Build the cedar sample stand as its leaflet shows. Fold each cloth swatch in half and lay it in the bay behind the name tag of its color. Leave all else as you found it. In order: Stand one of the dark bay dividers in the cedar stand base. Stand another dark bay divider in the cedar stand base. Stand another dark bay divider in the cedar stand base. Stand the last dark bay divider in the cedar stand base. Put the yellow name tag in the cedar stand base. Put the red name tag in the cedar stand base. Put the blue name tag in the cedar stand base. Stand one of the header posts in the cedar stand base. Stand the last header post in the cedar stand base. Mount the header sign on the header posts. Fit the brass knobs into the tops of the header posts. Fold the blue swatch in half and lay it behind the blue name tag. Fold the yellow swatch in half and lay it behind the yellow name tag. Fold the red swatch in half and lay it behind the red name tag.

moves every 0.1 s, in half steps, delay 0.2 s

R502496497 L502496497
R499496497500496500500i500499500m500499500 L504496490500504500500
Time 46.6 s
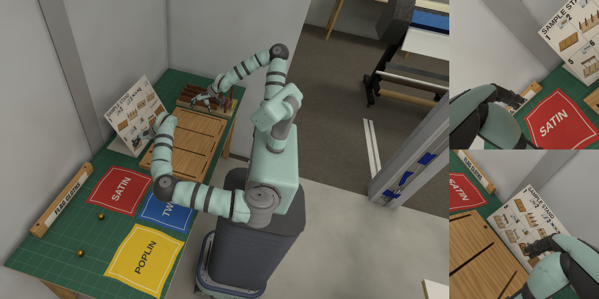C547 R497730531500600500401500517081t513490603i518589604m503590605e581643533 L442728455500600500599500483081t513510603i518411604m503411605e476692376

R497496498500492500500 L504496479500508500500
R492496497500486500500t500503501i500498501 L503496464500514500500
R489496498502480501500t500508502i500496501m500497500 L506496452500520500500
R485496498502476501500t500504501i500497501m500496500 L507496439500524500500
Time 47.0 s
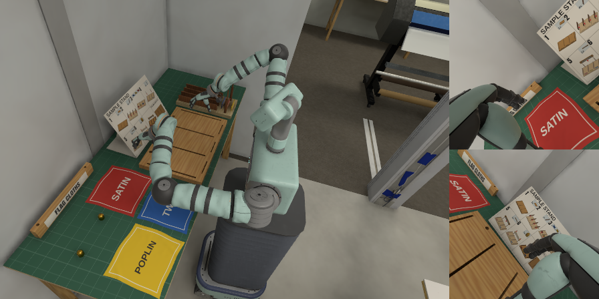C547 R496729531500600500401500510081t513490603i518588604m503589605e580645535 L442728451500600500597500477081t513510603i518411604m503411605e475693371

R481494500500472500500t500509502i500491501m500495500 L506494429500530500500
R479494499500468500500t500501500i500498500m500498500 L507494424500532500500
R478494498500466500500t500503500i500498500m500499500 L508496423500532500500
R478494501500466500500t500511501i500495501m500496500 L509496421499534497500
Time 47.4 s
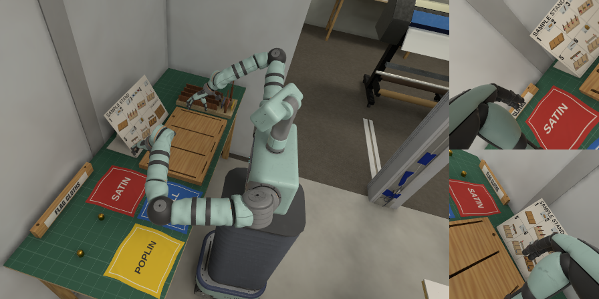C547 R491729531500600500401500489072t513498605i518580606m503584605e581655542 L443727436499600500590501457081t513510603i518411604m503411605e475697352

R479496499500466500500t500501500i500499500m500499500 L509494421499534497500
R479496499502466501500t500506500i500495500m500496500 L507494420498534499500
R479494499502466501500t500496499i500502499 L507496420498534499500
R479494499500468500500t500499499i500498499m500495500 L509496421501534498500
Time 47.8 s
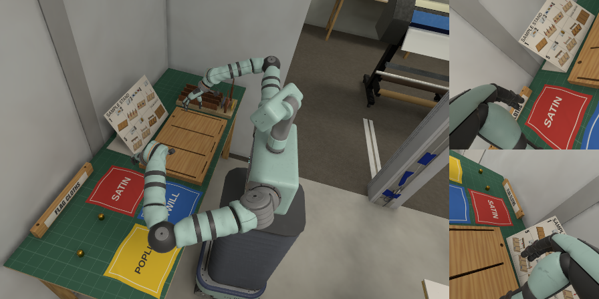C547 R486729532500600500407500463066t513502606i518578606m503582605e578670549 L445727419499600500576500435081t513510603i518411604m503411605e480699333

R479496499500468500500t500500499i500498499m500495500 L509494421501534498500
R479494499500468500500i500496500m500495500 L507494420498534499500e538510441
R478494498500468500500t500503500i500496500m500495500 L506496422498532499500
R477496500502466501500t500504500i500495500m500495500 L506496422501532498500
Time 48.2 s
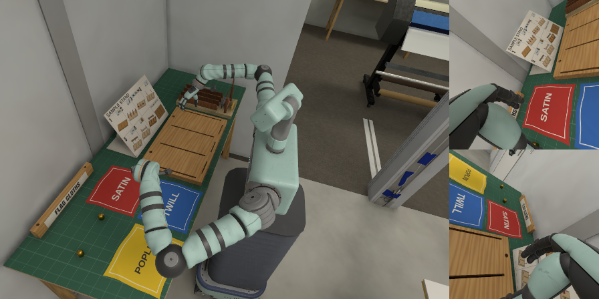C547 R481728532500600500420500441061t513503605i518575605m503577605e571684553 L446726402499600500556500417081t513510603i518411604m503411605e489701318

R478496501502466501500t500504500i500495500m500495500 L506494422501534498500
R479494499500468500500t500504500i500495500m500495500 L507494420498534499500
R478494498500468500500t500504500i500496500m500495500 L509496421498534499500
R479496499502466501500t500504500i500496500m500495500 L509496421499534497500
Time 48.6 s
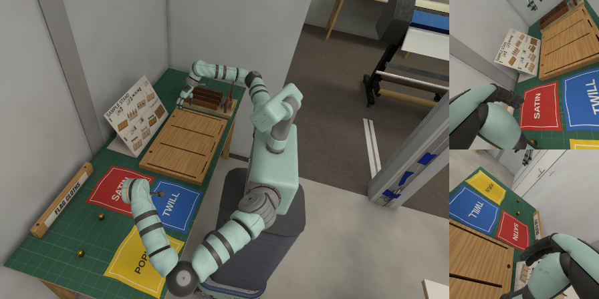C547 R476728532500600499438500422052t513506605i518570605m504571605e560693553 L447725385499600500533500406081t513510603i518411604m503411605e497701307

R479496499502466501500t500504500i500496500m500496500 L506494422499534497500
R479494499502468501500t500504500i500495500m500495500 L508494423500534500500
R478494501500468500500t500504500 L508496423500534500500
R481496500500472500500t500504500i500496500m500496500 L508496430498530499500
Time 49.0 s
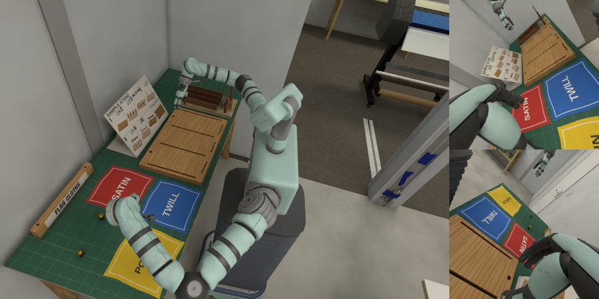C547 R470727532500600500460500408042t513511605i518565605m504565605e548697550 L449725368499600500508501400081t513510603i518411604m503411605e504700301

R484496499503476499500t500504500m500497500 L507496439498526499500
R488496500503480499500t500504500i500498500 L506496452498522499500
R493496500500484500500i500498500 L504496463498516499500
R497496501t500510498i500493499m500496499 L504496479500508500500
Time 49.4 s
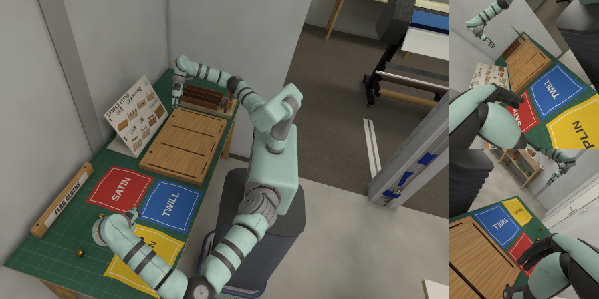C547 R466727532500600500479500402034t513515605i518561605m504561605e538698546 L450725354499600500487500401081t513510603i518411604m503411605e507698299

R500496500502498501500t500503500i500498500m500499500 L504496493
Rt500501500i500501500
Rt500497501 L503498499
R503498499500500500500m500501500
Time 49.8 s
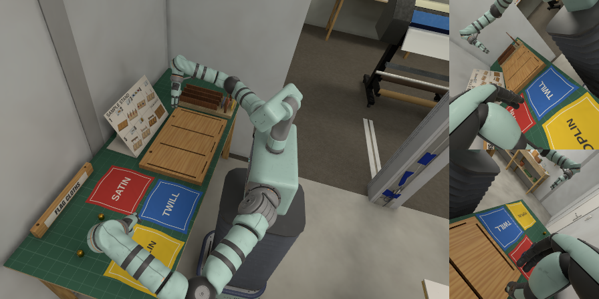C547 R465727532500600500483500401026t513520604i518558605m504559605e536697545 L450724351499600500484500401081t513510603i518411604m503411605e507697299

hold
hold
R504496500 L503496499
hold
hold
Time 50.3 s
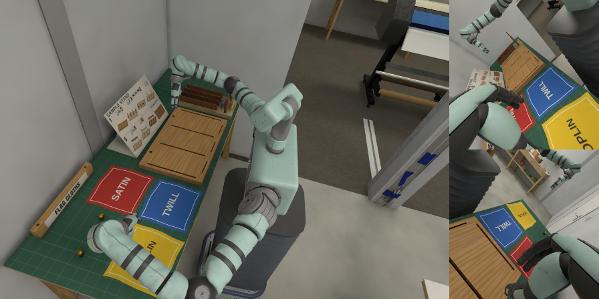C547 R465727533500600500483500401030t513518605i518560605m504560605e536697545 L450724351499600500484500401081t513510603i518411604m503411605e507697299

hold
L503496499 B500499500
B500494499
B501484497
L503496507498500499500 B501473495
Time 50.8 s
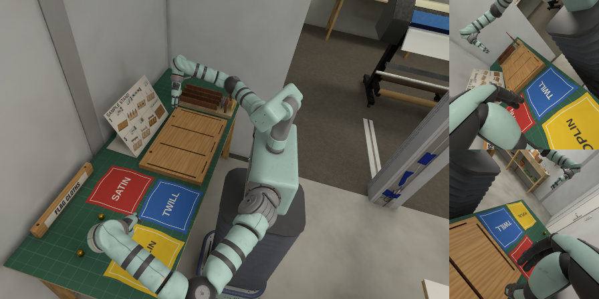C547 R466727533500600500483500401030t513518605i518560605m504560605e537697546 L450724351499600500484500401081t513510603i518411604m503411605e507697300

L505494515 B501463493
R505502515 B502454491
B503447490
B502441490
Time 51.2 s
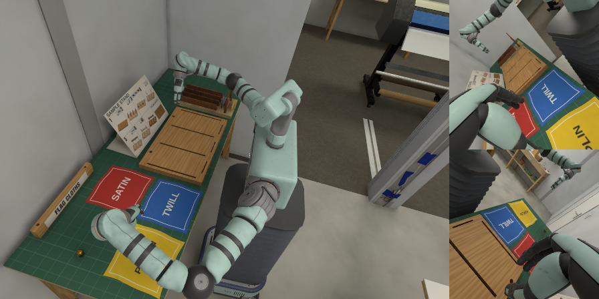C547 R469726548500600501482501402030t513518605i518560605m504560605e542697562 L451725367500600500482500402081t513510603i518411604m503411605e506697317

B502437489
B502435488
B502436488
B502437488
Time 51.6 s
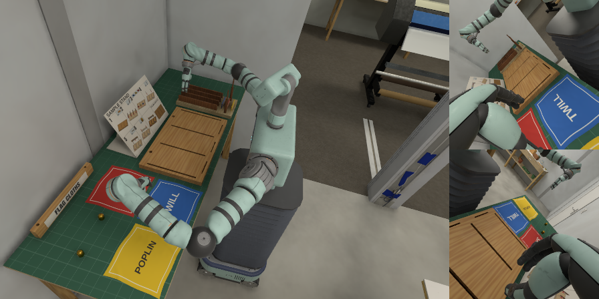C547 R477726578500600500478500402030t513518605i518560605m504560605e550697591 L453724398500600500479500402081t513510603i518411604m503411605e507697346

B502441489
B502446490
B502452491
B502461493
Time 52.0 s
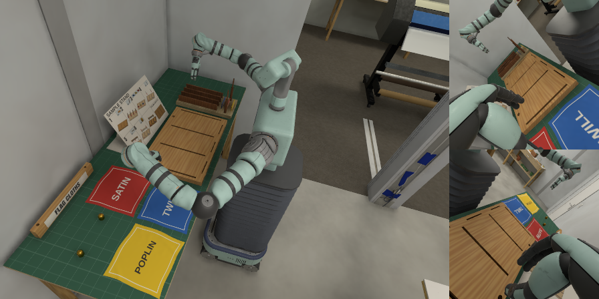C547 R487727609500600500475500403030t513518605i518560605m504560605e560697617 L456724430500600499475499403081t513510603i518411604m503411605e508697375

B502471495
B501481496
hold
hold
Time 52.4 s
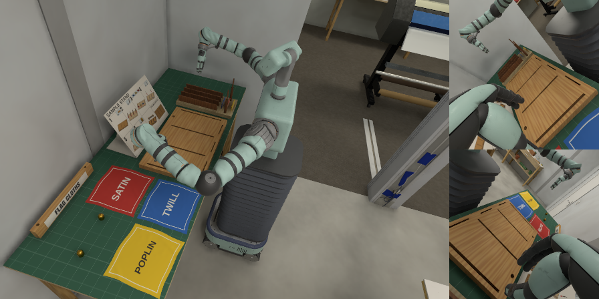C547 R493727627500600500473500404030t513518605i518560605m504560605e565697631 L458724448500600499473499404081t513510603i518411604m503411605e509697389

hold
hold
hold
hold
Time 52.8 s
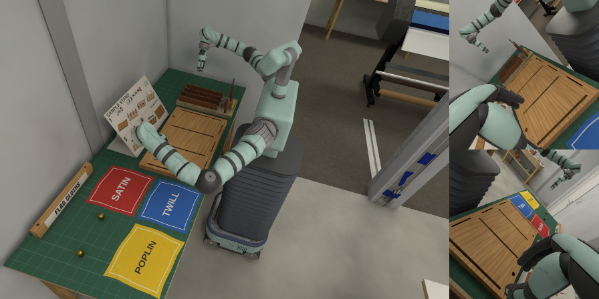C547 R493726626500600500473500404030t513518605i518560605m504560605e565697631 L458725447500600500473500404081t513510603i518411604m503411605e509697390

hold
hold
hold
hold
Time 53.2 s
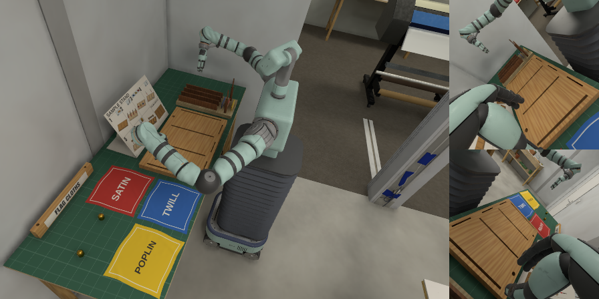C547 R494727627500600500473500404030t513518605i518560605m504560605e565697631 L458724449500600500473500404081t513510603i518411604m503411605e509697390

hold
R503506499e496508500 L502504501e496506502
R502520501e496522500 L502518501e497518501
R502532501e494536501 L502532501e496530500
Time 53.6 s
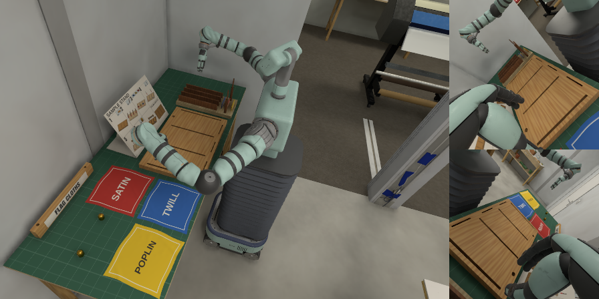C547 R493727626500600500473500404030t513518605i518560605m504560605e565698631 L458724448500600500473500404081t513510603i518411604m503411605e509698390

R500542500e496542502 L500542500e496538500
R501540498e497540505 L501540498e497536498
R501532498e497538505 L503534499e497534498
R503532499498500499500e495540504 L503534499e494536499
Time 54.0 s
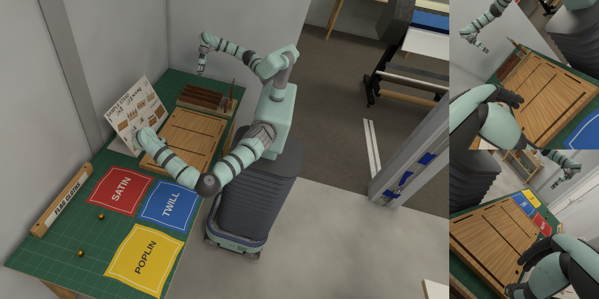C547 R493736627500600500473500404030t513518605i518560605m504560605e565706632 L458733448500600500473500404081t513510603i518411604m503411605e509705389

R503536499e497540505 L503534499e494536499
R503540499e499542506 L503538499e494540499
R503538499e499542506 L503538499501500498500e494538499
R503534499e499540506 L503534499e494536499
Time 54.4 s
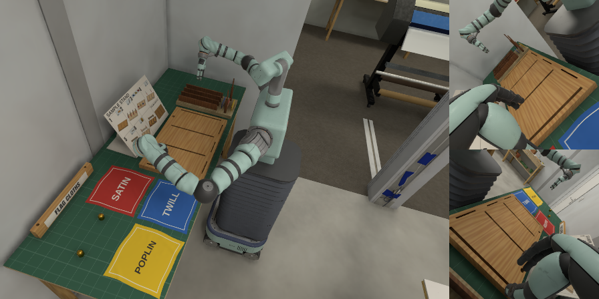C547 R493744627501600500473500404030t513518605i518560605m504560605e565716634 L458742448500600500473500404081t513510603i518411604m503411605e509713388

R503534499e499540506 L503534499500500500500e494536499
R503534499e499540506 L503534499e495536497
R503534499e497540508 L504536498e495536497
R503530499e497540508 L504532498e495534497
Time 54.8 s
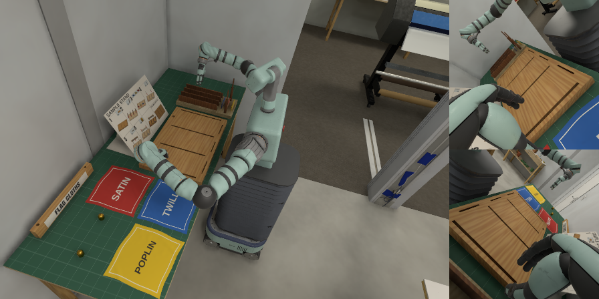C547 R493753627501600500473500404030t513518605i518560605m504560605e566724635 L458751448500600500473500404081t513510603i518411604m503411605e508721387

R504518498502500501500e497532508 L503520499e495528497
L503504499e499514497
L506496499499500502500e496504502
R506496499
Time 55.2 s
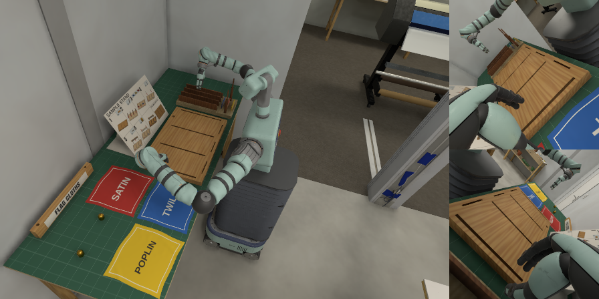C547 R493759627500600501472501404030t513518605i518560605m504560605e566731637 L458757448501600500473500404081t513510603i518411604m503411605e508726386

hold
hold
R497508501
R496518500
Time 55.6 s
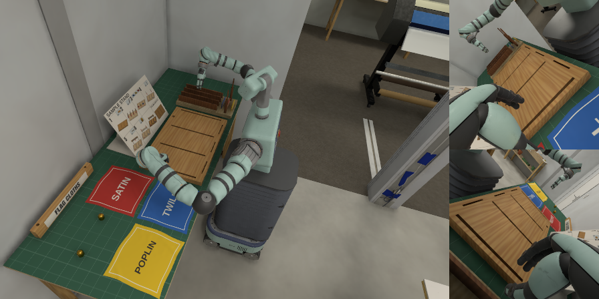C547 R494759627500600500472500404030t513518605i518560605m504560605e567730637 L459756448500600499473499404081t513510603i518411604m503411605e508726386

R493528500499500502500
R493534500
R494536501500498500500
R493534500
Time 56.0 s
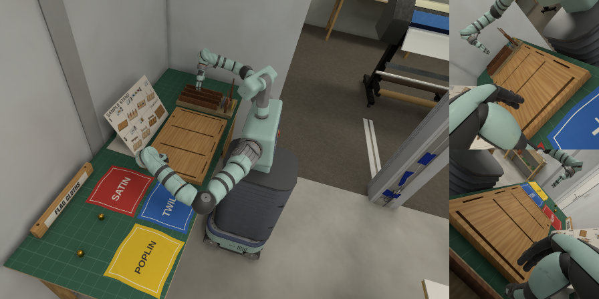C547 R492764627500600500473500404030t513518605i518560605m504560605e565734636 L458757448500600499473499404081t513510603i518411604m503411605e508726386

R493528500 L501498498
R496520500
R498510499
hold
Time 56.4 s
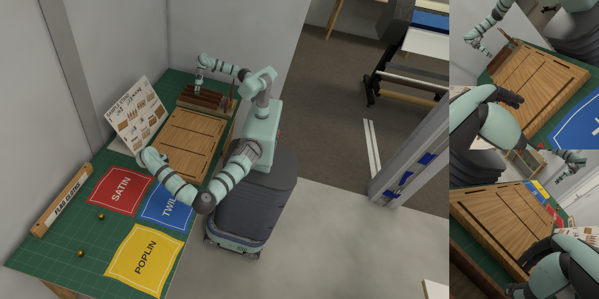C547 R490771627500600500474500404030t513518605i518560605m504560605e564738636 L458757448500600499473499404081t513510603i518411604m503411605e508726386

hold
hold
Re501484503
Re501464506
Re500460504
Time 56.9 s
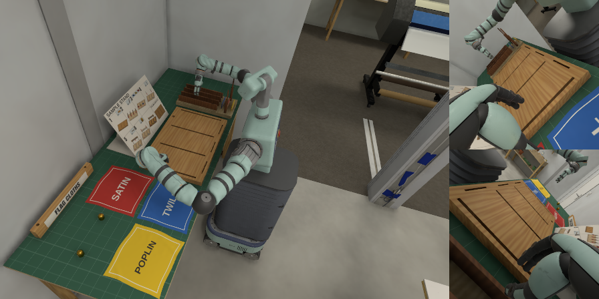C547 R490772627500600500473500404030t513518605i518560605m504560605e564736636 L458757448500600499473499404081t513510603i518411604m503411605e508726386

Re499460502
Re497462501
Re498464499
hold
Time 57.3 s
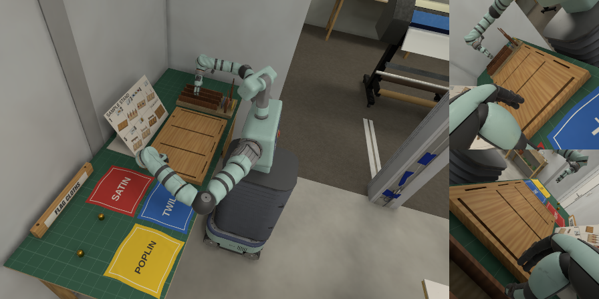C547 R490772627500600500473500404030t513518605i518560605m504560605e564727637 L458757448500600499473499404081t513510603i518411604m503411605e508726386

hold
hold
R503506499
R503516499
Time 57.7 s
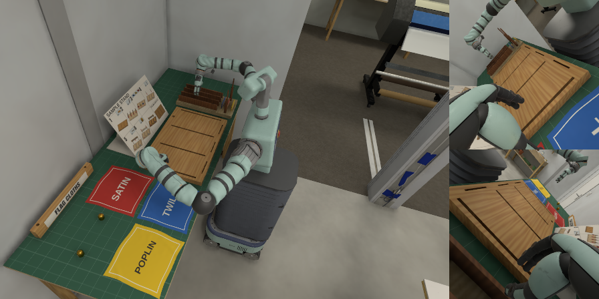C547 R490772627500600500473500404030t513518605i518560605m504560605e564724637 L458757448500600499473499404081t513510603i518411604m503411605e508726386

R503526499
R503534499
R504542500
R504544500e492518497
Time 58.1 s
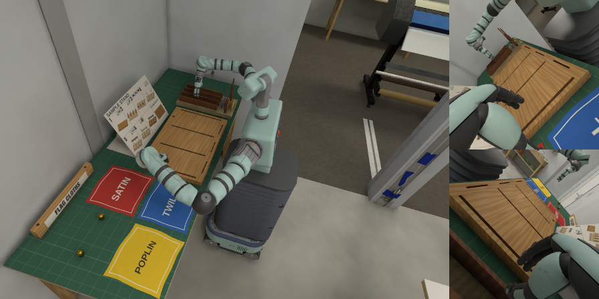C547 R490777627500600500473500404030t513518605i518560605m504560605e564727637 L458757448500600499473499404081t513510603i518411604m503411605e508726386

R504542500e492516497
R503536499
R504530498
R503518499
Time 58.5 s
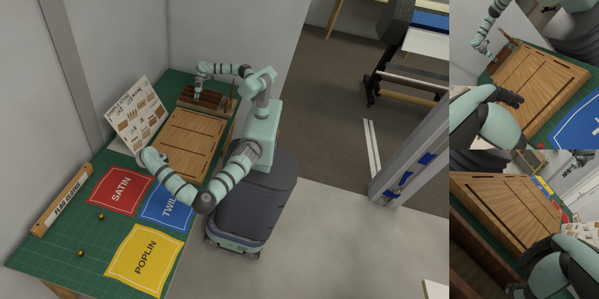C547 R490787627500600500473500404030t513518605i518560605m504560605e563731636 L458757448500600499473499404081t513510603i518411604m503411605e508726386

R503508499
hold
hold
Rt500504500i500498500m500498500
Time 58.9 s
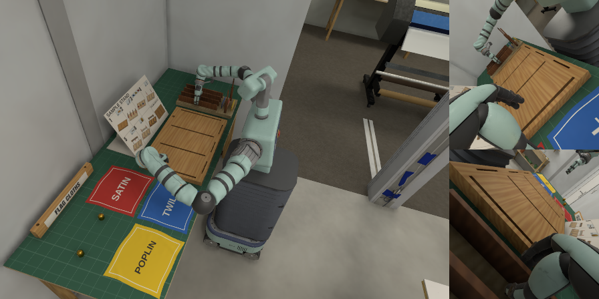C547 R491791627500600500473500404030t513518605i518560605m504560605e563733636 L458757448500600499473499404081t513510603i518411604m503411605e508726386

Rt500506500i500496500m500495500
Rt500506500i500496500
Rt500506500i500496500m500495500
Rt500505500i500495500m500495500
Rt500505500m500495500
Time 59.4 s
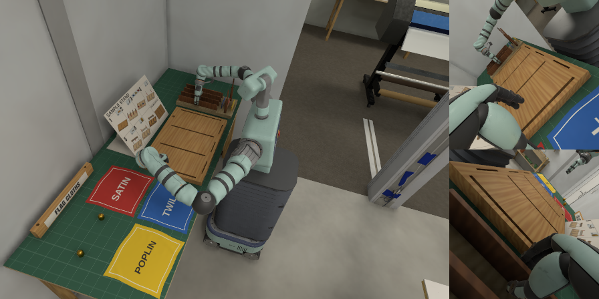C547 R491791627500600500473500404021t513524605i518557605m504556605e563733636 L458757448500600499473499404081t513510603i518411604m503411605e508726386

Rt500505500i500495500m500495500
Rt500505500i500495500m500495500
Rt500505500i500495500m500495500
Rt500506500i500495500m500495500
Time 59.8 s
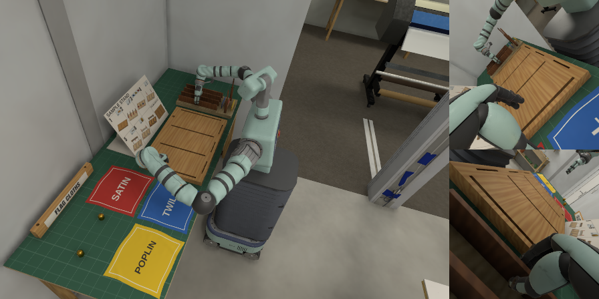C547 R491791627500600500473500404010t513529605i518552605m504550605e564733636 L458757448500600499473499404081t513510603i518411604m503411605e508726386

Rt500501500i500495500m500500499
Rt500508497i500496499m500498499
Rt502521491i499489495m500494497
Rt504531484i499483491m500490495
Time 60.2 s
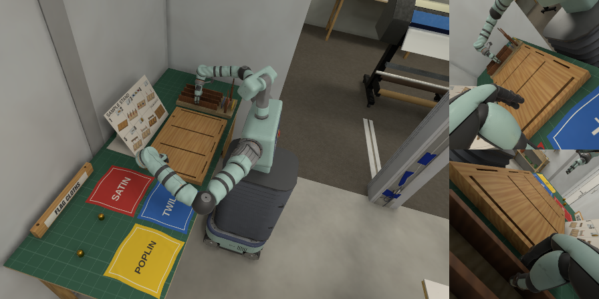C547 R491791627500600500473500404006t513530606i518548606m504548606e563732636 L458757448500600499473499404081t513510603i518411604m503411605e508726386

Rt504532482i499480489m501488494
Rt504531483
Rm501488494
hold
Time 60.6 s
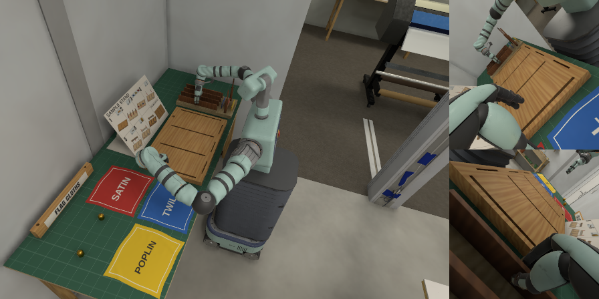C547 R491791627500600500473500404002t512533604i515548605m504548605e563733636 L458757448500600499473499404081t513510603i518411604m503411605e508726386

hold
hold
hold
hold
R501496498
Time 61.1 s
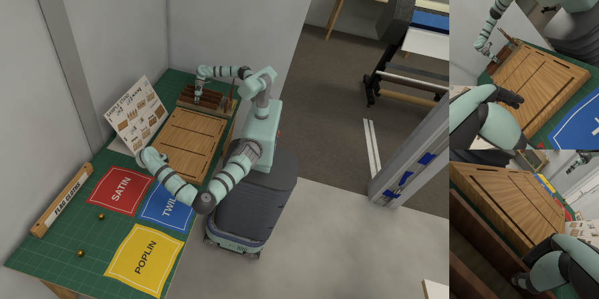C547 R491791627500600500473500404002t513533604i516547605m504548605e564733636 L458757448500600499473499404081t513510603i518411604m503411605e508726386

hold
R502496501
hold
hold
R503484499 L499500490
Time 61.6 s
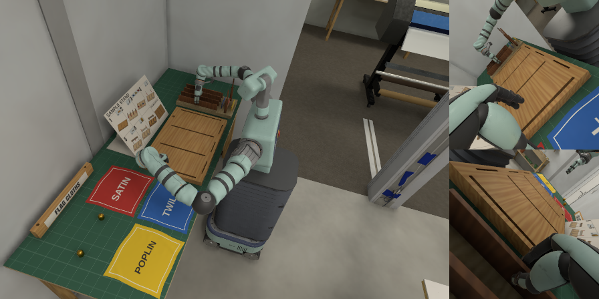C547 R490791627500600500473500404002t513533604i516547605m504548605e563733636 L458757448500600499473499404081t513510603i518411604m503411605e508726386

R503468499 L498502480
R503454499 L496504476
R501442498 L496504476
R501436491 L496504476
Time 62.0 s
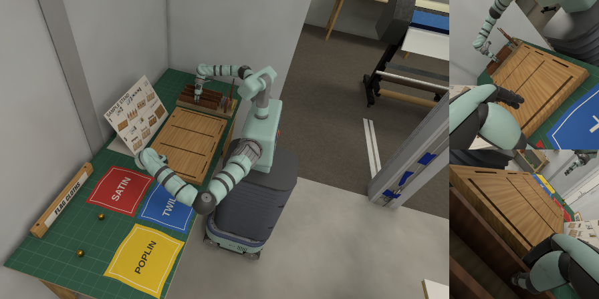C547 R491787627500600500473500404002t513533604i516547605m504548605e564730637 L457757445500600499473499404081t513510603i518411604m503411605e509726386

R500434481 L496504476502500501500
R495450459 L496502476
R492468434 L494502475500500500500
R489480423e490490496 L494504475
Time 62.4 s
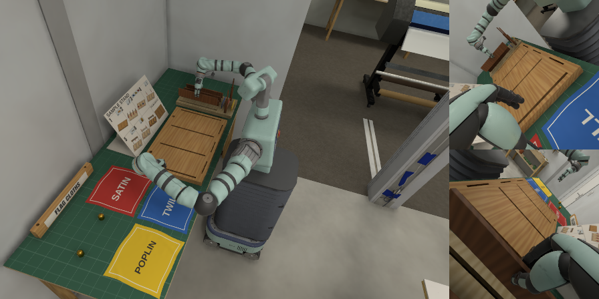C547 R490774624500600500473500404002t513533604i516547605m504548605e565725637 L456759440500600500473500404081t513510603i518411604m503411605e510726385

R489484418 L496504476
R489486415 L498504477
R489492415 L498502480
R488496417 L498500487
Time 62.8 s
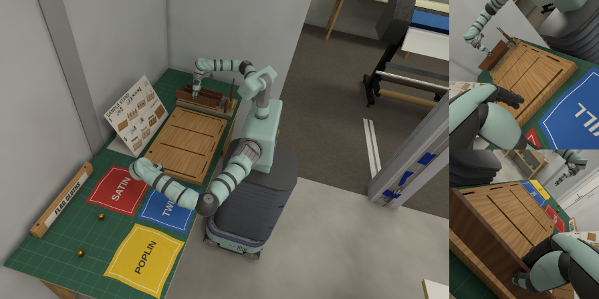C547 R487770607500600501473501404002t513533604i516547605m504548605e562723636 L454760435500600501473501404081t513510603i518411604m503411605e511726384

R489498418
R490500417
R489502415
R488500417e455506482
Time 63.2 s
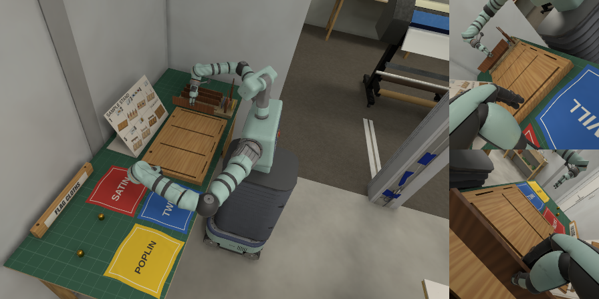C547 R484770588500600500473501404002t513533604i516548605m504548605e555725634 L453761433500600500473500404081t513510603i518411604m503411605e511726384

R490500417e454504479
R490500417e452508475
R488500417e451508472
R489502415e451508470
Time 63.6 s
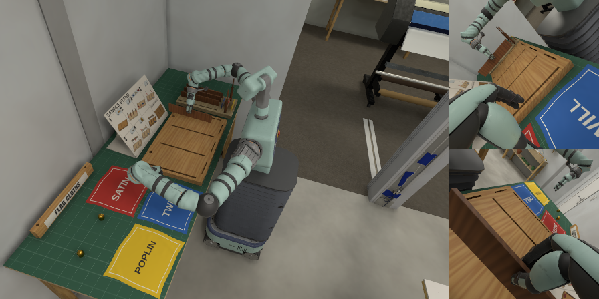C547 R481771569500600500473500404002t513533604i516548605m504548605e545726629 L453761433500600500473500404081t513510603i518411604m503411605e511726384

R489500418e449506464
R489500418
R489500418
R489502418
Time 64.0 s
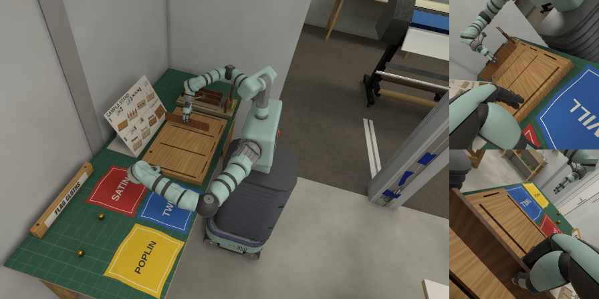C547 R477772550501600500473500404002t513533604i516548605m504548605e533727621 L453761433500600500473500404081t513510603i518411604m503411605e511726384

R489502418
R488500417
R489500418
R489500418
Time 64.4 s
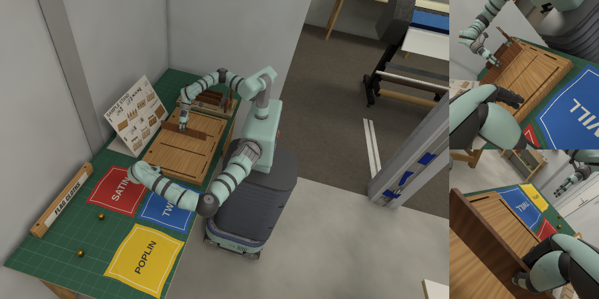C547 R474773531501600500474500404002t513533604i516548605m504548605e522728610 L453761433500600500473500404081t513510603i518411604m503411605e511726384

R489502418
R488500420
R488500420
R488500417
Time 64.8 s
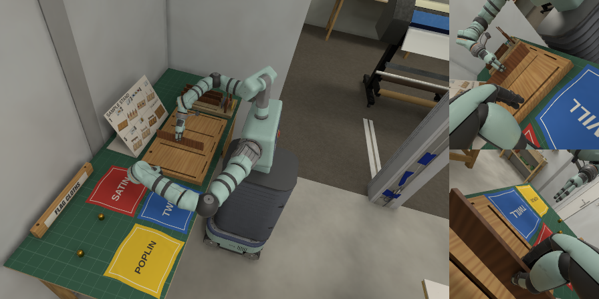C547 R471774513501600500474501404002t513533604i516548605m504548605e513728595 L453761433500600500473500404081t513510603i518411604m503411605e511726384

R488502417e476498424
R487504422
R489506427
R489514437
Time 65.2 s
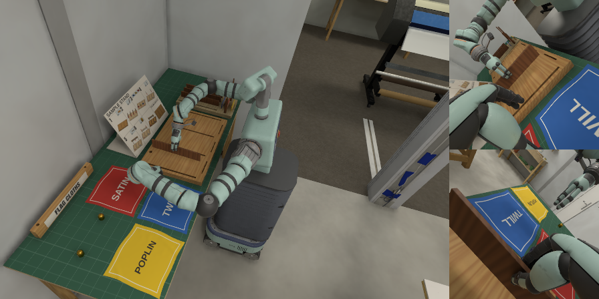C547 R468775494501600500474500404002t513533604i516548605m504548605e507728578 L453761433500600500473500404081t513510603i518411604m503411605e511726384

R489518449
R490514463
R494510475
R497504489
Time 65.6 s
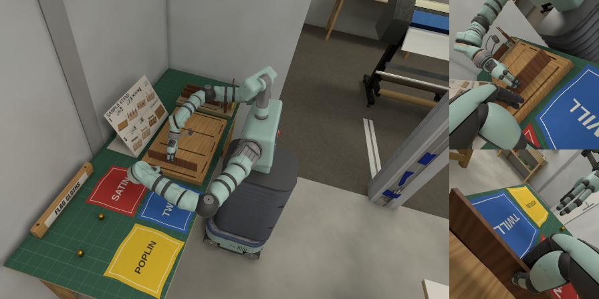C547 R465779480501600500474500404002t513533604i516548605m504548605e506731565 L453761433500600500473500404081t513510603i518411604m503411605e511726384

hold
R503496502
hold
hold
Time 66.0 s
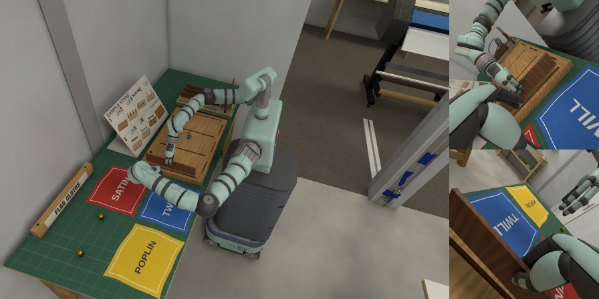C547 R464780478500600500473500404002t513533604i516548605m504548605e506731563 L453761433500600500473500404081t513510603i518411604m503411605e511726384

hold
R502496504 L503496502
L505494503
Rt503530484i500480490
hold
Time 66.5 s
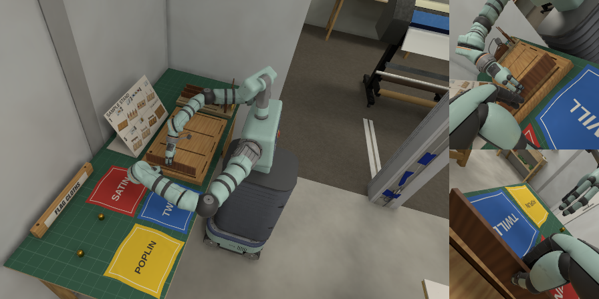C547 R464780478500600500473500404002t513533604i516548605m504548605e506731563 L454761433500600500473500404081t513510603i518411604m503411605e511725384

hold
R503502502
R504508500499498502500
R506514501499496502500
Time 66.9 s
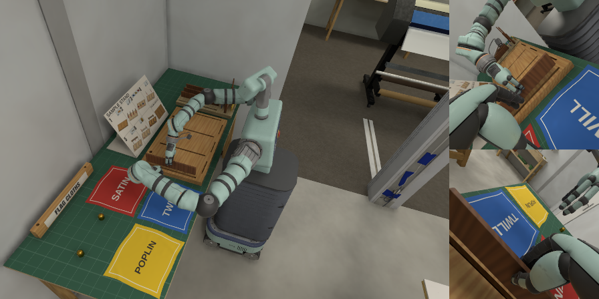C547 R464780478500600500473500404002t513533604i517547605m504548605e506732563 L454761433500600500473500404081t513510603i518411604m503411605e511725384

R506518501499496502500
R506514501
R503508502500498500500
R503504502
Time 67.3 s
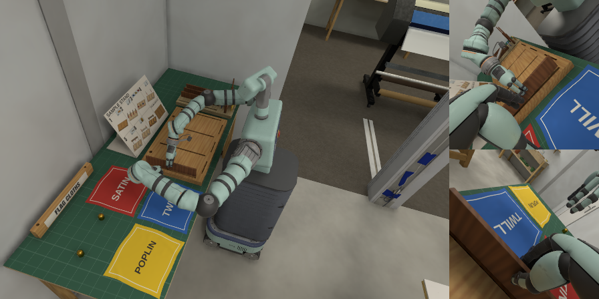C547 R464784478499600499476499403002t513533604i517547605m504548605e506735563 L454761433500600500473500404081t513510603i518411604m503411605e511725384

hold
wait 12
R502496501499500502500
hold
hold
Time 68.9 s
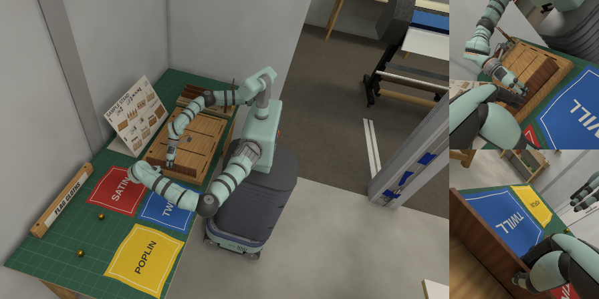C547 R464785478499600499476499403002t513533604i517547605m504548605e507736563 L454761433500600500473500404081t513510603i518411604m503411605e511725384

R503496502500502500500
R503496502499504502500
hold
hold
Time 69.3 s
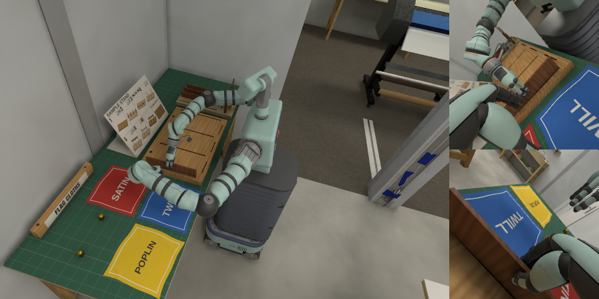C547 R464785478499600499475499403002t513533604i517547605m504548605e507735564 L454761433500600500473500404081t513510603i518411604m503411605e511725384

hold
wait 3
R503498502500502500500
hold
hold
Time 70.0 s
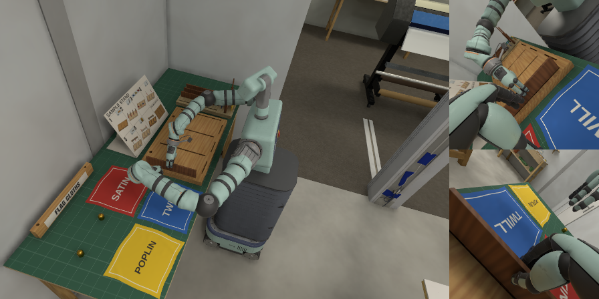C547 R464785478498600499474498403002t513533604i517547605m504548605e507735564 L454761433500600500473500404081t513510603i518411604m503411605e511725384

hold
R503498499
R503500499
R503500502t504530484
R503500502
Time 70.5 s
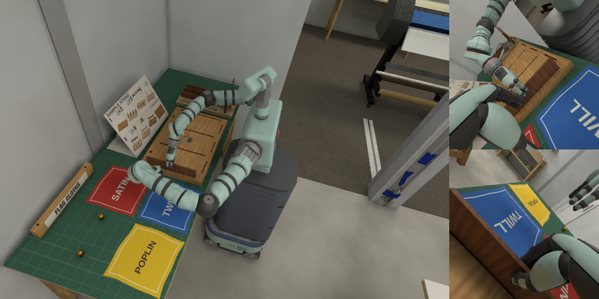C547 R464786478498600499474498403002t513533604i517547605m504548605e507736564 L454761433500600500473500404081t513510603i518411604m503411605e511725384

R503502502
hold
R502500501
R502504501
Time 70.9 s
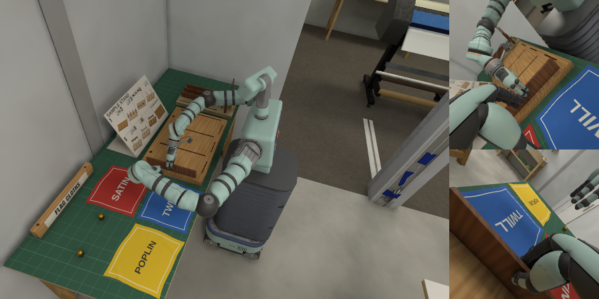C547 R464787478498600499474498403002t513533604i517547605m504548605e507736564 L454761433500600500473500404081t513510603i518411604m503411605e511725384

R503504502
R503504502
R504504500
R504506500
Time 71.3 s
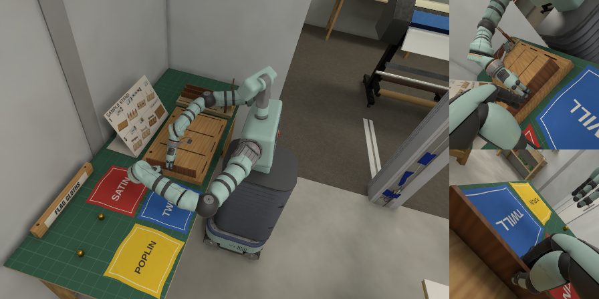C547 R464788478498600499474498403002t513533604i517547605m504548605e507737564 L454761433500600500473500404081t513510603i518411604m503411605e511725384

R504508500
R503492502
hold
hold
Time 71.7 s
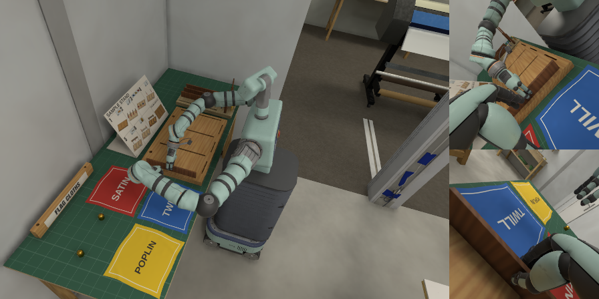C547 R464789478498600499474498403002t513533604i517547605m504548605e507738564 L454761433500600500473500404081t513510603i518411604m503411605e511725384

hold
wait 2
R503500502
R504504500
R503508499
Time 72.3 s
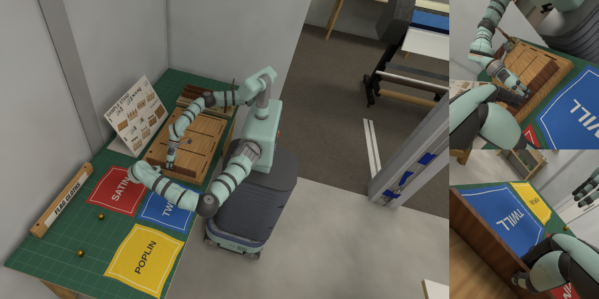C547 R464789478498600499474498403002t513533604i517547605m504548605e507737564 L454761433500600500473500404081t513510603i518411604m503411605e511725384

R502510501
R503510502
R503512502
hold
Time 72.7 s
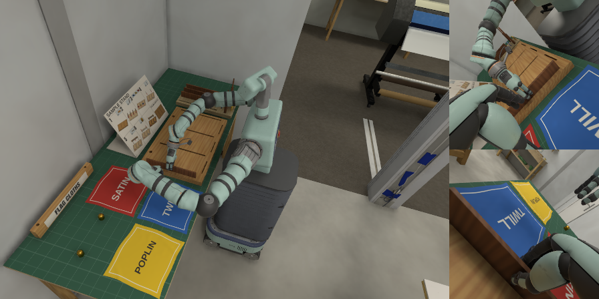C547 R464790478498600498474498404002t513533604i517547605m504548605e507739563 L454760433500600500473500404081t513510603i518411604m503411605e511725384

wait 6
R503512502
hold
Rt504531483
R502510501
hold
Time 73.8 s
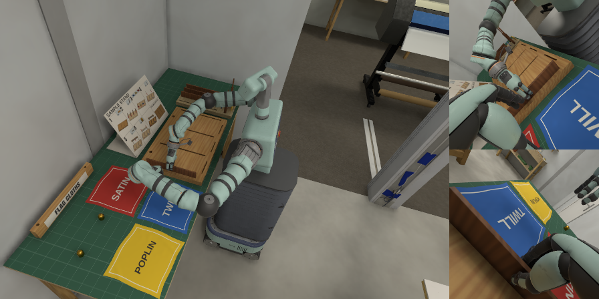C547 R464790478498600498474498404002t513533604i517547605m504547605e507739563 L454761433500600500473500404081t513510603i518411604m503411605e511726384

hold
R503510502
R503508502
hold
R503506502
hold
R502504501
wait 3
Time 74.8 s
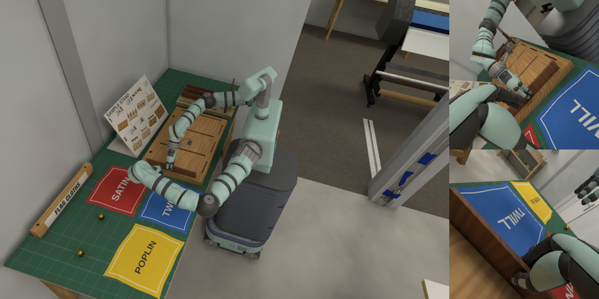C547 R464790478498600498474498403002t513533604i517547605m504547605e507739563 L454761433500600500473500404081t513510603i518411604m503411605e511726384

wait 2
R503502502
R503500502
R502498501
R503496502
R503494502
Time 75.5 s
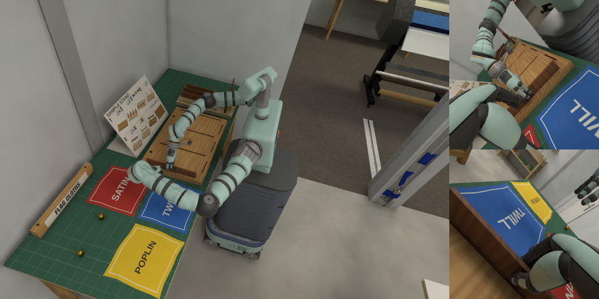C547 R464790478498600499474498403002t513533605i517547605m504548605e507739563 L454761433500600500473500404081t513510603i518411604m503411605e511726384

R502492501
hold
hold
hold
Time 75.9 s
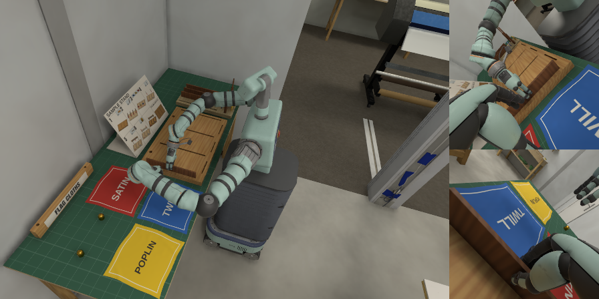C547 R464789478498600499474498403002t513533605i517547605m504548605e507738563 L454761433500600500473500404081t513510603i518411604m503411605e511725384

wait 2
R503500502
R503502502
R503502502
R503502502
R503506502
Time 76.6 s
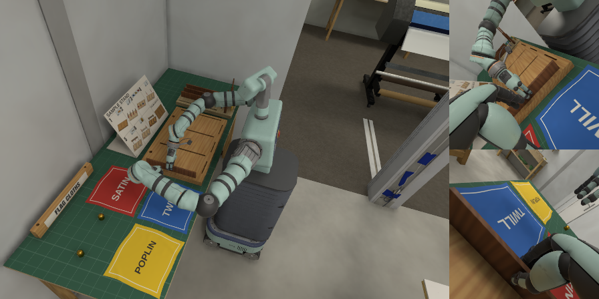C547 R464790478498600499474498403002t513533605i517547605m504548605e507739563 L454761433500600500473500404081t513510603i518411604m503411605e511725384

R502508501
R502510501
R503512502
R503514502
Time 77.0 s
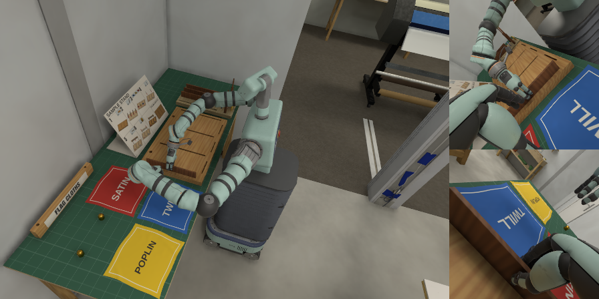C547 R464790478498600498474498404002t513533604i517547605m504547605e507739563 L454760433500600500473500404081t513510603i518411604m503411605e511726384

R502516501
R502520501
R503520502503500499500
hold
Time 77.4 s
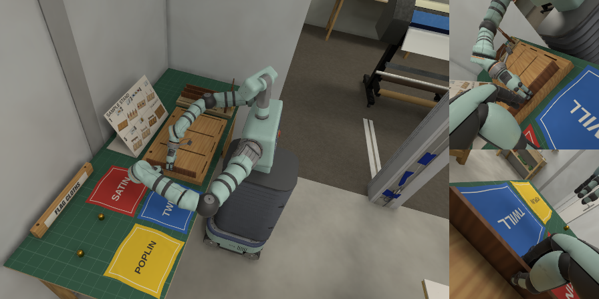C547 R464791478498600498474498404002t513533605i517547605m504547605e507739563 L454760433500600500473500404081t513510603i518411604m503411605e511726384

hold
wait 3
R503512502t502517493i499490496m500495498
R503506502t501500500i500499500m500499500
Rt500499500i500501500m500501500
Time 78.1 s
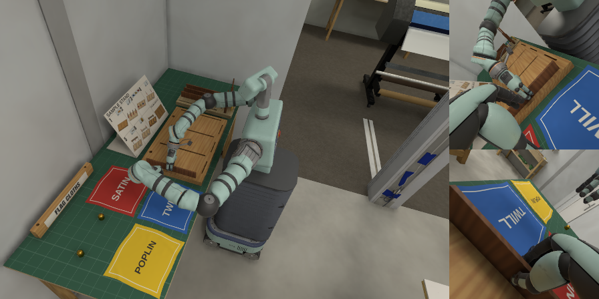C547 R464791478498600499474498404002t512533605i517547605m504547605e507739563 L454761433500600500473500404081t513510603i518411604m503411605e511726384

Rt500499500i501502500m500502500
R503498502t500499500i500502500m500502500
R503492502t500498500i500503500m500503500
Rt500490499i500509500m500508500
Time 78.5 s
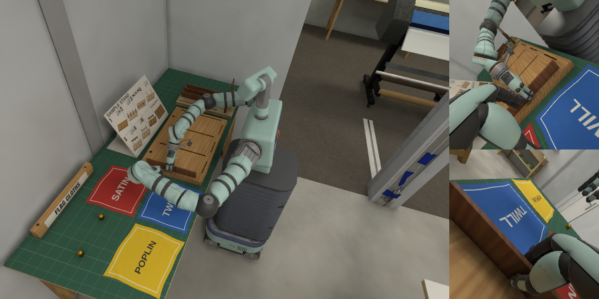C547 R464792478498600499474499404007t512530605i518549605m503550605e507740563 L453761433500600500473500404081t513510603i518411604m503411605e511725384

Rt500488499i500512500m500511500
Ri500509500m500509500
Ri500504500
Rt500498500
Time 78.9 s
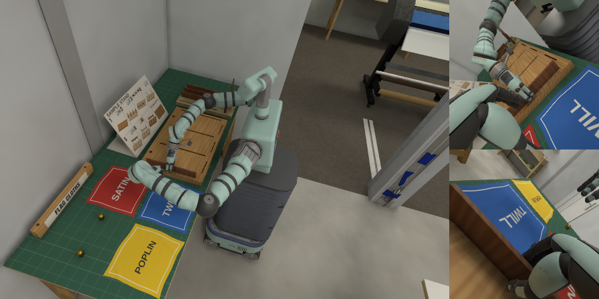C547 R464792478498600499474499404027t512520604i518560605m503559605e507739563 L454761433500600500473500404081t513510603i518411604m503411605e511725384

R503494502
R503484502
R503472502
R501456503
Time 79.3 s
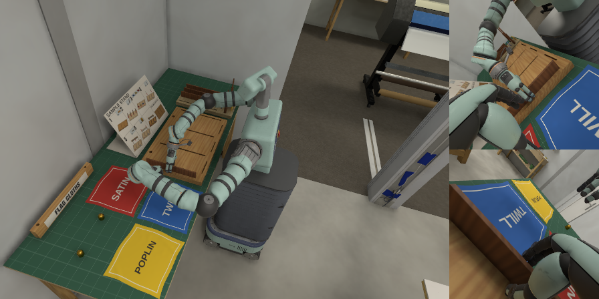C547 R464790478498600499474499404031t512518604i518560605m503561605e507739563 L454761433500600500473500404081t513510603i518411604m503411605e511725384

R501444506
R505442519
R508448536
R509456557
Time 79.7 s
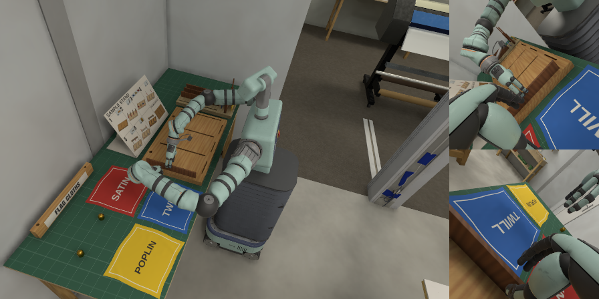C547 R464780479498600499474499404030t512518604i518560605m503561605e506733566 L454761433500600500473500404081t513510603i518411604m503411605e511725384

R512470576499500497500
R514476584e511486570
R512476583501500498500
R512476583502500497500
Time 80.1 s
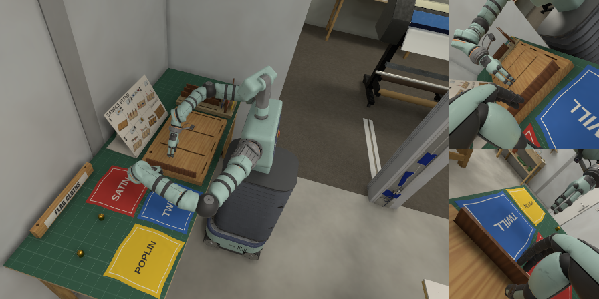C547 R466772494498600499474498404030t512518604i518560605m503561605e508728581 L454761433500600500473500404081t513510603i518411604m503411605e511725384

R514480584
R516486585
R515494587
R515498587
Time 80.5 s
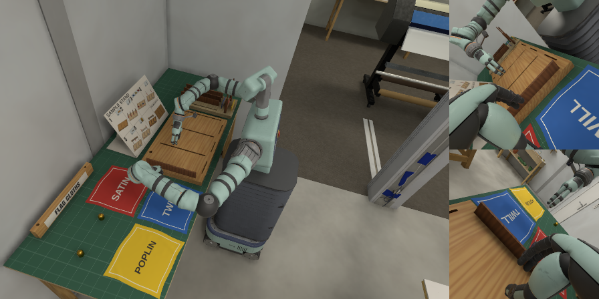C547 R469768513499600500473499404030t512518604i518560605m503561605e514726597 L454761433500600500473500404081t513510603i518411604m503411605e511725384

R517500586
R517500586
R516500585
R515500587
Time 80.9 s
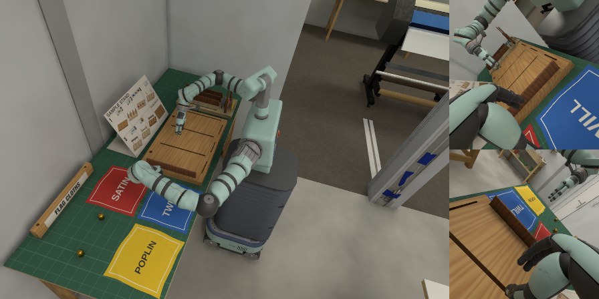C547 R472768531499600499473499404030t512518604i518560605m503561605e523727611 L454761433500600500473500404081t513510603i518411604m503411605e511725384

R516500588
R517500586
R517500586
R515500587
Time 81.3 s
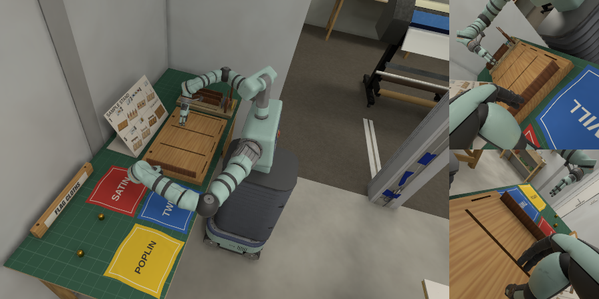C547 R476769550500600499473499404030t512518604i518560605m503561605e534728622 L454761433500600500473500404081t513510603i518411604m503411605e511725384

R515500587e547492531
R516500585
R518500584
R517500583
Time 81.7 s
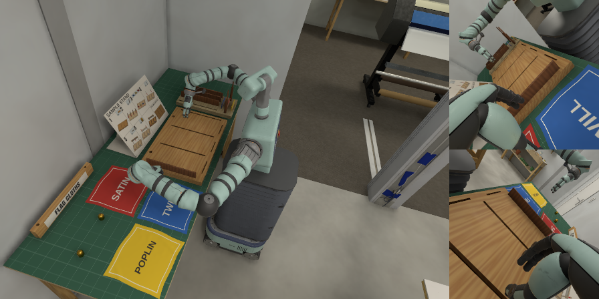C547 R479769569500600499473499404030t512518604i518560605m503561605e546727629 L454761433500600500473500404081t513510603i518411604m503411605e511725384

R516500585
R516500585
R516498585
R515498582
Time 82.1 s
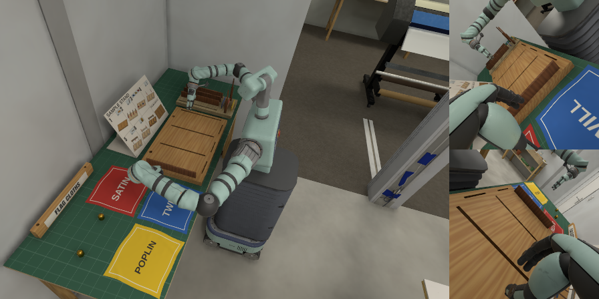C547 R482769588500600499473499404030t512518604i518560605m503561605e555726634 L454761433500600500473500404081t513510603i518411604m503411605e511725384

R514500579
R514498569
R513498560
R509498546
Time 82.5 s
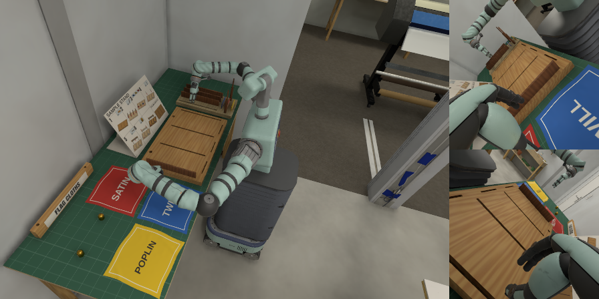C547 R485770606500600499474499404030t512518604i518560605m503561605e561725636 L454761433500600500473500404081t513510603i518411604m503411605e511725384

R507498530
R505498515
hold
hold
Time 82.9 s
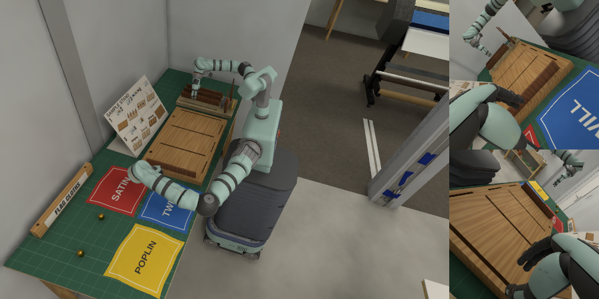C547 R487770613500600499474499404030t512518604i518560605m503561605e563725636 L454761433500600500473500404081t513510603i518411604m503411605e511725384

hold
hold
R501498498
R502498497
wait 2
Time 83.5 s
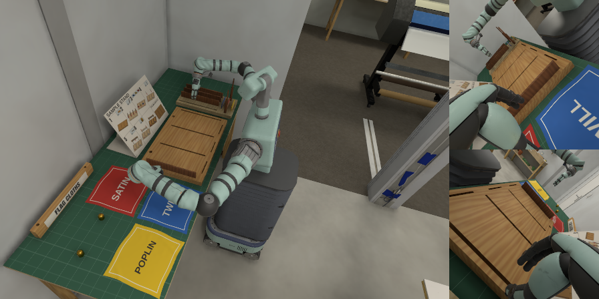C547 R487770613500600500474500404030t512518604i518560605m503561605e562725636 L454761433500600500473500404081t513510603i518411604m503411605e511725384

hold
B500496500
B500483500
B500468501
B500457501
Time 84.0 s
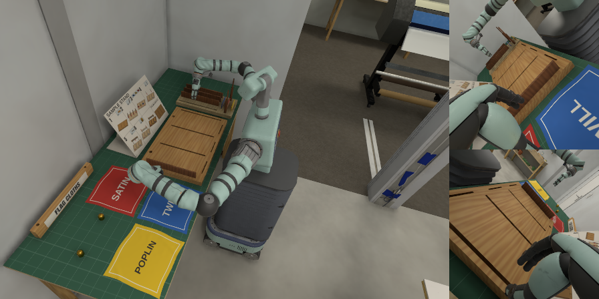C547 R487769613500600500474500404030t512518604i518560605m503561605e563725639 L454761434500600501473501404081t513510603i518411604m503411605e512725387

B500452501
B500455501
B500465500
B500481500
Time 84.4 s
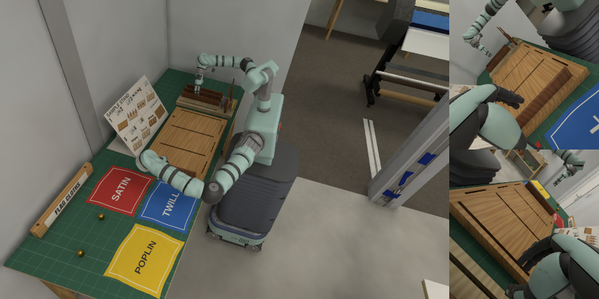C547 R492770633500600499474499404030t512518604i518560605m503561605e568725658 L460760454500600500473500404081t513510603i518411604m503411605e518725406

hold
hold
hold
hold
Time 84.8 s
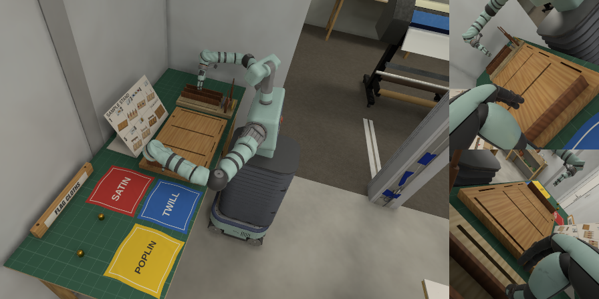C547 R494770639500600500474500403030t512518604i518560605m503561605e569725663 L462761459500600500474500404081t513510603i518411604m503411605e519726410

hold
hold
hold
hold
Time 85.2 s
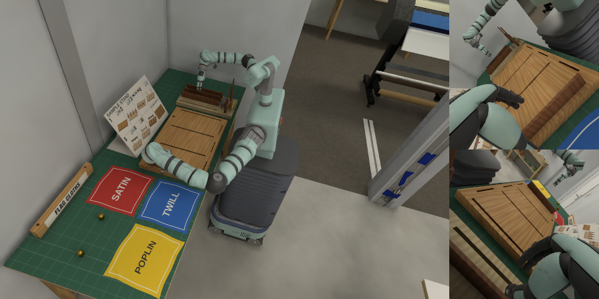C547 R494770639500600500474500403030t512518604i518560605m503561605e570725663 L462760460500600500474500404081t513510603i518411604m503411605e519725410

hold
R503498499
R502506501
R502512501
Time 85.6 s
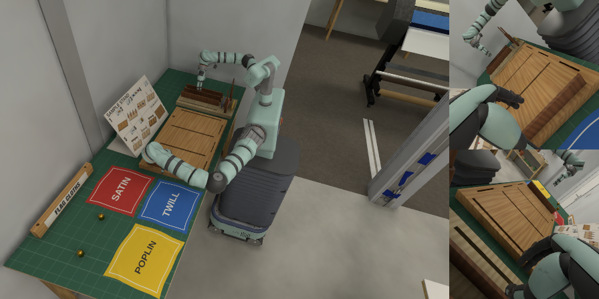C547 R494770639500600500474500403030t512518604i518560605m503561605e570725663 L461761459500600500474500404081t513510603i518411604m503411605e519725410

R502520501
R503528499
R503536499
R503540499
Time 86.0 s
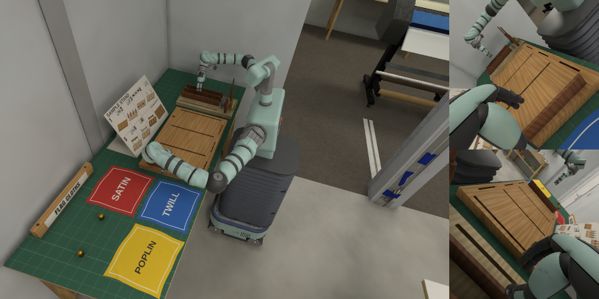C547 R494774639500600500474500403030t512518604i518560605m503561605e569728663 L462761459500600500474500404081t513510603i518411604m503411605e519725410

R503542499
R502540501
R502536501
R503530499
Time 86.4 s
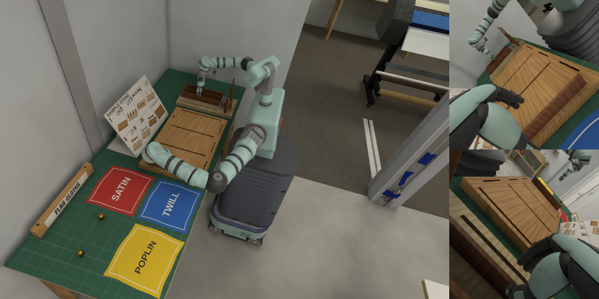C547 R494784639500600500474500403030t512518604i518560605m503561605e569732662 L462761459500600500474500404081t513510603i518411604m503411605e519725410

R503524499
R503514499502502501500
R503506499
R502500501500500500500
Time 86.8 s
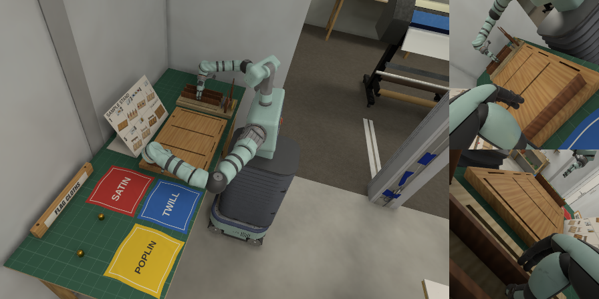C547 R494790639500600500474500404030t512518604i518560605m503561605e569735662 L462761459500600500474500404081t513510603i518411604m503411605e519725410

hold
Rt500503500i500498500m500498500
Rt500505500i500496500m500496500
Rm500496500
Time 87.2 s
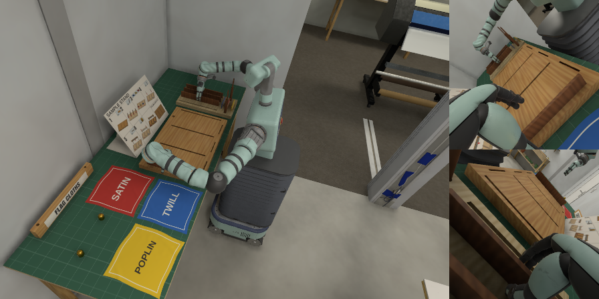C547 R494791639500600500473500404030t512518604i518560605m503561605e569736662 L462761459500600500474500404081t513510603i518411604m503411605e519725410

Rt500504500i500496500m500496500
Rt500503500i500496500m500496500
Rt500503500i500496500m500496500
Rt500503500i500496500m500496500
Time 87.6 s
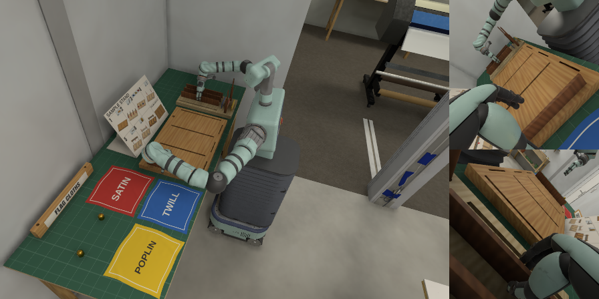C547 R494791639500600500473500404021t512523604i518556605m503556605e569736662 L462761459500600500474500404081t513510603i518411604m503411605e519725410

Rt500503500i500496500m500496500
Rt500504500i500496500m500496500
Ri500496500m500496500
Rt500504500i500495500m500496500
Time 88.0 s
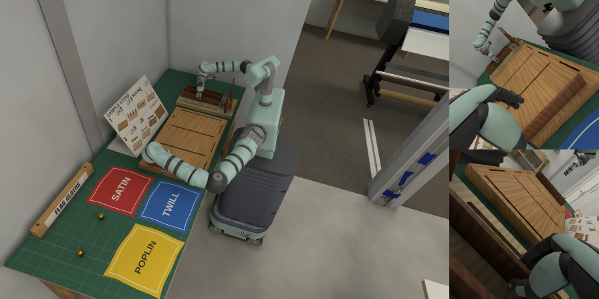C547 R494791639500600500473500404013t513526604i518551605m503552605e569736662 L462761459500600500474500404081t513510603i518411604m503411605e519725410

Rt500504500i500495500m500495500
Rt500504500i500495500m500495500
Rt500501500i500499500m500500499
R503498499t501512496i499492497m500497498
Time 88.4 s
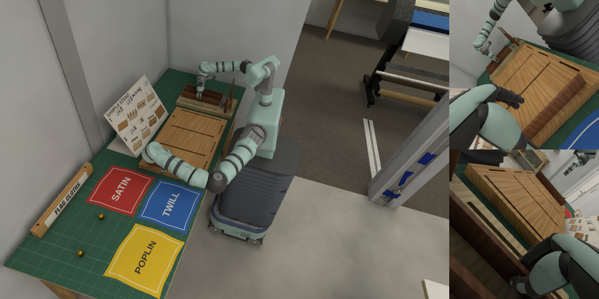C547 R494791639500600500473500404006t513529605i518547606m503547605e569736662 L462761459500600500474500404081t513510603i518411604m503411605e519725410

Rt503524489i499485492m500494496
Rt504531483i499480489m501490495
Rt504529484
Rt504529485i497479489m501489495
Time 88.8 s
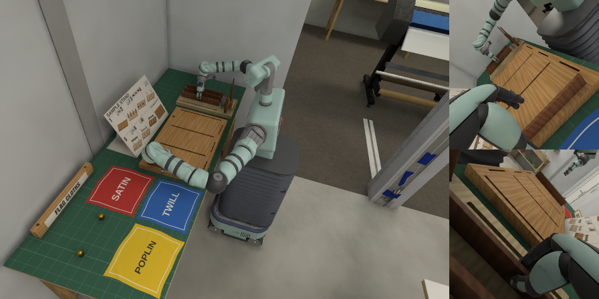C547 R494791639500600500473500404003t513531604i518546605m503547605e569736662 L461761459500600500474500404081t513510603i518411604m503411605e519726410

hold
hold
hold
hold
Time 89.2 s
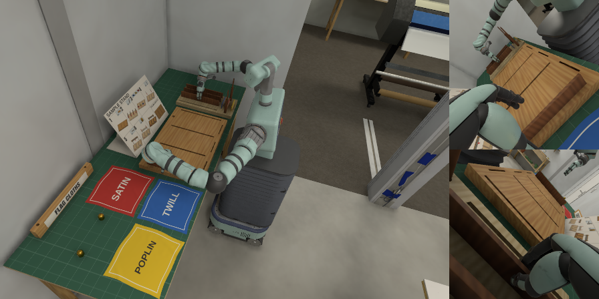C547 R494791639500600500473500404002t513531604i518546605m504546605e569736662 L461761459500600500474500404081t513510603i518411604m503411605e519725410

hold
R503496502
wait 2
R502488501
R502480501
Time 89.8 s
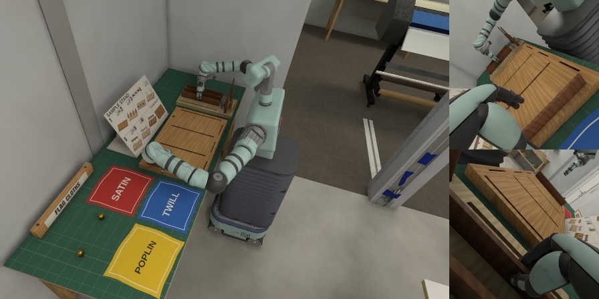C547 R494791639500600500473500404002t513531604i518546605m504546605e569736662 L461761459500600500474500404081t513510603i518411604m503411605e519725410

R503470499
R504460500
R502452501
R501446498
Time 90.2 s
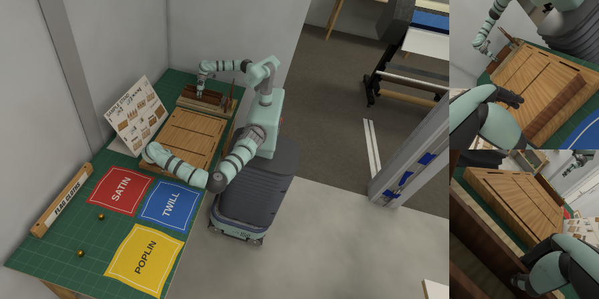C547 R494786639500600500473500404002t513531604i518546605m504546605e569733662 L461761459500600500474500404081t513510603i518411604m503411605e519725410

R502442489
R500444477
R497458456e492480497
R494476433e480488495
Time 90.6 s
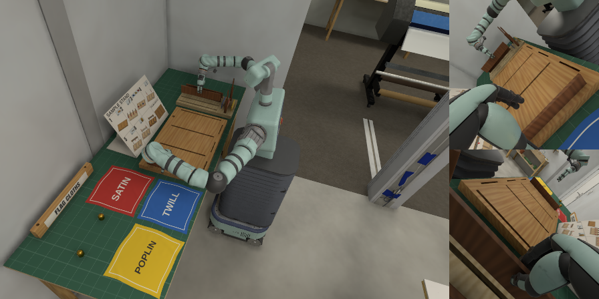C547 R494775638500600500473500404002t513531604i518546605m504546605e570728663 L462761459500600500474500404081t513510603i518411604m503411605e519725410

R493486420
R492490415
R492494415
R492498415
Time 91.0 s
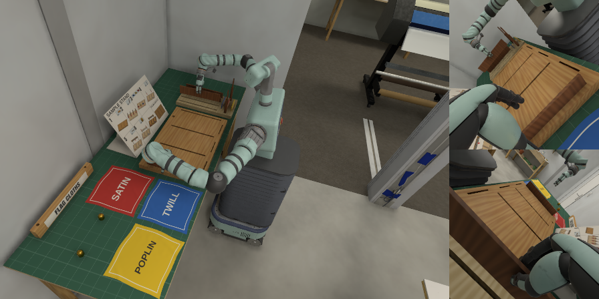C547 R492770623500600501473501404002t513531604i518546605m504546605e565726661 L462761459500600500474500404081t513510603i518411604m503411605e519726410

R492498415
R492500415
R492500415
R490498417
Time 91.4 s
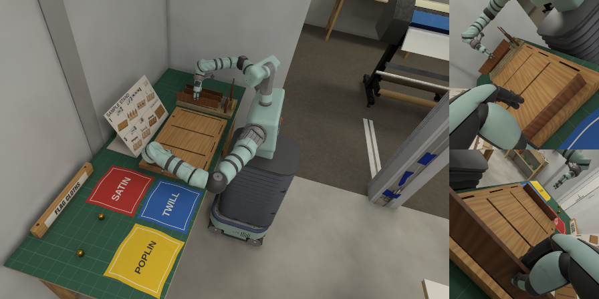C547 R489770603500600501473501404002t513531604i518546605m504546605e556728658 L461761459500600500474500404081t513510603i518411604m503411605e519725410

R490498417499500502500
R492500418e452502468
R492500418
R490500417
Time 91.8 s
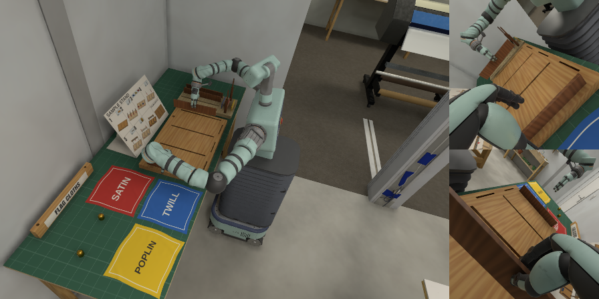C547 R486771584500600500473500404002t513531604i518546605m504546605e546729651 L461761459500600500474500404081t513510603i518411604m503411605e519725410

R490500417
R492498418
R492498418
R490500417
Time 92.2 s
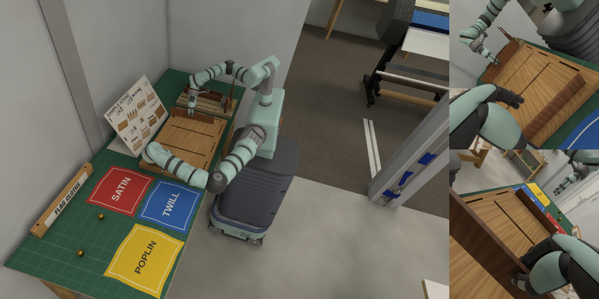C547 R483772565500600501473501404002t513531604i518546605m504546605e534730641 L461761459500600500474500404081t513510603i518411604m503411605e519725410

R490500417498500503500
R491500419
R491500419
R491500419
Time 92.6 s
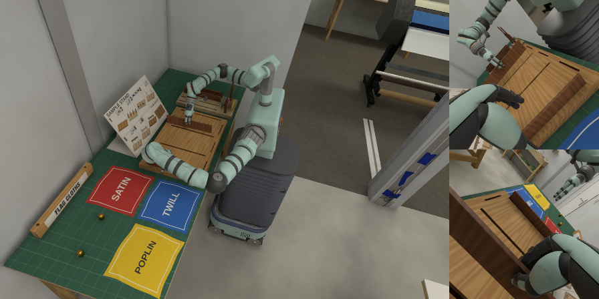C547 R481772546500600500474500404002t513531604i518546605m504546605e524731628 L461761459500600500474500404081t513510603i518411604m503411605e519725410

R492504425
R492510434
R492520448499500502500
R494530464
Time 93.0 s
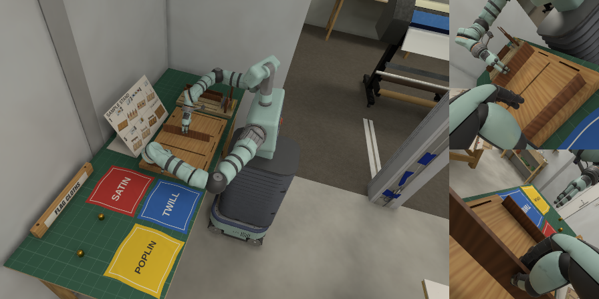C547 R478774528500600500474500404002t513531604i518546605m504546605e517731614 L461761459500600500474500404081t513510603i518411604m503411605e519725410

R494532475
R495528481
R498520487
R501512491
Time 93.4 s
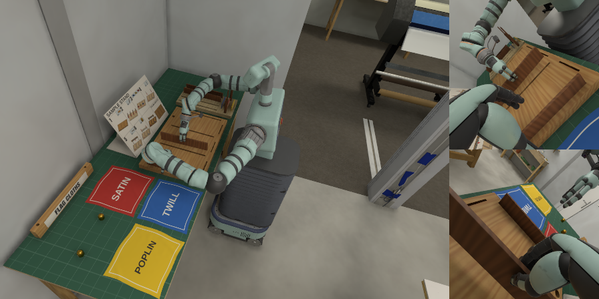C547 R476781520499600500474500403002t513531604i518546605m504546605e516736606 L461761459500600500474500404081t513510603i518411604m503411605e519725410

R500506496
hold
hold
R503496502
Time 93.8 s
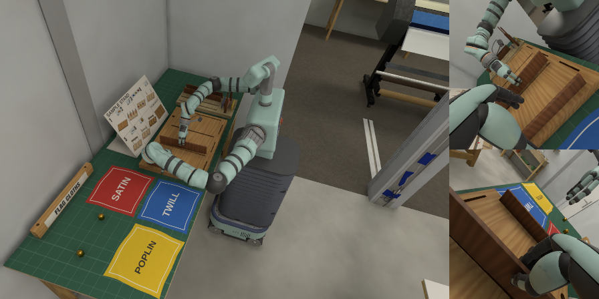C547 R475784518499600500474500403002t513531604i518546605m504546605e516737605 L461761459500600500474500404081t513510603i518411604m503411605e519725410

hold
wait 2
R502498501499502502500
R502500501496502502500
R502500501
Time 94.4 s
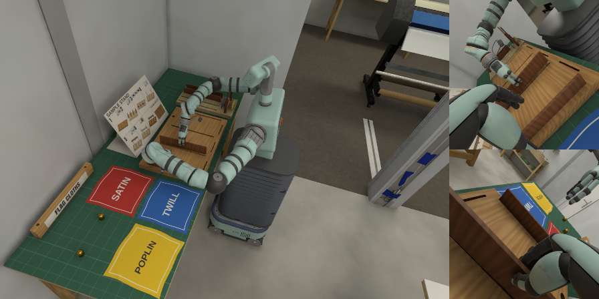C547 R475784518499600499473499404002t513531604i518546605m504546605e516737605 L461761459500600500474500404081t513510603i518411604m503411605e519725410

R502500501499502502500
R502500501498502503500t505529485m500488493
hold
R502498501499502502500
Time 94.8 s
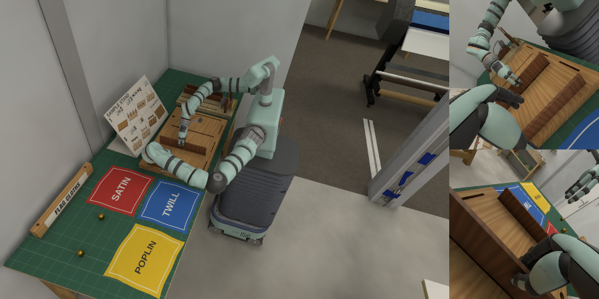C547 R475785518497600498472497404002t513531604i518546605m504546605e516739606 L461761459500600500474500404081t513510603i518411604m503411605e519725410

hold
hold
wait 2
R503496502498498499500
hold
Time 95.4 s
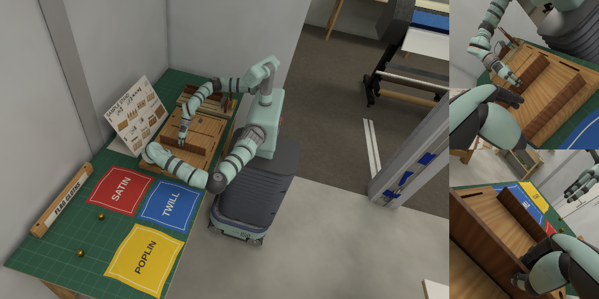C547 R475785518496600497471496404002t514531604i518546605m505546605e516739606 L461761459500600500474500404081t513510603i518411604m503411605e519725410

R502498501500498500500
hold
R502496501500498500500
hold
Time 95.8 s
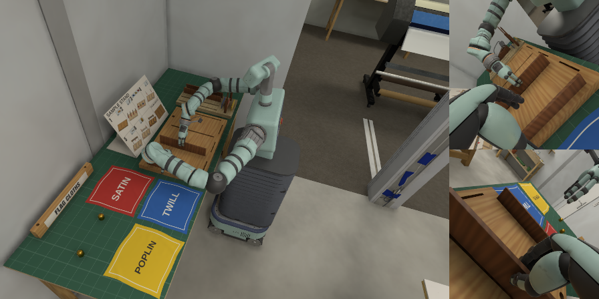C547 R475785518497600497473496404002t514531604i518546605m505546605e516739606 L461761459500600500474500404081t513510603i518411604m503411605e519725410

R503496502501500498500
hold
hold
hold
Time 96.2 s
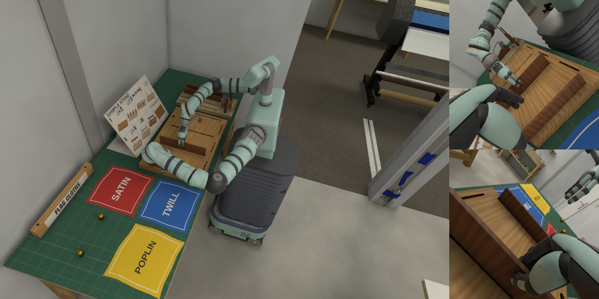C547 R475785518498600497473497404002t514531604i518546605m505546605e516739606 L461761459500600500474500404081t513510603i518411604m503411605e519725410

hold
R502498501
R502498501500498500500
R502500501
R502502501
R504502500
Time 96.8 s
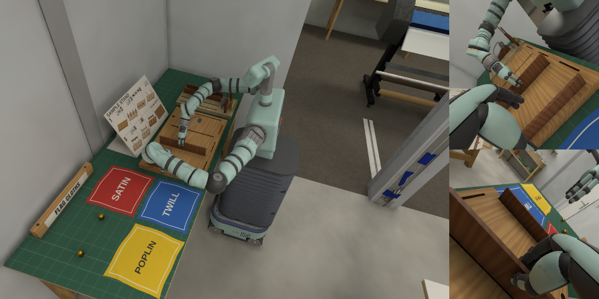C547 R475786518498600497474497403002t514531604i518546605m505546605e516740605 L461761459500600500474500404081t513510603i518411604m503411605e519725410

R504502500
R503502502
R503502502
R502504501
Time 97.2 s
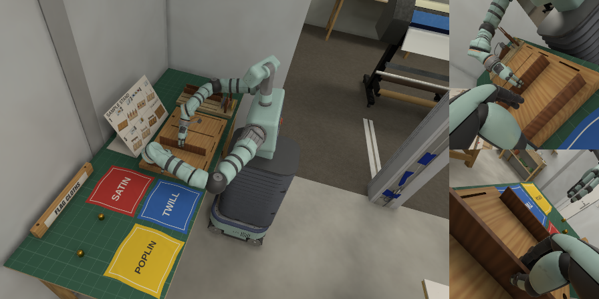C547 R475787518498600497474497403002t514531604i518546605m505546605e517740605 L461761459500600500474500404081t513510603i518411604m503411605e519725410

hold
hold
hold
R503500502
R503504502
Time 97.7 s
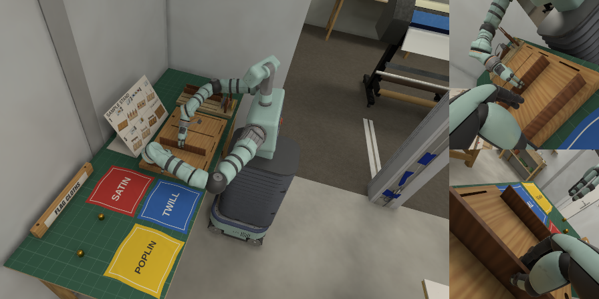C547 R475788518498600497474497403002t514531604i518546605m505546605e517741605 L461761459500600500474500404081t513510603i518411604m503411605e519725410

R503506502
R503506499
R503504499499500502500
R503504502
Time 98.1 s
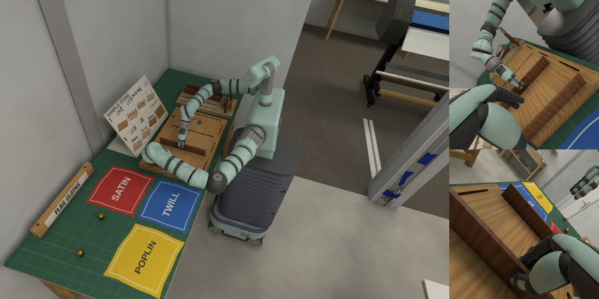C547 R475790518498600497474497403002t514531604i518546605m505546605e517742605 L461761459500600500474500404081t513510603i518411604m503411605e519725410

R503506502
R502510501
R502512501
R502516501
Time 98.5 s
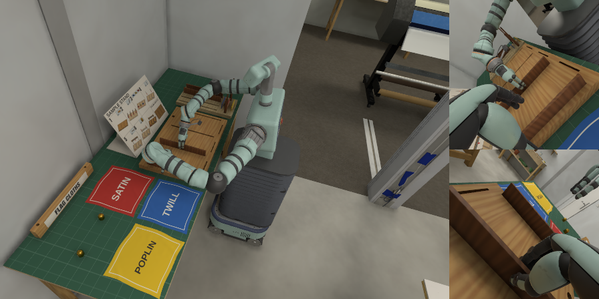C547 R475790518497600497474496403002t514531604i518545605m505546604e517743605 L462761459500600500474500404081t513510603i518411604m503411605e519725410

hold
Rt503529485m499491496
hold
hold
R502512501
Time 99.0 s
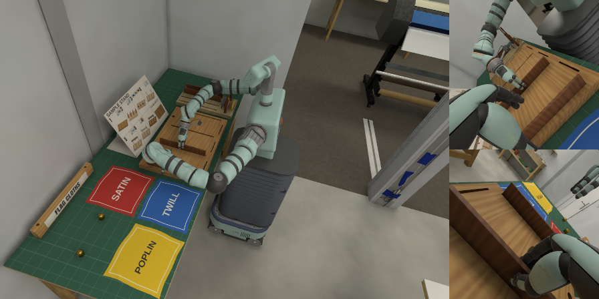C547 R475790518497600496474496404002t514531604i518545605m504545604e517743605 L462761459500600500474500404081t513510603i518411604m503411605e519726411

R502510501
R501508503
R501506503
R502504501
R502502501
R501500503
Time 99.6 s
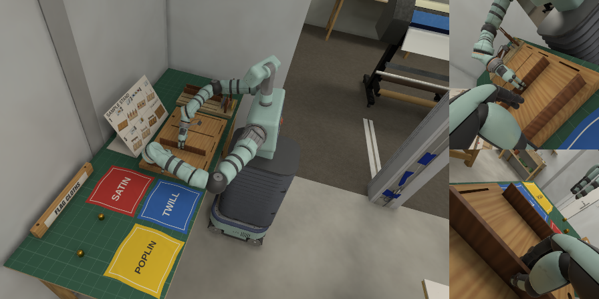C547 R475790518498600497474496403002t513531604i518545605m504546604e517743605 L462761459500600500474500404081t513510603i518411604m503411605e519726411

hold
R502498501
R503496502
hold
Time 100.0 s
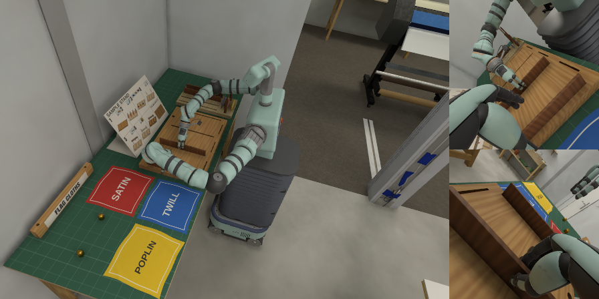C547 R475790518498600497474496403002t513531604i518545605m504546605e517743605 L462761459500600500474500404081t513510603i518411604m503411605e519725410

hold
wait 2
R502496501
hold
hold
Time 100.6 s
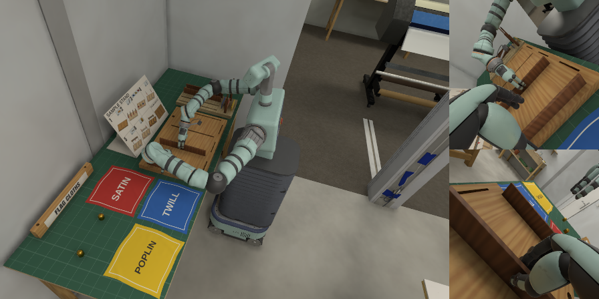C547 R475790518498600497474496403002t513531604i518545605m504546605e517742605 L461761459500600500474500404081t513510603i518411604m503411605e519725410

R503496502
R503494502
hold
R502494501
hold
R504496500
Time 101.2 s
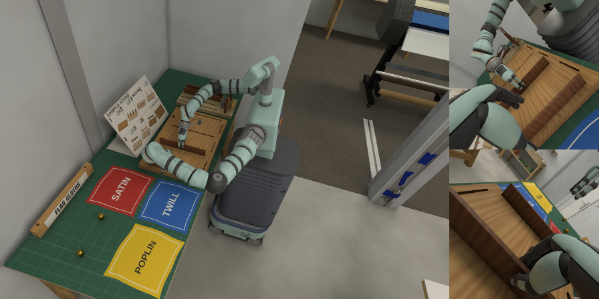C547 R475789518498600497474496404002t513531604i518545605m504546605e517742605 L461761459500600500474500404081t513510603i518411604m503411605e519725410

hold
hold
hold
R502498501
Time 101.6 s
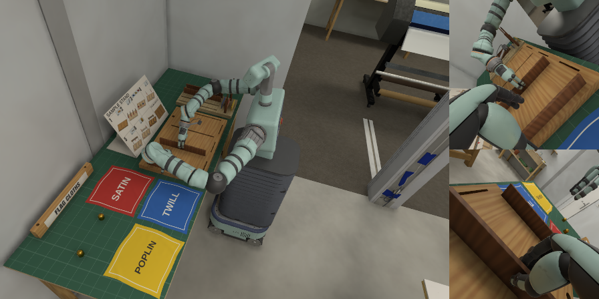C547 R475789518498600497474496404002t513531604i518545605m504546605e517742605 L461761459500600500474500404081t513510603i518411604m503411605e519725410

R502500501
R503502502
R503502502i498480490m500490495
hold
R502502501
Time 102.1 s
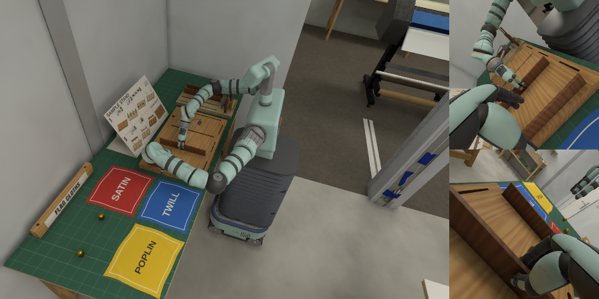C547 R475790518498600497474496403002t513531604i518545605m503546605e517743605 L461761459500600500474500404081t513510603i518411604m503411605e519725410

hold
hold
Rt503523490i499485493m502492496
R502498501t501508498i500495498m501497499
Rt500499500i499500500m500501500
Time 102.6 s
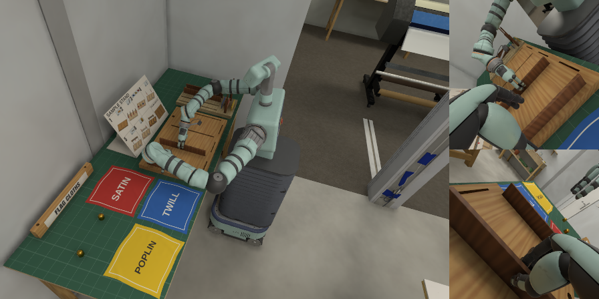C547 R475790518498600497474496403002t513531604i517545605m502546605e517743605 L462761459500600500474500404081t513510603i518411604m503411605e519726410

Ri497502500m499502500
Rt499499499i499502500m499502500
Rt500499500i499503500m499503500
Rt500495500i500507500m500506500
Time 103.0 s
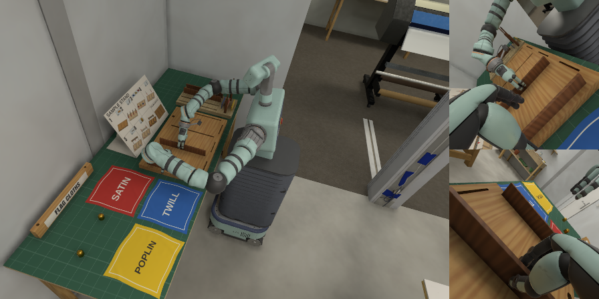C547 R475790518498600497474496403006t513528604i518547606m502547605e517743605 L461761459500600500474500404081t513510603i518411604m503411605e519725410

Rt500489500i499512500m500511500
Ri500511500m501511500
Rt500494500
Rm501504500
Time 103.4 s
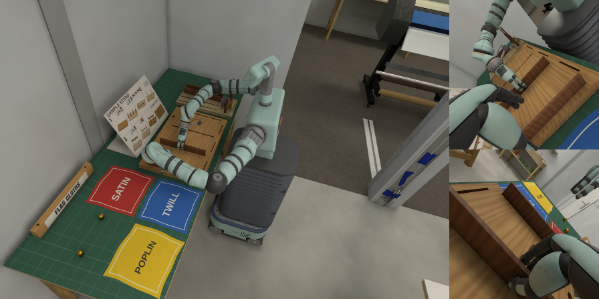C547 R475790518498600497474496403021t513522604i518555605m502555605e517743605 L461761459500600500474500404081t513510603i518411604m503411605e519725410

R503496502
R503488502
R503478502m501500500
R502466501e494474499
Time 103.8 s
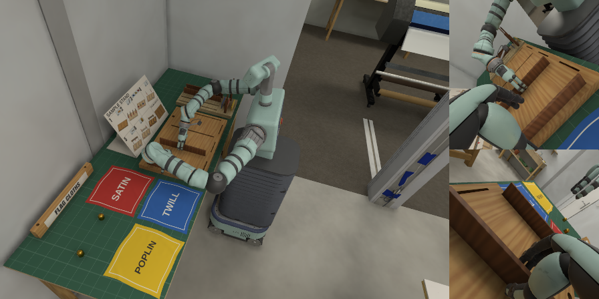C547 R475790518498600497474496403030t513518604i517560605m503561605e517742605 L461761459500600500474500404081t513510603i518411604m503411605e519725410

R502456501
R503448507
R504444517501500498500
R507452537
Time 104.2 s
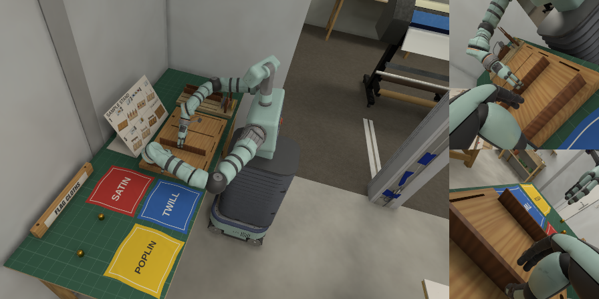C547 R475782518497600497474496404030t513518604i517560605m504561605e516736606 L461761459500600500474500404081t513510603i518411604m503411605e519725410

R511464563502502497500
R511472577504502498500
R511478585504500498500
R512486587
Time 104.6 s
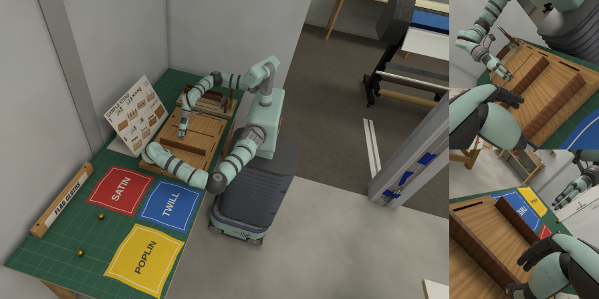C547 R476773528499600498473498404030t513518604i517560605m504561605e519731617 L461761459500600500474500404081t513510603i518411604m503411605e519725410

R515492587502500497500
R516496588
R518498589
R517500590
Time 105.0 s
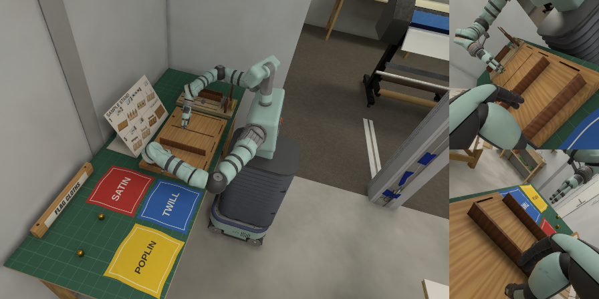C547 R479771547500600500473500404030t513518604i517560605m504561605e526730631 L461761459500600500474500404081t513510603i518411604m503411605e519725410

R515500589
R516500588
R516500588
R515500589
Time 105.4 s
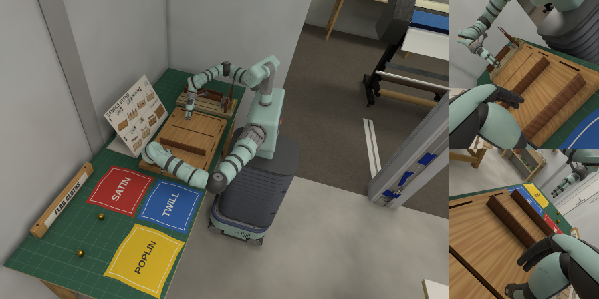C547 R482771566500600500473500404030t513518604i517560605m504561605e537730644 L461761459500600500474500404081t513510603i518411604m503411605e519725410

R517500590
R516500588
R516500588
R516498588
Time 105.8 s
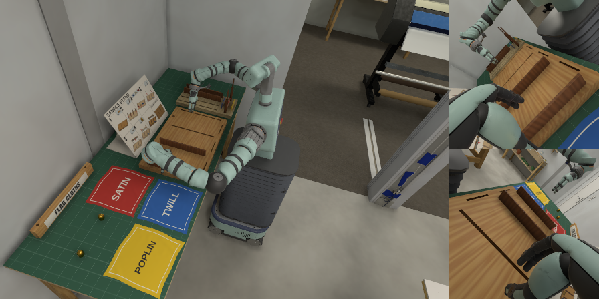C547 R485771586500600500473500404030t513518604i517560605m504561605e549730654 L461761459500600500474500404081t513510603i518411604m503411605e519725410

R516500588
R516500588e540488520
R516498588
R516498588
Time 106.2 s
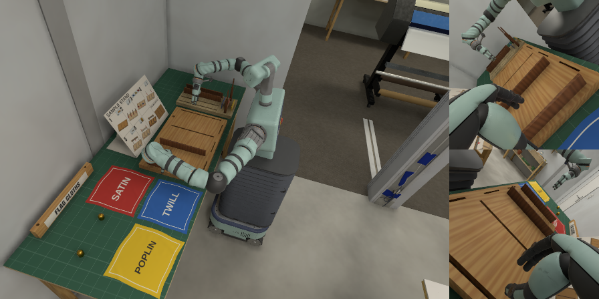C547 R489771605500600500473500404030t513518604i517560605m504561605e560728659 L462761459500600500474500404081t513510603i518411604m503411605e519726410

R516498585
R516500585
R516500585
R516500585
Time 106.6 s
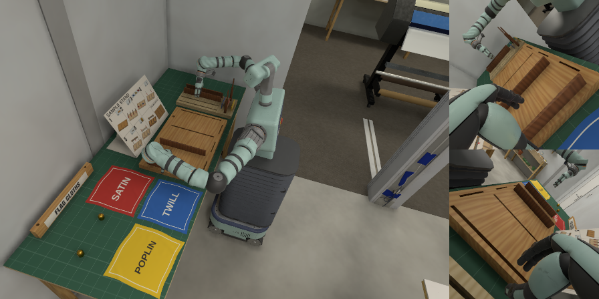C547 R492772625500600500473500404030t513518604i517560605m504561605e568727662 L462761459500600500474500404081t513510603i518411604m503411605e519726410

R516504585
R517518576
R516536562
R511548540
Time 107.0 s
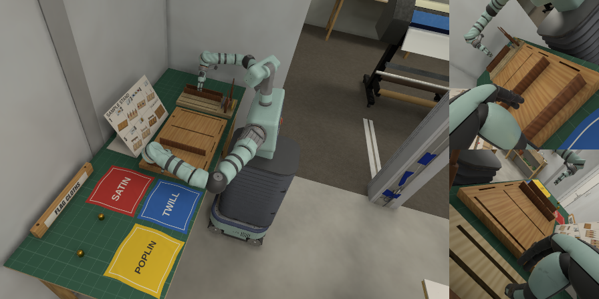C547 R495773644500600499473500404030t513518604i517560605m504561605e572727663 L462761459500600500474500404081t513510603i518411604m503411605e519726410

R507554519
R504550505e495518497
R503540502
R503530499
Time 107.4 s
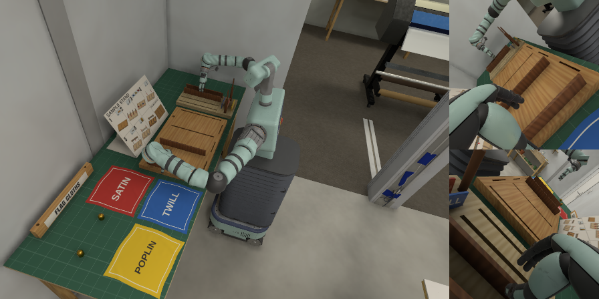C547 R497784651501600499473500404030t513518604i517560605m504561605e572732663 L462761459500600500474500404081t513510603i518411604m503411605e519726410

R501520498
R503510499
hold
hold
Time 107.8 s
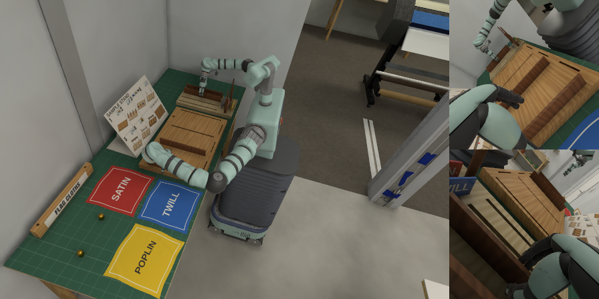C547 R497791652501600500473500404030t513518604i517560605m504561605e571734663 L462761459500600500474500404081t513510603i518411604m503411605e519725410

Rt500503500i500497500m500498500
Rt500505500i500494500m500496500
hold
Rt500504500i500494500m500496500
Rt500504500i500494500m500496500
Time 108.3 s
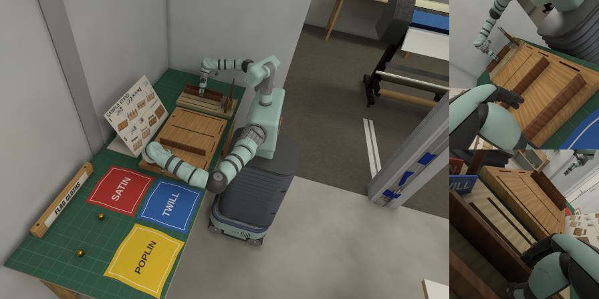C547 R498791652501600500473500404024t513521604i517557606m504558605e571734663 L462761459500600500474500404081t513510603i518411604m503411605e519725410

Ri500494500m500496500
Rt500504500i500494500m500496500
Rt500504500i500494499m500496500
Rt500504500i500493499m500496500
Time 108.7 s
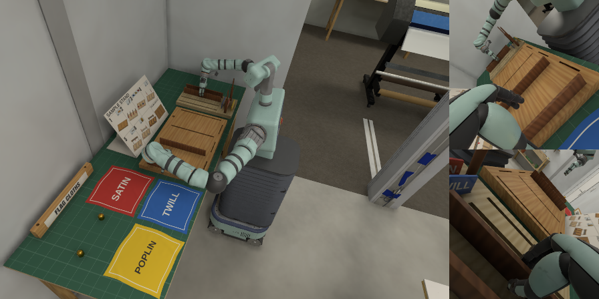C547 R498791652500600500473500404014t513525604i517550606m504554605e571734663 L462761459500600500474500404081t513510603i518411604m503411605e519726410

Rt500504500i500496500m500496500
Ri500499500m500496500
Rt499500500m500496500
Rm500496500
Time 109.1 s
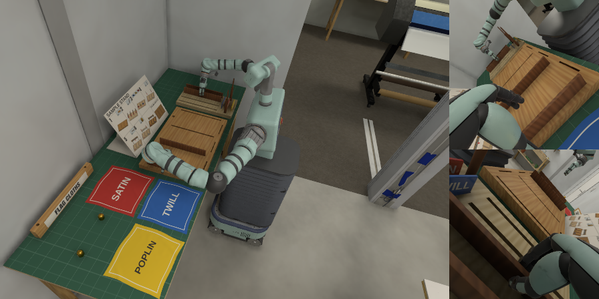C547 R497791651500600500473500404007t513528605i518547606m504549605e571734663 L462761459500600500474500404081t513510603i518411604m503411605e519725410

hold
Rt501514496i499490497m500497499
Rt503525489i499483492m500494496
Rt504533483i498478488m500491494
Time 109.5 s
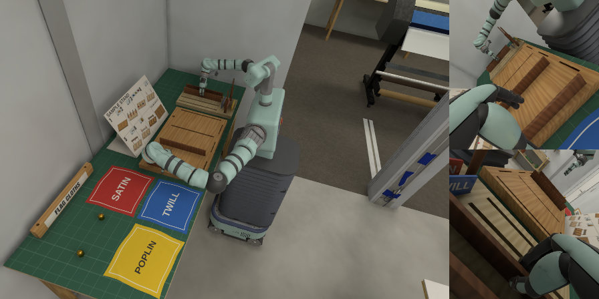C547 R498791651500600500473500404005t513529605i518546606m504546606e571734663 L462761459500600500474500404081t513510603i518411604m503411605e519726410

hold
Ri500478489m501490495
Rt505530484
hold
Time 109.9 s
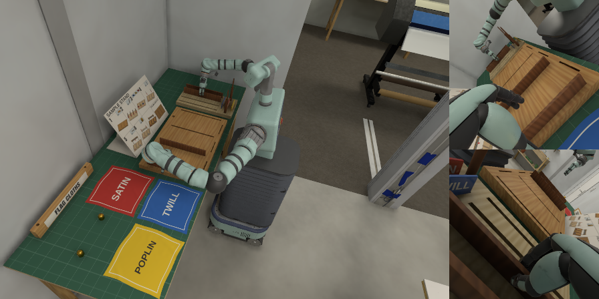C547 R497791651501600500473500404002t513531604i518545605m503546604e571734663 L461761459500600500474500404081t513510603i518411604m503411605e519726410

hold
R502490501
R502482501
R503474499
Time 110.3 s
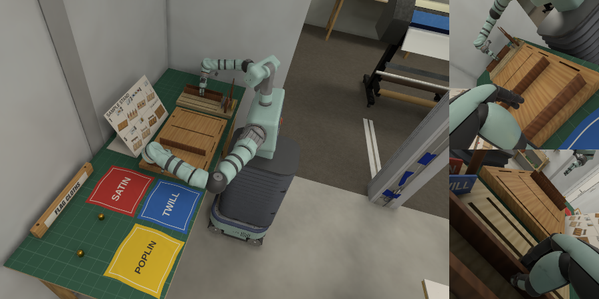C547 R497791651501600500473500404002t513531604i518546606m504546605e571734663 L461761459500600500474500404081t513510603i518411604m503411605e519725410

R503468499
R503460499
R503452499
R503446499
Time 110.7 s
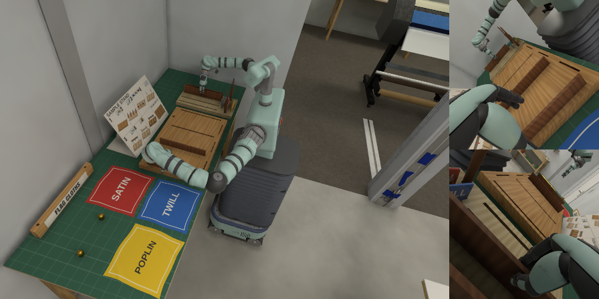C547 R497784651500600500473500404002t513531604i518545606m504547605e572731663 L462761459500600500474500404081t513510603i518411604m503411605e519725410

R501442494
R498452473
R497466451
R495478431
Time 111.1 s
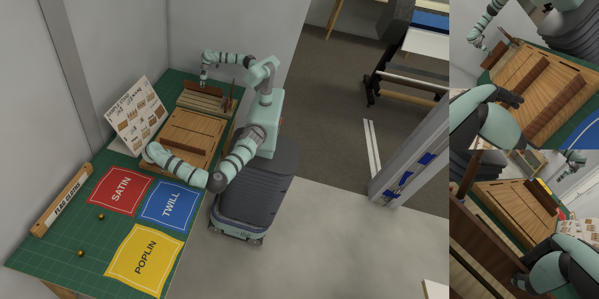C547 R497773649500600500473500404002t513531604i518545606m504547605e572726663 L462760459500600500474500404081t513510603i518411604m503411605e519725410

R492486418
R493492413e482498496
R494496411
R494498411
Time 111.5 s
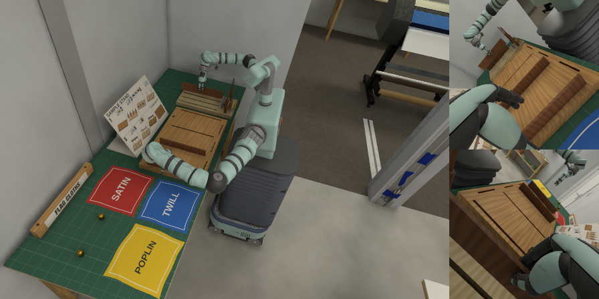C547 R495770632501600501473501404002t513531604i518545606m504547605e571725663 L462761459500600500474500404081t513510603i518411604m503411605e519726410

R493500413
R495502412498500503500
R495500412
R495500412
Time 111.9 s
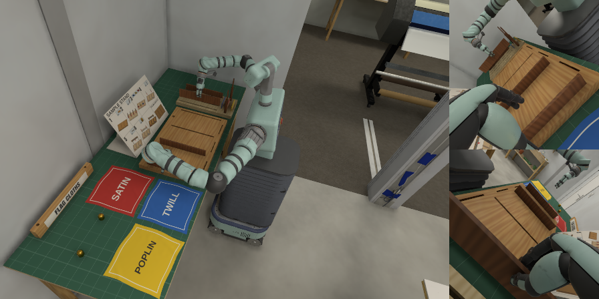C547 R493771612500600500473500404002t513531604i518545606m504547605e565727661 L461761459500600500474500404081t513510603i518411604m503411605e519726410

R494502411497500501500
R493502413
R494500414
R495500412499498502500e449506468
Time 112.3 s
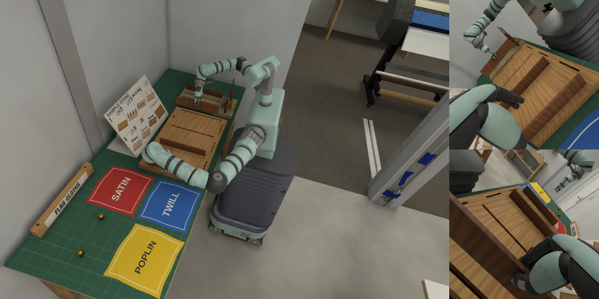C547 R491772592500600500473500404002t513531604i518545606m504547605e555730657 L461761459500600500474500404081t513510603i518411604m503411605e519726410

R496502415e448504466
R496502420498500503500
R495504424
R493510435t504529485i497478488m500489494
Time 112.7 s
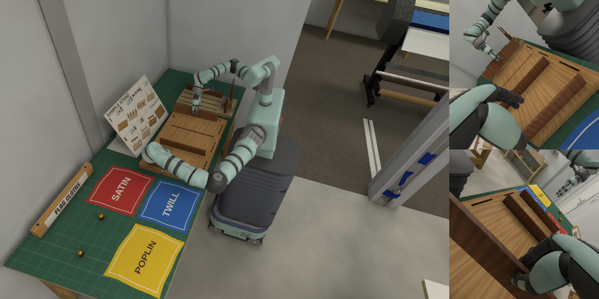C547 R489773573499600499474499404002t513531604i518545606m504547605e543731650 L462761459500600500474500404081t513510603i518411604m503411605e519726410

R492518448
R494526461
R497528475
R498528487
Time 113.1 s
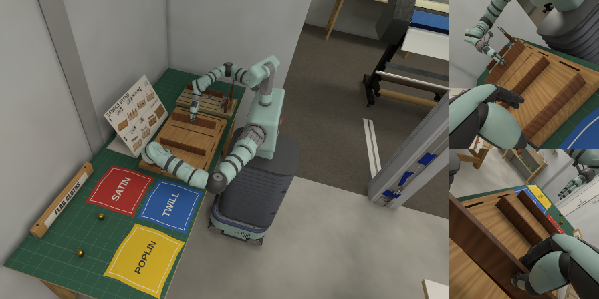C547 R487777561499600499474499404002t513531604i518545606m505547605e536734642 L461761459500600500474500404081t513510603i518411604m503411605e519725410

R500524496
R503518499
R503514502
hold
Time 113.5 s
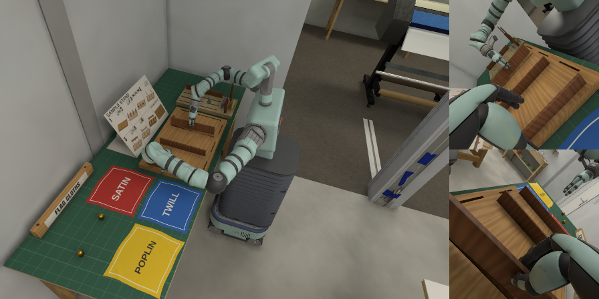C547 R486783558498600499474498404002t513531604i518545606m505547605e535738640 L461761459500600500474500404081t513510603i518411604m503411605e519725410

hold
hold
R502498501
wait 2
Rt505529485m499488493
hold
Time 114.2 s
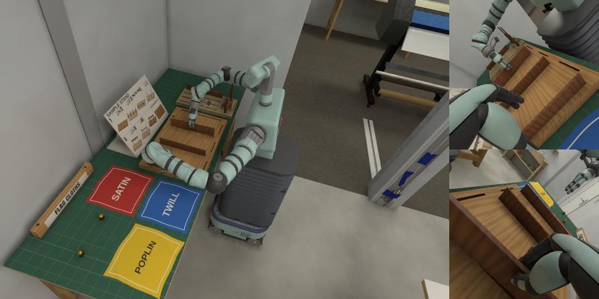C547 R486785559498600499474498404002t513531604i518545606m505547605e535739640 L461761459500600500474500404081t513510603i518411604m503411605e519725410

hold
hold
hold
hold
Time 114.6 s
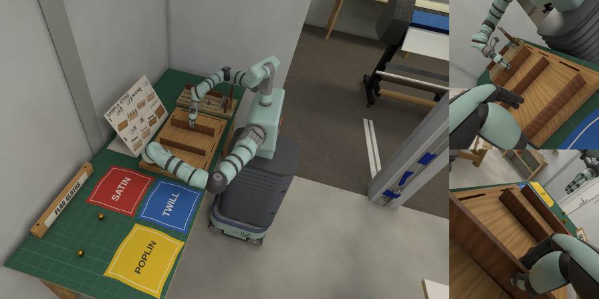C547 R486785559498600499474498404002t514531604i519545606m508546605e535739640 L461761459500600500474500404081t513510603i518411604m503411605e519725410

R503496499500502500500
R503498499
R504498500500502500500
R503498502500504500500
R502498501t505529485m496488493
R503498499500502500500
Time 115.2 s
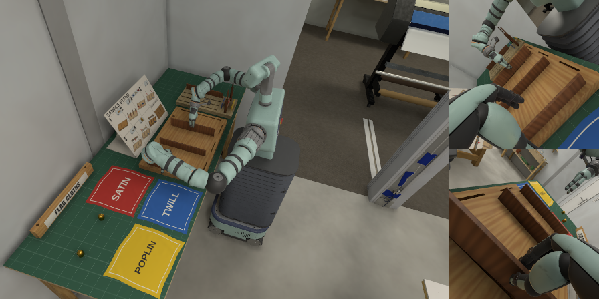C547 R486785558498600499472498404002t514531604i519545606m508546605e535739641 L461761459500600500474500404081t513510603i518411604m503411605e519725410

R503498499501502498500
Rm502493496
Rm503495498
hold
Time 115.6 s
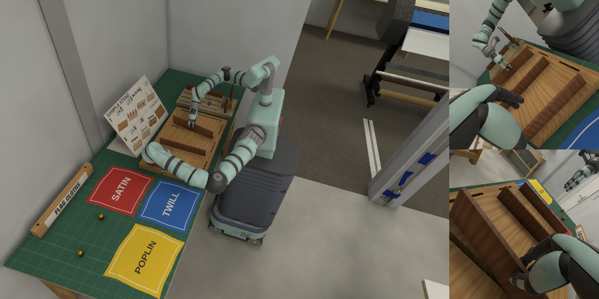C547 R486785558499600499470499405001t516531604i518546606m501543603e535739640 L461761459500600500474500404081t513510603i518411604m503411605e519725410

Rt501530485m502494497
hold
Rm500492495
hold
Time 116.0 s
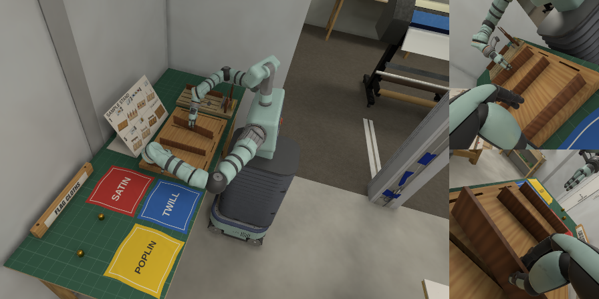C547 R486785558499600499470499405002t516531604i518546606m504544604e535739640 L461761459500600500474500404081t513510603i518411604m503411605e519725410

hold
hold
hold
Rt500529485i497477488m501493496
hold
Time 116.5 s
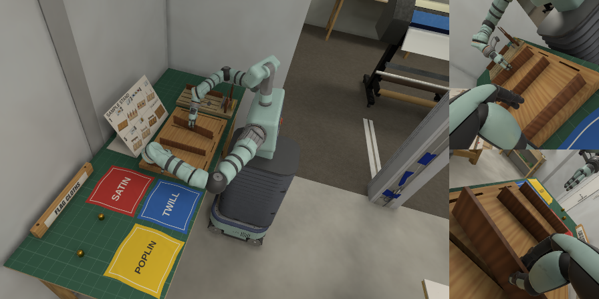C547 R486785558499600499470499405002t516531604i518546606m503544604e535739640 L461761459500600500474500404081t513510603i518411604m503411605e519725410

hold
hold
R503496502501496503500
R503496502501494503500
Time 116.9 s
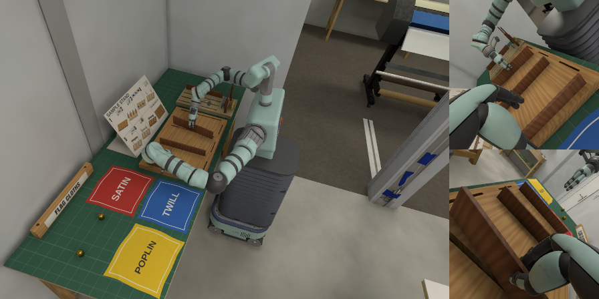C547 R486785558499600499470499405002t516531604i518546606m504544604e535739640 L461761459500600500474500404081t513510603i518411604m503411605e519725410

R502496501500494500500
R502496501500492500500
R502496501500490500500
R502496501500490500500t499529485
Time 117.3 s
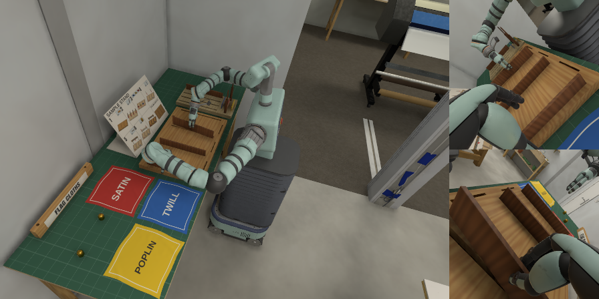C547 R486785558498600500475499403002t516531604i518546606m504545604e534739640 L461761459500600500474500404081t513510603i518411604m503411605e519725410

R502496501502490501500
R503496502502490501500
R504496500499490502500
R502498501499492502500
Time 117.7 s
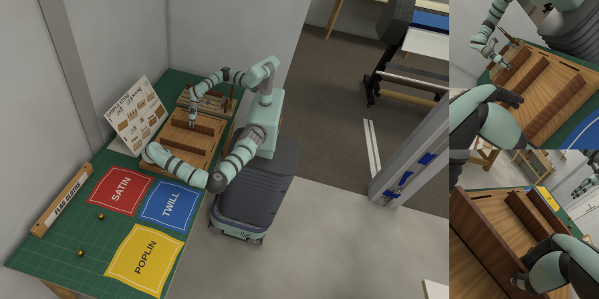C547 R486785558498600500483500401002t514531604i518545606m504546604e533739639 L461761459500600500474500404081t513510603i518411604m503411605e519725410

R502498501500494500500
R502496501502494501500
hold
R504496500500496500500
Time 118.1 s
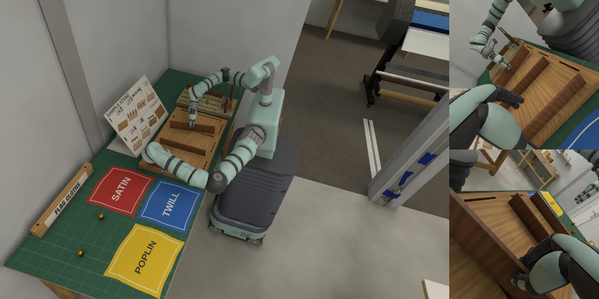C547 R486785558497600500489500401002t513531604i518545606m504546605e533740638 L461761459500600500474500404081t513510603i518411604m503411605e519725410

hold
hold
hold
hold
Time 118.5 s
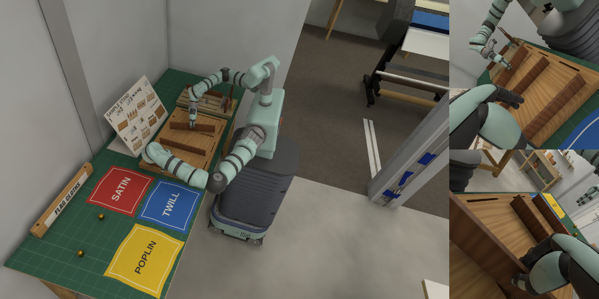C547 R486785558498600500491500400002t513531604i518545606m504547605e533740638 L461761459500600500474500404081t513510603i518411604m503411605e519725410

hold
Rt502526487i497479489
R502498501500502500500t502523490i498482491m500491496
R502496501500504500500t502521491i498483492m499492496
R503496502499504502500t501519492i498484492m499493496
R503496502499506502500t501518493i499485493m500493497
R503496502499508502500t501517493m501494497
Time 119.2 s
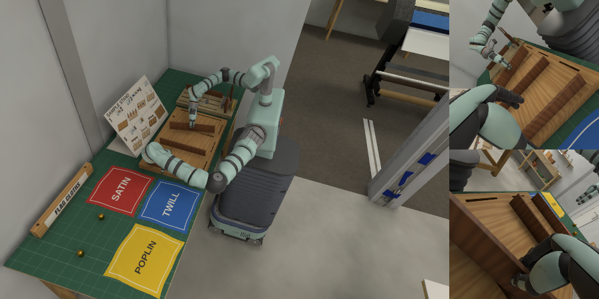C547 R486785558497600500489500401003t513531604i517545606m504546605e533740638 L461761459500600500474500404081t513510603i518411604m503411605e519725410

R502494501499508502500i499487494m501495498
R502494501497508501500t501517494
R503496502497508501500i497489495
R503498502499508502500t502517494
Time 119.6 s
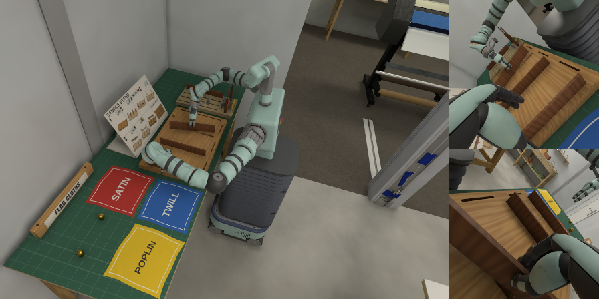C547 R486784558496600500483499401003t512530604i520544605m504547605e534739640 L461761459500600500474500404081t513510603i518411604m503411605e519725410

R502498501499508502500
R503496499499508502500
R504496500500506500500
R503496502500504500500
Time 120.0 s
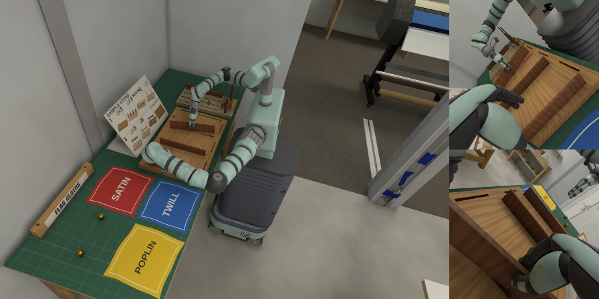C547 R486784558496600499477498403004t512530605i518544605m504547605e535739640 L461761459500600500474500404081t513510603i518411604m503411605e519725410

R502496501499504502500
hold
R503498502
hold
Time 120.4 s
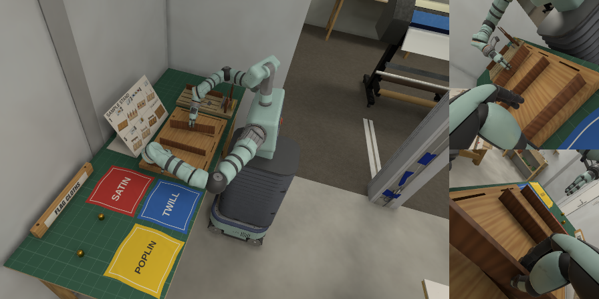C547 R486784558495600499474497404004t512530605i518544605m504547605e535739641 L461761459500600500474500404081t513510603i518411604m503411605e519725410

hold
R502496501
hold
Rt504517494
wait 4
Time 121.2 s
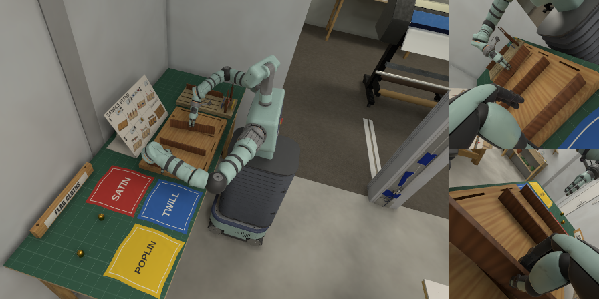C547 R486784558495600499473497404004t513530605i518545605m504546605e535739641 L461761459500600500474500404081t513510603i518411604m503411605e519725410

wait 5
R503498502500502500500
R504498500502504501500
R504500500
R503500499503504499500
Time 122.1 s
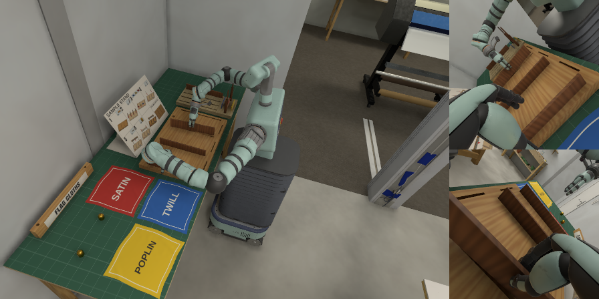C547 R486784558495600499472498404003t513530605i518545605m504546605e535739641 L461761459500600500474500404081t513510603i518411604m503411605e519725410

R503500499503504499500
R504498500503504502500
R504496500503506502500
hold
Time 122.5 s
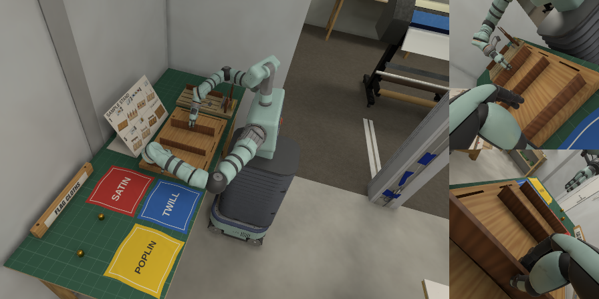C547 R487785558495600501470500405003t513530605i518545605m504546605e535739641 L461761459500600500474500404081t513510603i518411604m503411605e519725410

R502498501502502501500
R502498501502502501500
hold
R503496502500502500500
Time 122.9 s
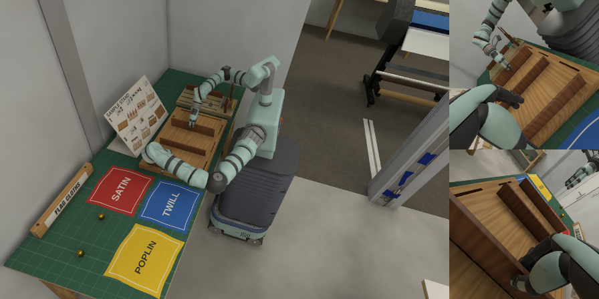C547 R487785558494600503467501406003t513530605i518545605m504546605e535738640 L461761459500600500474500404081t513510603i518411604m503411605e519725410

hold
hold
R502498501
hold
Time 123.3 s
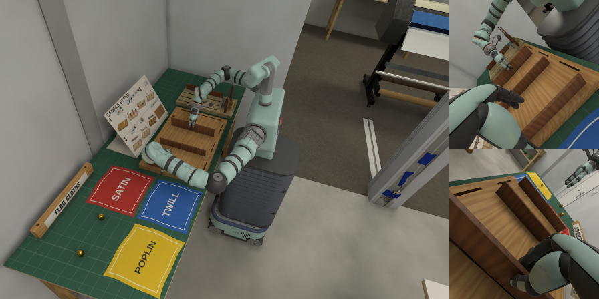C547 R487785558494600503466501406003t513530605i518545605m504546605e535738641 L461761459500600500474500404081t513510603i518411604m503411605e519725410

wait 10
R503498499
R501498498502498501500
R503500499
R502502501500500500500
R502502501
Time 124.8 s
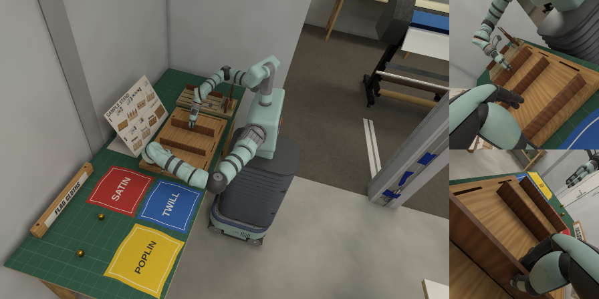C547 R486785558494600504467502406003t513530605i518545605m504546605e534738640 L461761459500600500474500404081t513510603i518411604m503411605e519725410

R503502502
R504504500
R503504499
R502504501
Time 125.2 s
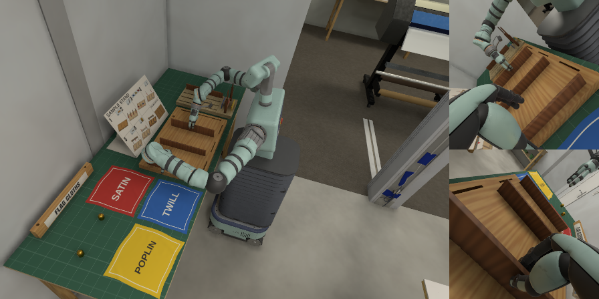C547 R486787558494600504467502406003t513530605i518545605m504546605e534739640 L461761459500600500474500404081t513510603i518411604m503411605e519725410

R503502502
Ri499490496
R503498499
hold
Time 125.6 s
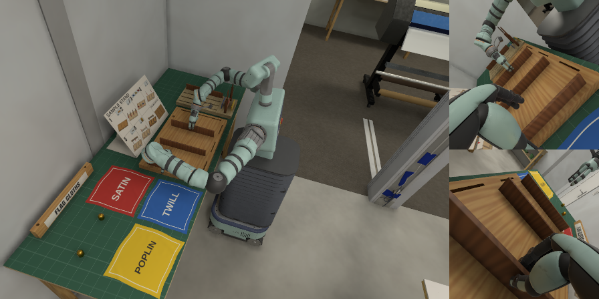C547 R487788558494600504467502406003t513530605i518545605m504546605e535740640 L461761459500600500474500404081t513510603i518411604m503411605e519725410

hold
R502500501
R502502501
R503502502
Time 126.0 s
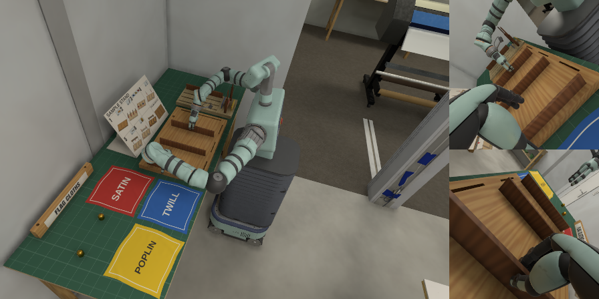C547 R486788558494600504467502406004t513530605i518545606m504546605e534740640 L461761459500600500474500404081t513510603i518411604m503411605e519725410

R503504502
R502504501
R502504501
R502504501
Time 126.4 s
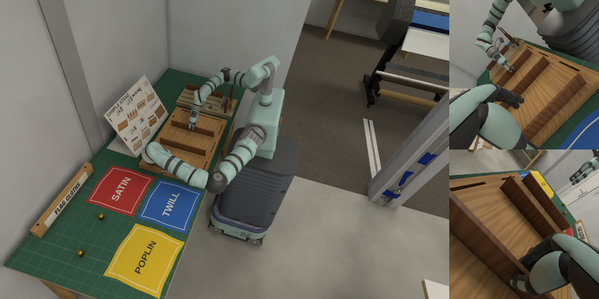C547 R487790558494600504467502406003t513530605i518545606m504546605e535741640 L461761459500600500474500404081t513510603i518411604m503411605e519725410

R502506501
hold
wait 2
Rt502509497i499495498m500497499
R502500501t500501500i500500501m500499500
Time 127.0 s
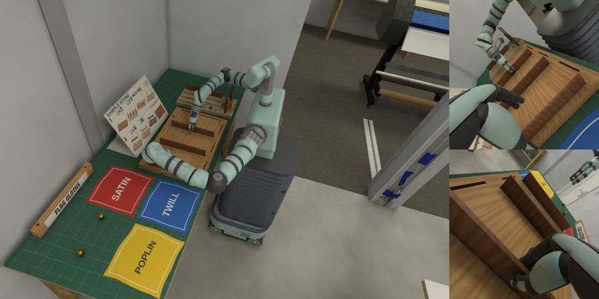C547 R487790558494600504467502406004t513530605i518545606m504546605e535741640 L462761459500600500474500404081t513510603i518411604m503411605e519726410

Rt500499500i500501500m500501500
Rt500499500i500502500m500502500
Rt500498500i500502499m500503500
R503498502t500498499i500507500m500503500
Rt500493499i500514498m500509500
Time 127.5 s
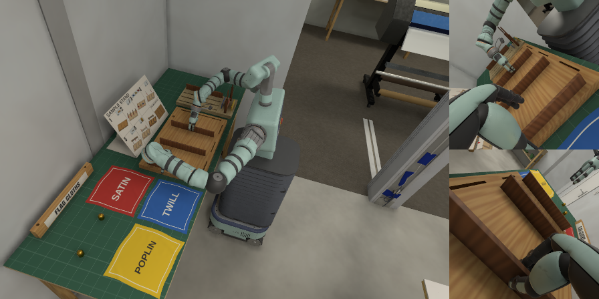C547 R486790557494600504467502406008t513527605i517545606m504548605e534741640 L461761459500600500474500404081t513510603i518411604m503411605e519726410

Rt500488499i500520497m500511500
Rt500492500i500512499
Rt500496500i500507499
hold
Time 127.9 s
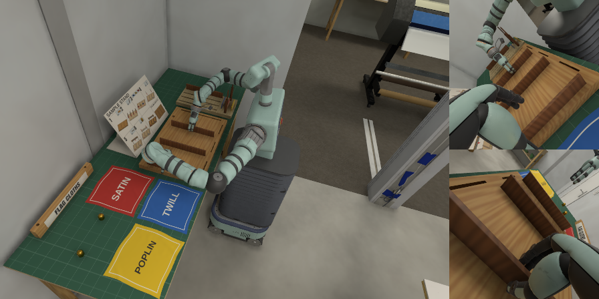C547 R486790558494600504467502406030t512518604i517560605m504558605e535741640 L461761459500600500474500404081t513510603i518411604m503411605e519725410

Rt500501500i500499500m500501500
R503490502
R503482502
R502472501
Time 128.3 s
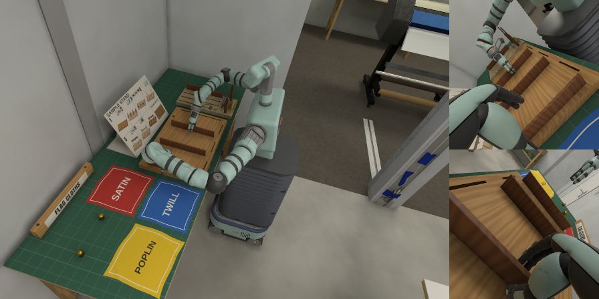C547 R487790558494600504467502406031t513518604i517561605m504560605e535741640 L461761459500600500474500404081t513510603i518411604m503411605e519725410

R502460501
R503450502
R504444509
R505448529499498497500
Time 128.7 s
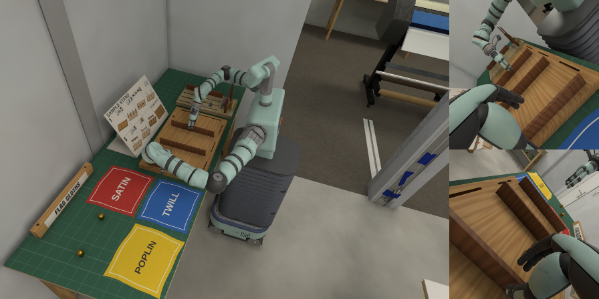C547 R487782558494600504467502406030t513518604i517561605m504560605e534736640 L461761459500600500474500404081t513510603i518411604m503411605e519725410

R507460554496494495500
R509470574495492492500
R511476585495492492500
R512482587497494493500
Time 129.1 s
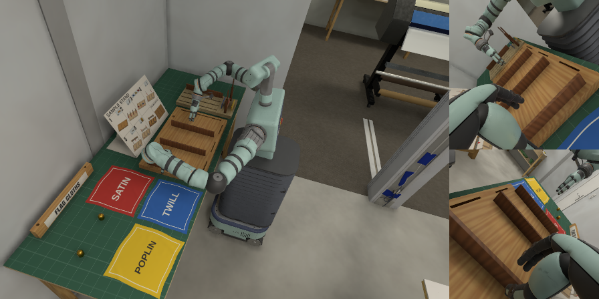C547 R488773568497600502470501405030t513518604i517561605m504560605e540730647 L461761459500600500474500404081t513510603i518411604m503411605e519725410

R511490589
R511496589499498497500
R512500587
R513500590
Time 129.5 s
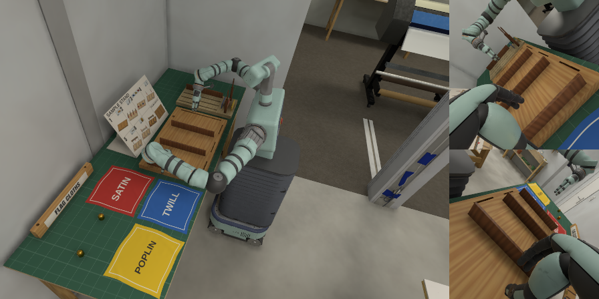C547 R490770588500600500473500404030t513518604i517561605m504560605e552729655 L461761459500600500474500404081t513510603i518411604m503411605e519725410

R513500590
R511500589
R512500587
R512500587
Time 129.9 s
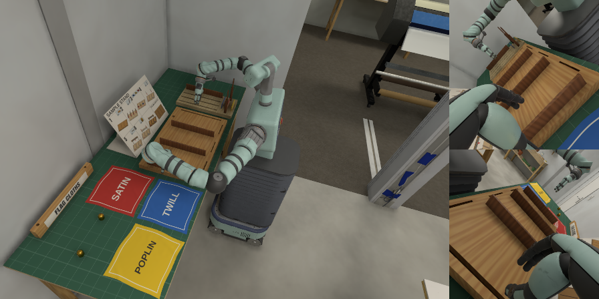C547 R493771608500600500473500404030t513518604i517561605m504560605e563728660 L462761459500600500474500404081t513510603i518411604m503411605e519725410

R512500587e525488509
R512500587
R512498587
R512498587
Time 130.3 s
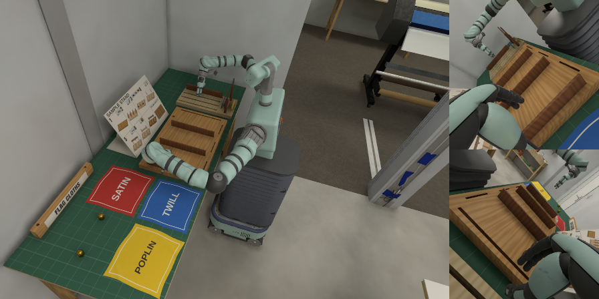C547 R495771627500600499473499404030t513518604i517561605m504560605e570726663 L462761459500600500474500404081t513510603i518411604m503411605e519726410

R512500587
R513500586
R513500586
R513512578
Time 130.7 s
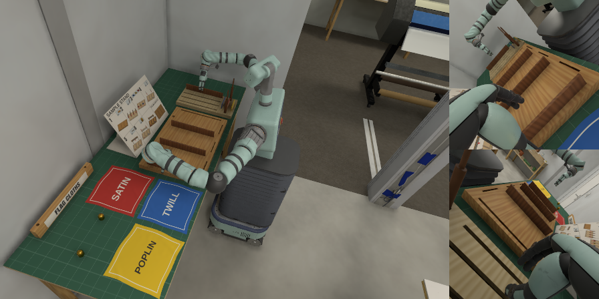C547 R497772647500600499473499404030t513518604i517561605m504560605e573725663 L462761459500600500474500404081t513510603i518411604m503411605e519726410

R515530568
R512546550
R507554528
R504552512e490520496
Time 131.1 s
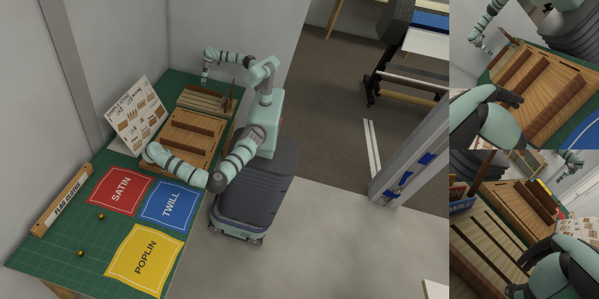C547 R500778662500600499473499404030t513518604i517561605m504560605e572729663 L462760459500600500474500404081t513510603i518411604m503411605e519726410

R503546502
R503536499
R504526498
R502514497
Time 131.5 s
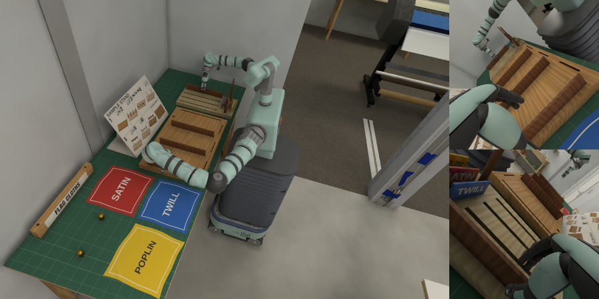C547 R500789664500600500473500404030t513518604i517561605m504560605e571733663 L461761459500600500474500404081t513510603i518411604m503411605e519726410

hold
hold
Rt500503500i500496500m500497500
Rt500505500i500495500m500496500
Ri500495500m500496500
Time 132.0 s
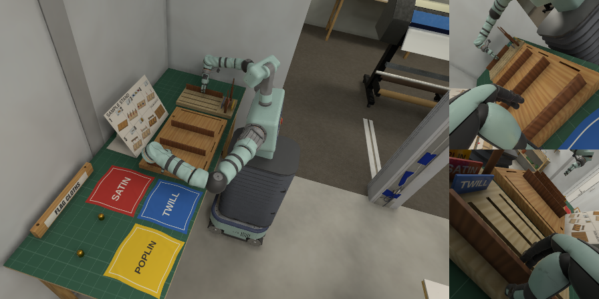C547 R500791663500600500473500404029t513518604i517560605m504560605e571734663 L462761459500600500474500404081t513510603i518411604m503411605e519726410

Rt500504500i500494500m500496500
Rt500504500i500494500m500496500
Ri500494500m500496500
Rt500504500i500494500m500496500
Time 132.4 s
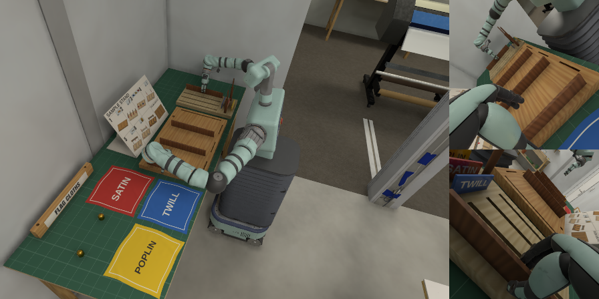C547 R500791663500600500473500404018t513524604i517553606m504555605e571734663 L462761459500600500474500404081t513510603i518411604m503411605e519726410

Rt500504500i500494500m500496500
Rt500504500i500494500m500496500
Rt500504500i500493499m500495500
Rt500501500i500498499m500495500
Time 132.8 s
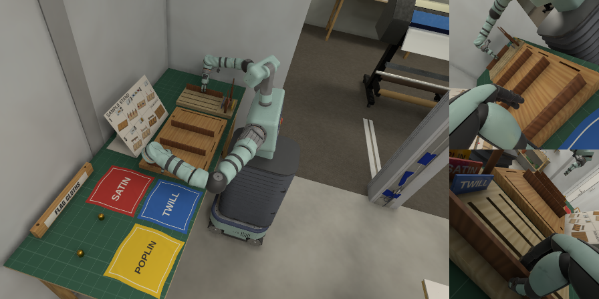C547 R500791663500600500473500404009t513528604i517547606m504550605e571734663 L462761459500600500474500404081t513510603i518411604m503411605e519726410

Rt500499500m500495500
Rm500495500
Rt500503499i500498499m500500499
Rt501510497i500494498m500499498
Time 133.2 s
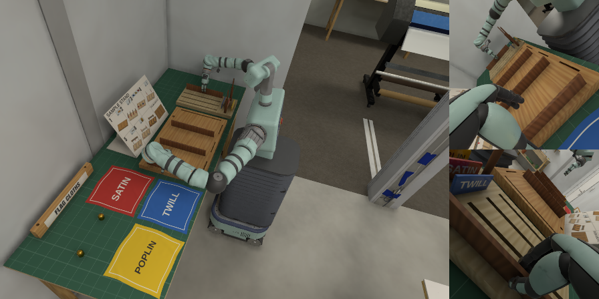C547 R500791663500600500473500404007t513527605i518546605m504545606e571734663 L462761459500600500474500404081t513510603i518411604m503411605e519726410

Rt501516495i499490497m500497498
Rt502518494i499488496m500495498
Rt501516494i499488495
hold
R502498501m500495497
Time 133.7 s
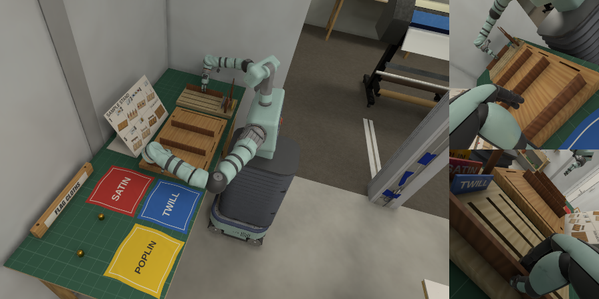C547 R500791663500600500473500404004t513530604i518545606m504546605e571734663 L462761459500600500474500404081t513510603i518411604m503411605e519726410

hold
hold
R503490499
R503482499
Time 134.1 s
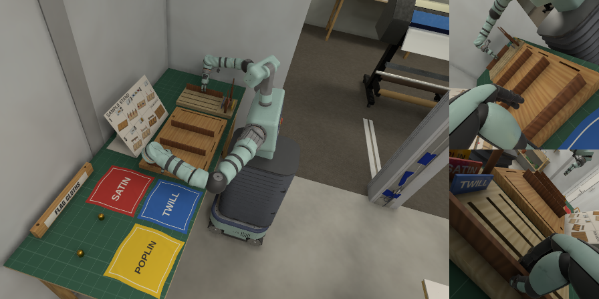C547 R500791663500600500473500404003t513530604i518545606m503546605e571734663 L462761459500600500474500404081t513510603i518411604m503411605e519726410

R502474501
R503468499
R503458499
R501450498
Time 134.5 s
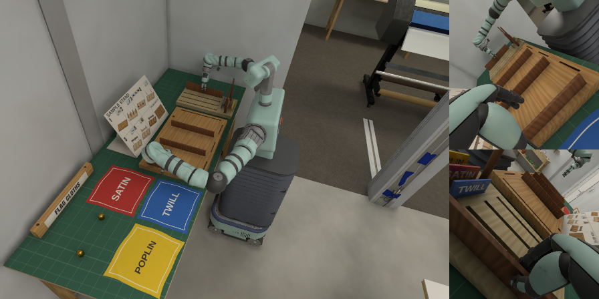C547 R501787664500600500473500404003t513530604i518545605m503545604e571732663 L461761459500600500474500404081t513510603i518411604m503411605e519726410

R502444497
R500444493
R496456476
R491470454
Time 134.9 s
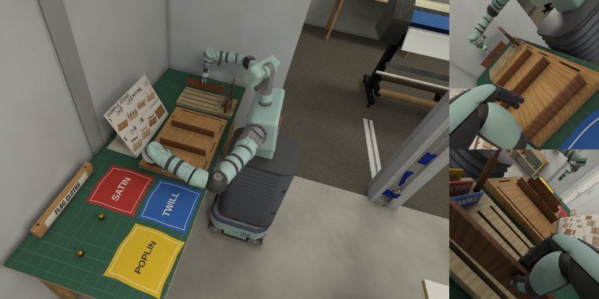C547 R500775663500600500473500404003t513530604i518545605m503546605e572727663 L462761459500600500474500404081t513510603i518411604m503411605e519726410

R487482440
R484490434
R484494431
R484494431e484498495
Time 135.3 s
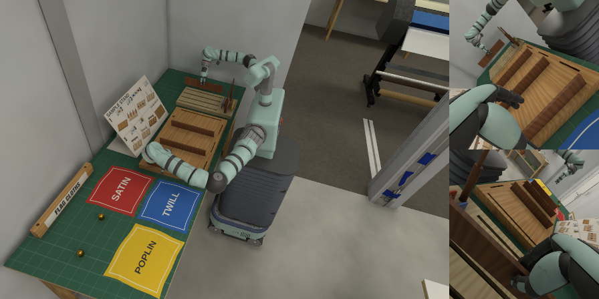C547 R497771651500600500473501404003t513530604i518545605m503546605e572726663 L462761459500600500474500404081t513510603i518411604m503411605e519726410

R484494431
R484494431
R484494431
R484494431
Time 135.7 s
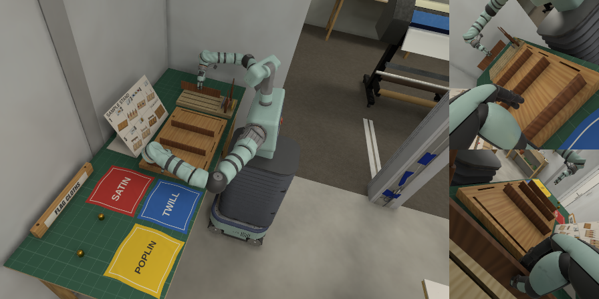C547 R493771635501600500473500404003t512530604i518545605m503546605e568726662 L462761459500600500474500404081t513510603i518411604m503411605e519725410

R486496431
R491496431
R500498432499500502500
R509502433
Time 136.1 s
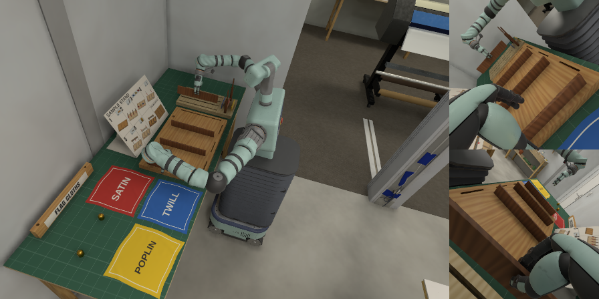C547 R489770620501600500473500404003t512530604i518545605m503546605e563727660 L461761459500600500474500404081t513510603i518411604m503411605e519725410

R514504431499500502500
R517506435e489502495
R524512449499500502500
R531522465
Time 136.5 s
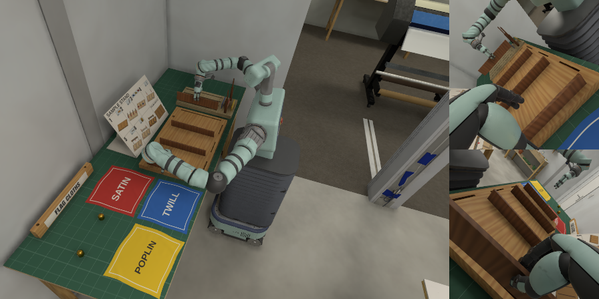C547 R491772605500600500473500404003t512530604i518545605m503546605e560728659 L462761459500600500474500404081t513510603i518411604m503411605e519725410

R531528479499500502500
R527530491
R515530498
R507528500
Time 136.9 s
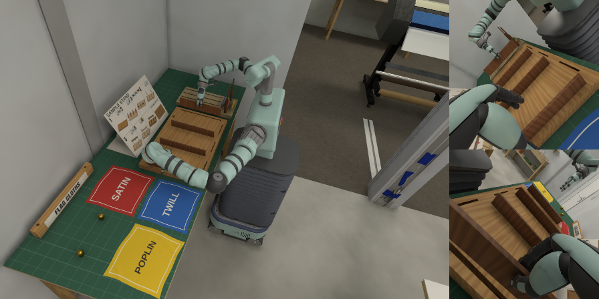C547 R497778599498600500473500404003t512530604i518545605m503546605e563730660 L462761459500600500474500404081t513510603i518411604m503411605e519725410

R503520499
R503514499
hold
hold
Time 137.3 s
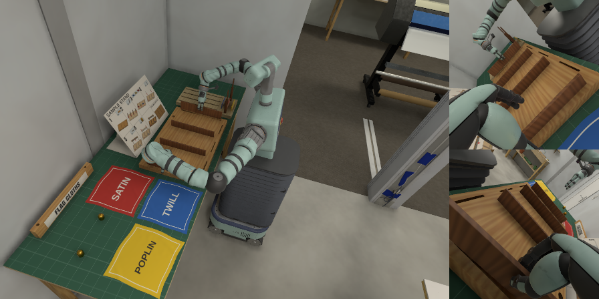C547 R497784599499600500473500404003t512530604i518545605m503546605e563733660 L461761459500600500474500404081t513510603i518411604m503411605e519725410

hold
R502498501e496490500
Re493472500
Re491464499
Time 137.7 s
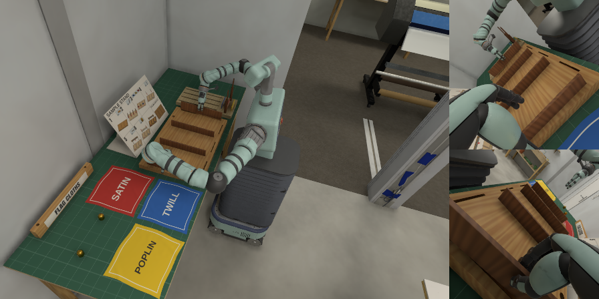C547 R498784599499600500473500404003t512530604i518545605m503546605e563732660 L462761459500600500474500404081t513510603i518411604m503411605e519725410

Re492464497
hold
Rt502515495i498488495e494490499
hold
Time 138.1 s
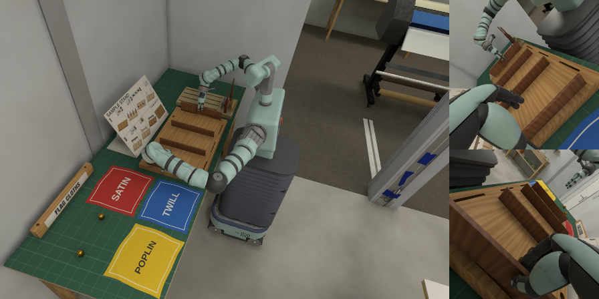C547 R497784599498600500473500404003t512530604i518545605m503546605e562726660 L461760459500600500474500404081t513510603i518411604m503411605e519725410

hold
hold
hold
hold
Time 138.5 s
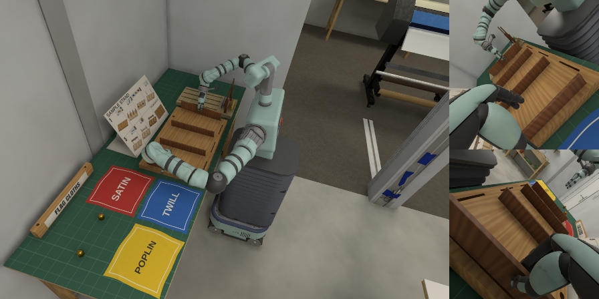C547 R497784599499600500473500404003t512529604i515545605m503545604e562725660 L461761459500600500474500404081t513510603i518411604m503411605e519726410

hold
hold
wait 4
R503498499501500498500
R503500499499500497500
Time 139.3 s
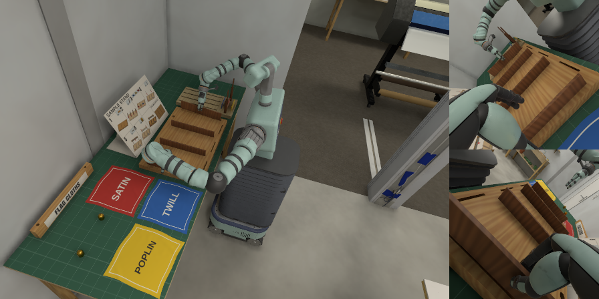C547 R497784599499600500473500404003t512529604i515545605m503545604e562725660 L462761459500600500474500404081t513510603i518411604m503411605e519726410

R504500498499498497500
R504500498500498496500
hold
R502498501499500497500
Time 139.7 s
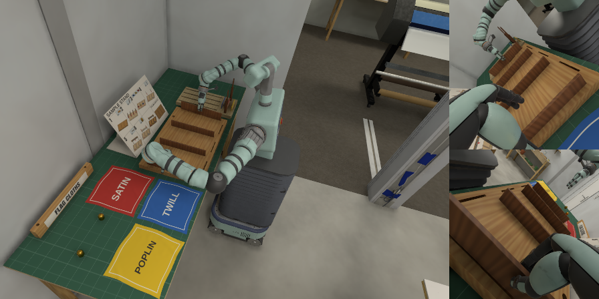C547 R498785598502600500474501403003t512529604i515545605m503545604e561725660 L461761459500600500474500404081t513510603i518411604m503411605e519726410

hold
R502498501501498498500
hold
R503496499501500498500
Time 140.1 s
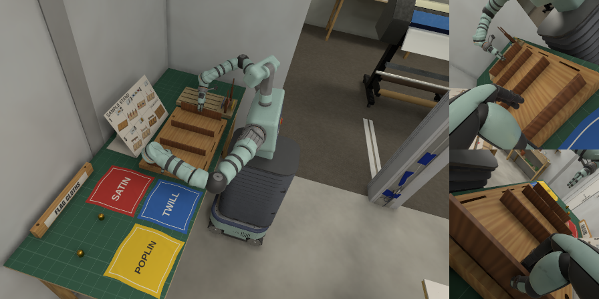C547 R498785599503600500475501403003t512529604i515545605m503545604e560725659 L462761459500600500474500404081t513510603i518411604m503411605e519726410

Rt502515495m501496499
hold
hold
hold
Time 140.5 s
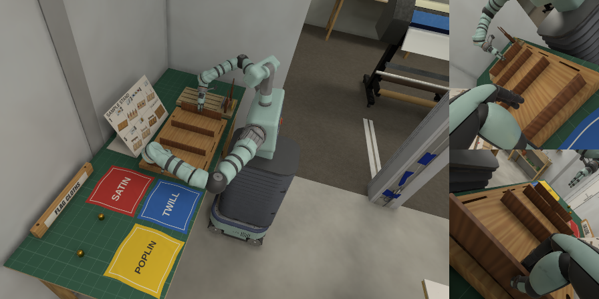C547 R498785599504600501475502403003t512529604i515545605m504545605e560725659 L461761459500600500474500404081t513510603i518411604m503411605e519726410

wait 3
R500498500499498502500
hold
R503498499499498502500
R504498500501498503500
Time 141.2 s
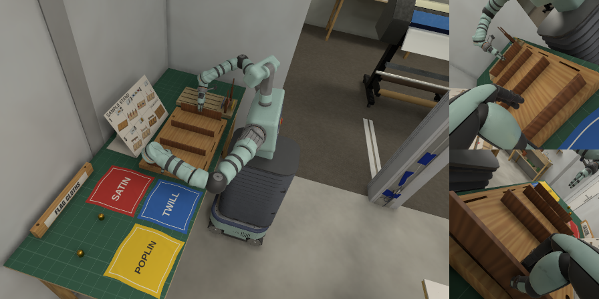C547 R498785598504600500476501403003t512529604i515545605m504545605e559725659 L461761459500600500474500404081t513510603i518411604m503411605e519726410

R503496502501500503500
R502496501t501515494i502487494
hold
R503498499
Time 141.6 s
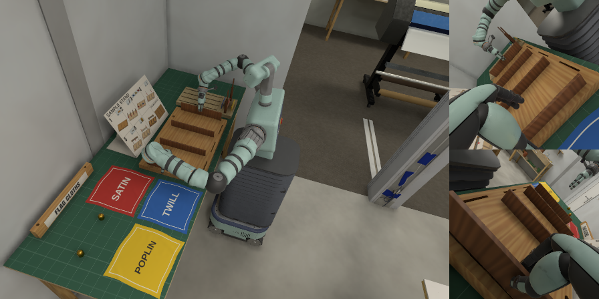C547 R498785599502600501476501403003t512529604i515545605m504545605e560725659 L462761459500600500474500404081t513510603i518411604m503411605e519726410

Ri499490496
hold
hold
hold
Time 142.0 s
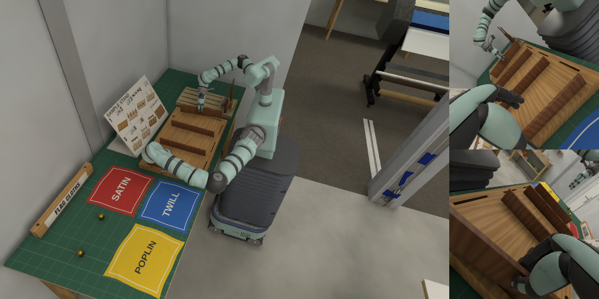C547 R498785598502600501476501403004t511529604i517544605m504546605e560725659 L461761459500600500474500404081t513510603i518411604m503411605e519726410

Rt503515495i500488495m500495497
hold
hold
hold
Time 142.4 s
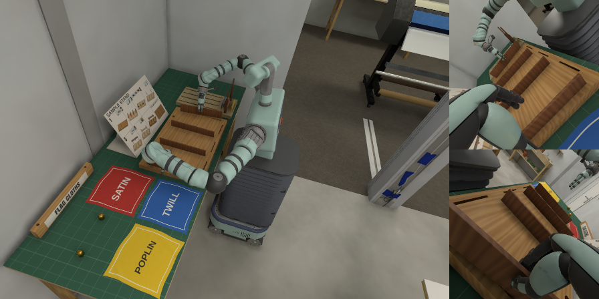C547 R498785598502600501476501403003t511529604i517544605m504546605e560725659 L461761459500600500474500404081t513510603i518411604m503411605e519726410

hold
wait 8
R502496501499504502500
R502496501499506502500t504516495i500489495
R502498501497506501500
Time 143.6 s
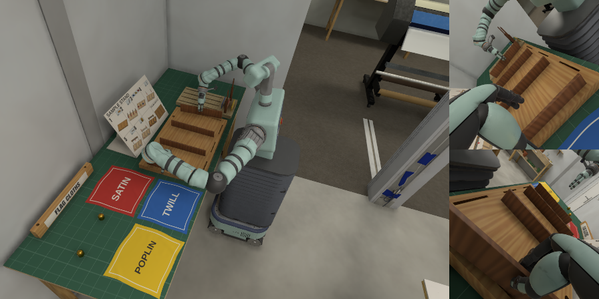C547 R498785598502600500476501403004t511529604i517544605m504546605e560725660 L461761459500600500474500404081t513510603i518411604m503411605e519726410

R502498501497508501500
R502496501499508502500
R502496501499506502500
R503498499497506501500
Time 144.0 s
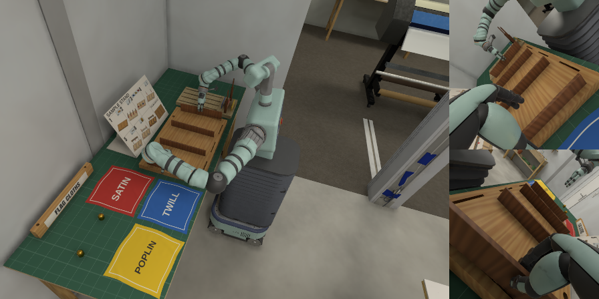C547 R497785598501600499470499405003t512529604i518544605m504546605e562725660 L461761459500600500474500404081t513510603i518411604m503411605e519726410

R503498499498506499500
R502496501500504500500
hold
hold
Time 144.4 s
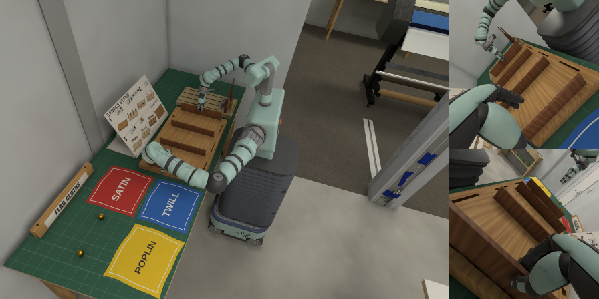C547 R497785598501600498466498406003t512529604i518544605m504546605e562725660 L462761459500600500474500404081t513510603i518411604m503411605e519726410

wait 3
R503498499
hold
R503498502500502500500
hold
R503496499
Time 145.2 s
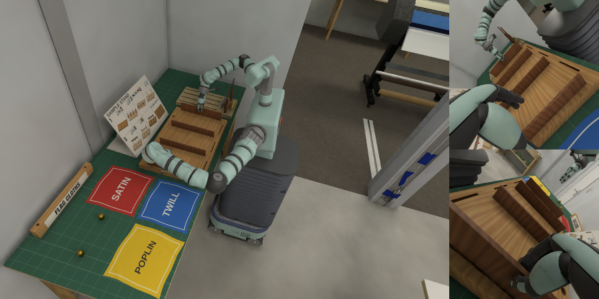C547 R497785598501600498465498406003t512529604i518544605m504546605e563725660 L461761459500600500474500404081t513510603i518411604m503411605e519726410

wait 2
R502498501502498501500t504516494
hold
R503500499502498501500
R503502499
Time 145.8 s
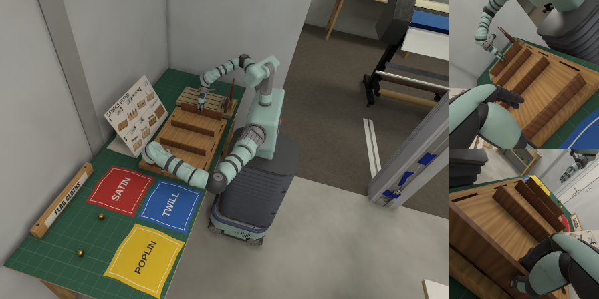C547 R497785599501600499466499406003t513529604i518544605m504546605e562725660 L461761459500600500474500404081t513510603i518411604m503411605e519726410

R503502499
R502502501
R502504501
R502508501
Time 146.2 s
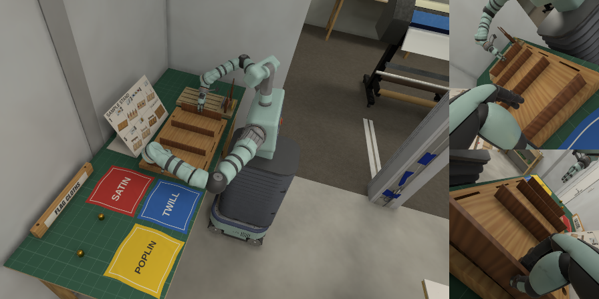C547 R498786598500600499466499406003t513529604i518544605m504546605e562725660 L462761459500600500474500404081t513510603i518411604m503411605e519726410

R502498501
hold
R502498501
hold
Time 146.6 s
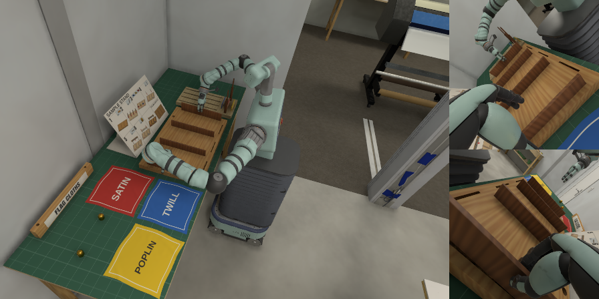C547 R497786598500600499466500406003t513529604i518544605m504545605e562725660 L462761459500600500474500404081t513510603i518411604m503411605e519726410

hold
hold
hold
R502498501500498500500
hold
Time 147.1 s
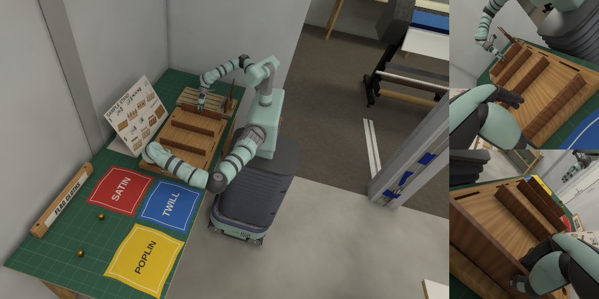C547 R497786598500600499466500406003t513529604i518544605m504545605e562725660 L462761459500600500474500404081t513510603i518411604m503411605e519726410

R502498501500498500500
R502498501500496500500
hold
hold
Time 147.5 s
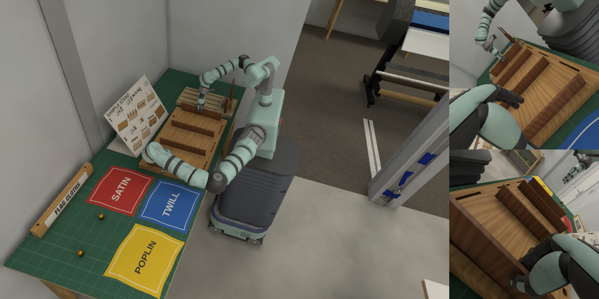C547 R497786598501600499469500405003t513529604i518544605m504545604e562726660 L462761459500600500474500404081t513510603i518411604m503411605e519726410

R504498500500498500500
hold
R502498501500496500500
hold
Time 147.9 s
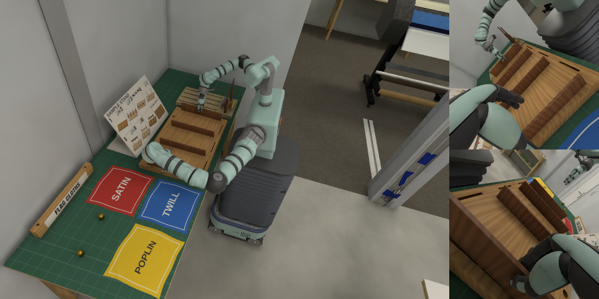C547 R498786598501600499470500405003t513529604i518544605m504545604e562726660 L461761459500600500474500404081t513510603i518411604m503411605e519726410

hold
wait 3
R502498501499498502500
R502498501499496502500
R502500501500496500500
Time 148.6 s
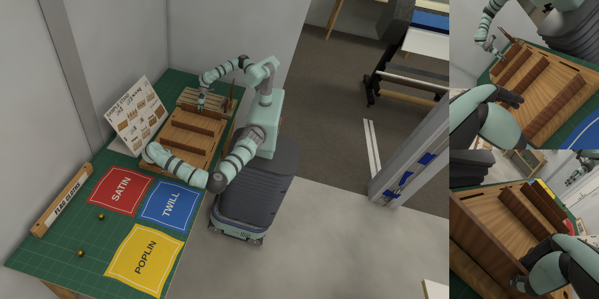C547 R497786598500600499472499404003t514529604i518544605m504545604e561726660 L462761459500600500474500404081t513510603i518411604m503411605e519726410

R502500501500496500500
R502498501500496500500m499497499
hold
R503498499500496500500
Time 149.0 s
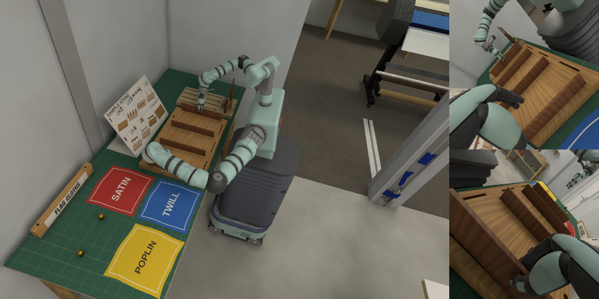C547 R497786599500600499475499403003t514529604i518544605m504545604e561727660 L462761459500600500474500404081t513510603i518411604m503411605e519726410

hold
R502500501502496501500
Rt501516495m501498499
R502498501500496500500
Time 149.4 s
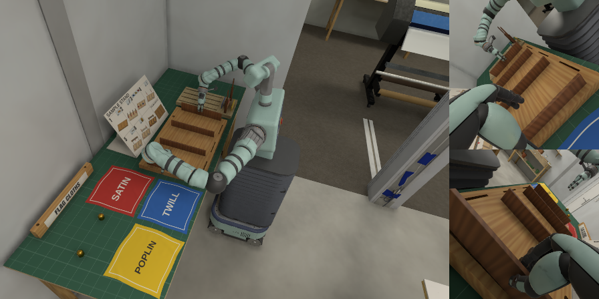C547 R497786599500600500477500403003t514529604i518545605m503545605e560727660 L461761459500600500474500404081t513510603i518411604m503411605e519726410

hold
R503500499500496500500
hold
R502500501500496500500
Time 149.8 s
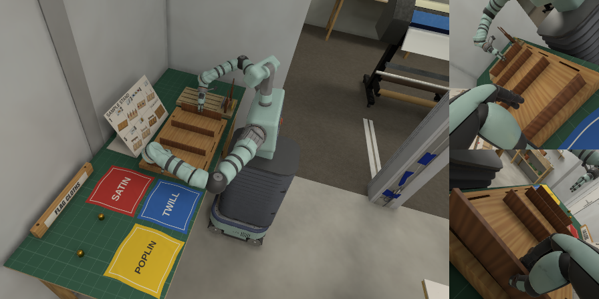C547 R497786598500600500480500402003t514529605i518545606m504545605e560727659 L462761459500600500474500404081t513510603i518411604m503411605e519726410

hold
hold
Rt500515494
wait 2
R502500501500502500500
R502498501500506500500
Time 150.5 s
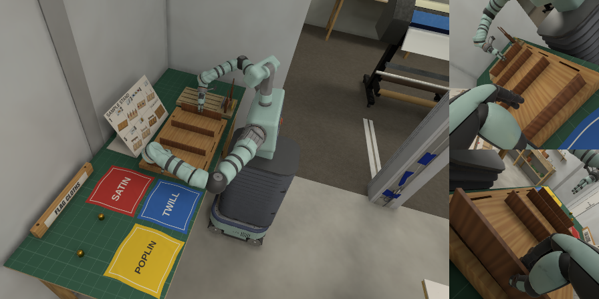C547 R497786598500600500482500402003t514530604i518545606m504545605e560727659 L462761459500600500474500404081t513510603i518411604m503411605e519726410

R503498502500508500500
R503498502500506500500
R502498501499506502500
R503498499499508502500
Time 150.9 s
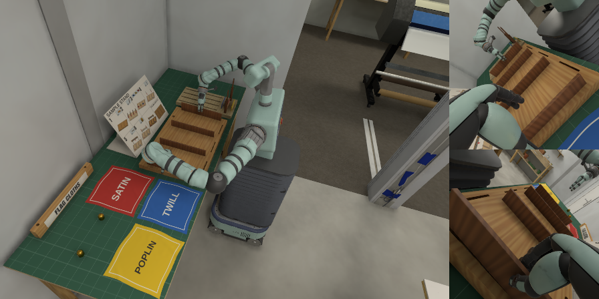C547 R497786599501600500477500403003t514530604i518545606m504545605e560727660 L462761459500600500474500404081t513510603i518411604m503411605e519726410

R503498499500508500500t499515495m500497499
R502498501500506500500
R502496501500504500500
R502494501
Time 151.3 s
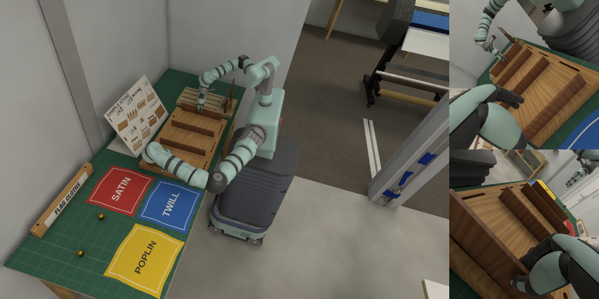C547 R497786598500600499471499404003t513530604i518545606m504546605e561726660 L462761459500600500474500404081t513510603i518411604m503411605e519726410

R502494501
R503494499t501515495m500495498
R503494499
hold
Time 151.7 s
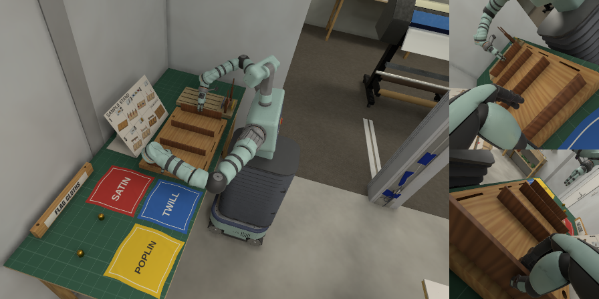C547 R497785598500600499471500404004t512530604i518545605m503546605e562726660 L461761459500600500474500404081t513510603i518411604m503411605e519726410

hold
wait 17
R503498502499500502500t502515495m501495497
hold
R502496501496502502500
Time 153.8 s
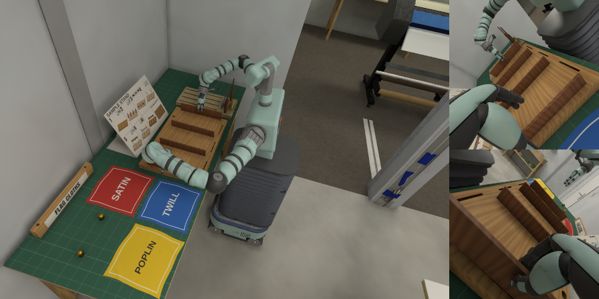C547 R497785599500600499471499404003t512530604i518545605m503546605e562726660 L461761459500600500474500404081t513510603i518411604m503411605e519726410

R502496501
hold
R503498499498502503500
hold
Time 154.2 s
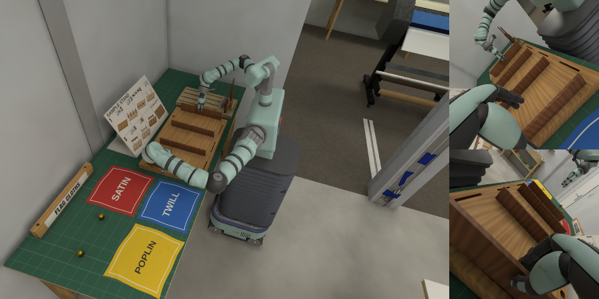C547 R497785599499600497470497405003t513529605i518544605m504546605e563726661 L462761459500600500474500404081t513510603i518411604m503411605e519726410

R503496502497500501500
R503496502497500501500
hold
hold
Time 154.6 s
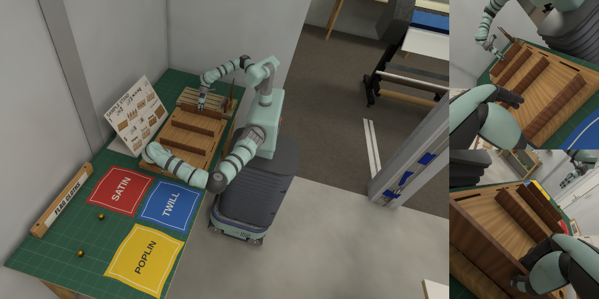C547 R498785599497600495469495405003t513529605i518544605m504546605e564727661 L462761459500600500474500404081t513510603i518411604m503411605e519726410

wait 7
Rt503515494
hold
hold
R502498501
R502498501500502500500
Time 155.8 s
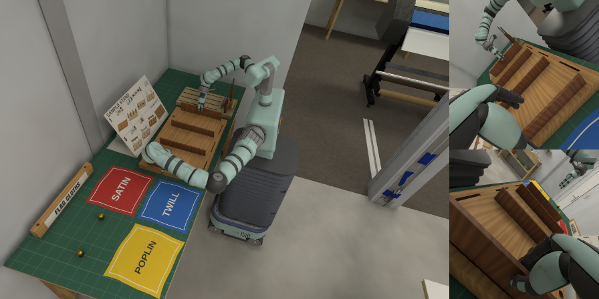C547 R498785599497600495469495405003t513529604i518544605m504546605e564727661 L461761459500600500474500404081t513510603i518411604m503411605e519726410

hold
R503498499499502502500
hold
R502498501500502500500
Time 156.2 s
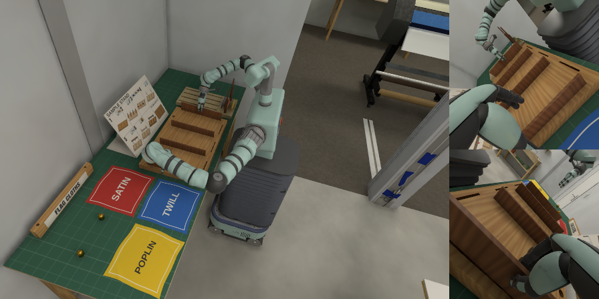C547 R497785599497600495468495405003t513529604i518544605m504546605e564727661 L461761459500600500474500404081t513510603i518411604m503411605e519726410

hold
hold
hold
R503496499501500503500
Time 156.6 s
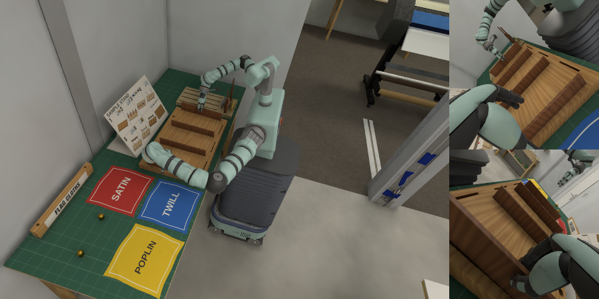C547 R497785599497600495467494406003t513529604i518544605m504546605e564727661 L461761459500600500474500404081t513510603i518411604m503411605e519726410

hold
R504498500501500503500
R504498500501500503500
R503496499501500503500
R501496498
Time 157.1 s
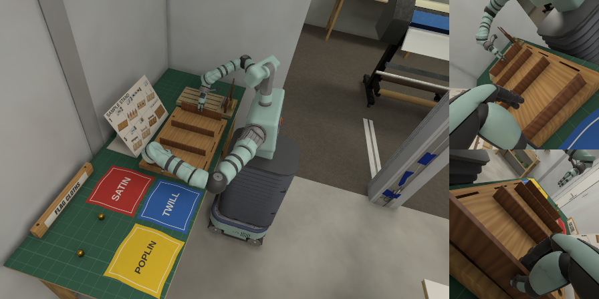C547 R498785599495600496467494406003t513529604i518544605m504546605e565726661 L462761459500600500474500404081t513510603i518411604m503411605e519726410

hold
R501498498
hold
R503496499
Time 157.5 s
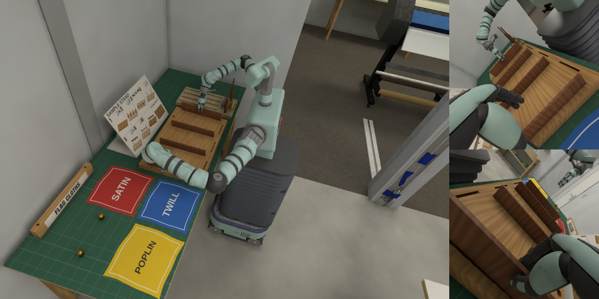C547 R497785598494600496467494406003t513529604i518544605m504546605e565726661 L461761459500600500474500404081t513510603i518411604m503411605e519726410

hold
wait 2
R503498502
hold
R503496502500498500500
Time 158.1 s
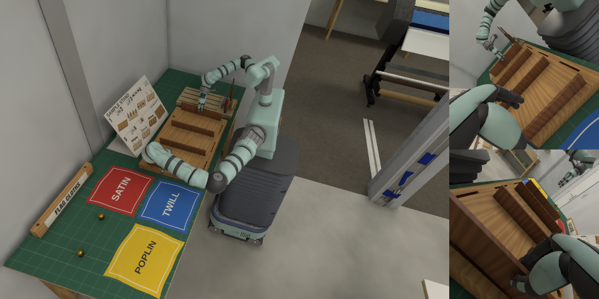C547 R498785598494600496467494406003t513529604i518544605m504546605e565726661 L461761459500600500474500404081t513510603i518411604m503411605e519726410

hold
R502498501
hold
R502496501500498500500
hold
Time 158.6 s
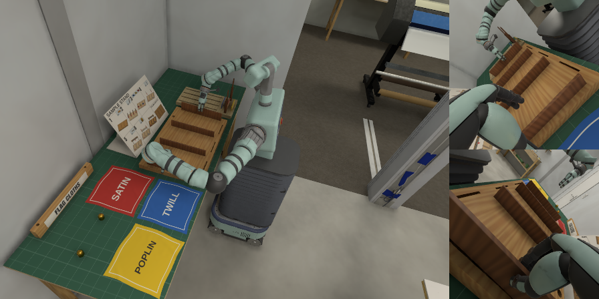C547 R498785599494600496468494405003t513529604i518544605m504546605e565726661 L461761459500600500474500404081t513510603i518411604m503411605e519726410

R503498499499498502500
R503498499
R503496499502498501500
hold
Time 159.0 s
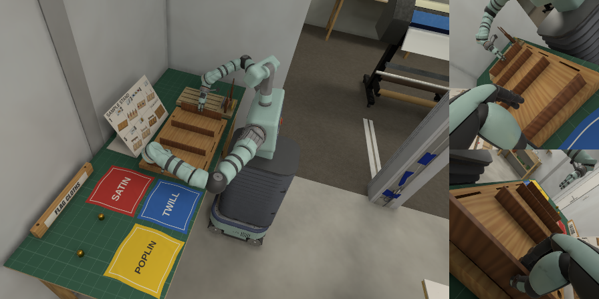C547 R498785599494600496469494405003t513529604i518544605m504546605e565727661 L461761459500600500474500404081t513510603i518411604m503411605e519726410

hold
R502498501500498500500
hold
hold
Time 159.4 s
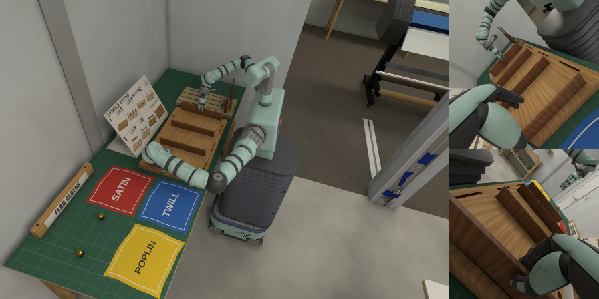C547 R498785599494600496471495405003t513529604i518544605m504546605e565727661 L462761459500600500474500404081t513510603i518411604m503411605e519726410

R502496501499498502500
hold
R504498500500500500500
hold
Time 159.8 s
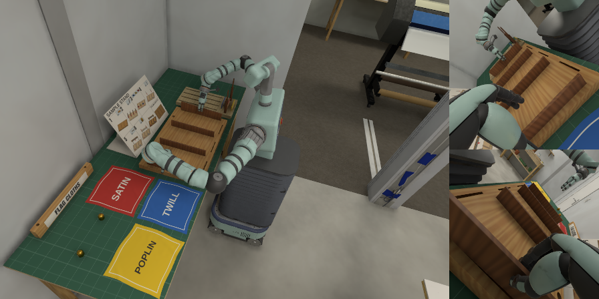C547 R497785599493600496472494404003t513529604i518545605m504546605e565727661 L461761459500600500474500404081t513510603i518411604m503411605e519726410

hold
hold
R500498500501500498500
R500500500
R500500500499502497500
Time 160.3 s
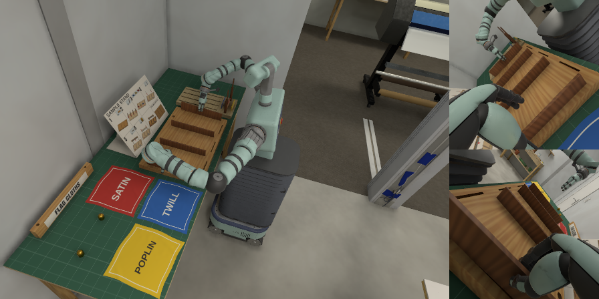C547 R498785599494600496472495404003t513529604i518545605m504546605e565727661 L462761459500600500474500404081t513510603i518411604m503411605e519726410

R502500501500502496500t501514495m500495497
R503500499
R501500498501500498500
R500502500
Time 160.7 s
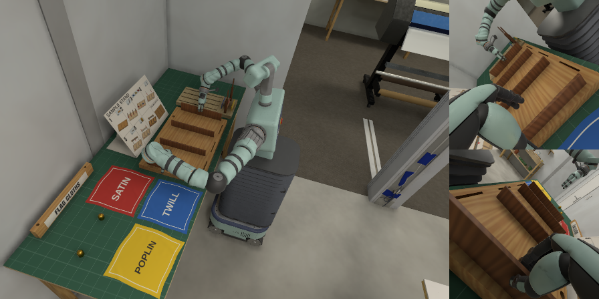C547 R498786599497600497471496405003t513529604i518544605m504546605e564727661 L461761459500600500474500404081t513510603i518411604m503411605e519726410

R502502501499500497500
R503502499
R503502499
R502502501
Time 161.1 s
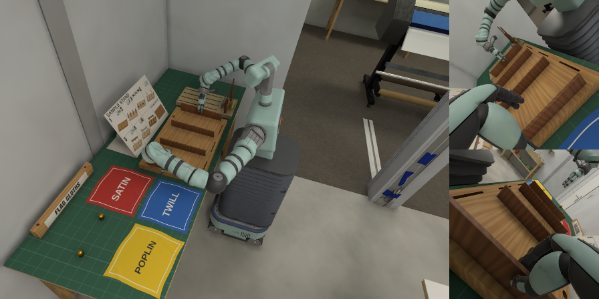C547 R497787599498600496471496404003t513529604i518544605m504546604e563728660 L461761459500600500474500404081t513510603i518411604m503411605e519726410

R502502501
hold
hold
hold
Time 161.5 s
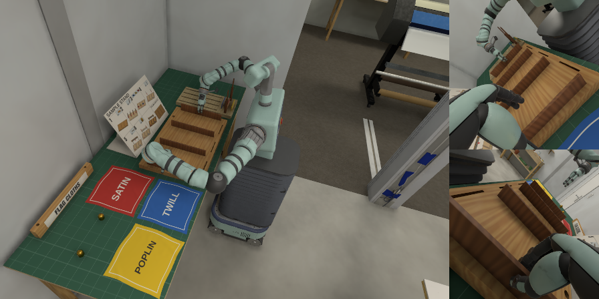C547 R497788599498600496471496405003t513529604i518544605m504546604e563728660 L461761459500600500474500404081t513510603i518411604m503411605e519726410

R503500499
R503504499
R502506501
R502506501
R503504499
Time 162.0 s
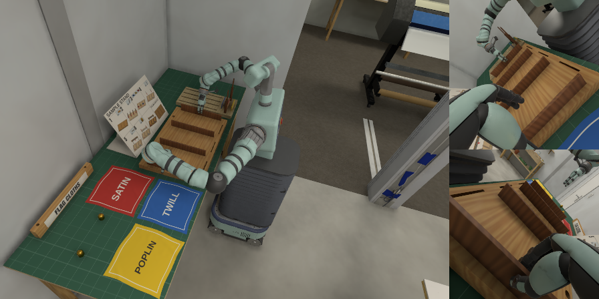C547 R497789598498600496471496405003t513529604i518544605m504546604e562729660 L462761459500600500474500404081t513510603i518411604m503411605e519726410

R504504500
R503504502
hold
hold
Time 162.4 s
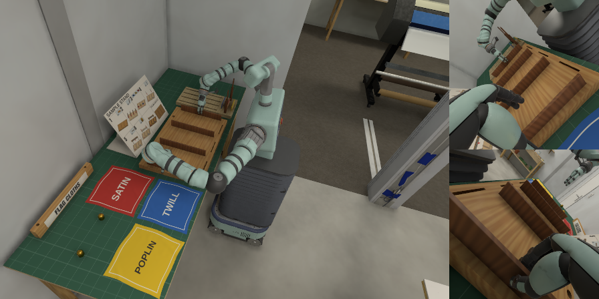C547 R497790598498600496470496405003t513529604i518544605m504545604e563730660 L462761459500600500474500404081t513510603i518411604m503411605e519726410

R502502501t501507498i499494497m500498499
R502500501t500499500i500499500m500499500
Ri500501500m500501500
Rt500499500i500502500m500502500
Rt500499500i500503500m500503500
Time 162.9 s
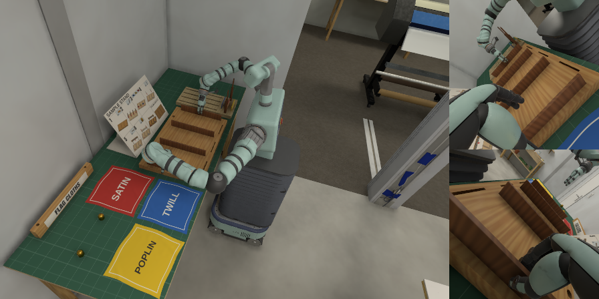C547 R497790599498600497471496405006t513527604i518545606m504546604e562730660 L462761459500600500474500404081t513510603i518411604m503411605e519726410

Rt500498500i500503500m500503500
Rt500495500i500509500m500506501
Rt500497500i500507500m500506501
Rt500499500
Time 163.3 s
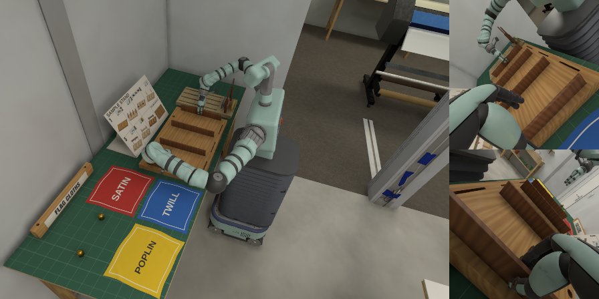C547 R497790599498600496471496405012t513525604i518549605m504550605e562730660 L461761459500600500474500404081t513510603i518411604m503411605e519726410

R503496499
R503488499m499501500
R502476501
R502464501
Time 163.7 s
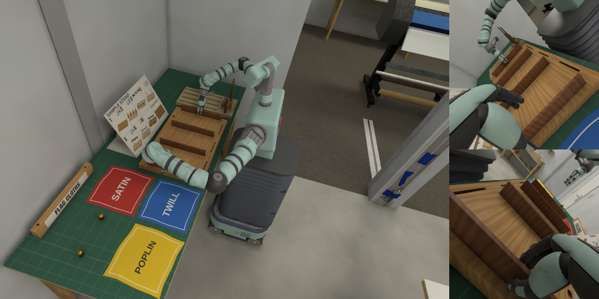C547 R497789598498600496471496405018t513524604i518554605m504554605e563729660 L461761459500600500474500404081t513510603i518411604m503411605e519726410

R502456501501502498500e500472500
R503450499501504498500
R504450498503508499500
R502456497503516499500
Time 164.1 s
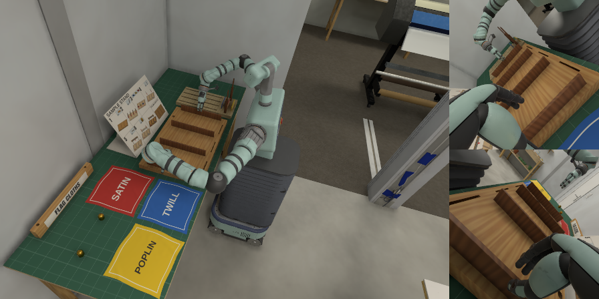C547 R497781599499600497469497405018t513524604i518554605m503554605e563724661 L461760459500600500474500404081t513510603i518411604m503411605e519725410

R500466496501522498500
R499474497501522498500
R500478496503518499500
R500482496503512499500
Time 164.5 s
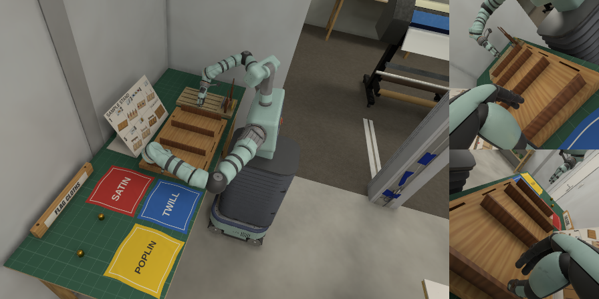C547 R497773598500600499455499410018t513524604i518554605m503554605e565718661 L462761459500600500474500404081t513510603i518411604m503411605e519726410

R501486498501508498500
R503492499500506500500
hold
hold
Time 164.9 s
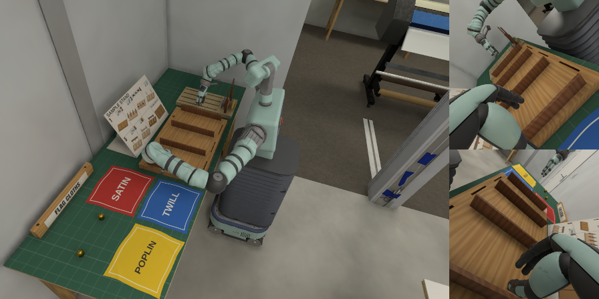C547 R497770597500600500449500414018t513524604i518554605m503554605e565716661 L461761459500600500474500404081t513510603i518411604m503411605e519726410

R502498501
B494504500
B485511500
B475518500
B465523500
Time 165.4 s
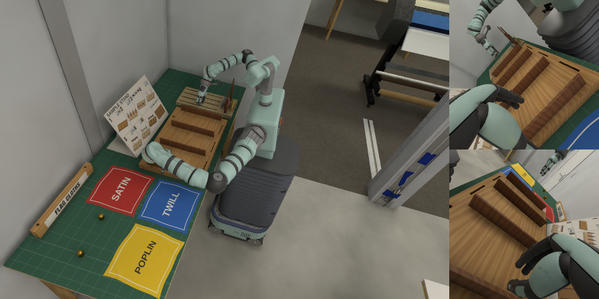C547 R497771596501600500449500414018t513524604i518554605m503554605e568716658 L462761459500600500474500404081t513510603i518411604m503411605e522725407

B458529500
B453533500
B450534500
B449535500
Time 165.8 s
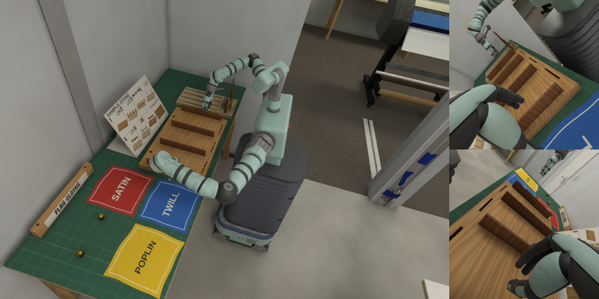C547 R511770580500600500449500414018t513524604i518554605m503554605e582716641 L476760442500600500474500404081t513510603i518411604m503411605e536725390

B451534500
B456530500
B462526500
B471520500
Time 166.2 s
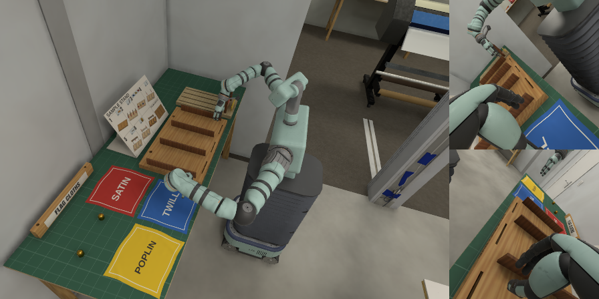C547 R528770559500600501449500414018t513524604i518554605m503554605e598716621 L493761421500600500473500404081t513510603i518411604m503411605e552726371

B481513500
B491506501
hold
hold
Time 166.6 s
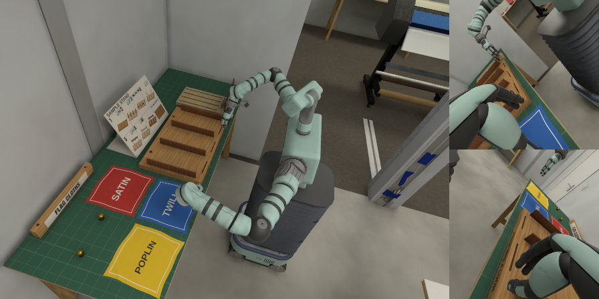C547 R537770548500600501449501414018t513524604i518554605m503554605e605716612 L502761410500600501474500404081t513510603i518411604m503411605e559726362

hold
hold
hold
hold
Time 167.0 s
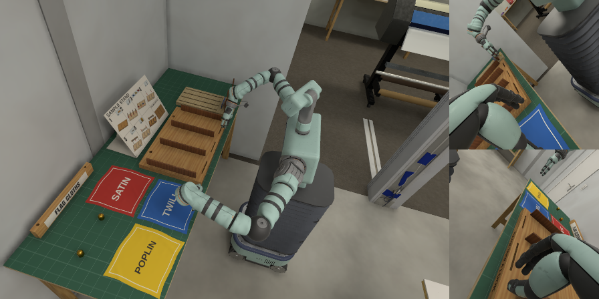C547 R536771549500600500449500414018t513524604i518554605m503554605e605716612 L501761411500600500474500404081t513510603i518411604m503411605e559726362

hold
hold
hold
R505496508500504500500
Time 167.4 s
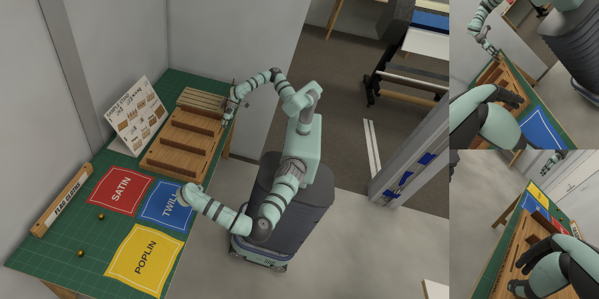C547 R537771549500600500449500414018t513524604i518554605m503554605e605716612 L502761411500600500474500404081t513510603i518411604m503411605e559726362

R509496515500510500500
R514498523500518500500
R515498533500522500500
R518498539500526500500
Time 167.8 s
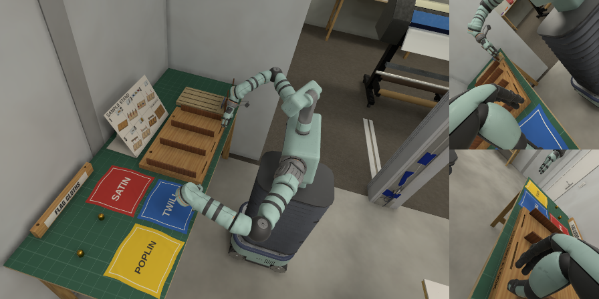C547 R538770551500600500444500417018t513524604i518554605m503554605e609715614 L502761411500600500474500404081t513510603i518411604m503411605e559725362

R519498545500530500500
R520498548500532500500
R520496548500534500500
R520496548500534500500
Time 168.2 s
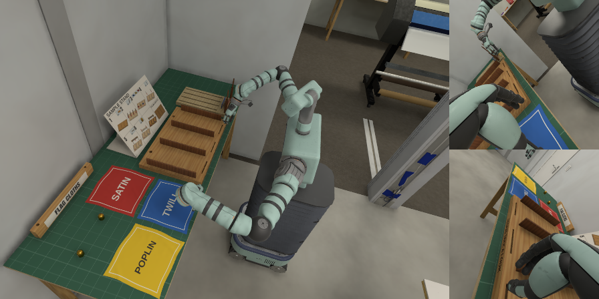C547 R541771560500600500428500431018t513524604i518554605m503554605e619712615 L502761411500600500474500404081t513510603i518411604m503411605e559726362

R521498546500532500500
R520498548500532500500
R520498548500532500500
R522498549500534500500
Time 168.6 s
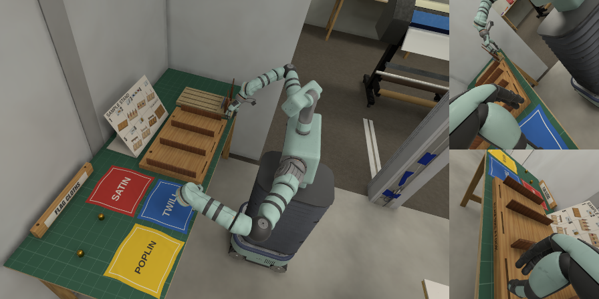C547 R546770571500600500412500452018t513524604i518554605m503554605e630708615 L502761411500600500474500404081t513510603i518411604m503411605e559726362

R522498549500534500500
R520498548502532501500
R519498549502532501500
R521498558500532500500
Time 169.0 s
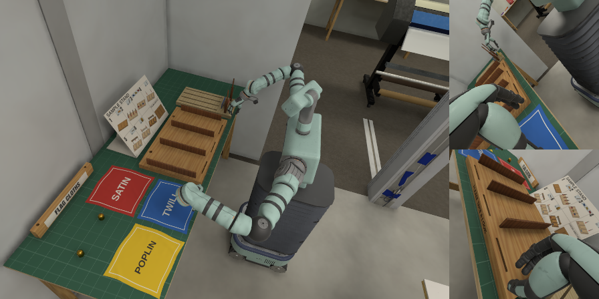C547 R550771582500600499403500476018t513524604i518554605m503554605e639705613 L502761411500600500474500404081t513510603i518411604m503411605e559726362

R523500566501530498500
R524502576501528498500
R524504583500528500500
R525506586500528500500
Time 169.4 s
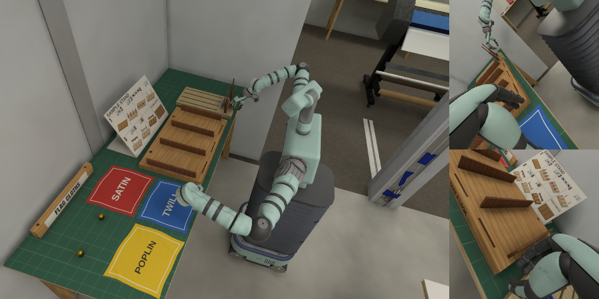C547 R554771595500600500400500500018t513524604i518554605m503554605e646702611 L502761411500600500474500404081t513510603i518411604m503411605e559726362

R524506583502526501500
R514506579502522501500
R502508577501518498500
R483510562501510498500
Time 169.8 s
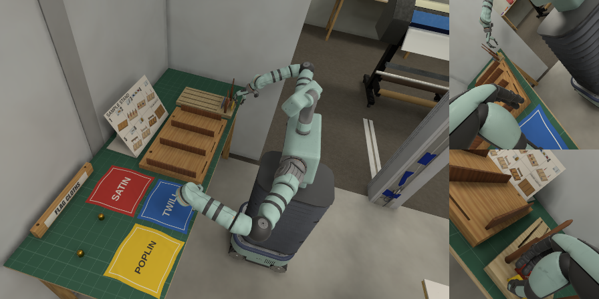C547 R559773614500600499402500520018t513524604i518554605m503554605e650700609 L502761411500600500474500404081t513510603i518411604m503411605e559726362

R471512548502504501500
R473510535
R482506522
R491502511
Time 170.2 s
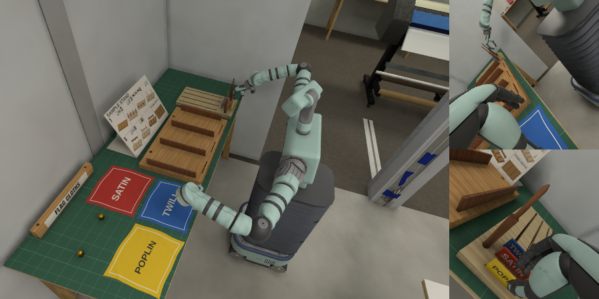C547 R555776627500600499404500527018t513524604i518554605m503554605e644704612 L502761411500600500474500404081t513510603i518411604m503411605e559726362

hold
hold
hold
hold
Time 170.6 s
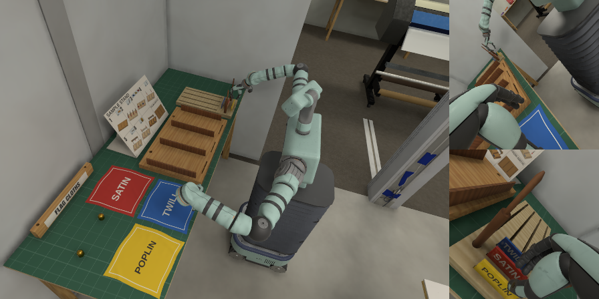C547 R553777629500600500404500527018t513524604i518554605m503554605e643705613 L502760411500600500474500404081t513510603i518411604m503411605e559726362

hold
R501496498
hold
R501498498
R501498498
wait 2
R500504500
R500510500
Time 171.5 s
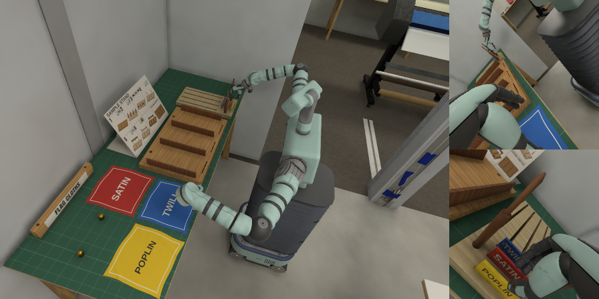C547 R553777629500600500404500527018t513524604i518554605m503554605e643705613 L502761411500600500474500404081t513510603i518411604m503411605e559726362

R500518500
R499524502
R500530500
R501532498
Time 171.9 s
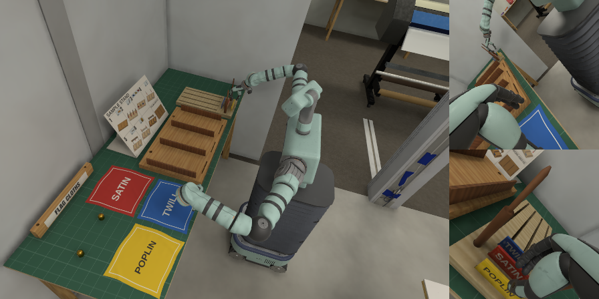C547 R552781629500600500404500527018t513524604i518554605m503554605e641706614 L502761411500600500474500404081t513510603i518411604m503411605e559726362

R501530498
R502526501
R502520501
R501514498500500500500
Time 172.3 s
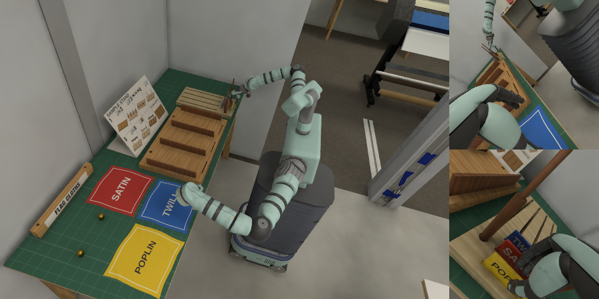C547 R552788629500600500404500527018t513524604i518554605m503554605e639709615 L502761411500600500474500404081t513510603i518411604m503411605e559726362

R503506499
R503500499
hold
Rt500503500i500497500m500497500
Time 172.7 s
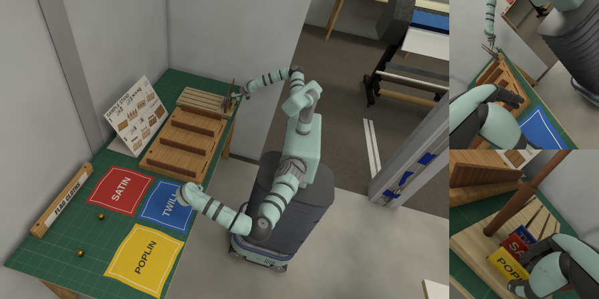C547 R552791629500600500404500527018t513524604i518554605m503554605e638710615 L502761411500600500474500404081t513510603i518411604m503411605e559726362

Rt500505500i500494500m500495500
hold
Rt500505500i500494500m500495500
Rt500504500i500494500m500495500
Rt500504500i500494500m500495500
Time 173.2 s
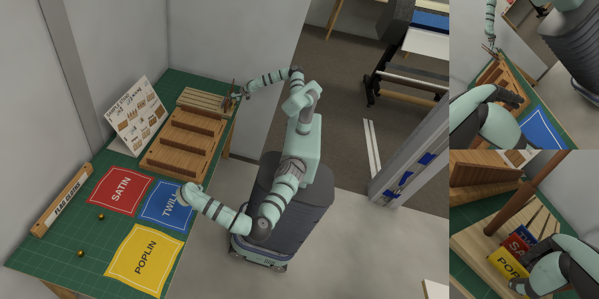C547 R552791629500600500404500527009t513528604i518549606m503550605e638710615 L502761411500600500474500404081t513510603i518411604m503411605e559726362

Rt500505500i500494500m500495500
Rt500504499i499496498m500499499
Rt501510496i499493496m501498498
Rt502516493i499490495m501496497
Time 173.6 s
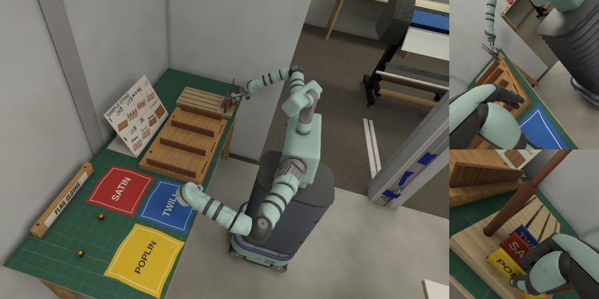C547 R552791629500600500404500527002t513531605i518545606m503546606e638710615 L502761411500600500474500404081t513510603i518411604m503411605e559726362

Rt502517493
Ri499488495m500494498
hold
hold
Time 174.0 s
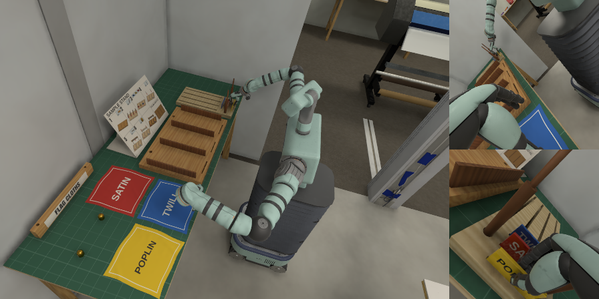C547 R552791629500600500404500527000t513533604i519545606m504546605e638710615 L502761411500600500474500404081t513510603i518411604m503411605e559726362

hold
hold
R503488499
R503478499
R501468498
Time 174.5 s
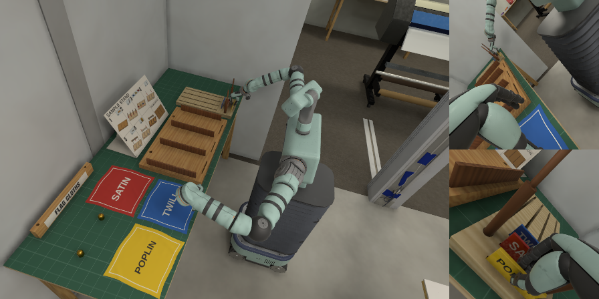C547 R552791629500600500404500527000t513532604i519545606m503545605e638710615 L502761411500600500474500404081t513510603i518411604m503411605e559726362

R502460497
R508452495
R513450494
R528456482
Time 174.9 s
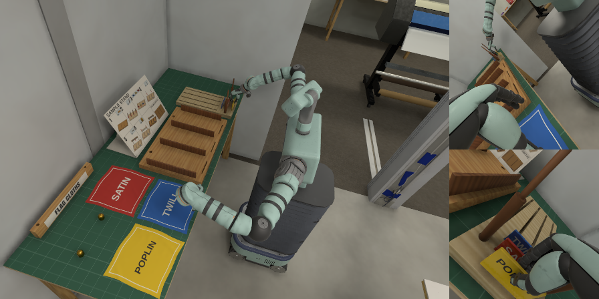C547 R552784629500600500404500527000t513532604i519544606m503545606e641706614 L502761411500600500474500404081t513510603i518411604m503411605e559726362

R542466467
R528478447
R504488429
R487494419
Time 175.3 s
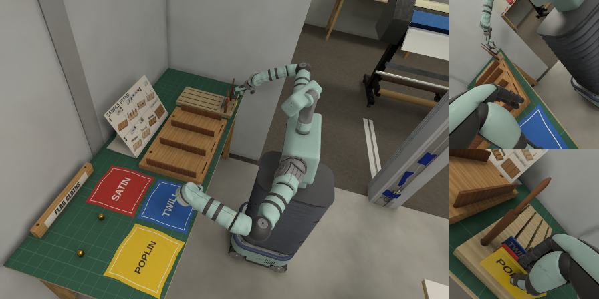C547 R559776624500600500404500527000t513532604i519544606m503545606e648701610 L502760411500600500474500404081t513510603i518411604m503411605e559726362

R480498415
R478498414
R478496414
R474498416
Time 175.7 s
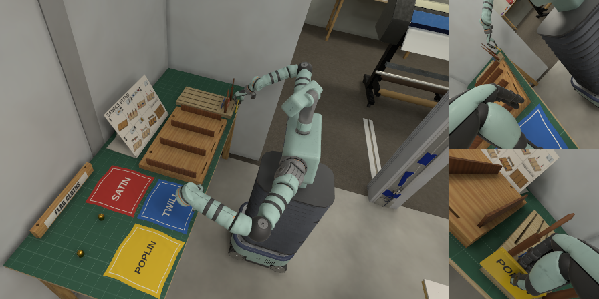C547 R555775606500600500404500527000t513532604i519544606m503545606e644703612 L502761411500600500474500404081t513510603i518411604m503411605e559726362

R471500418e437526515
R466500418
R463500419
R465502420
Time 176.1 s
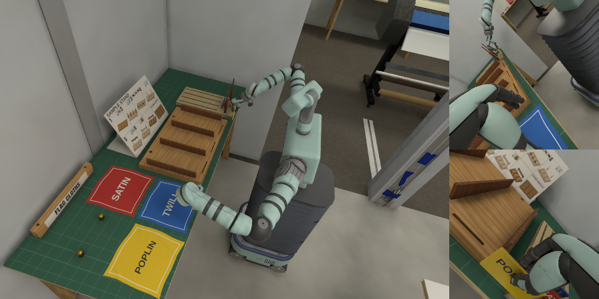C547 R548775587500600500404500527000t513532604i519544606m503545606e631708615 L502760411500600500474500404081t513510603i518411604m503411605e559726362

R466500418
R466498418
R467500421e407522480
R467500421e404516469
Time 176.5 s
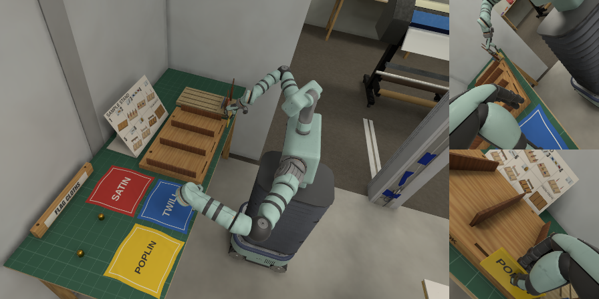C547 R540776569500600500404500527000t513532604i519544606m503545606e611716614 L502761411500600500474500404081t513510603i518411604m503411605e559726362

R465500420t503516494m500493496
R465498420
R467500421
R469502424
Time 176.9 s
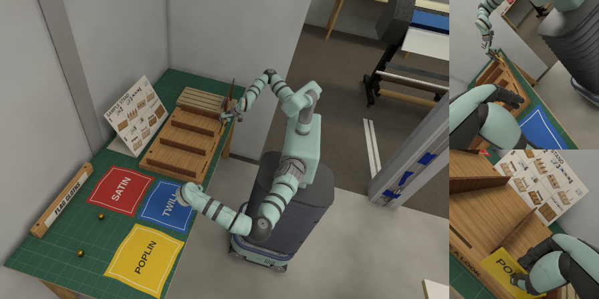C547 R531776551500600500404500527000t513532604i519544606m503545605e591719606 L502761411500600500474500404081t513510603i518411604m503411605e559726362

R470504430
R471508440
R477512450
R485516467
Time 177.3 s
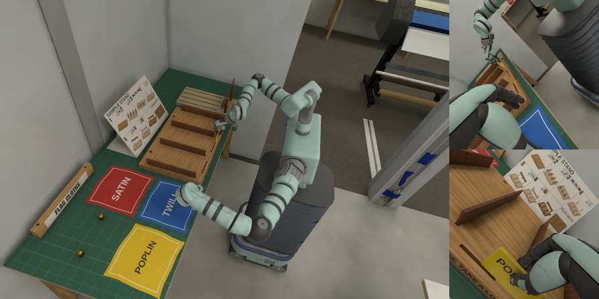C547 R523778534500600500404500527000t513532604i519544606m502545605e575722595 L502761411500600500474500404081t513510603i518411604m503411605e559726362

R491518480
R498518492
R503516499
R504510500
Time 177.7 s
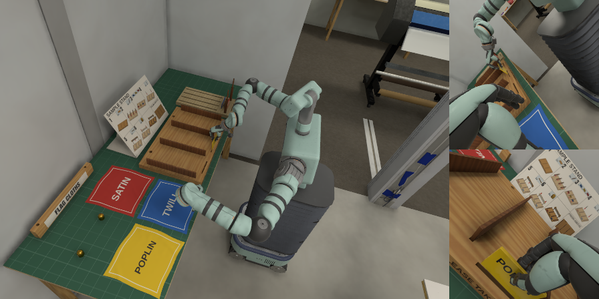C547 R520782528500600500404500527000t513532604i519544606m502545605e571725590 L502761411500600500474500404081t513510603i518411604m503411605e559726362

hold
hold
hold
hold
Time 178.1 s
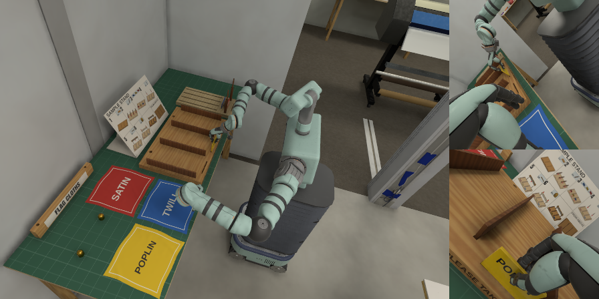C547 R520784527500600500404500527000t513532604i519544606m502545605e571727590 L502761411500600500474500404081t513510603i518411604m503411605e559726362

Rt502516494i497487494
R502496504
hold
Ri502488495m501496498
hold
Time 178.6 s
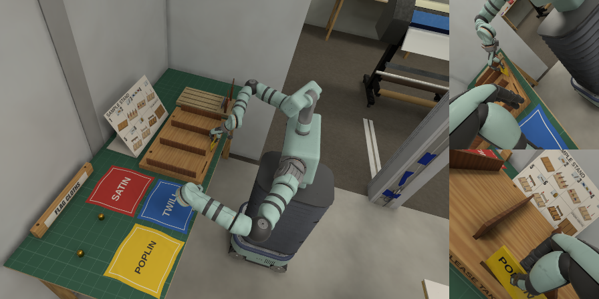C547 R520784528500600500404500527000t513532604i514545605m503543604e571727590 L502761411500600500474500404081t513510603i518411604m503411605e559726362

hold
hold
hold
hold
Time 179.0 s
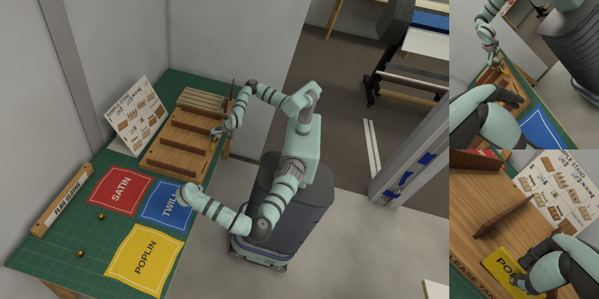C547 R520784528500600500404500527000t514532604i519544606m503544605e571727590 L502761411500600500474500404081t513510603i518411604m503411605e559726362

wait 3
R502498501502500501500
R499502502503500502500
R499504502503500502500
R501504503t501516494i497488495
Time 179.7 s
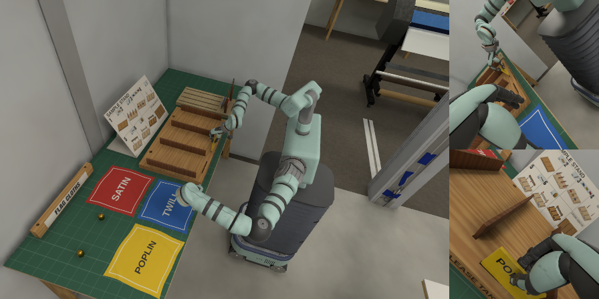C547 R520784528500600501404499527000t514532604i519544606m503545605e570727590 L502761411500600500474500404081t513510603i518411604m503411605e559726362

R502504501
R503504502
R503504502
R503506502
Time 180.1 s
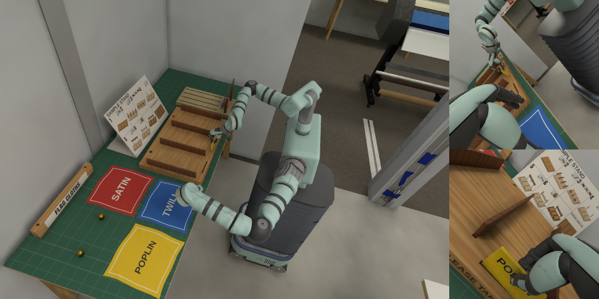C547 R519786528499600502404498527000t513532604i516544606m503544605e570728589 L502761411500600500474500404081t513510603i518411604m503411605e559726362

R502498501
hold
hold
R503498502
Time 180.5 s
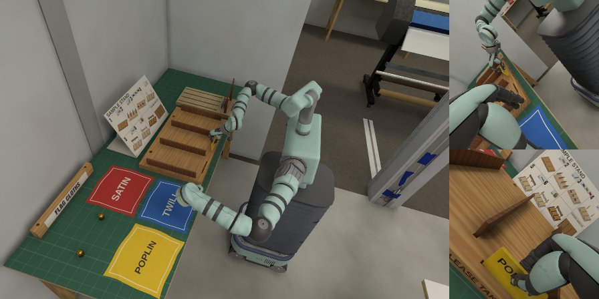C547 R519786528499600502404498527000t512532604i515544606m503544605e570728589 L502761411500600500474500404081t513510603i518411604m503411605e559726362

hold
hold
hold
R502496501t501513495i502490496m501496498
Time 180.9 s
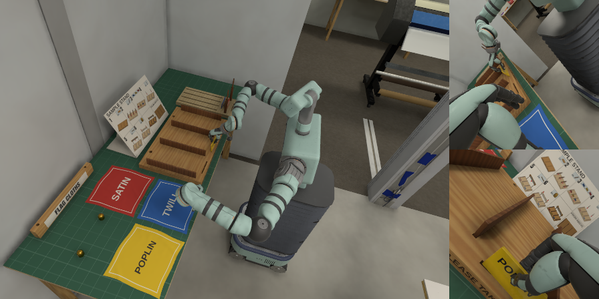C547 R519786528499600502404498527000t512532604i515544606m503544605e570728589 L502761411500600500474500404081t513510603i518411604m503411605e559726362

R502494501t500512496i502491497m501497499
R503494502t500510497i501492497
R504492500t500509497i500493497m500497499
Rt500509497
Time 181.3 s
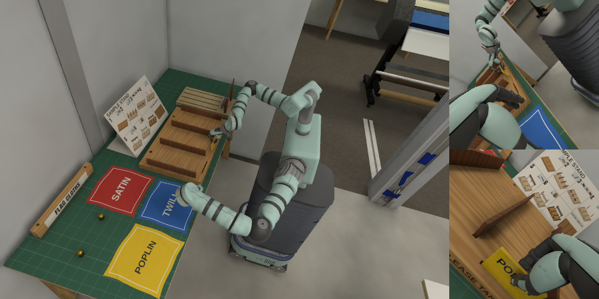C547 R519786528499600502404499527000t512532604i518544606m504545605e570727589 L502761411500600500474500404081t513510603i518411604m503411605e559726362

Rt500509497i500494497
R502496501t500508497i499494498
Ri499495498
Rm500497498
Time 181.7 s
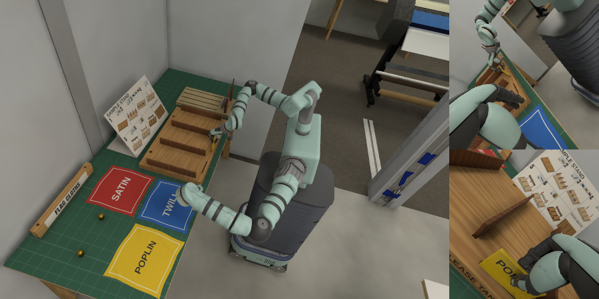C547 R519785528499600502404499527001t512532604i518544605m504546606e570727589 L502761411500600500474500404081t513510603i518411604m503411605e559726362

Rt501507498
hold
hold
hold
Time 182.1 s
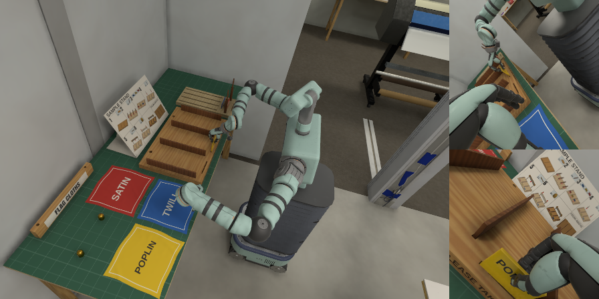C547 R519785528499600502404499527001t512531604i517544606m503546605e570727589 L502761411500600500474500404081t513510603i518411604m503411605e559726362

hold
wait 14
R502498501501504503500
R503500499502506504500
R503500499501504503500
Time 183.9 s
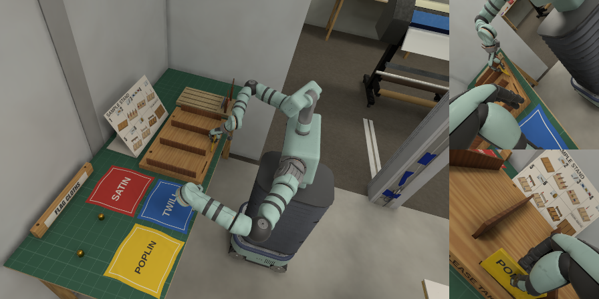C547 R519785528498600502404498528001t512531604i517544605m503545605e570727589 L502761411500600500474500404081t513510603i518411604m503411605e559726362

R503500499
R502502501
R502504501
R503506502
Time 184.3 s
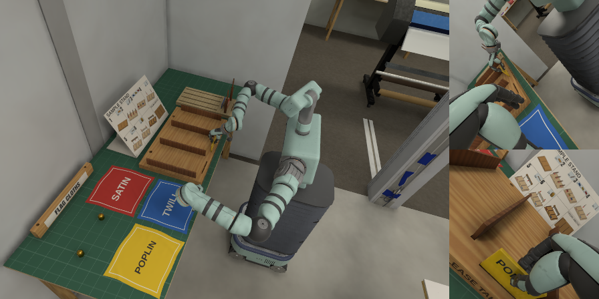C547 R519786528497600503405497530001t512531604i517544605m503545605e570728588 L502761411500600500474500404081t513510603i518411604m503411605e559726362

R503506502
R502504501
R502504501
hold
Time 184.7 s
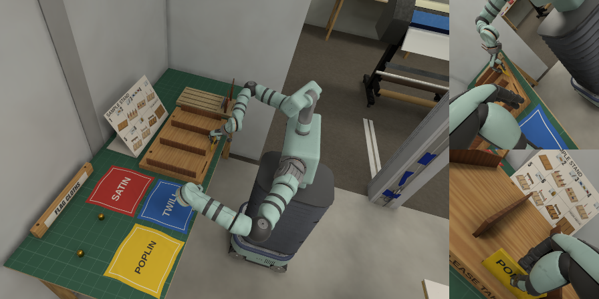C547 R519788528497600503405497530001t512531604i517544605m503545605e569729588 L502761411500600500474500404081t513510603i518411604m503411605e559726362

hold
hold
R503500502
R503504502
R503504499
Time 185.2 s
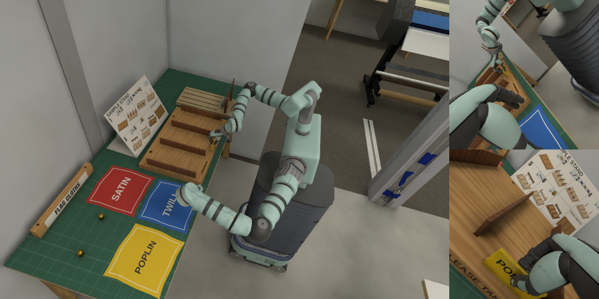C547 R519788528497600503405497530001t512531604i517544605m503545605e570730588 L502761411500600500474500404081t513510603i518411604m503411605e559726362

R502502501
R502502501
R502504501
Rt502508498i500496499
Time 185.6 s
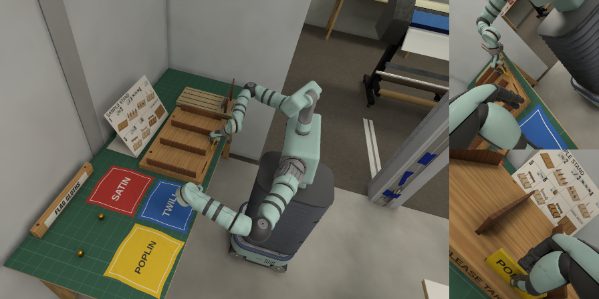C547 R519790528497600503405497530001t512531604i517544605m503545605e569730588 L502761411500600500474500404081t513510603i518411604m503411605e559726362

hold
hold
hold
R503500502t501504499i500497499m500499500
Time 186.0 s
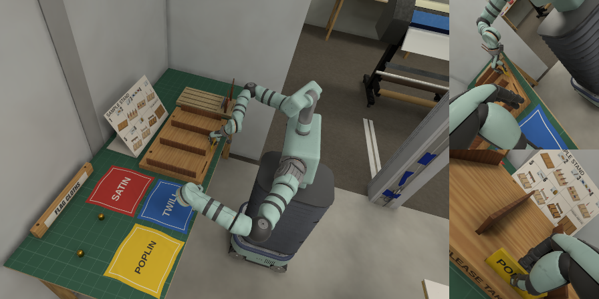C547 R519790528497600503405496530001t513532605i518545606m503546605e569731588 L502761411500600500474500404081t513510603i518411604m503411605e559726362

R503498502t499500500i499500500m500499500
Rt500499500i500501500m500501500
Rt500498500i500502500m500502500
Rt500498500i500503500m500503500
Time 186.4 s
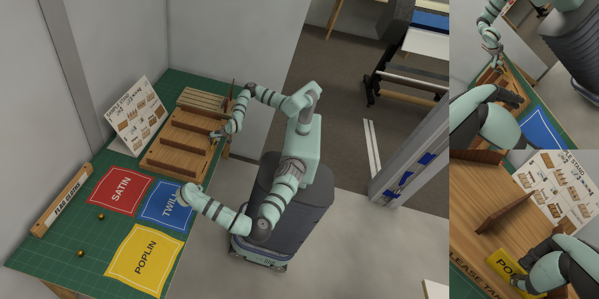C547 R519790528497600503405497530003t512530605i517545606m503546605e570731588 L502761411500600500474500404081t513510603i518411604m503411605e559726362

Rt500497500i500503500m500503500
R503496499t500494500i500509500m500507500
Rt500495500
Ri500506500
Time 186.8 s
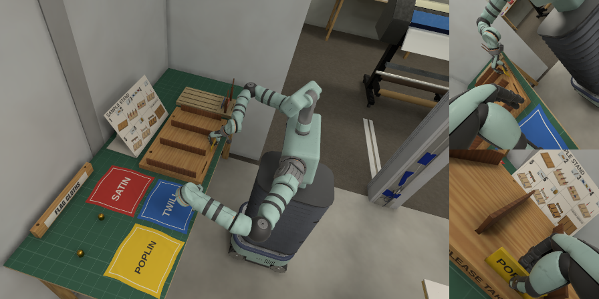C547 R519790528497600503405497530010t512527605i518549606m503550605e569731588 L502761411500600500474500404081t513510603i518411604m503411605e559726362

hold
hold
R503488502
R503478502
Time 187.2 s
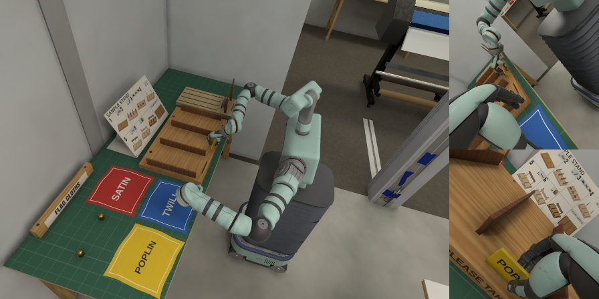C547 R519790527497600503405497530019t512524605i518555606m503554605e569731588 L502761411500600500474500404081t513510603i518411604m503411605e559726362

R502470501
R503462502
R506456506
R510456514
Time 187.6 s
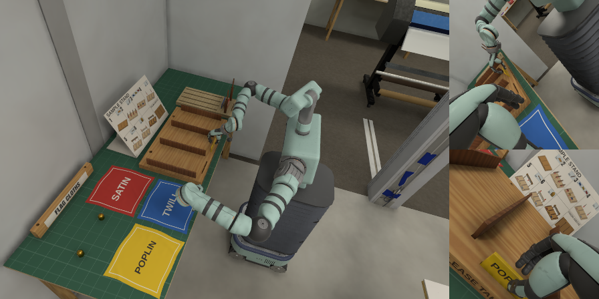C547 R519784528497600503405497530019t512524605i518555606m503554605e570727589 L502761411500600500474500404081t513510603i518411604m503411605e559726362

R522470537
R533484558
R539490566
R540492569499500497500
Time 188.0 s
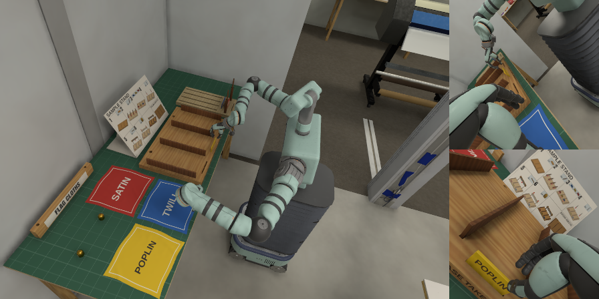C547 R523778535497600503405496530019t512524605i518555606m503554605e576722596 L502761411500600500474500404081t513510603i518411604m503411605e559726362

R539494571499498497500
R540494569
R540492569
R541492570499500497500
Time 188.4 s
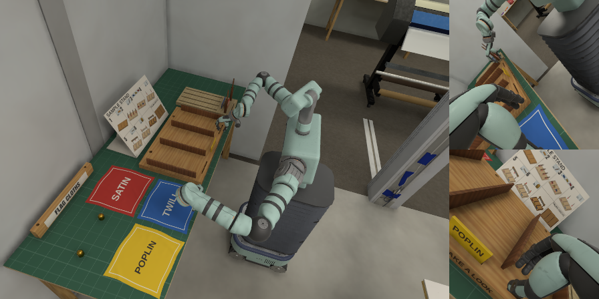C547 R532777550498600502404497529019t512524605i518555606m503554605e592720607 L502761411500600500474500404081t513510603i518411604m503411605e559726362

R541494570
R539494571498498499500
R540494569
R538492568
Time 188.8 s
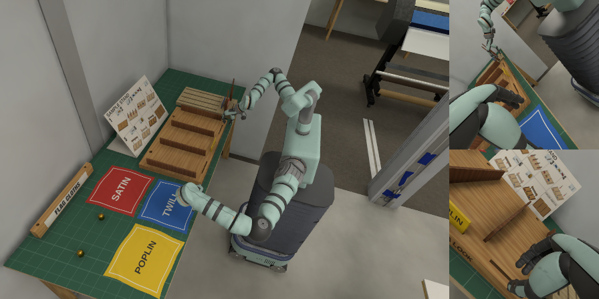C547 R541776566499600501404499528019t512524605i518555606m503554605e612716614 L502761411500600500474500404081t513510603i518411604m503411605e559726362

R536494571499500497500
R533494572
R528496573
R524498576
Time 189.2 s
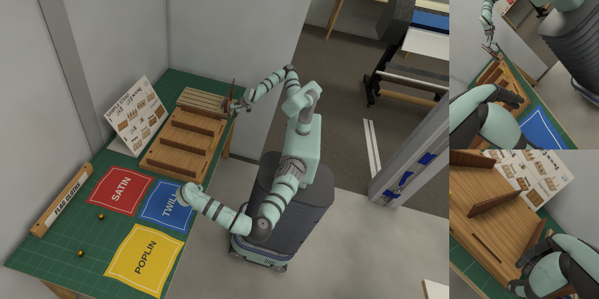C547 R549775582500600500404500527019t512524605i518555606m503554605e631709615 L502761411500600500474500404081t513510603i518411604m503411605e559726362

R524498576
R524498576
R522496575
R521496576
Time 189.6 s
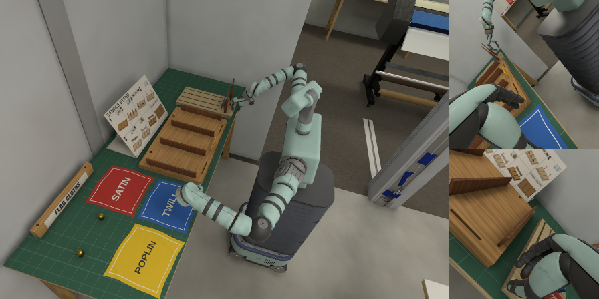C547 R554775599500600500404500527019t512524605i518555606m503554605e643704612 L502761411500600500474500404081t513510603i518411604m503411605e559726362

R523496577
R524498576
R519498573
R507498568
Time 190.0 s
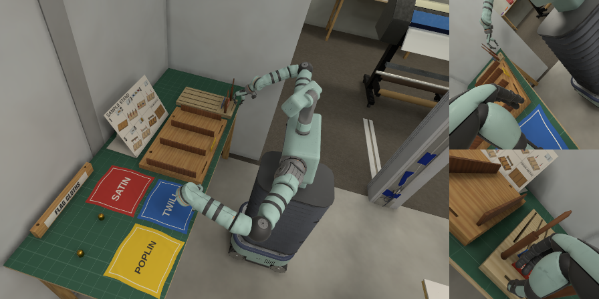C547 R558775616500600500404500527019t512524605i518555606m503554605e649701610 L502761411500600500474500404081t513510603i518411604m503411605e559726362

R479502553
R451506541
R439512530
R441520523
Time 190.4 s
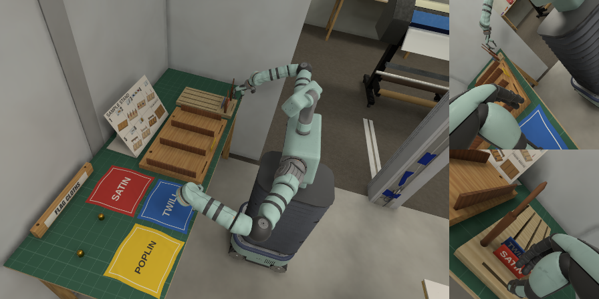C547 R554776628500600500404500527019t512524605i518555606m503554605e644704612 L502760411500600500474500404081t513510603i518411604m503411605e559726362

R458532514
R478542505e463520507
R493542500
R498536499
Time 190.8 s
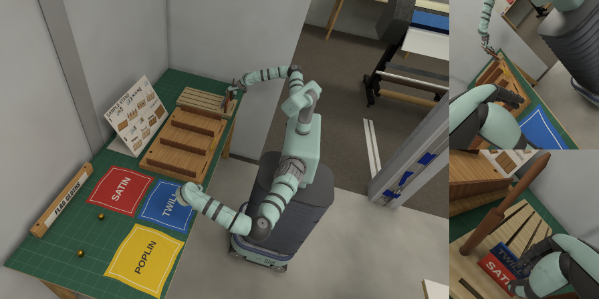C547 R545783632500600500404500528019t512524605i518555606m503554605e634710615 L502761411500600500474500404081t513510603i518411604m503411605e559726362

R501528498
R503518499
R503508499
hold
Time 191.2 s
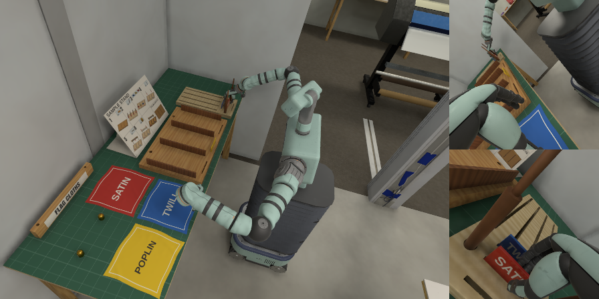C547 R544790632500600500404500528019t512524605i518555606m503554605e631713616 L502761411500600500474500404081t513510603i518411604m503411605e559726362

R501498498
Rt500504500i500495500m500497500
Rt500507500i500493500m500495500
Ri500492500m500495500
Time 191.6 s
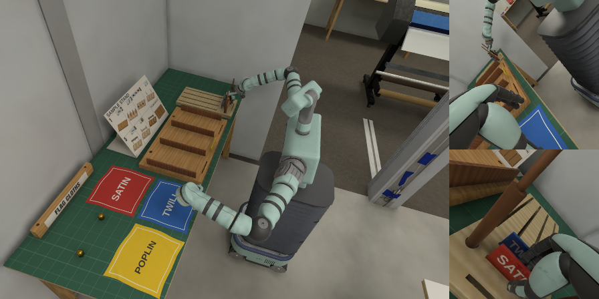C547 R544791632500600500404500527018t512524605i518555606m503554605e631713616 L502761411500600500474500404081t513510603i518411604m503411605e559726362

Rt500506500i500492499m500494500
Rt500506500i500492499m500494500
Rt500506500i500495500m500494500
Rt500501499i500498499
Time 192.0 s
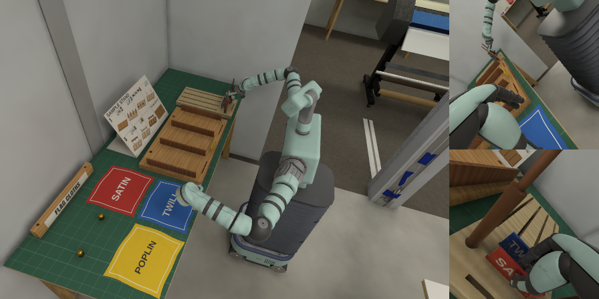C547 R544791632500600500404500527004t512531605i518547606m503547606e631713616 L502761411500600500474500404081t513510603i518411604m503411605e559726362

Rt501506498i499495498m500498499
Rt501509496i499493497m500498498
Ri500494498
Rt501509497i500495498
hold
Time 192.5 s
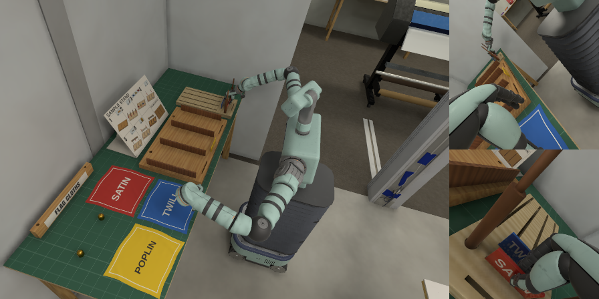C547 R544791632500600500404500528001t512531605i518544606m503546605e631713616 L502761411500600500474500404081t513510603i518411604m503411605e559726362

hold
R504488498
R504478498
R504468500
R503462499
R504454498
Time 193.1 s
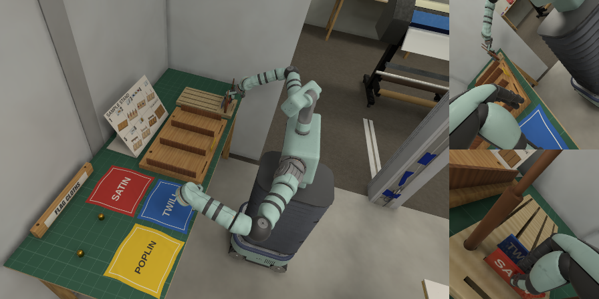C547 R544788632500600500404500528001t513531605i518544606m503546605e633711616 L502760411500600500474500404081t513510603i518411604m503411605e559726362

R510450495
R531460488
R553472483
R567480475
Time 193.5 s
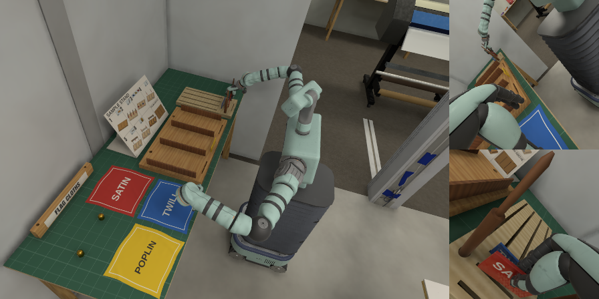C547 R546779631500600501404500528001t512531605i518543606m503546605e638707614 L502761411500600500474500404081t513510603i518411604m503411605e559726362

R568484467
R540490450
R509496433
R488498420
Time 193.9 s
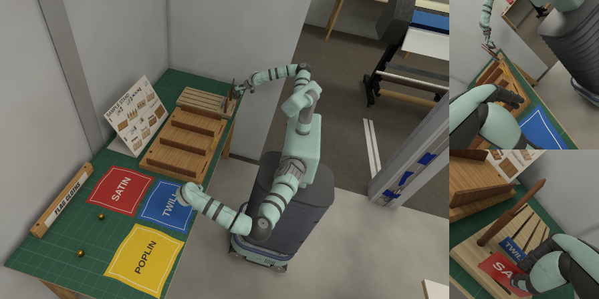C547 R559775625499600501404499528001t512531605i518543606m503546605e649701610 L502760411500600500474500404081t513510603i518411604m503411605e559726362

R482498416
R480498417
R479498416
R477496415
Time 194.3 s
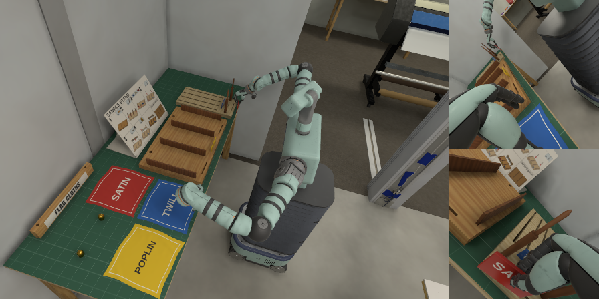C547 R556775607500600501404500528001t512531605i518543606m503546605e646703611 L502761411500600500474500404081t513510603i518411604m503411605e559726362

R476496417
R473496418
R472496419
R472498419e420522504
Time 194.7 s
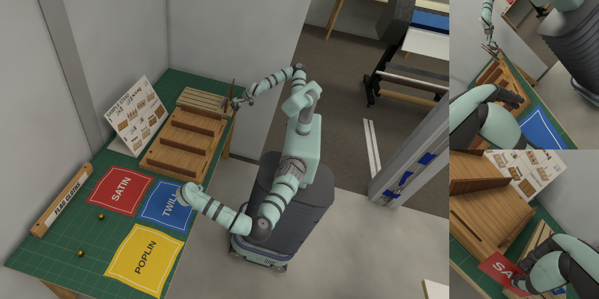C547 R550775589500600501404500528001t512531605i518543606m503546605e634708615 L502761411500600500474500404081t513510603i518411604m503411605e559726362

R473496418e412520497
R473494418e410526494
R472496419
R472496419499498502500
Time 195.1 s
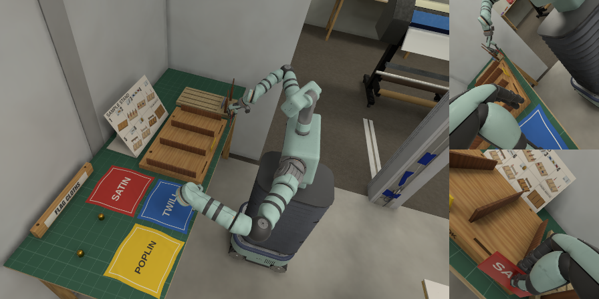C547 R543775571500600501404500528001t512531605i518543606m503546605e616713615 L502761411500600500474500404081t513510603i518411604m503411605e559726362

R475496419
R475496419
R472496419
R472496419
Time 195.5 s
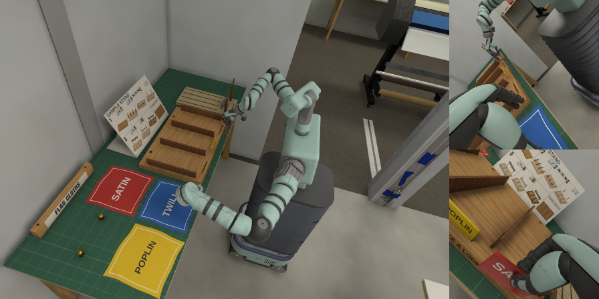C547 R537774552500600500404499527001t512531605i518543606m503546605e595718609 L502761411500600500474500404081t513510603i518411604m503411605e559726362

R474496420t503510497i500497498
R474496420
R474496420
R474496420
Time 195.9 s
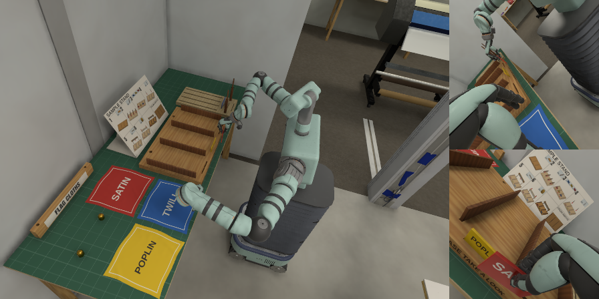C547 R530774534500600501404500527001t512531605i518543606m503546605e576719596 L502761411500600500474500404081t513510603i518411604m503411605e559726362

R474494420
R474494420
R474496420
R473496422
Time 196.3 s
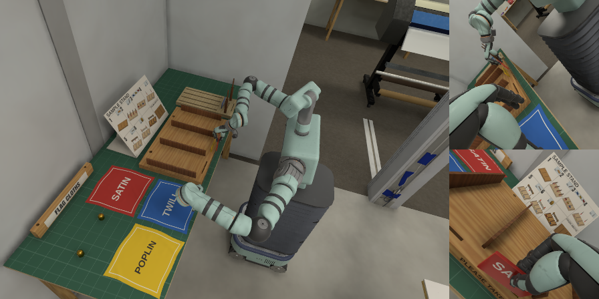C547 R523774516500600501404500527001t512531605i518543606m503546605e563718579 L502761411500600500474500404081t513510603i518411604m503411605e559726362

R472496424
R472506431
R471514440
R473522453
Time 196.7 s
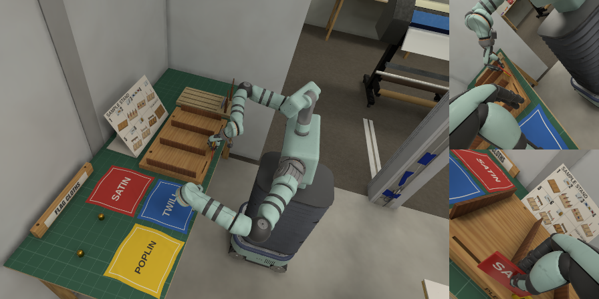C547 R516774498500600501404500527001t512531605i518543606m503546605e556719562 L502761411500600500474500404081t513510603i518411604m503411605e559726362

R476528466
R482528480
R490526489
R498522496498498503500
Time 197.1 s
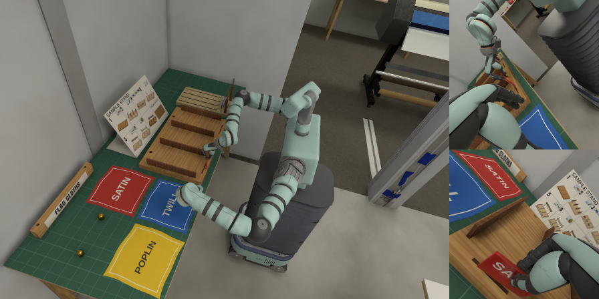C547 R510780488500600501404500527001t512531605i518543606m503546605e553724552 L502761411500600500474500404081t513510603i518411604m503411605e559726362

R503516499500498504500
R503508502
hold
hold
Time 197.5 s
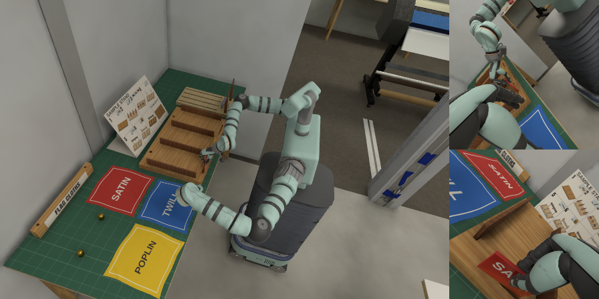C547 R509785487498600501404498526001t512531605i518543606m503546605e553727552 L502761411500600500474500404081t513510603i518411604m503411605e559726362

hold
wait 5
R502496501500502500500
R501494503501506498500
R500494504499510497500
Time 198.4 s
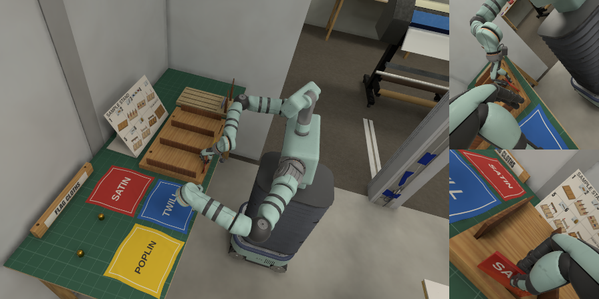C547 R509785487498600501404498527001t512531605i518543606m503546605e553727552 L502761411500600500474500404081t513510603i518411604m503411605e559726362

R497494505499514497500
R500496504501514498500
R502496501501514498500
R503496499499510497500
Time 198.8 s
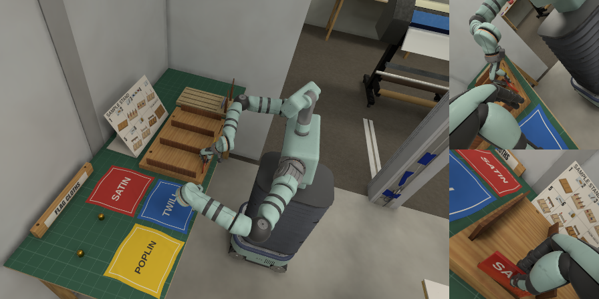C547 R508784488501600501407500536001t512531605i518543606m503546605e553726549 L502761411500600500474500404081t513510603i518411604m503411605e559726362

R503498502499506497500
R502496504500504500500
hold
hold
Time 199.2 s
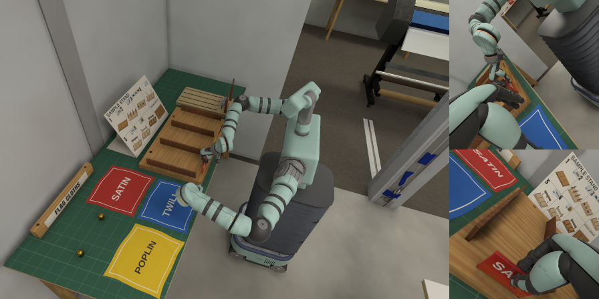C547 R508784488502600501409502541002t512531605i518543606m503546605e553726548 L502761411500600500474500404081t513510603i518411604m503411605e559726362

hold
R504498500501500506500
R506498499504500509500
R504498500503500507500
hold
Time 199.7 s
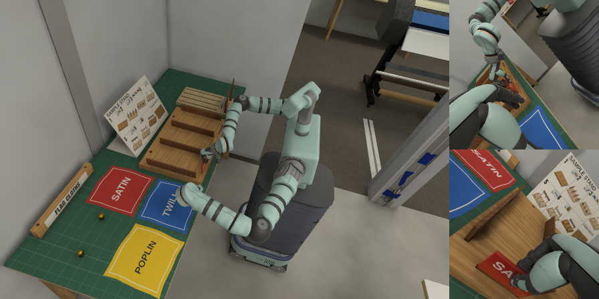C547 R508784487499600502409499541002t512531605i518543606m503546605e553725547 L502761411500600500474500404081t513510603i518411604m503411605e559726362

R502502501
R502504501
R503504502
R503504502
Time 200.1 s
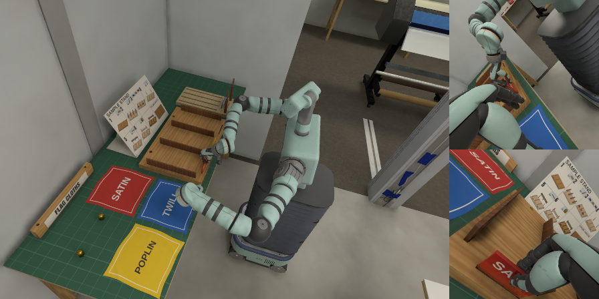C547 R508785487498600503409497541002t512531605i518543606m503546605e553726547 L502761411500600500474500404081t513510603i518411604m503411605e559726362

R504506500
R504504500
R502500501
hold
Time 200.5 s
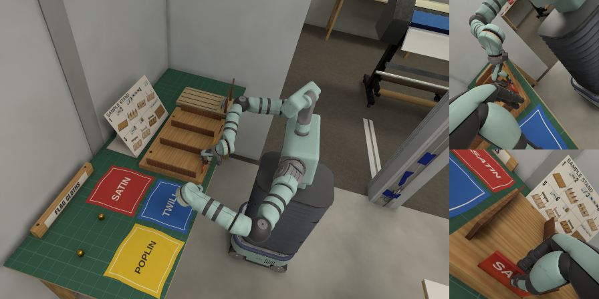C547 R508787487498600503409497541002t512531605i518543606m503546605e553727547 L502761411500600500474500404081t513510603i518411604m503411605e559726362

hold
R503500502
R503504502
R503504502
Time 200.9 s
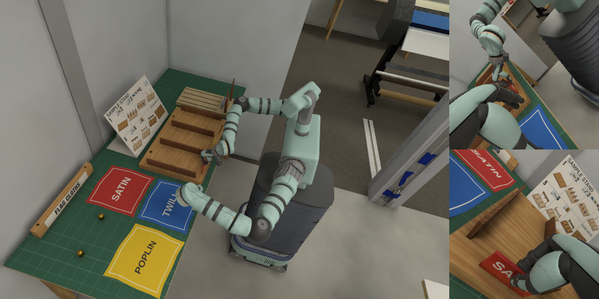C547 R508787487498600503409497541002t512531605i518543606m503546605e553727547 L502761411500600500474500404081t513510603i518411604m503411605e559726362

R502502501
R502502501
R503504502
hold
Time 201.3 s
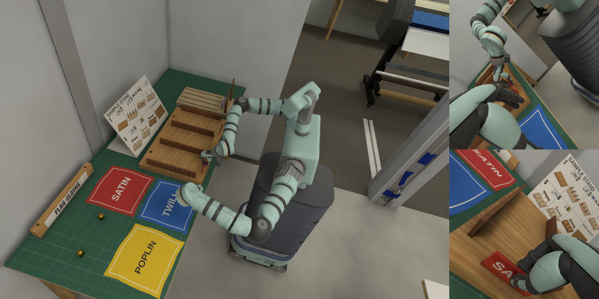C547 R508789487498600503409497541002t512531605i518543606m503546605e553728546 L502761411500600500474500404081t513510603i518411604m503411605e559726362

hold
hold
R502496501t503507498i499498499
Rt501503500i500499500m500499500
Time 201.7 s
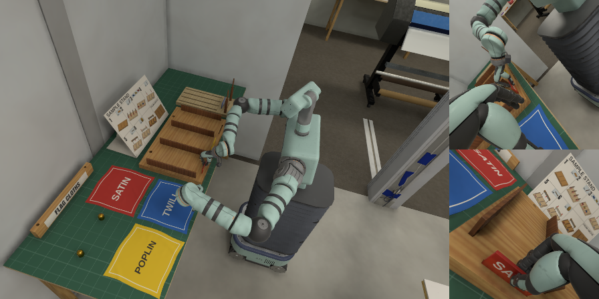C547 R508789487498600503409497541001t512531605i518543606m503546605e553728547 L502761411500600500474500404081t513510603i518411604m503411605e559726362

Rt500499500i500501500m500501500
Rt500499500m500502500
R503496502t500498500i500502501m500503500
Rt500498500i500505501m500503500
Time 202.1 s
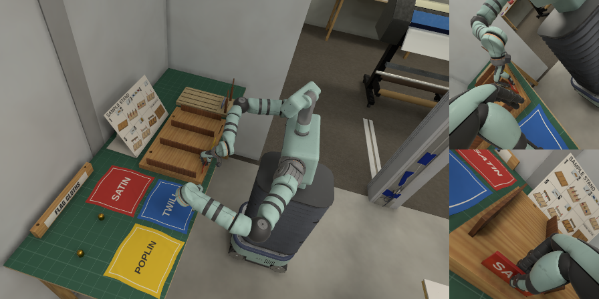C547 R508789487498600503409497541004t512529605i518544606m503547606e553728546 L502761411500600500474500404081t513510603i518411604m503411605e559726362

R502496501t501495499i500507500m500505500
Rt501494499i500513500m500507500
Rt501496499i500511500m500505500
Rt500499500i500506500
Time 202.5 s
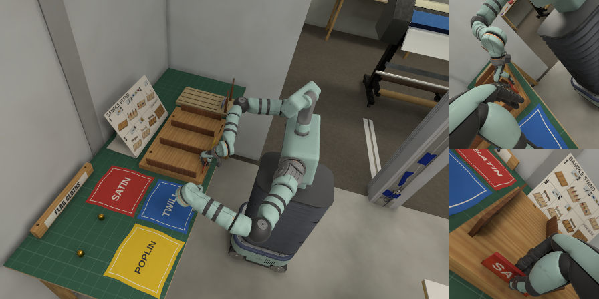C547 R508789487498600503409497541011t512526605i518548606m503551605e553728546 L502761411500600500474500404081t513510603i518411604m503411605e559726362

R503496502i500500499
R503488502
R503480502
R502470501
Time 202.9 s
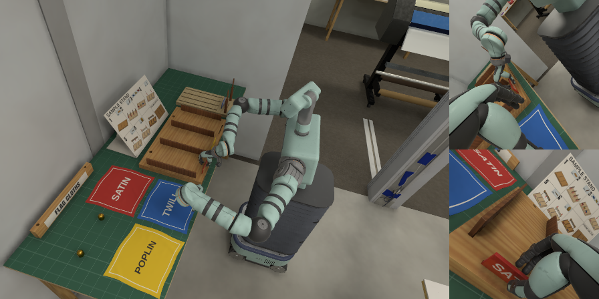C547 R508789487498600503409497541019t513524605i518555606m503555606e553728547 L502761411500600500474500404081t513510603i518411604m503411605e559726362

R503462502
R507458507
R510460518
R518474539500498500500
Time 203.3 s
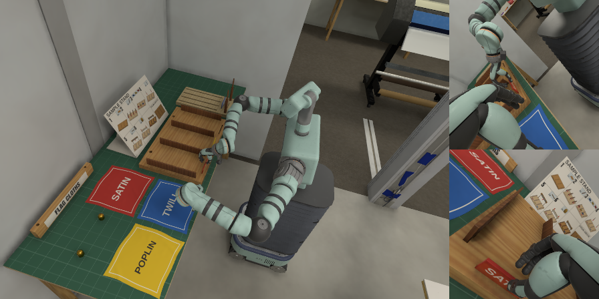C547 R508782488497600502409497541018t513524605i518554605m503555606e553723548 L502761411500600500474500404081t513510603i518411604m503411605e559726362

R526486561
R530492570498498499500e517500572
R533494572498496499500
R533496572501496498500
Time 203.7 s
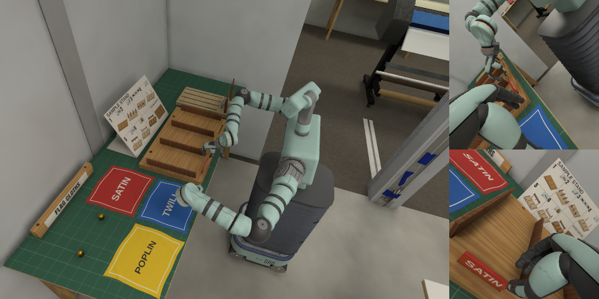C547 R513778497497600502408496540018t513524605i518554605m503555606e555720561 L502761411500600500474500404081t513510603i518411604m503411605e559726362

R533498572501498498500
R533496572501498498500
R532496574499496497500
R532496574
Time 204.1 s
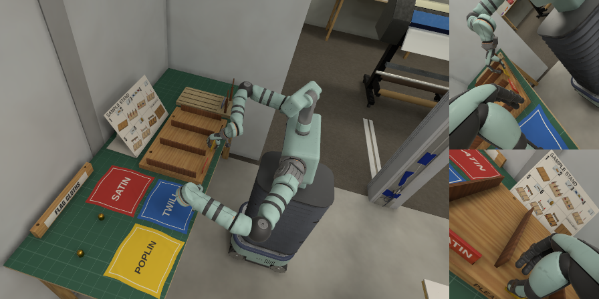C547 R519777513497600501407497537018t513524605i518554605m503555606e562719577 L502761411500600500474500404081t513510603i518411604m503411605e559726362

R533496572501498498500
R533496572501496498500
R533496572
R533496572500498500500
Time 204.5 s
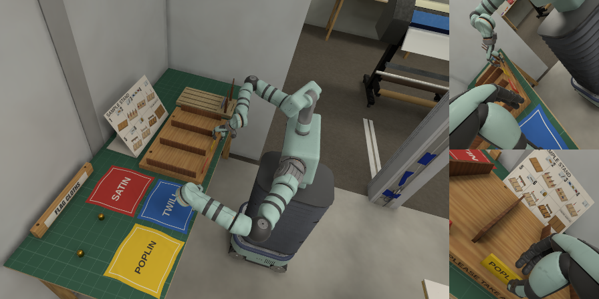C547 R526777529498600501406498535018t513524605i518554605m503555606e574719593 L502761411500600500474500404081t513510603i518411604m503411605e559726362

R531496571501496498500
R530496573501496498500
R532496574
R533494572498498499500
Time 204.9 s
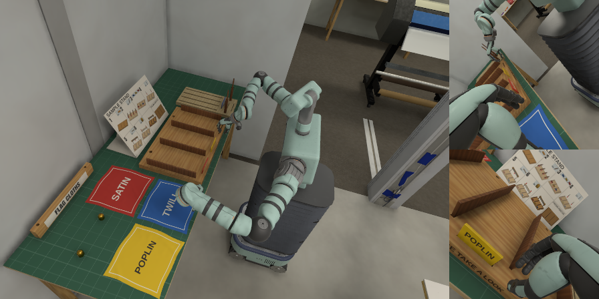C547 R533776545498600501405498532018t513524605i518554605m503555606e590718606 L502761411500600500474500404081t513510603i518411604m503411605e559726362

R533494572498496499500
R531496571501496498500
R531496571501496498500
R531496571
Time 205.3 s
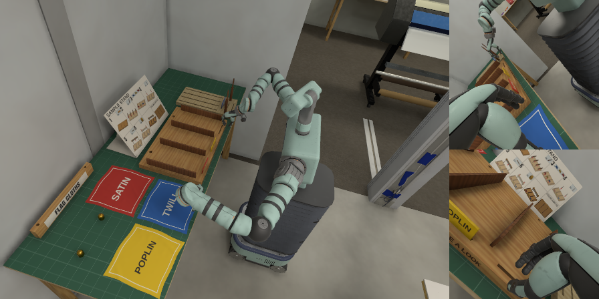C547 R540776561499600500405499530018t513524605i518554605m503555606e610715614 L502761411500600500474500404081t513510603i518411604m503411605e559726362

R531496571498498499500
R530496573498498499500
R528496573
R525496574
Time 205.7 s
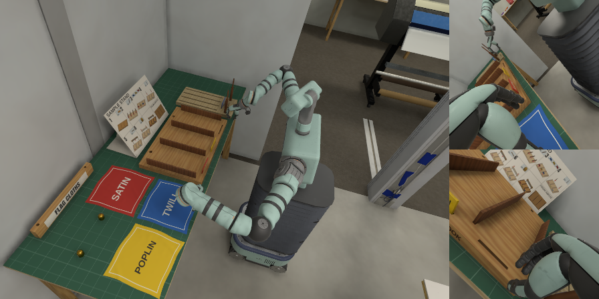C547 R547775577500600500404500527018t513524605i518554605m503555606e629710615 L502761411500600500474500404081t513510603i518411604m503411605e559726362

R522498575
R520498574
R522498575
R522498575
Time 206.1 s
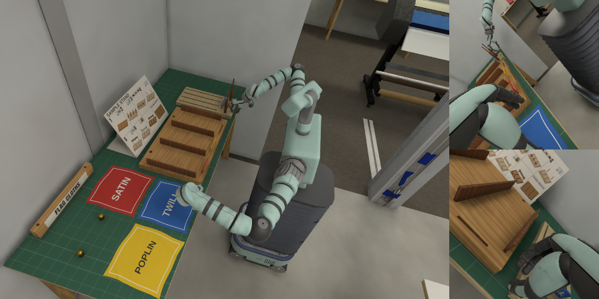C547 R552775594500600499404500527018t513524605i518554605m503555606e641705613 L502761411500600500474500404081t513510603i518411604m503411605e559726362

R522498575
R522496575
R520496574
R515498571
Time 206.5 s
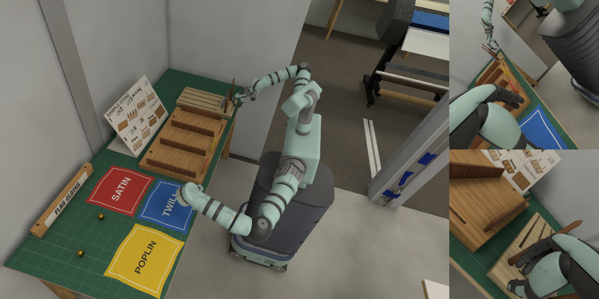C547 R557775610500600499404500527018t513524605i518554605m503555606e648702610 L502761411500600500474500404081t513510603i518411604m503411605e559726362

R505500564
R475502548
R446502535
R431502528
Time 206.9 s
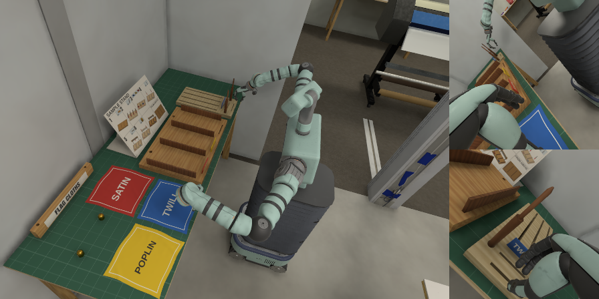C547 R558776625500600499404500527018t513524605i518554605m503555606e646703611 L502760411500600500474500404081t513510603i518411604m503411605e559726362

R430504525
R434510523e433528513
R443518516
R461530509
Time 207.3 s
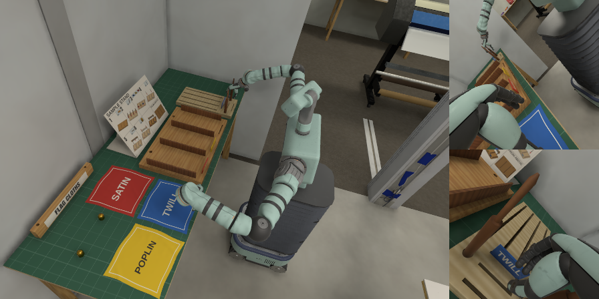C547 R543777632500600499404501527018t513524605i518554605m503555606e633710615 L502761411500600500474500404081t513510603i518411604m503411605e559726362

R481544505
R492542502
R500536500
R501526498
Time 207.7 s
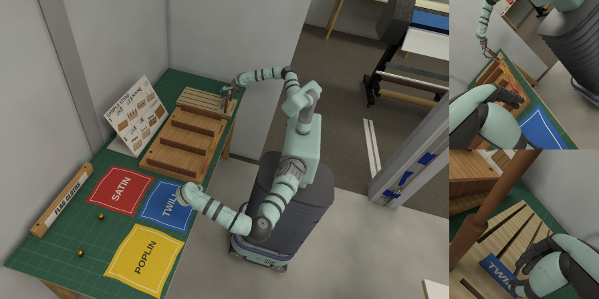C547 R536786634500600499404500527018t513524605i518554605m503555606e625715616 L502761411500600500474500404081t513510603i518411604m503411605e559726362

R503518499
hold
R501500498
hold
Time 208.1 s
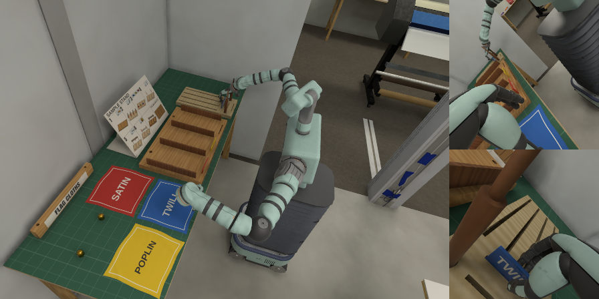C547 R536792634500600499404500527018t513524605i518554605m503555606e624717616 L502761411500600500474500404081t513510603i518411604m503411605e559726362

Rt500504500i500497500m501497500
Rt500506500i500495500m501494500
Rt500506500
Rt500506500i500495500m500494500
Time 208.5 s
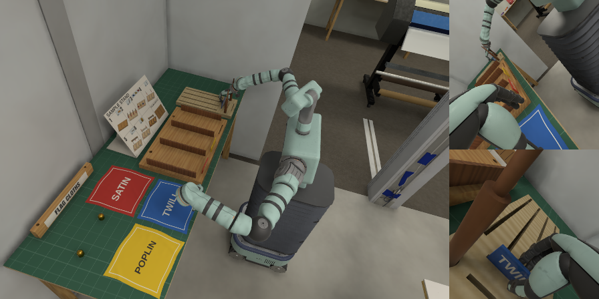C547 R536792634500600500404500527016t513525605i518553605m503554606e624717616 L502761411500600500474500404081t513510603i518411604m503411605e559726362

Rt500506500i500495500m500494500
Rt500506500i500495500m500494500
Ri500494500m500498500
Rt500504498i499498499m500498498
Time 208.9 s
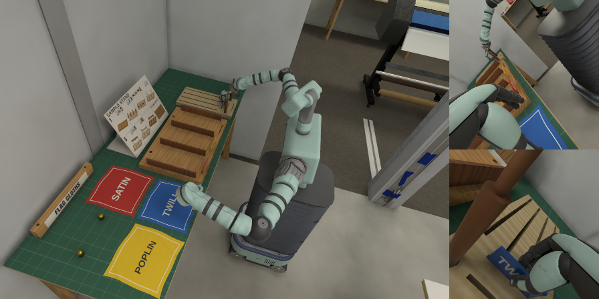C547 R536792634500600500404500527003t513532605i518548606m504547606e624717616 L502761411500600500474500404081t513510603i518411604m503411605e559726362

Rt501508497i499496498m500497498
Rt501509497m500496498
hold
Rt501508497i500496498
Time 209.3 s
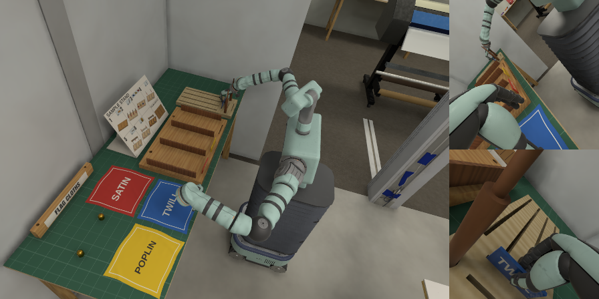C547 R536792634500600500404500527002t513533605i518546606m504547606e624717616 L502761411500600500474500404081t513510603i518411604m503411605e559726362

hold
hold
hold
hold
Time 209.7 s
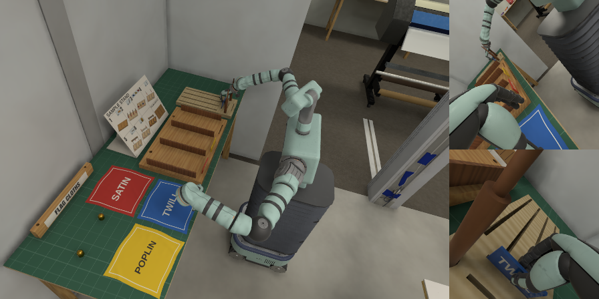C547 R536792634500600500404500527001t513533605i518547605m504547606e624717616 L502761411500600500474500404081t513510603i518411604m503411605e559726362

R501496498
hold
hold
R502488497
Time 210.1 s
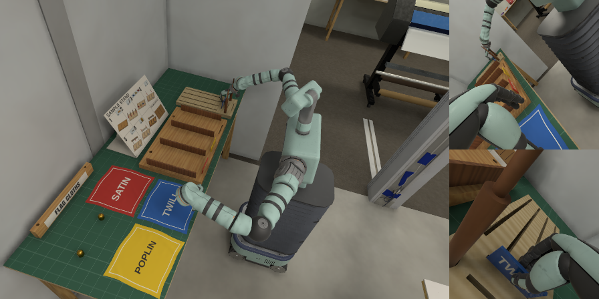C547 R535792634500600500404500527001t513533605i518547605m504547606e624717616 L502761411500600500474500404081t513510603i518411604m503411605e559726362

R502478497
R503468499
R503460499
R506454499
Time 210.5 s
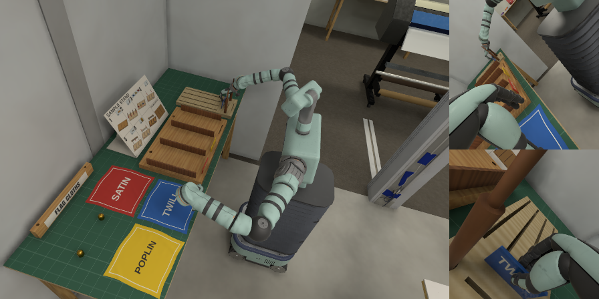C547 R535788634500600500404500527001t513533605i518547605m504547606e625715616 L502761411500600500474500404081t513510603i518411604m503411605e559726362

R512452496
R534462490
R557474484
R574482480
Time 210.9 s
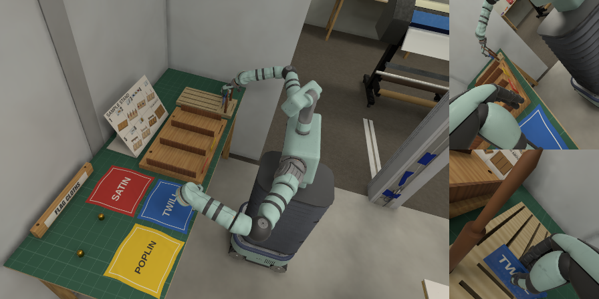C547 R539779633500600500404500527001t513533604i518547605m504546606e631711616 L502761411500600500474500404081t513510603i518411604m503411605e559726362

R581488475
R577490470
R565492463
R532496445
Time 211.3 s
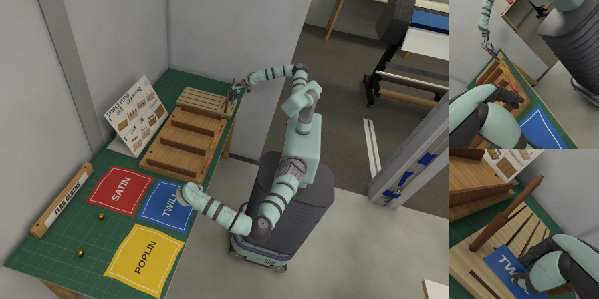C547 R555776628499600500404499527001t513533604i518547605m504546606e645703612 L502760411500600500474500404081t513510603i518411604m503411605e559726362

R500498425
R483498417
R480498415
R480498415
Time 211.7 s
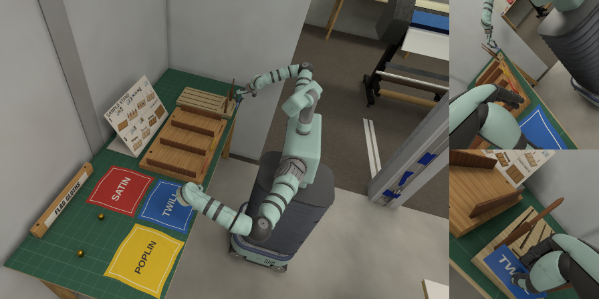C547 R557776613500600500404500527001t513533604i518547605m504546606e647702611 L502761411500600500474500404081t513510603i518411604m503411605e559726362

R477498415
R468498419
R458500427
R452502430e420530512
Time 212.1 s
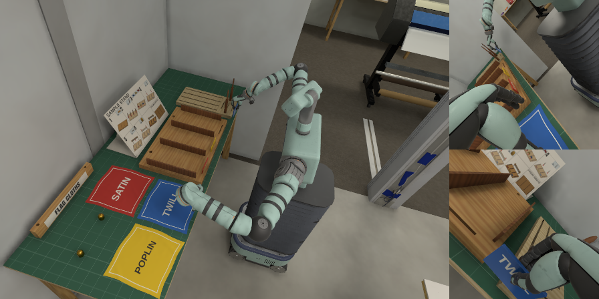C547 R551776594500600500404500527001t513533604i518547605m504546606e639706614 L502760411500600500474500404081t513510603i518411604m503411605e559726362

R449502431
R452502433
R456504438499498502500t500507498m500496498
R463508446
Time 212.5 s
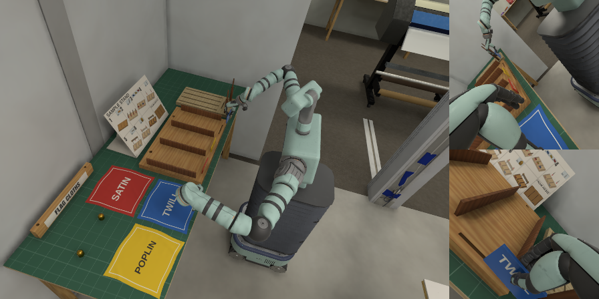C547 R539777579500600500404500527001t513533604i518547605m504546606e620713615 L502761411500600500474500404081t513510603i518411604m503411605e559726362

R468512457
R477516472
R487520483501500503500
R495520492
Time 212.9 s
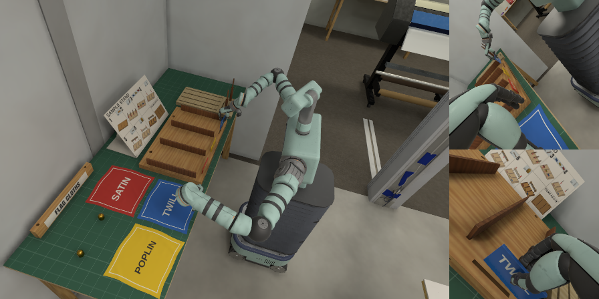C547 R531780569500600499404500527001t513533605i518547605m503546606e607718614 L502761411500600500474500404081t513510603i518411604m503411605e559726362

R501516498
hold
R504500500502498501500
hold
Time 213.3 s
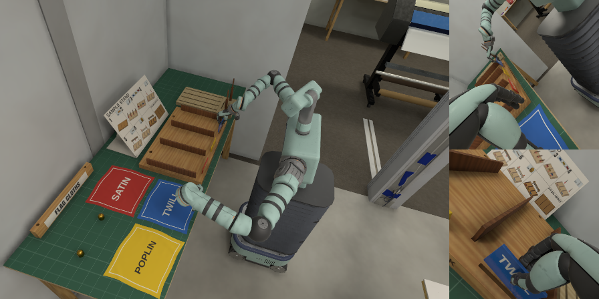C547 R530784568499600500404499527001t513533605i518547605m503546606e606721613 L502761411500600500474500404081t513510603i518411604m503411605e559726362

hold
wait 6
R502500501499496497500
R502504501500490496500
R502506501
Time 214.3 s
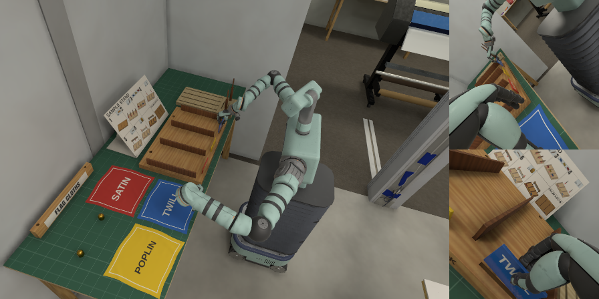C547 R531784568499600501403499525001t513533605i518547605m503546606e606721613 L502761411500600500474500404081t513510603i518411604m503411605e559726362

R503508502501498498500
R502506501
R502504501
R503506499
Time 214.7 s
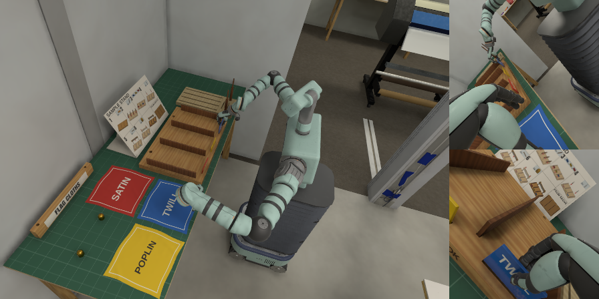C547 R531786568501600501402501521001t513533605i518547605m503546606e605722613 L502761411500600500474500404081t513510603i518411604m503411605e559726362

R503506499
R503506499
R503504499
R502502501
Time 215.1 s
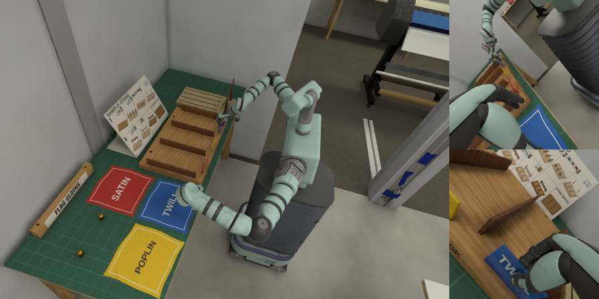C547 R531788568501600501402501521001t513533605i518547605m503546606e605723613 L502761411500600500474500404081t513510603i518411604m503411605e559726362

Rt499508498
hold
hold
R502500501
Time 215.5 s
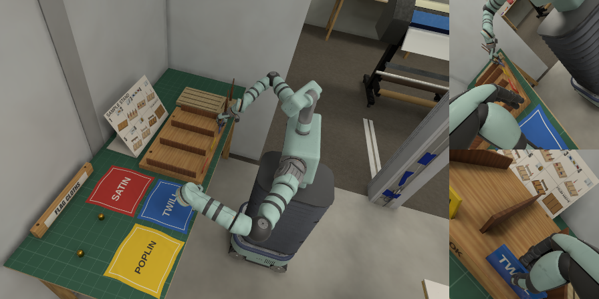C547 R531789568501600501402501521001t512533605i518547605m503546606e605724613 L502761411500600500474500404081t513510603i518411604m503411605e559726362

R502502501
R504504500
R504504500
R502504501
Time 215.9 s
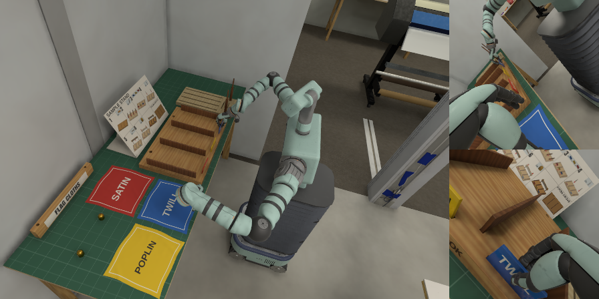C547 R531789568501600501402501521001t512533605i518547605m503546606e605724613 L502761411500600500474500404081t513510603i518411604m503411605e559726362

R502504501
hold
hold
hold
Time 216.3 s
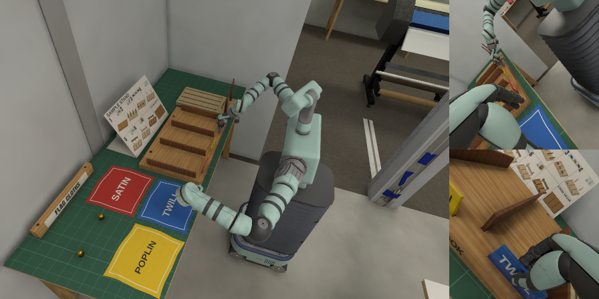C547 R531790568501600501402501521001t512533605i518547605m503546605e605725613 L502761411500600500474500404081t513510603i518411604m503411605e559726362

R502500501t500504498i500498499m500498499
R502498501t499500500i500500501m500500501
Rt500499500i500501500m500501500
Rt500498500i500502500m500502500
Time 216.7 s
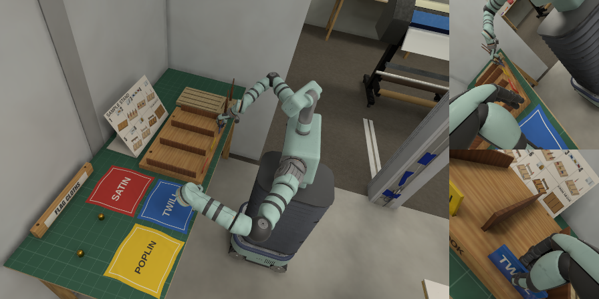C547 R531790568501600501402501521002t512533605i518547605m503546605e605725613 L502761411500600500474500404081t513510603i518411604m503411605e559726362

Rt500498500i500502499m500503499
Rt500497500i500503500m500503500
R503496499t500492500i500509500m500508500
Rt501490499i500510500m500509500
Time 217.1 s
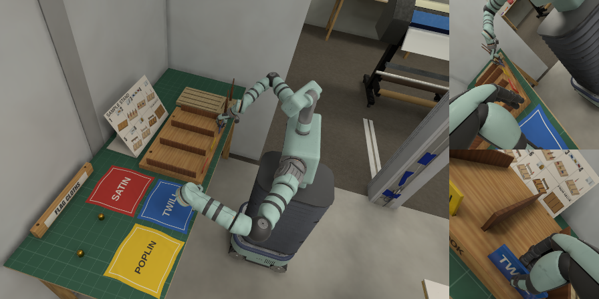C547 R531791568501600501402501521006t512530605i518549605m503549605e605725613 L502761411500600500474500404081t513510603i518411604m503411605e559726362

Rt501492499i500506500
hold
Rt500499500m500501500
R502496501
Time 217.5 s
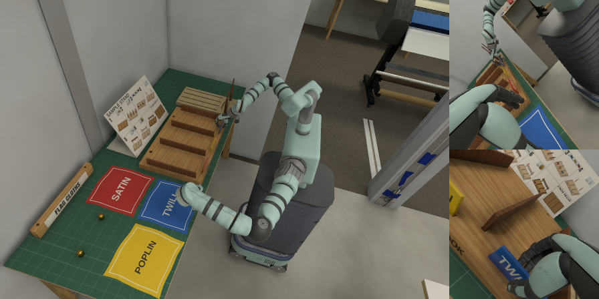C547 R531790568501600501402501521024t513522604i518558605m503557605e605725613 L502761411500600500474500404081t513510603i518411604m503411605e559726362

R502488501
R502478501
R503466499
R503456499
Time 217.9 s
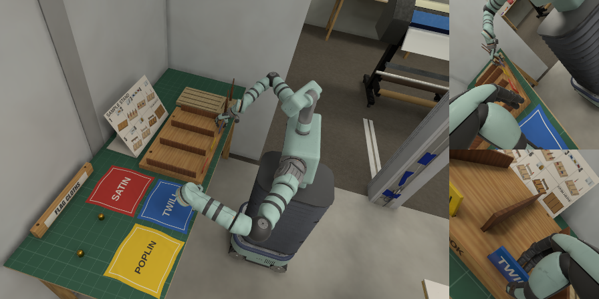C547 R531789568501600501402501521024t513521604i518557605m503558605e605723613 L502761411500600500474500404081t513510603i518411604m503411605e559726362

R502446504500498500500e509466501
R504438509500496500500
R505430519499490502500
R505426529497484501500
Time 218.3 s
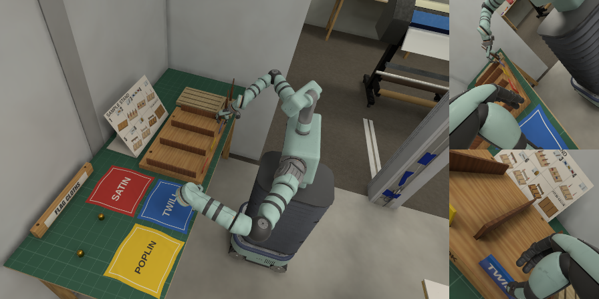C547 R531779569501600501402501520024t513521605i518557605m503558605e608716613 L502761411500600500474500404081t513510603i518411604m503411605e559726362

R505424534498482499500
R504424535500482500500
R506424536499480502500
R505426538499480502500
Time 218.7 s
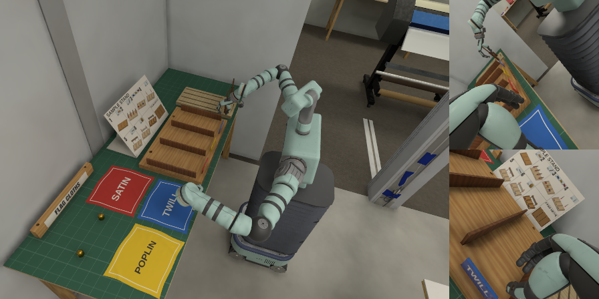C547 R532763575501600500400501509024t513521605i518557605m503558605e618709614 L502761411500600500474500404081t513510603i518411604m503411605e559726362

R506432544500482500500
R509444550500482500500
R513466562500484500500
R516484573500486500500
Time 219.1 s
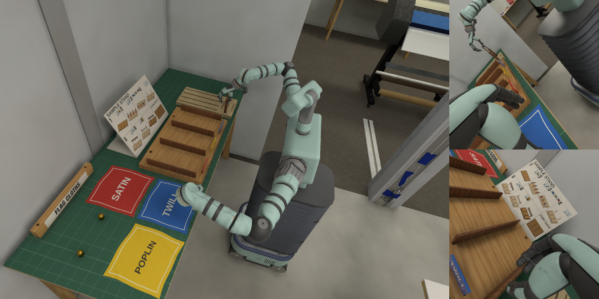C547 R533748584500600500400500494024t513521605i518557605m503558605e626705614 L502761411500600500474500404081t513510603i518411604m503411605e559726362

R517492579500486500500
R517496579500486500500
R514498572500488500500
R512500561501490498500
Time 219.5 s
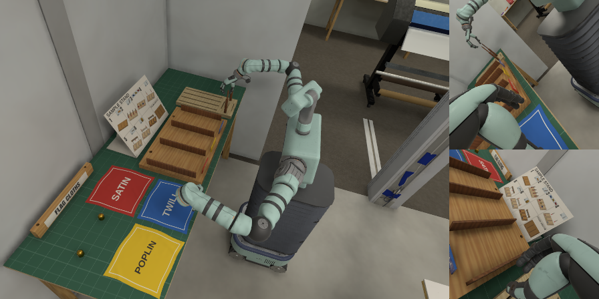C547 R536744600500600499402499482024t513521605i518557605m503558605e632704614 L502761411500600500474500404081t513510603i518411604m503411605e559726362

R511504547503494499500
R509508531502496501500
R507512516
R504514505
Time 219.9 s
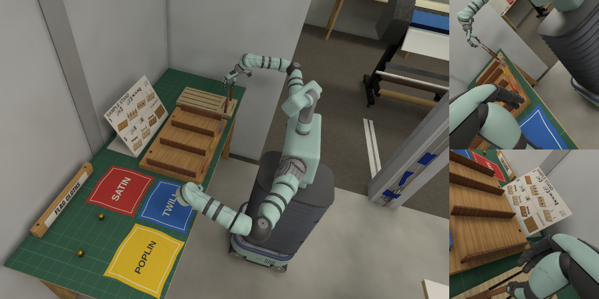C547 R538745613500600499403500476024t513521605i518557605m503558605e633705614 L502761411500600500474500404081t513510603i518411604m503411605e559726362

R502508501
hold
hold
R503498499
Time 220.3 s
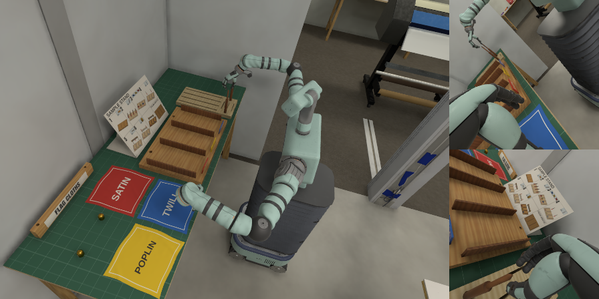C547 R538748614500600500403500475024t513521605i518557605m503558605e633705614 L502761411500600500474500404081t513510603i518411604m503411605e559726362

hold
R504504498500498500500
R505512496
R505518496
R504524498
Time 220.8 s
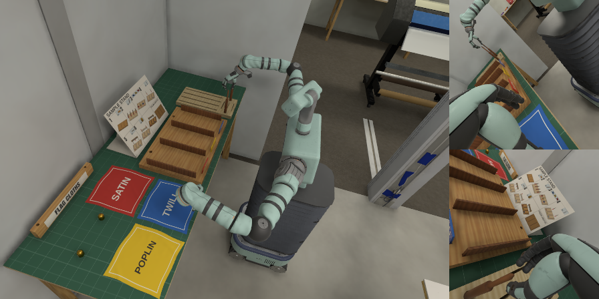C547 R539750614500600500403500474024t513521605i518557605m503558605e633706614 L502761411500600500474500404081t513510603i518411604m503411605e559726362

R503528499
R503528499
R501522498
R501516498
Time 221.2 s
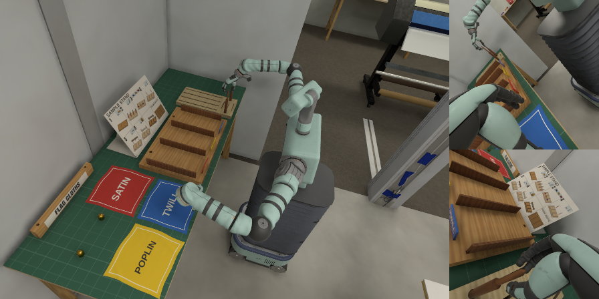C547 R539756614500600500403500474024t513521605i518557605m503558605e633707614 L502761411500600500474500404081t513510603i518411604m503411605e559726362

R503506499
hold
R503498499
Rt500503500i500498500m500497500
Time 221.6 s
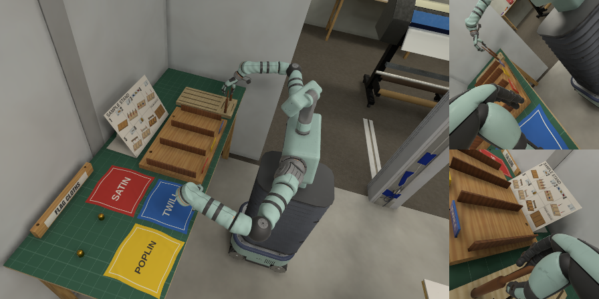C547 R539759614500600500403500474024t513521605i518557605m503558605e633707615 L502761411500600500474500404081t513510603i518411604m503411605e559726362

Rt500505500i500496500m500495500
Rt500505500i500496500m500495500
Rt500505500i500495500m500494500
Rt500504500i500495500m500494500
Rt500504500i500495500m500494500
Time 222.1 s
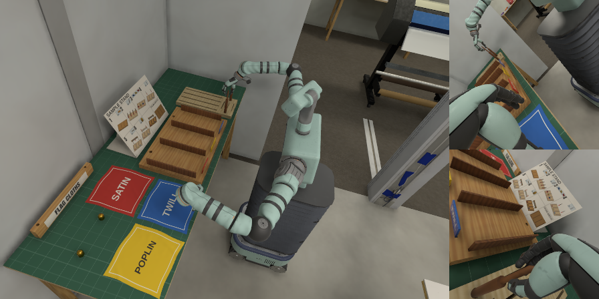C547 R539759614500600500403500474014t513526605i518553605m503552605e633707615 L502761411500600500474500404081t513510603i518411604m503411605e559726362

Rt500504500i500495500m500494500
Rt500505500i500495500m500494500
Rt500505500i500495500m500495500
Rt500501500m500498500
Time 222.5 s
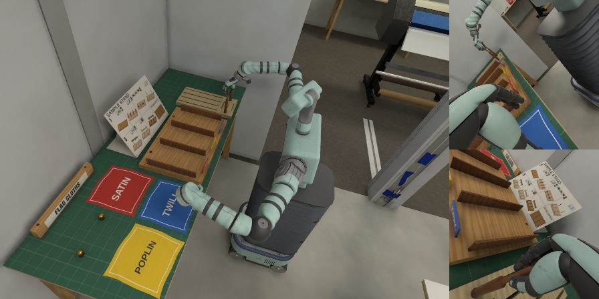C547 R539759614500600500403500474004t513530605i518548606m503546606e633707615 L502761411500600500474500404081t513510603i518411604m503411605e559726362

Rt500505498i499497498m500499498
Rt501509497i499495498m501498498
hold
Rt501506498i500496499
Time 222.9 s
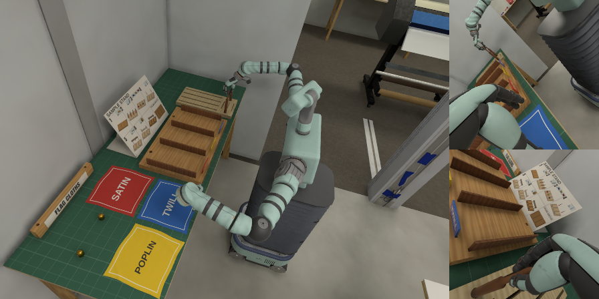C547 R539759614500600500403500474001t513531605i518546605m503544605e633707615 L502761411500600500474500404081t513510603i518411604m503411605e559726362

Rm500497499
hold
Rt500506498i499496498
hold
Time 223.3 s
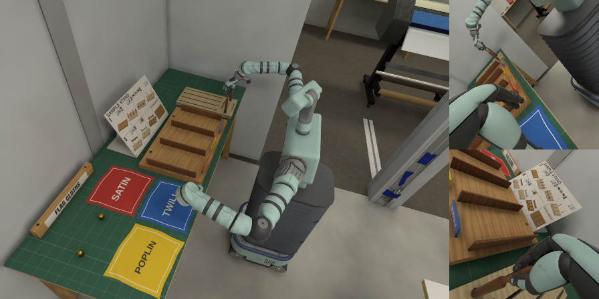C547 R539759614500600500403500474001t513532604i518546606m503544605e633707615 L502761411500600500474500404081t513510603i518411604m503411605e559726362

hold
R503492499
R503488499
R503482499
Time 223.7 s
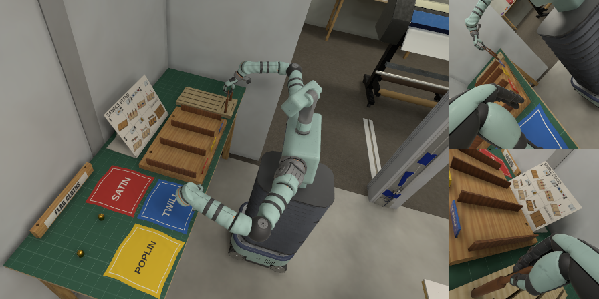C547 R539758614500600500403500474001t513532604i518546605m503544605e633707615 L502761411500600500474500404081t513510603i518411604m503411605e559726362

R501476498
R501472498
R503468499
R503464499
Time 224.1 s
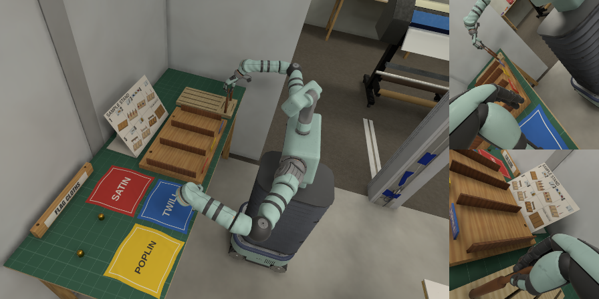C547 R539754613500600500403500474001t513532604i518546605m503544605e633706614 L502761411500600500474500404081t513510603i518411604m503411605e559726362

R502460501
R502458501
R501460498
R501464498
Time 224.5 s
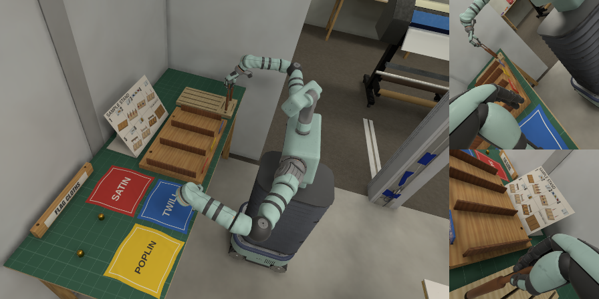C547 R539746614500600500403500474001t513532604i518546605m503544605e633705614 L502761411500600500474500404081t513510603i518411604m503411605e559726362

R503466499
R503470499
R503478499
R503484499
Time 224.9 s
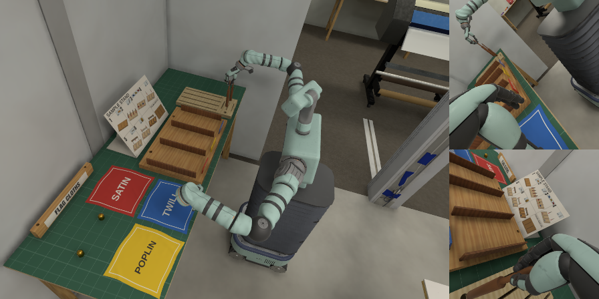C547 R539739614500600500403500474001t513532604i518546605m503544605e633704614 L502761411500600500474500404081t513510603i518411604m503411605e559726362

R501486498
R500490500
hold
hold
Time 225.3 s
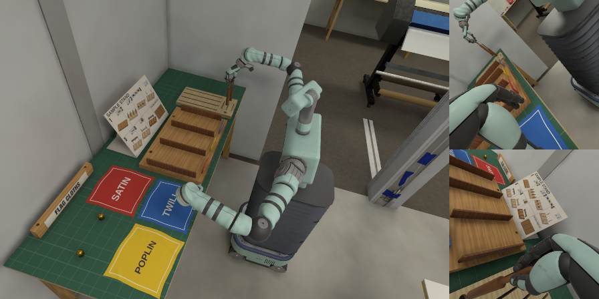C547 R539737614500600500403500475001t513532604i518546605m503544605e632704614 L502761411500600500474500404081t513510603i518411604m503411605e559726362

hold
B503500500
B513500500
B527500500
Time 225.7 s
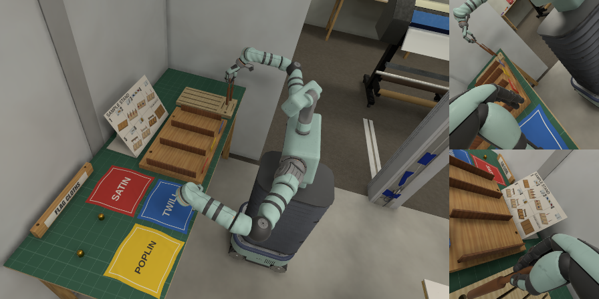C547 R539737614500600500403500474001t513532604i518546605m503544605e632704614 L502760411500600500474500404081t513510603i518411604m503411605e559726362

B539501501
B549501501
B554501501
B555501501
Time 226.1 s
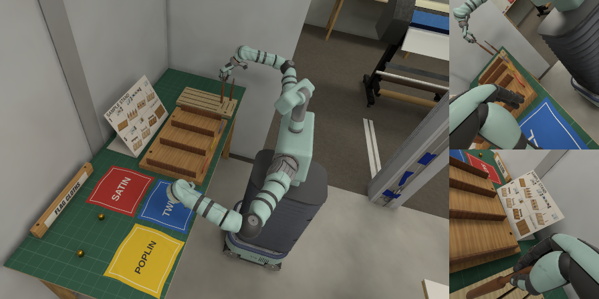C547 R523737618500600500403500474001t513532604i518546605m503544605e615704618 L486760415500600500474500403081t513510603i518411604m503411605e543726367

R508494498 B551501501
B544500501
B533500500
B521500500
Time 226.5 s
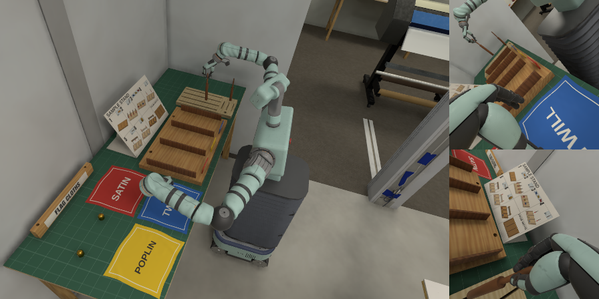C547 R499737623500600500403500474001t513532604i518546605m503544605e594704624 L463761420500600500474500403081t513510603i518411604m503411605e522725372

hold
hold
hold
hold
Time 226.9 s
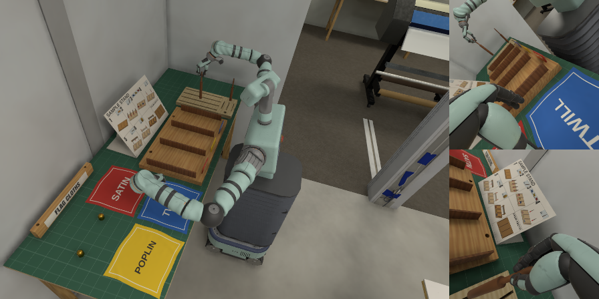C547 R495737624500600500403500474001t513532604i518546605m503544605e590704625 L459760422500600500474500403081t513510603i518411604m503411605e518725373

hold
hold
hold
Rt499506498m500498499
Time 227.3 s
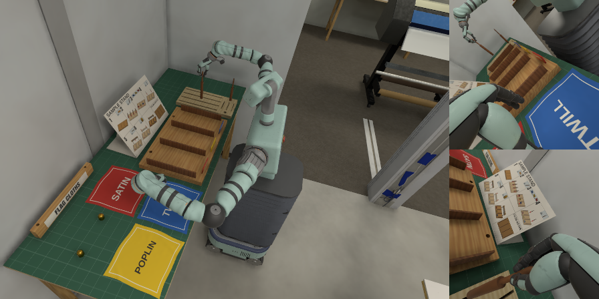C547 R495737625500600499403500474001t513532604i518546605m503544605e589704625 L459761422500600500474500403081t513510603i518411604m503411605e517726373

hold
hold
R497498493 L496498502500494500500
R494498487 L492498505500490500500
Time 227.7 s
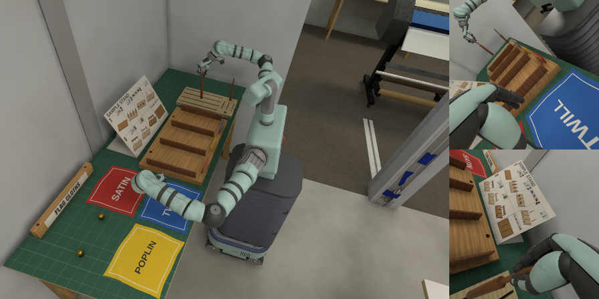C547 R496737624500600500403500474001t512532604i518546605m503544605e589704625 L459760422500600500474500403081t513510603i518411604m503411605e517726373

R491496480 L491496504500486500500
R490496475 L490494505500484500500
R488496467 L490496505500484500500
R484496462t500507498 L490496505502484501500
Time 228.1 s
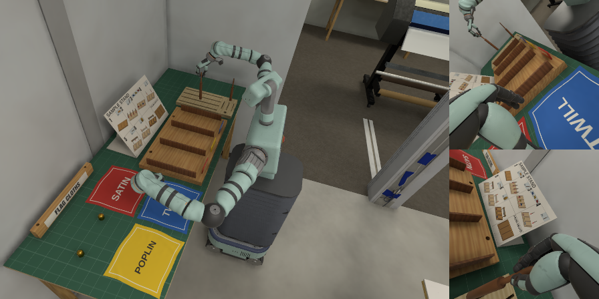C547 R493737620500600500403500474001t512532604i518546605m503544605e587704625 L457760423500600500484500401081t513510603i518411604m503411605e517726373

R479496454i500495499 L490496505501482503500
R476496448 L490496505499482502500
R475496442 L490496505500484500500
R471496437i499495498m501497499 L489496507500484500500
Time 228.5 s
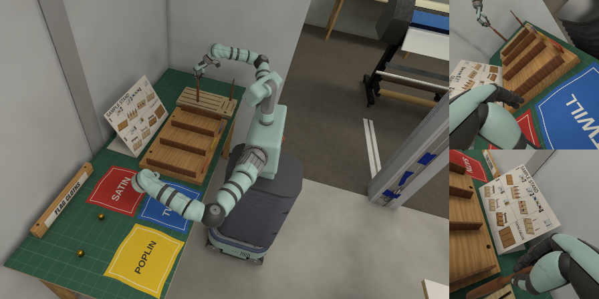C547 R488736610500600500403500474000t512532604i518546606m503544606e582705625 L454760424500600500497500400081t513510603i518411604m503411605e517726373

R468496433 L488496504500482500500
R468496431 L488496504502482501500
R468494431t501508497m500496498 L490496505502484501500
R468494431 L491496506500484500500
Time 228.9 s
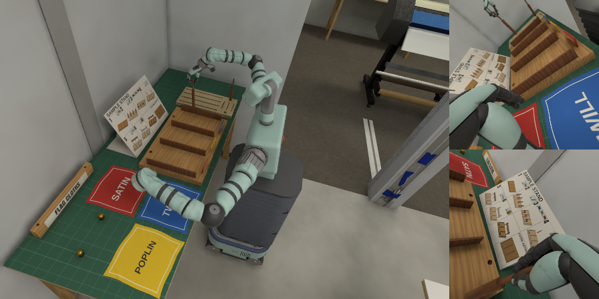C547 R480736596500600500403500474000t512532604i518546605m504545606e571706624 L451760426500600500511500401081t513510603i518411604m503411605e516726374

R468496431500502500500 L490496508500482500500
R468496431e439494477 L489496507499482502500
R467496432e443492474 L490496505499484502500
R468496431 L490496505502484501500
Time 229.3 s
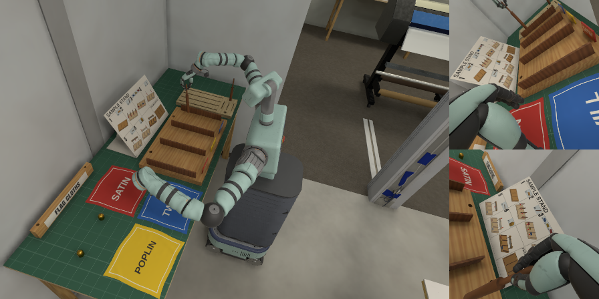C547 R472736580501600500403501475000t513532604i518546605m503544606e558706621 L448760427500600500524500403081t513510603i518411604m503411605e516725374

R468496431 L489496507502482501500
R467496432 L489496507500484500500
R467498432 L492496505500486500500
R466496434 L495496504500488500500
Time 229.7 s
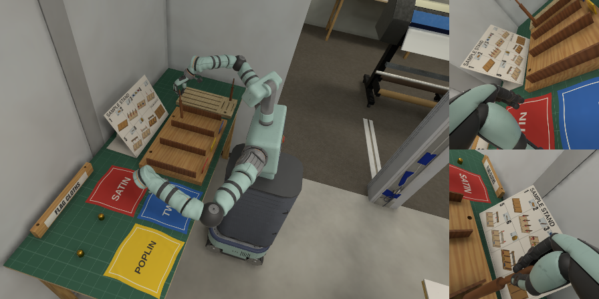C547 R464736565501600500403501475000t513532604i518546605m503544606e545705614 L445760429500600500536500407081t513510603i518411604m503411605e515725374

R466498434501500503500 L498496503
R466498434 L501496503499498502500
R467496432
R467498432 L504496500
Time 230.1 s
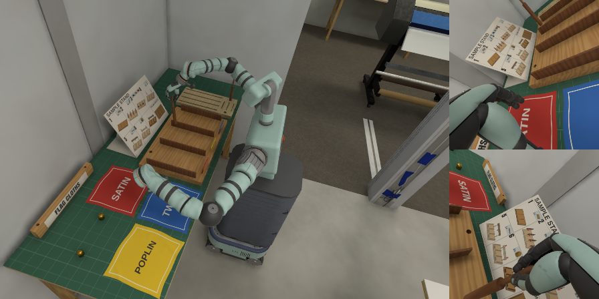C547 R455736550501600500403501475000t513533604i518546605m503544606e533704603 L443760429500600500541500409081t513510603i518411604m503411605e515725374

R467498435
R467498435
R466498434
R466496434
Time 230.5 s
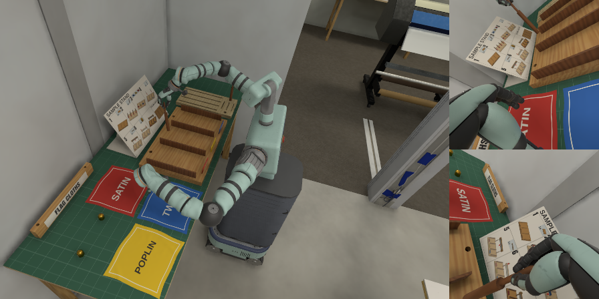C547 R447736534501600500403501475000t513533604i518546605m503544606e523704590 L443760429500600500541500409081t513510603i518411604m503411605e515725374

R466496434
R466498434
R467502440
R470504446
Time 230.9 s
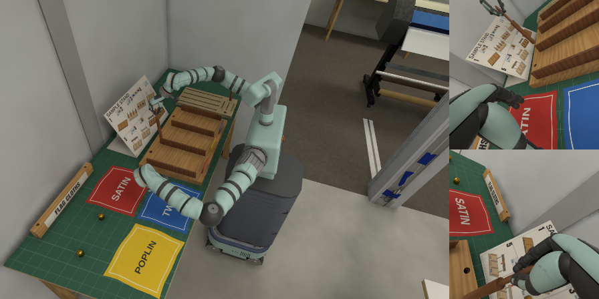C547 R438736519501600500403501475000t513533604i518546605m503544606e516704574 L443760429500600500541500409081t513510603i518411604m503411605e515725374

R475518461
R480532476
R486538489
R493536496
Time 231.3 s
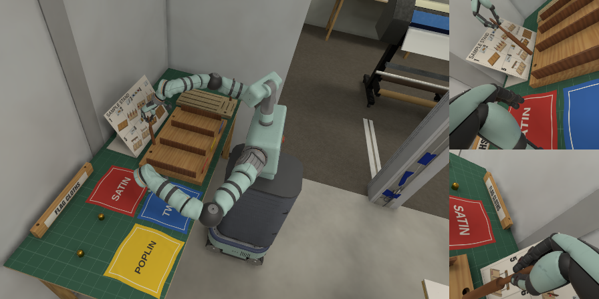C547 R432741509501600500403501475000t513533604i518546605m503544606e512707561 L443760429500600500541500409081t513510603i518411604m503411605e515725374

R498532499
R502528501
R503520502
R503514502
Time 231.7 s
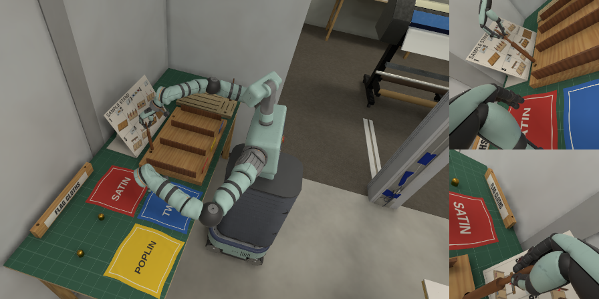C547 R430749508500600500403500475000t513533604i518546605m503544606e511712560 L443759429500600500541500409081t513510603i518411604m503411605e515725374

hold
hold
hold
R506496501
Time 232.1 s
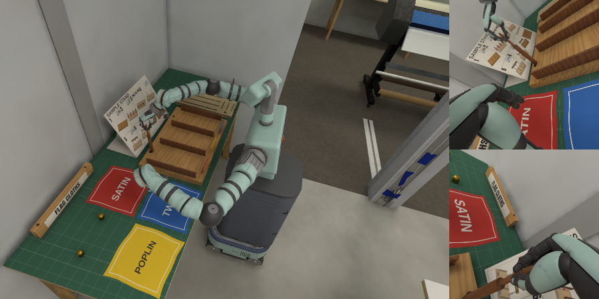C547 R430751508500600500403500475000t513533604i518546605m503544606e511713561 L443760429500600500541500409081t513510603i518411604m503411605e515725374

Re500496496
hold
R503496502
hold
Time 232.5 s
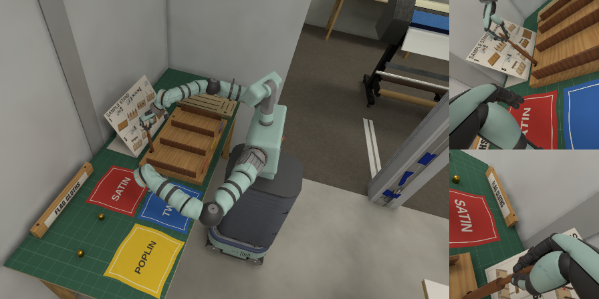C547 R430751508500600500403500475000t513533604i518546605m503544606e511712561 L443759429500600500541500409081t513510603i518411604m503411605e515725374

hold
hold
hold
R506498501499500502500t500506498i500494498
R506498501500500504500
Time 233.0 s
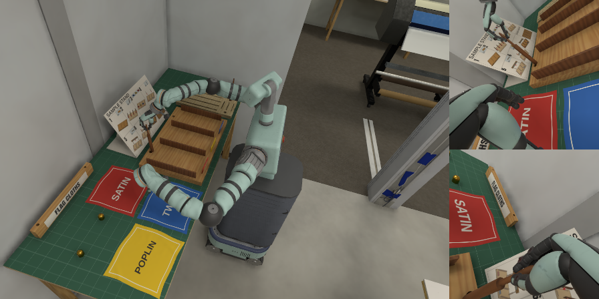C547 R430751508500600500403500475000t513533604i518546605m503544606e511712561 L443760429500600500541500409081t513510603i518411604m503411605e515725374

R509498501500500507500
R509498501500500507500t501508498i499495498
R509498501500500507500
R509500501500500507500
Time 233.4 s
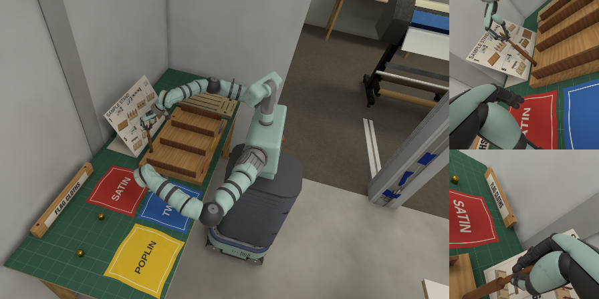C547 R431751508496600500403496475000t513532604i519545605m503544606e512712564 L443759429500600500541500409081t513510603i518411604m503411605e515725374

R509500501500500504500
R506498501500500504500
hold
R504496500
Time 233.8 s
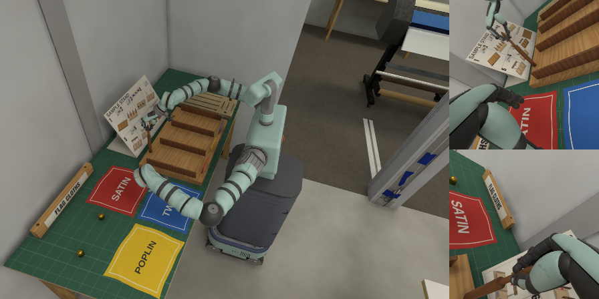C547 R432752508491600500404491475000t513533604i518545605m503544606e512712566 L443760429500600500541500409081t513510603i518411604m503411605e515725374

hold
hold
hold
hold
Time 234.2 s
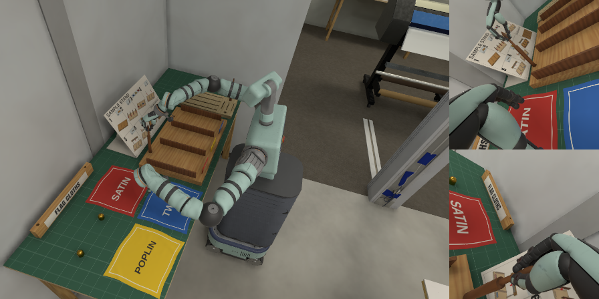C547 R432752508491600501404491475000t513533604i518545605m503544606e512712566 L443760429500600500541500409081t513510603i518411604m503411605e515725374

hold
hold
R505496503
hold
hold
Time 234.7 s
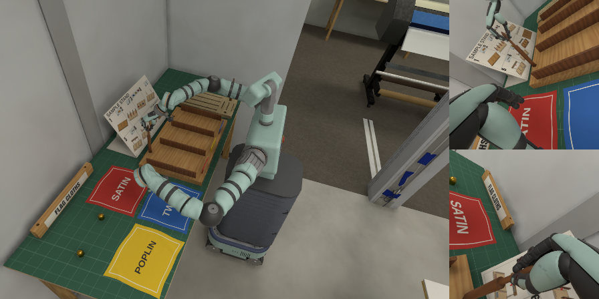C547 R432752508491600501404491475000t513533604i518545605m503544606e512712567 L443760429500600500541500409081t513510603i518411604m503411605e515725374

hold
R504498505
hold
R505498503
hold
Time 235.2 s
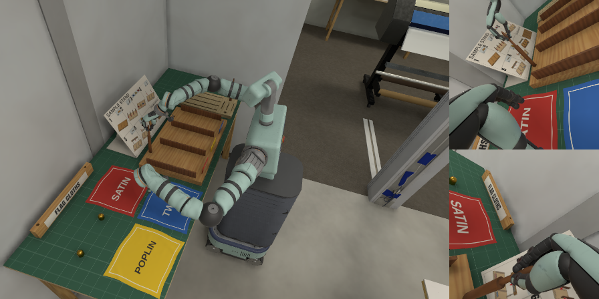C547 R432752509491600501404491475000t513533604i518545605m503544606e512712567 L443760429500600500541500409081t513510603i518411604m503411605e515725374

R505498503
R503500502
R504504500
R504504500
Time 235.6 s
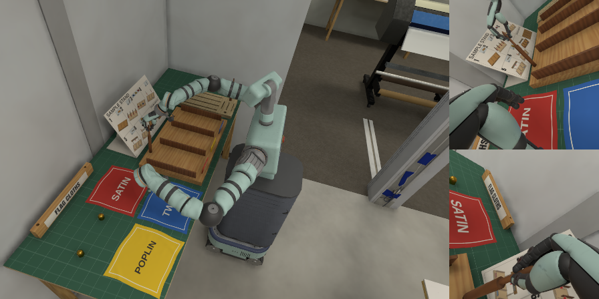C547 R432752509491600500404491475000t513533604i518545605m503544606e512712567 L443759429500600500541500409081t513510603i518411604m503411605e515725374

R503504502
R503504502
R503502502
R503502502
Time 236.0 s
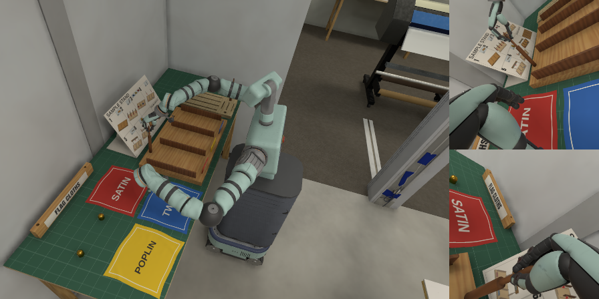C547 R433754509491600500404491475000t513533604i518545605m503544606e512713568 L443760429500600500541500409081t513510603i518411604m503411605e515725374

R503502502
hold
hold
hold
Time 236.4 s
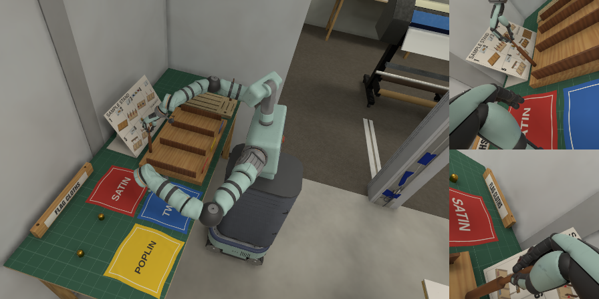C547 R433755509491600501404491475000t513533604i518545605m503544606e512714568 L443760429500600500541500409081t513510603i518411604m503411605e515725374

R503498502
R503502502
R503504502
R503504499
R503504499
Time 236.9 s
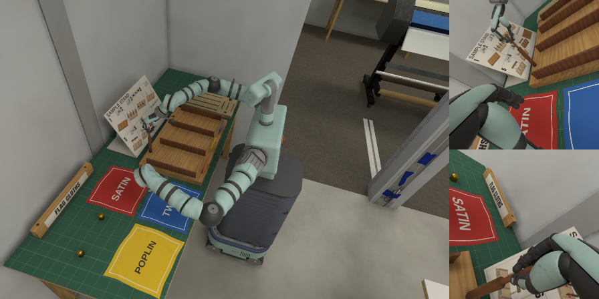C547 R433756509491600500404491475000t513533604i518545605m503544606e512714568 L443760429500600500541500409081t513510603i518411604m503411605e515725374

R503502502
R503502502
R503504502
hold
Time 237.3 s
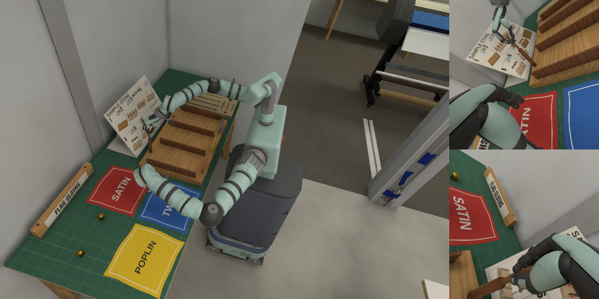C547 R432758509491600500404491475000t513533604i518545605m503544606e512715568 L443760429500600500541500409081t513510603i518411604m503411605e515725374

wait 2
R503498502
R502500501
R502502501
R503502499
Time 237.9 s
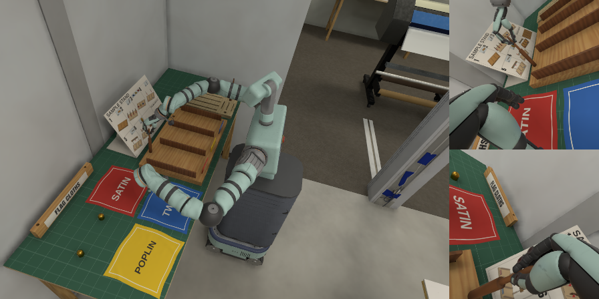C547 R432758509491600500404491475000t513533604i518545605m503544606e512716568 L443759429500600500541500409081t513510603i518411604m503411605e515725374

R503502499
R502502501
R502504501
R502506501
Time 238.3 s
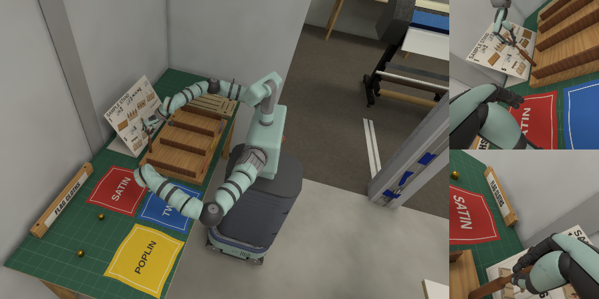C547 R432759508491600500404491475000t513533604i518545605m503544605e512716567 L444759429500600500541500409081t513510603i518411604m503411605e515725374

hold
hold
hold
R503500502t500505498i499497499m500498499
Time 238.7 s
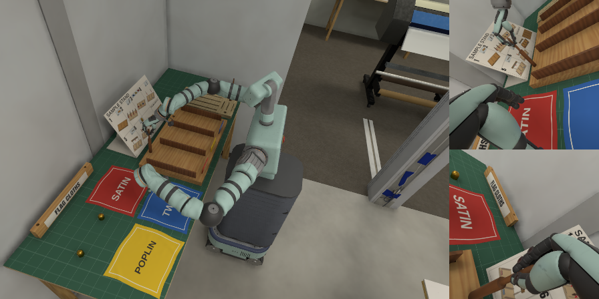C547 R432760508491600500404491475000t513533604i518545605m503544605e512716567 L444759429500600500541500409081t513510603i518411604m503411605e515725374

R503498502t500498499i500504500m500505500
Rt499490500i500511500m500509500
Rt499487500i500513500m500513500
R504496500i499512500m501513500
R504494500i500506500m501507500
Ri500502500
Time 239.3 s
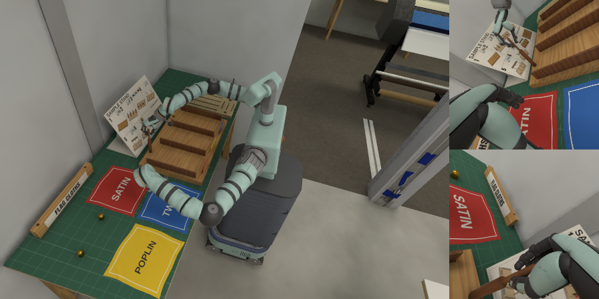C547 R432760508491600500404491475018t512524604i518555605m503554605e512716567 L443760429500600500541500409081t513510603i518411604m503411605e515725374

hold
hold
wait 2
R503490502
R503480502
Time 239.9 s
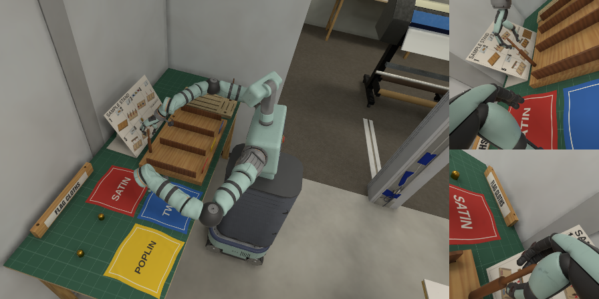C547 R432760508491600500404491475027t512520604i518559605m504559605e512716567 L443760429500600500541500409081t513510603i518411604m503411605e515725374

R502472501
R502464501
R502454501
R501448503
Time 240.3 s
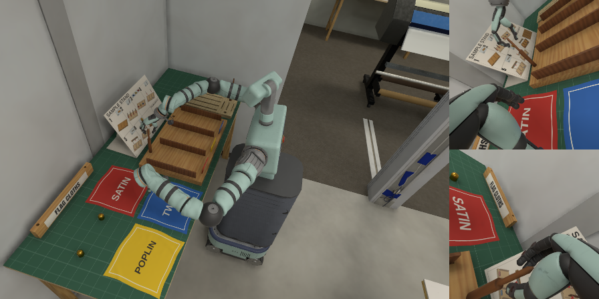C547 R432755508491600501404491475027t512520604i518559605m504559605e512714566 L443759429500600500541500409081t513510603i518411604m503411605e515725374

R506448509e504474498
R513452520e505472510
R527468540499500497500
R539484559499500494500
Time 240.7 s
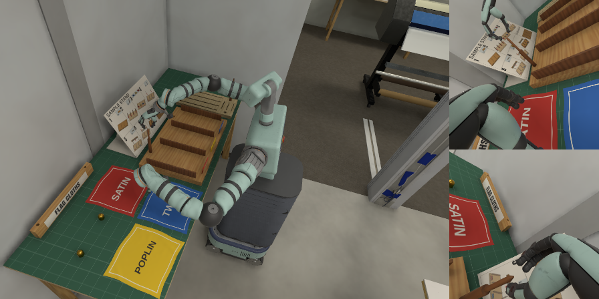C547 R432745509491600501404491475027t512520604i518559605m504559605e513708568 L443760429500600500541500409081t513510603i518411604m503411605e515725374

R544492570500500493500
R545492568500500493500
R546492566500500493500
R546494566500500493500
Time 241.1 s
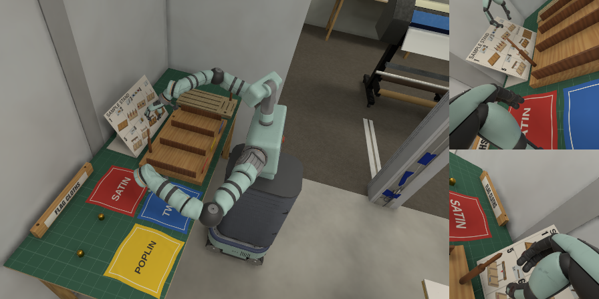C547 R440742522494600500403494475027t512520604i518559605m504559605e519706583 L443759429500600500541500409081t513510603i518411604m503411605e515725374

R546494566500500493500
R548496567501500494500
R551498567
R553498563
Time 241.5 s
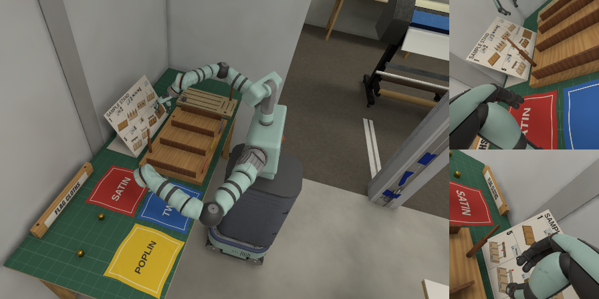C547 R450741536498600500403498475027t512520604i518559605m504559605e527705597 L443759429500600500541500409081t513510603i518411604m503411605e515725374

R554500561
R554500561
R554498561
R554500561
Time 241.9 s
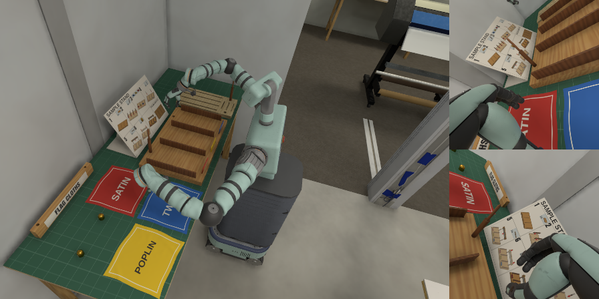C547 R461741550498600500403499475027t512520604i518559605m504559605e539705609 L443759429500600500541500409081t513510603i518411604m503411605e515725374

R553500563e563498539
R553500563e565498535
R554498561e567500532
R552498560e568500528
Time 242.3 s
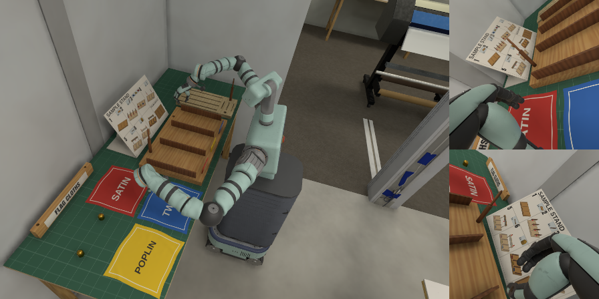C547 R473741563498600500403499475027t512520604i518559605m504559605e554705618 L443759429500600500541500409081t513510603i518411604m503411605e515725374

R552500560e572496524
R554500561e573498519
R554500561e573498515
R554500561
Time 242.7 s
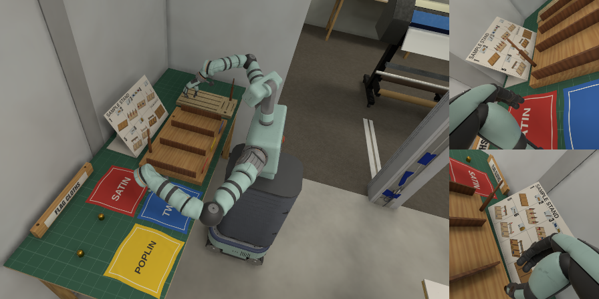C547 R484742576499600500403499475027t512520604i518559605m504559605e571704624 L443760429500600500541500409081t513510603i518411604m503411605e515725374

R552498560
R552498560
R552500560
R553498559
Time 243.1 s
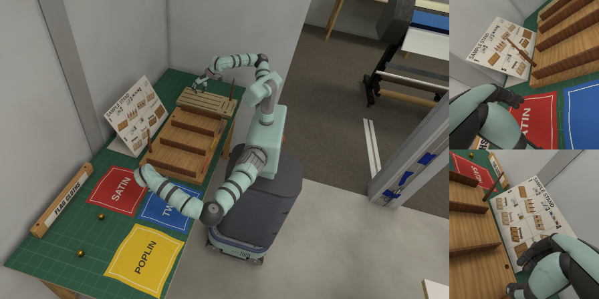C547 R496742590499600500403499475027t512520604i518559605m504559605e589702625 L444759429500600500541500409081t513510603i518411604m503411605e515725374

R553498559
R552500560
R550498559
R550498559
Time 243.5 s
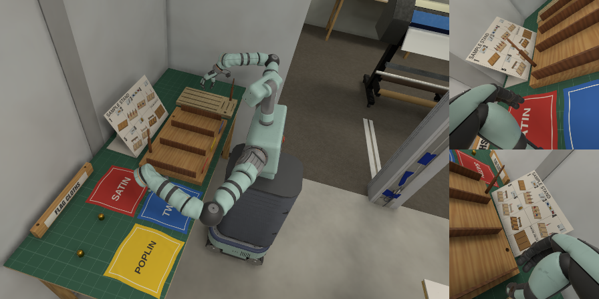C547 R507742603499600500403499475027t512520604i518559605m504559605e604700621 L444759429500600500541500409081t513510603i518411604m503411605e515725374

R552498560
R553498559
R553500559
R553500559e531506488
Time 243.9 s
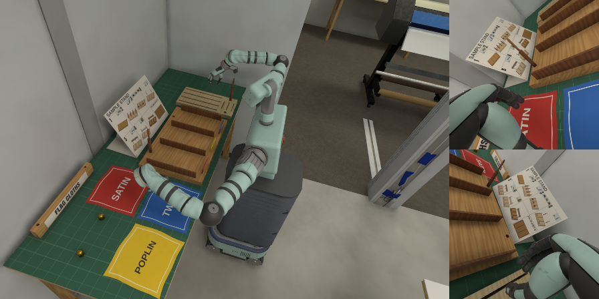C547 R519742616499600500403499475027t512520604i518559605m504559605e615698617 L444759429500600500541500409081t513510603i518411604m503411605e515725374

R551498558
R550498559
R552500560
R551500558
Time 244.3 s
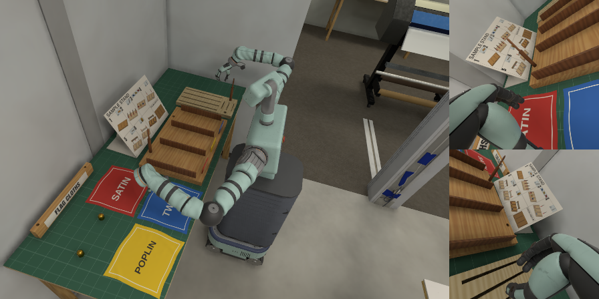C547 R530743630499600500403499475027t512520604i518559605m504559605e622699614 L444759429500600500541500409081t513510603i518411604m503411605e515725374

R551500558
R552504556
R546518547
R537534535
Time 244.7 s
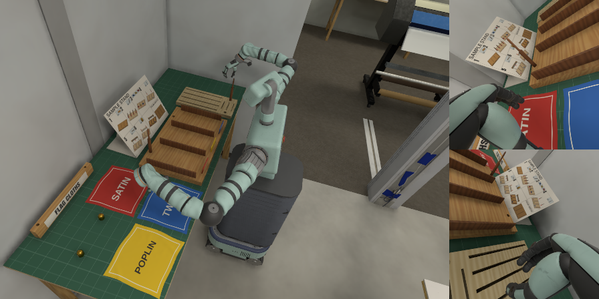C547 R542743643499600500403499475027t512520604i518559605m504559605e625700612 L444759429500600500541500409081t513510603i518411604m503411605e515725374

R527542521
R515542509
R507536504
R502530501
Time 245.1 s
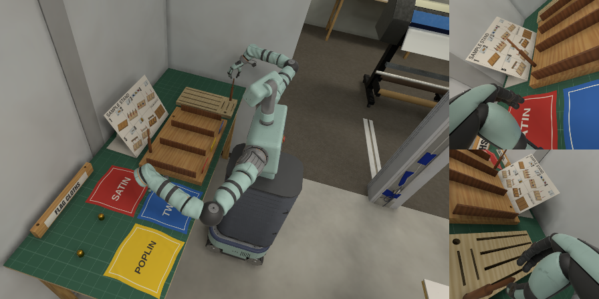C547 R549752650499600500403499475027t512520604i518559605m504559605e626701612 L444759429500600500541500409081t513510603i518411604m503411605e515725374

R501524498
R501516498
R501506498
hold
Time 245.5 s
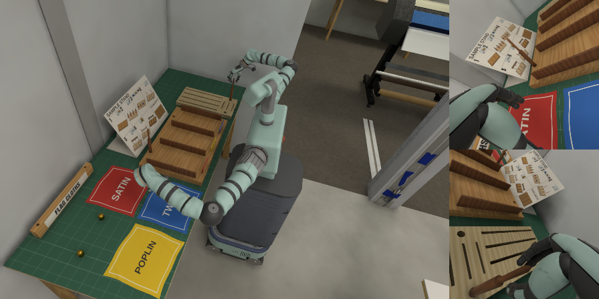C547 R549759650499600500403499475027t512520604i518559605m504559605e625701612 L444759429500600500541500409081t513510603i518411604m503411605e515725374

hold
Rt500502500i500498500m499497500
Rt500504500i500496500m499495500
Ri500496500m500495500
Rt500504500i500496500m500495500
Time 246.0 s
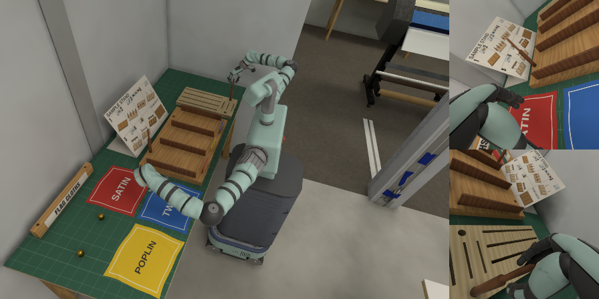C547 R549759650499600500403499475025t512520604i518558605m503557605e625701612 L444759429500600500541500409081t513510603i518411604m503411605e515725374

Rt500503500i500496500m500495500
Rt500503500i500496500m500495500
Rt500503500i500496500m500495500
Rt500503500i500496500m500495500
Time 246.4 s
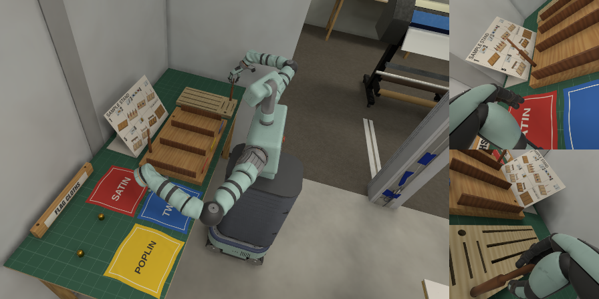C547 R549759650499600500403499475015t513525604i518553605m503551605e625701612 L444759429500600500541500409081t513510603i518411604m503411605e515725374

Rt500504500i500496500m500495500
Ri500495500m500495500
Rt500504500i500495500m500496500
Rt500504500i500495500m500497500
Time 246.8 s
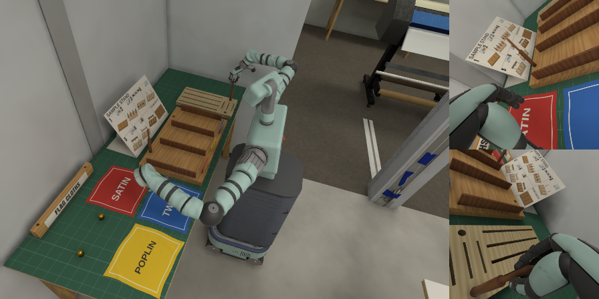C547 R549759650499600500403499475006t513528604i518549605m503545605e625701612 L444759429500600500541500409081t513510603i518411604m503411605e515725374

Rt500502499i500498499m500499499
Rt501506498i499496498m500499499
hold
Rt501508498i499495498m500497499
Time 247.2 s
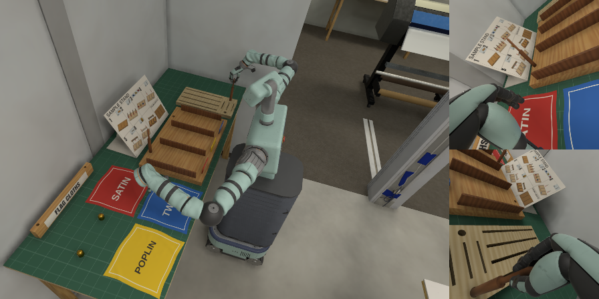C547 R549759650499600500403499475003t512529604i518546606m503542605e625701612 L444759429500600500541500409081t513510603i518411604m503411605e515725374

hold
Ri500494498
hold
Rm500499500
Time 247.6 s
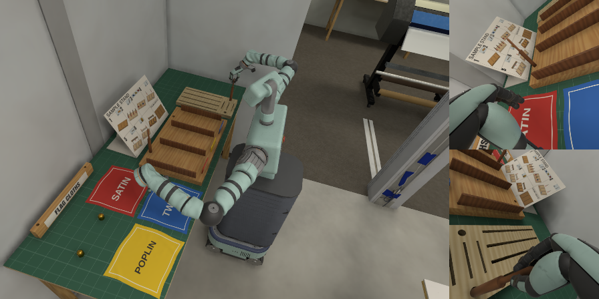C547 R549759650499600500403499475000t512531604i518547605m503541604e625701612 L444759429500600500541500409081t513510603i518411604m503411605e515725374

Ri499493498
Rt501507498
hold
hold
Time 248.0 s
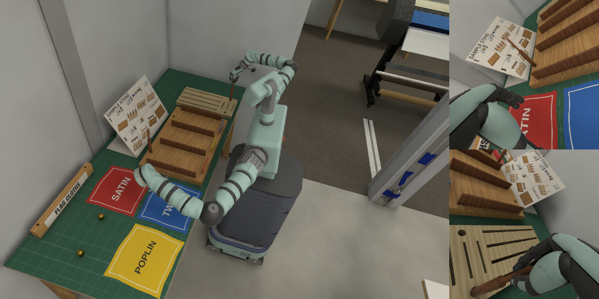C547 R549759650499600500403499475000t512531604i518546606m503540605e625701612 L444759429500600500541500409081t513510603i518411604m503411605e515725374

hold
R502498497
R500498496
hold
hold
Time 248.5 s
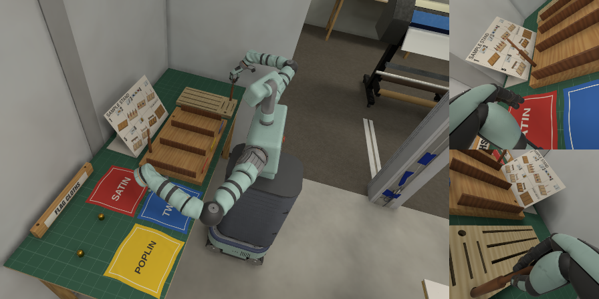C547 R549759650499600500403499475000t512531604i518546606m503540605e625701612 L444759429500600500541500409081t513510603i518411604m503411605e515725374

hold
R503492499
R503486499
R503478499
R503472499
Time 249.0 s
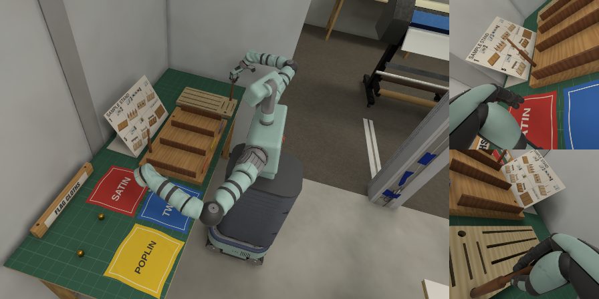C547 R549758650499600500403499475000t512531604i518546606m503540605e626701612 L444759429500600500541500409081t513510603i518411604m503411605e515725374

R501464498
R501458498
R499456497
R493454493
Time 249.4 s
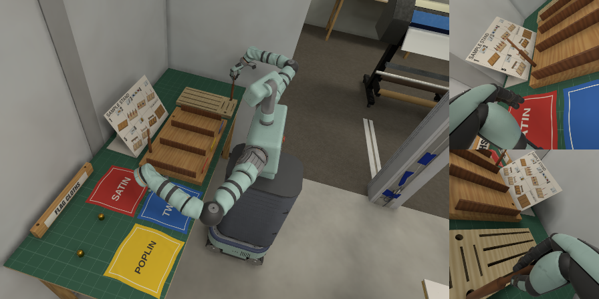C547 R549751650499600500403499475000t512531604i518546606m503540605e626700611 L444759429500600500541500409081t513510603i518411604m503411605e515725374

R476458485t502507498i499492497
R461466476
R452472468
R447474465
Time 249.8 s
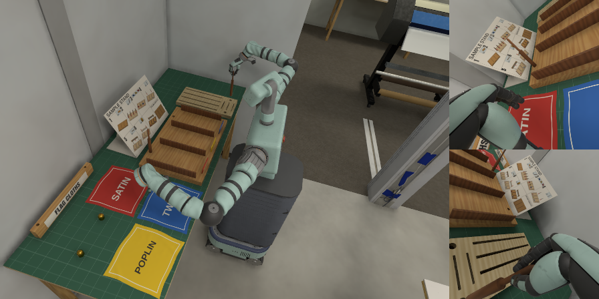C547 R543742647500600501403500475000t512531604i517546606m503540605e624699612 L444759429500600500541500409081t513510603i518411604m503411605e515725374

R445474464
R445476464
R445480464
R445486464499500502500
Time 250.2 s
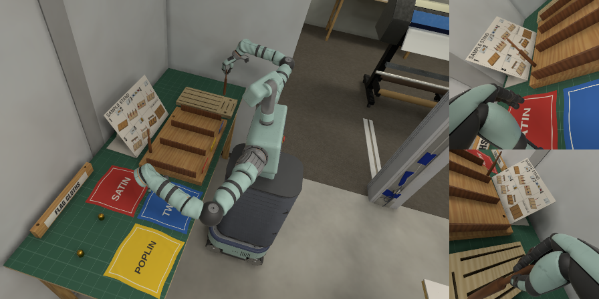C547 R531737639500600501403500475000t512531604i517546606m503540605e618698615 L444759429500600500541500409081t513510603i518411604m503411605e515725374

R443492463
R443496460
R443496460
R444496461
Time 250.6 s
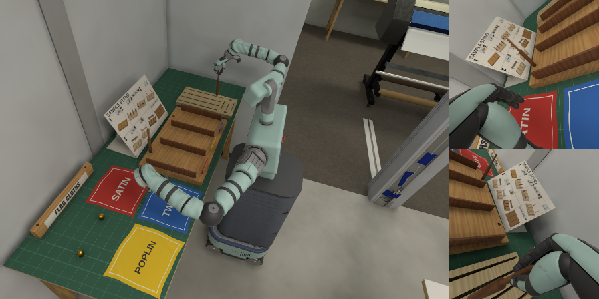C547 R517736631500600500403500475000t513531604i517546606m503540605e609699620 L444759429500600499541500409081t513510603i518411604m503411605e515725374

R444498461498500503500
R444498461
R443496460
R443496460
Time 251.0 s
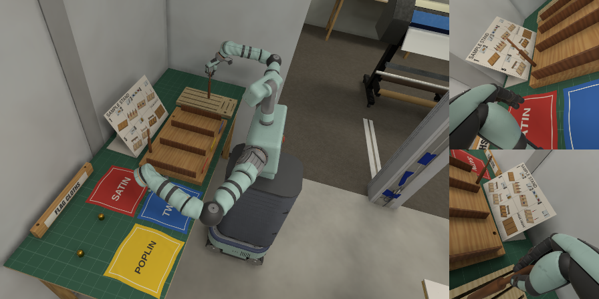C547 R504736622499600499403499475000t513531604i517546606m503540605e599701623 L444759429500600500541500409081t513510603i518411604m503411605e515725374

R444498461501500503500
R444498461
R444496461e439504500
R444496461
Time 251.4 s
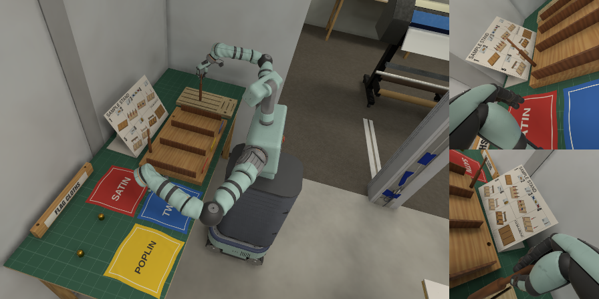C547 R490736614498600499403498475000t513531604i517546606m503540605e585704625 L443759429500600499541500409081t513510603i518411604m503411605e515725374

R443496460501500503500
R443496460
R444498461498500503500
R444498461
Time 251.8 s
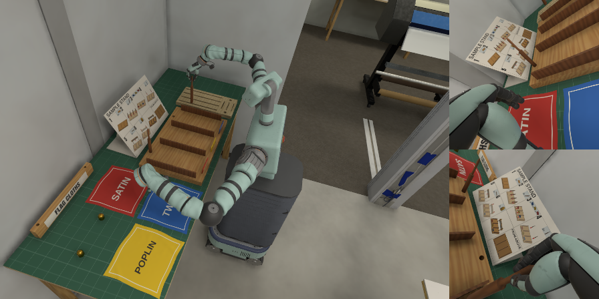C547 R477736605498600499403498475000t513531604i517546606m503540605e571704624 L443759429500600500541500409081t513510603i518411604m503411605e515725374

R444496461
R446498462501500503500
R449508464
R456518468
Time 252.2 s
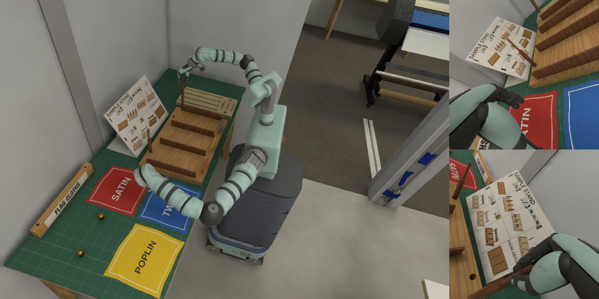C547 R464736596497600498403496475000t513531604i517546606m503540605e558705620 L443759429500600500541500409081t513510603i518411604m503411605e515725374

R465528476
R477536484t501507498m500501501
R487536490
R494534494e492512497
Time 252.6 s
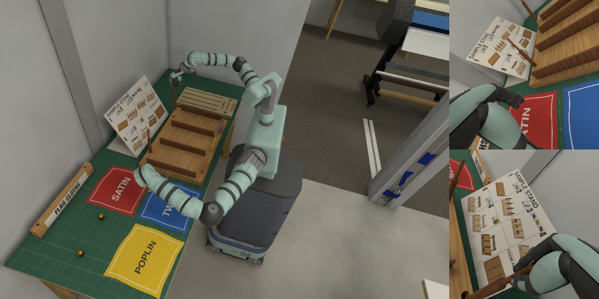C547 R455742591497600499403496475000t513531604i517546606m503540605e549708617 L443760429500600500541500409081t513510603i518411604m503411605e515725374

R501530498e494506499
R503524499e497512501
R502518501e497512501
R503510502t501507498
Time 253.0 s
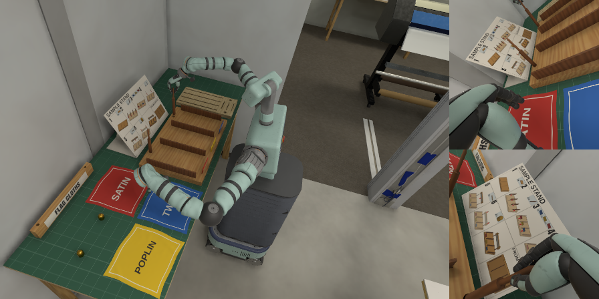C547 R454750590496600499403496475000t512531604i517546606m503541605e549711617 L444759429500600500541500409081t513510603i518411604m503411605e515725374

R503504502m500499500
hold
hold
hold
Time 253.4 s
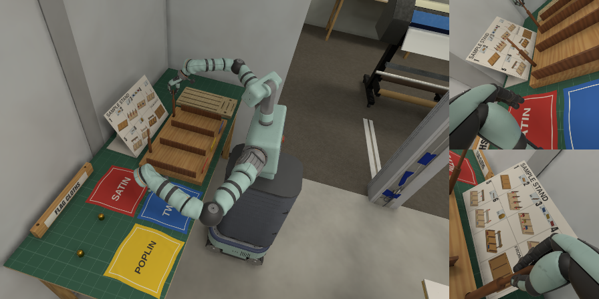C547 R454751590496600499403496475000t512531604i517546606m503540605e549711617 L443759429500600500541500409081t513510603i518411604m503411605e515725374

hold
hold
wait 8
R502500501
hold
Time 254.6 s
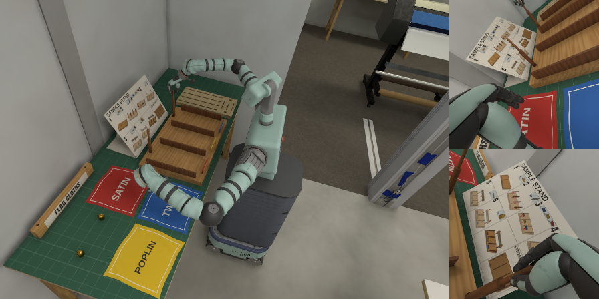C547 R454751590496600499403496475000t512531604i517546606m503540605e549711617 L443759429500600500541500409081t513510603i518411604m503411605e515725374

R500502500
R500502500
R500502500
R500500500
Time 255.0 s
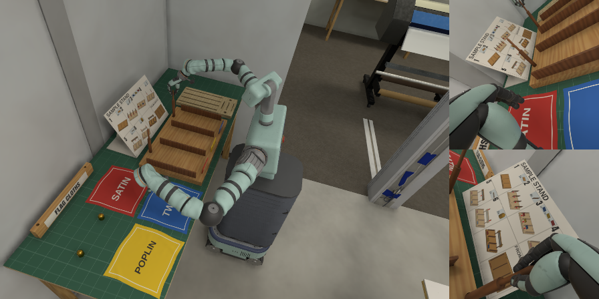C547 R453752590496600499403496475000t512531604i517546606m503540605e548712617 L443759429500600500541500409081t513510603i518411604m503411605e515725374

hold
R503498499
hold
hold
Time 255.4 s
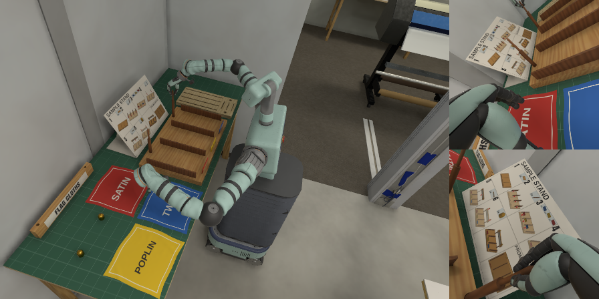C547 R453753590496600499403496475000t512531604i517546606m503540605e548712617 L443759429500600500541500409081t513510603i518411604m503411605e515725374

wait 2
R502498501
R503500499
R503502499
R502504501
R502504501
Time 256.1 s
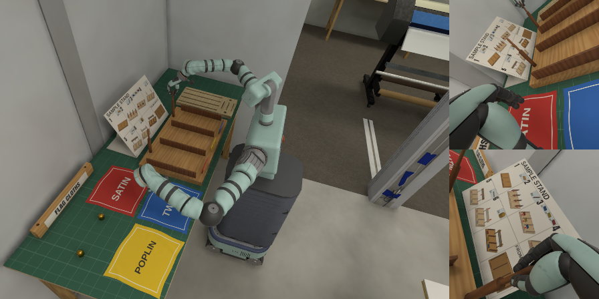C547 R453753590496600499403496475000t512531604i517546606m503540605e548712617 L443759429500600500541500409081t513510603i518411604m503411605e515725374

R503504499
R503504499
R503502499
R503502499
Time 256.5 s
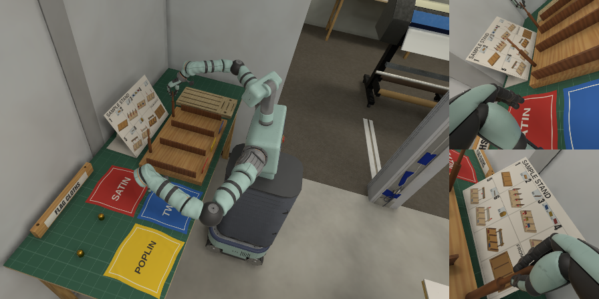C547 R453755590496600499403496475000t512531604i517546606m503540605e548713617 L443759429500600500541500409081t513510603i518411604m503411605e515725374

R502502501
R503500502
hold
hold
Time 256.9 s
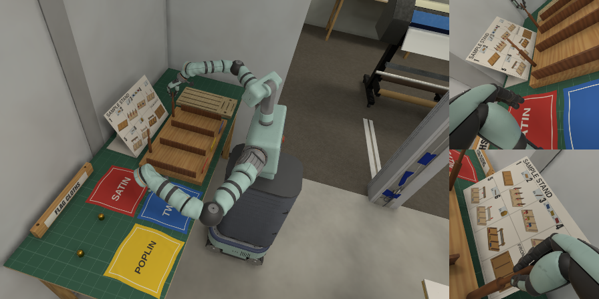C547 R453756590496600499403496475000t512531604i517546606m503540605e548713617 L443759429500600500541500409081t513510603i518411604m503411605e515725374

hold
R503500499
R503504499
R503506499
R503506499
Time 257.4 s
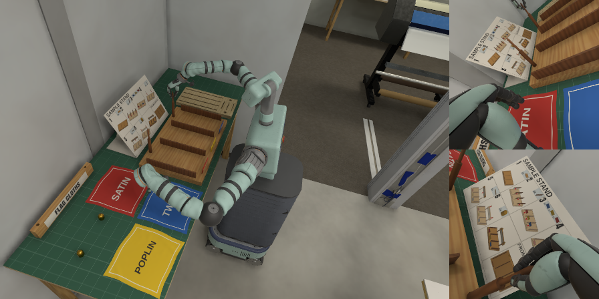C547 R453757590496600499403496475000t512531604i517546606m503540605e548714617 L443759429500600500541500409081t513510603i518411604m503411605e515725374

R503504499
R504504500
R506504499t501506498i500492497m501499499
R503504499
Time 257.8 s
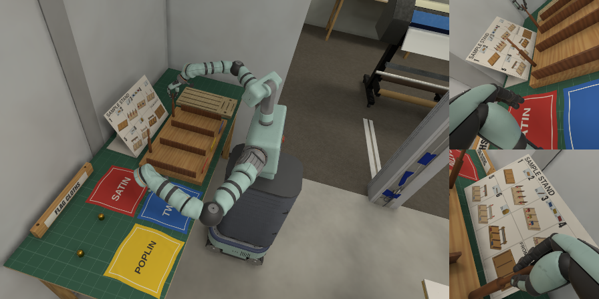C547 R453759590496600499403496475000t512531604i517546606m503540605e548715617 L443759429500600500541500409081t513510603i518411604m503411605e515725374

R503504499
R503506499
R504506500
hold
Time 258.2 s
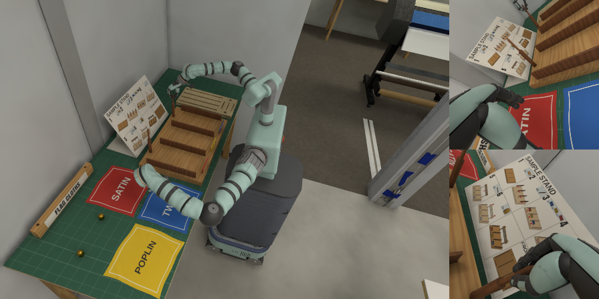C547 R453759589496600499403496475000t512531604i518545606m504540605e548715617 L444759429500600500541500409081t513510603i518411604m503411605e515725374

R502504501
hold
hold
R503500502t500505499i499495498
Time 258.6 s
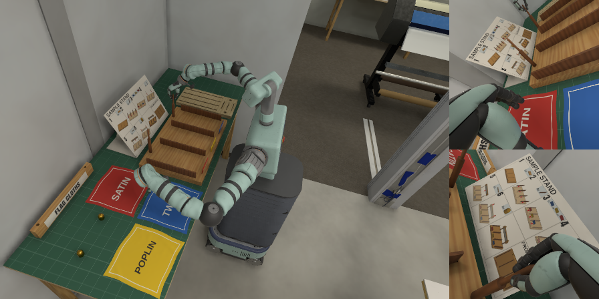C547 R453760589496600499403496475000t512531604i518545605m504539605e548715617 L444759429500600500541500409081t513510603i518411604m503411605e515725374

R503498502t500502500i500498500
Rt500499500i500501500m500501500
Rt500499500i500501500m500502500
Rt500498499i500502499m500503500
Rt500498499i500502499m500503500
Rt500494500i500506500m500509501
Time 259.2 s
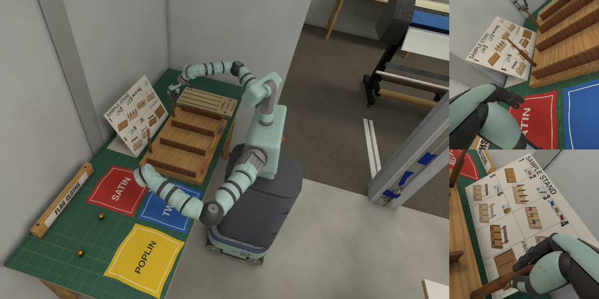C547 R453760590496600499403496475002t512529604i518547606m504540604e548715618 L443759429500600500541500409081t513510603i518411604m503411605e515725374

Rt500489501i499512500m500517501
R503496499t500485500i499515500m500518500
Rt500486500i500514500m500518500
Rt500492500i500509500
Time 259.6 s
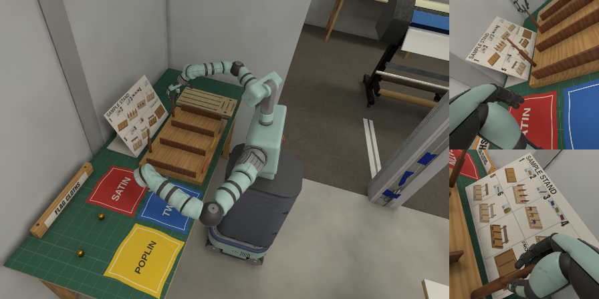C547 R453760589496600499403496475024t512520605i518558605m504555605e548715618 L443759429500600500541500409081t513510603i518411604m503411605e515725374

hold
hold
R502488501 L504494509502498501500t500499500i500501500
R502480501 L503490518503494502500t500498501i500502501m500502500
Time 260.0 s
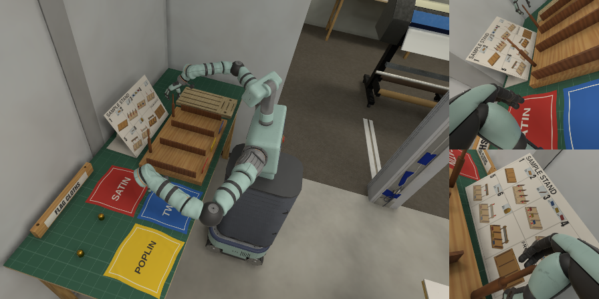C547 R453760589496600499403496475042t512512605i518566605m504566605e548715618 L443759429500600500541500409081t513510603i518411604m503411605e515725374

R503470499 L502484527503490502500t500494501i500503501
R503460499 L503480537503486502500t500497501i500503501m500503500
R500452500 L504478547507484504500t500496501i500503501m500501500
R500446500 L501474555507482507500t500492501i500506501m500502500
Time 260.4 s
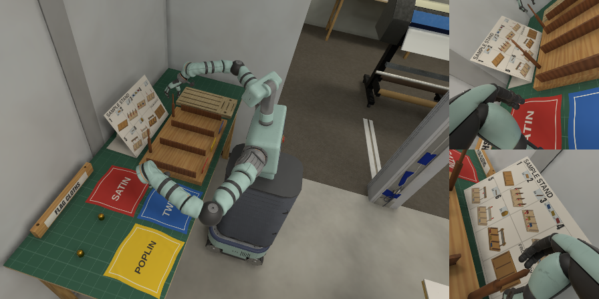C547 R453754589496600499403496475042t512512605i518566605m504566605e548713617 L443757435499600502548502412080t513506604i518414605m503412605e515724375

R503448492501504503500 L501472559506480506500t500497500i500504500m500505500
R506456483500508504500 L504470561509478505500t500495501i500502500m500503500
R511472467499514509500 L503470563509478505500t500485501i500508501m500507500
R514486450500522514500 L503470563509478505500t500498499i500502499m500504500
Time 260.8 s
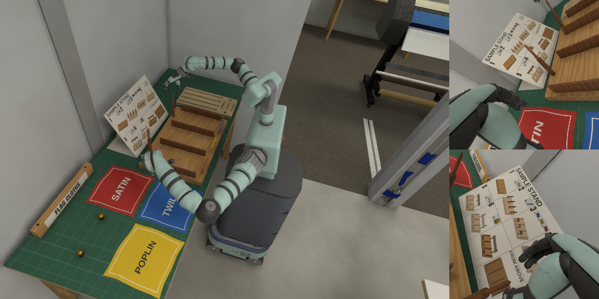C547 R453744587494600499403494478042t512512605i518566605m504566605e548708616 L443751448494600506561509421071t513501605i518419606m503416605e511724377

R516496444499526516500 L503472563507478507500t500501499i500502499m500505500
R517496442499526516500 L503474563507478507500t500504499i500499499m500505500
R517498442500526514500 L502478565507478507500t500500499i500503500m500505500
R515498441500526514500 L504482566506476509500t500495500i500504500m500502500
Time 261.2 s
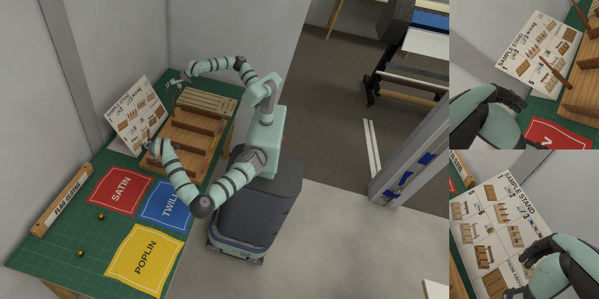C547 R456742576483599501402483496042t512512605i518567605m504566605e549705616 L443746463488599510573516433063t513498605i518422605m504422605e505724382

R516498444499524513500e473488479 L504488566506476509500t500484499i500511500m500504500
R515496448499524513500e469486474 L505492569506476509500t500498500i500503500m500505500
R514496455499522513500 L506492570505476510500t500499500i500503500
R511496462500516512500 L506492570505476510500t500498500i500503500
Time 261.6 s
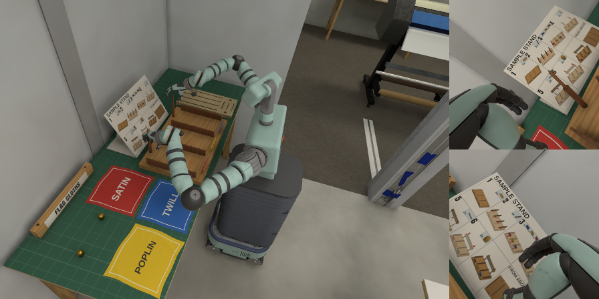C547 R458742563473596506405472515042t512512605i518567605m504566605e544702612 L443744478480597512583523449047t513488605i518430605m504427605e495725392

R508496472500512507500 L506492567506476509500t500499500i500502500m500502500
R508498479500510504500 L505492564505478508500t500497500i500502500
R505498489 L504492554503482507500t500490498i500507499m500505499
L505492545503484507500t500501500i500501500m500501500
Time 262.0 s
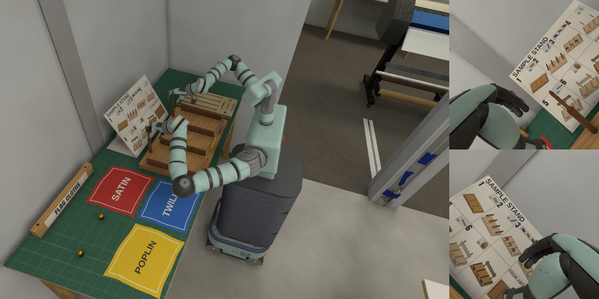C547 R459742557467594509409466525042t512512605i518567605m504566605e539701608 L444742493472595511589530465045t513488605i518432606m504430605e486726408

L505494534503488507500t500496500i500504500m500502500
L505496522501492506500t500504500i500498500
L504496509t500502500m500502500
L502496501t500503500m500501500
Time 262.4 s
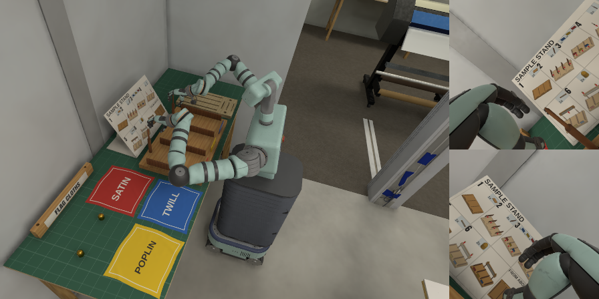C547 R459742557467594509409466525042t512512605i518567605m504566605e539701607 L444742501467594510590534475039t513485604i518435605m504432605e482726417

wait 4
L501498498
hold
hold
hold
B500502500
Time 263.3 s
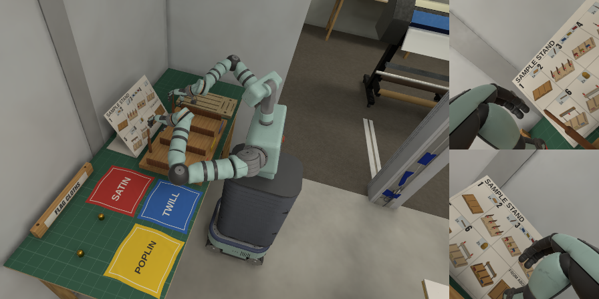C547 R459742556467594509409466525042t512512605i518567605m504566605e539701607 L444742501467594509590535475042t513488604i518434605m504433605e482726418

B501508500
B502516500
R501496491502500501500 B503524500
B503531500
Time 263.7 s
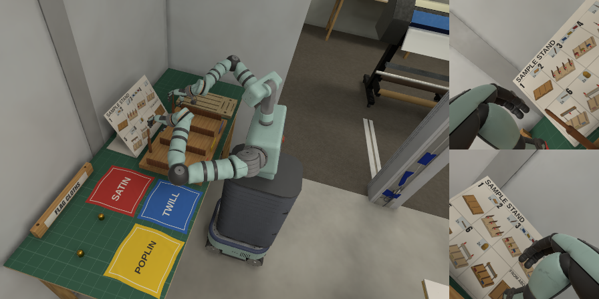C547 R459742554467594508409466525042t512512605i518567605m504566605e538701604 L443741499467594509590535475042t513488604i518434605m504433605e481726414

B504539500
B505546500
B505551500
B506556501
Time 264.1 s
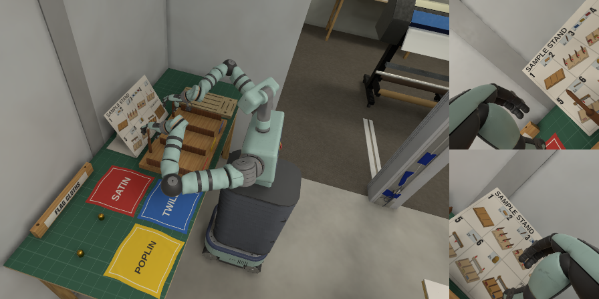C547 R452742538467594509409466525042t512512605i518567605m504566605e531701588 L436742482467594509590535475042t513488604i518434605m504433605e475726398

B507561501
B507565500
L501498494 B507567500
B507568500
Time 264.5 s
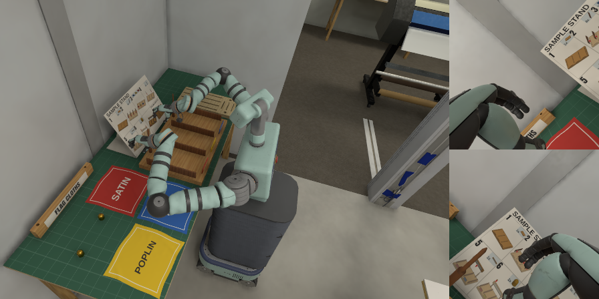C547 R442742512467594509409466525042t512512605i518567605m504566605e521701563 L426742457467594509590535475042t513488604i518434605m504433605e465726373

B507568500
B507567500
B507566500
R502498501 B506563501
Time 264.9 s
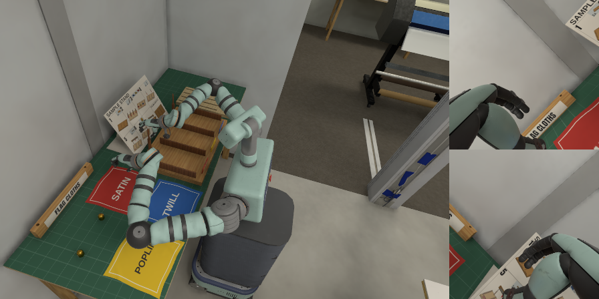C547 R431742483467594509409466525042t512512605i518567605m504566605e511701535 L415742428467594509590535475042t513488604i518434605m504433605e454726345

B506559501
B506555500
B505549500
B504543500
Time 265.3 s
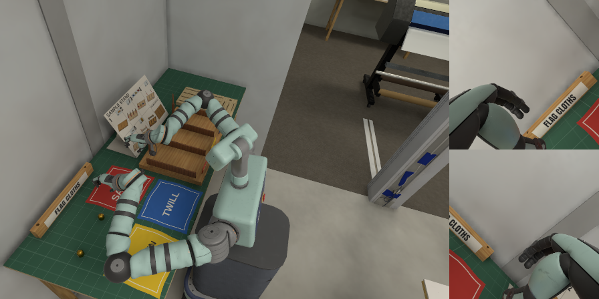C547 R421742458467594509409466525042t512512605i518567605m504566605e501701510 L406742402467594510590535475042t513488604i518434605m504433605e444726319

B504536500
B503528500
B502520500
B501513500
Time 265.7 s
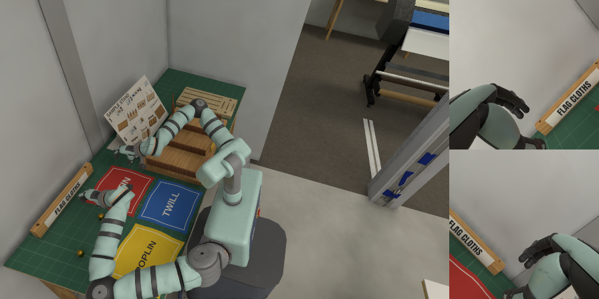C547 R415742442467594509409466525042t512512605i518567605m504566605e495701494 L400742386467594510590535475042t513488604i518434605m504433605e438726304

hold
hold
L504496505
hold
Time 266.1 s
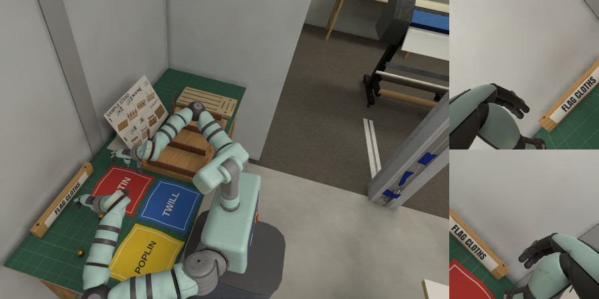C547 R414742440467594509409466525042t512512605i518567605m504566605e494701491 L399742384467594509590535475042t513488604i518434605m504433605e437726301

hold
hold
hold
hold
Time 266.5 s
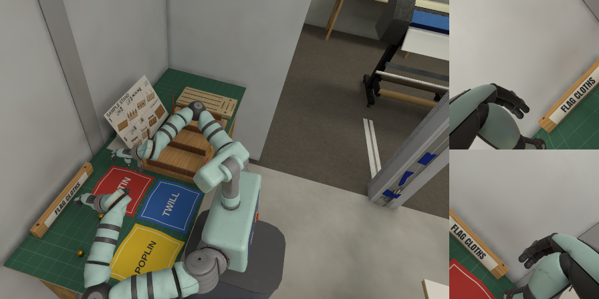C547 R414742440467594509409466525042t512512605i518567605m504566605e494701491 L399742384467594509590535475042t513488604i518434605m504433605e437726301

hold
R502504501e494514501 L502504501
R500518500e489542507 L500518500e493528503
R498534499e482568510 L498534499e488548504
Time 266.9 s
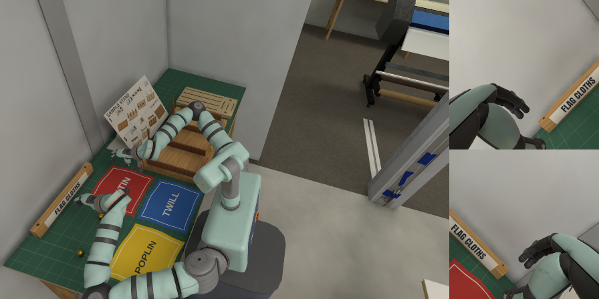C547 R414743440467594509409466525042t512512605i518567605m504566605e493702491 L399742384467594509590535475042t513488604i518434605m504433605e437726301

R497546501499500497500e479578511 L497546501499500497500e485558505
R497550501e479576511 L499550502e485558505
R503542499e483566508 L503542499e485550502
R506538499e483562508 L506538499e483548501
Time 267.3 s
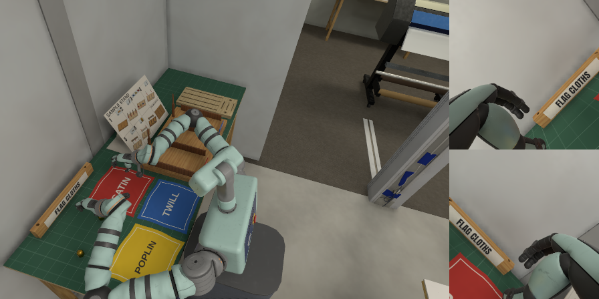C547 R413753440468594509409467525042t512512605i518567605m504566605e490718494 L398753384468594509591533475042t513488604i518434605m504433605e434738302

R503534499e481560507 L506534499e482546503
R503536499e481560507 L501534498e482544503
R503536499e481558507 L502534501e482542503
R503532499e481556507 L503532499e482538503
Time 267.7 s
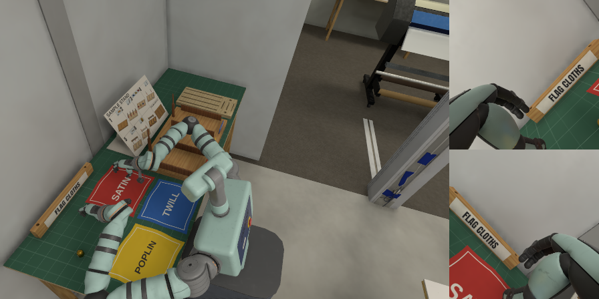C547 R414763440468594509409467525042t512512605i518567605m504566605e486731496 L398762384468594509591533475042t513488604i518434605m504433605e430748302

R504528498e480556506 L506530499e480534502
R506522499501500503500e480552506 L506522499e479528504
R506508499e486536503 L506506499501500503500e486512500
R506494499 L506492499
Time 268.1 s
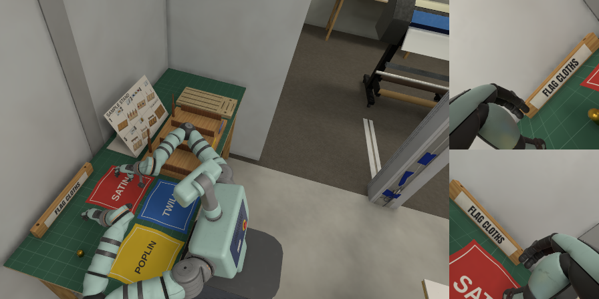C547 R414770440467594509409466525042t512512605i518567605m504566605e482743498 L398770384468594509591533475042t513488604i518434605m504433605e426755302

hold
R507496497
hold
hold
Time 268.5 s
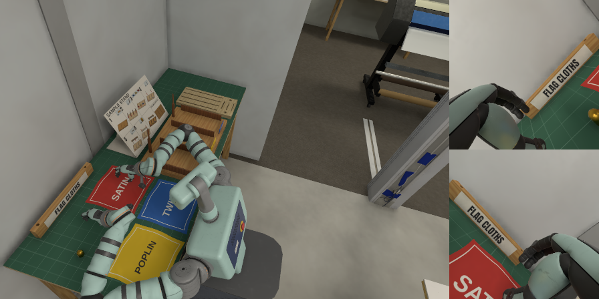C547 R415769440467594509409466525042t512512605i518567605m504566605e482743498 L399769384466594509590535475042t513488604i518434605m504433605e426754302

R486502503 L489504503
R475502506 L477504507m500501500
R461506509 L463504510
R450508512t501501500i500499500 L452506513t500499500m500499500
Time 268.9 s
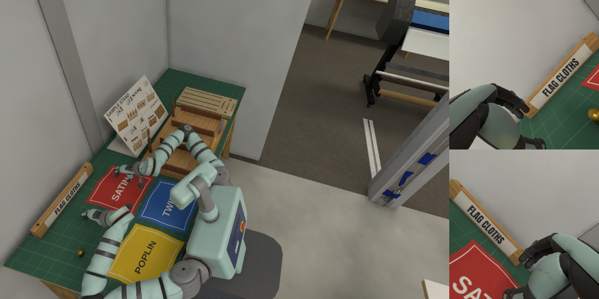C547 R411770441467594509409466525042t512512605i518567605m504566605e481745497 L396770385467594509591534475042t513488604i518434605m504433605e425756303

R438510516 L439512514i500501500m500501500
R428512517t501502500 L428514517500498500500i500500501m500500501
R423514518t500501500i500499500m500499500 L423512518t500496500i500503500m500502500
R420512519501498503500t500501500i500499500 L422512520t500499500i500502500
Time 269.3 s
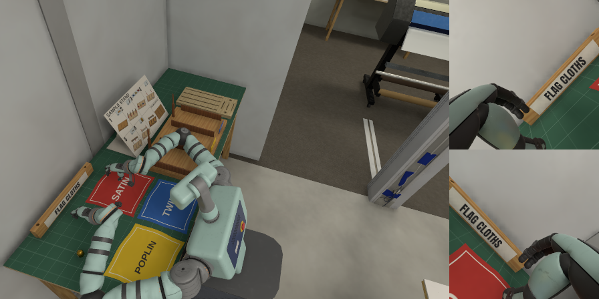C547 R397772444468594509409467525041t513513605i518566605m504566605e477749495 L382772388468594509591534476041t513487604i518434605m504434605e424760307

R420512519t500504500i500497500 L423512518t500496500i500503500
R420514519t500501500i500499500m500499500 L423514518t499500500i500501500
R420512519t500504500i500497500 L422514520t500501500m500501500
R422512520t500499500i500499500m500498500 L424512521t500501500m499500500
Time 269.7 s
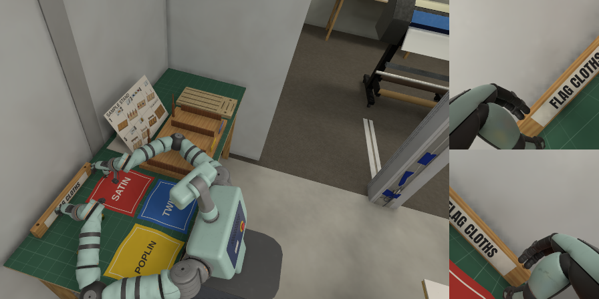C547 R379776449468594509409467524037t513515605i518564605m504565605e470754489 L364776393468594508591533476036t513484604i518436605m504435605e422763315

R425514519501498503500 L427514519501498503500m500501500e496498552
R428518517t500499500i500501500 L431520516e497496555
R441524515 L444524515
R455528512 L458528511
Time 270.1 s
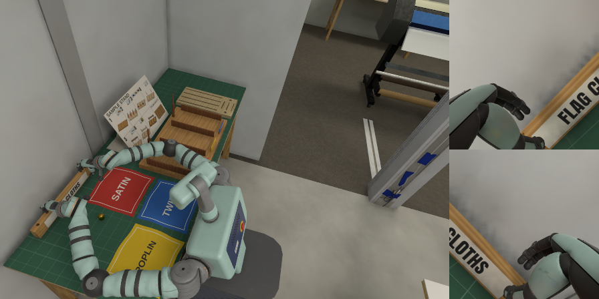C547 R361780453468594508409467523036t513515605i518563605m504563605e463756479 L347780397468594508591533476037t513485604i518437605m503436605e422762326

R470524507 L471522508
R481518505 L482516506
R492508502 L492508502502500501500
hold
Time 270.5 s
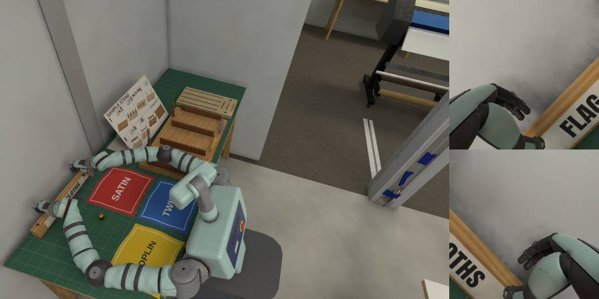C547 R353786455467594509409466523036t513515605i518564605m504563605e459759472 L339786399467594508591533476036t513485604i518437605m504436605e422764332

hold
R504498500
hold
hold
hold
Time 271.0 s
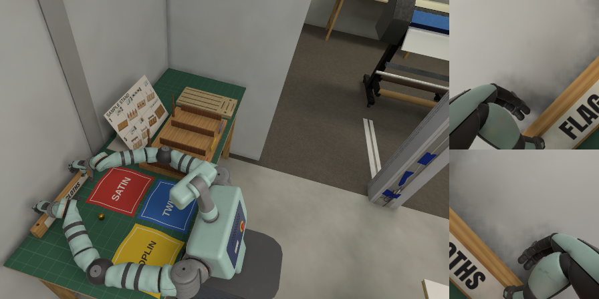C547 R353786456467594509409466523036t513515605i518564605m504563605e459759472 L339787400467594509591534477036t513485604i518437605m504436605e422764333

R506496499
hold
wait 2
R503500499 L503498499
R503504499500502500500 L500502500
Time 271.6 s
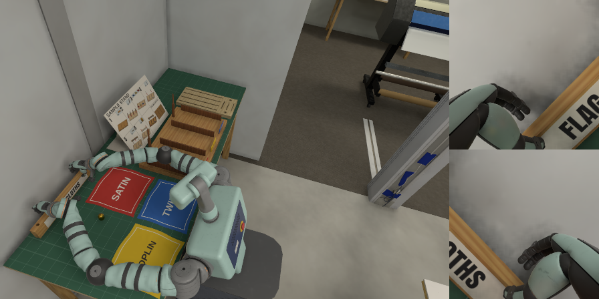C547 R353786456467594509409466523036t513515605i518564605m504563605e459759472 L339787400467594509591534477036t513485604i518437605m504436605e422764333

R503506499 L497506501500502500500
R503508499 L500508500
R504508498 L504508498
R504506498 L504508498
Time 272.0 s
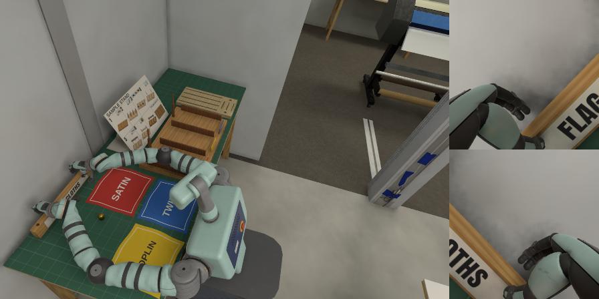C547 R353788456467594509409466524036t513515605i518564605m504563605e459760471 L338788400468594509591534476036t513485604i518437605m504436605e422765334

R506506499 L503506499
R504508500 L504506500
R503508499 L506508499
R504508498 L504508498
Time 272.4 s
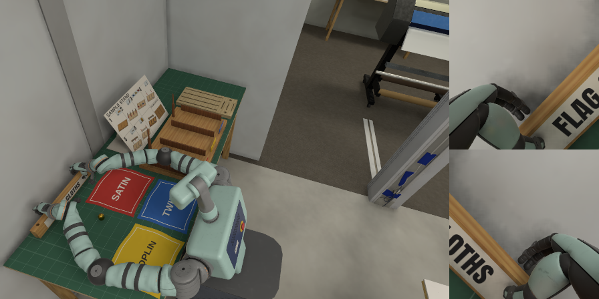C547 R353791456467594509409466524036t513515605i518564605m504563605e459762472 L338791400468594509591534476036t513485604i518437605m504436605e422766333

R506508499 L504508498
R504508500e497500493 L503508499
R503508499 L503508499
R503504499 L504506500
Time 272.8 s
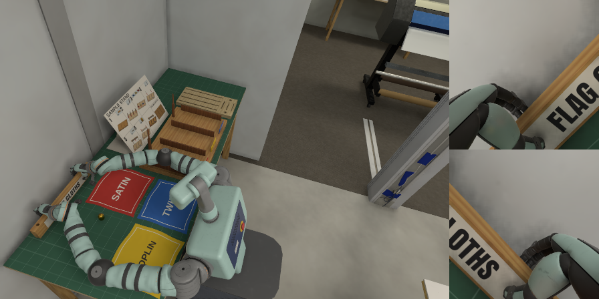C547 R353793456467594509409466524036t513515605i518564605m504563605e459762472 L338793400468594509591534476036t513485604i518437605m504436605e422767333

hold
hold
R506498499 L504496498
hold
hold
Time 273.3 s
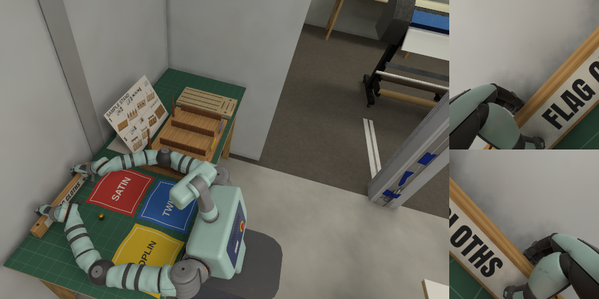C547 R353794456467594509409466524036t513515605i518564605m504563605e459763472 L338795400468594509591534476036t513485604i518437605m504436605e422768333

hold
hold
R504494498 L506496499
hold
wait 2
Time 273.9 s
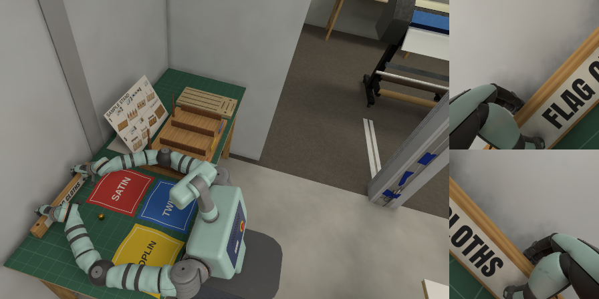C547 R353794455467594509409466524036t513515605i518564605m504563605e459762472 L338795400467594509591534476036t513485604i518437605m504436605e422768333

Rt500505500i500495500m500496500 Lt500496500i500505500m500504500
Lt500495500m500505500
Rt500505500i500495500m500496500 Li500505500
Rt500500499i500495500m500496500 Lt500496500i500505500m500505500
Rt500499500i500495500m500496500 Lt500496500i500505500m500505500
Ri500495500m500496500 Lt500501500i500505500m500505500
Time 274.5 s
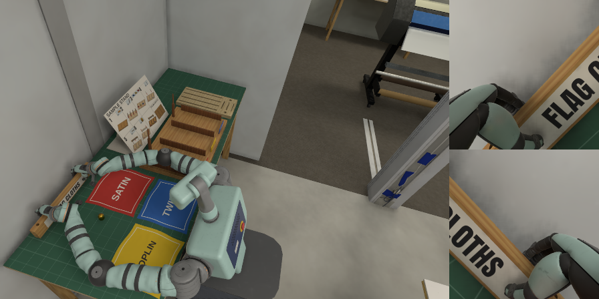C547 R353794455467594509409466524028t513519605i518559605m504559605e459762472 L338795400468594509591534476028t513481604i518441605m504441605e422768333

Ri500498500m500496500 Lt500499500i500501500m499500500
Rt500502500i500498500m499500500 Lt500494499i500503499m500500499
Rt500507499i500496499 Lt501489498i500505498m500501499
Rt501511498i500494498m500499499 Lt501487497i500507498m500503499
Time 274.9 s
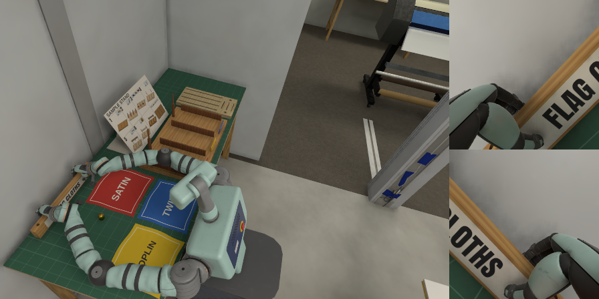C547 R353794455467594509409466524026t513517605i518555606m504556605e459762472 L338795400468594509591534476026t513482605i518444606m503444605e422768333

Rt501512498i499492498m500497499
Lm500504499
Rt501511498i499491498m500496499
Li499508498
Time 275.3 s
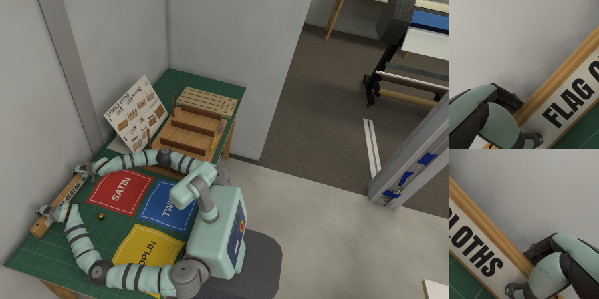C547 R353794455467594509409466524024t513519604i518555606m503556605e459762472 L338795400468594509591534476023t513480604i518444605m503443605e422768333

hold
hold
hold
hold
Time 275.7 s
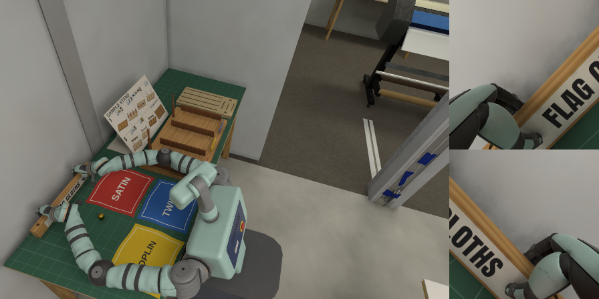C547 R353794455467594509409466524023t513519605i517554606m503555605e459762472 L338795400468594509591534476023t513480604i517445605m503444605e422768333

R504490500 L506488499
R507482500 L507480497
R514472497 L512472496
R519466495 L518468494
R526462492 L526464492
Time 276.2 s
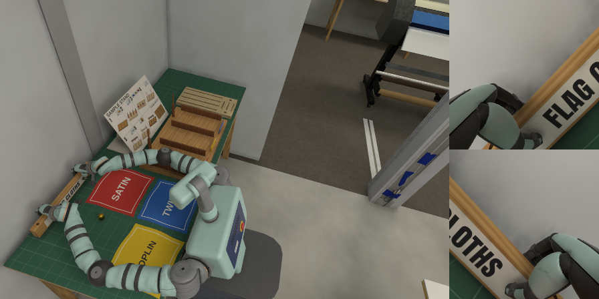C547 R354792455467594509409466524023t513519605i517554606m503555605e460761473 L339792400467594509591534476023t513480604i517445605m503444605e422767332

R533460492 L534460490
R544460490 L543458487
R552458488 L552458485e499488467
R556456485 L556458485e499486467
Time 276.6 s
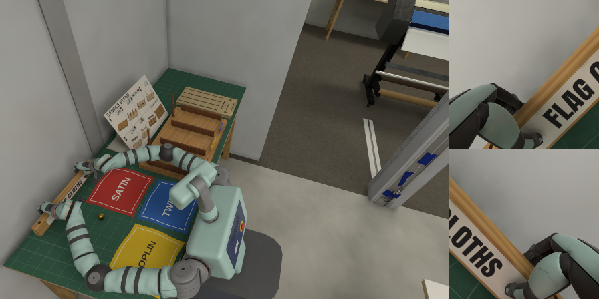C547 R360784453467594509409465524023t513519605i517554606m503555605e463759479 L346784398467594509591534476023t513480604i517445605m503444605e422765326

R556456485 L557456484e501488472
R557460484t500512497m500498499 L557458484e502488473
R560462483 L560464483e503488472
R563468485499500497500e518478520 L563470482
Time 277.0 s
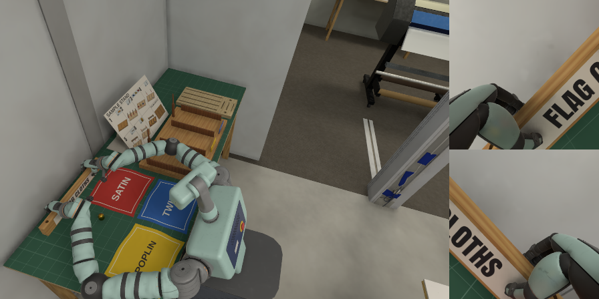C547 R372775450466594509409465524023t513519605i517554606m503555605e468755485 L358775394467594509591534476023t513480604i517445605m503444605e422762318

R564474483 L564474483499500497500
R567476483500502496500 L565478482
R567478483 L565480482498500496500
R565478482498500496500 L565480482
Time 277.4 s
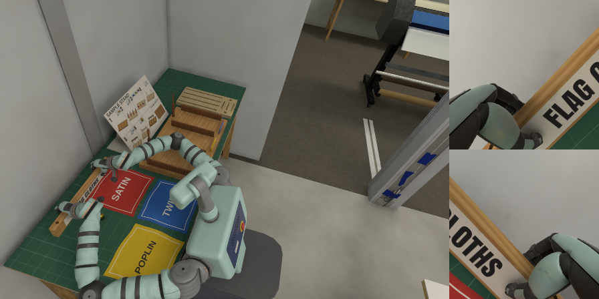C547 R386770446467594509409466524023t513519605i517554606m503555605e473750491 L372770391467594509591534476023t513480604i517445605m503444605e423760311

R567480483 L567480483499500494500
R567480483500500496500 L567478483
R564478483 L563478482
R557480484 L557482484499500497500
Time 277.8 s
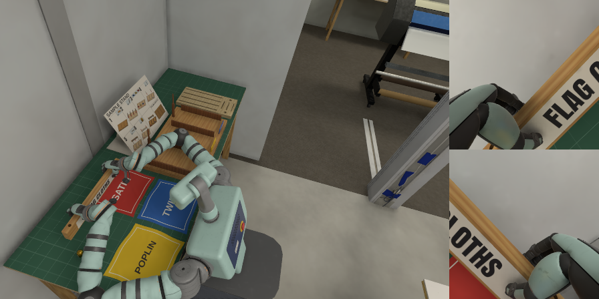C547 R401766442469595509409468524023t513519604i517554606m503555605e477746494 L386766387469595509591532475023t513480604i517445605m503444605e424756306

R552484485498502496500 L552484485
R542486489 L542484489499500497500
R536486492499500497500 L534488490
R528490493 L528490493499500497500
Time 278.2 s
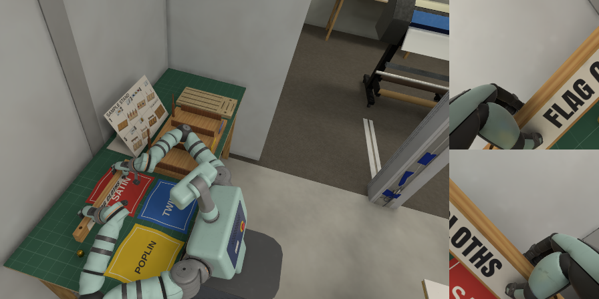C547 R412763439470595508408469525023t512519604i517554606m503555605e480741496 L397763384470595509592531475023t513480604i517445605m503444605e426751302

R519492495 L519492495
R511494497 L511494497
hold
hold
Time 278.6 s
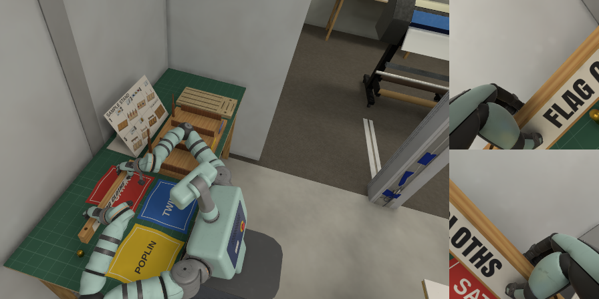C547 R416762438471595508408470525023t512519604i517554606m503555605e481739496 L401762383471595508592530475023t513480604i517445605m503444605e426748301

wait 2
R504490498e501492498 L504490498e503492499
R506474499e508474495 L507474497e510468495
R508458498502500501500e513460494 L508458498501500503500e518448494
R508446498501500503500e516452493 L508446498e522440495
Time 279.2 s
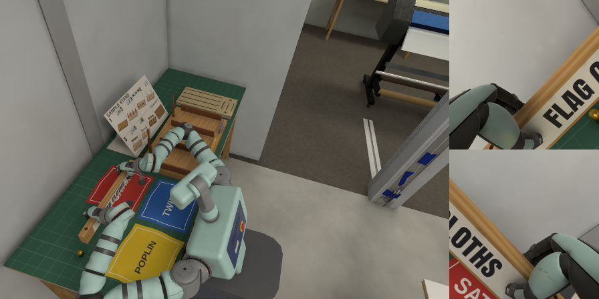C547 R416761438471595508408470525023t512519604i517554606m503555605e482736496 L401761382471595508592530475023t513480604i517445605m503444605e428744301

R507442500e517450492 L507442497e522440495
R504448500e514454492 L503448499e520446498
R500456500e511460493 L500456500e516454501
R498464499e509466494 L500464500t499489497i500506498e513462501
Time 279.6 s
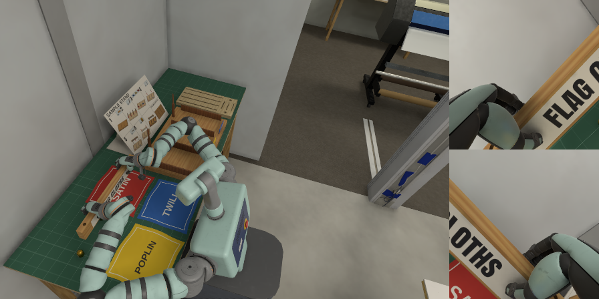C547 R417749438470595508408469525023t513519604i517554606m503555605e486723494 L402749382470595508592531475023t513480604i517445605m503444605e433730299

R500470500e508474495 L500470500e512470500
R502464501e509470494 L500464500e513466501
R503460499e510464492 L503458499e513460501
R503464499500500500500e507470493 L504462498500500500500e512468500
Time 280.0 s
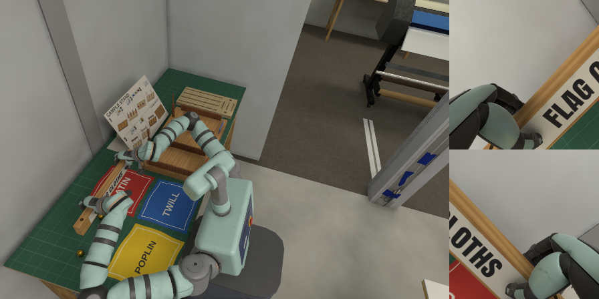C547 R416741438470595508408469525023t512519604i517554606m503555605e489715493 L402742382470595508592531475023t512480604i518445605m503444605e436721299

R502470501e504478493 L501472498e510474504
R497480501501500498500i500492497m500499500e504482493 L497480501e510476504
R497494501 L497492501501500498500
hold
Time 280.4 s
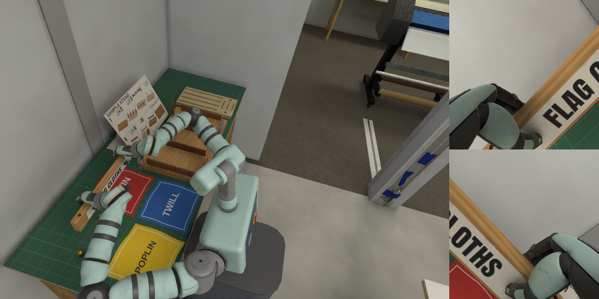C547 R416734438470595509408469525023t512519604i517554606m503555605e490709491 L402735382471595508592530475023t512480604i518445605m503444605e438713299

L503500499
L503494499499500502500
hold
hold
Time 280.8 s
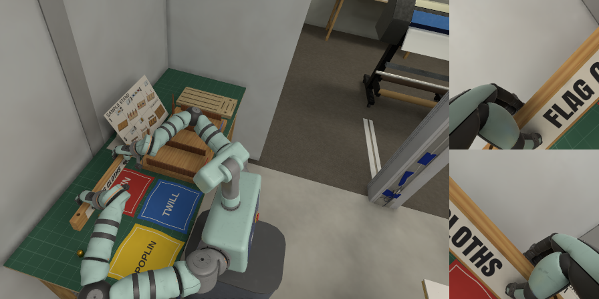C547 R416735438471595509408470525023t513519604i518554605m503556605e490709491 L401735382472595508592530475023t512480604i518445605m503444605e439713299

B500496500
L503494499 B500489500
B500482500
B500475500
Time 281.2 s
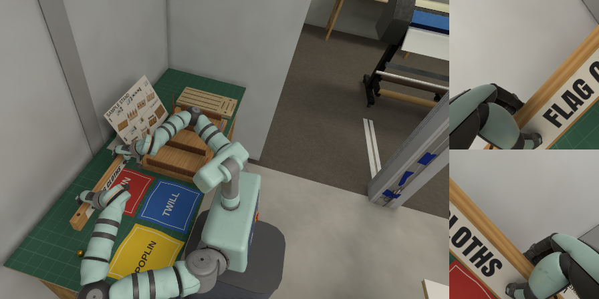C547 R416734438471595509408470525023t513519604i518554605m503556605e491709493 L401735383471595508592530475023t512480604i518445605m503444605e439713301

B500468499
Lt501489498 B500461499
B500454499
B499449499
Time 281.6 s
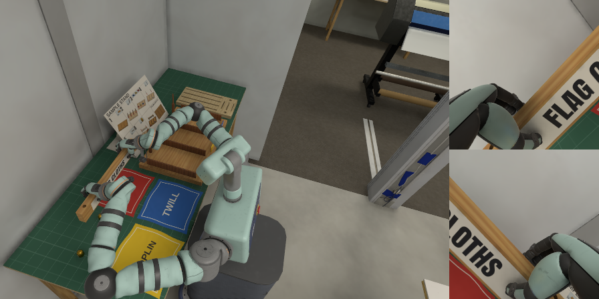C547 R419734451471595509408470525023t512519604i518554605m503556605e495709507 L404735396471595508592530475023t512480604i518445605m503444605e443713315

B499444500
B500440500
B500436499
B500433498
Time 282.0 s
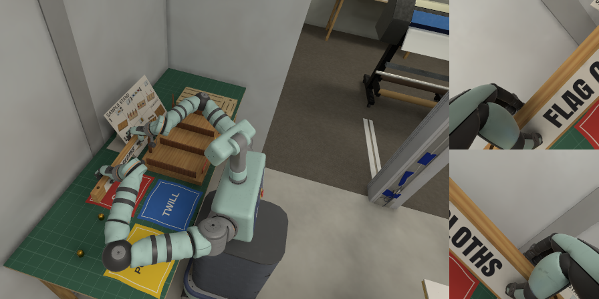C547 R426734474471595509408470525023t512519604i518554605m503556605e502709530 L411735418471595508592530475023t513480604i518445605m503444605e449713339

B500432499
B500431499
B500430499
B500430499
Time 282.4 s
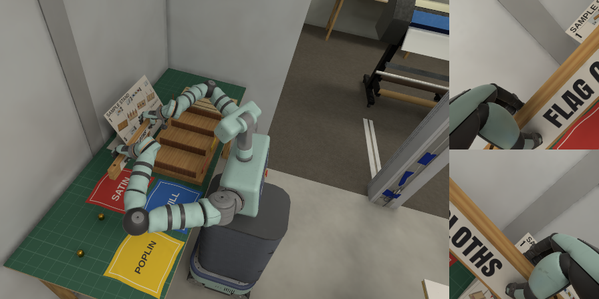C547 R434734503471595509408470526023t512519604i518554605m503556605e510709560 L419735448471595508592530474023t513480604i518445605m503444605e457713368

B499432499
B499434499
B500437499
B500441499
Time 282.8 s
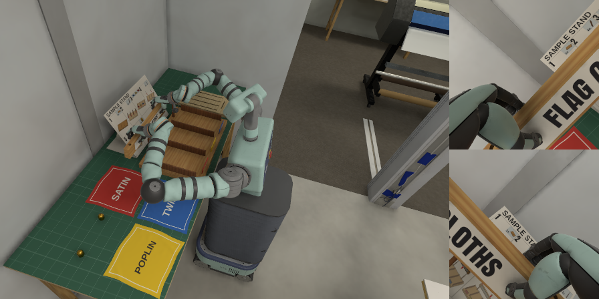C547 R443734534471595509408470526023t512519604i518554605m503556605e519709589 L428735479471595508592530474023t513480604i518445605m503444605e465713398

B500446499
B500451500
R501494494500500500500 B500456500
B500462499
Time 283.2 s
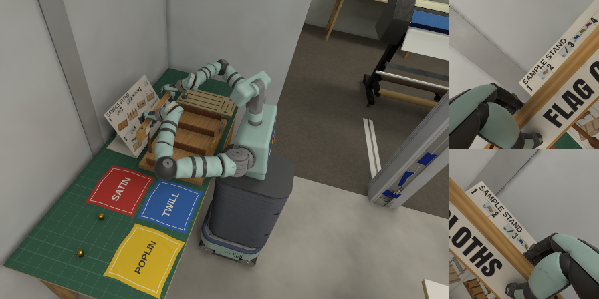C547 R450734559471595509408470526023t512519604i518554605m503556605e526709613 L435735504471595508592530474023t513480604i518445605m503444605e472713422

B500469499
B500476500
R501496494 B500484500
B500491500
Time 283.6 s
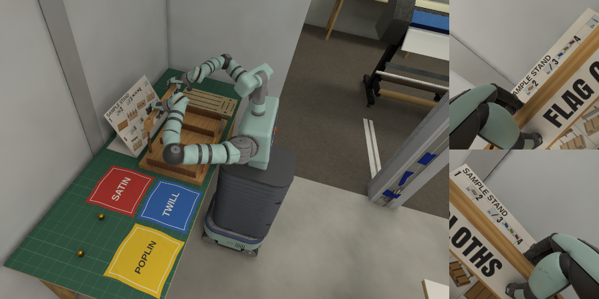C547 R455734575471595509408470527023t512519604i518554605m503556605e530709627 L439735520471595508592530474023t513480604i518445605m503444605e476713436

hold
hold
hold
hold
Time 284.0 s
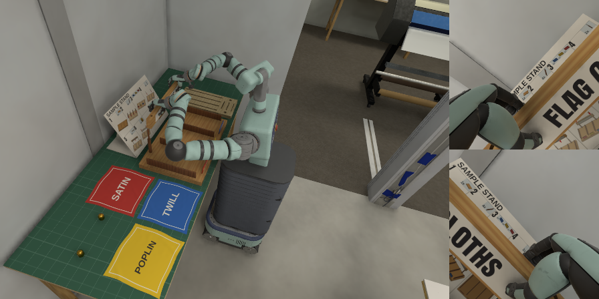C547 R455734577471595509408470526023t512519604i518554605m503556605e531709629 L440735522471595508592530474023t513480604i518445605m503444605e476713438

hold
R500498500 L502498501
R496500500499500497500 L497500498499500497500
R492504497 L492502497
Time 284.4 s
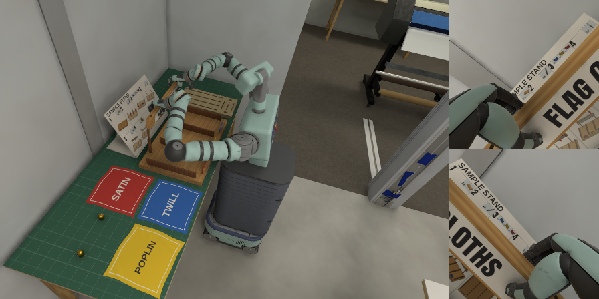C547 R455734577471595509408470526023t512519604i518554605m503556605e531709629 L440735522471595508592530474023t513480604i518445605m503444605e476713438

R489504498499500497500 L489504498499500497500
R487506499498500496500 L488506497498500496500
R487508499498500496500 L487506499498500496500
R489508498498498496500 L488506500499500497500
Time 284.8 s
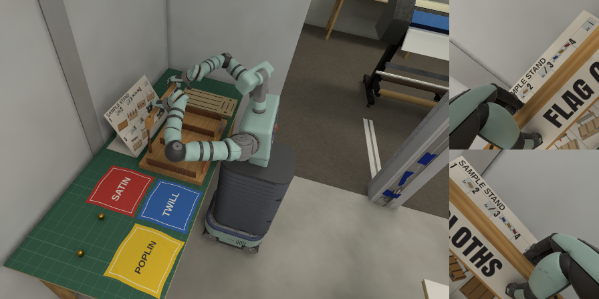C547 R453736577474596508408472527023t512519604i518554605m503556605e529710628 L437737522474596508592527473023t513480604i518445605m503444605e476715439

R493508500 L494506499499500497500
R496506500500500500500 L497506498
R500504500 L498504499
L500500500
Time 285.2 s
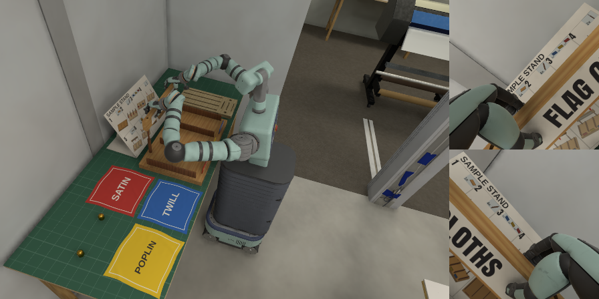C547 R450739577476597507407475526023t512519604i518554605m503556605e527712627 L435739522476597506593524473023t513480604i518445605m503444605e476716439

hold
R503496499
hold
Rt502512497m500498499
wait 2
L504496498
R502496497 L502498497
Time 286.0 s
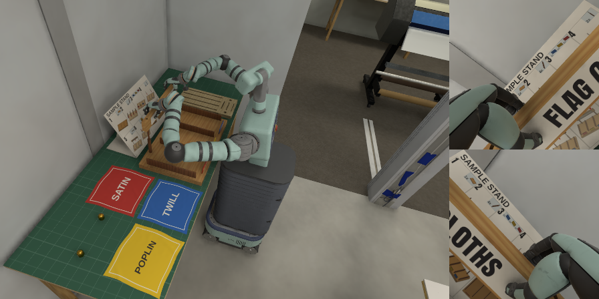C547 R449740577476597507407475527023t513519604i518554605m503555605e527712627 L434740522476597506593525473023t513480604i518445605m503444605e476716439

R502500497 L502502497
R501506498 L503506499
R503508499 L503508499
R504508500 L503508499
R503508499 L503506499
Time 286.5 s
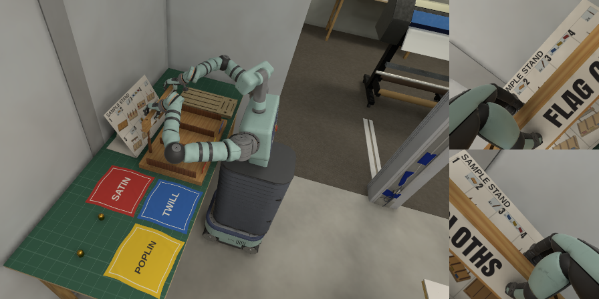C547 R449741577476597507407475527023t513519604i518554605m503555605e527713627 L434741521476597506593525473023t513480604i518445605m503444605e476717439

R503506499 L503506499
R503506499 L503508499
R503508499 L504508500
R503508499 L504506500
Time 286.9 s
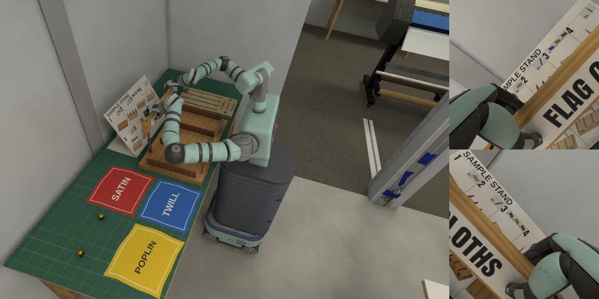C547 R449743577476597507407475527023t513519604i518554605m503555605e527715627 L434744521476597506593525473023t513480604i518445605m503444605e476719438

R503506499 L503506499
hold
hold
hold
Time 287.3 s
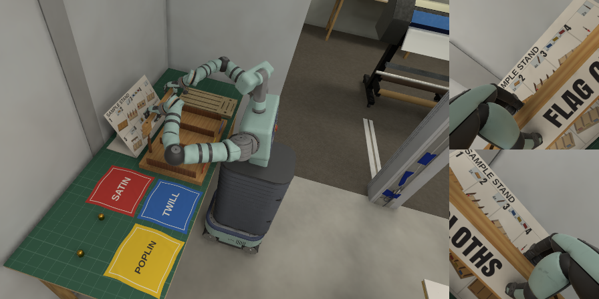C547 R449746577476597507407475526023t513519604i518554605m503555605e527716627 L434746521476597506593525473023t513480604i518445605m503444605e475720438

hold
hold
L503496502
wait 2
L503496499
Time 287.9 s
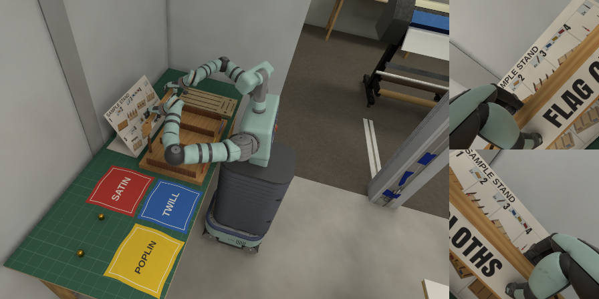C547 R449746577476597507407475527023t513519604i518554605m503555605e527716627 L434746522476597506593525473023t513480604i518445605m503444605e475720438

hold
R503498499
R503502499 L503500499
R503506499 L503506499
R503508499 L504508500
R504506498 L504508500
R504506498 L503506499
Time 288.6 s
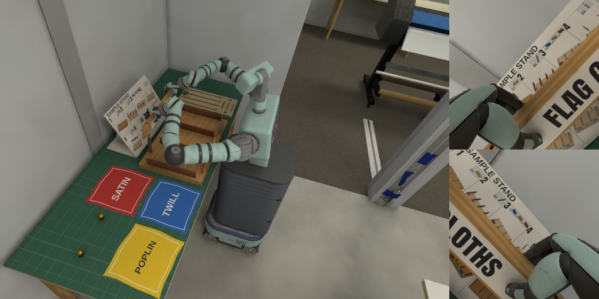C547 R449747577476597507407475527023t513519604i518554605m503555605e527717628 L434748522476597506593525473023t513480604i518445605m503444605e475721438

R503506499 L503506499
R503506499 L503506499
R503508499 L503508499
R503508499 L503508499
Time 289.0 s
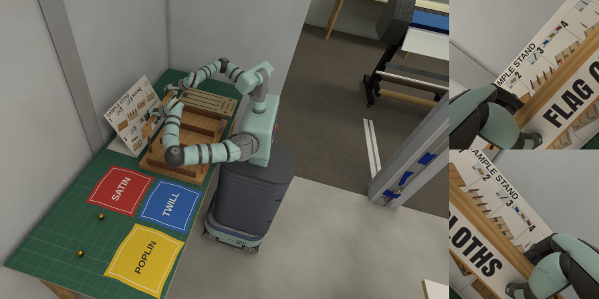C547 R449750577476597507407475526023t513519604i518554605m503555605e527718628 L434750522476597506593525473023t513480604i518445605m503444605e475722438

R503508499 L503506499
R503508499 L504506500
R503506499 L504508500
R503506499 L503508499
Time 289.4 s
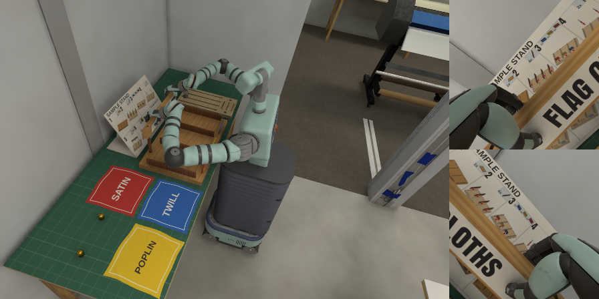C547 R449752577476597507407475527023t513519604i518554605m503555605e527720628 L434753521476597506593525473023t513480604i518445605m503444605e475724438

R504508498 L503506499
R504508498 L503506499
R503506499 L503508499
R503506499 L503508499t502488497i500506499
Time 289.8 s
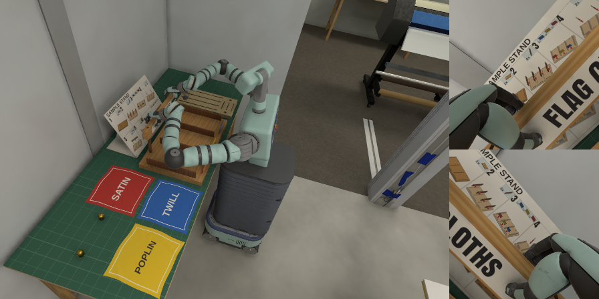C547 R449755577476597507407475527023t513519604i518554605m503555605e527721628 L434755522476597506593525473023t512480604i518445605m503444605e475725438

R503508499 L502506501
R503508499 L502506501
R503506499 L503508499
R503506499 L503508499
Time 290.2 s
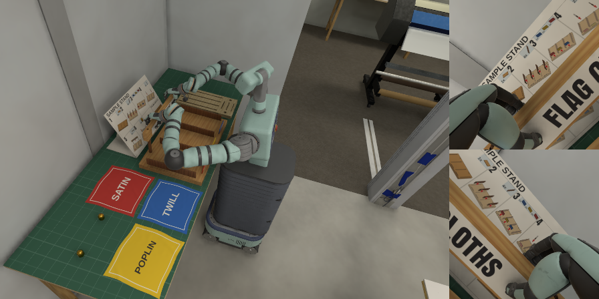C547 R449757577476597507407475527023t513519604i518554605m503555605e527723628 L434758522476597506593525473023t513480604i518445605m503444605e475727438

R503506499 L503506499
R503506499 L503504499
R503502499 L504502500
R503500499 L504500500
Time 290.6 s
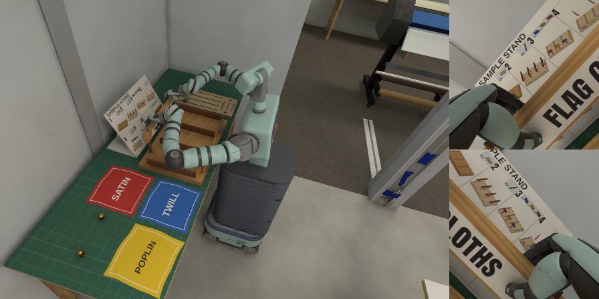C547 R449760577476597507407475526023t513519604i518554605m503555605e527724628 L434760522476597506593525473023t513479604i518444605m503444605e476728438

R503502499 L503502499
L503504499
R501502498
hold
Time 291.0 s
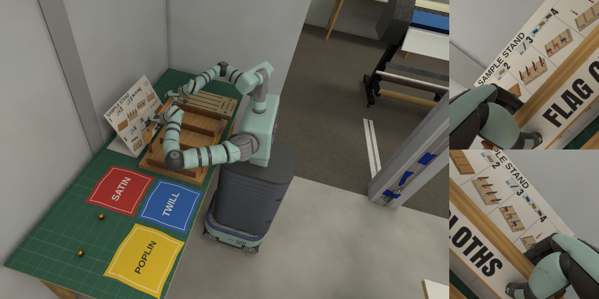C547 R450761577476597507407475526023t513520604i518554605m503556605e527725628 L434761522476597507593525473022t513479604i518444606m503444605e476729438

hold
Rt501508498i500494498m500498500 Lt501493499i500505499m500503499
R503498499t500503500i500498500m500499500 L502498501t500498500i500502500m500501500
Rt500499500i500501500m500501500 Lt500501500i500499500m500499500
Rt500499500i500501500m500501500 Lt500501500i500499500
Rt500498500i500502500m500502500 Lt500502500i500498500m500498500
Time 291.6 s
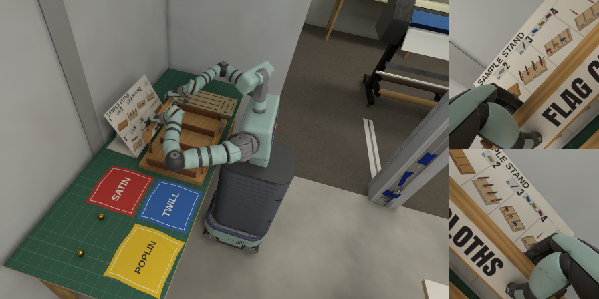C547 R450761577476597507407475527024t512520604i518555606m503556605e527725628 L434761522476597506593525473023t513480604i518444606m503443605e475729438

Rt500498500i500502500m500503500 Lt500502500i500498500m500497500
Rt500494500i500507500m500506500 Lt500506500i500493500m500494500
Rt500489500i500513500m500512500 Lt500511500i500488499m500489500
Rt500491500 Lm500490500
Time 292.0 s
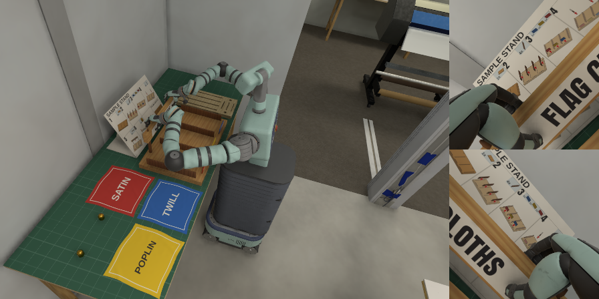C547 R449761577476597507407475526028t512517604i518558606m503559605e527725628 L434761522476597506593525473028t512482604i518441606m503441605e475729438

hold
Li500497500
hold
R500496500
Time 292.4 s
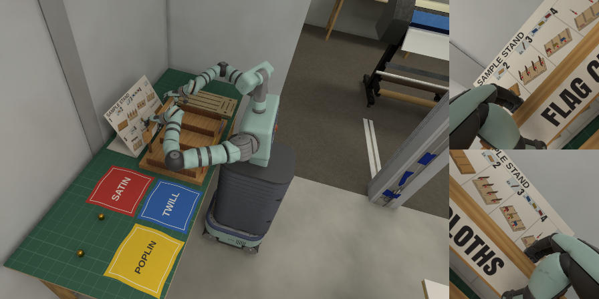C547 R450761577476597507407475526049t512508604i518570606m503570605e527725628 L434761522476597506593525473049t512492604i518430605m503430605e476729438

hold
hold
hold
R503488499m501501500 L503488499
R503476499 L503476499
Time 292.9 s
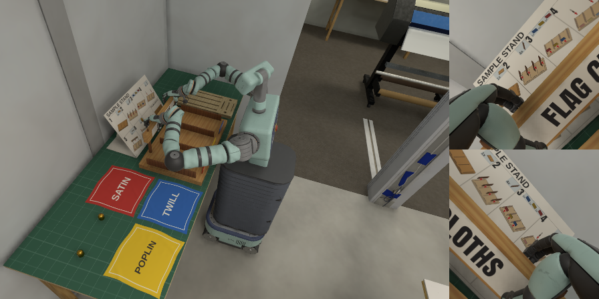C547 R449761577476597507407475527050t512508604i518570606m503570605e527725628 L434761522476597506593525473050t512492604i518429605m503430605e476729438

R503464499 L503466499
R503458499501498498500t501501500 L500460500
R497456498500494493500 L499456506499504494500
R493458496499488490500t500502500 L497456512496512491500t500499500i500501500m500501500
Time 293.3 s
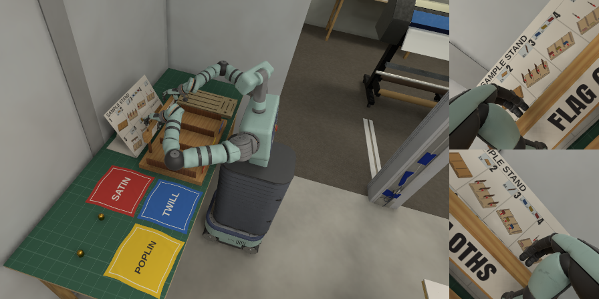C547 R449755577476597507407475526051t512508604i518570606m504571605e527721628 L434756522476597506593525473050t512492604i518429605m503430605e475725438

R489462495498482487500t500501500m500499500 L496460518494518487500
R487466494499478483500m499500500 L494464522493520484500
R485466493497478482500i500499500m500499500 L494464525493520484500t500499500i500501500
R486468492498478485500t500501500i500500499 L494466522494520487500t500499500
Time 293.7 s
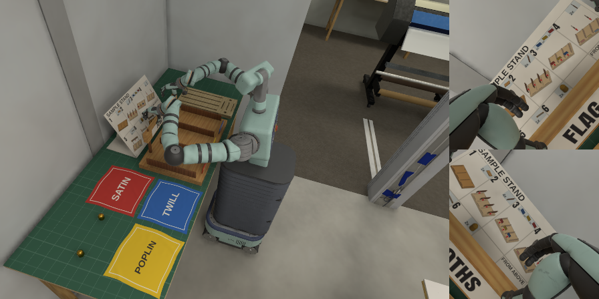C547 R447747576484599504403484516049t513509604i518570606m504570605e526716626 L433748525485599505592516463049t512491604i518430605m503430605e474720442

R490472494498482487500t500505500i500497500m500498500 L496472518496518488500i500501500
R491478495498486487500t500501500i500499500m500499500 L498476515497516489500
R494482494498488492500 L499480513498512492500
R498486496499492494500 L499486509498508496500
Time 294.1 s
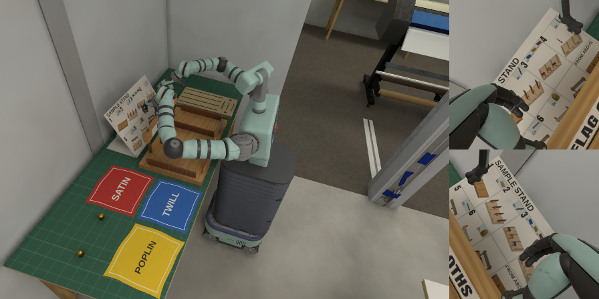C547 R444741574496600501400496501046t513511604i518569605m504569605e523714623 L432742530496600502586504449048t513491604i518431605m503431605e473717448

R501490498499496497500 L502492504498504499500
hold
hold
hold
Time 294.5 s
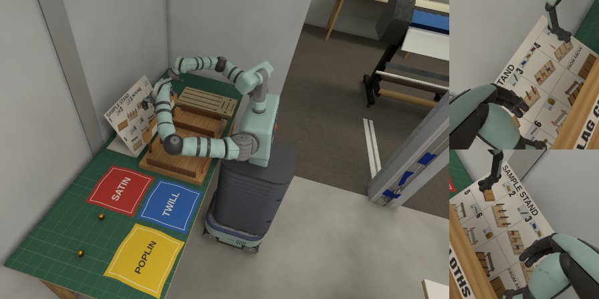C547 R443739574500600500400500496046t513510604i518568605m504569605e522713622 L432739531500600500583500445047t513491604i518431605m503431605e473716450

hold
hold
L501498498
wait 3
B500503500
B500509500
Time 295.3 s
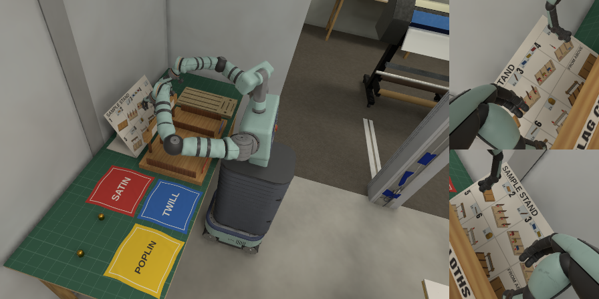C547 R443739574500600500400500496046t513510604i518568605m504569605e522713622 L431740531500600500584501445047t513491604i518431605m503431605e473716450

B500516500
B500522500
L499498490 B500528500
B500535501
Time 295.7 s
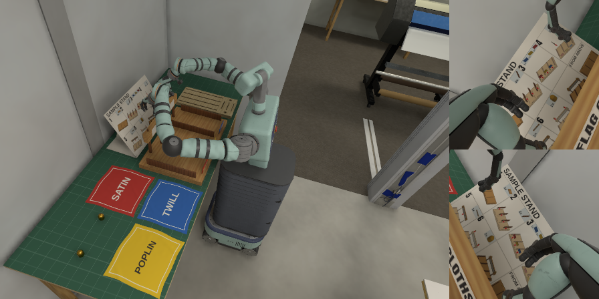C547 R442739568500600500400500496046t513510604i518568605m504569605e520713615 L430739526500600500584500445047t513491604i518431605m503431605e471716443

B499541501
B499545500
B500550500
B500555501
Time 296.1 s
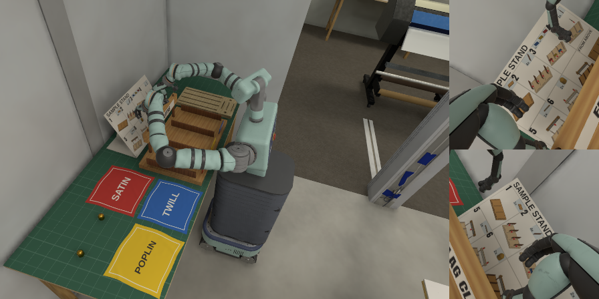C547 R437739551500600500400500496046t513510604i518568605m504569605e516713598 L425740508500600500584501445047t513491604i518431605m503431605e467716426

B500559501
R500498496 B500563500
B499565500
B499567501
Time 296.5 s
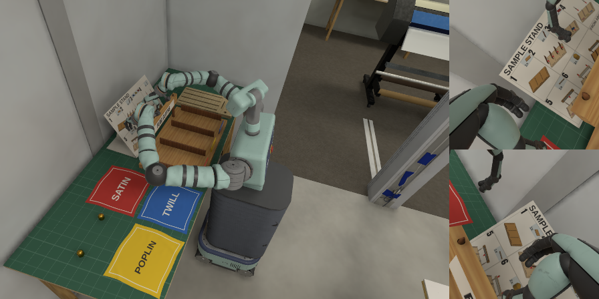C547 R430739525500600500400500496046t513510604i518568605m504569605e508713573 L418740483500600500584500445047t513491604i518431605m503431605e460716401

B500569501
B500570501
B499571501
B499572501
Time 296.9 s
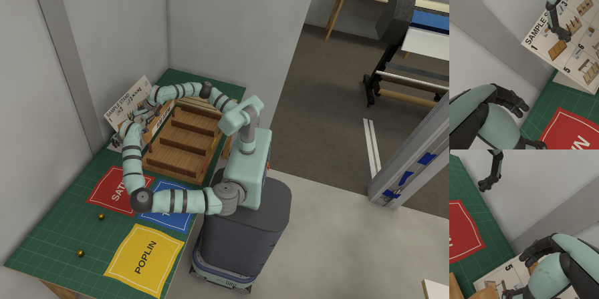C547 R421739495500600500400500495046t513510604i518568605m504569605e500713543 L410739452500600500584501445047t513491604i518431605m503431605e452716371

B500570500
B500569500
B499567501
B499564501
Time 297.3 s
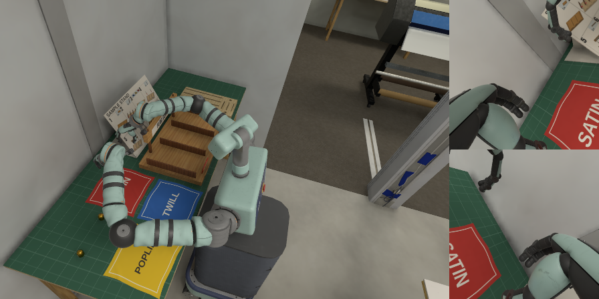C547 R413739464500600500400500495046t513510604i518568605m504569605e491713513 L401740421500600501584501446047t513491604i518431605m503431605e444716341

B500561501
B500558500
B500553500
B500549501
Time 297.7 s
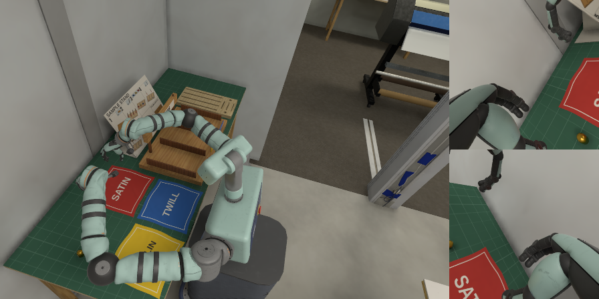C547 R406739437500600500400500495046t513510604i518568605m504569605e484713486 L394740394500600501584501446047t513491604i518431605m503431605e436716314

B500544501
B499539500
B499533500
B500527500
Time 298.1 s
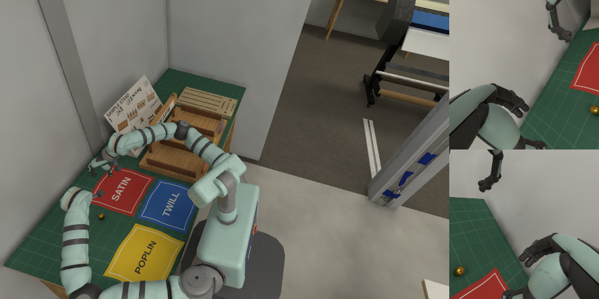C547 R400739417500600500400500495046t513510604i518568605m504569605e479713467 L388740375500600501584501446047t513491604i518431605m503431605e431716294

B500521500
B500514500
B500507500
hold
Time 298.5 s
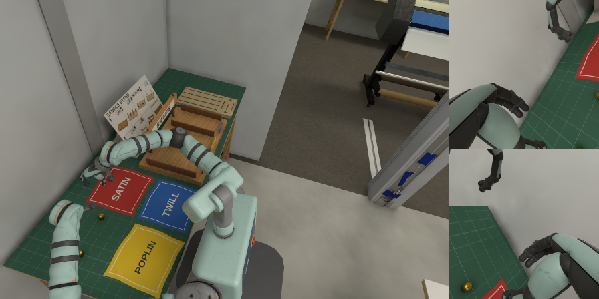C547 R398739408500600500400500495046t513510604i518568605m504569605e476713457 L386740365500600501584501446047t513491604i518431605m503431605e429716285

hold
hold
hold
hold
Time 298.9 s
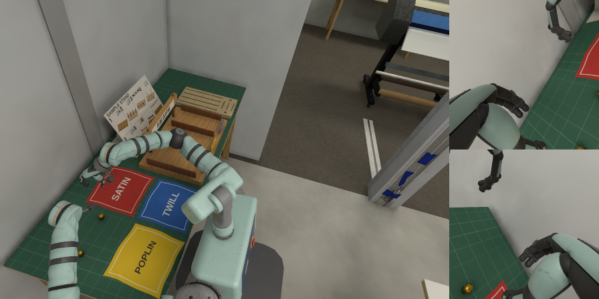C547 R398739408500600500400500495046t513510604i518568605m504569605e476713457 L386739365500600500584501446047t513491604i518431605m503431605e429716284

R499510497 L502510497
R499526497 L501526498
R498542499 L501542498
R497554498 L499554497
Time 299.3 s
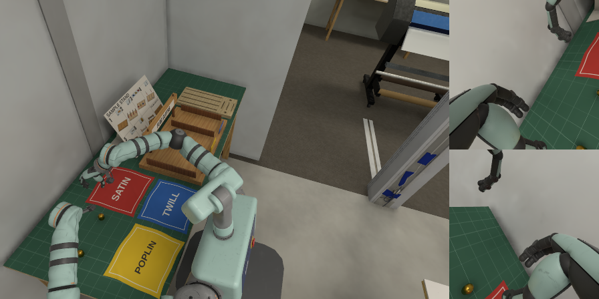C547 R397743408500600500400500495046t513510604i518568605m504569605e476715457 L386743365500600500584501446047t513491604i518431605m503431605e429718284

R495568497 L498568496
R493580496 L499580494500502500500
R491586495 L499586494
R493588496 L499588494
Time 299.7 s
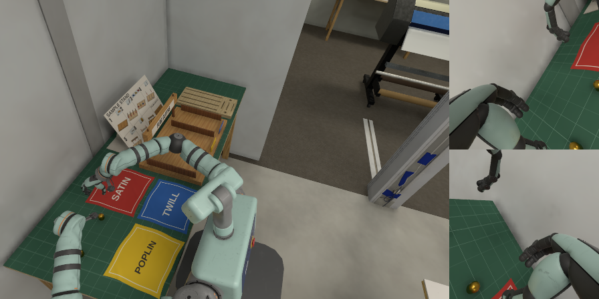C547 R396758407500600500400500495046t513510604i518568605m504569605e475724457 L385758364500600500584500445047t513491604i518431605m503431605e429727281

R493586496 L499586494
R493582496 L498582496
R496572495 L498572496
R497560498 L500560496
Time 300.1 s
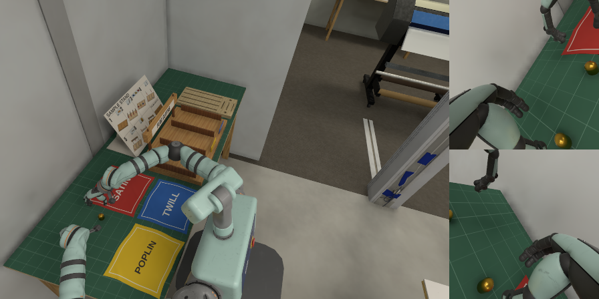C547 R393778406501600500400501495046t513510604i518568605m504569605e474735455 L384778363500600500584500445047t513491604i518431605m503431605e430738280

R497546498 L502546497
R498530499502502501500 L501530498
R501514498 L501514498
hold
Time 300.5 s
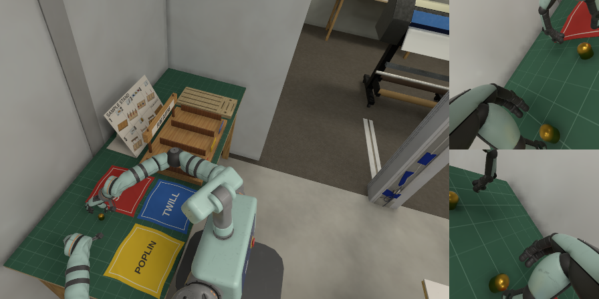C547 R392789406501600500400501495046t513510604i518568605m504569605e474742453 L384790363500600500584500445047t513491604i518431605m503431605e431745280

hold
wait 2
R502502501t500501500i500499500 L502500501500502500500t500499500
R502508501497500501500m500498500 L502506501t500495500i500503500m500502500
R503514499t500504500i500497500m500499500 L503514502t500498500i500502500
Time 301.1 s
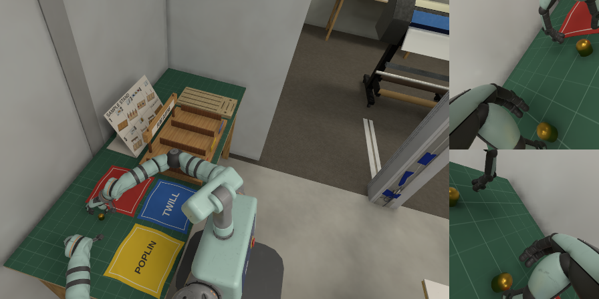C547 R392790406500600501400500496046t513510604i518568605m504569605e474742453 L384790363500600500584500445047t513491604i518431605m503431605e432745280

R504518500t500502500i500498500m500498500 L503518502t500496500i500503500
R504520500t500503500i500498500 L504520500t500499500i500501500m500502500
R503520499t500506500i500496500m500497500 L503520499t500497500i500502500
R503520499t500500501i500499500m500498500 L503520499t500501500i500501500
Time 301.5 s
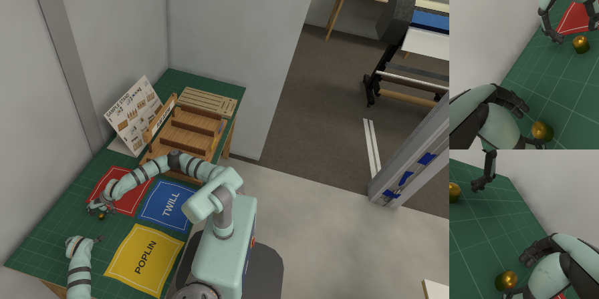C547 R392794406500600499400500496042t513513604i518566605m504568605e475745453 L384794363500600500583500444042t513487604i518433605m503432605e432748281

R503520499t500499500m499500500 L503520499498500499500t500499500
R503516499m499500500 L503514499t500501500m500501500
R502510501i500501500m500499500 L502508501
Rm500499500 L502504501
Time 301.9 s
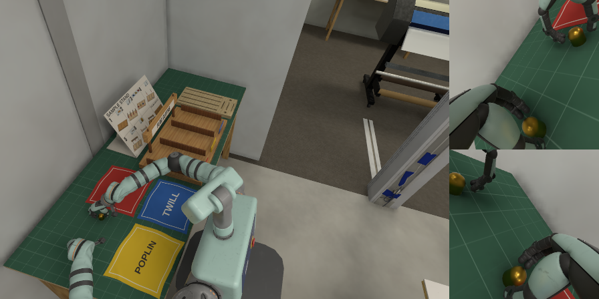C547 R392799406500600499400500496039t513514605i518565605m503566605e475747452 L384799363500600500583499444040t513487604i518434605m503434605e433750282

hold
hold
hold
Rt500505500i500495500m500495500 Lt500495500i500505500m500505500
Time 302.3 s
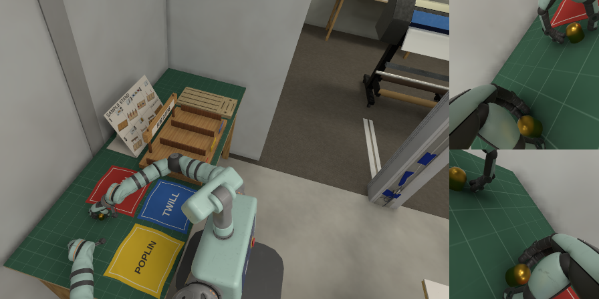C547 R392801406500600499400500496040t513513604i518565605m503565605e475748452 L384801363500600500583499444040t513487604i518434605m503434605e433751282

hold
Ri500495500m500495500 Li500505500m500505500
Rt500504500i500495500m500495500 Lt500496500i500505500m500505500
Rt500504500i500495500m500495500 Lt500496500i500505500m500505500
Ri500495500m500495500 L503496499t500496500i500505500m500505500
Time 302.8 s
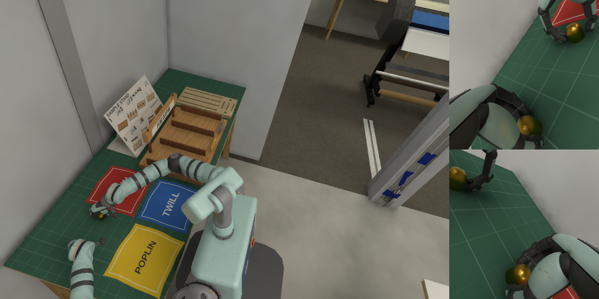C547 R392801406500600499400500496030t513518604i518560605m503560605e475748452 L384801363500600500583499444030t513482604i518440605m503440605e433751282

Rt500504500i500494500m500495500 Lt500496500i500505500m500505500
Rt500504500i500499500m500495500 Lt500496500i500505500m500505500
Rt500504500m500495500 Lt500496500i500501500m500501500
Rt500502499i500497499m500499499 Lt500497499i500502499m500501499
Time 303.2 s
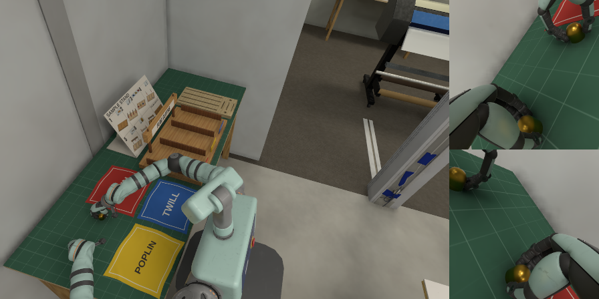C547 R392801406500600499400500496021t513521605i518556606m503554606e475748452 L384801363500600500583499444021t513479605i518445606m503445606e433750282

Rt500506498i500493498m501499498 Lt500493498i499504498m500502498
Lt501491497i499507498m501504498
Rt500507499m500498499
Ri499495499
Rt501507499m500497500 Lt500493499i500505499
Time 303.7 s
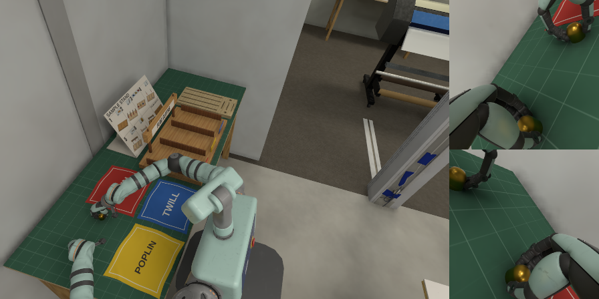C547 R392801406500600499400500496020t513522604i518554605m504554605e475748452 L384801363500600500583499444019t513478604i517446605m503445605e433751282

Lt500494499i500504499
Lm500503500
Ri500494498
hold
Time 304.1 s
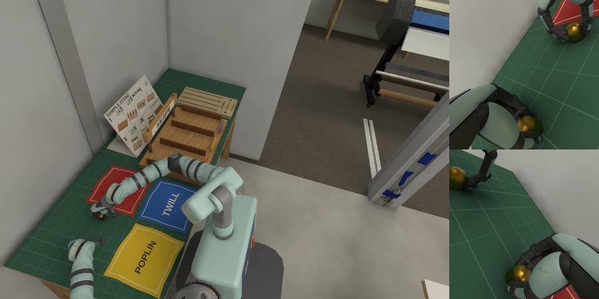C547 R392801406500600499400500496020t513522604i518554605m503554605e475748452 L384801363500600500583499444020t513478604i518446605m504445605e433751282

Rt501508498
hold
Ri499494499
hold
R503492499 L503492499
R503484499t501509498m500497499 L503484499
R503474499i500493498 L503474499
R504464500 L504466498
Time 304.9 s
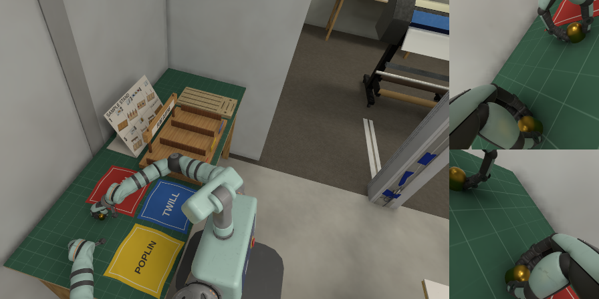C547 R392800406500600499400500496020t513522604i518554606m503554605e475747452 L384800363500600499583499444020t513478604i518446605m504446606e433750282

R509454505 L503458495
R513448510i499493498 L505450491t500492498m500503498
R517442515e506464520 L506440487i500505499
R521434520 L508432484t500490498
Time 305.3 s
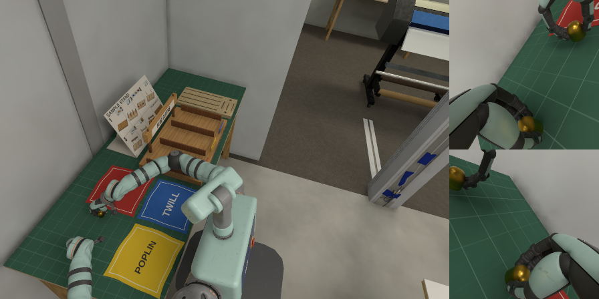C547 R393792407500600499400500496019t513522604i518554606m503553605e476743455 L384793362500600500583500444020t513478604i518446605m504446606e432746280

R525428525 L509430477
R526426526500500500500 L509428475t501491498m500504499
R526426526 L509426475500500500500i499506498
R526426526 L508424476
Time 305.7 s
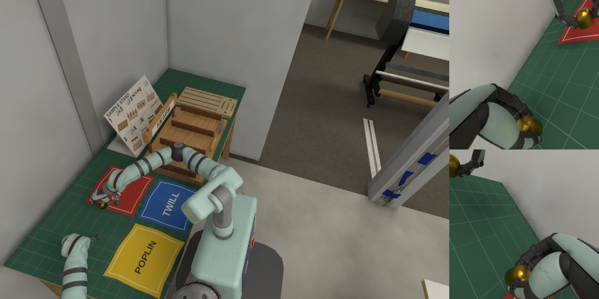C547 R397778412500600500400500496019t513522604i518554606m503553605e480734461 L385778358500600500583500444019t513477604i518446606m503445605e431737275

R526426526 L508424476
R526426526 L509426475
R526428526 L510426476500500500500
R525428525 L509426477
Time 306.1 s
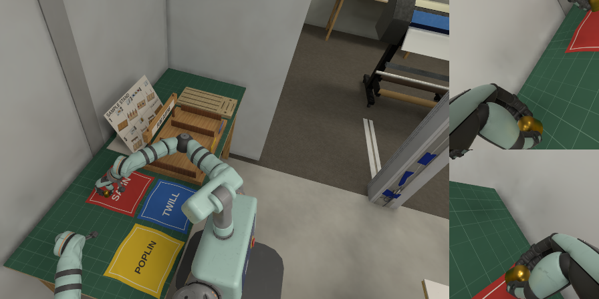C547 R403762417499600499400499496019t513522604i518554606m503553605e485725467 L386762353500600500583500444019t513478604i518446605m503446605e432728270

R523432524 L508432479
R522438521 L507442481
R520446517 L506448483
R515456514 L504456486
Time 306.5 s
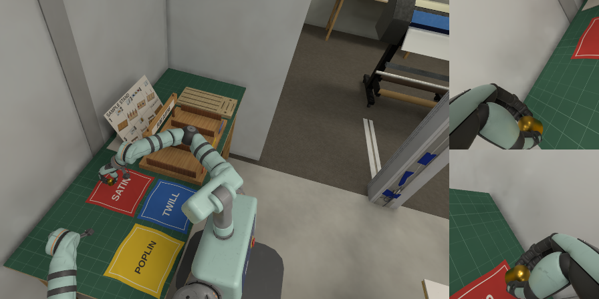C547 R408748423499600499400499496019t513522604i518554606m503553605e490717470 L388748348500600500583500444019t513478604i518446605m503446605e433720267

R512466512 L505466489
R510474506 L505474491
R507482504 L503482495
R505490503
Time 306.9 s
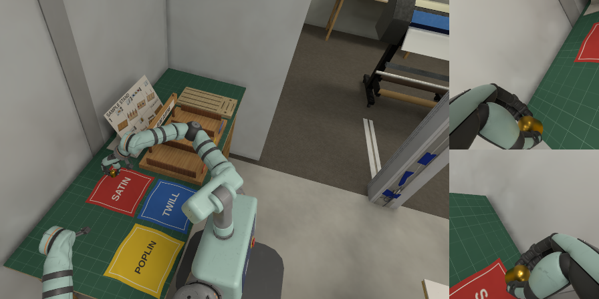C547 R411740426500600499400500496019t513522604i518554606m503553605e492713471 L389739345500600500583500444019t513478604i518446605m503446605e434716265

hold
L503496499
hold
hold
hold
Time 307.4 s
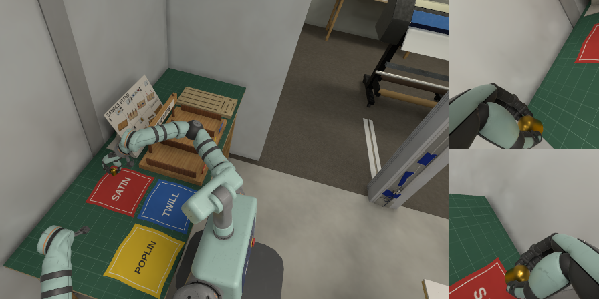C547 R411738426500600499400500496019t513522604i518554606m503553605e493713471 L389738345500600500583500444019t513478604i518446605m503446605e434716265

R502496497
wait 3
B500499500
Lt499491498 B500494500
B500488500
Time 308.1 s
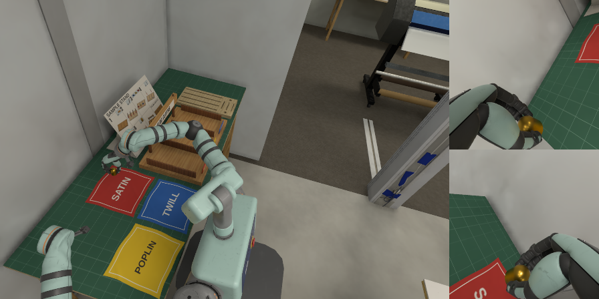C547 R411738426500600499400500496019t513522604i518554606m503553605e492713471 L389738345500600500583500444019t513478604i518446605m503446605e435716266

B500482500
B500475500
B500469500
B500463500
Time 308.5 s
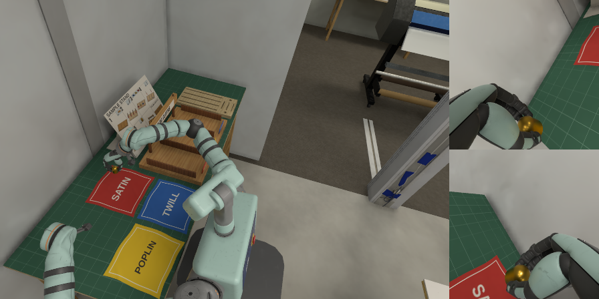C547 R413738431500600500400500496019t513522604i518554606m503553605e495713479 L390738350500600500583500444019t512478604i518446605m503446605e437716273

B500458500
B501453500
B501448500
B500444500
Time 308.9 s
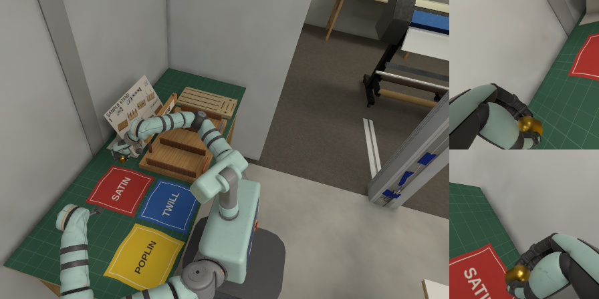C547 R417738448500600500400500496019t513522604i518554606m503553605e499713497 L395738367500600500583500444019t512478604i518446605m503446605e441716291

B500441500
Lt502491498i500505499 B500437500
B500434500
B500432500
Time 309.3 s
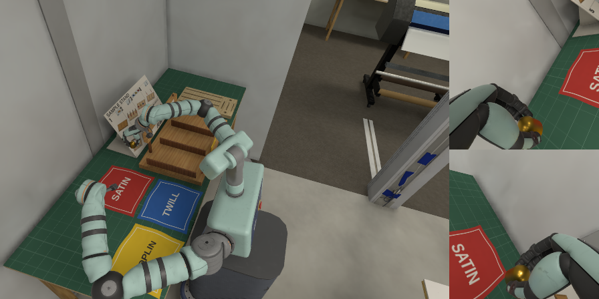C547 R424738473500600500400500496019t513522604i518554606m503553605e506713522 L401738392500600500583500444019t512478604i518446605m503446605e448716316

B501430500
B501430500
B500429500
B500429500
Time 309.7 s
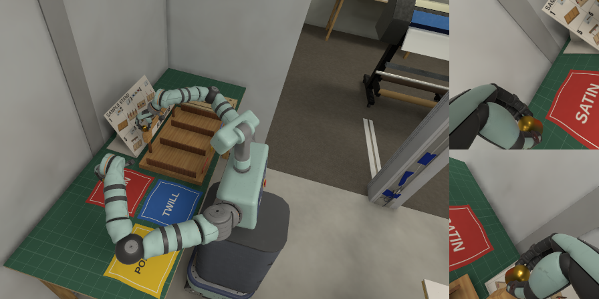C547 R432738503500600499400500496019t513522604i518554606m503553605e514713552 L409738422500600500583500444019t513478604i518446605m503446605e456716346

B500429500
B500431499
B501433500
B501435500
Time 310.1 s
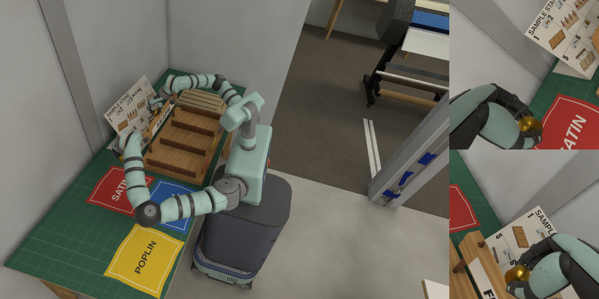C547 R441738534500600499400500496019t513522604i518554606m503553605e523713583 L418738453500600500583500444019t513478604i518446605m503446605e465716377

B500438500
R502496497502500501500 B500442500
B500446500
B500451500
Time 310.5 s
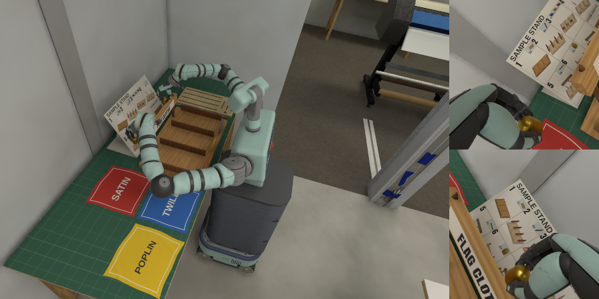C547 R448739562500600499400500496019t513522604i518554606m503553605e530713610 L425738481500600500583500444019t513478604i518446605m503446605e472716404

B500455500
B500461500
B500466500
B500471500
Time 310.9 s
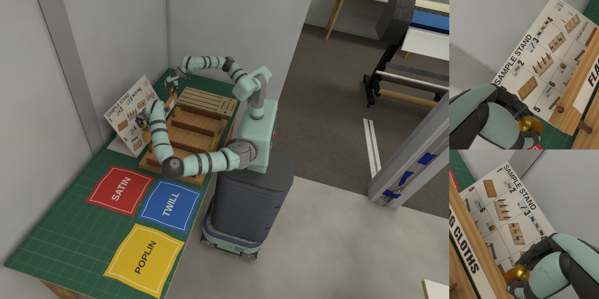C547 R454738583499600500400499496019t513522604i518554606m503553605e535713629 L431738501500600500583500444019t513478604i518446605m503446605e477716423

R503494495 B500478500
B501484500
B501490500
hold
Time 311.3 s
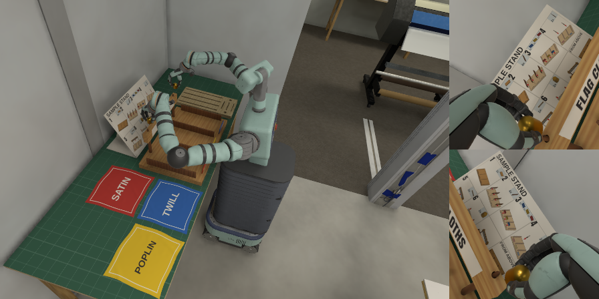C547 R457738594499600500400499496019t513522604i518554606m503553605e538713639 L434738513500600500583500444019t513478604i518446605m503446605e480716434

hold
hold
hold
hold
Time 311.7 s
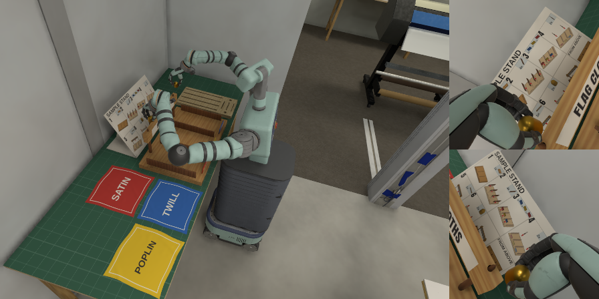C547 R457738595499600500400499496019t513522604i518554606m503553605e538713640 L434738514500600500583500444019t513478604i518446605m503446605e480716435

hold
hold
hold
hold
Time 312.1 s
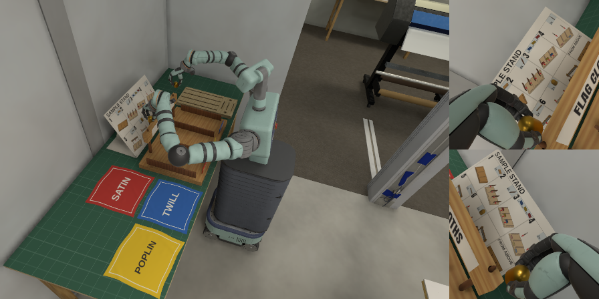C547 R457738595499600500400499496019t513522604i518554606m503553605e538713640 L434738514500600500583500444019t513478604i518446605m503446605e480716435

R500500496 L500500496
R498504492 L498504492
R496506488 L496508488t500491498m500503499
R493510484 L494510487
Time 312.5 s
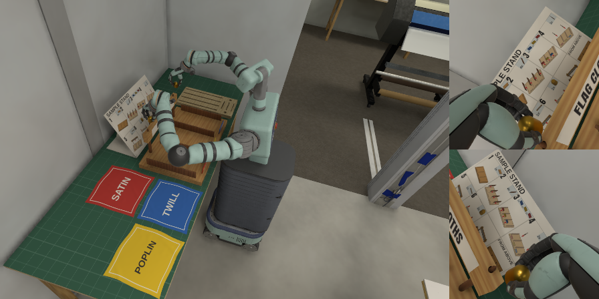C547 R457739594499600500400499496019t513522604i518554606m503553605e537713640 L434739513500600500583500444019t513478604i518446605m503446605e480716434

R491514480 L493512484
R491514480 L492514483
R493514484 L494514487
R496514488500500500500 L496514491
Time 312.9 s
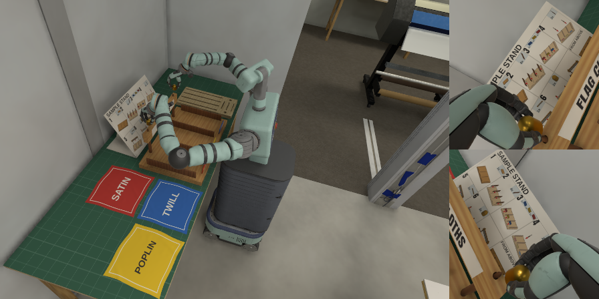C547 R454742591500600500400500496019t513522604i518554606m503553605e534715638 L432742510500600500583500444019t513478604i518446605m503446605e481719432

R499512494 L500512496
R503508499 L503508499
R504502500 L503502499
R503498499 L503498499
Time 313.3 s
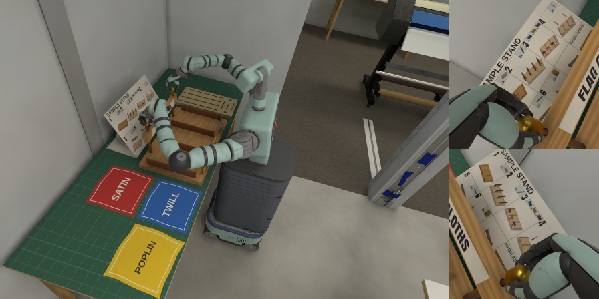C547 R453746589500600500400500496019t513522604i518554606m503553605e533717637 L431746509500600500583500444019t513478604i518446605m503446605e481721431

hold
hold
hold
R503500499 L504498500
R504502500 L503502502
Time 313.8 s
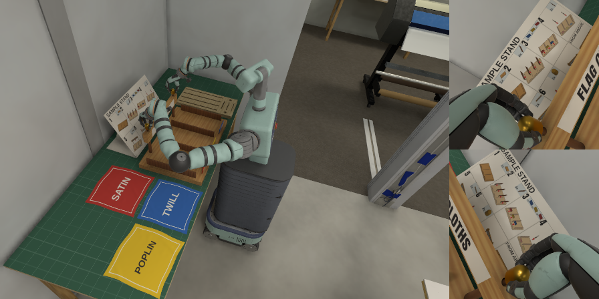C547 R453746589500600500400500496019t513522604i518554606m503553605e533717637 L430746509500600500583500444019t513478604i518446605m503446605e481721431

R504504500 L502504501
R502504501 L503504499
R503504499 L503504499
R503504499 L503504499
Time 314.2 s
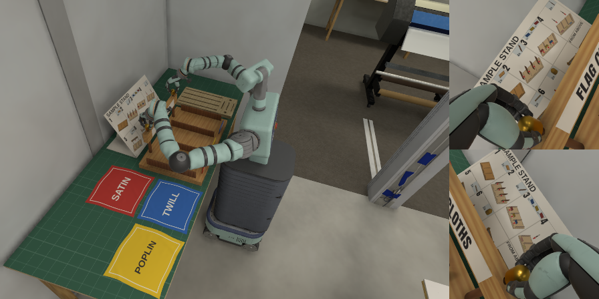C547 R453748589500600500400500496019t513522604i518554606m503553605e533718638 L431748509500600500583500444019t513478604i518446605m503446605e481722430

R503504499 L503506499
R503506499 L503506499
R503504499 L504504500
R503504499 L504502500
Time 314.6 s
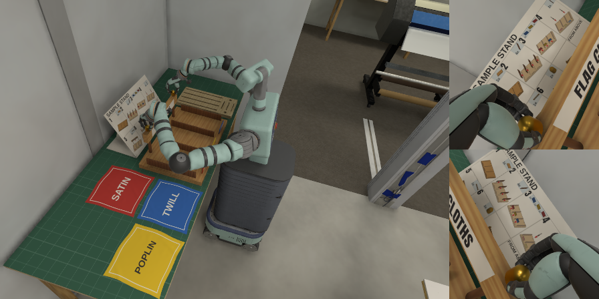C547 R453750589500600500400500496019t513522604i518554606m503553605e533719638 L430750509500600500583500444019t513478604i518446605m503446605e481723430

R503504499 L503502499
R503502499 L503502499
R503502499 L503502499
hold
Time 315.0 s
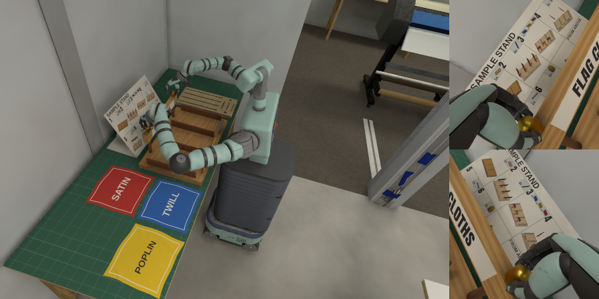C547 R453752589500600500400500496019t513522604i518554606m503553605e533719638 L431752509500600500583500444019t513478604i518446605m503446605e482723430

L502500501
R502500501
hold
hold
Rt501505499i500497499m500498499 Lt500495499i500503499m500502499
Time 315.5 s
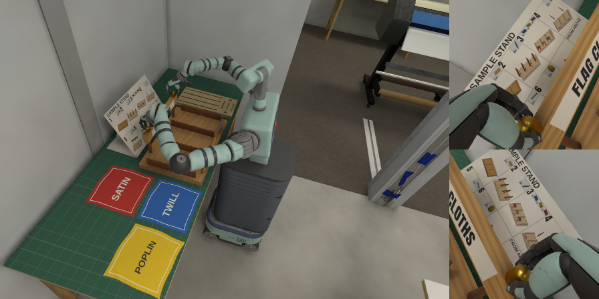C547 R453752589500600500400500496020t513521604i518554606m503553605e533720638 L431752509500600500583500444020t513478605i518446605m503446605e481724430

Rt499500500i500499500m500500501 L503498499t499500500i500501500m500501500
Rt500499500i500501500m500501500 Lt500501500i500499500m500499500
R503498499t500498500i500502500m500502500 Lt500502500i500498500m500498500
Rt500498500i500503500m500503500 Lt500502500i500497500m500497500
Rt500497500i500503500m500503500 Lt500503500i500497500m500497500
Rt500492500i500509500m500510500 Lt500508500i500491500m500491500
Rt500491500i500511500m500512500 Lt500509500i500489500m500489500
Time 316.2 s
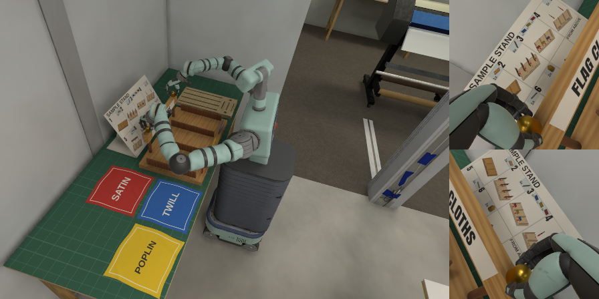C547 R453752589500600500400500496025t513519604i518557606m503556606e533720638 L431752509500600500583500444025t512481605i518443606m503443605e482724430

Rt500494500 Lm501491500
Rt500497500
hold
hold
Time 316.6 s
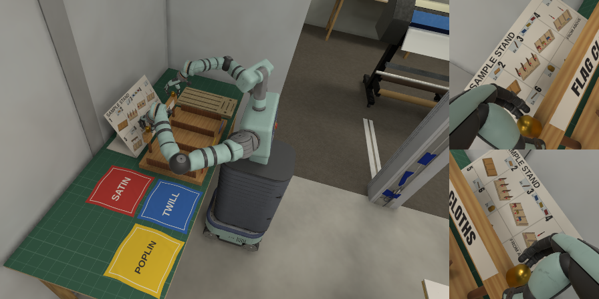C547 R453752589500600500400500496044t512511604i518568606m503568606e533720638 L431752509500600500583500444044t512489605i518433606m503432605e482724430

R502484501t500499500 L503484499
R503472499t500498500i500501500m501501500 L503472499t500501500i500498500m500498500
R504460498 L502460501
R506454494500496500500t500498500i500502500m500502500 L505454503500502500500t500502500
R518462483500488500500 L512462512500510500500
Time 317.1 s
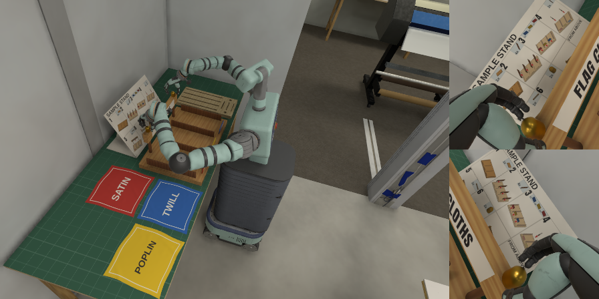C547 R453748589500600500400500496046t512510605i518568606m503568606e533717637 L431748509500600500583500444045t512490605i518432606m504431605e481721431

R531476472500480500500i500502500 L517476522500520500500t500502500i500498500m500499500
R542488462500472500500t500499500 L522490533500528500500
R546496456500468500500t500498500m500501500 L526496537500532500500m500498500
R547500454498468499500i500501500 L526498537500532500500
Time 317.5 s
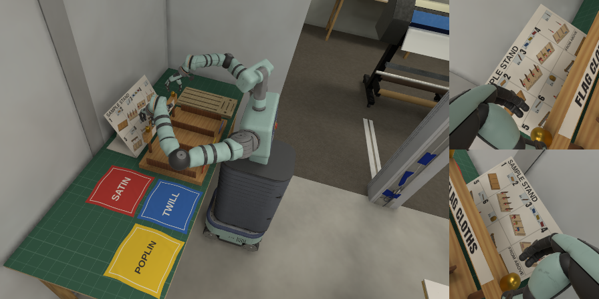C547 R458742584500600500401500484049t512509605i518570606m503570606e534715638 L433742513500600500577500436049t512491605i518430606m504430605e480719433

R548500452498466499500i500501500m500502500 L525500539500534500500t501502500i500499500
R550500453499466497500 L526500537500534500500
R550500453501466498500t500499500i500502500 L528500538501532498500i500498500m500499500
R548500452500466500500 L528500538503532499500t500501500
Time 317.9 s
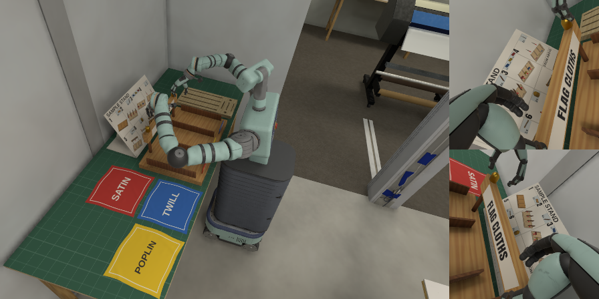C547 R468742574499600500408500460052t512507605i518571606m503571606e535716639 L438742521500600499557500418051t513492605i518429606m504429605e478722438

R548500452498466499500t500498500m500501500 L526500537502532501500t500501500m500498500
R550500453498466499500 L526500537500534500500
R550500453498466499500i500501500m500502500 L526498537500534500500t500502500i499499500
R548500452499466497500 L526498537500532500500
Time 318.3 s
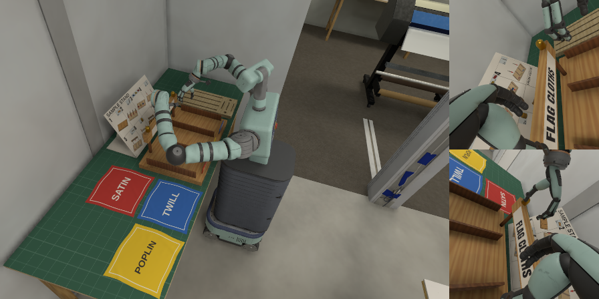C547 R478743564500600500422500438054t512506605i518573606m503572606e534717639 L444743530500600500535500406054t513494605i518427606m504427605e476724445

R548500452501468498500t500499500i500502500 L526500537500532500500i500499500m500499500
R548498452500468500500 L526500537500532500500i500499500
R548498452498466499500t500498500m500501500 L526498537502532501500t500501500i500498500m500498500
R547500454498466499500 L526498537502532501500i500499500
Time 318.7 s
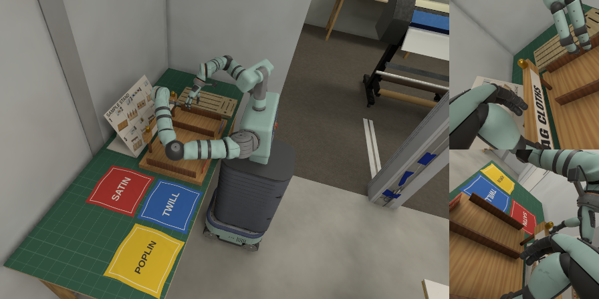C547 R489743553500600501440500420056t512505605i518574606m503574606e531718636 L450743538500600500510500401056t513495605i518426606m504426605e474726453

R546500456498468499500i500501500m500502500 L526500535500532500500t500501500i500499500
R540498461500474500500 L522500530500528500500t500501500
R534498467500478500500 L519498526500522500500t500501500
R527500475498482499500e484514483 L516498519500516500500
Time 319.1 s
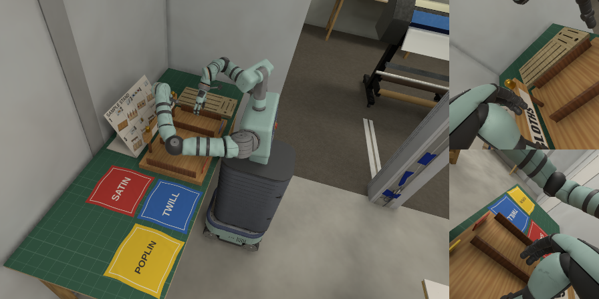C547 R498743543500600500462500408059t512504605i518575606m503575606e526720631 L455744547500600500485500401058t513496605i518425606m504425605e473727462

R519498481498488499500e487514487 L512498512500512500500
R511498490500494500500e493508493 L506498506
hold
hold
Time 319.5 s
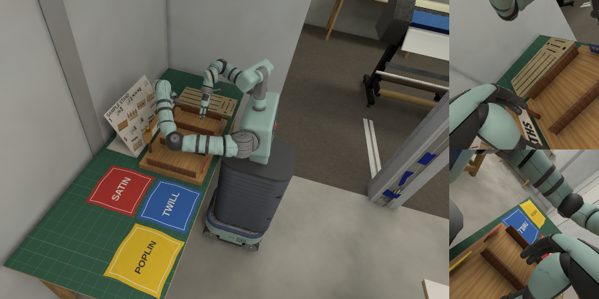C547 R503744538500600500473500404060t512504605i518575606m503576606e523721629 L457744551500600500474500404059t513496605i518425606m504425605e473727466

hold
B500502500
B499508500
B497517500
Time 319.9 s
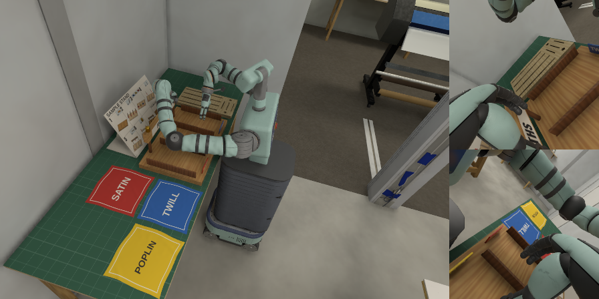C547 R503744538500600500473500404060t512504605i518575606m503576606e523721628 L457744551500600500474500403059t513496605i518425606m504425605e473727466

B495526500
B494534500
B493541500
B492548500
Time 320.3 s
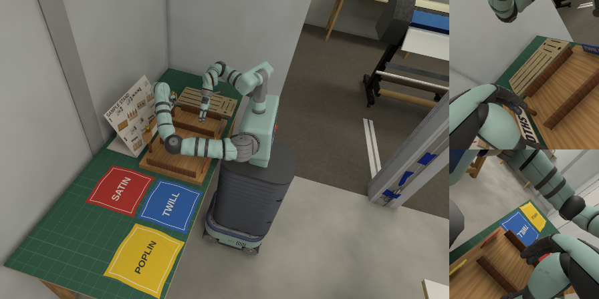C547 R502744527500600500473500404060t512504605i518575606m503576606e521721617 L456744540500600500474500403059t513496605i518425606m504425605e472727454

B492554500
B491559500
B490563500
B489565500
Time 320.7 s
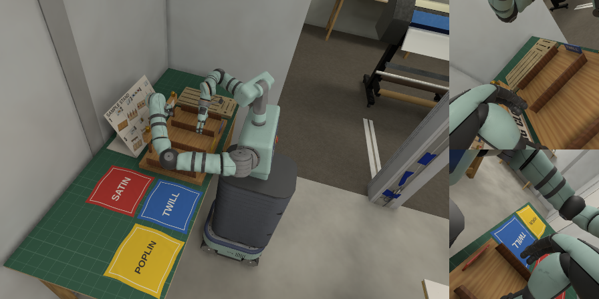C547 R500744504500600499473500404060t512504605i518575606m503576606e519721594 L454744516500600500474500403059t513496605i518425606m504425605e469727431

B489566500
B489567500
B489566500
B490563500
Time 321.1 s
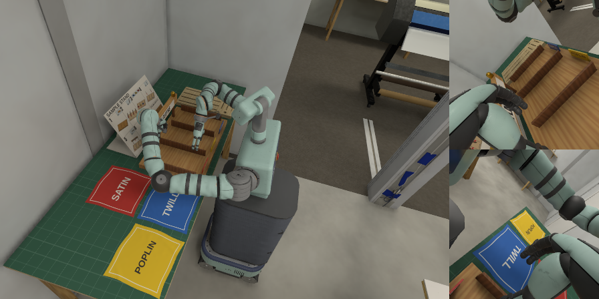C547 R497744473500600500473500404060t512504605i518575606m503576606e516721564 L451744486500600500474500403059t513496605i518425606m504425605e466727401

B490560500
B491556500
B492550500
B493543500
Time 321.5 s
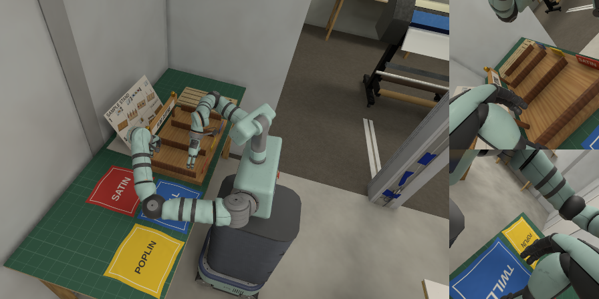C547 R493744445500600500473500404060t512504605i518575606m503576606e513721537 L447744458500600500474500403059t513496605i518425606m504425605e463727374

B494536500
B495528500
B497519500
B498510500
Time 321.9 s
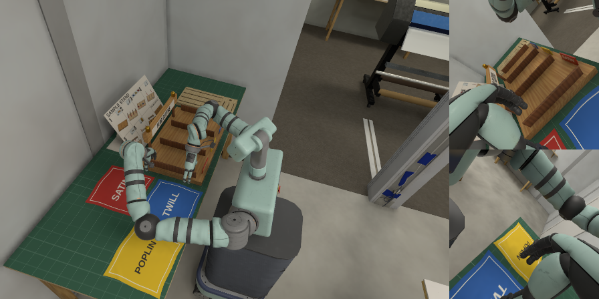C547 R492744429500600500473500404060t512504605i518575606m503576606e512721520 L446744441500600500474500403059t513496605i518425606m504425605e461727358

hold
hold
hold
hold
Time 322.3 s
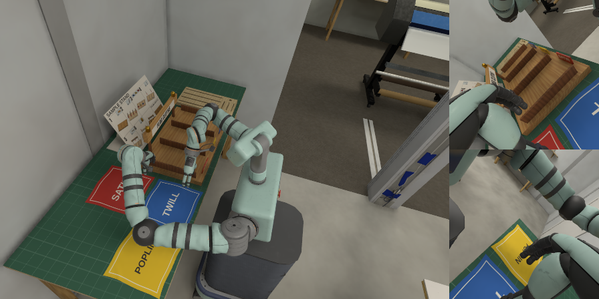C547 R492744427500600500473500404060t512504605i518575606m503576606e511721517 L446744440500600500474500403059t513496605i518425606m504425605e461727355

hold
R503506495 L503506495
R504518498 L504518498
R503530499 L501528498
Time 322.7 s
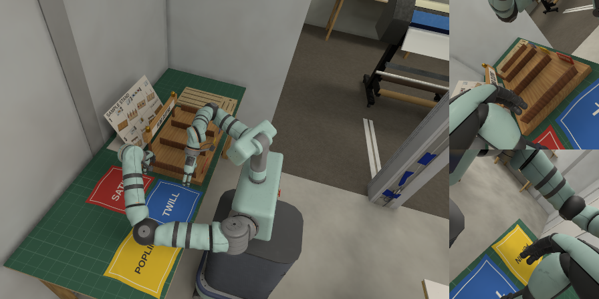C547 R492744426500600500473500404060t512504605i518575606m503576606e511722517 L446745439500600500474500404059t513496605i518425606m504425605e461728355

R502538497 L501538498
R503548495 L502550497
R503560495 L501558494
R504570493 L503568492
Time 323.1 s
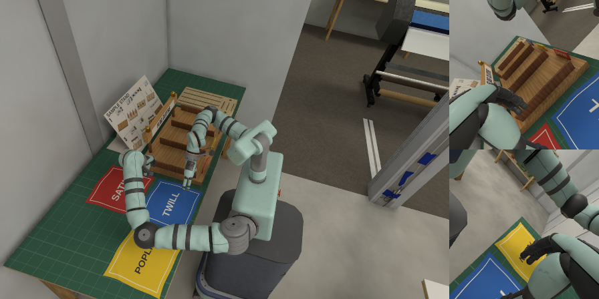C547 R492754426500600500473500404060t512504605i518575606m503576606e511728518 L446754439500600500474500404059t513496605i518425606m504425605e461734353

R504576493 L504576493
R504580493e510572495 L501580494
R504582493e514574492 L501582494
R504582493e519570493 L503582495
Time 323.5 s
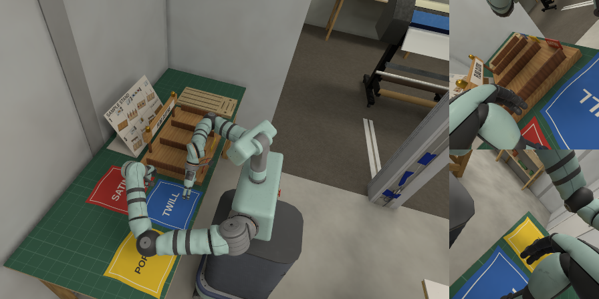C547 R492771425500600500473500404060t512504605i518575606m503576606e513742517 L446771438500600500474500403059t513496605i518425606m504425605e463745351

R504578493e522564490 L503580495
R503572495e523558493 L503572495
R504564498e523550493 L503562495
R504552498 L502552497
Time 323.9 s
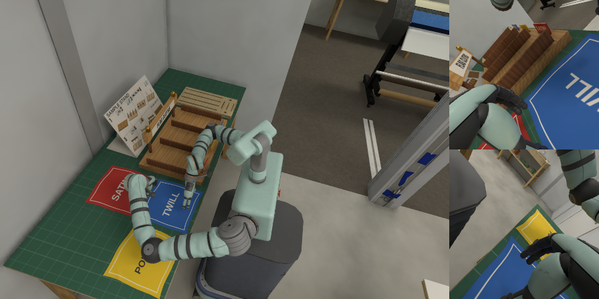C547 R493789423500600500473500404060t512504605i518575606m503576606e517756515 L446789437500600500474500404059t513496605i518425606m504425605e467756350

R503542499 L501542498
R500530500 L503530499
R501520498 L503520499
R503510499502500501500 L501508498
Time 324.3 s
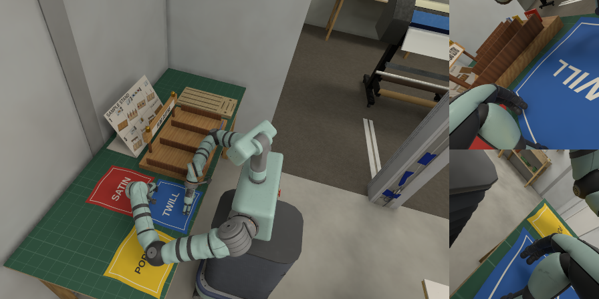C547 R493800423500600500473500404060t512504605i518575606m503576606e521763514 L446800436500600500474500404059t513496605i518425606m504425605e470761350

L501500498
hold
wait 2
R503498499
R503500499 L503500499
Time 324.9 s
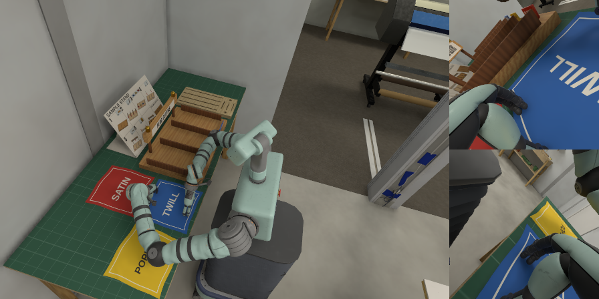C547 R493801423500600500473500404060t512504605i518575606m503576606e522764514 L446801436500600500474500403059t513496605i518425606m504425605e470762350

R501502498 L503502499
L503502499
R503500499 L502502501
L501504498
L501504498m500499500
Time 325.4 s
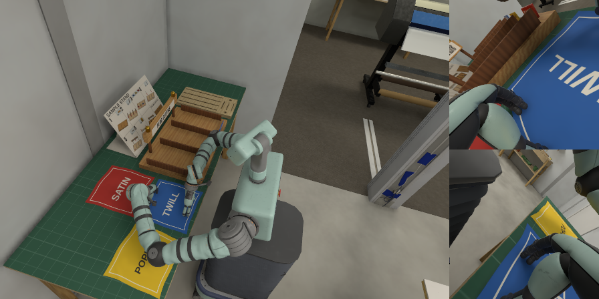C547 R493802423500600500473500404059t512504605i518575606m503575605e522765514 L446802436500600500474500403059t513496605i518425606m503425605e470763350

R500502500m501500500 Li500499500
Ri499500499 Lt500501500
Lm500498501
Ri499501499m501501500
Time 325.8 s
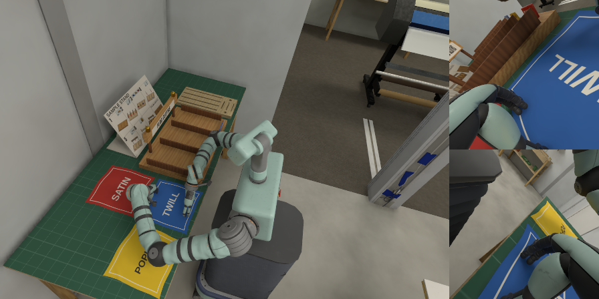C547 R493802423499600500473500404059t512504605i518575606m503575605e522765514 L446802436500600500474500403059t513497605i518425606m504425605e470763350

hold
Rt500499500
Ri500500501 Li500499499
R503502499
R503504499
Rm500501501 Lt499501499
Ri501500500 L501502498i500500501m499497501
hold
Rt500502500i501499500m500498501 Lt500497500i500504500m500501500
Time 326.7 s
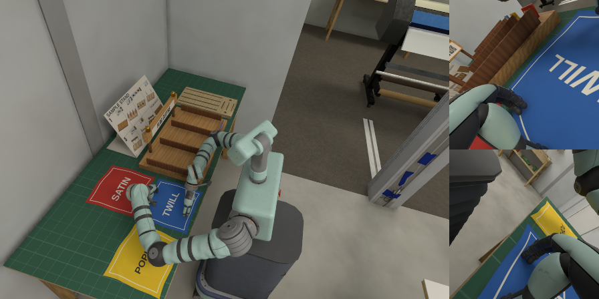C547 R493802423499600500473500404060t513503605i517576606m504575605e522765514 L446802436500600500474500403060t513497604i518424605m504425605e470763350

Rt500505500i500498500m500498500 Lt501492501i500506500m500502500
Rt501516499i500490500m500494500 Lt501484500i500511500m500505500
Rt502527497i500483499m500490499 L501504498t501479498i500513499m500508499
Rt502532494i500479498m500488498 Lt501478497i500513499m500509499
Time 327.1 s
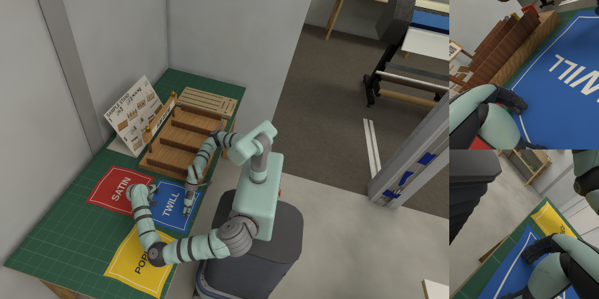C547 R493802423499600500473500404059t513504605i517575605m503575605e522765514 L446802436500600501474501404056t512495604i518428605m504425605e470763350

R502506501t502528493i500479497m500487498 L502504501t502477496i500514498m500511499
Rt501515495m500491499 L502502501t501486498m500508500
R502504504t500500501i500488498m500496500 Lt500497500i500509499m500507500
Rt499484505i500499500m500503502 L501502498t499503502
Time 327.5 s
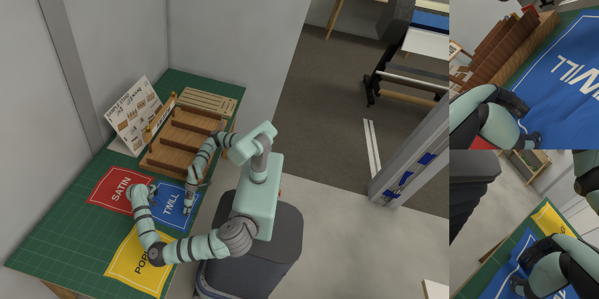C547 R493802423499600499473499404016t514535599i517564605m503562603e522765514 L446802437500600501474501404024t514473602i518437605m504435604e470763350

Rt498476506i500507501m500507502 Lt499505501i500503500m500503500
Rt498479504i500508502 L499504497t499505502
Ri501508501m500506501 Li500501501m500502501
Rt499488501i501508501m500505501 L500504496t500504501
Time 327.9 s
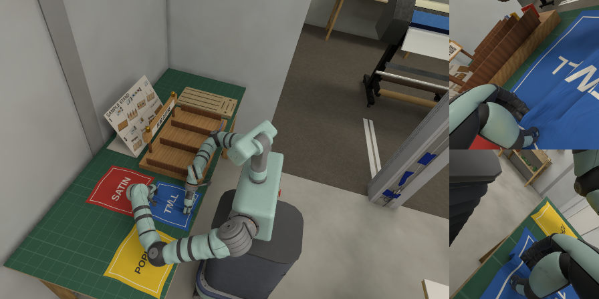C547 R493802423500600500473500404026t513523604i517561604m503562604e522765514 L446802437500600500474500404020t513473603i518442604m504440604e470763350

Rt500490500i501509500
Rt500489500i501509501m500504501 L500504496m500502500
R501502498
Rt500499501i500502501m500500501 Lm500502500
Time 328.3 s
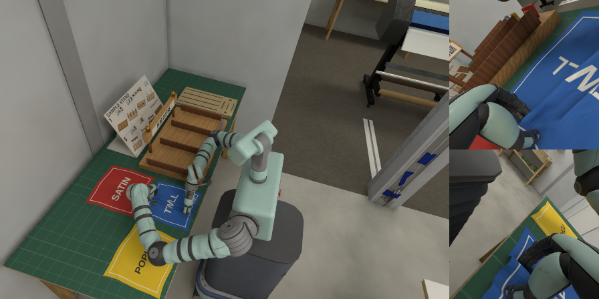C547 R493802423500600500473500404038t513514604i518564605m504566605e522765514 L446802437500600501474501404022t513476604i518443605m504440605e470763350

Rt500509500i500497500m500498500 Lt500503500i500498500m500501500
Rt501520497i500491498m500495499 Lt500506501i500495500m500498500
Rt502528494i500485497m500492498 Lt500508501i500494500m500496500
Rt502524494m500492498 Li500494501
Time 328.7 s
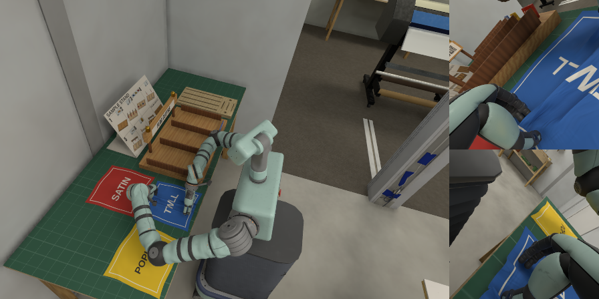C547 R493802424499600500473500404041t513512605i518564606m504565605e522765514 L446802437500600501474501404024t513478604i518443605m504440605e470763350

Rt501510497i500492498m500494499 Lt499509501i500494501m500496501
R502502501t500499501i500498500m500496500 L501502498t499510501i500494501
Rt499493503i500502501 Lt499510501i500493501
Rt499492503i500503502m500499501 Lt500509500i500493500
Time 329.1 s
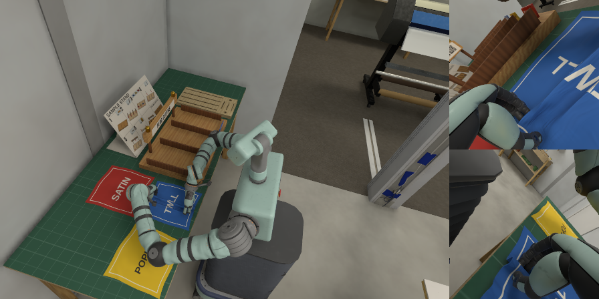C547 R493802423500600500473500404007t514535600i518551603m504559603e522765514 L446802436500600500474500404029t513480604i518440605m504438605e470763350

R502502501m500498501 Lm500497500
Rt500496501i500503501 Lt500500501i500499500m500501500
R502504501t500496501i500505501m500499501 Lt500491500i500505500
Rt500493502i500507502m500501501 Lt501480496i500513498m500505499
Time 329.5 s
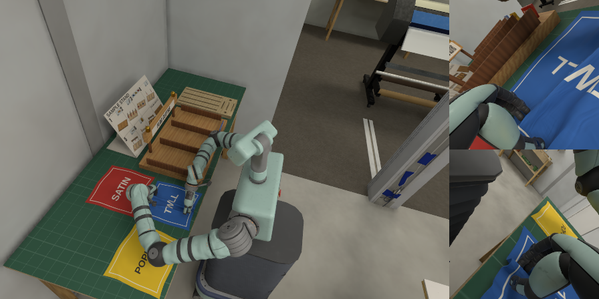C547 R493802423499600500473500404015t513528603i518551604m504558604e522765514 L446802436500600500474500404038t513487604i518436605m504437605e470763350

Rt499491502i500508502m500502501 Lt503469491i500519495m500509498
R502502501t499491501i500508501m500503501 Lt503471491i500517495m500509498
Rt499490501i500510501 Lt501487496i500508498
Rt500490501i500510501m500503501 Lt499502501i500501501m500503500
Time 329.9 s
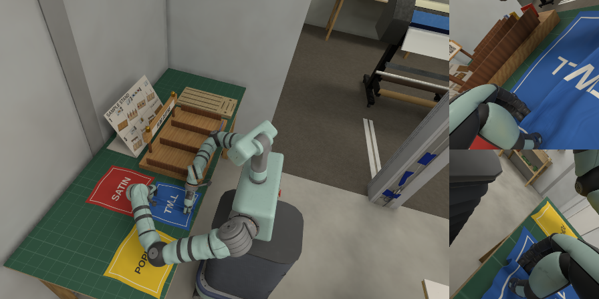C547 R493802423499600500473500404019t513525604i517554604m503559605e522765514 L446802436500600500474500404009t514467601i518450603m504442604e470763350

Rt500491501i500509501 L502500497t499505503i500499502m500501501
Rt500492501 L501502498t499506503
R500502500i501507501m500503501 Lt499506502i500498501m500501501
Rt500499501i501502501m500499501 Lt500504501
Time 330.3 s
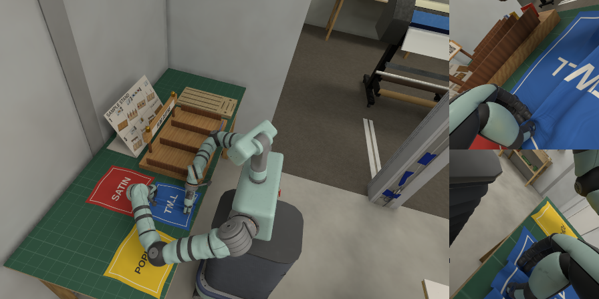C547 R493802423500600500473500404028t512519604i517560605m504560605e522765514 L446802437500600500474500403005t514466601i518451603m504445604e470763350

Rt501505499i500498500m500499500 Lt500505501i500496501m500500501
R501502498t501516496i500491498m500496498 Lt500507502i500493502m500498502
Rt502526492i499484496m500492497 Lt499509502i500491502m500497501
Rt502523493 Lt499509502m500496502
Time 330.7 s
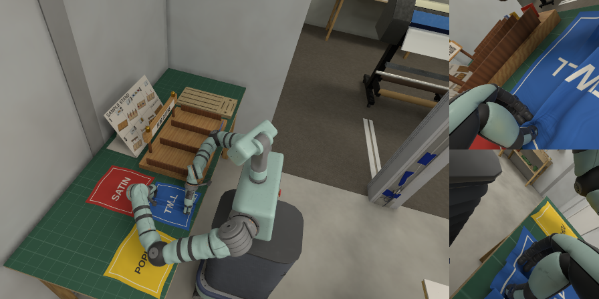C547 R493802423500600500473500404029t513519604i518561605m504559605e522765514 L446802437500600500474500404010t513470603i518451604m504446604e470763350

R502500501t501513496m500494499 Lt499509501i500492501m500496501
R502500501t500502500i500497499m500497500 L501504498t500509501i500491501m500496501
R502502501t500498501i500499500m500499501 Lt500509501i500491501
R500504500t500496502i501500501m500500501 L501502498t500509501m500496501
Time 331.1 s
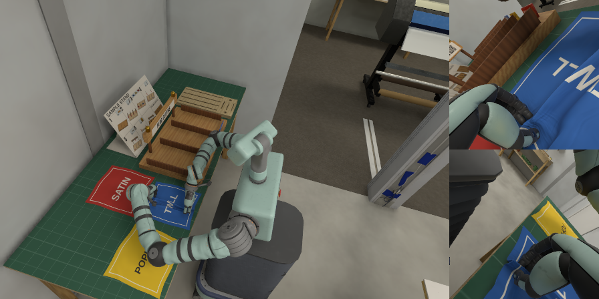C547 R493802423500600500473500404001t514538600i517550603m504552603e522765514 L446802436500600500474500404017t513475604i518446604m504445604e470763350

Rt500494502i501501501m500501501 Li500493501m500496501
Rt499494502i500502501 Lt500501501i500498501m500500501
Rt499495502i500503501m500502501 Lt500496500i500501500
R502502501t499493502i500504502m500503502 Lt501483496i500509498m500505499
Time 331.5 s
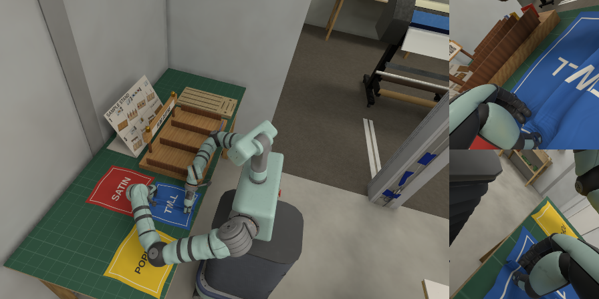C547 R493802423500600500473500404005t514533602i518550603m504551603e522765514 L446802436500600500474500403025t513480604i517442605m504443605e470763350

Rt499492502i500505502 Lt503471489i500517494m500509496
R502504501t500495502i500503502m500500502 L502502501t503470487i499519493m500510496
Rt500499501i500503501m500501501 Lt503480491m500510497
R503504499t501508498i500498499m500499499 Li499512496
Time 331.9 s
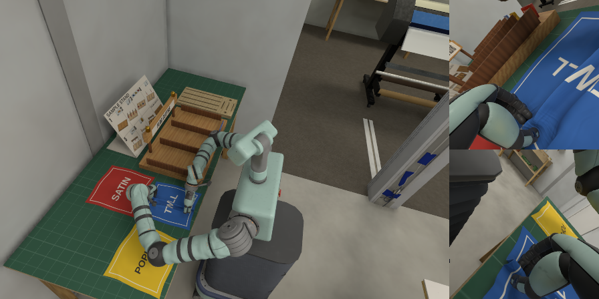C547 R493802423500600500473500404009t513529603i517550604m504552604e522765514 L446802436500600500474500404001t514463600i518452602m504448603e470763350

Rt502516494i500492497m500496498 L501502498
R500502500t502514495i500493498m500496499 Lt502485493m500506499
Ri500495499 L501506498t502488495i501511497m500505499
Rt501506498i500496499m500498500 Lt501492497i501509497m500504499
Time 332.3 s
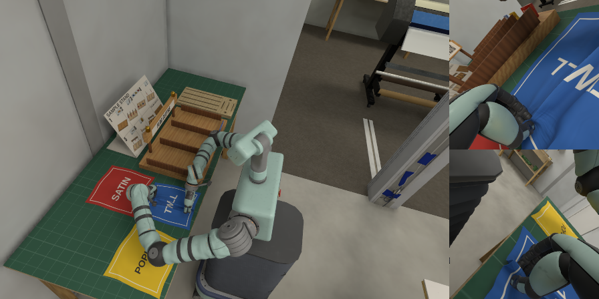C547 R493802423500600500473500404002t513535602i517548603m504550603e522765514 L446802436500600500474500404000t513463601i516451603m503451603e470763350

R502502501t501505499i500497500 L501504498t501495499i501506499m500502500
Rt500503499i500499500m500499500 Lt500498500i500504499
R501504498t500501500i500500501 Lt500500501i500502500m500500501
R501504498t500502500i500499500 Lt500499500i500503499m500501500
R502502501t501509497i500495498m500497499 L501506498t500494498i500506498m500502499
Rt502517493i499491496m500494498 Lt501488495i500509497m501504499
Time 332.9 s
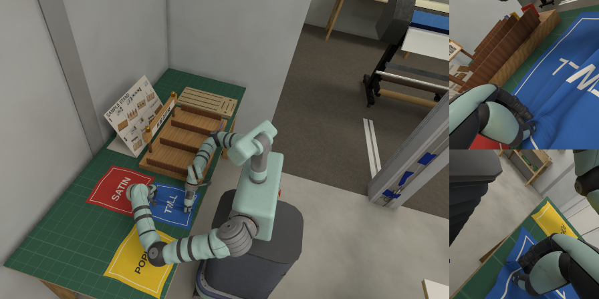C547 R493802423500600500473500404001t513535603i518548604m504549604e522765514 L446802437500600500474500403000t514465602i517452604m503453604e470763350

Rt503523487i499485493m500491496 Lt502479490i499515494m501507497
Rt503524487 L502504497t503477488i499517493m501508497
Ri500484493 Lt503477487i500517492m500508496
Lt503477487i500518492
R501504498t503524487i498483493m501492497 L501504498t502476486m500508496
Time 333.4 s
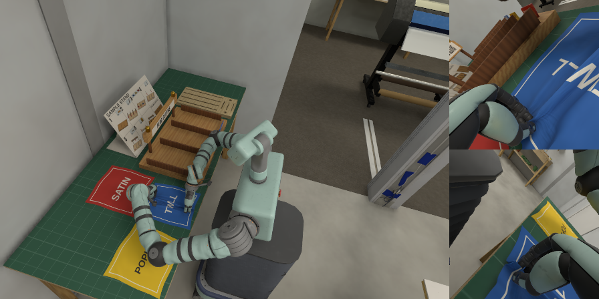C547 R493802424499600500473500404000t514536602i518548604m503548604e522765514 L446802437500600500474500403000t515464602i519452604m504454604e470763350

Rt503525486i494487494m501492497 Lt503476487i500519492
hold
Li498519491m500508496
Rm500492497 Lt503475486
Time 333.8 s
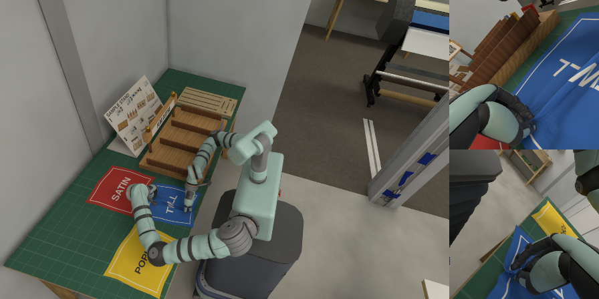C547 R493802423500600500473500404000t513537602i524543603m504546603e522765514 L446802436500600500474500404000t514464603i517452605m504455604e470763350

L498504499
Lm501508496
Li499519491
R501498498t504525486 L498500499
R500492500 L498494499
R502484501m501491496 L500486500
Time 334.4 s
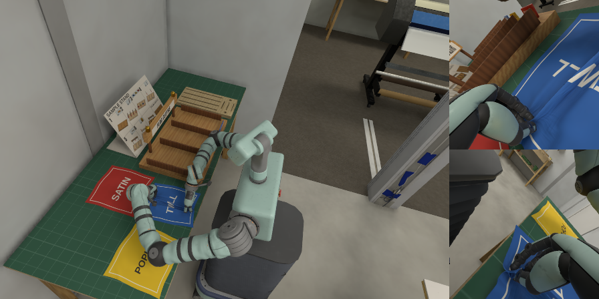C547 R493802423500600500473500404000t513537602i523543603m503546604e522765514 L446802436500600500474500404000t514464603i517452605m504455604e470763350

R503476499i493488495 L503476499501502503500
R503470499498500499500 L503468499
R503466499 L501464498
R503460499i493488494 L500460500
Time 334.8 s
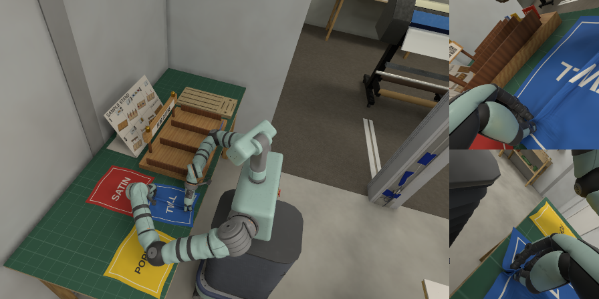C547 R492799423500600500473500404000t513538602i524543603m505546604e521762515 L446799437499600500473500404000t514464603i517452605m504456604e469760350

R503456499t504525486 L500456500
R501452498i494487493m499491496 L500452500i499520491
R503450499t504525486 L501450498
R502450501i497485492 L503448499t503474486
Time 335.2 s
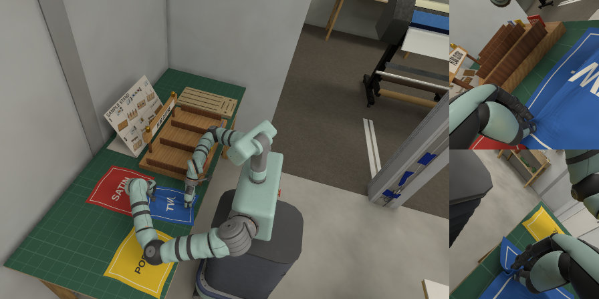C547 R493790424500600500473500404000t513538602i521544604m505546604e517755516 L445790437499600500473500404000t514464603i517452605m504456604e467755350

R500448500i500484492 L502450501
R501448498m502489495 L500450500m500508496
R501450498i500483491 L500450500t503473485i498520490
R502450501t507525486i500483491e491470499 L500450500
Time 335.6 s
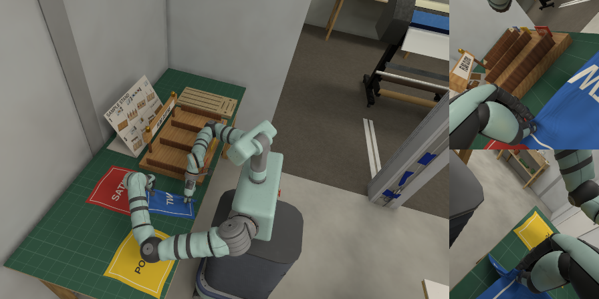C547 R493779424500600500473500404000t509538602i516545604m502547605e514746516 L445779437499600500473500404000t514465603i518452605m504456603e465749350

R502450501 L503448499
R501452498m499488494 L503450499
R501454498 L500454500
R503458499 L500458500
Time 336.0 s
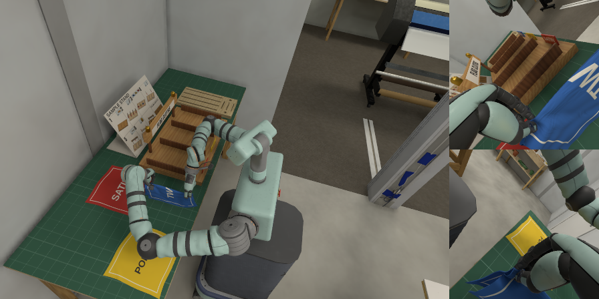C547 R492768424500600500473500404000t510539602i517545604m505548606e511738516 L445768437499600500473500404000t515465603i519453605m503457603e463742350

R503464499 L503464499
R500470500 L503470499
R500474500 L503474499
R503480499 L501480498
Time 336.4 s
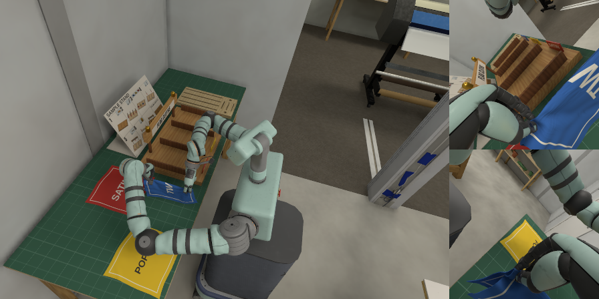C547 R492760424500600500473500404000t510539602i517545604m501546605e510732516 L445760437499600500473500404000t515465603i519453605m503457603e462737351

R503486499 L501486498
hold
hold
L502496501
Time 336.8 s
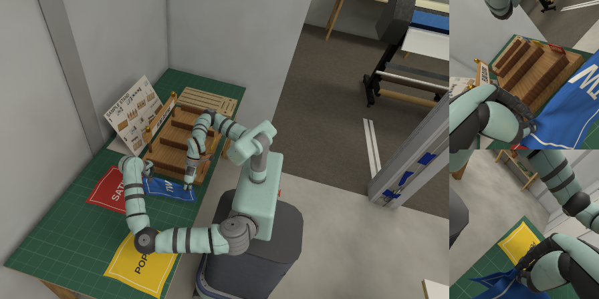C547 R492756424500600500473500404000t510539602i517545604m501546605e510730516 L445757437499600500473500404000t515465603i519453605m503457603e462735351

hold
hold
hold
hold
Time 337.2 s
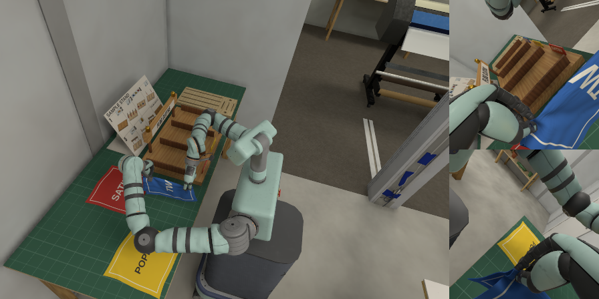C547 R492756424500600500473500404000t510539602i517545604m501546605e510730516 L445756437499600500473500404000t515465603i519453605m503457603e462735351

hold
R503492499 L503492499
R503486499 L504486500
R503480502 L503482502
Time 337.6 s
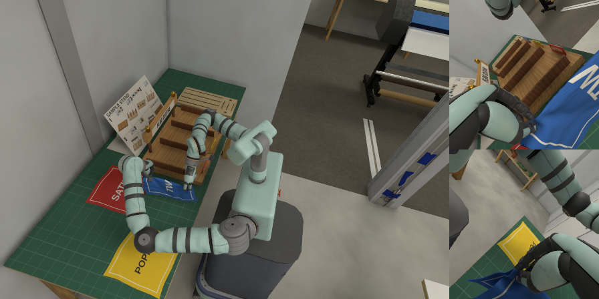C547 R492756424500600500473500404000t510539602i517545604m501546605e510729516 L445756437499600500473500404000t515465603i519453605m503457603e462735351

R504478505 L502478504
R504476505502500501500 L502476504
R503476502 L503476502498500499500
R503480502 L503480502
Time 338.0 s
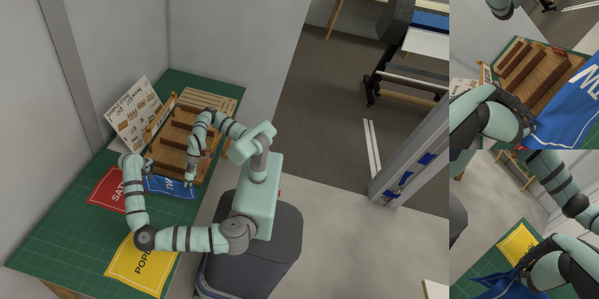C547 R493752425500600500473500404000t510539602i517545604m501546605e510726517 L445752438499600500473500404000t515465603i519453605m503457603e461732352

R502484501 L503484502
hold
hold
R503498499
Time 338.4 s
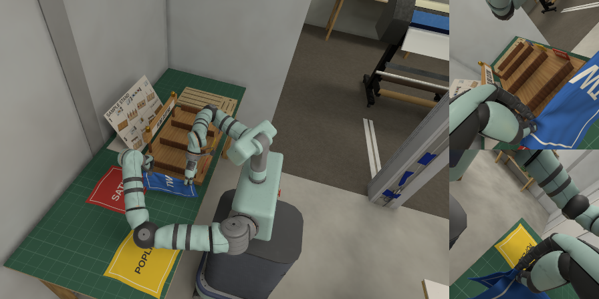C547 R493749425500600500473500404000t510539602i517545604m501546605e511723517 L445749438500600499473499404000t515465603i519453605m503457603e461730353

hold
hold
hold
B500498500
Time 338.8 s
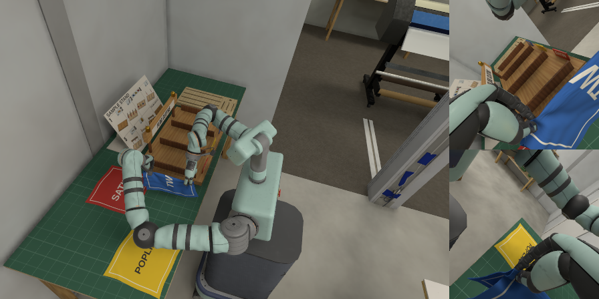C547 R493749425500600500473500404000t510539602i517545604m501546605e511723517 L445749438500600499473499404000t515465603i519453605m503457603e461730353

B501491500
B502483500
L504496509500500500500 B503475501
B504467501
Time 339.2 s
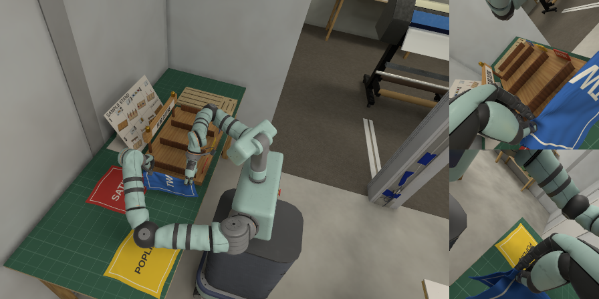C547 R493749428500600501473501404000t510539602i517545604m501546605e511723521 L445749441500600500473500404000t515465603i519453605m503457603e462730357

B504460500
B505454500
B506449501
L502498501 B506444501
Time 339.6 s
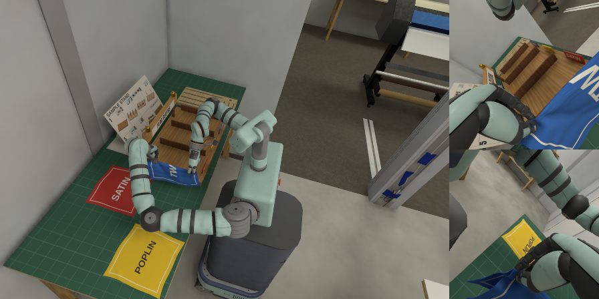C547 R496749446500600500473500404000t510539602i517545604m501546605e514723538 L448749459500600500473500404000t515465603i519453605m503457603e464730374

B506439501
B507436501
B508433500
B508432500
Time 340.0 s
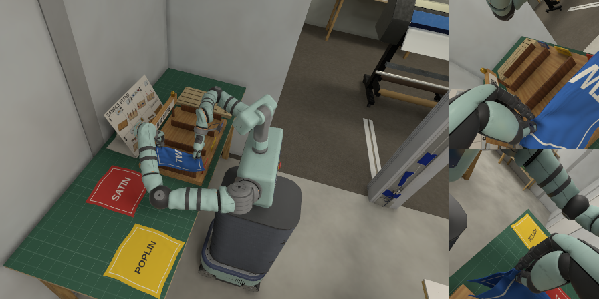C547 R500749472500600500474500403000t510539602i517545604m501546605e518723564 L452749485500600500474500404000t515465603i519453605m503457603e469730400

B507431501
B507432501
B507434501
B507436501
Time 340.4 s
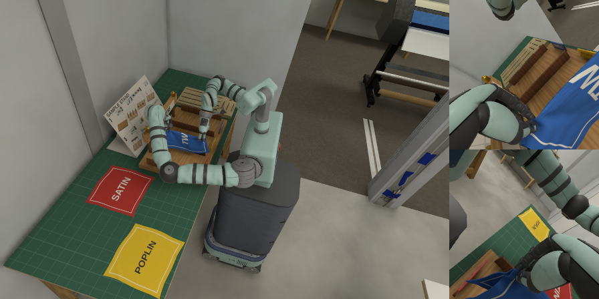C547 R505749503500600500474500403000t510539602i517545604m501546605e522723594 L457749516500600500474500404000t515465603i519453605m503457603e474730430

B507439501
B507443500
B506449500
B505455501
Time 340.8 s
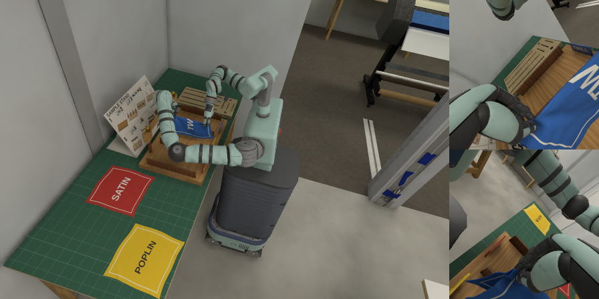C547 R509749530500600500474500403000t510539602i517545604m501546605e526723621 L461749543500600500474500403000t515465603i519453605m503457603e478730458

B504462501
B503469500
B503476500
B502484500
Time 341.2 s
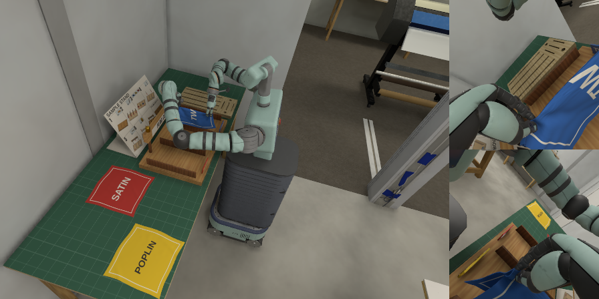C547 R512749547500600500474500403000t510539602i517545604m501546605e528723638 L464749560500600500474500403000t515465603i519453605m503457603e481730474

B501492500
hold
hold
hold
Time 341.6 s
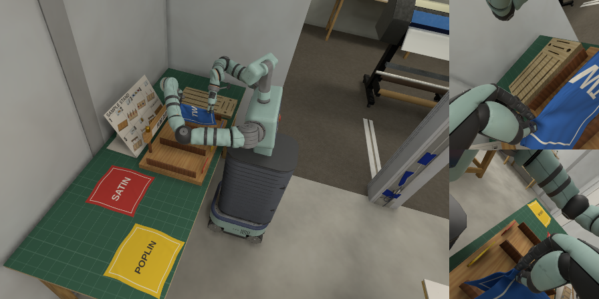C547 R512749552500600500474500403000t510539602i517545604m501546605e529723643 L464749565500600500474500403000t515465603i519453605m503457603e481730479

hold
hold
hold
hold
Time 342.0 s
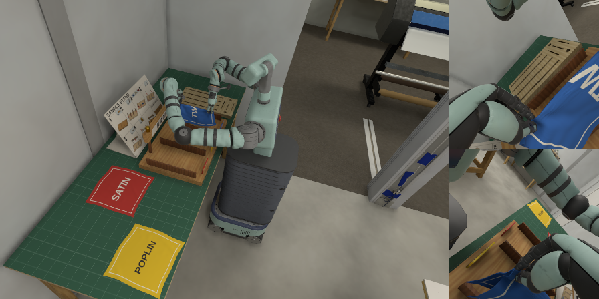C547 R512749551500600500474500403000t510539602i517545604m501546605e529723643 L464749564500600500474500403000t515465603i519453605m503457603e481730479

hold
hold
hold
hold
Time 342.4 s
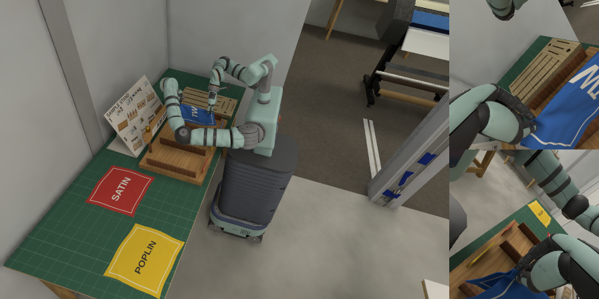C547 R512749551500600500474500403000t510539602i517545604m501546605e529723643 L464749564500600500474500403000t515465603i519453605m503457603e481730479

hold
hold
hold
hold
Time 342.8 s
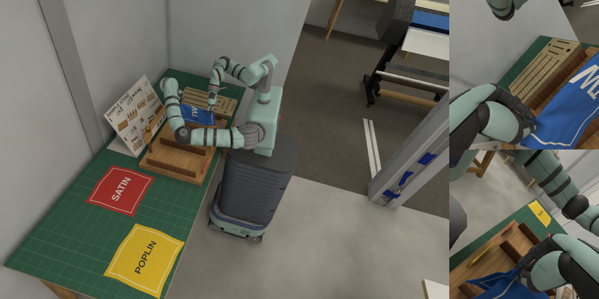C547 R512749551500600500474500403000t510539602i517545604m501546605e529723643 L464749564500600500474500403000t515465603i519453605m503457603e481730479

hold
hold
hold
hold
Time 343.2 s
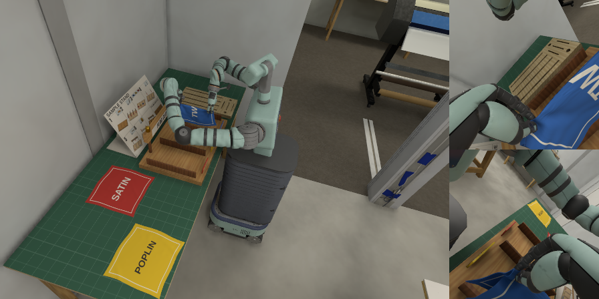C547 R512749551500600500474500403000t510539602i517545604m501546605e529723643 L464749564500600500474500403000t515465603i519453605m503457603e481730479

R503500495 L501500494
R501502491 L501502491
R500506486 L501504487
R500508481 L500508481
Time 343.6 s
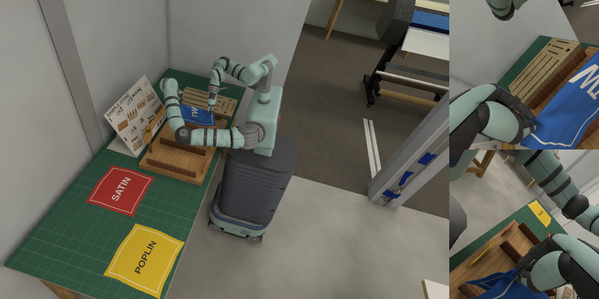C547 R512749551500600500474500403000t509539602i517545604m501546605e528724642 L464750563500600500474500403000t515465603i519453605m503457603e481731478

R499512478 L498512477
R498514473 L499514476
R497518470499502502500 L499518471500502500500
R498522468 L498522468
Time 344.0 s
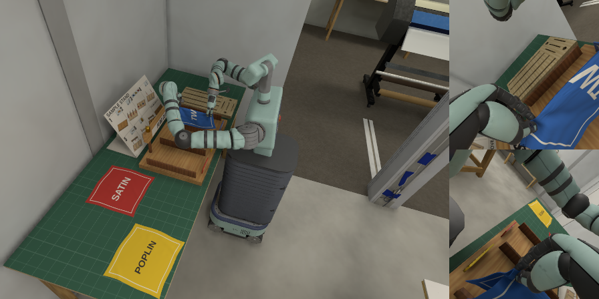C547 R511752546500600500474500403000t510539602i517545604m501546605e525725638 L463753559500600500474500403000t515465603i519453605m503457603e482733474

R500526474 L499526476
R501530484 L500530486
R502534497 L502534497
R504534505 L505534508
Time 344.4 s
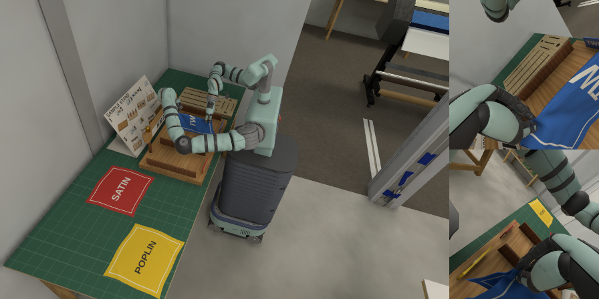C547 R510759540500600500474500404000t510539602i517545604m501546605e522730634 L463759553500600500473500404000t515465603i519453605m503457603e483738469

R507530516 L507530519
R510524525 L509522527
R512518533 L512516533
R512514538 L513512536
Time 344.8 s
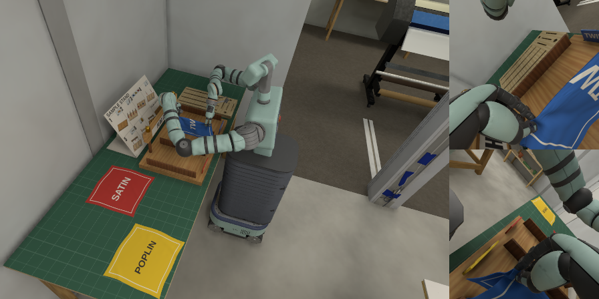C547 R511766543499600500474500404000t510539602i517545604m501546605e525736637 L464767557500600500473500404000t515465603i519453605m503457603e483742472

R514512539e531520533 L514514539
R512514538 L512516538
R511520535 L511518535
R512522533 L511520532
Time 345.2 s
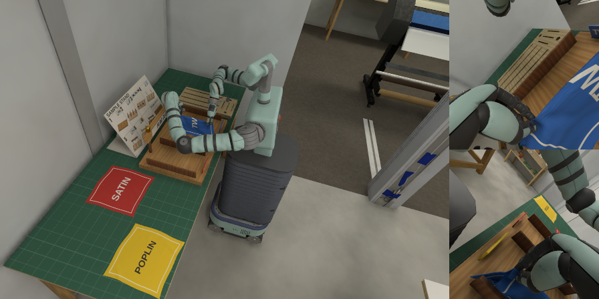C547 R514770552499600500474499404000t510539602i517545604m501546605e532740645 L466770565500600500473500404000t515465603i519453605m503457603e483744478

R511522532 L512522531
R511522532 L512524531
R511524532 L511524532
R512524531 L511522532
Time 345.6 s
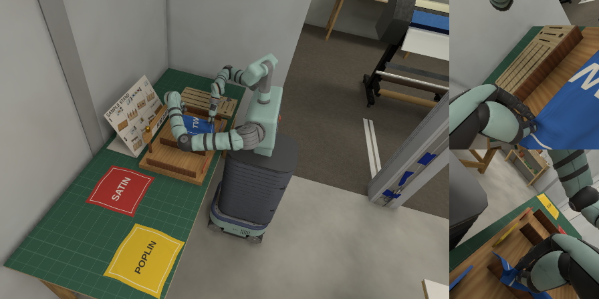C547 R516776560499600500474499404000t510539602i517545604m501546605e540743652 L468776573500600500473500404000t515465603i519453605m503457603e484747485

R512524531501500498500 L511522532
R511522532 L512522531
R511522532 L512520531
R511522532 L512520533
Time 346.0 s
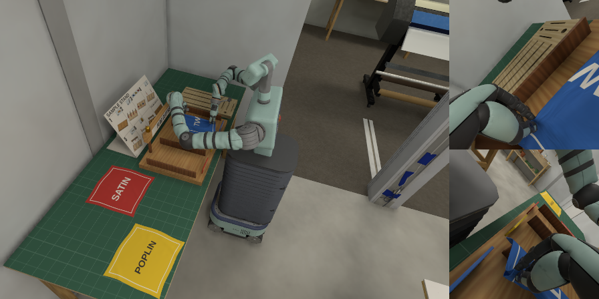C547 R518782567500600500474500404000t509539602i517545604m501546605e549745657 L470782581500600500473500404000t515465603i519453605m503457603e486750491

R511518535 L511518535
R511516535 L511514532
R510514530 L512512531
R510510525 L509510527
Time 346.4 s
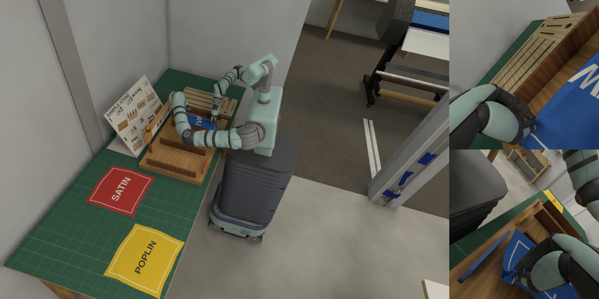C547 R520787575500600500474500404000t509539602i517545604m501546605e559746662 L472787588500600499473500404000t515465603i519453605m503457603e488751499

R508506521 L508508521
R506506518 L508506517
R504504512 L505502510
R505502508 L505500508
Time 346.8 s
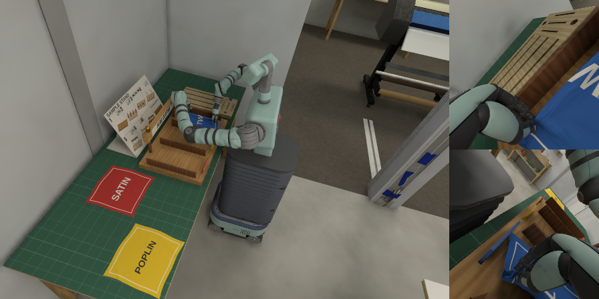C547 R522789581500600500474500404000t509539602i517545604m501546605e565745665 L474789594500600500473500404000t515465603i519453605m503457603e490752504

R503500502
hold
hold
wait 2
L500496496
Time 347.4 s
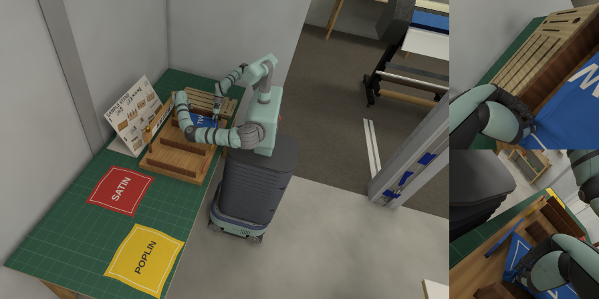C547 R522790582500600500474500404000t509539602i517545604m501546605e566744665 L474790595500600500473500404000t515465603i519453605m503457603e490752505

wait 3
R502496497t507522488i499485492m503491495 L502496497t502476487i497518491m501506497
R500494496t505509496i500494497m502498498 L501494494t500489495i498508496m501499500
Rt503492501i500506500m501505499 Lt498505500i498497499m500491501
R501496494t502486502i499510501m500508500 L500494496t497511501i499493500m500489501
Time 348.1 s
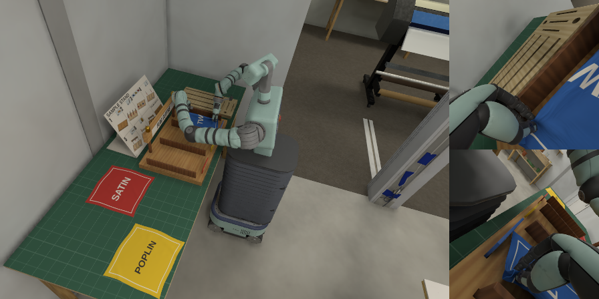C547 R522790582500600500474500404000t510538602i519544604m503546605e566744665 L474790595500600500473500404000t515465603i520453605m503457604e490752505

R501494494t503484502i499510501m501508500 L500494496t498514501i499492500m500489501
R502492497 L502492497t499510501i500494501m500494501
R501490498t500495500i500502500m500502500 L502488497t500504501m500498501
R501486498t500498500i500502500m500502500 L502486497t500502500i500498500m500499500
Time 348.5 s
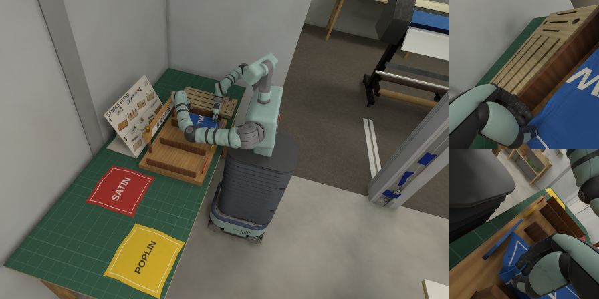C547 R522789581500600500474500404016t513526604i518554605m503554605e566744665 L474789594500600500473500404016t513474604i518446605m504445605e490752504

R501482498 L503482499t500501500i500499500
R503478499t500497500i500503500m500503500 L503476499t500502500i500498500m500498500
R503472499t500494500i500505500m500505500 L503472499t500506500i500494500m500494500
R503468499t500497500i500503500m500503500 L503468499t500503500i500497500m500497500
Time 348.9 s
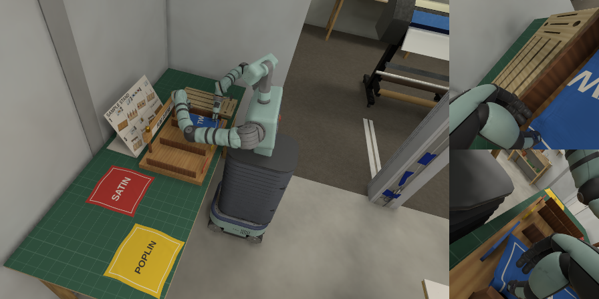C547 R522786582500600500474500404022t513522604i518556605m504557605e565741666 L474786595500600500473500404021t513477604i518444605m504444605e489750504

R502462497t500493500i500507500m500507500 L502460497t500508500i500492500m500493500
R500454493t500497500i500503500m500503500 L501454494t500503500i500498500m500498500
R500448488t500492500i500507500m500507500 L501448487t500507500i500493500m500493500
R502446482t500498500i500502500m500502500 L500444481t500502500i500498500m500498500
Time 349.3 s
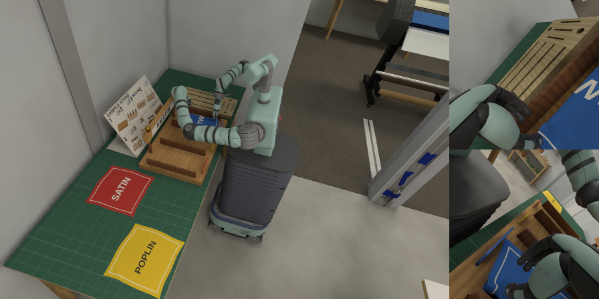C547 R522779582500600500474500404033t513517604i518562605m504562605e564736666 L474779595500600500473500404032t513483604i518438605m504438605e488745504

R501446475t500493500i500507500m500507500 L501446475t500507500i500493500m500493500
R502450471t500490500i500510500m500510500 L503448472t500511500i500490500m500490500
R501454472 L502454471
R501460475 L501460475
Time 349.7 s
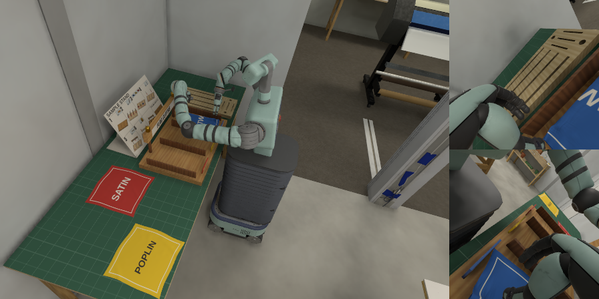C547 R522767578500600500474500404044t513511604i518568605m503568605e558730664 L474767591500600500473500404043t512488604i518433605m504433605e485740500

R502470478 L503468480
R503480483 L503478483
R502488489 L504488490
L500494496
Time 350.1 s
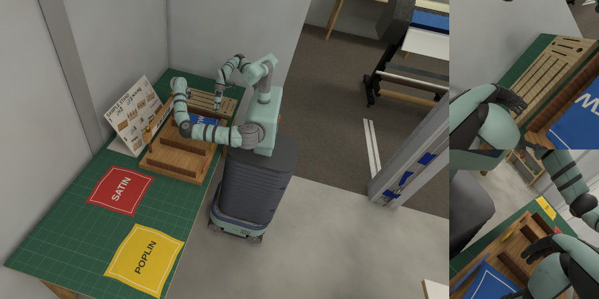C547 R522760573500600500473500404060t513503604i518575605m503576605e553726662 L474760586500600500473500404059t512497604i518425605m504425605e483736496

hold
hold
hold
hold
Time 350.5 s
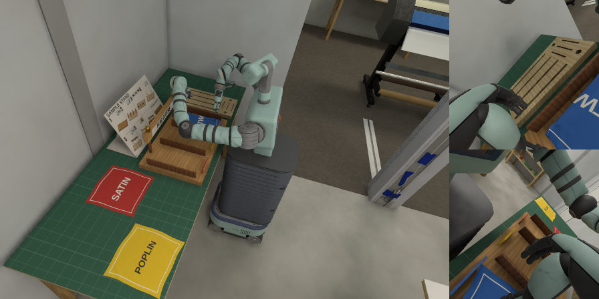C547 R522759572500600500474500404060t513503604i518575605m503576605e552726662 L474759585500600500473500404060t512497604i518425605m504425605e483736496

L503506495t500498500i500502500m500502500
L504516493500498500500t500496500i500504500m500503500
L504524490t500494500i500505500m500505500
L504532490500498500500i500503500m500501500
L503544488502496501500t501485499i500509500m500505499
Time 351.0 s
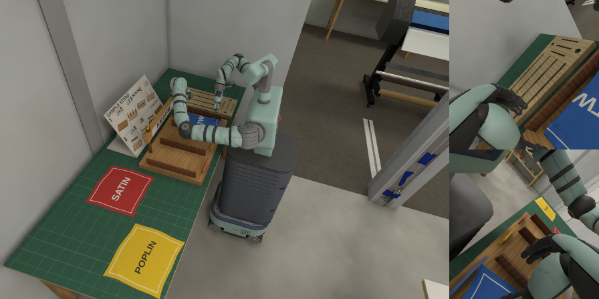C547 R522759572500600500474500404060t513503604i518575605m503576605e552726662 L474762585500600500474500403055t512495604i518427605m504427605e484739495

L504552486502496501500t500496500i500505500m500504500
L507558485500496500500t500493500i500509500m500510500
L507560485500494500500t500492500i500511500m500511500
L504558486t500490500i500512500m500512500
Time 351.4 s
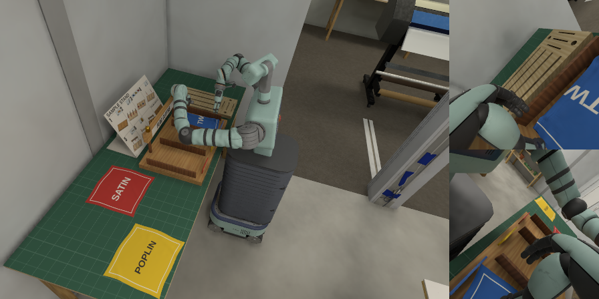C547 R522759572500600500474500404060t513503604i518575605m503576605e552726662 L475773582500600500477500403040t513485604i518434605m504432605e485747491

L505554489500498500500t500490500i500505500m500510500
L504548493500498500500t500498500i500505500m500505500
L502538497t500498500m500504500
L502528497t500497499i500504499m500501499
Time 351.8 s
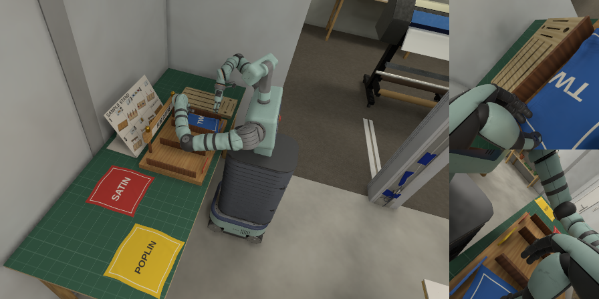C547 R522759572500600500474500404060t513503604i518575605m503576605e552726662 L475786580500600500479500402019t513476604i518445605m504445605e487755488

L502518497t501487496i499509497m500504498
L501508498t500500501i500501500m499500500
Lt500496499i500503499m500502500
Lt499505502i501495502m500499501
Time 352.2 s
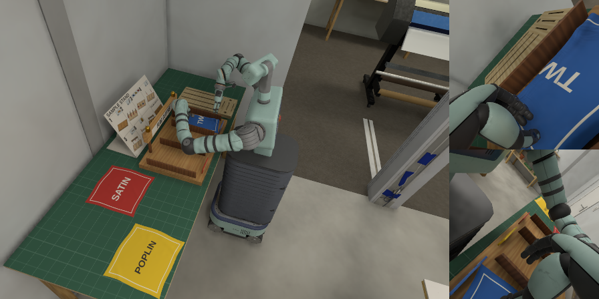C547 R522759572500600500474500404060t513503604i518575605m503576605e552726662 L475793580500600500480500402008t513470603i517451604m504448604e488757488

hold
hold
L501498498i500499500
L501500498
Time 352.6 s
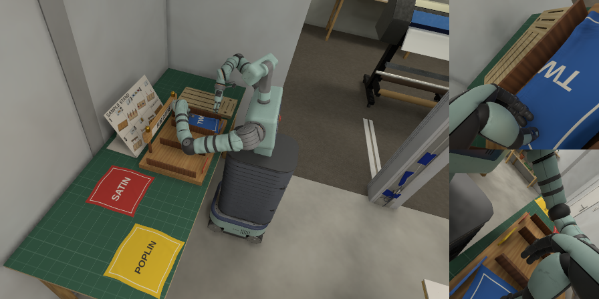C547 R522759572500600500474500404060t513503604i518575605m503576605e552726662 L475793580500600500480500402012t513473604i518448605m503448605e488757488

L502500497
L502500497
hold
L503500499
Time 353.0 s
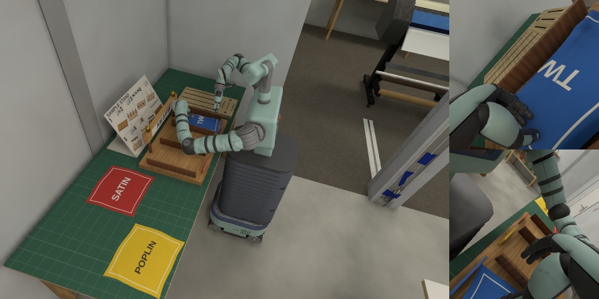C547 R522759572500600500474500404060t513503604i518575605m503576605e552726662 L475793580500600500480500402014t512474604i518448605m503447605e488758488

hold
L501500498
L501500498
Lt501500500
hold
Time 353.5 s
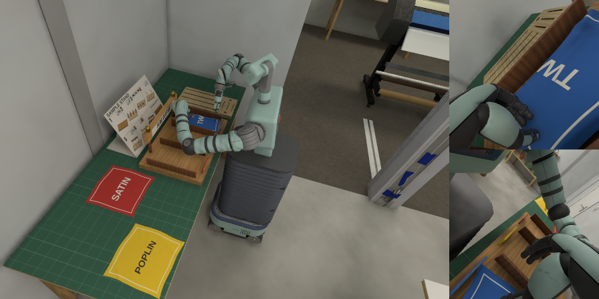C547 R522759572500600500474500404060t513503604i518575605m503576605e552726662 L475794580500600500480500402014t513474604i518448605m503447605e489758488

Li500499500
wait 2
L502498501500502500500
L501498506500504500500
L501498506500504500500i499499501
L501498506500504500500
L501498506502506501500
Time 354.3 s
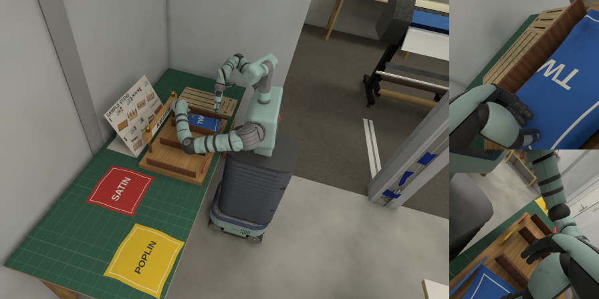C547 R522759572500600500474500404060t513503604i518575605m503576605e552726662 L475794581500600500478500403014t513474604i518447605m503447605e489758489

L500498504
L499498506500504500500
L499498506500504500500
L501498503i501499500
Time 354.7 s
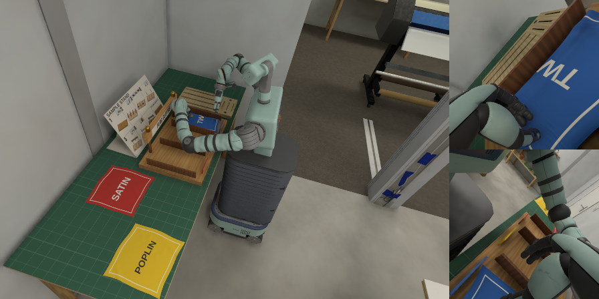C547 R522759572500600500474500404060t513503604i518575605m503576605e552726662 L475794582500600500474500403014t513474604i517448606m503447605e489757492

L503498499500502500500
Lt499500500
hold
Li500499500
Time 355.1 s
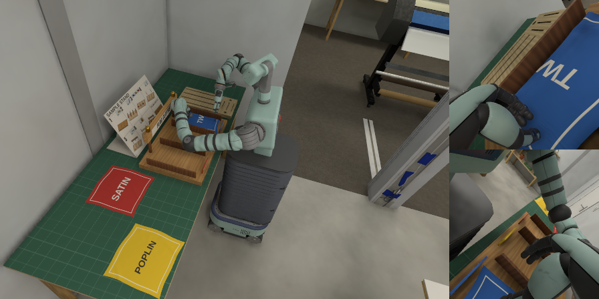C547 R522759572500600500474500404060t513503604i518575605m503576605e552726662 L475794583500600500472500404014t513474604i518448605m503447605e489757493

L501498494500498500500
L503498492
L501498491500498500500i500499500
L502498489500496500500
L502498489t500501500
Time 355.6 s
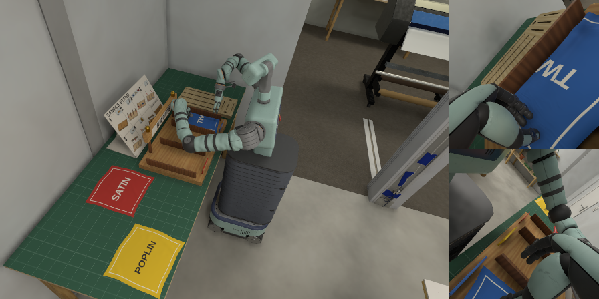C547 R522759572500600500474500404060t513503604i518575605m503576605e552726662 L475794582500600500474500404014t512473604i518447605m503447605e489757491

L502498489499498502500
L502498489500496500500
L501498491i500501500
L501492494
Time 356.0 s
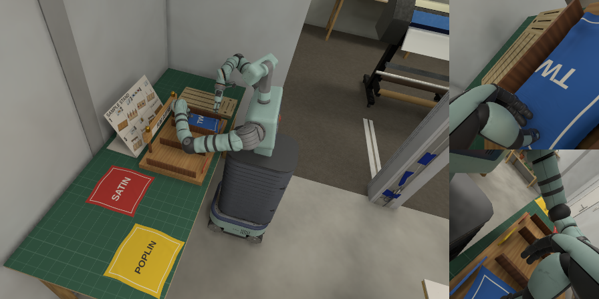C547 R522759572500600500474500404060t513503604i518575605m503576605e552726662 L475794580500600500476500403014t512474604i518446605m503447605e488758489

L502486497t501502501
L499482497501500503500
L498482499503502507500t500503500i500497500m500497500
L493486500508508510500
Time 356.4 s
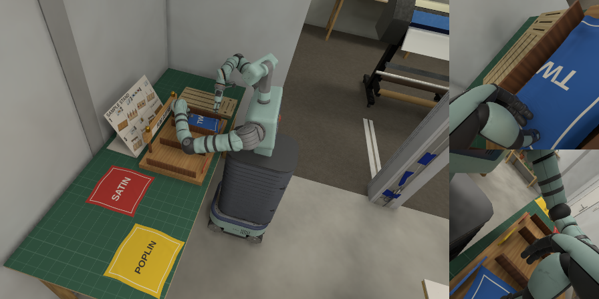C547 R522759572500600500474500404060t513503604i518575605m503576605e552726662 L475792580499600500477500403015t513475605i518447605m503447605e488757488

L488492500510512514500i500498500
L487496502511512516500t500504500i500496500m500496500
L486496503513512517500t500502500i500497500
L487496502514512516500t500505500i500494500m500494500
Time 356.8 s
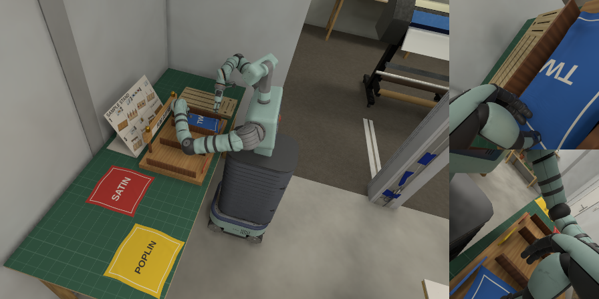C547 R522759572500600500474500404060t513503604i518575605m503576605e552726662 L472790580490599508469504405021t512478604i518444605m503444605e488758487

L486498500514512516500t500502500i500498500m500498500
L486498500511510516500t500506500i500495500m500495500
L488498500510508514500t500502500i500498500m500498500
L493496500508508510500t500505500i500496500m500496500
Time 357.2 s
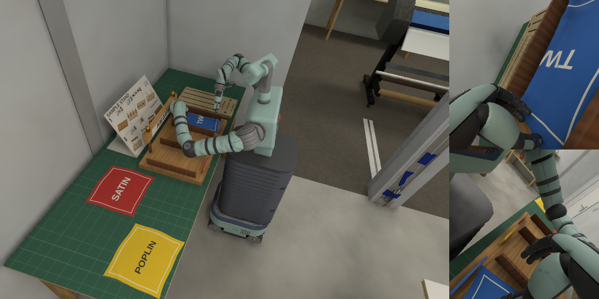C547 R522759572500600500474500404060t513503604i518575605m503576605e552726662 L468790582479596519460509409029t512481605i518440605m503440605e490761486

L496496500505506508500
L498498499504502505500
Li500499500
hold
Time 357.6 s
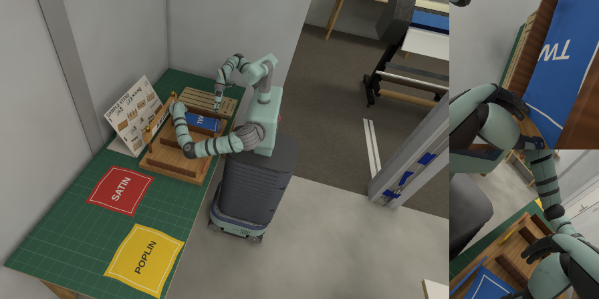C547 R522759572500600500474500404060t513503604i518575605m503576605e552726662 L466790582475594524456511411037t512486605i518436605m503436605e491763485

hold
L501500498500498500500
L502504501500496500500
L502508501500494500500
L502510501500492500500
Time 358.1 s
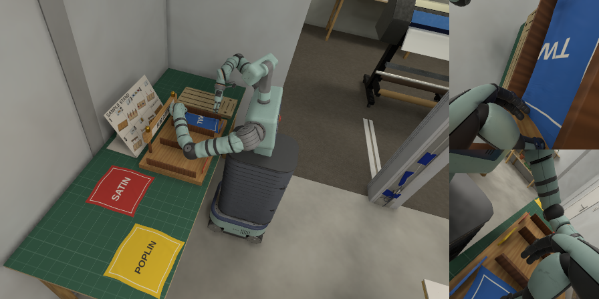C547 R522759572500600500474500404060t513503604i518575605m503576605e552726662 L466791582474594524457511410038t512486605i518436605m503436605e491763485

L502508501500492500500
L503504499499494502500
L503500499
L503498499500498500500t501500500
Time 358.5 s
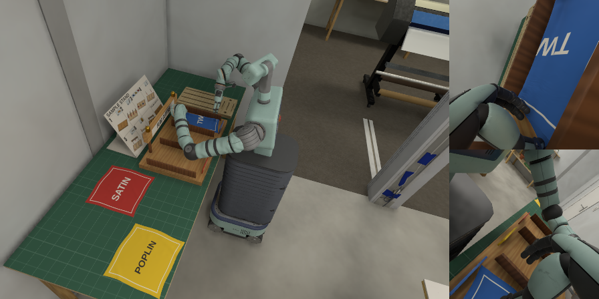C547 R522759572500600500474500404060t513503604i518575605m503576605e552726662 L466793583473594522462511408038t512486604i518436605m503436605e492764485

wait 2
Lt501499500
L501498498
L501500498t502499500
hold
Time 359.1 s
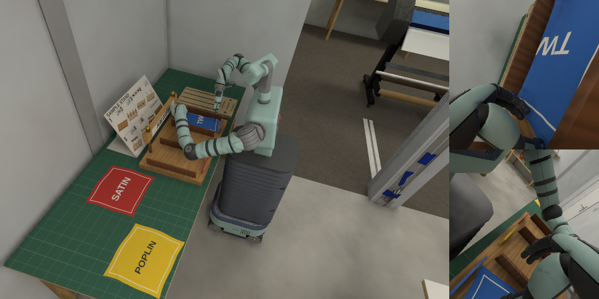C547 R522759572500600500474500404060t513503604i518575605m503576605e552726662 L466793583473594522463510408038t512486604i518436605m503436605e492764485

hold
hold
hold
Lt503499500
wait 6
L501496498
L502494501t504499501
L503494502496500502500
L502496504492500505500
L504496505491500504500t499500500
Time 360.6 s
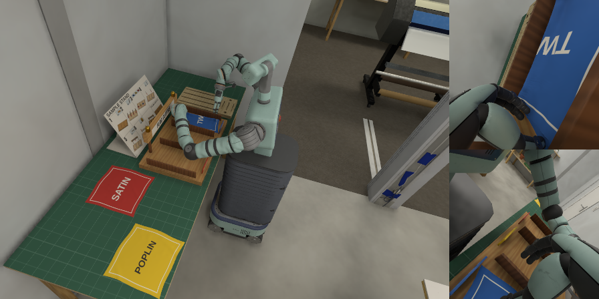C547 R522759572500600500474500404060t513503604i518575605m503576605e552726662 L466793583472594520463509408037t515485605i518436605m503436605e491764486

L504498505491500504500t498500499
L503500502t497501499
L503502499499500502500
hold
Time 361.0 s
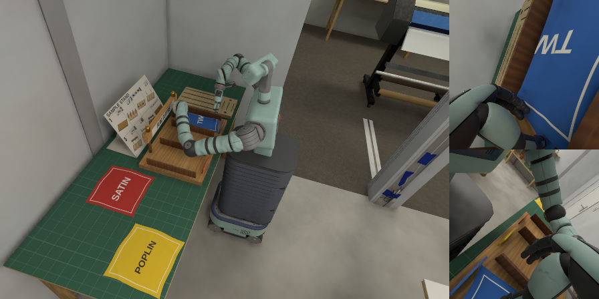C547 R522759572500600500474500404060t513503604i518575605m503576605e552726662 L466793584469594515463502407037t514485605i518436605m503436605e490762488

hold
hold
L501500498
hold
hold
L501502498
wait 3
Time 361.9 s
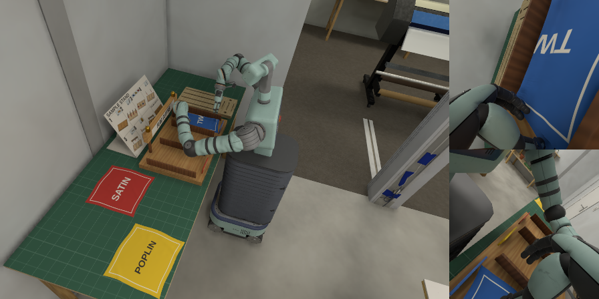C547 R522759572500600500474500404060t513503604i518575605m503576605e552726662 L467793584469594515462503407038t513486604i517436605m503436605e491762488

L501500498
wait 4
L500502500499498502500t500501500i501497500m500498500
L502502501497496501500t500503500i501495500m500497500
L501502503497494501500i501493500
L500502504m500498500
L502502504499496502500t500503500i501492500m500497500
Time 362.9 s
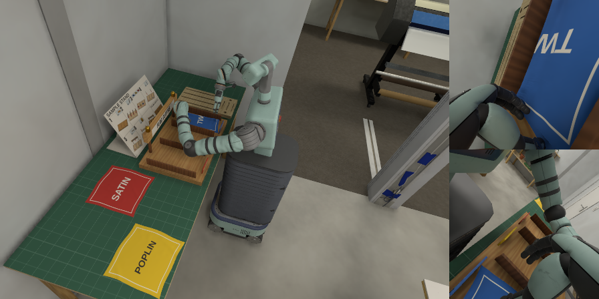C547 R522759572500600500474500404060t513503604i518575605m503576605e552726662 L467794585469594514464502407040t513487604i518435605m503434605e490762489

L502502504497494501500i501493501
L502502504497494501500t500504500i501491500m500496500
L501502503
L501502503i501493500
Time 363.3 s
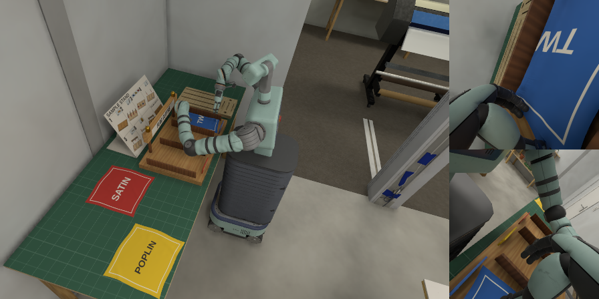C547 R522759572500600500474500404060t513503604i518575605m503576605e552726662 L467793586468594512468501405047t513490604i518430605m503431605e491761490

hold
Li500498501
hold
L501500498i501501500
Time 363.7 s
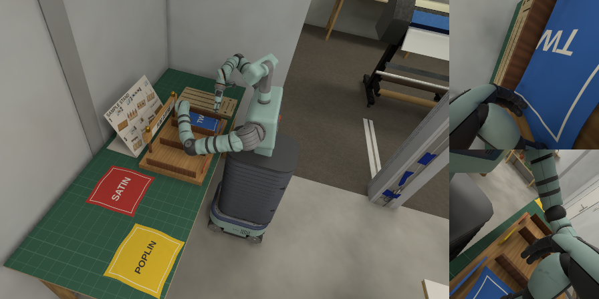C547 R522759572500600500474500404060t513503604i518575605m503576605e552726662 L467794586468594512469501405054t513493604i518424605m503428605e491761490

L501494498t500498500i501498500
L502484497t500493500i500502500m500502500
L504472493498496499500t501489500i500506500m500503500
L504464490499494497500t500501500i500504500m500501500
L503466488500488493500i500504500
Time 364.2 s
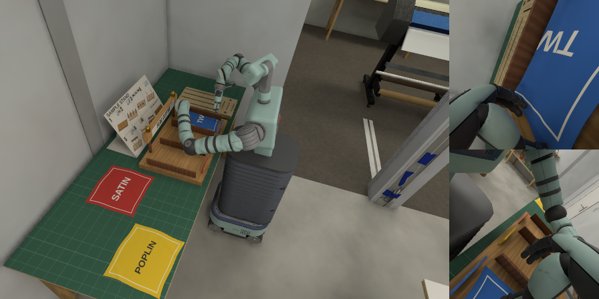C547 R522759572500600500474500404060t513503604i518575605m503576605e552726662 L467792586468594511469500405050t513490604i518424606m503429605e490760490

L502470485498480487500t500506500i500502500
L501474487499474483500
L500476486499474483500t500499500i500502500m500501500
L501476484499474483500t500496500
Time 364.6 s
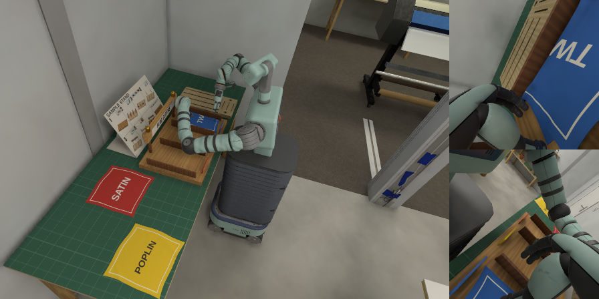C547 R522759572500600500474500404060t513503604i518575605m503576605e552726662 L467785583474596506481501402049t513491604i518429606m503430605e488756488

L502476485499474483500t500499500i500502500m500502500
L500476486499474483500t500496500i500502500
L500478486499474483500t499500500i500500499m500500501
L501480487500476486500t500501500i500501500m500501500
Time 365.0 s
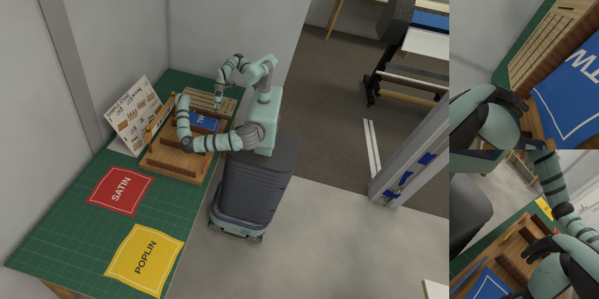C547 R522759572500600500474500404060t513503604i518575605m503576605e552726662 L467781580486599501502502400045t513489604i518431606m503431605e486752486

L501482487500480488500t500501500
L502486489499486490500
L501490494500490493500
hold
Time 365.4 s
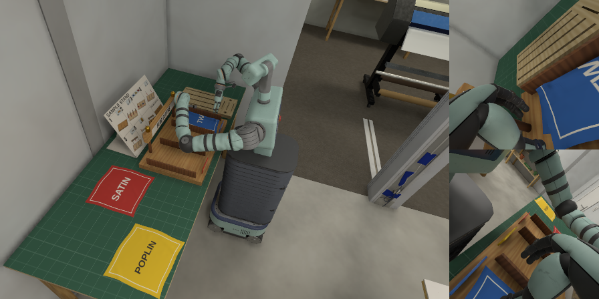C547 R522759572500600500474500404060t513503604i518575605m503576605e552726662 L467777578497600499519500402044t513489604i518432605m503432605e485750485

hold
hold
hold
B499500500
B490499499
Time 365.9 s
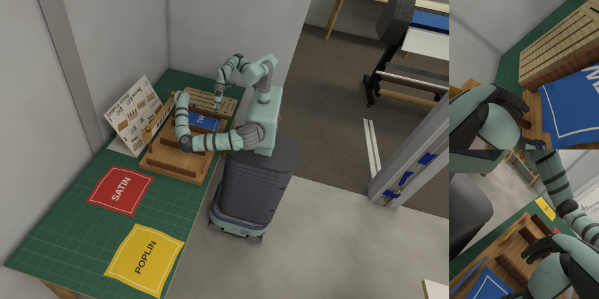C547 R522759572500600500474500404060t513503604i518575605m503576605e552726662 L467776577499600499522499402044t513489604i518433606m503432605e485749485

B475498497
L512490496500500500500 B463497496
B460497496
B465498497
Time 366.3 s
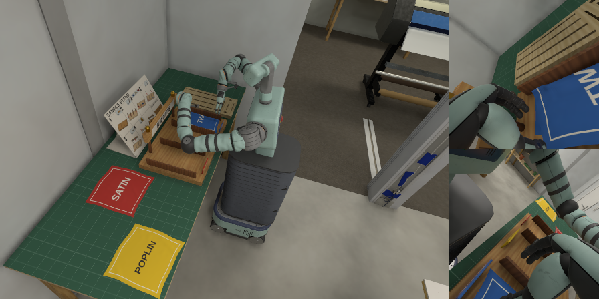C547 R531760571501600500473500404060t513503604i518575605m503576605e563726660 L476777577500600499521499402044t513489604i518433606m503432605e494749483

B478498498
hold
hold
hold
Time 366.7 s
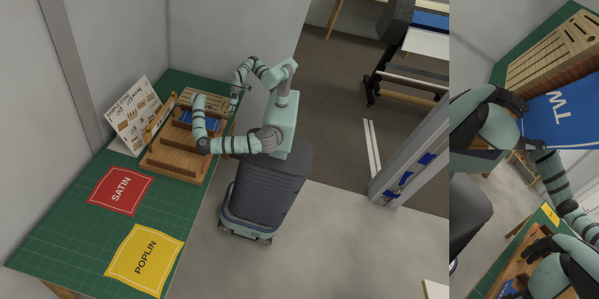C547 R544759569499600500472500404060t513503604i518575605m503576605e574726659 L489775575499600499521499402044t513489604i518433606m503432605e504749483

hold
L515488495
hold
hold
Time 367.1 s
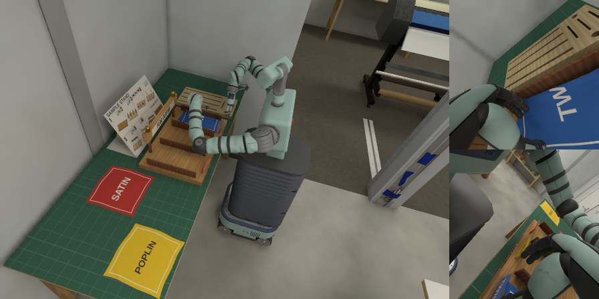C547 R542759570500600500472500404060t513503604i518575605m503576605e574726659 L487776575500600499521499402044t513489604i518433606m503432605e504749483

hold
hold
hold
R503498495500504500500 L502496497500496500500
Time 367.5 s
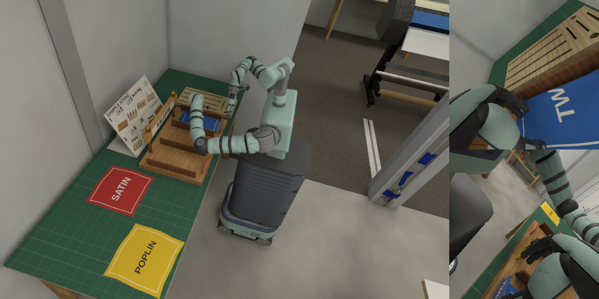C547 R542759570500600500472500404060t513503604i518575605m503576605e574726659 L487776575500600499521499402044t513489604i518433606m503432605e504749483

R501500494500510500500 L499496497500490500500
R499504494500514500500 L495498497500486500500
R496508495500518500500 L492502497502480501500
R494510494503524499500e490508494 L489502498502476501500
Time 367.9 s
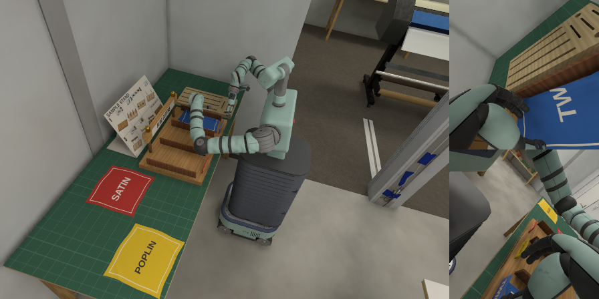C547 R541760569500600500466500406060t513503604i518575605m503576605e573726659 L487776575500600499527499404044t513489604i518433606m503432605e504749483

R495512490503526499500e478554486 L489500498500474500500
R498512487503520499500e467634463 L490500496500476500500
R499508490501518498500e464694426 L492500497500478500500
R497506493501518498500e470714378 L494498499500480500500
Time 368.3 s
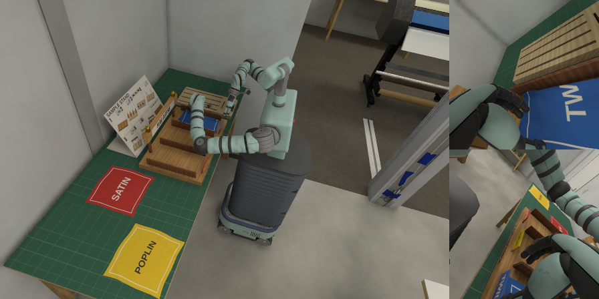C547 R540763567502600501450502413060t513503604i518575605m504576605e569740655 L484777575500600499545499411044t513489604i518433606m503432605e504749483

R498508499504520498500e482696336 L494500499499482502500
R492506497503520502500e494642331 L493500496501482503500
R489498491501514506500e499568396 L493498496502480501500
Re497516463 L495498497500484500500
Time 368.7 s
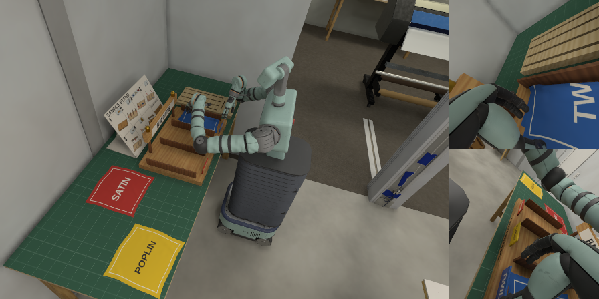C547 R539765567504600500438503422060t513503604i518576605m504576605e565781624 L482778575500600499558500418044t513489604i518433606m503432605e503749484

L498498499500492500500
L502500501
hold
hold
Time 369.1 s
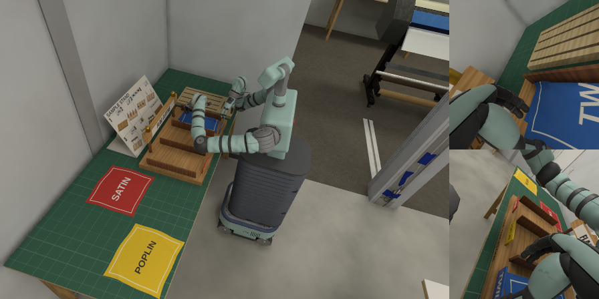C547 R538765567502600501436502423060t513503604i518576605m504576605e565783619 L481778575500600500564500423044t513489604i518433606m503432605e504748484

hold
hold
L503496499
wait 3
Re501500506
Re502496513
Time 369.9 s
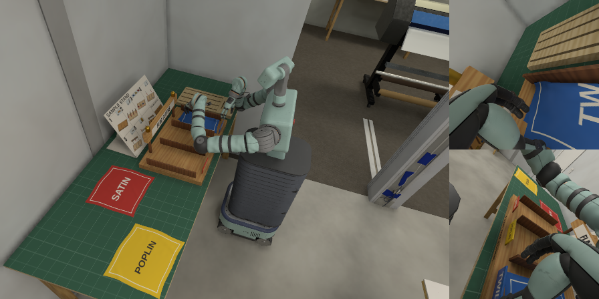C547 R538765567502600501436502423060t513503604i518576605m504576605e565783619 L481778575500600500564500423044t513489604i518433606m503432605e504748484

Re500494514
hold
hold
hold
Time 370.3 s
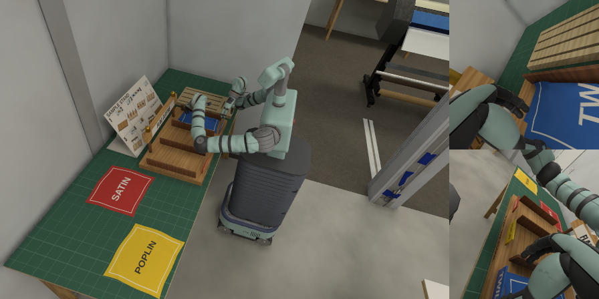C547 R538765567502600501436502423060t513503604i518576605m504576605e565781622 L481778575500600500564500423044t513489604i518433606m503432605e504749484

R499498497
R498498496 L499498494 B499498500
R495496492 L495498492 B497496500
R494496491 L494496491 B496495500
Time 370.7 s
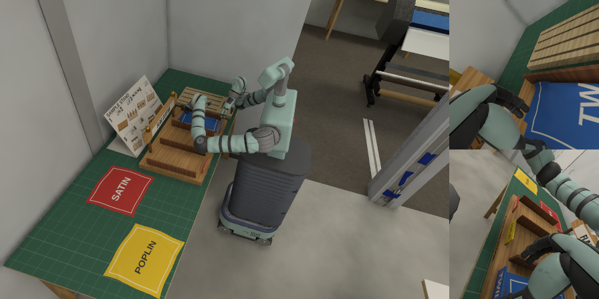C547 R538765566502600501436502423060t513503604i518576605m504576605e565781622 L481778575500600500564500423044t513489604i518433606m503432605e504749484

R493496489 L493496489 B496493500
R488498485 L488496485 B495491500
R484498483 L483498485 B494490500
R484496483 L483496482 B493489500
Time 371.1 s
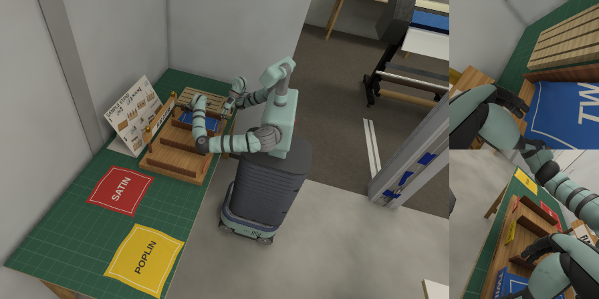C547 R538765566502600501436502423060t513503604i518576605m504576605e565781621 L481778575500600500564500423044t513489604i518433606m503432605e506748485

R484496481 L482496480 B492488501
R482498480 L482496480 B492487501
R480498478 L482496480 B492487500
R480496478 L479498480 B492487500
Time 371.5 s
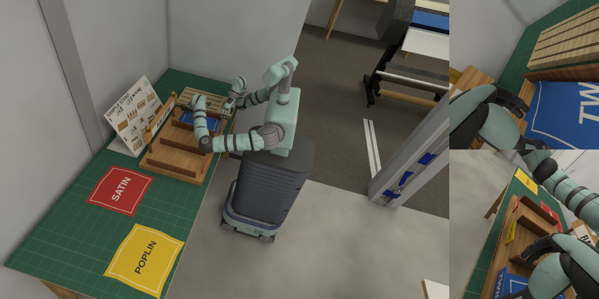C547 R538765566502600501436502423060t513503604i518576605m504576605e567781621 L481778574500600500564500423044t513489604i518433606m503432605e511748485

R480496478 L480498478 B492487500
R481498481 L482496480 B492488500
R485498482e498510461 L483496482 B493489500
R485496482 L485498482 B494490500
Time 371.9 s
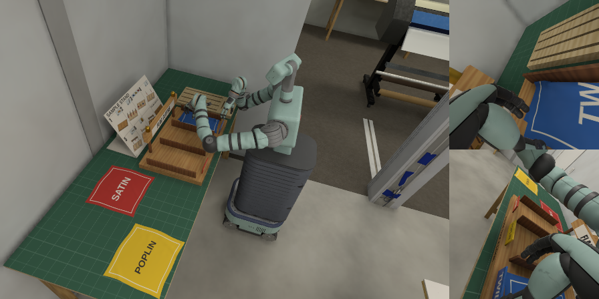C547 R538765566503600501436502423060t513503604i518576605m504576605e570781619 L481778575500600500564500423044t513489604i518433606m503432605e516748487

R486496484 L486498484 B494491501
R488498488 L488496488 B495492501
R494498491 L494496491 B497494500
R496496495 L497496493 B498496500
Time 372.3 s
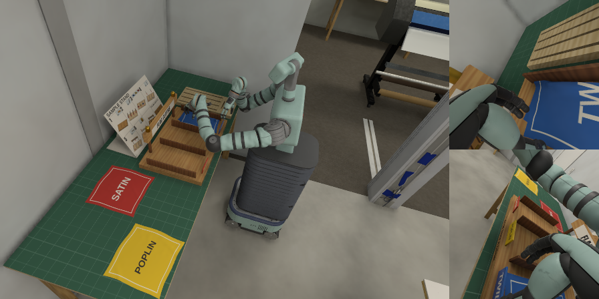C547 R538765566502600501436502423060t513503604i518576605m504576605e572782616 L481778574500600500564500423044t513489604i518433606m503432605e520748488

R498496496 L498498496
L499498497
R502498497
hold
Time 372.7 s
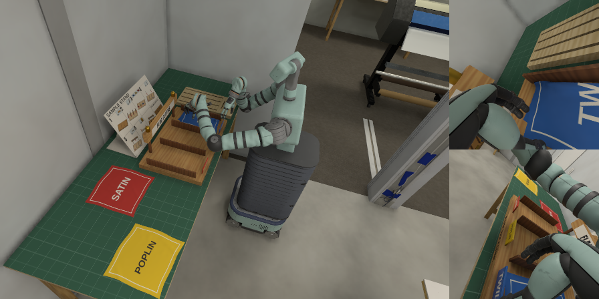C547 R538765566502600501436502423060t513503604i518576605m504576605e573782616 L481778575500600500564500423044t513489604i518433606m503432605e520748488

hold
hold
Re497498508
Re492484535
Re485470562
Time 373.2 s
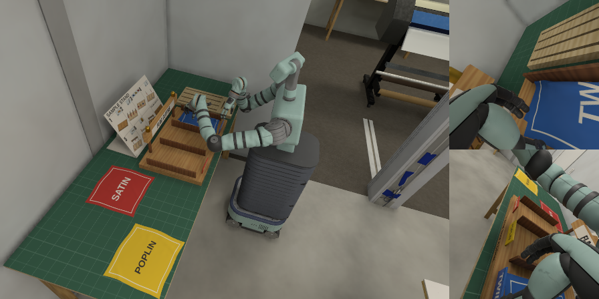C547 R538765566502600501436502423060t513503604i518576605m504576605e573782617 L481778574500600500564500423044t513489604i518433606m503432605e520748488

Re484456575
Re485444582
Re485430582
Re487420579
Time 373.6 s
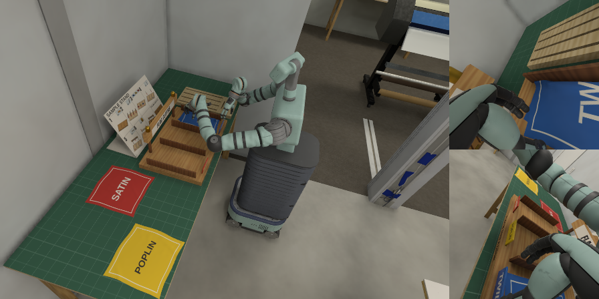C547 R538765566502600502436503423060t513503604i518576605m504576605e569771633 L481778574500600500564500423044t513489604i518433606m503432605e520748488

Re491410572
R503496499e493402564
Re497398555
R502496501e500418538
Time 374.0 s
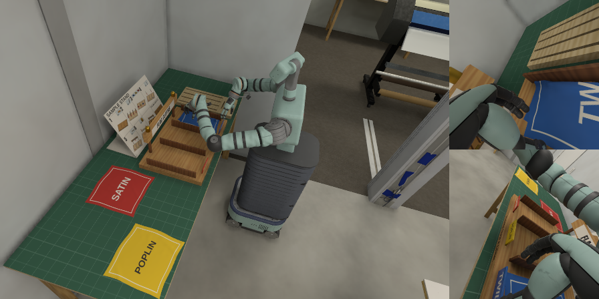C547 R538765566502600502436503423060t513503604i518576605m504576605e566751648 L481778574500600500564500423044t513489604i518433606m503432605e520748488

Re503460518
hold
hold
hold
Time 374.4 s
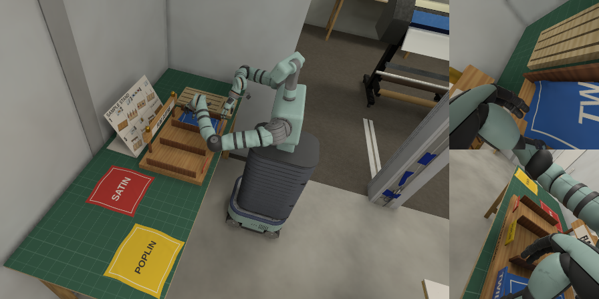C547 R538765566502600501436502423060t513503604i518576605m504576605e566740653 L481778574500600500564500423044t513489604i518433606m503432605e520748488

R501500498500504500500 L500498500500496500500
R499502497500510500500 L498498499500490500500
R498504496500516500500 L496498500500484500500
R497508493500522500500 L493498500500480500500
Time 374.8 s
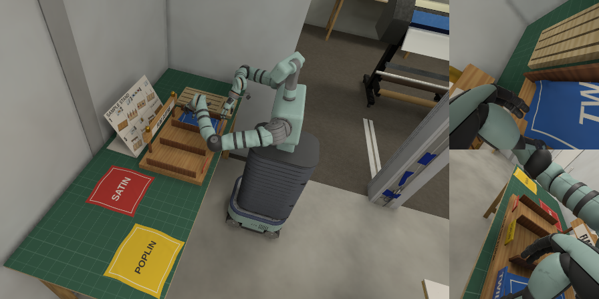C547 R538766566502600501433502425060t513503604i518576605m504576605e566740653 L481779574500600500567500426044t513489604i518433606m503432605e520748488

R495510492501526498500 L491500499500476500500
R493512493501530498500 L489502498501472503500
R493514493502532501500 L487502499499468502500
R494512491502534501500 L488500500500468500500
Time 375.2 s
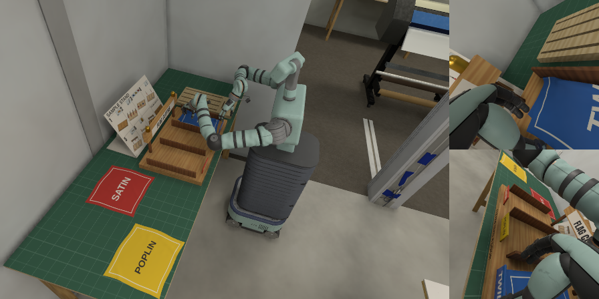C547 R536769565504600501420503440060t513503604i518576605m504576605e564739650 L478779574500600500579500439044t513489604i518433606m503432605e520748490

R494512491501534498500 L488500500500470500500
R494514491501532498500 L488500500499470502500
R493514493502532501500 L491500499501474503500
R493512493502534501500 L493500500502478501500
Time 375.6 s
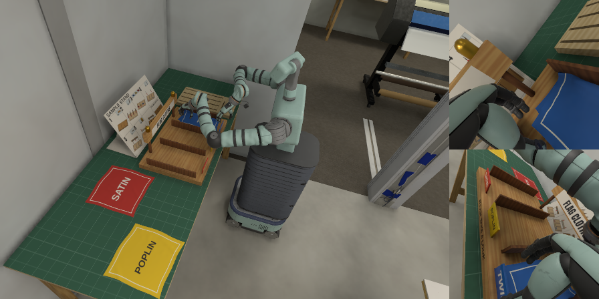C547 R534772563505600501407505462060t513503604i518576605m504576605e560736645 L475780575500600500592500460044t513489604i518433606m503432605e520747495

R493512493501534498500 L496498500500484500500
R495512492501530498500 L498498499500488500500
R497516493500524500500
R498518496500518500500
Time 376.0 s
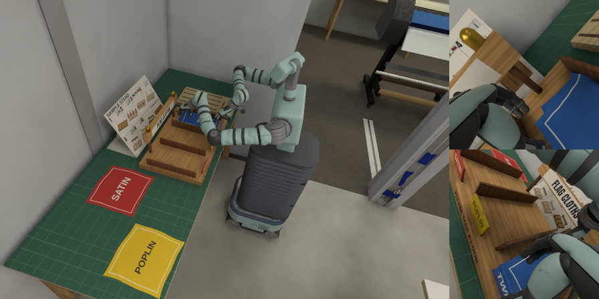C547 R532776561506600500401506487060t513503604i518576605m504576605e556733639 L473781575500600500596500473044t513489604i518433606m503432605e520747498

R499520497502510501500e497522489 L502496501
R503520499e502526497
R503512499500500500500
hold
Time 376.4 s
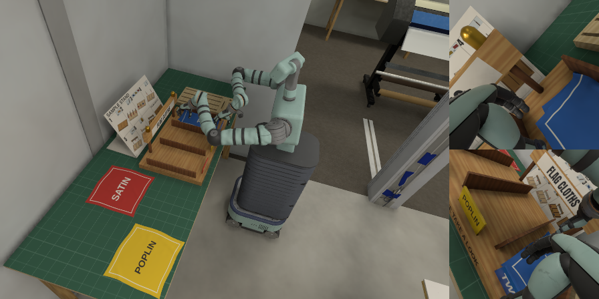C547 R531781561505600500400505496060t513503604i518576605m504576605e555736637 L473781575500600500596500473044t513489604i518433606m503432605e520747498

hold
hold
R502502501503500499500
R502508501506500499500
R501514498508500498500
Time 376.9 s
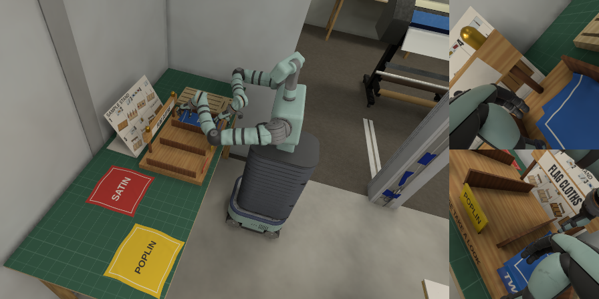C547 R531782561506600501400506496060t513503604i518576605m504576605e555737636 L473781575500600500596500473044t513489604i518433606m503432605e520747498

R502518497510500499500
R501522498510500499500
R501526498508500498500
R503524499
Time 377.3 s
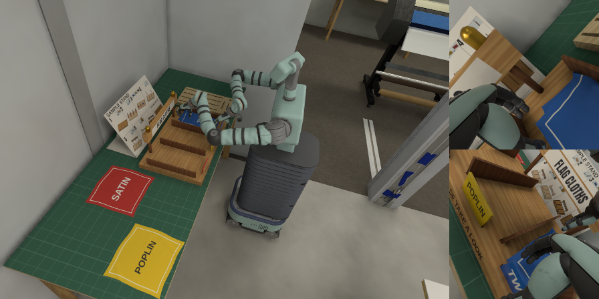C547 R531787561507599508400507496060t513503604i518576605m504576605e554738633 L473781575500600500596500473044t513489604i518433606m503432605e520747498

R503520499
R503516499 L503496499
R503510499
hold
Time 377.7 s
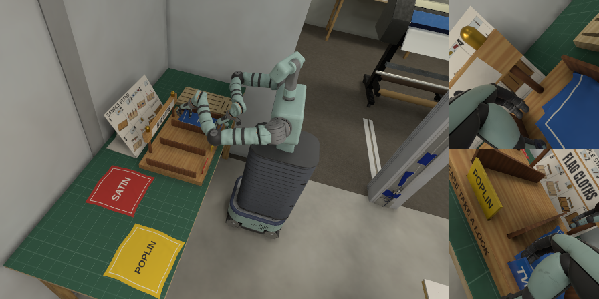C547 R531792561508599510400508496060t513503604i518576605m504576605e554741632 L473781575500600500596500473044t513489604i518433606m503432605e520747498

R502498501
hold
hold
R503498499
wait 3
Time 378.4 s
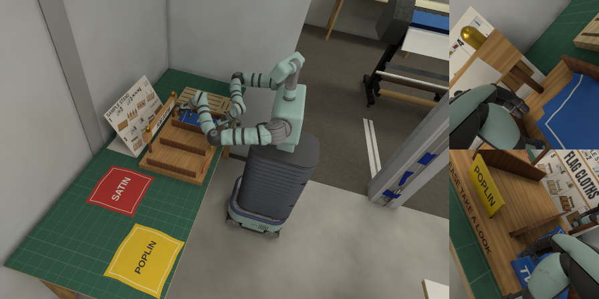C547 R531793561508599510400508496060t513503604i518576605m504576605e554742632 L473781575500600500596500473044t513489604i518433606m503432605e520747498

R503498499
hold
R503500502
hold
R503498499
Ri500500501
R502500501
hold
R503500499
hold
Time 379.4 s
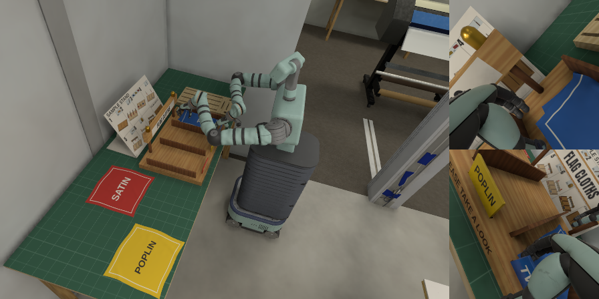C547 R531793561507599510400508496061t513503604i518576606m504576605e554742632 L473781575500600500596500473044t513489604i518433606m503432605e520747498

R502500501501500498500
hold
Ri500500499
R501500498
R500500496
R501500491
R501498491
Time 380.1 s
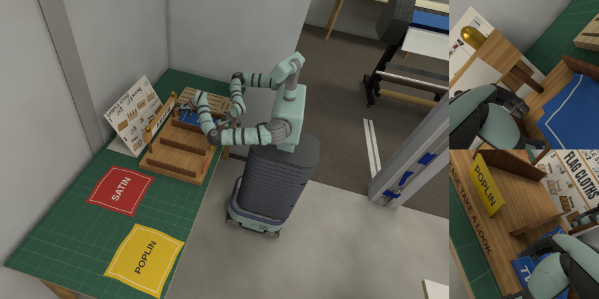C547 R531793561508599510400508496060t513503604i517575605m504576605e554742632 L473781575500600500596500473044t513489604i518433606m503432605e520747498

R501498491
R499500490
R499498490
R500498493i501500501
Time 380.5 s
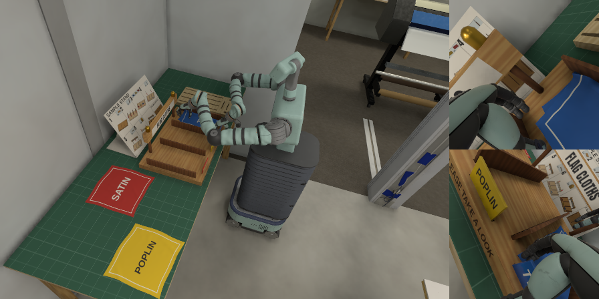C547 R531793559508599510400508496060t513503604i517576605m504576605e553742630 L473781575500600500596500473044t513489604i518433606m503432605e520747498

R498500492
R499500490
hold
R502500497
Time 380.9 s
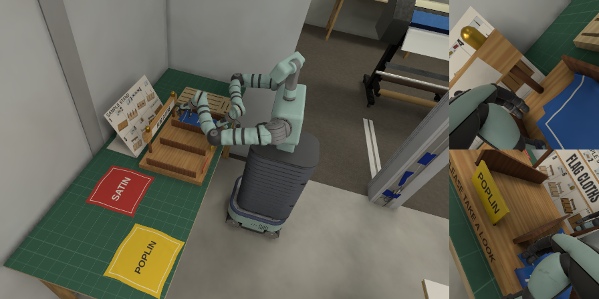C547 R530793557508599510400508496060t513503604i517575606m504576605e553742628 L473781575500600500596500473044t513489604i518433606m503432605e520747498

Ri502501500
hold
hold
R503492499500500500500 L503502499
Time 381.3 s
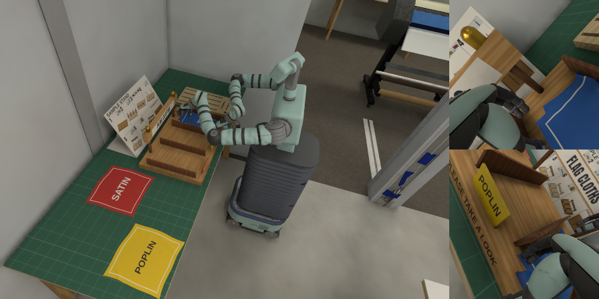C547 R530793556508599510400508496060t513503604i518575606m504576605e553742627 L473781575500600500596500473044t513489604i518433606m503432605e520747498

R502482501497502501500 L503510499
R502470501493504503500 L503518499
R503462502491506504500i499500500 L504522498
R502458504491506504500 L504526498
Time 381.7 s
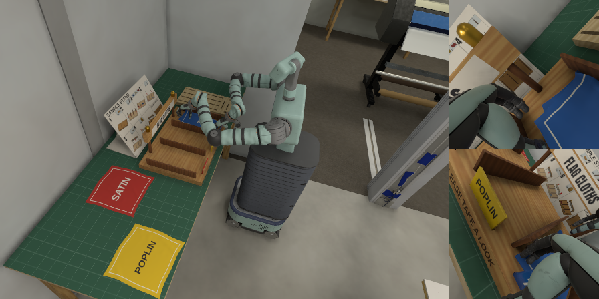C547 R530790556506600507400507498061t513503604i519576606m504576605e553740628 L473783575500600500596500473044t513489604i518433606m503432605e520748498

R498456503492508505500t500502500i499498500m500498500 L503528499
R486466503495512504500t500504500i499499500m500499500 L503526499
R472480504496514502500t500510500i499495500m500497500 L503524499
R463490503498516503500t500504500i500497500m500496500 L503520499
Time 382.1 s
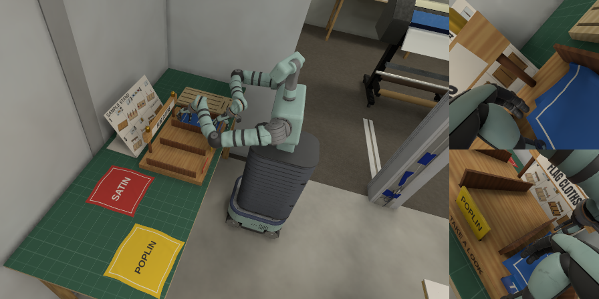C547 R528782557504600501400503504058t513504604i518575606m504575605e552734630 L473790574500600500596500473044t513489604i518433606m503432605e521752497

R457494504500518504500t500503500i500497500m500495500 L503512499
R460494504501516503500i500496500m500496500 L503504499
R467496503501514503500t500507500m500499500
R475496503501510503500t501516498i500491499m500497499
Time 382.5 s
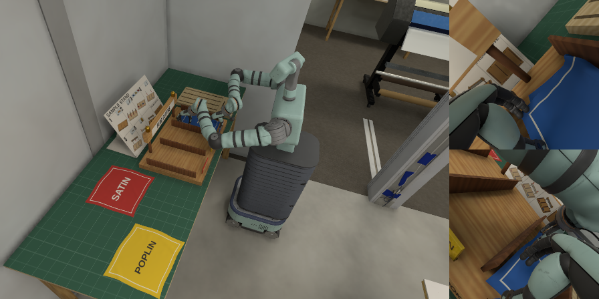C547 R519780558502600500401502517049t513509604i518571606m504570605e552733628 L473794574500600500596500473044t513489604i518433606m503432605e522753497

R482496503501508503500t500501500i500498500m500498500
hold
hold
hold
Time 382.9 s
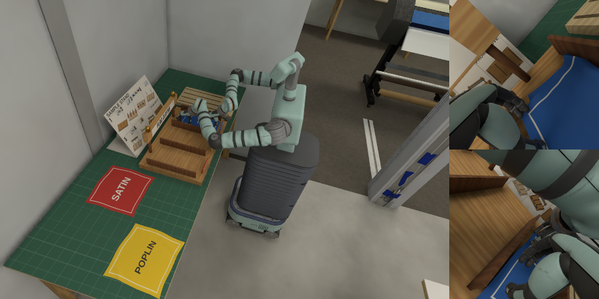C547 R514780558501600500403501523040t513515604i518566605m504568605e551732626 L473794574500600500596500473044t513489604i518433606m503432605e522753497

Rt500498500
hold
hold
R502498501 L502498501
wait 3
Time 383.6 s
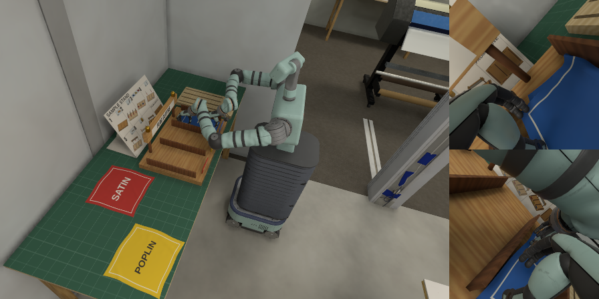C547 R514780559500600500403500523044t512511604i518567606m504568605e551733626 L473794574500600500596500473044t512489604i518433606m503432605e522753498

L502500501
hold
L503502499
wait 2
L502504501
Lt501499501
Lt502499501
hold
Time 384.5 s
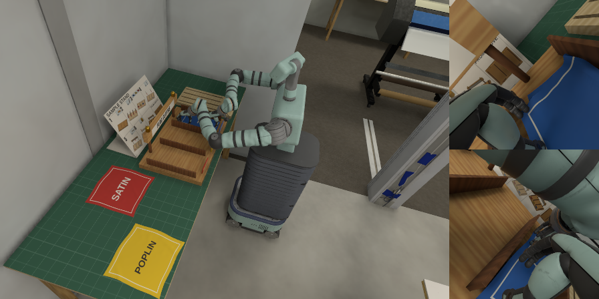C547 R514780558500600500403500523044t512511604i518567606m504568605e551733626 L473794575500600500596500473044t512489605i518433606m503432605e522753498

hold
L503504499499500502500
Lt503499500
hold
Lt503500500
Lt502498500i500502500m500502500
Lt501492499i500505499
L503502499t502484497i500510498m500505499
Lt502478496i500513498m500506499
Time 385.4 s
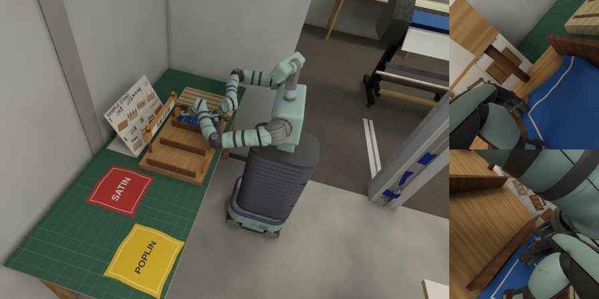C547 R514780558500600500403500523044t512511604i518567606m504568605e551733626 L473794575500600500596500473043t512489605i518433606m503433605e522753498

Lt502479495i500512498m500508499
Lt501488498
L504502498t500498500i500503500m500504500
Lt499504502m500503501
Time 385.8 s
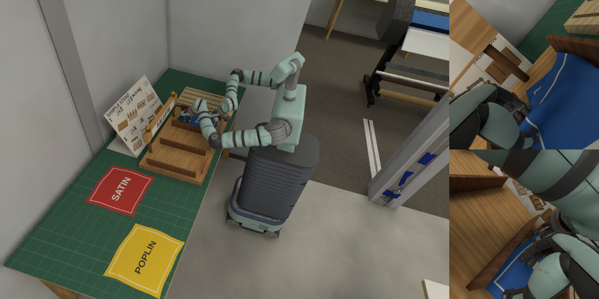C547 R514780559501600500403500523044t512511604i518567606m504568605e551733626 L473794575500600500596500473012t514468601i518447603m503440604e522754498

Lt499506502i500499501
L503502499t499506502
Li500498501
Lt500506502i500497501m500499501
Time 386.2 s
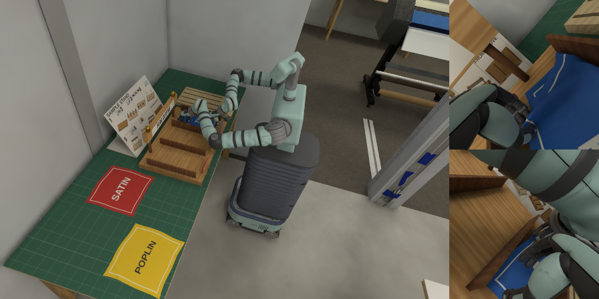C547 R514780559500600500403500523044t512511604i518567606m504568605e551733626 L473794574499600500596501473011t513470602i518448604m503444604e522754498

Lt499509502i500494501m500497501
L504504500t499511502i500493501m500496501
Lt499511502i500493501m500496501
L503504499t500511502i500494501m500496501
Lt500511502i500495501m500496501
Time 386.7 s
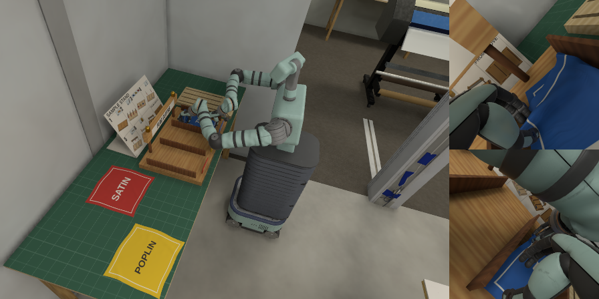C547 R514780559500600500403500523044t512511604i518567606m504568605e551733626 L474794574499600500596501473020t513475603i518442605m503442605e522754498

L501504498t500511502
L503502499t500505501i500501500m500501500
Lt500497500i500503500
Lt501490498i500506499m500504499
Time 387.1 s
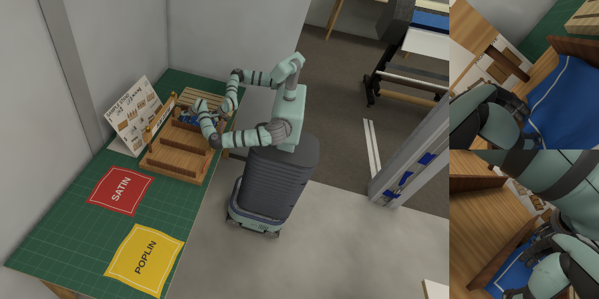C547 R514780559500600500403500523044t512511604i518567606m504568605e551733626 L473794574500600500596500473029t512480605i518438606m503439606e522753498

L504502498t501485496i500509498m500505498
Lt502483495i500510497m500505498
L503502499t502482493i500512496m500506498
Lt501488496m500505499
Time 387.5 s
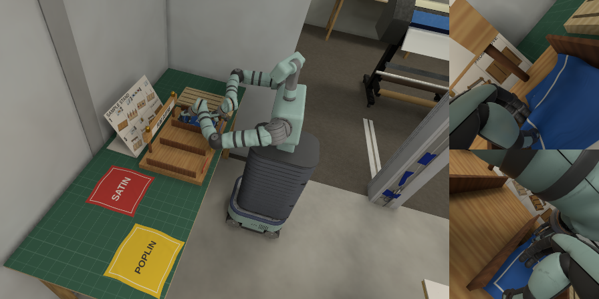C547 R514780559500600500403500523044t512511604i518567606m504568605e551733626 L474794574500600500596500473010t513468602i518447604m503444604e522754497

L504500500t501494498i500504499
Lt500497500i499503500m500501501
L503502499t500500501i499501501
Lt499503502i500500501m500499501
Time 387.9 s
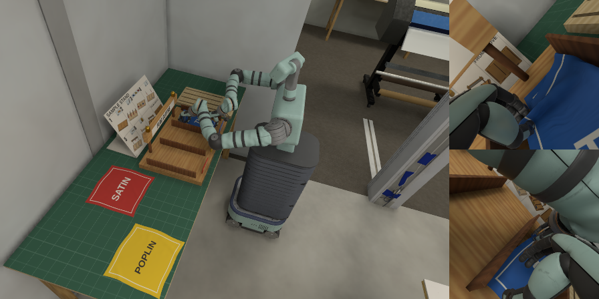C547 R514780558500600500403500523044t512511604i518567606m504568605e551733626 L474794574500600500596500473001t514463600i518450603m503449603e522754497

L503504499t499504502
Lt500504502i500499501
L503504499t500505502m500499501
Lt499507503i500498502m500500502
L504504500t500503502i500498501m500499501
L506504499t500495499i500503499m500502500
L503504499t501488496i500508497m500504498
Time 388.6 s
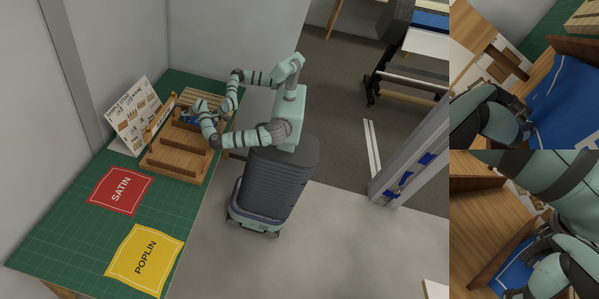C547 R514780559500600500403500523044t512511604i518567606m504568605e551733626 L474794574499600500596501473005t513466603i517450605m503448605e522754497

Lt501489495i500509497
L503502499t502486493i500511496m500505498
Lt502483491i499513495m500505498
Lt503479488i499516493m500506498
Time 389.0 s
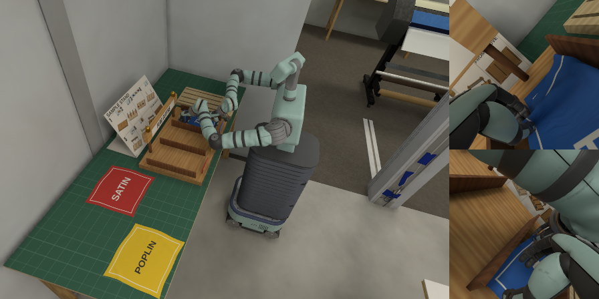C547 R514780559500600500403500523044t512511604i518567606m504568605e551733626 L474794574499600500596500473000t513463602i518451604m503451603e522754497

L504502500t503478488i499517493
Li499518492m501505498
L503504499t503479488
Lt503479488m501506497
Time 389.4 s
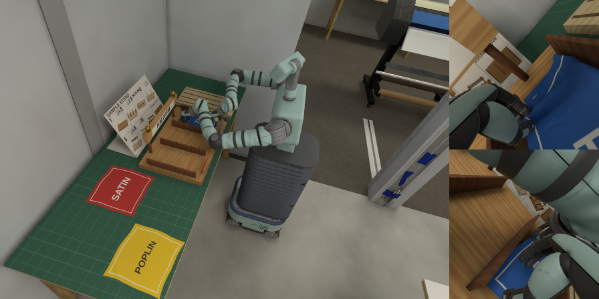C547 R514780559500600500403500523044t512511604i518567606m504568605e551733626 L474794574499600500596501473000t513460601i523453604m503454603e522754497

hold
Li501518492
hold
hold
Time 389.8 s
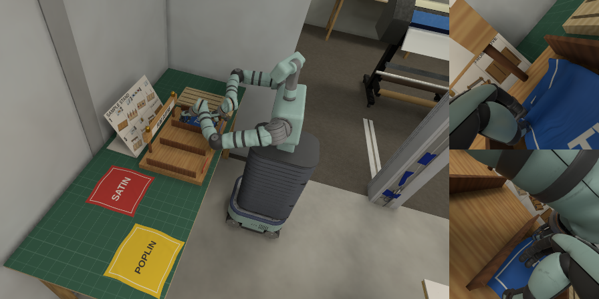C547 R514780559500600500403500523044t512511604i518567606m504568605e551733627 L475794574499600500596501473000t509459601i515452604m503452604e522754497

Lm500509496
hold
L503502502
L504498500
L503494499
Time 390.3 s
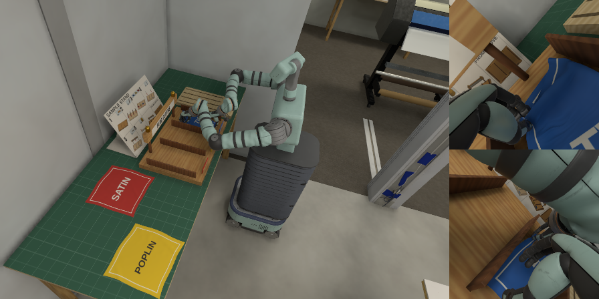C547 R514780559500600500403500523044t512511604i518567606m504568605e551733626 L474794574499600500596501473000t511459601i520455604m504451604e522754497

L502486501498500499500
L503478502
L506474501
L508474503501500498500
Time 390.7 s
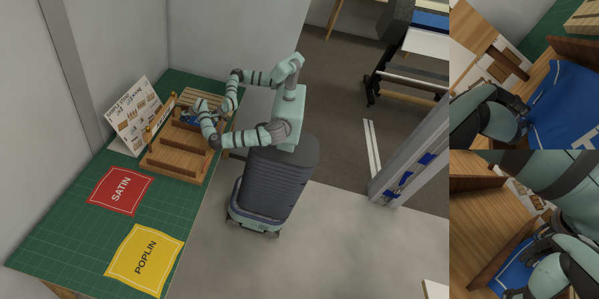C547 R514780559501600500403500523044t512511604i518567606m504568605e551733626 L474792574500600499596500473000t511459601i520455604m504451604e522753497

L508474503
L508474503
L508476503
L508480503
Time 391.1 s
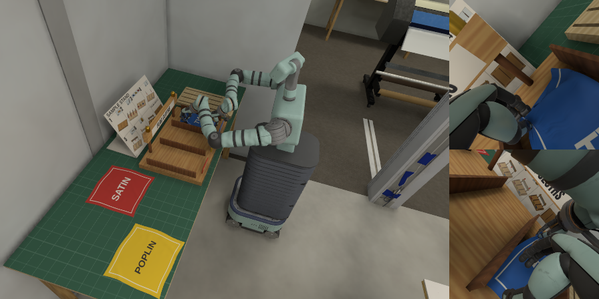C547 R514780559500600500403500523044t512511604i518567606m504568605e551733626 L476787575501600500596499473000t511459601i520455604m504451604e521751497

L506484501
L504486500
hold
hold
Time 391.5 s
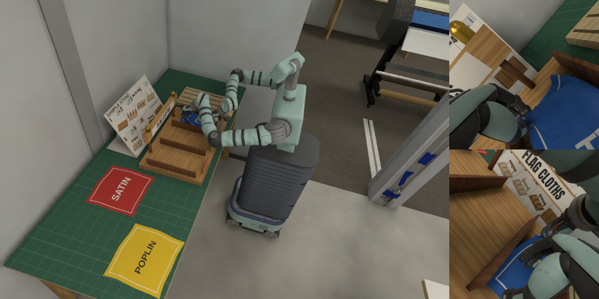C547 R514780559500600500403500523044t512511604i518567606m504568605e551733626 L477784575501600500596499473000t511459601i520455604m504451604e521750498

hold
R500498500t500503500i500498500m500499500 L503498499
R498502499500502500500t501507500i500495500m500498500 L504500500
R498506499500504500500t500502500i500498500m500499500 L506502499
R498508496499506502500i500499500 L504502498
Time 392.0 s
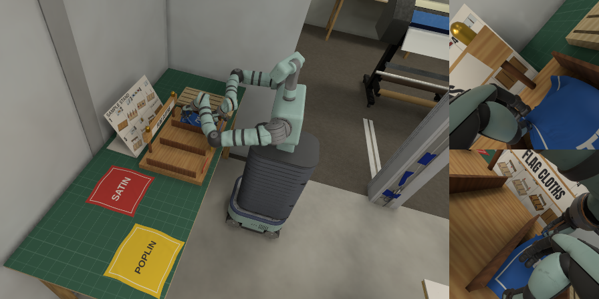C547 R514781559501600500403501524041t513513604i517566606m504567605e551733626 L477784575501600500596499473000t511459601i520455604m504451604e521750498

R498506496t500499500m500498500 L503502499
R497506498500504500500i500499500m500497500 L503502499499500502500
R497506498500504500500t500501500 L506502499
R498506499500504500500 L506502499
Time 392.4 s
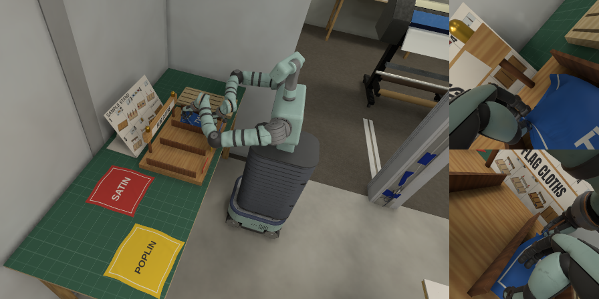C547 R512783558500600500404500527039t513514604i518565606m504565605e551734625 L477785575500600499596499473000t511459601i520455604m504451604e521750497

R498506499500504500500i500498500 L504502498
R498508499t500505500i500495499m500499500
R499508497499502502500t500501500i500499500m499500500 L503500499
R501508498m500499500
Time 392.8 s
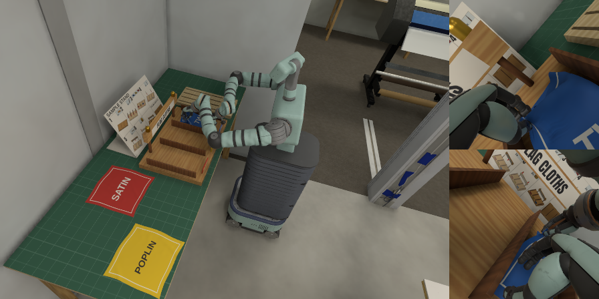C547 R511785558501600500404501530035t513515604i517562606m504564605e551735623 L477786574500600499596500473000t511459601i520455604m504451604e521751497

R500508500500502500500 L504500500
R500508500e502516497
R500508500500502500500 L503498499502500501500
R502508501
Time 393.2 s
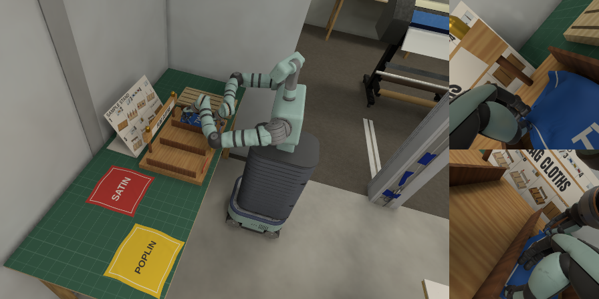C547 R511788557500600500405500531034t513516604i517562606m504563605e551738623 L478787574500600499596500473000t511459601i520455604m504451604e521751497

R503508499
R503508499
R503508499
R502508501
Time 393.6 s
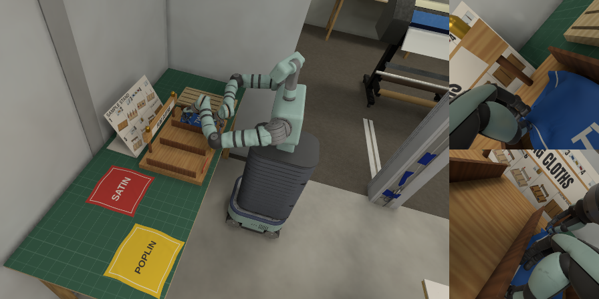C547 R511790557500600500405500532034t513516604i517562606m504563605e551739622 L478787574500600500596500473000t511459601i520455604m504451604e521752496

R502508501
R503506499
R504506500
hold
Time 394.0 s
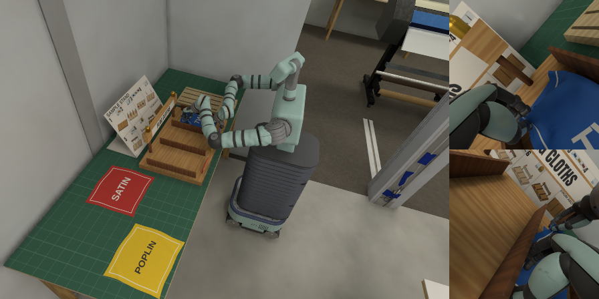C547 R511793557500600500405500532034t513516604i517562606m504563605e551741622 L477787574500600500596500473000t511459601i520455604m504451604e521752496

R502498501
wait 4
R503498499i500501499
R503500499
hold
R502498501i501500500
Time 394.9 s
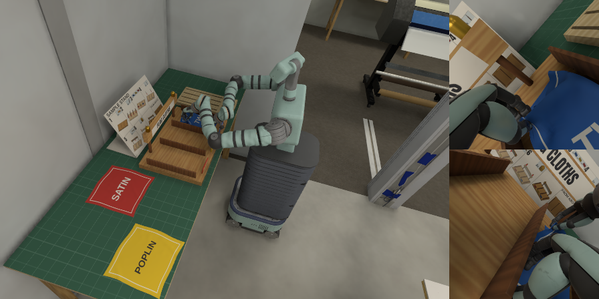C547 R511794557500600500405500532035t513516604i517562605m504563605e551742622 L478787574500600500596500473000t511459601i520455604m504451604e521752496

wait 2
R503500499
hold
Ri500501501
Rm499501501
hold
R503500502i499501500
R504500505
R504500509
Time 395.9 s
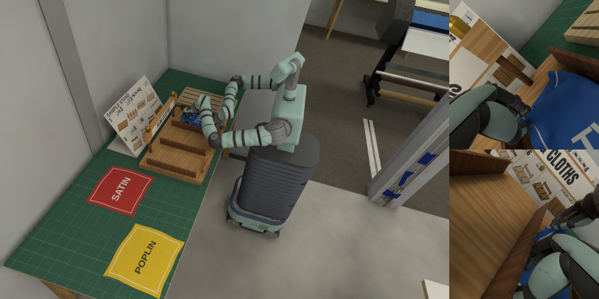C547 R511794557500600500405500532035t513516604i518563606m503563605e551742622 L478787574500600500596500473000t511459601i520455604m504451604e521752496

R504502512
R505502510
R505500510i501500500
R505500510m500501500
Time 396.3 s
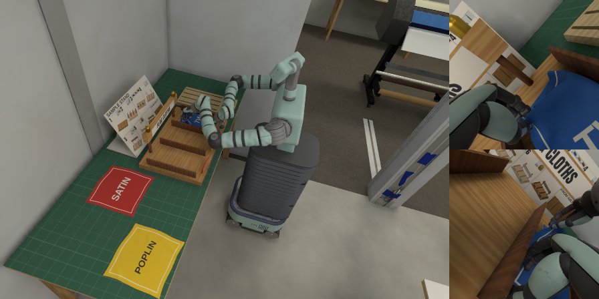C547 R511794559500600500405500531035t513516604i517563605m503562605e552742624 L478787574500600500596500473000t511459601i520455604m504451604e521752496

R505500510
R505500510503500499500
R504500505508500498500m501501501
R503500499515500495500
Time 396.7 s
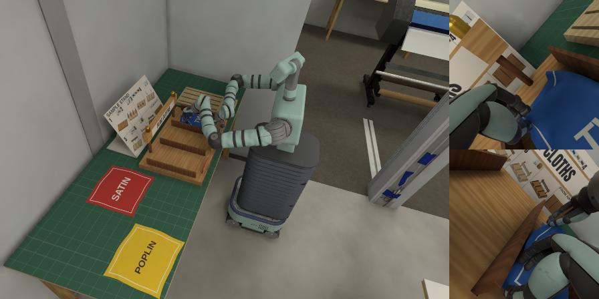C547 R512794561500600500405500531035t513516604i518563605m503563605e552741626 L478787574500600500596500473000t511459601i520455604m504451604e521752496

R502500497518502494500i499500500
R502500497518502494500
R501500498518500494500
R501500498517500496500
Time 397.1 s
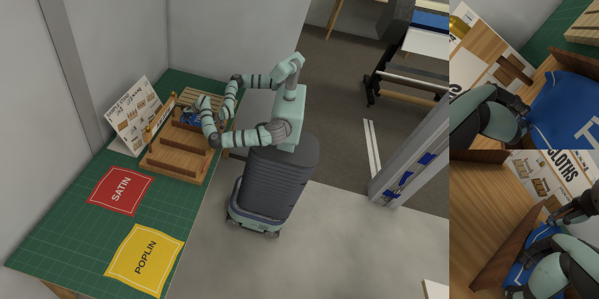C547 R512794561503599511405499532035t513516604i518563605m504563606e550739620 L478787574500600500596500473000t511459601i520455604m504451604e521752496

R503500499509500496500i500500501m499500500
Ri500500501
hold
hold
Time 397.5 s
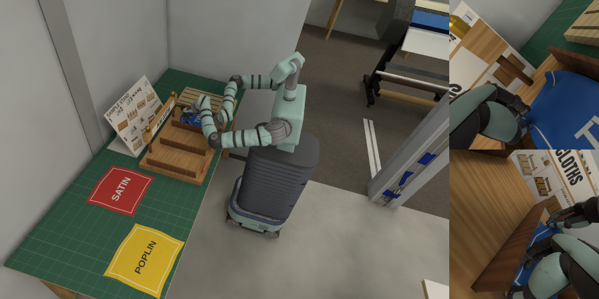C547 R512794561505598520405499532035t513516604i517563605m504563606e550737616 L478787574500600500596500473000t511459601i520455604m504451604e521752496

Rt500502500i500498499m500497499 L506498499
R506502501t500505500i500495499 L510498499
Rt500502500i500496499 L510496499
R507500500t500504500i501495500m500495500 L511496497
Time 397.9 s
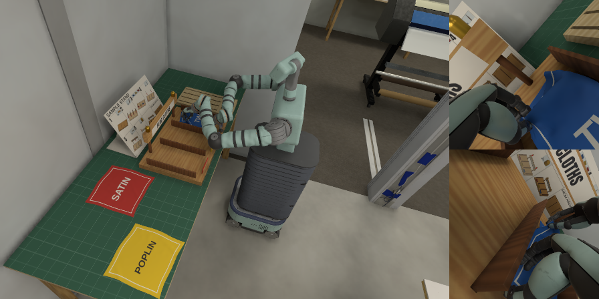C547 R512794561505598520405499532032t513517604i517561605m503561605e550737616 L478787574500600500596500473000t511459601i520455604m504451604e522752496

R507500500t500502500i501498500m500498500 L511496497
R507500500t501513497i500493499m500496499 L511498497
Rt502524492i499485496m500493498 L511498497
R506502499t503530487i499480493m501490496 L510498499
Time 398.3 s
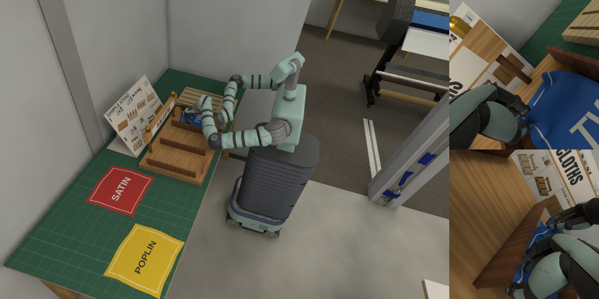C547 R513794561505598520405499532024t513522604i518558605m503558605e550737616 L480787574500600500596500473000t511459601i520455604m504451604e522752495

Rt502523490i500484494m501491497 L510496499
R507498500i500487495m500493498 L511496497
Rm500495499 L511496497
Rt502516492i499485494m500494498 L511498497
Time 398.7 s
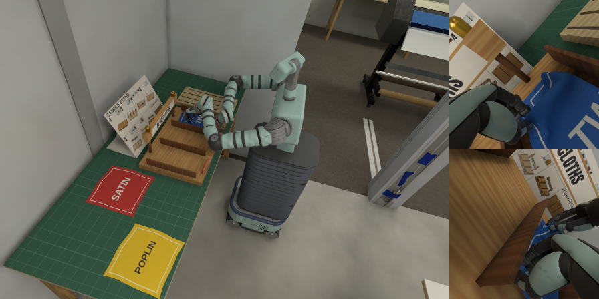C547 R513794561506598520405499532000t514538600i518549603m504550602e550737616 L482787573500600500596500473000t511459601i520455604m504451604e522753494

R504500500t502517492i499484494m500493498 L507498500
R507500500 L504496500
Rt503518491i499483493m500493498
Rt503519490i499482492m501492497
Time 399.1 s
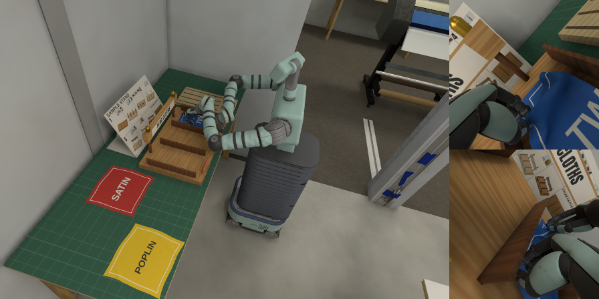C547 R514794560505598520405499532000t514539600i518549604m503548603e550737616 L483787573500600500596500473000t511459601i520455604m504451604e522753494

R504502500i499481492
hold
Rm500492497
Rt503520489
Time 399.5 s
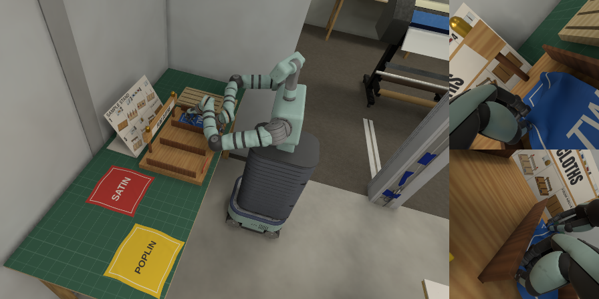C547 R514794560505598520405499532000t514539601i520547604m504547604e549737616 L483787573500600500596500473000t511459601i520455604m504451604e522753494

hold
Rm500492496
Rt502521489i495483492
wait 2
Ri496482491
Rm501492496
R503500502t503521488
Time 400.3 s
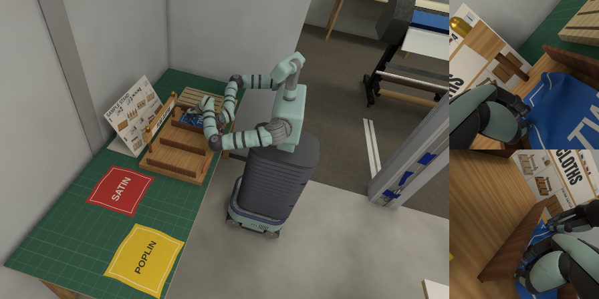C547 R514794560505598520405499532000t514539601i520547605m503546604e549737616 L483787573500600500596500473000t511459601i520455604m504451604e522753494

R504494505
R504486505 L503494502
R504480505i499480490 L504490505
R505474508497498501500 L504486505
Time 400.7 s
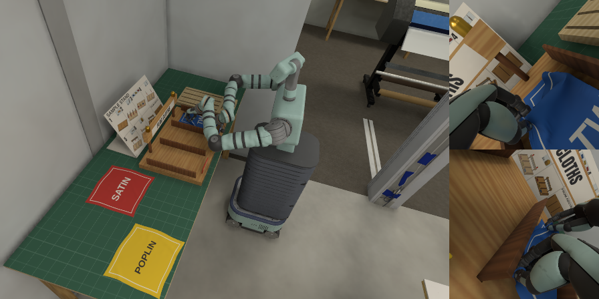C547 R514793561506598520405499532000t512539601i517547605m503545604e549736617 L483787573500600500596500473000t511459601i520455604m504451604e522753494

R507470511494496501500 L505482508
R508470514492494502500 L505480510
R507468516492492502500 L505478510
R507468519492492502500 L504474512
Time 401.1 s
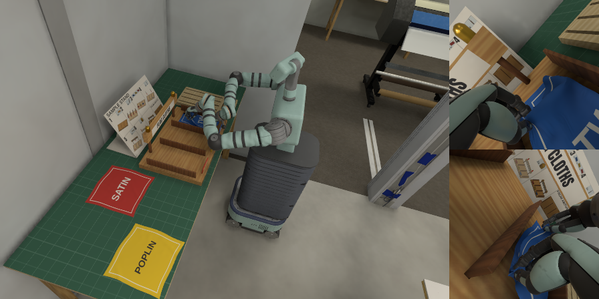C547 R515787563504599516404499529000t513539601i518547605m503545604e550733622 L484784574500600500596500473000t511459601i520455604m504451604e521751495

R508468517490494501500 L503474511
R508470517490494501500 L504474509
R507470516492492502500 L505474510
R508470514492492502500 L505476510
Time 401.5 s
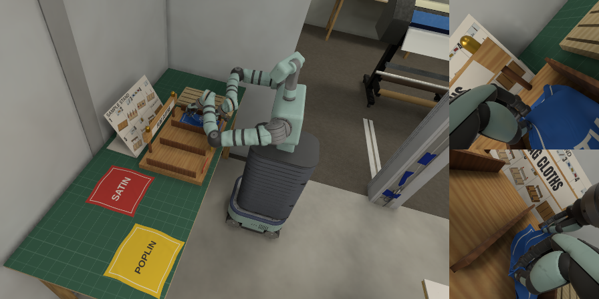C547 R516780567502600509403500524000t513539601i518547605m503545604e552731631 L484778577500600500596500473000t511459601i520455604m504451604e521749498

R508472514490494501500 L504476509
R506476513493496500500e513508529 L504478509
R504480512496496500500 L505482508
R505484508496496500500 L504486505
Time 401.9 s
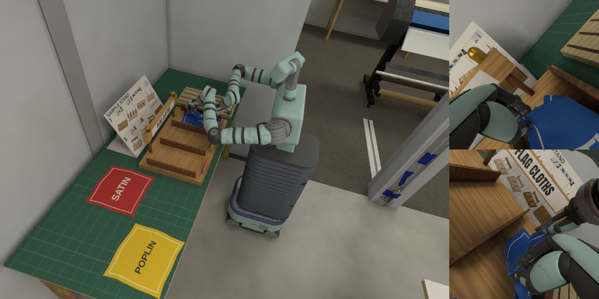C547 R517775570501600502402500519000t513539601i518547605m503545604e555731638 L485774579500600500596500473000t511459601i520455604m504451604e520746500

R504488505497498501500 L501488503
L502492501500498500500
R503496499
hold
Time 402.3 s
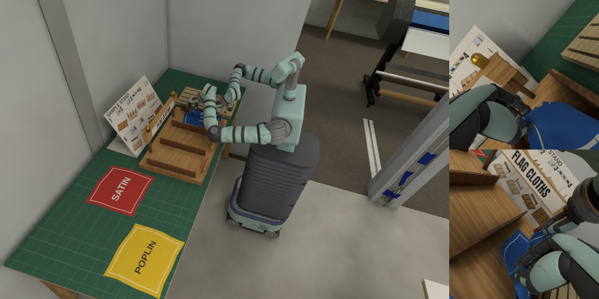C547 R518773571500600500401500517000t513539601i518547605m503545604e556730640 L485772580500600500596500474000t511459601i520455604m504451604e520745502

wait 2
R502498501 L503496502
R502498504 L505496508
R503496507 L507498516
R503496507 L508498521
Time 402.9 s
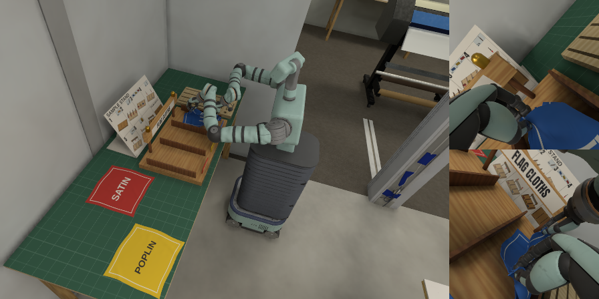C547 R518773571501600501401500517000t513539601i518547605m503545604e556730640 L485772581500600500597500474000t511459601i520455604m504451604e520745503

R502498508 L509496524
R501498510 L509496527
R503498511497500501500 L511496528
R503498511 L513496529500502500500
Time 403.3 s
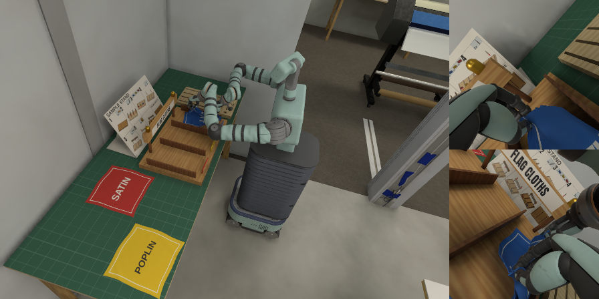C547 R518773573500600501401500517000t513539601i518547605m503545604e557731642 L486772586500600500597500474000t511459601i520455604m504451604e521744508

R503498511 L511496528
R501498510 L511498528
R502502508 L509502524502500501500
R504508509 L509508520
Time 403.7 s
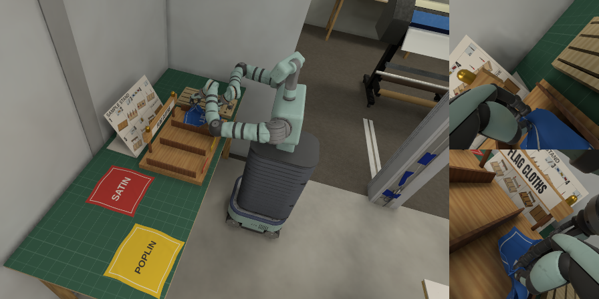C547 R518773576500600499401500517000t513539601i518547605m503545604e559732645 L488772592500600499596499473000t511459601i520455604m504451604e522743514

R503510507 L509512515
R504510505 L510514511
R503508502 L507510507
R503506499 L505506503
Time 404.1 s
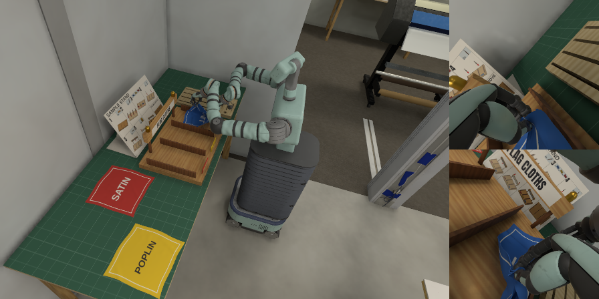C547 R518775578500600499401500517000t513539601i518547605m503545604e560733647 L490775597500600500596500473000t511459601i520455604m504451604e523744517

R503502499 L504502500
hold
hold
hold
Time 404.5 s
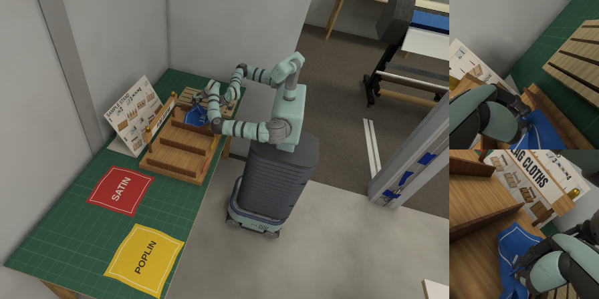C547 R518777578500600499401500517000t513539601i518547605m503545604e560734647 L490777598500600500596500473000t511459601i520455604m504451604e524745518

hold
hold
L502496497
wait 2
L501496498
hold
R502498497 L502496497
R503498492 L503498492
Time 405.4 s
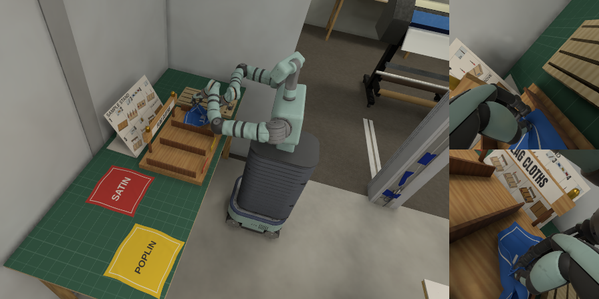C547 R518777578500600499401500517000t513539601i518547605m503545604e560734647 L490776598500600500596500473000t511459601i520455604m504451604e524745518

R504498486502498501500 L501500487
R503498480 L502500482
R503498476 L502498478
R503500472 L502500473
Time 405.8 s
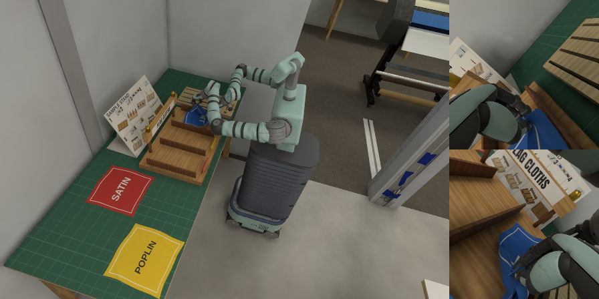C547 R518777576500600500401500516000t513539601i518547605m503545604e559734645 L490777595500600500596500473000t511459601i520455604m504451604e523746515

R505500470 L503502472
R506500468 L502502471e492500474
R507504469 L502504473
R508508472 L504508474
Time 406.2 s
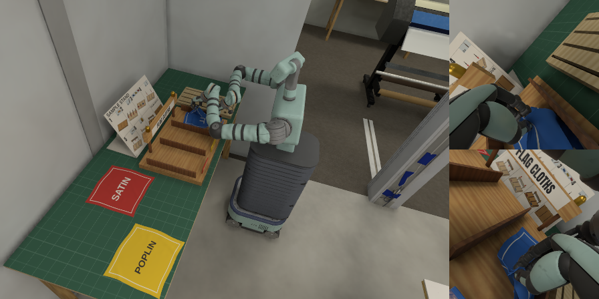C547 R519778569500600500401500516000t513539601i518547605m503545604e556734639 L490778589500600500596500473000t511459601i520455604m504451604e522747509

R507508474 L508512476
R509510475 L509516477
R510514476 L509518477
R510514476 L511516479
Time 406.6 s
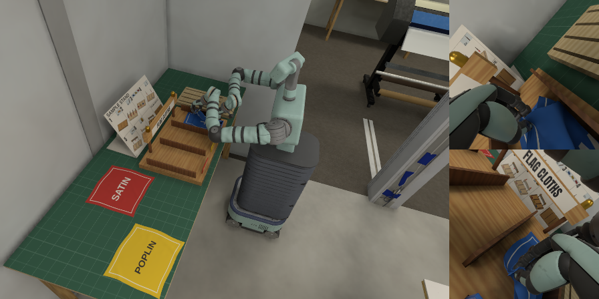C547 R520781563500600500401500516000t513539601i518547605m503545604e554735634 L491781584500600500596500473000t511459601i520455604m504451604e521749504

R509514477 L511516479
R508514479 L508518479
R506514483 L509516482
R506514487 L508514484
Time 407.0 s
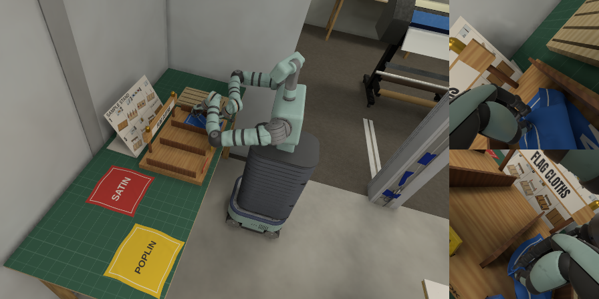C547 R521785558500600500401500516000t513539601i518547605m503545604e552738629 L493786579500600500596500473000t511459601i520455604m504451604e522753499

R505510491 L507512488
R504506493 L505508491
R505504496 L503504495
hold
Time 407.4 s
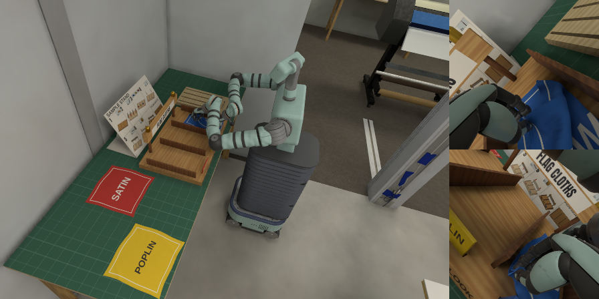C547 R522788556500600500401500516000t513539601i518547605m503545604e552740627 L494789577500600500596500473000t511459601i520455604m504451604e523755496

hold
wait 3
L503496502
hold
hold
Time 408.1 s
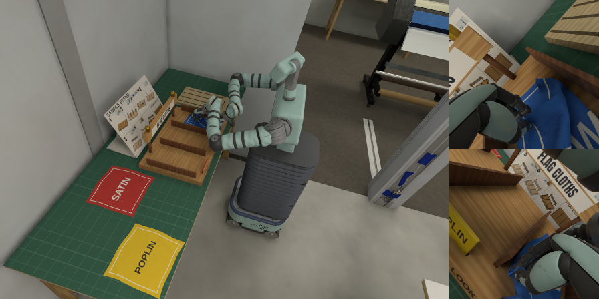C547 R522788556500600500401500516000t513539601i518547605m503545604e552740626 L494789576500600500596500473000t511459601i520455604m504451604e523755496

hold
Lt505485493i497511495m500507497
Lt504491496i497507497m500505498
Lt503495499i497505499m500503499
Lt503497500i498503499
L497498501t503499500i499502499m500502499
L491498499t503500500i499502499
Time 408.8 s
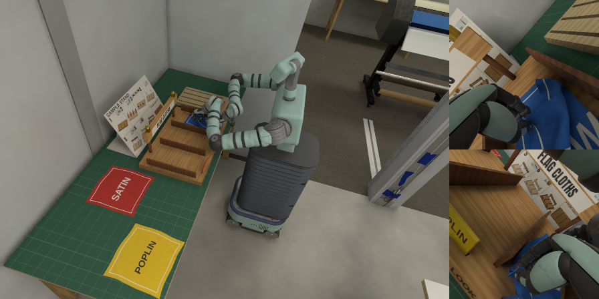C547 R522788556500600500401500516000t513539601i518547605m503545604e552740626 L494789577500600500596500473000t510460602i518454604m503451605e523755496

L489498498t503501501
L489498498t503502501i499502499m501502499
L491498499i500501500
L490498501t503501501m500501500
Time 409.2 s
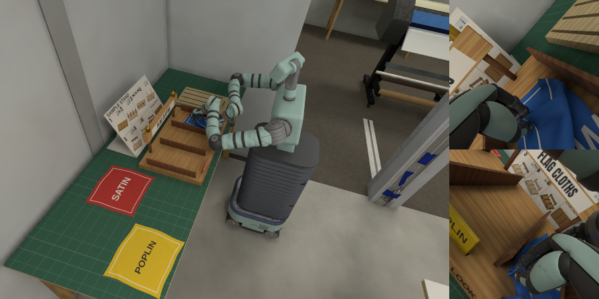C547 R522788556500600500401500516000t513539601i518547605m503545604e552740626 L492790576500600500596500473000t510461602i518453605m503451605e523755496

L490498501
L489498498
L489498498
L491498499
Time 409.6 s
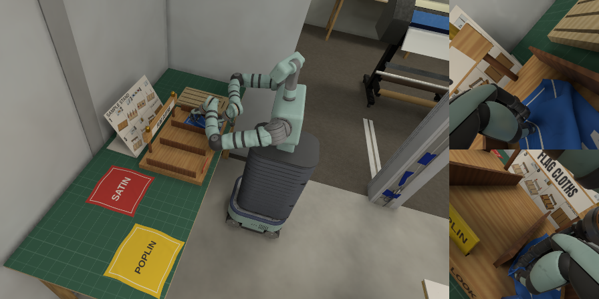C547 R522788556500600500401500516000t513539601i518547605m503545604e552740626 L489790576500600500596500473000t512465604i518452605m503451605e522754496

L496498500
hold
hold
hold
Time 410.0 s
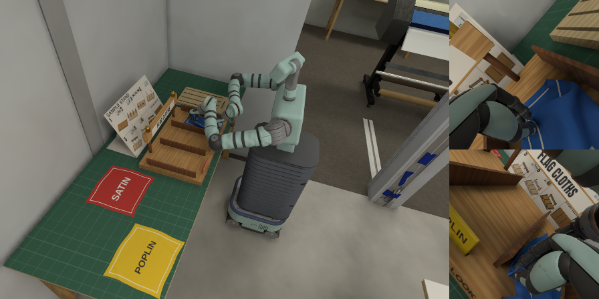C547 R522788556500600500401500516000t513539601i518547605m503545604e552740626 L487790576500600500596500473001t512466605i518453605m503452605e522754496

L497498501
L491498499
L489498498
L489498498
Rt504522488 L490496501
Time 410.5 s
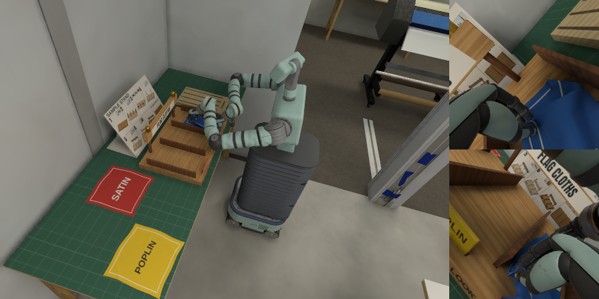C547 R522788556500600500401500516000t513539601i518547605m503545604e552740626 L485791576500600500596500473002t512467605i518453605m503452605e522754496

L490498501
L491498499m500501500
Rm501492496 L492498497
Rm501491496 L494498499
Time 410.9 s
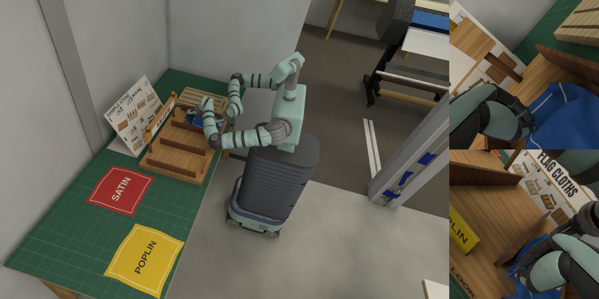C547 R522788556500600500401500516000t513540602i518547605m503545604e552740626 L482791576500600500596500473000t513464604i518453605m503452605e522754497

Rt504522487
hold
Ri498479490
hold
L503496499502500497500t500501500
Rt504523487 L503496499504500493500t500503500
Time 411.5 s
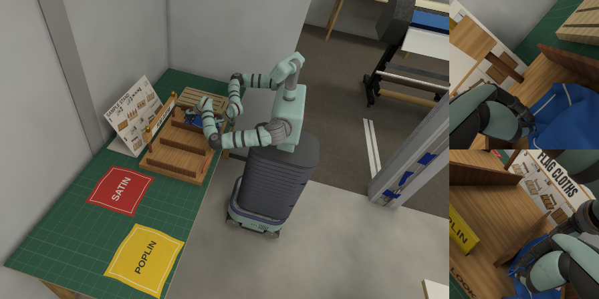C547 R522788556500600500401500516000t513539602i518547605m502545604e552740626 L481791576500600500596500473000t513464604i518453605m503453605e522754497

Rm502491496 L503496499506500487500t500506500i500498500m500498500
L503494499509502482500i500499500m500499500
L503494499512502481500t500507500i500495500m500496500
L504494498510502480500t500503500i500498500m500499500
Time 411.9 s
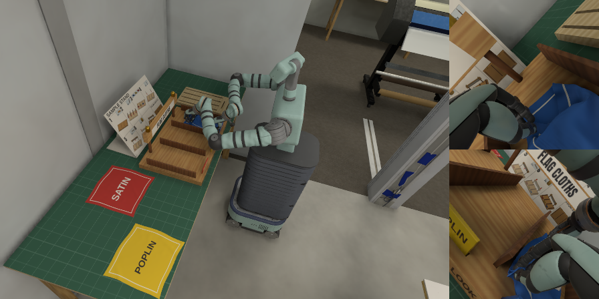C547 R522788556500600500401500516000t513539602i518547605m502545604e552740626 L482791576508600504596493473002t513467604i518453605m503452605e522753496

Rt504524486i498479489 L503496499509502482500t500506500i500495500m500495500
L503498499508500486500
L503502499505500491500
L503508499
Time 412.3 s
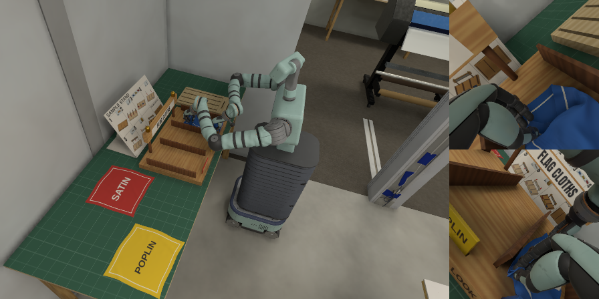C547 R522788556500600500401500516000t513539602i518547605m503545605e552740626 L482790576522597511594482470011t513473604i518449605m503448605e522754495

L503506499501500498500
hold
Li500498500
Lt500497500i500501500m500501500
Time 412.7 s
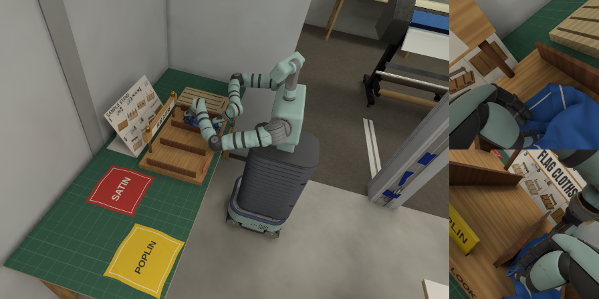C547 R522788556500600500401500516000t513539602i518547605m503545605e552740626 L482792576525596513593479470016t513475604i518447605m503446605e522754495

Lt501492498i499504499m500503499
Lt501488497i499508498m501504499
L502498501
Lt499506502i500497501m500498501
L504500500
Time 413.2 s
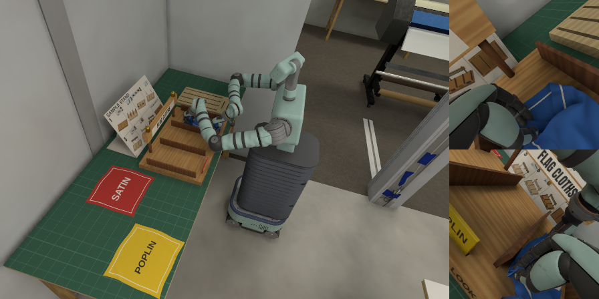C547 R522788556500600500401500516000t513539602i518547605m503545605e552740626 L482792576525596513593480470004t514467602i517451604m504449604e522755495

L503496499
hold
hold
hold
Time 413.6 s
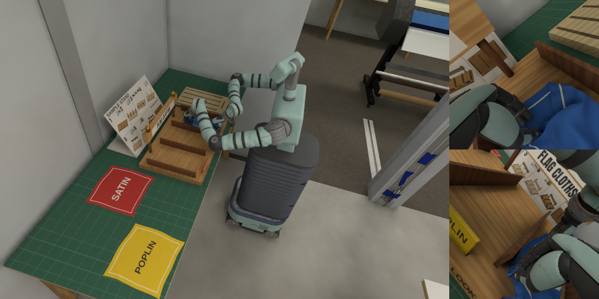C547 R522788556500600500401500516000t513539602i518547605m503545605e552740626 L482792576525596513593480470014t513474604i517447605m503447605e522755495

hold
L499496502
L496496502
L493498503
L493498503
L495496504
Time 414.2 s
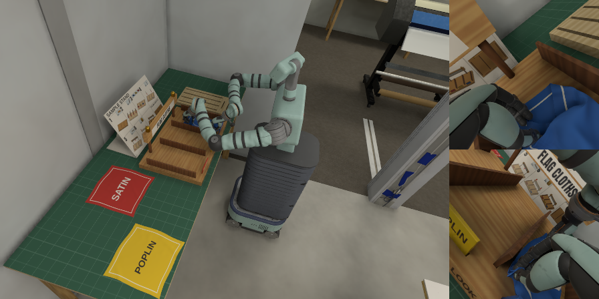C547 R522788556500600500401500516000t513539602i518547605m503545605e552740626 L481792576525596513593479470015t512475605i517447605m503447605e522754496

L495496504
L493496503
L493496503
L493496503
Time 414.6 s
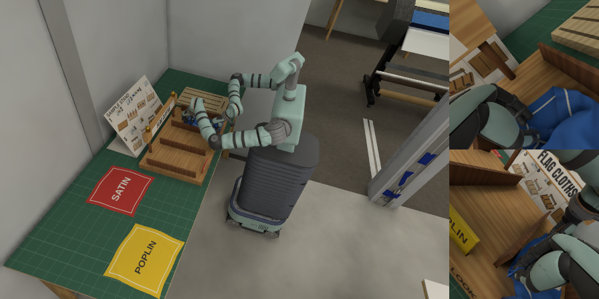C547 R522788556500600500401500516000t513539602i518547605m503545605e552740626 L480792577525596513593479470015t512475605i517447605m503447605e522754497

L493496503
L493496503
L496496502
hold
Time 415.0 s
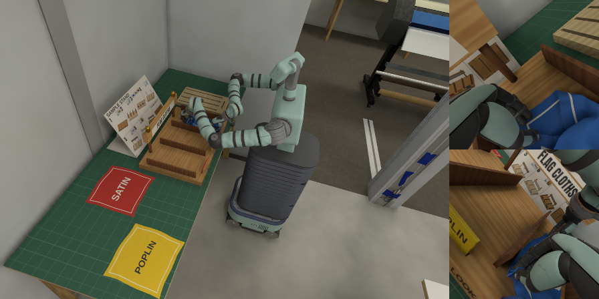C547 R522788556500600500401500516000t513539602i518547605m503545605e552740626 L477792578525596513593479470015t512475605i517447605m503447605e522753499

hold
hold
L506492499500502496500
L508488498499502490500
L514484497498502487500
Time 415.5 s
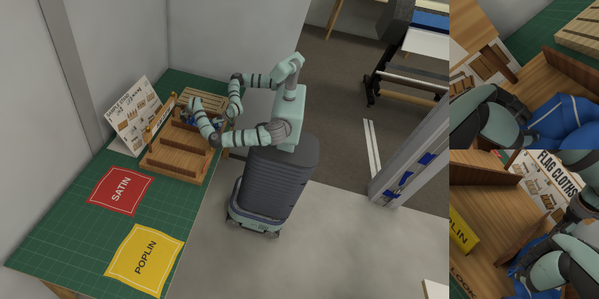C547 R522788556500600500401500516000t513539602i518547605m503545605e552740626 L477792578526596513593479470015t512475605i517447605m503447605e522753499

L519482495498504487500
L524488491498502492500
L528494489
L523500489
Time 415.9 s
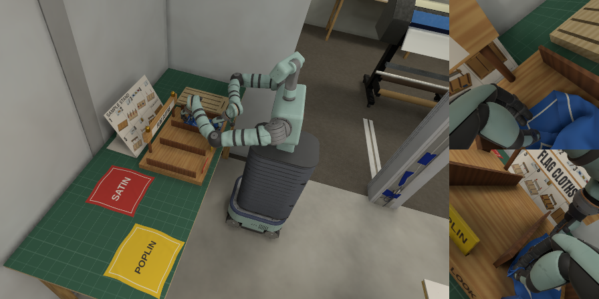C547 R522788556500600500401500516000t513539602i518547605m503545605e552740626 L480789577534593511590471468015t512475605i517447605m503447605e521751499

L517506492
L510510495
L506510499
L502506501
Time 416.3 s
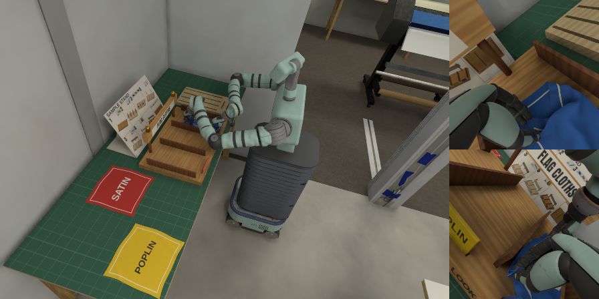C547 R522788556500600500401500516000t513539602i518547605m503545605e552740626 L484791575535593511590470468015t512475605i517447605m503447605e522753495

L502500501
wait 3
L503498499
hold
hold
L504498500
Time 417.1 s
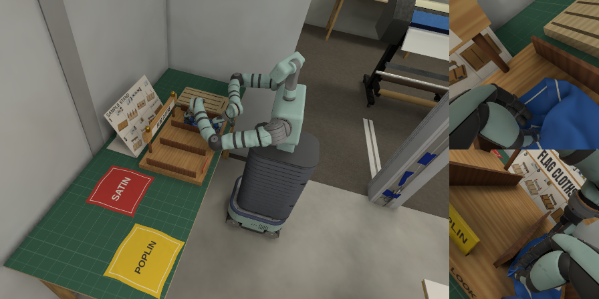C547 R522788556500600500401500516000t513539602i518547605m503545605e552740626 L485792575535593511590470468015t512475605i517447605m503447605e522754495

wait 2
Lm500499500
L502500501
hold
L503498499
hold
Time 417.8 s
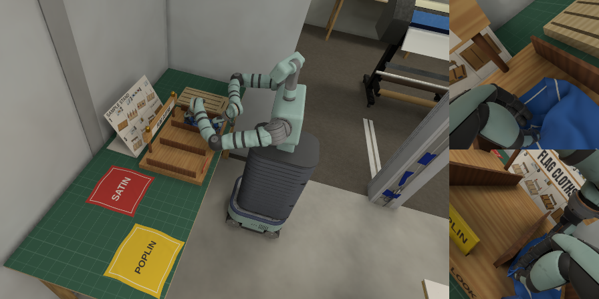C547 R522788556500600500401500516000t513539602i518547605m503545605e552740626 L485793575535593511590470468015t512475605i517447605m503447605e522754496

Lm500498501
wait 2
L499498502m500497502
L496498502
L496498502
L495498504
L495498504
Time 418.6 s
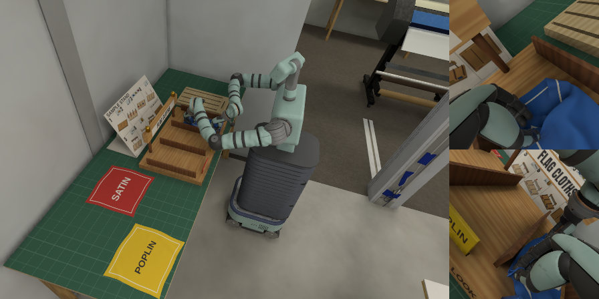C547 R522788556500600500401500516000t513539602i518547605m503545605e552740626 L484792575535593511590470468015t512475605i517447605m503448605e522754496

L496498502
L494498501m500496502
L493498503
L495498504m500495501
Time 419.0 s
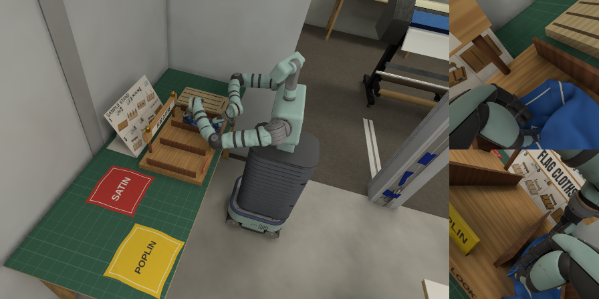C547 R522788556500600500401500516000t513539602i518547605m503545605e552740626 L482792576535593511590470468015t512475605i517447605m504447605e522753498

L496500502
hold
L502498501
Lm500495502
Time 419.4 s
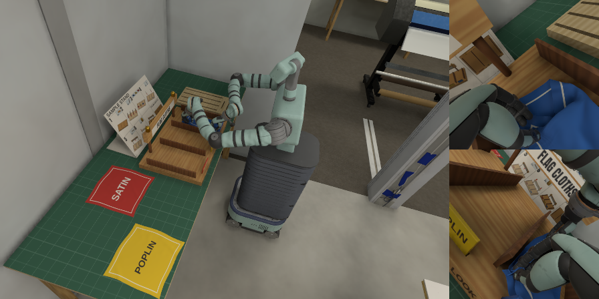C547 R522788556500600500401500516000t513539602i518547605m503545605e552740626 L481793577535593511590470468015t512475605i517447605m504447605e522753499

hold
Lt500502500i500498501m500493502
L504492500
L506486499t500503500i500497500m500492502
L508482498499500502500t500503500i500497500m500492501
L511482497497500505500t500502500m500498500
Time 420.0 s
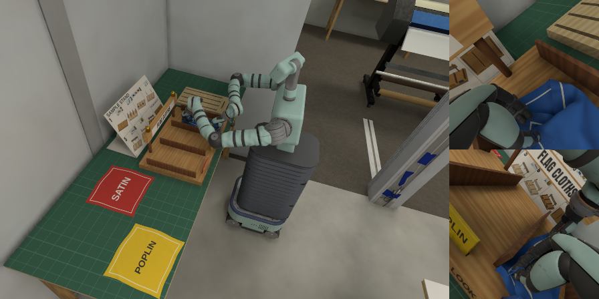C547 R522788556500600500401500516000t513539602i518547605m503545605e552740626 L481791576535593511590470468021t512477605i517445606m504441606e522752498

L514486500494498513500t500504500i500496500m500500499
L517490499493498519500t500502500m500503499
L517494499491498523500t500504500i500496500m500500499
L517498499489498521500t500502500i500498500m500500499
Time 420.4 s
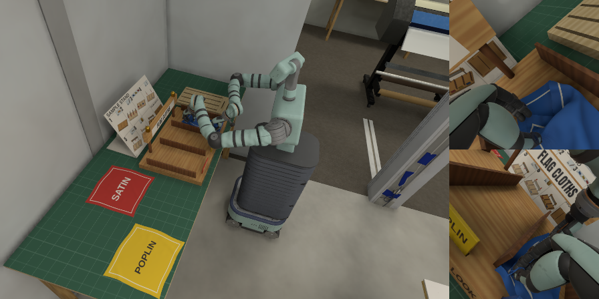C547 R522788556500600500401500516000t513539602i518547605m503545605e552740626 L483789576526596507593477470027t512480605i517441605m504439606e521752497

L517498499489498521500t500504500i500496500m500497500
L517498499490498520500m500497500
L513506498493500512500
L507514500497500505500
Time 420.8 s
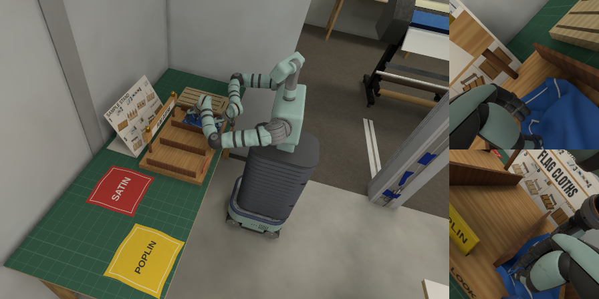C547 R522788556500600500401500516000t513539602i518547605m503545605e552740626 L486789575509600500596491473033t512483605i517437605m504438605e522752496

L504516500499500502500
L503512499
hold
hold
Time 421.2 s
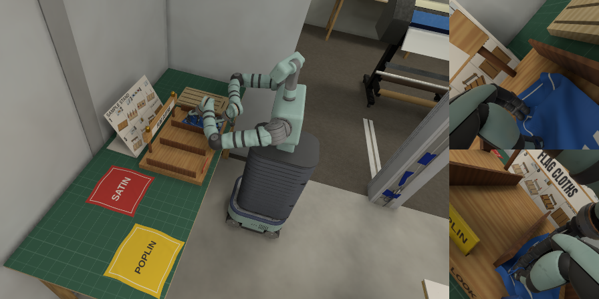C547 R522788556500600500401500516000t513539602i518547605m503545605e552740626 L487793575507600499596493473035t512484605i517436605m504436605e522754496

L502498501
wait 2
Lt501496500i500503500m500503500
Lt501494500i500505500m500505500
Li500505500
Lt500495500i500505500m500505500
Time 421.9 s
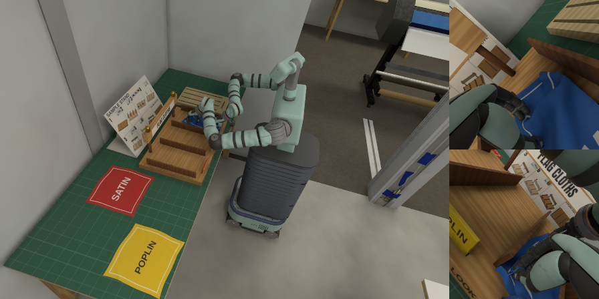C547 R522788556500600500401500516000t513539602i518547605m503545605e552740626 L486793575507600499596493473030t513482605i517439605m504439605e522754497

Lt500496500i500505500m500505500
Lt500496500i500505500m500505500
Lt500496500i500506500m500505500
Lt500496500i500506500m500505500
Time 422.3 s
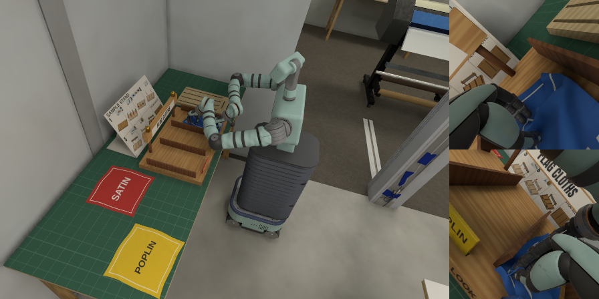C547 R522788556500600500401500516000t513539602i518547605m503545605e552740626 L486793575507600499596493473019t513476605i517444605m504445605e522754497

Lt500496500i500506500m500505500
Lt500495500i500506500m500505500
Lt500495500i500506500m500505500
Lt500495500i500506500m500505500
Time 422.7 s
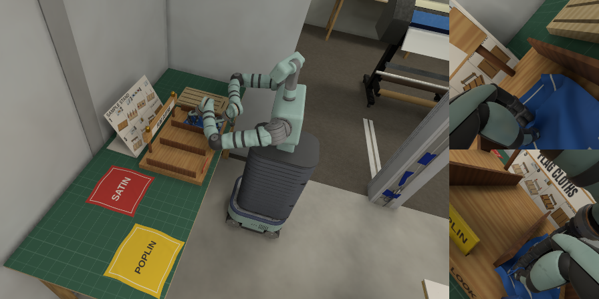C547 R522788556500600500401500516000t513539602i518547605m503545605e552740626 L486793575507600499596493473009t513472605i517451606m504450605e522754497

Lt500495500i500507499m500505500
Lt500494500i500508498m500505500
Lt500494500m500506500
Lt500495499m500506499
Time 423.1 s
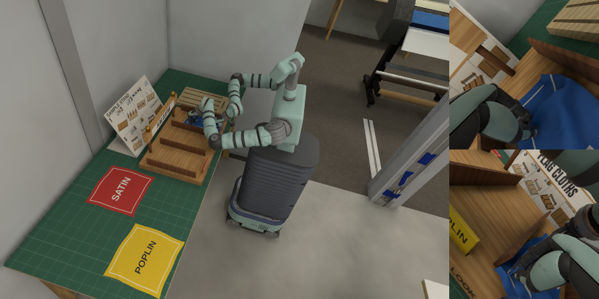C547 R522788556500600500401500516000t513539602i518547605m503545605e552740626 L486793575507600499596493473000t513469605i518456606m504455606e522754497

Lt500492497m500503498
Lt501484494i499510496m500505496
Lt502476491i498514494m500507496
Lt502474490i498516493m501509496
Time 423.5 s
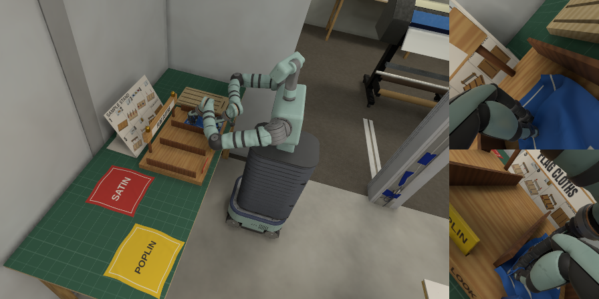C547 R522788556500600500401500516000t513539602i518547605m503545605e552740626 L486793575507600499596493473000t513469606i518457606m503457606e522754497

Li497515493
hold
hold
hold
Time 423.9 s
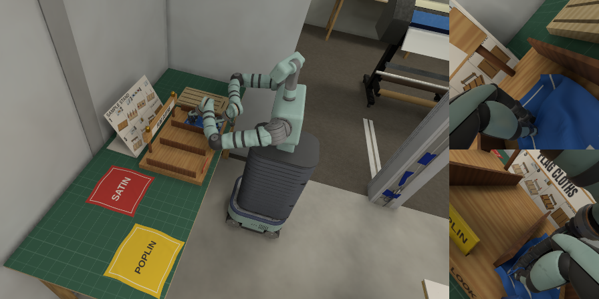C547 R522788556500600500401500516000t513539602i518547605m503545605e552740626 L486793575507600499596493473000t512467605i518457606m505457606e522754497

hold
R502494501 L503492499
R502492501 L503486499501500503500
R502490501 L503480499500500504500
R502486504 L503476499500500504500
R503480507 L504470500501500506500
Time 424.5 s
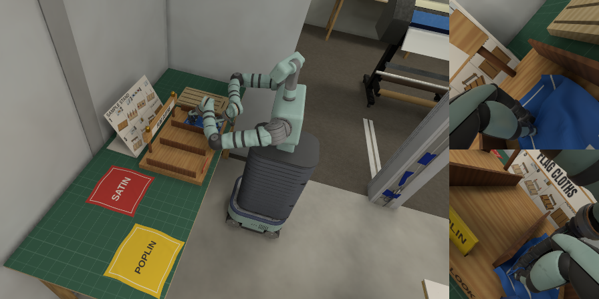C547 R522787556500600500401500516000t513539602i518547605m503545605e552739627 L487792575506600499596494473000t512466605i518457606m505457606e522753496

R504476509500498500500 L503466502
R506472513500496500500 L502464504501498503500
R506468518500494500500 L504462505
R506468518500494500500 L506462506499500502500
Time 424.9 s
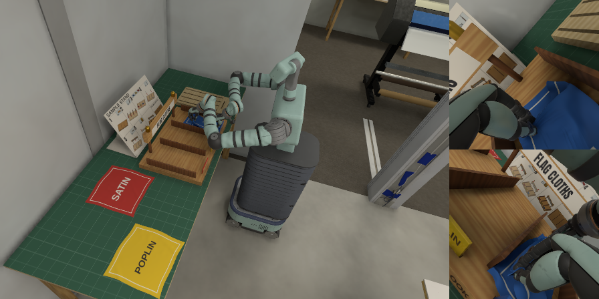C547 R522783558500600500401500515000t513539602i518547605m503545605e552736629 L487785576503600499596497473000t512466605i518457606m505457606e521750496

R506468518500494500500 L506462506501500503500
R506468518500494500500 L504464505501500503500
R504470517500494500500 L502464504
R503472514 L504468505
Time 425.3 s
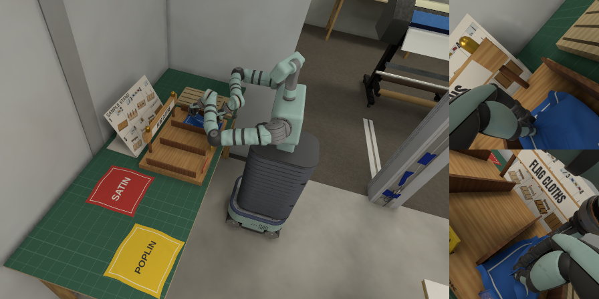C547 R523777562500600500401500510000t513539602i518547605m503545605e554732635 L487778577501600500596499474000t512466605i518457606m505457606e520746498

R504478512500496500500 L505474503
R505482508 L503480502501500503500
R504486505 L502486501
L503490499
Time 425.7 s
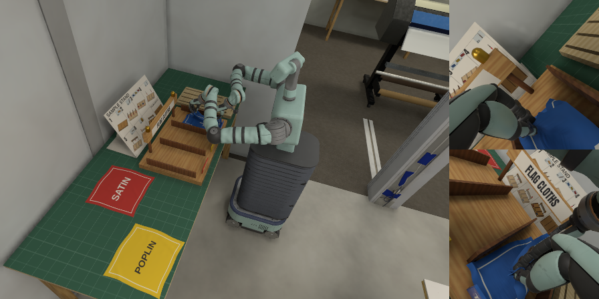C547 R523772565500600499400500507000t513539602i518547605m503545605e555729638 L487772578500600500596499474000t512466605i518457606m505457606e519743499

hold
hold
hold
R503492502502498501500 L502492501
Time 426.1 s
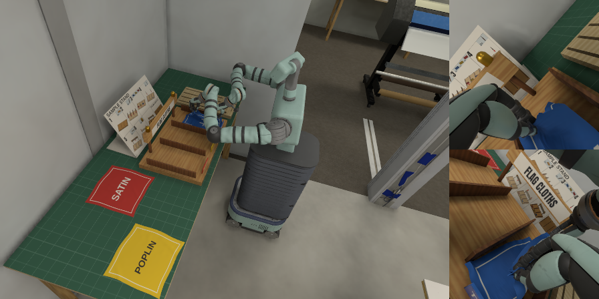C547 R523771565500600500400500507000t513539602i518547605m503545605e555729638 L487771578500600500596500474000t512466605i518457606m505457606e519743499

R504486505 L503486502
R504480505500498500500 L504480505
R505476508 L506476506
R505470510500498500500 L505470508
R507464511501496498500 L506464509
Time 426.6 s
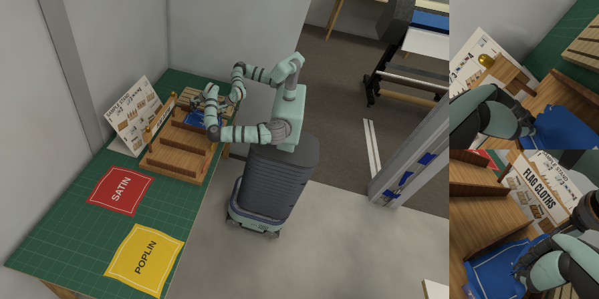C547 R524768566500600500400500505000t513539602i518547605m503545605e556726640 L488768579500600500596500473000t512466605i518457606m505457606e519741500

R508458514501496498500e508484517 L507458511
R508454517500496500500 L507454511
R509452520 L509450515
R510448522500498500500m501491495 L510448518
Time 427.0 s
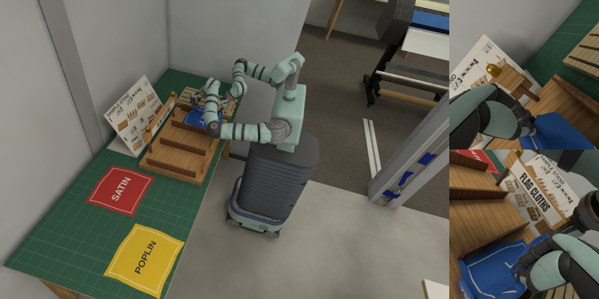C547 R525760569500600500400500502000t513539602i518547605m503544605e558721643 L489760581500600500596500474000t512466605i518457606m505457606e518735503

R511448523500498500500 L511448521
R511450523 L510450522
R510450525 L511450523
R510450525 L513450525
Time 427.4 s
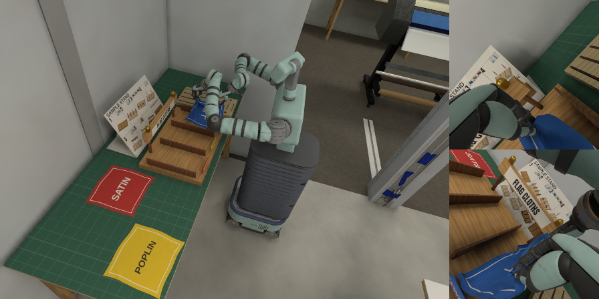C547 R527749575500600500400500501000t513540602i518547605m502544604e562713649 L490749585500600500596500474000t512466605i518457606m505457606e518728509

R513450525e520476517 L511450523
R513450525e520480517 L511450523
R511450523e521482520 L511450523
R511450523 L511450523
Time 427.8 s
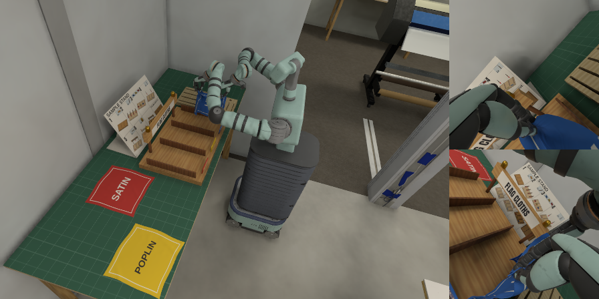C547 R529739581500600500400500501000t513540602i518547605m502544604e567707653 L492739591500600500596500474000t512466605i518457606m505457606e520720516

R511452523 L511452521
R511456521 L511454521
R508460517 L510460518
R507464516 L509466515
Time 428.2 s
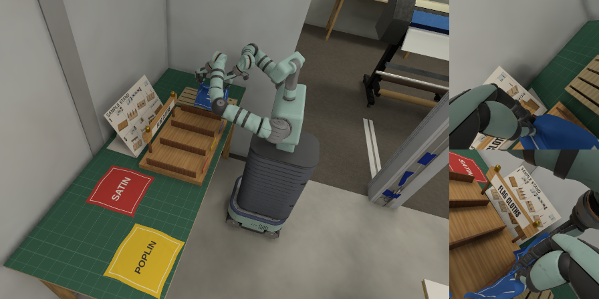C547 R531728586500600500400500501000t513540602i518547605m502544604e572701657 L494728597500600500596500474000t512466605i518457606m505457606e524712522

R506470513 L507470511
R506476509 L506474509
R506480506 L506480506
R504484505 L503486502
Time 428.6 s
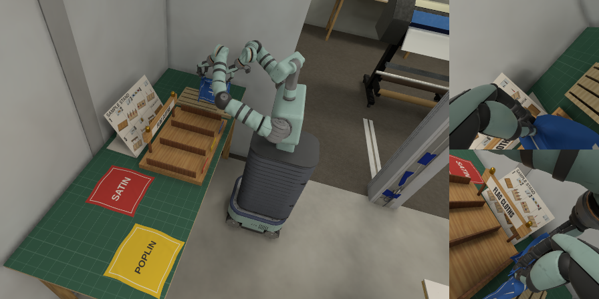C547 R532721590500600500400500501000t513540602i518547605m502544604e576698659 L496722601500600500596500474000t512466605i518457606m505457606e527707527

L503490499
hold
hold
hold
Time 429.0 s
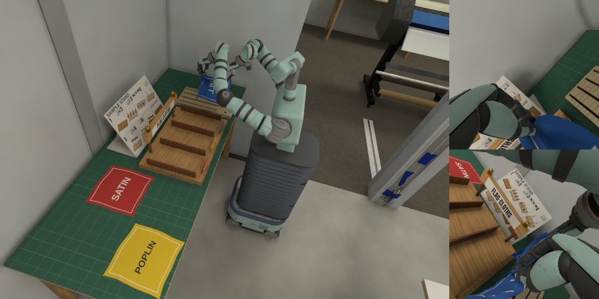C547 R533719591500600500400500501000t513540602i518547605m502544604e577697659 L496719602500600500596500474000t512466605i518457606m505457606e527706528

hold
R503496495 L503498495
hold
L501496494
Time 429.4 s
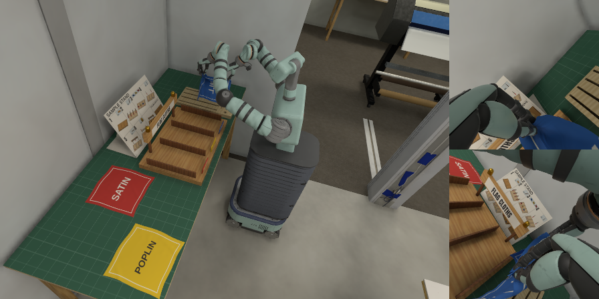C547 R533719591500600500400500501000t513540602i518547605m502544604e577697659 L496720602500600500596500474000t512466605i518457606m505457606e527706527

hold
Ri498478489
R502498497
hold
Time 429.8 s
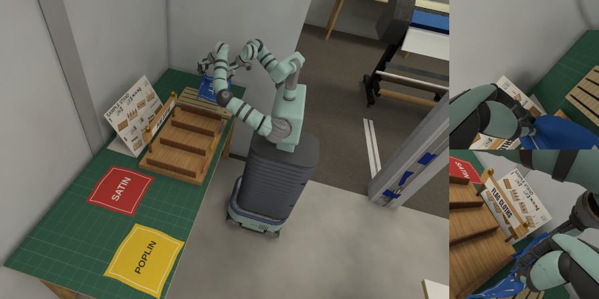C547 R533719591500600500400500501000t513540602i518547605m502544604e577697659 L496720601500600500596500474000t512466605i518457606m505457606e527706527

hold
hold
hold
hold
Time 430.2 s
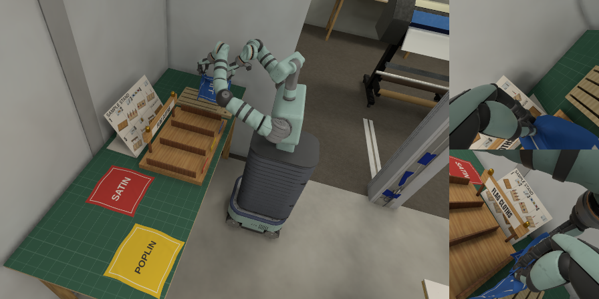C547 R533719591500600500400500501000t513540602i518547606m502544604e577697659 L496720601500600500596500474000t512466605i518457606m505457606e527706527

hold
hold
hold
hold
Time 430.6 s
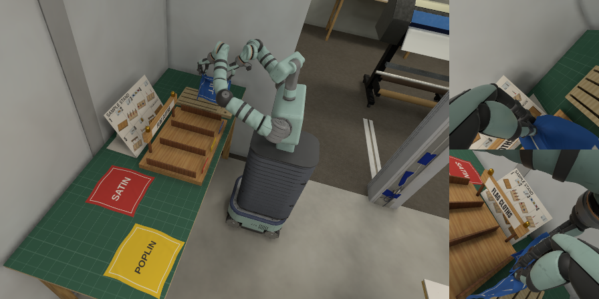C547 R533719591500600500400500501000t513540602i518547606m502544604e577697659 L496720601500600500596500474000t512466605i518457606m505457606e527706527

hold
hold
hold
hold
hold
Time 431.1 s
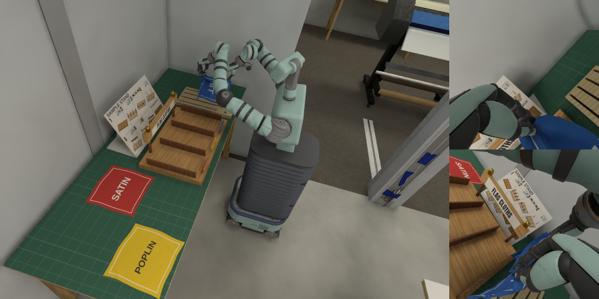C547 R533719591500600500400500501000t513540602i518547606m502544604e577697659 L496720601500600500596500474000t512466605i518457606m505457606e527706527

hold
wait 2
B500502500
B500508500
B499516500
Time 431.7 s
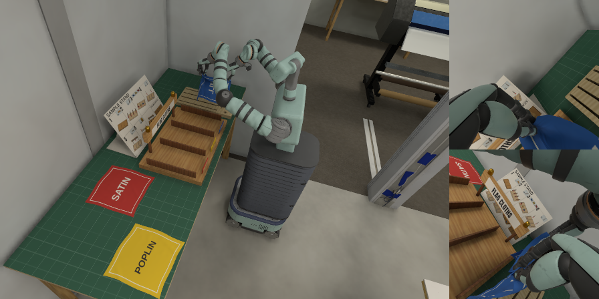C547 R533719591500600500400500501000t513540602i518547606m502544604e577697659 L496720601500600500596500474000t512466605i518457606m505457606e527706527

B498524500
B498533501
B498541501
B497547500
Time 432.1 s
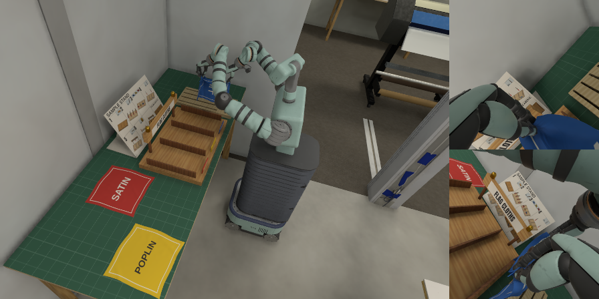C547 R531719581500600500400500501000t513540602i518547606m502544604e574697648 L494720591500600500596500474000t512466605i518457606m505457606e524706516

B496552501
B496558501
L505496496 B496562501
B496565501
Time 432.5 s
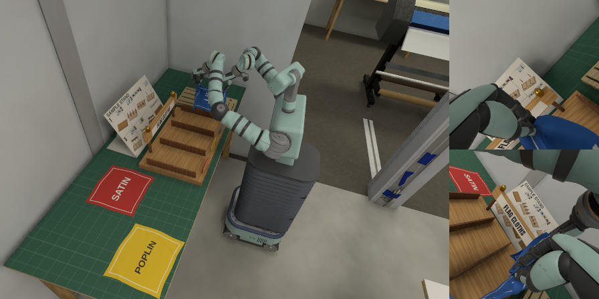C547 R526719558500600500400500500000t513540602i518547606m502544604e569697625 L489720568500600500597500474000t512466605i518457606m505457606e520706493

B496567501
B496568501
B496568501
B496566501
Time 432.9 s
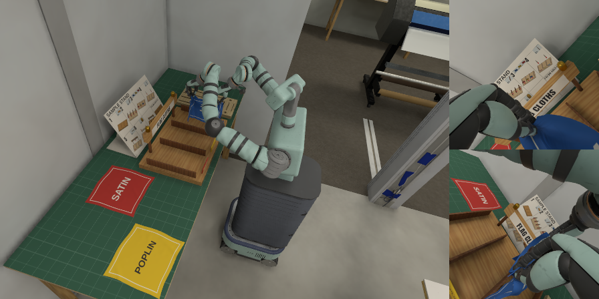C547 R520719528500600500400500500000t513540602i518547606m502544604e563697596 L483720538500600500597500474000t512466605i518457606m505457606e514706464

B496564501
B496561501
B496557500
B497551500
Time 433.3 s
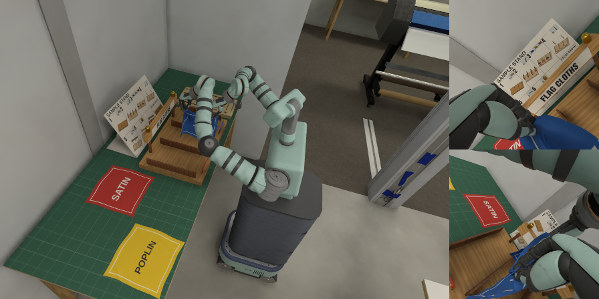C547 R514719499500600500400500500000t513540602i518547606m502544604e557697568 L477720509500600500597500474000t512466605i518457606m505457606e509706436

B498544501
B498537501
B498530500
B498522500
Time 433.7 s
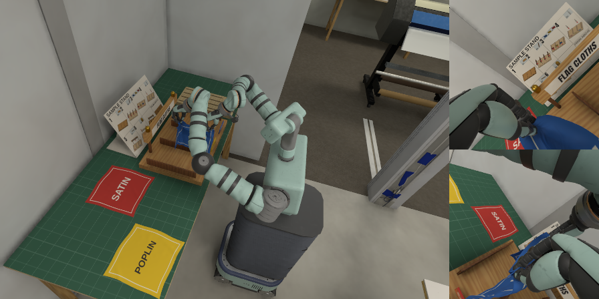C547 R509719478500600500400500500000t513540602i518547606m502544604e553697548 L472720488500600500597500475000t512466605i518457606m505457606e505706416

B499514500
hold
hold
hold
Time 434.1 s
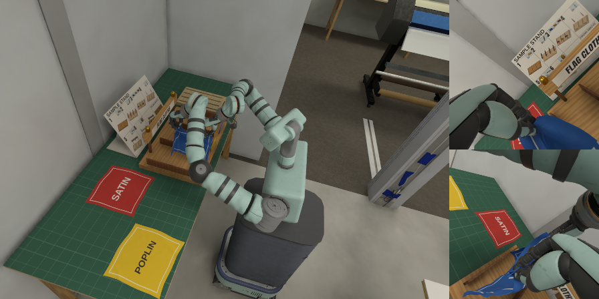C547 R508719472500600500400500500000t513540602i518547606m502544604e552697541 L471719482500600500597500475000t512466605i518457606m505457606e503706409

hold
hold
hold
hold
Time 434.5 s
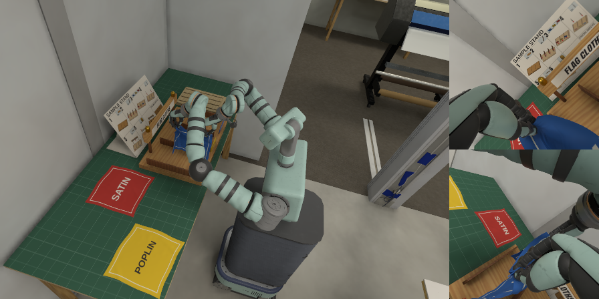C547 R509719473500600500400500500000t513540602i518547606m502544604e552697541 L471720483500600500597500475000t512466605i518457606m505457606e503706409

hold
hold
hold
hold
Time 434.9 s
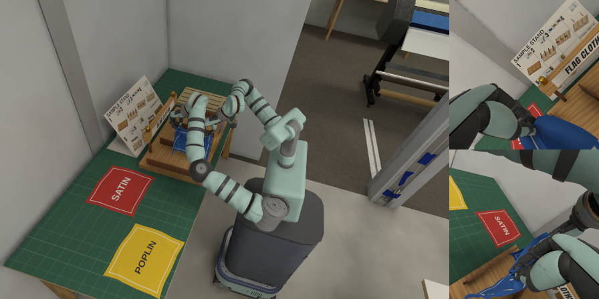C547 R509719473500600500400500500000t513540602i518547606m502544604e552697541 L471720483500600500597500475000t512466605i518457606m505457606e503706409

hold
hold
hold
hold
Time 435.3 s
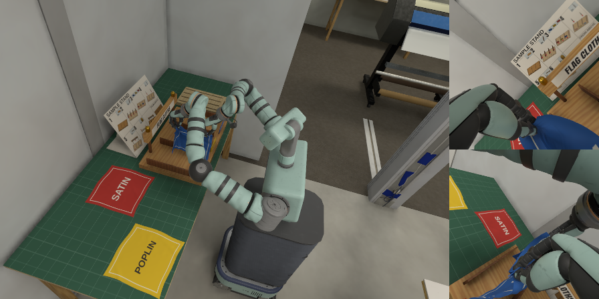C547 R509719473500600500400500500000t513540602i518547606m502544604e552697541 L471720483500600500597500475000t512466605i518457606m505457606e503706409

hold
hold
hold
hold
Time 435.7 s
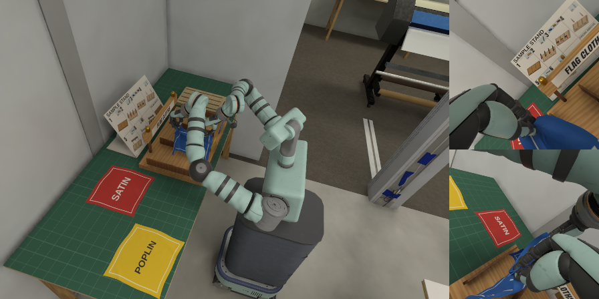C547 R509719473500600500400500500000t513540602i518547606m502544604e552697541 L471720483500600500597500475000t512466605i518457606m505457606e503706409

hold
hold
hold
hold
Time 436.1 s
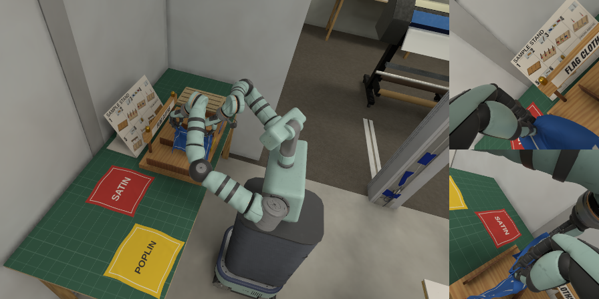C547 R509719473500600500400500500000t513540602i518547606m502544604e552697541 L471720483500600500597500475000t512466605i518457606m505457606e503706409

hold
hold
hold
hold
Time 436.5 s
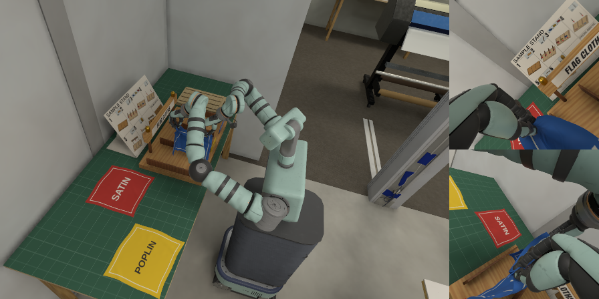C547 R509719473500600500400500500000t513540602i518547606m502544604e552697541 L471720483500600500597500475000t512466605i518457606m505457606e503706409

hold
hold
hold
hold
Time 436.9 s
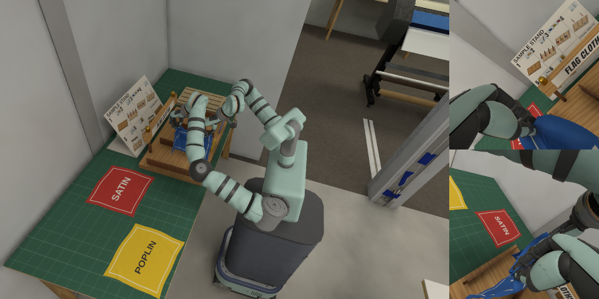C547 R509719473500600500400500500000t513540602i518547606m502544604e552697541 L471720483500600500597500475000t512466605i518457606m505457606e503706409

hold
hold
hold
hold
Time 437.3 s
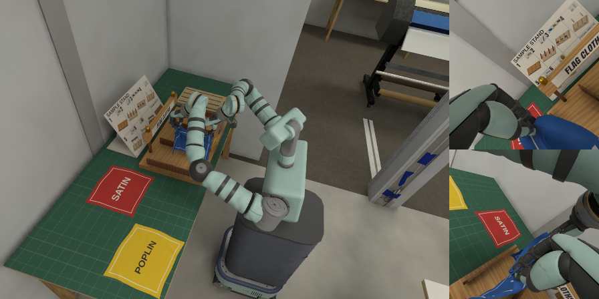C547 R509719473500600500400500500000t513540602i518547606m502544604e552697541 L471720483500600500597500475000t512466605i518457606m505457606e503706409

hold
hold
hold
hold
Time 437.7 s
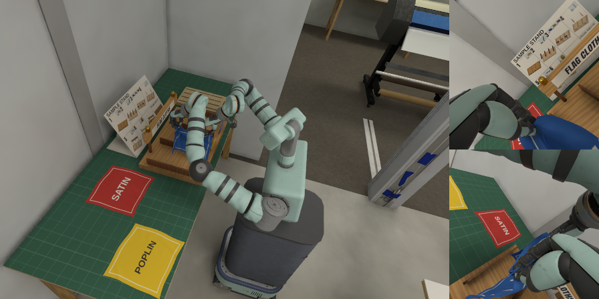C547 R509719473500600500400500500000t513540602i518547606m502544604e552697541 L471720483500600500597500475000t512466605i518457606m505457606e503706409

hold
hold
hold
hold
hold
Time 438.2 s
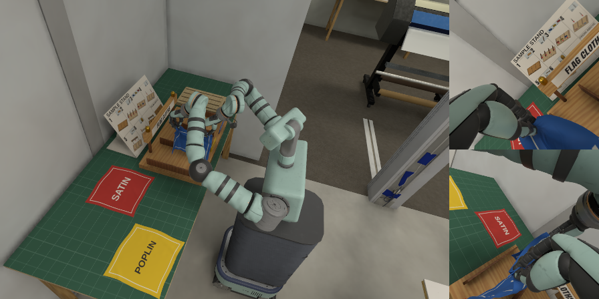C547 R509719473500600500400500500000t513540602i518547606m502544604e552697541 L471720483500600500597500475000t512466605i518457606m505457606e503706409

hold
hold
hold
R502502497 L502502497
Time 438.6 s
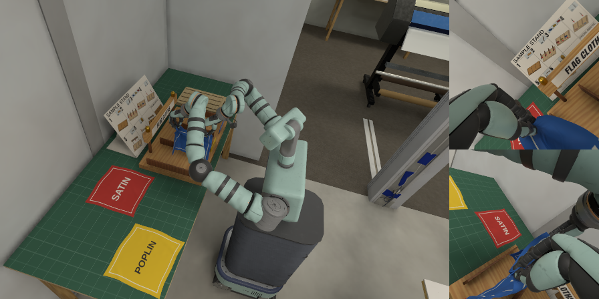C547 R509719473500600500400500500000t513540602i518547606m502544604e552697541 L471720483500600500597500475000t512466605i518457606m505457606e503706409

R500508496 L500506496
R500512496 L501512494
R501516494 L501518494
R500522493 L500522493500502500500
R498528492500502500500 L498526492
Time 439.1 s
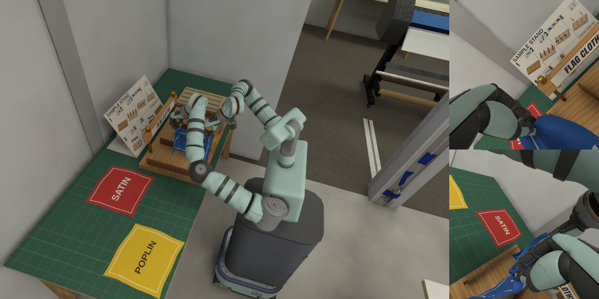C547 R508722473500600500400500500000t513540602i518547606m502544604e551699542 L471722483500600500597500475000t512466605i518457606m505457606e502709408

R497532489 L499530490
R498534485 L498534485
R498532477 L496532479
R495530474 L495528474
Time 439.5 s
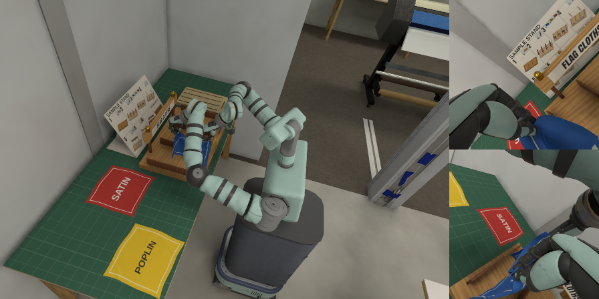C547 R507729471500600500400500501000t513540602i518547606m502544604e549702541 L471729481500600500596500474000t512466605i518457606m505457606e500714405

R494526468499500502500e472526480 L494526468
R492524464497500501500 L493524465
R492524464 L493522465
R493524465499500502500 L492522467
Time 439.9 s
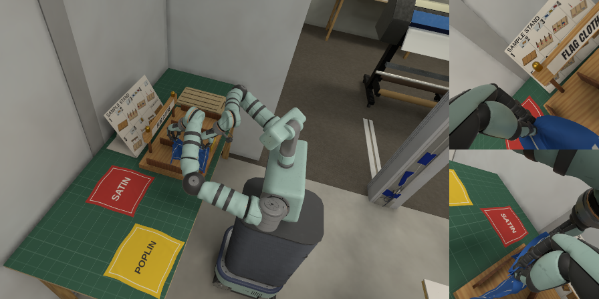C547 R506736465500600499400500501000t513540602i518547606m502544604e543706536 L469736476499600500596500474000t512466605i518457606m505457606e497719398

R493522465 L492524467
R493522465497500501500 L495524466
R493524465 L493524465
R493524465 L492524467
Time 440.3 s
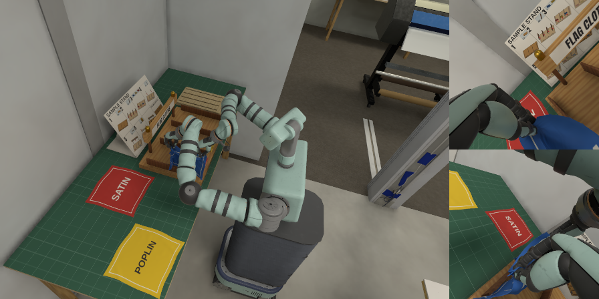C547 R503742458500600498400500501000t513540602i518547606m502544604e538709531 L467742468499600500596500474000t512466605i518457606m505457606e495724390

R493524465499500502500 L494522468
R493524465e478534475 L493522465
R493524465497500501500e480532471 L492524467
R493524465e484526473 L493524470
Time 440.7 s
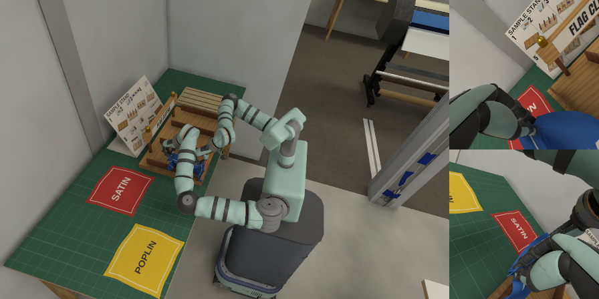C547 R501748450499600497400499501000t513540602i518547606m502544604e533713524 L465748461500600500596500474000t512466605i518457606m505457606e494728383

R492524467497500501500 L494524468
R494526468 L496526469e502532473
R494526468498500503500 L493526470
R493526470 L493526470
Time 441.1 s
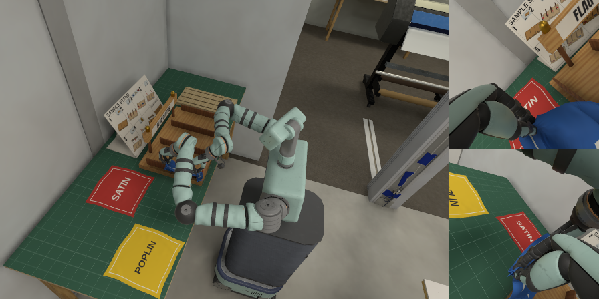C547 R499755442500600496400500501000t513540602i518546606m502544604e529718517 L462755454500600500596500474000t512466605i518457606m505457606e494734376

R495528471497500501500 L495526471
R495528471 L495528474
R495526471497500501500 L493528472
R495528471496500502500 L495528471
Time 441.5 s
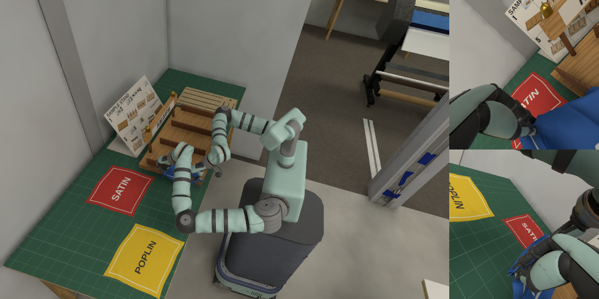C547 R497761435499600495400499501000t513540602i518546606m502544604e527723511 L460761447500600500596500474000t512466605i518457606m505457606e495739369

R495528471 L495526471
R495528471 L493526472
R495528471497500501500 L495528474
R495526471 L493528472
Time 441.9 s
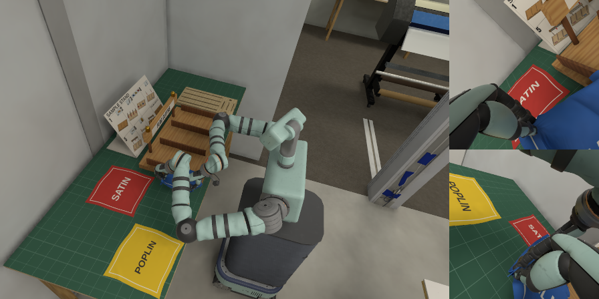C547 R495768429498600493400498501000t513540602i518546606m502544604e525729505 L458768441500600500596500474000t512466605i518457606m505457606e497744363

R493526470496500502500 L493528472
R495528471 L495526474
R495528471 L495526474
R495526471497498501500 L495526474
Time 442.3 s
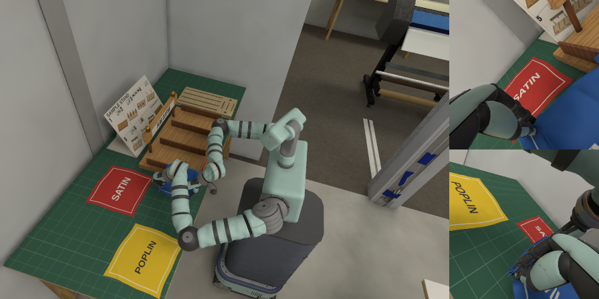C547 R493775422498600491400498501000t513540602i518546606m502544604e525734499 L456775435500600500596500474000t512466605i518457606m505457606e499748357

R493526472 L495526471
R493526472496500502500 L495526471
R494524468 L493524470
R494524468 L493524470
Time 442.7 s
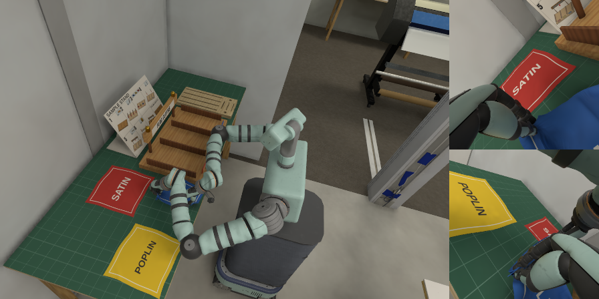C547 R491782415498600490400498501000t513540602i518546606m502544604e525739493 L455782428500600500596500474000t512466605i518457606m505457606e502751351

R494524468 L493524470
R494522468 L492522467
R494520468496500502500 L494520468
R492520467 L494522468
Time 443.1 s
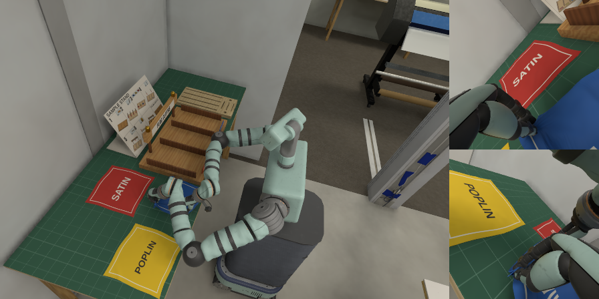C547 R488788407497599489400498501000t513540602i518546605m502544604e526743485 L452788421500600500596500474000t512466605i518457606m505457606e505753346

R492522467 L493520470
R494522468e505500465 L495520471
R495518474497500501500e501486468 L493518472
R496514476e502482471 L494516475
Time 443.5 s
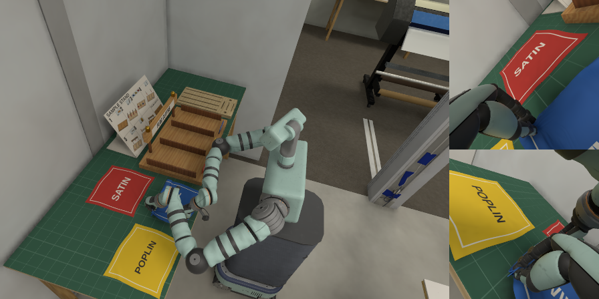C547 R486794399497599488400497501000t513540602i518546605m502544604e527745477 L450793414500600500596500474000t512466605i518457606m505457606e508755341

R496510479e504486474 L496512479
R499510483e503490476 L498510485
R497506489e503490480 L499506490
R500502493499500502500e503492488 L500504493
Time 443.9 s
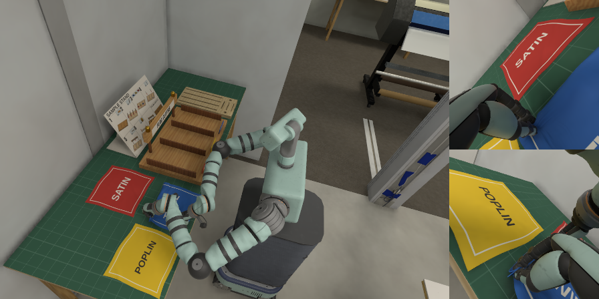C547 R485798394497599487400497501000t513540602i518546605m502544604e527741471 L449798408500600500596500474000t512466605i518457606m505457606e510756338

R501498498e501496494
hold
hold
hold
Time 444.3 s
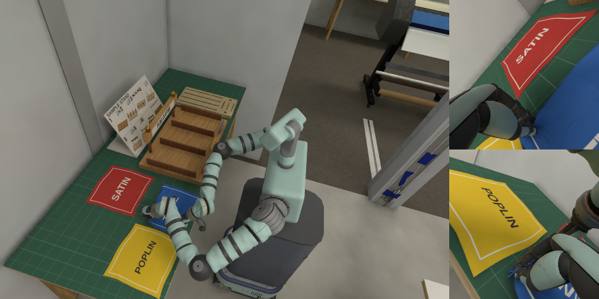C547 R484799392496599487400496501000t513540602i518546605m502544604e528740469 L448799407500600500596500474000t512466605i518457606m505457606e511756337

hold
L502496504
R502496504
L502496504
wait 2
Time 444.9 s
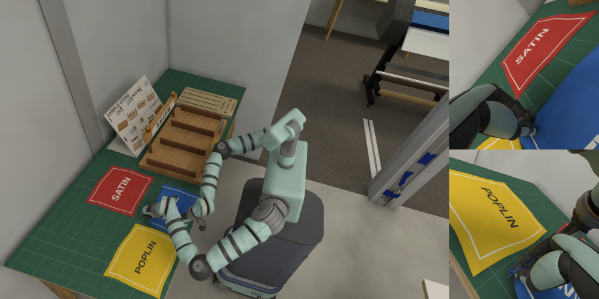C547 R484799393496599487400496501000t513540602i518546605m502544604e527740469 L448799407500600500596500474000t512466605i518457606m505457606e510756338

R507500500 L503498502
R512504500 L503502502t504468484i497522489m500512493
R512504500t503516492i498485493m502495497 L502502501t505465481i497524487m500513492
R513504498t501502499i499494497m501500499 L502500501
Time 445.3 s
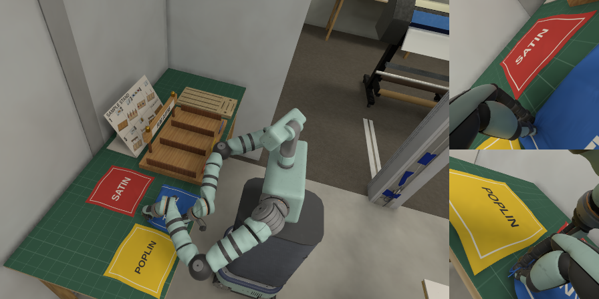C547 R485800392496599487400496501000t513540602i518546605m502544604e528740469 L448799407500600500596500474000t512466605i518457606m504457606e510756338

R513502498t500487502i500506500m501509501 L502500501t504474488i498517492m502507495
R510498499t501490503i502501500m501504501 Lt502487495i499508496m502503497
R507496500t501484503i501507500m501509501 Lt501503499i500495500m501494499
R507496500t500493501i500503500m500503500 Lt501500499i500500499m501499499
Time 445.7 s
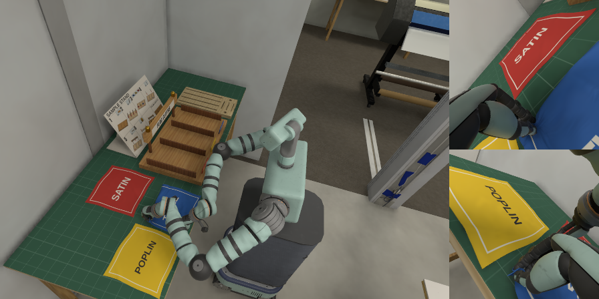C547 R487801392496599487400496501005t512532604i517549605m503549605e528741469 L448800407500600500596500474000t512466605i518456606m503456606e511757338

Rt500492500i500507500m500507500 Lt501506499i499494499m500495499
R506496501t500491500i500509500m500509500 L504494500t501504500i499497499m500497500
R504494500t500492500 L504492500t501510500i499491499m500491500
R502490501t500499500i500501500m500500499 L502490501t500504500i500497500m500497500
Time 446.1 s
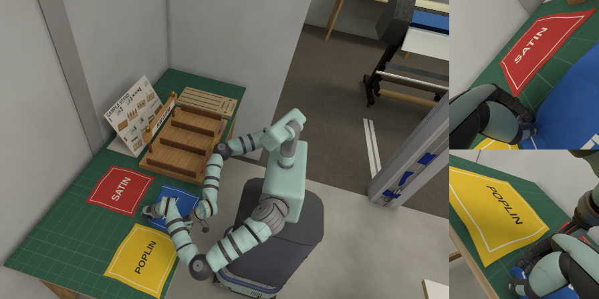C547 R488801392496599487400496501022t513522605i518556605m503556605e528741469 L448800407500600500596500474005t513469604i518452605m503452605e511757338

R502484501t500497500i500503500m500502500e497486501 L502484501t500507500i500493500m500493500
R503480502t500499500i500501500m500501500e496476500 L502480501t500503500i501497501m500497500
R504474505t500496500i500504500m500505500 L503474502t500508500i500492500m500492500
R503466507t500499500i500501500m500501500 L503468502t500503500i500497500m500498500
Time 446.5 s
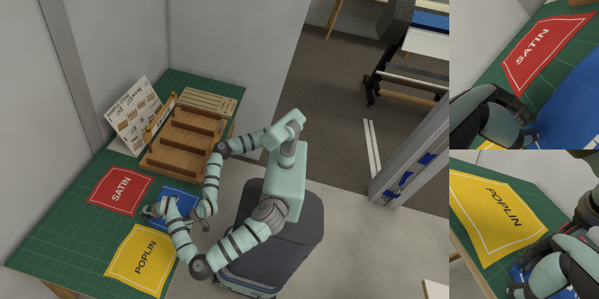C547 R488798392496599487400496501030t513518605i518561605m503560605e527738469 L448798407500600500596500474018t513476604i518445605m503445605e510755337

R504462512500494500500t500497500i500503500m500503500e492466514 L503466502t500507500i500493500m500493500
R505458519503488499500i500502500m500501500e489450521 L503468502t500502500i500498500m500498500
R507452528507484500500t500497500i500503500m500503500e490450531 L505470503t500506500i500494500m500494500
R507446535507478500500i500501500m500501500e490458543 L506470501t500503500i500498500m500498500
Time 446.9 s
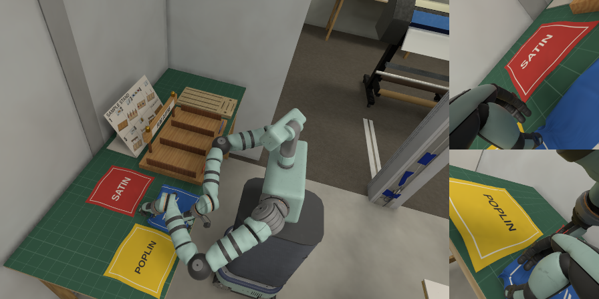C547 R488791394497599488400496497036t512515605i518563606m503563605e525730473 L448791407500600500596500474030t513482604i518439605m503439605e509752337

R507450537506472501500i500502500m500502500 L505468503t500504500i500496500m500496500
R506462539506470501500i500501500 L505468503
R505474541504468500500 L509468501t500502500
R504484543504466498500 L511468502
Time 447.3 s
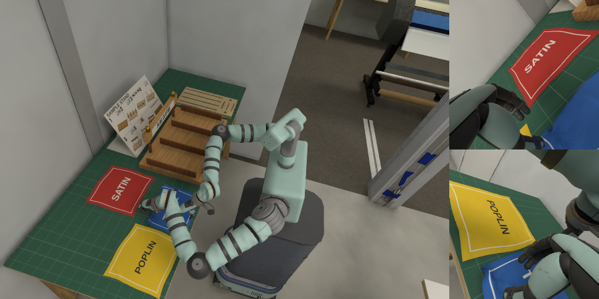C547 R489781402497600492403495477039t512514605i518565606m503565605e523722484 L449785408500600500596500474037t513485604i518436605m503436605e508749337

R504486543504464498500 L512470503t500501500
R504486543504464500500 L515472502
R504486543504464500500 L518472502
R507486542503464499500 L519474500
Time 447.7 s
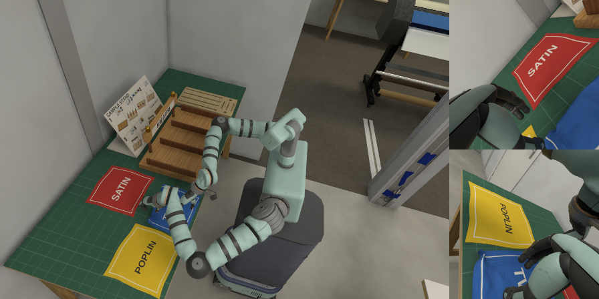C547 R490778411499600495413497451040t512514605i518565606m503566605e524722498 L451779408500600500596500474039t513486604i518435605m503435605e508746336

R507486542503464499500 L523476500
R504486543504466500500 L525478501
R504486543504466500500 L525482501
R504486543503464499500 L527484502
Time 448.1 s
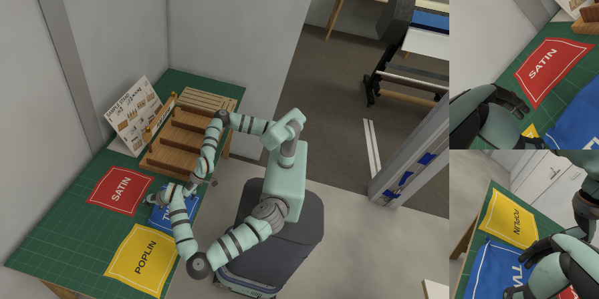C547 R491775421500600498429498429040t512514605i518565606m503566605e526721509 L456774408499600500596501474039t513486604i518435605m503435605e508743334

R504488543503464499500 L528486503
R505490541503464499500 L528488503
R505490541503464499500 L530492505
R505492541502464501500 L530492505
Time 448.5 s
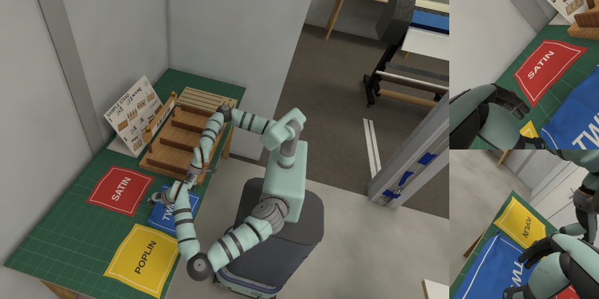C547 R491773430500600500452500413040t512514605i518565606m503566605e529722518 L461772408499600500596501474039t513486604i518435605m503435605e509741332

R505494541500464500500 L531494503
R506494539500464500500 L533494504
R506494539500464500500 L533494504
R506494539501464498500 L532496506
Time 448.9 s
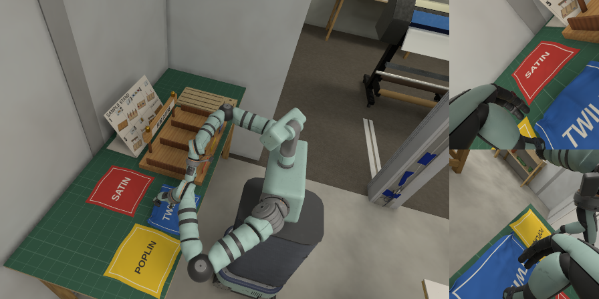C547 R492772439500600500477500403040t512514605i518565606m503566605e532726525 L468771409499600500596501474039t513486604i518435605m503435605e510739331

R505494541501464498500 L532496506
R505496541500466500500 L531496503
R506494539500464500500 L531496503
R506494539500464500500 L533494504
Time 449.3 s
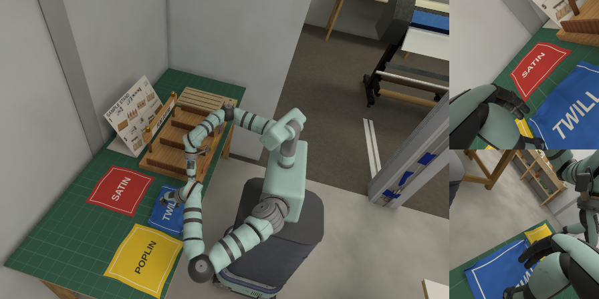C547 R493772448500600500505500400040t512514605i518565606m503566605e534730528 L475771409499600500596501474039t513486604i518435605m503435605e510738330

R506494539500466500500 L533494504
R505494538502466501500 L530496505
R504496531503470499500 L528496503
R504496524501478498500 L527496502
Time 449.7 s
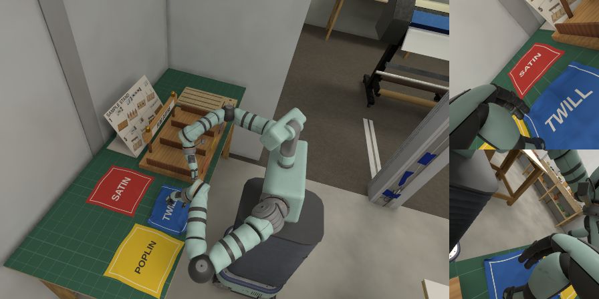C547 R494771456499600499532500405040t512514605i518565606m503566605e535731529 L481771410499600500596501474039t513486604i518435605m503435605e510737330

R503496514
R504498505502496501500 L506496501
hold
hold
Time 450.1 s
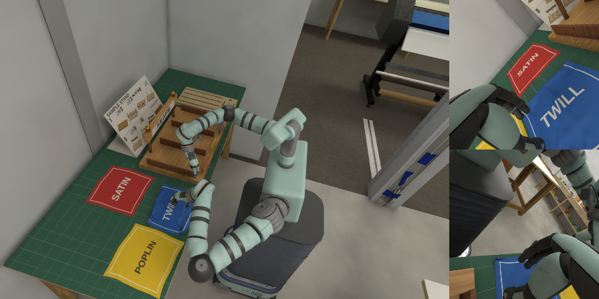C547 R494771459500600500542500409040t512514605i518565606m503566605e535731529 L484771410500600500596500474039t513486604i518435605m503435605e510736330

B501501500
B508506499
B520513497
R493500496 B530520496
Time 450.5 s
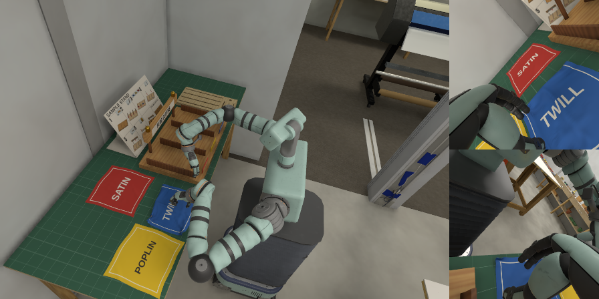C547 R494770459499600500542500409040t512514605i518565606m503566605e533731528 L484770410499600500596501474039t513486604i518435605m503435605e508736329

B533522496
B527518496
B515510498
hold
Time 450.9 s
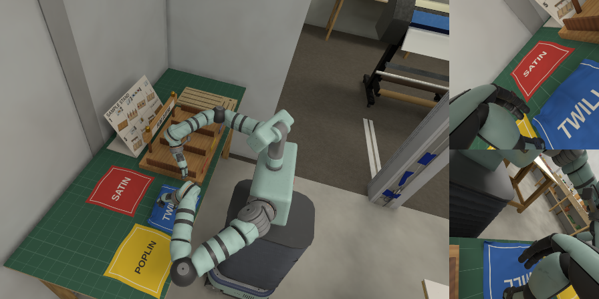C547 R476772455501600500540500409040t512514605i518565606m503566605e520731524 L466772406501600500596499472039t513486604i518435605m503435605e492736325

hold
hold
hold
hold
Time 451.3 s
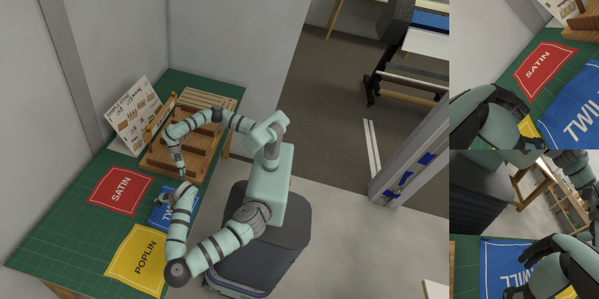C547 R479770455499600500540500409040t512514605i518565606m503566605e519730524 L469770406499600500596501472039t513486604i518435605m503435605e491736325

hold
hold
hold
hold
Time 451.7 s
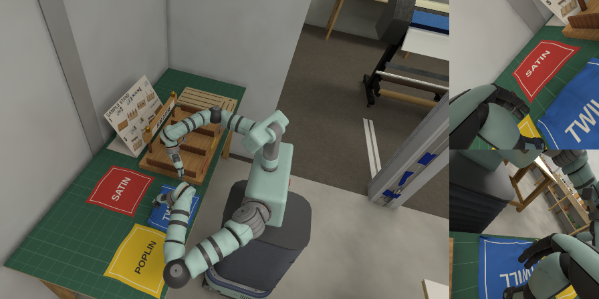C547 R477771455500600500540500409040t512514605i518565606m503566605e519731524 L466771406500600500596500472039t513486604i518435605m503435605e491736325

R503502499500494500500 L502502501
R499510497500488500500 L498510499
R499514494500484500500 L498516496
R503518492500478500500 L500520496
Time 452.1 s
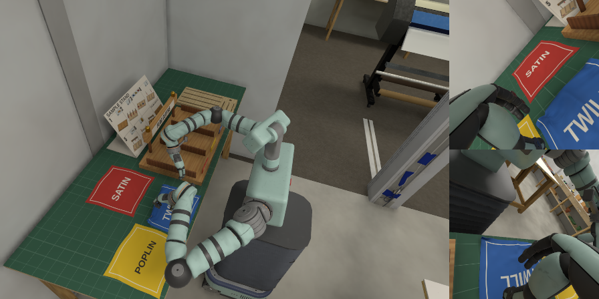C547 R477772455500600500545500410040t512514605i518565606m503566605e518731522 L467772406500600500596500472039t513486604i518435605m503435605e491737325

R504522490500474500500 L501524494
R503524492500472500500 L501528494
R501526491500470500500 L499530494
R501528491499468502500 L499530494
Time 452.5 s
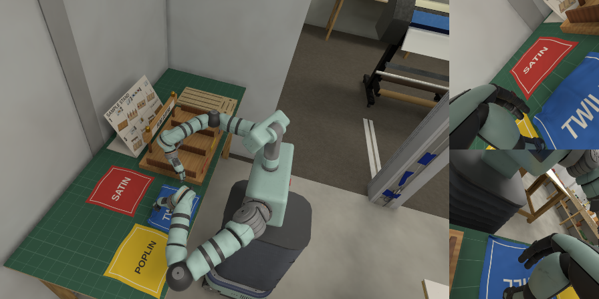C547 R477777453500600500561500421040t512514605i518565606m503566605e515734517 L466778404500600500596500472039t513486604i518435605m503435605e493741323

R502528489501468503500 L499528494500498500500
R502528489502470501500 L499528494
R503528492500470500500 L500528496
R503528492500470500500 L500528496
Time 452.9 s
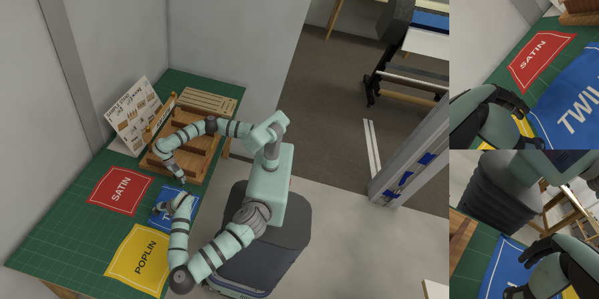C547 R477784450500600500578500438040t512514605i518565606m503566605e512738508 L465785403500600500596500473039t513486604i518435605m503435605e495745322

R501528494502470501500 L499528497
R503530495501470503500 L500530500
R504532493499470502500 L502530501
R503532495500474500500 L503528499
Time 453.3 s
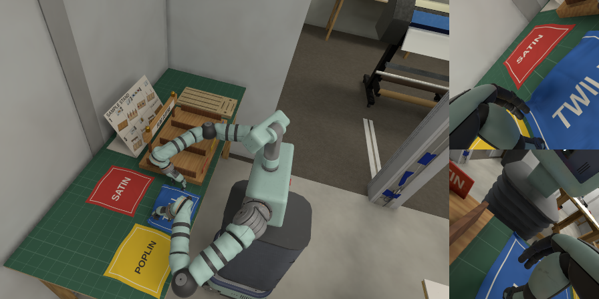C547 R477791449500600500591500458040t512514605i518565606m503566605e510741500 L465792402500600500596500473039t513486604i518435605m503435605e497749321

R502528497502482501500 L501526498
R504524498502488501500 L503522499
R503520499 L502516501
R502514501499498502500 L502510501
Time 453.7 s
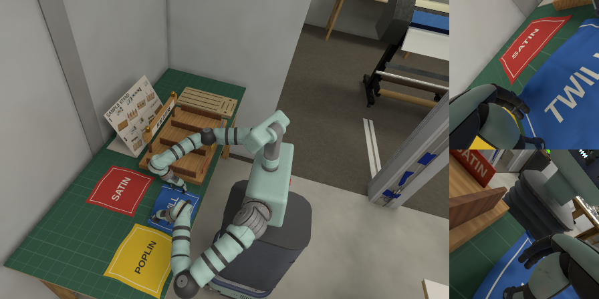C547 R477799447500600500596500473040t512514605i518565606m503566605e510744494 L464799402500600500596500473039t513486604i518435605m503435605e499753321

L502504501
R503500502
hold
hold
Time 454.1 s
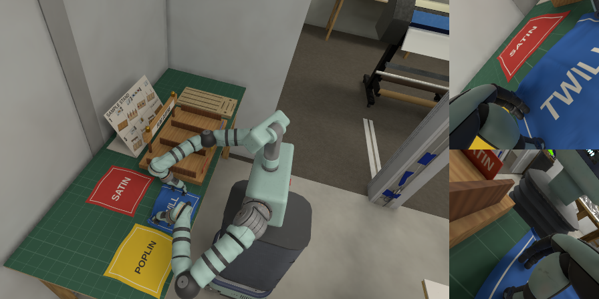C547 R477801447500600500596500474040t512514605i518565606m503566605e510746493 L464801402500600500596500473039t513486604i518435605m503435605e500754321

hold
L503500502
R503500502 L503502502
L502502501
R502500501 L502502501
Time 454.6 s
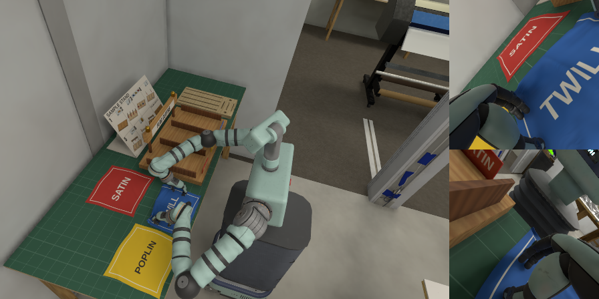C547 R477801447500600500596500473040t512514605i518565606m503566605e510746493 L464802402500600500596500473039t513486604i518435605m503435605e500755321

R502500501 L504502500
L504504500
R502500501t500499500 L502504501
Lm500500501
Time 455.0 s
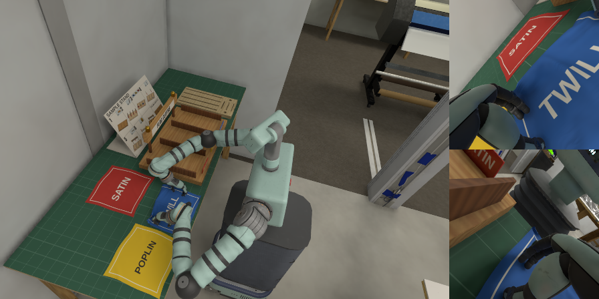C547 R477802447500600500596500473040t512514605i518565605m503566605e510746493 L464802402500600500596500473039t513486604i518435605m503434605e500755321

R502502501
Rt501499499 L502502501t500501501i500499501
hold
Rt501501500i500498500m500498500 Lt500499500i500501500m500501500
Rt500506500i500496500 L504504500t501494499i500504499m500502499
R499502502t501513499i499492499m500496500 L507502500t501487498i500508499m500505499
R496502502t501523495i499485497m500493499 L508502498t502479496i500513498m500507499
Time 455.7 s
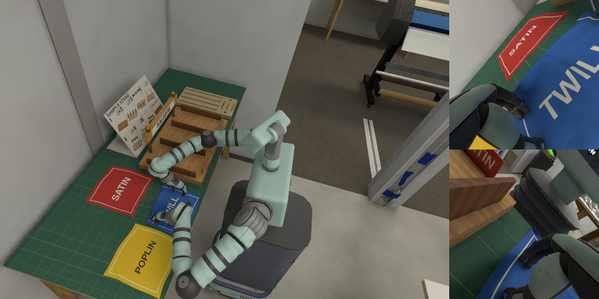C547 R477802447500600500596500473040t513513604i518565605m503565605e510746493 L464802402500600500596500473038t513486605i518435605m503435605e500755322

R496502502t503530490i499478494m500489497 L506502499t503472492i499518496m500510498
R495502504t502524491i500481495m500487497 L507502500t502476492i499518495m500510498
R495500504t501512495i500490497m500488497 Lt501488495i500513496m500508498
R498498503t498481507i500510504m500500502 L507500500t499499500i500505499m500505500
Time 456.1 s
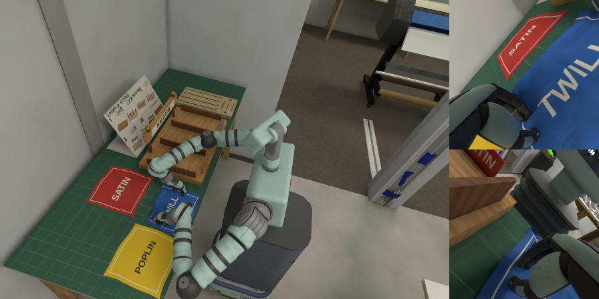C547 R476802447500600500596500473004t515538599i517549602m503560604e510746491 L465802401500600500596500473006t515464600i517448603m503443604e500755321

R499498502t498482507i500508503m500503503 L510500499t499502502i500503500m500502501
R499500502i500508503m500503503 L510500499t499504502i500502500
R499502502t499494502i500504502m500501502 L510502499t499504502i500502500
Rt500500501i500502501m500501501 L509502501t499504502i500502500m500501501
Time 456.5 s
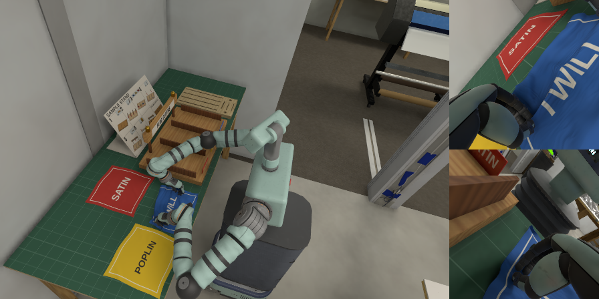C547 R474802448500600500596500473011t513529603i517551604m503554604e510746491 L466802401499600500596501473001t514463600i517450603m503449603e501755321

R498504503t500506499i500498500m500499500 L507502500t500502501
R496504502t501513496i500493498m500496499 L507504500t500495499i500507499m500503500
R496502502t502519492i500487495m500492497 L509504501t501489496i500511497m500505499
R495502504t503523488i499482492m500490496 L510504499t502483492i500514495m500508497
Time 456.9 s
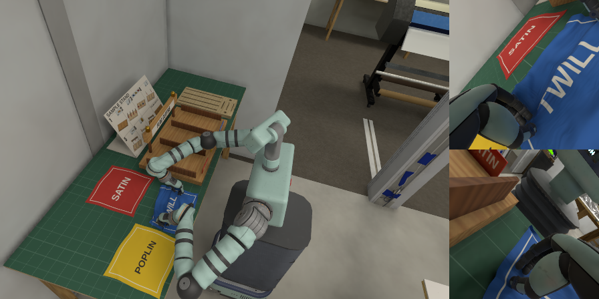C547 R474802448500600500596500473011t513531603i517553605m503556605e510746489 L467802401499600500596501473005t513467602i517449604m503448604e501755320

R496500502i499486494m500492497 L510504499t502482491i499515494m501509497
R498500503t503514492i499486494 L512504500t503481490i499517493m501508497
R504496500500500500500t500487506i501506502m500502503 L502496501500500500500i499518492
Rt501492505i501501501m500504503 Lt503482490m500507497
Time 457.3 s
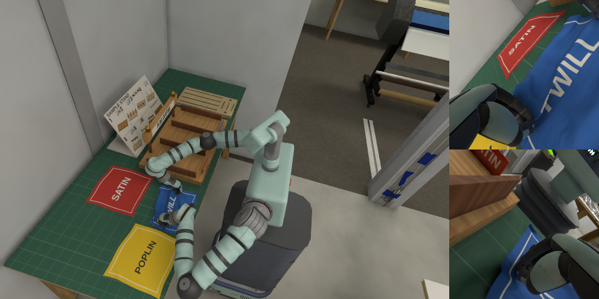C547 R473802448500600500596500473000t513544598i517548603m503547602e510746488 L468802401499600500596501473000t513461601i517451605m504453603e502755320

Rt502504499i500493498m500499500 Lt503481489i500518491m500507497
R503498502t503521489i499485494m501493497 Lt504480489i501515493m500507497
Rt503523487i499484493m501492497 Li501515493
Rt503517491i499487494m500495498 L503500502t503482491i500512495m500506498
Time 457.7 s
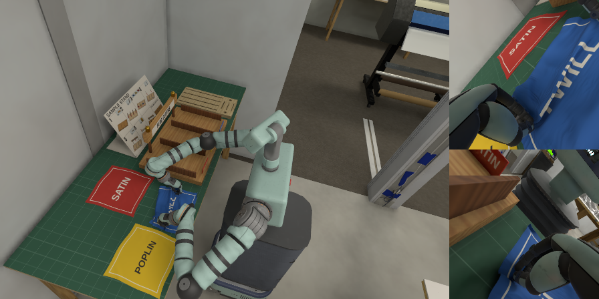C547 R473802448500600500596500473000t513539602i518547604m503547604e510746489 L468802400499600500596501473000t512462601i516456603m504454603e501755320

Rt501491504i501502501m500502502
Rt501494504i501500501m500499502 Lt504478488i501514493m500507497
R502498501499500502500m500499502 L502498501499500497500t506479488i502516492
Rt500500502i501499501m500497501 Lm500506497
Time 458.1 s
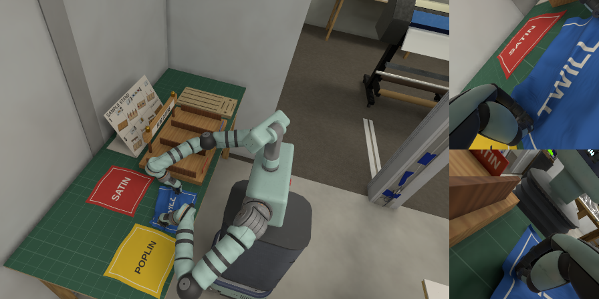C547 R473802448500600500596500473000t512540602i517547604m504546604e510746489 L468802401499600500596501473000t510461601i514456604m504456603e501755320

Rt500502501i500497501m500496501
R503500502t500503500m500495500 Lt505481489
Rt500504500i500495500m500499500 Lt501508504i499497502m501499502
Ri500493499m500500499 Lt502506505i499498503m501501503
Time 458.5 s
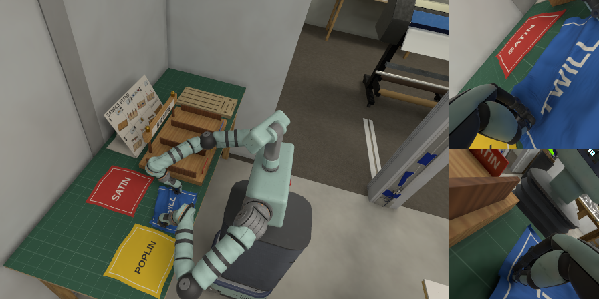C547 R473802448500600499596500473000t512537605i518546606m504544606e510745489 L468802401500600500596500473000t511457600i518459603m503457603e501755320

Ri500493498 L502496501
Rt501509498m500496499 Lt502501503i500502501m500503501
Rt503521492i498487495m500492497 Lt502498501i500505499m500505500
R502498501t505532483i497481490m501488494 L502498501t502494497i499508497m500504498
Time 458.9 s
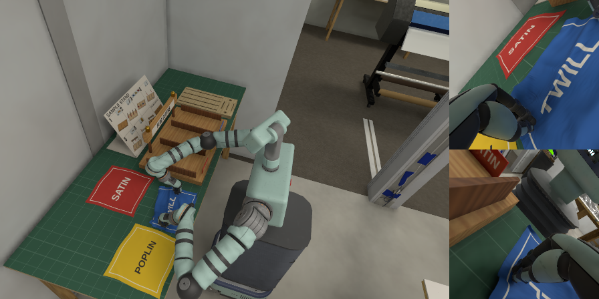C547 R473802448500600499596500473000t512537605i518543606m504544605e510746489 L468802400500600500596500473000t511461604i518457606m503457606e501755320

Rt506535480i497478488m501488493 Lt504479491i497517492m501510495
Rt507533481 Lt506469483i496523487m502513492
Rt507529483 Lt506470483i496522487m502513493
Ri497481489 Lm503513493
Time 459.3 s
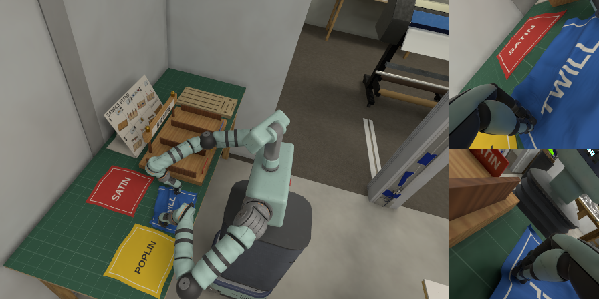C547 R473802448500600499596500473000t511544603i518540605m502541605e510745489 L467802401500600500596500473000t511458603i518460605m502459606e501755320

Rm501489494 Li496519489
hold
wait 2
Ri497482490
hold
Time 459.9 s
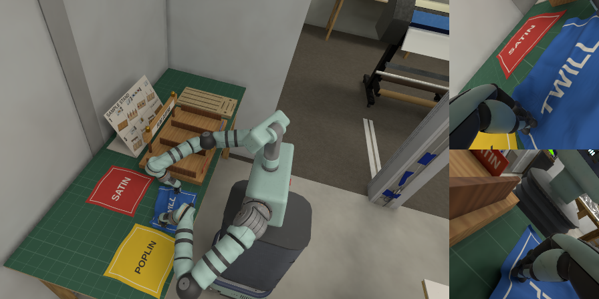C547 R473802448500600499596500473000t512544603i518540605m504541605e510745489 L468802400500600500596500473000t511454602i518462604m503461605e501755320

Lt506473484
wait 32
R503494502 L503496502
R504492500 L502492501
R504490500 L501488503
R503486502t505528484 L501486503t506475485
R503486502t504519490i498488493m500493496 L499486502t504484491i497513493m501507495
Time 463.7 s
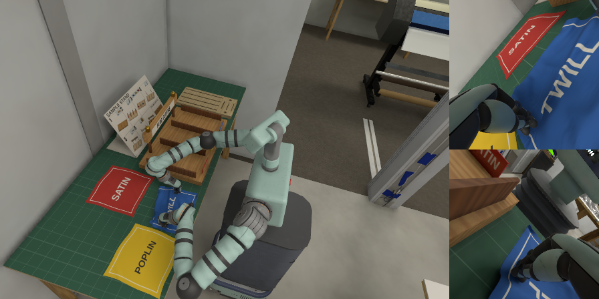C547 R473801448500600499596500473000t512544603i518540605m504542605e510745490 L468801400500600500596500473000t511454602i518462604m503461605e501754320

R506486501t502505497i499496498m500498499 L500486500t502496498i499505498m501503498
R506486501t501493499i501508501m499507500 L502488501t501512502i500494501m500493500
R504488500t500491501i501504502m499502501 L501488503t500509502i499496501m499497500
R504490500t500486501i502508502m499506501 L499488502t500514502i498493500m499491501
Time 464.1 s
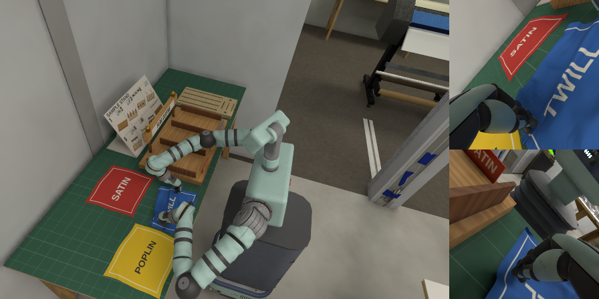C547 R473799448500600500596500473000t511543603i518541605m503542605e510744491 L467799401500600500596500473000t513455603i519460605m505460606e500753320

R503492502t500489501i501504501m499503501 L500490500t501508503i500496501m500497501
R503494502t500488501i500507500m500508500 L502492501t500514502i500491501m499492501
R504494500t500497500i500502499m501501499 Lt500512502i501494501m500495501
R504494500t501494501i500508500m501505500 L502494501t500518502i501489501m500490501
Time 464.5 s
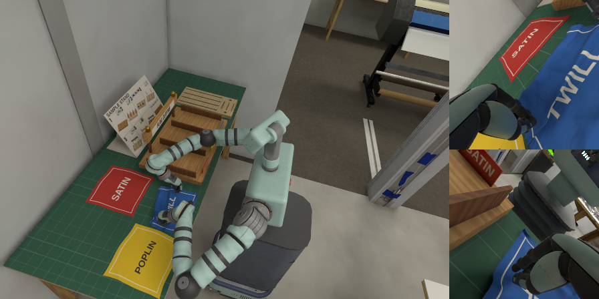C547 R473797448500600500596500473002t511532603i519545606m502548606e509743492 L467797401500600500596500473000t512457602i518458605m503458604e500752320

Rt501491501i500513500m501509500 Lt500520502i501487501m500490501
Rt501489501i499514500m500511500 Lt500516500i500487500m500487500
Ri499511499 L503496502t500510500m500490500
Ri499504499
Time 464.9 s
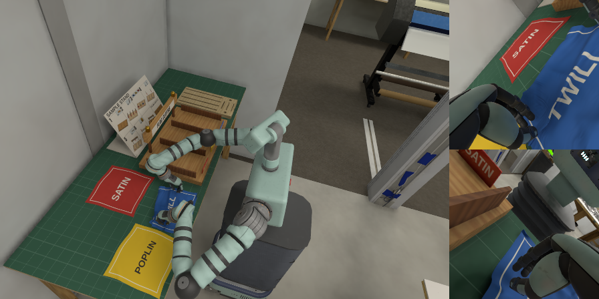C547 R474797448500600499596500473018t512524604i519553607m503555606e509743492 L467797401500600500596500473016t512475604i519445606m503448605e500752320

Rm500501500 Li499498500
Lt501500501i499500499
Lt501500501
hold
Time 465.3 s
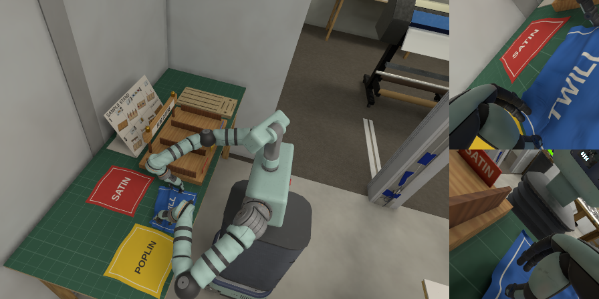C547 R474797448500600499596500473030t512518605i518560606m503561605e509743492 L467796401500600500596500473030t512482604i518439605m503439605e500752320

Rt501499500i500502500m500501500 Lt500503500i500497500m500497500
R503496502t501497500i500503500m500503500 Lt500503500
L502496501
Rt500498500
R502496501
hold
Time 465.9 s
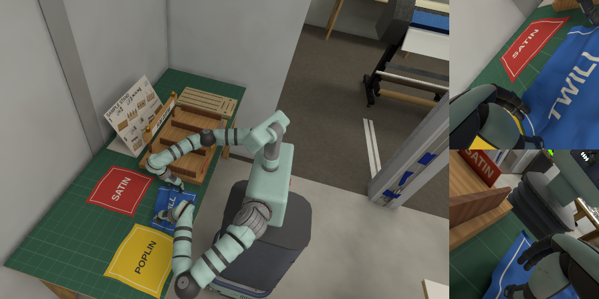C547 R474797448500600499596500473036t513515605i518563606m503564606e509743492 L467796401500600500596500473035t512485604i518437605m503437605e500752320

Rt500498500i500502500m500501500 Lt500503500i500497500m500497500
Rt500497500i500504500m500503500
hold
hold
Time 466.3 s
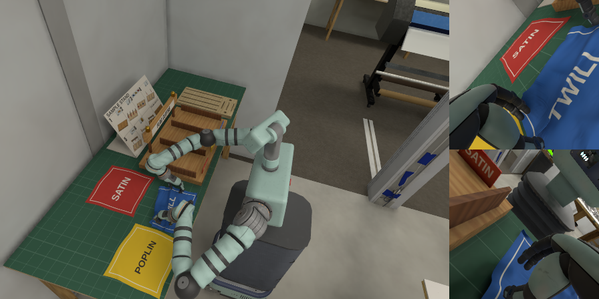C547 R473797448500600499596500473038t513514605i518565606m503565606e509743492 L467796401500600500596500473039t512486604i518435605m503434605e500752320

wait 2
Rt500498500i500502500m500502500 Lt501503500i500498500m500498500
R503496502t500496500i500503500m500503500 Li500497500m500497500
Rt500497500 Lt500503500
Lt500502500
hold
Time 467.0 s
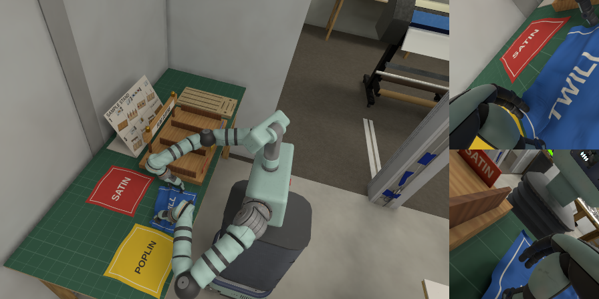C547 R473796448500600499596500473046t513510605i518569606m503569606e509743492 L467796401500600500596500473045t513490604i518432605m503432605e500752320

hold
R502500501501500498500 L504498500501500503500
R501504503 L509502501
R498506503499500497500 L512506500
R497510505498500496500 L512510500501500503500
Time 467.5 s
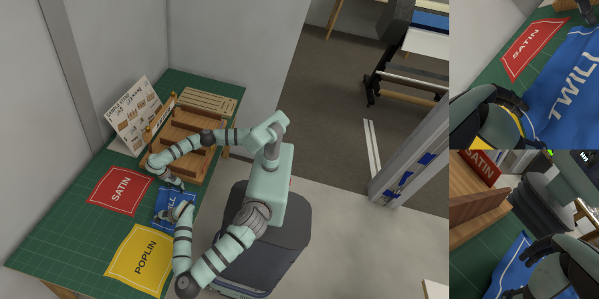C547 R473797448501600500596499473048t513510605i518570606m503570606e509743490 L467797401499600500596501473047t513491604i518431605m503431605e500752320

R498512503 L509512501
R501512503 L506512501
R502510501500500500500 L504510500
R503506499 L504508500
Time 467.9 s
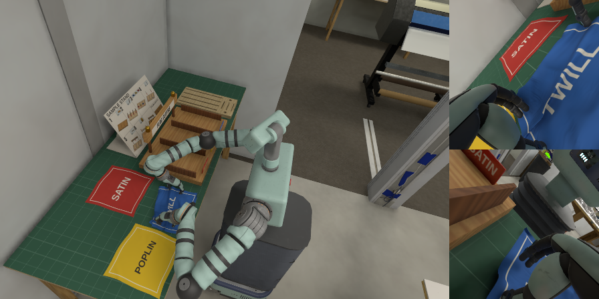C547 R472800449503600499596497473048t513510605i518570606m503570606e509744487 L469800401498600501596502473047t513491604i518431605m503431605e502755319

hold
R503498502 L502498501
hold
Rt500499500
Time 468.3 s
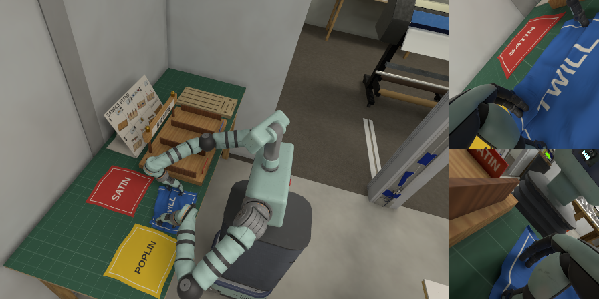C547 R472802448503600499596497473048t513510605i518570606m503570606e509745486 L469801400498600501596502473047t513491604i518431605m503431605e502755319

hold
R503500502 L502500501
L502502501
R503502502 L502504501
R503502502
Rt500498500 L502504501
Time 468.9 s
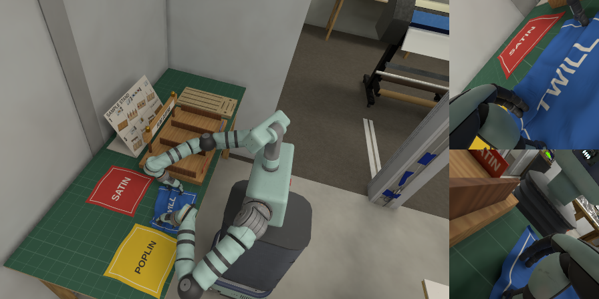C547 R472802449503600499596497473048t512510604i518570606m503570606e510745486 L469802400498600501596502473047t513491604i518431605m503431605e502756319

hold
R503504502
L502502501
Rt501499500
R502502501 Lt500500501
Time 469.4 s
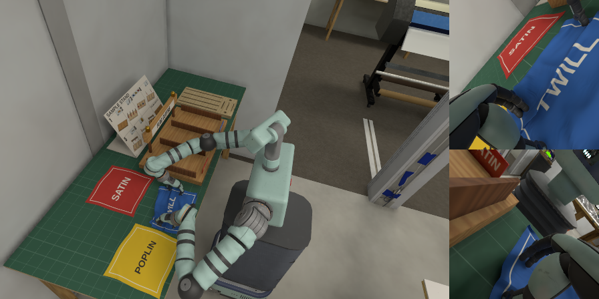C547 R472802448502600499596498473049t512509604i518570606m503570606e510745486 L469802400498600500596502473047t513491604i518431605m503431605e502756320

hold
Lm501499500
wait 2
L502502501m499500500
Lm499500500
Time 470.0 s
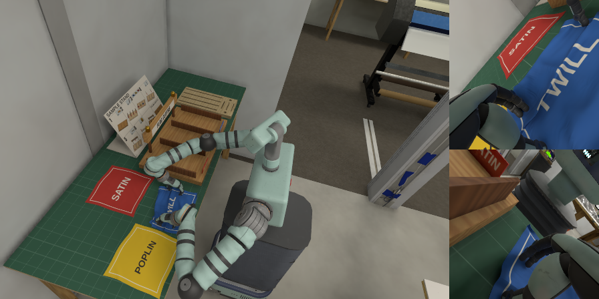C547 R472802448502600499596498473048t513509604i518570606m503570606e510745486 L469802400498600500596502473048t513491605i518431605m503430605e502756320

R502504504 Lt500501500
R502502504
hold
hold
Lt500500499
Rt500499501
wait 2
R503504502
Rt501498500 L502502501m501501500
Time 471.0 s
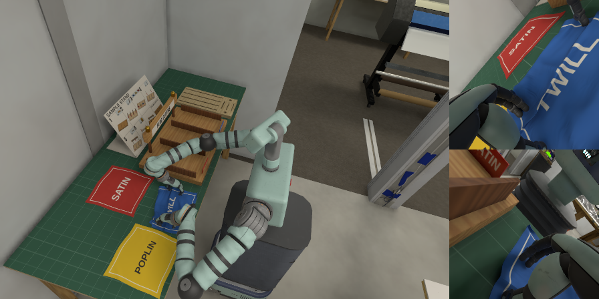C547 R472802448502600499596498473048t513510605i518570606m503570606e510745486 L469802400498600501596502473048t513491604i518431605m503430605e502756320

R503504502500500500500 L502504501498500499500
R503506502501500503500 L502504501499500497500t500500501
R503504502501500503500 L502506501499500497500t500500501
R503504502502500501500 L502506501499500497500
R503506502501500503500m501500500 L502506501499500497500i499499500
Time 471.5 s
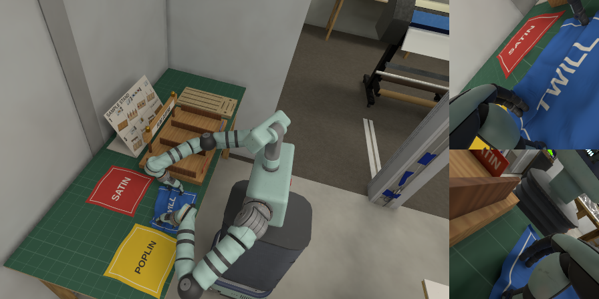C547 R472802448500600500596500473048t513509605i518569606m503569605e510745488 L469802400499600500596501473048t513491604i518431605m504430605e502756320

hold
R502504504i500501500m501501500 L503504502t500499500
R501504503t500500499i500501499 Lm500501501
hold
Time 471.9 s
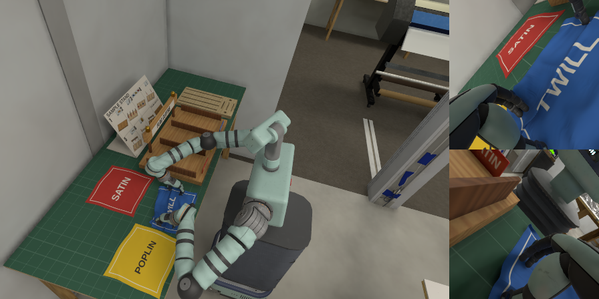C547 R472802448499600500596501473049t513508605i518569606m503569605e510745488 L469802400500600500596500473048t513491605i518431605m504430605e501755320

Rt500501500
Li500498501
Rm500501501
Ri499501501
R503504502 L502504501
Lt500499500
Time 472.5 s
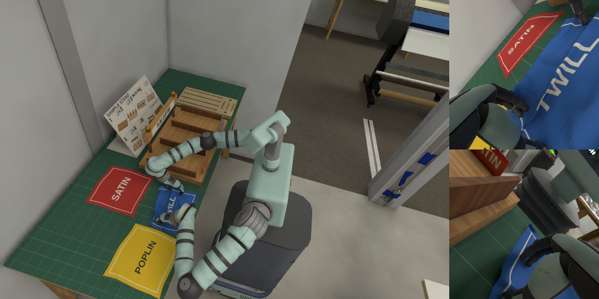C547 R472802448499600500596501473049t513508605i518569605m504569605e510746489 L469802400500600500596500473048t513491605i517431606m503430605e501755320

R502506501
hold
Rt500502499
Rm501502501 Li501498500
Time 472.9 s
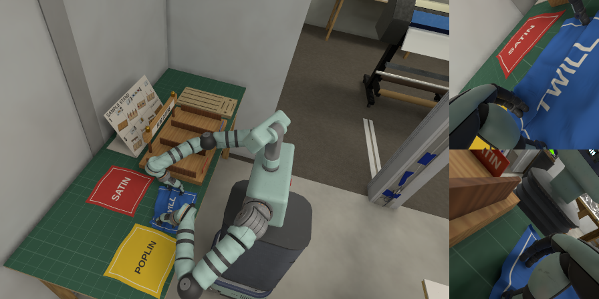C547 R472802448499600500596500473048t513508605i518569605m503569605e510746488 L469802400500600500596500473048t513491605i517431606m503430605e502755320

Ri500502500 Li501498499
hold
Rt500499500
Rt500499501
Li500501501
R502506504502500501500
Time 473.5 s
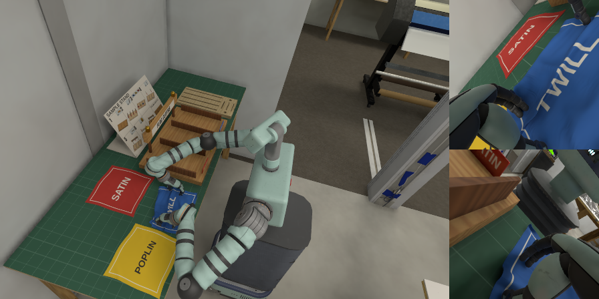C547 R472802448500600500596500473047t513510604i518569605m504569605e510746488 L469802400500600500596500473049t513491605i518429605m503431605e501755320

R501506503500500500500 Li500501500
R501506503500500500500t500499500i500503501m500503502 L504504500500500500500t499498500
R501506503t500501500i500500501m500501501 L506504501m500502501
Rt500503500i500498500m500499500 Lt500497500i499501500m500501500
R499506502t500507499i500495499m500497499 L506504501t501491499i499506500m500505499
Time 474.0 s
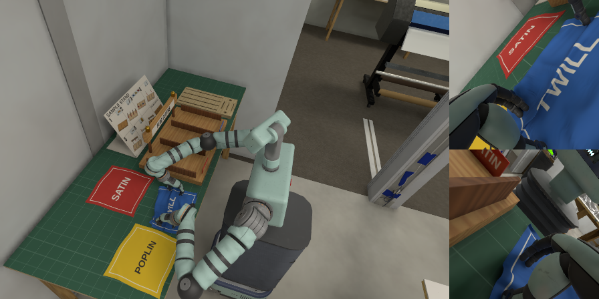C547 R472802448500600499596500473047t513510605i518570606m504570606e510745488 L469802400499600500596501473048t513491605i518430605m503430606e502756320

R498506503t501514498i500491499m500495499 Lt501484498i499510499m500507499
Rt501519497i500486498m500492499 L504504500t502480497i500512499m500509499
R499506502t501519496i500486498m500493499 L504502500t502481496i500511498m500509498
R498504503t501515497i500485498m500493499 L504502500t501486497i500508499m500509499
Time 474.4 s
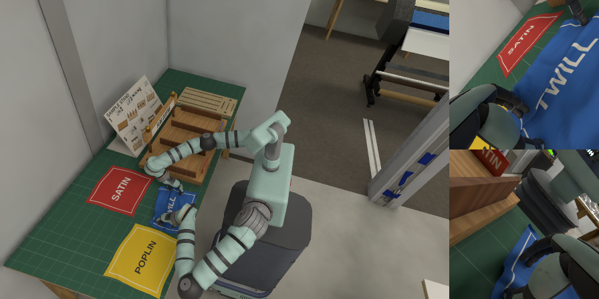C547 R472802449500600499596500473036t513519604i518568605m504566605e510745487 L470802400500600500596500473033t513481604i517438605m503433605e502756320

R495504504t500507498i499485498m500494499 L504502500t500495499m500508499
Rt500501501m500496500 L504500500t499501501i500503500m500504500
R498504503t500498501i499489499 L507500500t499504502i500502500m500501501
R496504502t500496502i500491499m500499501 Lt499507502i500500501
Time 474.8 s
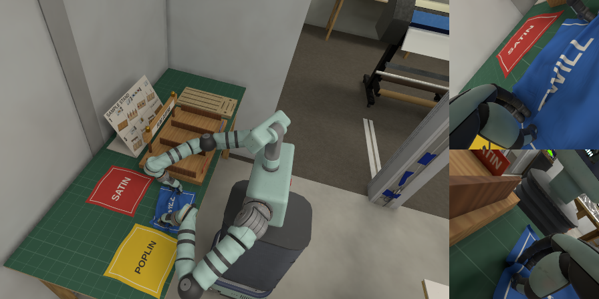C547 R471802449501600499596499473016t514532601i518563605m504559604e510745486 L470802400499600500596501473014t514469601i517443604m503443604e502756320

R496504502 L504502500t499509502i500499501m500498501
R496504502 L504502500m500499501
R495504504t500504499i499487498m500497499 L504502500t500504501i500501500m500500501
Rt500506498i499486498 L504502500t500501501
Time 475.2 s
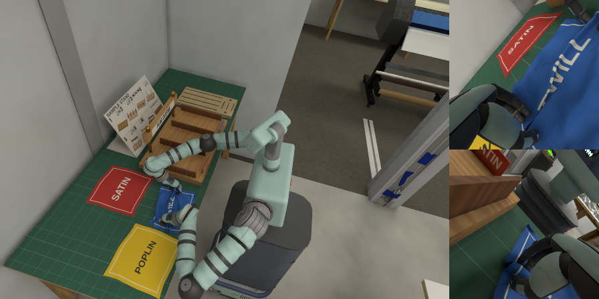C547 R471802449501600500596499473020t514529603i518564605m504558605e509745484 L471802400499600500596501473023t513477604i517441605m503441605e502756319

R498504503t501510497i499483497m500496499 Lt500499500
R496504502m500496499 L506504501t501492499i500506499m500503499
R495504504t500506498i500486497 Lt501485496i500511497m500506498
Rt500504499i500489497m500497500 L507502500t502482495i500512497m501507498
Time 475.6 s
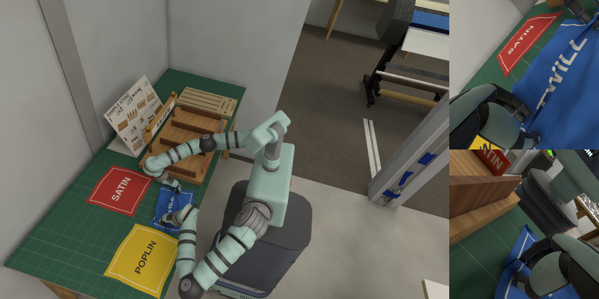C547 R470802449501600500596499473006t514537600i517556604m504554603e509745483 L471802400499600500596501473023t513477604i517442605m503440605e502756319

R498504503t500504499i500489497m500497500 Li500510497m501507498
R498504503 L506500501t501492497i500506498m500505499
R498502503t500504499i499490498m500497500 Lt500494498i500506499m500504500
R498502503 L503500502i500507498m500503500
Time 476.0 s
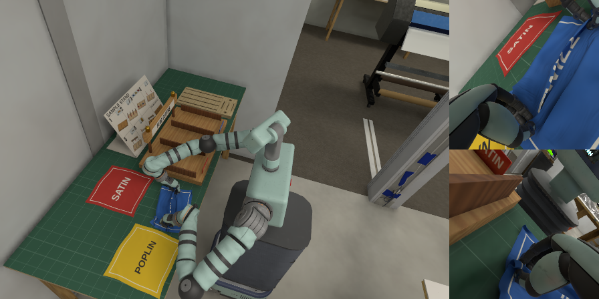C547 R469802449500600500596499473000t514539600i518552604m504551603e509745483 L472802400500600500596500473002t514463601i518450603m504448603e503756319

R498504503t501505498i499489497m500497499 L504500500t500493498m500503500
R496504502t501506498i500488496m500496499 Lt501492497i499509497m500503499
R496504502 L504500500m500503499
R496504502 Lm500503499
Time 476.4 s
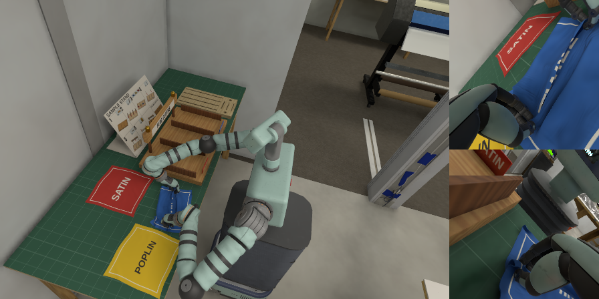C547 R469802449500600500596499473000t514539600i517552605m504549603e509744481 L473802400499600500596500473000t514463601i518450604m504450603e503756319

Rt500507497i499487496m500496499 Lt501492497i500510497
hold
Lt501491497m500503500
L503502502t501490496i500510497
hold
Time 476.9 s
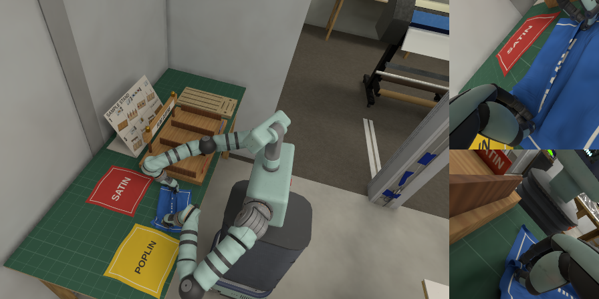C547 R469802449500600500596499473000t514539601i518552605m503549604e509744480 L473802400499600500596501474000t514463602i518451605m504452604e503756319

Li499511497m500504499
Li499511496
Lt501489496
Lt501489495i500512495
hold
Lt501488495m500504498
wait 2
L502502501
R500502504 L502500501
R500500504 L502496501
R501496503499502502500i499487496 L501494503
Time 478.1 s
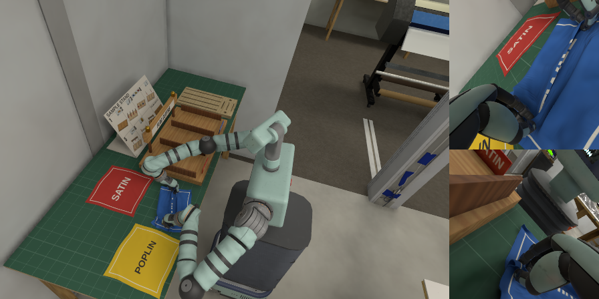C547 R469802449500600500596499473000t514539601i518552605m503549604e509744481 L473802400499600500596501474000t514463602i518451605m503453604e503756319

R502490501t501508497 L501490503
R504486500502504501500m500496498 L501486503499502497500
R509484501502504501500m500495498 L501482503
R511482502499504502500t501510496i500488495 L499482502500500500500
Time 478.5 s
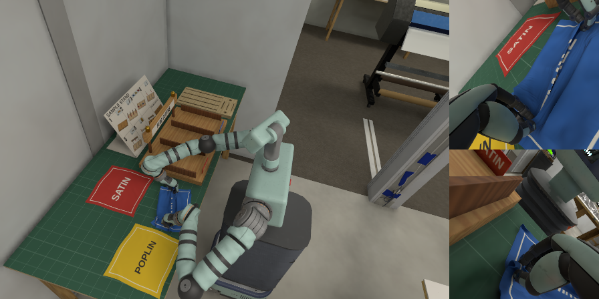C547 R468801449500600500596500472000t514538601i517550605m503549604e509744483 L473801400500600500596500473000t514462602i518451605m503454603e502755319

R509482501497504501500 L499482502
R509482501498506499500i499487495 L496480502
R509482501500506500500 L494482501
R509482501500504500500 L497482501
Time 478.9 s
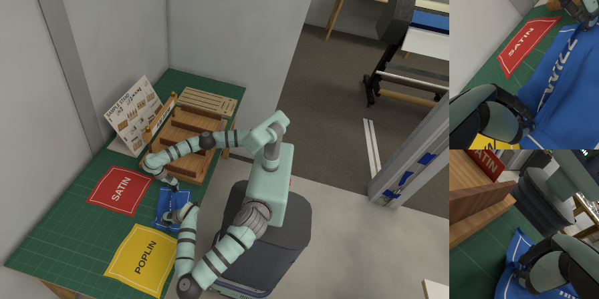C547 R469798449499600500595500469000t514538602i519550605m503548604e509743488 L472797400501600500596499473000t514462602i518452605m503454603e501753319

R509484501500504500500 L499484502
R508486503500504500500 L499484502
R506486501500504500500 L499486502
R507488500 L499488502
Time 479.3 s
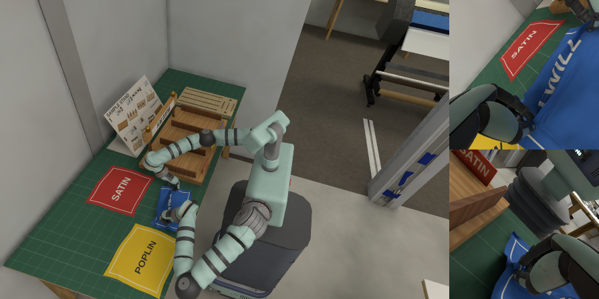C547 R470794449499600500594501465000t513538602i517550605m503548604e509741491 L471794400501600500596499473000t514462602i518452605m503454603e500751319

R506492501498502499500 L499492502
R503494502 L499494502
R503494502 L502494501
hold
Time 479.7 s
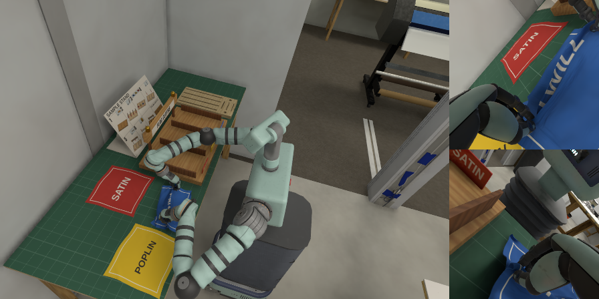C547 R471793449500600500593500464000t513538602i517550605m503548604e509741493 L470792400501600500596499473000t514462602i518452605m503454603e499750319

hold
R503500502 L502500501
R503502502 L502502501
R502504501 L503504502
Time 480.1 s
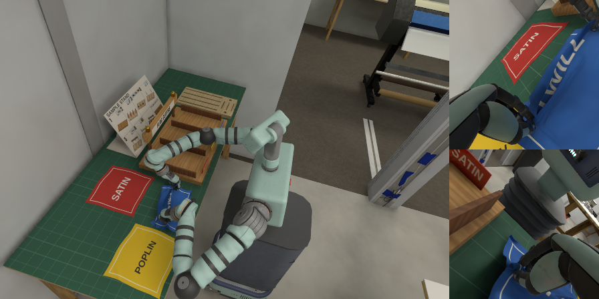C547 R471792449500600500593500464000t513538602i517550605m503548604e509741493 L470792400501600500596499473000t514462602i518452605m503454603e499750319

R502504501500498500500 L503506502
R503506502 L502510501
R503508502500498500500 L502512501
R502510501 L503512502
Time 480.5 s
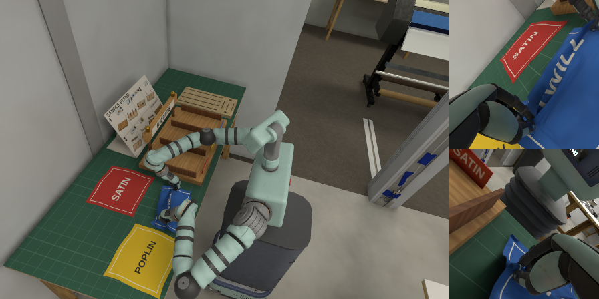C547 R471794449500600500593500464000t513538602i517550605m503548604e509742492 L470794400501600500596499473000t514462602i518452605m503454603e500751319

R502510501500498500500 L504514500
R501510503 L504514500
R501510503501498503500 L503514502
R502510501501496503500 L502514501
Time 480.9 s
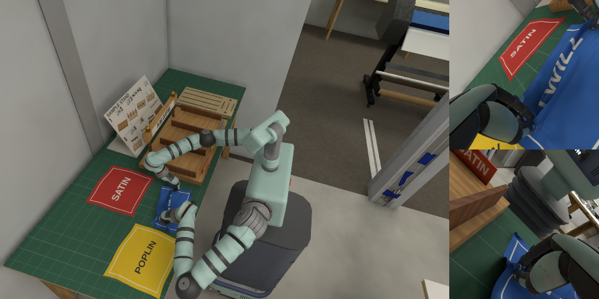C547 R470797449500600500594500466000t513538602i517550605m503548604e509743490 L470798400501600500596499473000t514462602i518452605m503454603e501753319

R502508501 L502512501
R503506502500498500500 L504510500
R503504502 L504508500
R501504503 L503506502
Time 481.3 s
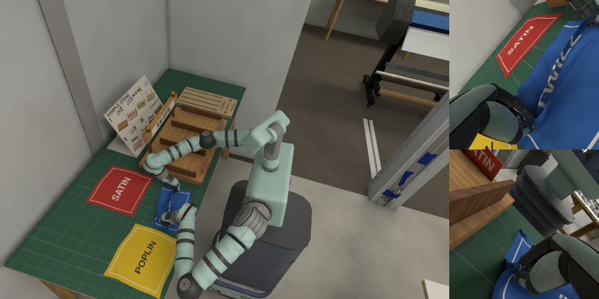C547 R470799449499600500595501468000t513538602i517550605m503548604e509744488 L470801400501600500596499473000t513462602i518452604m503454603e502755320

L503504502i499511496
R503500502 L502506501t501494497i499508497m501500500
Lt500504501i499501500m500497501
Lt499510502i499497501m500494502
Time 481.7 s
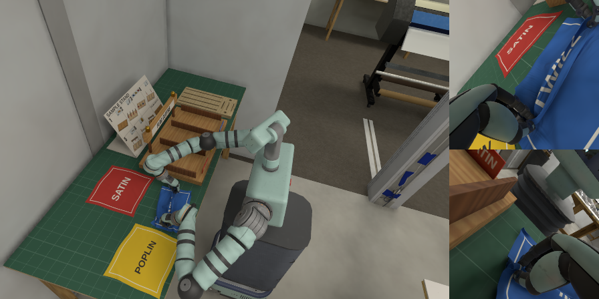C547 R470801449499600500595501468000t513538602i517550605m503548604e510745487 L470802400501600500596499473000t513462602i518452604m503454603e502756319

R502496501 Lt499511503i499496501m500494502
Lt500512502i500495501
Lt500511502i500493502m500496501
Lt500511501i500491502m500494501
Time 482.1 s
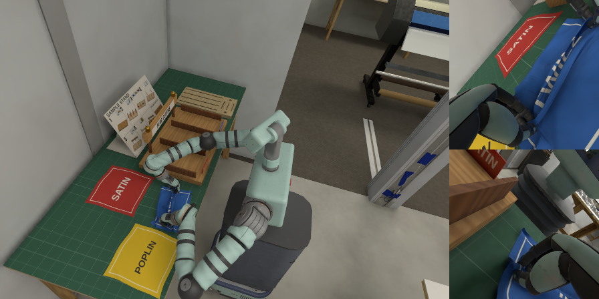C547 R470801449499600500595501468000t513538602i517550605m503548604e510745487 L470802400501600500596499473006t512469604i517452604m503450605e502756320

L500504500t500510501i500490502m500494501
Lt500509501i500489502m500494501
Lt500509501i500487502m500494501
Lt500509500i501485501m500493501
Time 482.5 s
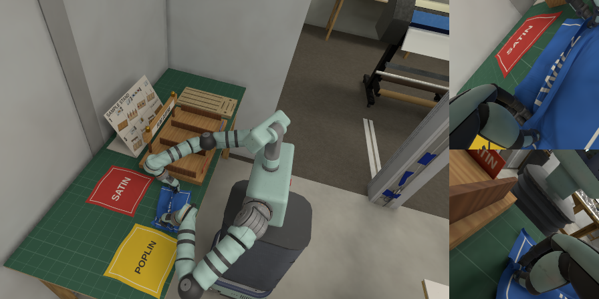C547 R470801449499600500595501468000t513538602i517550605m503548604e509745487 L470802400501600500596499473016t513477604i517450604m504447605e502756320

L499506502i501485501m500493501
Li501486501
Lt500507500i501485501m500492501
Lm500492501
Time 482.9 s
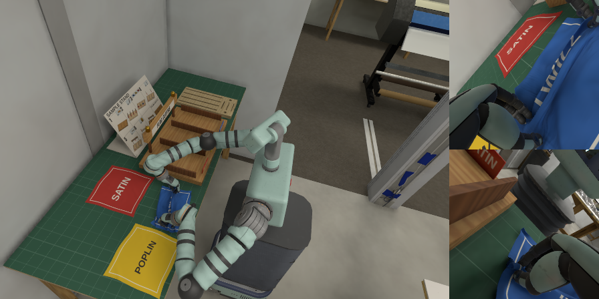C547 R470801449499600500595501468000t513538602i517550605m503548604e509745487 L470802400501600500596499473026t513482604i518444604m504443605e502756320

Lt500507500i500483501m500489501
L497504501
Lt501508500i500485500m500488501
Li500486500
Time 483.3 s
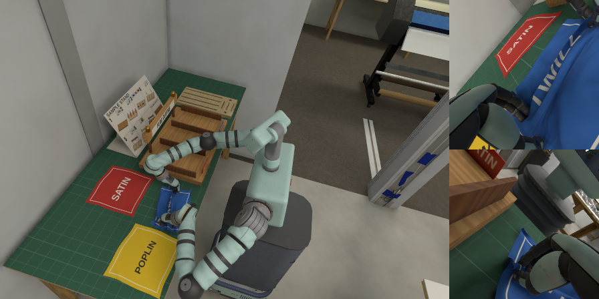C547 R470801449499600500595501468000t513538602i517550605m503548604e509745487 L470802400501600500596499473036t513486604i518437605m504438604e502756320

L496504502t500506500i500485499m500488501
Lt500504500
Lt500503500i501487499m499488501
L497504501i501493500m499488501
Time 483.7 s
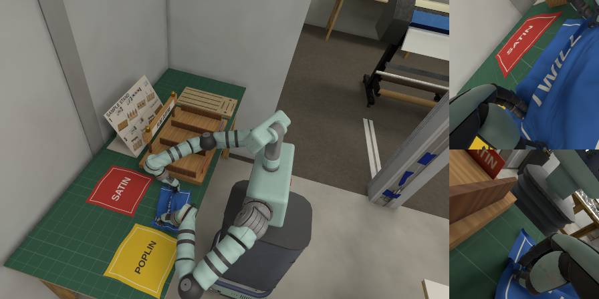C547 R470801449499600500595501468000t513538602i517550605m503548604e509745487 L470802401500600500596500473051t513493604i518427605m504432604e502756320

Lt500504500i500503501m499484501
Li500509501m500484501
L499504502t500506500i499506501m500482500
Li500504500m500483500
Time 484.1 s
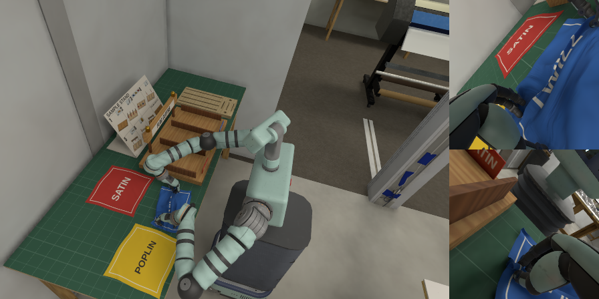C547 R470801449499600500595501468000t513538602i517550605m503548604e509745487 L469802401501600500596499473058t513495604i518420605m503429604e502756320

L499504502t500506500i500502501m500483500
Lt500505500i500501501m500485500
L499504502t500505500i500499501m500486500
L497504501i500497500m500487499
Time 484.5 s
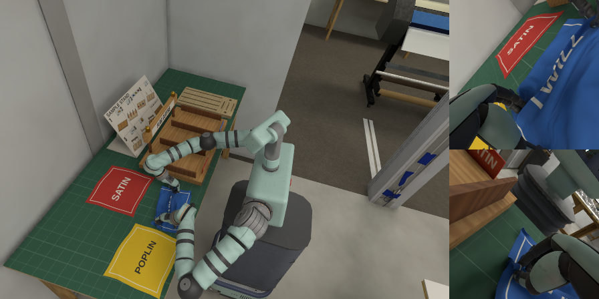C547 R470801449499600500595501468000t513538602i517550605m503548604e509745487 L469802401500600500596500473067t513501604i518423605m503419604e502756320

Li500493500m500488499
Li500492499
L497506501t500502500i500488498m500494499
Li500487497m500497499
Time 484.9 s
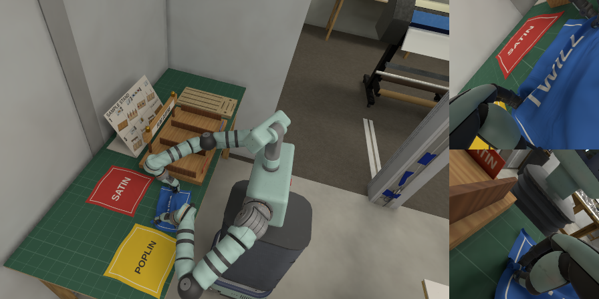C547 R470801449499600500595501468000t513538602i517550605m503548604e509745487 L469802401500600500596500473077t513505604i517423606m503407604e502756320

Lt500502500i500486496m500500499
Li501486496m500503500
Li501490497m500505501
L500502500i501497499m500505501
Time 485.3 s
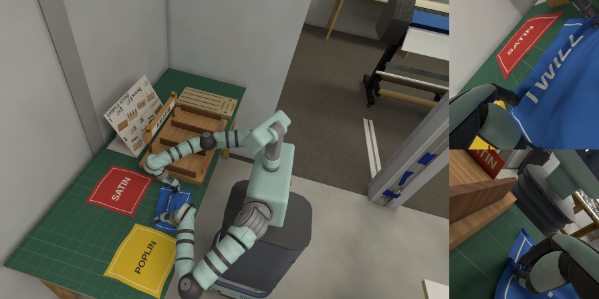C547 R470801449499600500595501468000t513538602i517550605m503548604e509745487 L468802401500600500596500473081t513507604i517413604m503405603e502756320

Li500505502m500506502
L503498499i500507503m500508502
L503494499t499498500i500506502m500509502
L502490501m500509502
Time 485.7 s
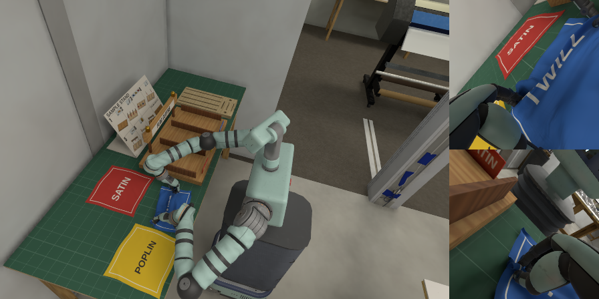C547 R470801449499600500595501468000t513538602i517550605m503548604e509745487 L468802401500600500596500473081t513508604i518410603m504407604e501756320

L503486502t500498500i500504500m500505501
L503482502t500495501i500503501
L502482501i500504500m500502499
L502484501m500500499
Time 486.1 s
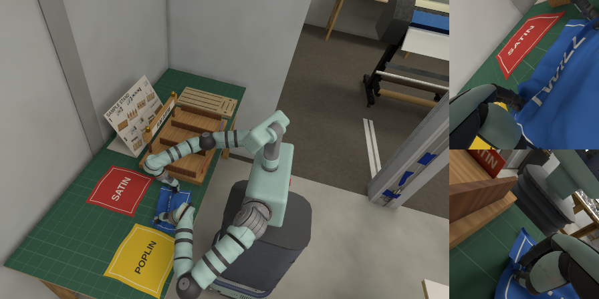C547 R470801449499600500595501468000t513538602i517550605m503548604e509745488 L468800401501600500596499473078t513506604i518416605m504416606e501755320

L503488502t500493501i500505501m500501500
L503490502t500497500i500502500m500504500
L502492501t500499500m500502500
L502494501t500495500i500505500m500504500
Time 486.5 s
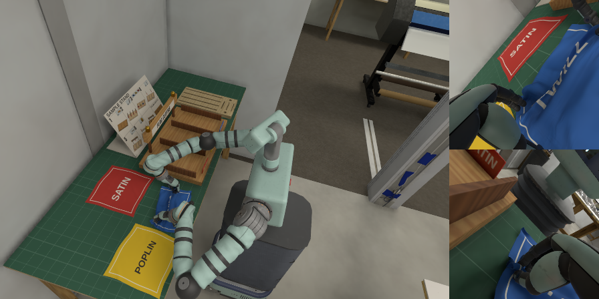C547 R470801449499600500595501468000t513538602i517550605m503548604e509745488 L468798401501600500596499473069t513500605i518420606m504416605e500754320

Lt500499499i500502499m500504500
L502496501t500498499i500504499m500505500
Lt500499499i500503499m500505500
Lt500497500i500504500m500505500
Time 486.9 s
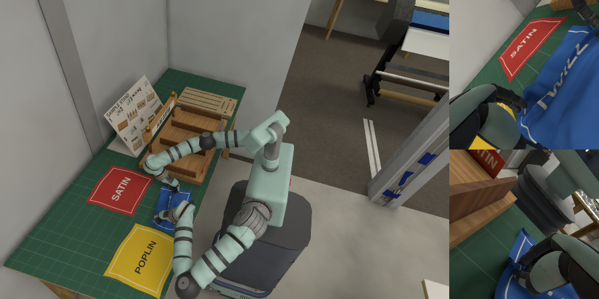C547 R470801449499600500595501468000t513538602i517550605m503548604e509745488 L468797401501600500596499473061t513497605i518424605m504421605e500753320

Lt500495500i500504500m500502500
Lt500489500i500508500m500503500
Lt500496500i500503500m500504500
Lt500496500i500504500m500503500
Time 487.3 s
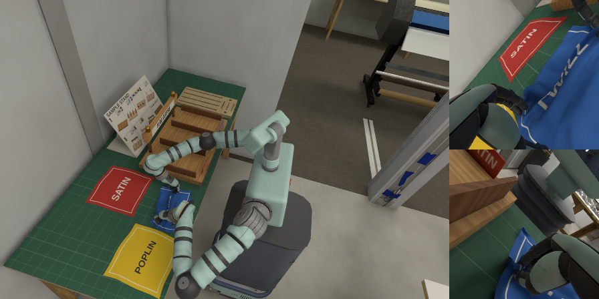C547 R470801449499600500595501468000t513538602i517550605m503548604e509745488 L468797401501600500596499473054t513494604i518429605m504426605e500753320

Lt500502500i500498500m500503500
hold
hold
L499494502500498500500t500499500i500501500
L496494502500496500500t500494500i500505500m500501500
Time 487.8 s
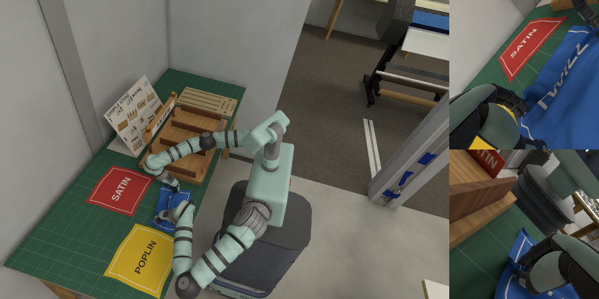C547 R470801449499600500595501468000t513538602i517550605m503548604e509745488 L468797401501600500596499473047t513490604i518431605m504430605e500753320

L492494505500496500500t500498500i500502500m500502500
L489494507500496500500t500498500i500502500m500501500
L487496506499494502500t500493499i500505500m500504500
L489500503t500497500i500504500m500504500
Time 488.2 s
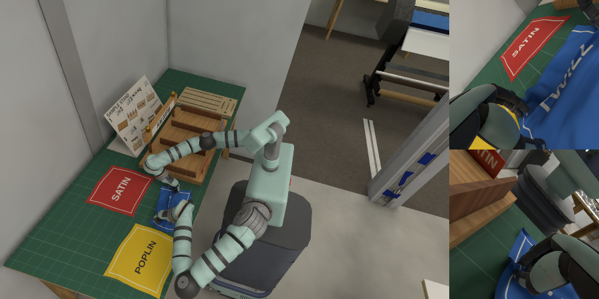C547 R470801449499600500595501468000t513538602i517550605m503548604e509745488 L466797401501600500597499475042t513487604i518434605m504431605e499753322

L493506503500496500500m500505500
L498510503500496500500t500497500i500502500m500502500
L502510501t500489498i500507499m500503499
L504510500500498500500t500499500i500501500m500501500
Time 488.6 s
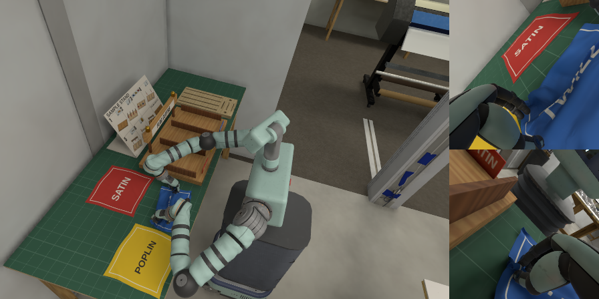C547 R470801449499600500595501468000t513538602i517550605m503548604e509745488 L463798402501600500598499479035t513484604i518437605m504436605e498755323

L504512500t500503500i500498500
L503510502i500496501
L503506502
L502504501
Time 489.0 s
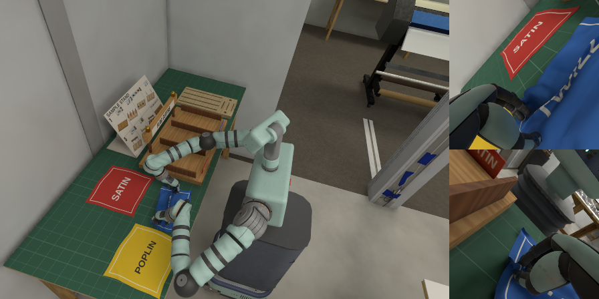C547 R470801449499600500595501468000t513538602i517550605m503548604e509745488 L464801402501600500598499480031t513481604i518439605m504437605e499757324

hold
hold
hold
hold
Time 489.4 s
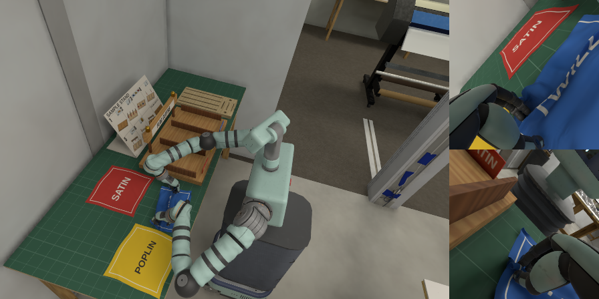C547 R470801449499600500595501468000t513538602i517550605m503548604e510745488 L463802402501600500598499480033t513484604i518438605m504438605e499757324

Lm499500500
hold
L504504500m499500500
Li500498500m500499501
hold
hold
Lm500500501
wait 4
Li500498501
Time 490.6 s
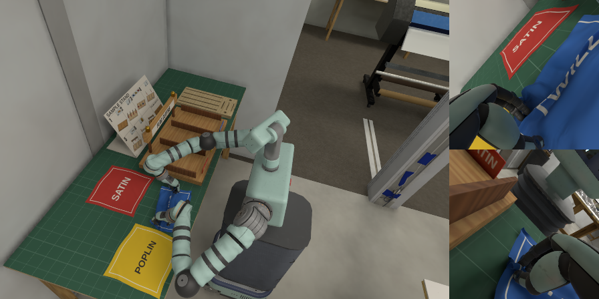C547 R470801449499600500595501468000t513538602i517550605m503548604e509745487 L464802402500600500598500480034t513484604i518438606m503437605e499757324

hold
hold
L502504501m500500501
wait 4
L503504499500500500500
Li500497500
L504504500t500498500i500499500m500501500
Lt500497500i500504500m500502500
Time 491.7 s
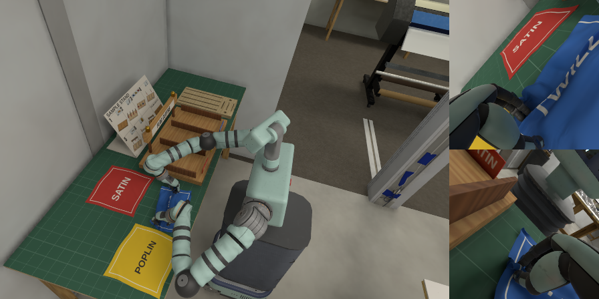C547 R470801449499600500595501468000t513538602i517550605m503548604e509745487 L464802402499600500598501480033t513484604i518438606m503438605e499757323

Lt500492499i500507499m500504499
Lt501487498i500510498m500505499
Lt501486497i500512497m500506498
L507502500t501489497i499512497m500505499
Lt500492498i499512497m500505499
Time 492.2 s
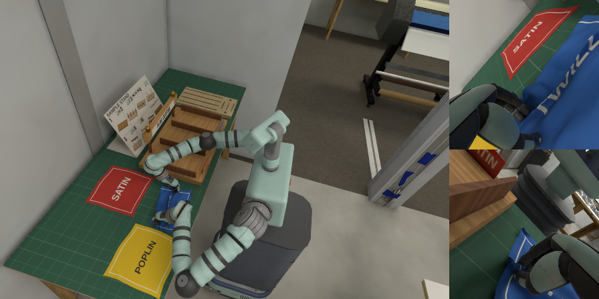C547 R470801449499600500595501468000t513538602i517550605m503548604e509745488 L463802402499600500598501480022t513475603i518440605m503441605e499758323

L507500500t500497500i500507499
Lt500498500m500504500
Lt500498500i500502500m500504500
Li500502500m500504500
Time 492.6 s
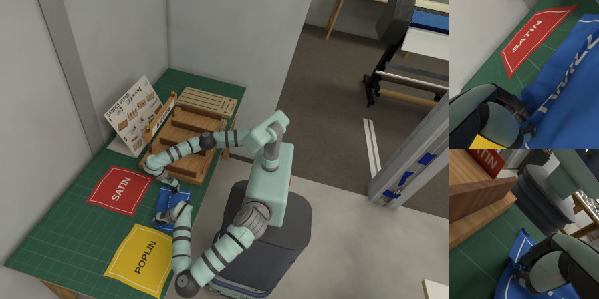C547 R470801449499600500595501468000t513538602i517550605m503548604e509745488 L464802402500600500598500480005t514466601i517452603m503445603e500758323

L506500501t500499500m500504500
Lt500498500i500503500m500504500
Lt500496499i500504499m500505499
L506500501t500494498i500505498m500506499
L507500500t501492497i499507498m500506499
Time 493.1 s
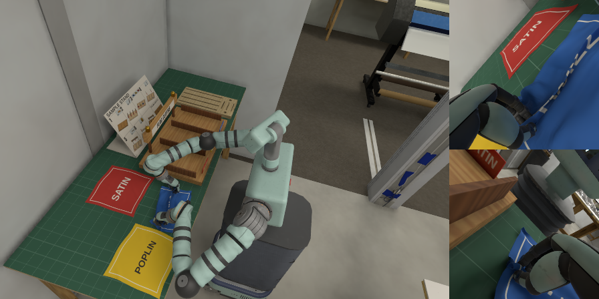C547 R470801449499600500595501468000t513538602i517550605m503548604e509745488 L464802402500600500598500480003t514466602i518453603m503447604e500758323

hold
Lt500494498i499507498
Lt500492497i500508497
Lt501491497m500502500
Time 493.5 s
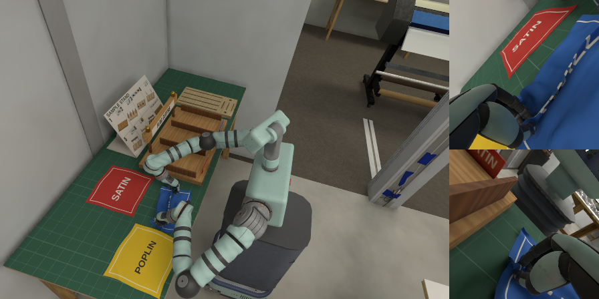C547 R470801449499600500595501468000t513538602i517550605m503548604e509745488 L465802402500600500598500480000t514465602i517453604m503453603e500758323

L504500500t501490496i500509497
Lt501489496i499510497m500503499
L506500501m501503499
Lt501488495i499511496m501503499
Lm500503499
Lm500503499
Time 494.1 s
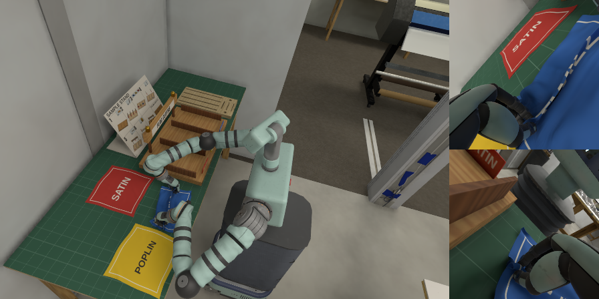C547 R470801449499600500595501468000t513538602i517550605m503548604e509745488 L465802402500600500598500480000t514465602i517453605m504455603e500758323

hold
Lt501487495i500512496
Lm500503499
hold
L504502500i499513495m500504499
Lt501486494
hold
Lt501485494
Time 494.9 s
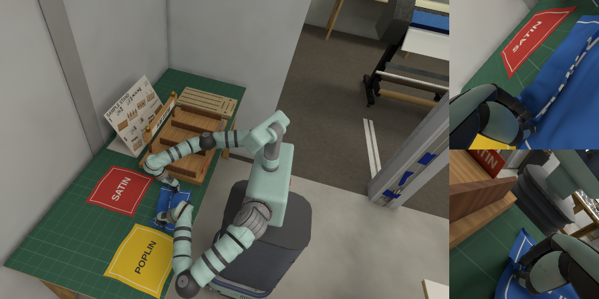C547 R470801449499600500595501468000t513538602i517550605m503548604e510745488 L465802402500600500598500480000t514466603i517454605m503456604e500758323

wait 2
Lm501504498
R503494502 L503498499i500514494
R504492500 L503496499
R504492500 L503492499500502500500m500504498
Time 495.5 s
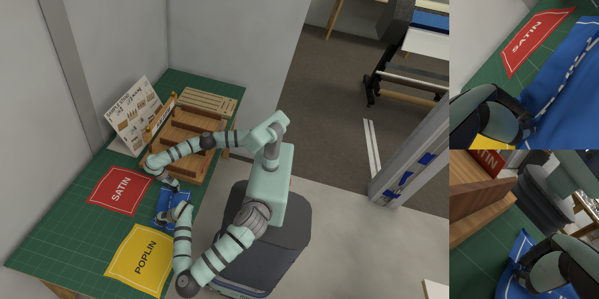C547 R470800449499600500595501468000t513538602i517550605m503548604e509745488 L465802402500600500598500480000t514465603i516454605m504456604e500757323

R503490502 L503486499
R503488502501502498500 L502484501498502499500
R506486501501504498500 L501482503
R508484503498504499500 L499480502500502500500
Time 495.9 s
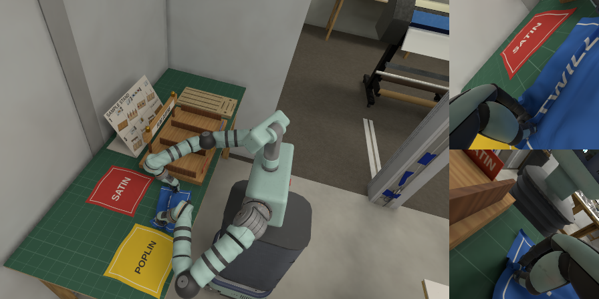C547 R470799449500600500594500467000t513538602i517550605m503548604e509744488 L465800402501600500598499479000t514465603i515454605m504456604e499756323

R508480503498504499500 L499478502500504500500
R507478500500506500500 L501478503500504500500
R507478500500506500500 L502478501
R509480501500506500500 L500478500500502500500
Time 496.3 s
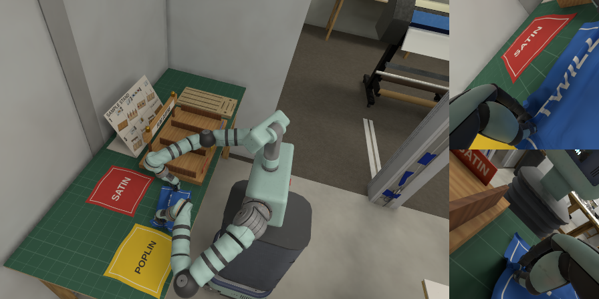C547 R471795449500600500593500464000t513538602i517550605m503548604e509742491 L464796402501600500597499476000t514465603i515454605m504456604e498753322

R508480503500506500500 L499478502
R506480501 L499480502500502500500
R506482501500504500500 L502484501500504500500
R506484501500504500500 L502484501
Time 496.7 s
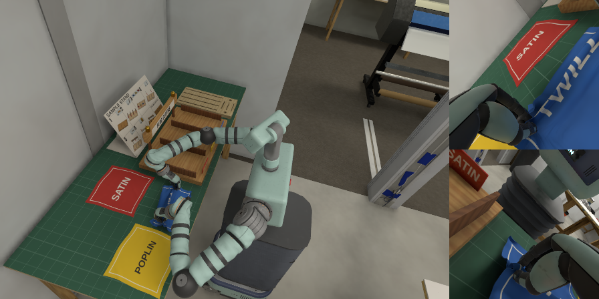C547 R472791449500600500592500460000t513538602i517550605m503548604e509741494 L464792402501600500597499475000t514465603i515454605m504456604e498751322

R504486500498504499500 L500486500
R504488500 L499488502
R503492502500502500500 L501490503
R503494502 L502492501500502500500
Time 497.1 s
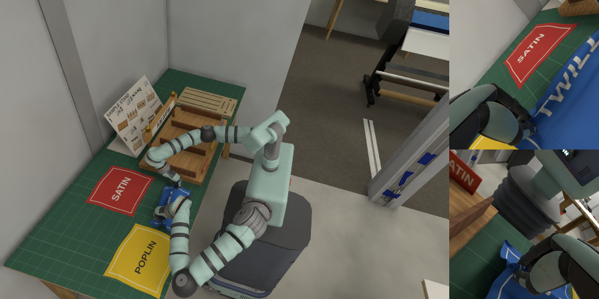C547 R472789449501600500591499458000t513538602i517550605m503548604e509739496 L463790402501600500597499474000t514465603i515454605m504456604e497749322

hold
hold
hold
R504494500499502502500 L503492502
R506488501 L502488504
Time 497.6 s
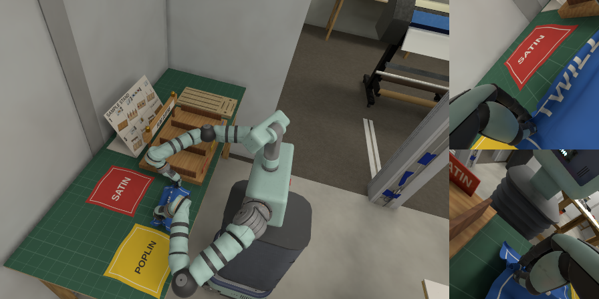C547 R472788449501600500590500457000t513538602i517550605m503548604e509739496 L463789402501600500596499473000t514465603i515454605m504456604e497749321

R506484501500504500500 L501486503
R506482501500506500500 L499482502500502500500
R507478500500508500500 L500476500
R507472500500510500500 L501472503500502500500
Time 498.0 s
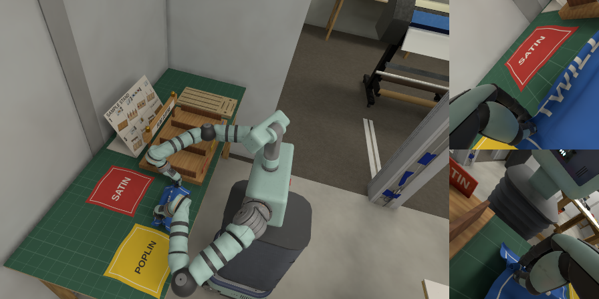C547 R473786449500600500589500455000t513538602i517550605m503548604e509738498 L463787402501600500596499473000t514465603i515454605m504456604e496747322

R509468501498510499500 L499468502
R509466501498512499500 L497464501499504502500
R509462501500514500500 L498462503
R512460500500514500500 L498460503500504500500
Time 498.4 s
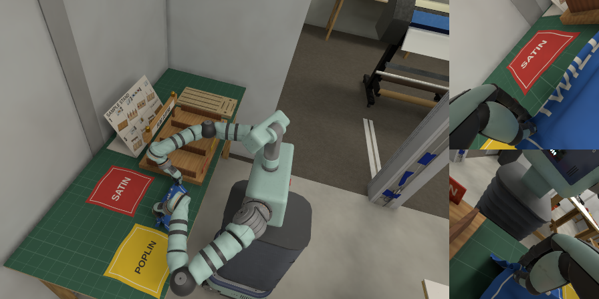C547 R474780448500600500586500448000t513538602i517550605m503548604e510735502 L462781402501600500596499471000t514465603i515454605m504456604e495743321

R514462500500514500500e503476518 L495460504500508500500
R515464498500514500500 L493462507500512500500
R521464496498516499500 L492466509500516500500
R525466497498518499500 L490466513500522500500
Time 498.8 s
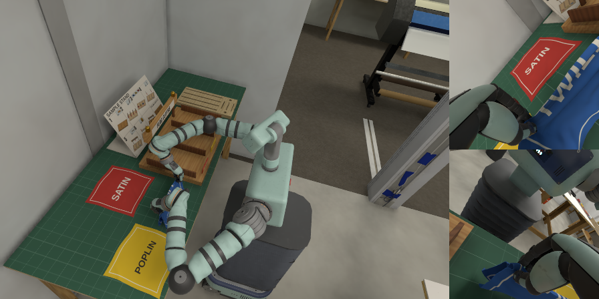C547 R476772448500600500579500439000t513538602i517550605m503548604e511730507 L461773403501600500594499466000t514465603i515454605m504456604e494738322

R525468497500518500500 L489466514500524500500
R526470495500518500500 L489468514502524501500
R528468493499518497500 L488468516502524501500
R526468495499518497500 L488468516500526500500
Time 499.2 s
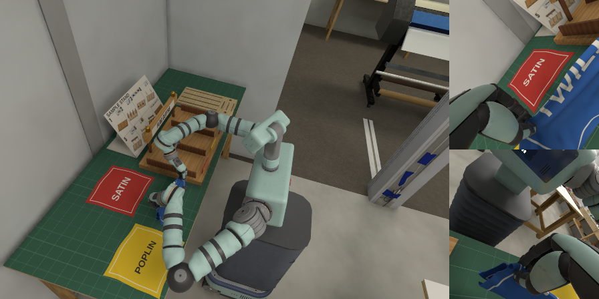C547 R481765447499600500570501429000t513538602i517550605m503548604e513727513 L458766405501600500587499451000t514465603i515454605m504457604e493736322

R526472495500518500500 L489472517500526500500
R527476491500520500500 L490474520502526501500
R526478488498522499500 L492476521502528501500
R525480487498522499500 L492480524500530500500
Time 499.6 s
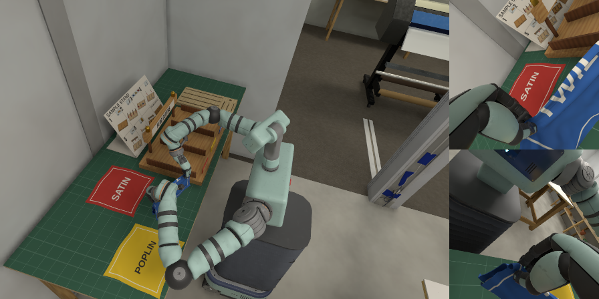C547 R486759445500600500559500419000t513538602i517550605m503548604e515724518 L455760409501600500576499435000t514465603i515454605m504457604e491736325

R525482487500522500500 L492482524500530500500
R525482487500522500500 L494482525500530500500
R525482487498522499500 L494482525502530501500
R524484484498524499500 L496484526502530501500
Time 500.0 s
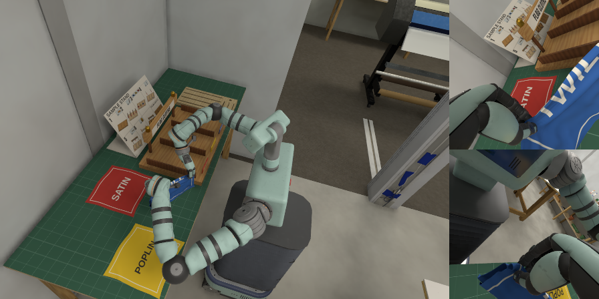C547 R491756442500600500544501410000t513538602i517550605m503548604e517722522 L453756414501600500558499419000t514465603i515454605m504457604e488737330

R519486484500524500500 L499488528499530502500
R518488483500524500500 L501488529499530502500
R519490481498526499500 L501488529500530500500e483512539
R519490481498526499500 L502488527500530500500
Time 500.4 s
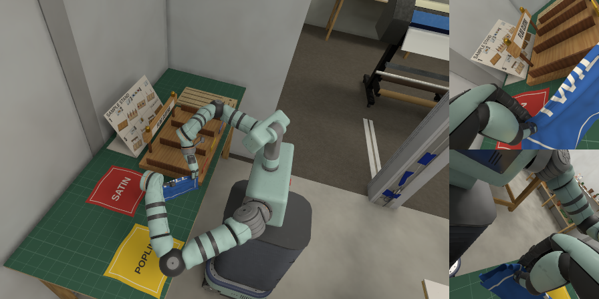C547 R496753438500600500527500404000t512538602i517549605m503548604e519719524 L452754420501600500537499407000t514465603i515454605m504457604e484738336

R516490482499524502500 L504490528502530501500
R516490482499524502500 L505490529502530501500
R514490481500524500500 L507490530500530500500
R511492479500524500500 L508492529500528500500
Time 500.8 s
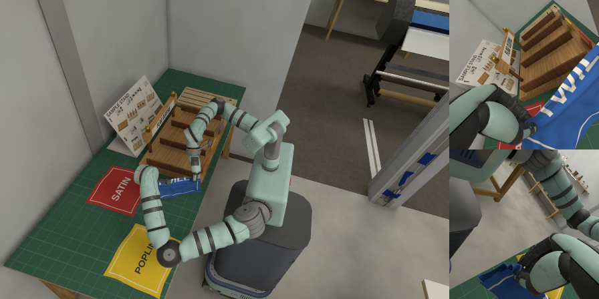C547 R499751433500600500508500400000t512537602i517549605m503548604e520715524 L452752426501600500515500401000t514465603i515454605m504457604e481739345

R510494480500524500500 L509492527500528500500
R509494482500522500500e500476493 L510494525500526500500
R507494485500518500500e500478493 L511494523500522500500
R506494487499516502500e500484493 L509496520500520500500
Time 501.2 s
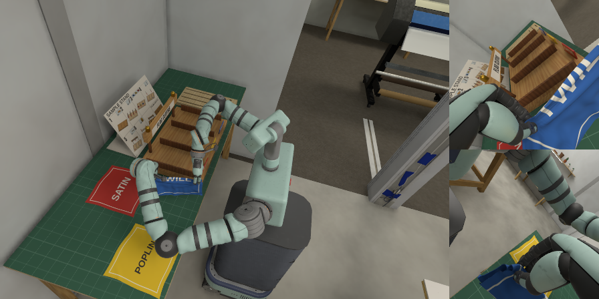C547 R501750429500600500489500401000t512537602i517549605m503548604e519709522 L453751432501600500492500400000t514465603i515454605m504457604e479738352

R505494489499514502500e500486493 L508494517502518501500
R506496490500510500500 L507494511502514501500
R505498491500508500500 L506496509500510500500
R503496495500506500500 L505496508499506502500
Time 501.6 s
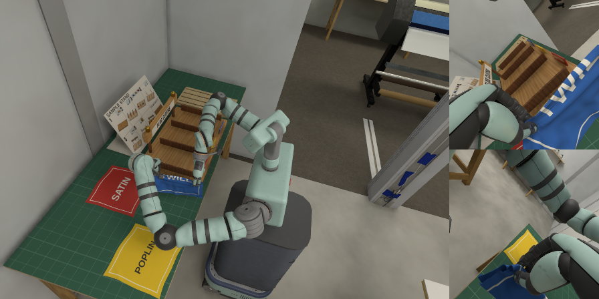C547 R501749426500600500477500403000t512537602i517549605m503548604e519705520 L455750436501600500477500403000t515465603i515454605m504457604e477738357

hold
hold
L503498499500500500500
hold
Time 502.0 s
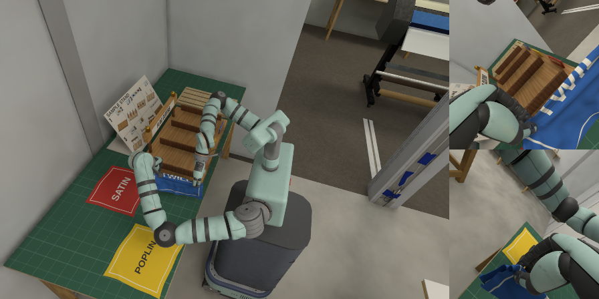C547 R502749425500600500474500403000t512537602i517549605m503548604e519704520 L455750438500600500474500404000t515465603i515454605m504457604e477737358

hold
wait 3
B500499500
B501494500
B503486500
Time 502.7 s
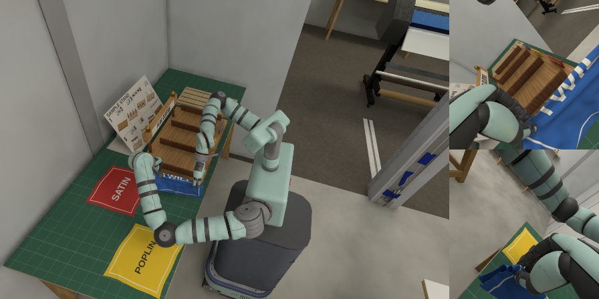C547 R502749425500600500474500403000t512537602i517549605m503548604e519704520 L455750437501600500474500404000t515465603i515454605m504457604e477738359

B505477501
B507469501
B508461500
B510454500
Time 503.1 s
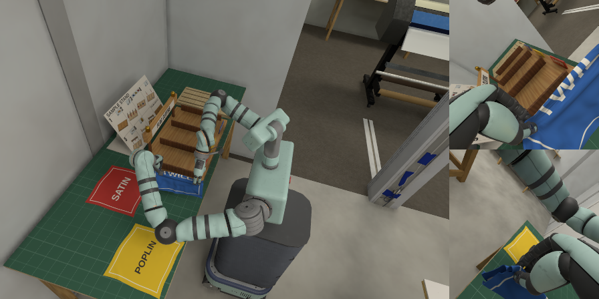C547 R502749432500600500474501403000t512537602i517549605m503548604e520704530 L455750444501600500474500404000t515465603i515454605m504457604e478737369

B511448501
B512443501
B513438501
B513436501
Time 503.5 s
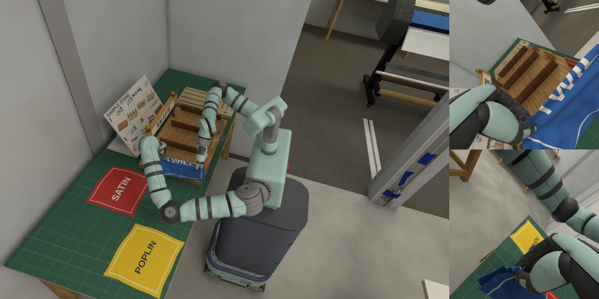C547 R503749454500600500474500403000t512537602i517549605m503548604e521704553 L457750466501600500474500403000t515465603i515454605m504457604e479738391

B514434501
B514433501
R503498499 B514434502
B514437501
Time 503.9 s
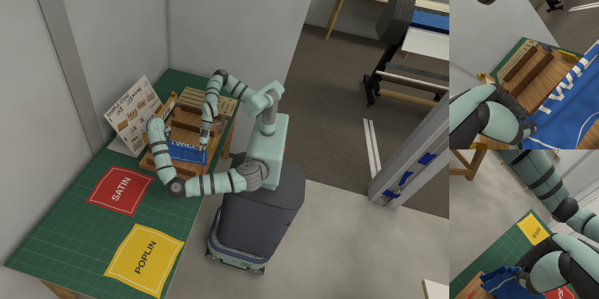C547 R505749484500600500475500403000t512537602i517549605m503548604e522704582 L459750496501600500474500403000t515465603i515454605m504457604e482738421

B513440501
B512444501
B510450501
B509456501
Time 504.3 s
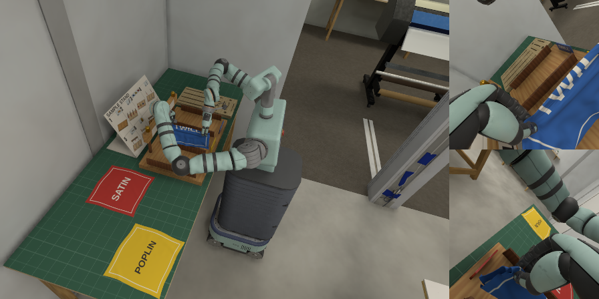C547 R507749512500600500475500403000t512537602i517549605m503548604e523704609 L460750524501600500475500403000t515465603i515454605m504457604e483738448

B508462501
B506470500
B504479500
B503488500
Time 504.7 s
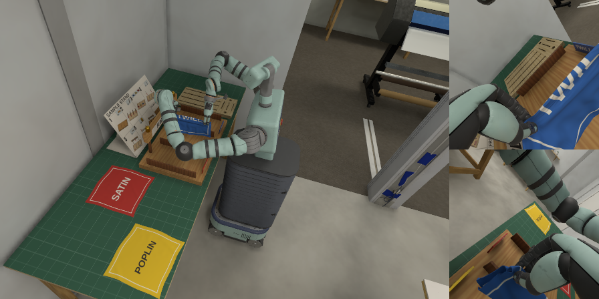C547 R508749531500600500475500403000t512537602i517549605m503548604e524704627 L461750543500600500475500403000t515465603i515454605m504457604e485738465

hold
hold
hold
hold
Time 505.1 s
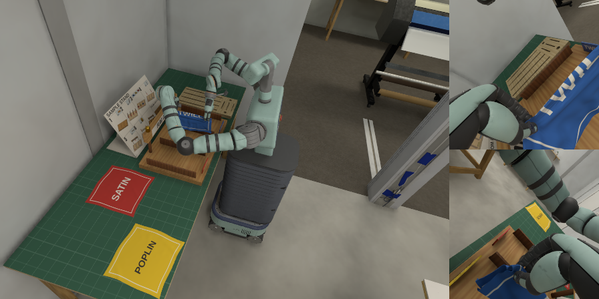C547 R508749536500600500475500403000t512537602i517549605m503548604e524704630 L461750548501600500475500403000t515465603i515454605m504457604e485738468

hold
hold
hold
hold
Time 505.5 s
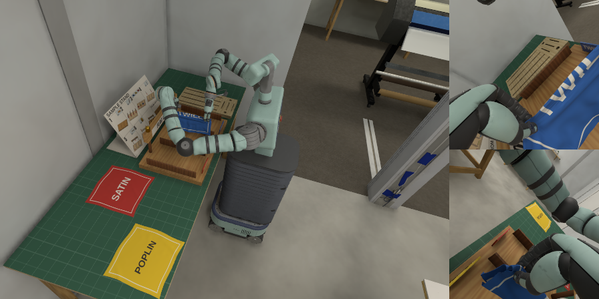C547 R508749535500600500475500403000t512537602i517549605m503548604e524704630 L461750547501600500475500403000t515465603i515454605m504457604e485738468

hold
hold
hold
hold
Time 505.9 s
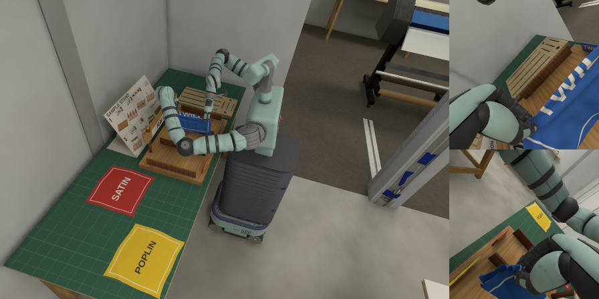C547 R508749535500600500475500403000t512537602i517549605m503548604e524704630 L461750547501600500475500403000t515465603i515454605m504457604e485738468

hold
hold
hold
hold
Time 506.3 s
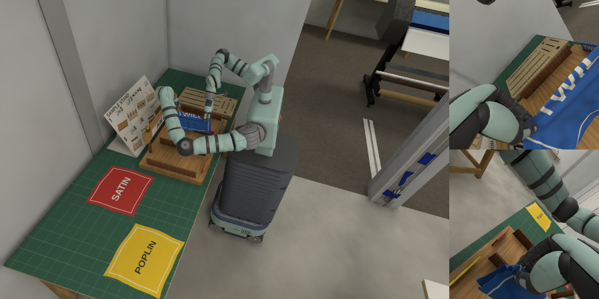C547 R508749535500600500475500403000t512537602i517549605m503548604e524704630 L461750547501600500475500403000t515465603i515454605m504457604e485738468

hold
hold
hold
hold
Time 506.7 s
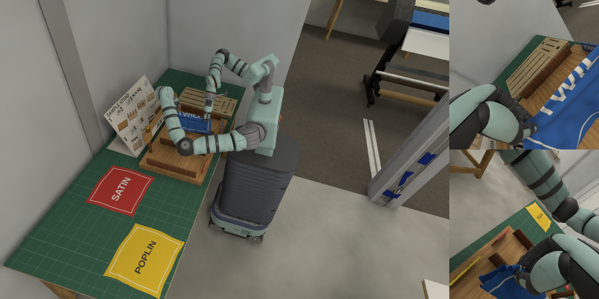C547 R508749535500600500475500403000t512537602i517549605m503548604e524704630 L461750547501600500475500403000t515465603i515454605m504457604e485738468

R503502502 L503502502
R503508502 L504506505
R502512504500502500500 L504510505
R504516505 L505514508
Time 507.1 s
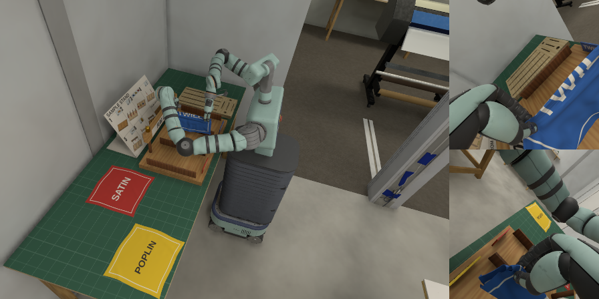C547 R508750535500600500475500403000t512537602i517549605m503548604e524705630 L461751547501600500475500403000t515465603i515454605m504457604e485738468

R505522508 L505518510500502500500
R504528509500502500500 L505524510
R505532510 L506530513
R506534513 L508532514501502503500
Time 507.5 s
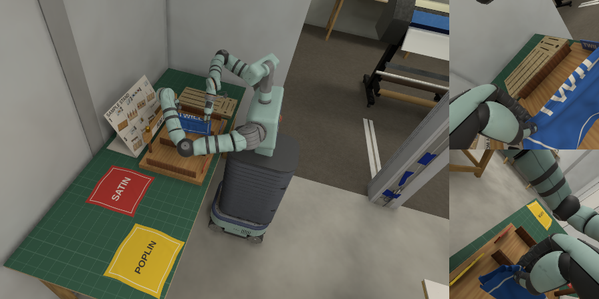C547 R508755537500600500474500403000t512537602i517549605m503548604e524708632 L462755549501600500474500403000t515465603i515454605m504457604e485741470

R507534516 L507532516
R507532516 L507532519
R508528521 L508528521
R511524528 L509522527
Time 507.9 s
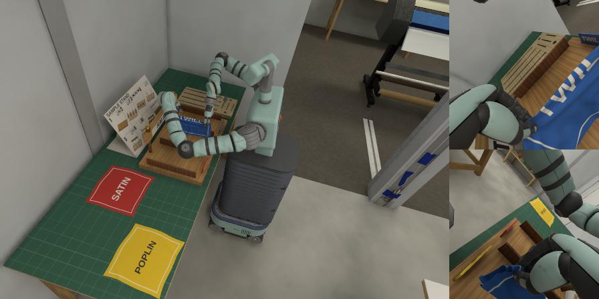C547 R509763540500600500474500404000t512537602i517549605m503548604e525714635 L463763553500600500473500404000t515465603i515454605m504457604e486747472

R512518533 L511516532
R511512535 L511512535
R513512536 L513512536
R513514536 L513514536
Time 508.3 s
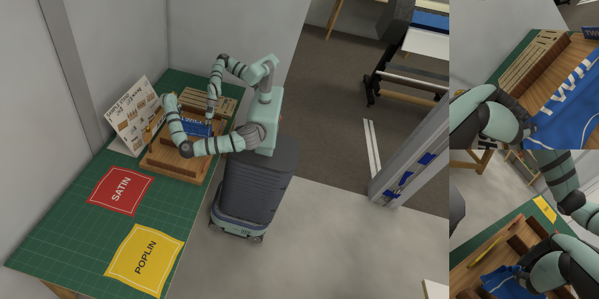C547 R511769546500600500474500404000t512537602i517549605m503548604e529717641 L464769559500600500473500404000t515465603i515454605m504457604e486749477

R512516533 L512516533
R511518532 L512518533
R511520532 L511520532
R509522531 L510520530
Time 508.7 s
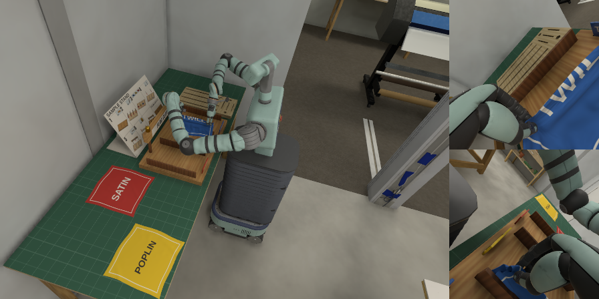C547 R513772554500600500474500403000t512537602i517549605m503548604e535720648 L467773567500600500473500404000t515465603i515454605m504457604e487751483

R510524530502502501500 L512522531
R512522531 L512522531
R512522531 L512520531
R512522531 L510520530
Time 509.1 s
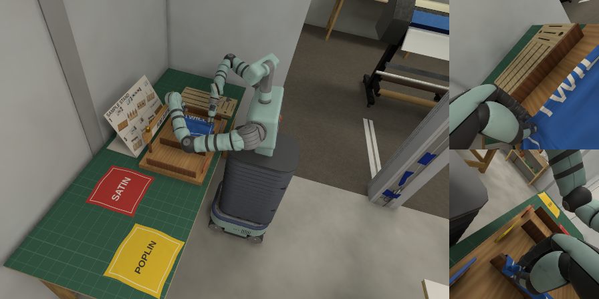C547 R515778561500600500473500404000t512537602i517549605m503548604e541723654 L469778574500600500473500404000t515465603i515454605m504457604e488754489

R510522530 L510522530
R510522530 L512522531
R512520531 L509520531
R511516532 L511516532
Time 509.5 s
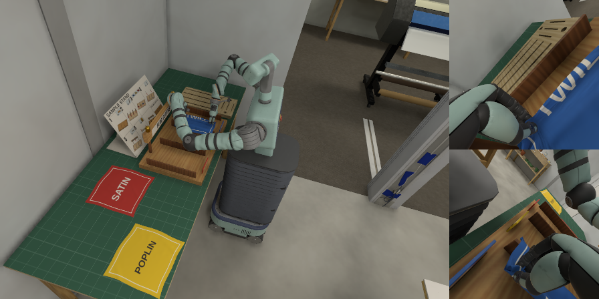C547 R517784569500600500473500404000t512537602i517549605m503548604e548726659 L471784581500600500473500404000t515465603i515454605m504457604e490756495

R510514530 L511514528
R510512525 L510512525
R509510520 L508508521
R507508516 L507506516
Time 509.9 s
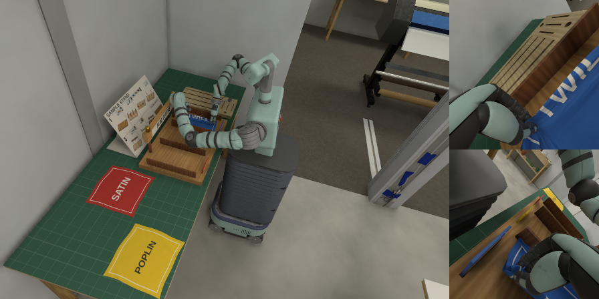C547 R519788576500600500473500404000t512537602i517549605m503548604e555727663 L473788589500600500473500404000t515465603i515454605m504457604e492757502

R504506512 L505504510
R503502507 L505502508
R503500502
hold
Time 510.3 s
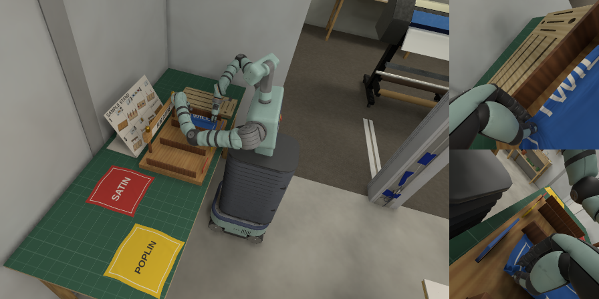C547 R520790580500600500473500404000t512537602i517549605m503548604e559727664 L474790593500600500473500404000t515465603i515454605m504457604e494757505

hold
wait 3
R500496496 L500496496
hold
R500498496
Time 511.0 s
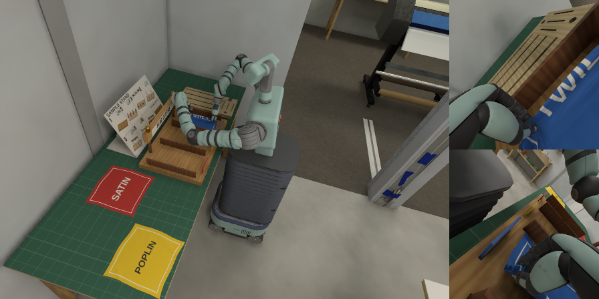C547 R520790580500600500473500404000t512537602i517549605m503548604e559727664 L474790593500600500473500404000t515465603i515454605m504457604e493757505

L502498497
hold
hold
R503496499 L503496499
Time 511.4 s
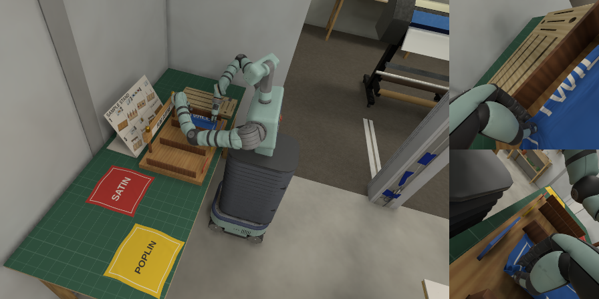C547 R520790580500600500473500404000t512537602i517549605m503548604e558727664 L474790593500600500473500404000t515465603i515454605m504457604e493757505

R504494500t502505498i500492497m501498499 L503494502t500491496i502509497m500499500
R503494502t501495501i500500499m500503500 L503494502t499502499i502499499m500493501
Rt500488502i501505500m500507501 L502494501t498510501i502493500m500489502
R503494499t500486502i500506500m500507501 L503494499t498511501i501491500m500489501
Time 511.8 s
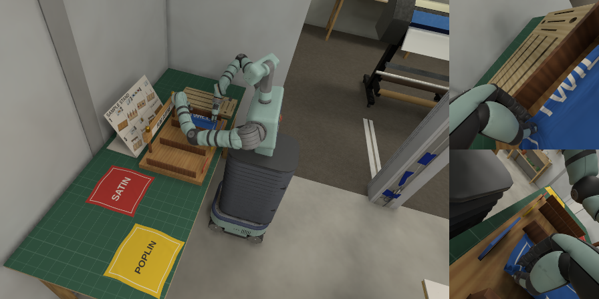C547 R521790581500600500473500404000t513537602i517549605m504548604e559726664 L474790593500600500473500404000t515466603i517454605m504456604e494757505

R501492498t500489502 L502492497t498510502i501491501m500493501
R501490498t500495501 L502488497t499504501i500496500
R501488498t500497500i500503500m500502500 L501486498t500503500i500498500m500498500
R503482499 L503482499i500499500m500498500
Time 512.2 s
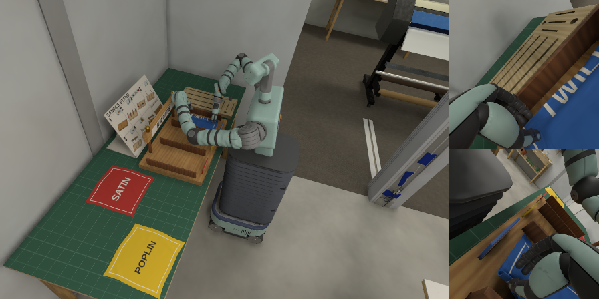C547 R521789581500600500473500404019t513524604i517555605m503555605e559726664 L474789594500600500473500404019t513476605i518445605m504445605e493756505

R503478499t500498500m500502500 L503478499
R501472498t500494500i500505500m500506500 L503472499t500506500i500494500m500494500
R501468498t500497500i500503500m500503500 L501466498t500503500i500497500m500498500
R502462497t500492500i500508500m500508500 L500460496t500507500i500492500m500493500
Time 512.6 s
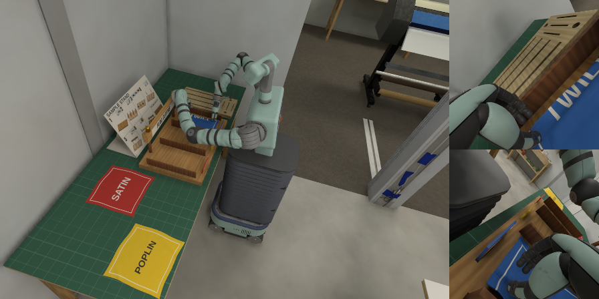C547 R521784581500600500473500404024t513521604i517558605m503558605e560723665 L474785594499600500473500404023t513478604i518443605m504443605e492754506

R503454492t500497500i500502500m500502500 L501454494t500502500i500498500m500498500
R501448487t500493500i500507500m500507500 L503448488t500507500i500493500m500493500
R500446481t500493500i500507500m500507500 L503444480t500508500i500493500m500492500
R501448475 L501446475m500493500
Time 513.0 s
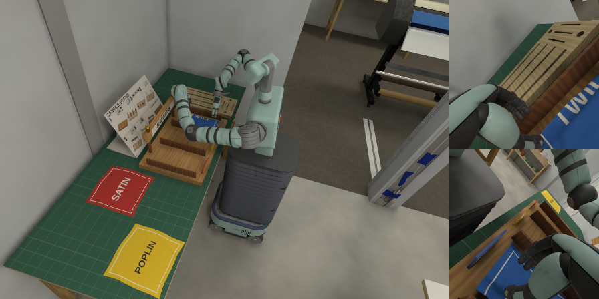C547 R521775580500600501473500404036t512515604i517563605m503563605e561717664 L474775593499600500473500404034t513484604i518437605m504437605e490749505

R502450471 L499450471e491484485
R502454471m500501500 L501454472
R501462475 L502460473
R504470479 L504470479
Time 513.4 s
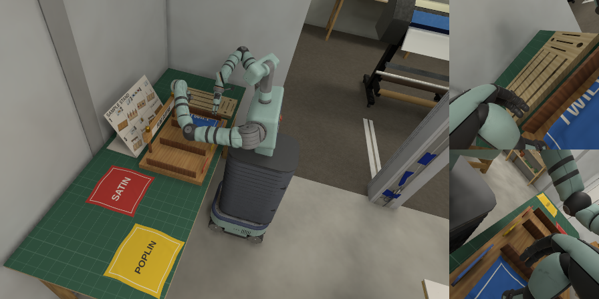C547 R520764575500600501473501404048t512510604i518570605m503570605e557712662 L474764587499600500473500404047t512491604i518431605m504431605e488745501

R503478483 L503478483
R502488489 L504486490
hold
hold
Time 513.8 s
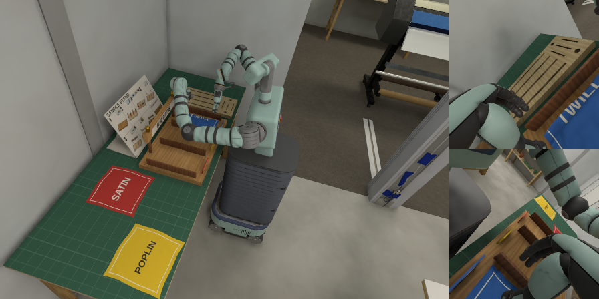C547 R521760571500600501473501404048t512509604i518570605m503570605e554709660 L474760584499600500473500404047t512491604i518431605m504431605e486743498

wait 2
B500503500
B500508500
B499513500
B499519500
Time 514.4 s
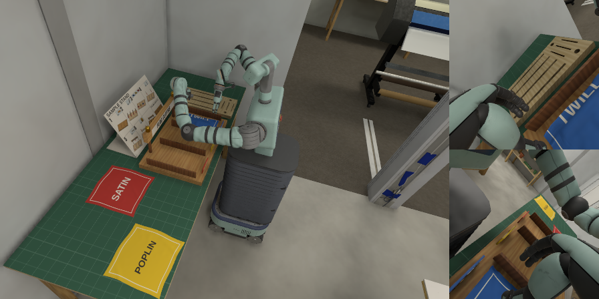C547 R521760571500600500473500404048t512509604i518570605m503570605e554709659 L474760584500600500473500404047t512491604i518431605m504430605e486742497

B499525500
B498530499
B498535499
B498540500
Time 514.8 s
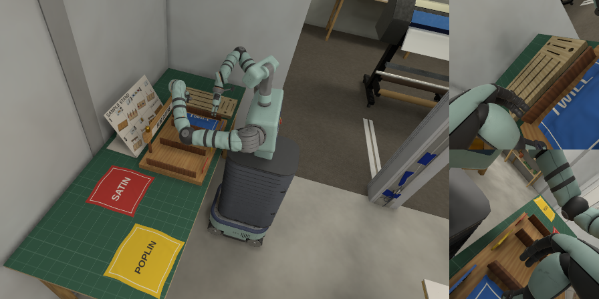C547 R518760561500600500473500404048t512509604i518570605m503570605e551709648 L472760574500600500473500404047t512491604i518431605m504430605e484743486

R502496497 B497544500
B497549500
B497553499
B497557499
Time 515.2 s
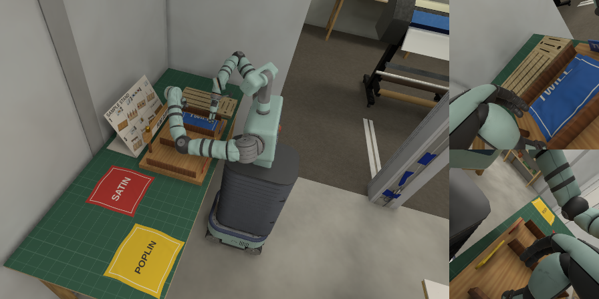C547 R515760544500600500473500404048t512509604i518570605m503570605e548709629 L469760556500600500473500404047t512491604i518431605m504430605e480743467

B497560500
B497563500
B497565499
B496567499
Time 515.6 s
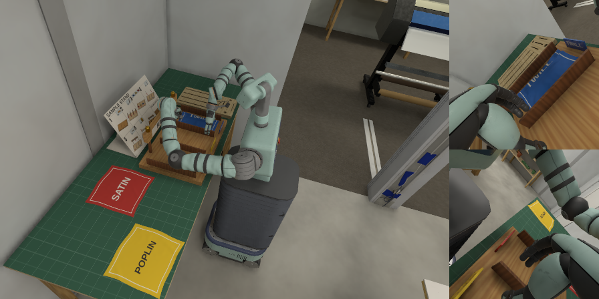C547 R510760518500600500473500404048t512509604i518570605m503570605e543709603 L463760531500600500473500404047t512491604i518431605m504430605e474743441

B496569500
L502496497 B496571500
B496571499
B496572499
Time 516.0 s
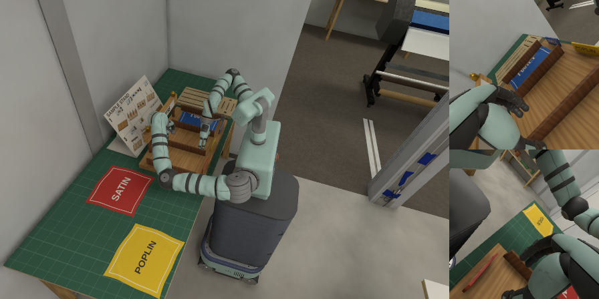C547 R503760488500600500472500404048t512509604i518570605m503570605e537709573 L457760501500600500473500404047t512491604i518431605m504430605e468742411

B496572499
B496571499
B496571500
B496569500
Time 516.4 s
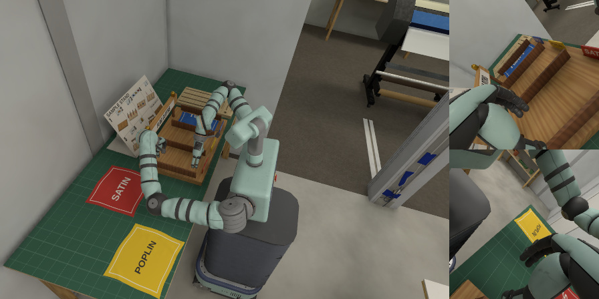C547 R497760457500600500472500404048t512509604i518570605m503570605e530709542 L450760470500600500472500404047t512491604i518431605m504430605e461742380

B497567499
B497565499
B496563499
B496560500
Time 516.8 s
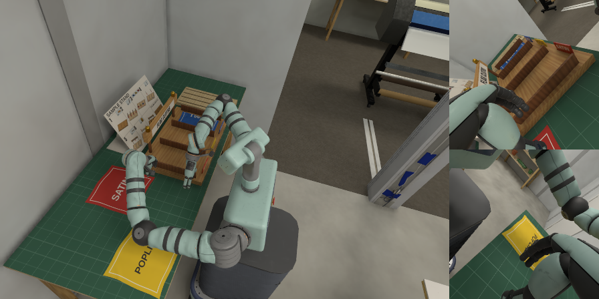C547 R490760427500600501472500404048t512509604i518570605m503570605e524709512 L444760440500600500472500404047t512491604i518431605m504430605e454742351

B497556500
B498553499
B498548499
B497544500
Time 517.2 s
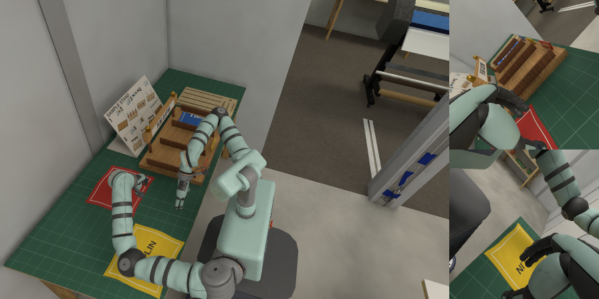C547 R485760401500600501472501404048t512509604i518570605m503570605e519709487 L438760414500600500472500404047t512491604i518431605m504430605e449742326

B497540500
B498535500
B499529500
B499524500
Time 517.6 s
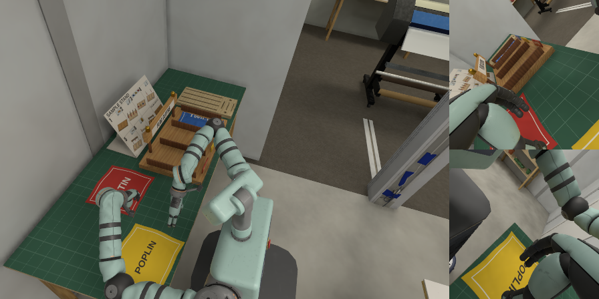C547 R481760382500600501472501404048t512509604i518570605m503570605e515709469 L434760396500600500472500404047t512491604i518431605m504430605e445742308

B499519499
B499514499
B499508500
hold
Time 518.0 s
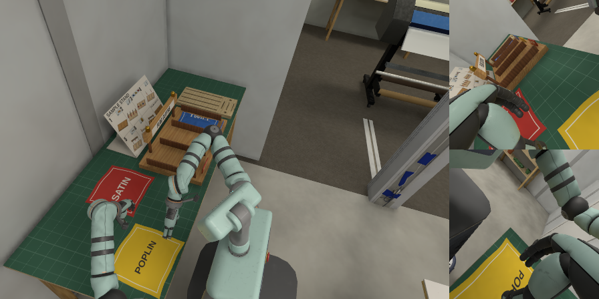C547 R478760373500600501472501404048t512509604i518570605m503570605e513709461 L432760386500600500472500404047t512491604i518431605m504430605e443742300

hold
hold
hold
hold
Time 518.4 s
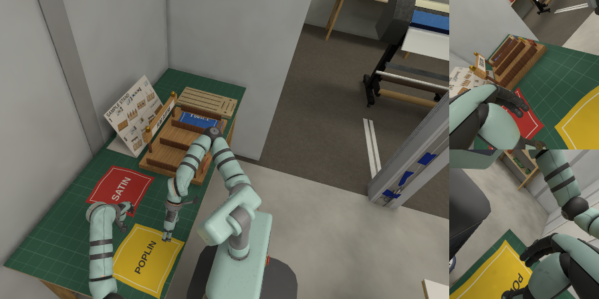C547 R478760372500600500472500404048t512509604i518570605m503570605e513709460 L432760385500600500472500404047t512491604i518431605m504430605e443742299

hold
hold
hold
R502502497 L502500497
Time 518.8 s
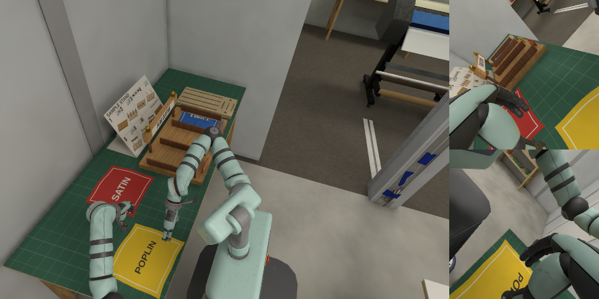C547 R478760372500600500472500404048t512509604i518570605m503570605e513709460 L432760385500600500472500404047t512491604i518431605m504430605e443742299

R500506493 L500506493
R499510490 L499510490
R498514487 L498514487
R500518486 L498518487
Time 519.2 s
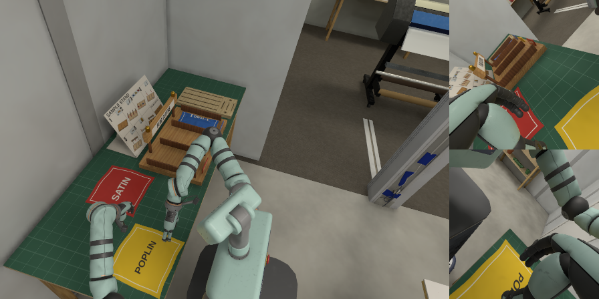C547 R478761371500600500472500404048t512509604i518570605m503570605e512710460 L432761385499600500472500404047t512491604i518431605m504430605e443744298

R499522483 L500522486
R498526480 L497526482
R496532479 L494530480
R496536476500498500500 L495536478500498500500
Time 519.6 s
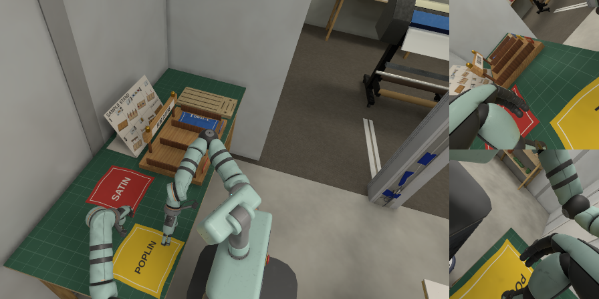C547 R477766368500600501472500404048t512509604i518570605m503570605e507714458 L431766382500600500472500404047t512491604i518431605m504430605e444748295

R497538475 L496540476
R498542473 L494542475
R496544472499500502500 L492544474
R496544472 L493544472
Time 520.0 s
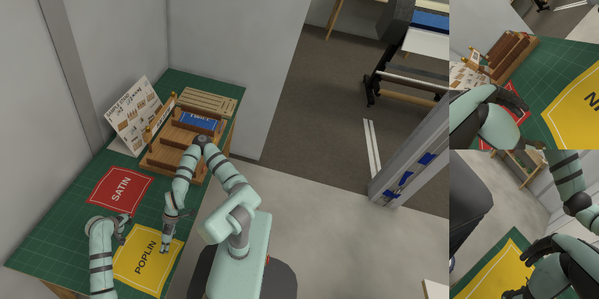C547 R476775363500600500473501404048t512509604i518570605m503570605e500721454 L429775377500600500473500404047t512491604i518431605m504430605e445754290

R496544472 L495544474
R496544476 L495542478
R497542482 L496542483501498498500
R498540487 L498540487
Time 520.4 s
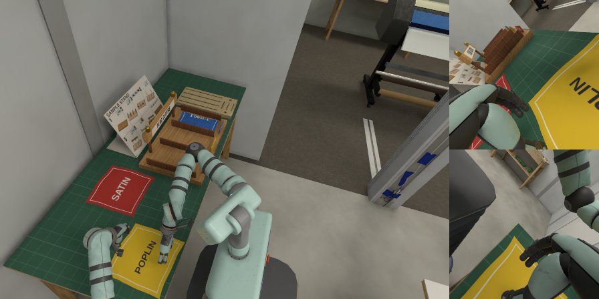C547 R475786357500600500473500404048t512509604i518570605m503570605e495731449 L427786372500600500473500404047t512491604i518431605m504430605e447760285

R501536491 L501536491
R501532494 L500532496
R502528497 L502528497
R502524497 L502522497
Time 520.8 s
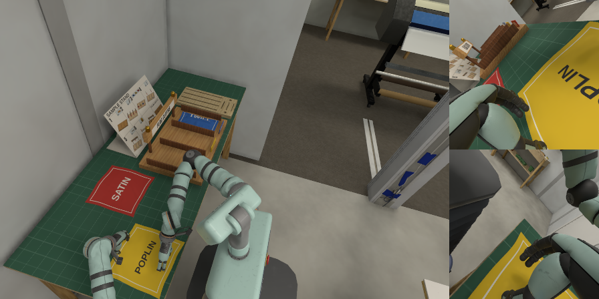C547 R474795355500600500473500404048t512509604i518570605m503570605e494738447 L427795369501600501473501404047t513491604i518431605m504430605e450765284

R501518498500498500500 L502518497
R501512498 L501512498
R501508498 L501508498
hold
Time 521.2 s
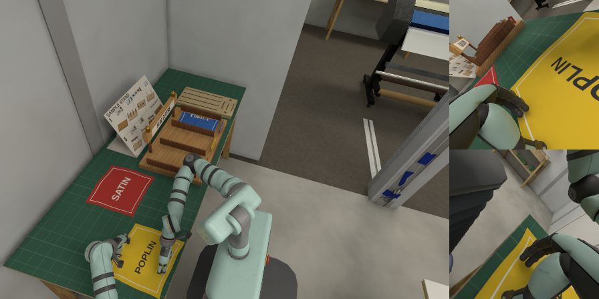C547 R474800354500600500474500404048t512509604i518570605m503570605e494742447 L427801369501600501473501404047t512491604i518431605m504430605e451768283

hold
R504498498
hold
L501498498
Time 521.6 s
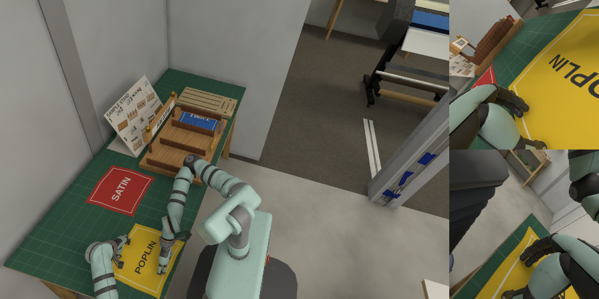C547 R474802354500600500474500404048t512509604i518570605m503570605e494742446 L427802369500600501473501404047t512491604i518431605m504430605e451768283

R501500498 L501500498
L503502499
R502500501 L503502499
R502502501 L501504498
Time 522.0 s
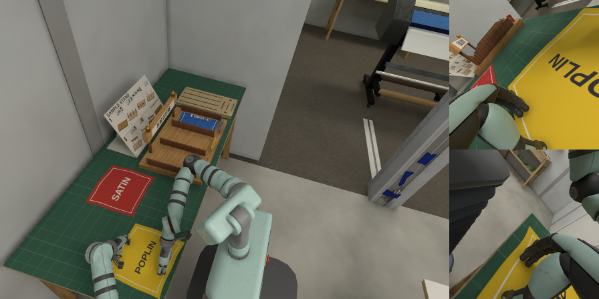C547 R474802354500600500474500404048t512509604i518570605m503569605e494743446 L427802369500600501474501404048t512491604i518431605m503431605e452768283

hold
R501502498
hold
R500504500
Ri500500501 Li499499500
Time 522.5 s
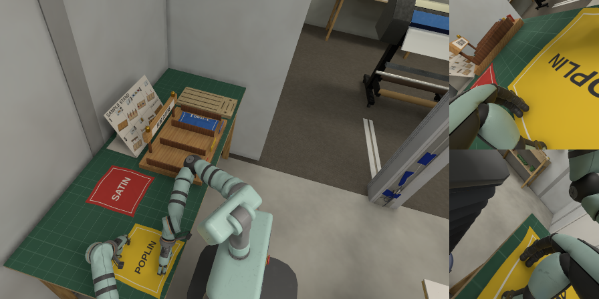C547 R474802354500600500474500404048t512509604i517569605m503569605e495743446 L427802369500600501474501404048t512491604i518431605m503430605e452768284

hold
Rt501500501 Lt501500501
R502502501 L503506499
Ri501500500 Li500499500
R501504498 L501504498m500499501
Rt501499500
Li501500500
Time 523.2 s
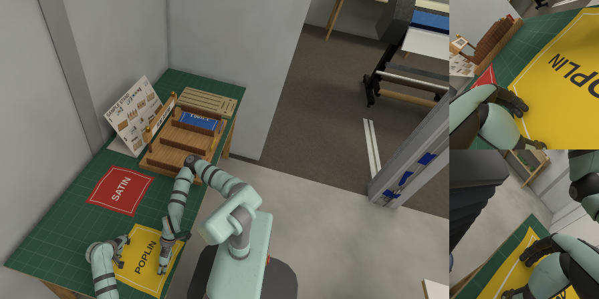C547 R474802354500600500473500404048t513509605i518569606m503569605e494743446 L427802369500600500474500404048t512491605i517430605m503431605e452768284

Rt501499500i500499500 Lt501501500m500500501
Rt500504500i500496500m500498500 Lt501497500i500503500m500502500
Rt500506500i500495500m500497500 Lt501492499i500506499m500503499
Rt500505500 Lt501490499i500507499m500504499
R502504501t500503500i500497500m500498500 Lt501493500i500504500
L502504501500500500500t501494499m500503500
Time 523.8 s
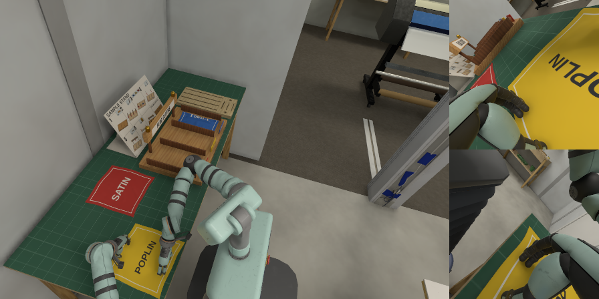C547 R474802354500600500473500404047t512509605i518568606m504568605e494743446 L426802369500600500474500404045t512490605i518434605m503432605e452768284

Rt500502500i500498500m500499500 Lt500496500
Rt500501500 L503504499
R502504504500500500500t500503500 Lt500497500
Rt501507499i500494499m500497499 L501504498i500499500
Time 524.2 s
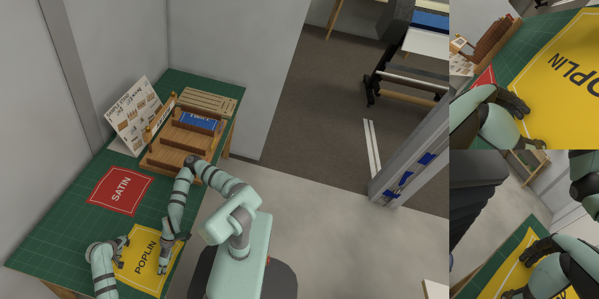C547 R474802354500600500473500404047t512509605i518568606m504568605e494743446 L426802369500600500474500404040t512489604i518437605m504435605e451768284

R502504504t501513498i500490499m500495499 L501504498t500498500i500498500m500499500
R502504504t501519497i500486498m500493499 L502504497t500499500i500498500
R502504504t502519497i500487498m500493499 L500504496t500497500i500499500m500500501
Ri500487498m500494499 L500504496t501495500i500502500m500501500
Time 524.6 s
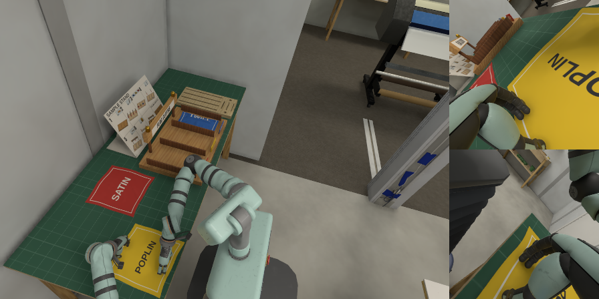C547 R474802355500600500473500404039t512513604i518565605m504565604e495743447 L426802368500600500474500404040t512488604i518436605m504435605e452768283

R501502506t500505499i500490499m500495500 L500504496t501491499i500506500m500503500
Rt500498501i500495500m500499501 L500504496t501485498i500510499m500506499
R501502506t499492502i500501500m500501501 L502504497t502481496i500512498m500508499
R503502507t499489502i500504500m500503501 L502504497t502482496i500511498m500508499
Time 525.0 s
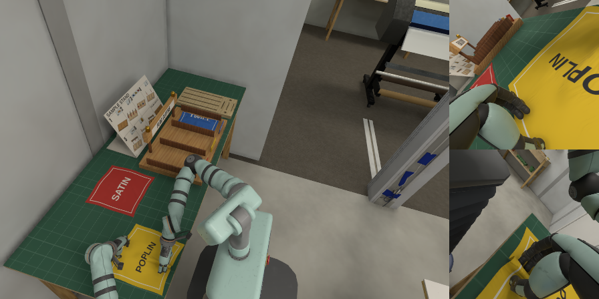C547 R474802355500600499473499404016t514529602i518557604m504558604e495743447 L426802368500600500474500404036t512485604i518438605m503434605e452768283

Rt499493502i500502501m500501501 L502504497t502485496i500509498m500507499
R502502504t499495501 L500502496t500494499m500507499
R502504504t500498501m500498501 L500502493t500499501i500502500
R501504503t500502500i500498500m500499500 Lt500501501m500505500
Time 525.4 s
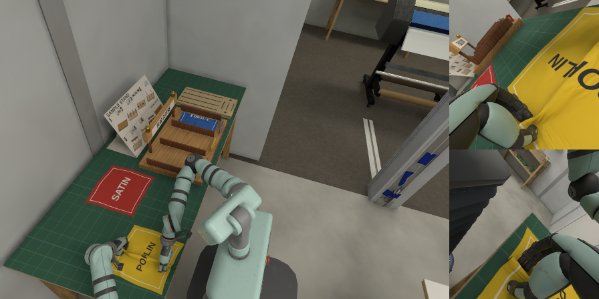C547 R474802356500600499473499404026t513522604i518560605m504561605e496742448 L426802368500600501473501404010t514468601i518449603m503440604e452768282

R501504506t501510498i500493498m500496499 L500502496m500504500
Rt501517495i500489497m500493498 L500502496
R501504506t501518495i499487497 Lm500504500
Rt501512496m500493498 L500502493t500496499i500504499m500505499
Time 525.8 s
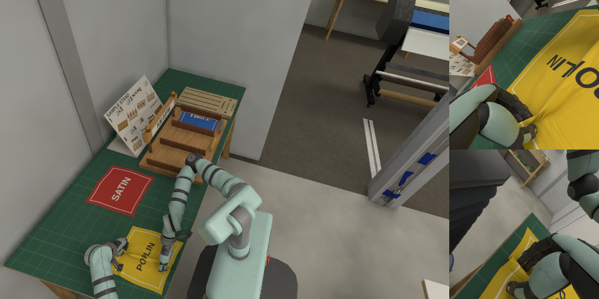C547 R474802356500600499473499404022t513525603i518559605m504560605e496742448 L426802367500600501474501404009t514468602i518450603m503444604e452768282

R502502504i500495499m500494499 Lt500493498i500505499m500506499
Rt501505499i500495499m500494499 L500502493t501491497i499506498m501507499
R501500503 Lt501492497i499506498m501506499
R502502504t501506498i500494498m500497500 L501502494m500505499
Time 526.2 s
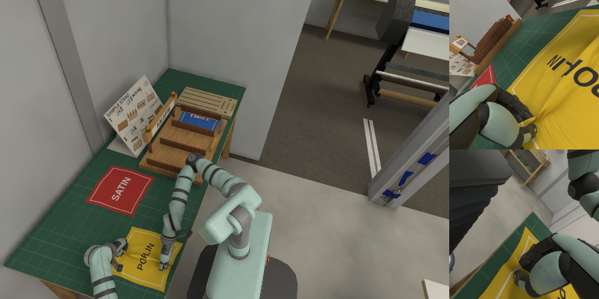C547 R475802357500600499473499404002t514538600i517550603m504554603e497742449 L426802366500600501474501404003t514465601i518453603m503446604e452768281

R502502504t501506498i500492498m500497500 Lt501493497i500507498
R502502504t500506498m500497500 L499500494m500503500
R502502504t500507497 Lt501492498i500508498m500503500
R502502504i499490497m500497499 L501502494t501492497i500509497
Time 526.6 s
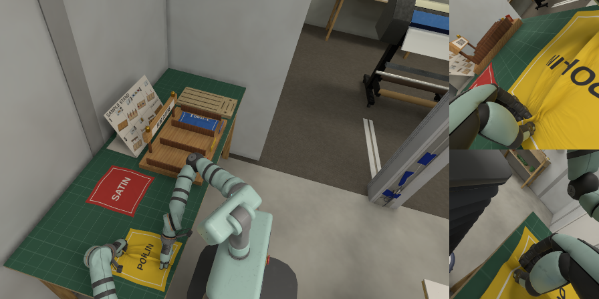C547 R475802357500600499473499404000t514539601i518551604m504550603e497742449 L426802366500600501474501404000t513464601i517452603m503451603e452768281

R503502507t501508497m500496499 L501502494m500504499
Lt501491497i499510497
Rt501508497
Ri500489497 Li499510496m500504498
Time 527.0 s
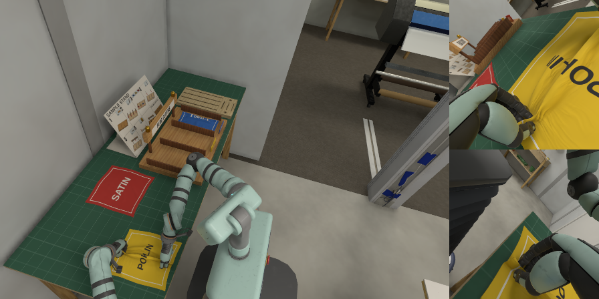C547 R475802358500600499473499404000t514539601i517551604m503549604e498742450 L426802365500600501474501404000t513464601i518452604m503451604e452768280

Lt502489496i500511496m500505499
Rt501509496
R503504499m500496499
R503504499 Li499512496m501505498
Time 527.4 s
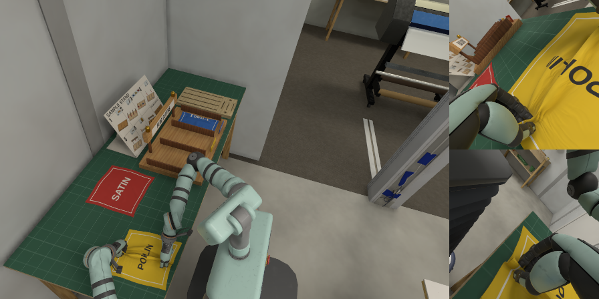C547 R475802358500600499473499404000t514538601i517550605m503549604e498741450 L426802365500600501474501404000t513464602i517452605m503452604e452768280

Lt501488495
Rt501510496i499489496
Li499512495m500505498
hold
Rm501496498
Lt502487495
hold
R500502500 L499502497
R500500500 L499500497
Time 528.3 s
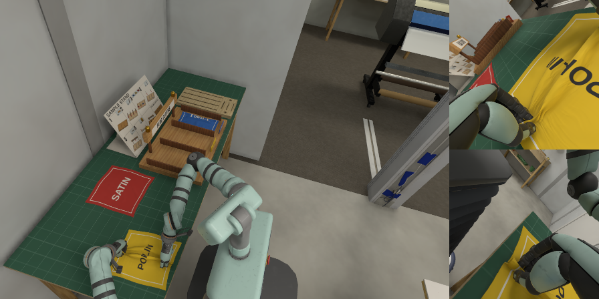C547 R475802358500600499473499404000t513538602i517550605m504549604e498742450 L426802365500600501474501404000t513464603i516453605m503453605e452768280

R503496499 L499494497i500513495
R503490499 L499490497499500502500
R501484498 L502484501
R502482497 L504480500t502486494m501505497
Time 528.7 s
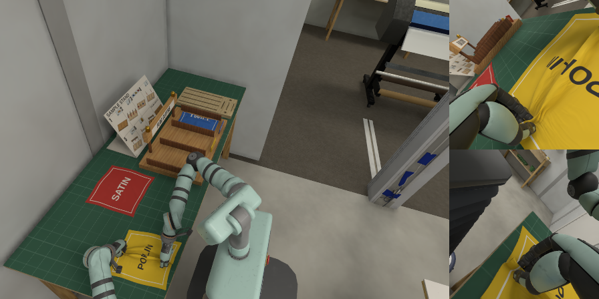C547 R474801358500600500473500404000t513538602i517550605m504549604e497741450 L426801365500600500474500404000t513464603i516453605m503454605e451768280

R502480497 L503478499
R502476497 L502476501
R499474497 L502474501498502499500m500505498
R499472497 L502472501
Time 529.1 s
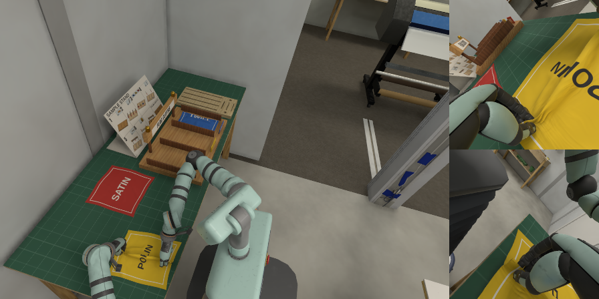C547 R474797358500600500473500404000t513538602i517550605m504549604e497738450 L426797365500600500474500404000t513465603i516453605m504454604e450766280

R500468496 L502468501
R501466494 L502464501
R500464496 L503464499
R500462496 L503462499
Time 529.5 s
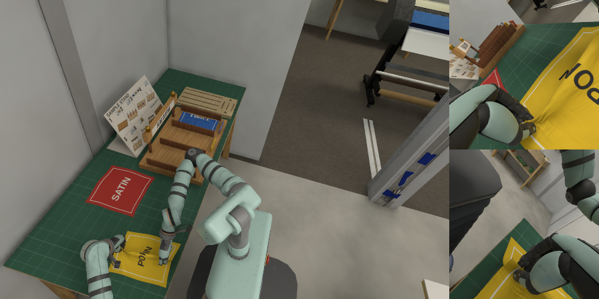C547 R474790357500600500473500404000t513538602i517550605m504549604e495733450 L426790366500600499473499404000t513465603i516453605m504454605e448762280

R501460494 L502460501
R501460494 L501460503
R499462494 L502460501
R498462492 L501462498
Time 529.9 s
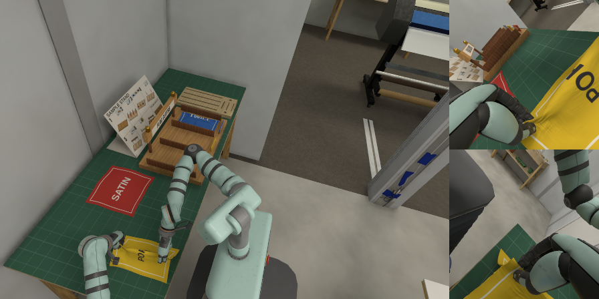C547 R474782356500600500473500404000t513538602i517550605m504549604e495726449 L426782366500600499473499404000t513465603i516453605m504454605e446757281

R497464489 L499464494
R497466486 L498464492
R496466483 L496464488
R494466482 L496466483
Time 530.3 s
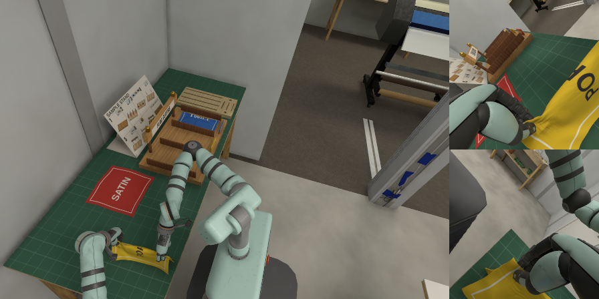C547 R473774354500600500473500404000t513538602i517550605m504549604e493721448 L425774365500600499473499404000t513465603i516453605m504454605e444752280

R494468480 L495466481
R493468477 L494468480
R493468477 L493468481
R493468477 L493468481
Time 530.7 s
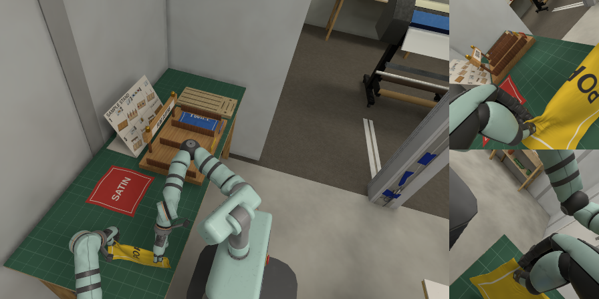C547 R471767350500600500473500404000t513538602i517550605m504549604e490716444 L424767361500600499473499404000t513465603i516453605m504454605e442748277

R492468479 L494468480
R494470480 L495468481
R494470480 L494470482
R495472481 L494472482
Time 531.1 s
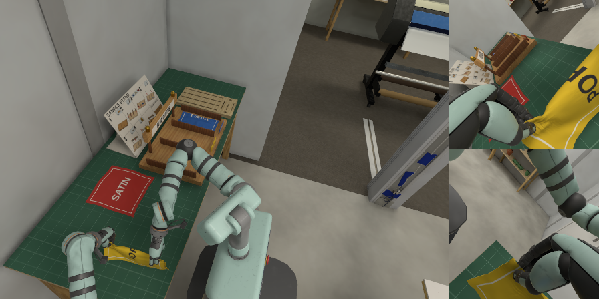C547 R469761345500600500473500404000t513538602i517550605m504549604e487711439 L422761357500600499473499404000t513465603i516453605m504454605e441743275

R494474482 L494472482
R496476483 L497474486
R497478486 L497478489e500494500
R498480487 L497480489e500496500
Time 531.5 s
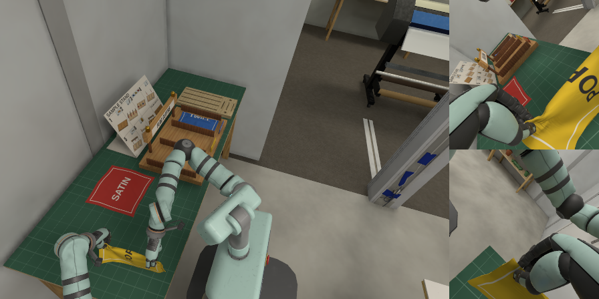C547 R467755341500600500473500404000t513538602i517550605m504549604e485707436 L420755354500600499473500404000t513465603i516453605m504454605e441740272

R497482489 L497482489
R496484491 L498484492
R500486493 L500486493
R501488494 L501488494
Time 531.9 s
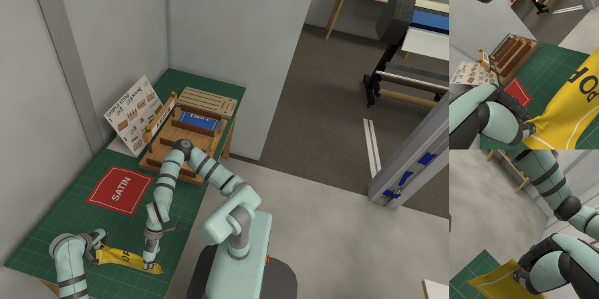C547 R466752339500600500473500404000t513538602i517550605m504549604e484705433 L419752351500600499473500404000t513465603i516453605m504454605e441738272

R500492496 L500490496
R500494496
L503496499
L503496499
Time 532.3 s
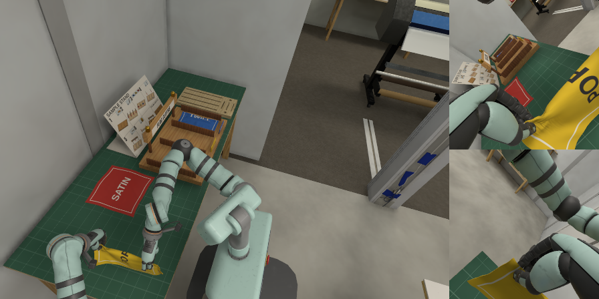C547 R465750337500600500473500404000t513538602i517550605m504549604e484704432 L419750350500600499473500404000t513465603i516453605m504454605e440737271

hold
hold
hold
hold
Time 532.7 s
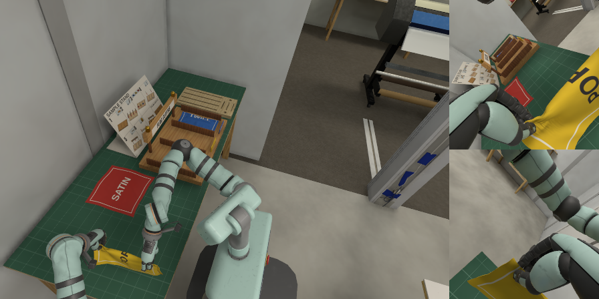C547 R465750337500600500473500404000t513538602i517550605m504549604e484704432 L419750350500600499473499404000t513465603i516453605m504454605e440737271

R503496502
L503498502
R503498502
hold
hold
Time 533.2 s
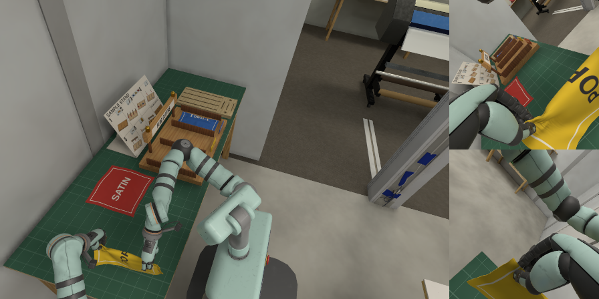C547 R465750338500600500473500404000t513538602i517550605m504549604e484704432 L419750351500600499473499404000t513465603i516453605m504454605e440737271

hold
hold
hold
hold
B500499500
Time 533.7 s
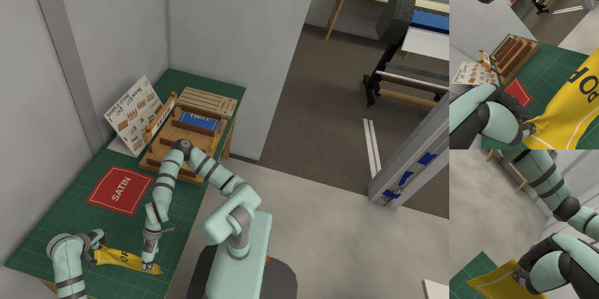C547 R465750338500600500473500404000t513538602i517550605m504549604e484704432 L419750351500600499473499404000t513465603i516453605m504454605e440737271

B500494500
B501487500
L503496507499500502500 B502480500
L504496509 B502474500
B502468500
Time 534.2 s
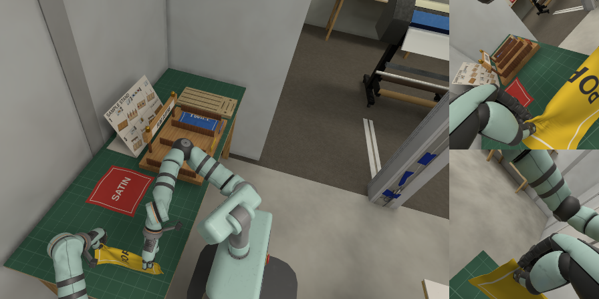C547 R466750341500600500473500404000t513538602i517550605m504549604e485704438 L419750353500600500473500404000t513465603i516453605m504454605e441737277

B503462501
B503456501
B503451500
B503447500
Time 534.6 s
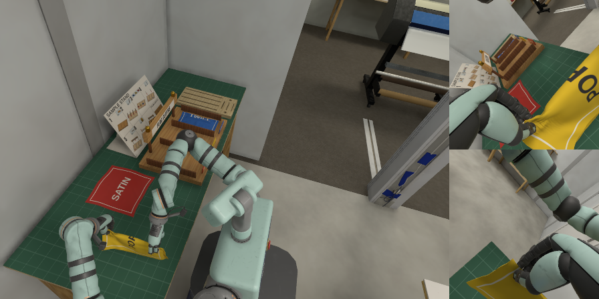C547 R469750356500600500474500404000t513538602i517550605m504549604e488704454 L422750369500600499473499404000t513465603i516453605m504454605e445737293

B504443500
B505439500
B505435501
B504433501
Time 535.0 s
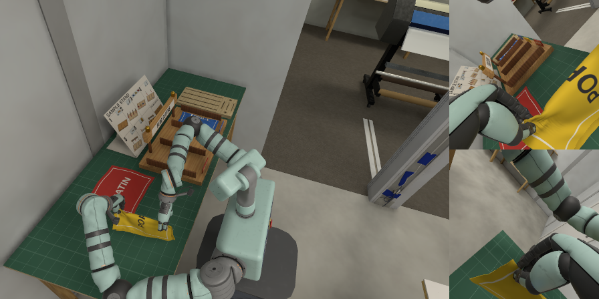C547 R474750380500600500474500404000t513538602i517550605m504549604e493704479 L427750393500600499473499404000t513465603i516453605m504454605e450737318

B504431500
B505430500
B505429501
B505430501
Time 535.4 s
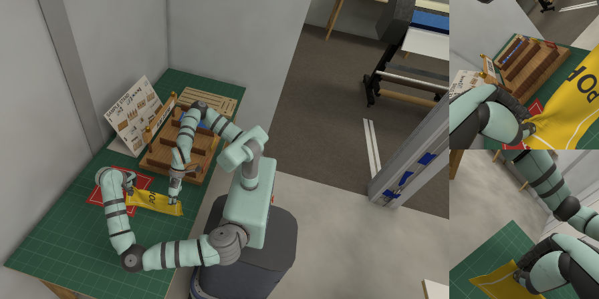C547 R480750410500600500474500404000t513538602i517550605m504549604e499704509 L434750423500600499473499404000t513465603i516453605m504454605e456737347

B505431500
B505432500
B504434500
B504436501
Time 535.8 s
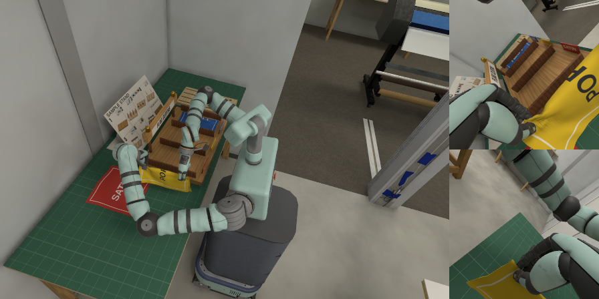C547 R486750441500600500474500403000t513538602i517550605m504549604e505704539 L440750454500600499473499404000t513465603i516453605m504454605e463737378

B504439501
B504443500
B504448500
B503453500
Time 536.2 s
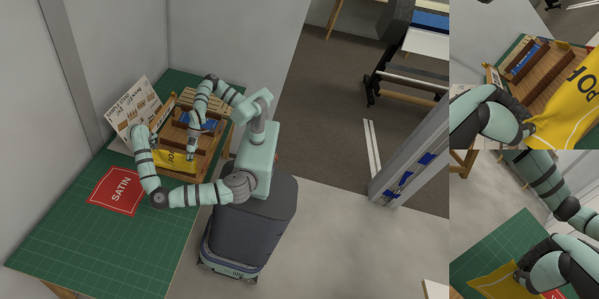C547 R492750469500600500474499403000t513538602i517550605m504549604e511704566 L445750481500600499473499404000t513465603i516453605m504454605e468737405

B503458500
B503464501
B502469501
B501475500
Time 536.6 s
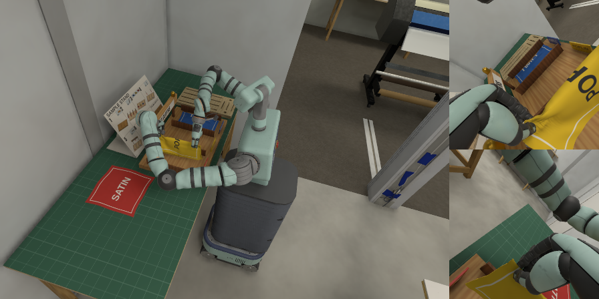C547 R496750489500600499474499403000t513538602i517550605m504549604e514704585 L449750501500600499473499404000t513465603i516453605m504454605e472737423

B501482500
B501489500
hold
hold
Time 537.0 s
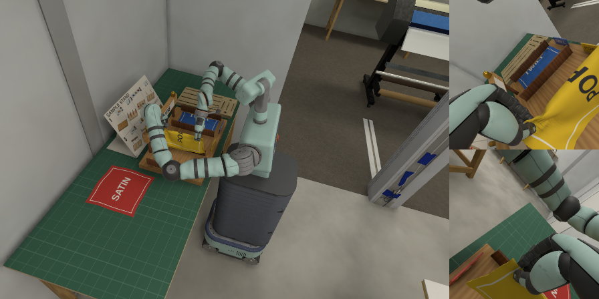C547 R498750499500600499474499403000t513538602i517550605m504549604e516704593 L451750511500600499473499404000t513465603i516453605m504454605e474737432

hold
hold
hold
hold
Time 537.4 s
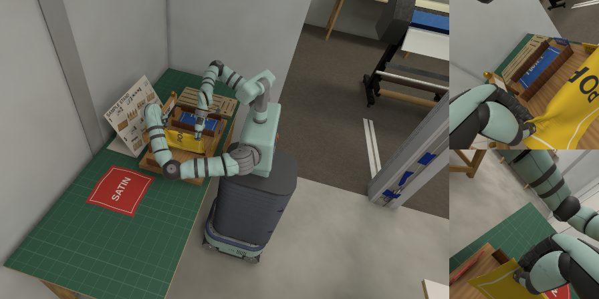C547 R498750498500600500474500403000t513538602i517550605m504549604e516704593 L451750510500600499473499404000t513465603i516453605m504454605e474737432

hold
hold
hold
hold
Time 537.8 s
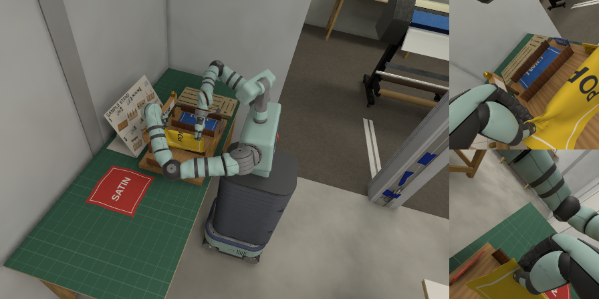C547 R498750499500600500474500403000t513538602i517550605m504549604e516704593 L451750511500600499473499404000t513465603i516453605m504454605e474737432

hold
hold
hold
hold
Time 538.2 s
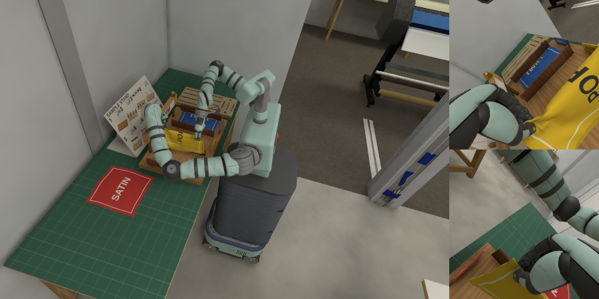C547 R498750498500600500474500403000t513538602i517550605m504549604e516704593 L451750511500600499473499404000t513465603i516453605m504454605e474737432

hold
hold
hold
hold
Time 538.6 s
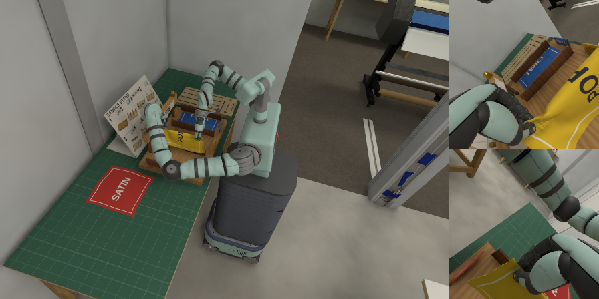C547 R498750498500600500474500403000t513538602i517550605m504549604e516704593 L451750511500600499473499404000t513465603i516453605m504454605e474737432

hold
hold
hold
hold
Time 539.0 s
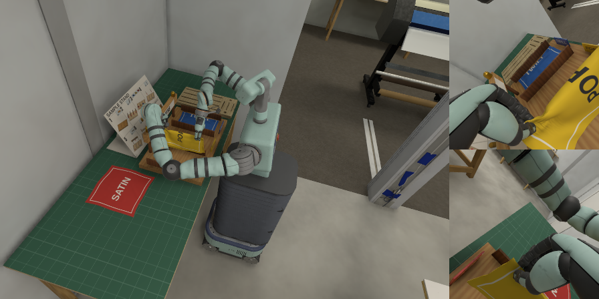C547 R498750498500600500474500403000t513538602i517550605m504549604e516704593 L451750511500600499473499404000t513465603i516453605m504454605e474737432

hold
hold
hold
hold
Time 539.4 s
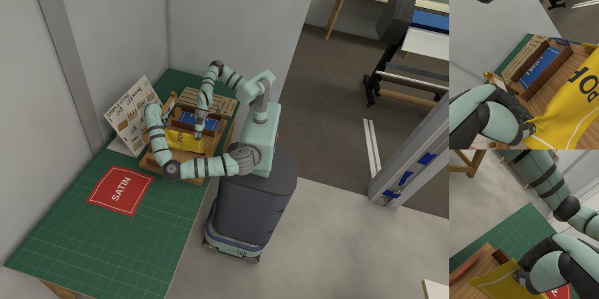C547 R498750498500600500474500403000t513538602i517550605m504549604e516704593 L451750511500600499473499404000t513465603i516453605m504454605e474737432

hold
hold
R503502499 L503502499
R503508499 L502506501
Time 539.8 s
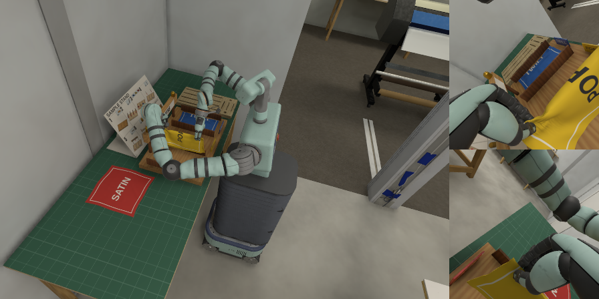C547 R498750498500600500474500403000t513538602i517550605m504549604e516704593 L451750511500600499473499404000t513465603i516453605m504454605e474737432

R502512501 L503512502
R502516501 L503518502
R503522499500502500500 L503522502
R503528502 L503526502
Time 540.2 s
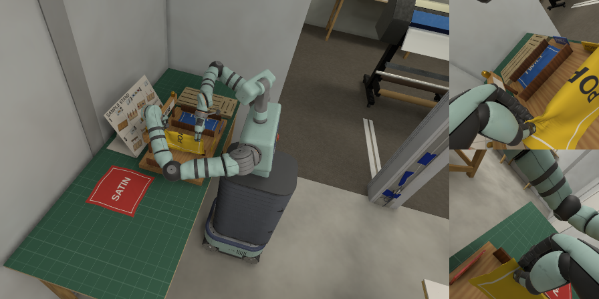C547 R498754499500600500474500403000t513538602i517550605m504549604e515706593 L451754511500600499473499404000t513465603i516453605m504454605e474739431

R504532505 L504530505503500499500
R505534508 L505534508
R505532510 L506534513500500500500
R507530516 L507530516
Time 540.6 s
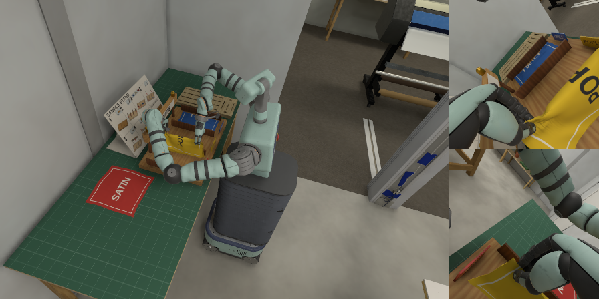C547 R498761499500600500473500404000t513538602i517550605m504549604e515711594 L452761512500600500474500404000t513465603i516453605m504454605e475744431

R509526524 L509524524
R512520531 L510518530
R512516533 L512516533
R511514535 L513514536
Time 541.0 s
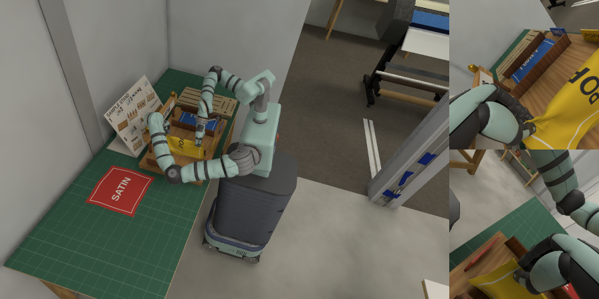C547 R500767504500600500473500404000t513538602i517550605m504549604e517715599 L453767517500600500473500404000t513465603i516453605m504454605e476748435

R511514535 L511512535
R512516533 L512514533
R513518532 L513518532
R511520532 L512520531
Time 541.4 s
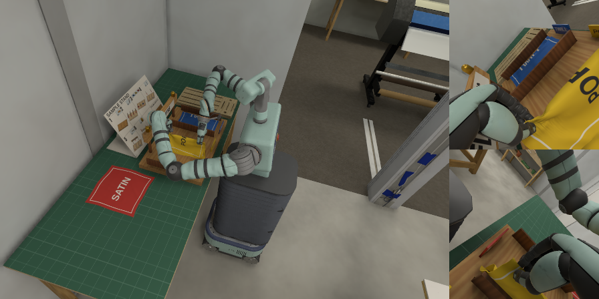C547 R502771512500600499473499404000t513538602i517550605m504549604e523718606 L455771525500600500473500404000t513465603i516453605m504454605e476750441

R510522530 L510522530
R510522530 L510522530
R510520530 L510522530
R512520531 L512520531
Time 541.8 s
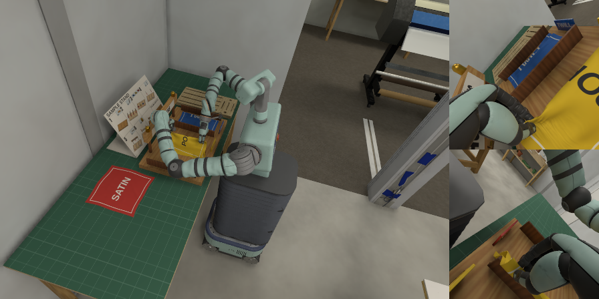C547 R504777520500600499473499404000t513538602i517550605m504549604e528722612 L457777532500600500473500404000t513465603i516453605m504454605e477752447

R512522531503500499500 L512520531
R510522530 L512520531
R510520530 L510520530
R512520531 L510520530
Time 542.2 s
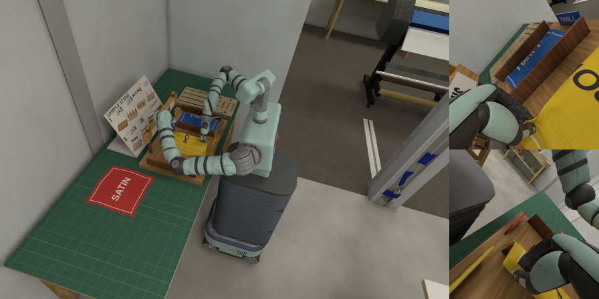C547 R506782527500600500473500404000t513538602i517550605m504549604e534724617 L459782540500600500473500404000t513465603i516453605m504454605e479755453

R511520532 L512518531
R510518530 L512516531
R509514527 L508512529
R508510526 L509510524
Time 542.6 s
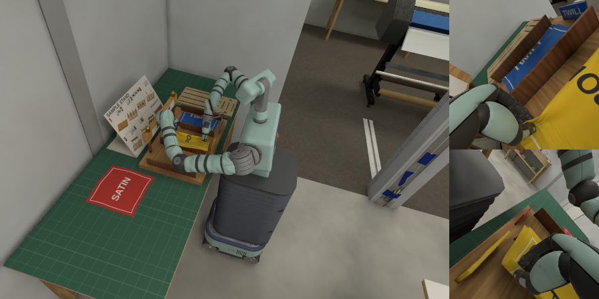C547 R508787534500600500473500404000t513538602i517550605m504549604e541726621 L461787547500600500473500404000t513465603i516453605m504454605e481756460

R508508521 L509508520
R507508516 L507506516
R505506510 L504504512
R503502507 L505502508
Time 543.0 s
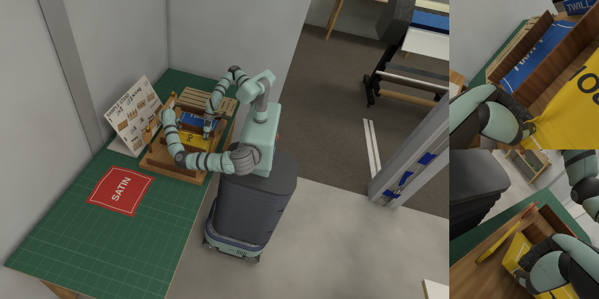C547 R510790539500600500473500404000t513538602i517550605m504549604e547726624 L463790552500600500473500404000t513465603i516453605m504454605e483756464

hold
R503498499
hold
hold
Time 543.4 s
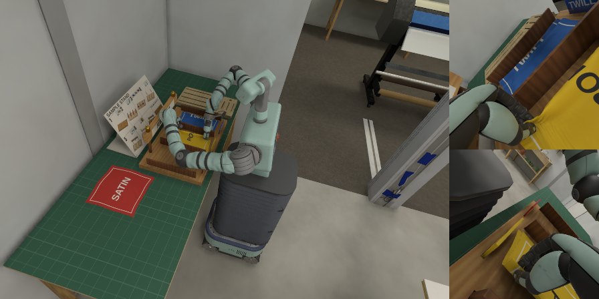C547 R510790541500600500473501404000t513538602i517550605m504549604e548726624 L463790554500600500473500404000t513465603i516453605m504454605e483757466

hold
hold
R500496496
hold
L500496496
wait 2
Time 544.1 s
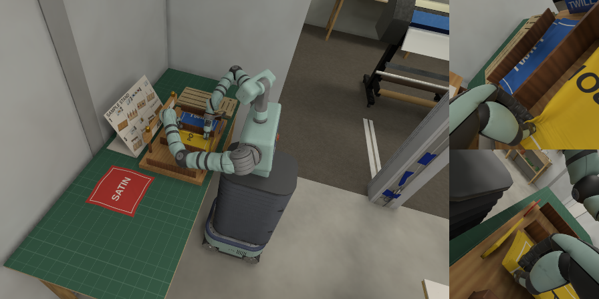C547 R510790540500600500473501404000t513538602i517550605m504549604e548726624 L463790553500600500473500404000t513465603i516453605m504454605e483757465

hold
Rt501508497i500490497m500497499 Lt502488495i500511495m500504498
R501496498t500499500i501496499m499500500 L503496499t501497499i501504498m500499499
Rt500489502i501502500m499505501 L503494499t500508501i501495499m500494500
R501494498t499486503i501505500m500506501 Lt500511502i501493500m500492501
Rt499486503 L501494498t500513502i501491501m500492501
R502492497t499493501 L502492497t500507501i500495501m500496501
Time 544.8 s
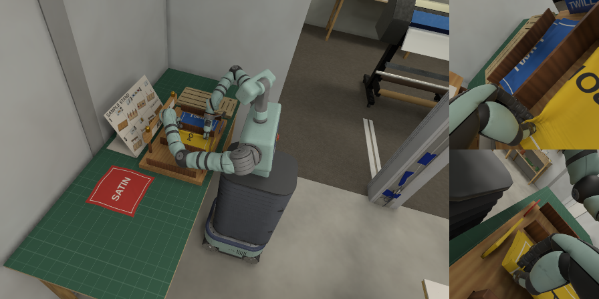C547 R510790541500600500473501404004t513534603i518550605m503551605e548726624 L463790554500600500473500404003t513467603i517452604m503451604e483756466

R502488497m500501500 L502488497
R502486497t500499500i500501500m500501500 L502486497t500501500i500499500m500499500
R503484499t500498500i500502500m500502500 L503482499t500502500i500498500m500498500
R503478499m500502500 L503478499
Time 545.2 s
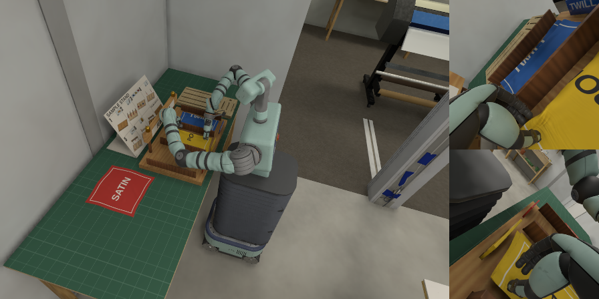C547 R510788541500600501473501404019t512524604i518555605m504555605e548725624 L463789554500600500473500404018t513476605i518445605m503445606e482756465

R503472499t500494500i500506500m500506500 L503472499t500506500i500494500m500494500
R503468499t500498500i500502500m500502500 L503466499t500502500i500498500m500498500
R502462497t500493500i500507500m500507500 L502460497t500507500i500494500m500494500
R500454493t500498500i500501500m500501500 L500454493t500502500i500499500m500499500
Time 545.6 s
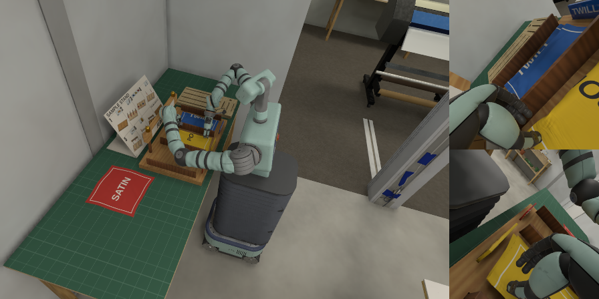C547 R510784541500600501473501404026t512520605i518559605m504558605e549721625 L463784554500600500473500404026t513480605i518441605m503441606e481753466

R501450487t501493500i500506500m500507500 L501448487t500507500i500494500m500494500
R501446479t501492500i500508500m500508500 L501444479t500508500i500492500m500492500
R501446475 L501444475t500508500
R501450472t500495500 L501450472
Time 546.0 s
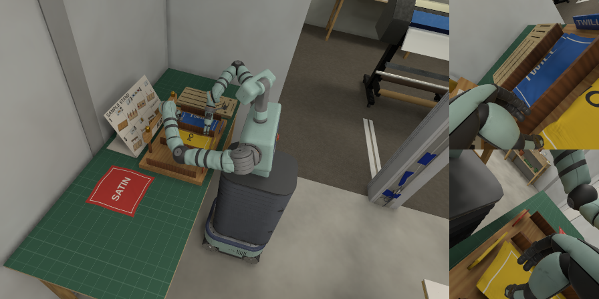C547 R510774539500600501473501404035t513516605i518563605m504563606e548716624 L463774552500600500473500404035t513484605i518437606m503437606e479747464

R501454472 L501454472
R502462473 L503460476e494488487
R504470479 L504470479
R503478483 L503478483
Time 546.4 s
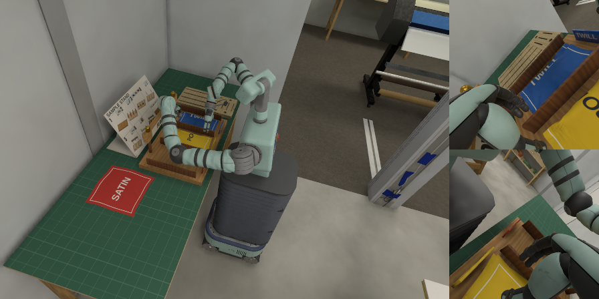C547 R510763534500600501473501404048t513509605i518570605m504570606e545710621 L463763547500600500473500404047t513491605i518431606m503431606e476743460

R502486489 L502486489
hold
hold
hold
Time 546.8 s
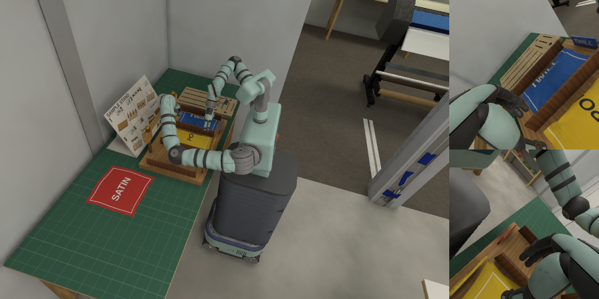C547 R510760531500600501473501404048t513509605i518570605m504570606e543709620 L463760544500600500473500404048t513491605i518431605m503431606e476742458

B500503500
B500513500
R501498494 B500527500
R500498486500500500500 B501540499
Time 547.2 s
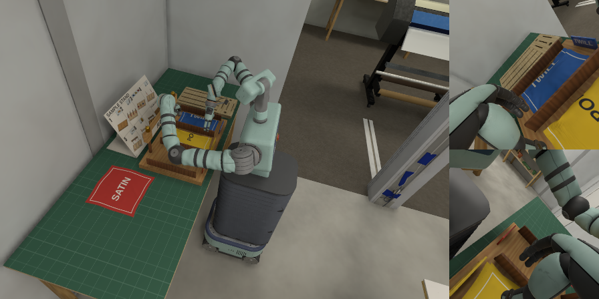C547 R510760530500600500473500404048t513509605i518570605m504570606e542709618 L463760543500600499473499404048t513491605i518431605m503431606e475742456

B501550499
B501556500
B501558500
B501556499
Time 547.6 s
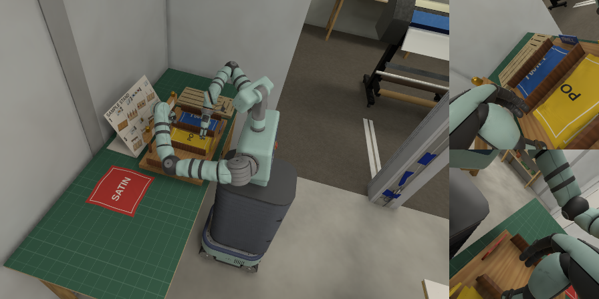C547 R503760508500600500473500404048t513509605i518570605m504570606e536709597 L456760521500600500473500404048t513491605i518431605m503431606e469742435

B500550499
B500540500
B500528500
B500514500
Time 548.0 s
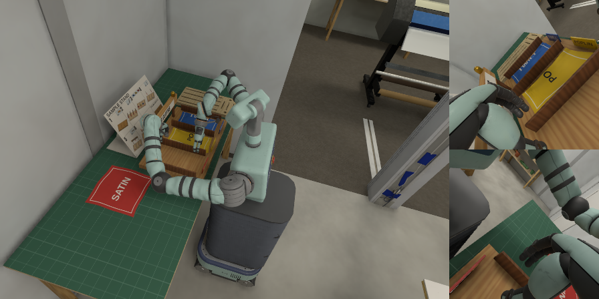C547 R497760487500600500473500404048t513509605i518570605m504570606e531709577 L450760500500600500473500404048t513491605i518431605m503431606e463742415

hold
hold
hold
hold
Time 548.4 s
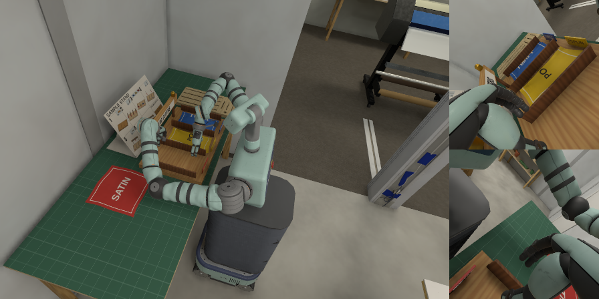C547 R497760485500600500473500404048t513509605i518570605m504570606e531709573 L450760498500600500473500404048t513491605i518431605m503431606e462742412

hold
R499498490 L499496483
R497498489 L497496475
R495498485 L494496464
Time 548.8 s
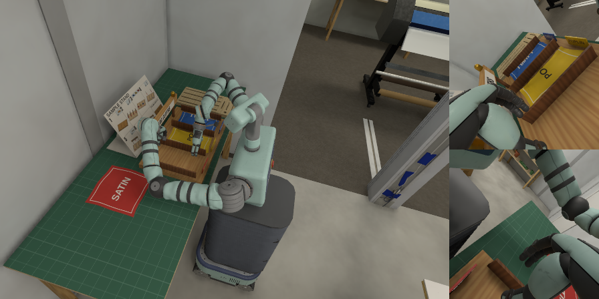C547 R496760484500600500473500404048t513509605i518570605m504570606e530709573 L450760496500600500473500404048t513491605i518431605m503431606e462742410

R494498480 L493496451
R491498473 L488496436
R489498468 L483496424
R488498462 L482496418
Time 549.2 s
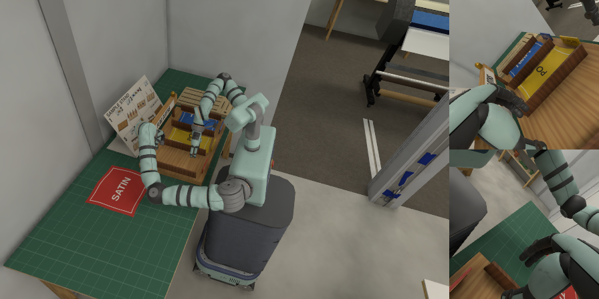C547 R494760480500600500473500404048t513509605i518570605m504570606e525709570 L447760486500600500473500404048t513491605i518431605m503431606e461744401

R486498458 L483496414
R483498455 L482496411
R481498451 L483494414
R479498447 L483494414e513504440
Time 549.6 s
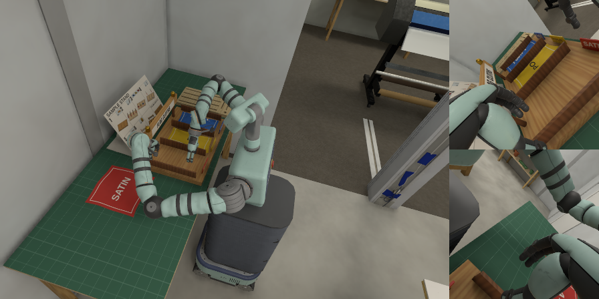C547 R491760471501600500473500404048t513509605i518570605m504570606e516709563 L443759468500600501473500404048t513491605i518431605m503431606e462744385

R476498443 L483496414
R474500444502500501500 L483498414
R470502446 L481498413
R463504454 L481498413
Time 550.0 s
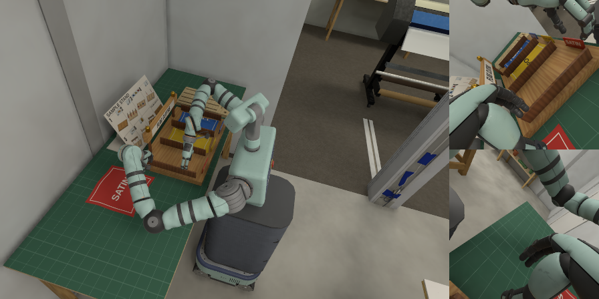C547 R485761459501600501473501404048t513509605i518570605m504570606e505709552 L439759449500600501473501404048t513491605i518431605m503431606e465745371

R458506462 L482498416
R452508468502500501500 L482498418
R447510472 L482498418
R443510474502500501500 L484500420e521498466
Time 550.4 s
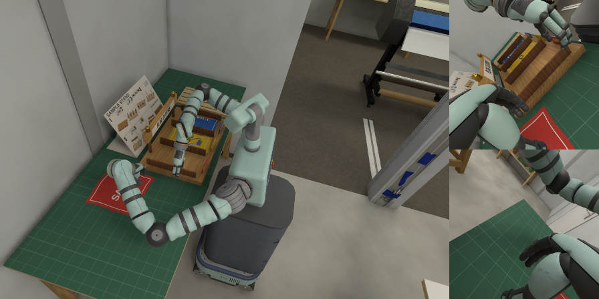C547 R475763449501600502473502404048t513509605i518570605m504570606e498712541 L434759429500600501473501404048t513491605i518431605m503431606e470743358

R444512477 L486498428
R447516484502500501500 L488498439
R446520492 L491498450
R446524500501502503500 L493496463
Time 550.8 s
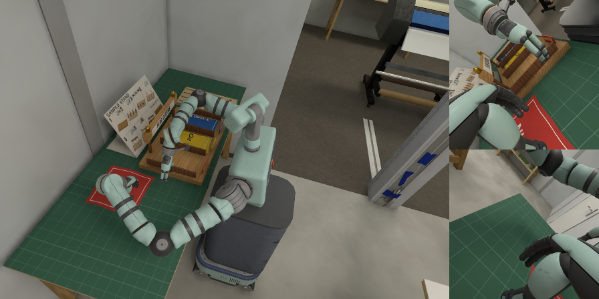C547 R462766444502600504474504404048t513509605i518570605m504570606e494716532 L430760413500600501473501404048t513491605i518431605m503431606e475742350

R447530505502502501500 L496498476
R447534510502500501500 L500498488
R447532510 L502496497500500500500
R447532510502500501500
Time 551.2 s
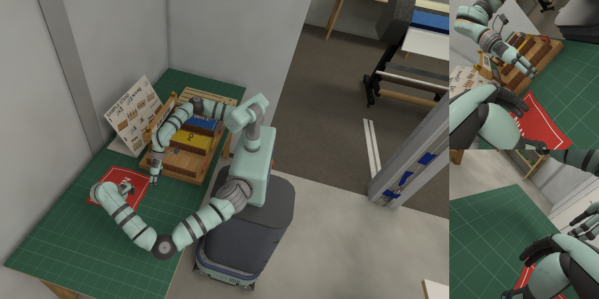C547 R449773444502600505473506404048t513509605i518570605m504570606e492723526 L428760406500600500473500404048t513491605i518431605m503431606e476740348

R449534511
R454538509
R459540510501502503500
R469542509
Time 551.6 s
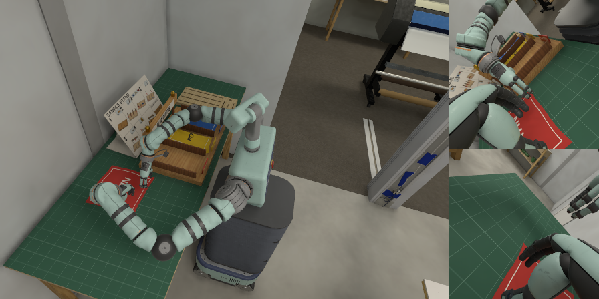C547 R438782446503600506474507404048t513509605i518570605m504570606e491730519 L428760406500600501473501404048t513491605i518431605m503431606e477740348

R477542507502500501500
R484540507
R492538505
R497534505
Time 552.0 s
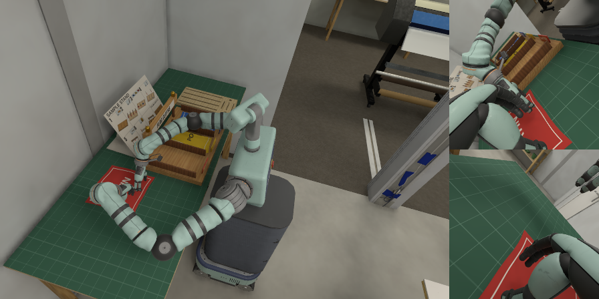C547 R431792447503600507473508404048t513509605i518570605m504570606e491737512 L428760406500600501473501404048t513491605i518431605m503431606e477740348

R498528503
R501524503
R503518502
R503512502
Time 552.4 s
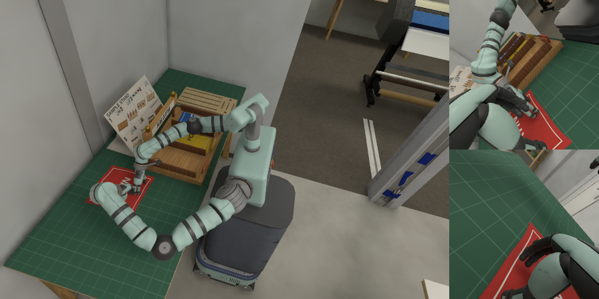C547 R430799447503600507473508404048t513509605i518570605m504570606e492742509 L428760406500600501473501404048t513491605i518431605m503431606e477740348

R503508502
R503504502
hold
hold
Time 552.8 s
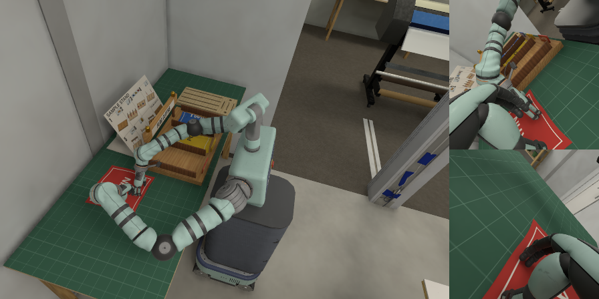C547 R430801447502600507473507404048t513509605i518569605m504569605e492743509 L428760406500600501473501404048t513491605i518431605m503431606e477740348

hold
Ri499500500
hold
Ri499501500 L502498504
L501498506
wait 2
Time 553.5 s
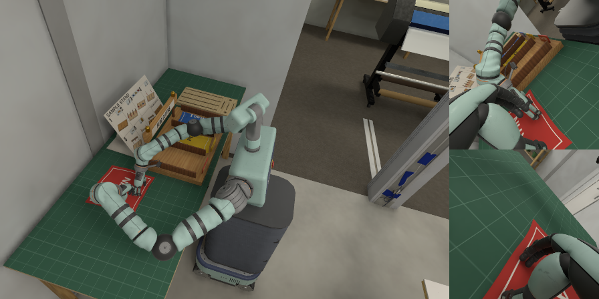C547 R430801447502600507473507404048t513509605i518569605m504569605e492743509 L428760407500600501473501404048t513491605i518431605m503431606e476740348

hold
R506500501m500501501
R509500501e497494501
R513500498i500501501
R517500499
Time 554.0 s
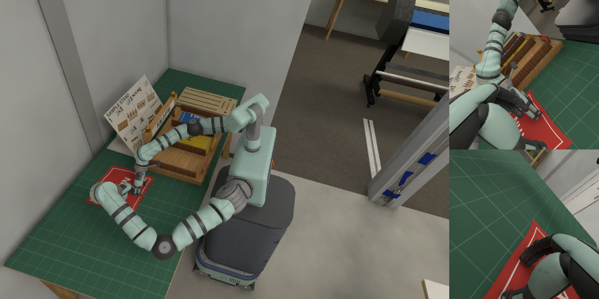C547 R430801447502600507473507404048t513509605i517569605m503569605e492742510 L428760407500600501473501404048t513491605i518431605m503431606e476741348

R523500498
R526500495i501501500m501501500
R528500496
R531500496i502501500
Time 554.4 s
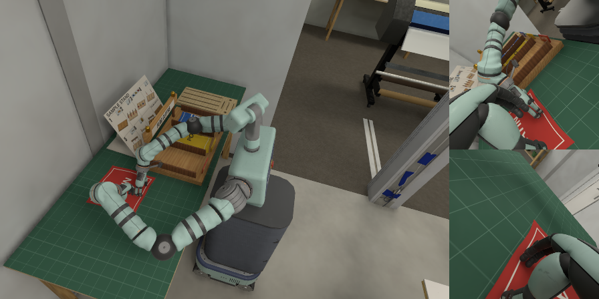C547 R433801447502600507473507404048t513509605i516570606m503570606e492742513 L428760407500600501473501404048t513491605i518431605m503431606e476741348

R534500495
R537500493i502500500
R540500492
R540500492
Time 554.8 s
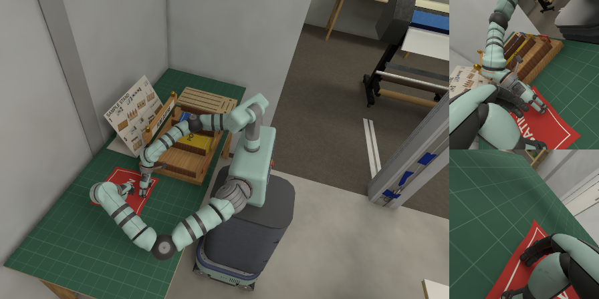C547 R439801445502600507473507404049t513509605i517570606m504570605e492741517 L428760407500600501473501404048t513491605i518431605m503431606e476741348

R541500490
R543500491
R543500491
R540500492i501500500
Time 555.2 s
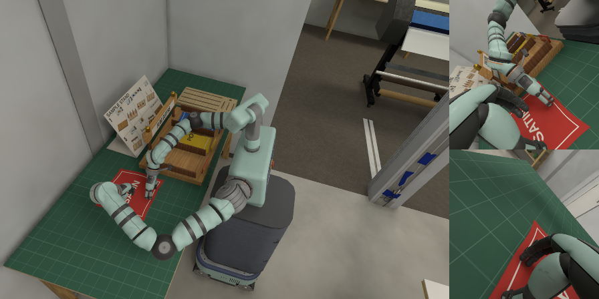C547 R447801443502600507473507404049t513509605i518570606m504570605e492739521 L428760407500600501473501404048t513491605i518431605m503431606e476741348

R540500492e500490504
R543500491e498488503
R543500491
R543500491i501500500
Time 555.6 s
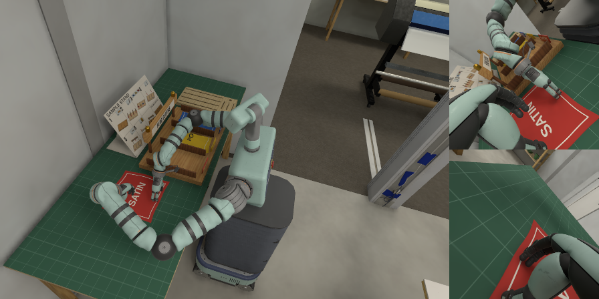C547 R455801441502600507473507404049t513509605i518570605m504570605e492737523 L428760407500600501473501404048t513491605i518431605m503431606e476741348

R540500492
R540500492m500500499
R543500491
R543500491
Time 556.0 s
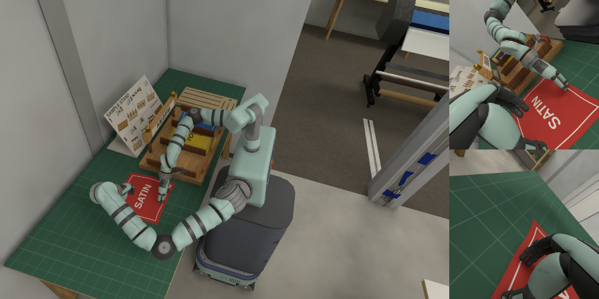C547 R463801438502600507473507404049t513509605i518570605m504570605e492735524 L428760407500600501473501404048t513491605i518431605m503431606e476741348

R541500490m500500501
R540500492
R540500492i501500500
R537500493
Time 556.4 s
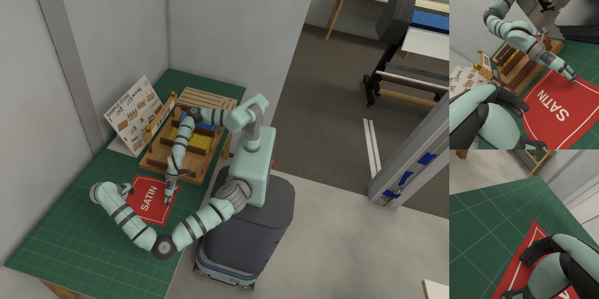C547 R471801436502600507473507404048t513509605i518569605m504570605e492734524 L428760407500600501473501404048t513491605i518431605m503431606e476741348

R535500493
R532500494
R529500495
R525500497i501501500
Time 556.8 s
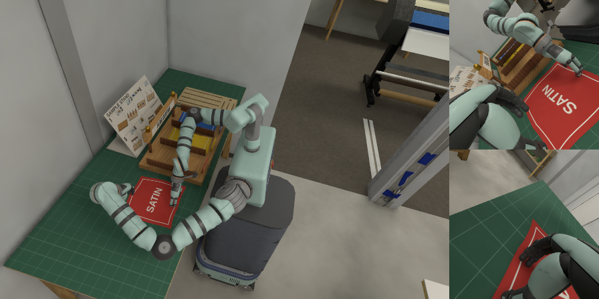C547 R477801434502600507473507404048t513509605i518569605m503570605e492734523 L428760407500600501473501404048t513491605i518431605m503431606e476741348

R523500498
R518500497
R515500498i500501500
R512500500
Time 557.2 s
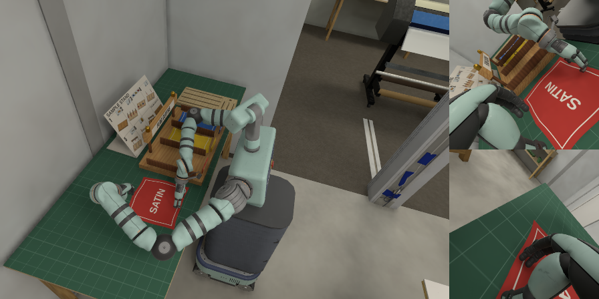C547 R482801433502600507473507404048t513509605i519569605m503569605e491735523 L428760407500600501473501404048t513491605i518431605m503431606e476741348

R509498501
R506494501
R504488500499500502500
R503484499496500502500i499500500
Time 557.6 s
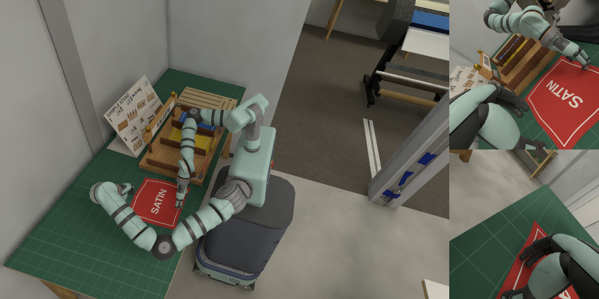C547 R483801433502600507473507404049t513509605i518570605m503570605e491735522 L428760407500600501473501404048t513491605i518431605m503431606e476741348

R501482498494500501500
R499482494494500501500
R497484489494500501500
R497488486492500502500
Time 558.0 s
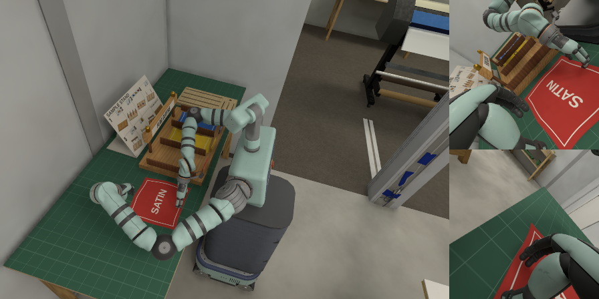C547 R483798432501600504473504404049t513509605i518570605m504570606e492734523 L428760407500600501473501404048t513491605i518431605m503431606e476741348

R498492492
hold
hold
hold
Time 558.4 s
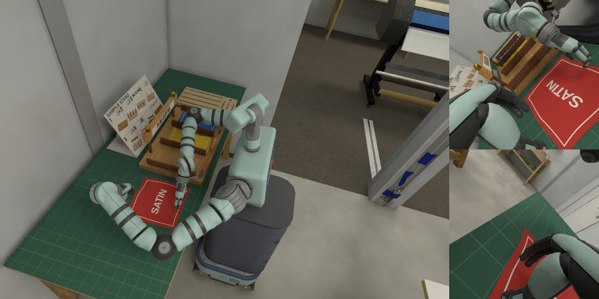C547 R482796429500600500473500404049t513509605i518570605m504570606e492734523 L428760407500600501473501404048t513491605i518431605m503431606e476741348

hold
hold
R505498503
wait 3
L502500504
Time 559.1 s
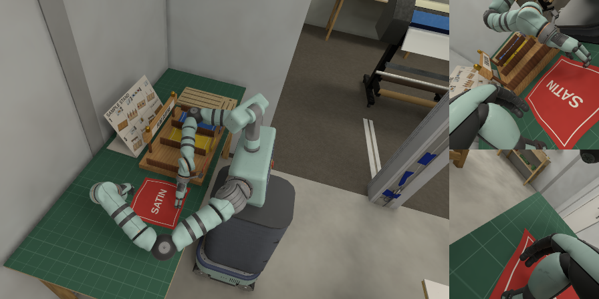C547 R482796430500600500473500404049t513509605i518570605m504570606e492735523 L428760407500600501473501404048t513491605i518431605m503431606e476741348

L505502508
L504506512
L504510517500498500500
L504514521
L504516524
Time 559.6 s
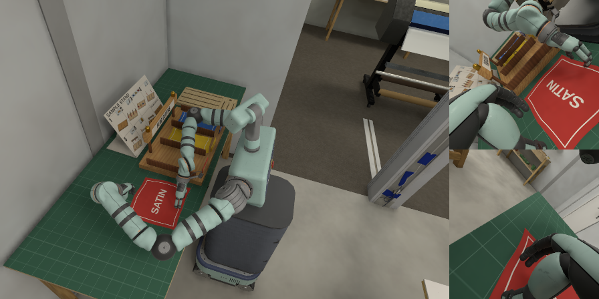C547 R482796430500600500473500404049t513509605i518570605m504570606e492735523 L428762409500600501473501404048t513491605i518431605m503431606e476742349

L505520526499498502500
L504524531
L506528536500498500500
L506530539500496500500
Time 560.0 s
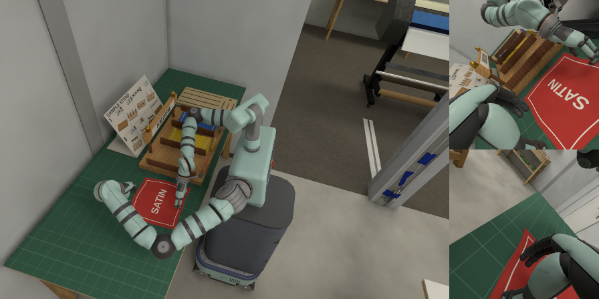C547 R482796430500600500473500404049t513509605i518570605m504570606e492735523 L428767414500600500475500403048t513491605i518431605m503431606e475746352

R502498501500498500500 L505532541
R500498500 L506536544500498500500
R498500499500498500500 L507538546502496501500
R499500497 L507536546
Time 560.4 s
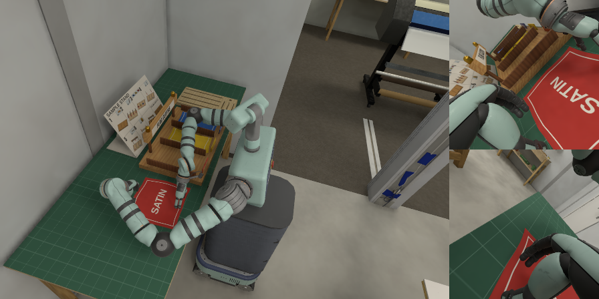C547 R482797430500600500474500404049t513509605i518570605m504570606e492734523 L429774423500600500477500403048t513491605i518431605m503431606e474752357

R498502496499496502500 L506536544499498502500
R496502495499494502500 L505536541499496502500
R496504495500496500500 L506538536e502534532
R496504495500496500500 L505538529
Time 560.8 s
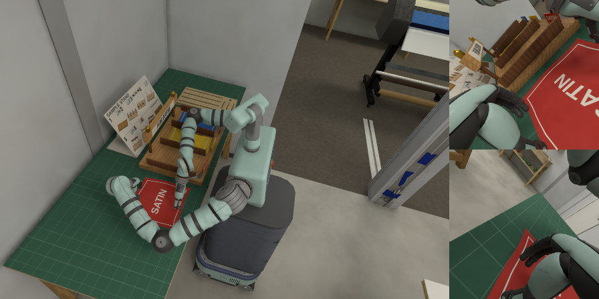C547 R481797429500600500476500403049t513509605i518570605m504570606e491735522 L430784432500600500479500402048t513491605i518431605m503431606e473758363

R496504495498496499500 L505536519
R496504495498496499500 L504536512
R497506498 L505534508
R500506500 L503528507
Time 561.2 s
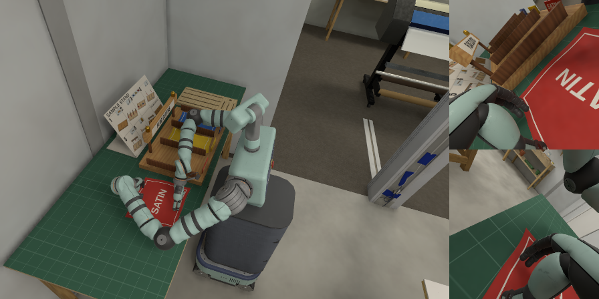C547 R479799427500600500479500402049t513509605i518570605m504570606e491736520 L430793438500600500480500402048t513491605i518431605m503431606e475764367

R502504501 L502522504
R502504501 L502518504
R502502501 L502512504
R503500499 L503508502
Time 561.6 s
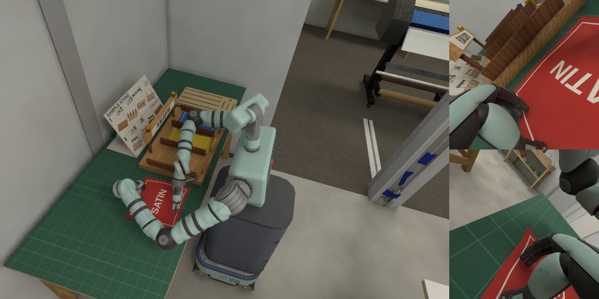C547 R479801427500600500480500402049t513509605i518570605m504570606e491737520 L431800439500600500480500402048t513491605i518431605m503431606e476768368

hold
hold
R503498502
hold
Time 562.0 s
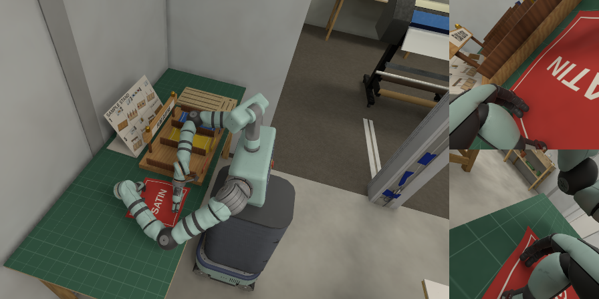C547 R479802427500600500480500402049t513509605i518570605m504570606e491738520 L431802439500600500480500402048t513491605i518431605m503431606e477768369

hold
R502498501 L502500501
R502500501 L502502501
R502502501 L502502501
hold
R502502501 L502502501
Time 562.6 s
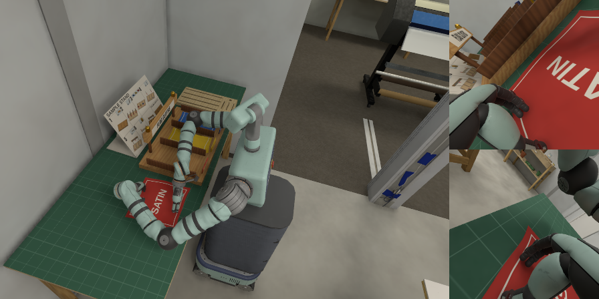C547 R479802427500600499480499402049t513509605i518570605m504570605e492738520 L431802439499600500480500402048t513491605i518431605m503431605e477768369

L502504501i500499500
Lm500499500
R502504501
hold
hold
R501502503 Li500498500
Rt500501500
hold
hold
Rt500501499
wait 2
R502502501t500501500
Ri500499500
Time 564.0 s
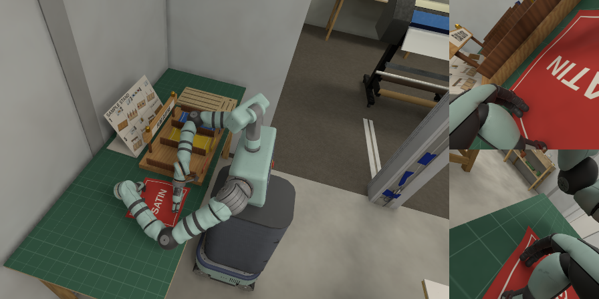C547 R479802427500600499480499402048t513509604i517570605m504570605e492738520 L431802439499600500480500402048t513491604i518431605m503431605e477768369

R502502504t500500501 L503502499i500498500
Rt500501501 Lt500499500i500499500
R502502504t500505500i500497500m500498500 L501502498t500494500i500504500m500502500
R503502507t500510500i500494500m500496500 Lt501489499i500508500m500504500
Rt501516498i500490499m500494499 L502502497t501482497i500512498m500507499
R501504506t501520497i500488499m500491499 Lt501481497i500514498m500508499
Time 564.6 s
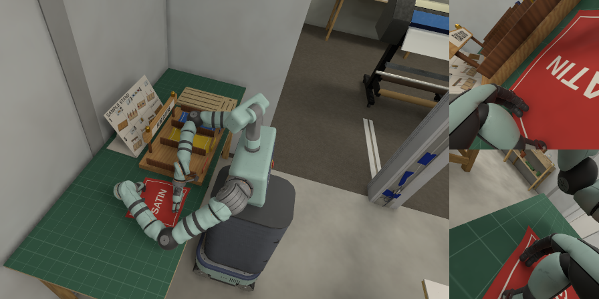C547 R479802427500600499480499402045t513512604i517568605m503570605e492738520 L431802439499600500480500402045t513489605i518432605m503431605e477768369

R502504504t501520496i500489498m500491499 L502502497t501484497i500514498m500508499
R502502501t501519496i500492499m500493499 L500502496t500492499m500507500
Rt501511497m500494499 L500502493t500499500i500503500
R503502502t500503500m500495500 Lt500503501
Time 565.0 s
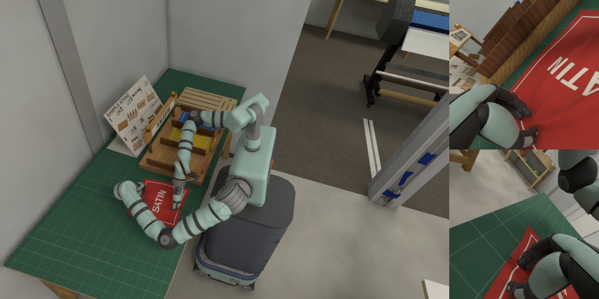C547 R479802428500600500480500402018t513528602i517555604m504562604e492738521 L431802439499600500480500402015t514469602i518446603m503437604e477769368

R502500504t500496502i500501501m500498501 L501502494t499506502i500498501m500505500
R501500506t499491503i500504501m500500501 L501502494498498499500t499508502i500496501m500504500
Rt499488503i500505502m500501501 Lt499509502i500495501m500503500
R502502504t499492502i500503501m500498501 L500502496t500503501i500497501m500501500
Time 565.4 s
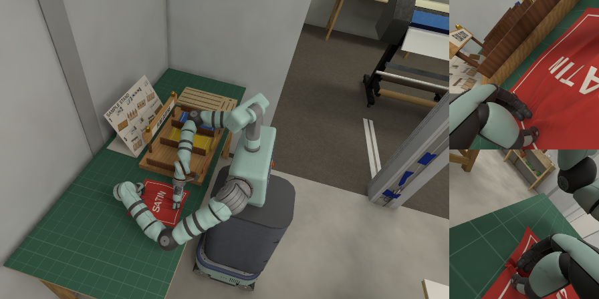C547 R479802428500600499480499402016t513529603i517555604m504559605e492738521 L431802438500600501480501402020t513474603i518445604m503437605e477768368

R503502507t500494501i500502501 L501502494t500496500i500502500m500502500
Rt500498501i500500501 Lt501490498i500506499m500504499
R501504506t500502500i500499500m500498499 L500504496t501485496i500510498m500507499
R503504507t501508499i500495499m500496499 L500504496t502485495i499510497m501509498
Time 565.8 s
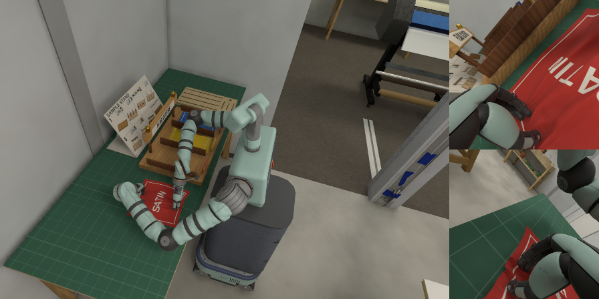C547 R479802429500600499480499402024t513522604i517557605m503561606e492738522 L431802437500600501480501402021t513474604i518444605m503435605e477768367

R503504507t501515496i500491497m500494498 L501502494t501489496
R501504506t502518494i500487496m500494498 Lt501493497i500506498m501508498
Rt502516494i500488496m500495498 L500500496m500505499
R502502504m500496499 L500500496
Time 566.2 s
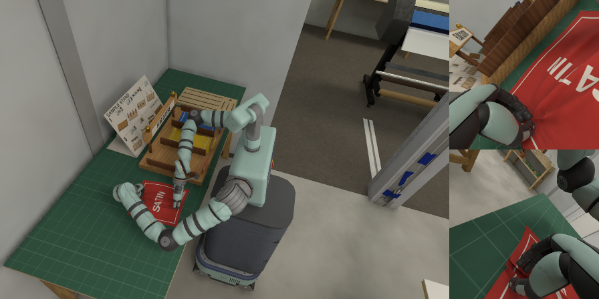C547 R479802430500600499480499402007t513534602i517552604m504555604e492738523 L430802437500600501480500402004t514463601i517451603m504442604e477768367

R503500507t501506498i500493498 L502500497t500494498i499507498m500503500
Rm500498500 L502500497t500493498i499507498
R503500507t501506498i499492498m500498500 L502500497m500503500
Rt501507498i499491498m500497500 L502500497i500508498
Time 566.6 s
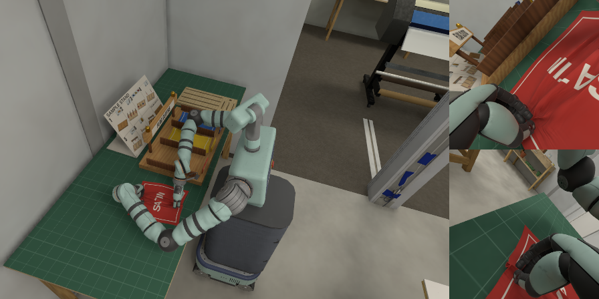C547 R479802430500600499480499402002t514538601i518550604m504552603e492738523 L430802436500600500480500402002t514463601i517450604m504445604e477768367

R504502505t501507497 L500502496t501492497i500509498m500503500
R503502507t501508497i500490497m500497499 L500502496i500510497m500503499
Rt501509497i500489497m500496499 L502502497t501491496m500503499
Ri500489496 Lm500503499
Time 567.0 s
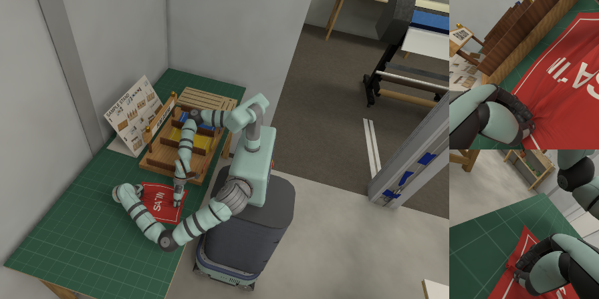C547 R479802431500600499480499402000t514538601i517550605m503551604e492738524 L430802435500600500481500402001t514462601i518450604m504447604e477768367

Li499510497
Rt501509496i499488496m500496499
hold
Rt501510496 Lt501490496i500511496
Lm500501500
Ri499487495
Rm500496498 Lm500502500
hold
Lt501489495
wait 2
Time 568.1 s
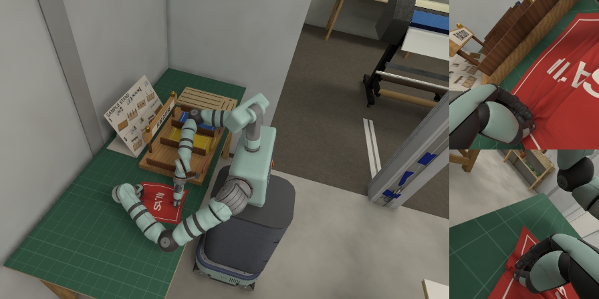C547 R479802431500600499480499402000t514539602i517550605m503549604e492738524 L430802435500600500481500402000t514462602i518450605m504450604e477768366

R501502503502500501500m501496499 L503500499
R501500503 L503498499
R501496503 L503496499
R503492502t501511495 L503492499
R504488500 L503488502500502500500
R503486499502500501500 L503484502i499511496
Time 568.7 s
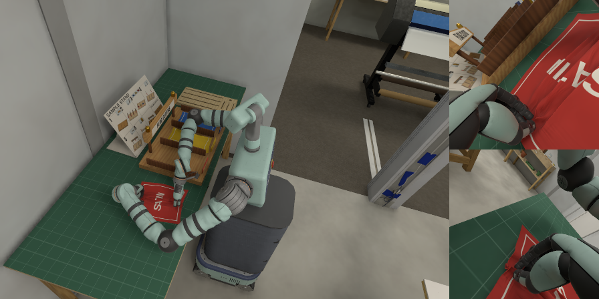C547 R479801431500600500480500402000t514539602i517549605m504547604e492737524 L430801435500600500480500402000t514462602i518450605m504450604e477768366

R503482499 L503480502
R503480499m500498499 L503478502
R503480499 L503478502
R501478498 L504478505i499512496
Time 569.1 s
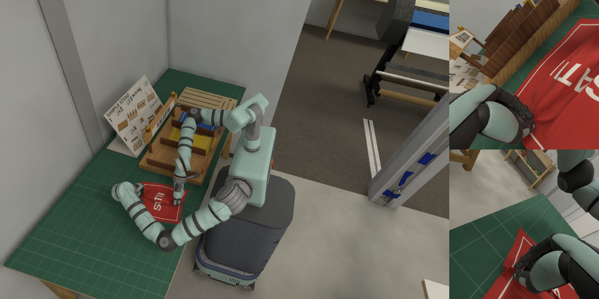C547 R479798431499600500480500402000t514539602i517549605m504547604e492735524 L430798435500600500480500402000t514462602i518450605m504450604e476766366

R501476498 L504476505498502499500
R501476498 L502476504
R501478498500502500500 L502478504m500502499
R501480498 L502480504t501488495
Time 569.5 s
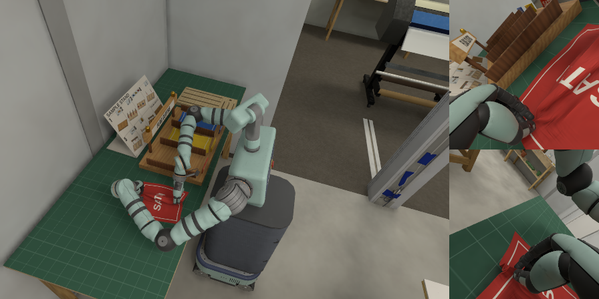C547 R479793430500600500480500402000t514539602i517549605m504547604e491731523 L431793436500600500479500402000t514463602i518451605m504450604e475763366

R503482499 L504482505
R503484499 L505484503500502500500
R502486501 L503486502
R502488501 L502488504
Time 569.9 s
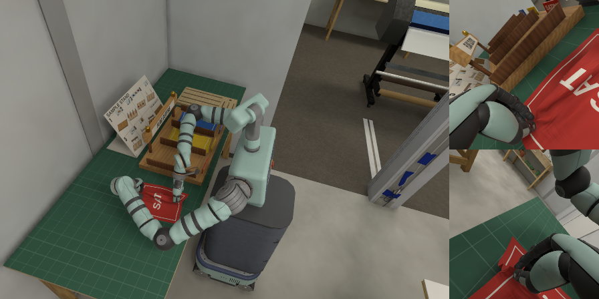C547 R479790429500600501479500402000t514539602i517549605m504547604e491729523 L431790437501600500478500402000t514462602i518451605m504451603e474761365

R503490499 L502490504
L502492501
hold
L503496502
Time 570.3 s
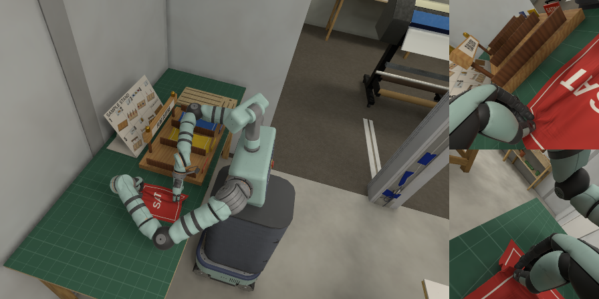C547 R478788429500600501479500402000t514539602i517549605m504547604e491728523 L431788437501600499478500402000t514462602i518451605m504451603e473760366

L503496502
R503496502
hold
R502494501500502500500 L502494501
R502492501 L503490502
R503488499 L503488502
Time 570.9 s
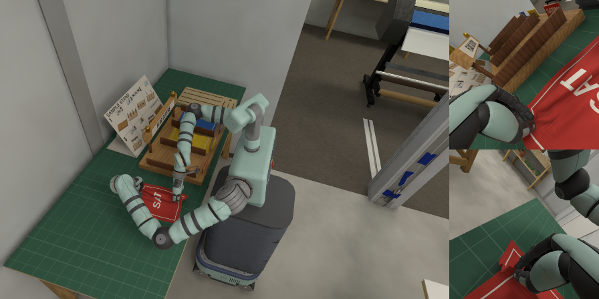C547 R479788429500600501479501402000t514539602i517549605m504547604e491727523 L431788437501600500478500402000t514462602i518451605m504451603e473760366

R503484499 L503484502
R503482499 L503480502499502502500
R503478499 L502478504
R503476499500502500500 L502476504500502500500
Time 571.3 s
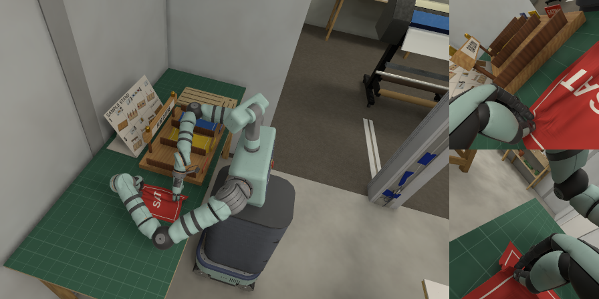C547 R478786429500600501478501402000t514539602i517549605m504547604e491725523 L431786437500600499478500403000t514462602i518451605m504451603e472759365

R503474499 L502472504
R503468499500502500500 L502468504
R503466499 L504466505500502500500
R503466499500502500500 L505466508
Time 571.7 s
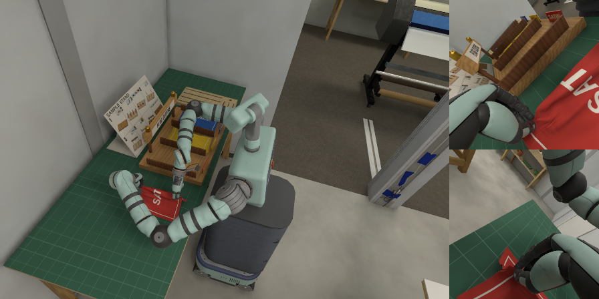C547 R478781429500600501477501403000t514539602i517549605m504547604e491721522 L431781438500600499476499403000t514462602i518451605m504451603e471755366

R503466502 L505464510500502500500
R505468508500502500500 L506466513
R505468510 L507470516500502500500
R507472516500502500500 L508472521
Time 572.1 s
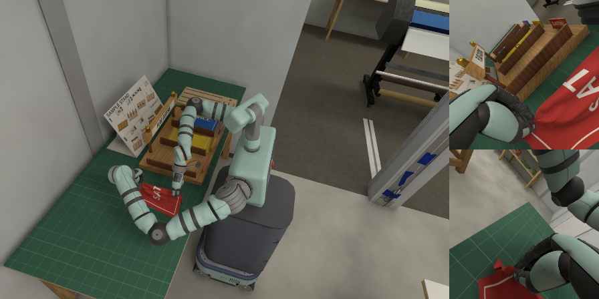C547 R478774429500600501476501403000t514539602i517549605m504547604e491716523 L431773439500600499475499403000t514462602i518451605m504451603e468751367

R506474520 L509474524502502501500
R510476522 L509476527
R509480524500502500500 L511478528
R509482527 L510482530
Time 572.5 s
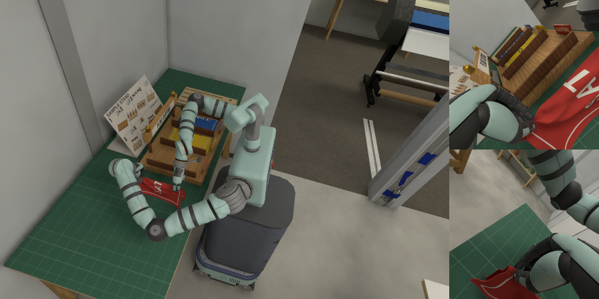C547 R479768432500600501475501403000t514539602i517549605m504547604e493712527 L433768444500600500474500404000t514462602i518451605m504451603e466748370

R511484528 L511484532500502500500e491500530
R510488530 L511486532
R511490532 L511490532
R512492533 L512494533
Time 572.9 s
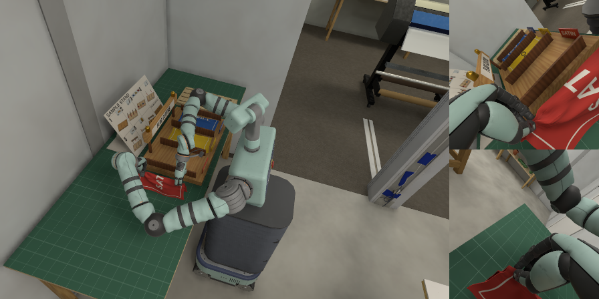C547 R481765438500600501474501403000t514539602i517549605m504547604e495710533 L434765451500600500473500404000t514462602i518451605m504451603e464747375

R512496533 L512494533
R511498532 L511496532
R510498530 L511498532
R511498528 L511496528
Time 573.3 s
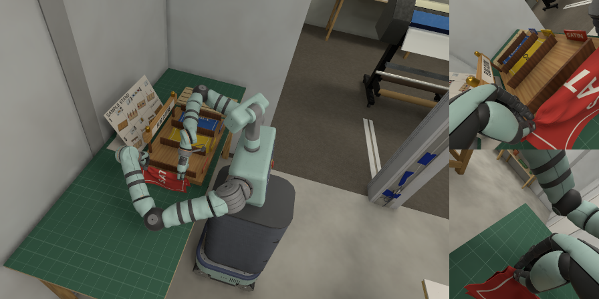C547 R483764445500600500474500403000t514539602i517549605m504547604e498710540 L436764458500600500473500404000t514462602i518451605m504451603e463747380

R510496525 L510496525
R507496523 L510496522
R507498519 L509498520
R507498516 L507498516
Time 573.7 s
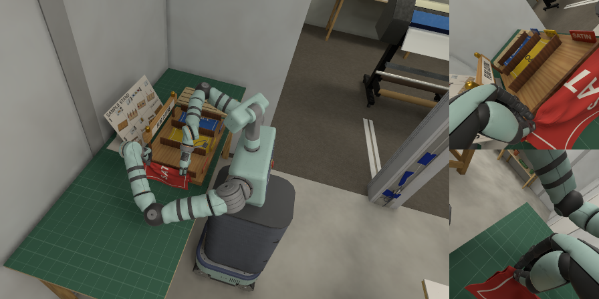C547 R485764451500600501474500403000t514539602i517549605m504547604e501710546 L438764464500600500473500404000t514462602i518451605m504451603e462747384

R506498513 L504496512
R505498510 L504496509
L506498506
R503496502 L505498503
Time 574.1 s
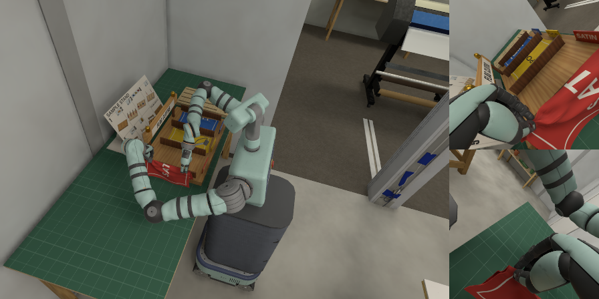C547 R486764455500600501474501403000t514539602i517549605m504547604e503710549 L439764467500600500473500404000t514462602i518451605m504451603e462747387

hold
hold
hold
hold
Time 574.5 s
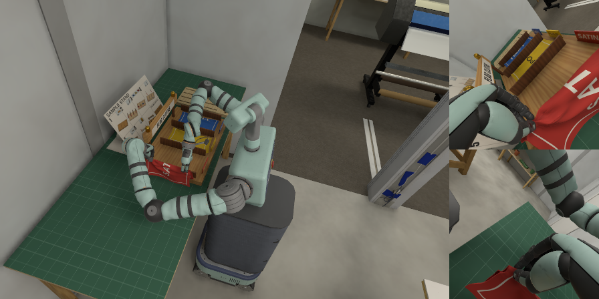C547 R486764455500600501474501403000t514539602i517549605m504547604e503710549 L439764468500600500473500404000t514462602i518451605m504451603e462747387

hold
R501498498
L504496498
hold
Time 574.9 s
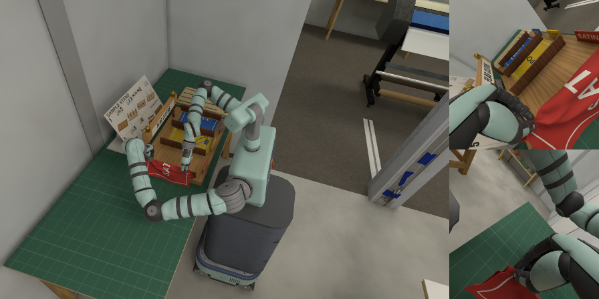C547 R486764455500600501474501403000t514539602i517549605m504547604e503710549 L439764468500600500473500404000t514462602i518451605m504451603e462747387

hold
hold
hold
hold
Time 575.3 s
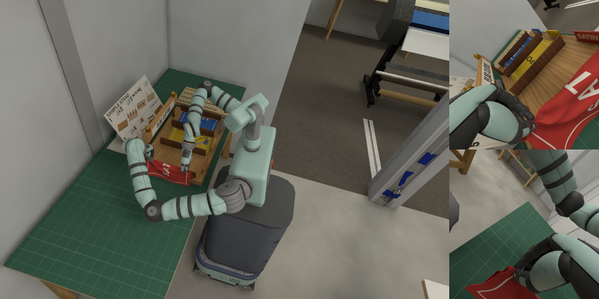C547 R486764455500600501474501403000t514539602i517549605m504547604e503710549 L440764468500600500473500404000t514462602i518451605m504451603e462747386

hold
hold
hold
hold
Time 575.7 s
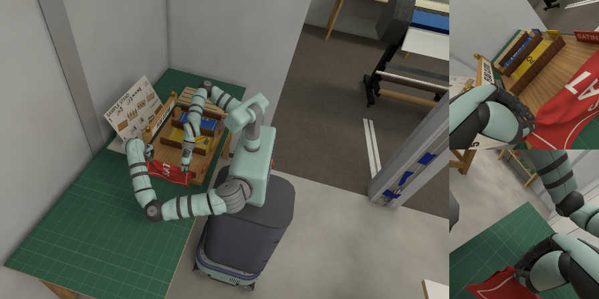C547 R486764455500600501474501403000t514539602i517549605m504547604e503710549 L440764468500600500473500404000t514462602i518451605m504451603e462747386

R504498505 L502498504
R505500510 L504500509
R506502513499502502500 L505502515
R508504517 L507502519
R510506522 L507504523
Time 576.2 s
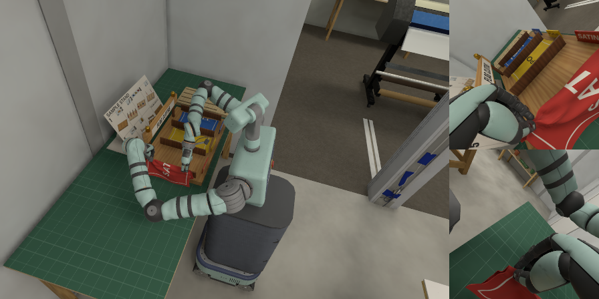C547 R486764457500600501474501404000t514539602i517549605m504547604e504710551 L440764469500600500473500404000t514462602i518451605m504451603e462747388

R509508527 L508506529
R512510531498500499500 L511508532
R511512535 L512512533
R511512535 L511514535
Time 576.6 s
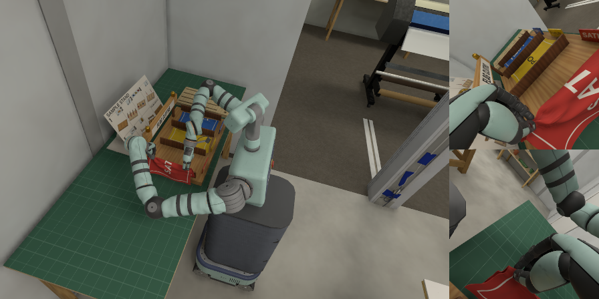C547 R488766462499600500473500404000t514539602i517549605m504547604e508712556 L441766475500600500473500404000t514462602i518451605m504451603e462748393

R512514533 L513512536
R512516533 L512514533
R511518532 L512518531
R512520531 L512520531e509518531
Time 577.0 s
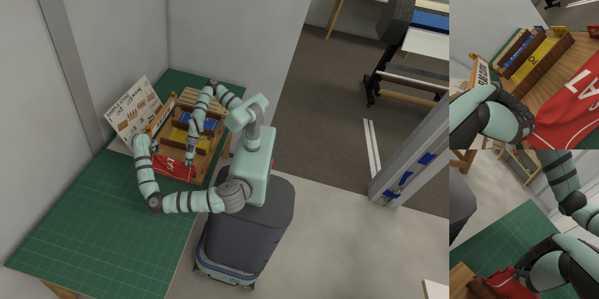C547 R490770470500600499473499404000t514539602i517549605m504547604e514715563 L443770483500600500473500404000t514462602i518451605m504451603e463750399

R510520530 L510520530
R509522531 L510520530
R510522530 L510520530
R511522528 L512520531
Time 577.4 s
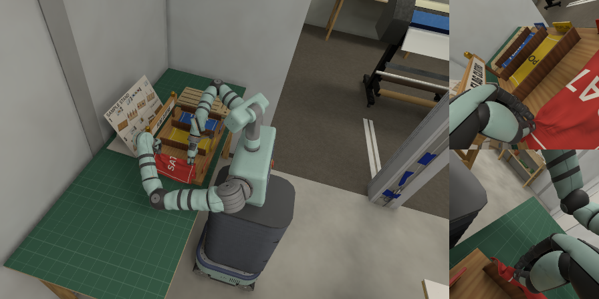C547 R492775477500600499473499404000t514539602i517549605m504547604e521718569 L445775490500600500473500404000t514462602i518451605m504451603e464753406

R510522530 L512520531
R511520532 L510520530
R512520531 L510520530
R510520530 L512520531
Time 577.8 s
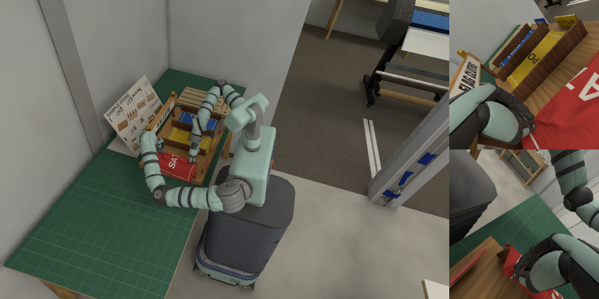C547 R494781484500600499473499404000t514539602i517549605m504547604e527721573 L447781497500600500473500404000t514462602i518451605m504451603e466754412

R510520530 L510520530
R512520531 L510518530
R510516530 L512516531
R509514527 L511514528
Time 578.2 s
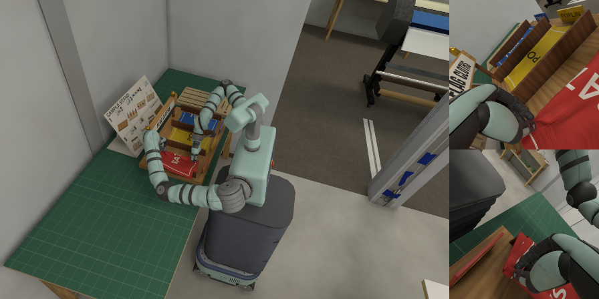C547 R496786492500600499473499404000t514539602i517549605m504547604e535723577 L449786505500600500473500404000t514462602i518451605m504451603e469756418

R510512525 L509510524
R509508520 L509508520
R507506516 L507506516
R504506512 L505504510
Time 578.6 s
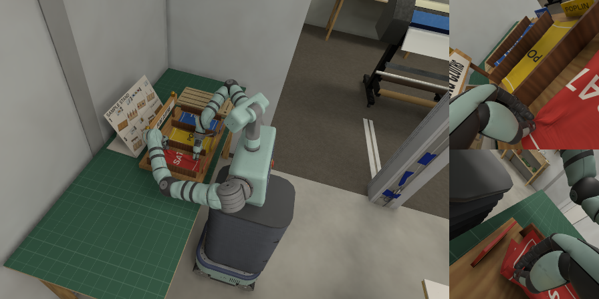C547 R498789498500600499473499404000t514539602i517549605m504547604e540723580 L451789511500600500473500404000t514462602i518451605m504451603e471756424

R503504507 L505500508
hold
hold
L502498497i499512495
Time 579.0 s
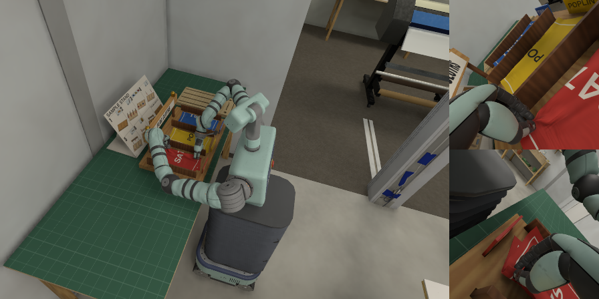C547 R499791501500600499473499404000t514539602i517549605m504547604e542723580 L452791514500600500473500404000t514462602i518451605m504451603e472755426

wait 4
L500496496
hold
hold
hold
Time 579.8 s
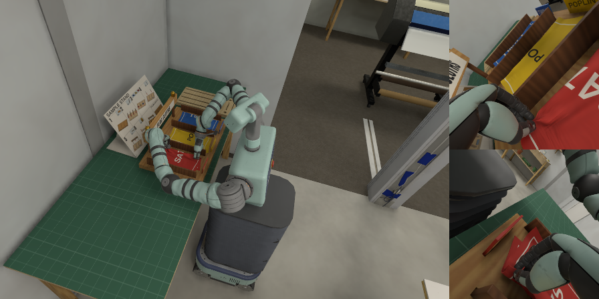C547 R499791501500600499473499404000t514539602i517549605m504547604e542723580 L452791514500600500473500404000t514462602i518451605m504451603e472756426

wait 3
R500492496 L502492497
R500488493 L501488494
R501482491 L501482491
R501478491 L501478491
R500474488 L500472488
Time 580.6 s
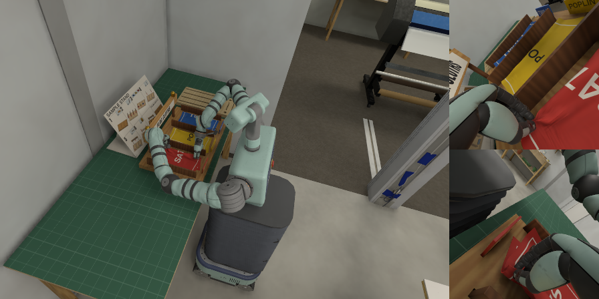C547 R498789500500600499473499404000t514539602i517549605m504547604e542722580 L452789513500600500473500404000t514462602i518451605m504451603e471755425

R498468487 L498468487
R500464486 L498464485
R498460485 L498460485
R498458485e490476494 L498458485
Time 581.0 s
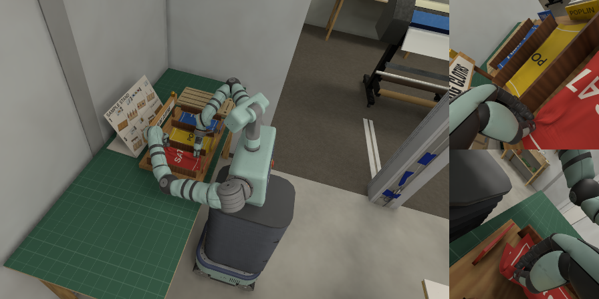C547 R498783498500600500473499404000t514539602i517549605m504547604e541719579 L451784511500600500473500404000t514462602i518451605m504451603e469753423

R498460485 L501458484
R498460485 L498458485
R498458485 L498456485
R500458486 L500456486
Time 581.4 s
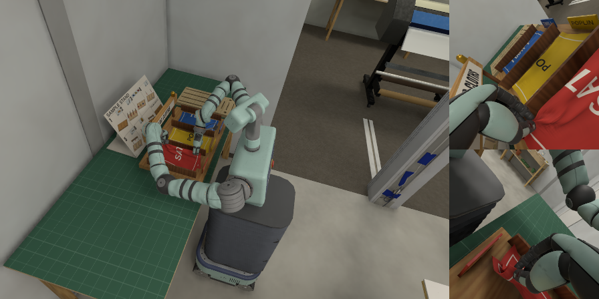C547 R497775495500600500473499404000t514539602i517549605m504547604e539714578 L450775508500600500473500404000t514462602i518451605m504451603e467749421

R500458486 L500458486
R500458486 L498458487
R498458485 L497458486
R498462485 L498460485
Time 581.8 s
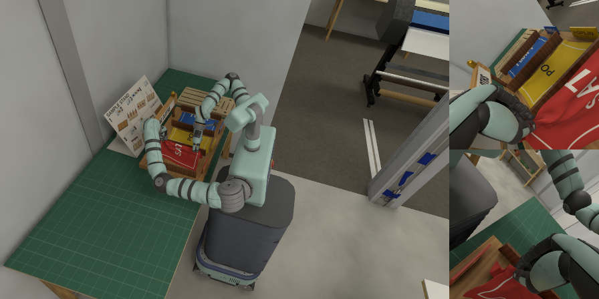C547 R496766493500600500473499404000t514539602i517549605m504547604e538710577 L450766506500600500473500404000t514462602i518451605m504451603e465744419

R499466483 L499464483
R496474476 L496474476
R493484470 L496484469
R492496464 L493496463
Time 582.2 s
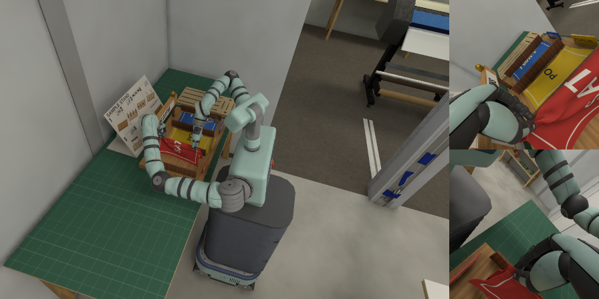C547 R496758490500600500473499404000t514539602i517549605m504547604e535707575 L449758503500600500473500404000t514462602i518451605m504451603e463740416

R492504460 L491504461
R492510460 L491510461
R493514463 L493514463
R493518465e464502475 L494518464
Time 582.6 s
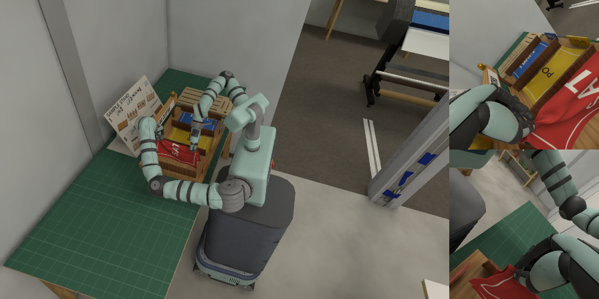C547 R493758482500600500473500404000t514539602i517549605m504547604e526707570 L447759495500600500473500404000t514462602i518451605m504451603e462742409

R495520466e465508476 L493520465
R495522466e466516479 L494522468
R494522468 L492522467
R493522470 L494522468
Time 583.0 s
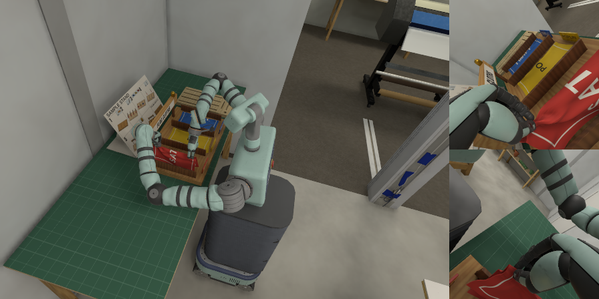C547 R491763474500600500473500404000t514539602i517549605m504547604e518709565 L445763487500600500473500404000t514462602i518451605m504451603e462747402

R494524468 L494524468
R494526468 L494524468
R496526469 L496524469
R495524471 L495526471
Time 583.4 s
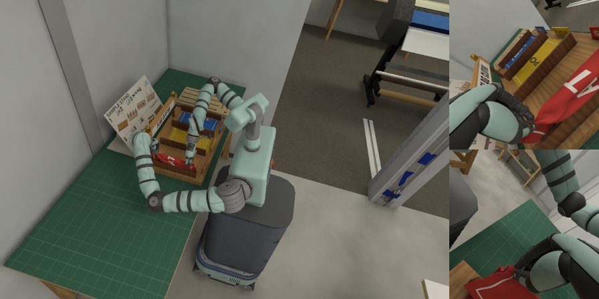C547 R489769467500600500473500404000t514539602i517549605m504547604e511712559 L443769480500600500473500404000t514462602i518451605m504451603e463751396

R493524470 L495526471
R495524471 L493524470e511522483
R495524471 L494524468e511522483
R494524468 L496524469
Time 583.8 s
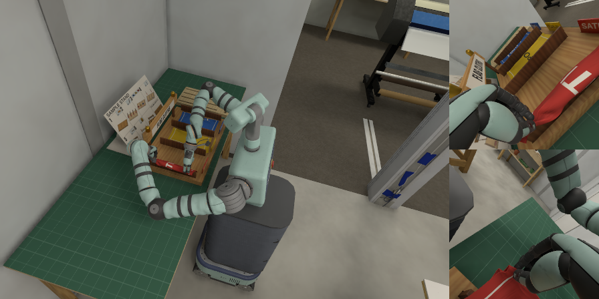C547 R487775461500600500473500404000t514539602i517549605m504547604e505717553 L441776474500600500473500404000t514462602i518451605m504451603e465755391

R494524468 L493522470
R494522468 L493522470
R496522469 L494522468
R496522469 L494522468
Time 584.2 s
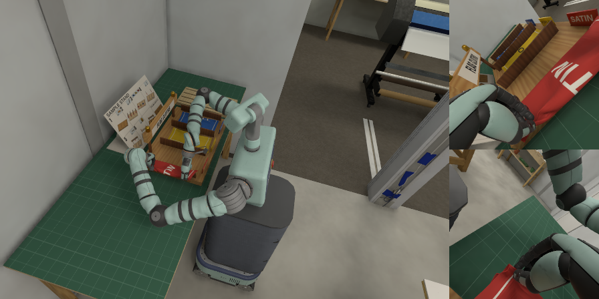C547 R485781454500600500473500404000t514539602i517549605m504547604e500722546 L439781467500600500473500404000t514462602i518451605m504451603e467759386

R494520468 L494522468
R492518467 L494518468
R492518467 L495516466
R493516465 L493516465
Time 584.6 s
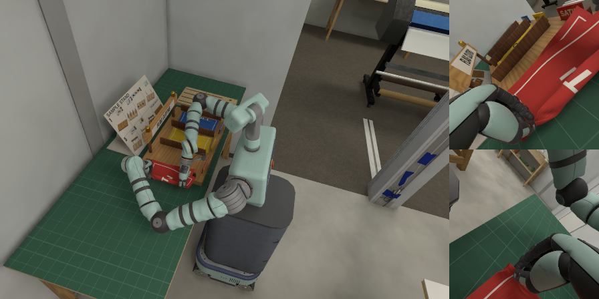C547 R483787447500600500473500404000t514539602i517549605m504547604e496727539 L437787460500600500473500404000t514462602i518451605m504451603e469762380

R494514464 L492516464
R493514465 L492512464
R493514465 L493512463
R493512465 L493512465
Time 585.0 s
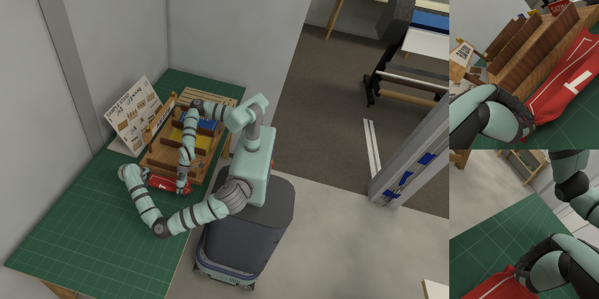C547 R481791439500600500473500404000t514539602i517549605m504547604e493731531 L434791452500600500473500404000t514462602i518451605m504451603e471763375

R492512464 L493512465
R493510463 L492510464
R493508463 L493508463
R493504463 L493506463
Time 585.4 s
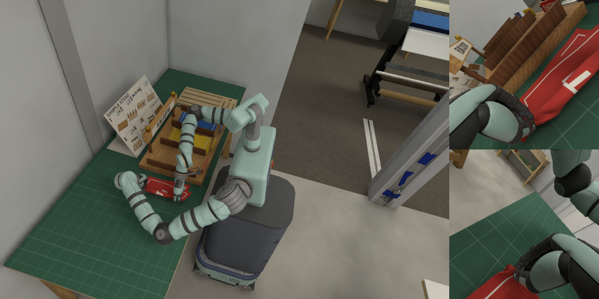C547 R479795430500600500473500404000t514539602i517549605m504547604e491734523 L432795443500600500473500404000t514462602i518451605m504451603e473764370

R493502463 L493504463e507504488
R493502463 L491502461
R493502463 L493502463
R492502464 L493502463
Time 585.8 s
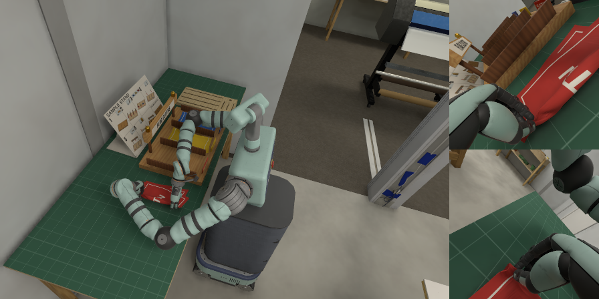C547 R476796422500600500473500404000t514539602i517549605m504547604e490735514 L430797435500600500473500404000t514462602i518451605m504451603e475765366

R492502464 L493502463
R493502465 L493500465
R495500471 L495500471
R496500476 L494500475
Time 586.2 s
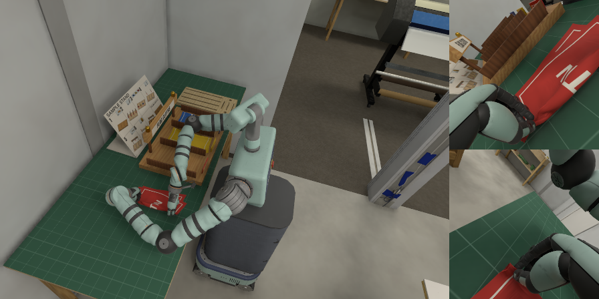C547 R474798413500600500473500404000t514539602i517549605m504547604e491737505 L428798426500600500473500404000t514462602i518451605m504451603e477764362

R495500481 L495500481
R497498486 L500498486
R501498491 L501498491
L500498496
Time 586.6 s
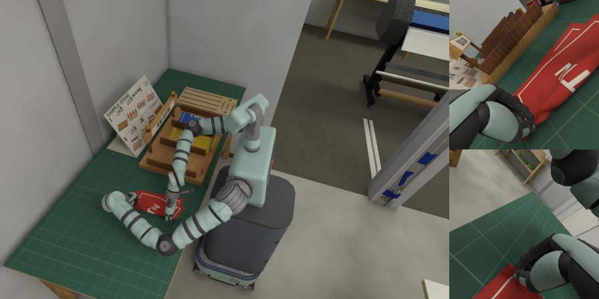C547 R472798408500600500473500404000t514539602i517549605m504547604e491738500 L426798420500600500473500404000t514462602i518451605m504451603e478763360

R503496499
hold
hold
hold
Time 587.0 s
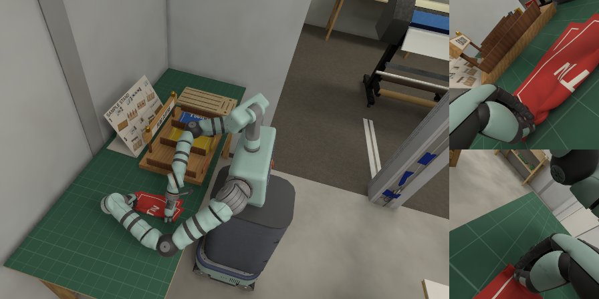C547 R472798406500600500473500404000t514539602i517549605m504547604e491738500 L426799419500600500473500404000t514462602i518451605m504451603e478763360

hold
R503498502 L503496502
R504496505 L504496505
R504496505
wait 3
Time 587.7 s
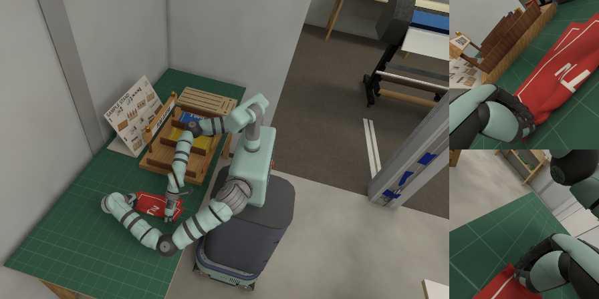C547 R472798407500600500473500404000t514539602i517549605m504547604e491738500 L426799420500600500473500404000t514462602i518451605m504451603e478763360

R503498499
R503500499t500506498i500491497m500499500
R501500498t499494501i500500499m500505501
R501498498t499489502i500502500
R503494499t499483502i500509500m500510501
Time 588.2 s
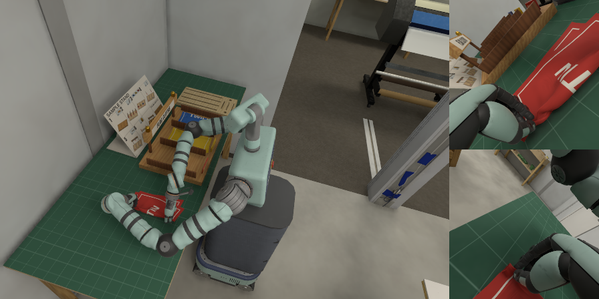C547 R472799406500600500473500404000t514538602i518549605m504547604e491738499 L426799420500600500473500404000t514462602i518451605m504451603e478763360

R503490499t500485502
R501486498t500492501i500506501
R503484499
R504482500
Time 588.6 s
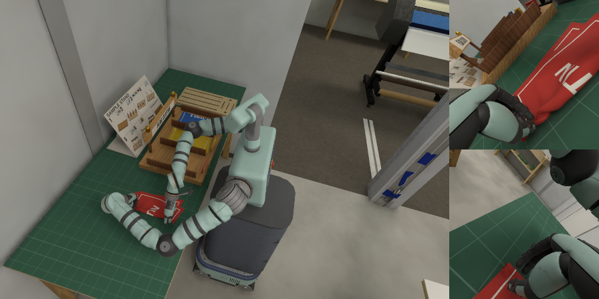C547 R472798406500600500473500404022t513522605i518557605m504556605e491737499 L426799420500600500473500404000t514462602i518451605m504451603e478763360

R504478500
R508474503
R510474504
R509482508
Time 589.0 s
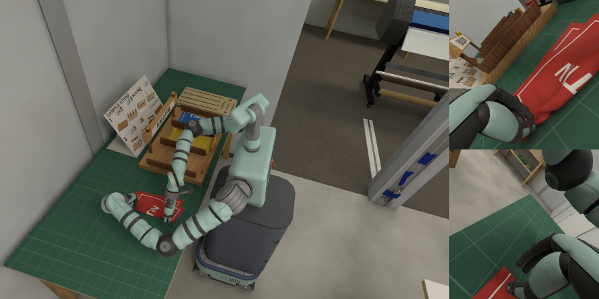C547 R473793406500600499473499404023t513522605i518557606m504557605e491735499 L426799420500600500473500404000t514462602i518451605m504451603e478763360

R512492512503500499500
R514494516
R518492520503500499500
R522492525506500499500
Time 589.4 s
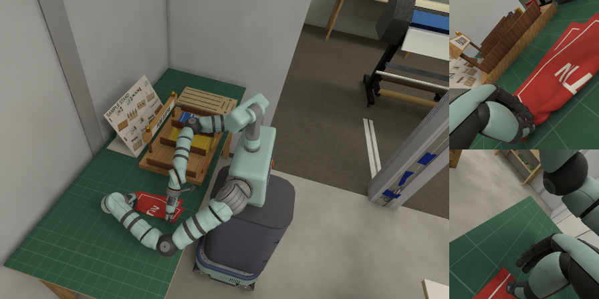C547 R475791408500600501473501404023t513522605i518557606m504557605e490733502 L426799420500600500473500404000t514462602i518451605m504451603e478763360

R524492529507500497500
R523494531505500496500
R523500531504500493500
R522506533504500490500
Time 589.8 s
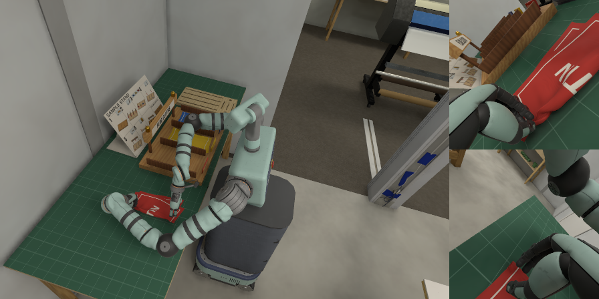C547 R479790414502600504473504404023t513522605i518557606m504557605e490730506 L426799420500600500473500404000t514462602i518451605m504451603e478763360

R522508533502498489500
R521508531502498489500
R521510531502500489500
R518508528504500490500
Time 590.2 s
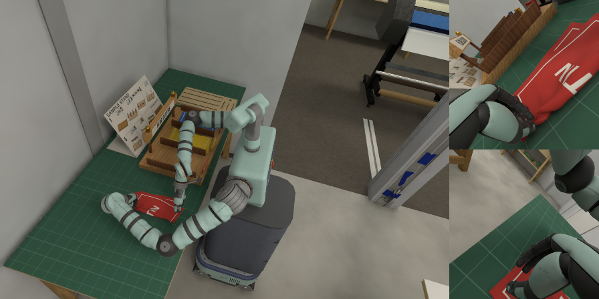C547 R484792421509599506474508404023t513522605i518557606m504557605e490731512 L426799420500600500473500404000t514462602i518451605m504451603e478763360

R516506524503500492500
R513504517501500494500
R509502512500500496500
R505500508
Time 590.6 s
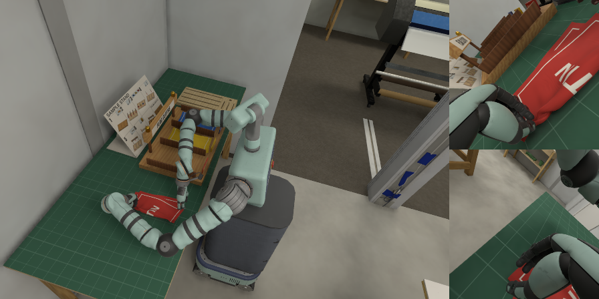C547 R487794426515599507475511404023t513522605i518557606m504557605e490732517 L426799420500600500473500404000t514462602i518451605m504451603e478763360

R505498503501500498500
hold
hold
R502500501
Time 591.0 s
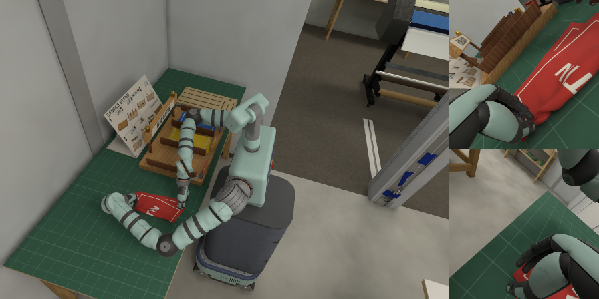C547 R488795427517598508475512404023t513522605i518557606m504557605e490732517 L426799420500600500473500404000t514462602i518451605m504451603e478763360

R500502500
R499504502
R499506502
R500510500
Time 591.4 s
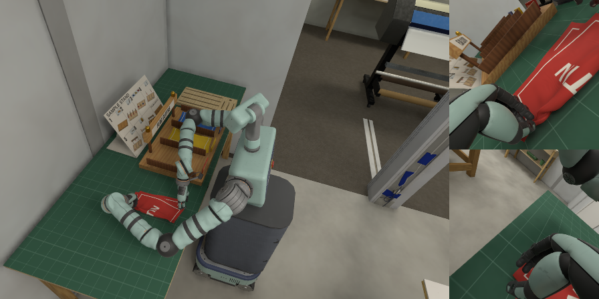C547 R487796427517598508475512404023t513522605i518557606m504557605e490733517 L426799420500600500473500404000t514462602i518451605m504451603e478763360

R500512500
R499512502
R500512500
R502510501
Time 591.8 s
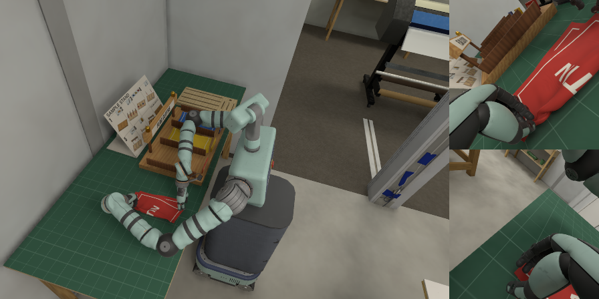C547 R487799427517598508475512404023t513522605i518557606m504557605e491735517 L426799420500600500473500404000t514462602i518451605m504451603e478763360

R502508501
R502506501
R503504502
R503502502
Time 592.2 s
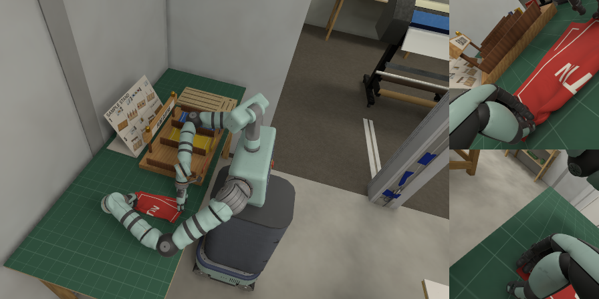C547 R486801426517598508475512404023t513522605i518557606m504556604e491737516 L426799420500600500473500404000t514462602i518451605m504451603e478763360

Rm499500502
L503496502
R503500507m499501502
R504502509 L504496500
R504504512m500501501 L506498501
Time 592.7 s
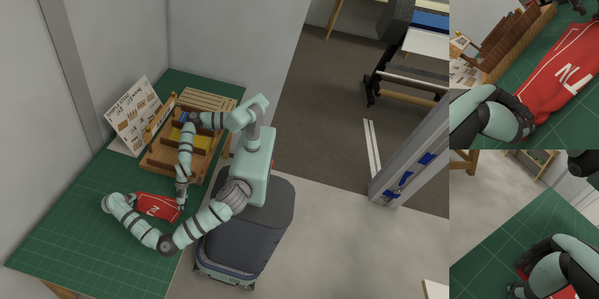C547 R486801426516598507475511404023t513522605i518557606m503556605e491737517 L426799420500600500473500404000t514462602i518451605m504451603e478763360

R504504517
R505504519
R505504519m500496501 L505496503
R505506519m500494500
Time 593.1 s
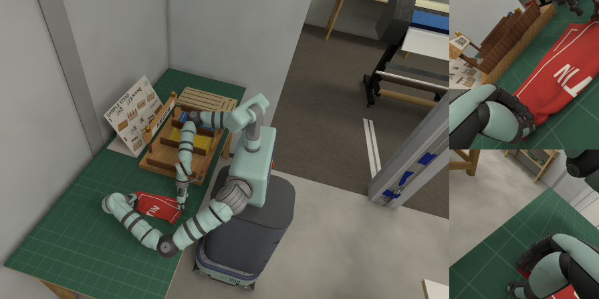C547 R487801428516598507475511404025t513522605i518557606m503562606e491737519 L427799420500600500473500404000t514462602i518451605m504451603e478763360

R506506520m500492500
R505508522m500490499 L503498502
R505508522m500489498 L506498501
R505508522m500488497
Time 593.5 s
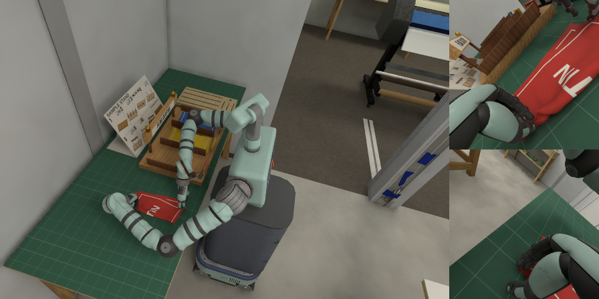C547 R487800431516599506475510404026t513522605i518557606m504563607e492736522 L427799420500600500473500404000t514462602i518451605m504451603e478763359

R505508522m500488497 L503498502
R505504519 L505498503
R506502518 L506496501
R505500515
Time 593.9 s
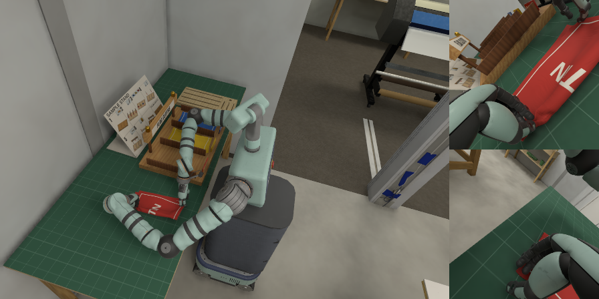C547 R488801435516598507475511404021t513522605i518557606m504552604e492736525 L428799420500600500473500404000t514462602i518451605m504451603e479764359

R504500512m499500500 L504498500
R504500512i500497499m500505501 L506498501
R504500512m500506501
Ri500496499m500506501 L503496502
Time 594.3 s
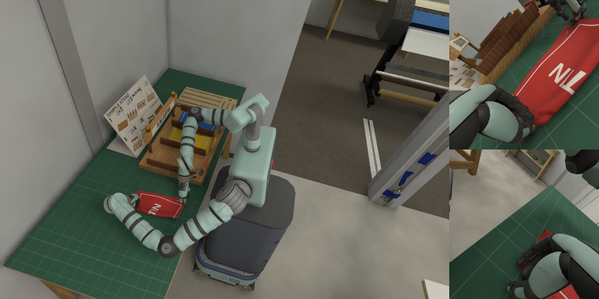C547 R488801437516598507475511404021t513522605i518559606m503551604e493736527 L428799420500600500473500404000t514462602i518451605m504451603e479764359

R502500504
Ri500500501m500503501
Ri500501501m500503502
Ri500501500m500504502
L503498502
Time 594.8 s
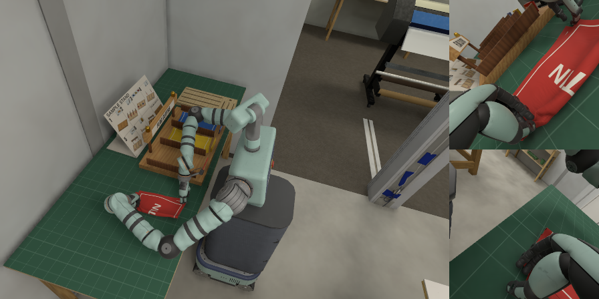C547 R488801438516598508475512404021t513522605i518556605m504555604e493736527 L429799420500600500473500404000t514462602i518451605m504451603e479764358

Rm500505502
hold
Rm500506502
hold
Rm500507502
hold
Rm499507503
hold
Rm499508503
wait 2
Rm500509503
hold
Rm500510503
hold
R502498501
R502494501m500511504
R503490499
R504486498
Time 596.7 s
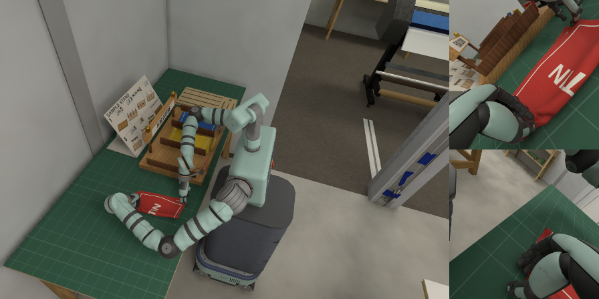C547 R488801438516598508475512404023t513522605i518556605m503557605e493736527 L429799420500600500473500404000t514462602i518451605m504451603e479764358

R505482496m500504501
R504480493m500495498
R505480489m500492497
R505482484
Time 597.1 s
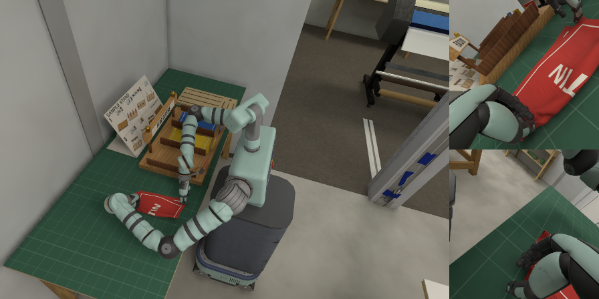C547 R489798437517598508475512404027t513522605i518556605m503565608e492733527 L429799420500600500473500404000t514462602i518451605m504451603e479764358

R503486483m500496499
R502490485
R502494489
R503496495
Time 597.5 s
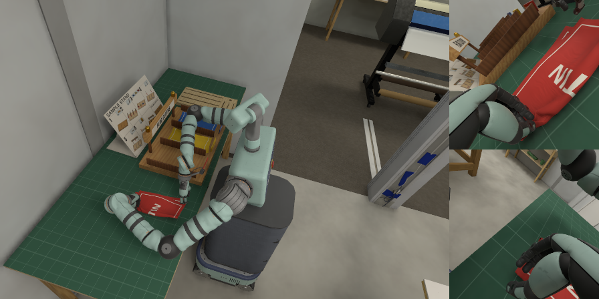C547 R489795433517598508475512404023t513522605i518556605m504558606e491732523 L429799420500600500473500404000t514462602i518451605m504451603e479764358

hold
hold
hold
hold
hold
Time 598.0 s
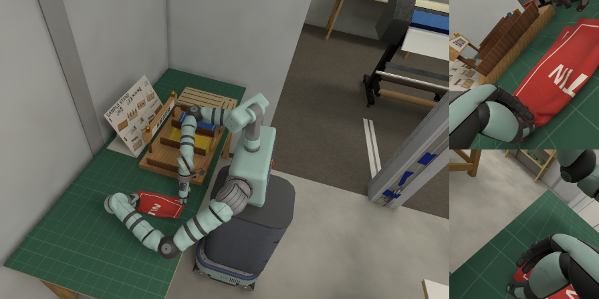C547 R489795432517598508475512404023t513522605i518556605m504557606e491732522 L429799420500600500473500404000t514462602i518451605m504451603e479764358

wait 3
R502498501
R500500500498500499500
R499504497498500496500
R498506496499500494500
R496508495499498494500
R494510494499500494500
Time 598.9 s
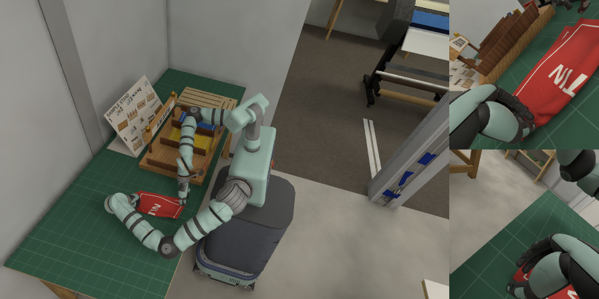C547 R488796431519598507475512404023t513522605i518556605m504557606e491733522 L429799420500600500473500404000t514462602i518451605m504451603e479764358

R495510497498500496500
R498510499499500497500
R503510499
R502510501
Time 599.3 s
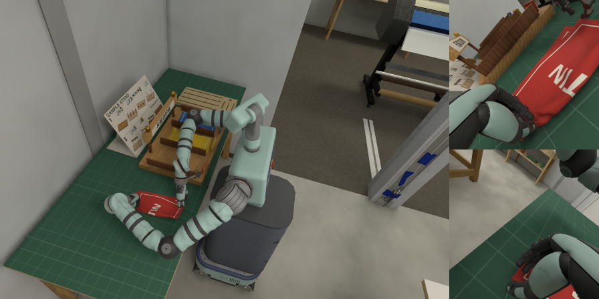C547 R487799430523597506476512404023t513522605i518556605m504557606e491736521 L429799420500600500473500404000t514462602i518451605m504451603e479764358

R502506501
R502502501
hold
R502502504
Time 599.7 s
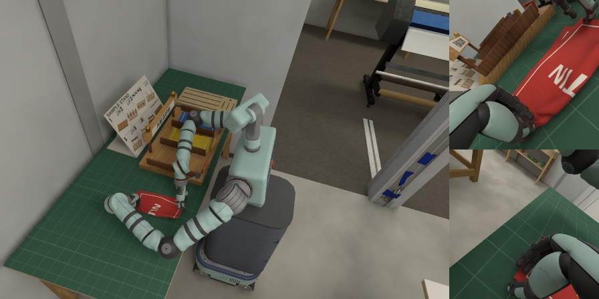C547 R487801430523597506476512404022t513522605i518556605m504556605e492738520 L429799420500600500473500404000t514462602i518451605m504451603e479764358

L503496502
R503500507 L504496500
R504500509 L504496500
R504502512
R505502515e500496507 L505496503
R504502517
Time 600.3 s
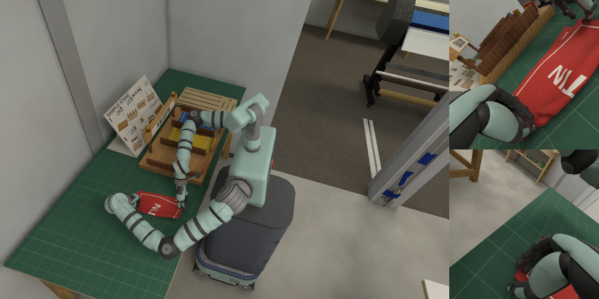C547 R487801431523597506476511404023t513522605i518556605m504559605e492738522 L429799420500600500473500404000t514462602i518451605m504451603e479764358

R504504517m499496499
R504504517m499495499 L503498502
R506504518m499494499 L506498501
R505502515
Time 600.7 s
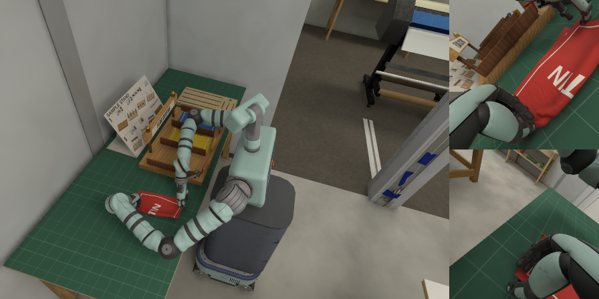C547 R487801433523597505476511404024t513522605i518556605m503560605e492737524 L430799420500600500473500404000t514462602i518451605m504451603e480764358

R505502515m500495500 L503496502
R505502515m500496500 L503496502
R505502515
R507502516 L504496500
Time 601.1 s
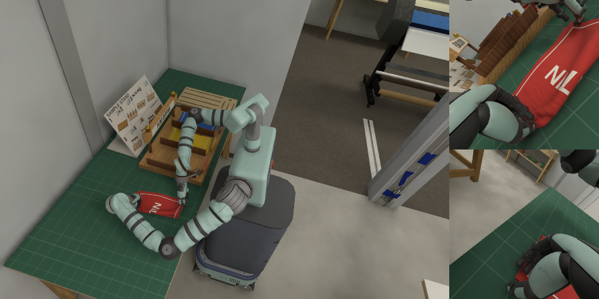C547 R488801436522597506476511404023t513522605i518556605m503557605e493737526 L430799420500600500473500404000t514462602i518451605m504451603e480764358

R505502515m501497500 L506496501
R503502514
R504502512
R506500509
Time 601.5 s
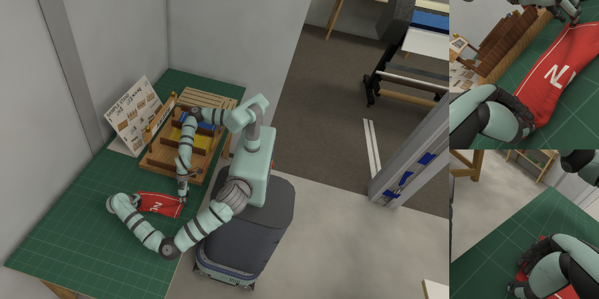C547 R488801438522597506476511404022t513522605i518556605m503556605e493736528 L431799420500600500473500404000t514462602i518451605m504451603e480764357

R506498506m500498500
R504494505
R503486502
R504482500m500501500
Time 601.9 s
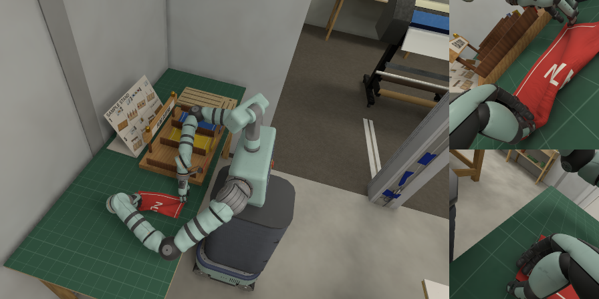C547 R488801439523597506476512404021t513522605i518556605m504554605e493736529 L431799420500600500473500404000t514462602i518451605m504451603e480764357

R506480499m500502500
R505480496
R506482494m500502500
R507484493
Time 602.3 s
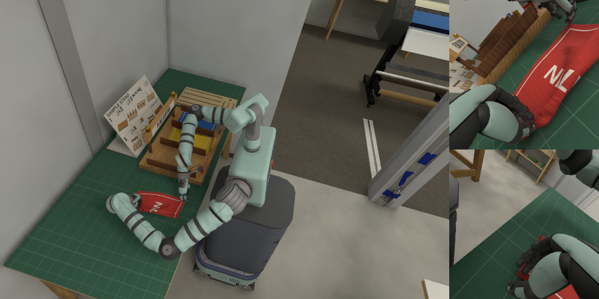C547 R489797439523597506476512404022t513522605i518556605m504555605e493733529 L431799420500600500473500404000t514462602i518451605m504451603e480764357

R506488490
R505492491
R503494495
R503496499
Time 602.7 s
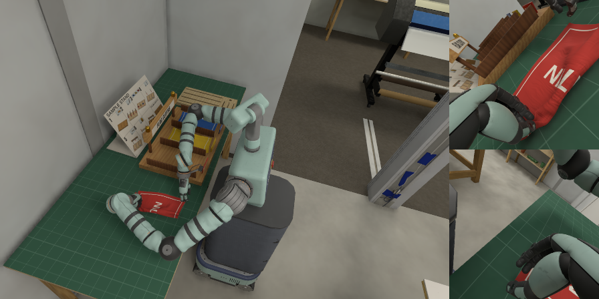C547 R490795437523597506476512404022t513522605i518556605m504557605e492732527 L431799420500600500473500404000t514462602i518451605m504451603e480764357

hold
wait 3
R499496497499500502500
R497496493500500504500t500499500i500501500m500501500
R496494488499500506500
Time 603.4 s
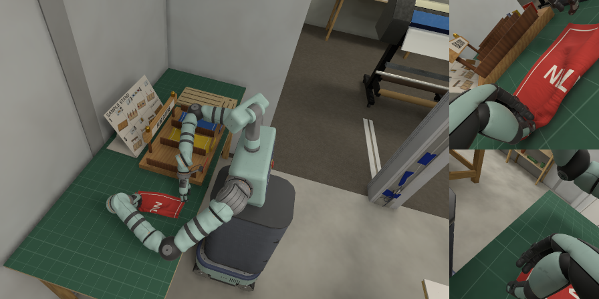C547 R490795436523597506476512404022t513522605i518556605m504557605e492732527 L431799420500600500473500404000t514462602i518451605m504451603e480764357

R493494484497500508500t500498500i500502500m500502500
R490494482497500512500
R488492478498500515500t500498500i500502500m500502500
R485492474498502515500
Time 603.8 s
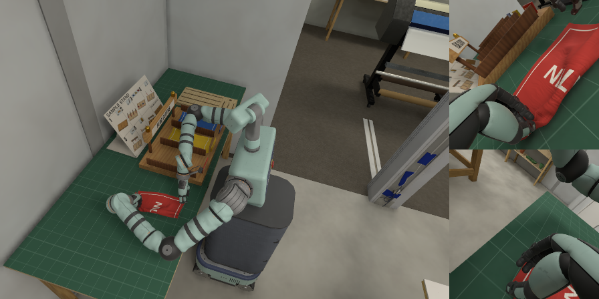C547 R487794433518598505475509404025t513521605i518558605m504558605e491731524 L431799420500600500473500404000t514462602i518451605m504451603e480764357

R484492473498502515500t500498500i500502500m500502500
R485492474499500513500
R485492474497500512500t500498500i500502500m500502500
R482494475496500510500
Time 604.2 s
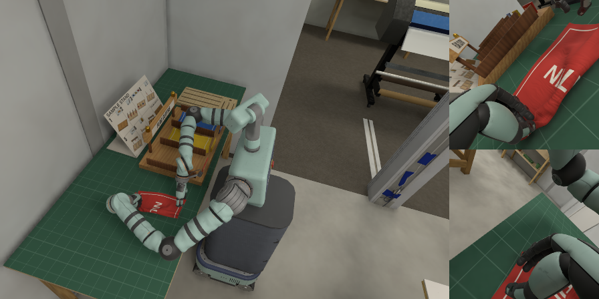C547 R483793427507600504474506404029t513519605i518560605m504560605e490731518 L431799420500600500473500404000t514462602i518451605m504451603e480764357

R480496476496500507500t500498500i500502500m500502500
R481498477
R483498478496500502500t500498500i500502500m500502500
R483498482
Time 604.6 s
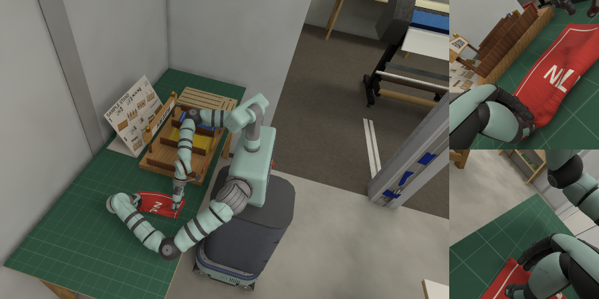C547 R478793421501600502474502404032t512517605i518562605m504562605e490732513 L431799420500600500473500404000t514462602i518451605m504451603e480764357

R488498485496500502500
R492498490
R494498494
hold
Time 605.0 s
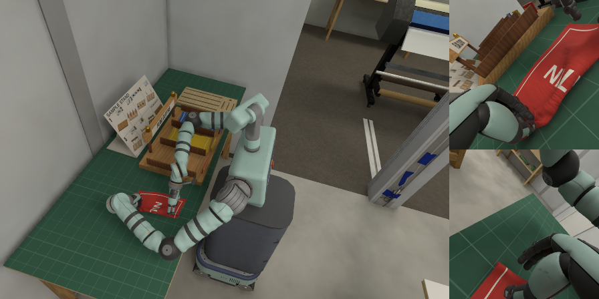C547 R474793417500600500474500403035t512516605i518563605m504564605e490733511 L431799420500600500473500404000t514462602i518451605m504451603e480764357

R503496499
hold
hold
hold
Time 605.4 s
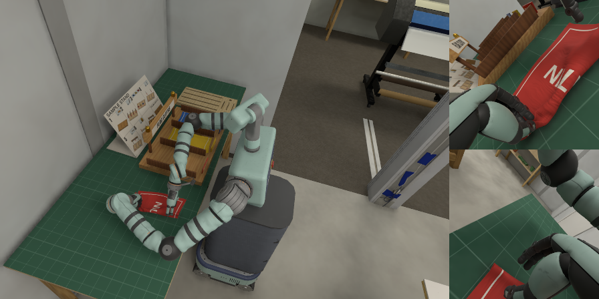C547 R474793416500600499474499404035t512516605i518563605m504564605e490733510 L431799420500600500473500404000t514462602i518451605m504451603e480764357

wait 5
R503498499t500502500i500499500m500499500
R501500491503494499500t500503500
R500502481506486499500t501508499i500496500m500497500
R501504472507480500500t500504500i500495500m500495500
R502506471507480500500t500504500i500497500m500498500
R503508480506484499500t501509498i500494499m500497499
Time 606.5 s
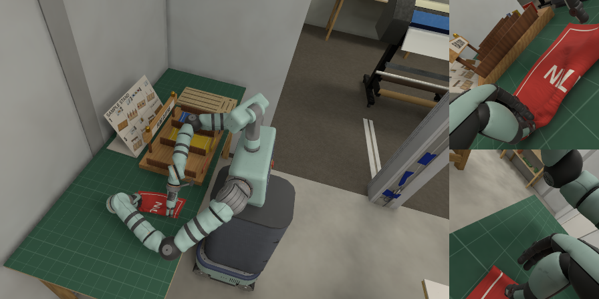C547 R473794413501600502481502402029t513520604i518561605m504562605e490734504 L431799420500600500473500404000t514462602i518451605m504451603e480764357

R503508495504490500500t500502500i500497500m500496500
R501510503502494501500t500505499i500496499m500497499
R501510503t499497501i500500501m500499500
R503508502t500501500i500498500m500499500
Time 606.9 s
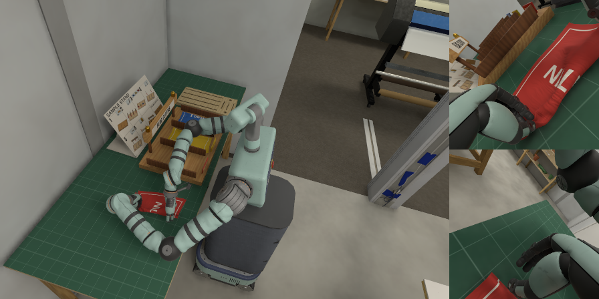C547 R473796410501600507492507401019t513526604i518556605m504557605e491737499 L431799420500600500473500404000t514462602i518451605m504451603e480764357

R504508500t501507498i500495499m500498500
R503508499t500498500i500501500m500499500
R502506501i500502500
R503504502
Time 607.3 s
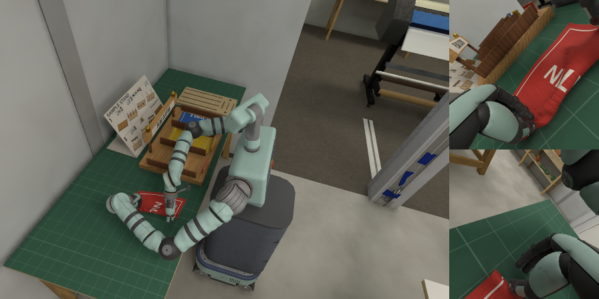C547 R473799410501600507492507401014t513528603i518553605m504556605e491738499 L431799420500600500473500404000t514462602i518451605m504451603e480764357

R503504502
R503504502
R501504503
R501502503
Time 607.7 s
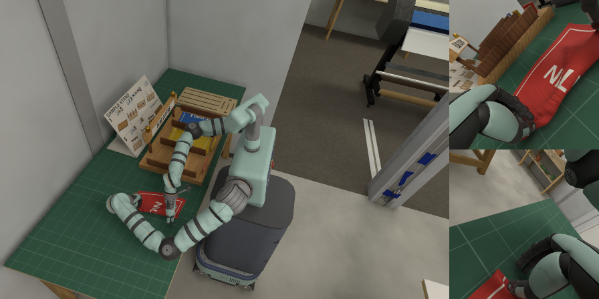C547 R473801410501600507492507401020t513524604i518556605m504556605e491740499 L431799420500600500473500404000t514462602i518451605m504451603e480764357

R503502502
hold
hold
R502500501
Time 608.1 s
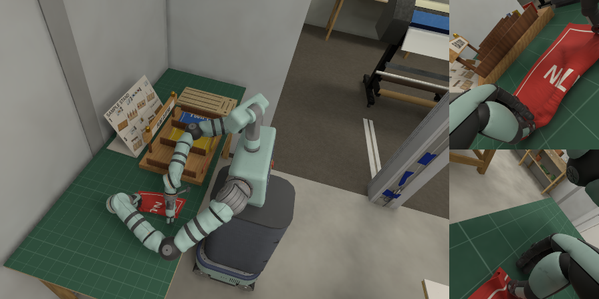C547 R473802410501600506492507401020t513523604i518555605m504556605e492740499 L431799420500600500473500404000t514462602i518451605m504451603e480764357

Ri500500501
R503500502
Ri500501501
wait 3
Ri500502500
hold
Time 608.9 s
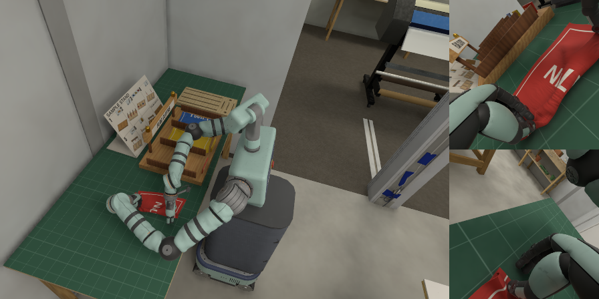C547 R473802410501600506492506401020t513523604i517555605m504556605e492740499 L431799420500600500473500404000t514462602i518451605m504451603e480764357

R503498502
R503492502
R502486501i501502501
R502480501t500498500i500502500m500502500
R502478504499500502500
R505478508497500501500
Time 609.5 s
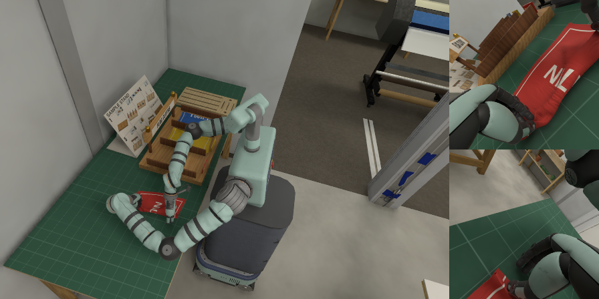C547 R473800410501600507492507401021t513523604i518557606m504556605e491739499 L431799420500600500473500404000t514462602i518451605m504451603e480764357

R504482512496500500500
R503486518494500501500
R504490524494500501500
R506496525496500500500
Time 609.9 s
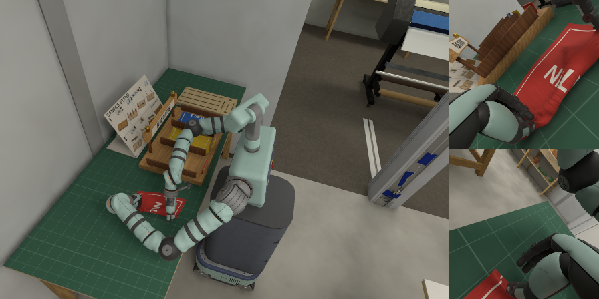C547 R473796412500600504492504400024t512521604i518558605m504558605e491737503 L431799420500600500473500404000t514462602i518451605m504451603e480764357

R505502522496500500500
R505506519496500500500
R503508514
R503510507
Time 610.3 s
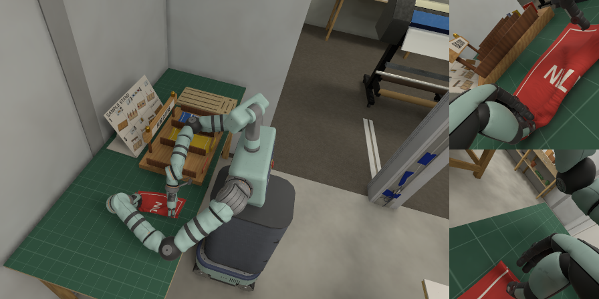C547 R474797417500600500492500400024t512521604i518558605m504558605e491739510 L431799420500600500473500404000t514462602i518451605m504451603e480764357

R502510501
R503508499
R503506502
R503506502
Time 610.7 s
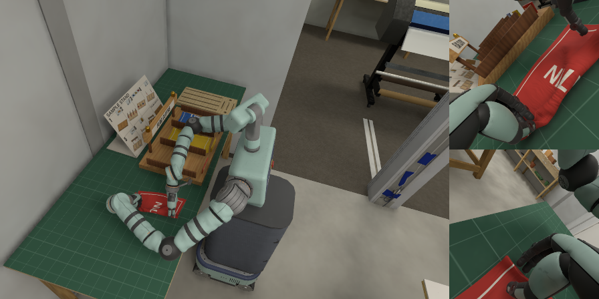C547 R474800417500600500492500400024t512521604i518558605m504558605e491741510 L431799420500600500473500404000t514462602i518451605m504451603e480764357

R502506501e501502498
R502504501
R502502501
R503502502
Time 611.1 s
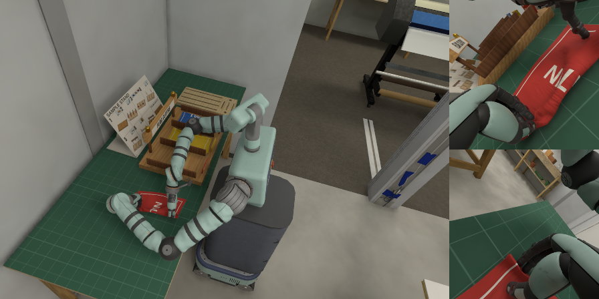C547 R474801417500600500492500400024t512521604i518558605m504558605e491741509 L431799420500600500473500404000t514462602i518451605m504451603e480764357

hold
hold
hold
Rt500499501i500499500
hold
Rt501499501i501499500
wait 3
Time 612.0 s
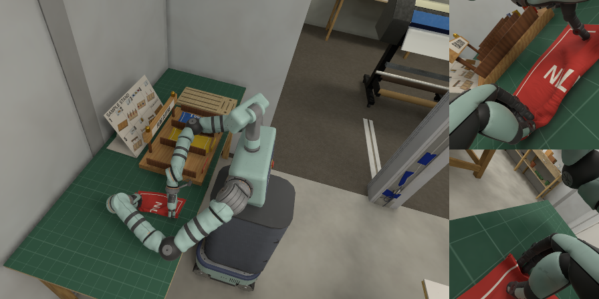C547 R474802417500600500492500400024t512521605i518557605m504558605e491742509 L431799420500600500473500404000t514462602i518451605m504451603e480764357

Ri499500500
hold
R503502502
R502504501
hold
R503504502
R503504502497500501500t501499500
hold
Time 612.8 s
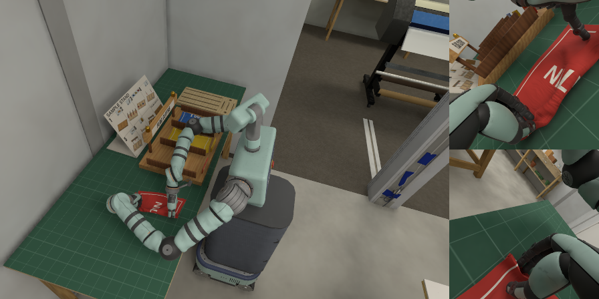C547 R474802417500600500492500400024t512521605i517557605m504558605e491742509 L431799420500600500473500404000t514462602i518451605m504451603e480764357

R502504504
R503504507t501501500
R503504507t501507499i500496499m500499500
R503504507t501512497i500492498m500497499
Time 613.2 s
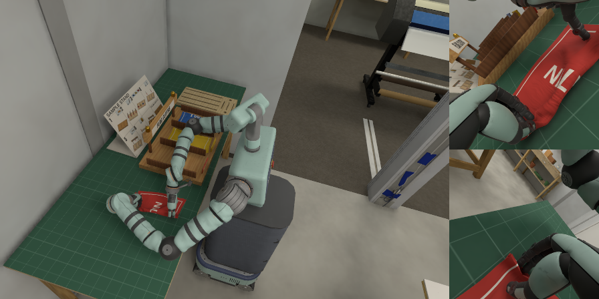C547 R474802417500600499492499400023t512522604i517557605m504558605e491742510 L431799420500600500473500404000t514462602i518451605m504451603e480764357

R503504507t502518494i500488496m500494498
R503504507i500490497
Ri500493498m500495499
R503500507t501505499
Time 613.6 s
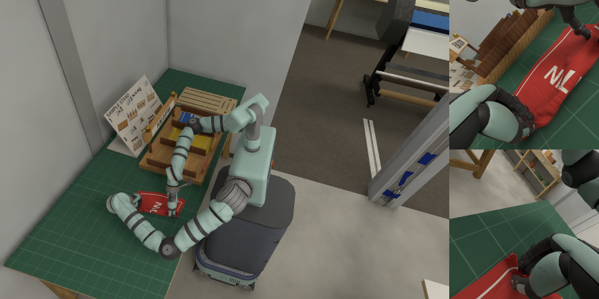C547 R474802418500600499492499400003t514536600i517549603m504554603e492742511 L431799420500600500473500404000t514462602i518451605m504451603e480764357

R504500509i500495499
R504500509t501506498i500494498m500497499
R502500508t500507498i500492498m500497500
R502500508m500497500
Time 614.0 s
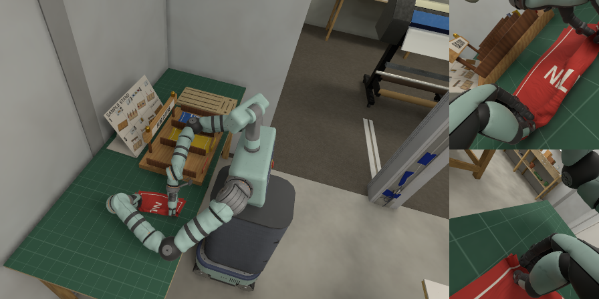C547 R474802419500600498492498400001t514537601i518549603m504551603e492742512 L431799420500600500473500404000t514462602i518451605m504451603e480764357

Rm500497500
R503502507t501508497i499490497m500496499
hold
Rm500496499
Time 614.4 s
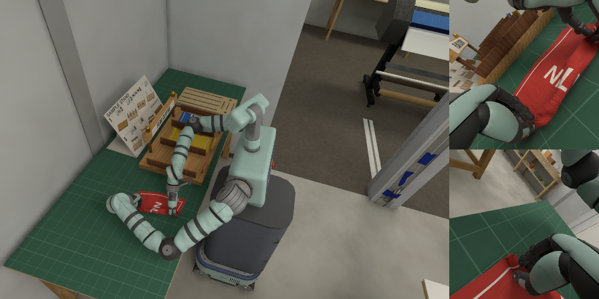C547 R474802420500600498492498400000t514537601i518549604m504550604e492742513 L431799420500600500473500404000t514462602i518451605m504451603e480764357

Rt501509496
Ri499489496
Rm500497499
hold
Rt501510496
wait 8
R501502506
R501500506
R502496504 L501494503
R502494504502500501500
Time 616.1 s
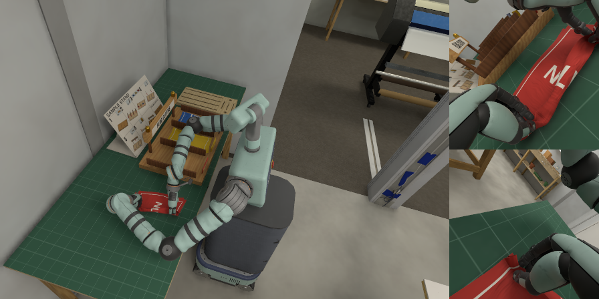C547 R474802420500600498492498400000t514537602i517549604m504548604e492742513 L431799420500600500473500404000t514462602i518451605m504451603e480764357

R502490501i500489496m500497499 L502492501
R503486499503500499500 L502490501
R504484500 L501490503
R504482500t501511495i499489496 L501488503
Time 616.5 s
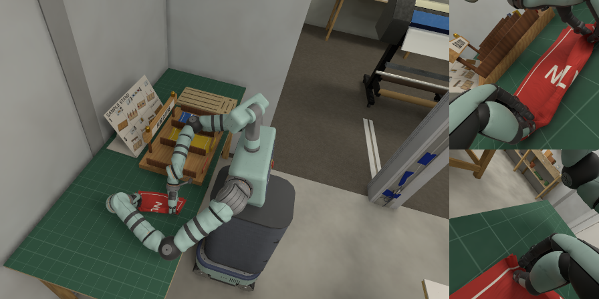C547 R474801420500600499492499400000t514537602i518549604m504547603e491740513 L430798420500600500473500404000t514462602i518451605m504451603e480764357

R502482501m500498499 L500486504
R502482501 L501484506
R503482499502502501500 L501484506
R503482499m500498499 L500484504
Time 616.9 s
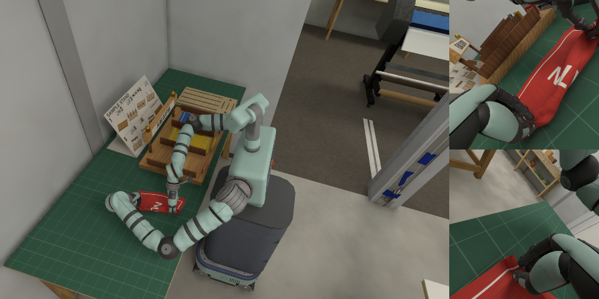C547 R474797420500600500492500400000t514537602i518548605m503546603e491738513 L430796421500600500473500404000t514462602i518451605m504451603e479763357

R503484499 L501486503
R502486501 L502488504
R503488502 L502488504
R504488500 L501490503
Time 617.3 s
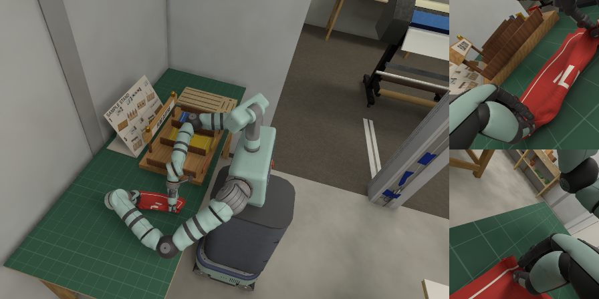C547 R474794420500600501491501400000t514537602i517548605m503546603e490736513 L429794422500600500473500404000t514462602i518451605m504451603e478761358

L501492503
R502494501 L502494504
hold
R503496502
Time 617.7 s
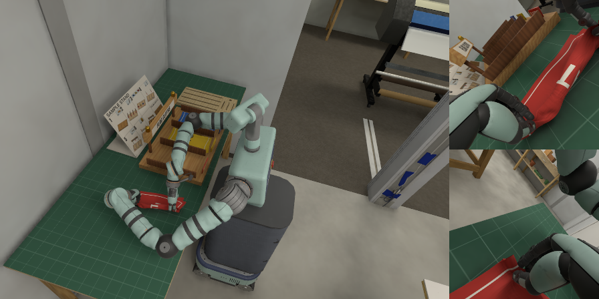C547 R474793420500600501491501400000t514537602i517548605m503546603e490735513 L429792422500600500473500404000t514462602i518451605m504451603e477761358

hold
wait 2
R502492501500502500500 L503492502
R503488502497504501500 L502486504
R505482503499504502500 L503480507
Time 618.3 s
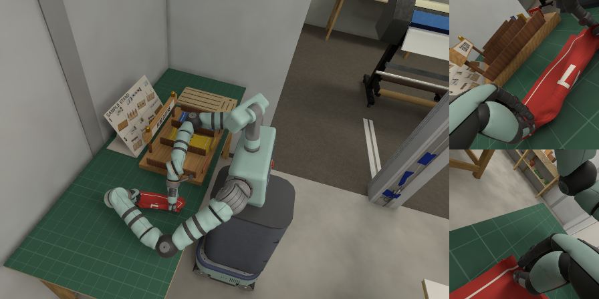C547 R474792420500600501491501400000t514537602i517548605m503546603e490734513 L429792422500600500473500404000t514462602i518451605m504451603e477760358

R505476503500504500500 L502476508
R503472502500506500500 L501472510
R502468504500506500500 L502468513500498500500
R504460505500508500500 L502460515
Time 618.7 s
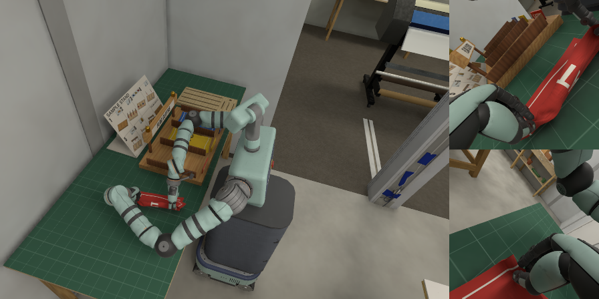C547 R474789420500600500487500401000t514537602i517548605m503546603e490731514 L429788424500600500473500404000t514462602i518451605m504451603e476758358

R506456506498510499500 L504456517
R506452506498510499500 L503452518
R506448506500510500500 L503448518e482480517
R507448507500510500500 L502448520
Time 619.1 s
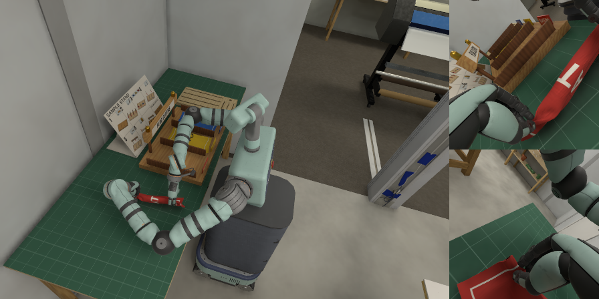C547 R475780421500600500480500402000t514537602i517548605m503546603e490724516 L429780427500600500474500404000t514462602i518451605m504451603e473753359

R507450511500508500500 L504450524
R508454517500506500500 L508454529
R509458524 L510458534
R512460531 L512460538
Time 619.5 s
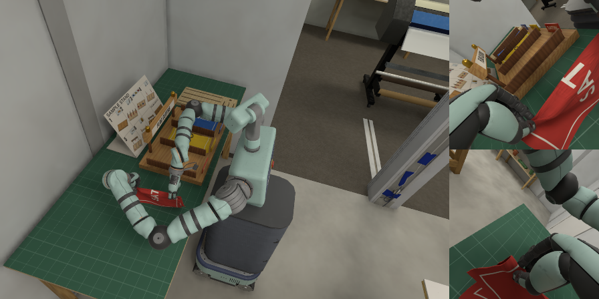C547 R476769423500600500474500404000t514537602i517548605m503546603e491716518 L429769431500600500474500404000t514462602i518451605m504451603e469748363

R512462533 L513462541
R512464533 L513462541
R511462532 L513462541
R511462532 L514462539
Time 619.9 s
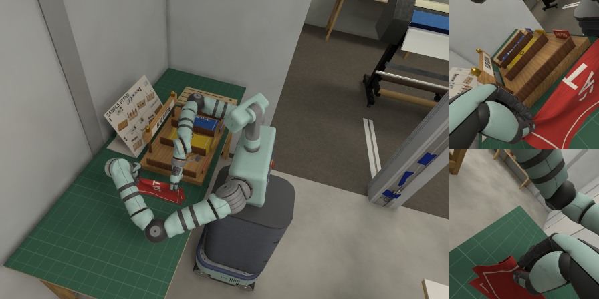C547 R477761429500600499473499404000t514537602i517548605m503546603e493710525 L432761440500600500474500404000t514462602i518451605m504451603e466743368

R512466533 L514464539
R513472536 L513470543
R514478542 L514478546
R516486547 L514486549
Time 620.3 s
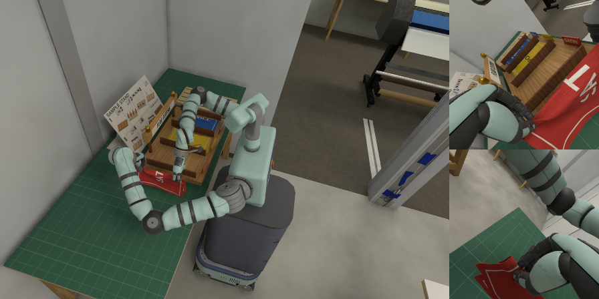C547 R480754436500600499473499404000t514537602i517548605m503546603e496706533 L434754449500600500474500404000t514462602i518451605m504451603e463739374

R516494550 L515492552
R517498553 L517496553
R517496553 L517496553
R518496551 L515496552
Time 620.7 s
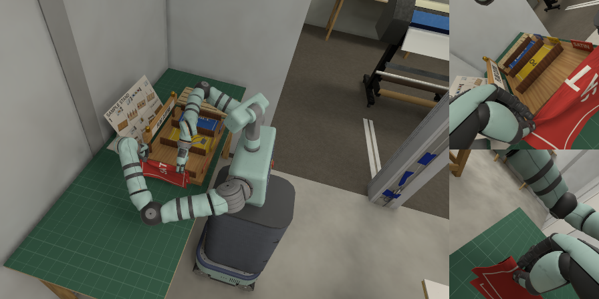C547 R483752447500600499473499404000t514537602i517548605m503546603e501706543 L437752460500600500474500404000t514462602i518451605m504451603e461738382

R518498551 L516496550e495506546
R516498550 L518496551
R516496550 L517496553
R516496550 L515496552
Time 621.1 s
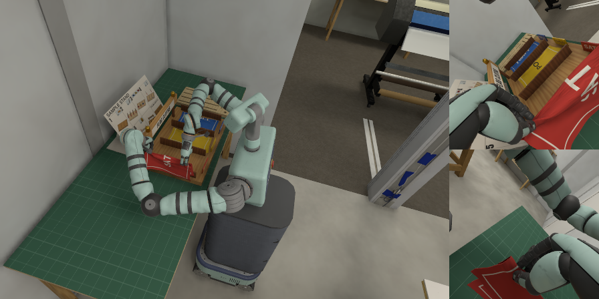C547 R486752459500600499473499404000t514537602i517548605m503546603e508707554 L440751471500600500474500404000t514462602i518451605m504451603e460738392

R516498550 L516496550
R516496550e543498541 L516496550
R516496550 L516496550
R516496550 L516498550
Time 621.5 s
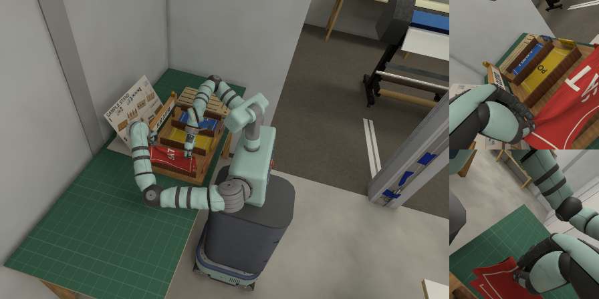C547 R489752470500600499473499404000t514537602i517548605m503546603e517707564 L443751483500600500474500404000t514462602i518451605m504451603e460737401

R516498550 L514496549
R516498550 L514496549
R517496548 L514496549
R517496548i499489496 L517496548
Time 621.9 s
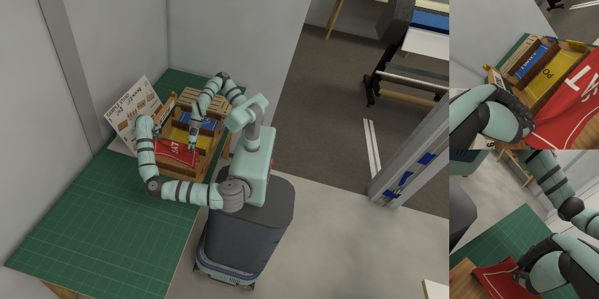C547 R492751482500600499473499404000t514537602i517548605m503546603e529708572 L446751495500600499474500404000t514462602i518451605m504451603e461735411

R514498549 L516496547
R514498549 L514498549
R516498547 L514498549
R517500548m501497499 L516498547
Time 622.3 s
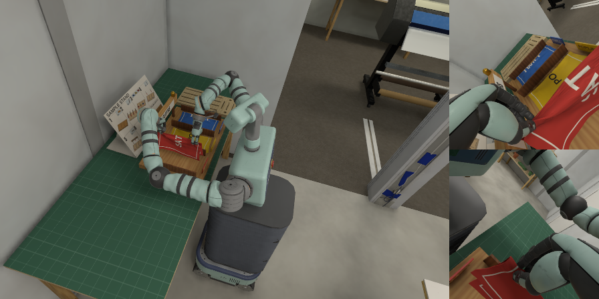C547 R496751494500600499473499404000t513537602i517548605m503546603e542708578 L450751506500600499473499404000t514462602i518451605m504451603e464732422

R517500548i500488495 L516498547
R516498547 L516498547
R516498547 L514500546
R515500544 L513498543
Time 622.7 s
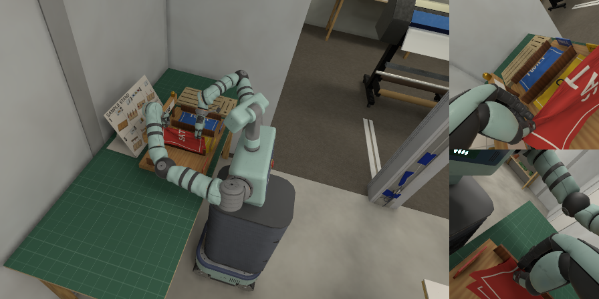C547 R499752505500600499473499404000t513537602i517548605m504546603e555708581 L453751518501600499473500404000t514462602i518451605m504451603e468730432

R513500541 L513498541
R511498535 L511498535
R510498530 L511498528
R510498522 L510496522
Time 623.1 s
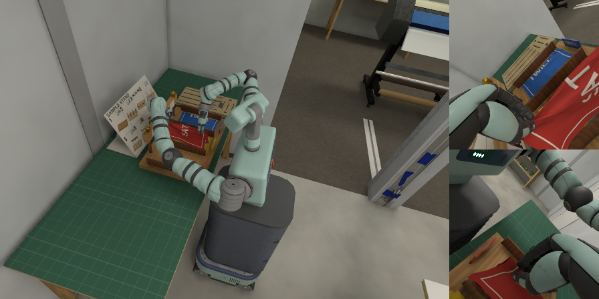C547 R502752515500600499473499404000t513537602i517548605m504546603e565706581 L456752528501600499473499404000t514462602i518451605m504451603e475726442

R507496519 L507496519
R506496513 L506496513
R506498509 L505498508
R505498503
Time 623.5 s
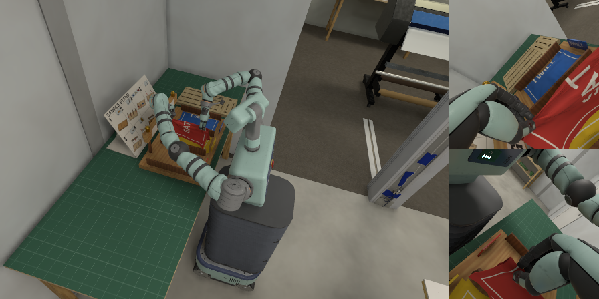C547 R503752521500600499473499404000t513537602i517548605m504546603e570705581 L457752534500600500474500404000t514462602i518451605m504451603e480722448

L502496497
hold
L503496495
hold
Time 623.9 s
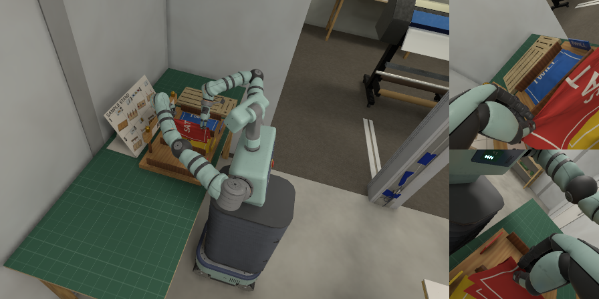C547 R504752522500600500473500404000t513537602i517548605m504546603e571704581 L457752535500600500474500404000t514462602i518451605m504451603e481722449

hold
hold
hold
hold
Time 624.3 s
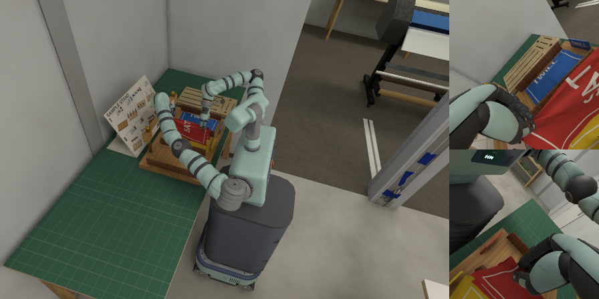C547 R504752522500600500473500404000t513537602i517548605m504546603e571704581 L457752535500600500474500404000t514462602i518451605m504451603e481722449

hold
hold
hold
hold
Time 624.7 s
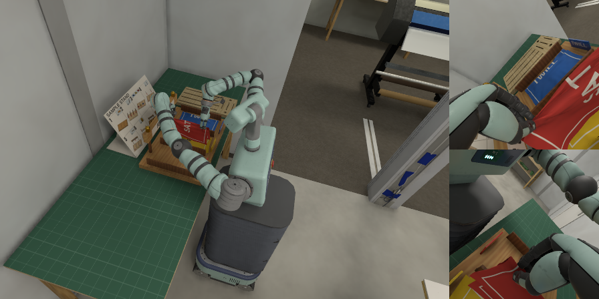C547 R504752522500600500473500404000t513537602i517548605m504546603e571704581 L457752535500600500474500404000t514462602i518451605m504451603e481722449

hold
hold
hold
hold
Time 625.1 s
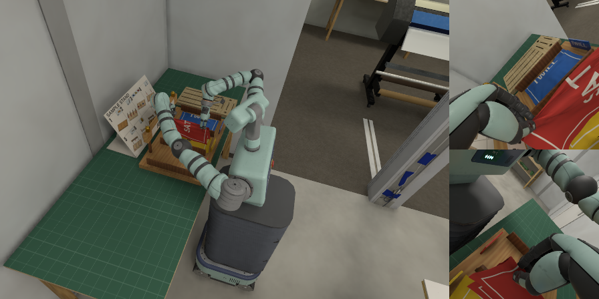C547 R504752522500600500473500404000t513537602i517548605m504546603e571704581 L457752535500600500474500404000t514462602i518451605m504451603e481722449

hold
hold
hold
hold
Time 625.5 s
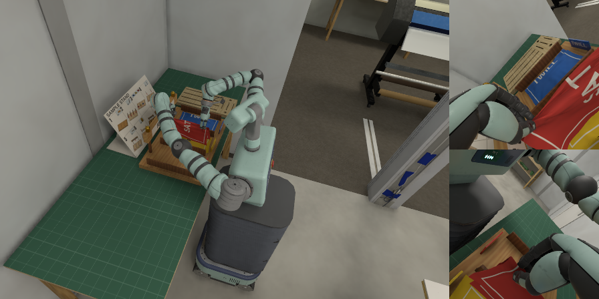C547 R504752522500600500473500404000t513537602i517548605m504546603e571704581 L457752535500600500474500404000t514462602i518451605m504451603e481722449

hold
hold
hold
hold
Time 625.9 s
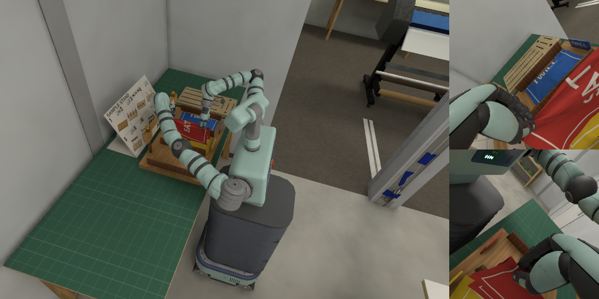C547 R504752522500600500473500404000t513537602i517548605m504546603e571704581 L457752535500600500474500404000t514462602i518451605m504451603e481722449

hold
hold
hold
R500502496 L501500494e500492500
R501506494 L501506491e494494494
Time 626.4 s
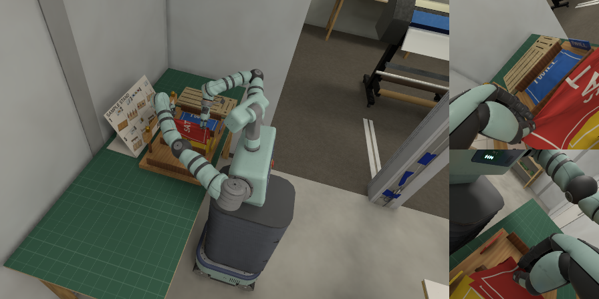C547 R504752522500600500473500404000t513537602i517548605m504546603e571704581 L457752535500600500474500404000t514462602i518451605m504451603e481722449

R501510491 L500510488
R500514488 L501514487
R498518485 L499518483
R498518480 L498518480
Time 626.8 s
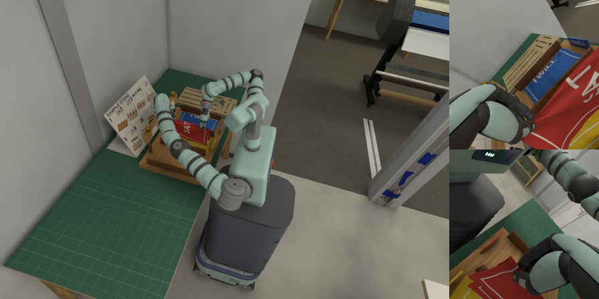C547 R503755521500600500473500404000t513537602i517548605m504546603e569705581 L457754534500600500474500404000t514462602i518451605m504451603e479723447

R495516474 L495516474
R494514468 L495514466
R494510464 L494510464
R493506463499500502500 L494506461
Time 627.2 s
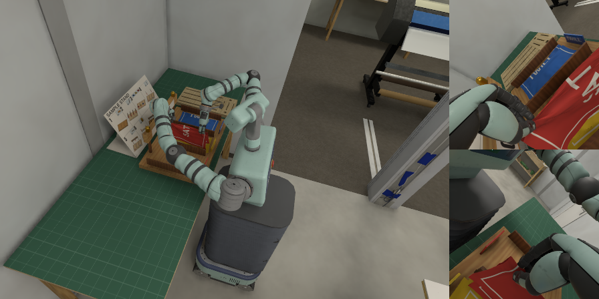C547 R502759517500600500473500404000t513537602i517548605m504546603e564708582 L456759530500600500474500404000t514462602i518451605m504451603e473728440

R493504463497500501500 L494506461
R494504461497500501500e466508498 L493506463e482508468
R493506463496500502500 L493506463
R494506464493500503500 L494506464
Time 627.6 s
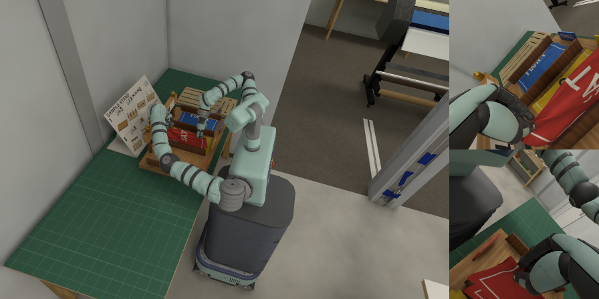C547 R500761510500600499473499404000t513537602i517548605m504546603e556710582 L454761522500600500474500404000t514462602i518451605m504451603e468731432

R494508464493500503500 L493510465498500499500
R493510465493500503500 L493510465e492520479
R492514467493500503500 L495514466497500501500
R494516468492500502500 L494516468494500501500
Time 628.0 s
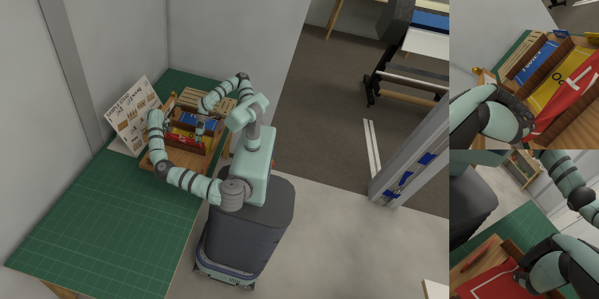C547 R498764502499600495473494404000t513537602i517548605m504546603e550714581 L452763515500600500474500403000t514462602i518451605m504451603e465735425

R494518468492500502500 L494518468
R496518469492500502500 L495518471496500500500
R496518469491500504500 L496520472496500500500
R495520471491502504500 L496520472496500502500
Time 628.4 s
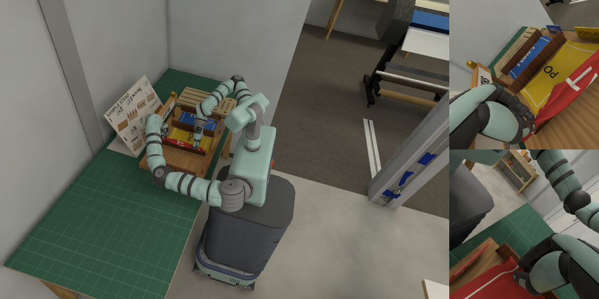C547 R496768496498599489473488404000t513537602i517548605m504546603e544719580 L450768509499600497474497403000t514462602i518451605m504451603e464738420

R496522472491502504500 L495522474496500502500
R496524472491500504500 L496522476496500500500
R495524474491500504500 L496524476496500500500
R496526476491500504500 L496526476494502501500
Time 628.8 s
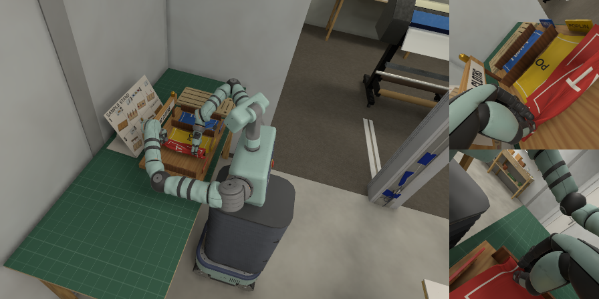C547 R495773490495598482473481406000t513537602i517548605m504546603e540725580 L449773504498600494474494404000t514462602i518451605m504452603e463741416

R497526475491500504500 L496524479
R497526475491500504500 L496524479497500501500
R498526477492500502500 L496526479496498502500
R496528479493500503500 L498528480496500502500
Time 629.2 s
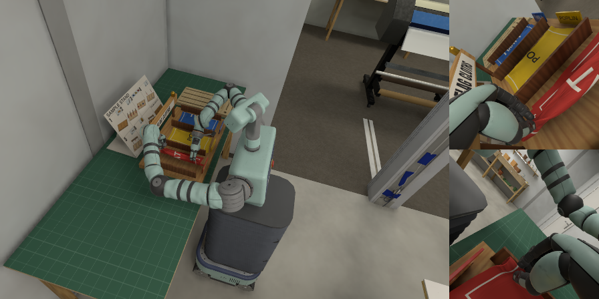C547 R493780484493597475474474407000t513537602i517548605m504546603e537732578 L448779499498600491473490404000t514462602i518451605m504452603e463744413

R496526479493500503500 L499526483497500501500
R497524482494500501500 L498522485497500501500
R500522486494500501500 L498520487497500501500
R500518488496500502500 L499516490497500501500
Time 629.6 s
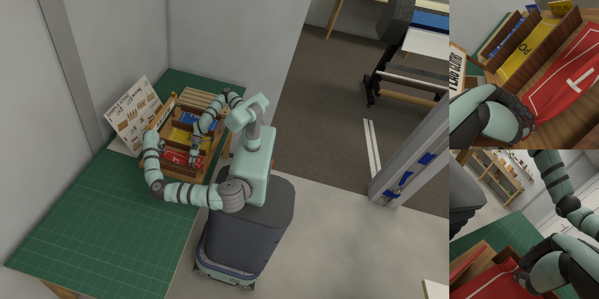C547 R492786480492595470474469409000t513537602i517548605m504546603e536739576 L447786495497599488474488404000t514462602i518451605m504452603e463747410

R500512488 L498510492
R501506491499502502500 L500506493
L501502494
R502498497
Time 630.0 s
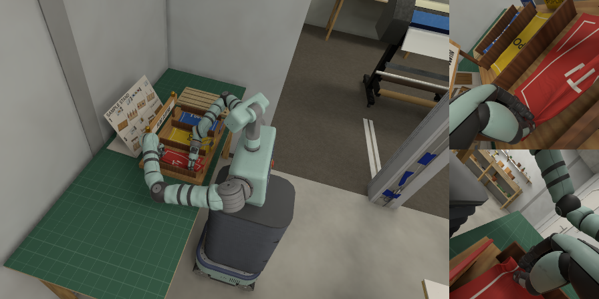C547 R491790478491594467475466409000t513537602i517548605m504546603e535743575 L446790494496599486474486405000t514462602i518451605m504452603e464749409

L501498498
hold
hold
hold
R503498495 L500496496
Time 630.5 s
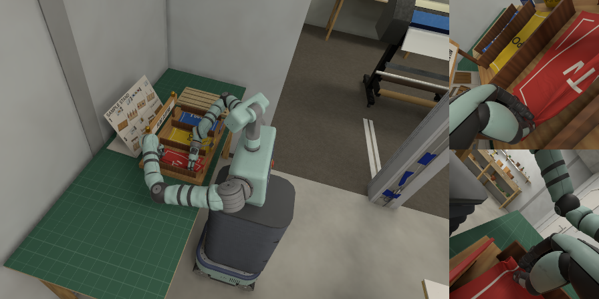C547 R491790478491594467474466410000t513537602i517548605m504546603e535743575 L446790493496599486474486405000t514462602i518451605m504452603e464749409

R503498492 L501496494
hold
hold
hold
R503496499t501510496i500490496m500498499
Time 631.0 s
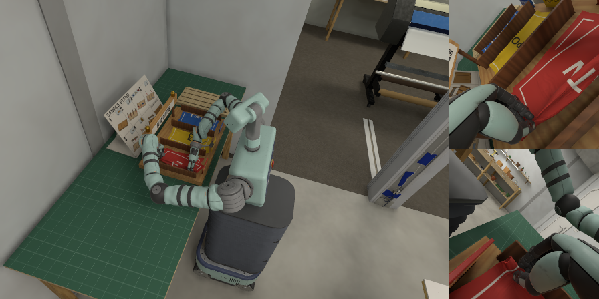C547 R491791477491594467474466410000t513537602i517548605m504546603e535744575 L446790493496599486474486405000t514462602i518451605m504452603e464749409

R503496502t501502499i500496498m500502500
R504498505t500492502i501503500m500507502
R506498506t499487503i501507501m500508502
R504496505t499486503i501507501m499507502
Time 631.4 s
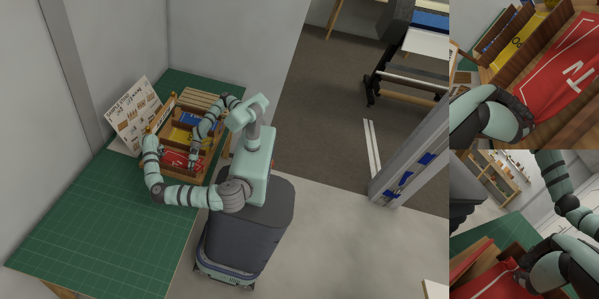C547 R491790478491594467474466410000t513536602i517548605m504547604e536743576 L446790493496599486474486405000t514462602i518451605m504452603e464749409

R502494501t500492501
R502490501t500497500m500501500
R502488501e498488503
R504486500e498486503
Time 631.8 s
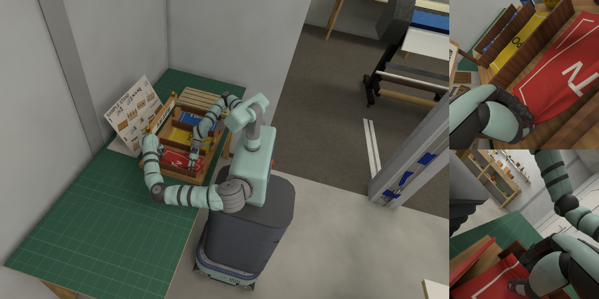C547 R492790479491594467474466410019t513524605i518555605m503555606e537742576 L446790493496599486474486405000t514462602i518451605m504452603e464749409

R503482502
R502478504501500498500
R507476504503498495500
R510480506511498490500
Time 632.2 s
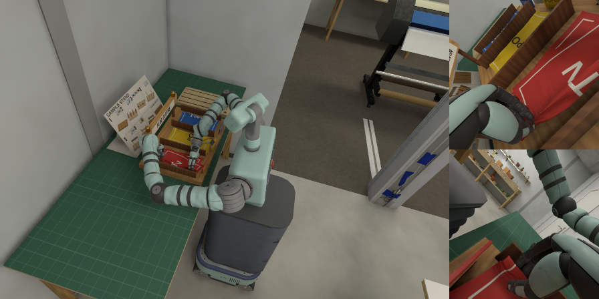C547 R492787481491594467474466410019t513524605i518555606m504554605e537739577 L446790493496599486474486405000t514462602i518451605m504452603e464749409

R513482506517498484500
R514484504522496480500
R516488505524496477500i500499500
R515488507524496477500
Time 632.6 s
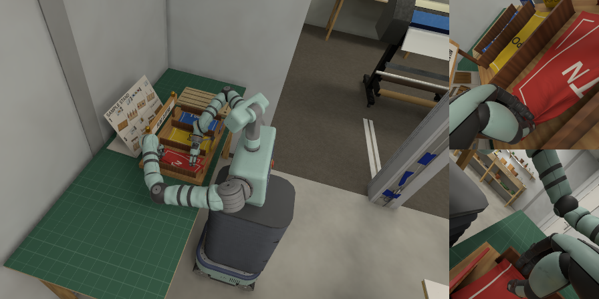C547 R494783483500597476473477407019t513524605i518555606m504554605e534732577 L446790493496599486474486405000t514462602i518451605m504452603e464749409

R515488507523496479500
R514488504519496481500
R512490503517498484500
R508492503514498490500
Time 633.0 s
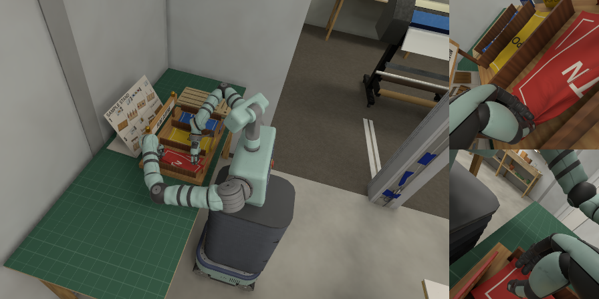C547 R498781485517598493474498404018t513524605i518554606m504554605e527725574 L446790493496599486474486405000t514462602i518451605m504452603e464749409

R506494501510498492500 Lt501488495
hold
hold
Lm500501500
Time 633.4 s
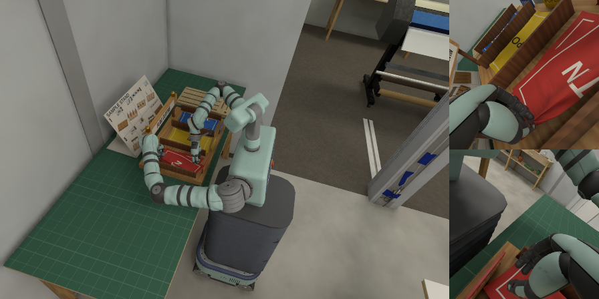C547 R500780486525597502475508403018t513524605i518554605m504554605e525722572 L446790493496599486474486405000t514462602i518451605m504452603e464749409

hold
Ri500501500 Li499513495
Rt512505500i500511501m500505501
Rt533520493i501531498m499524504
Rt542535480i503549488m499550498 Lm500501500
Rt532547467i504551480m500561486
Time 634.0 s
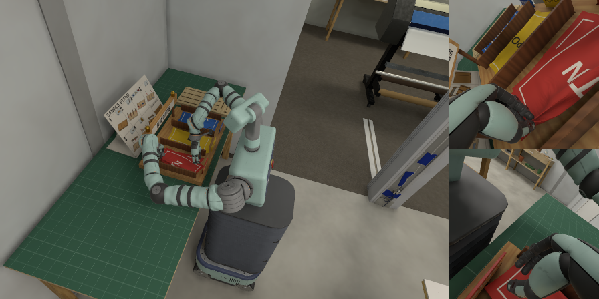C547 R500780486525597502475508403020t518525605i518560606m504557606e525722572 L446790493496599486474486405000t514462602i518451605m504452603e464749409

Rt505549462i503535481m501548481 Lt501488494
Rt490535473i502518487m501526484
Rt493517485m500510491
Rt494504498i497495505m500499500
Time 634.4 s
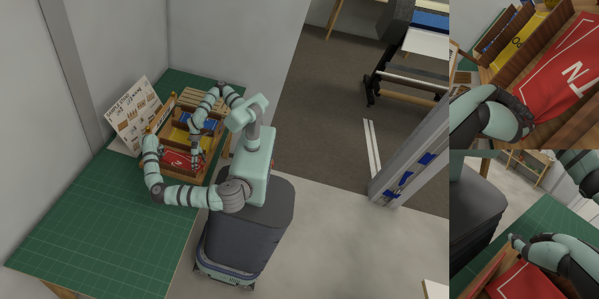C547 R500780486525597502475508403029t557576571i522614588m504620595e525722572 L446790493496599486474486405000t514462602i518451605m504452603e464749409

Rt498489507i492470519m499464515
Rt491477511i492442522m500425502
Rt482465508i495432513m501419472
Rt474462498i499452503m502446461
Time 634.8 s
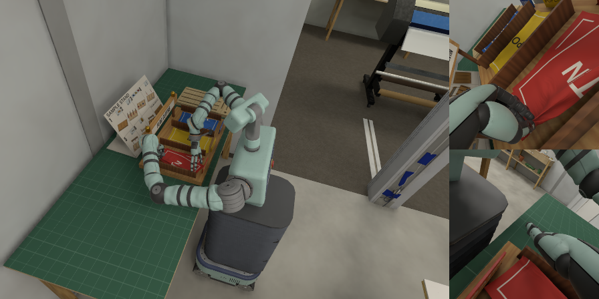C547 R500780486525597502475508403010t547582568i517602598m503606601e525722572 L446790493496599486474486405000t514461602i518451605m504452603e464749409

Rt478471495i501475497
Ri500493498
Rm501499495
R502498497t497497498i500496499m500500496
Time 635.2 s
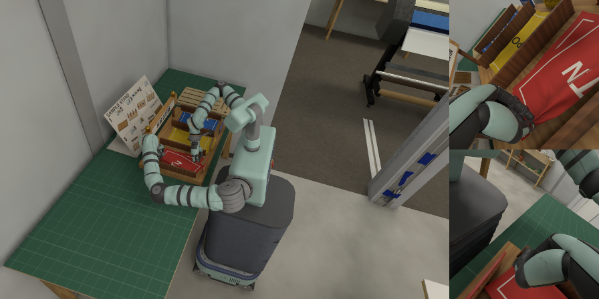C547 R500780486525597502475508403000t523542570i514545606m505537567e525722572 L446790493496599486474486405000t514461602i518451605m504452603e464749409

R502500497501500498500t499498499i500499500
R504504498502500497500i500498500m500500498
R504510498503500495500i500498499
R505514496504498493500
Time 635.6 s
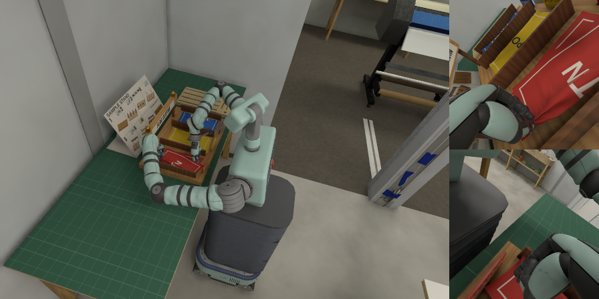C547 R500781486526597502475509403000t518538568i514542605m505537563e524723572 L446790493496599486474486405000t514461602i518451605m504452603e464749409

R507516497506498494500i500499500
R507520497507498493500i500499500
R507524497505498491500
R507526497503498495500i500499500
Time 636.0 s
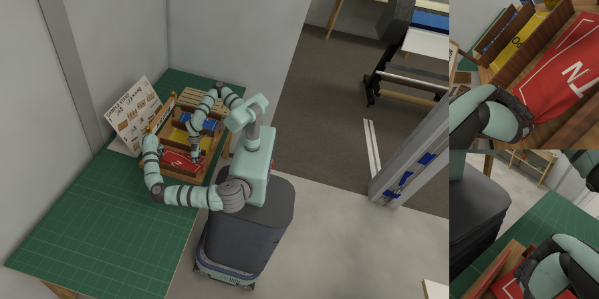C547 R501785486531595506477513404000t518537568i514540605m505536562e521725570 L446790493496599486474486405000t514461602i518451605m504452603e464749409

R507524497 L501498498
R506522499i500501500
R506518499501500498500
R504514498
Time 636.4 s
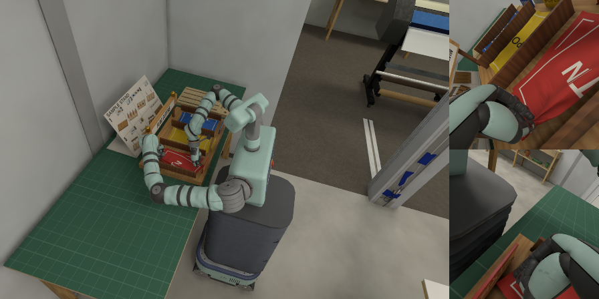C547 R502791486534594508479516404000t518537568i515539604m505536562e520729569 L446790493496599486474486405000t514461602i518451605m504452603e464749409

R501510498
R501506498i500501501
hold
hold
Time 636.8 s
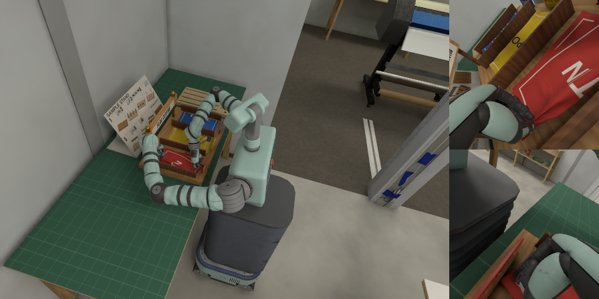C547 R502794486535593508479516404000t518537568i515538604m505536562e520731568 L446790493496599486474486405000t514461602i518451605m504452603e464749409

Ri499502501
hold
Ri499503501
hold
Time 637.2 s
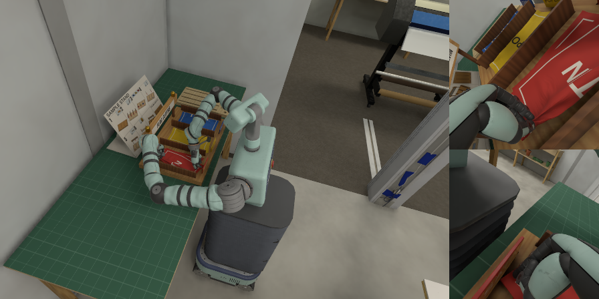C547 R502794486535593508479516404000t518537568i515539604m505536562e520731568 L446790493496599486474486405000t514461602i518451605m504452603e464749409

hold
R502500497i499503501
R502502497
R502502497i499504501
R502502497
R501502498i499506502
Ri499505502
hold
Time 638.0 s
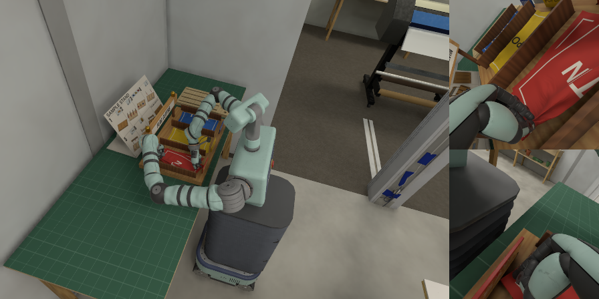C547 R502795485535593508479516404000t518537568i515537604m505536562e520731568 L446790493496599486474486405000t514461602i518451605m504452603e464749409

Ri499507502
Ri498508502
hold
Ri499506502
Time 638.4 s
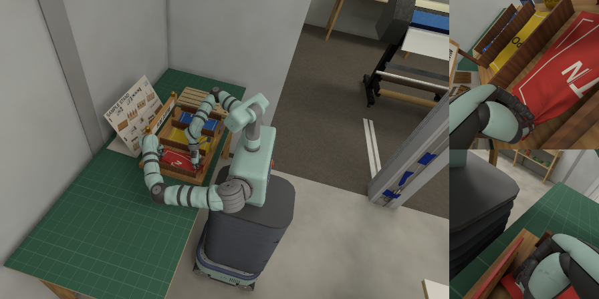C547 R502794485535593508479516404000t518537568i515538604m505536562e519731568 L446790493496599486474486405000t514461602i518451605m504452603e464749409

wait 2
R503502502
R504500505
R505500508502500501500i499506502 L504498498
R505502510 L504500498
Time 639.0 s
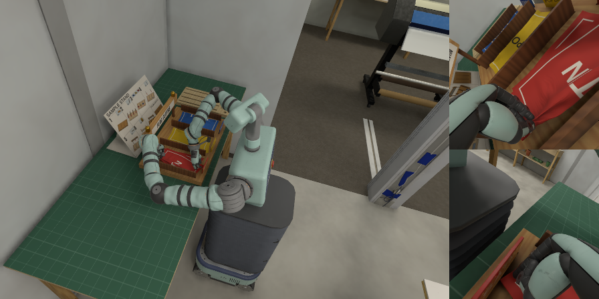C547 R502794486535593508479516404000t518537568i515539604m505536562e520731569 L446790493496599487474486405000t514461602i518451605m504452603e464749409

R504502512503498499500i499504501
R506502513506498499500
R506504513i499502501 L503500499
R503502514503500499500i500501500
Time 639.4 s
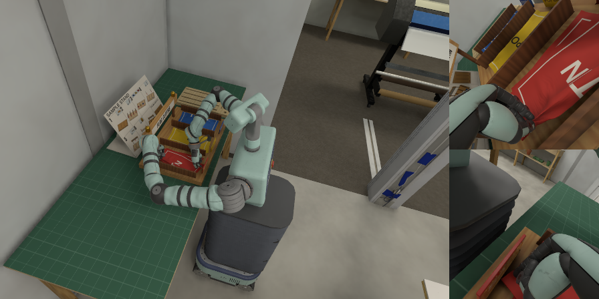C547 R503794488535593510479518404000t518537568i514541604m505536562e521730570 L446791492496599487474486404000t514461602i518451605m504452603e464750409

R505502515503500499500i500499500
R505504515503498499500i500501500 L503498499
R504502512503498499500i500499500
R504500512504500498500i500499499 L502500497
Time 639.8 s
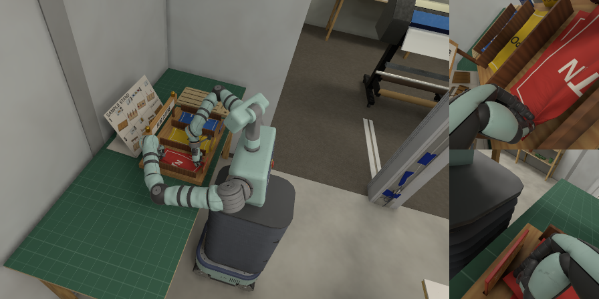C547 R503794491535593512480520404000t518537568i515539604m505536562e523729571 L446791493496599487474486405000t514461602i518451605m504452603e464750409

R504500512506500499500i500498499 Lt501488495
R504500512 L503498499
R504498509i500499500 L503498499
R504498505i500498500
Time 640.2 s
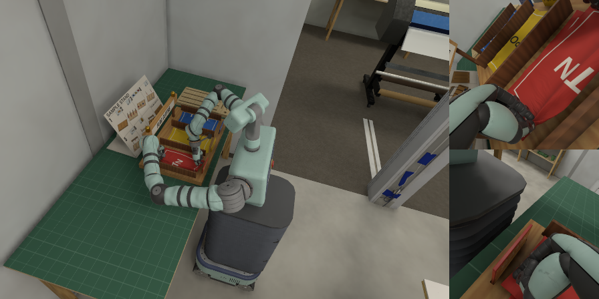C547 R504795494536592514480522404000t518537568i515537603m505536562e524728572 L447792492496599486474486405000t513461602i518451605m504452603e464750408

Ri500498499 L504498498m500501500
hold
R501498498 L501498498t502488494
Ri499503502 Li499513495
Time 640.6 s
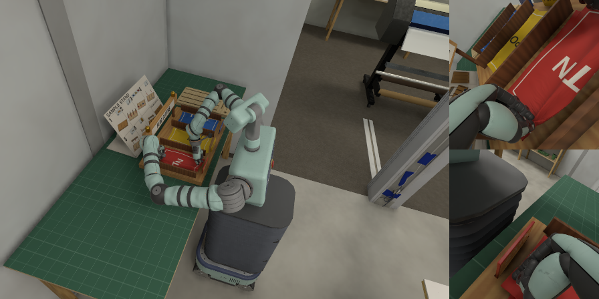C547 R504795495536592514480522405000t518537568i515535602m505536562e525728572 L447792493496599486474486405000t513461602i518451605m504453603e464750408

Ri499504502
hold
Ri499504502
Ri499506502
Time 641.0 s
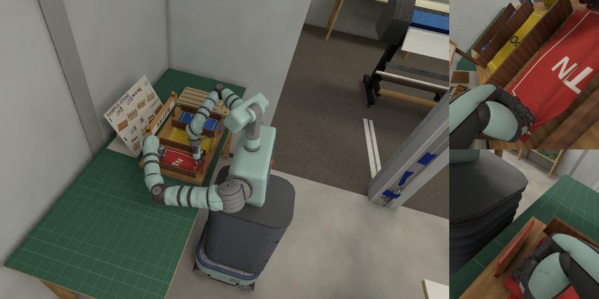C547 R504795495536592514480522405000t518537568i515536603m505536562e525728572 L447792493496599486474486405000t512457600i519455604m504452604e464750408

Lt501508504i499499501m500500501
R502498501503498499500i499506502 Lt501506504i499501501m500502501
Ri499504502 Li499502501m500502501
R503500499500500500500 Lt501500502i499504500m500503501
Ri499504501 Lt501497500i500505499m500504500
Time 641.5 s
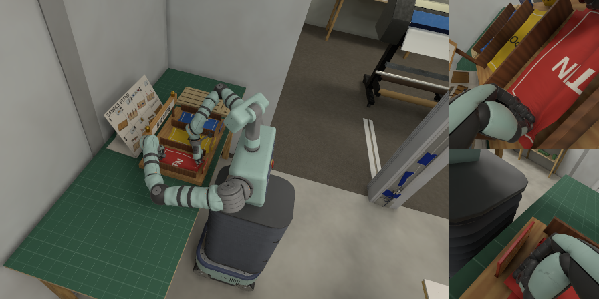C547 R504794496536592516481523405000t518537568i515539604m505536562e525727572 L447792493496599486474486405000t512462603i518454605m504453605e464750408

Ri499506502 Lt501496500i500506499m500505500
R501498498 Lm500505500
Li499506498m500505499
Ri499507502 Lt501495499i499502499m500503499
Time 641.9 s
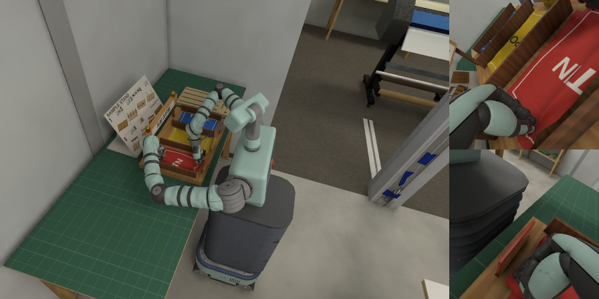C547 R504794496536592515481523405000t518537568i515538604m505536562e525727572 L447792493496599486474486405000t511463605i519457606m504456606e464750408

Lt502487496i499507498m500504498
Lt503479492i498511495m500506496
Lt504476490i498514494m501507496
Li498514494
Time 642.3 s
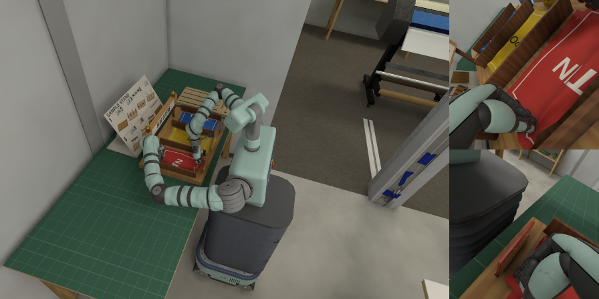C547 R504794496536592515481523405000t518537568i515540605m505536562e525727572 L447792493496599486474486405000t511461605i518457606m503458606e464750408

hold
hold
Li497513494m500508496
Ri499507502
hold
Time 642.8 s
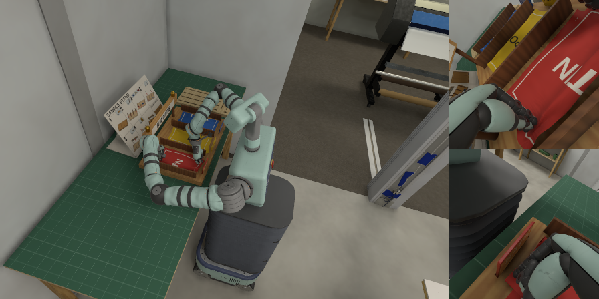C547 R504794496536592515481523405000t518537568i515540605m505536562e525727572 L447792493496599486474486405000t512458604i519459605m504457606e464750408

Lt504481492
Li499513494
hold
hold
hold
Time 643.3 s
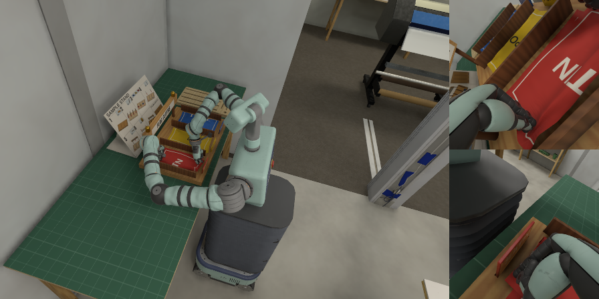C547 R504794496536592515481523405000t518537568i515540605m505536562e525727572 L447792493496599486474486405000t510458604i517459605m503457606e464750408

R503502499i498507502
R503502502502498501500
R503502507
R502504508
R503506511503500499500i499505501
R503506514
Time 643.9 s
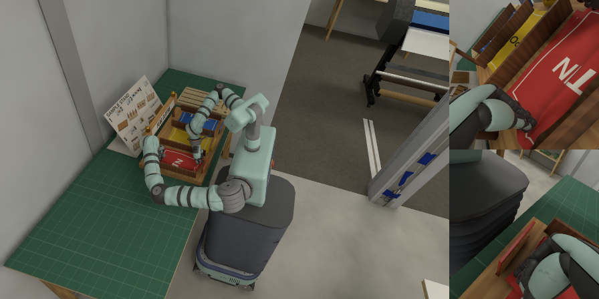C547 R504794496535592516482523404000t518537568i514542605m505536562e525727572 L447792492496599487474486405000t510458604i517459605m503457606e464750408

R505506515503500499500
R503506514504498500500i499504501
R503506511
R505504508
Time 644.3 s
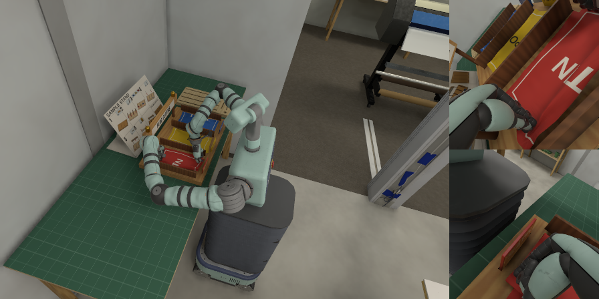C547 R505794498536592517482525405000t518537568i514541605m505536562e526726573 L447792492496599487474486405000t510458604i517459605m503457606e464750409

R504504505i499504501
hold
Ri499503501
R503504502i499502501
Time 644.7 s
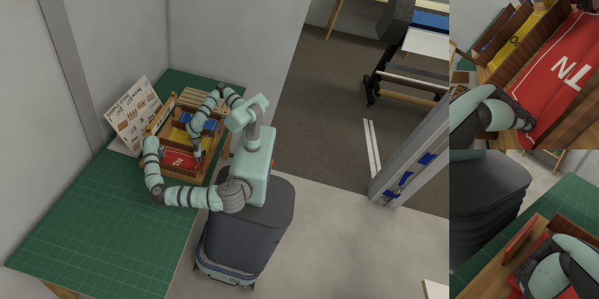C547 R505794500535592518483526405000t518537568i514540604m505536562e527726573 L447792493496599487474486405000t510458604i517459605m503457606e464750409

Ri500501501
Ri500501500
Ri500499500
hold
Ri500499500
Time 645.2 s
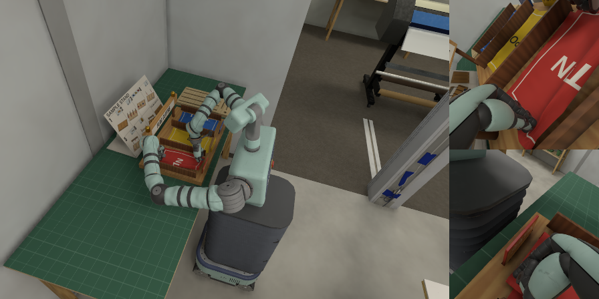C547 R505795500535592519483526405000t518537568i515538603m505536562e527726573 L447792493496599487474486405000t510458604i517459605m503457606e464750409

hold
Ri500501500
Ri499502500
hold
hold
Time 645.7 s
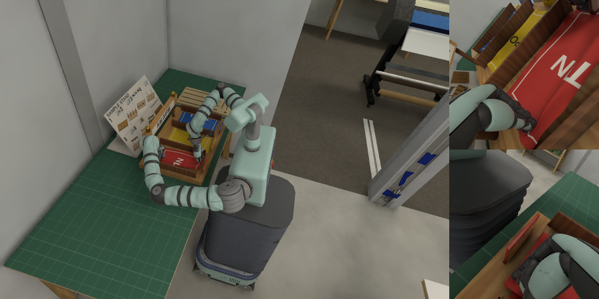C547 R505795500536592519483526405000t518537568i515536602m505536562e527726573 L447792493496599486474486405000t510458604i517459605m503457606e464750408

hold
Ri500500501
R502498501i500499500
R502498501501500498500i500499499
R502498504i500499499
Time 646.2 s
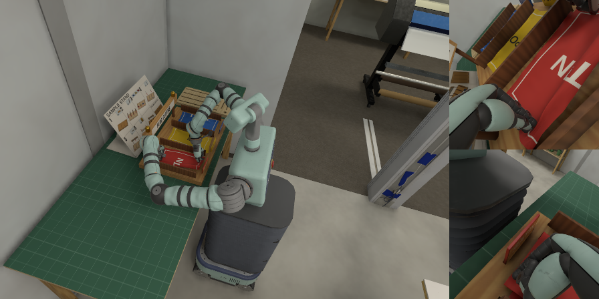C547 R505795500535592519483526405000t518537568i515535603m505536562e527726574 L447792493496599486474486405000t510458604i517459605m503457606e464750408

R503498507503500499500i500501500
R503498507i499504503
R502496504i499505503
R501496503i499505503
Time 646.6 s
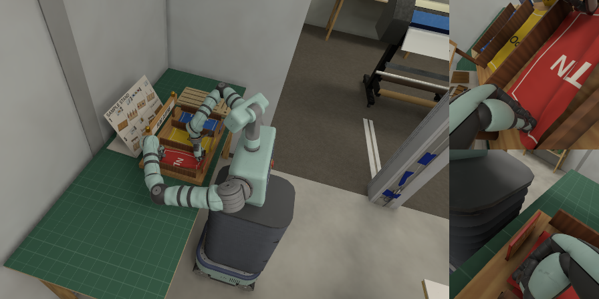C547 R505795502536591520483527405000t518537568i515535602m505536562e528726574 L447792493496599486474486405000t510458604i517459605m503457606e464750408

Ri499505502
R501500498
hold
Ri499505502
Ri499506502
hold
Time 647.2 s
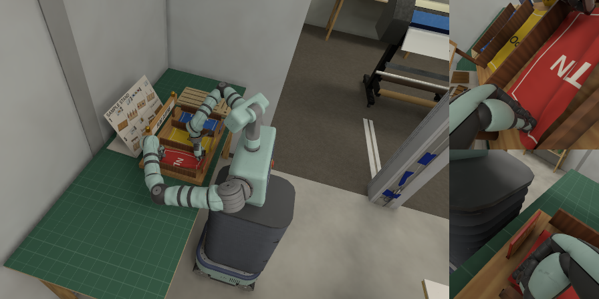C547 R505795502536591520483527405000t518537568i515537604m505536562e528726574 L447792493496599486474486405000t510458604i517459605m503457606e464750409

Ri499507502
hold
Ri499507502
R501498498 L501494498
R502492497i498509503 L503490499
R500486496i498508502 L503484499
R500482496i498508502 L502480501
R499476494i500501500 L503476502t504485494i499510496m501506497
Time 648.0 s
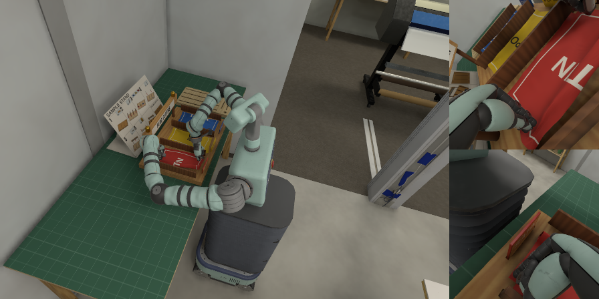C547 R505793502536591520483527405000t518537568i514543605m505536562e528725574 L447790493496599486474486405000t510458604i517459605m503457606e464749409

R498470492i500498499 L506472501t503494498i500506498m501505498
R496466491i501497499 L506468499t502507501i500494501m500498499
R495462490i500499500 L506464499t501510501i500497500m499496501
R491460488500500504500 L508460495503500499500t501508500i501495501m499497500
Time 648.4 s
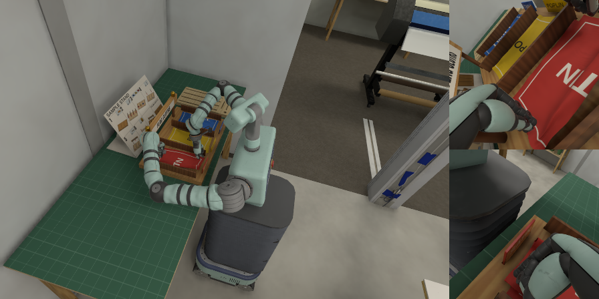C547 R504788501536591520483527405000t518537568i515539604m505536562e528722574 L447785494496599486474486405000t511460604i518458605m504457606e463746409

R489456484495500509500 L508456491t501507500i501495501m500498500
R489456479493502512500 L507456485506500499500t502505499i501493500m500497499
R489456479491504515500 L506458483509500496500t501504500i500493501
R489460479489504517500 L507460481509500496500t501504500i500492501m500496500
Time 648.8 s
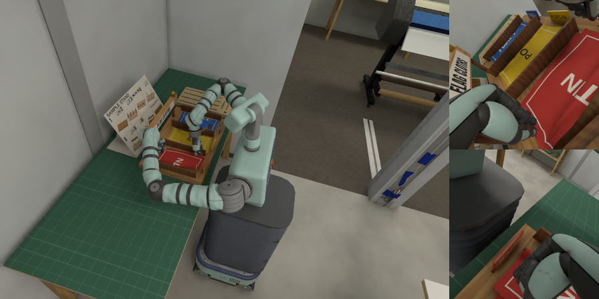C547 R501779498531594517481523405000t518537568i514540605m505536562e528717573 L449776492496599489474489404001t511468604i519456606m503453606e461742406

R489462479489502517500 L506462483508500498500i499495500
R492466483492502514500 L505466484508500498500t501505501i499495499m501495500
R492472486493502512500 L505470484507500497500i499496499
R494476487494502510500 L506476487504500498500t500505500i500496499m500495499
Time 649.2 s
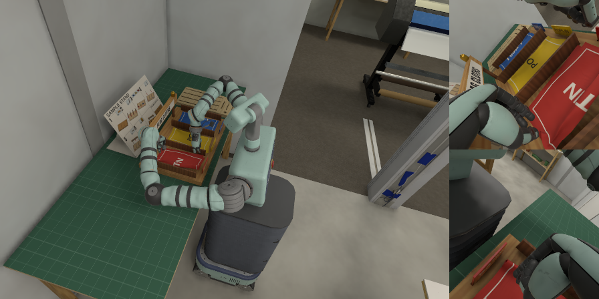C547 R498771494519598509476514404000t518537568i514540605m505536562e530714574 L450768489498600496474496404011t512472604i518449606m503449606e460741401

R496480488493502507500 L504480490504500498500t500502500i500497500m500497500
R498484492494502506500 L504482493506502499500t500504500i500496500m500496500
R499488494 L504486493t500509500i500491500m500491500
R499492494499500502500 Lt500514500i500486500m500486500
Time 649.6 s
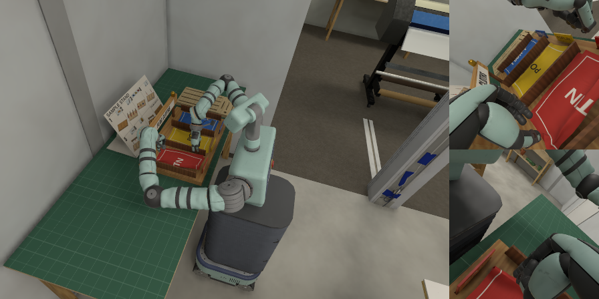C547 R497767491513599505474508404000t518537568i514540605m505536562e531713575 L450764487500600500473500404019t512476605i518445605m503444605e460740398

Lt500518500i500483500m500484500
R501496498 L501496498t500514500i500487500m500487500
hold
hold
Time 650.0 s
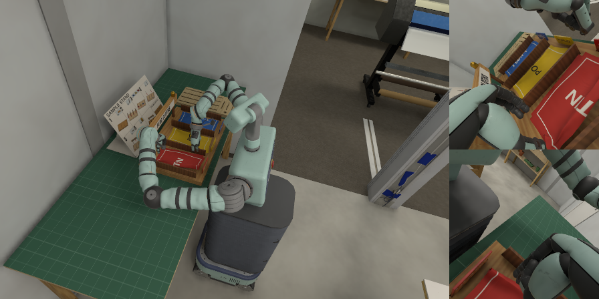C547 R496766491512599504474507404000t518537568i514540605m505536562e531713575 L450763487500600500473500404053t512493605i518428606m503428605e460739398

hold
R504494500501502503500 L503494492500498500500t500501500i500499500m500499500
R506488506501506503500 L507492485500494500500t500502500i500498500m500498500
R508482510501510503500 L509488477500492500500
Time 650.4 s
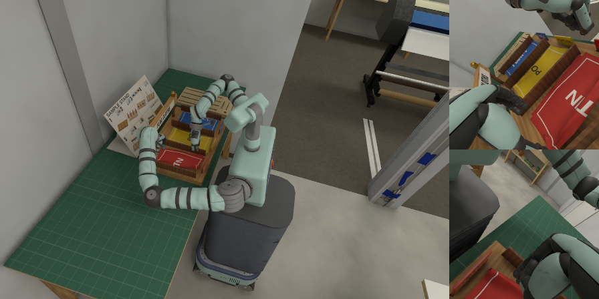C547 R497766491512599504473507404000t518537568i514540605m505536562e532713575 L450763486500600500474500404059t512497605i518425605m503425605e460739397

R510478514501512503500 L510484473500492500500t500502500i500498500m500498500
R513472517501516503500 L511482467500490500500
R513466520501518503500 L515480460500488500500t500503500i500497500m500497500
R515462526500522504500 L517474454500484500500
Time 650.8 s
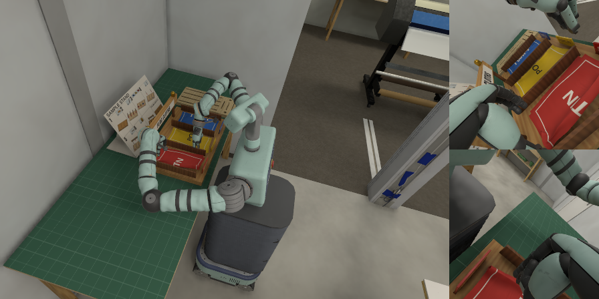C547 R498761495510599503464506407000t518537568i514540605m505536562e539709577 L452760481500600500480500402064t512499605i518423606m503423605e460738390

R515458528500524504500 L515472448501482498500t500503500i500496500m500496500
R516460527500522504500 L517474449501484498500
R514464523500520504500 L518476452498486499500
R512466522501520503500e536518510 L515476453498486499500t500503500i500498500m500497500
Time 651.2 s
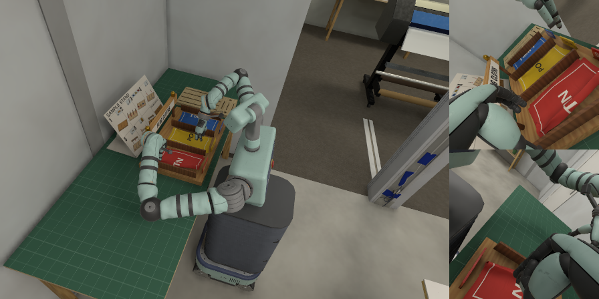C547 R501753501506600501448504414000t518537568i514540605m505536562e552704580 L456755470499600501493501400071t512502605i518419606m503419605e461734378

R512466522501520503500e520558517 L515474453498484499500
R513466525501520503500e517564518 L516474451498484499500
R512466526501520503500e516550512 L518472448500482500500t501502500i500498500m500498500
R514468523500520504500e517536506 L520468442500480500500m500498500
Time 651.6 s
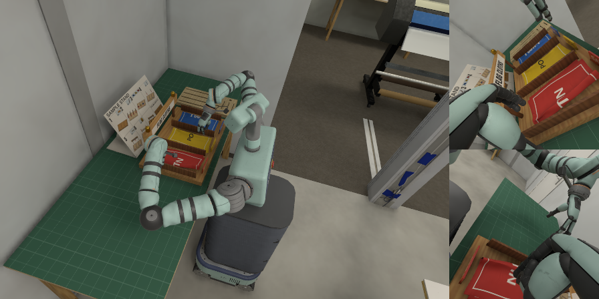C547 R504745506503600501436503424000t518537568i514540605m505536562e560711582 L459750460499600500505500400076t512505605i518417606m503416605e464729367

R513470520500518504500e527512502 L522468438499480497500t500503499i500497499m500497500
R513474517501514503500e532490498 L520470442499480497500
R510478514502510501500 L516472447500482500500t500503499i500497499m500497500
R507484511502508501500 L514476455500486500500
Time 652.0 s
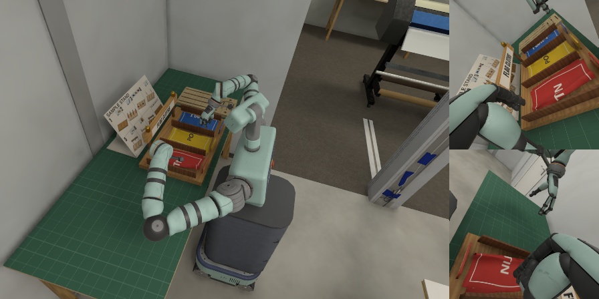C547 R506739511500600500426500433000t518537568i514540605m505536562e567714583 L463744447500600501521501402081t513508604i518414605m503414605e471722354

R506490506500506500500 L513480463498488499500m500498500
R503494502 L512482470498490499500t500501500
L509486475498492499500t500501500i500499500m500499500
L507490481500494500500t500501500m500499500
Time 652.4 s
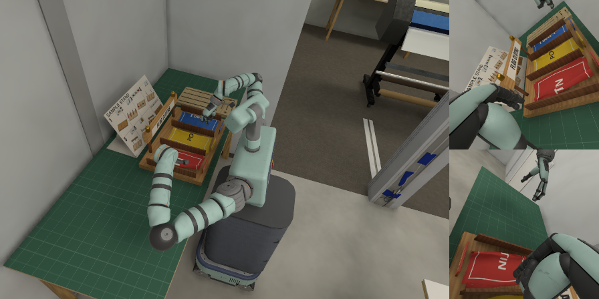C547 R507737512500600500423500436000t518537568i514540605m505536562e570711582 L465740438500600501531501405081t513510604i518412604m503411606e478716346

L505492489
hold
hold
hold
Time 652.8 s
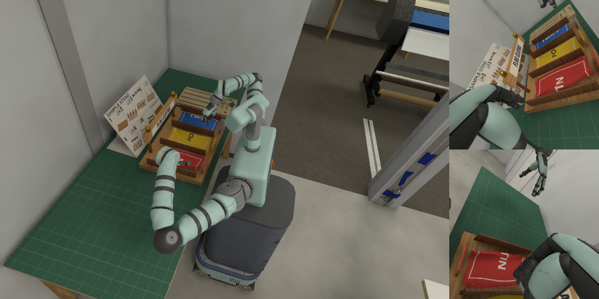C547 R507737512500600500423500436000t518537568i514540605m505536562e570711582 L466738436500600501533501406081t513510603i518411604m503411606e480715343

hold
hold
R503498502
R502498504 L503498499
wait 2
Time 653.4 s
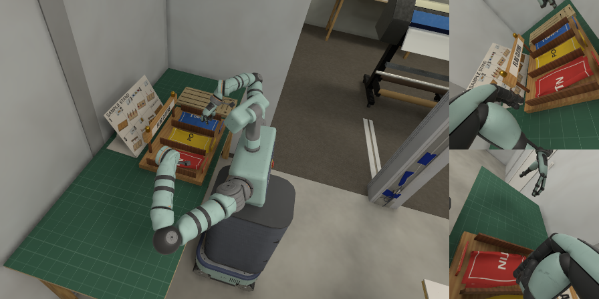C547 R507737513500600500423500436000t518537568i514540605m505536562e571711582 L466738436500600501533501406081t513510603i518411604m503411606e480715343

hold
Rt500500502i500503501m500500501
Rt499498515i499515504m500501510
Rt497484532i500531503m499508526
Rt496464534i502539500m498532539
Rt496456523i503537497m498550533
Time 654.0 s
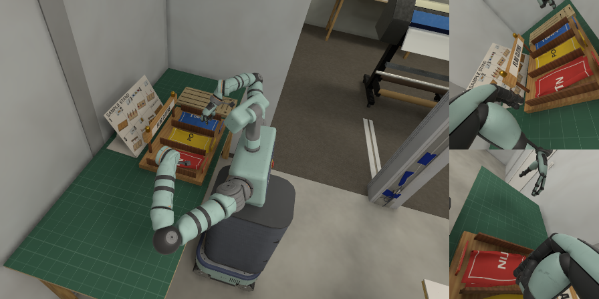C547 R507737513500600500423500436000t517537575i514547607m505536568e571711582 L466738436500600501533501406081t513510603i518411604m503411606e480715343

Rt498467508i504525496m499546518
Rt499482499m500524503
Rt500492498m500511499
hold
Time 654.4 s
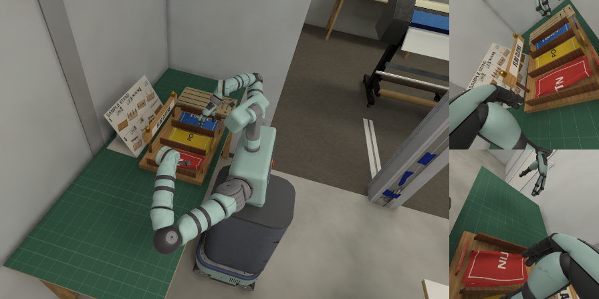C547 R507737513500600500423500436077t513495605i517586605m503583606e571711582 L466738436500600500533501406081t513510603i518411604m503411606e480715343

hold
hold
hold
hold
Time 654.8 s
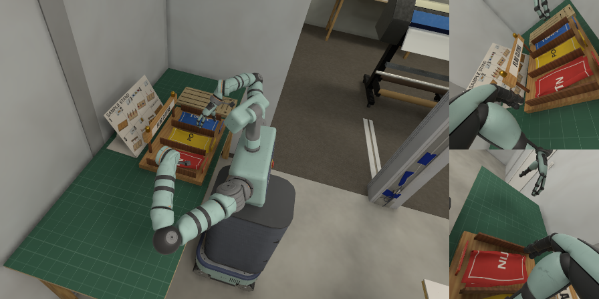C547 R507737513500600500423500436081t513490603i518589604m503589605e571711582 L466738436500600500533501406081t513510603i518411604m503411606e480715343

hold
hold
hold
hold
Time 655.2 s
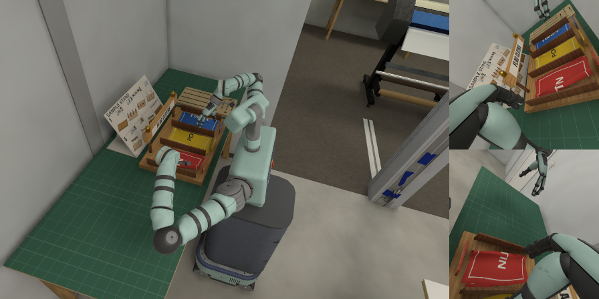C547 R507737513500600500423500436081t513489603i518589604m503590605e571711582 L466738436500600500533501406081t513510603i518411604m503411606e480715343

hold
hold
hold
hold
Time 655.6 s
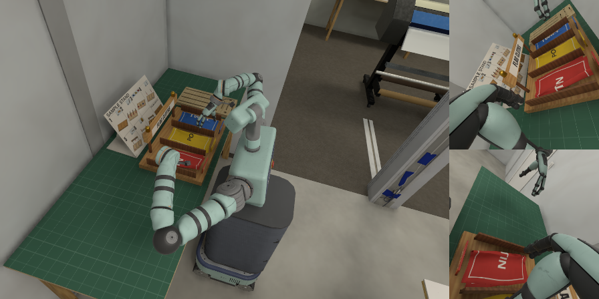C547 R507737513500600500423500436081t513489603i518589604m503590605e571711582 L466738436500600500533501406081t513510603i518411604m503411606e480715343

done
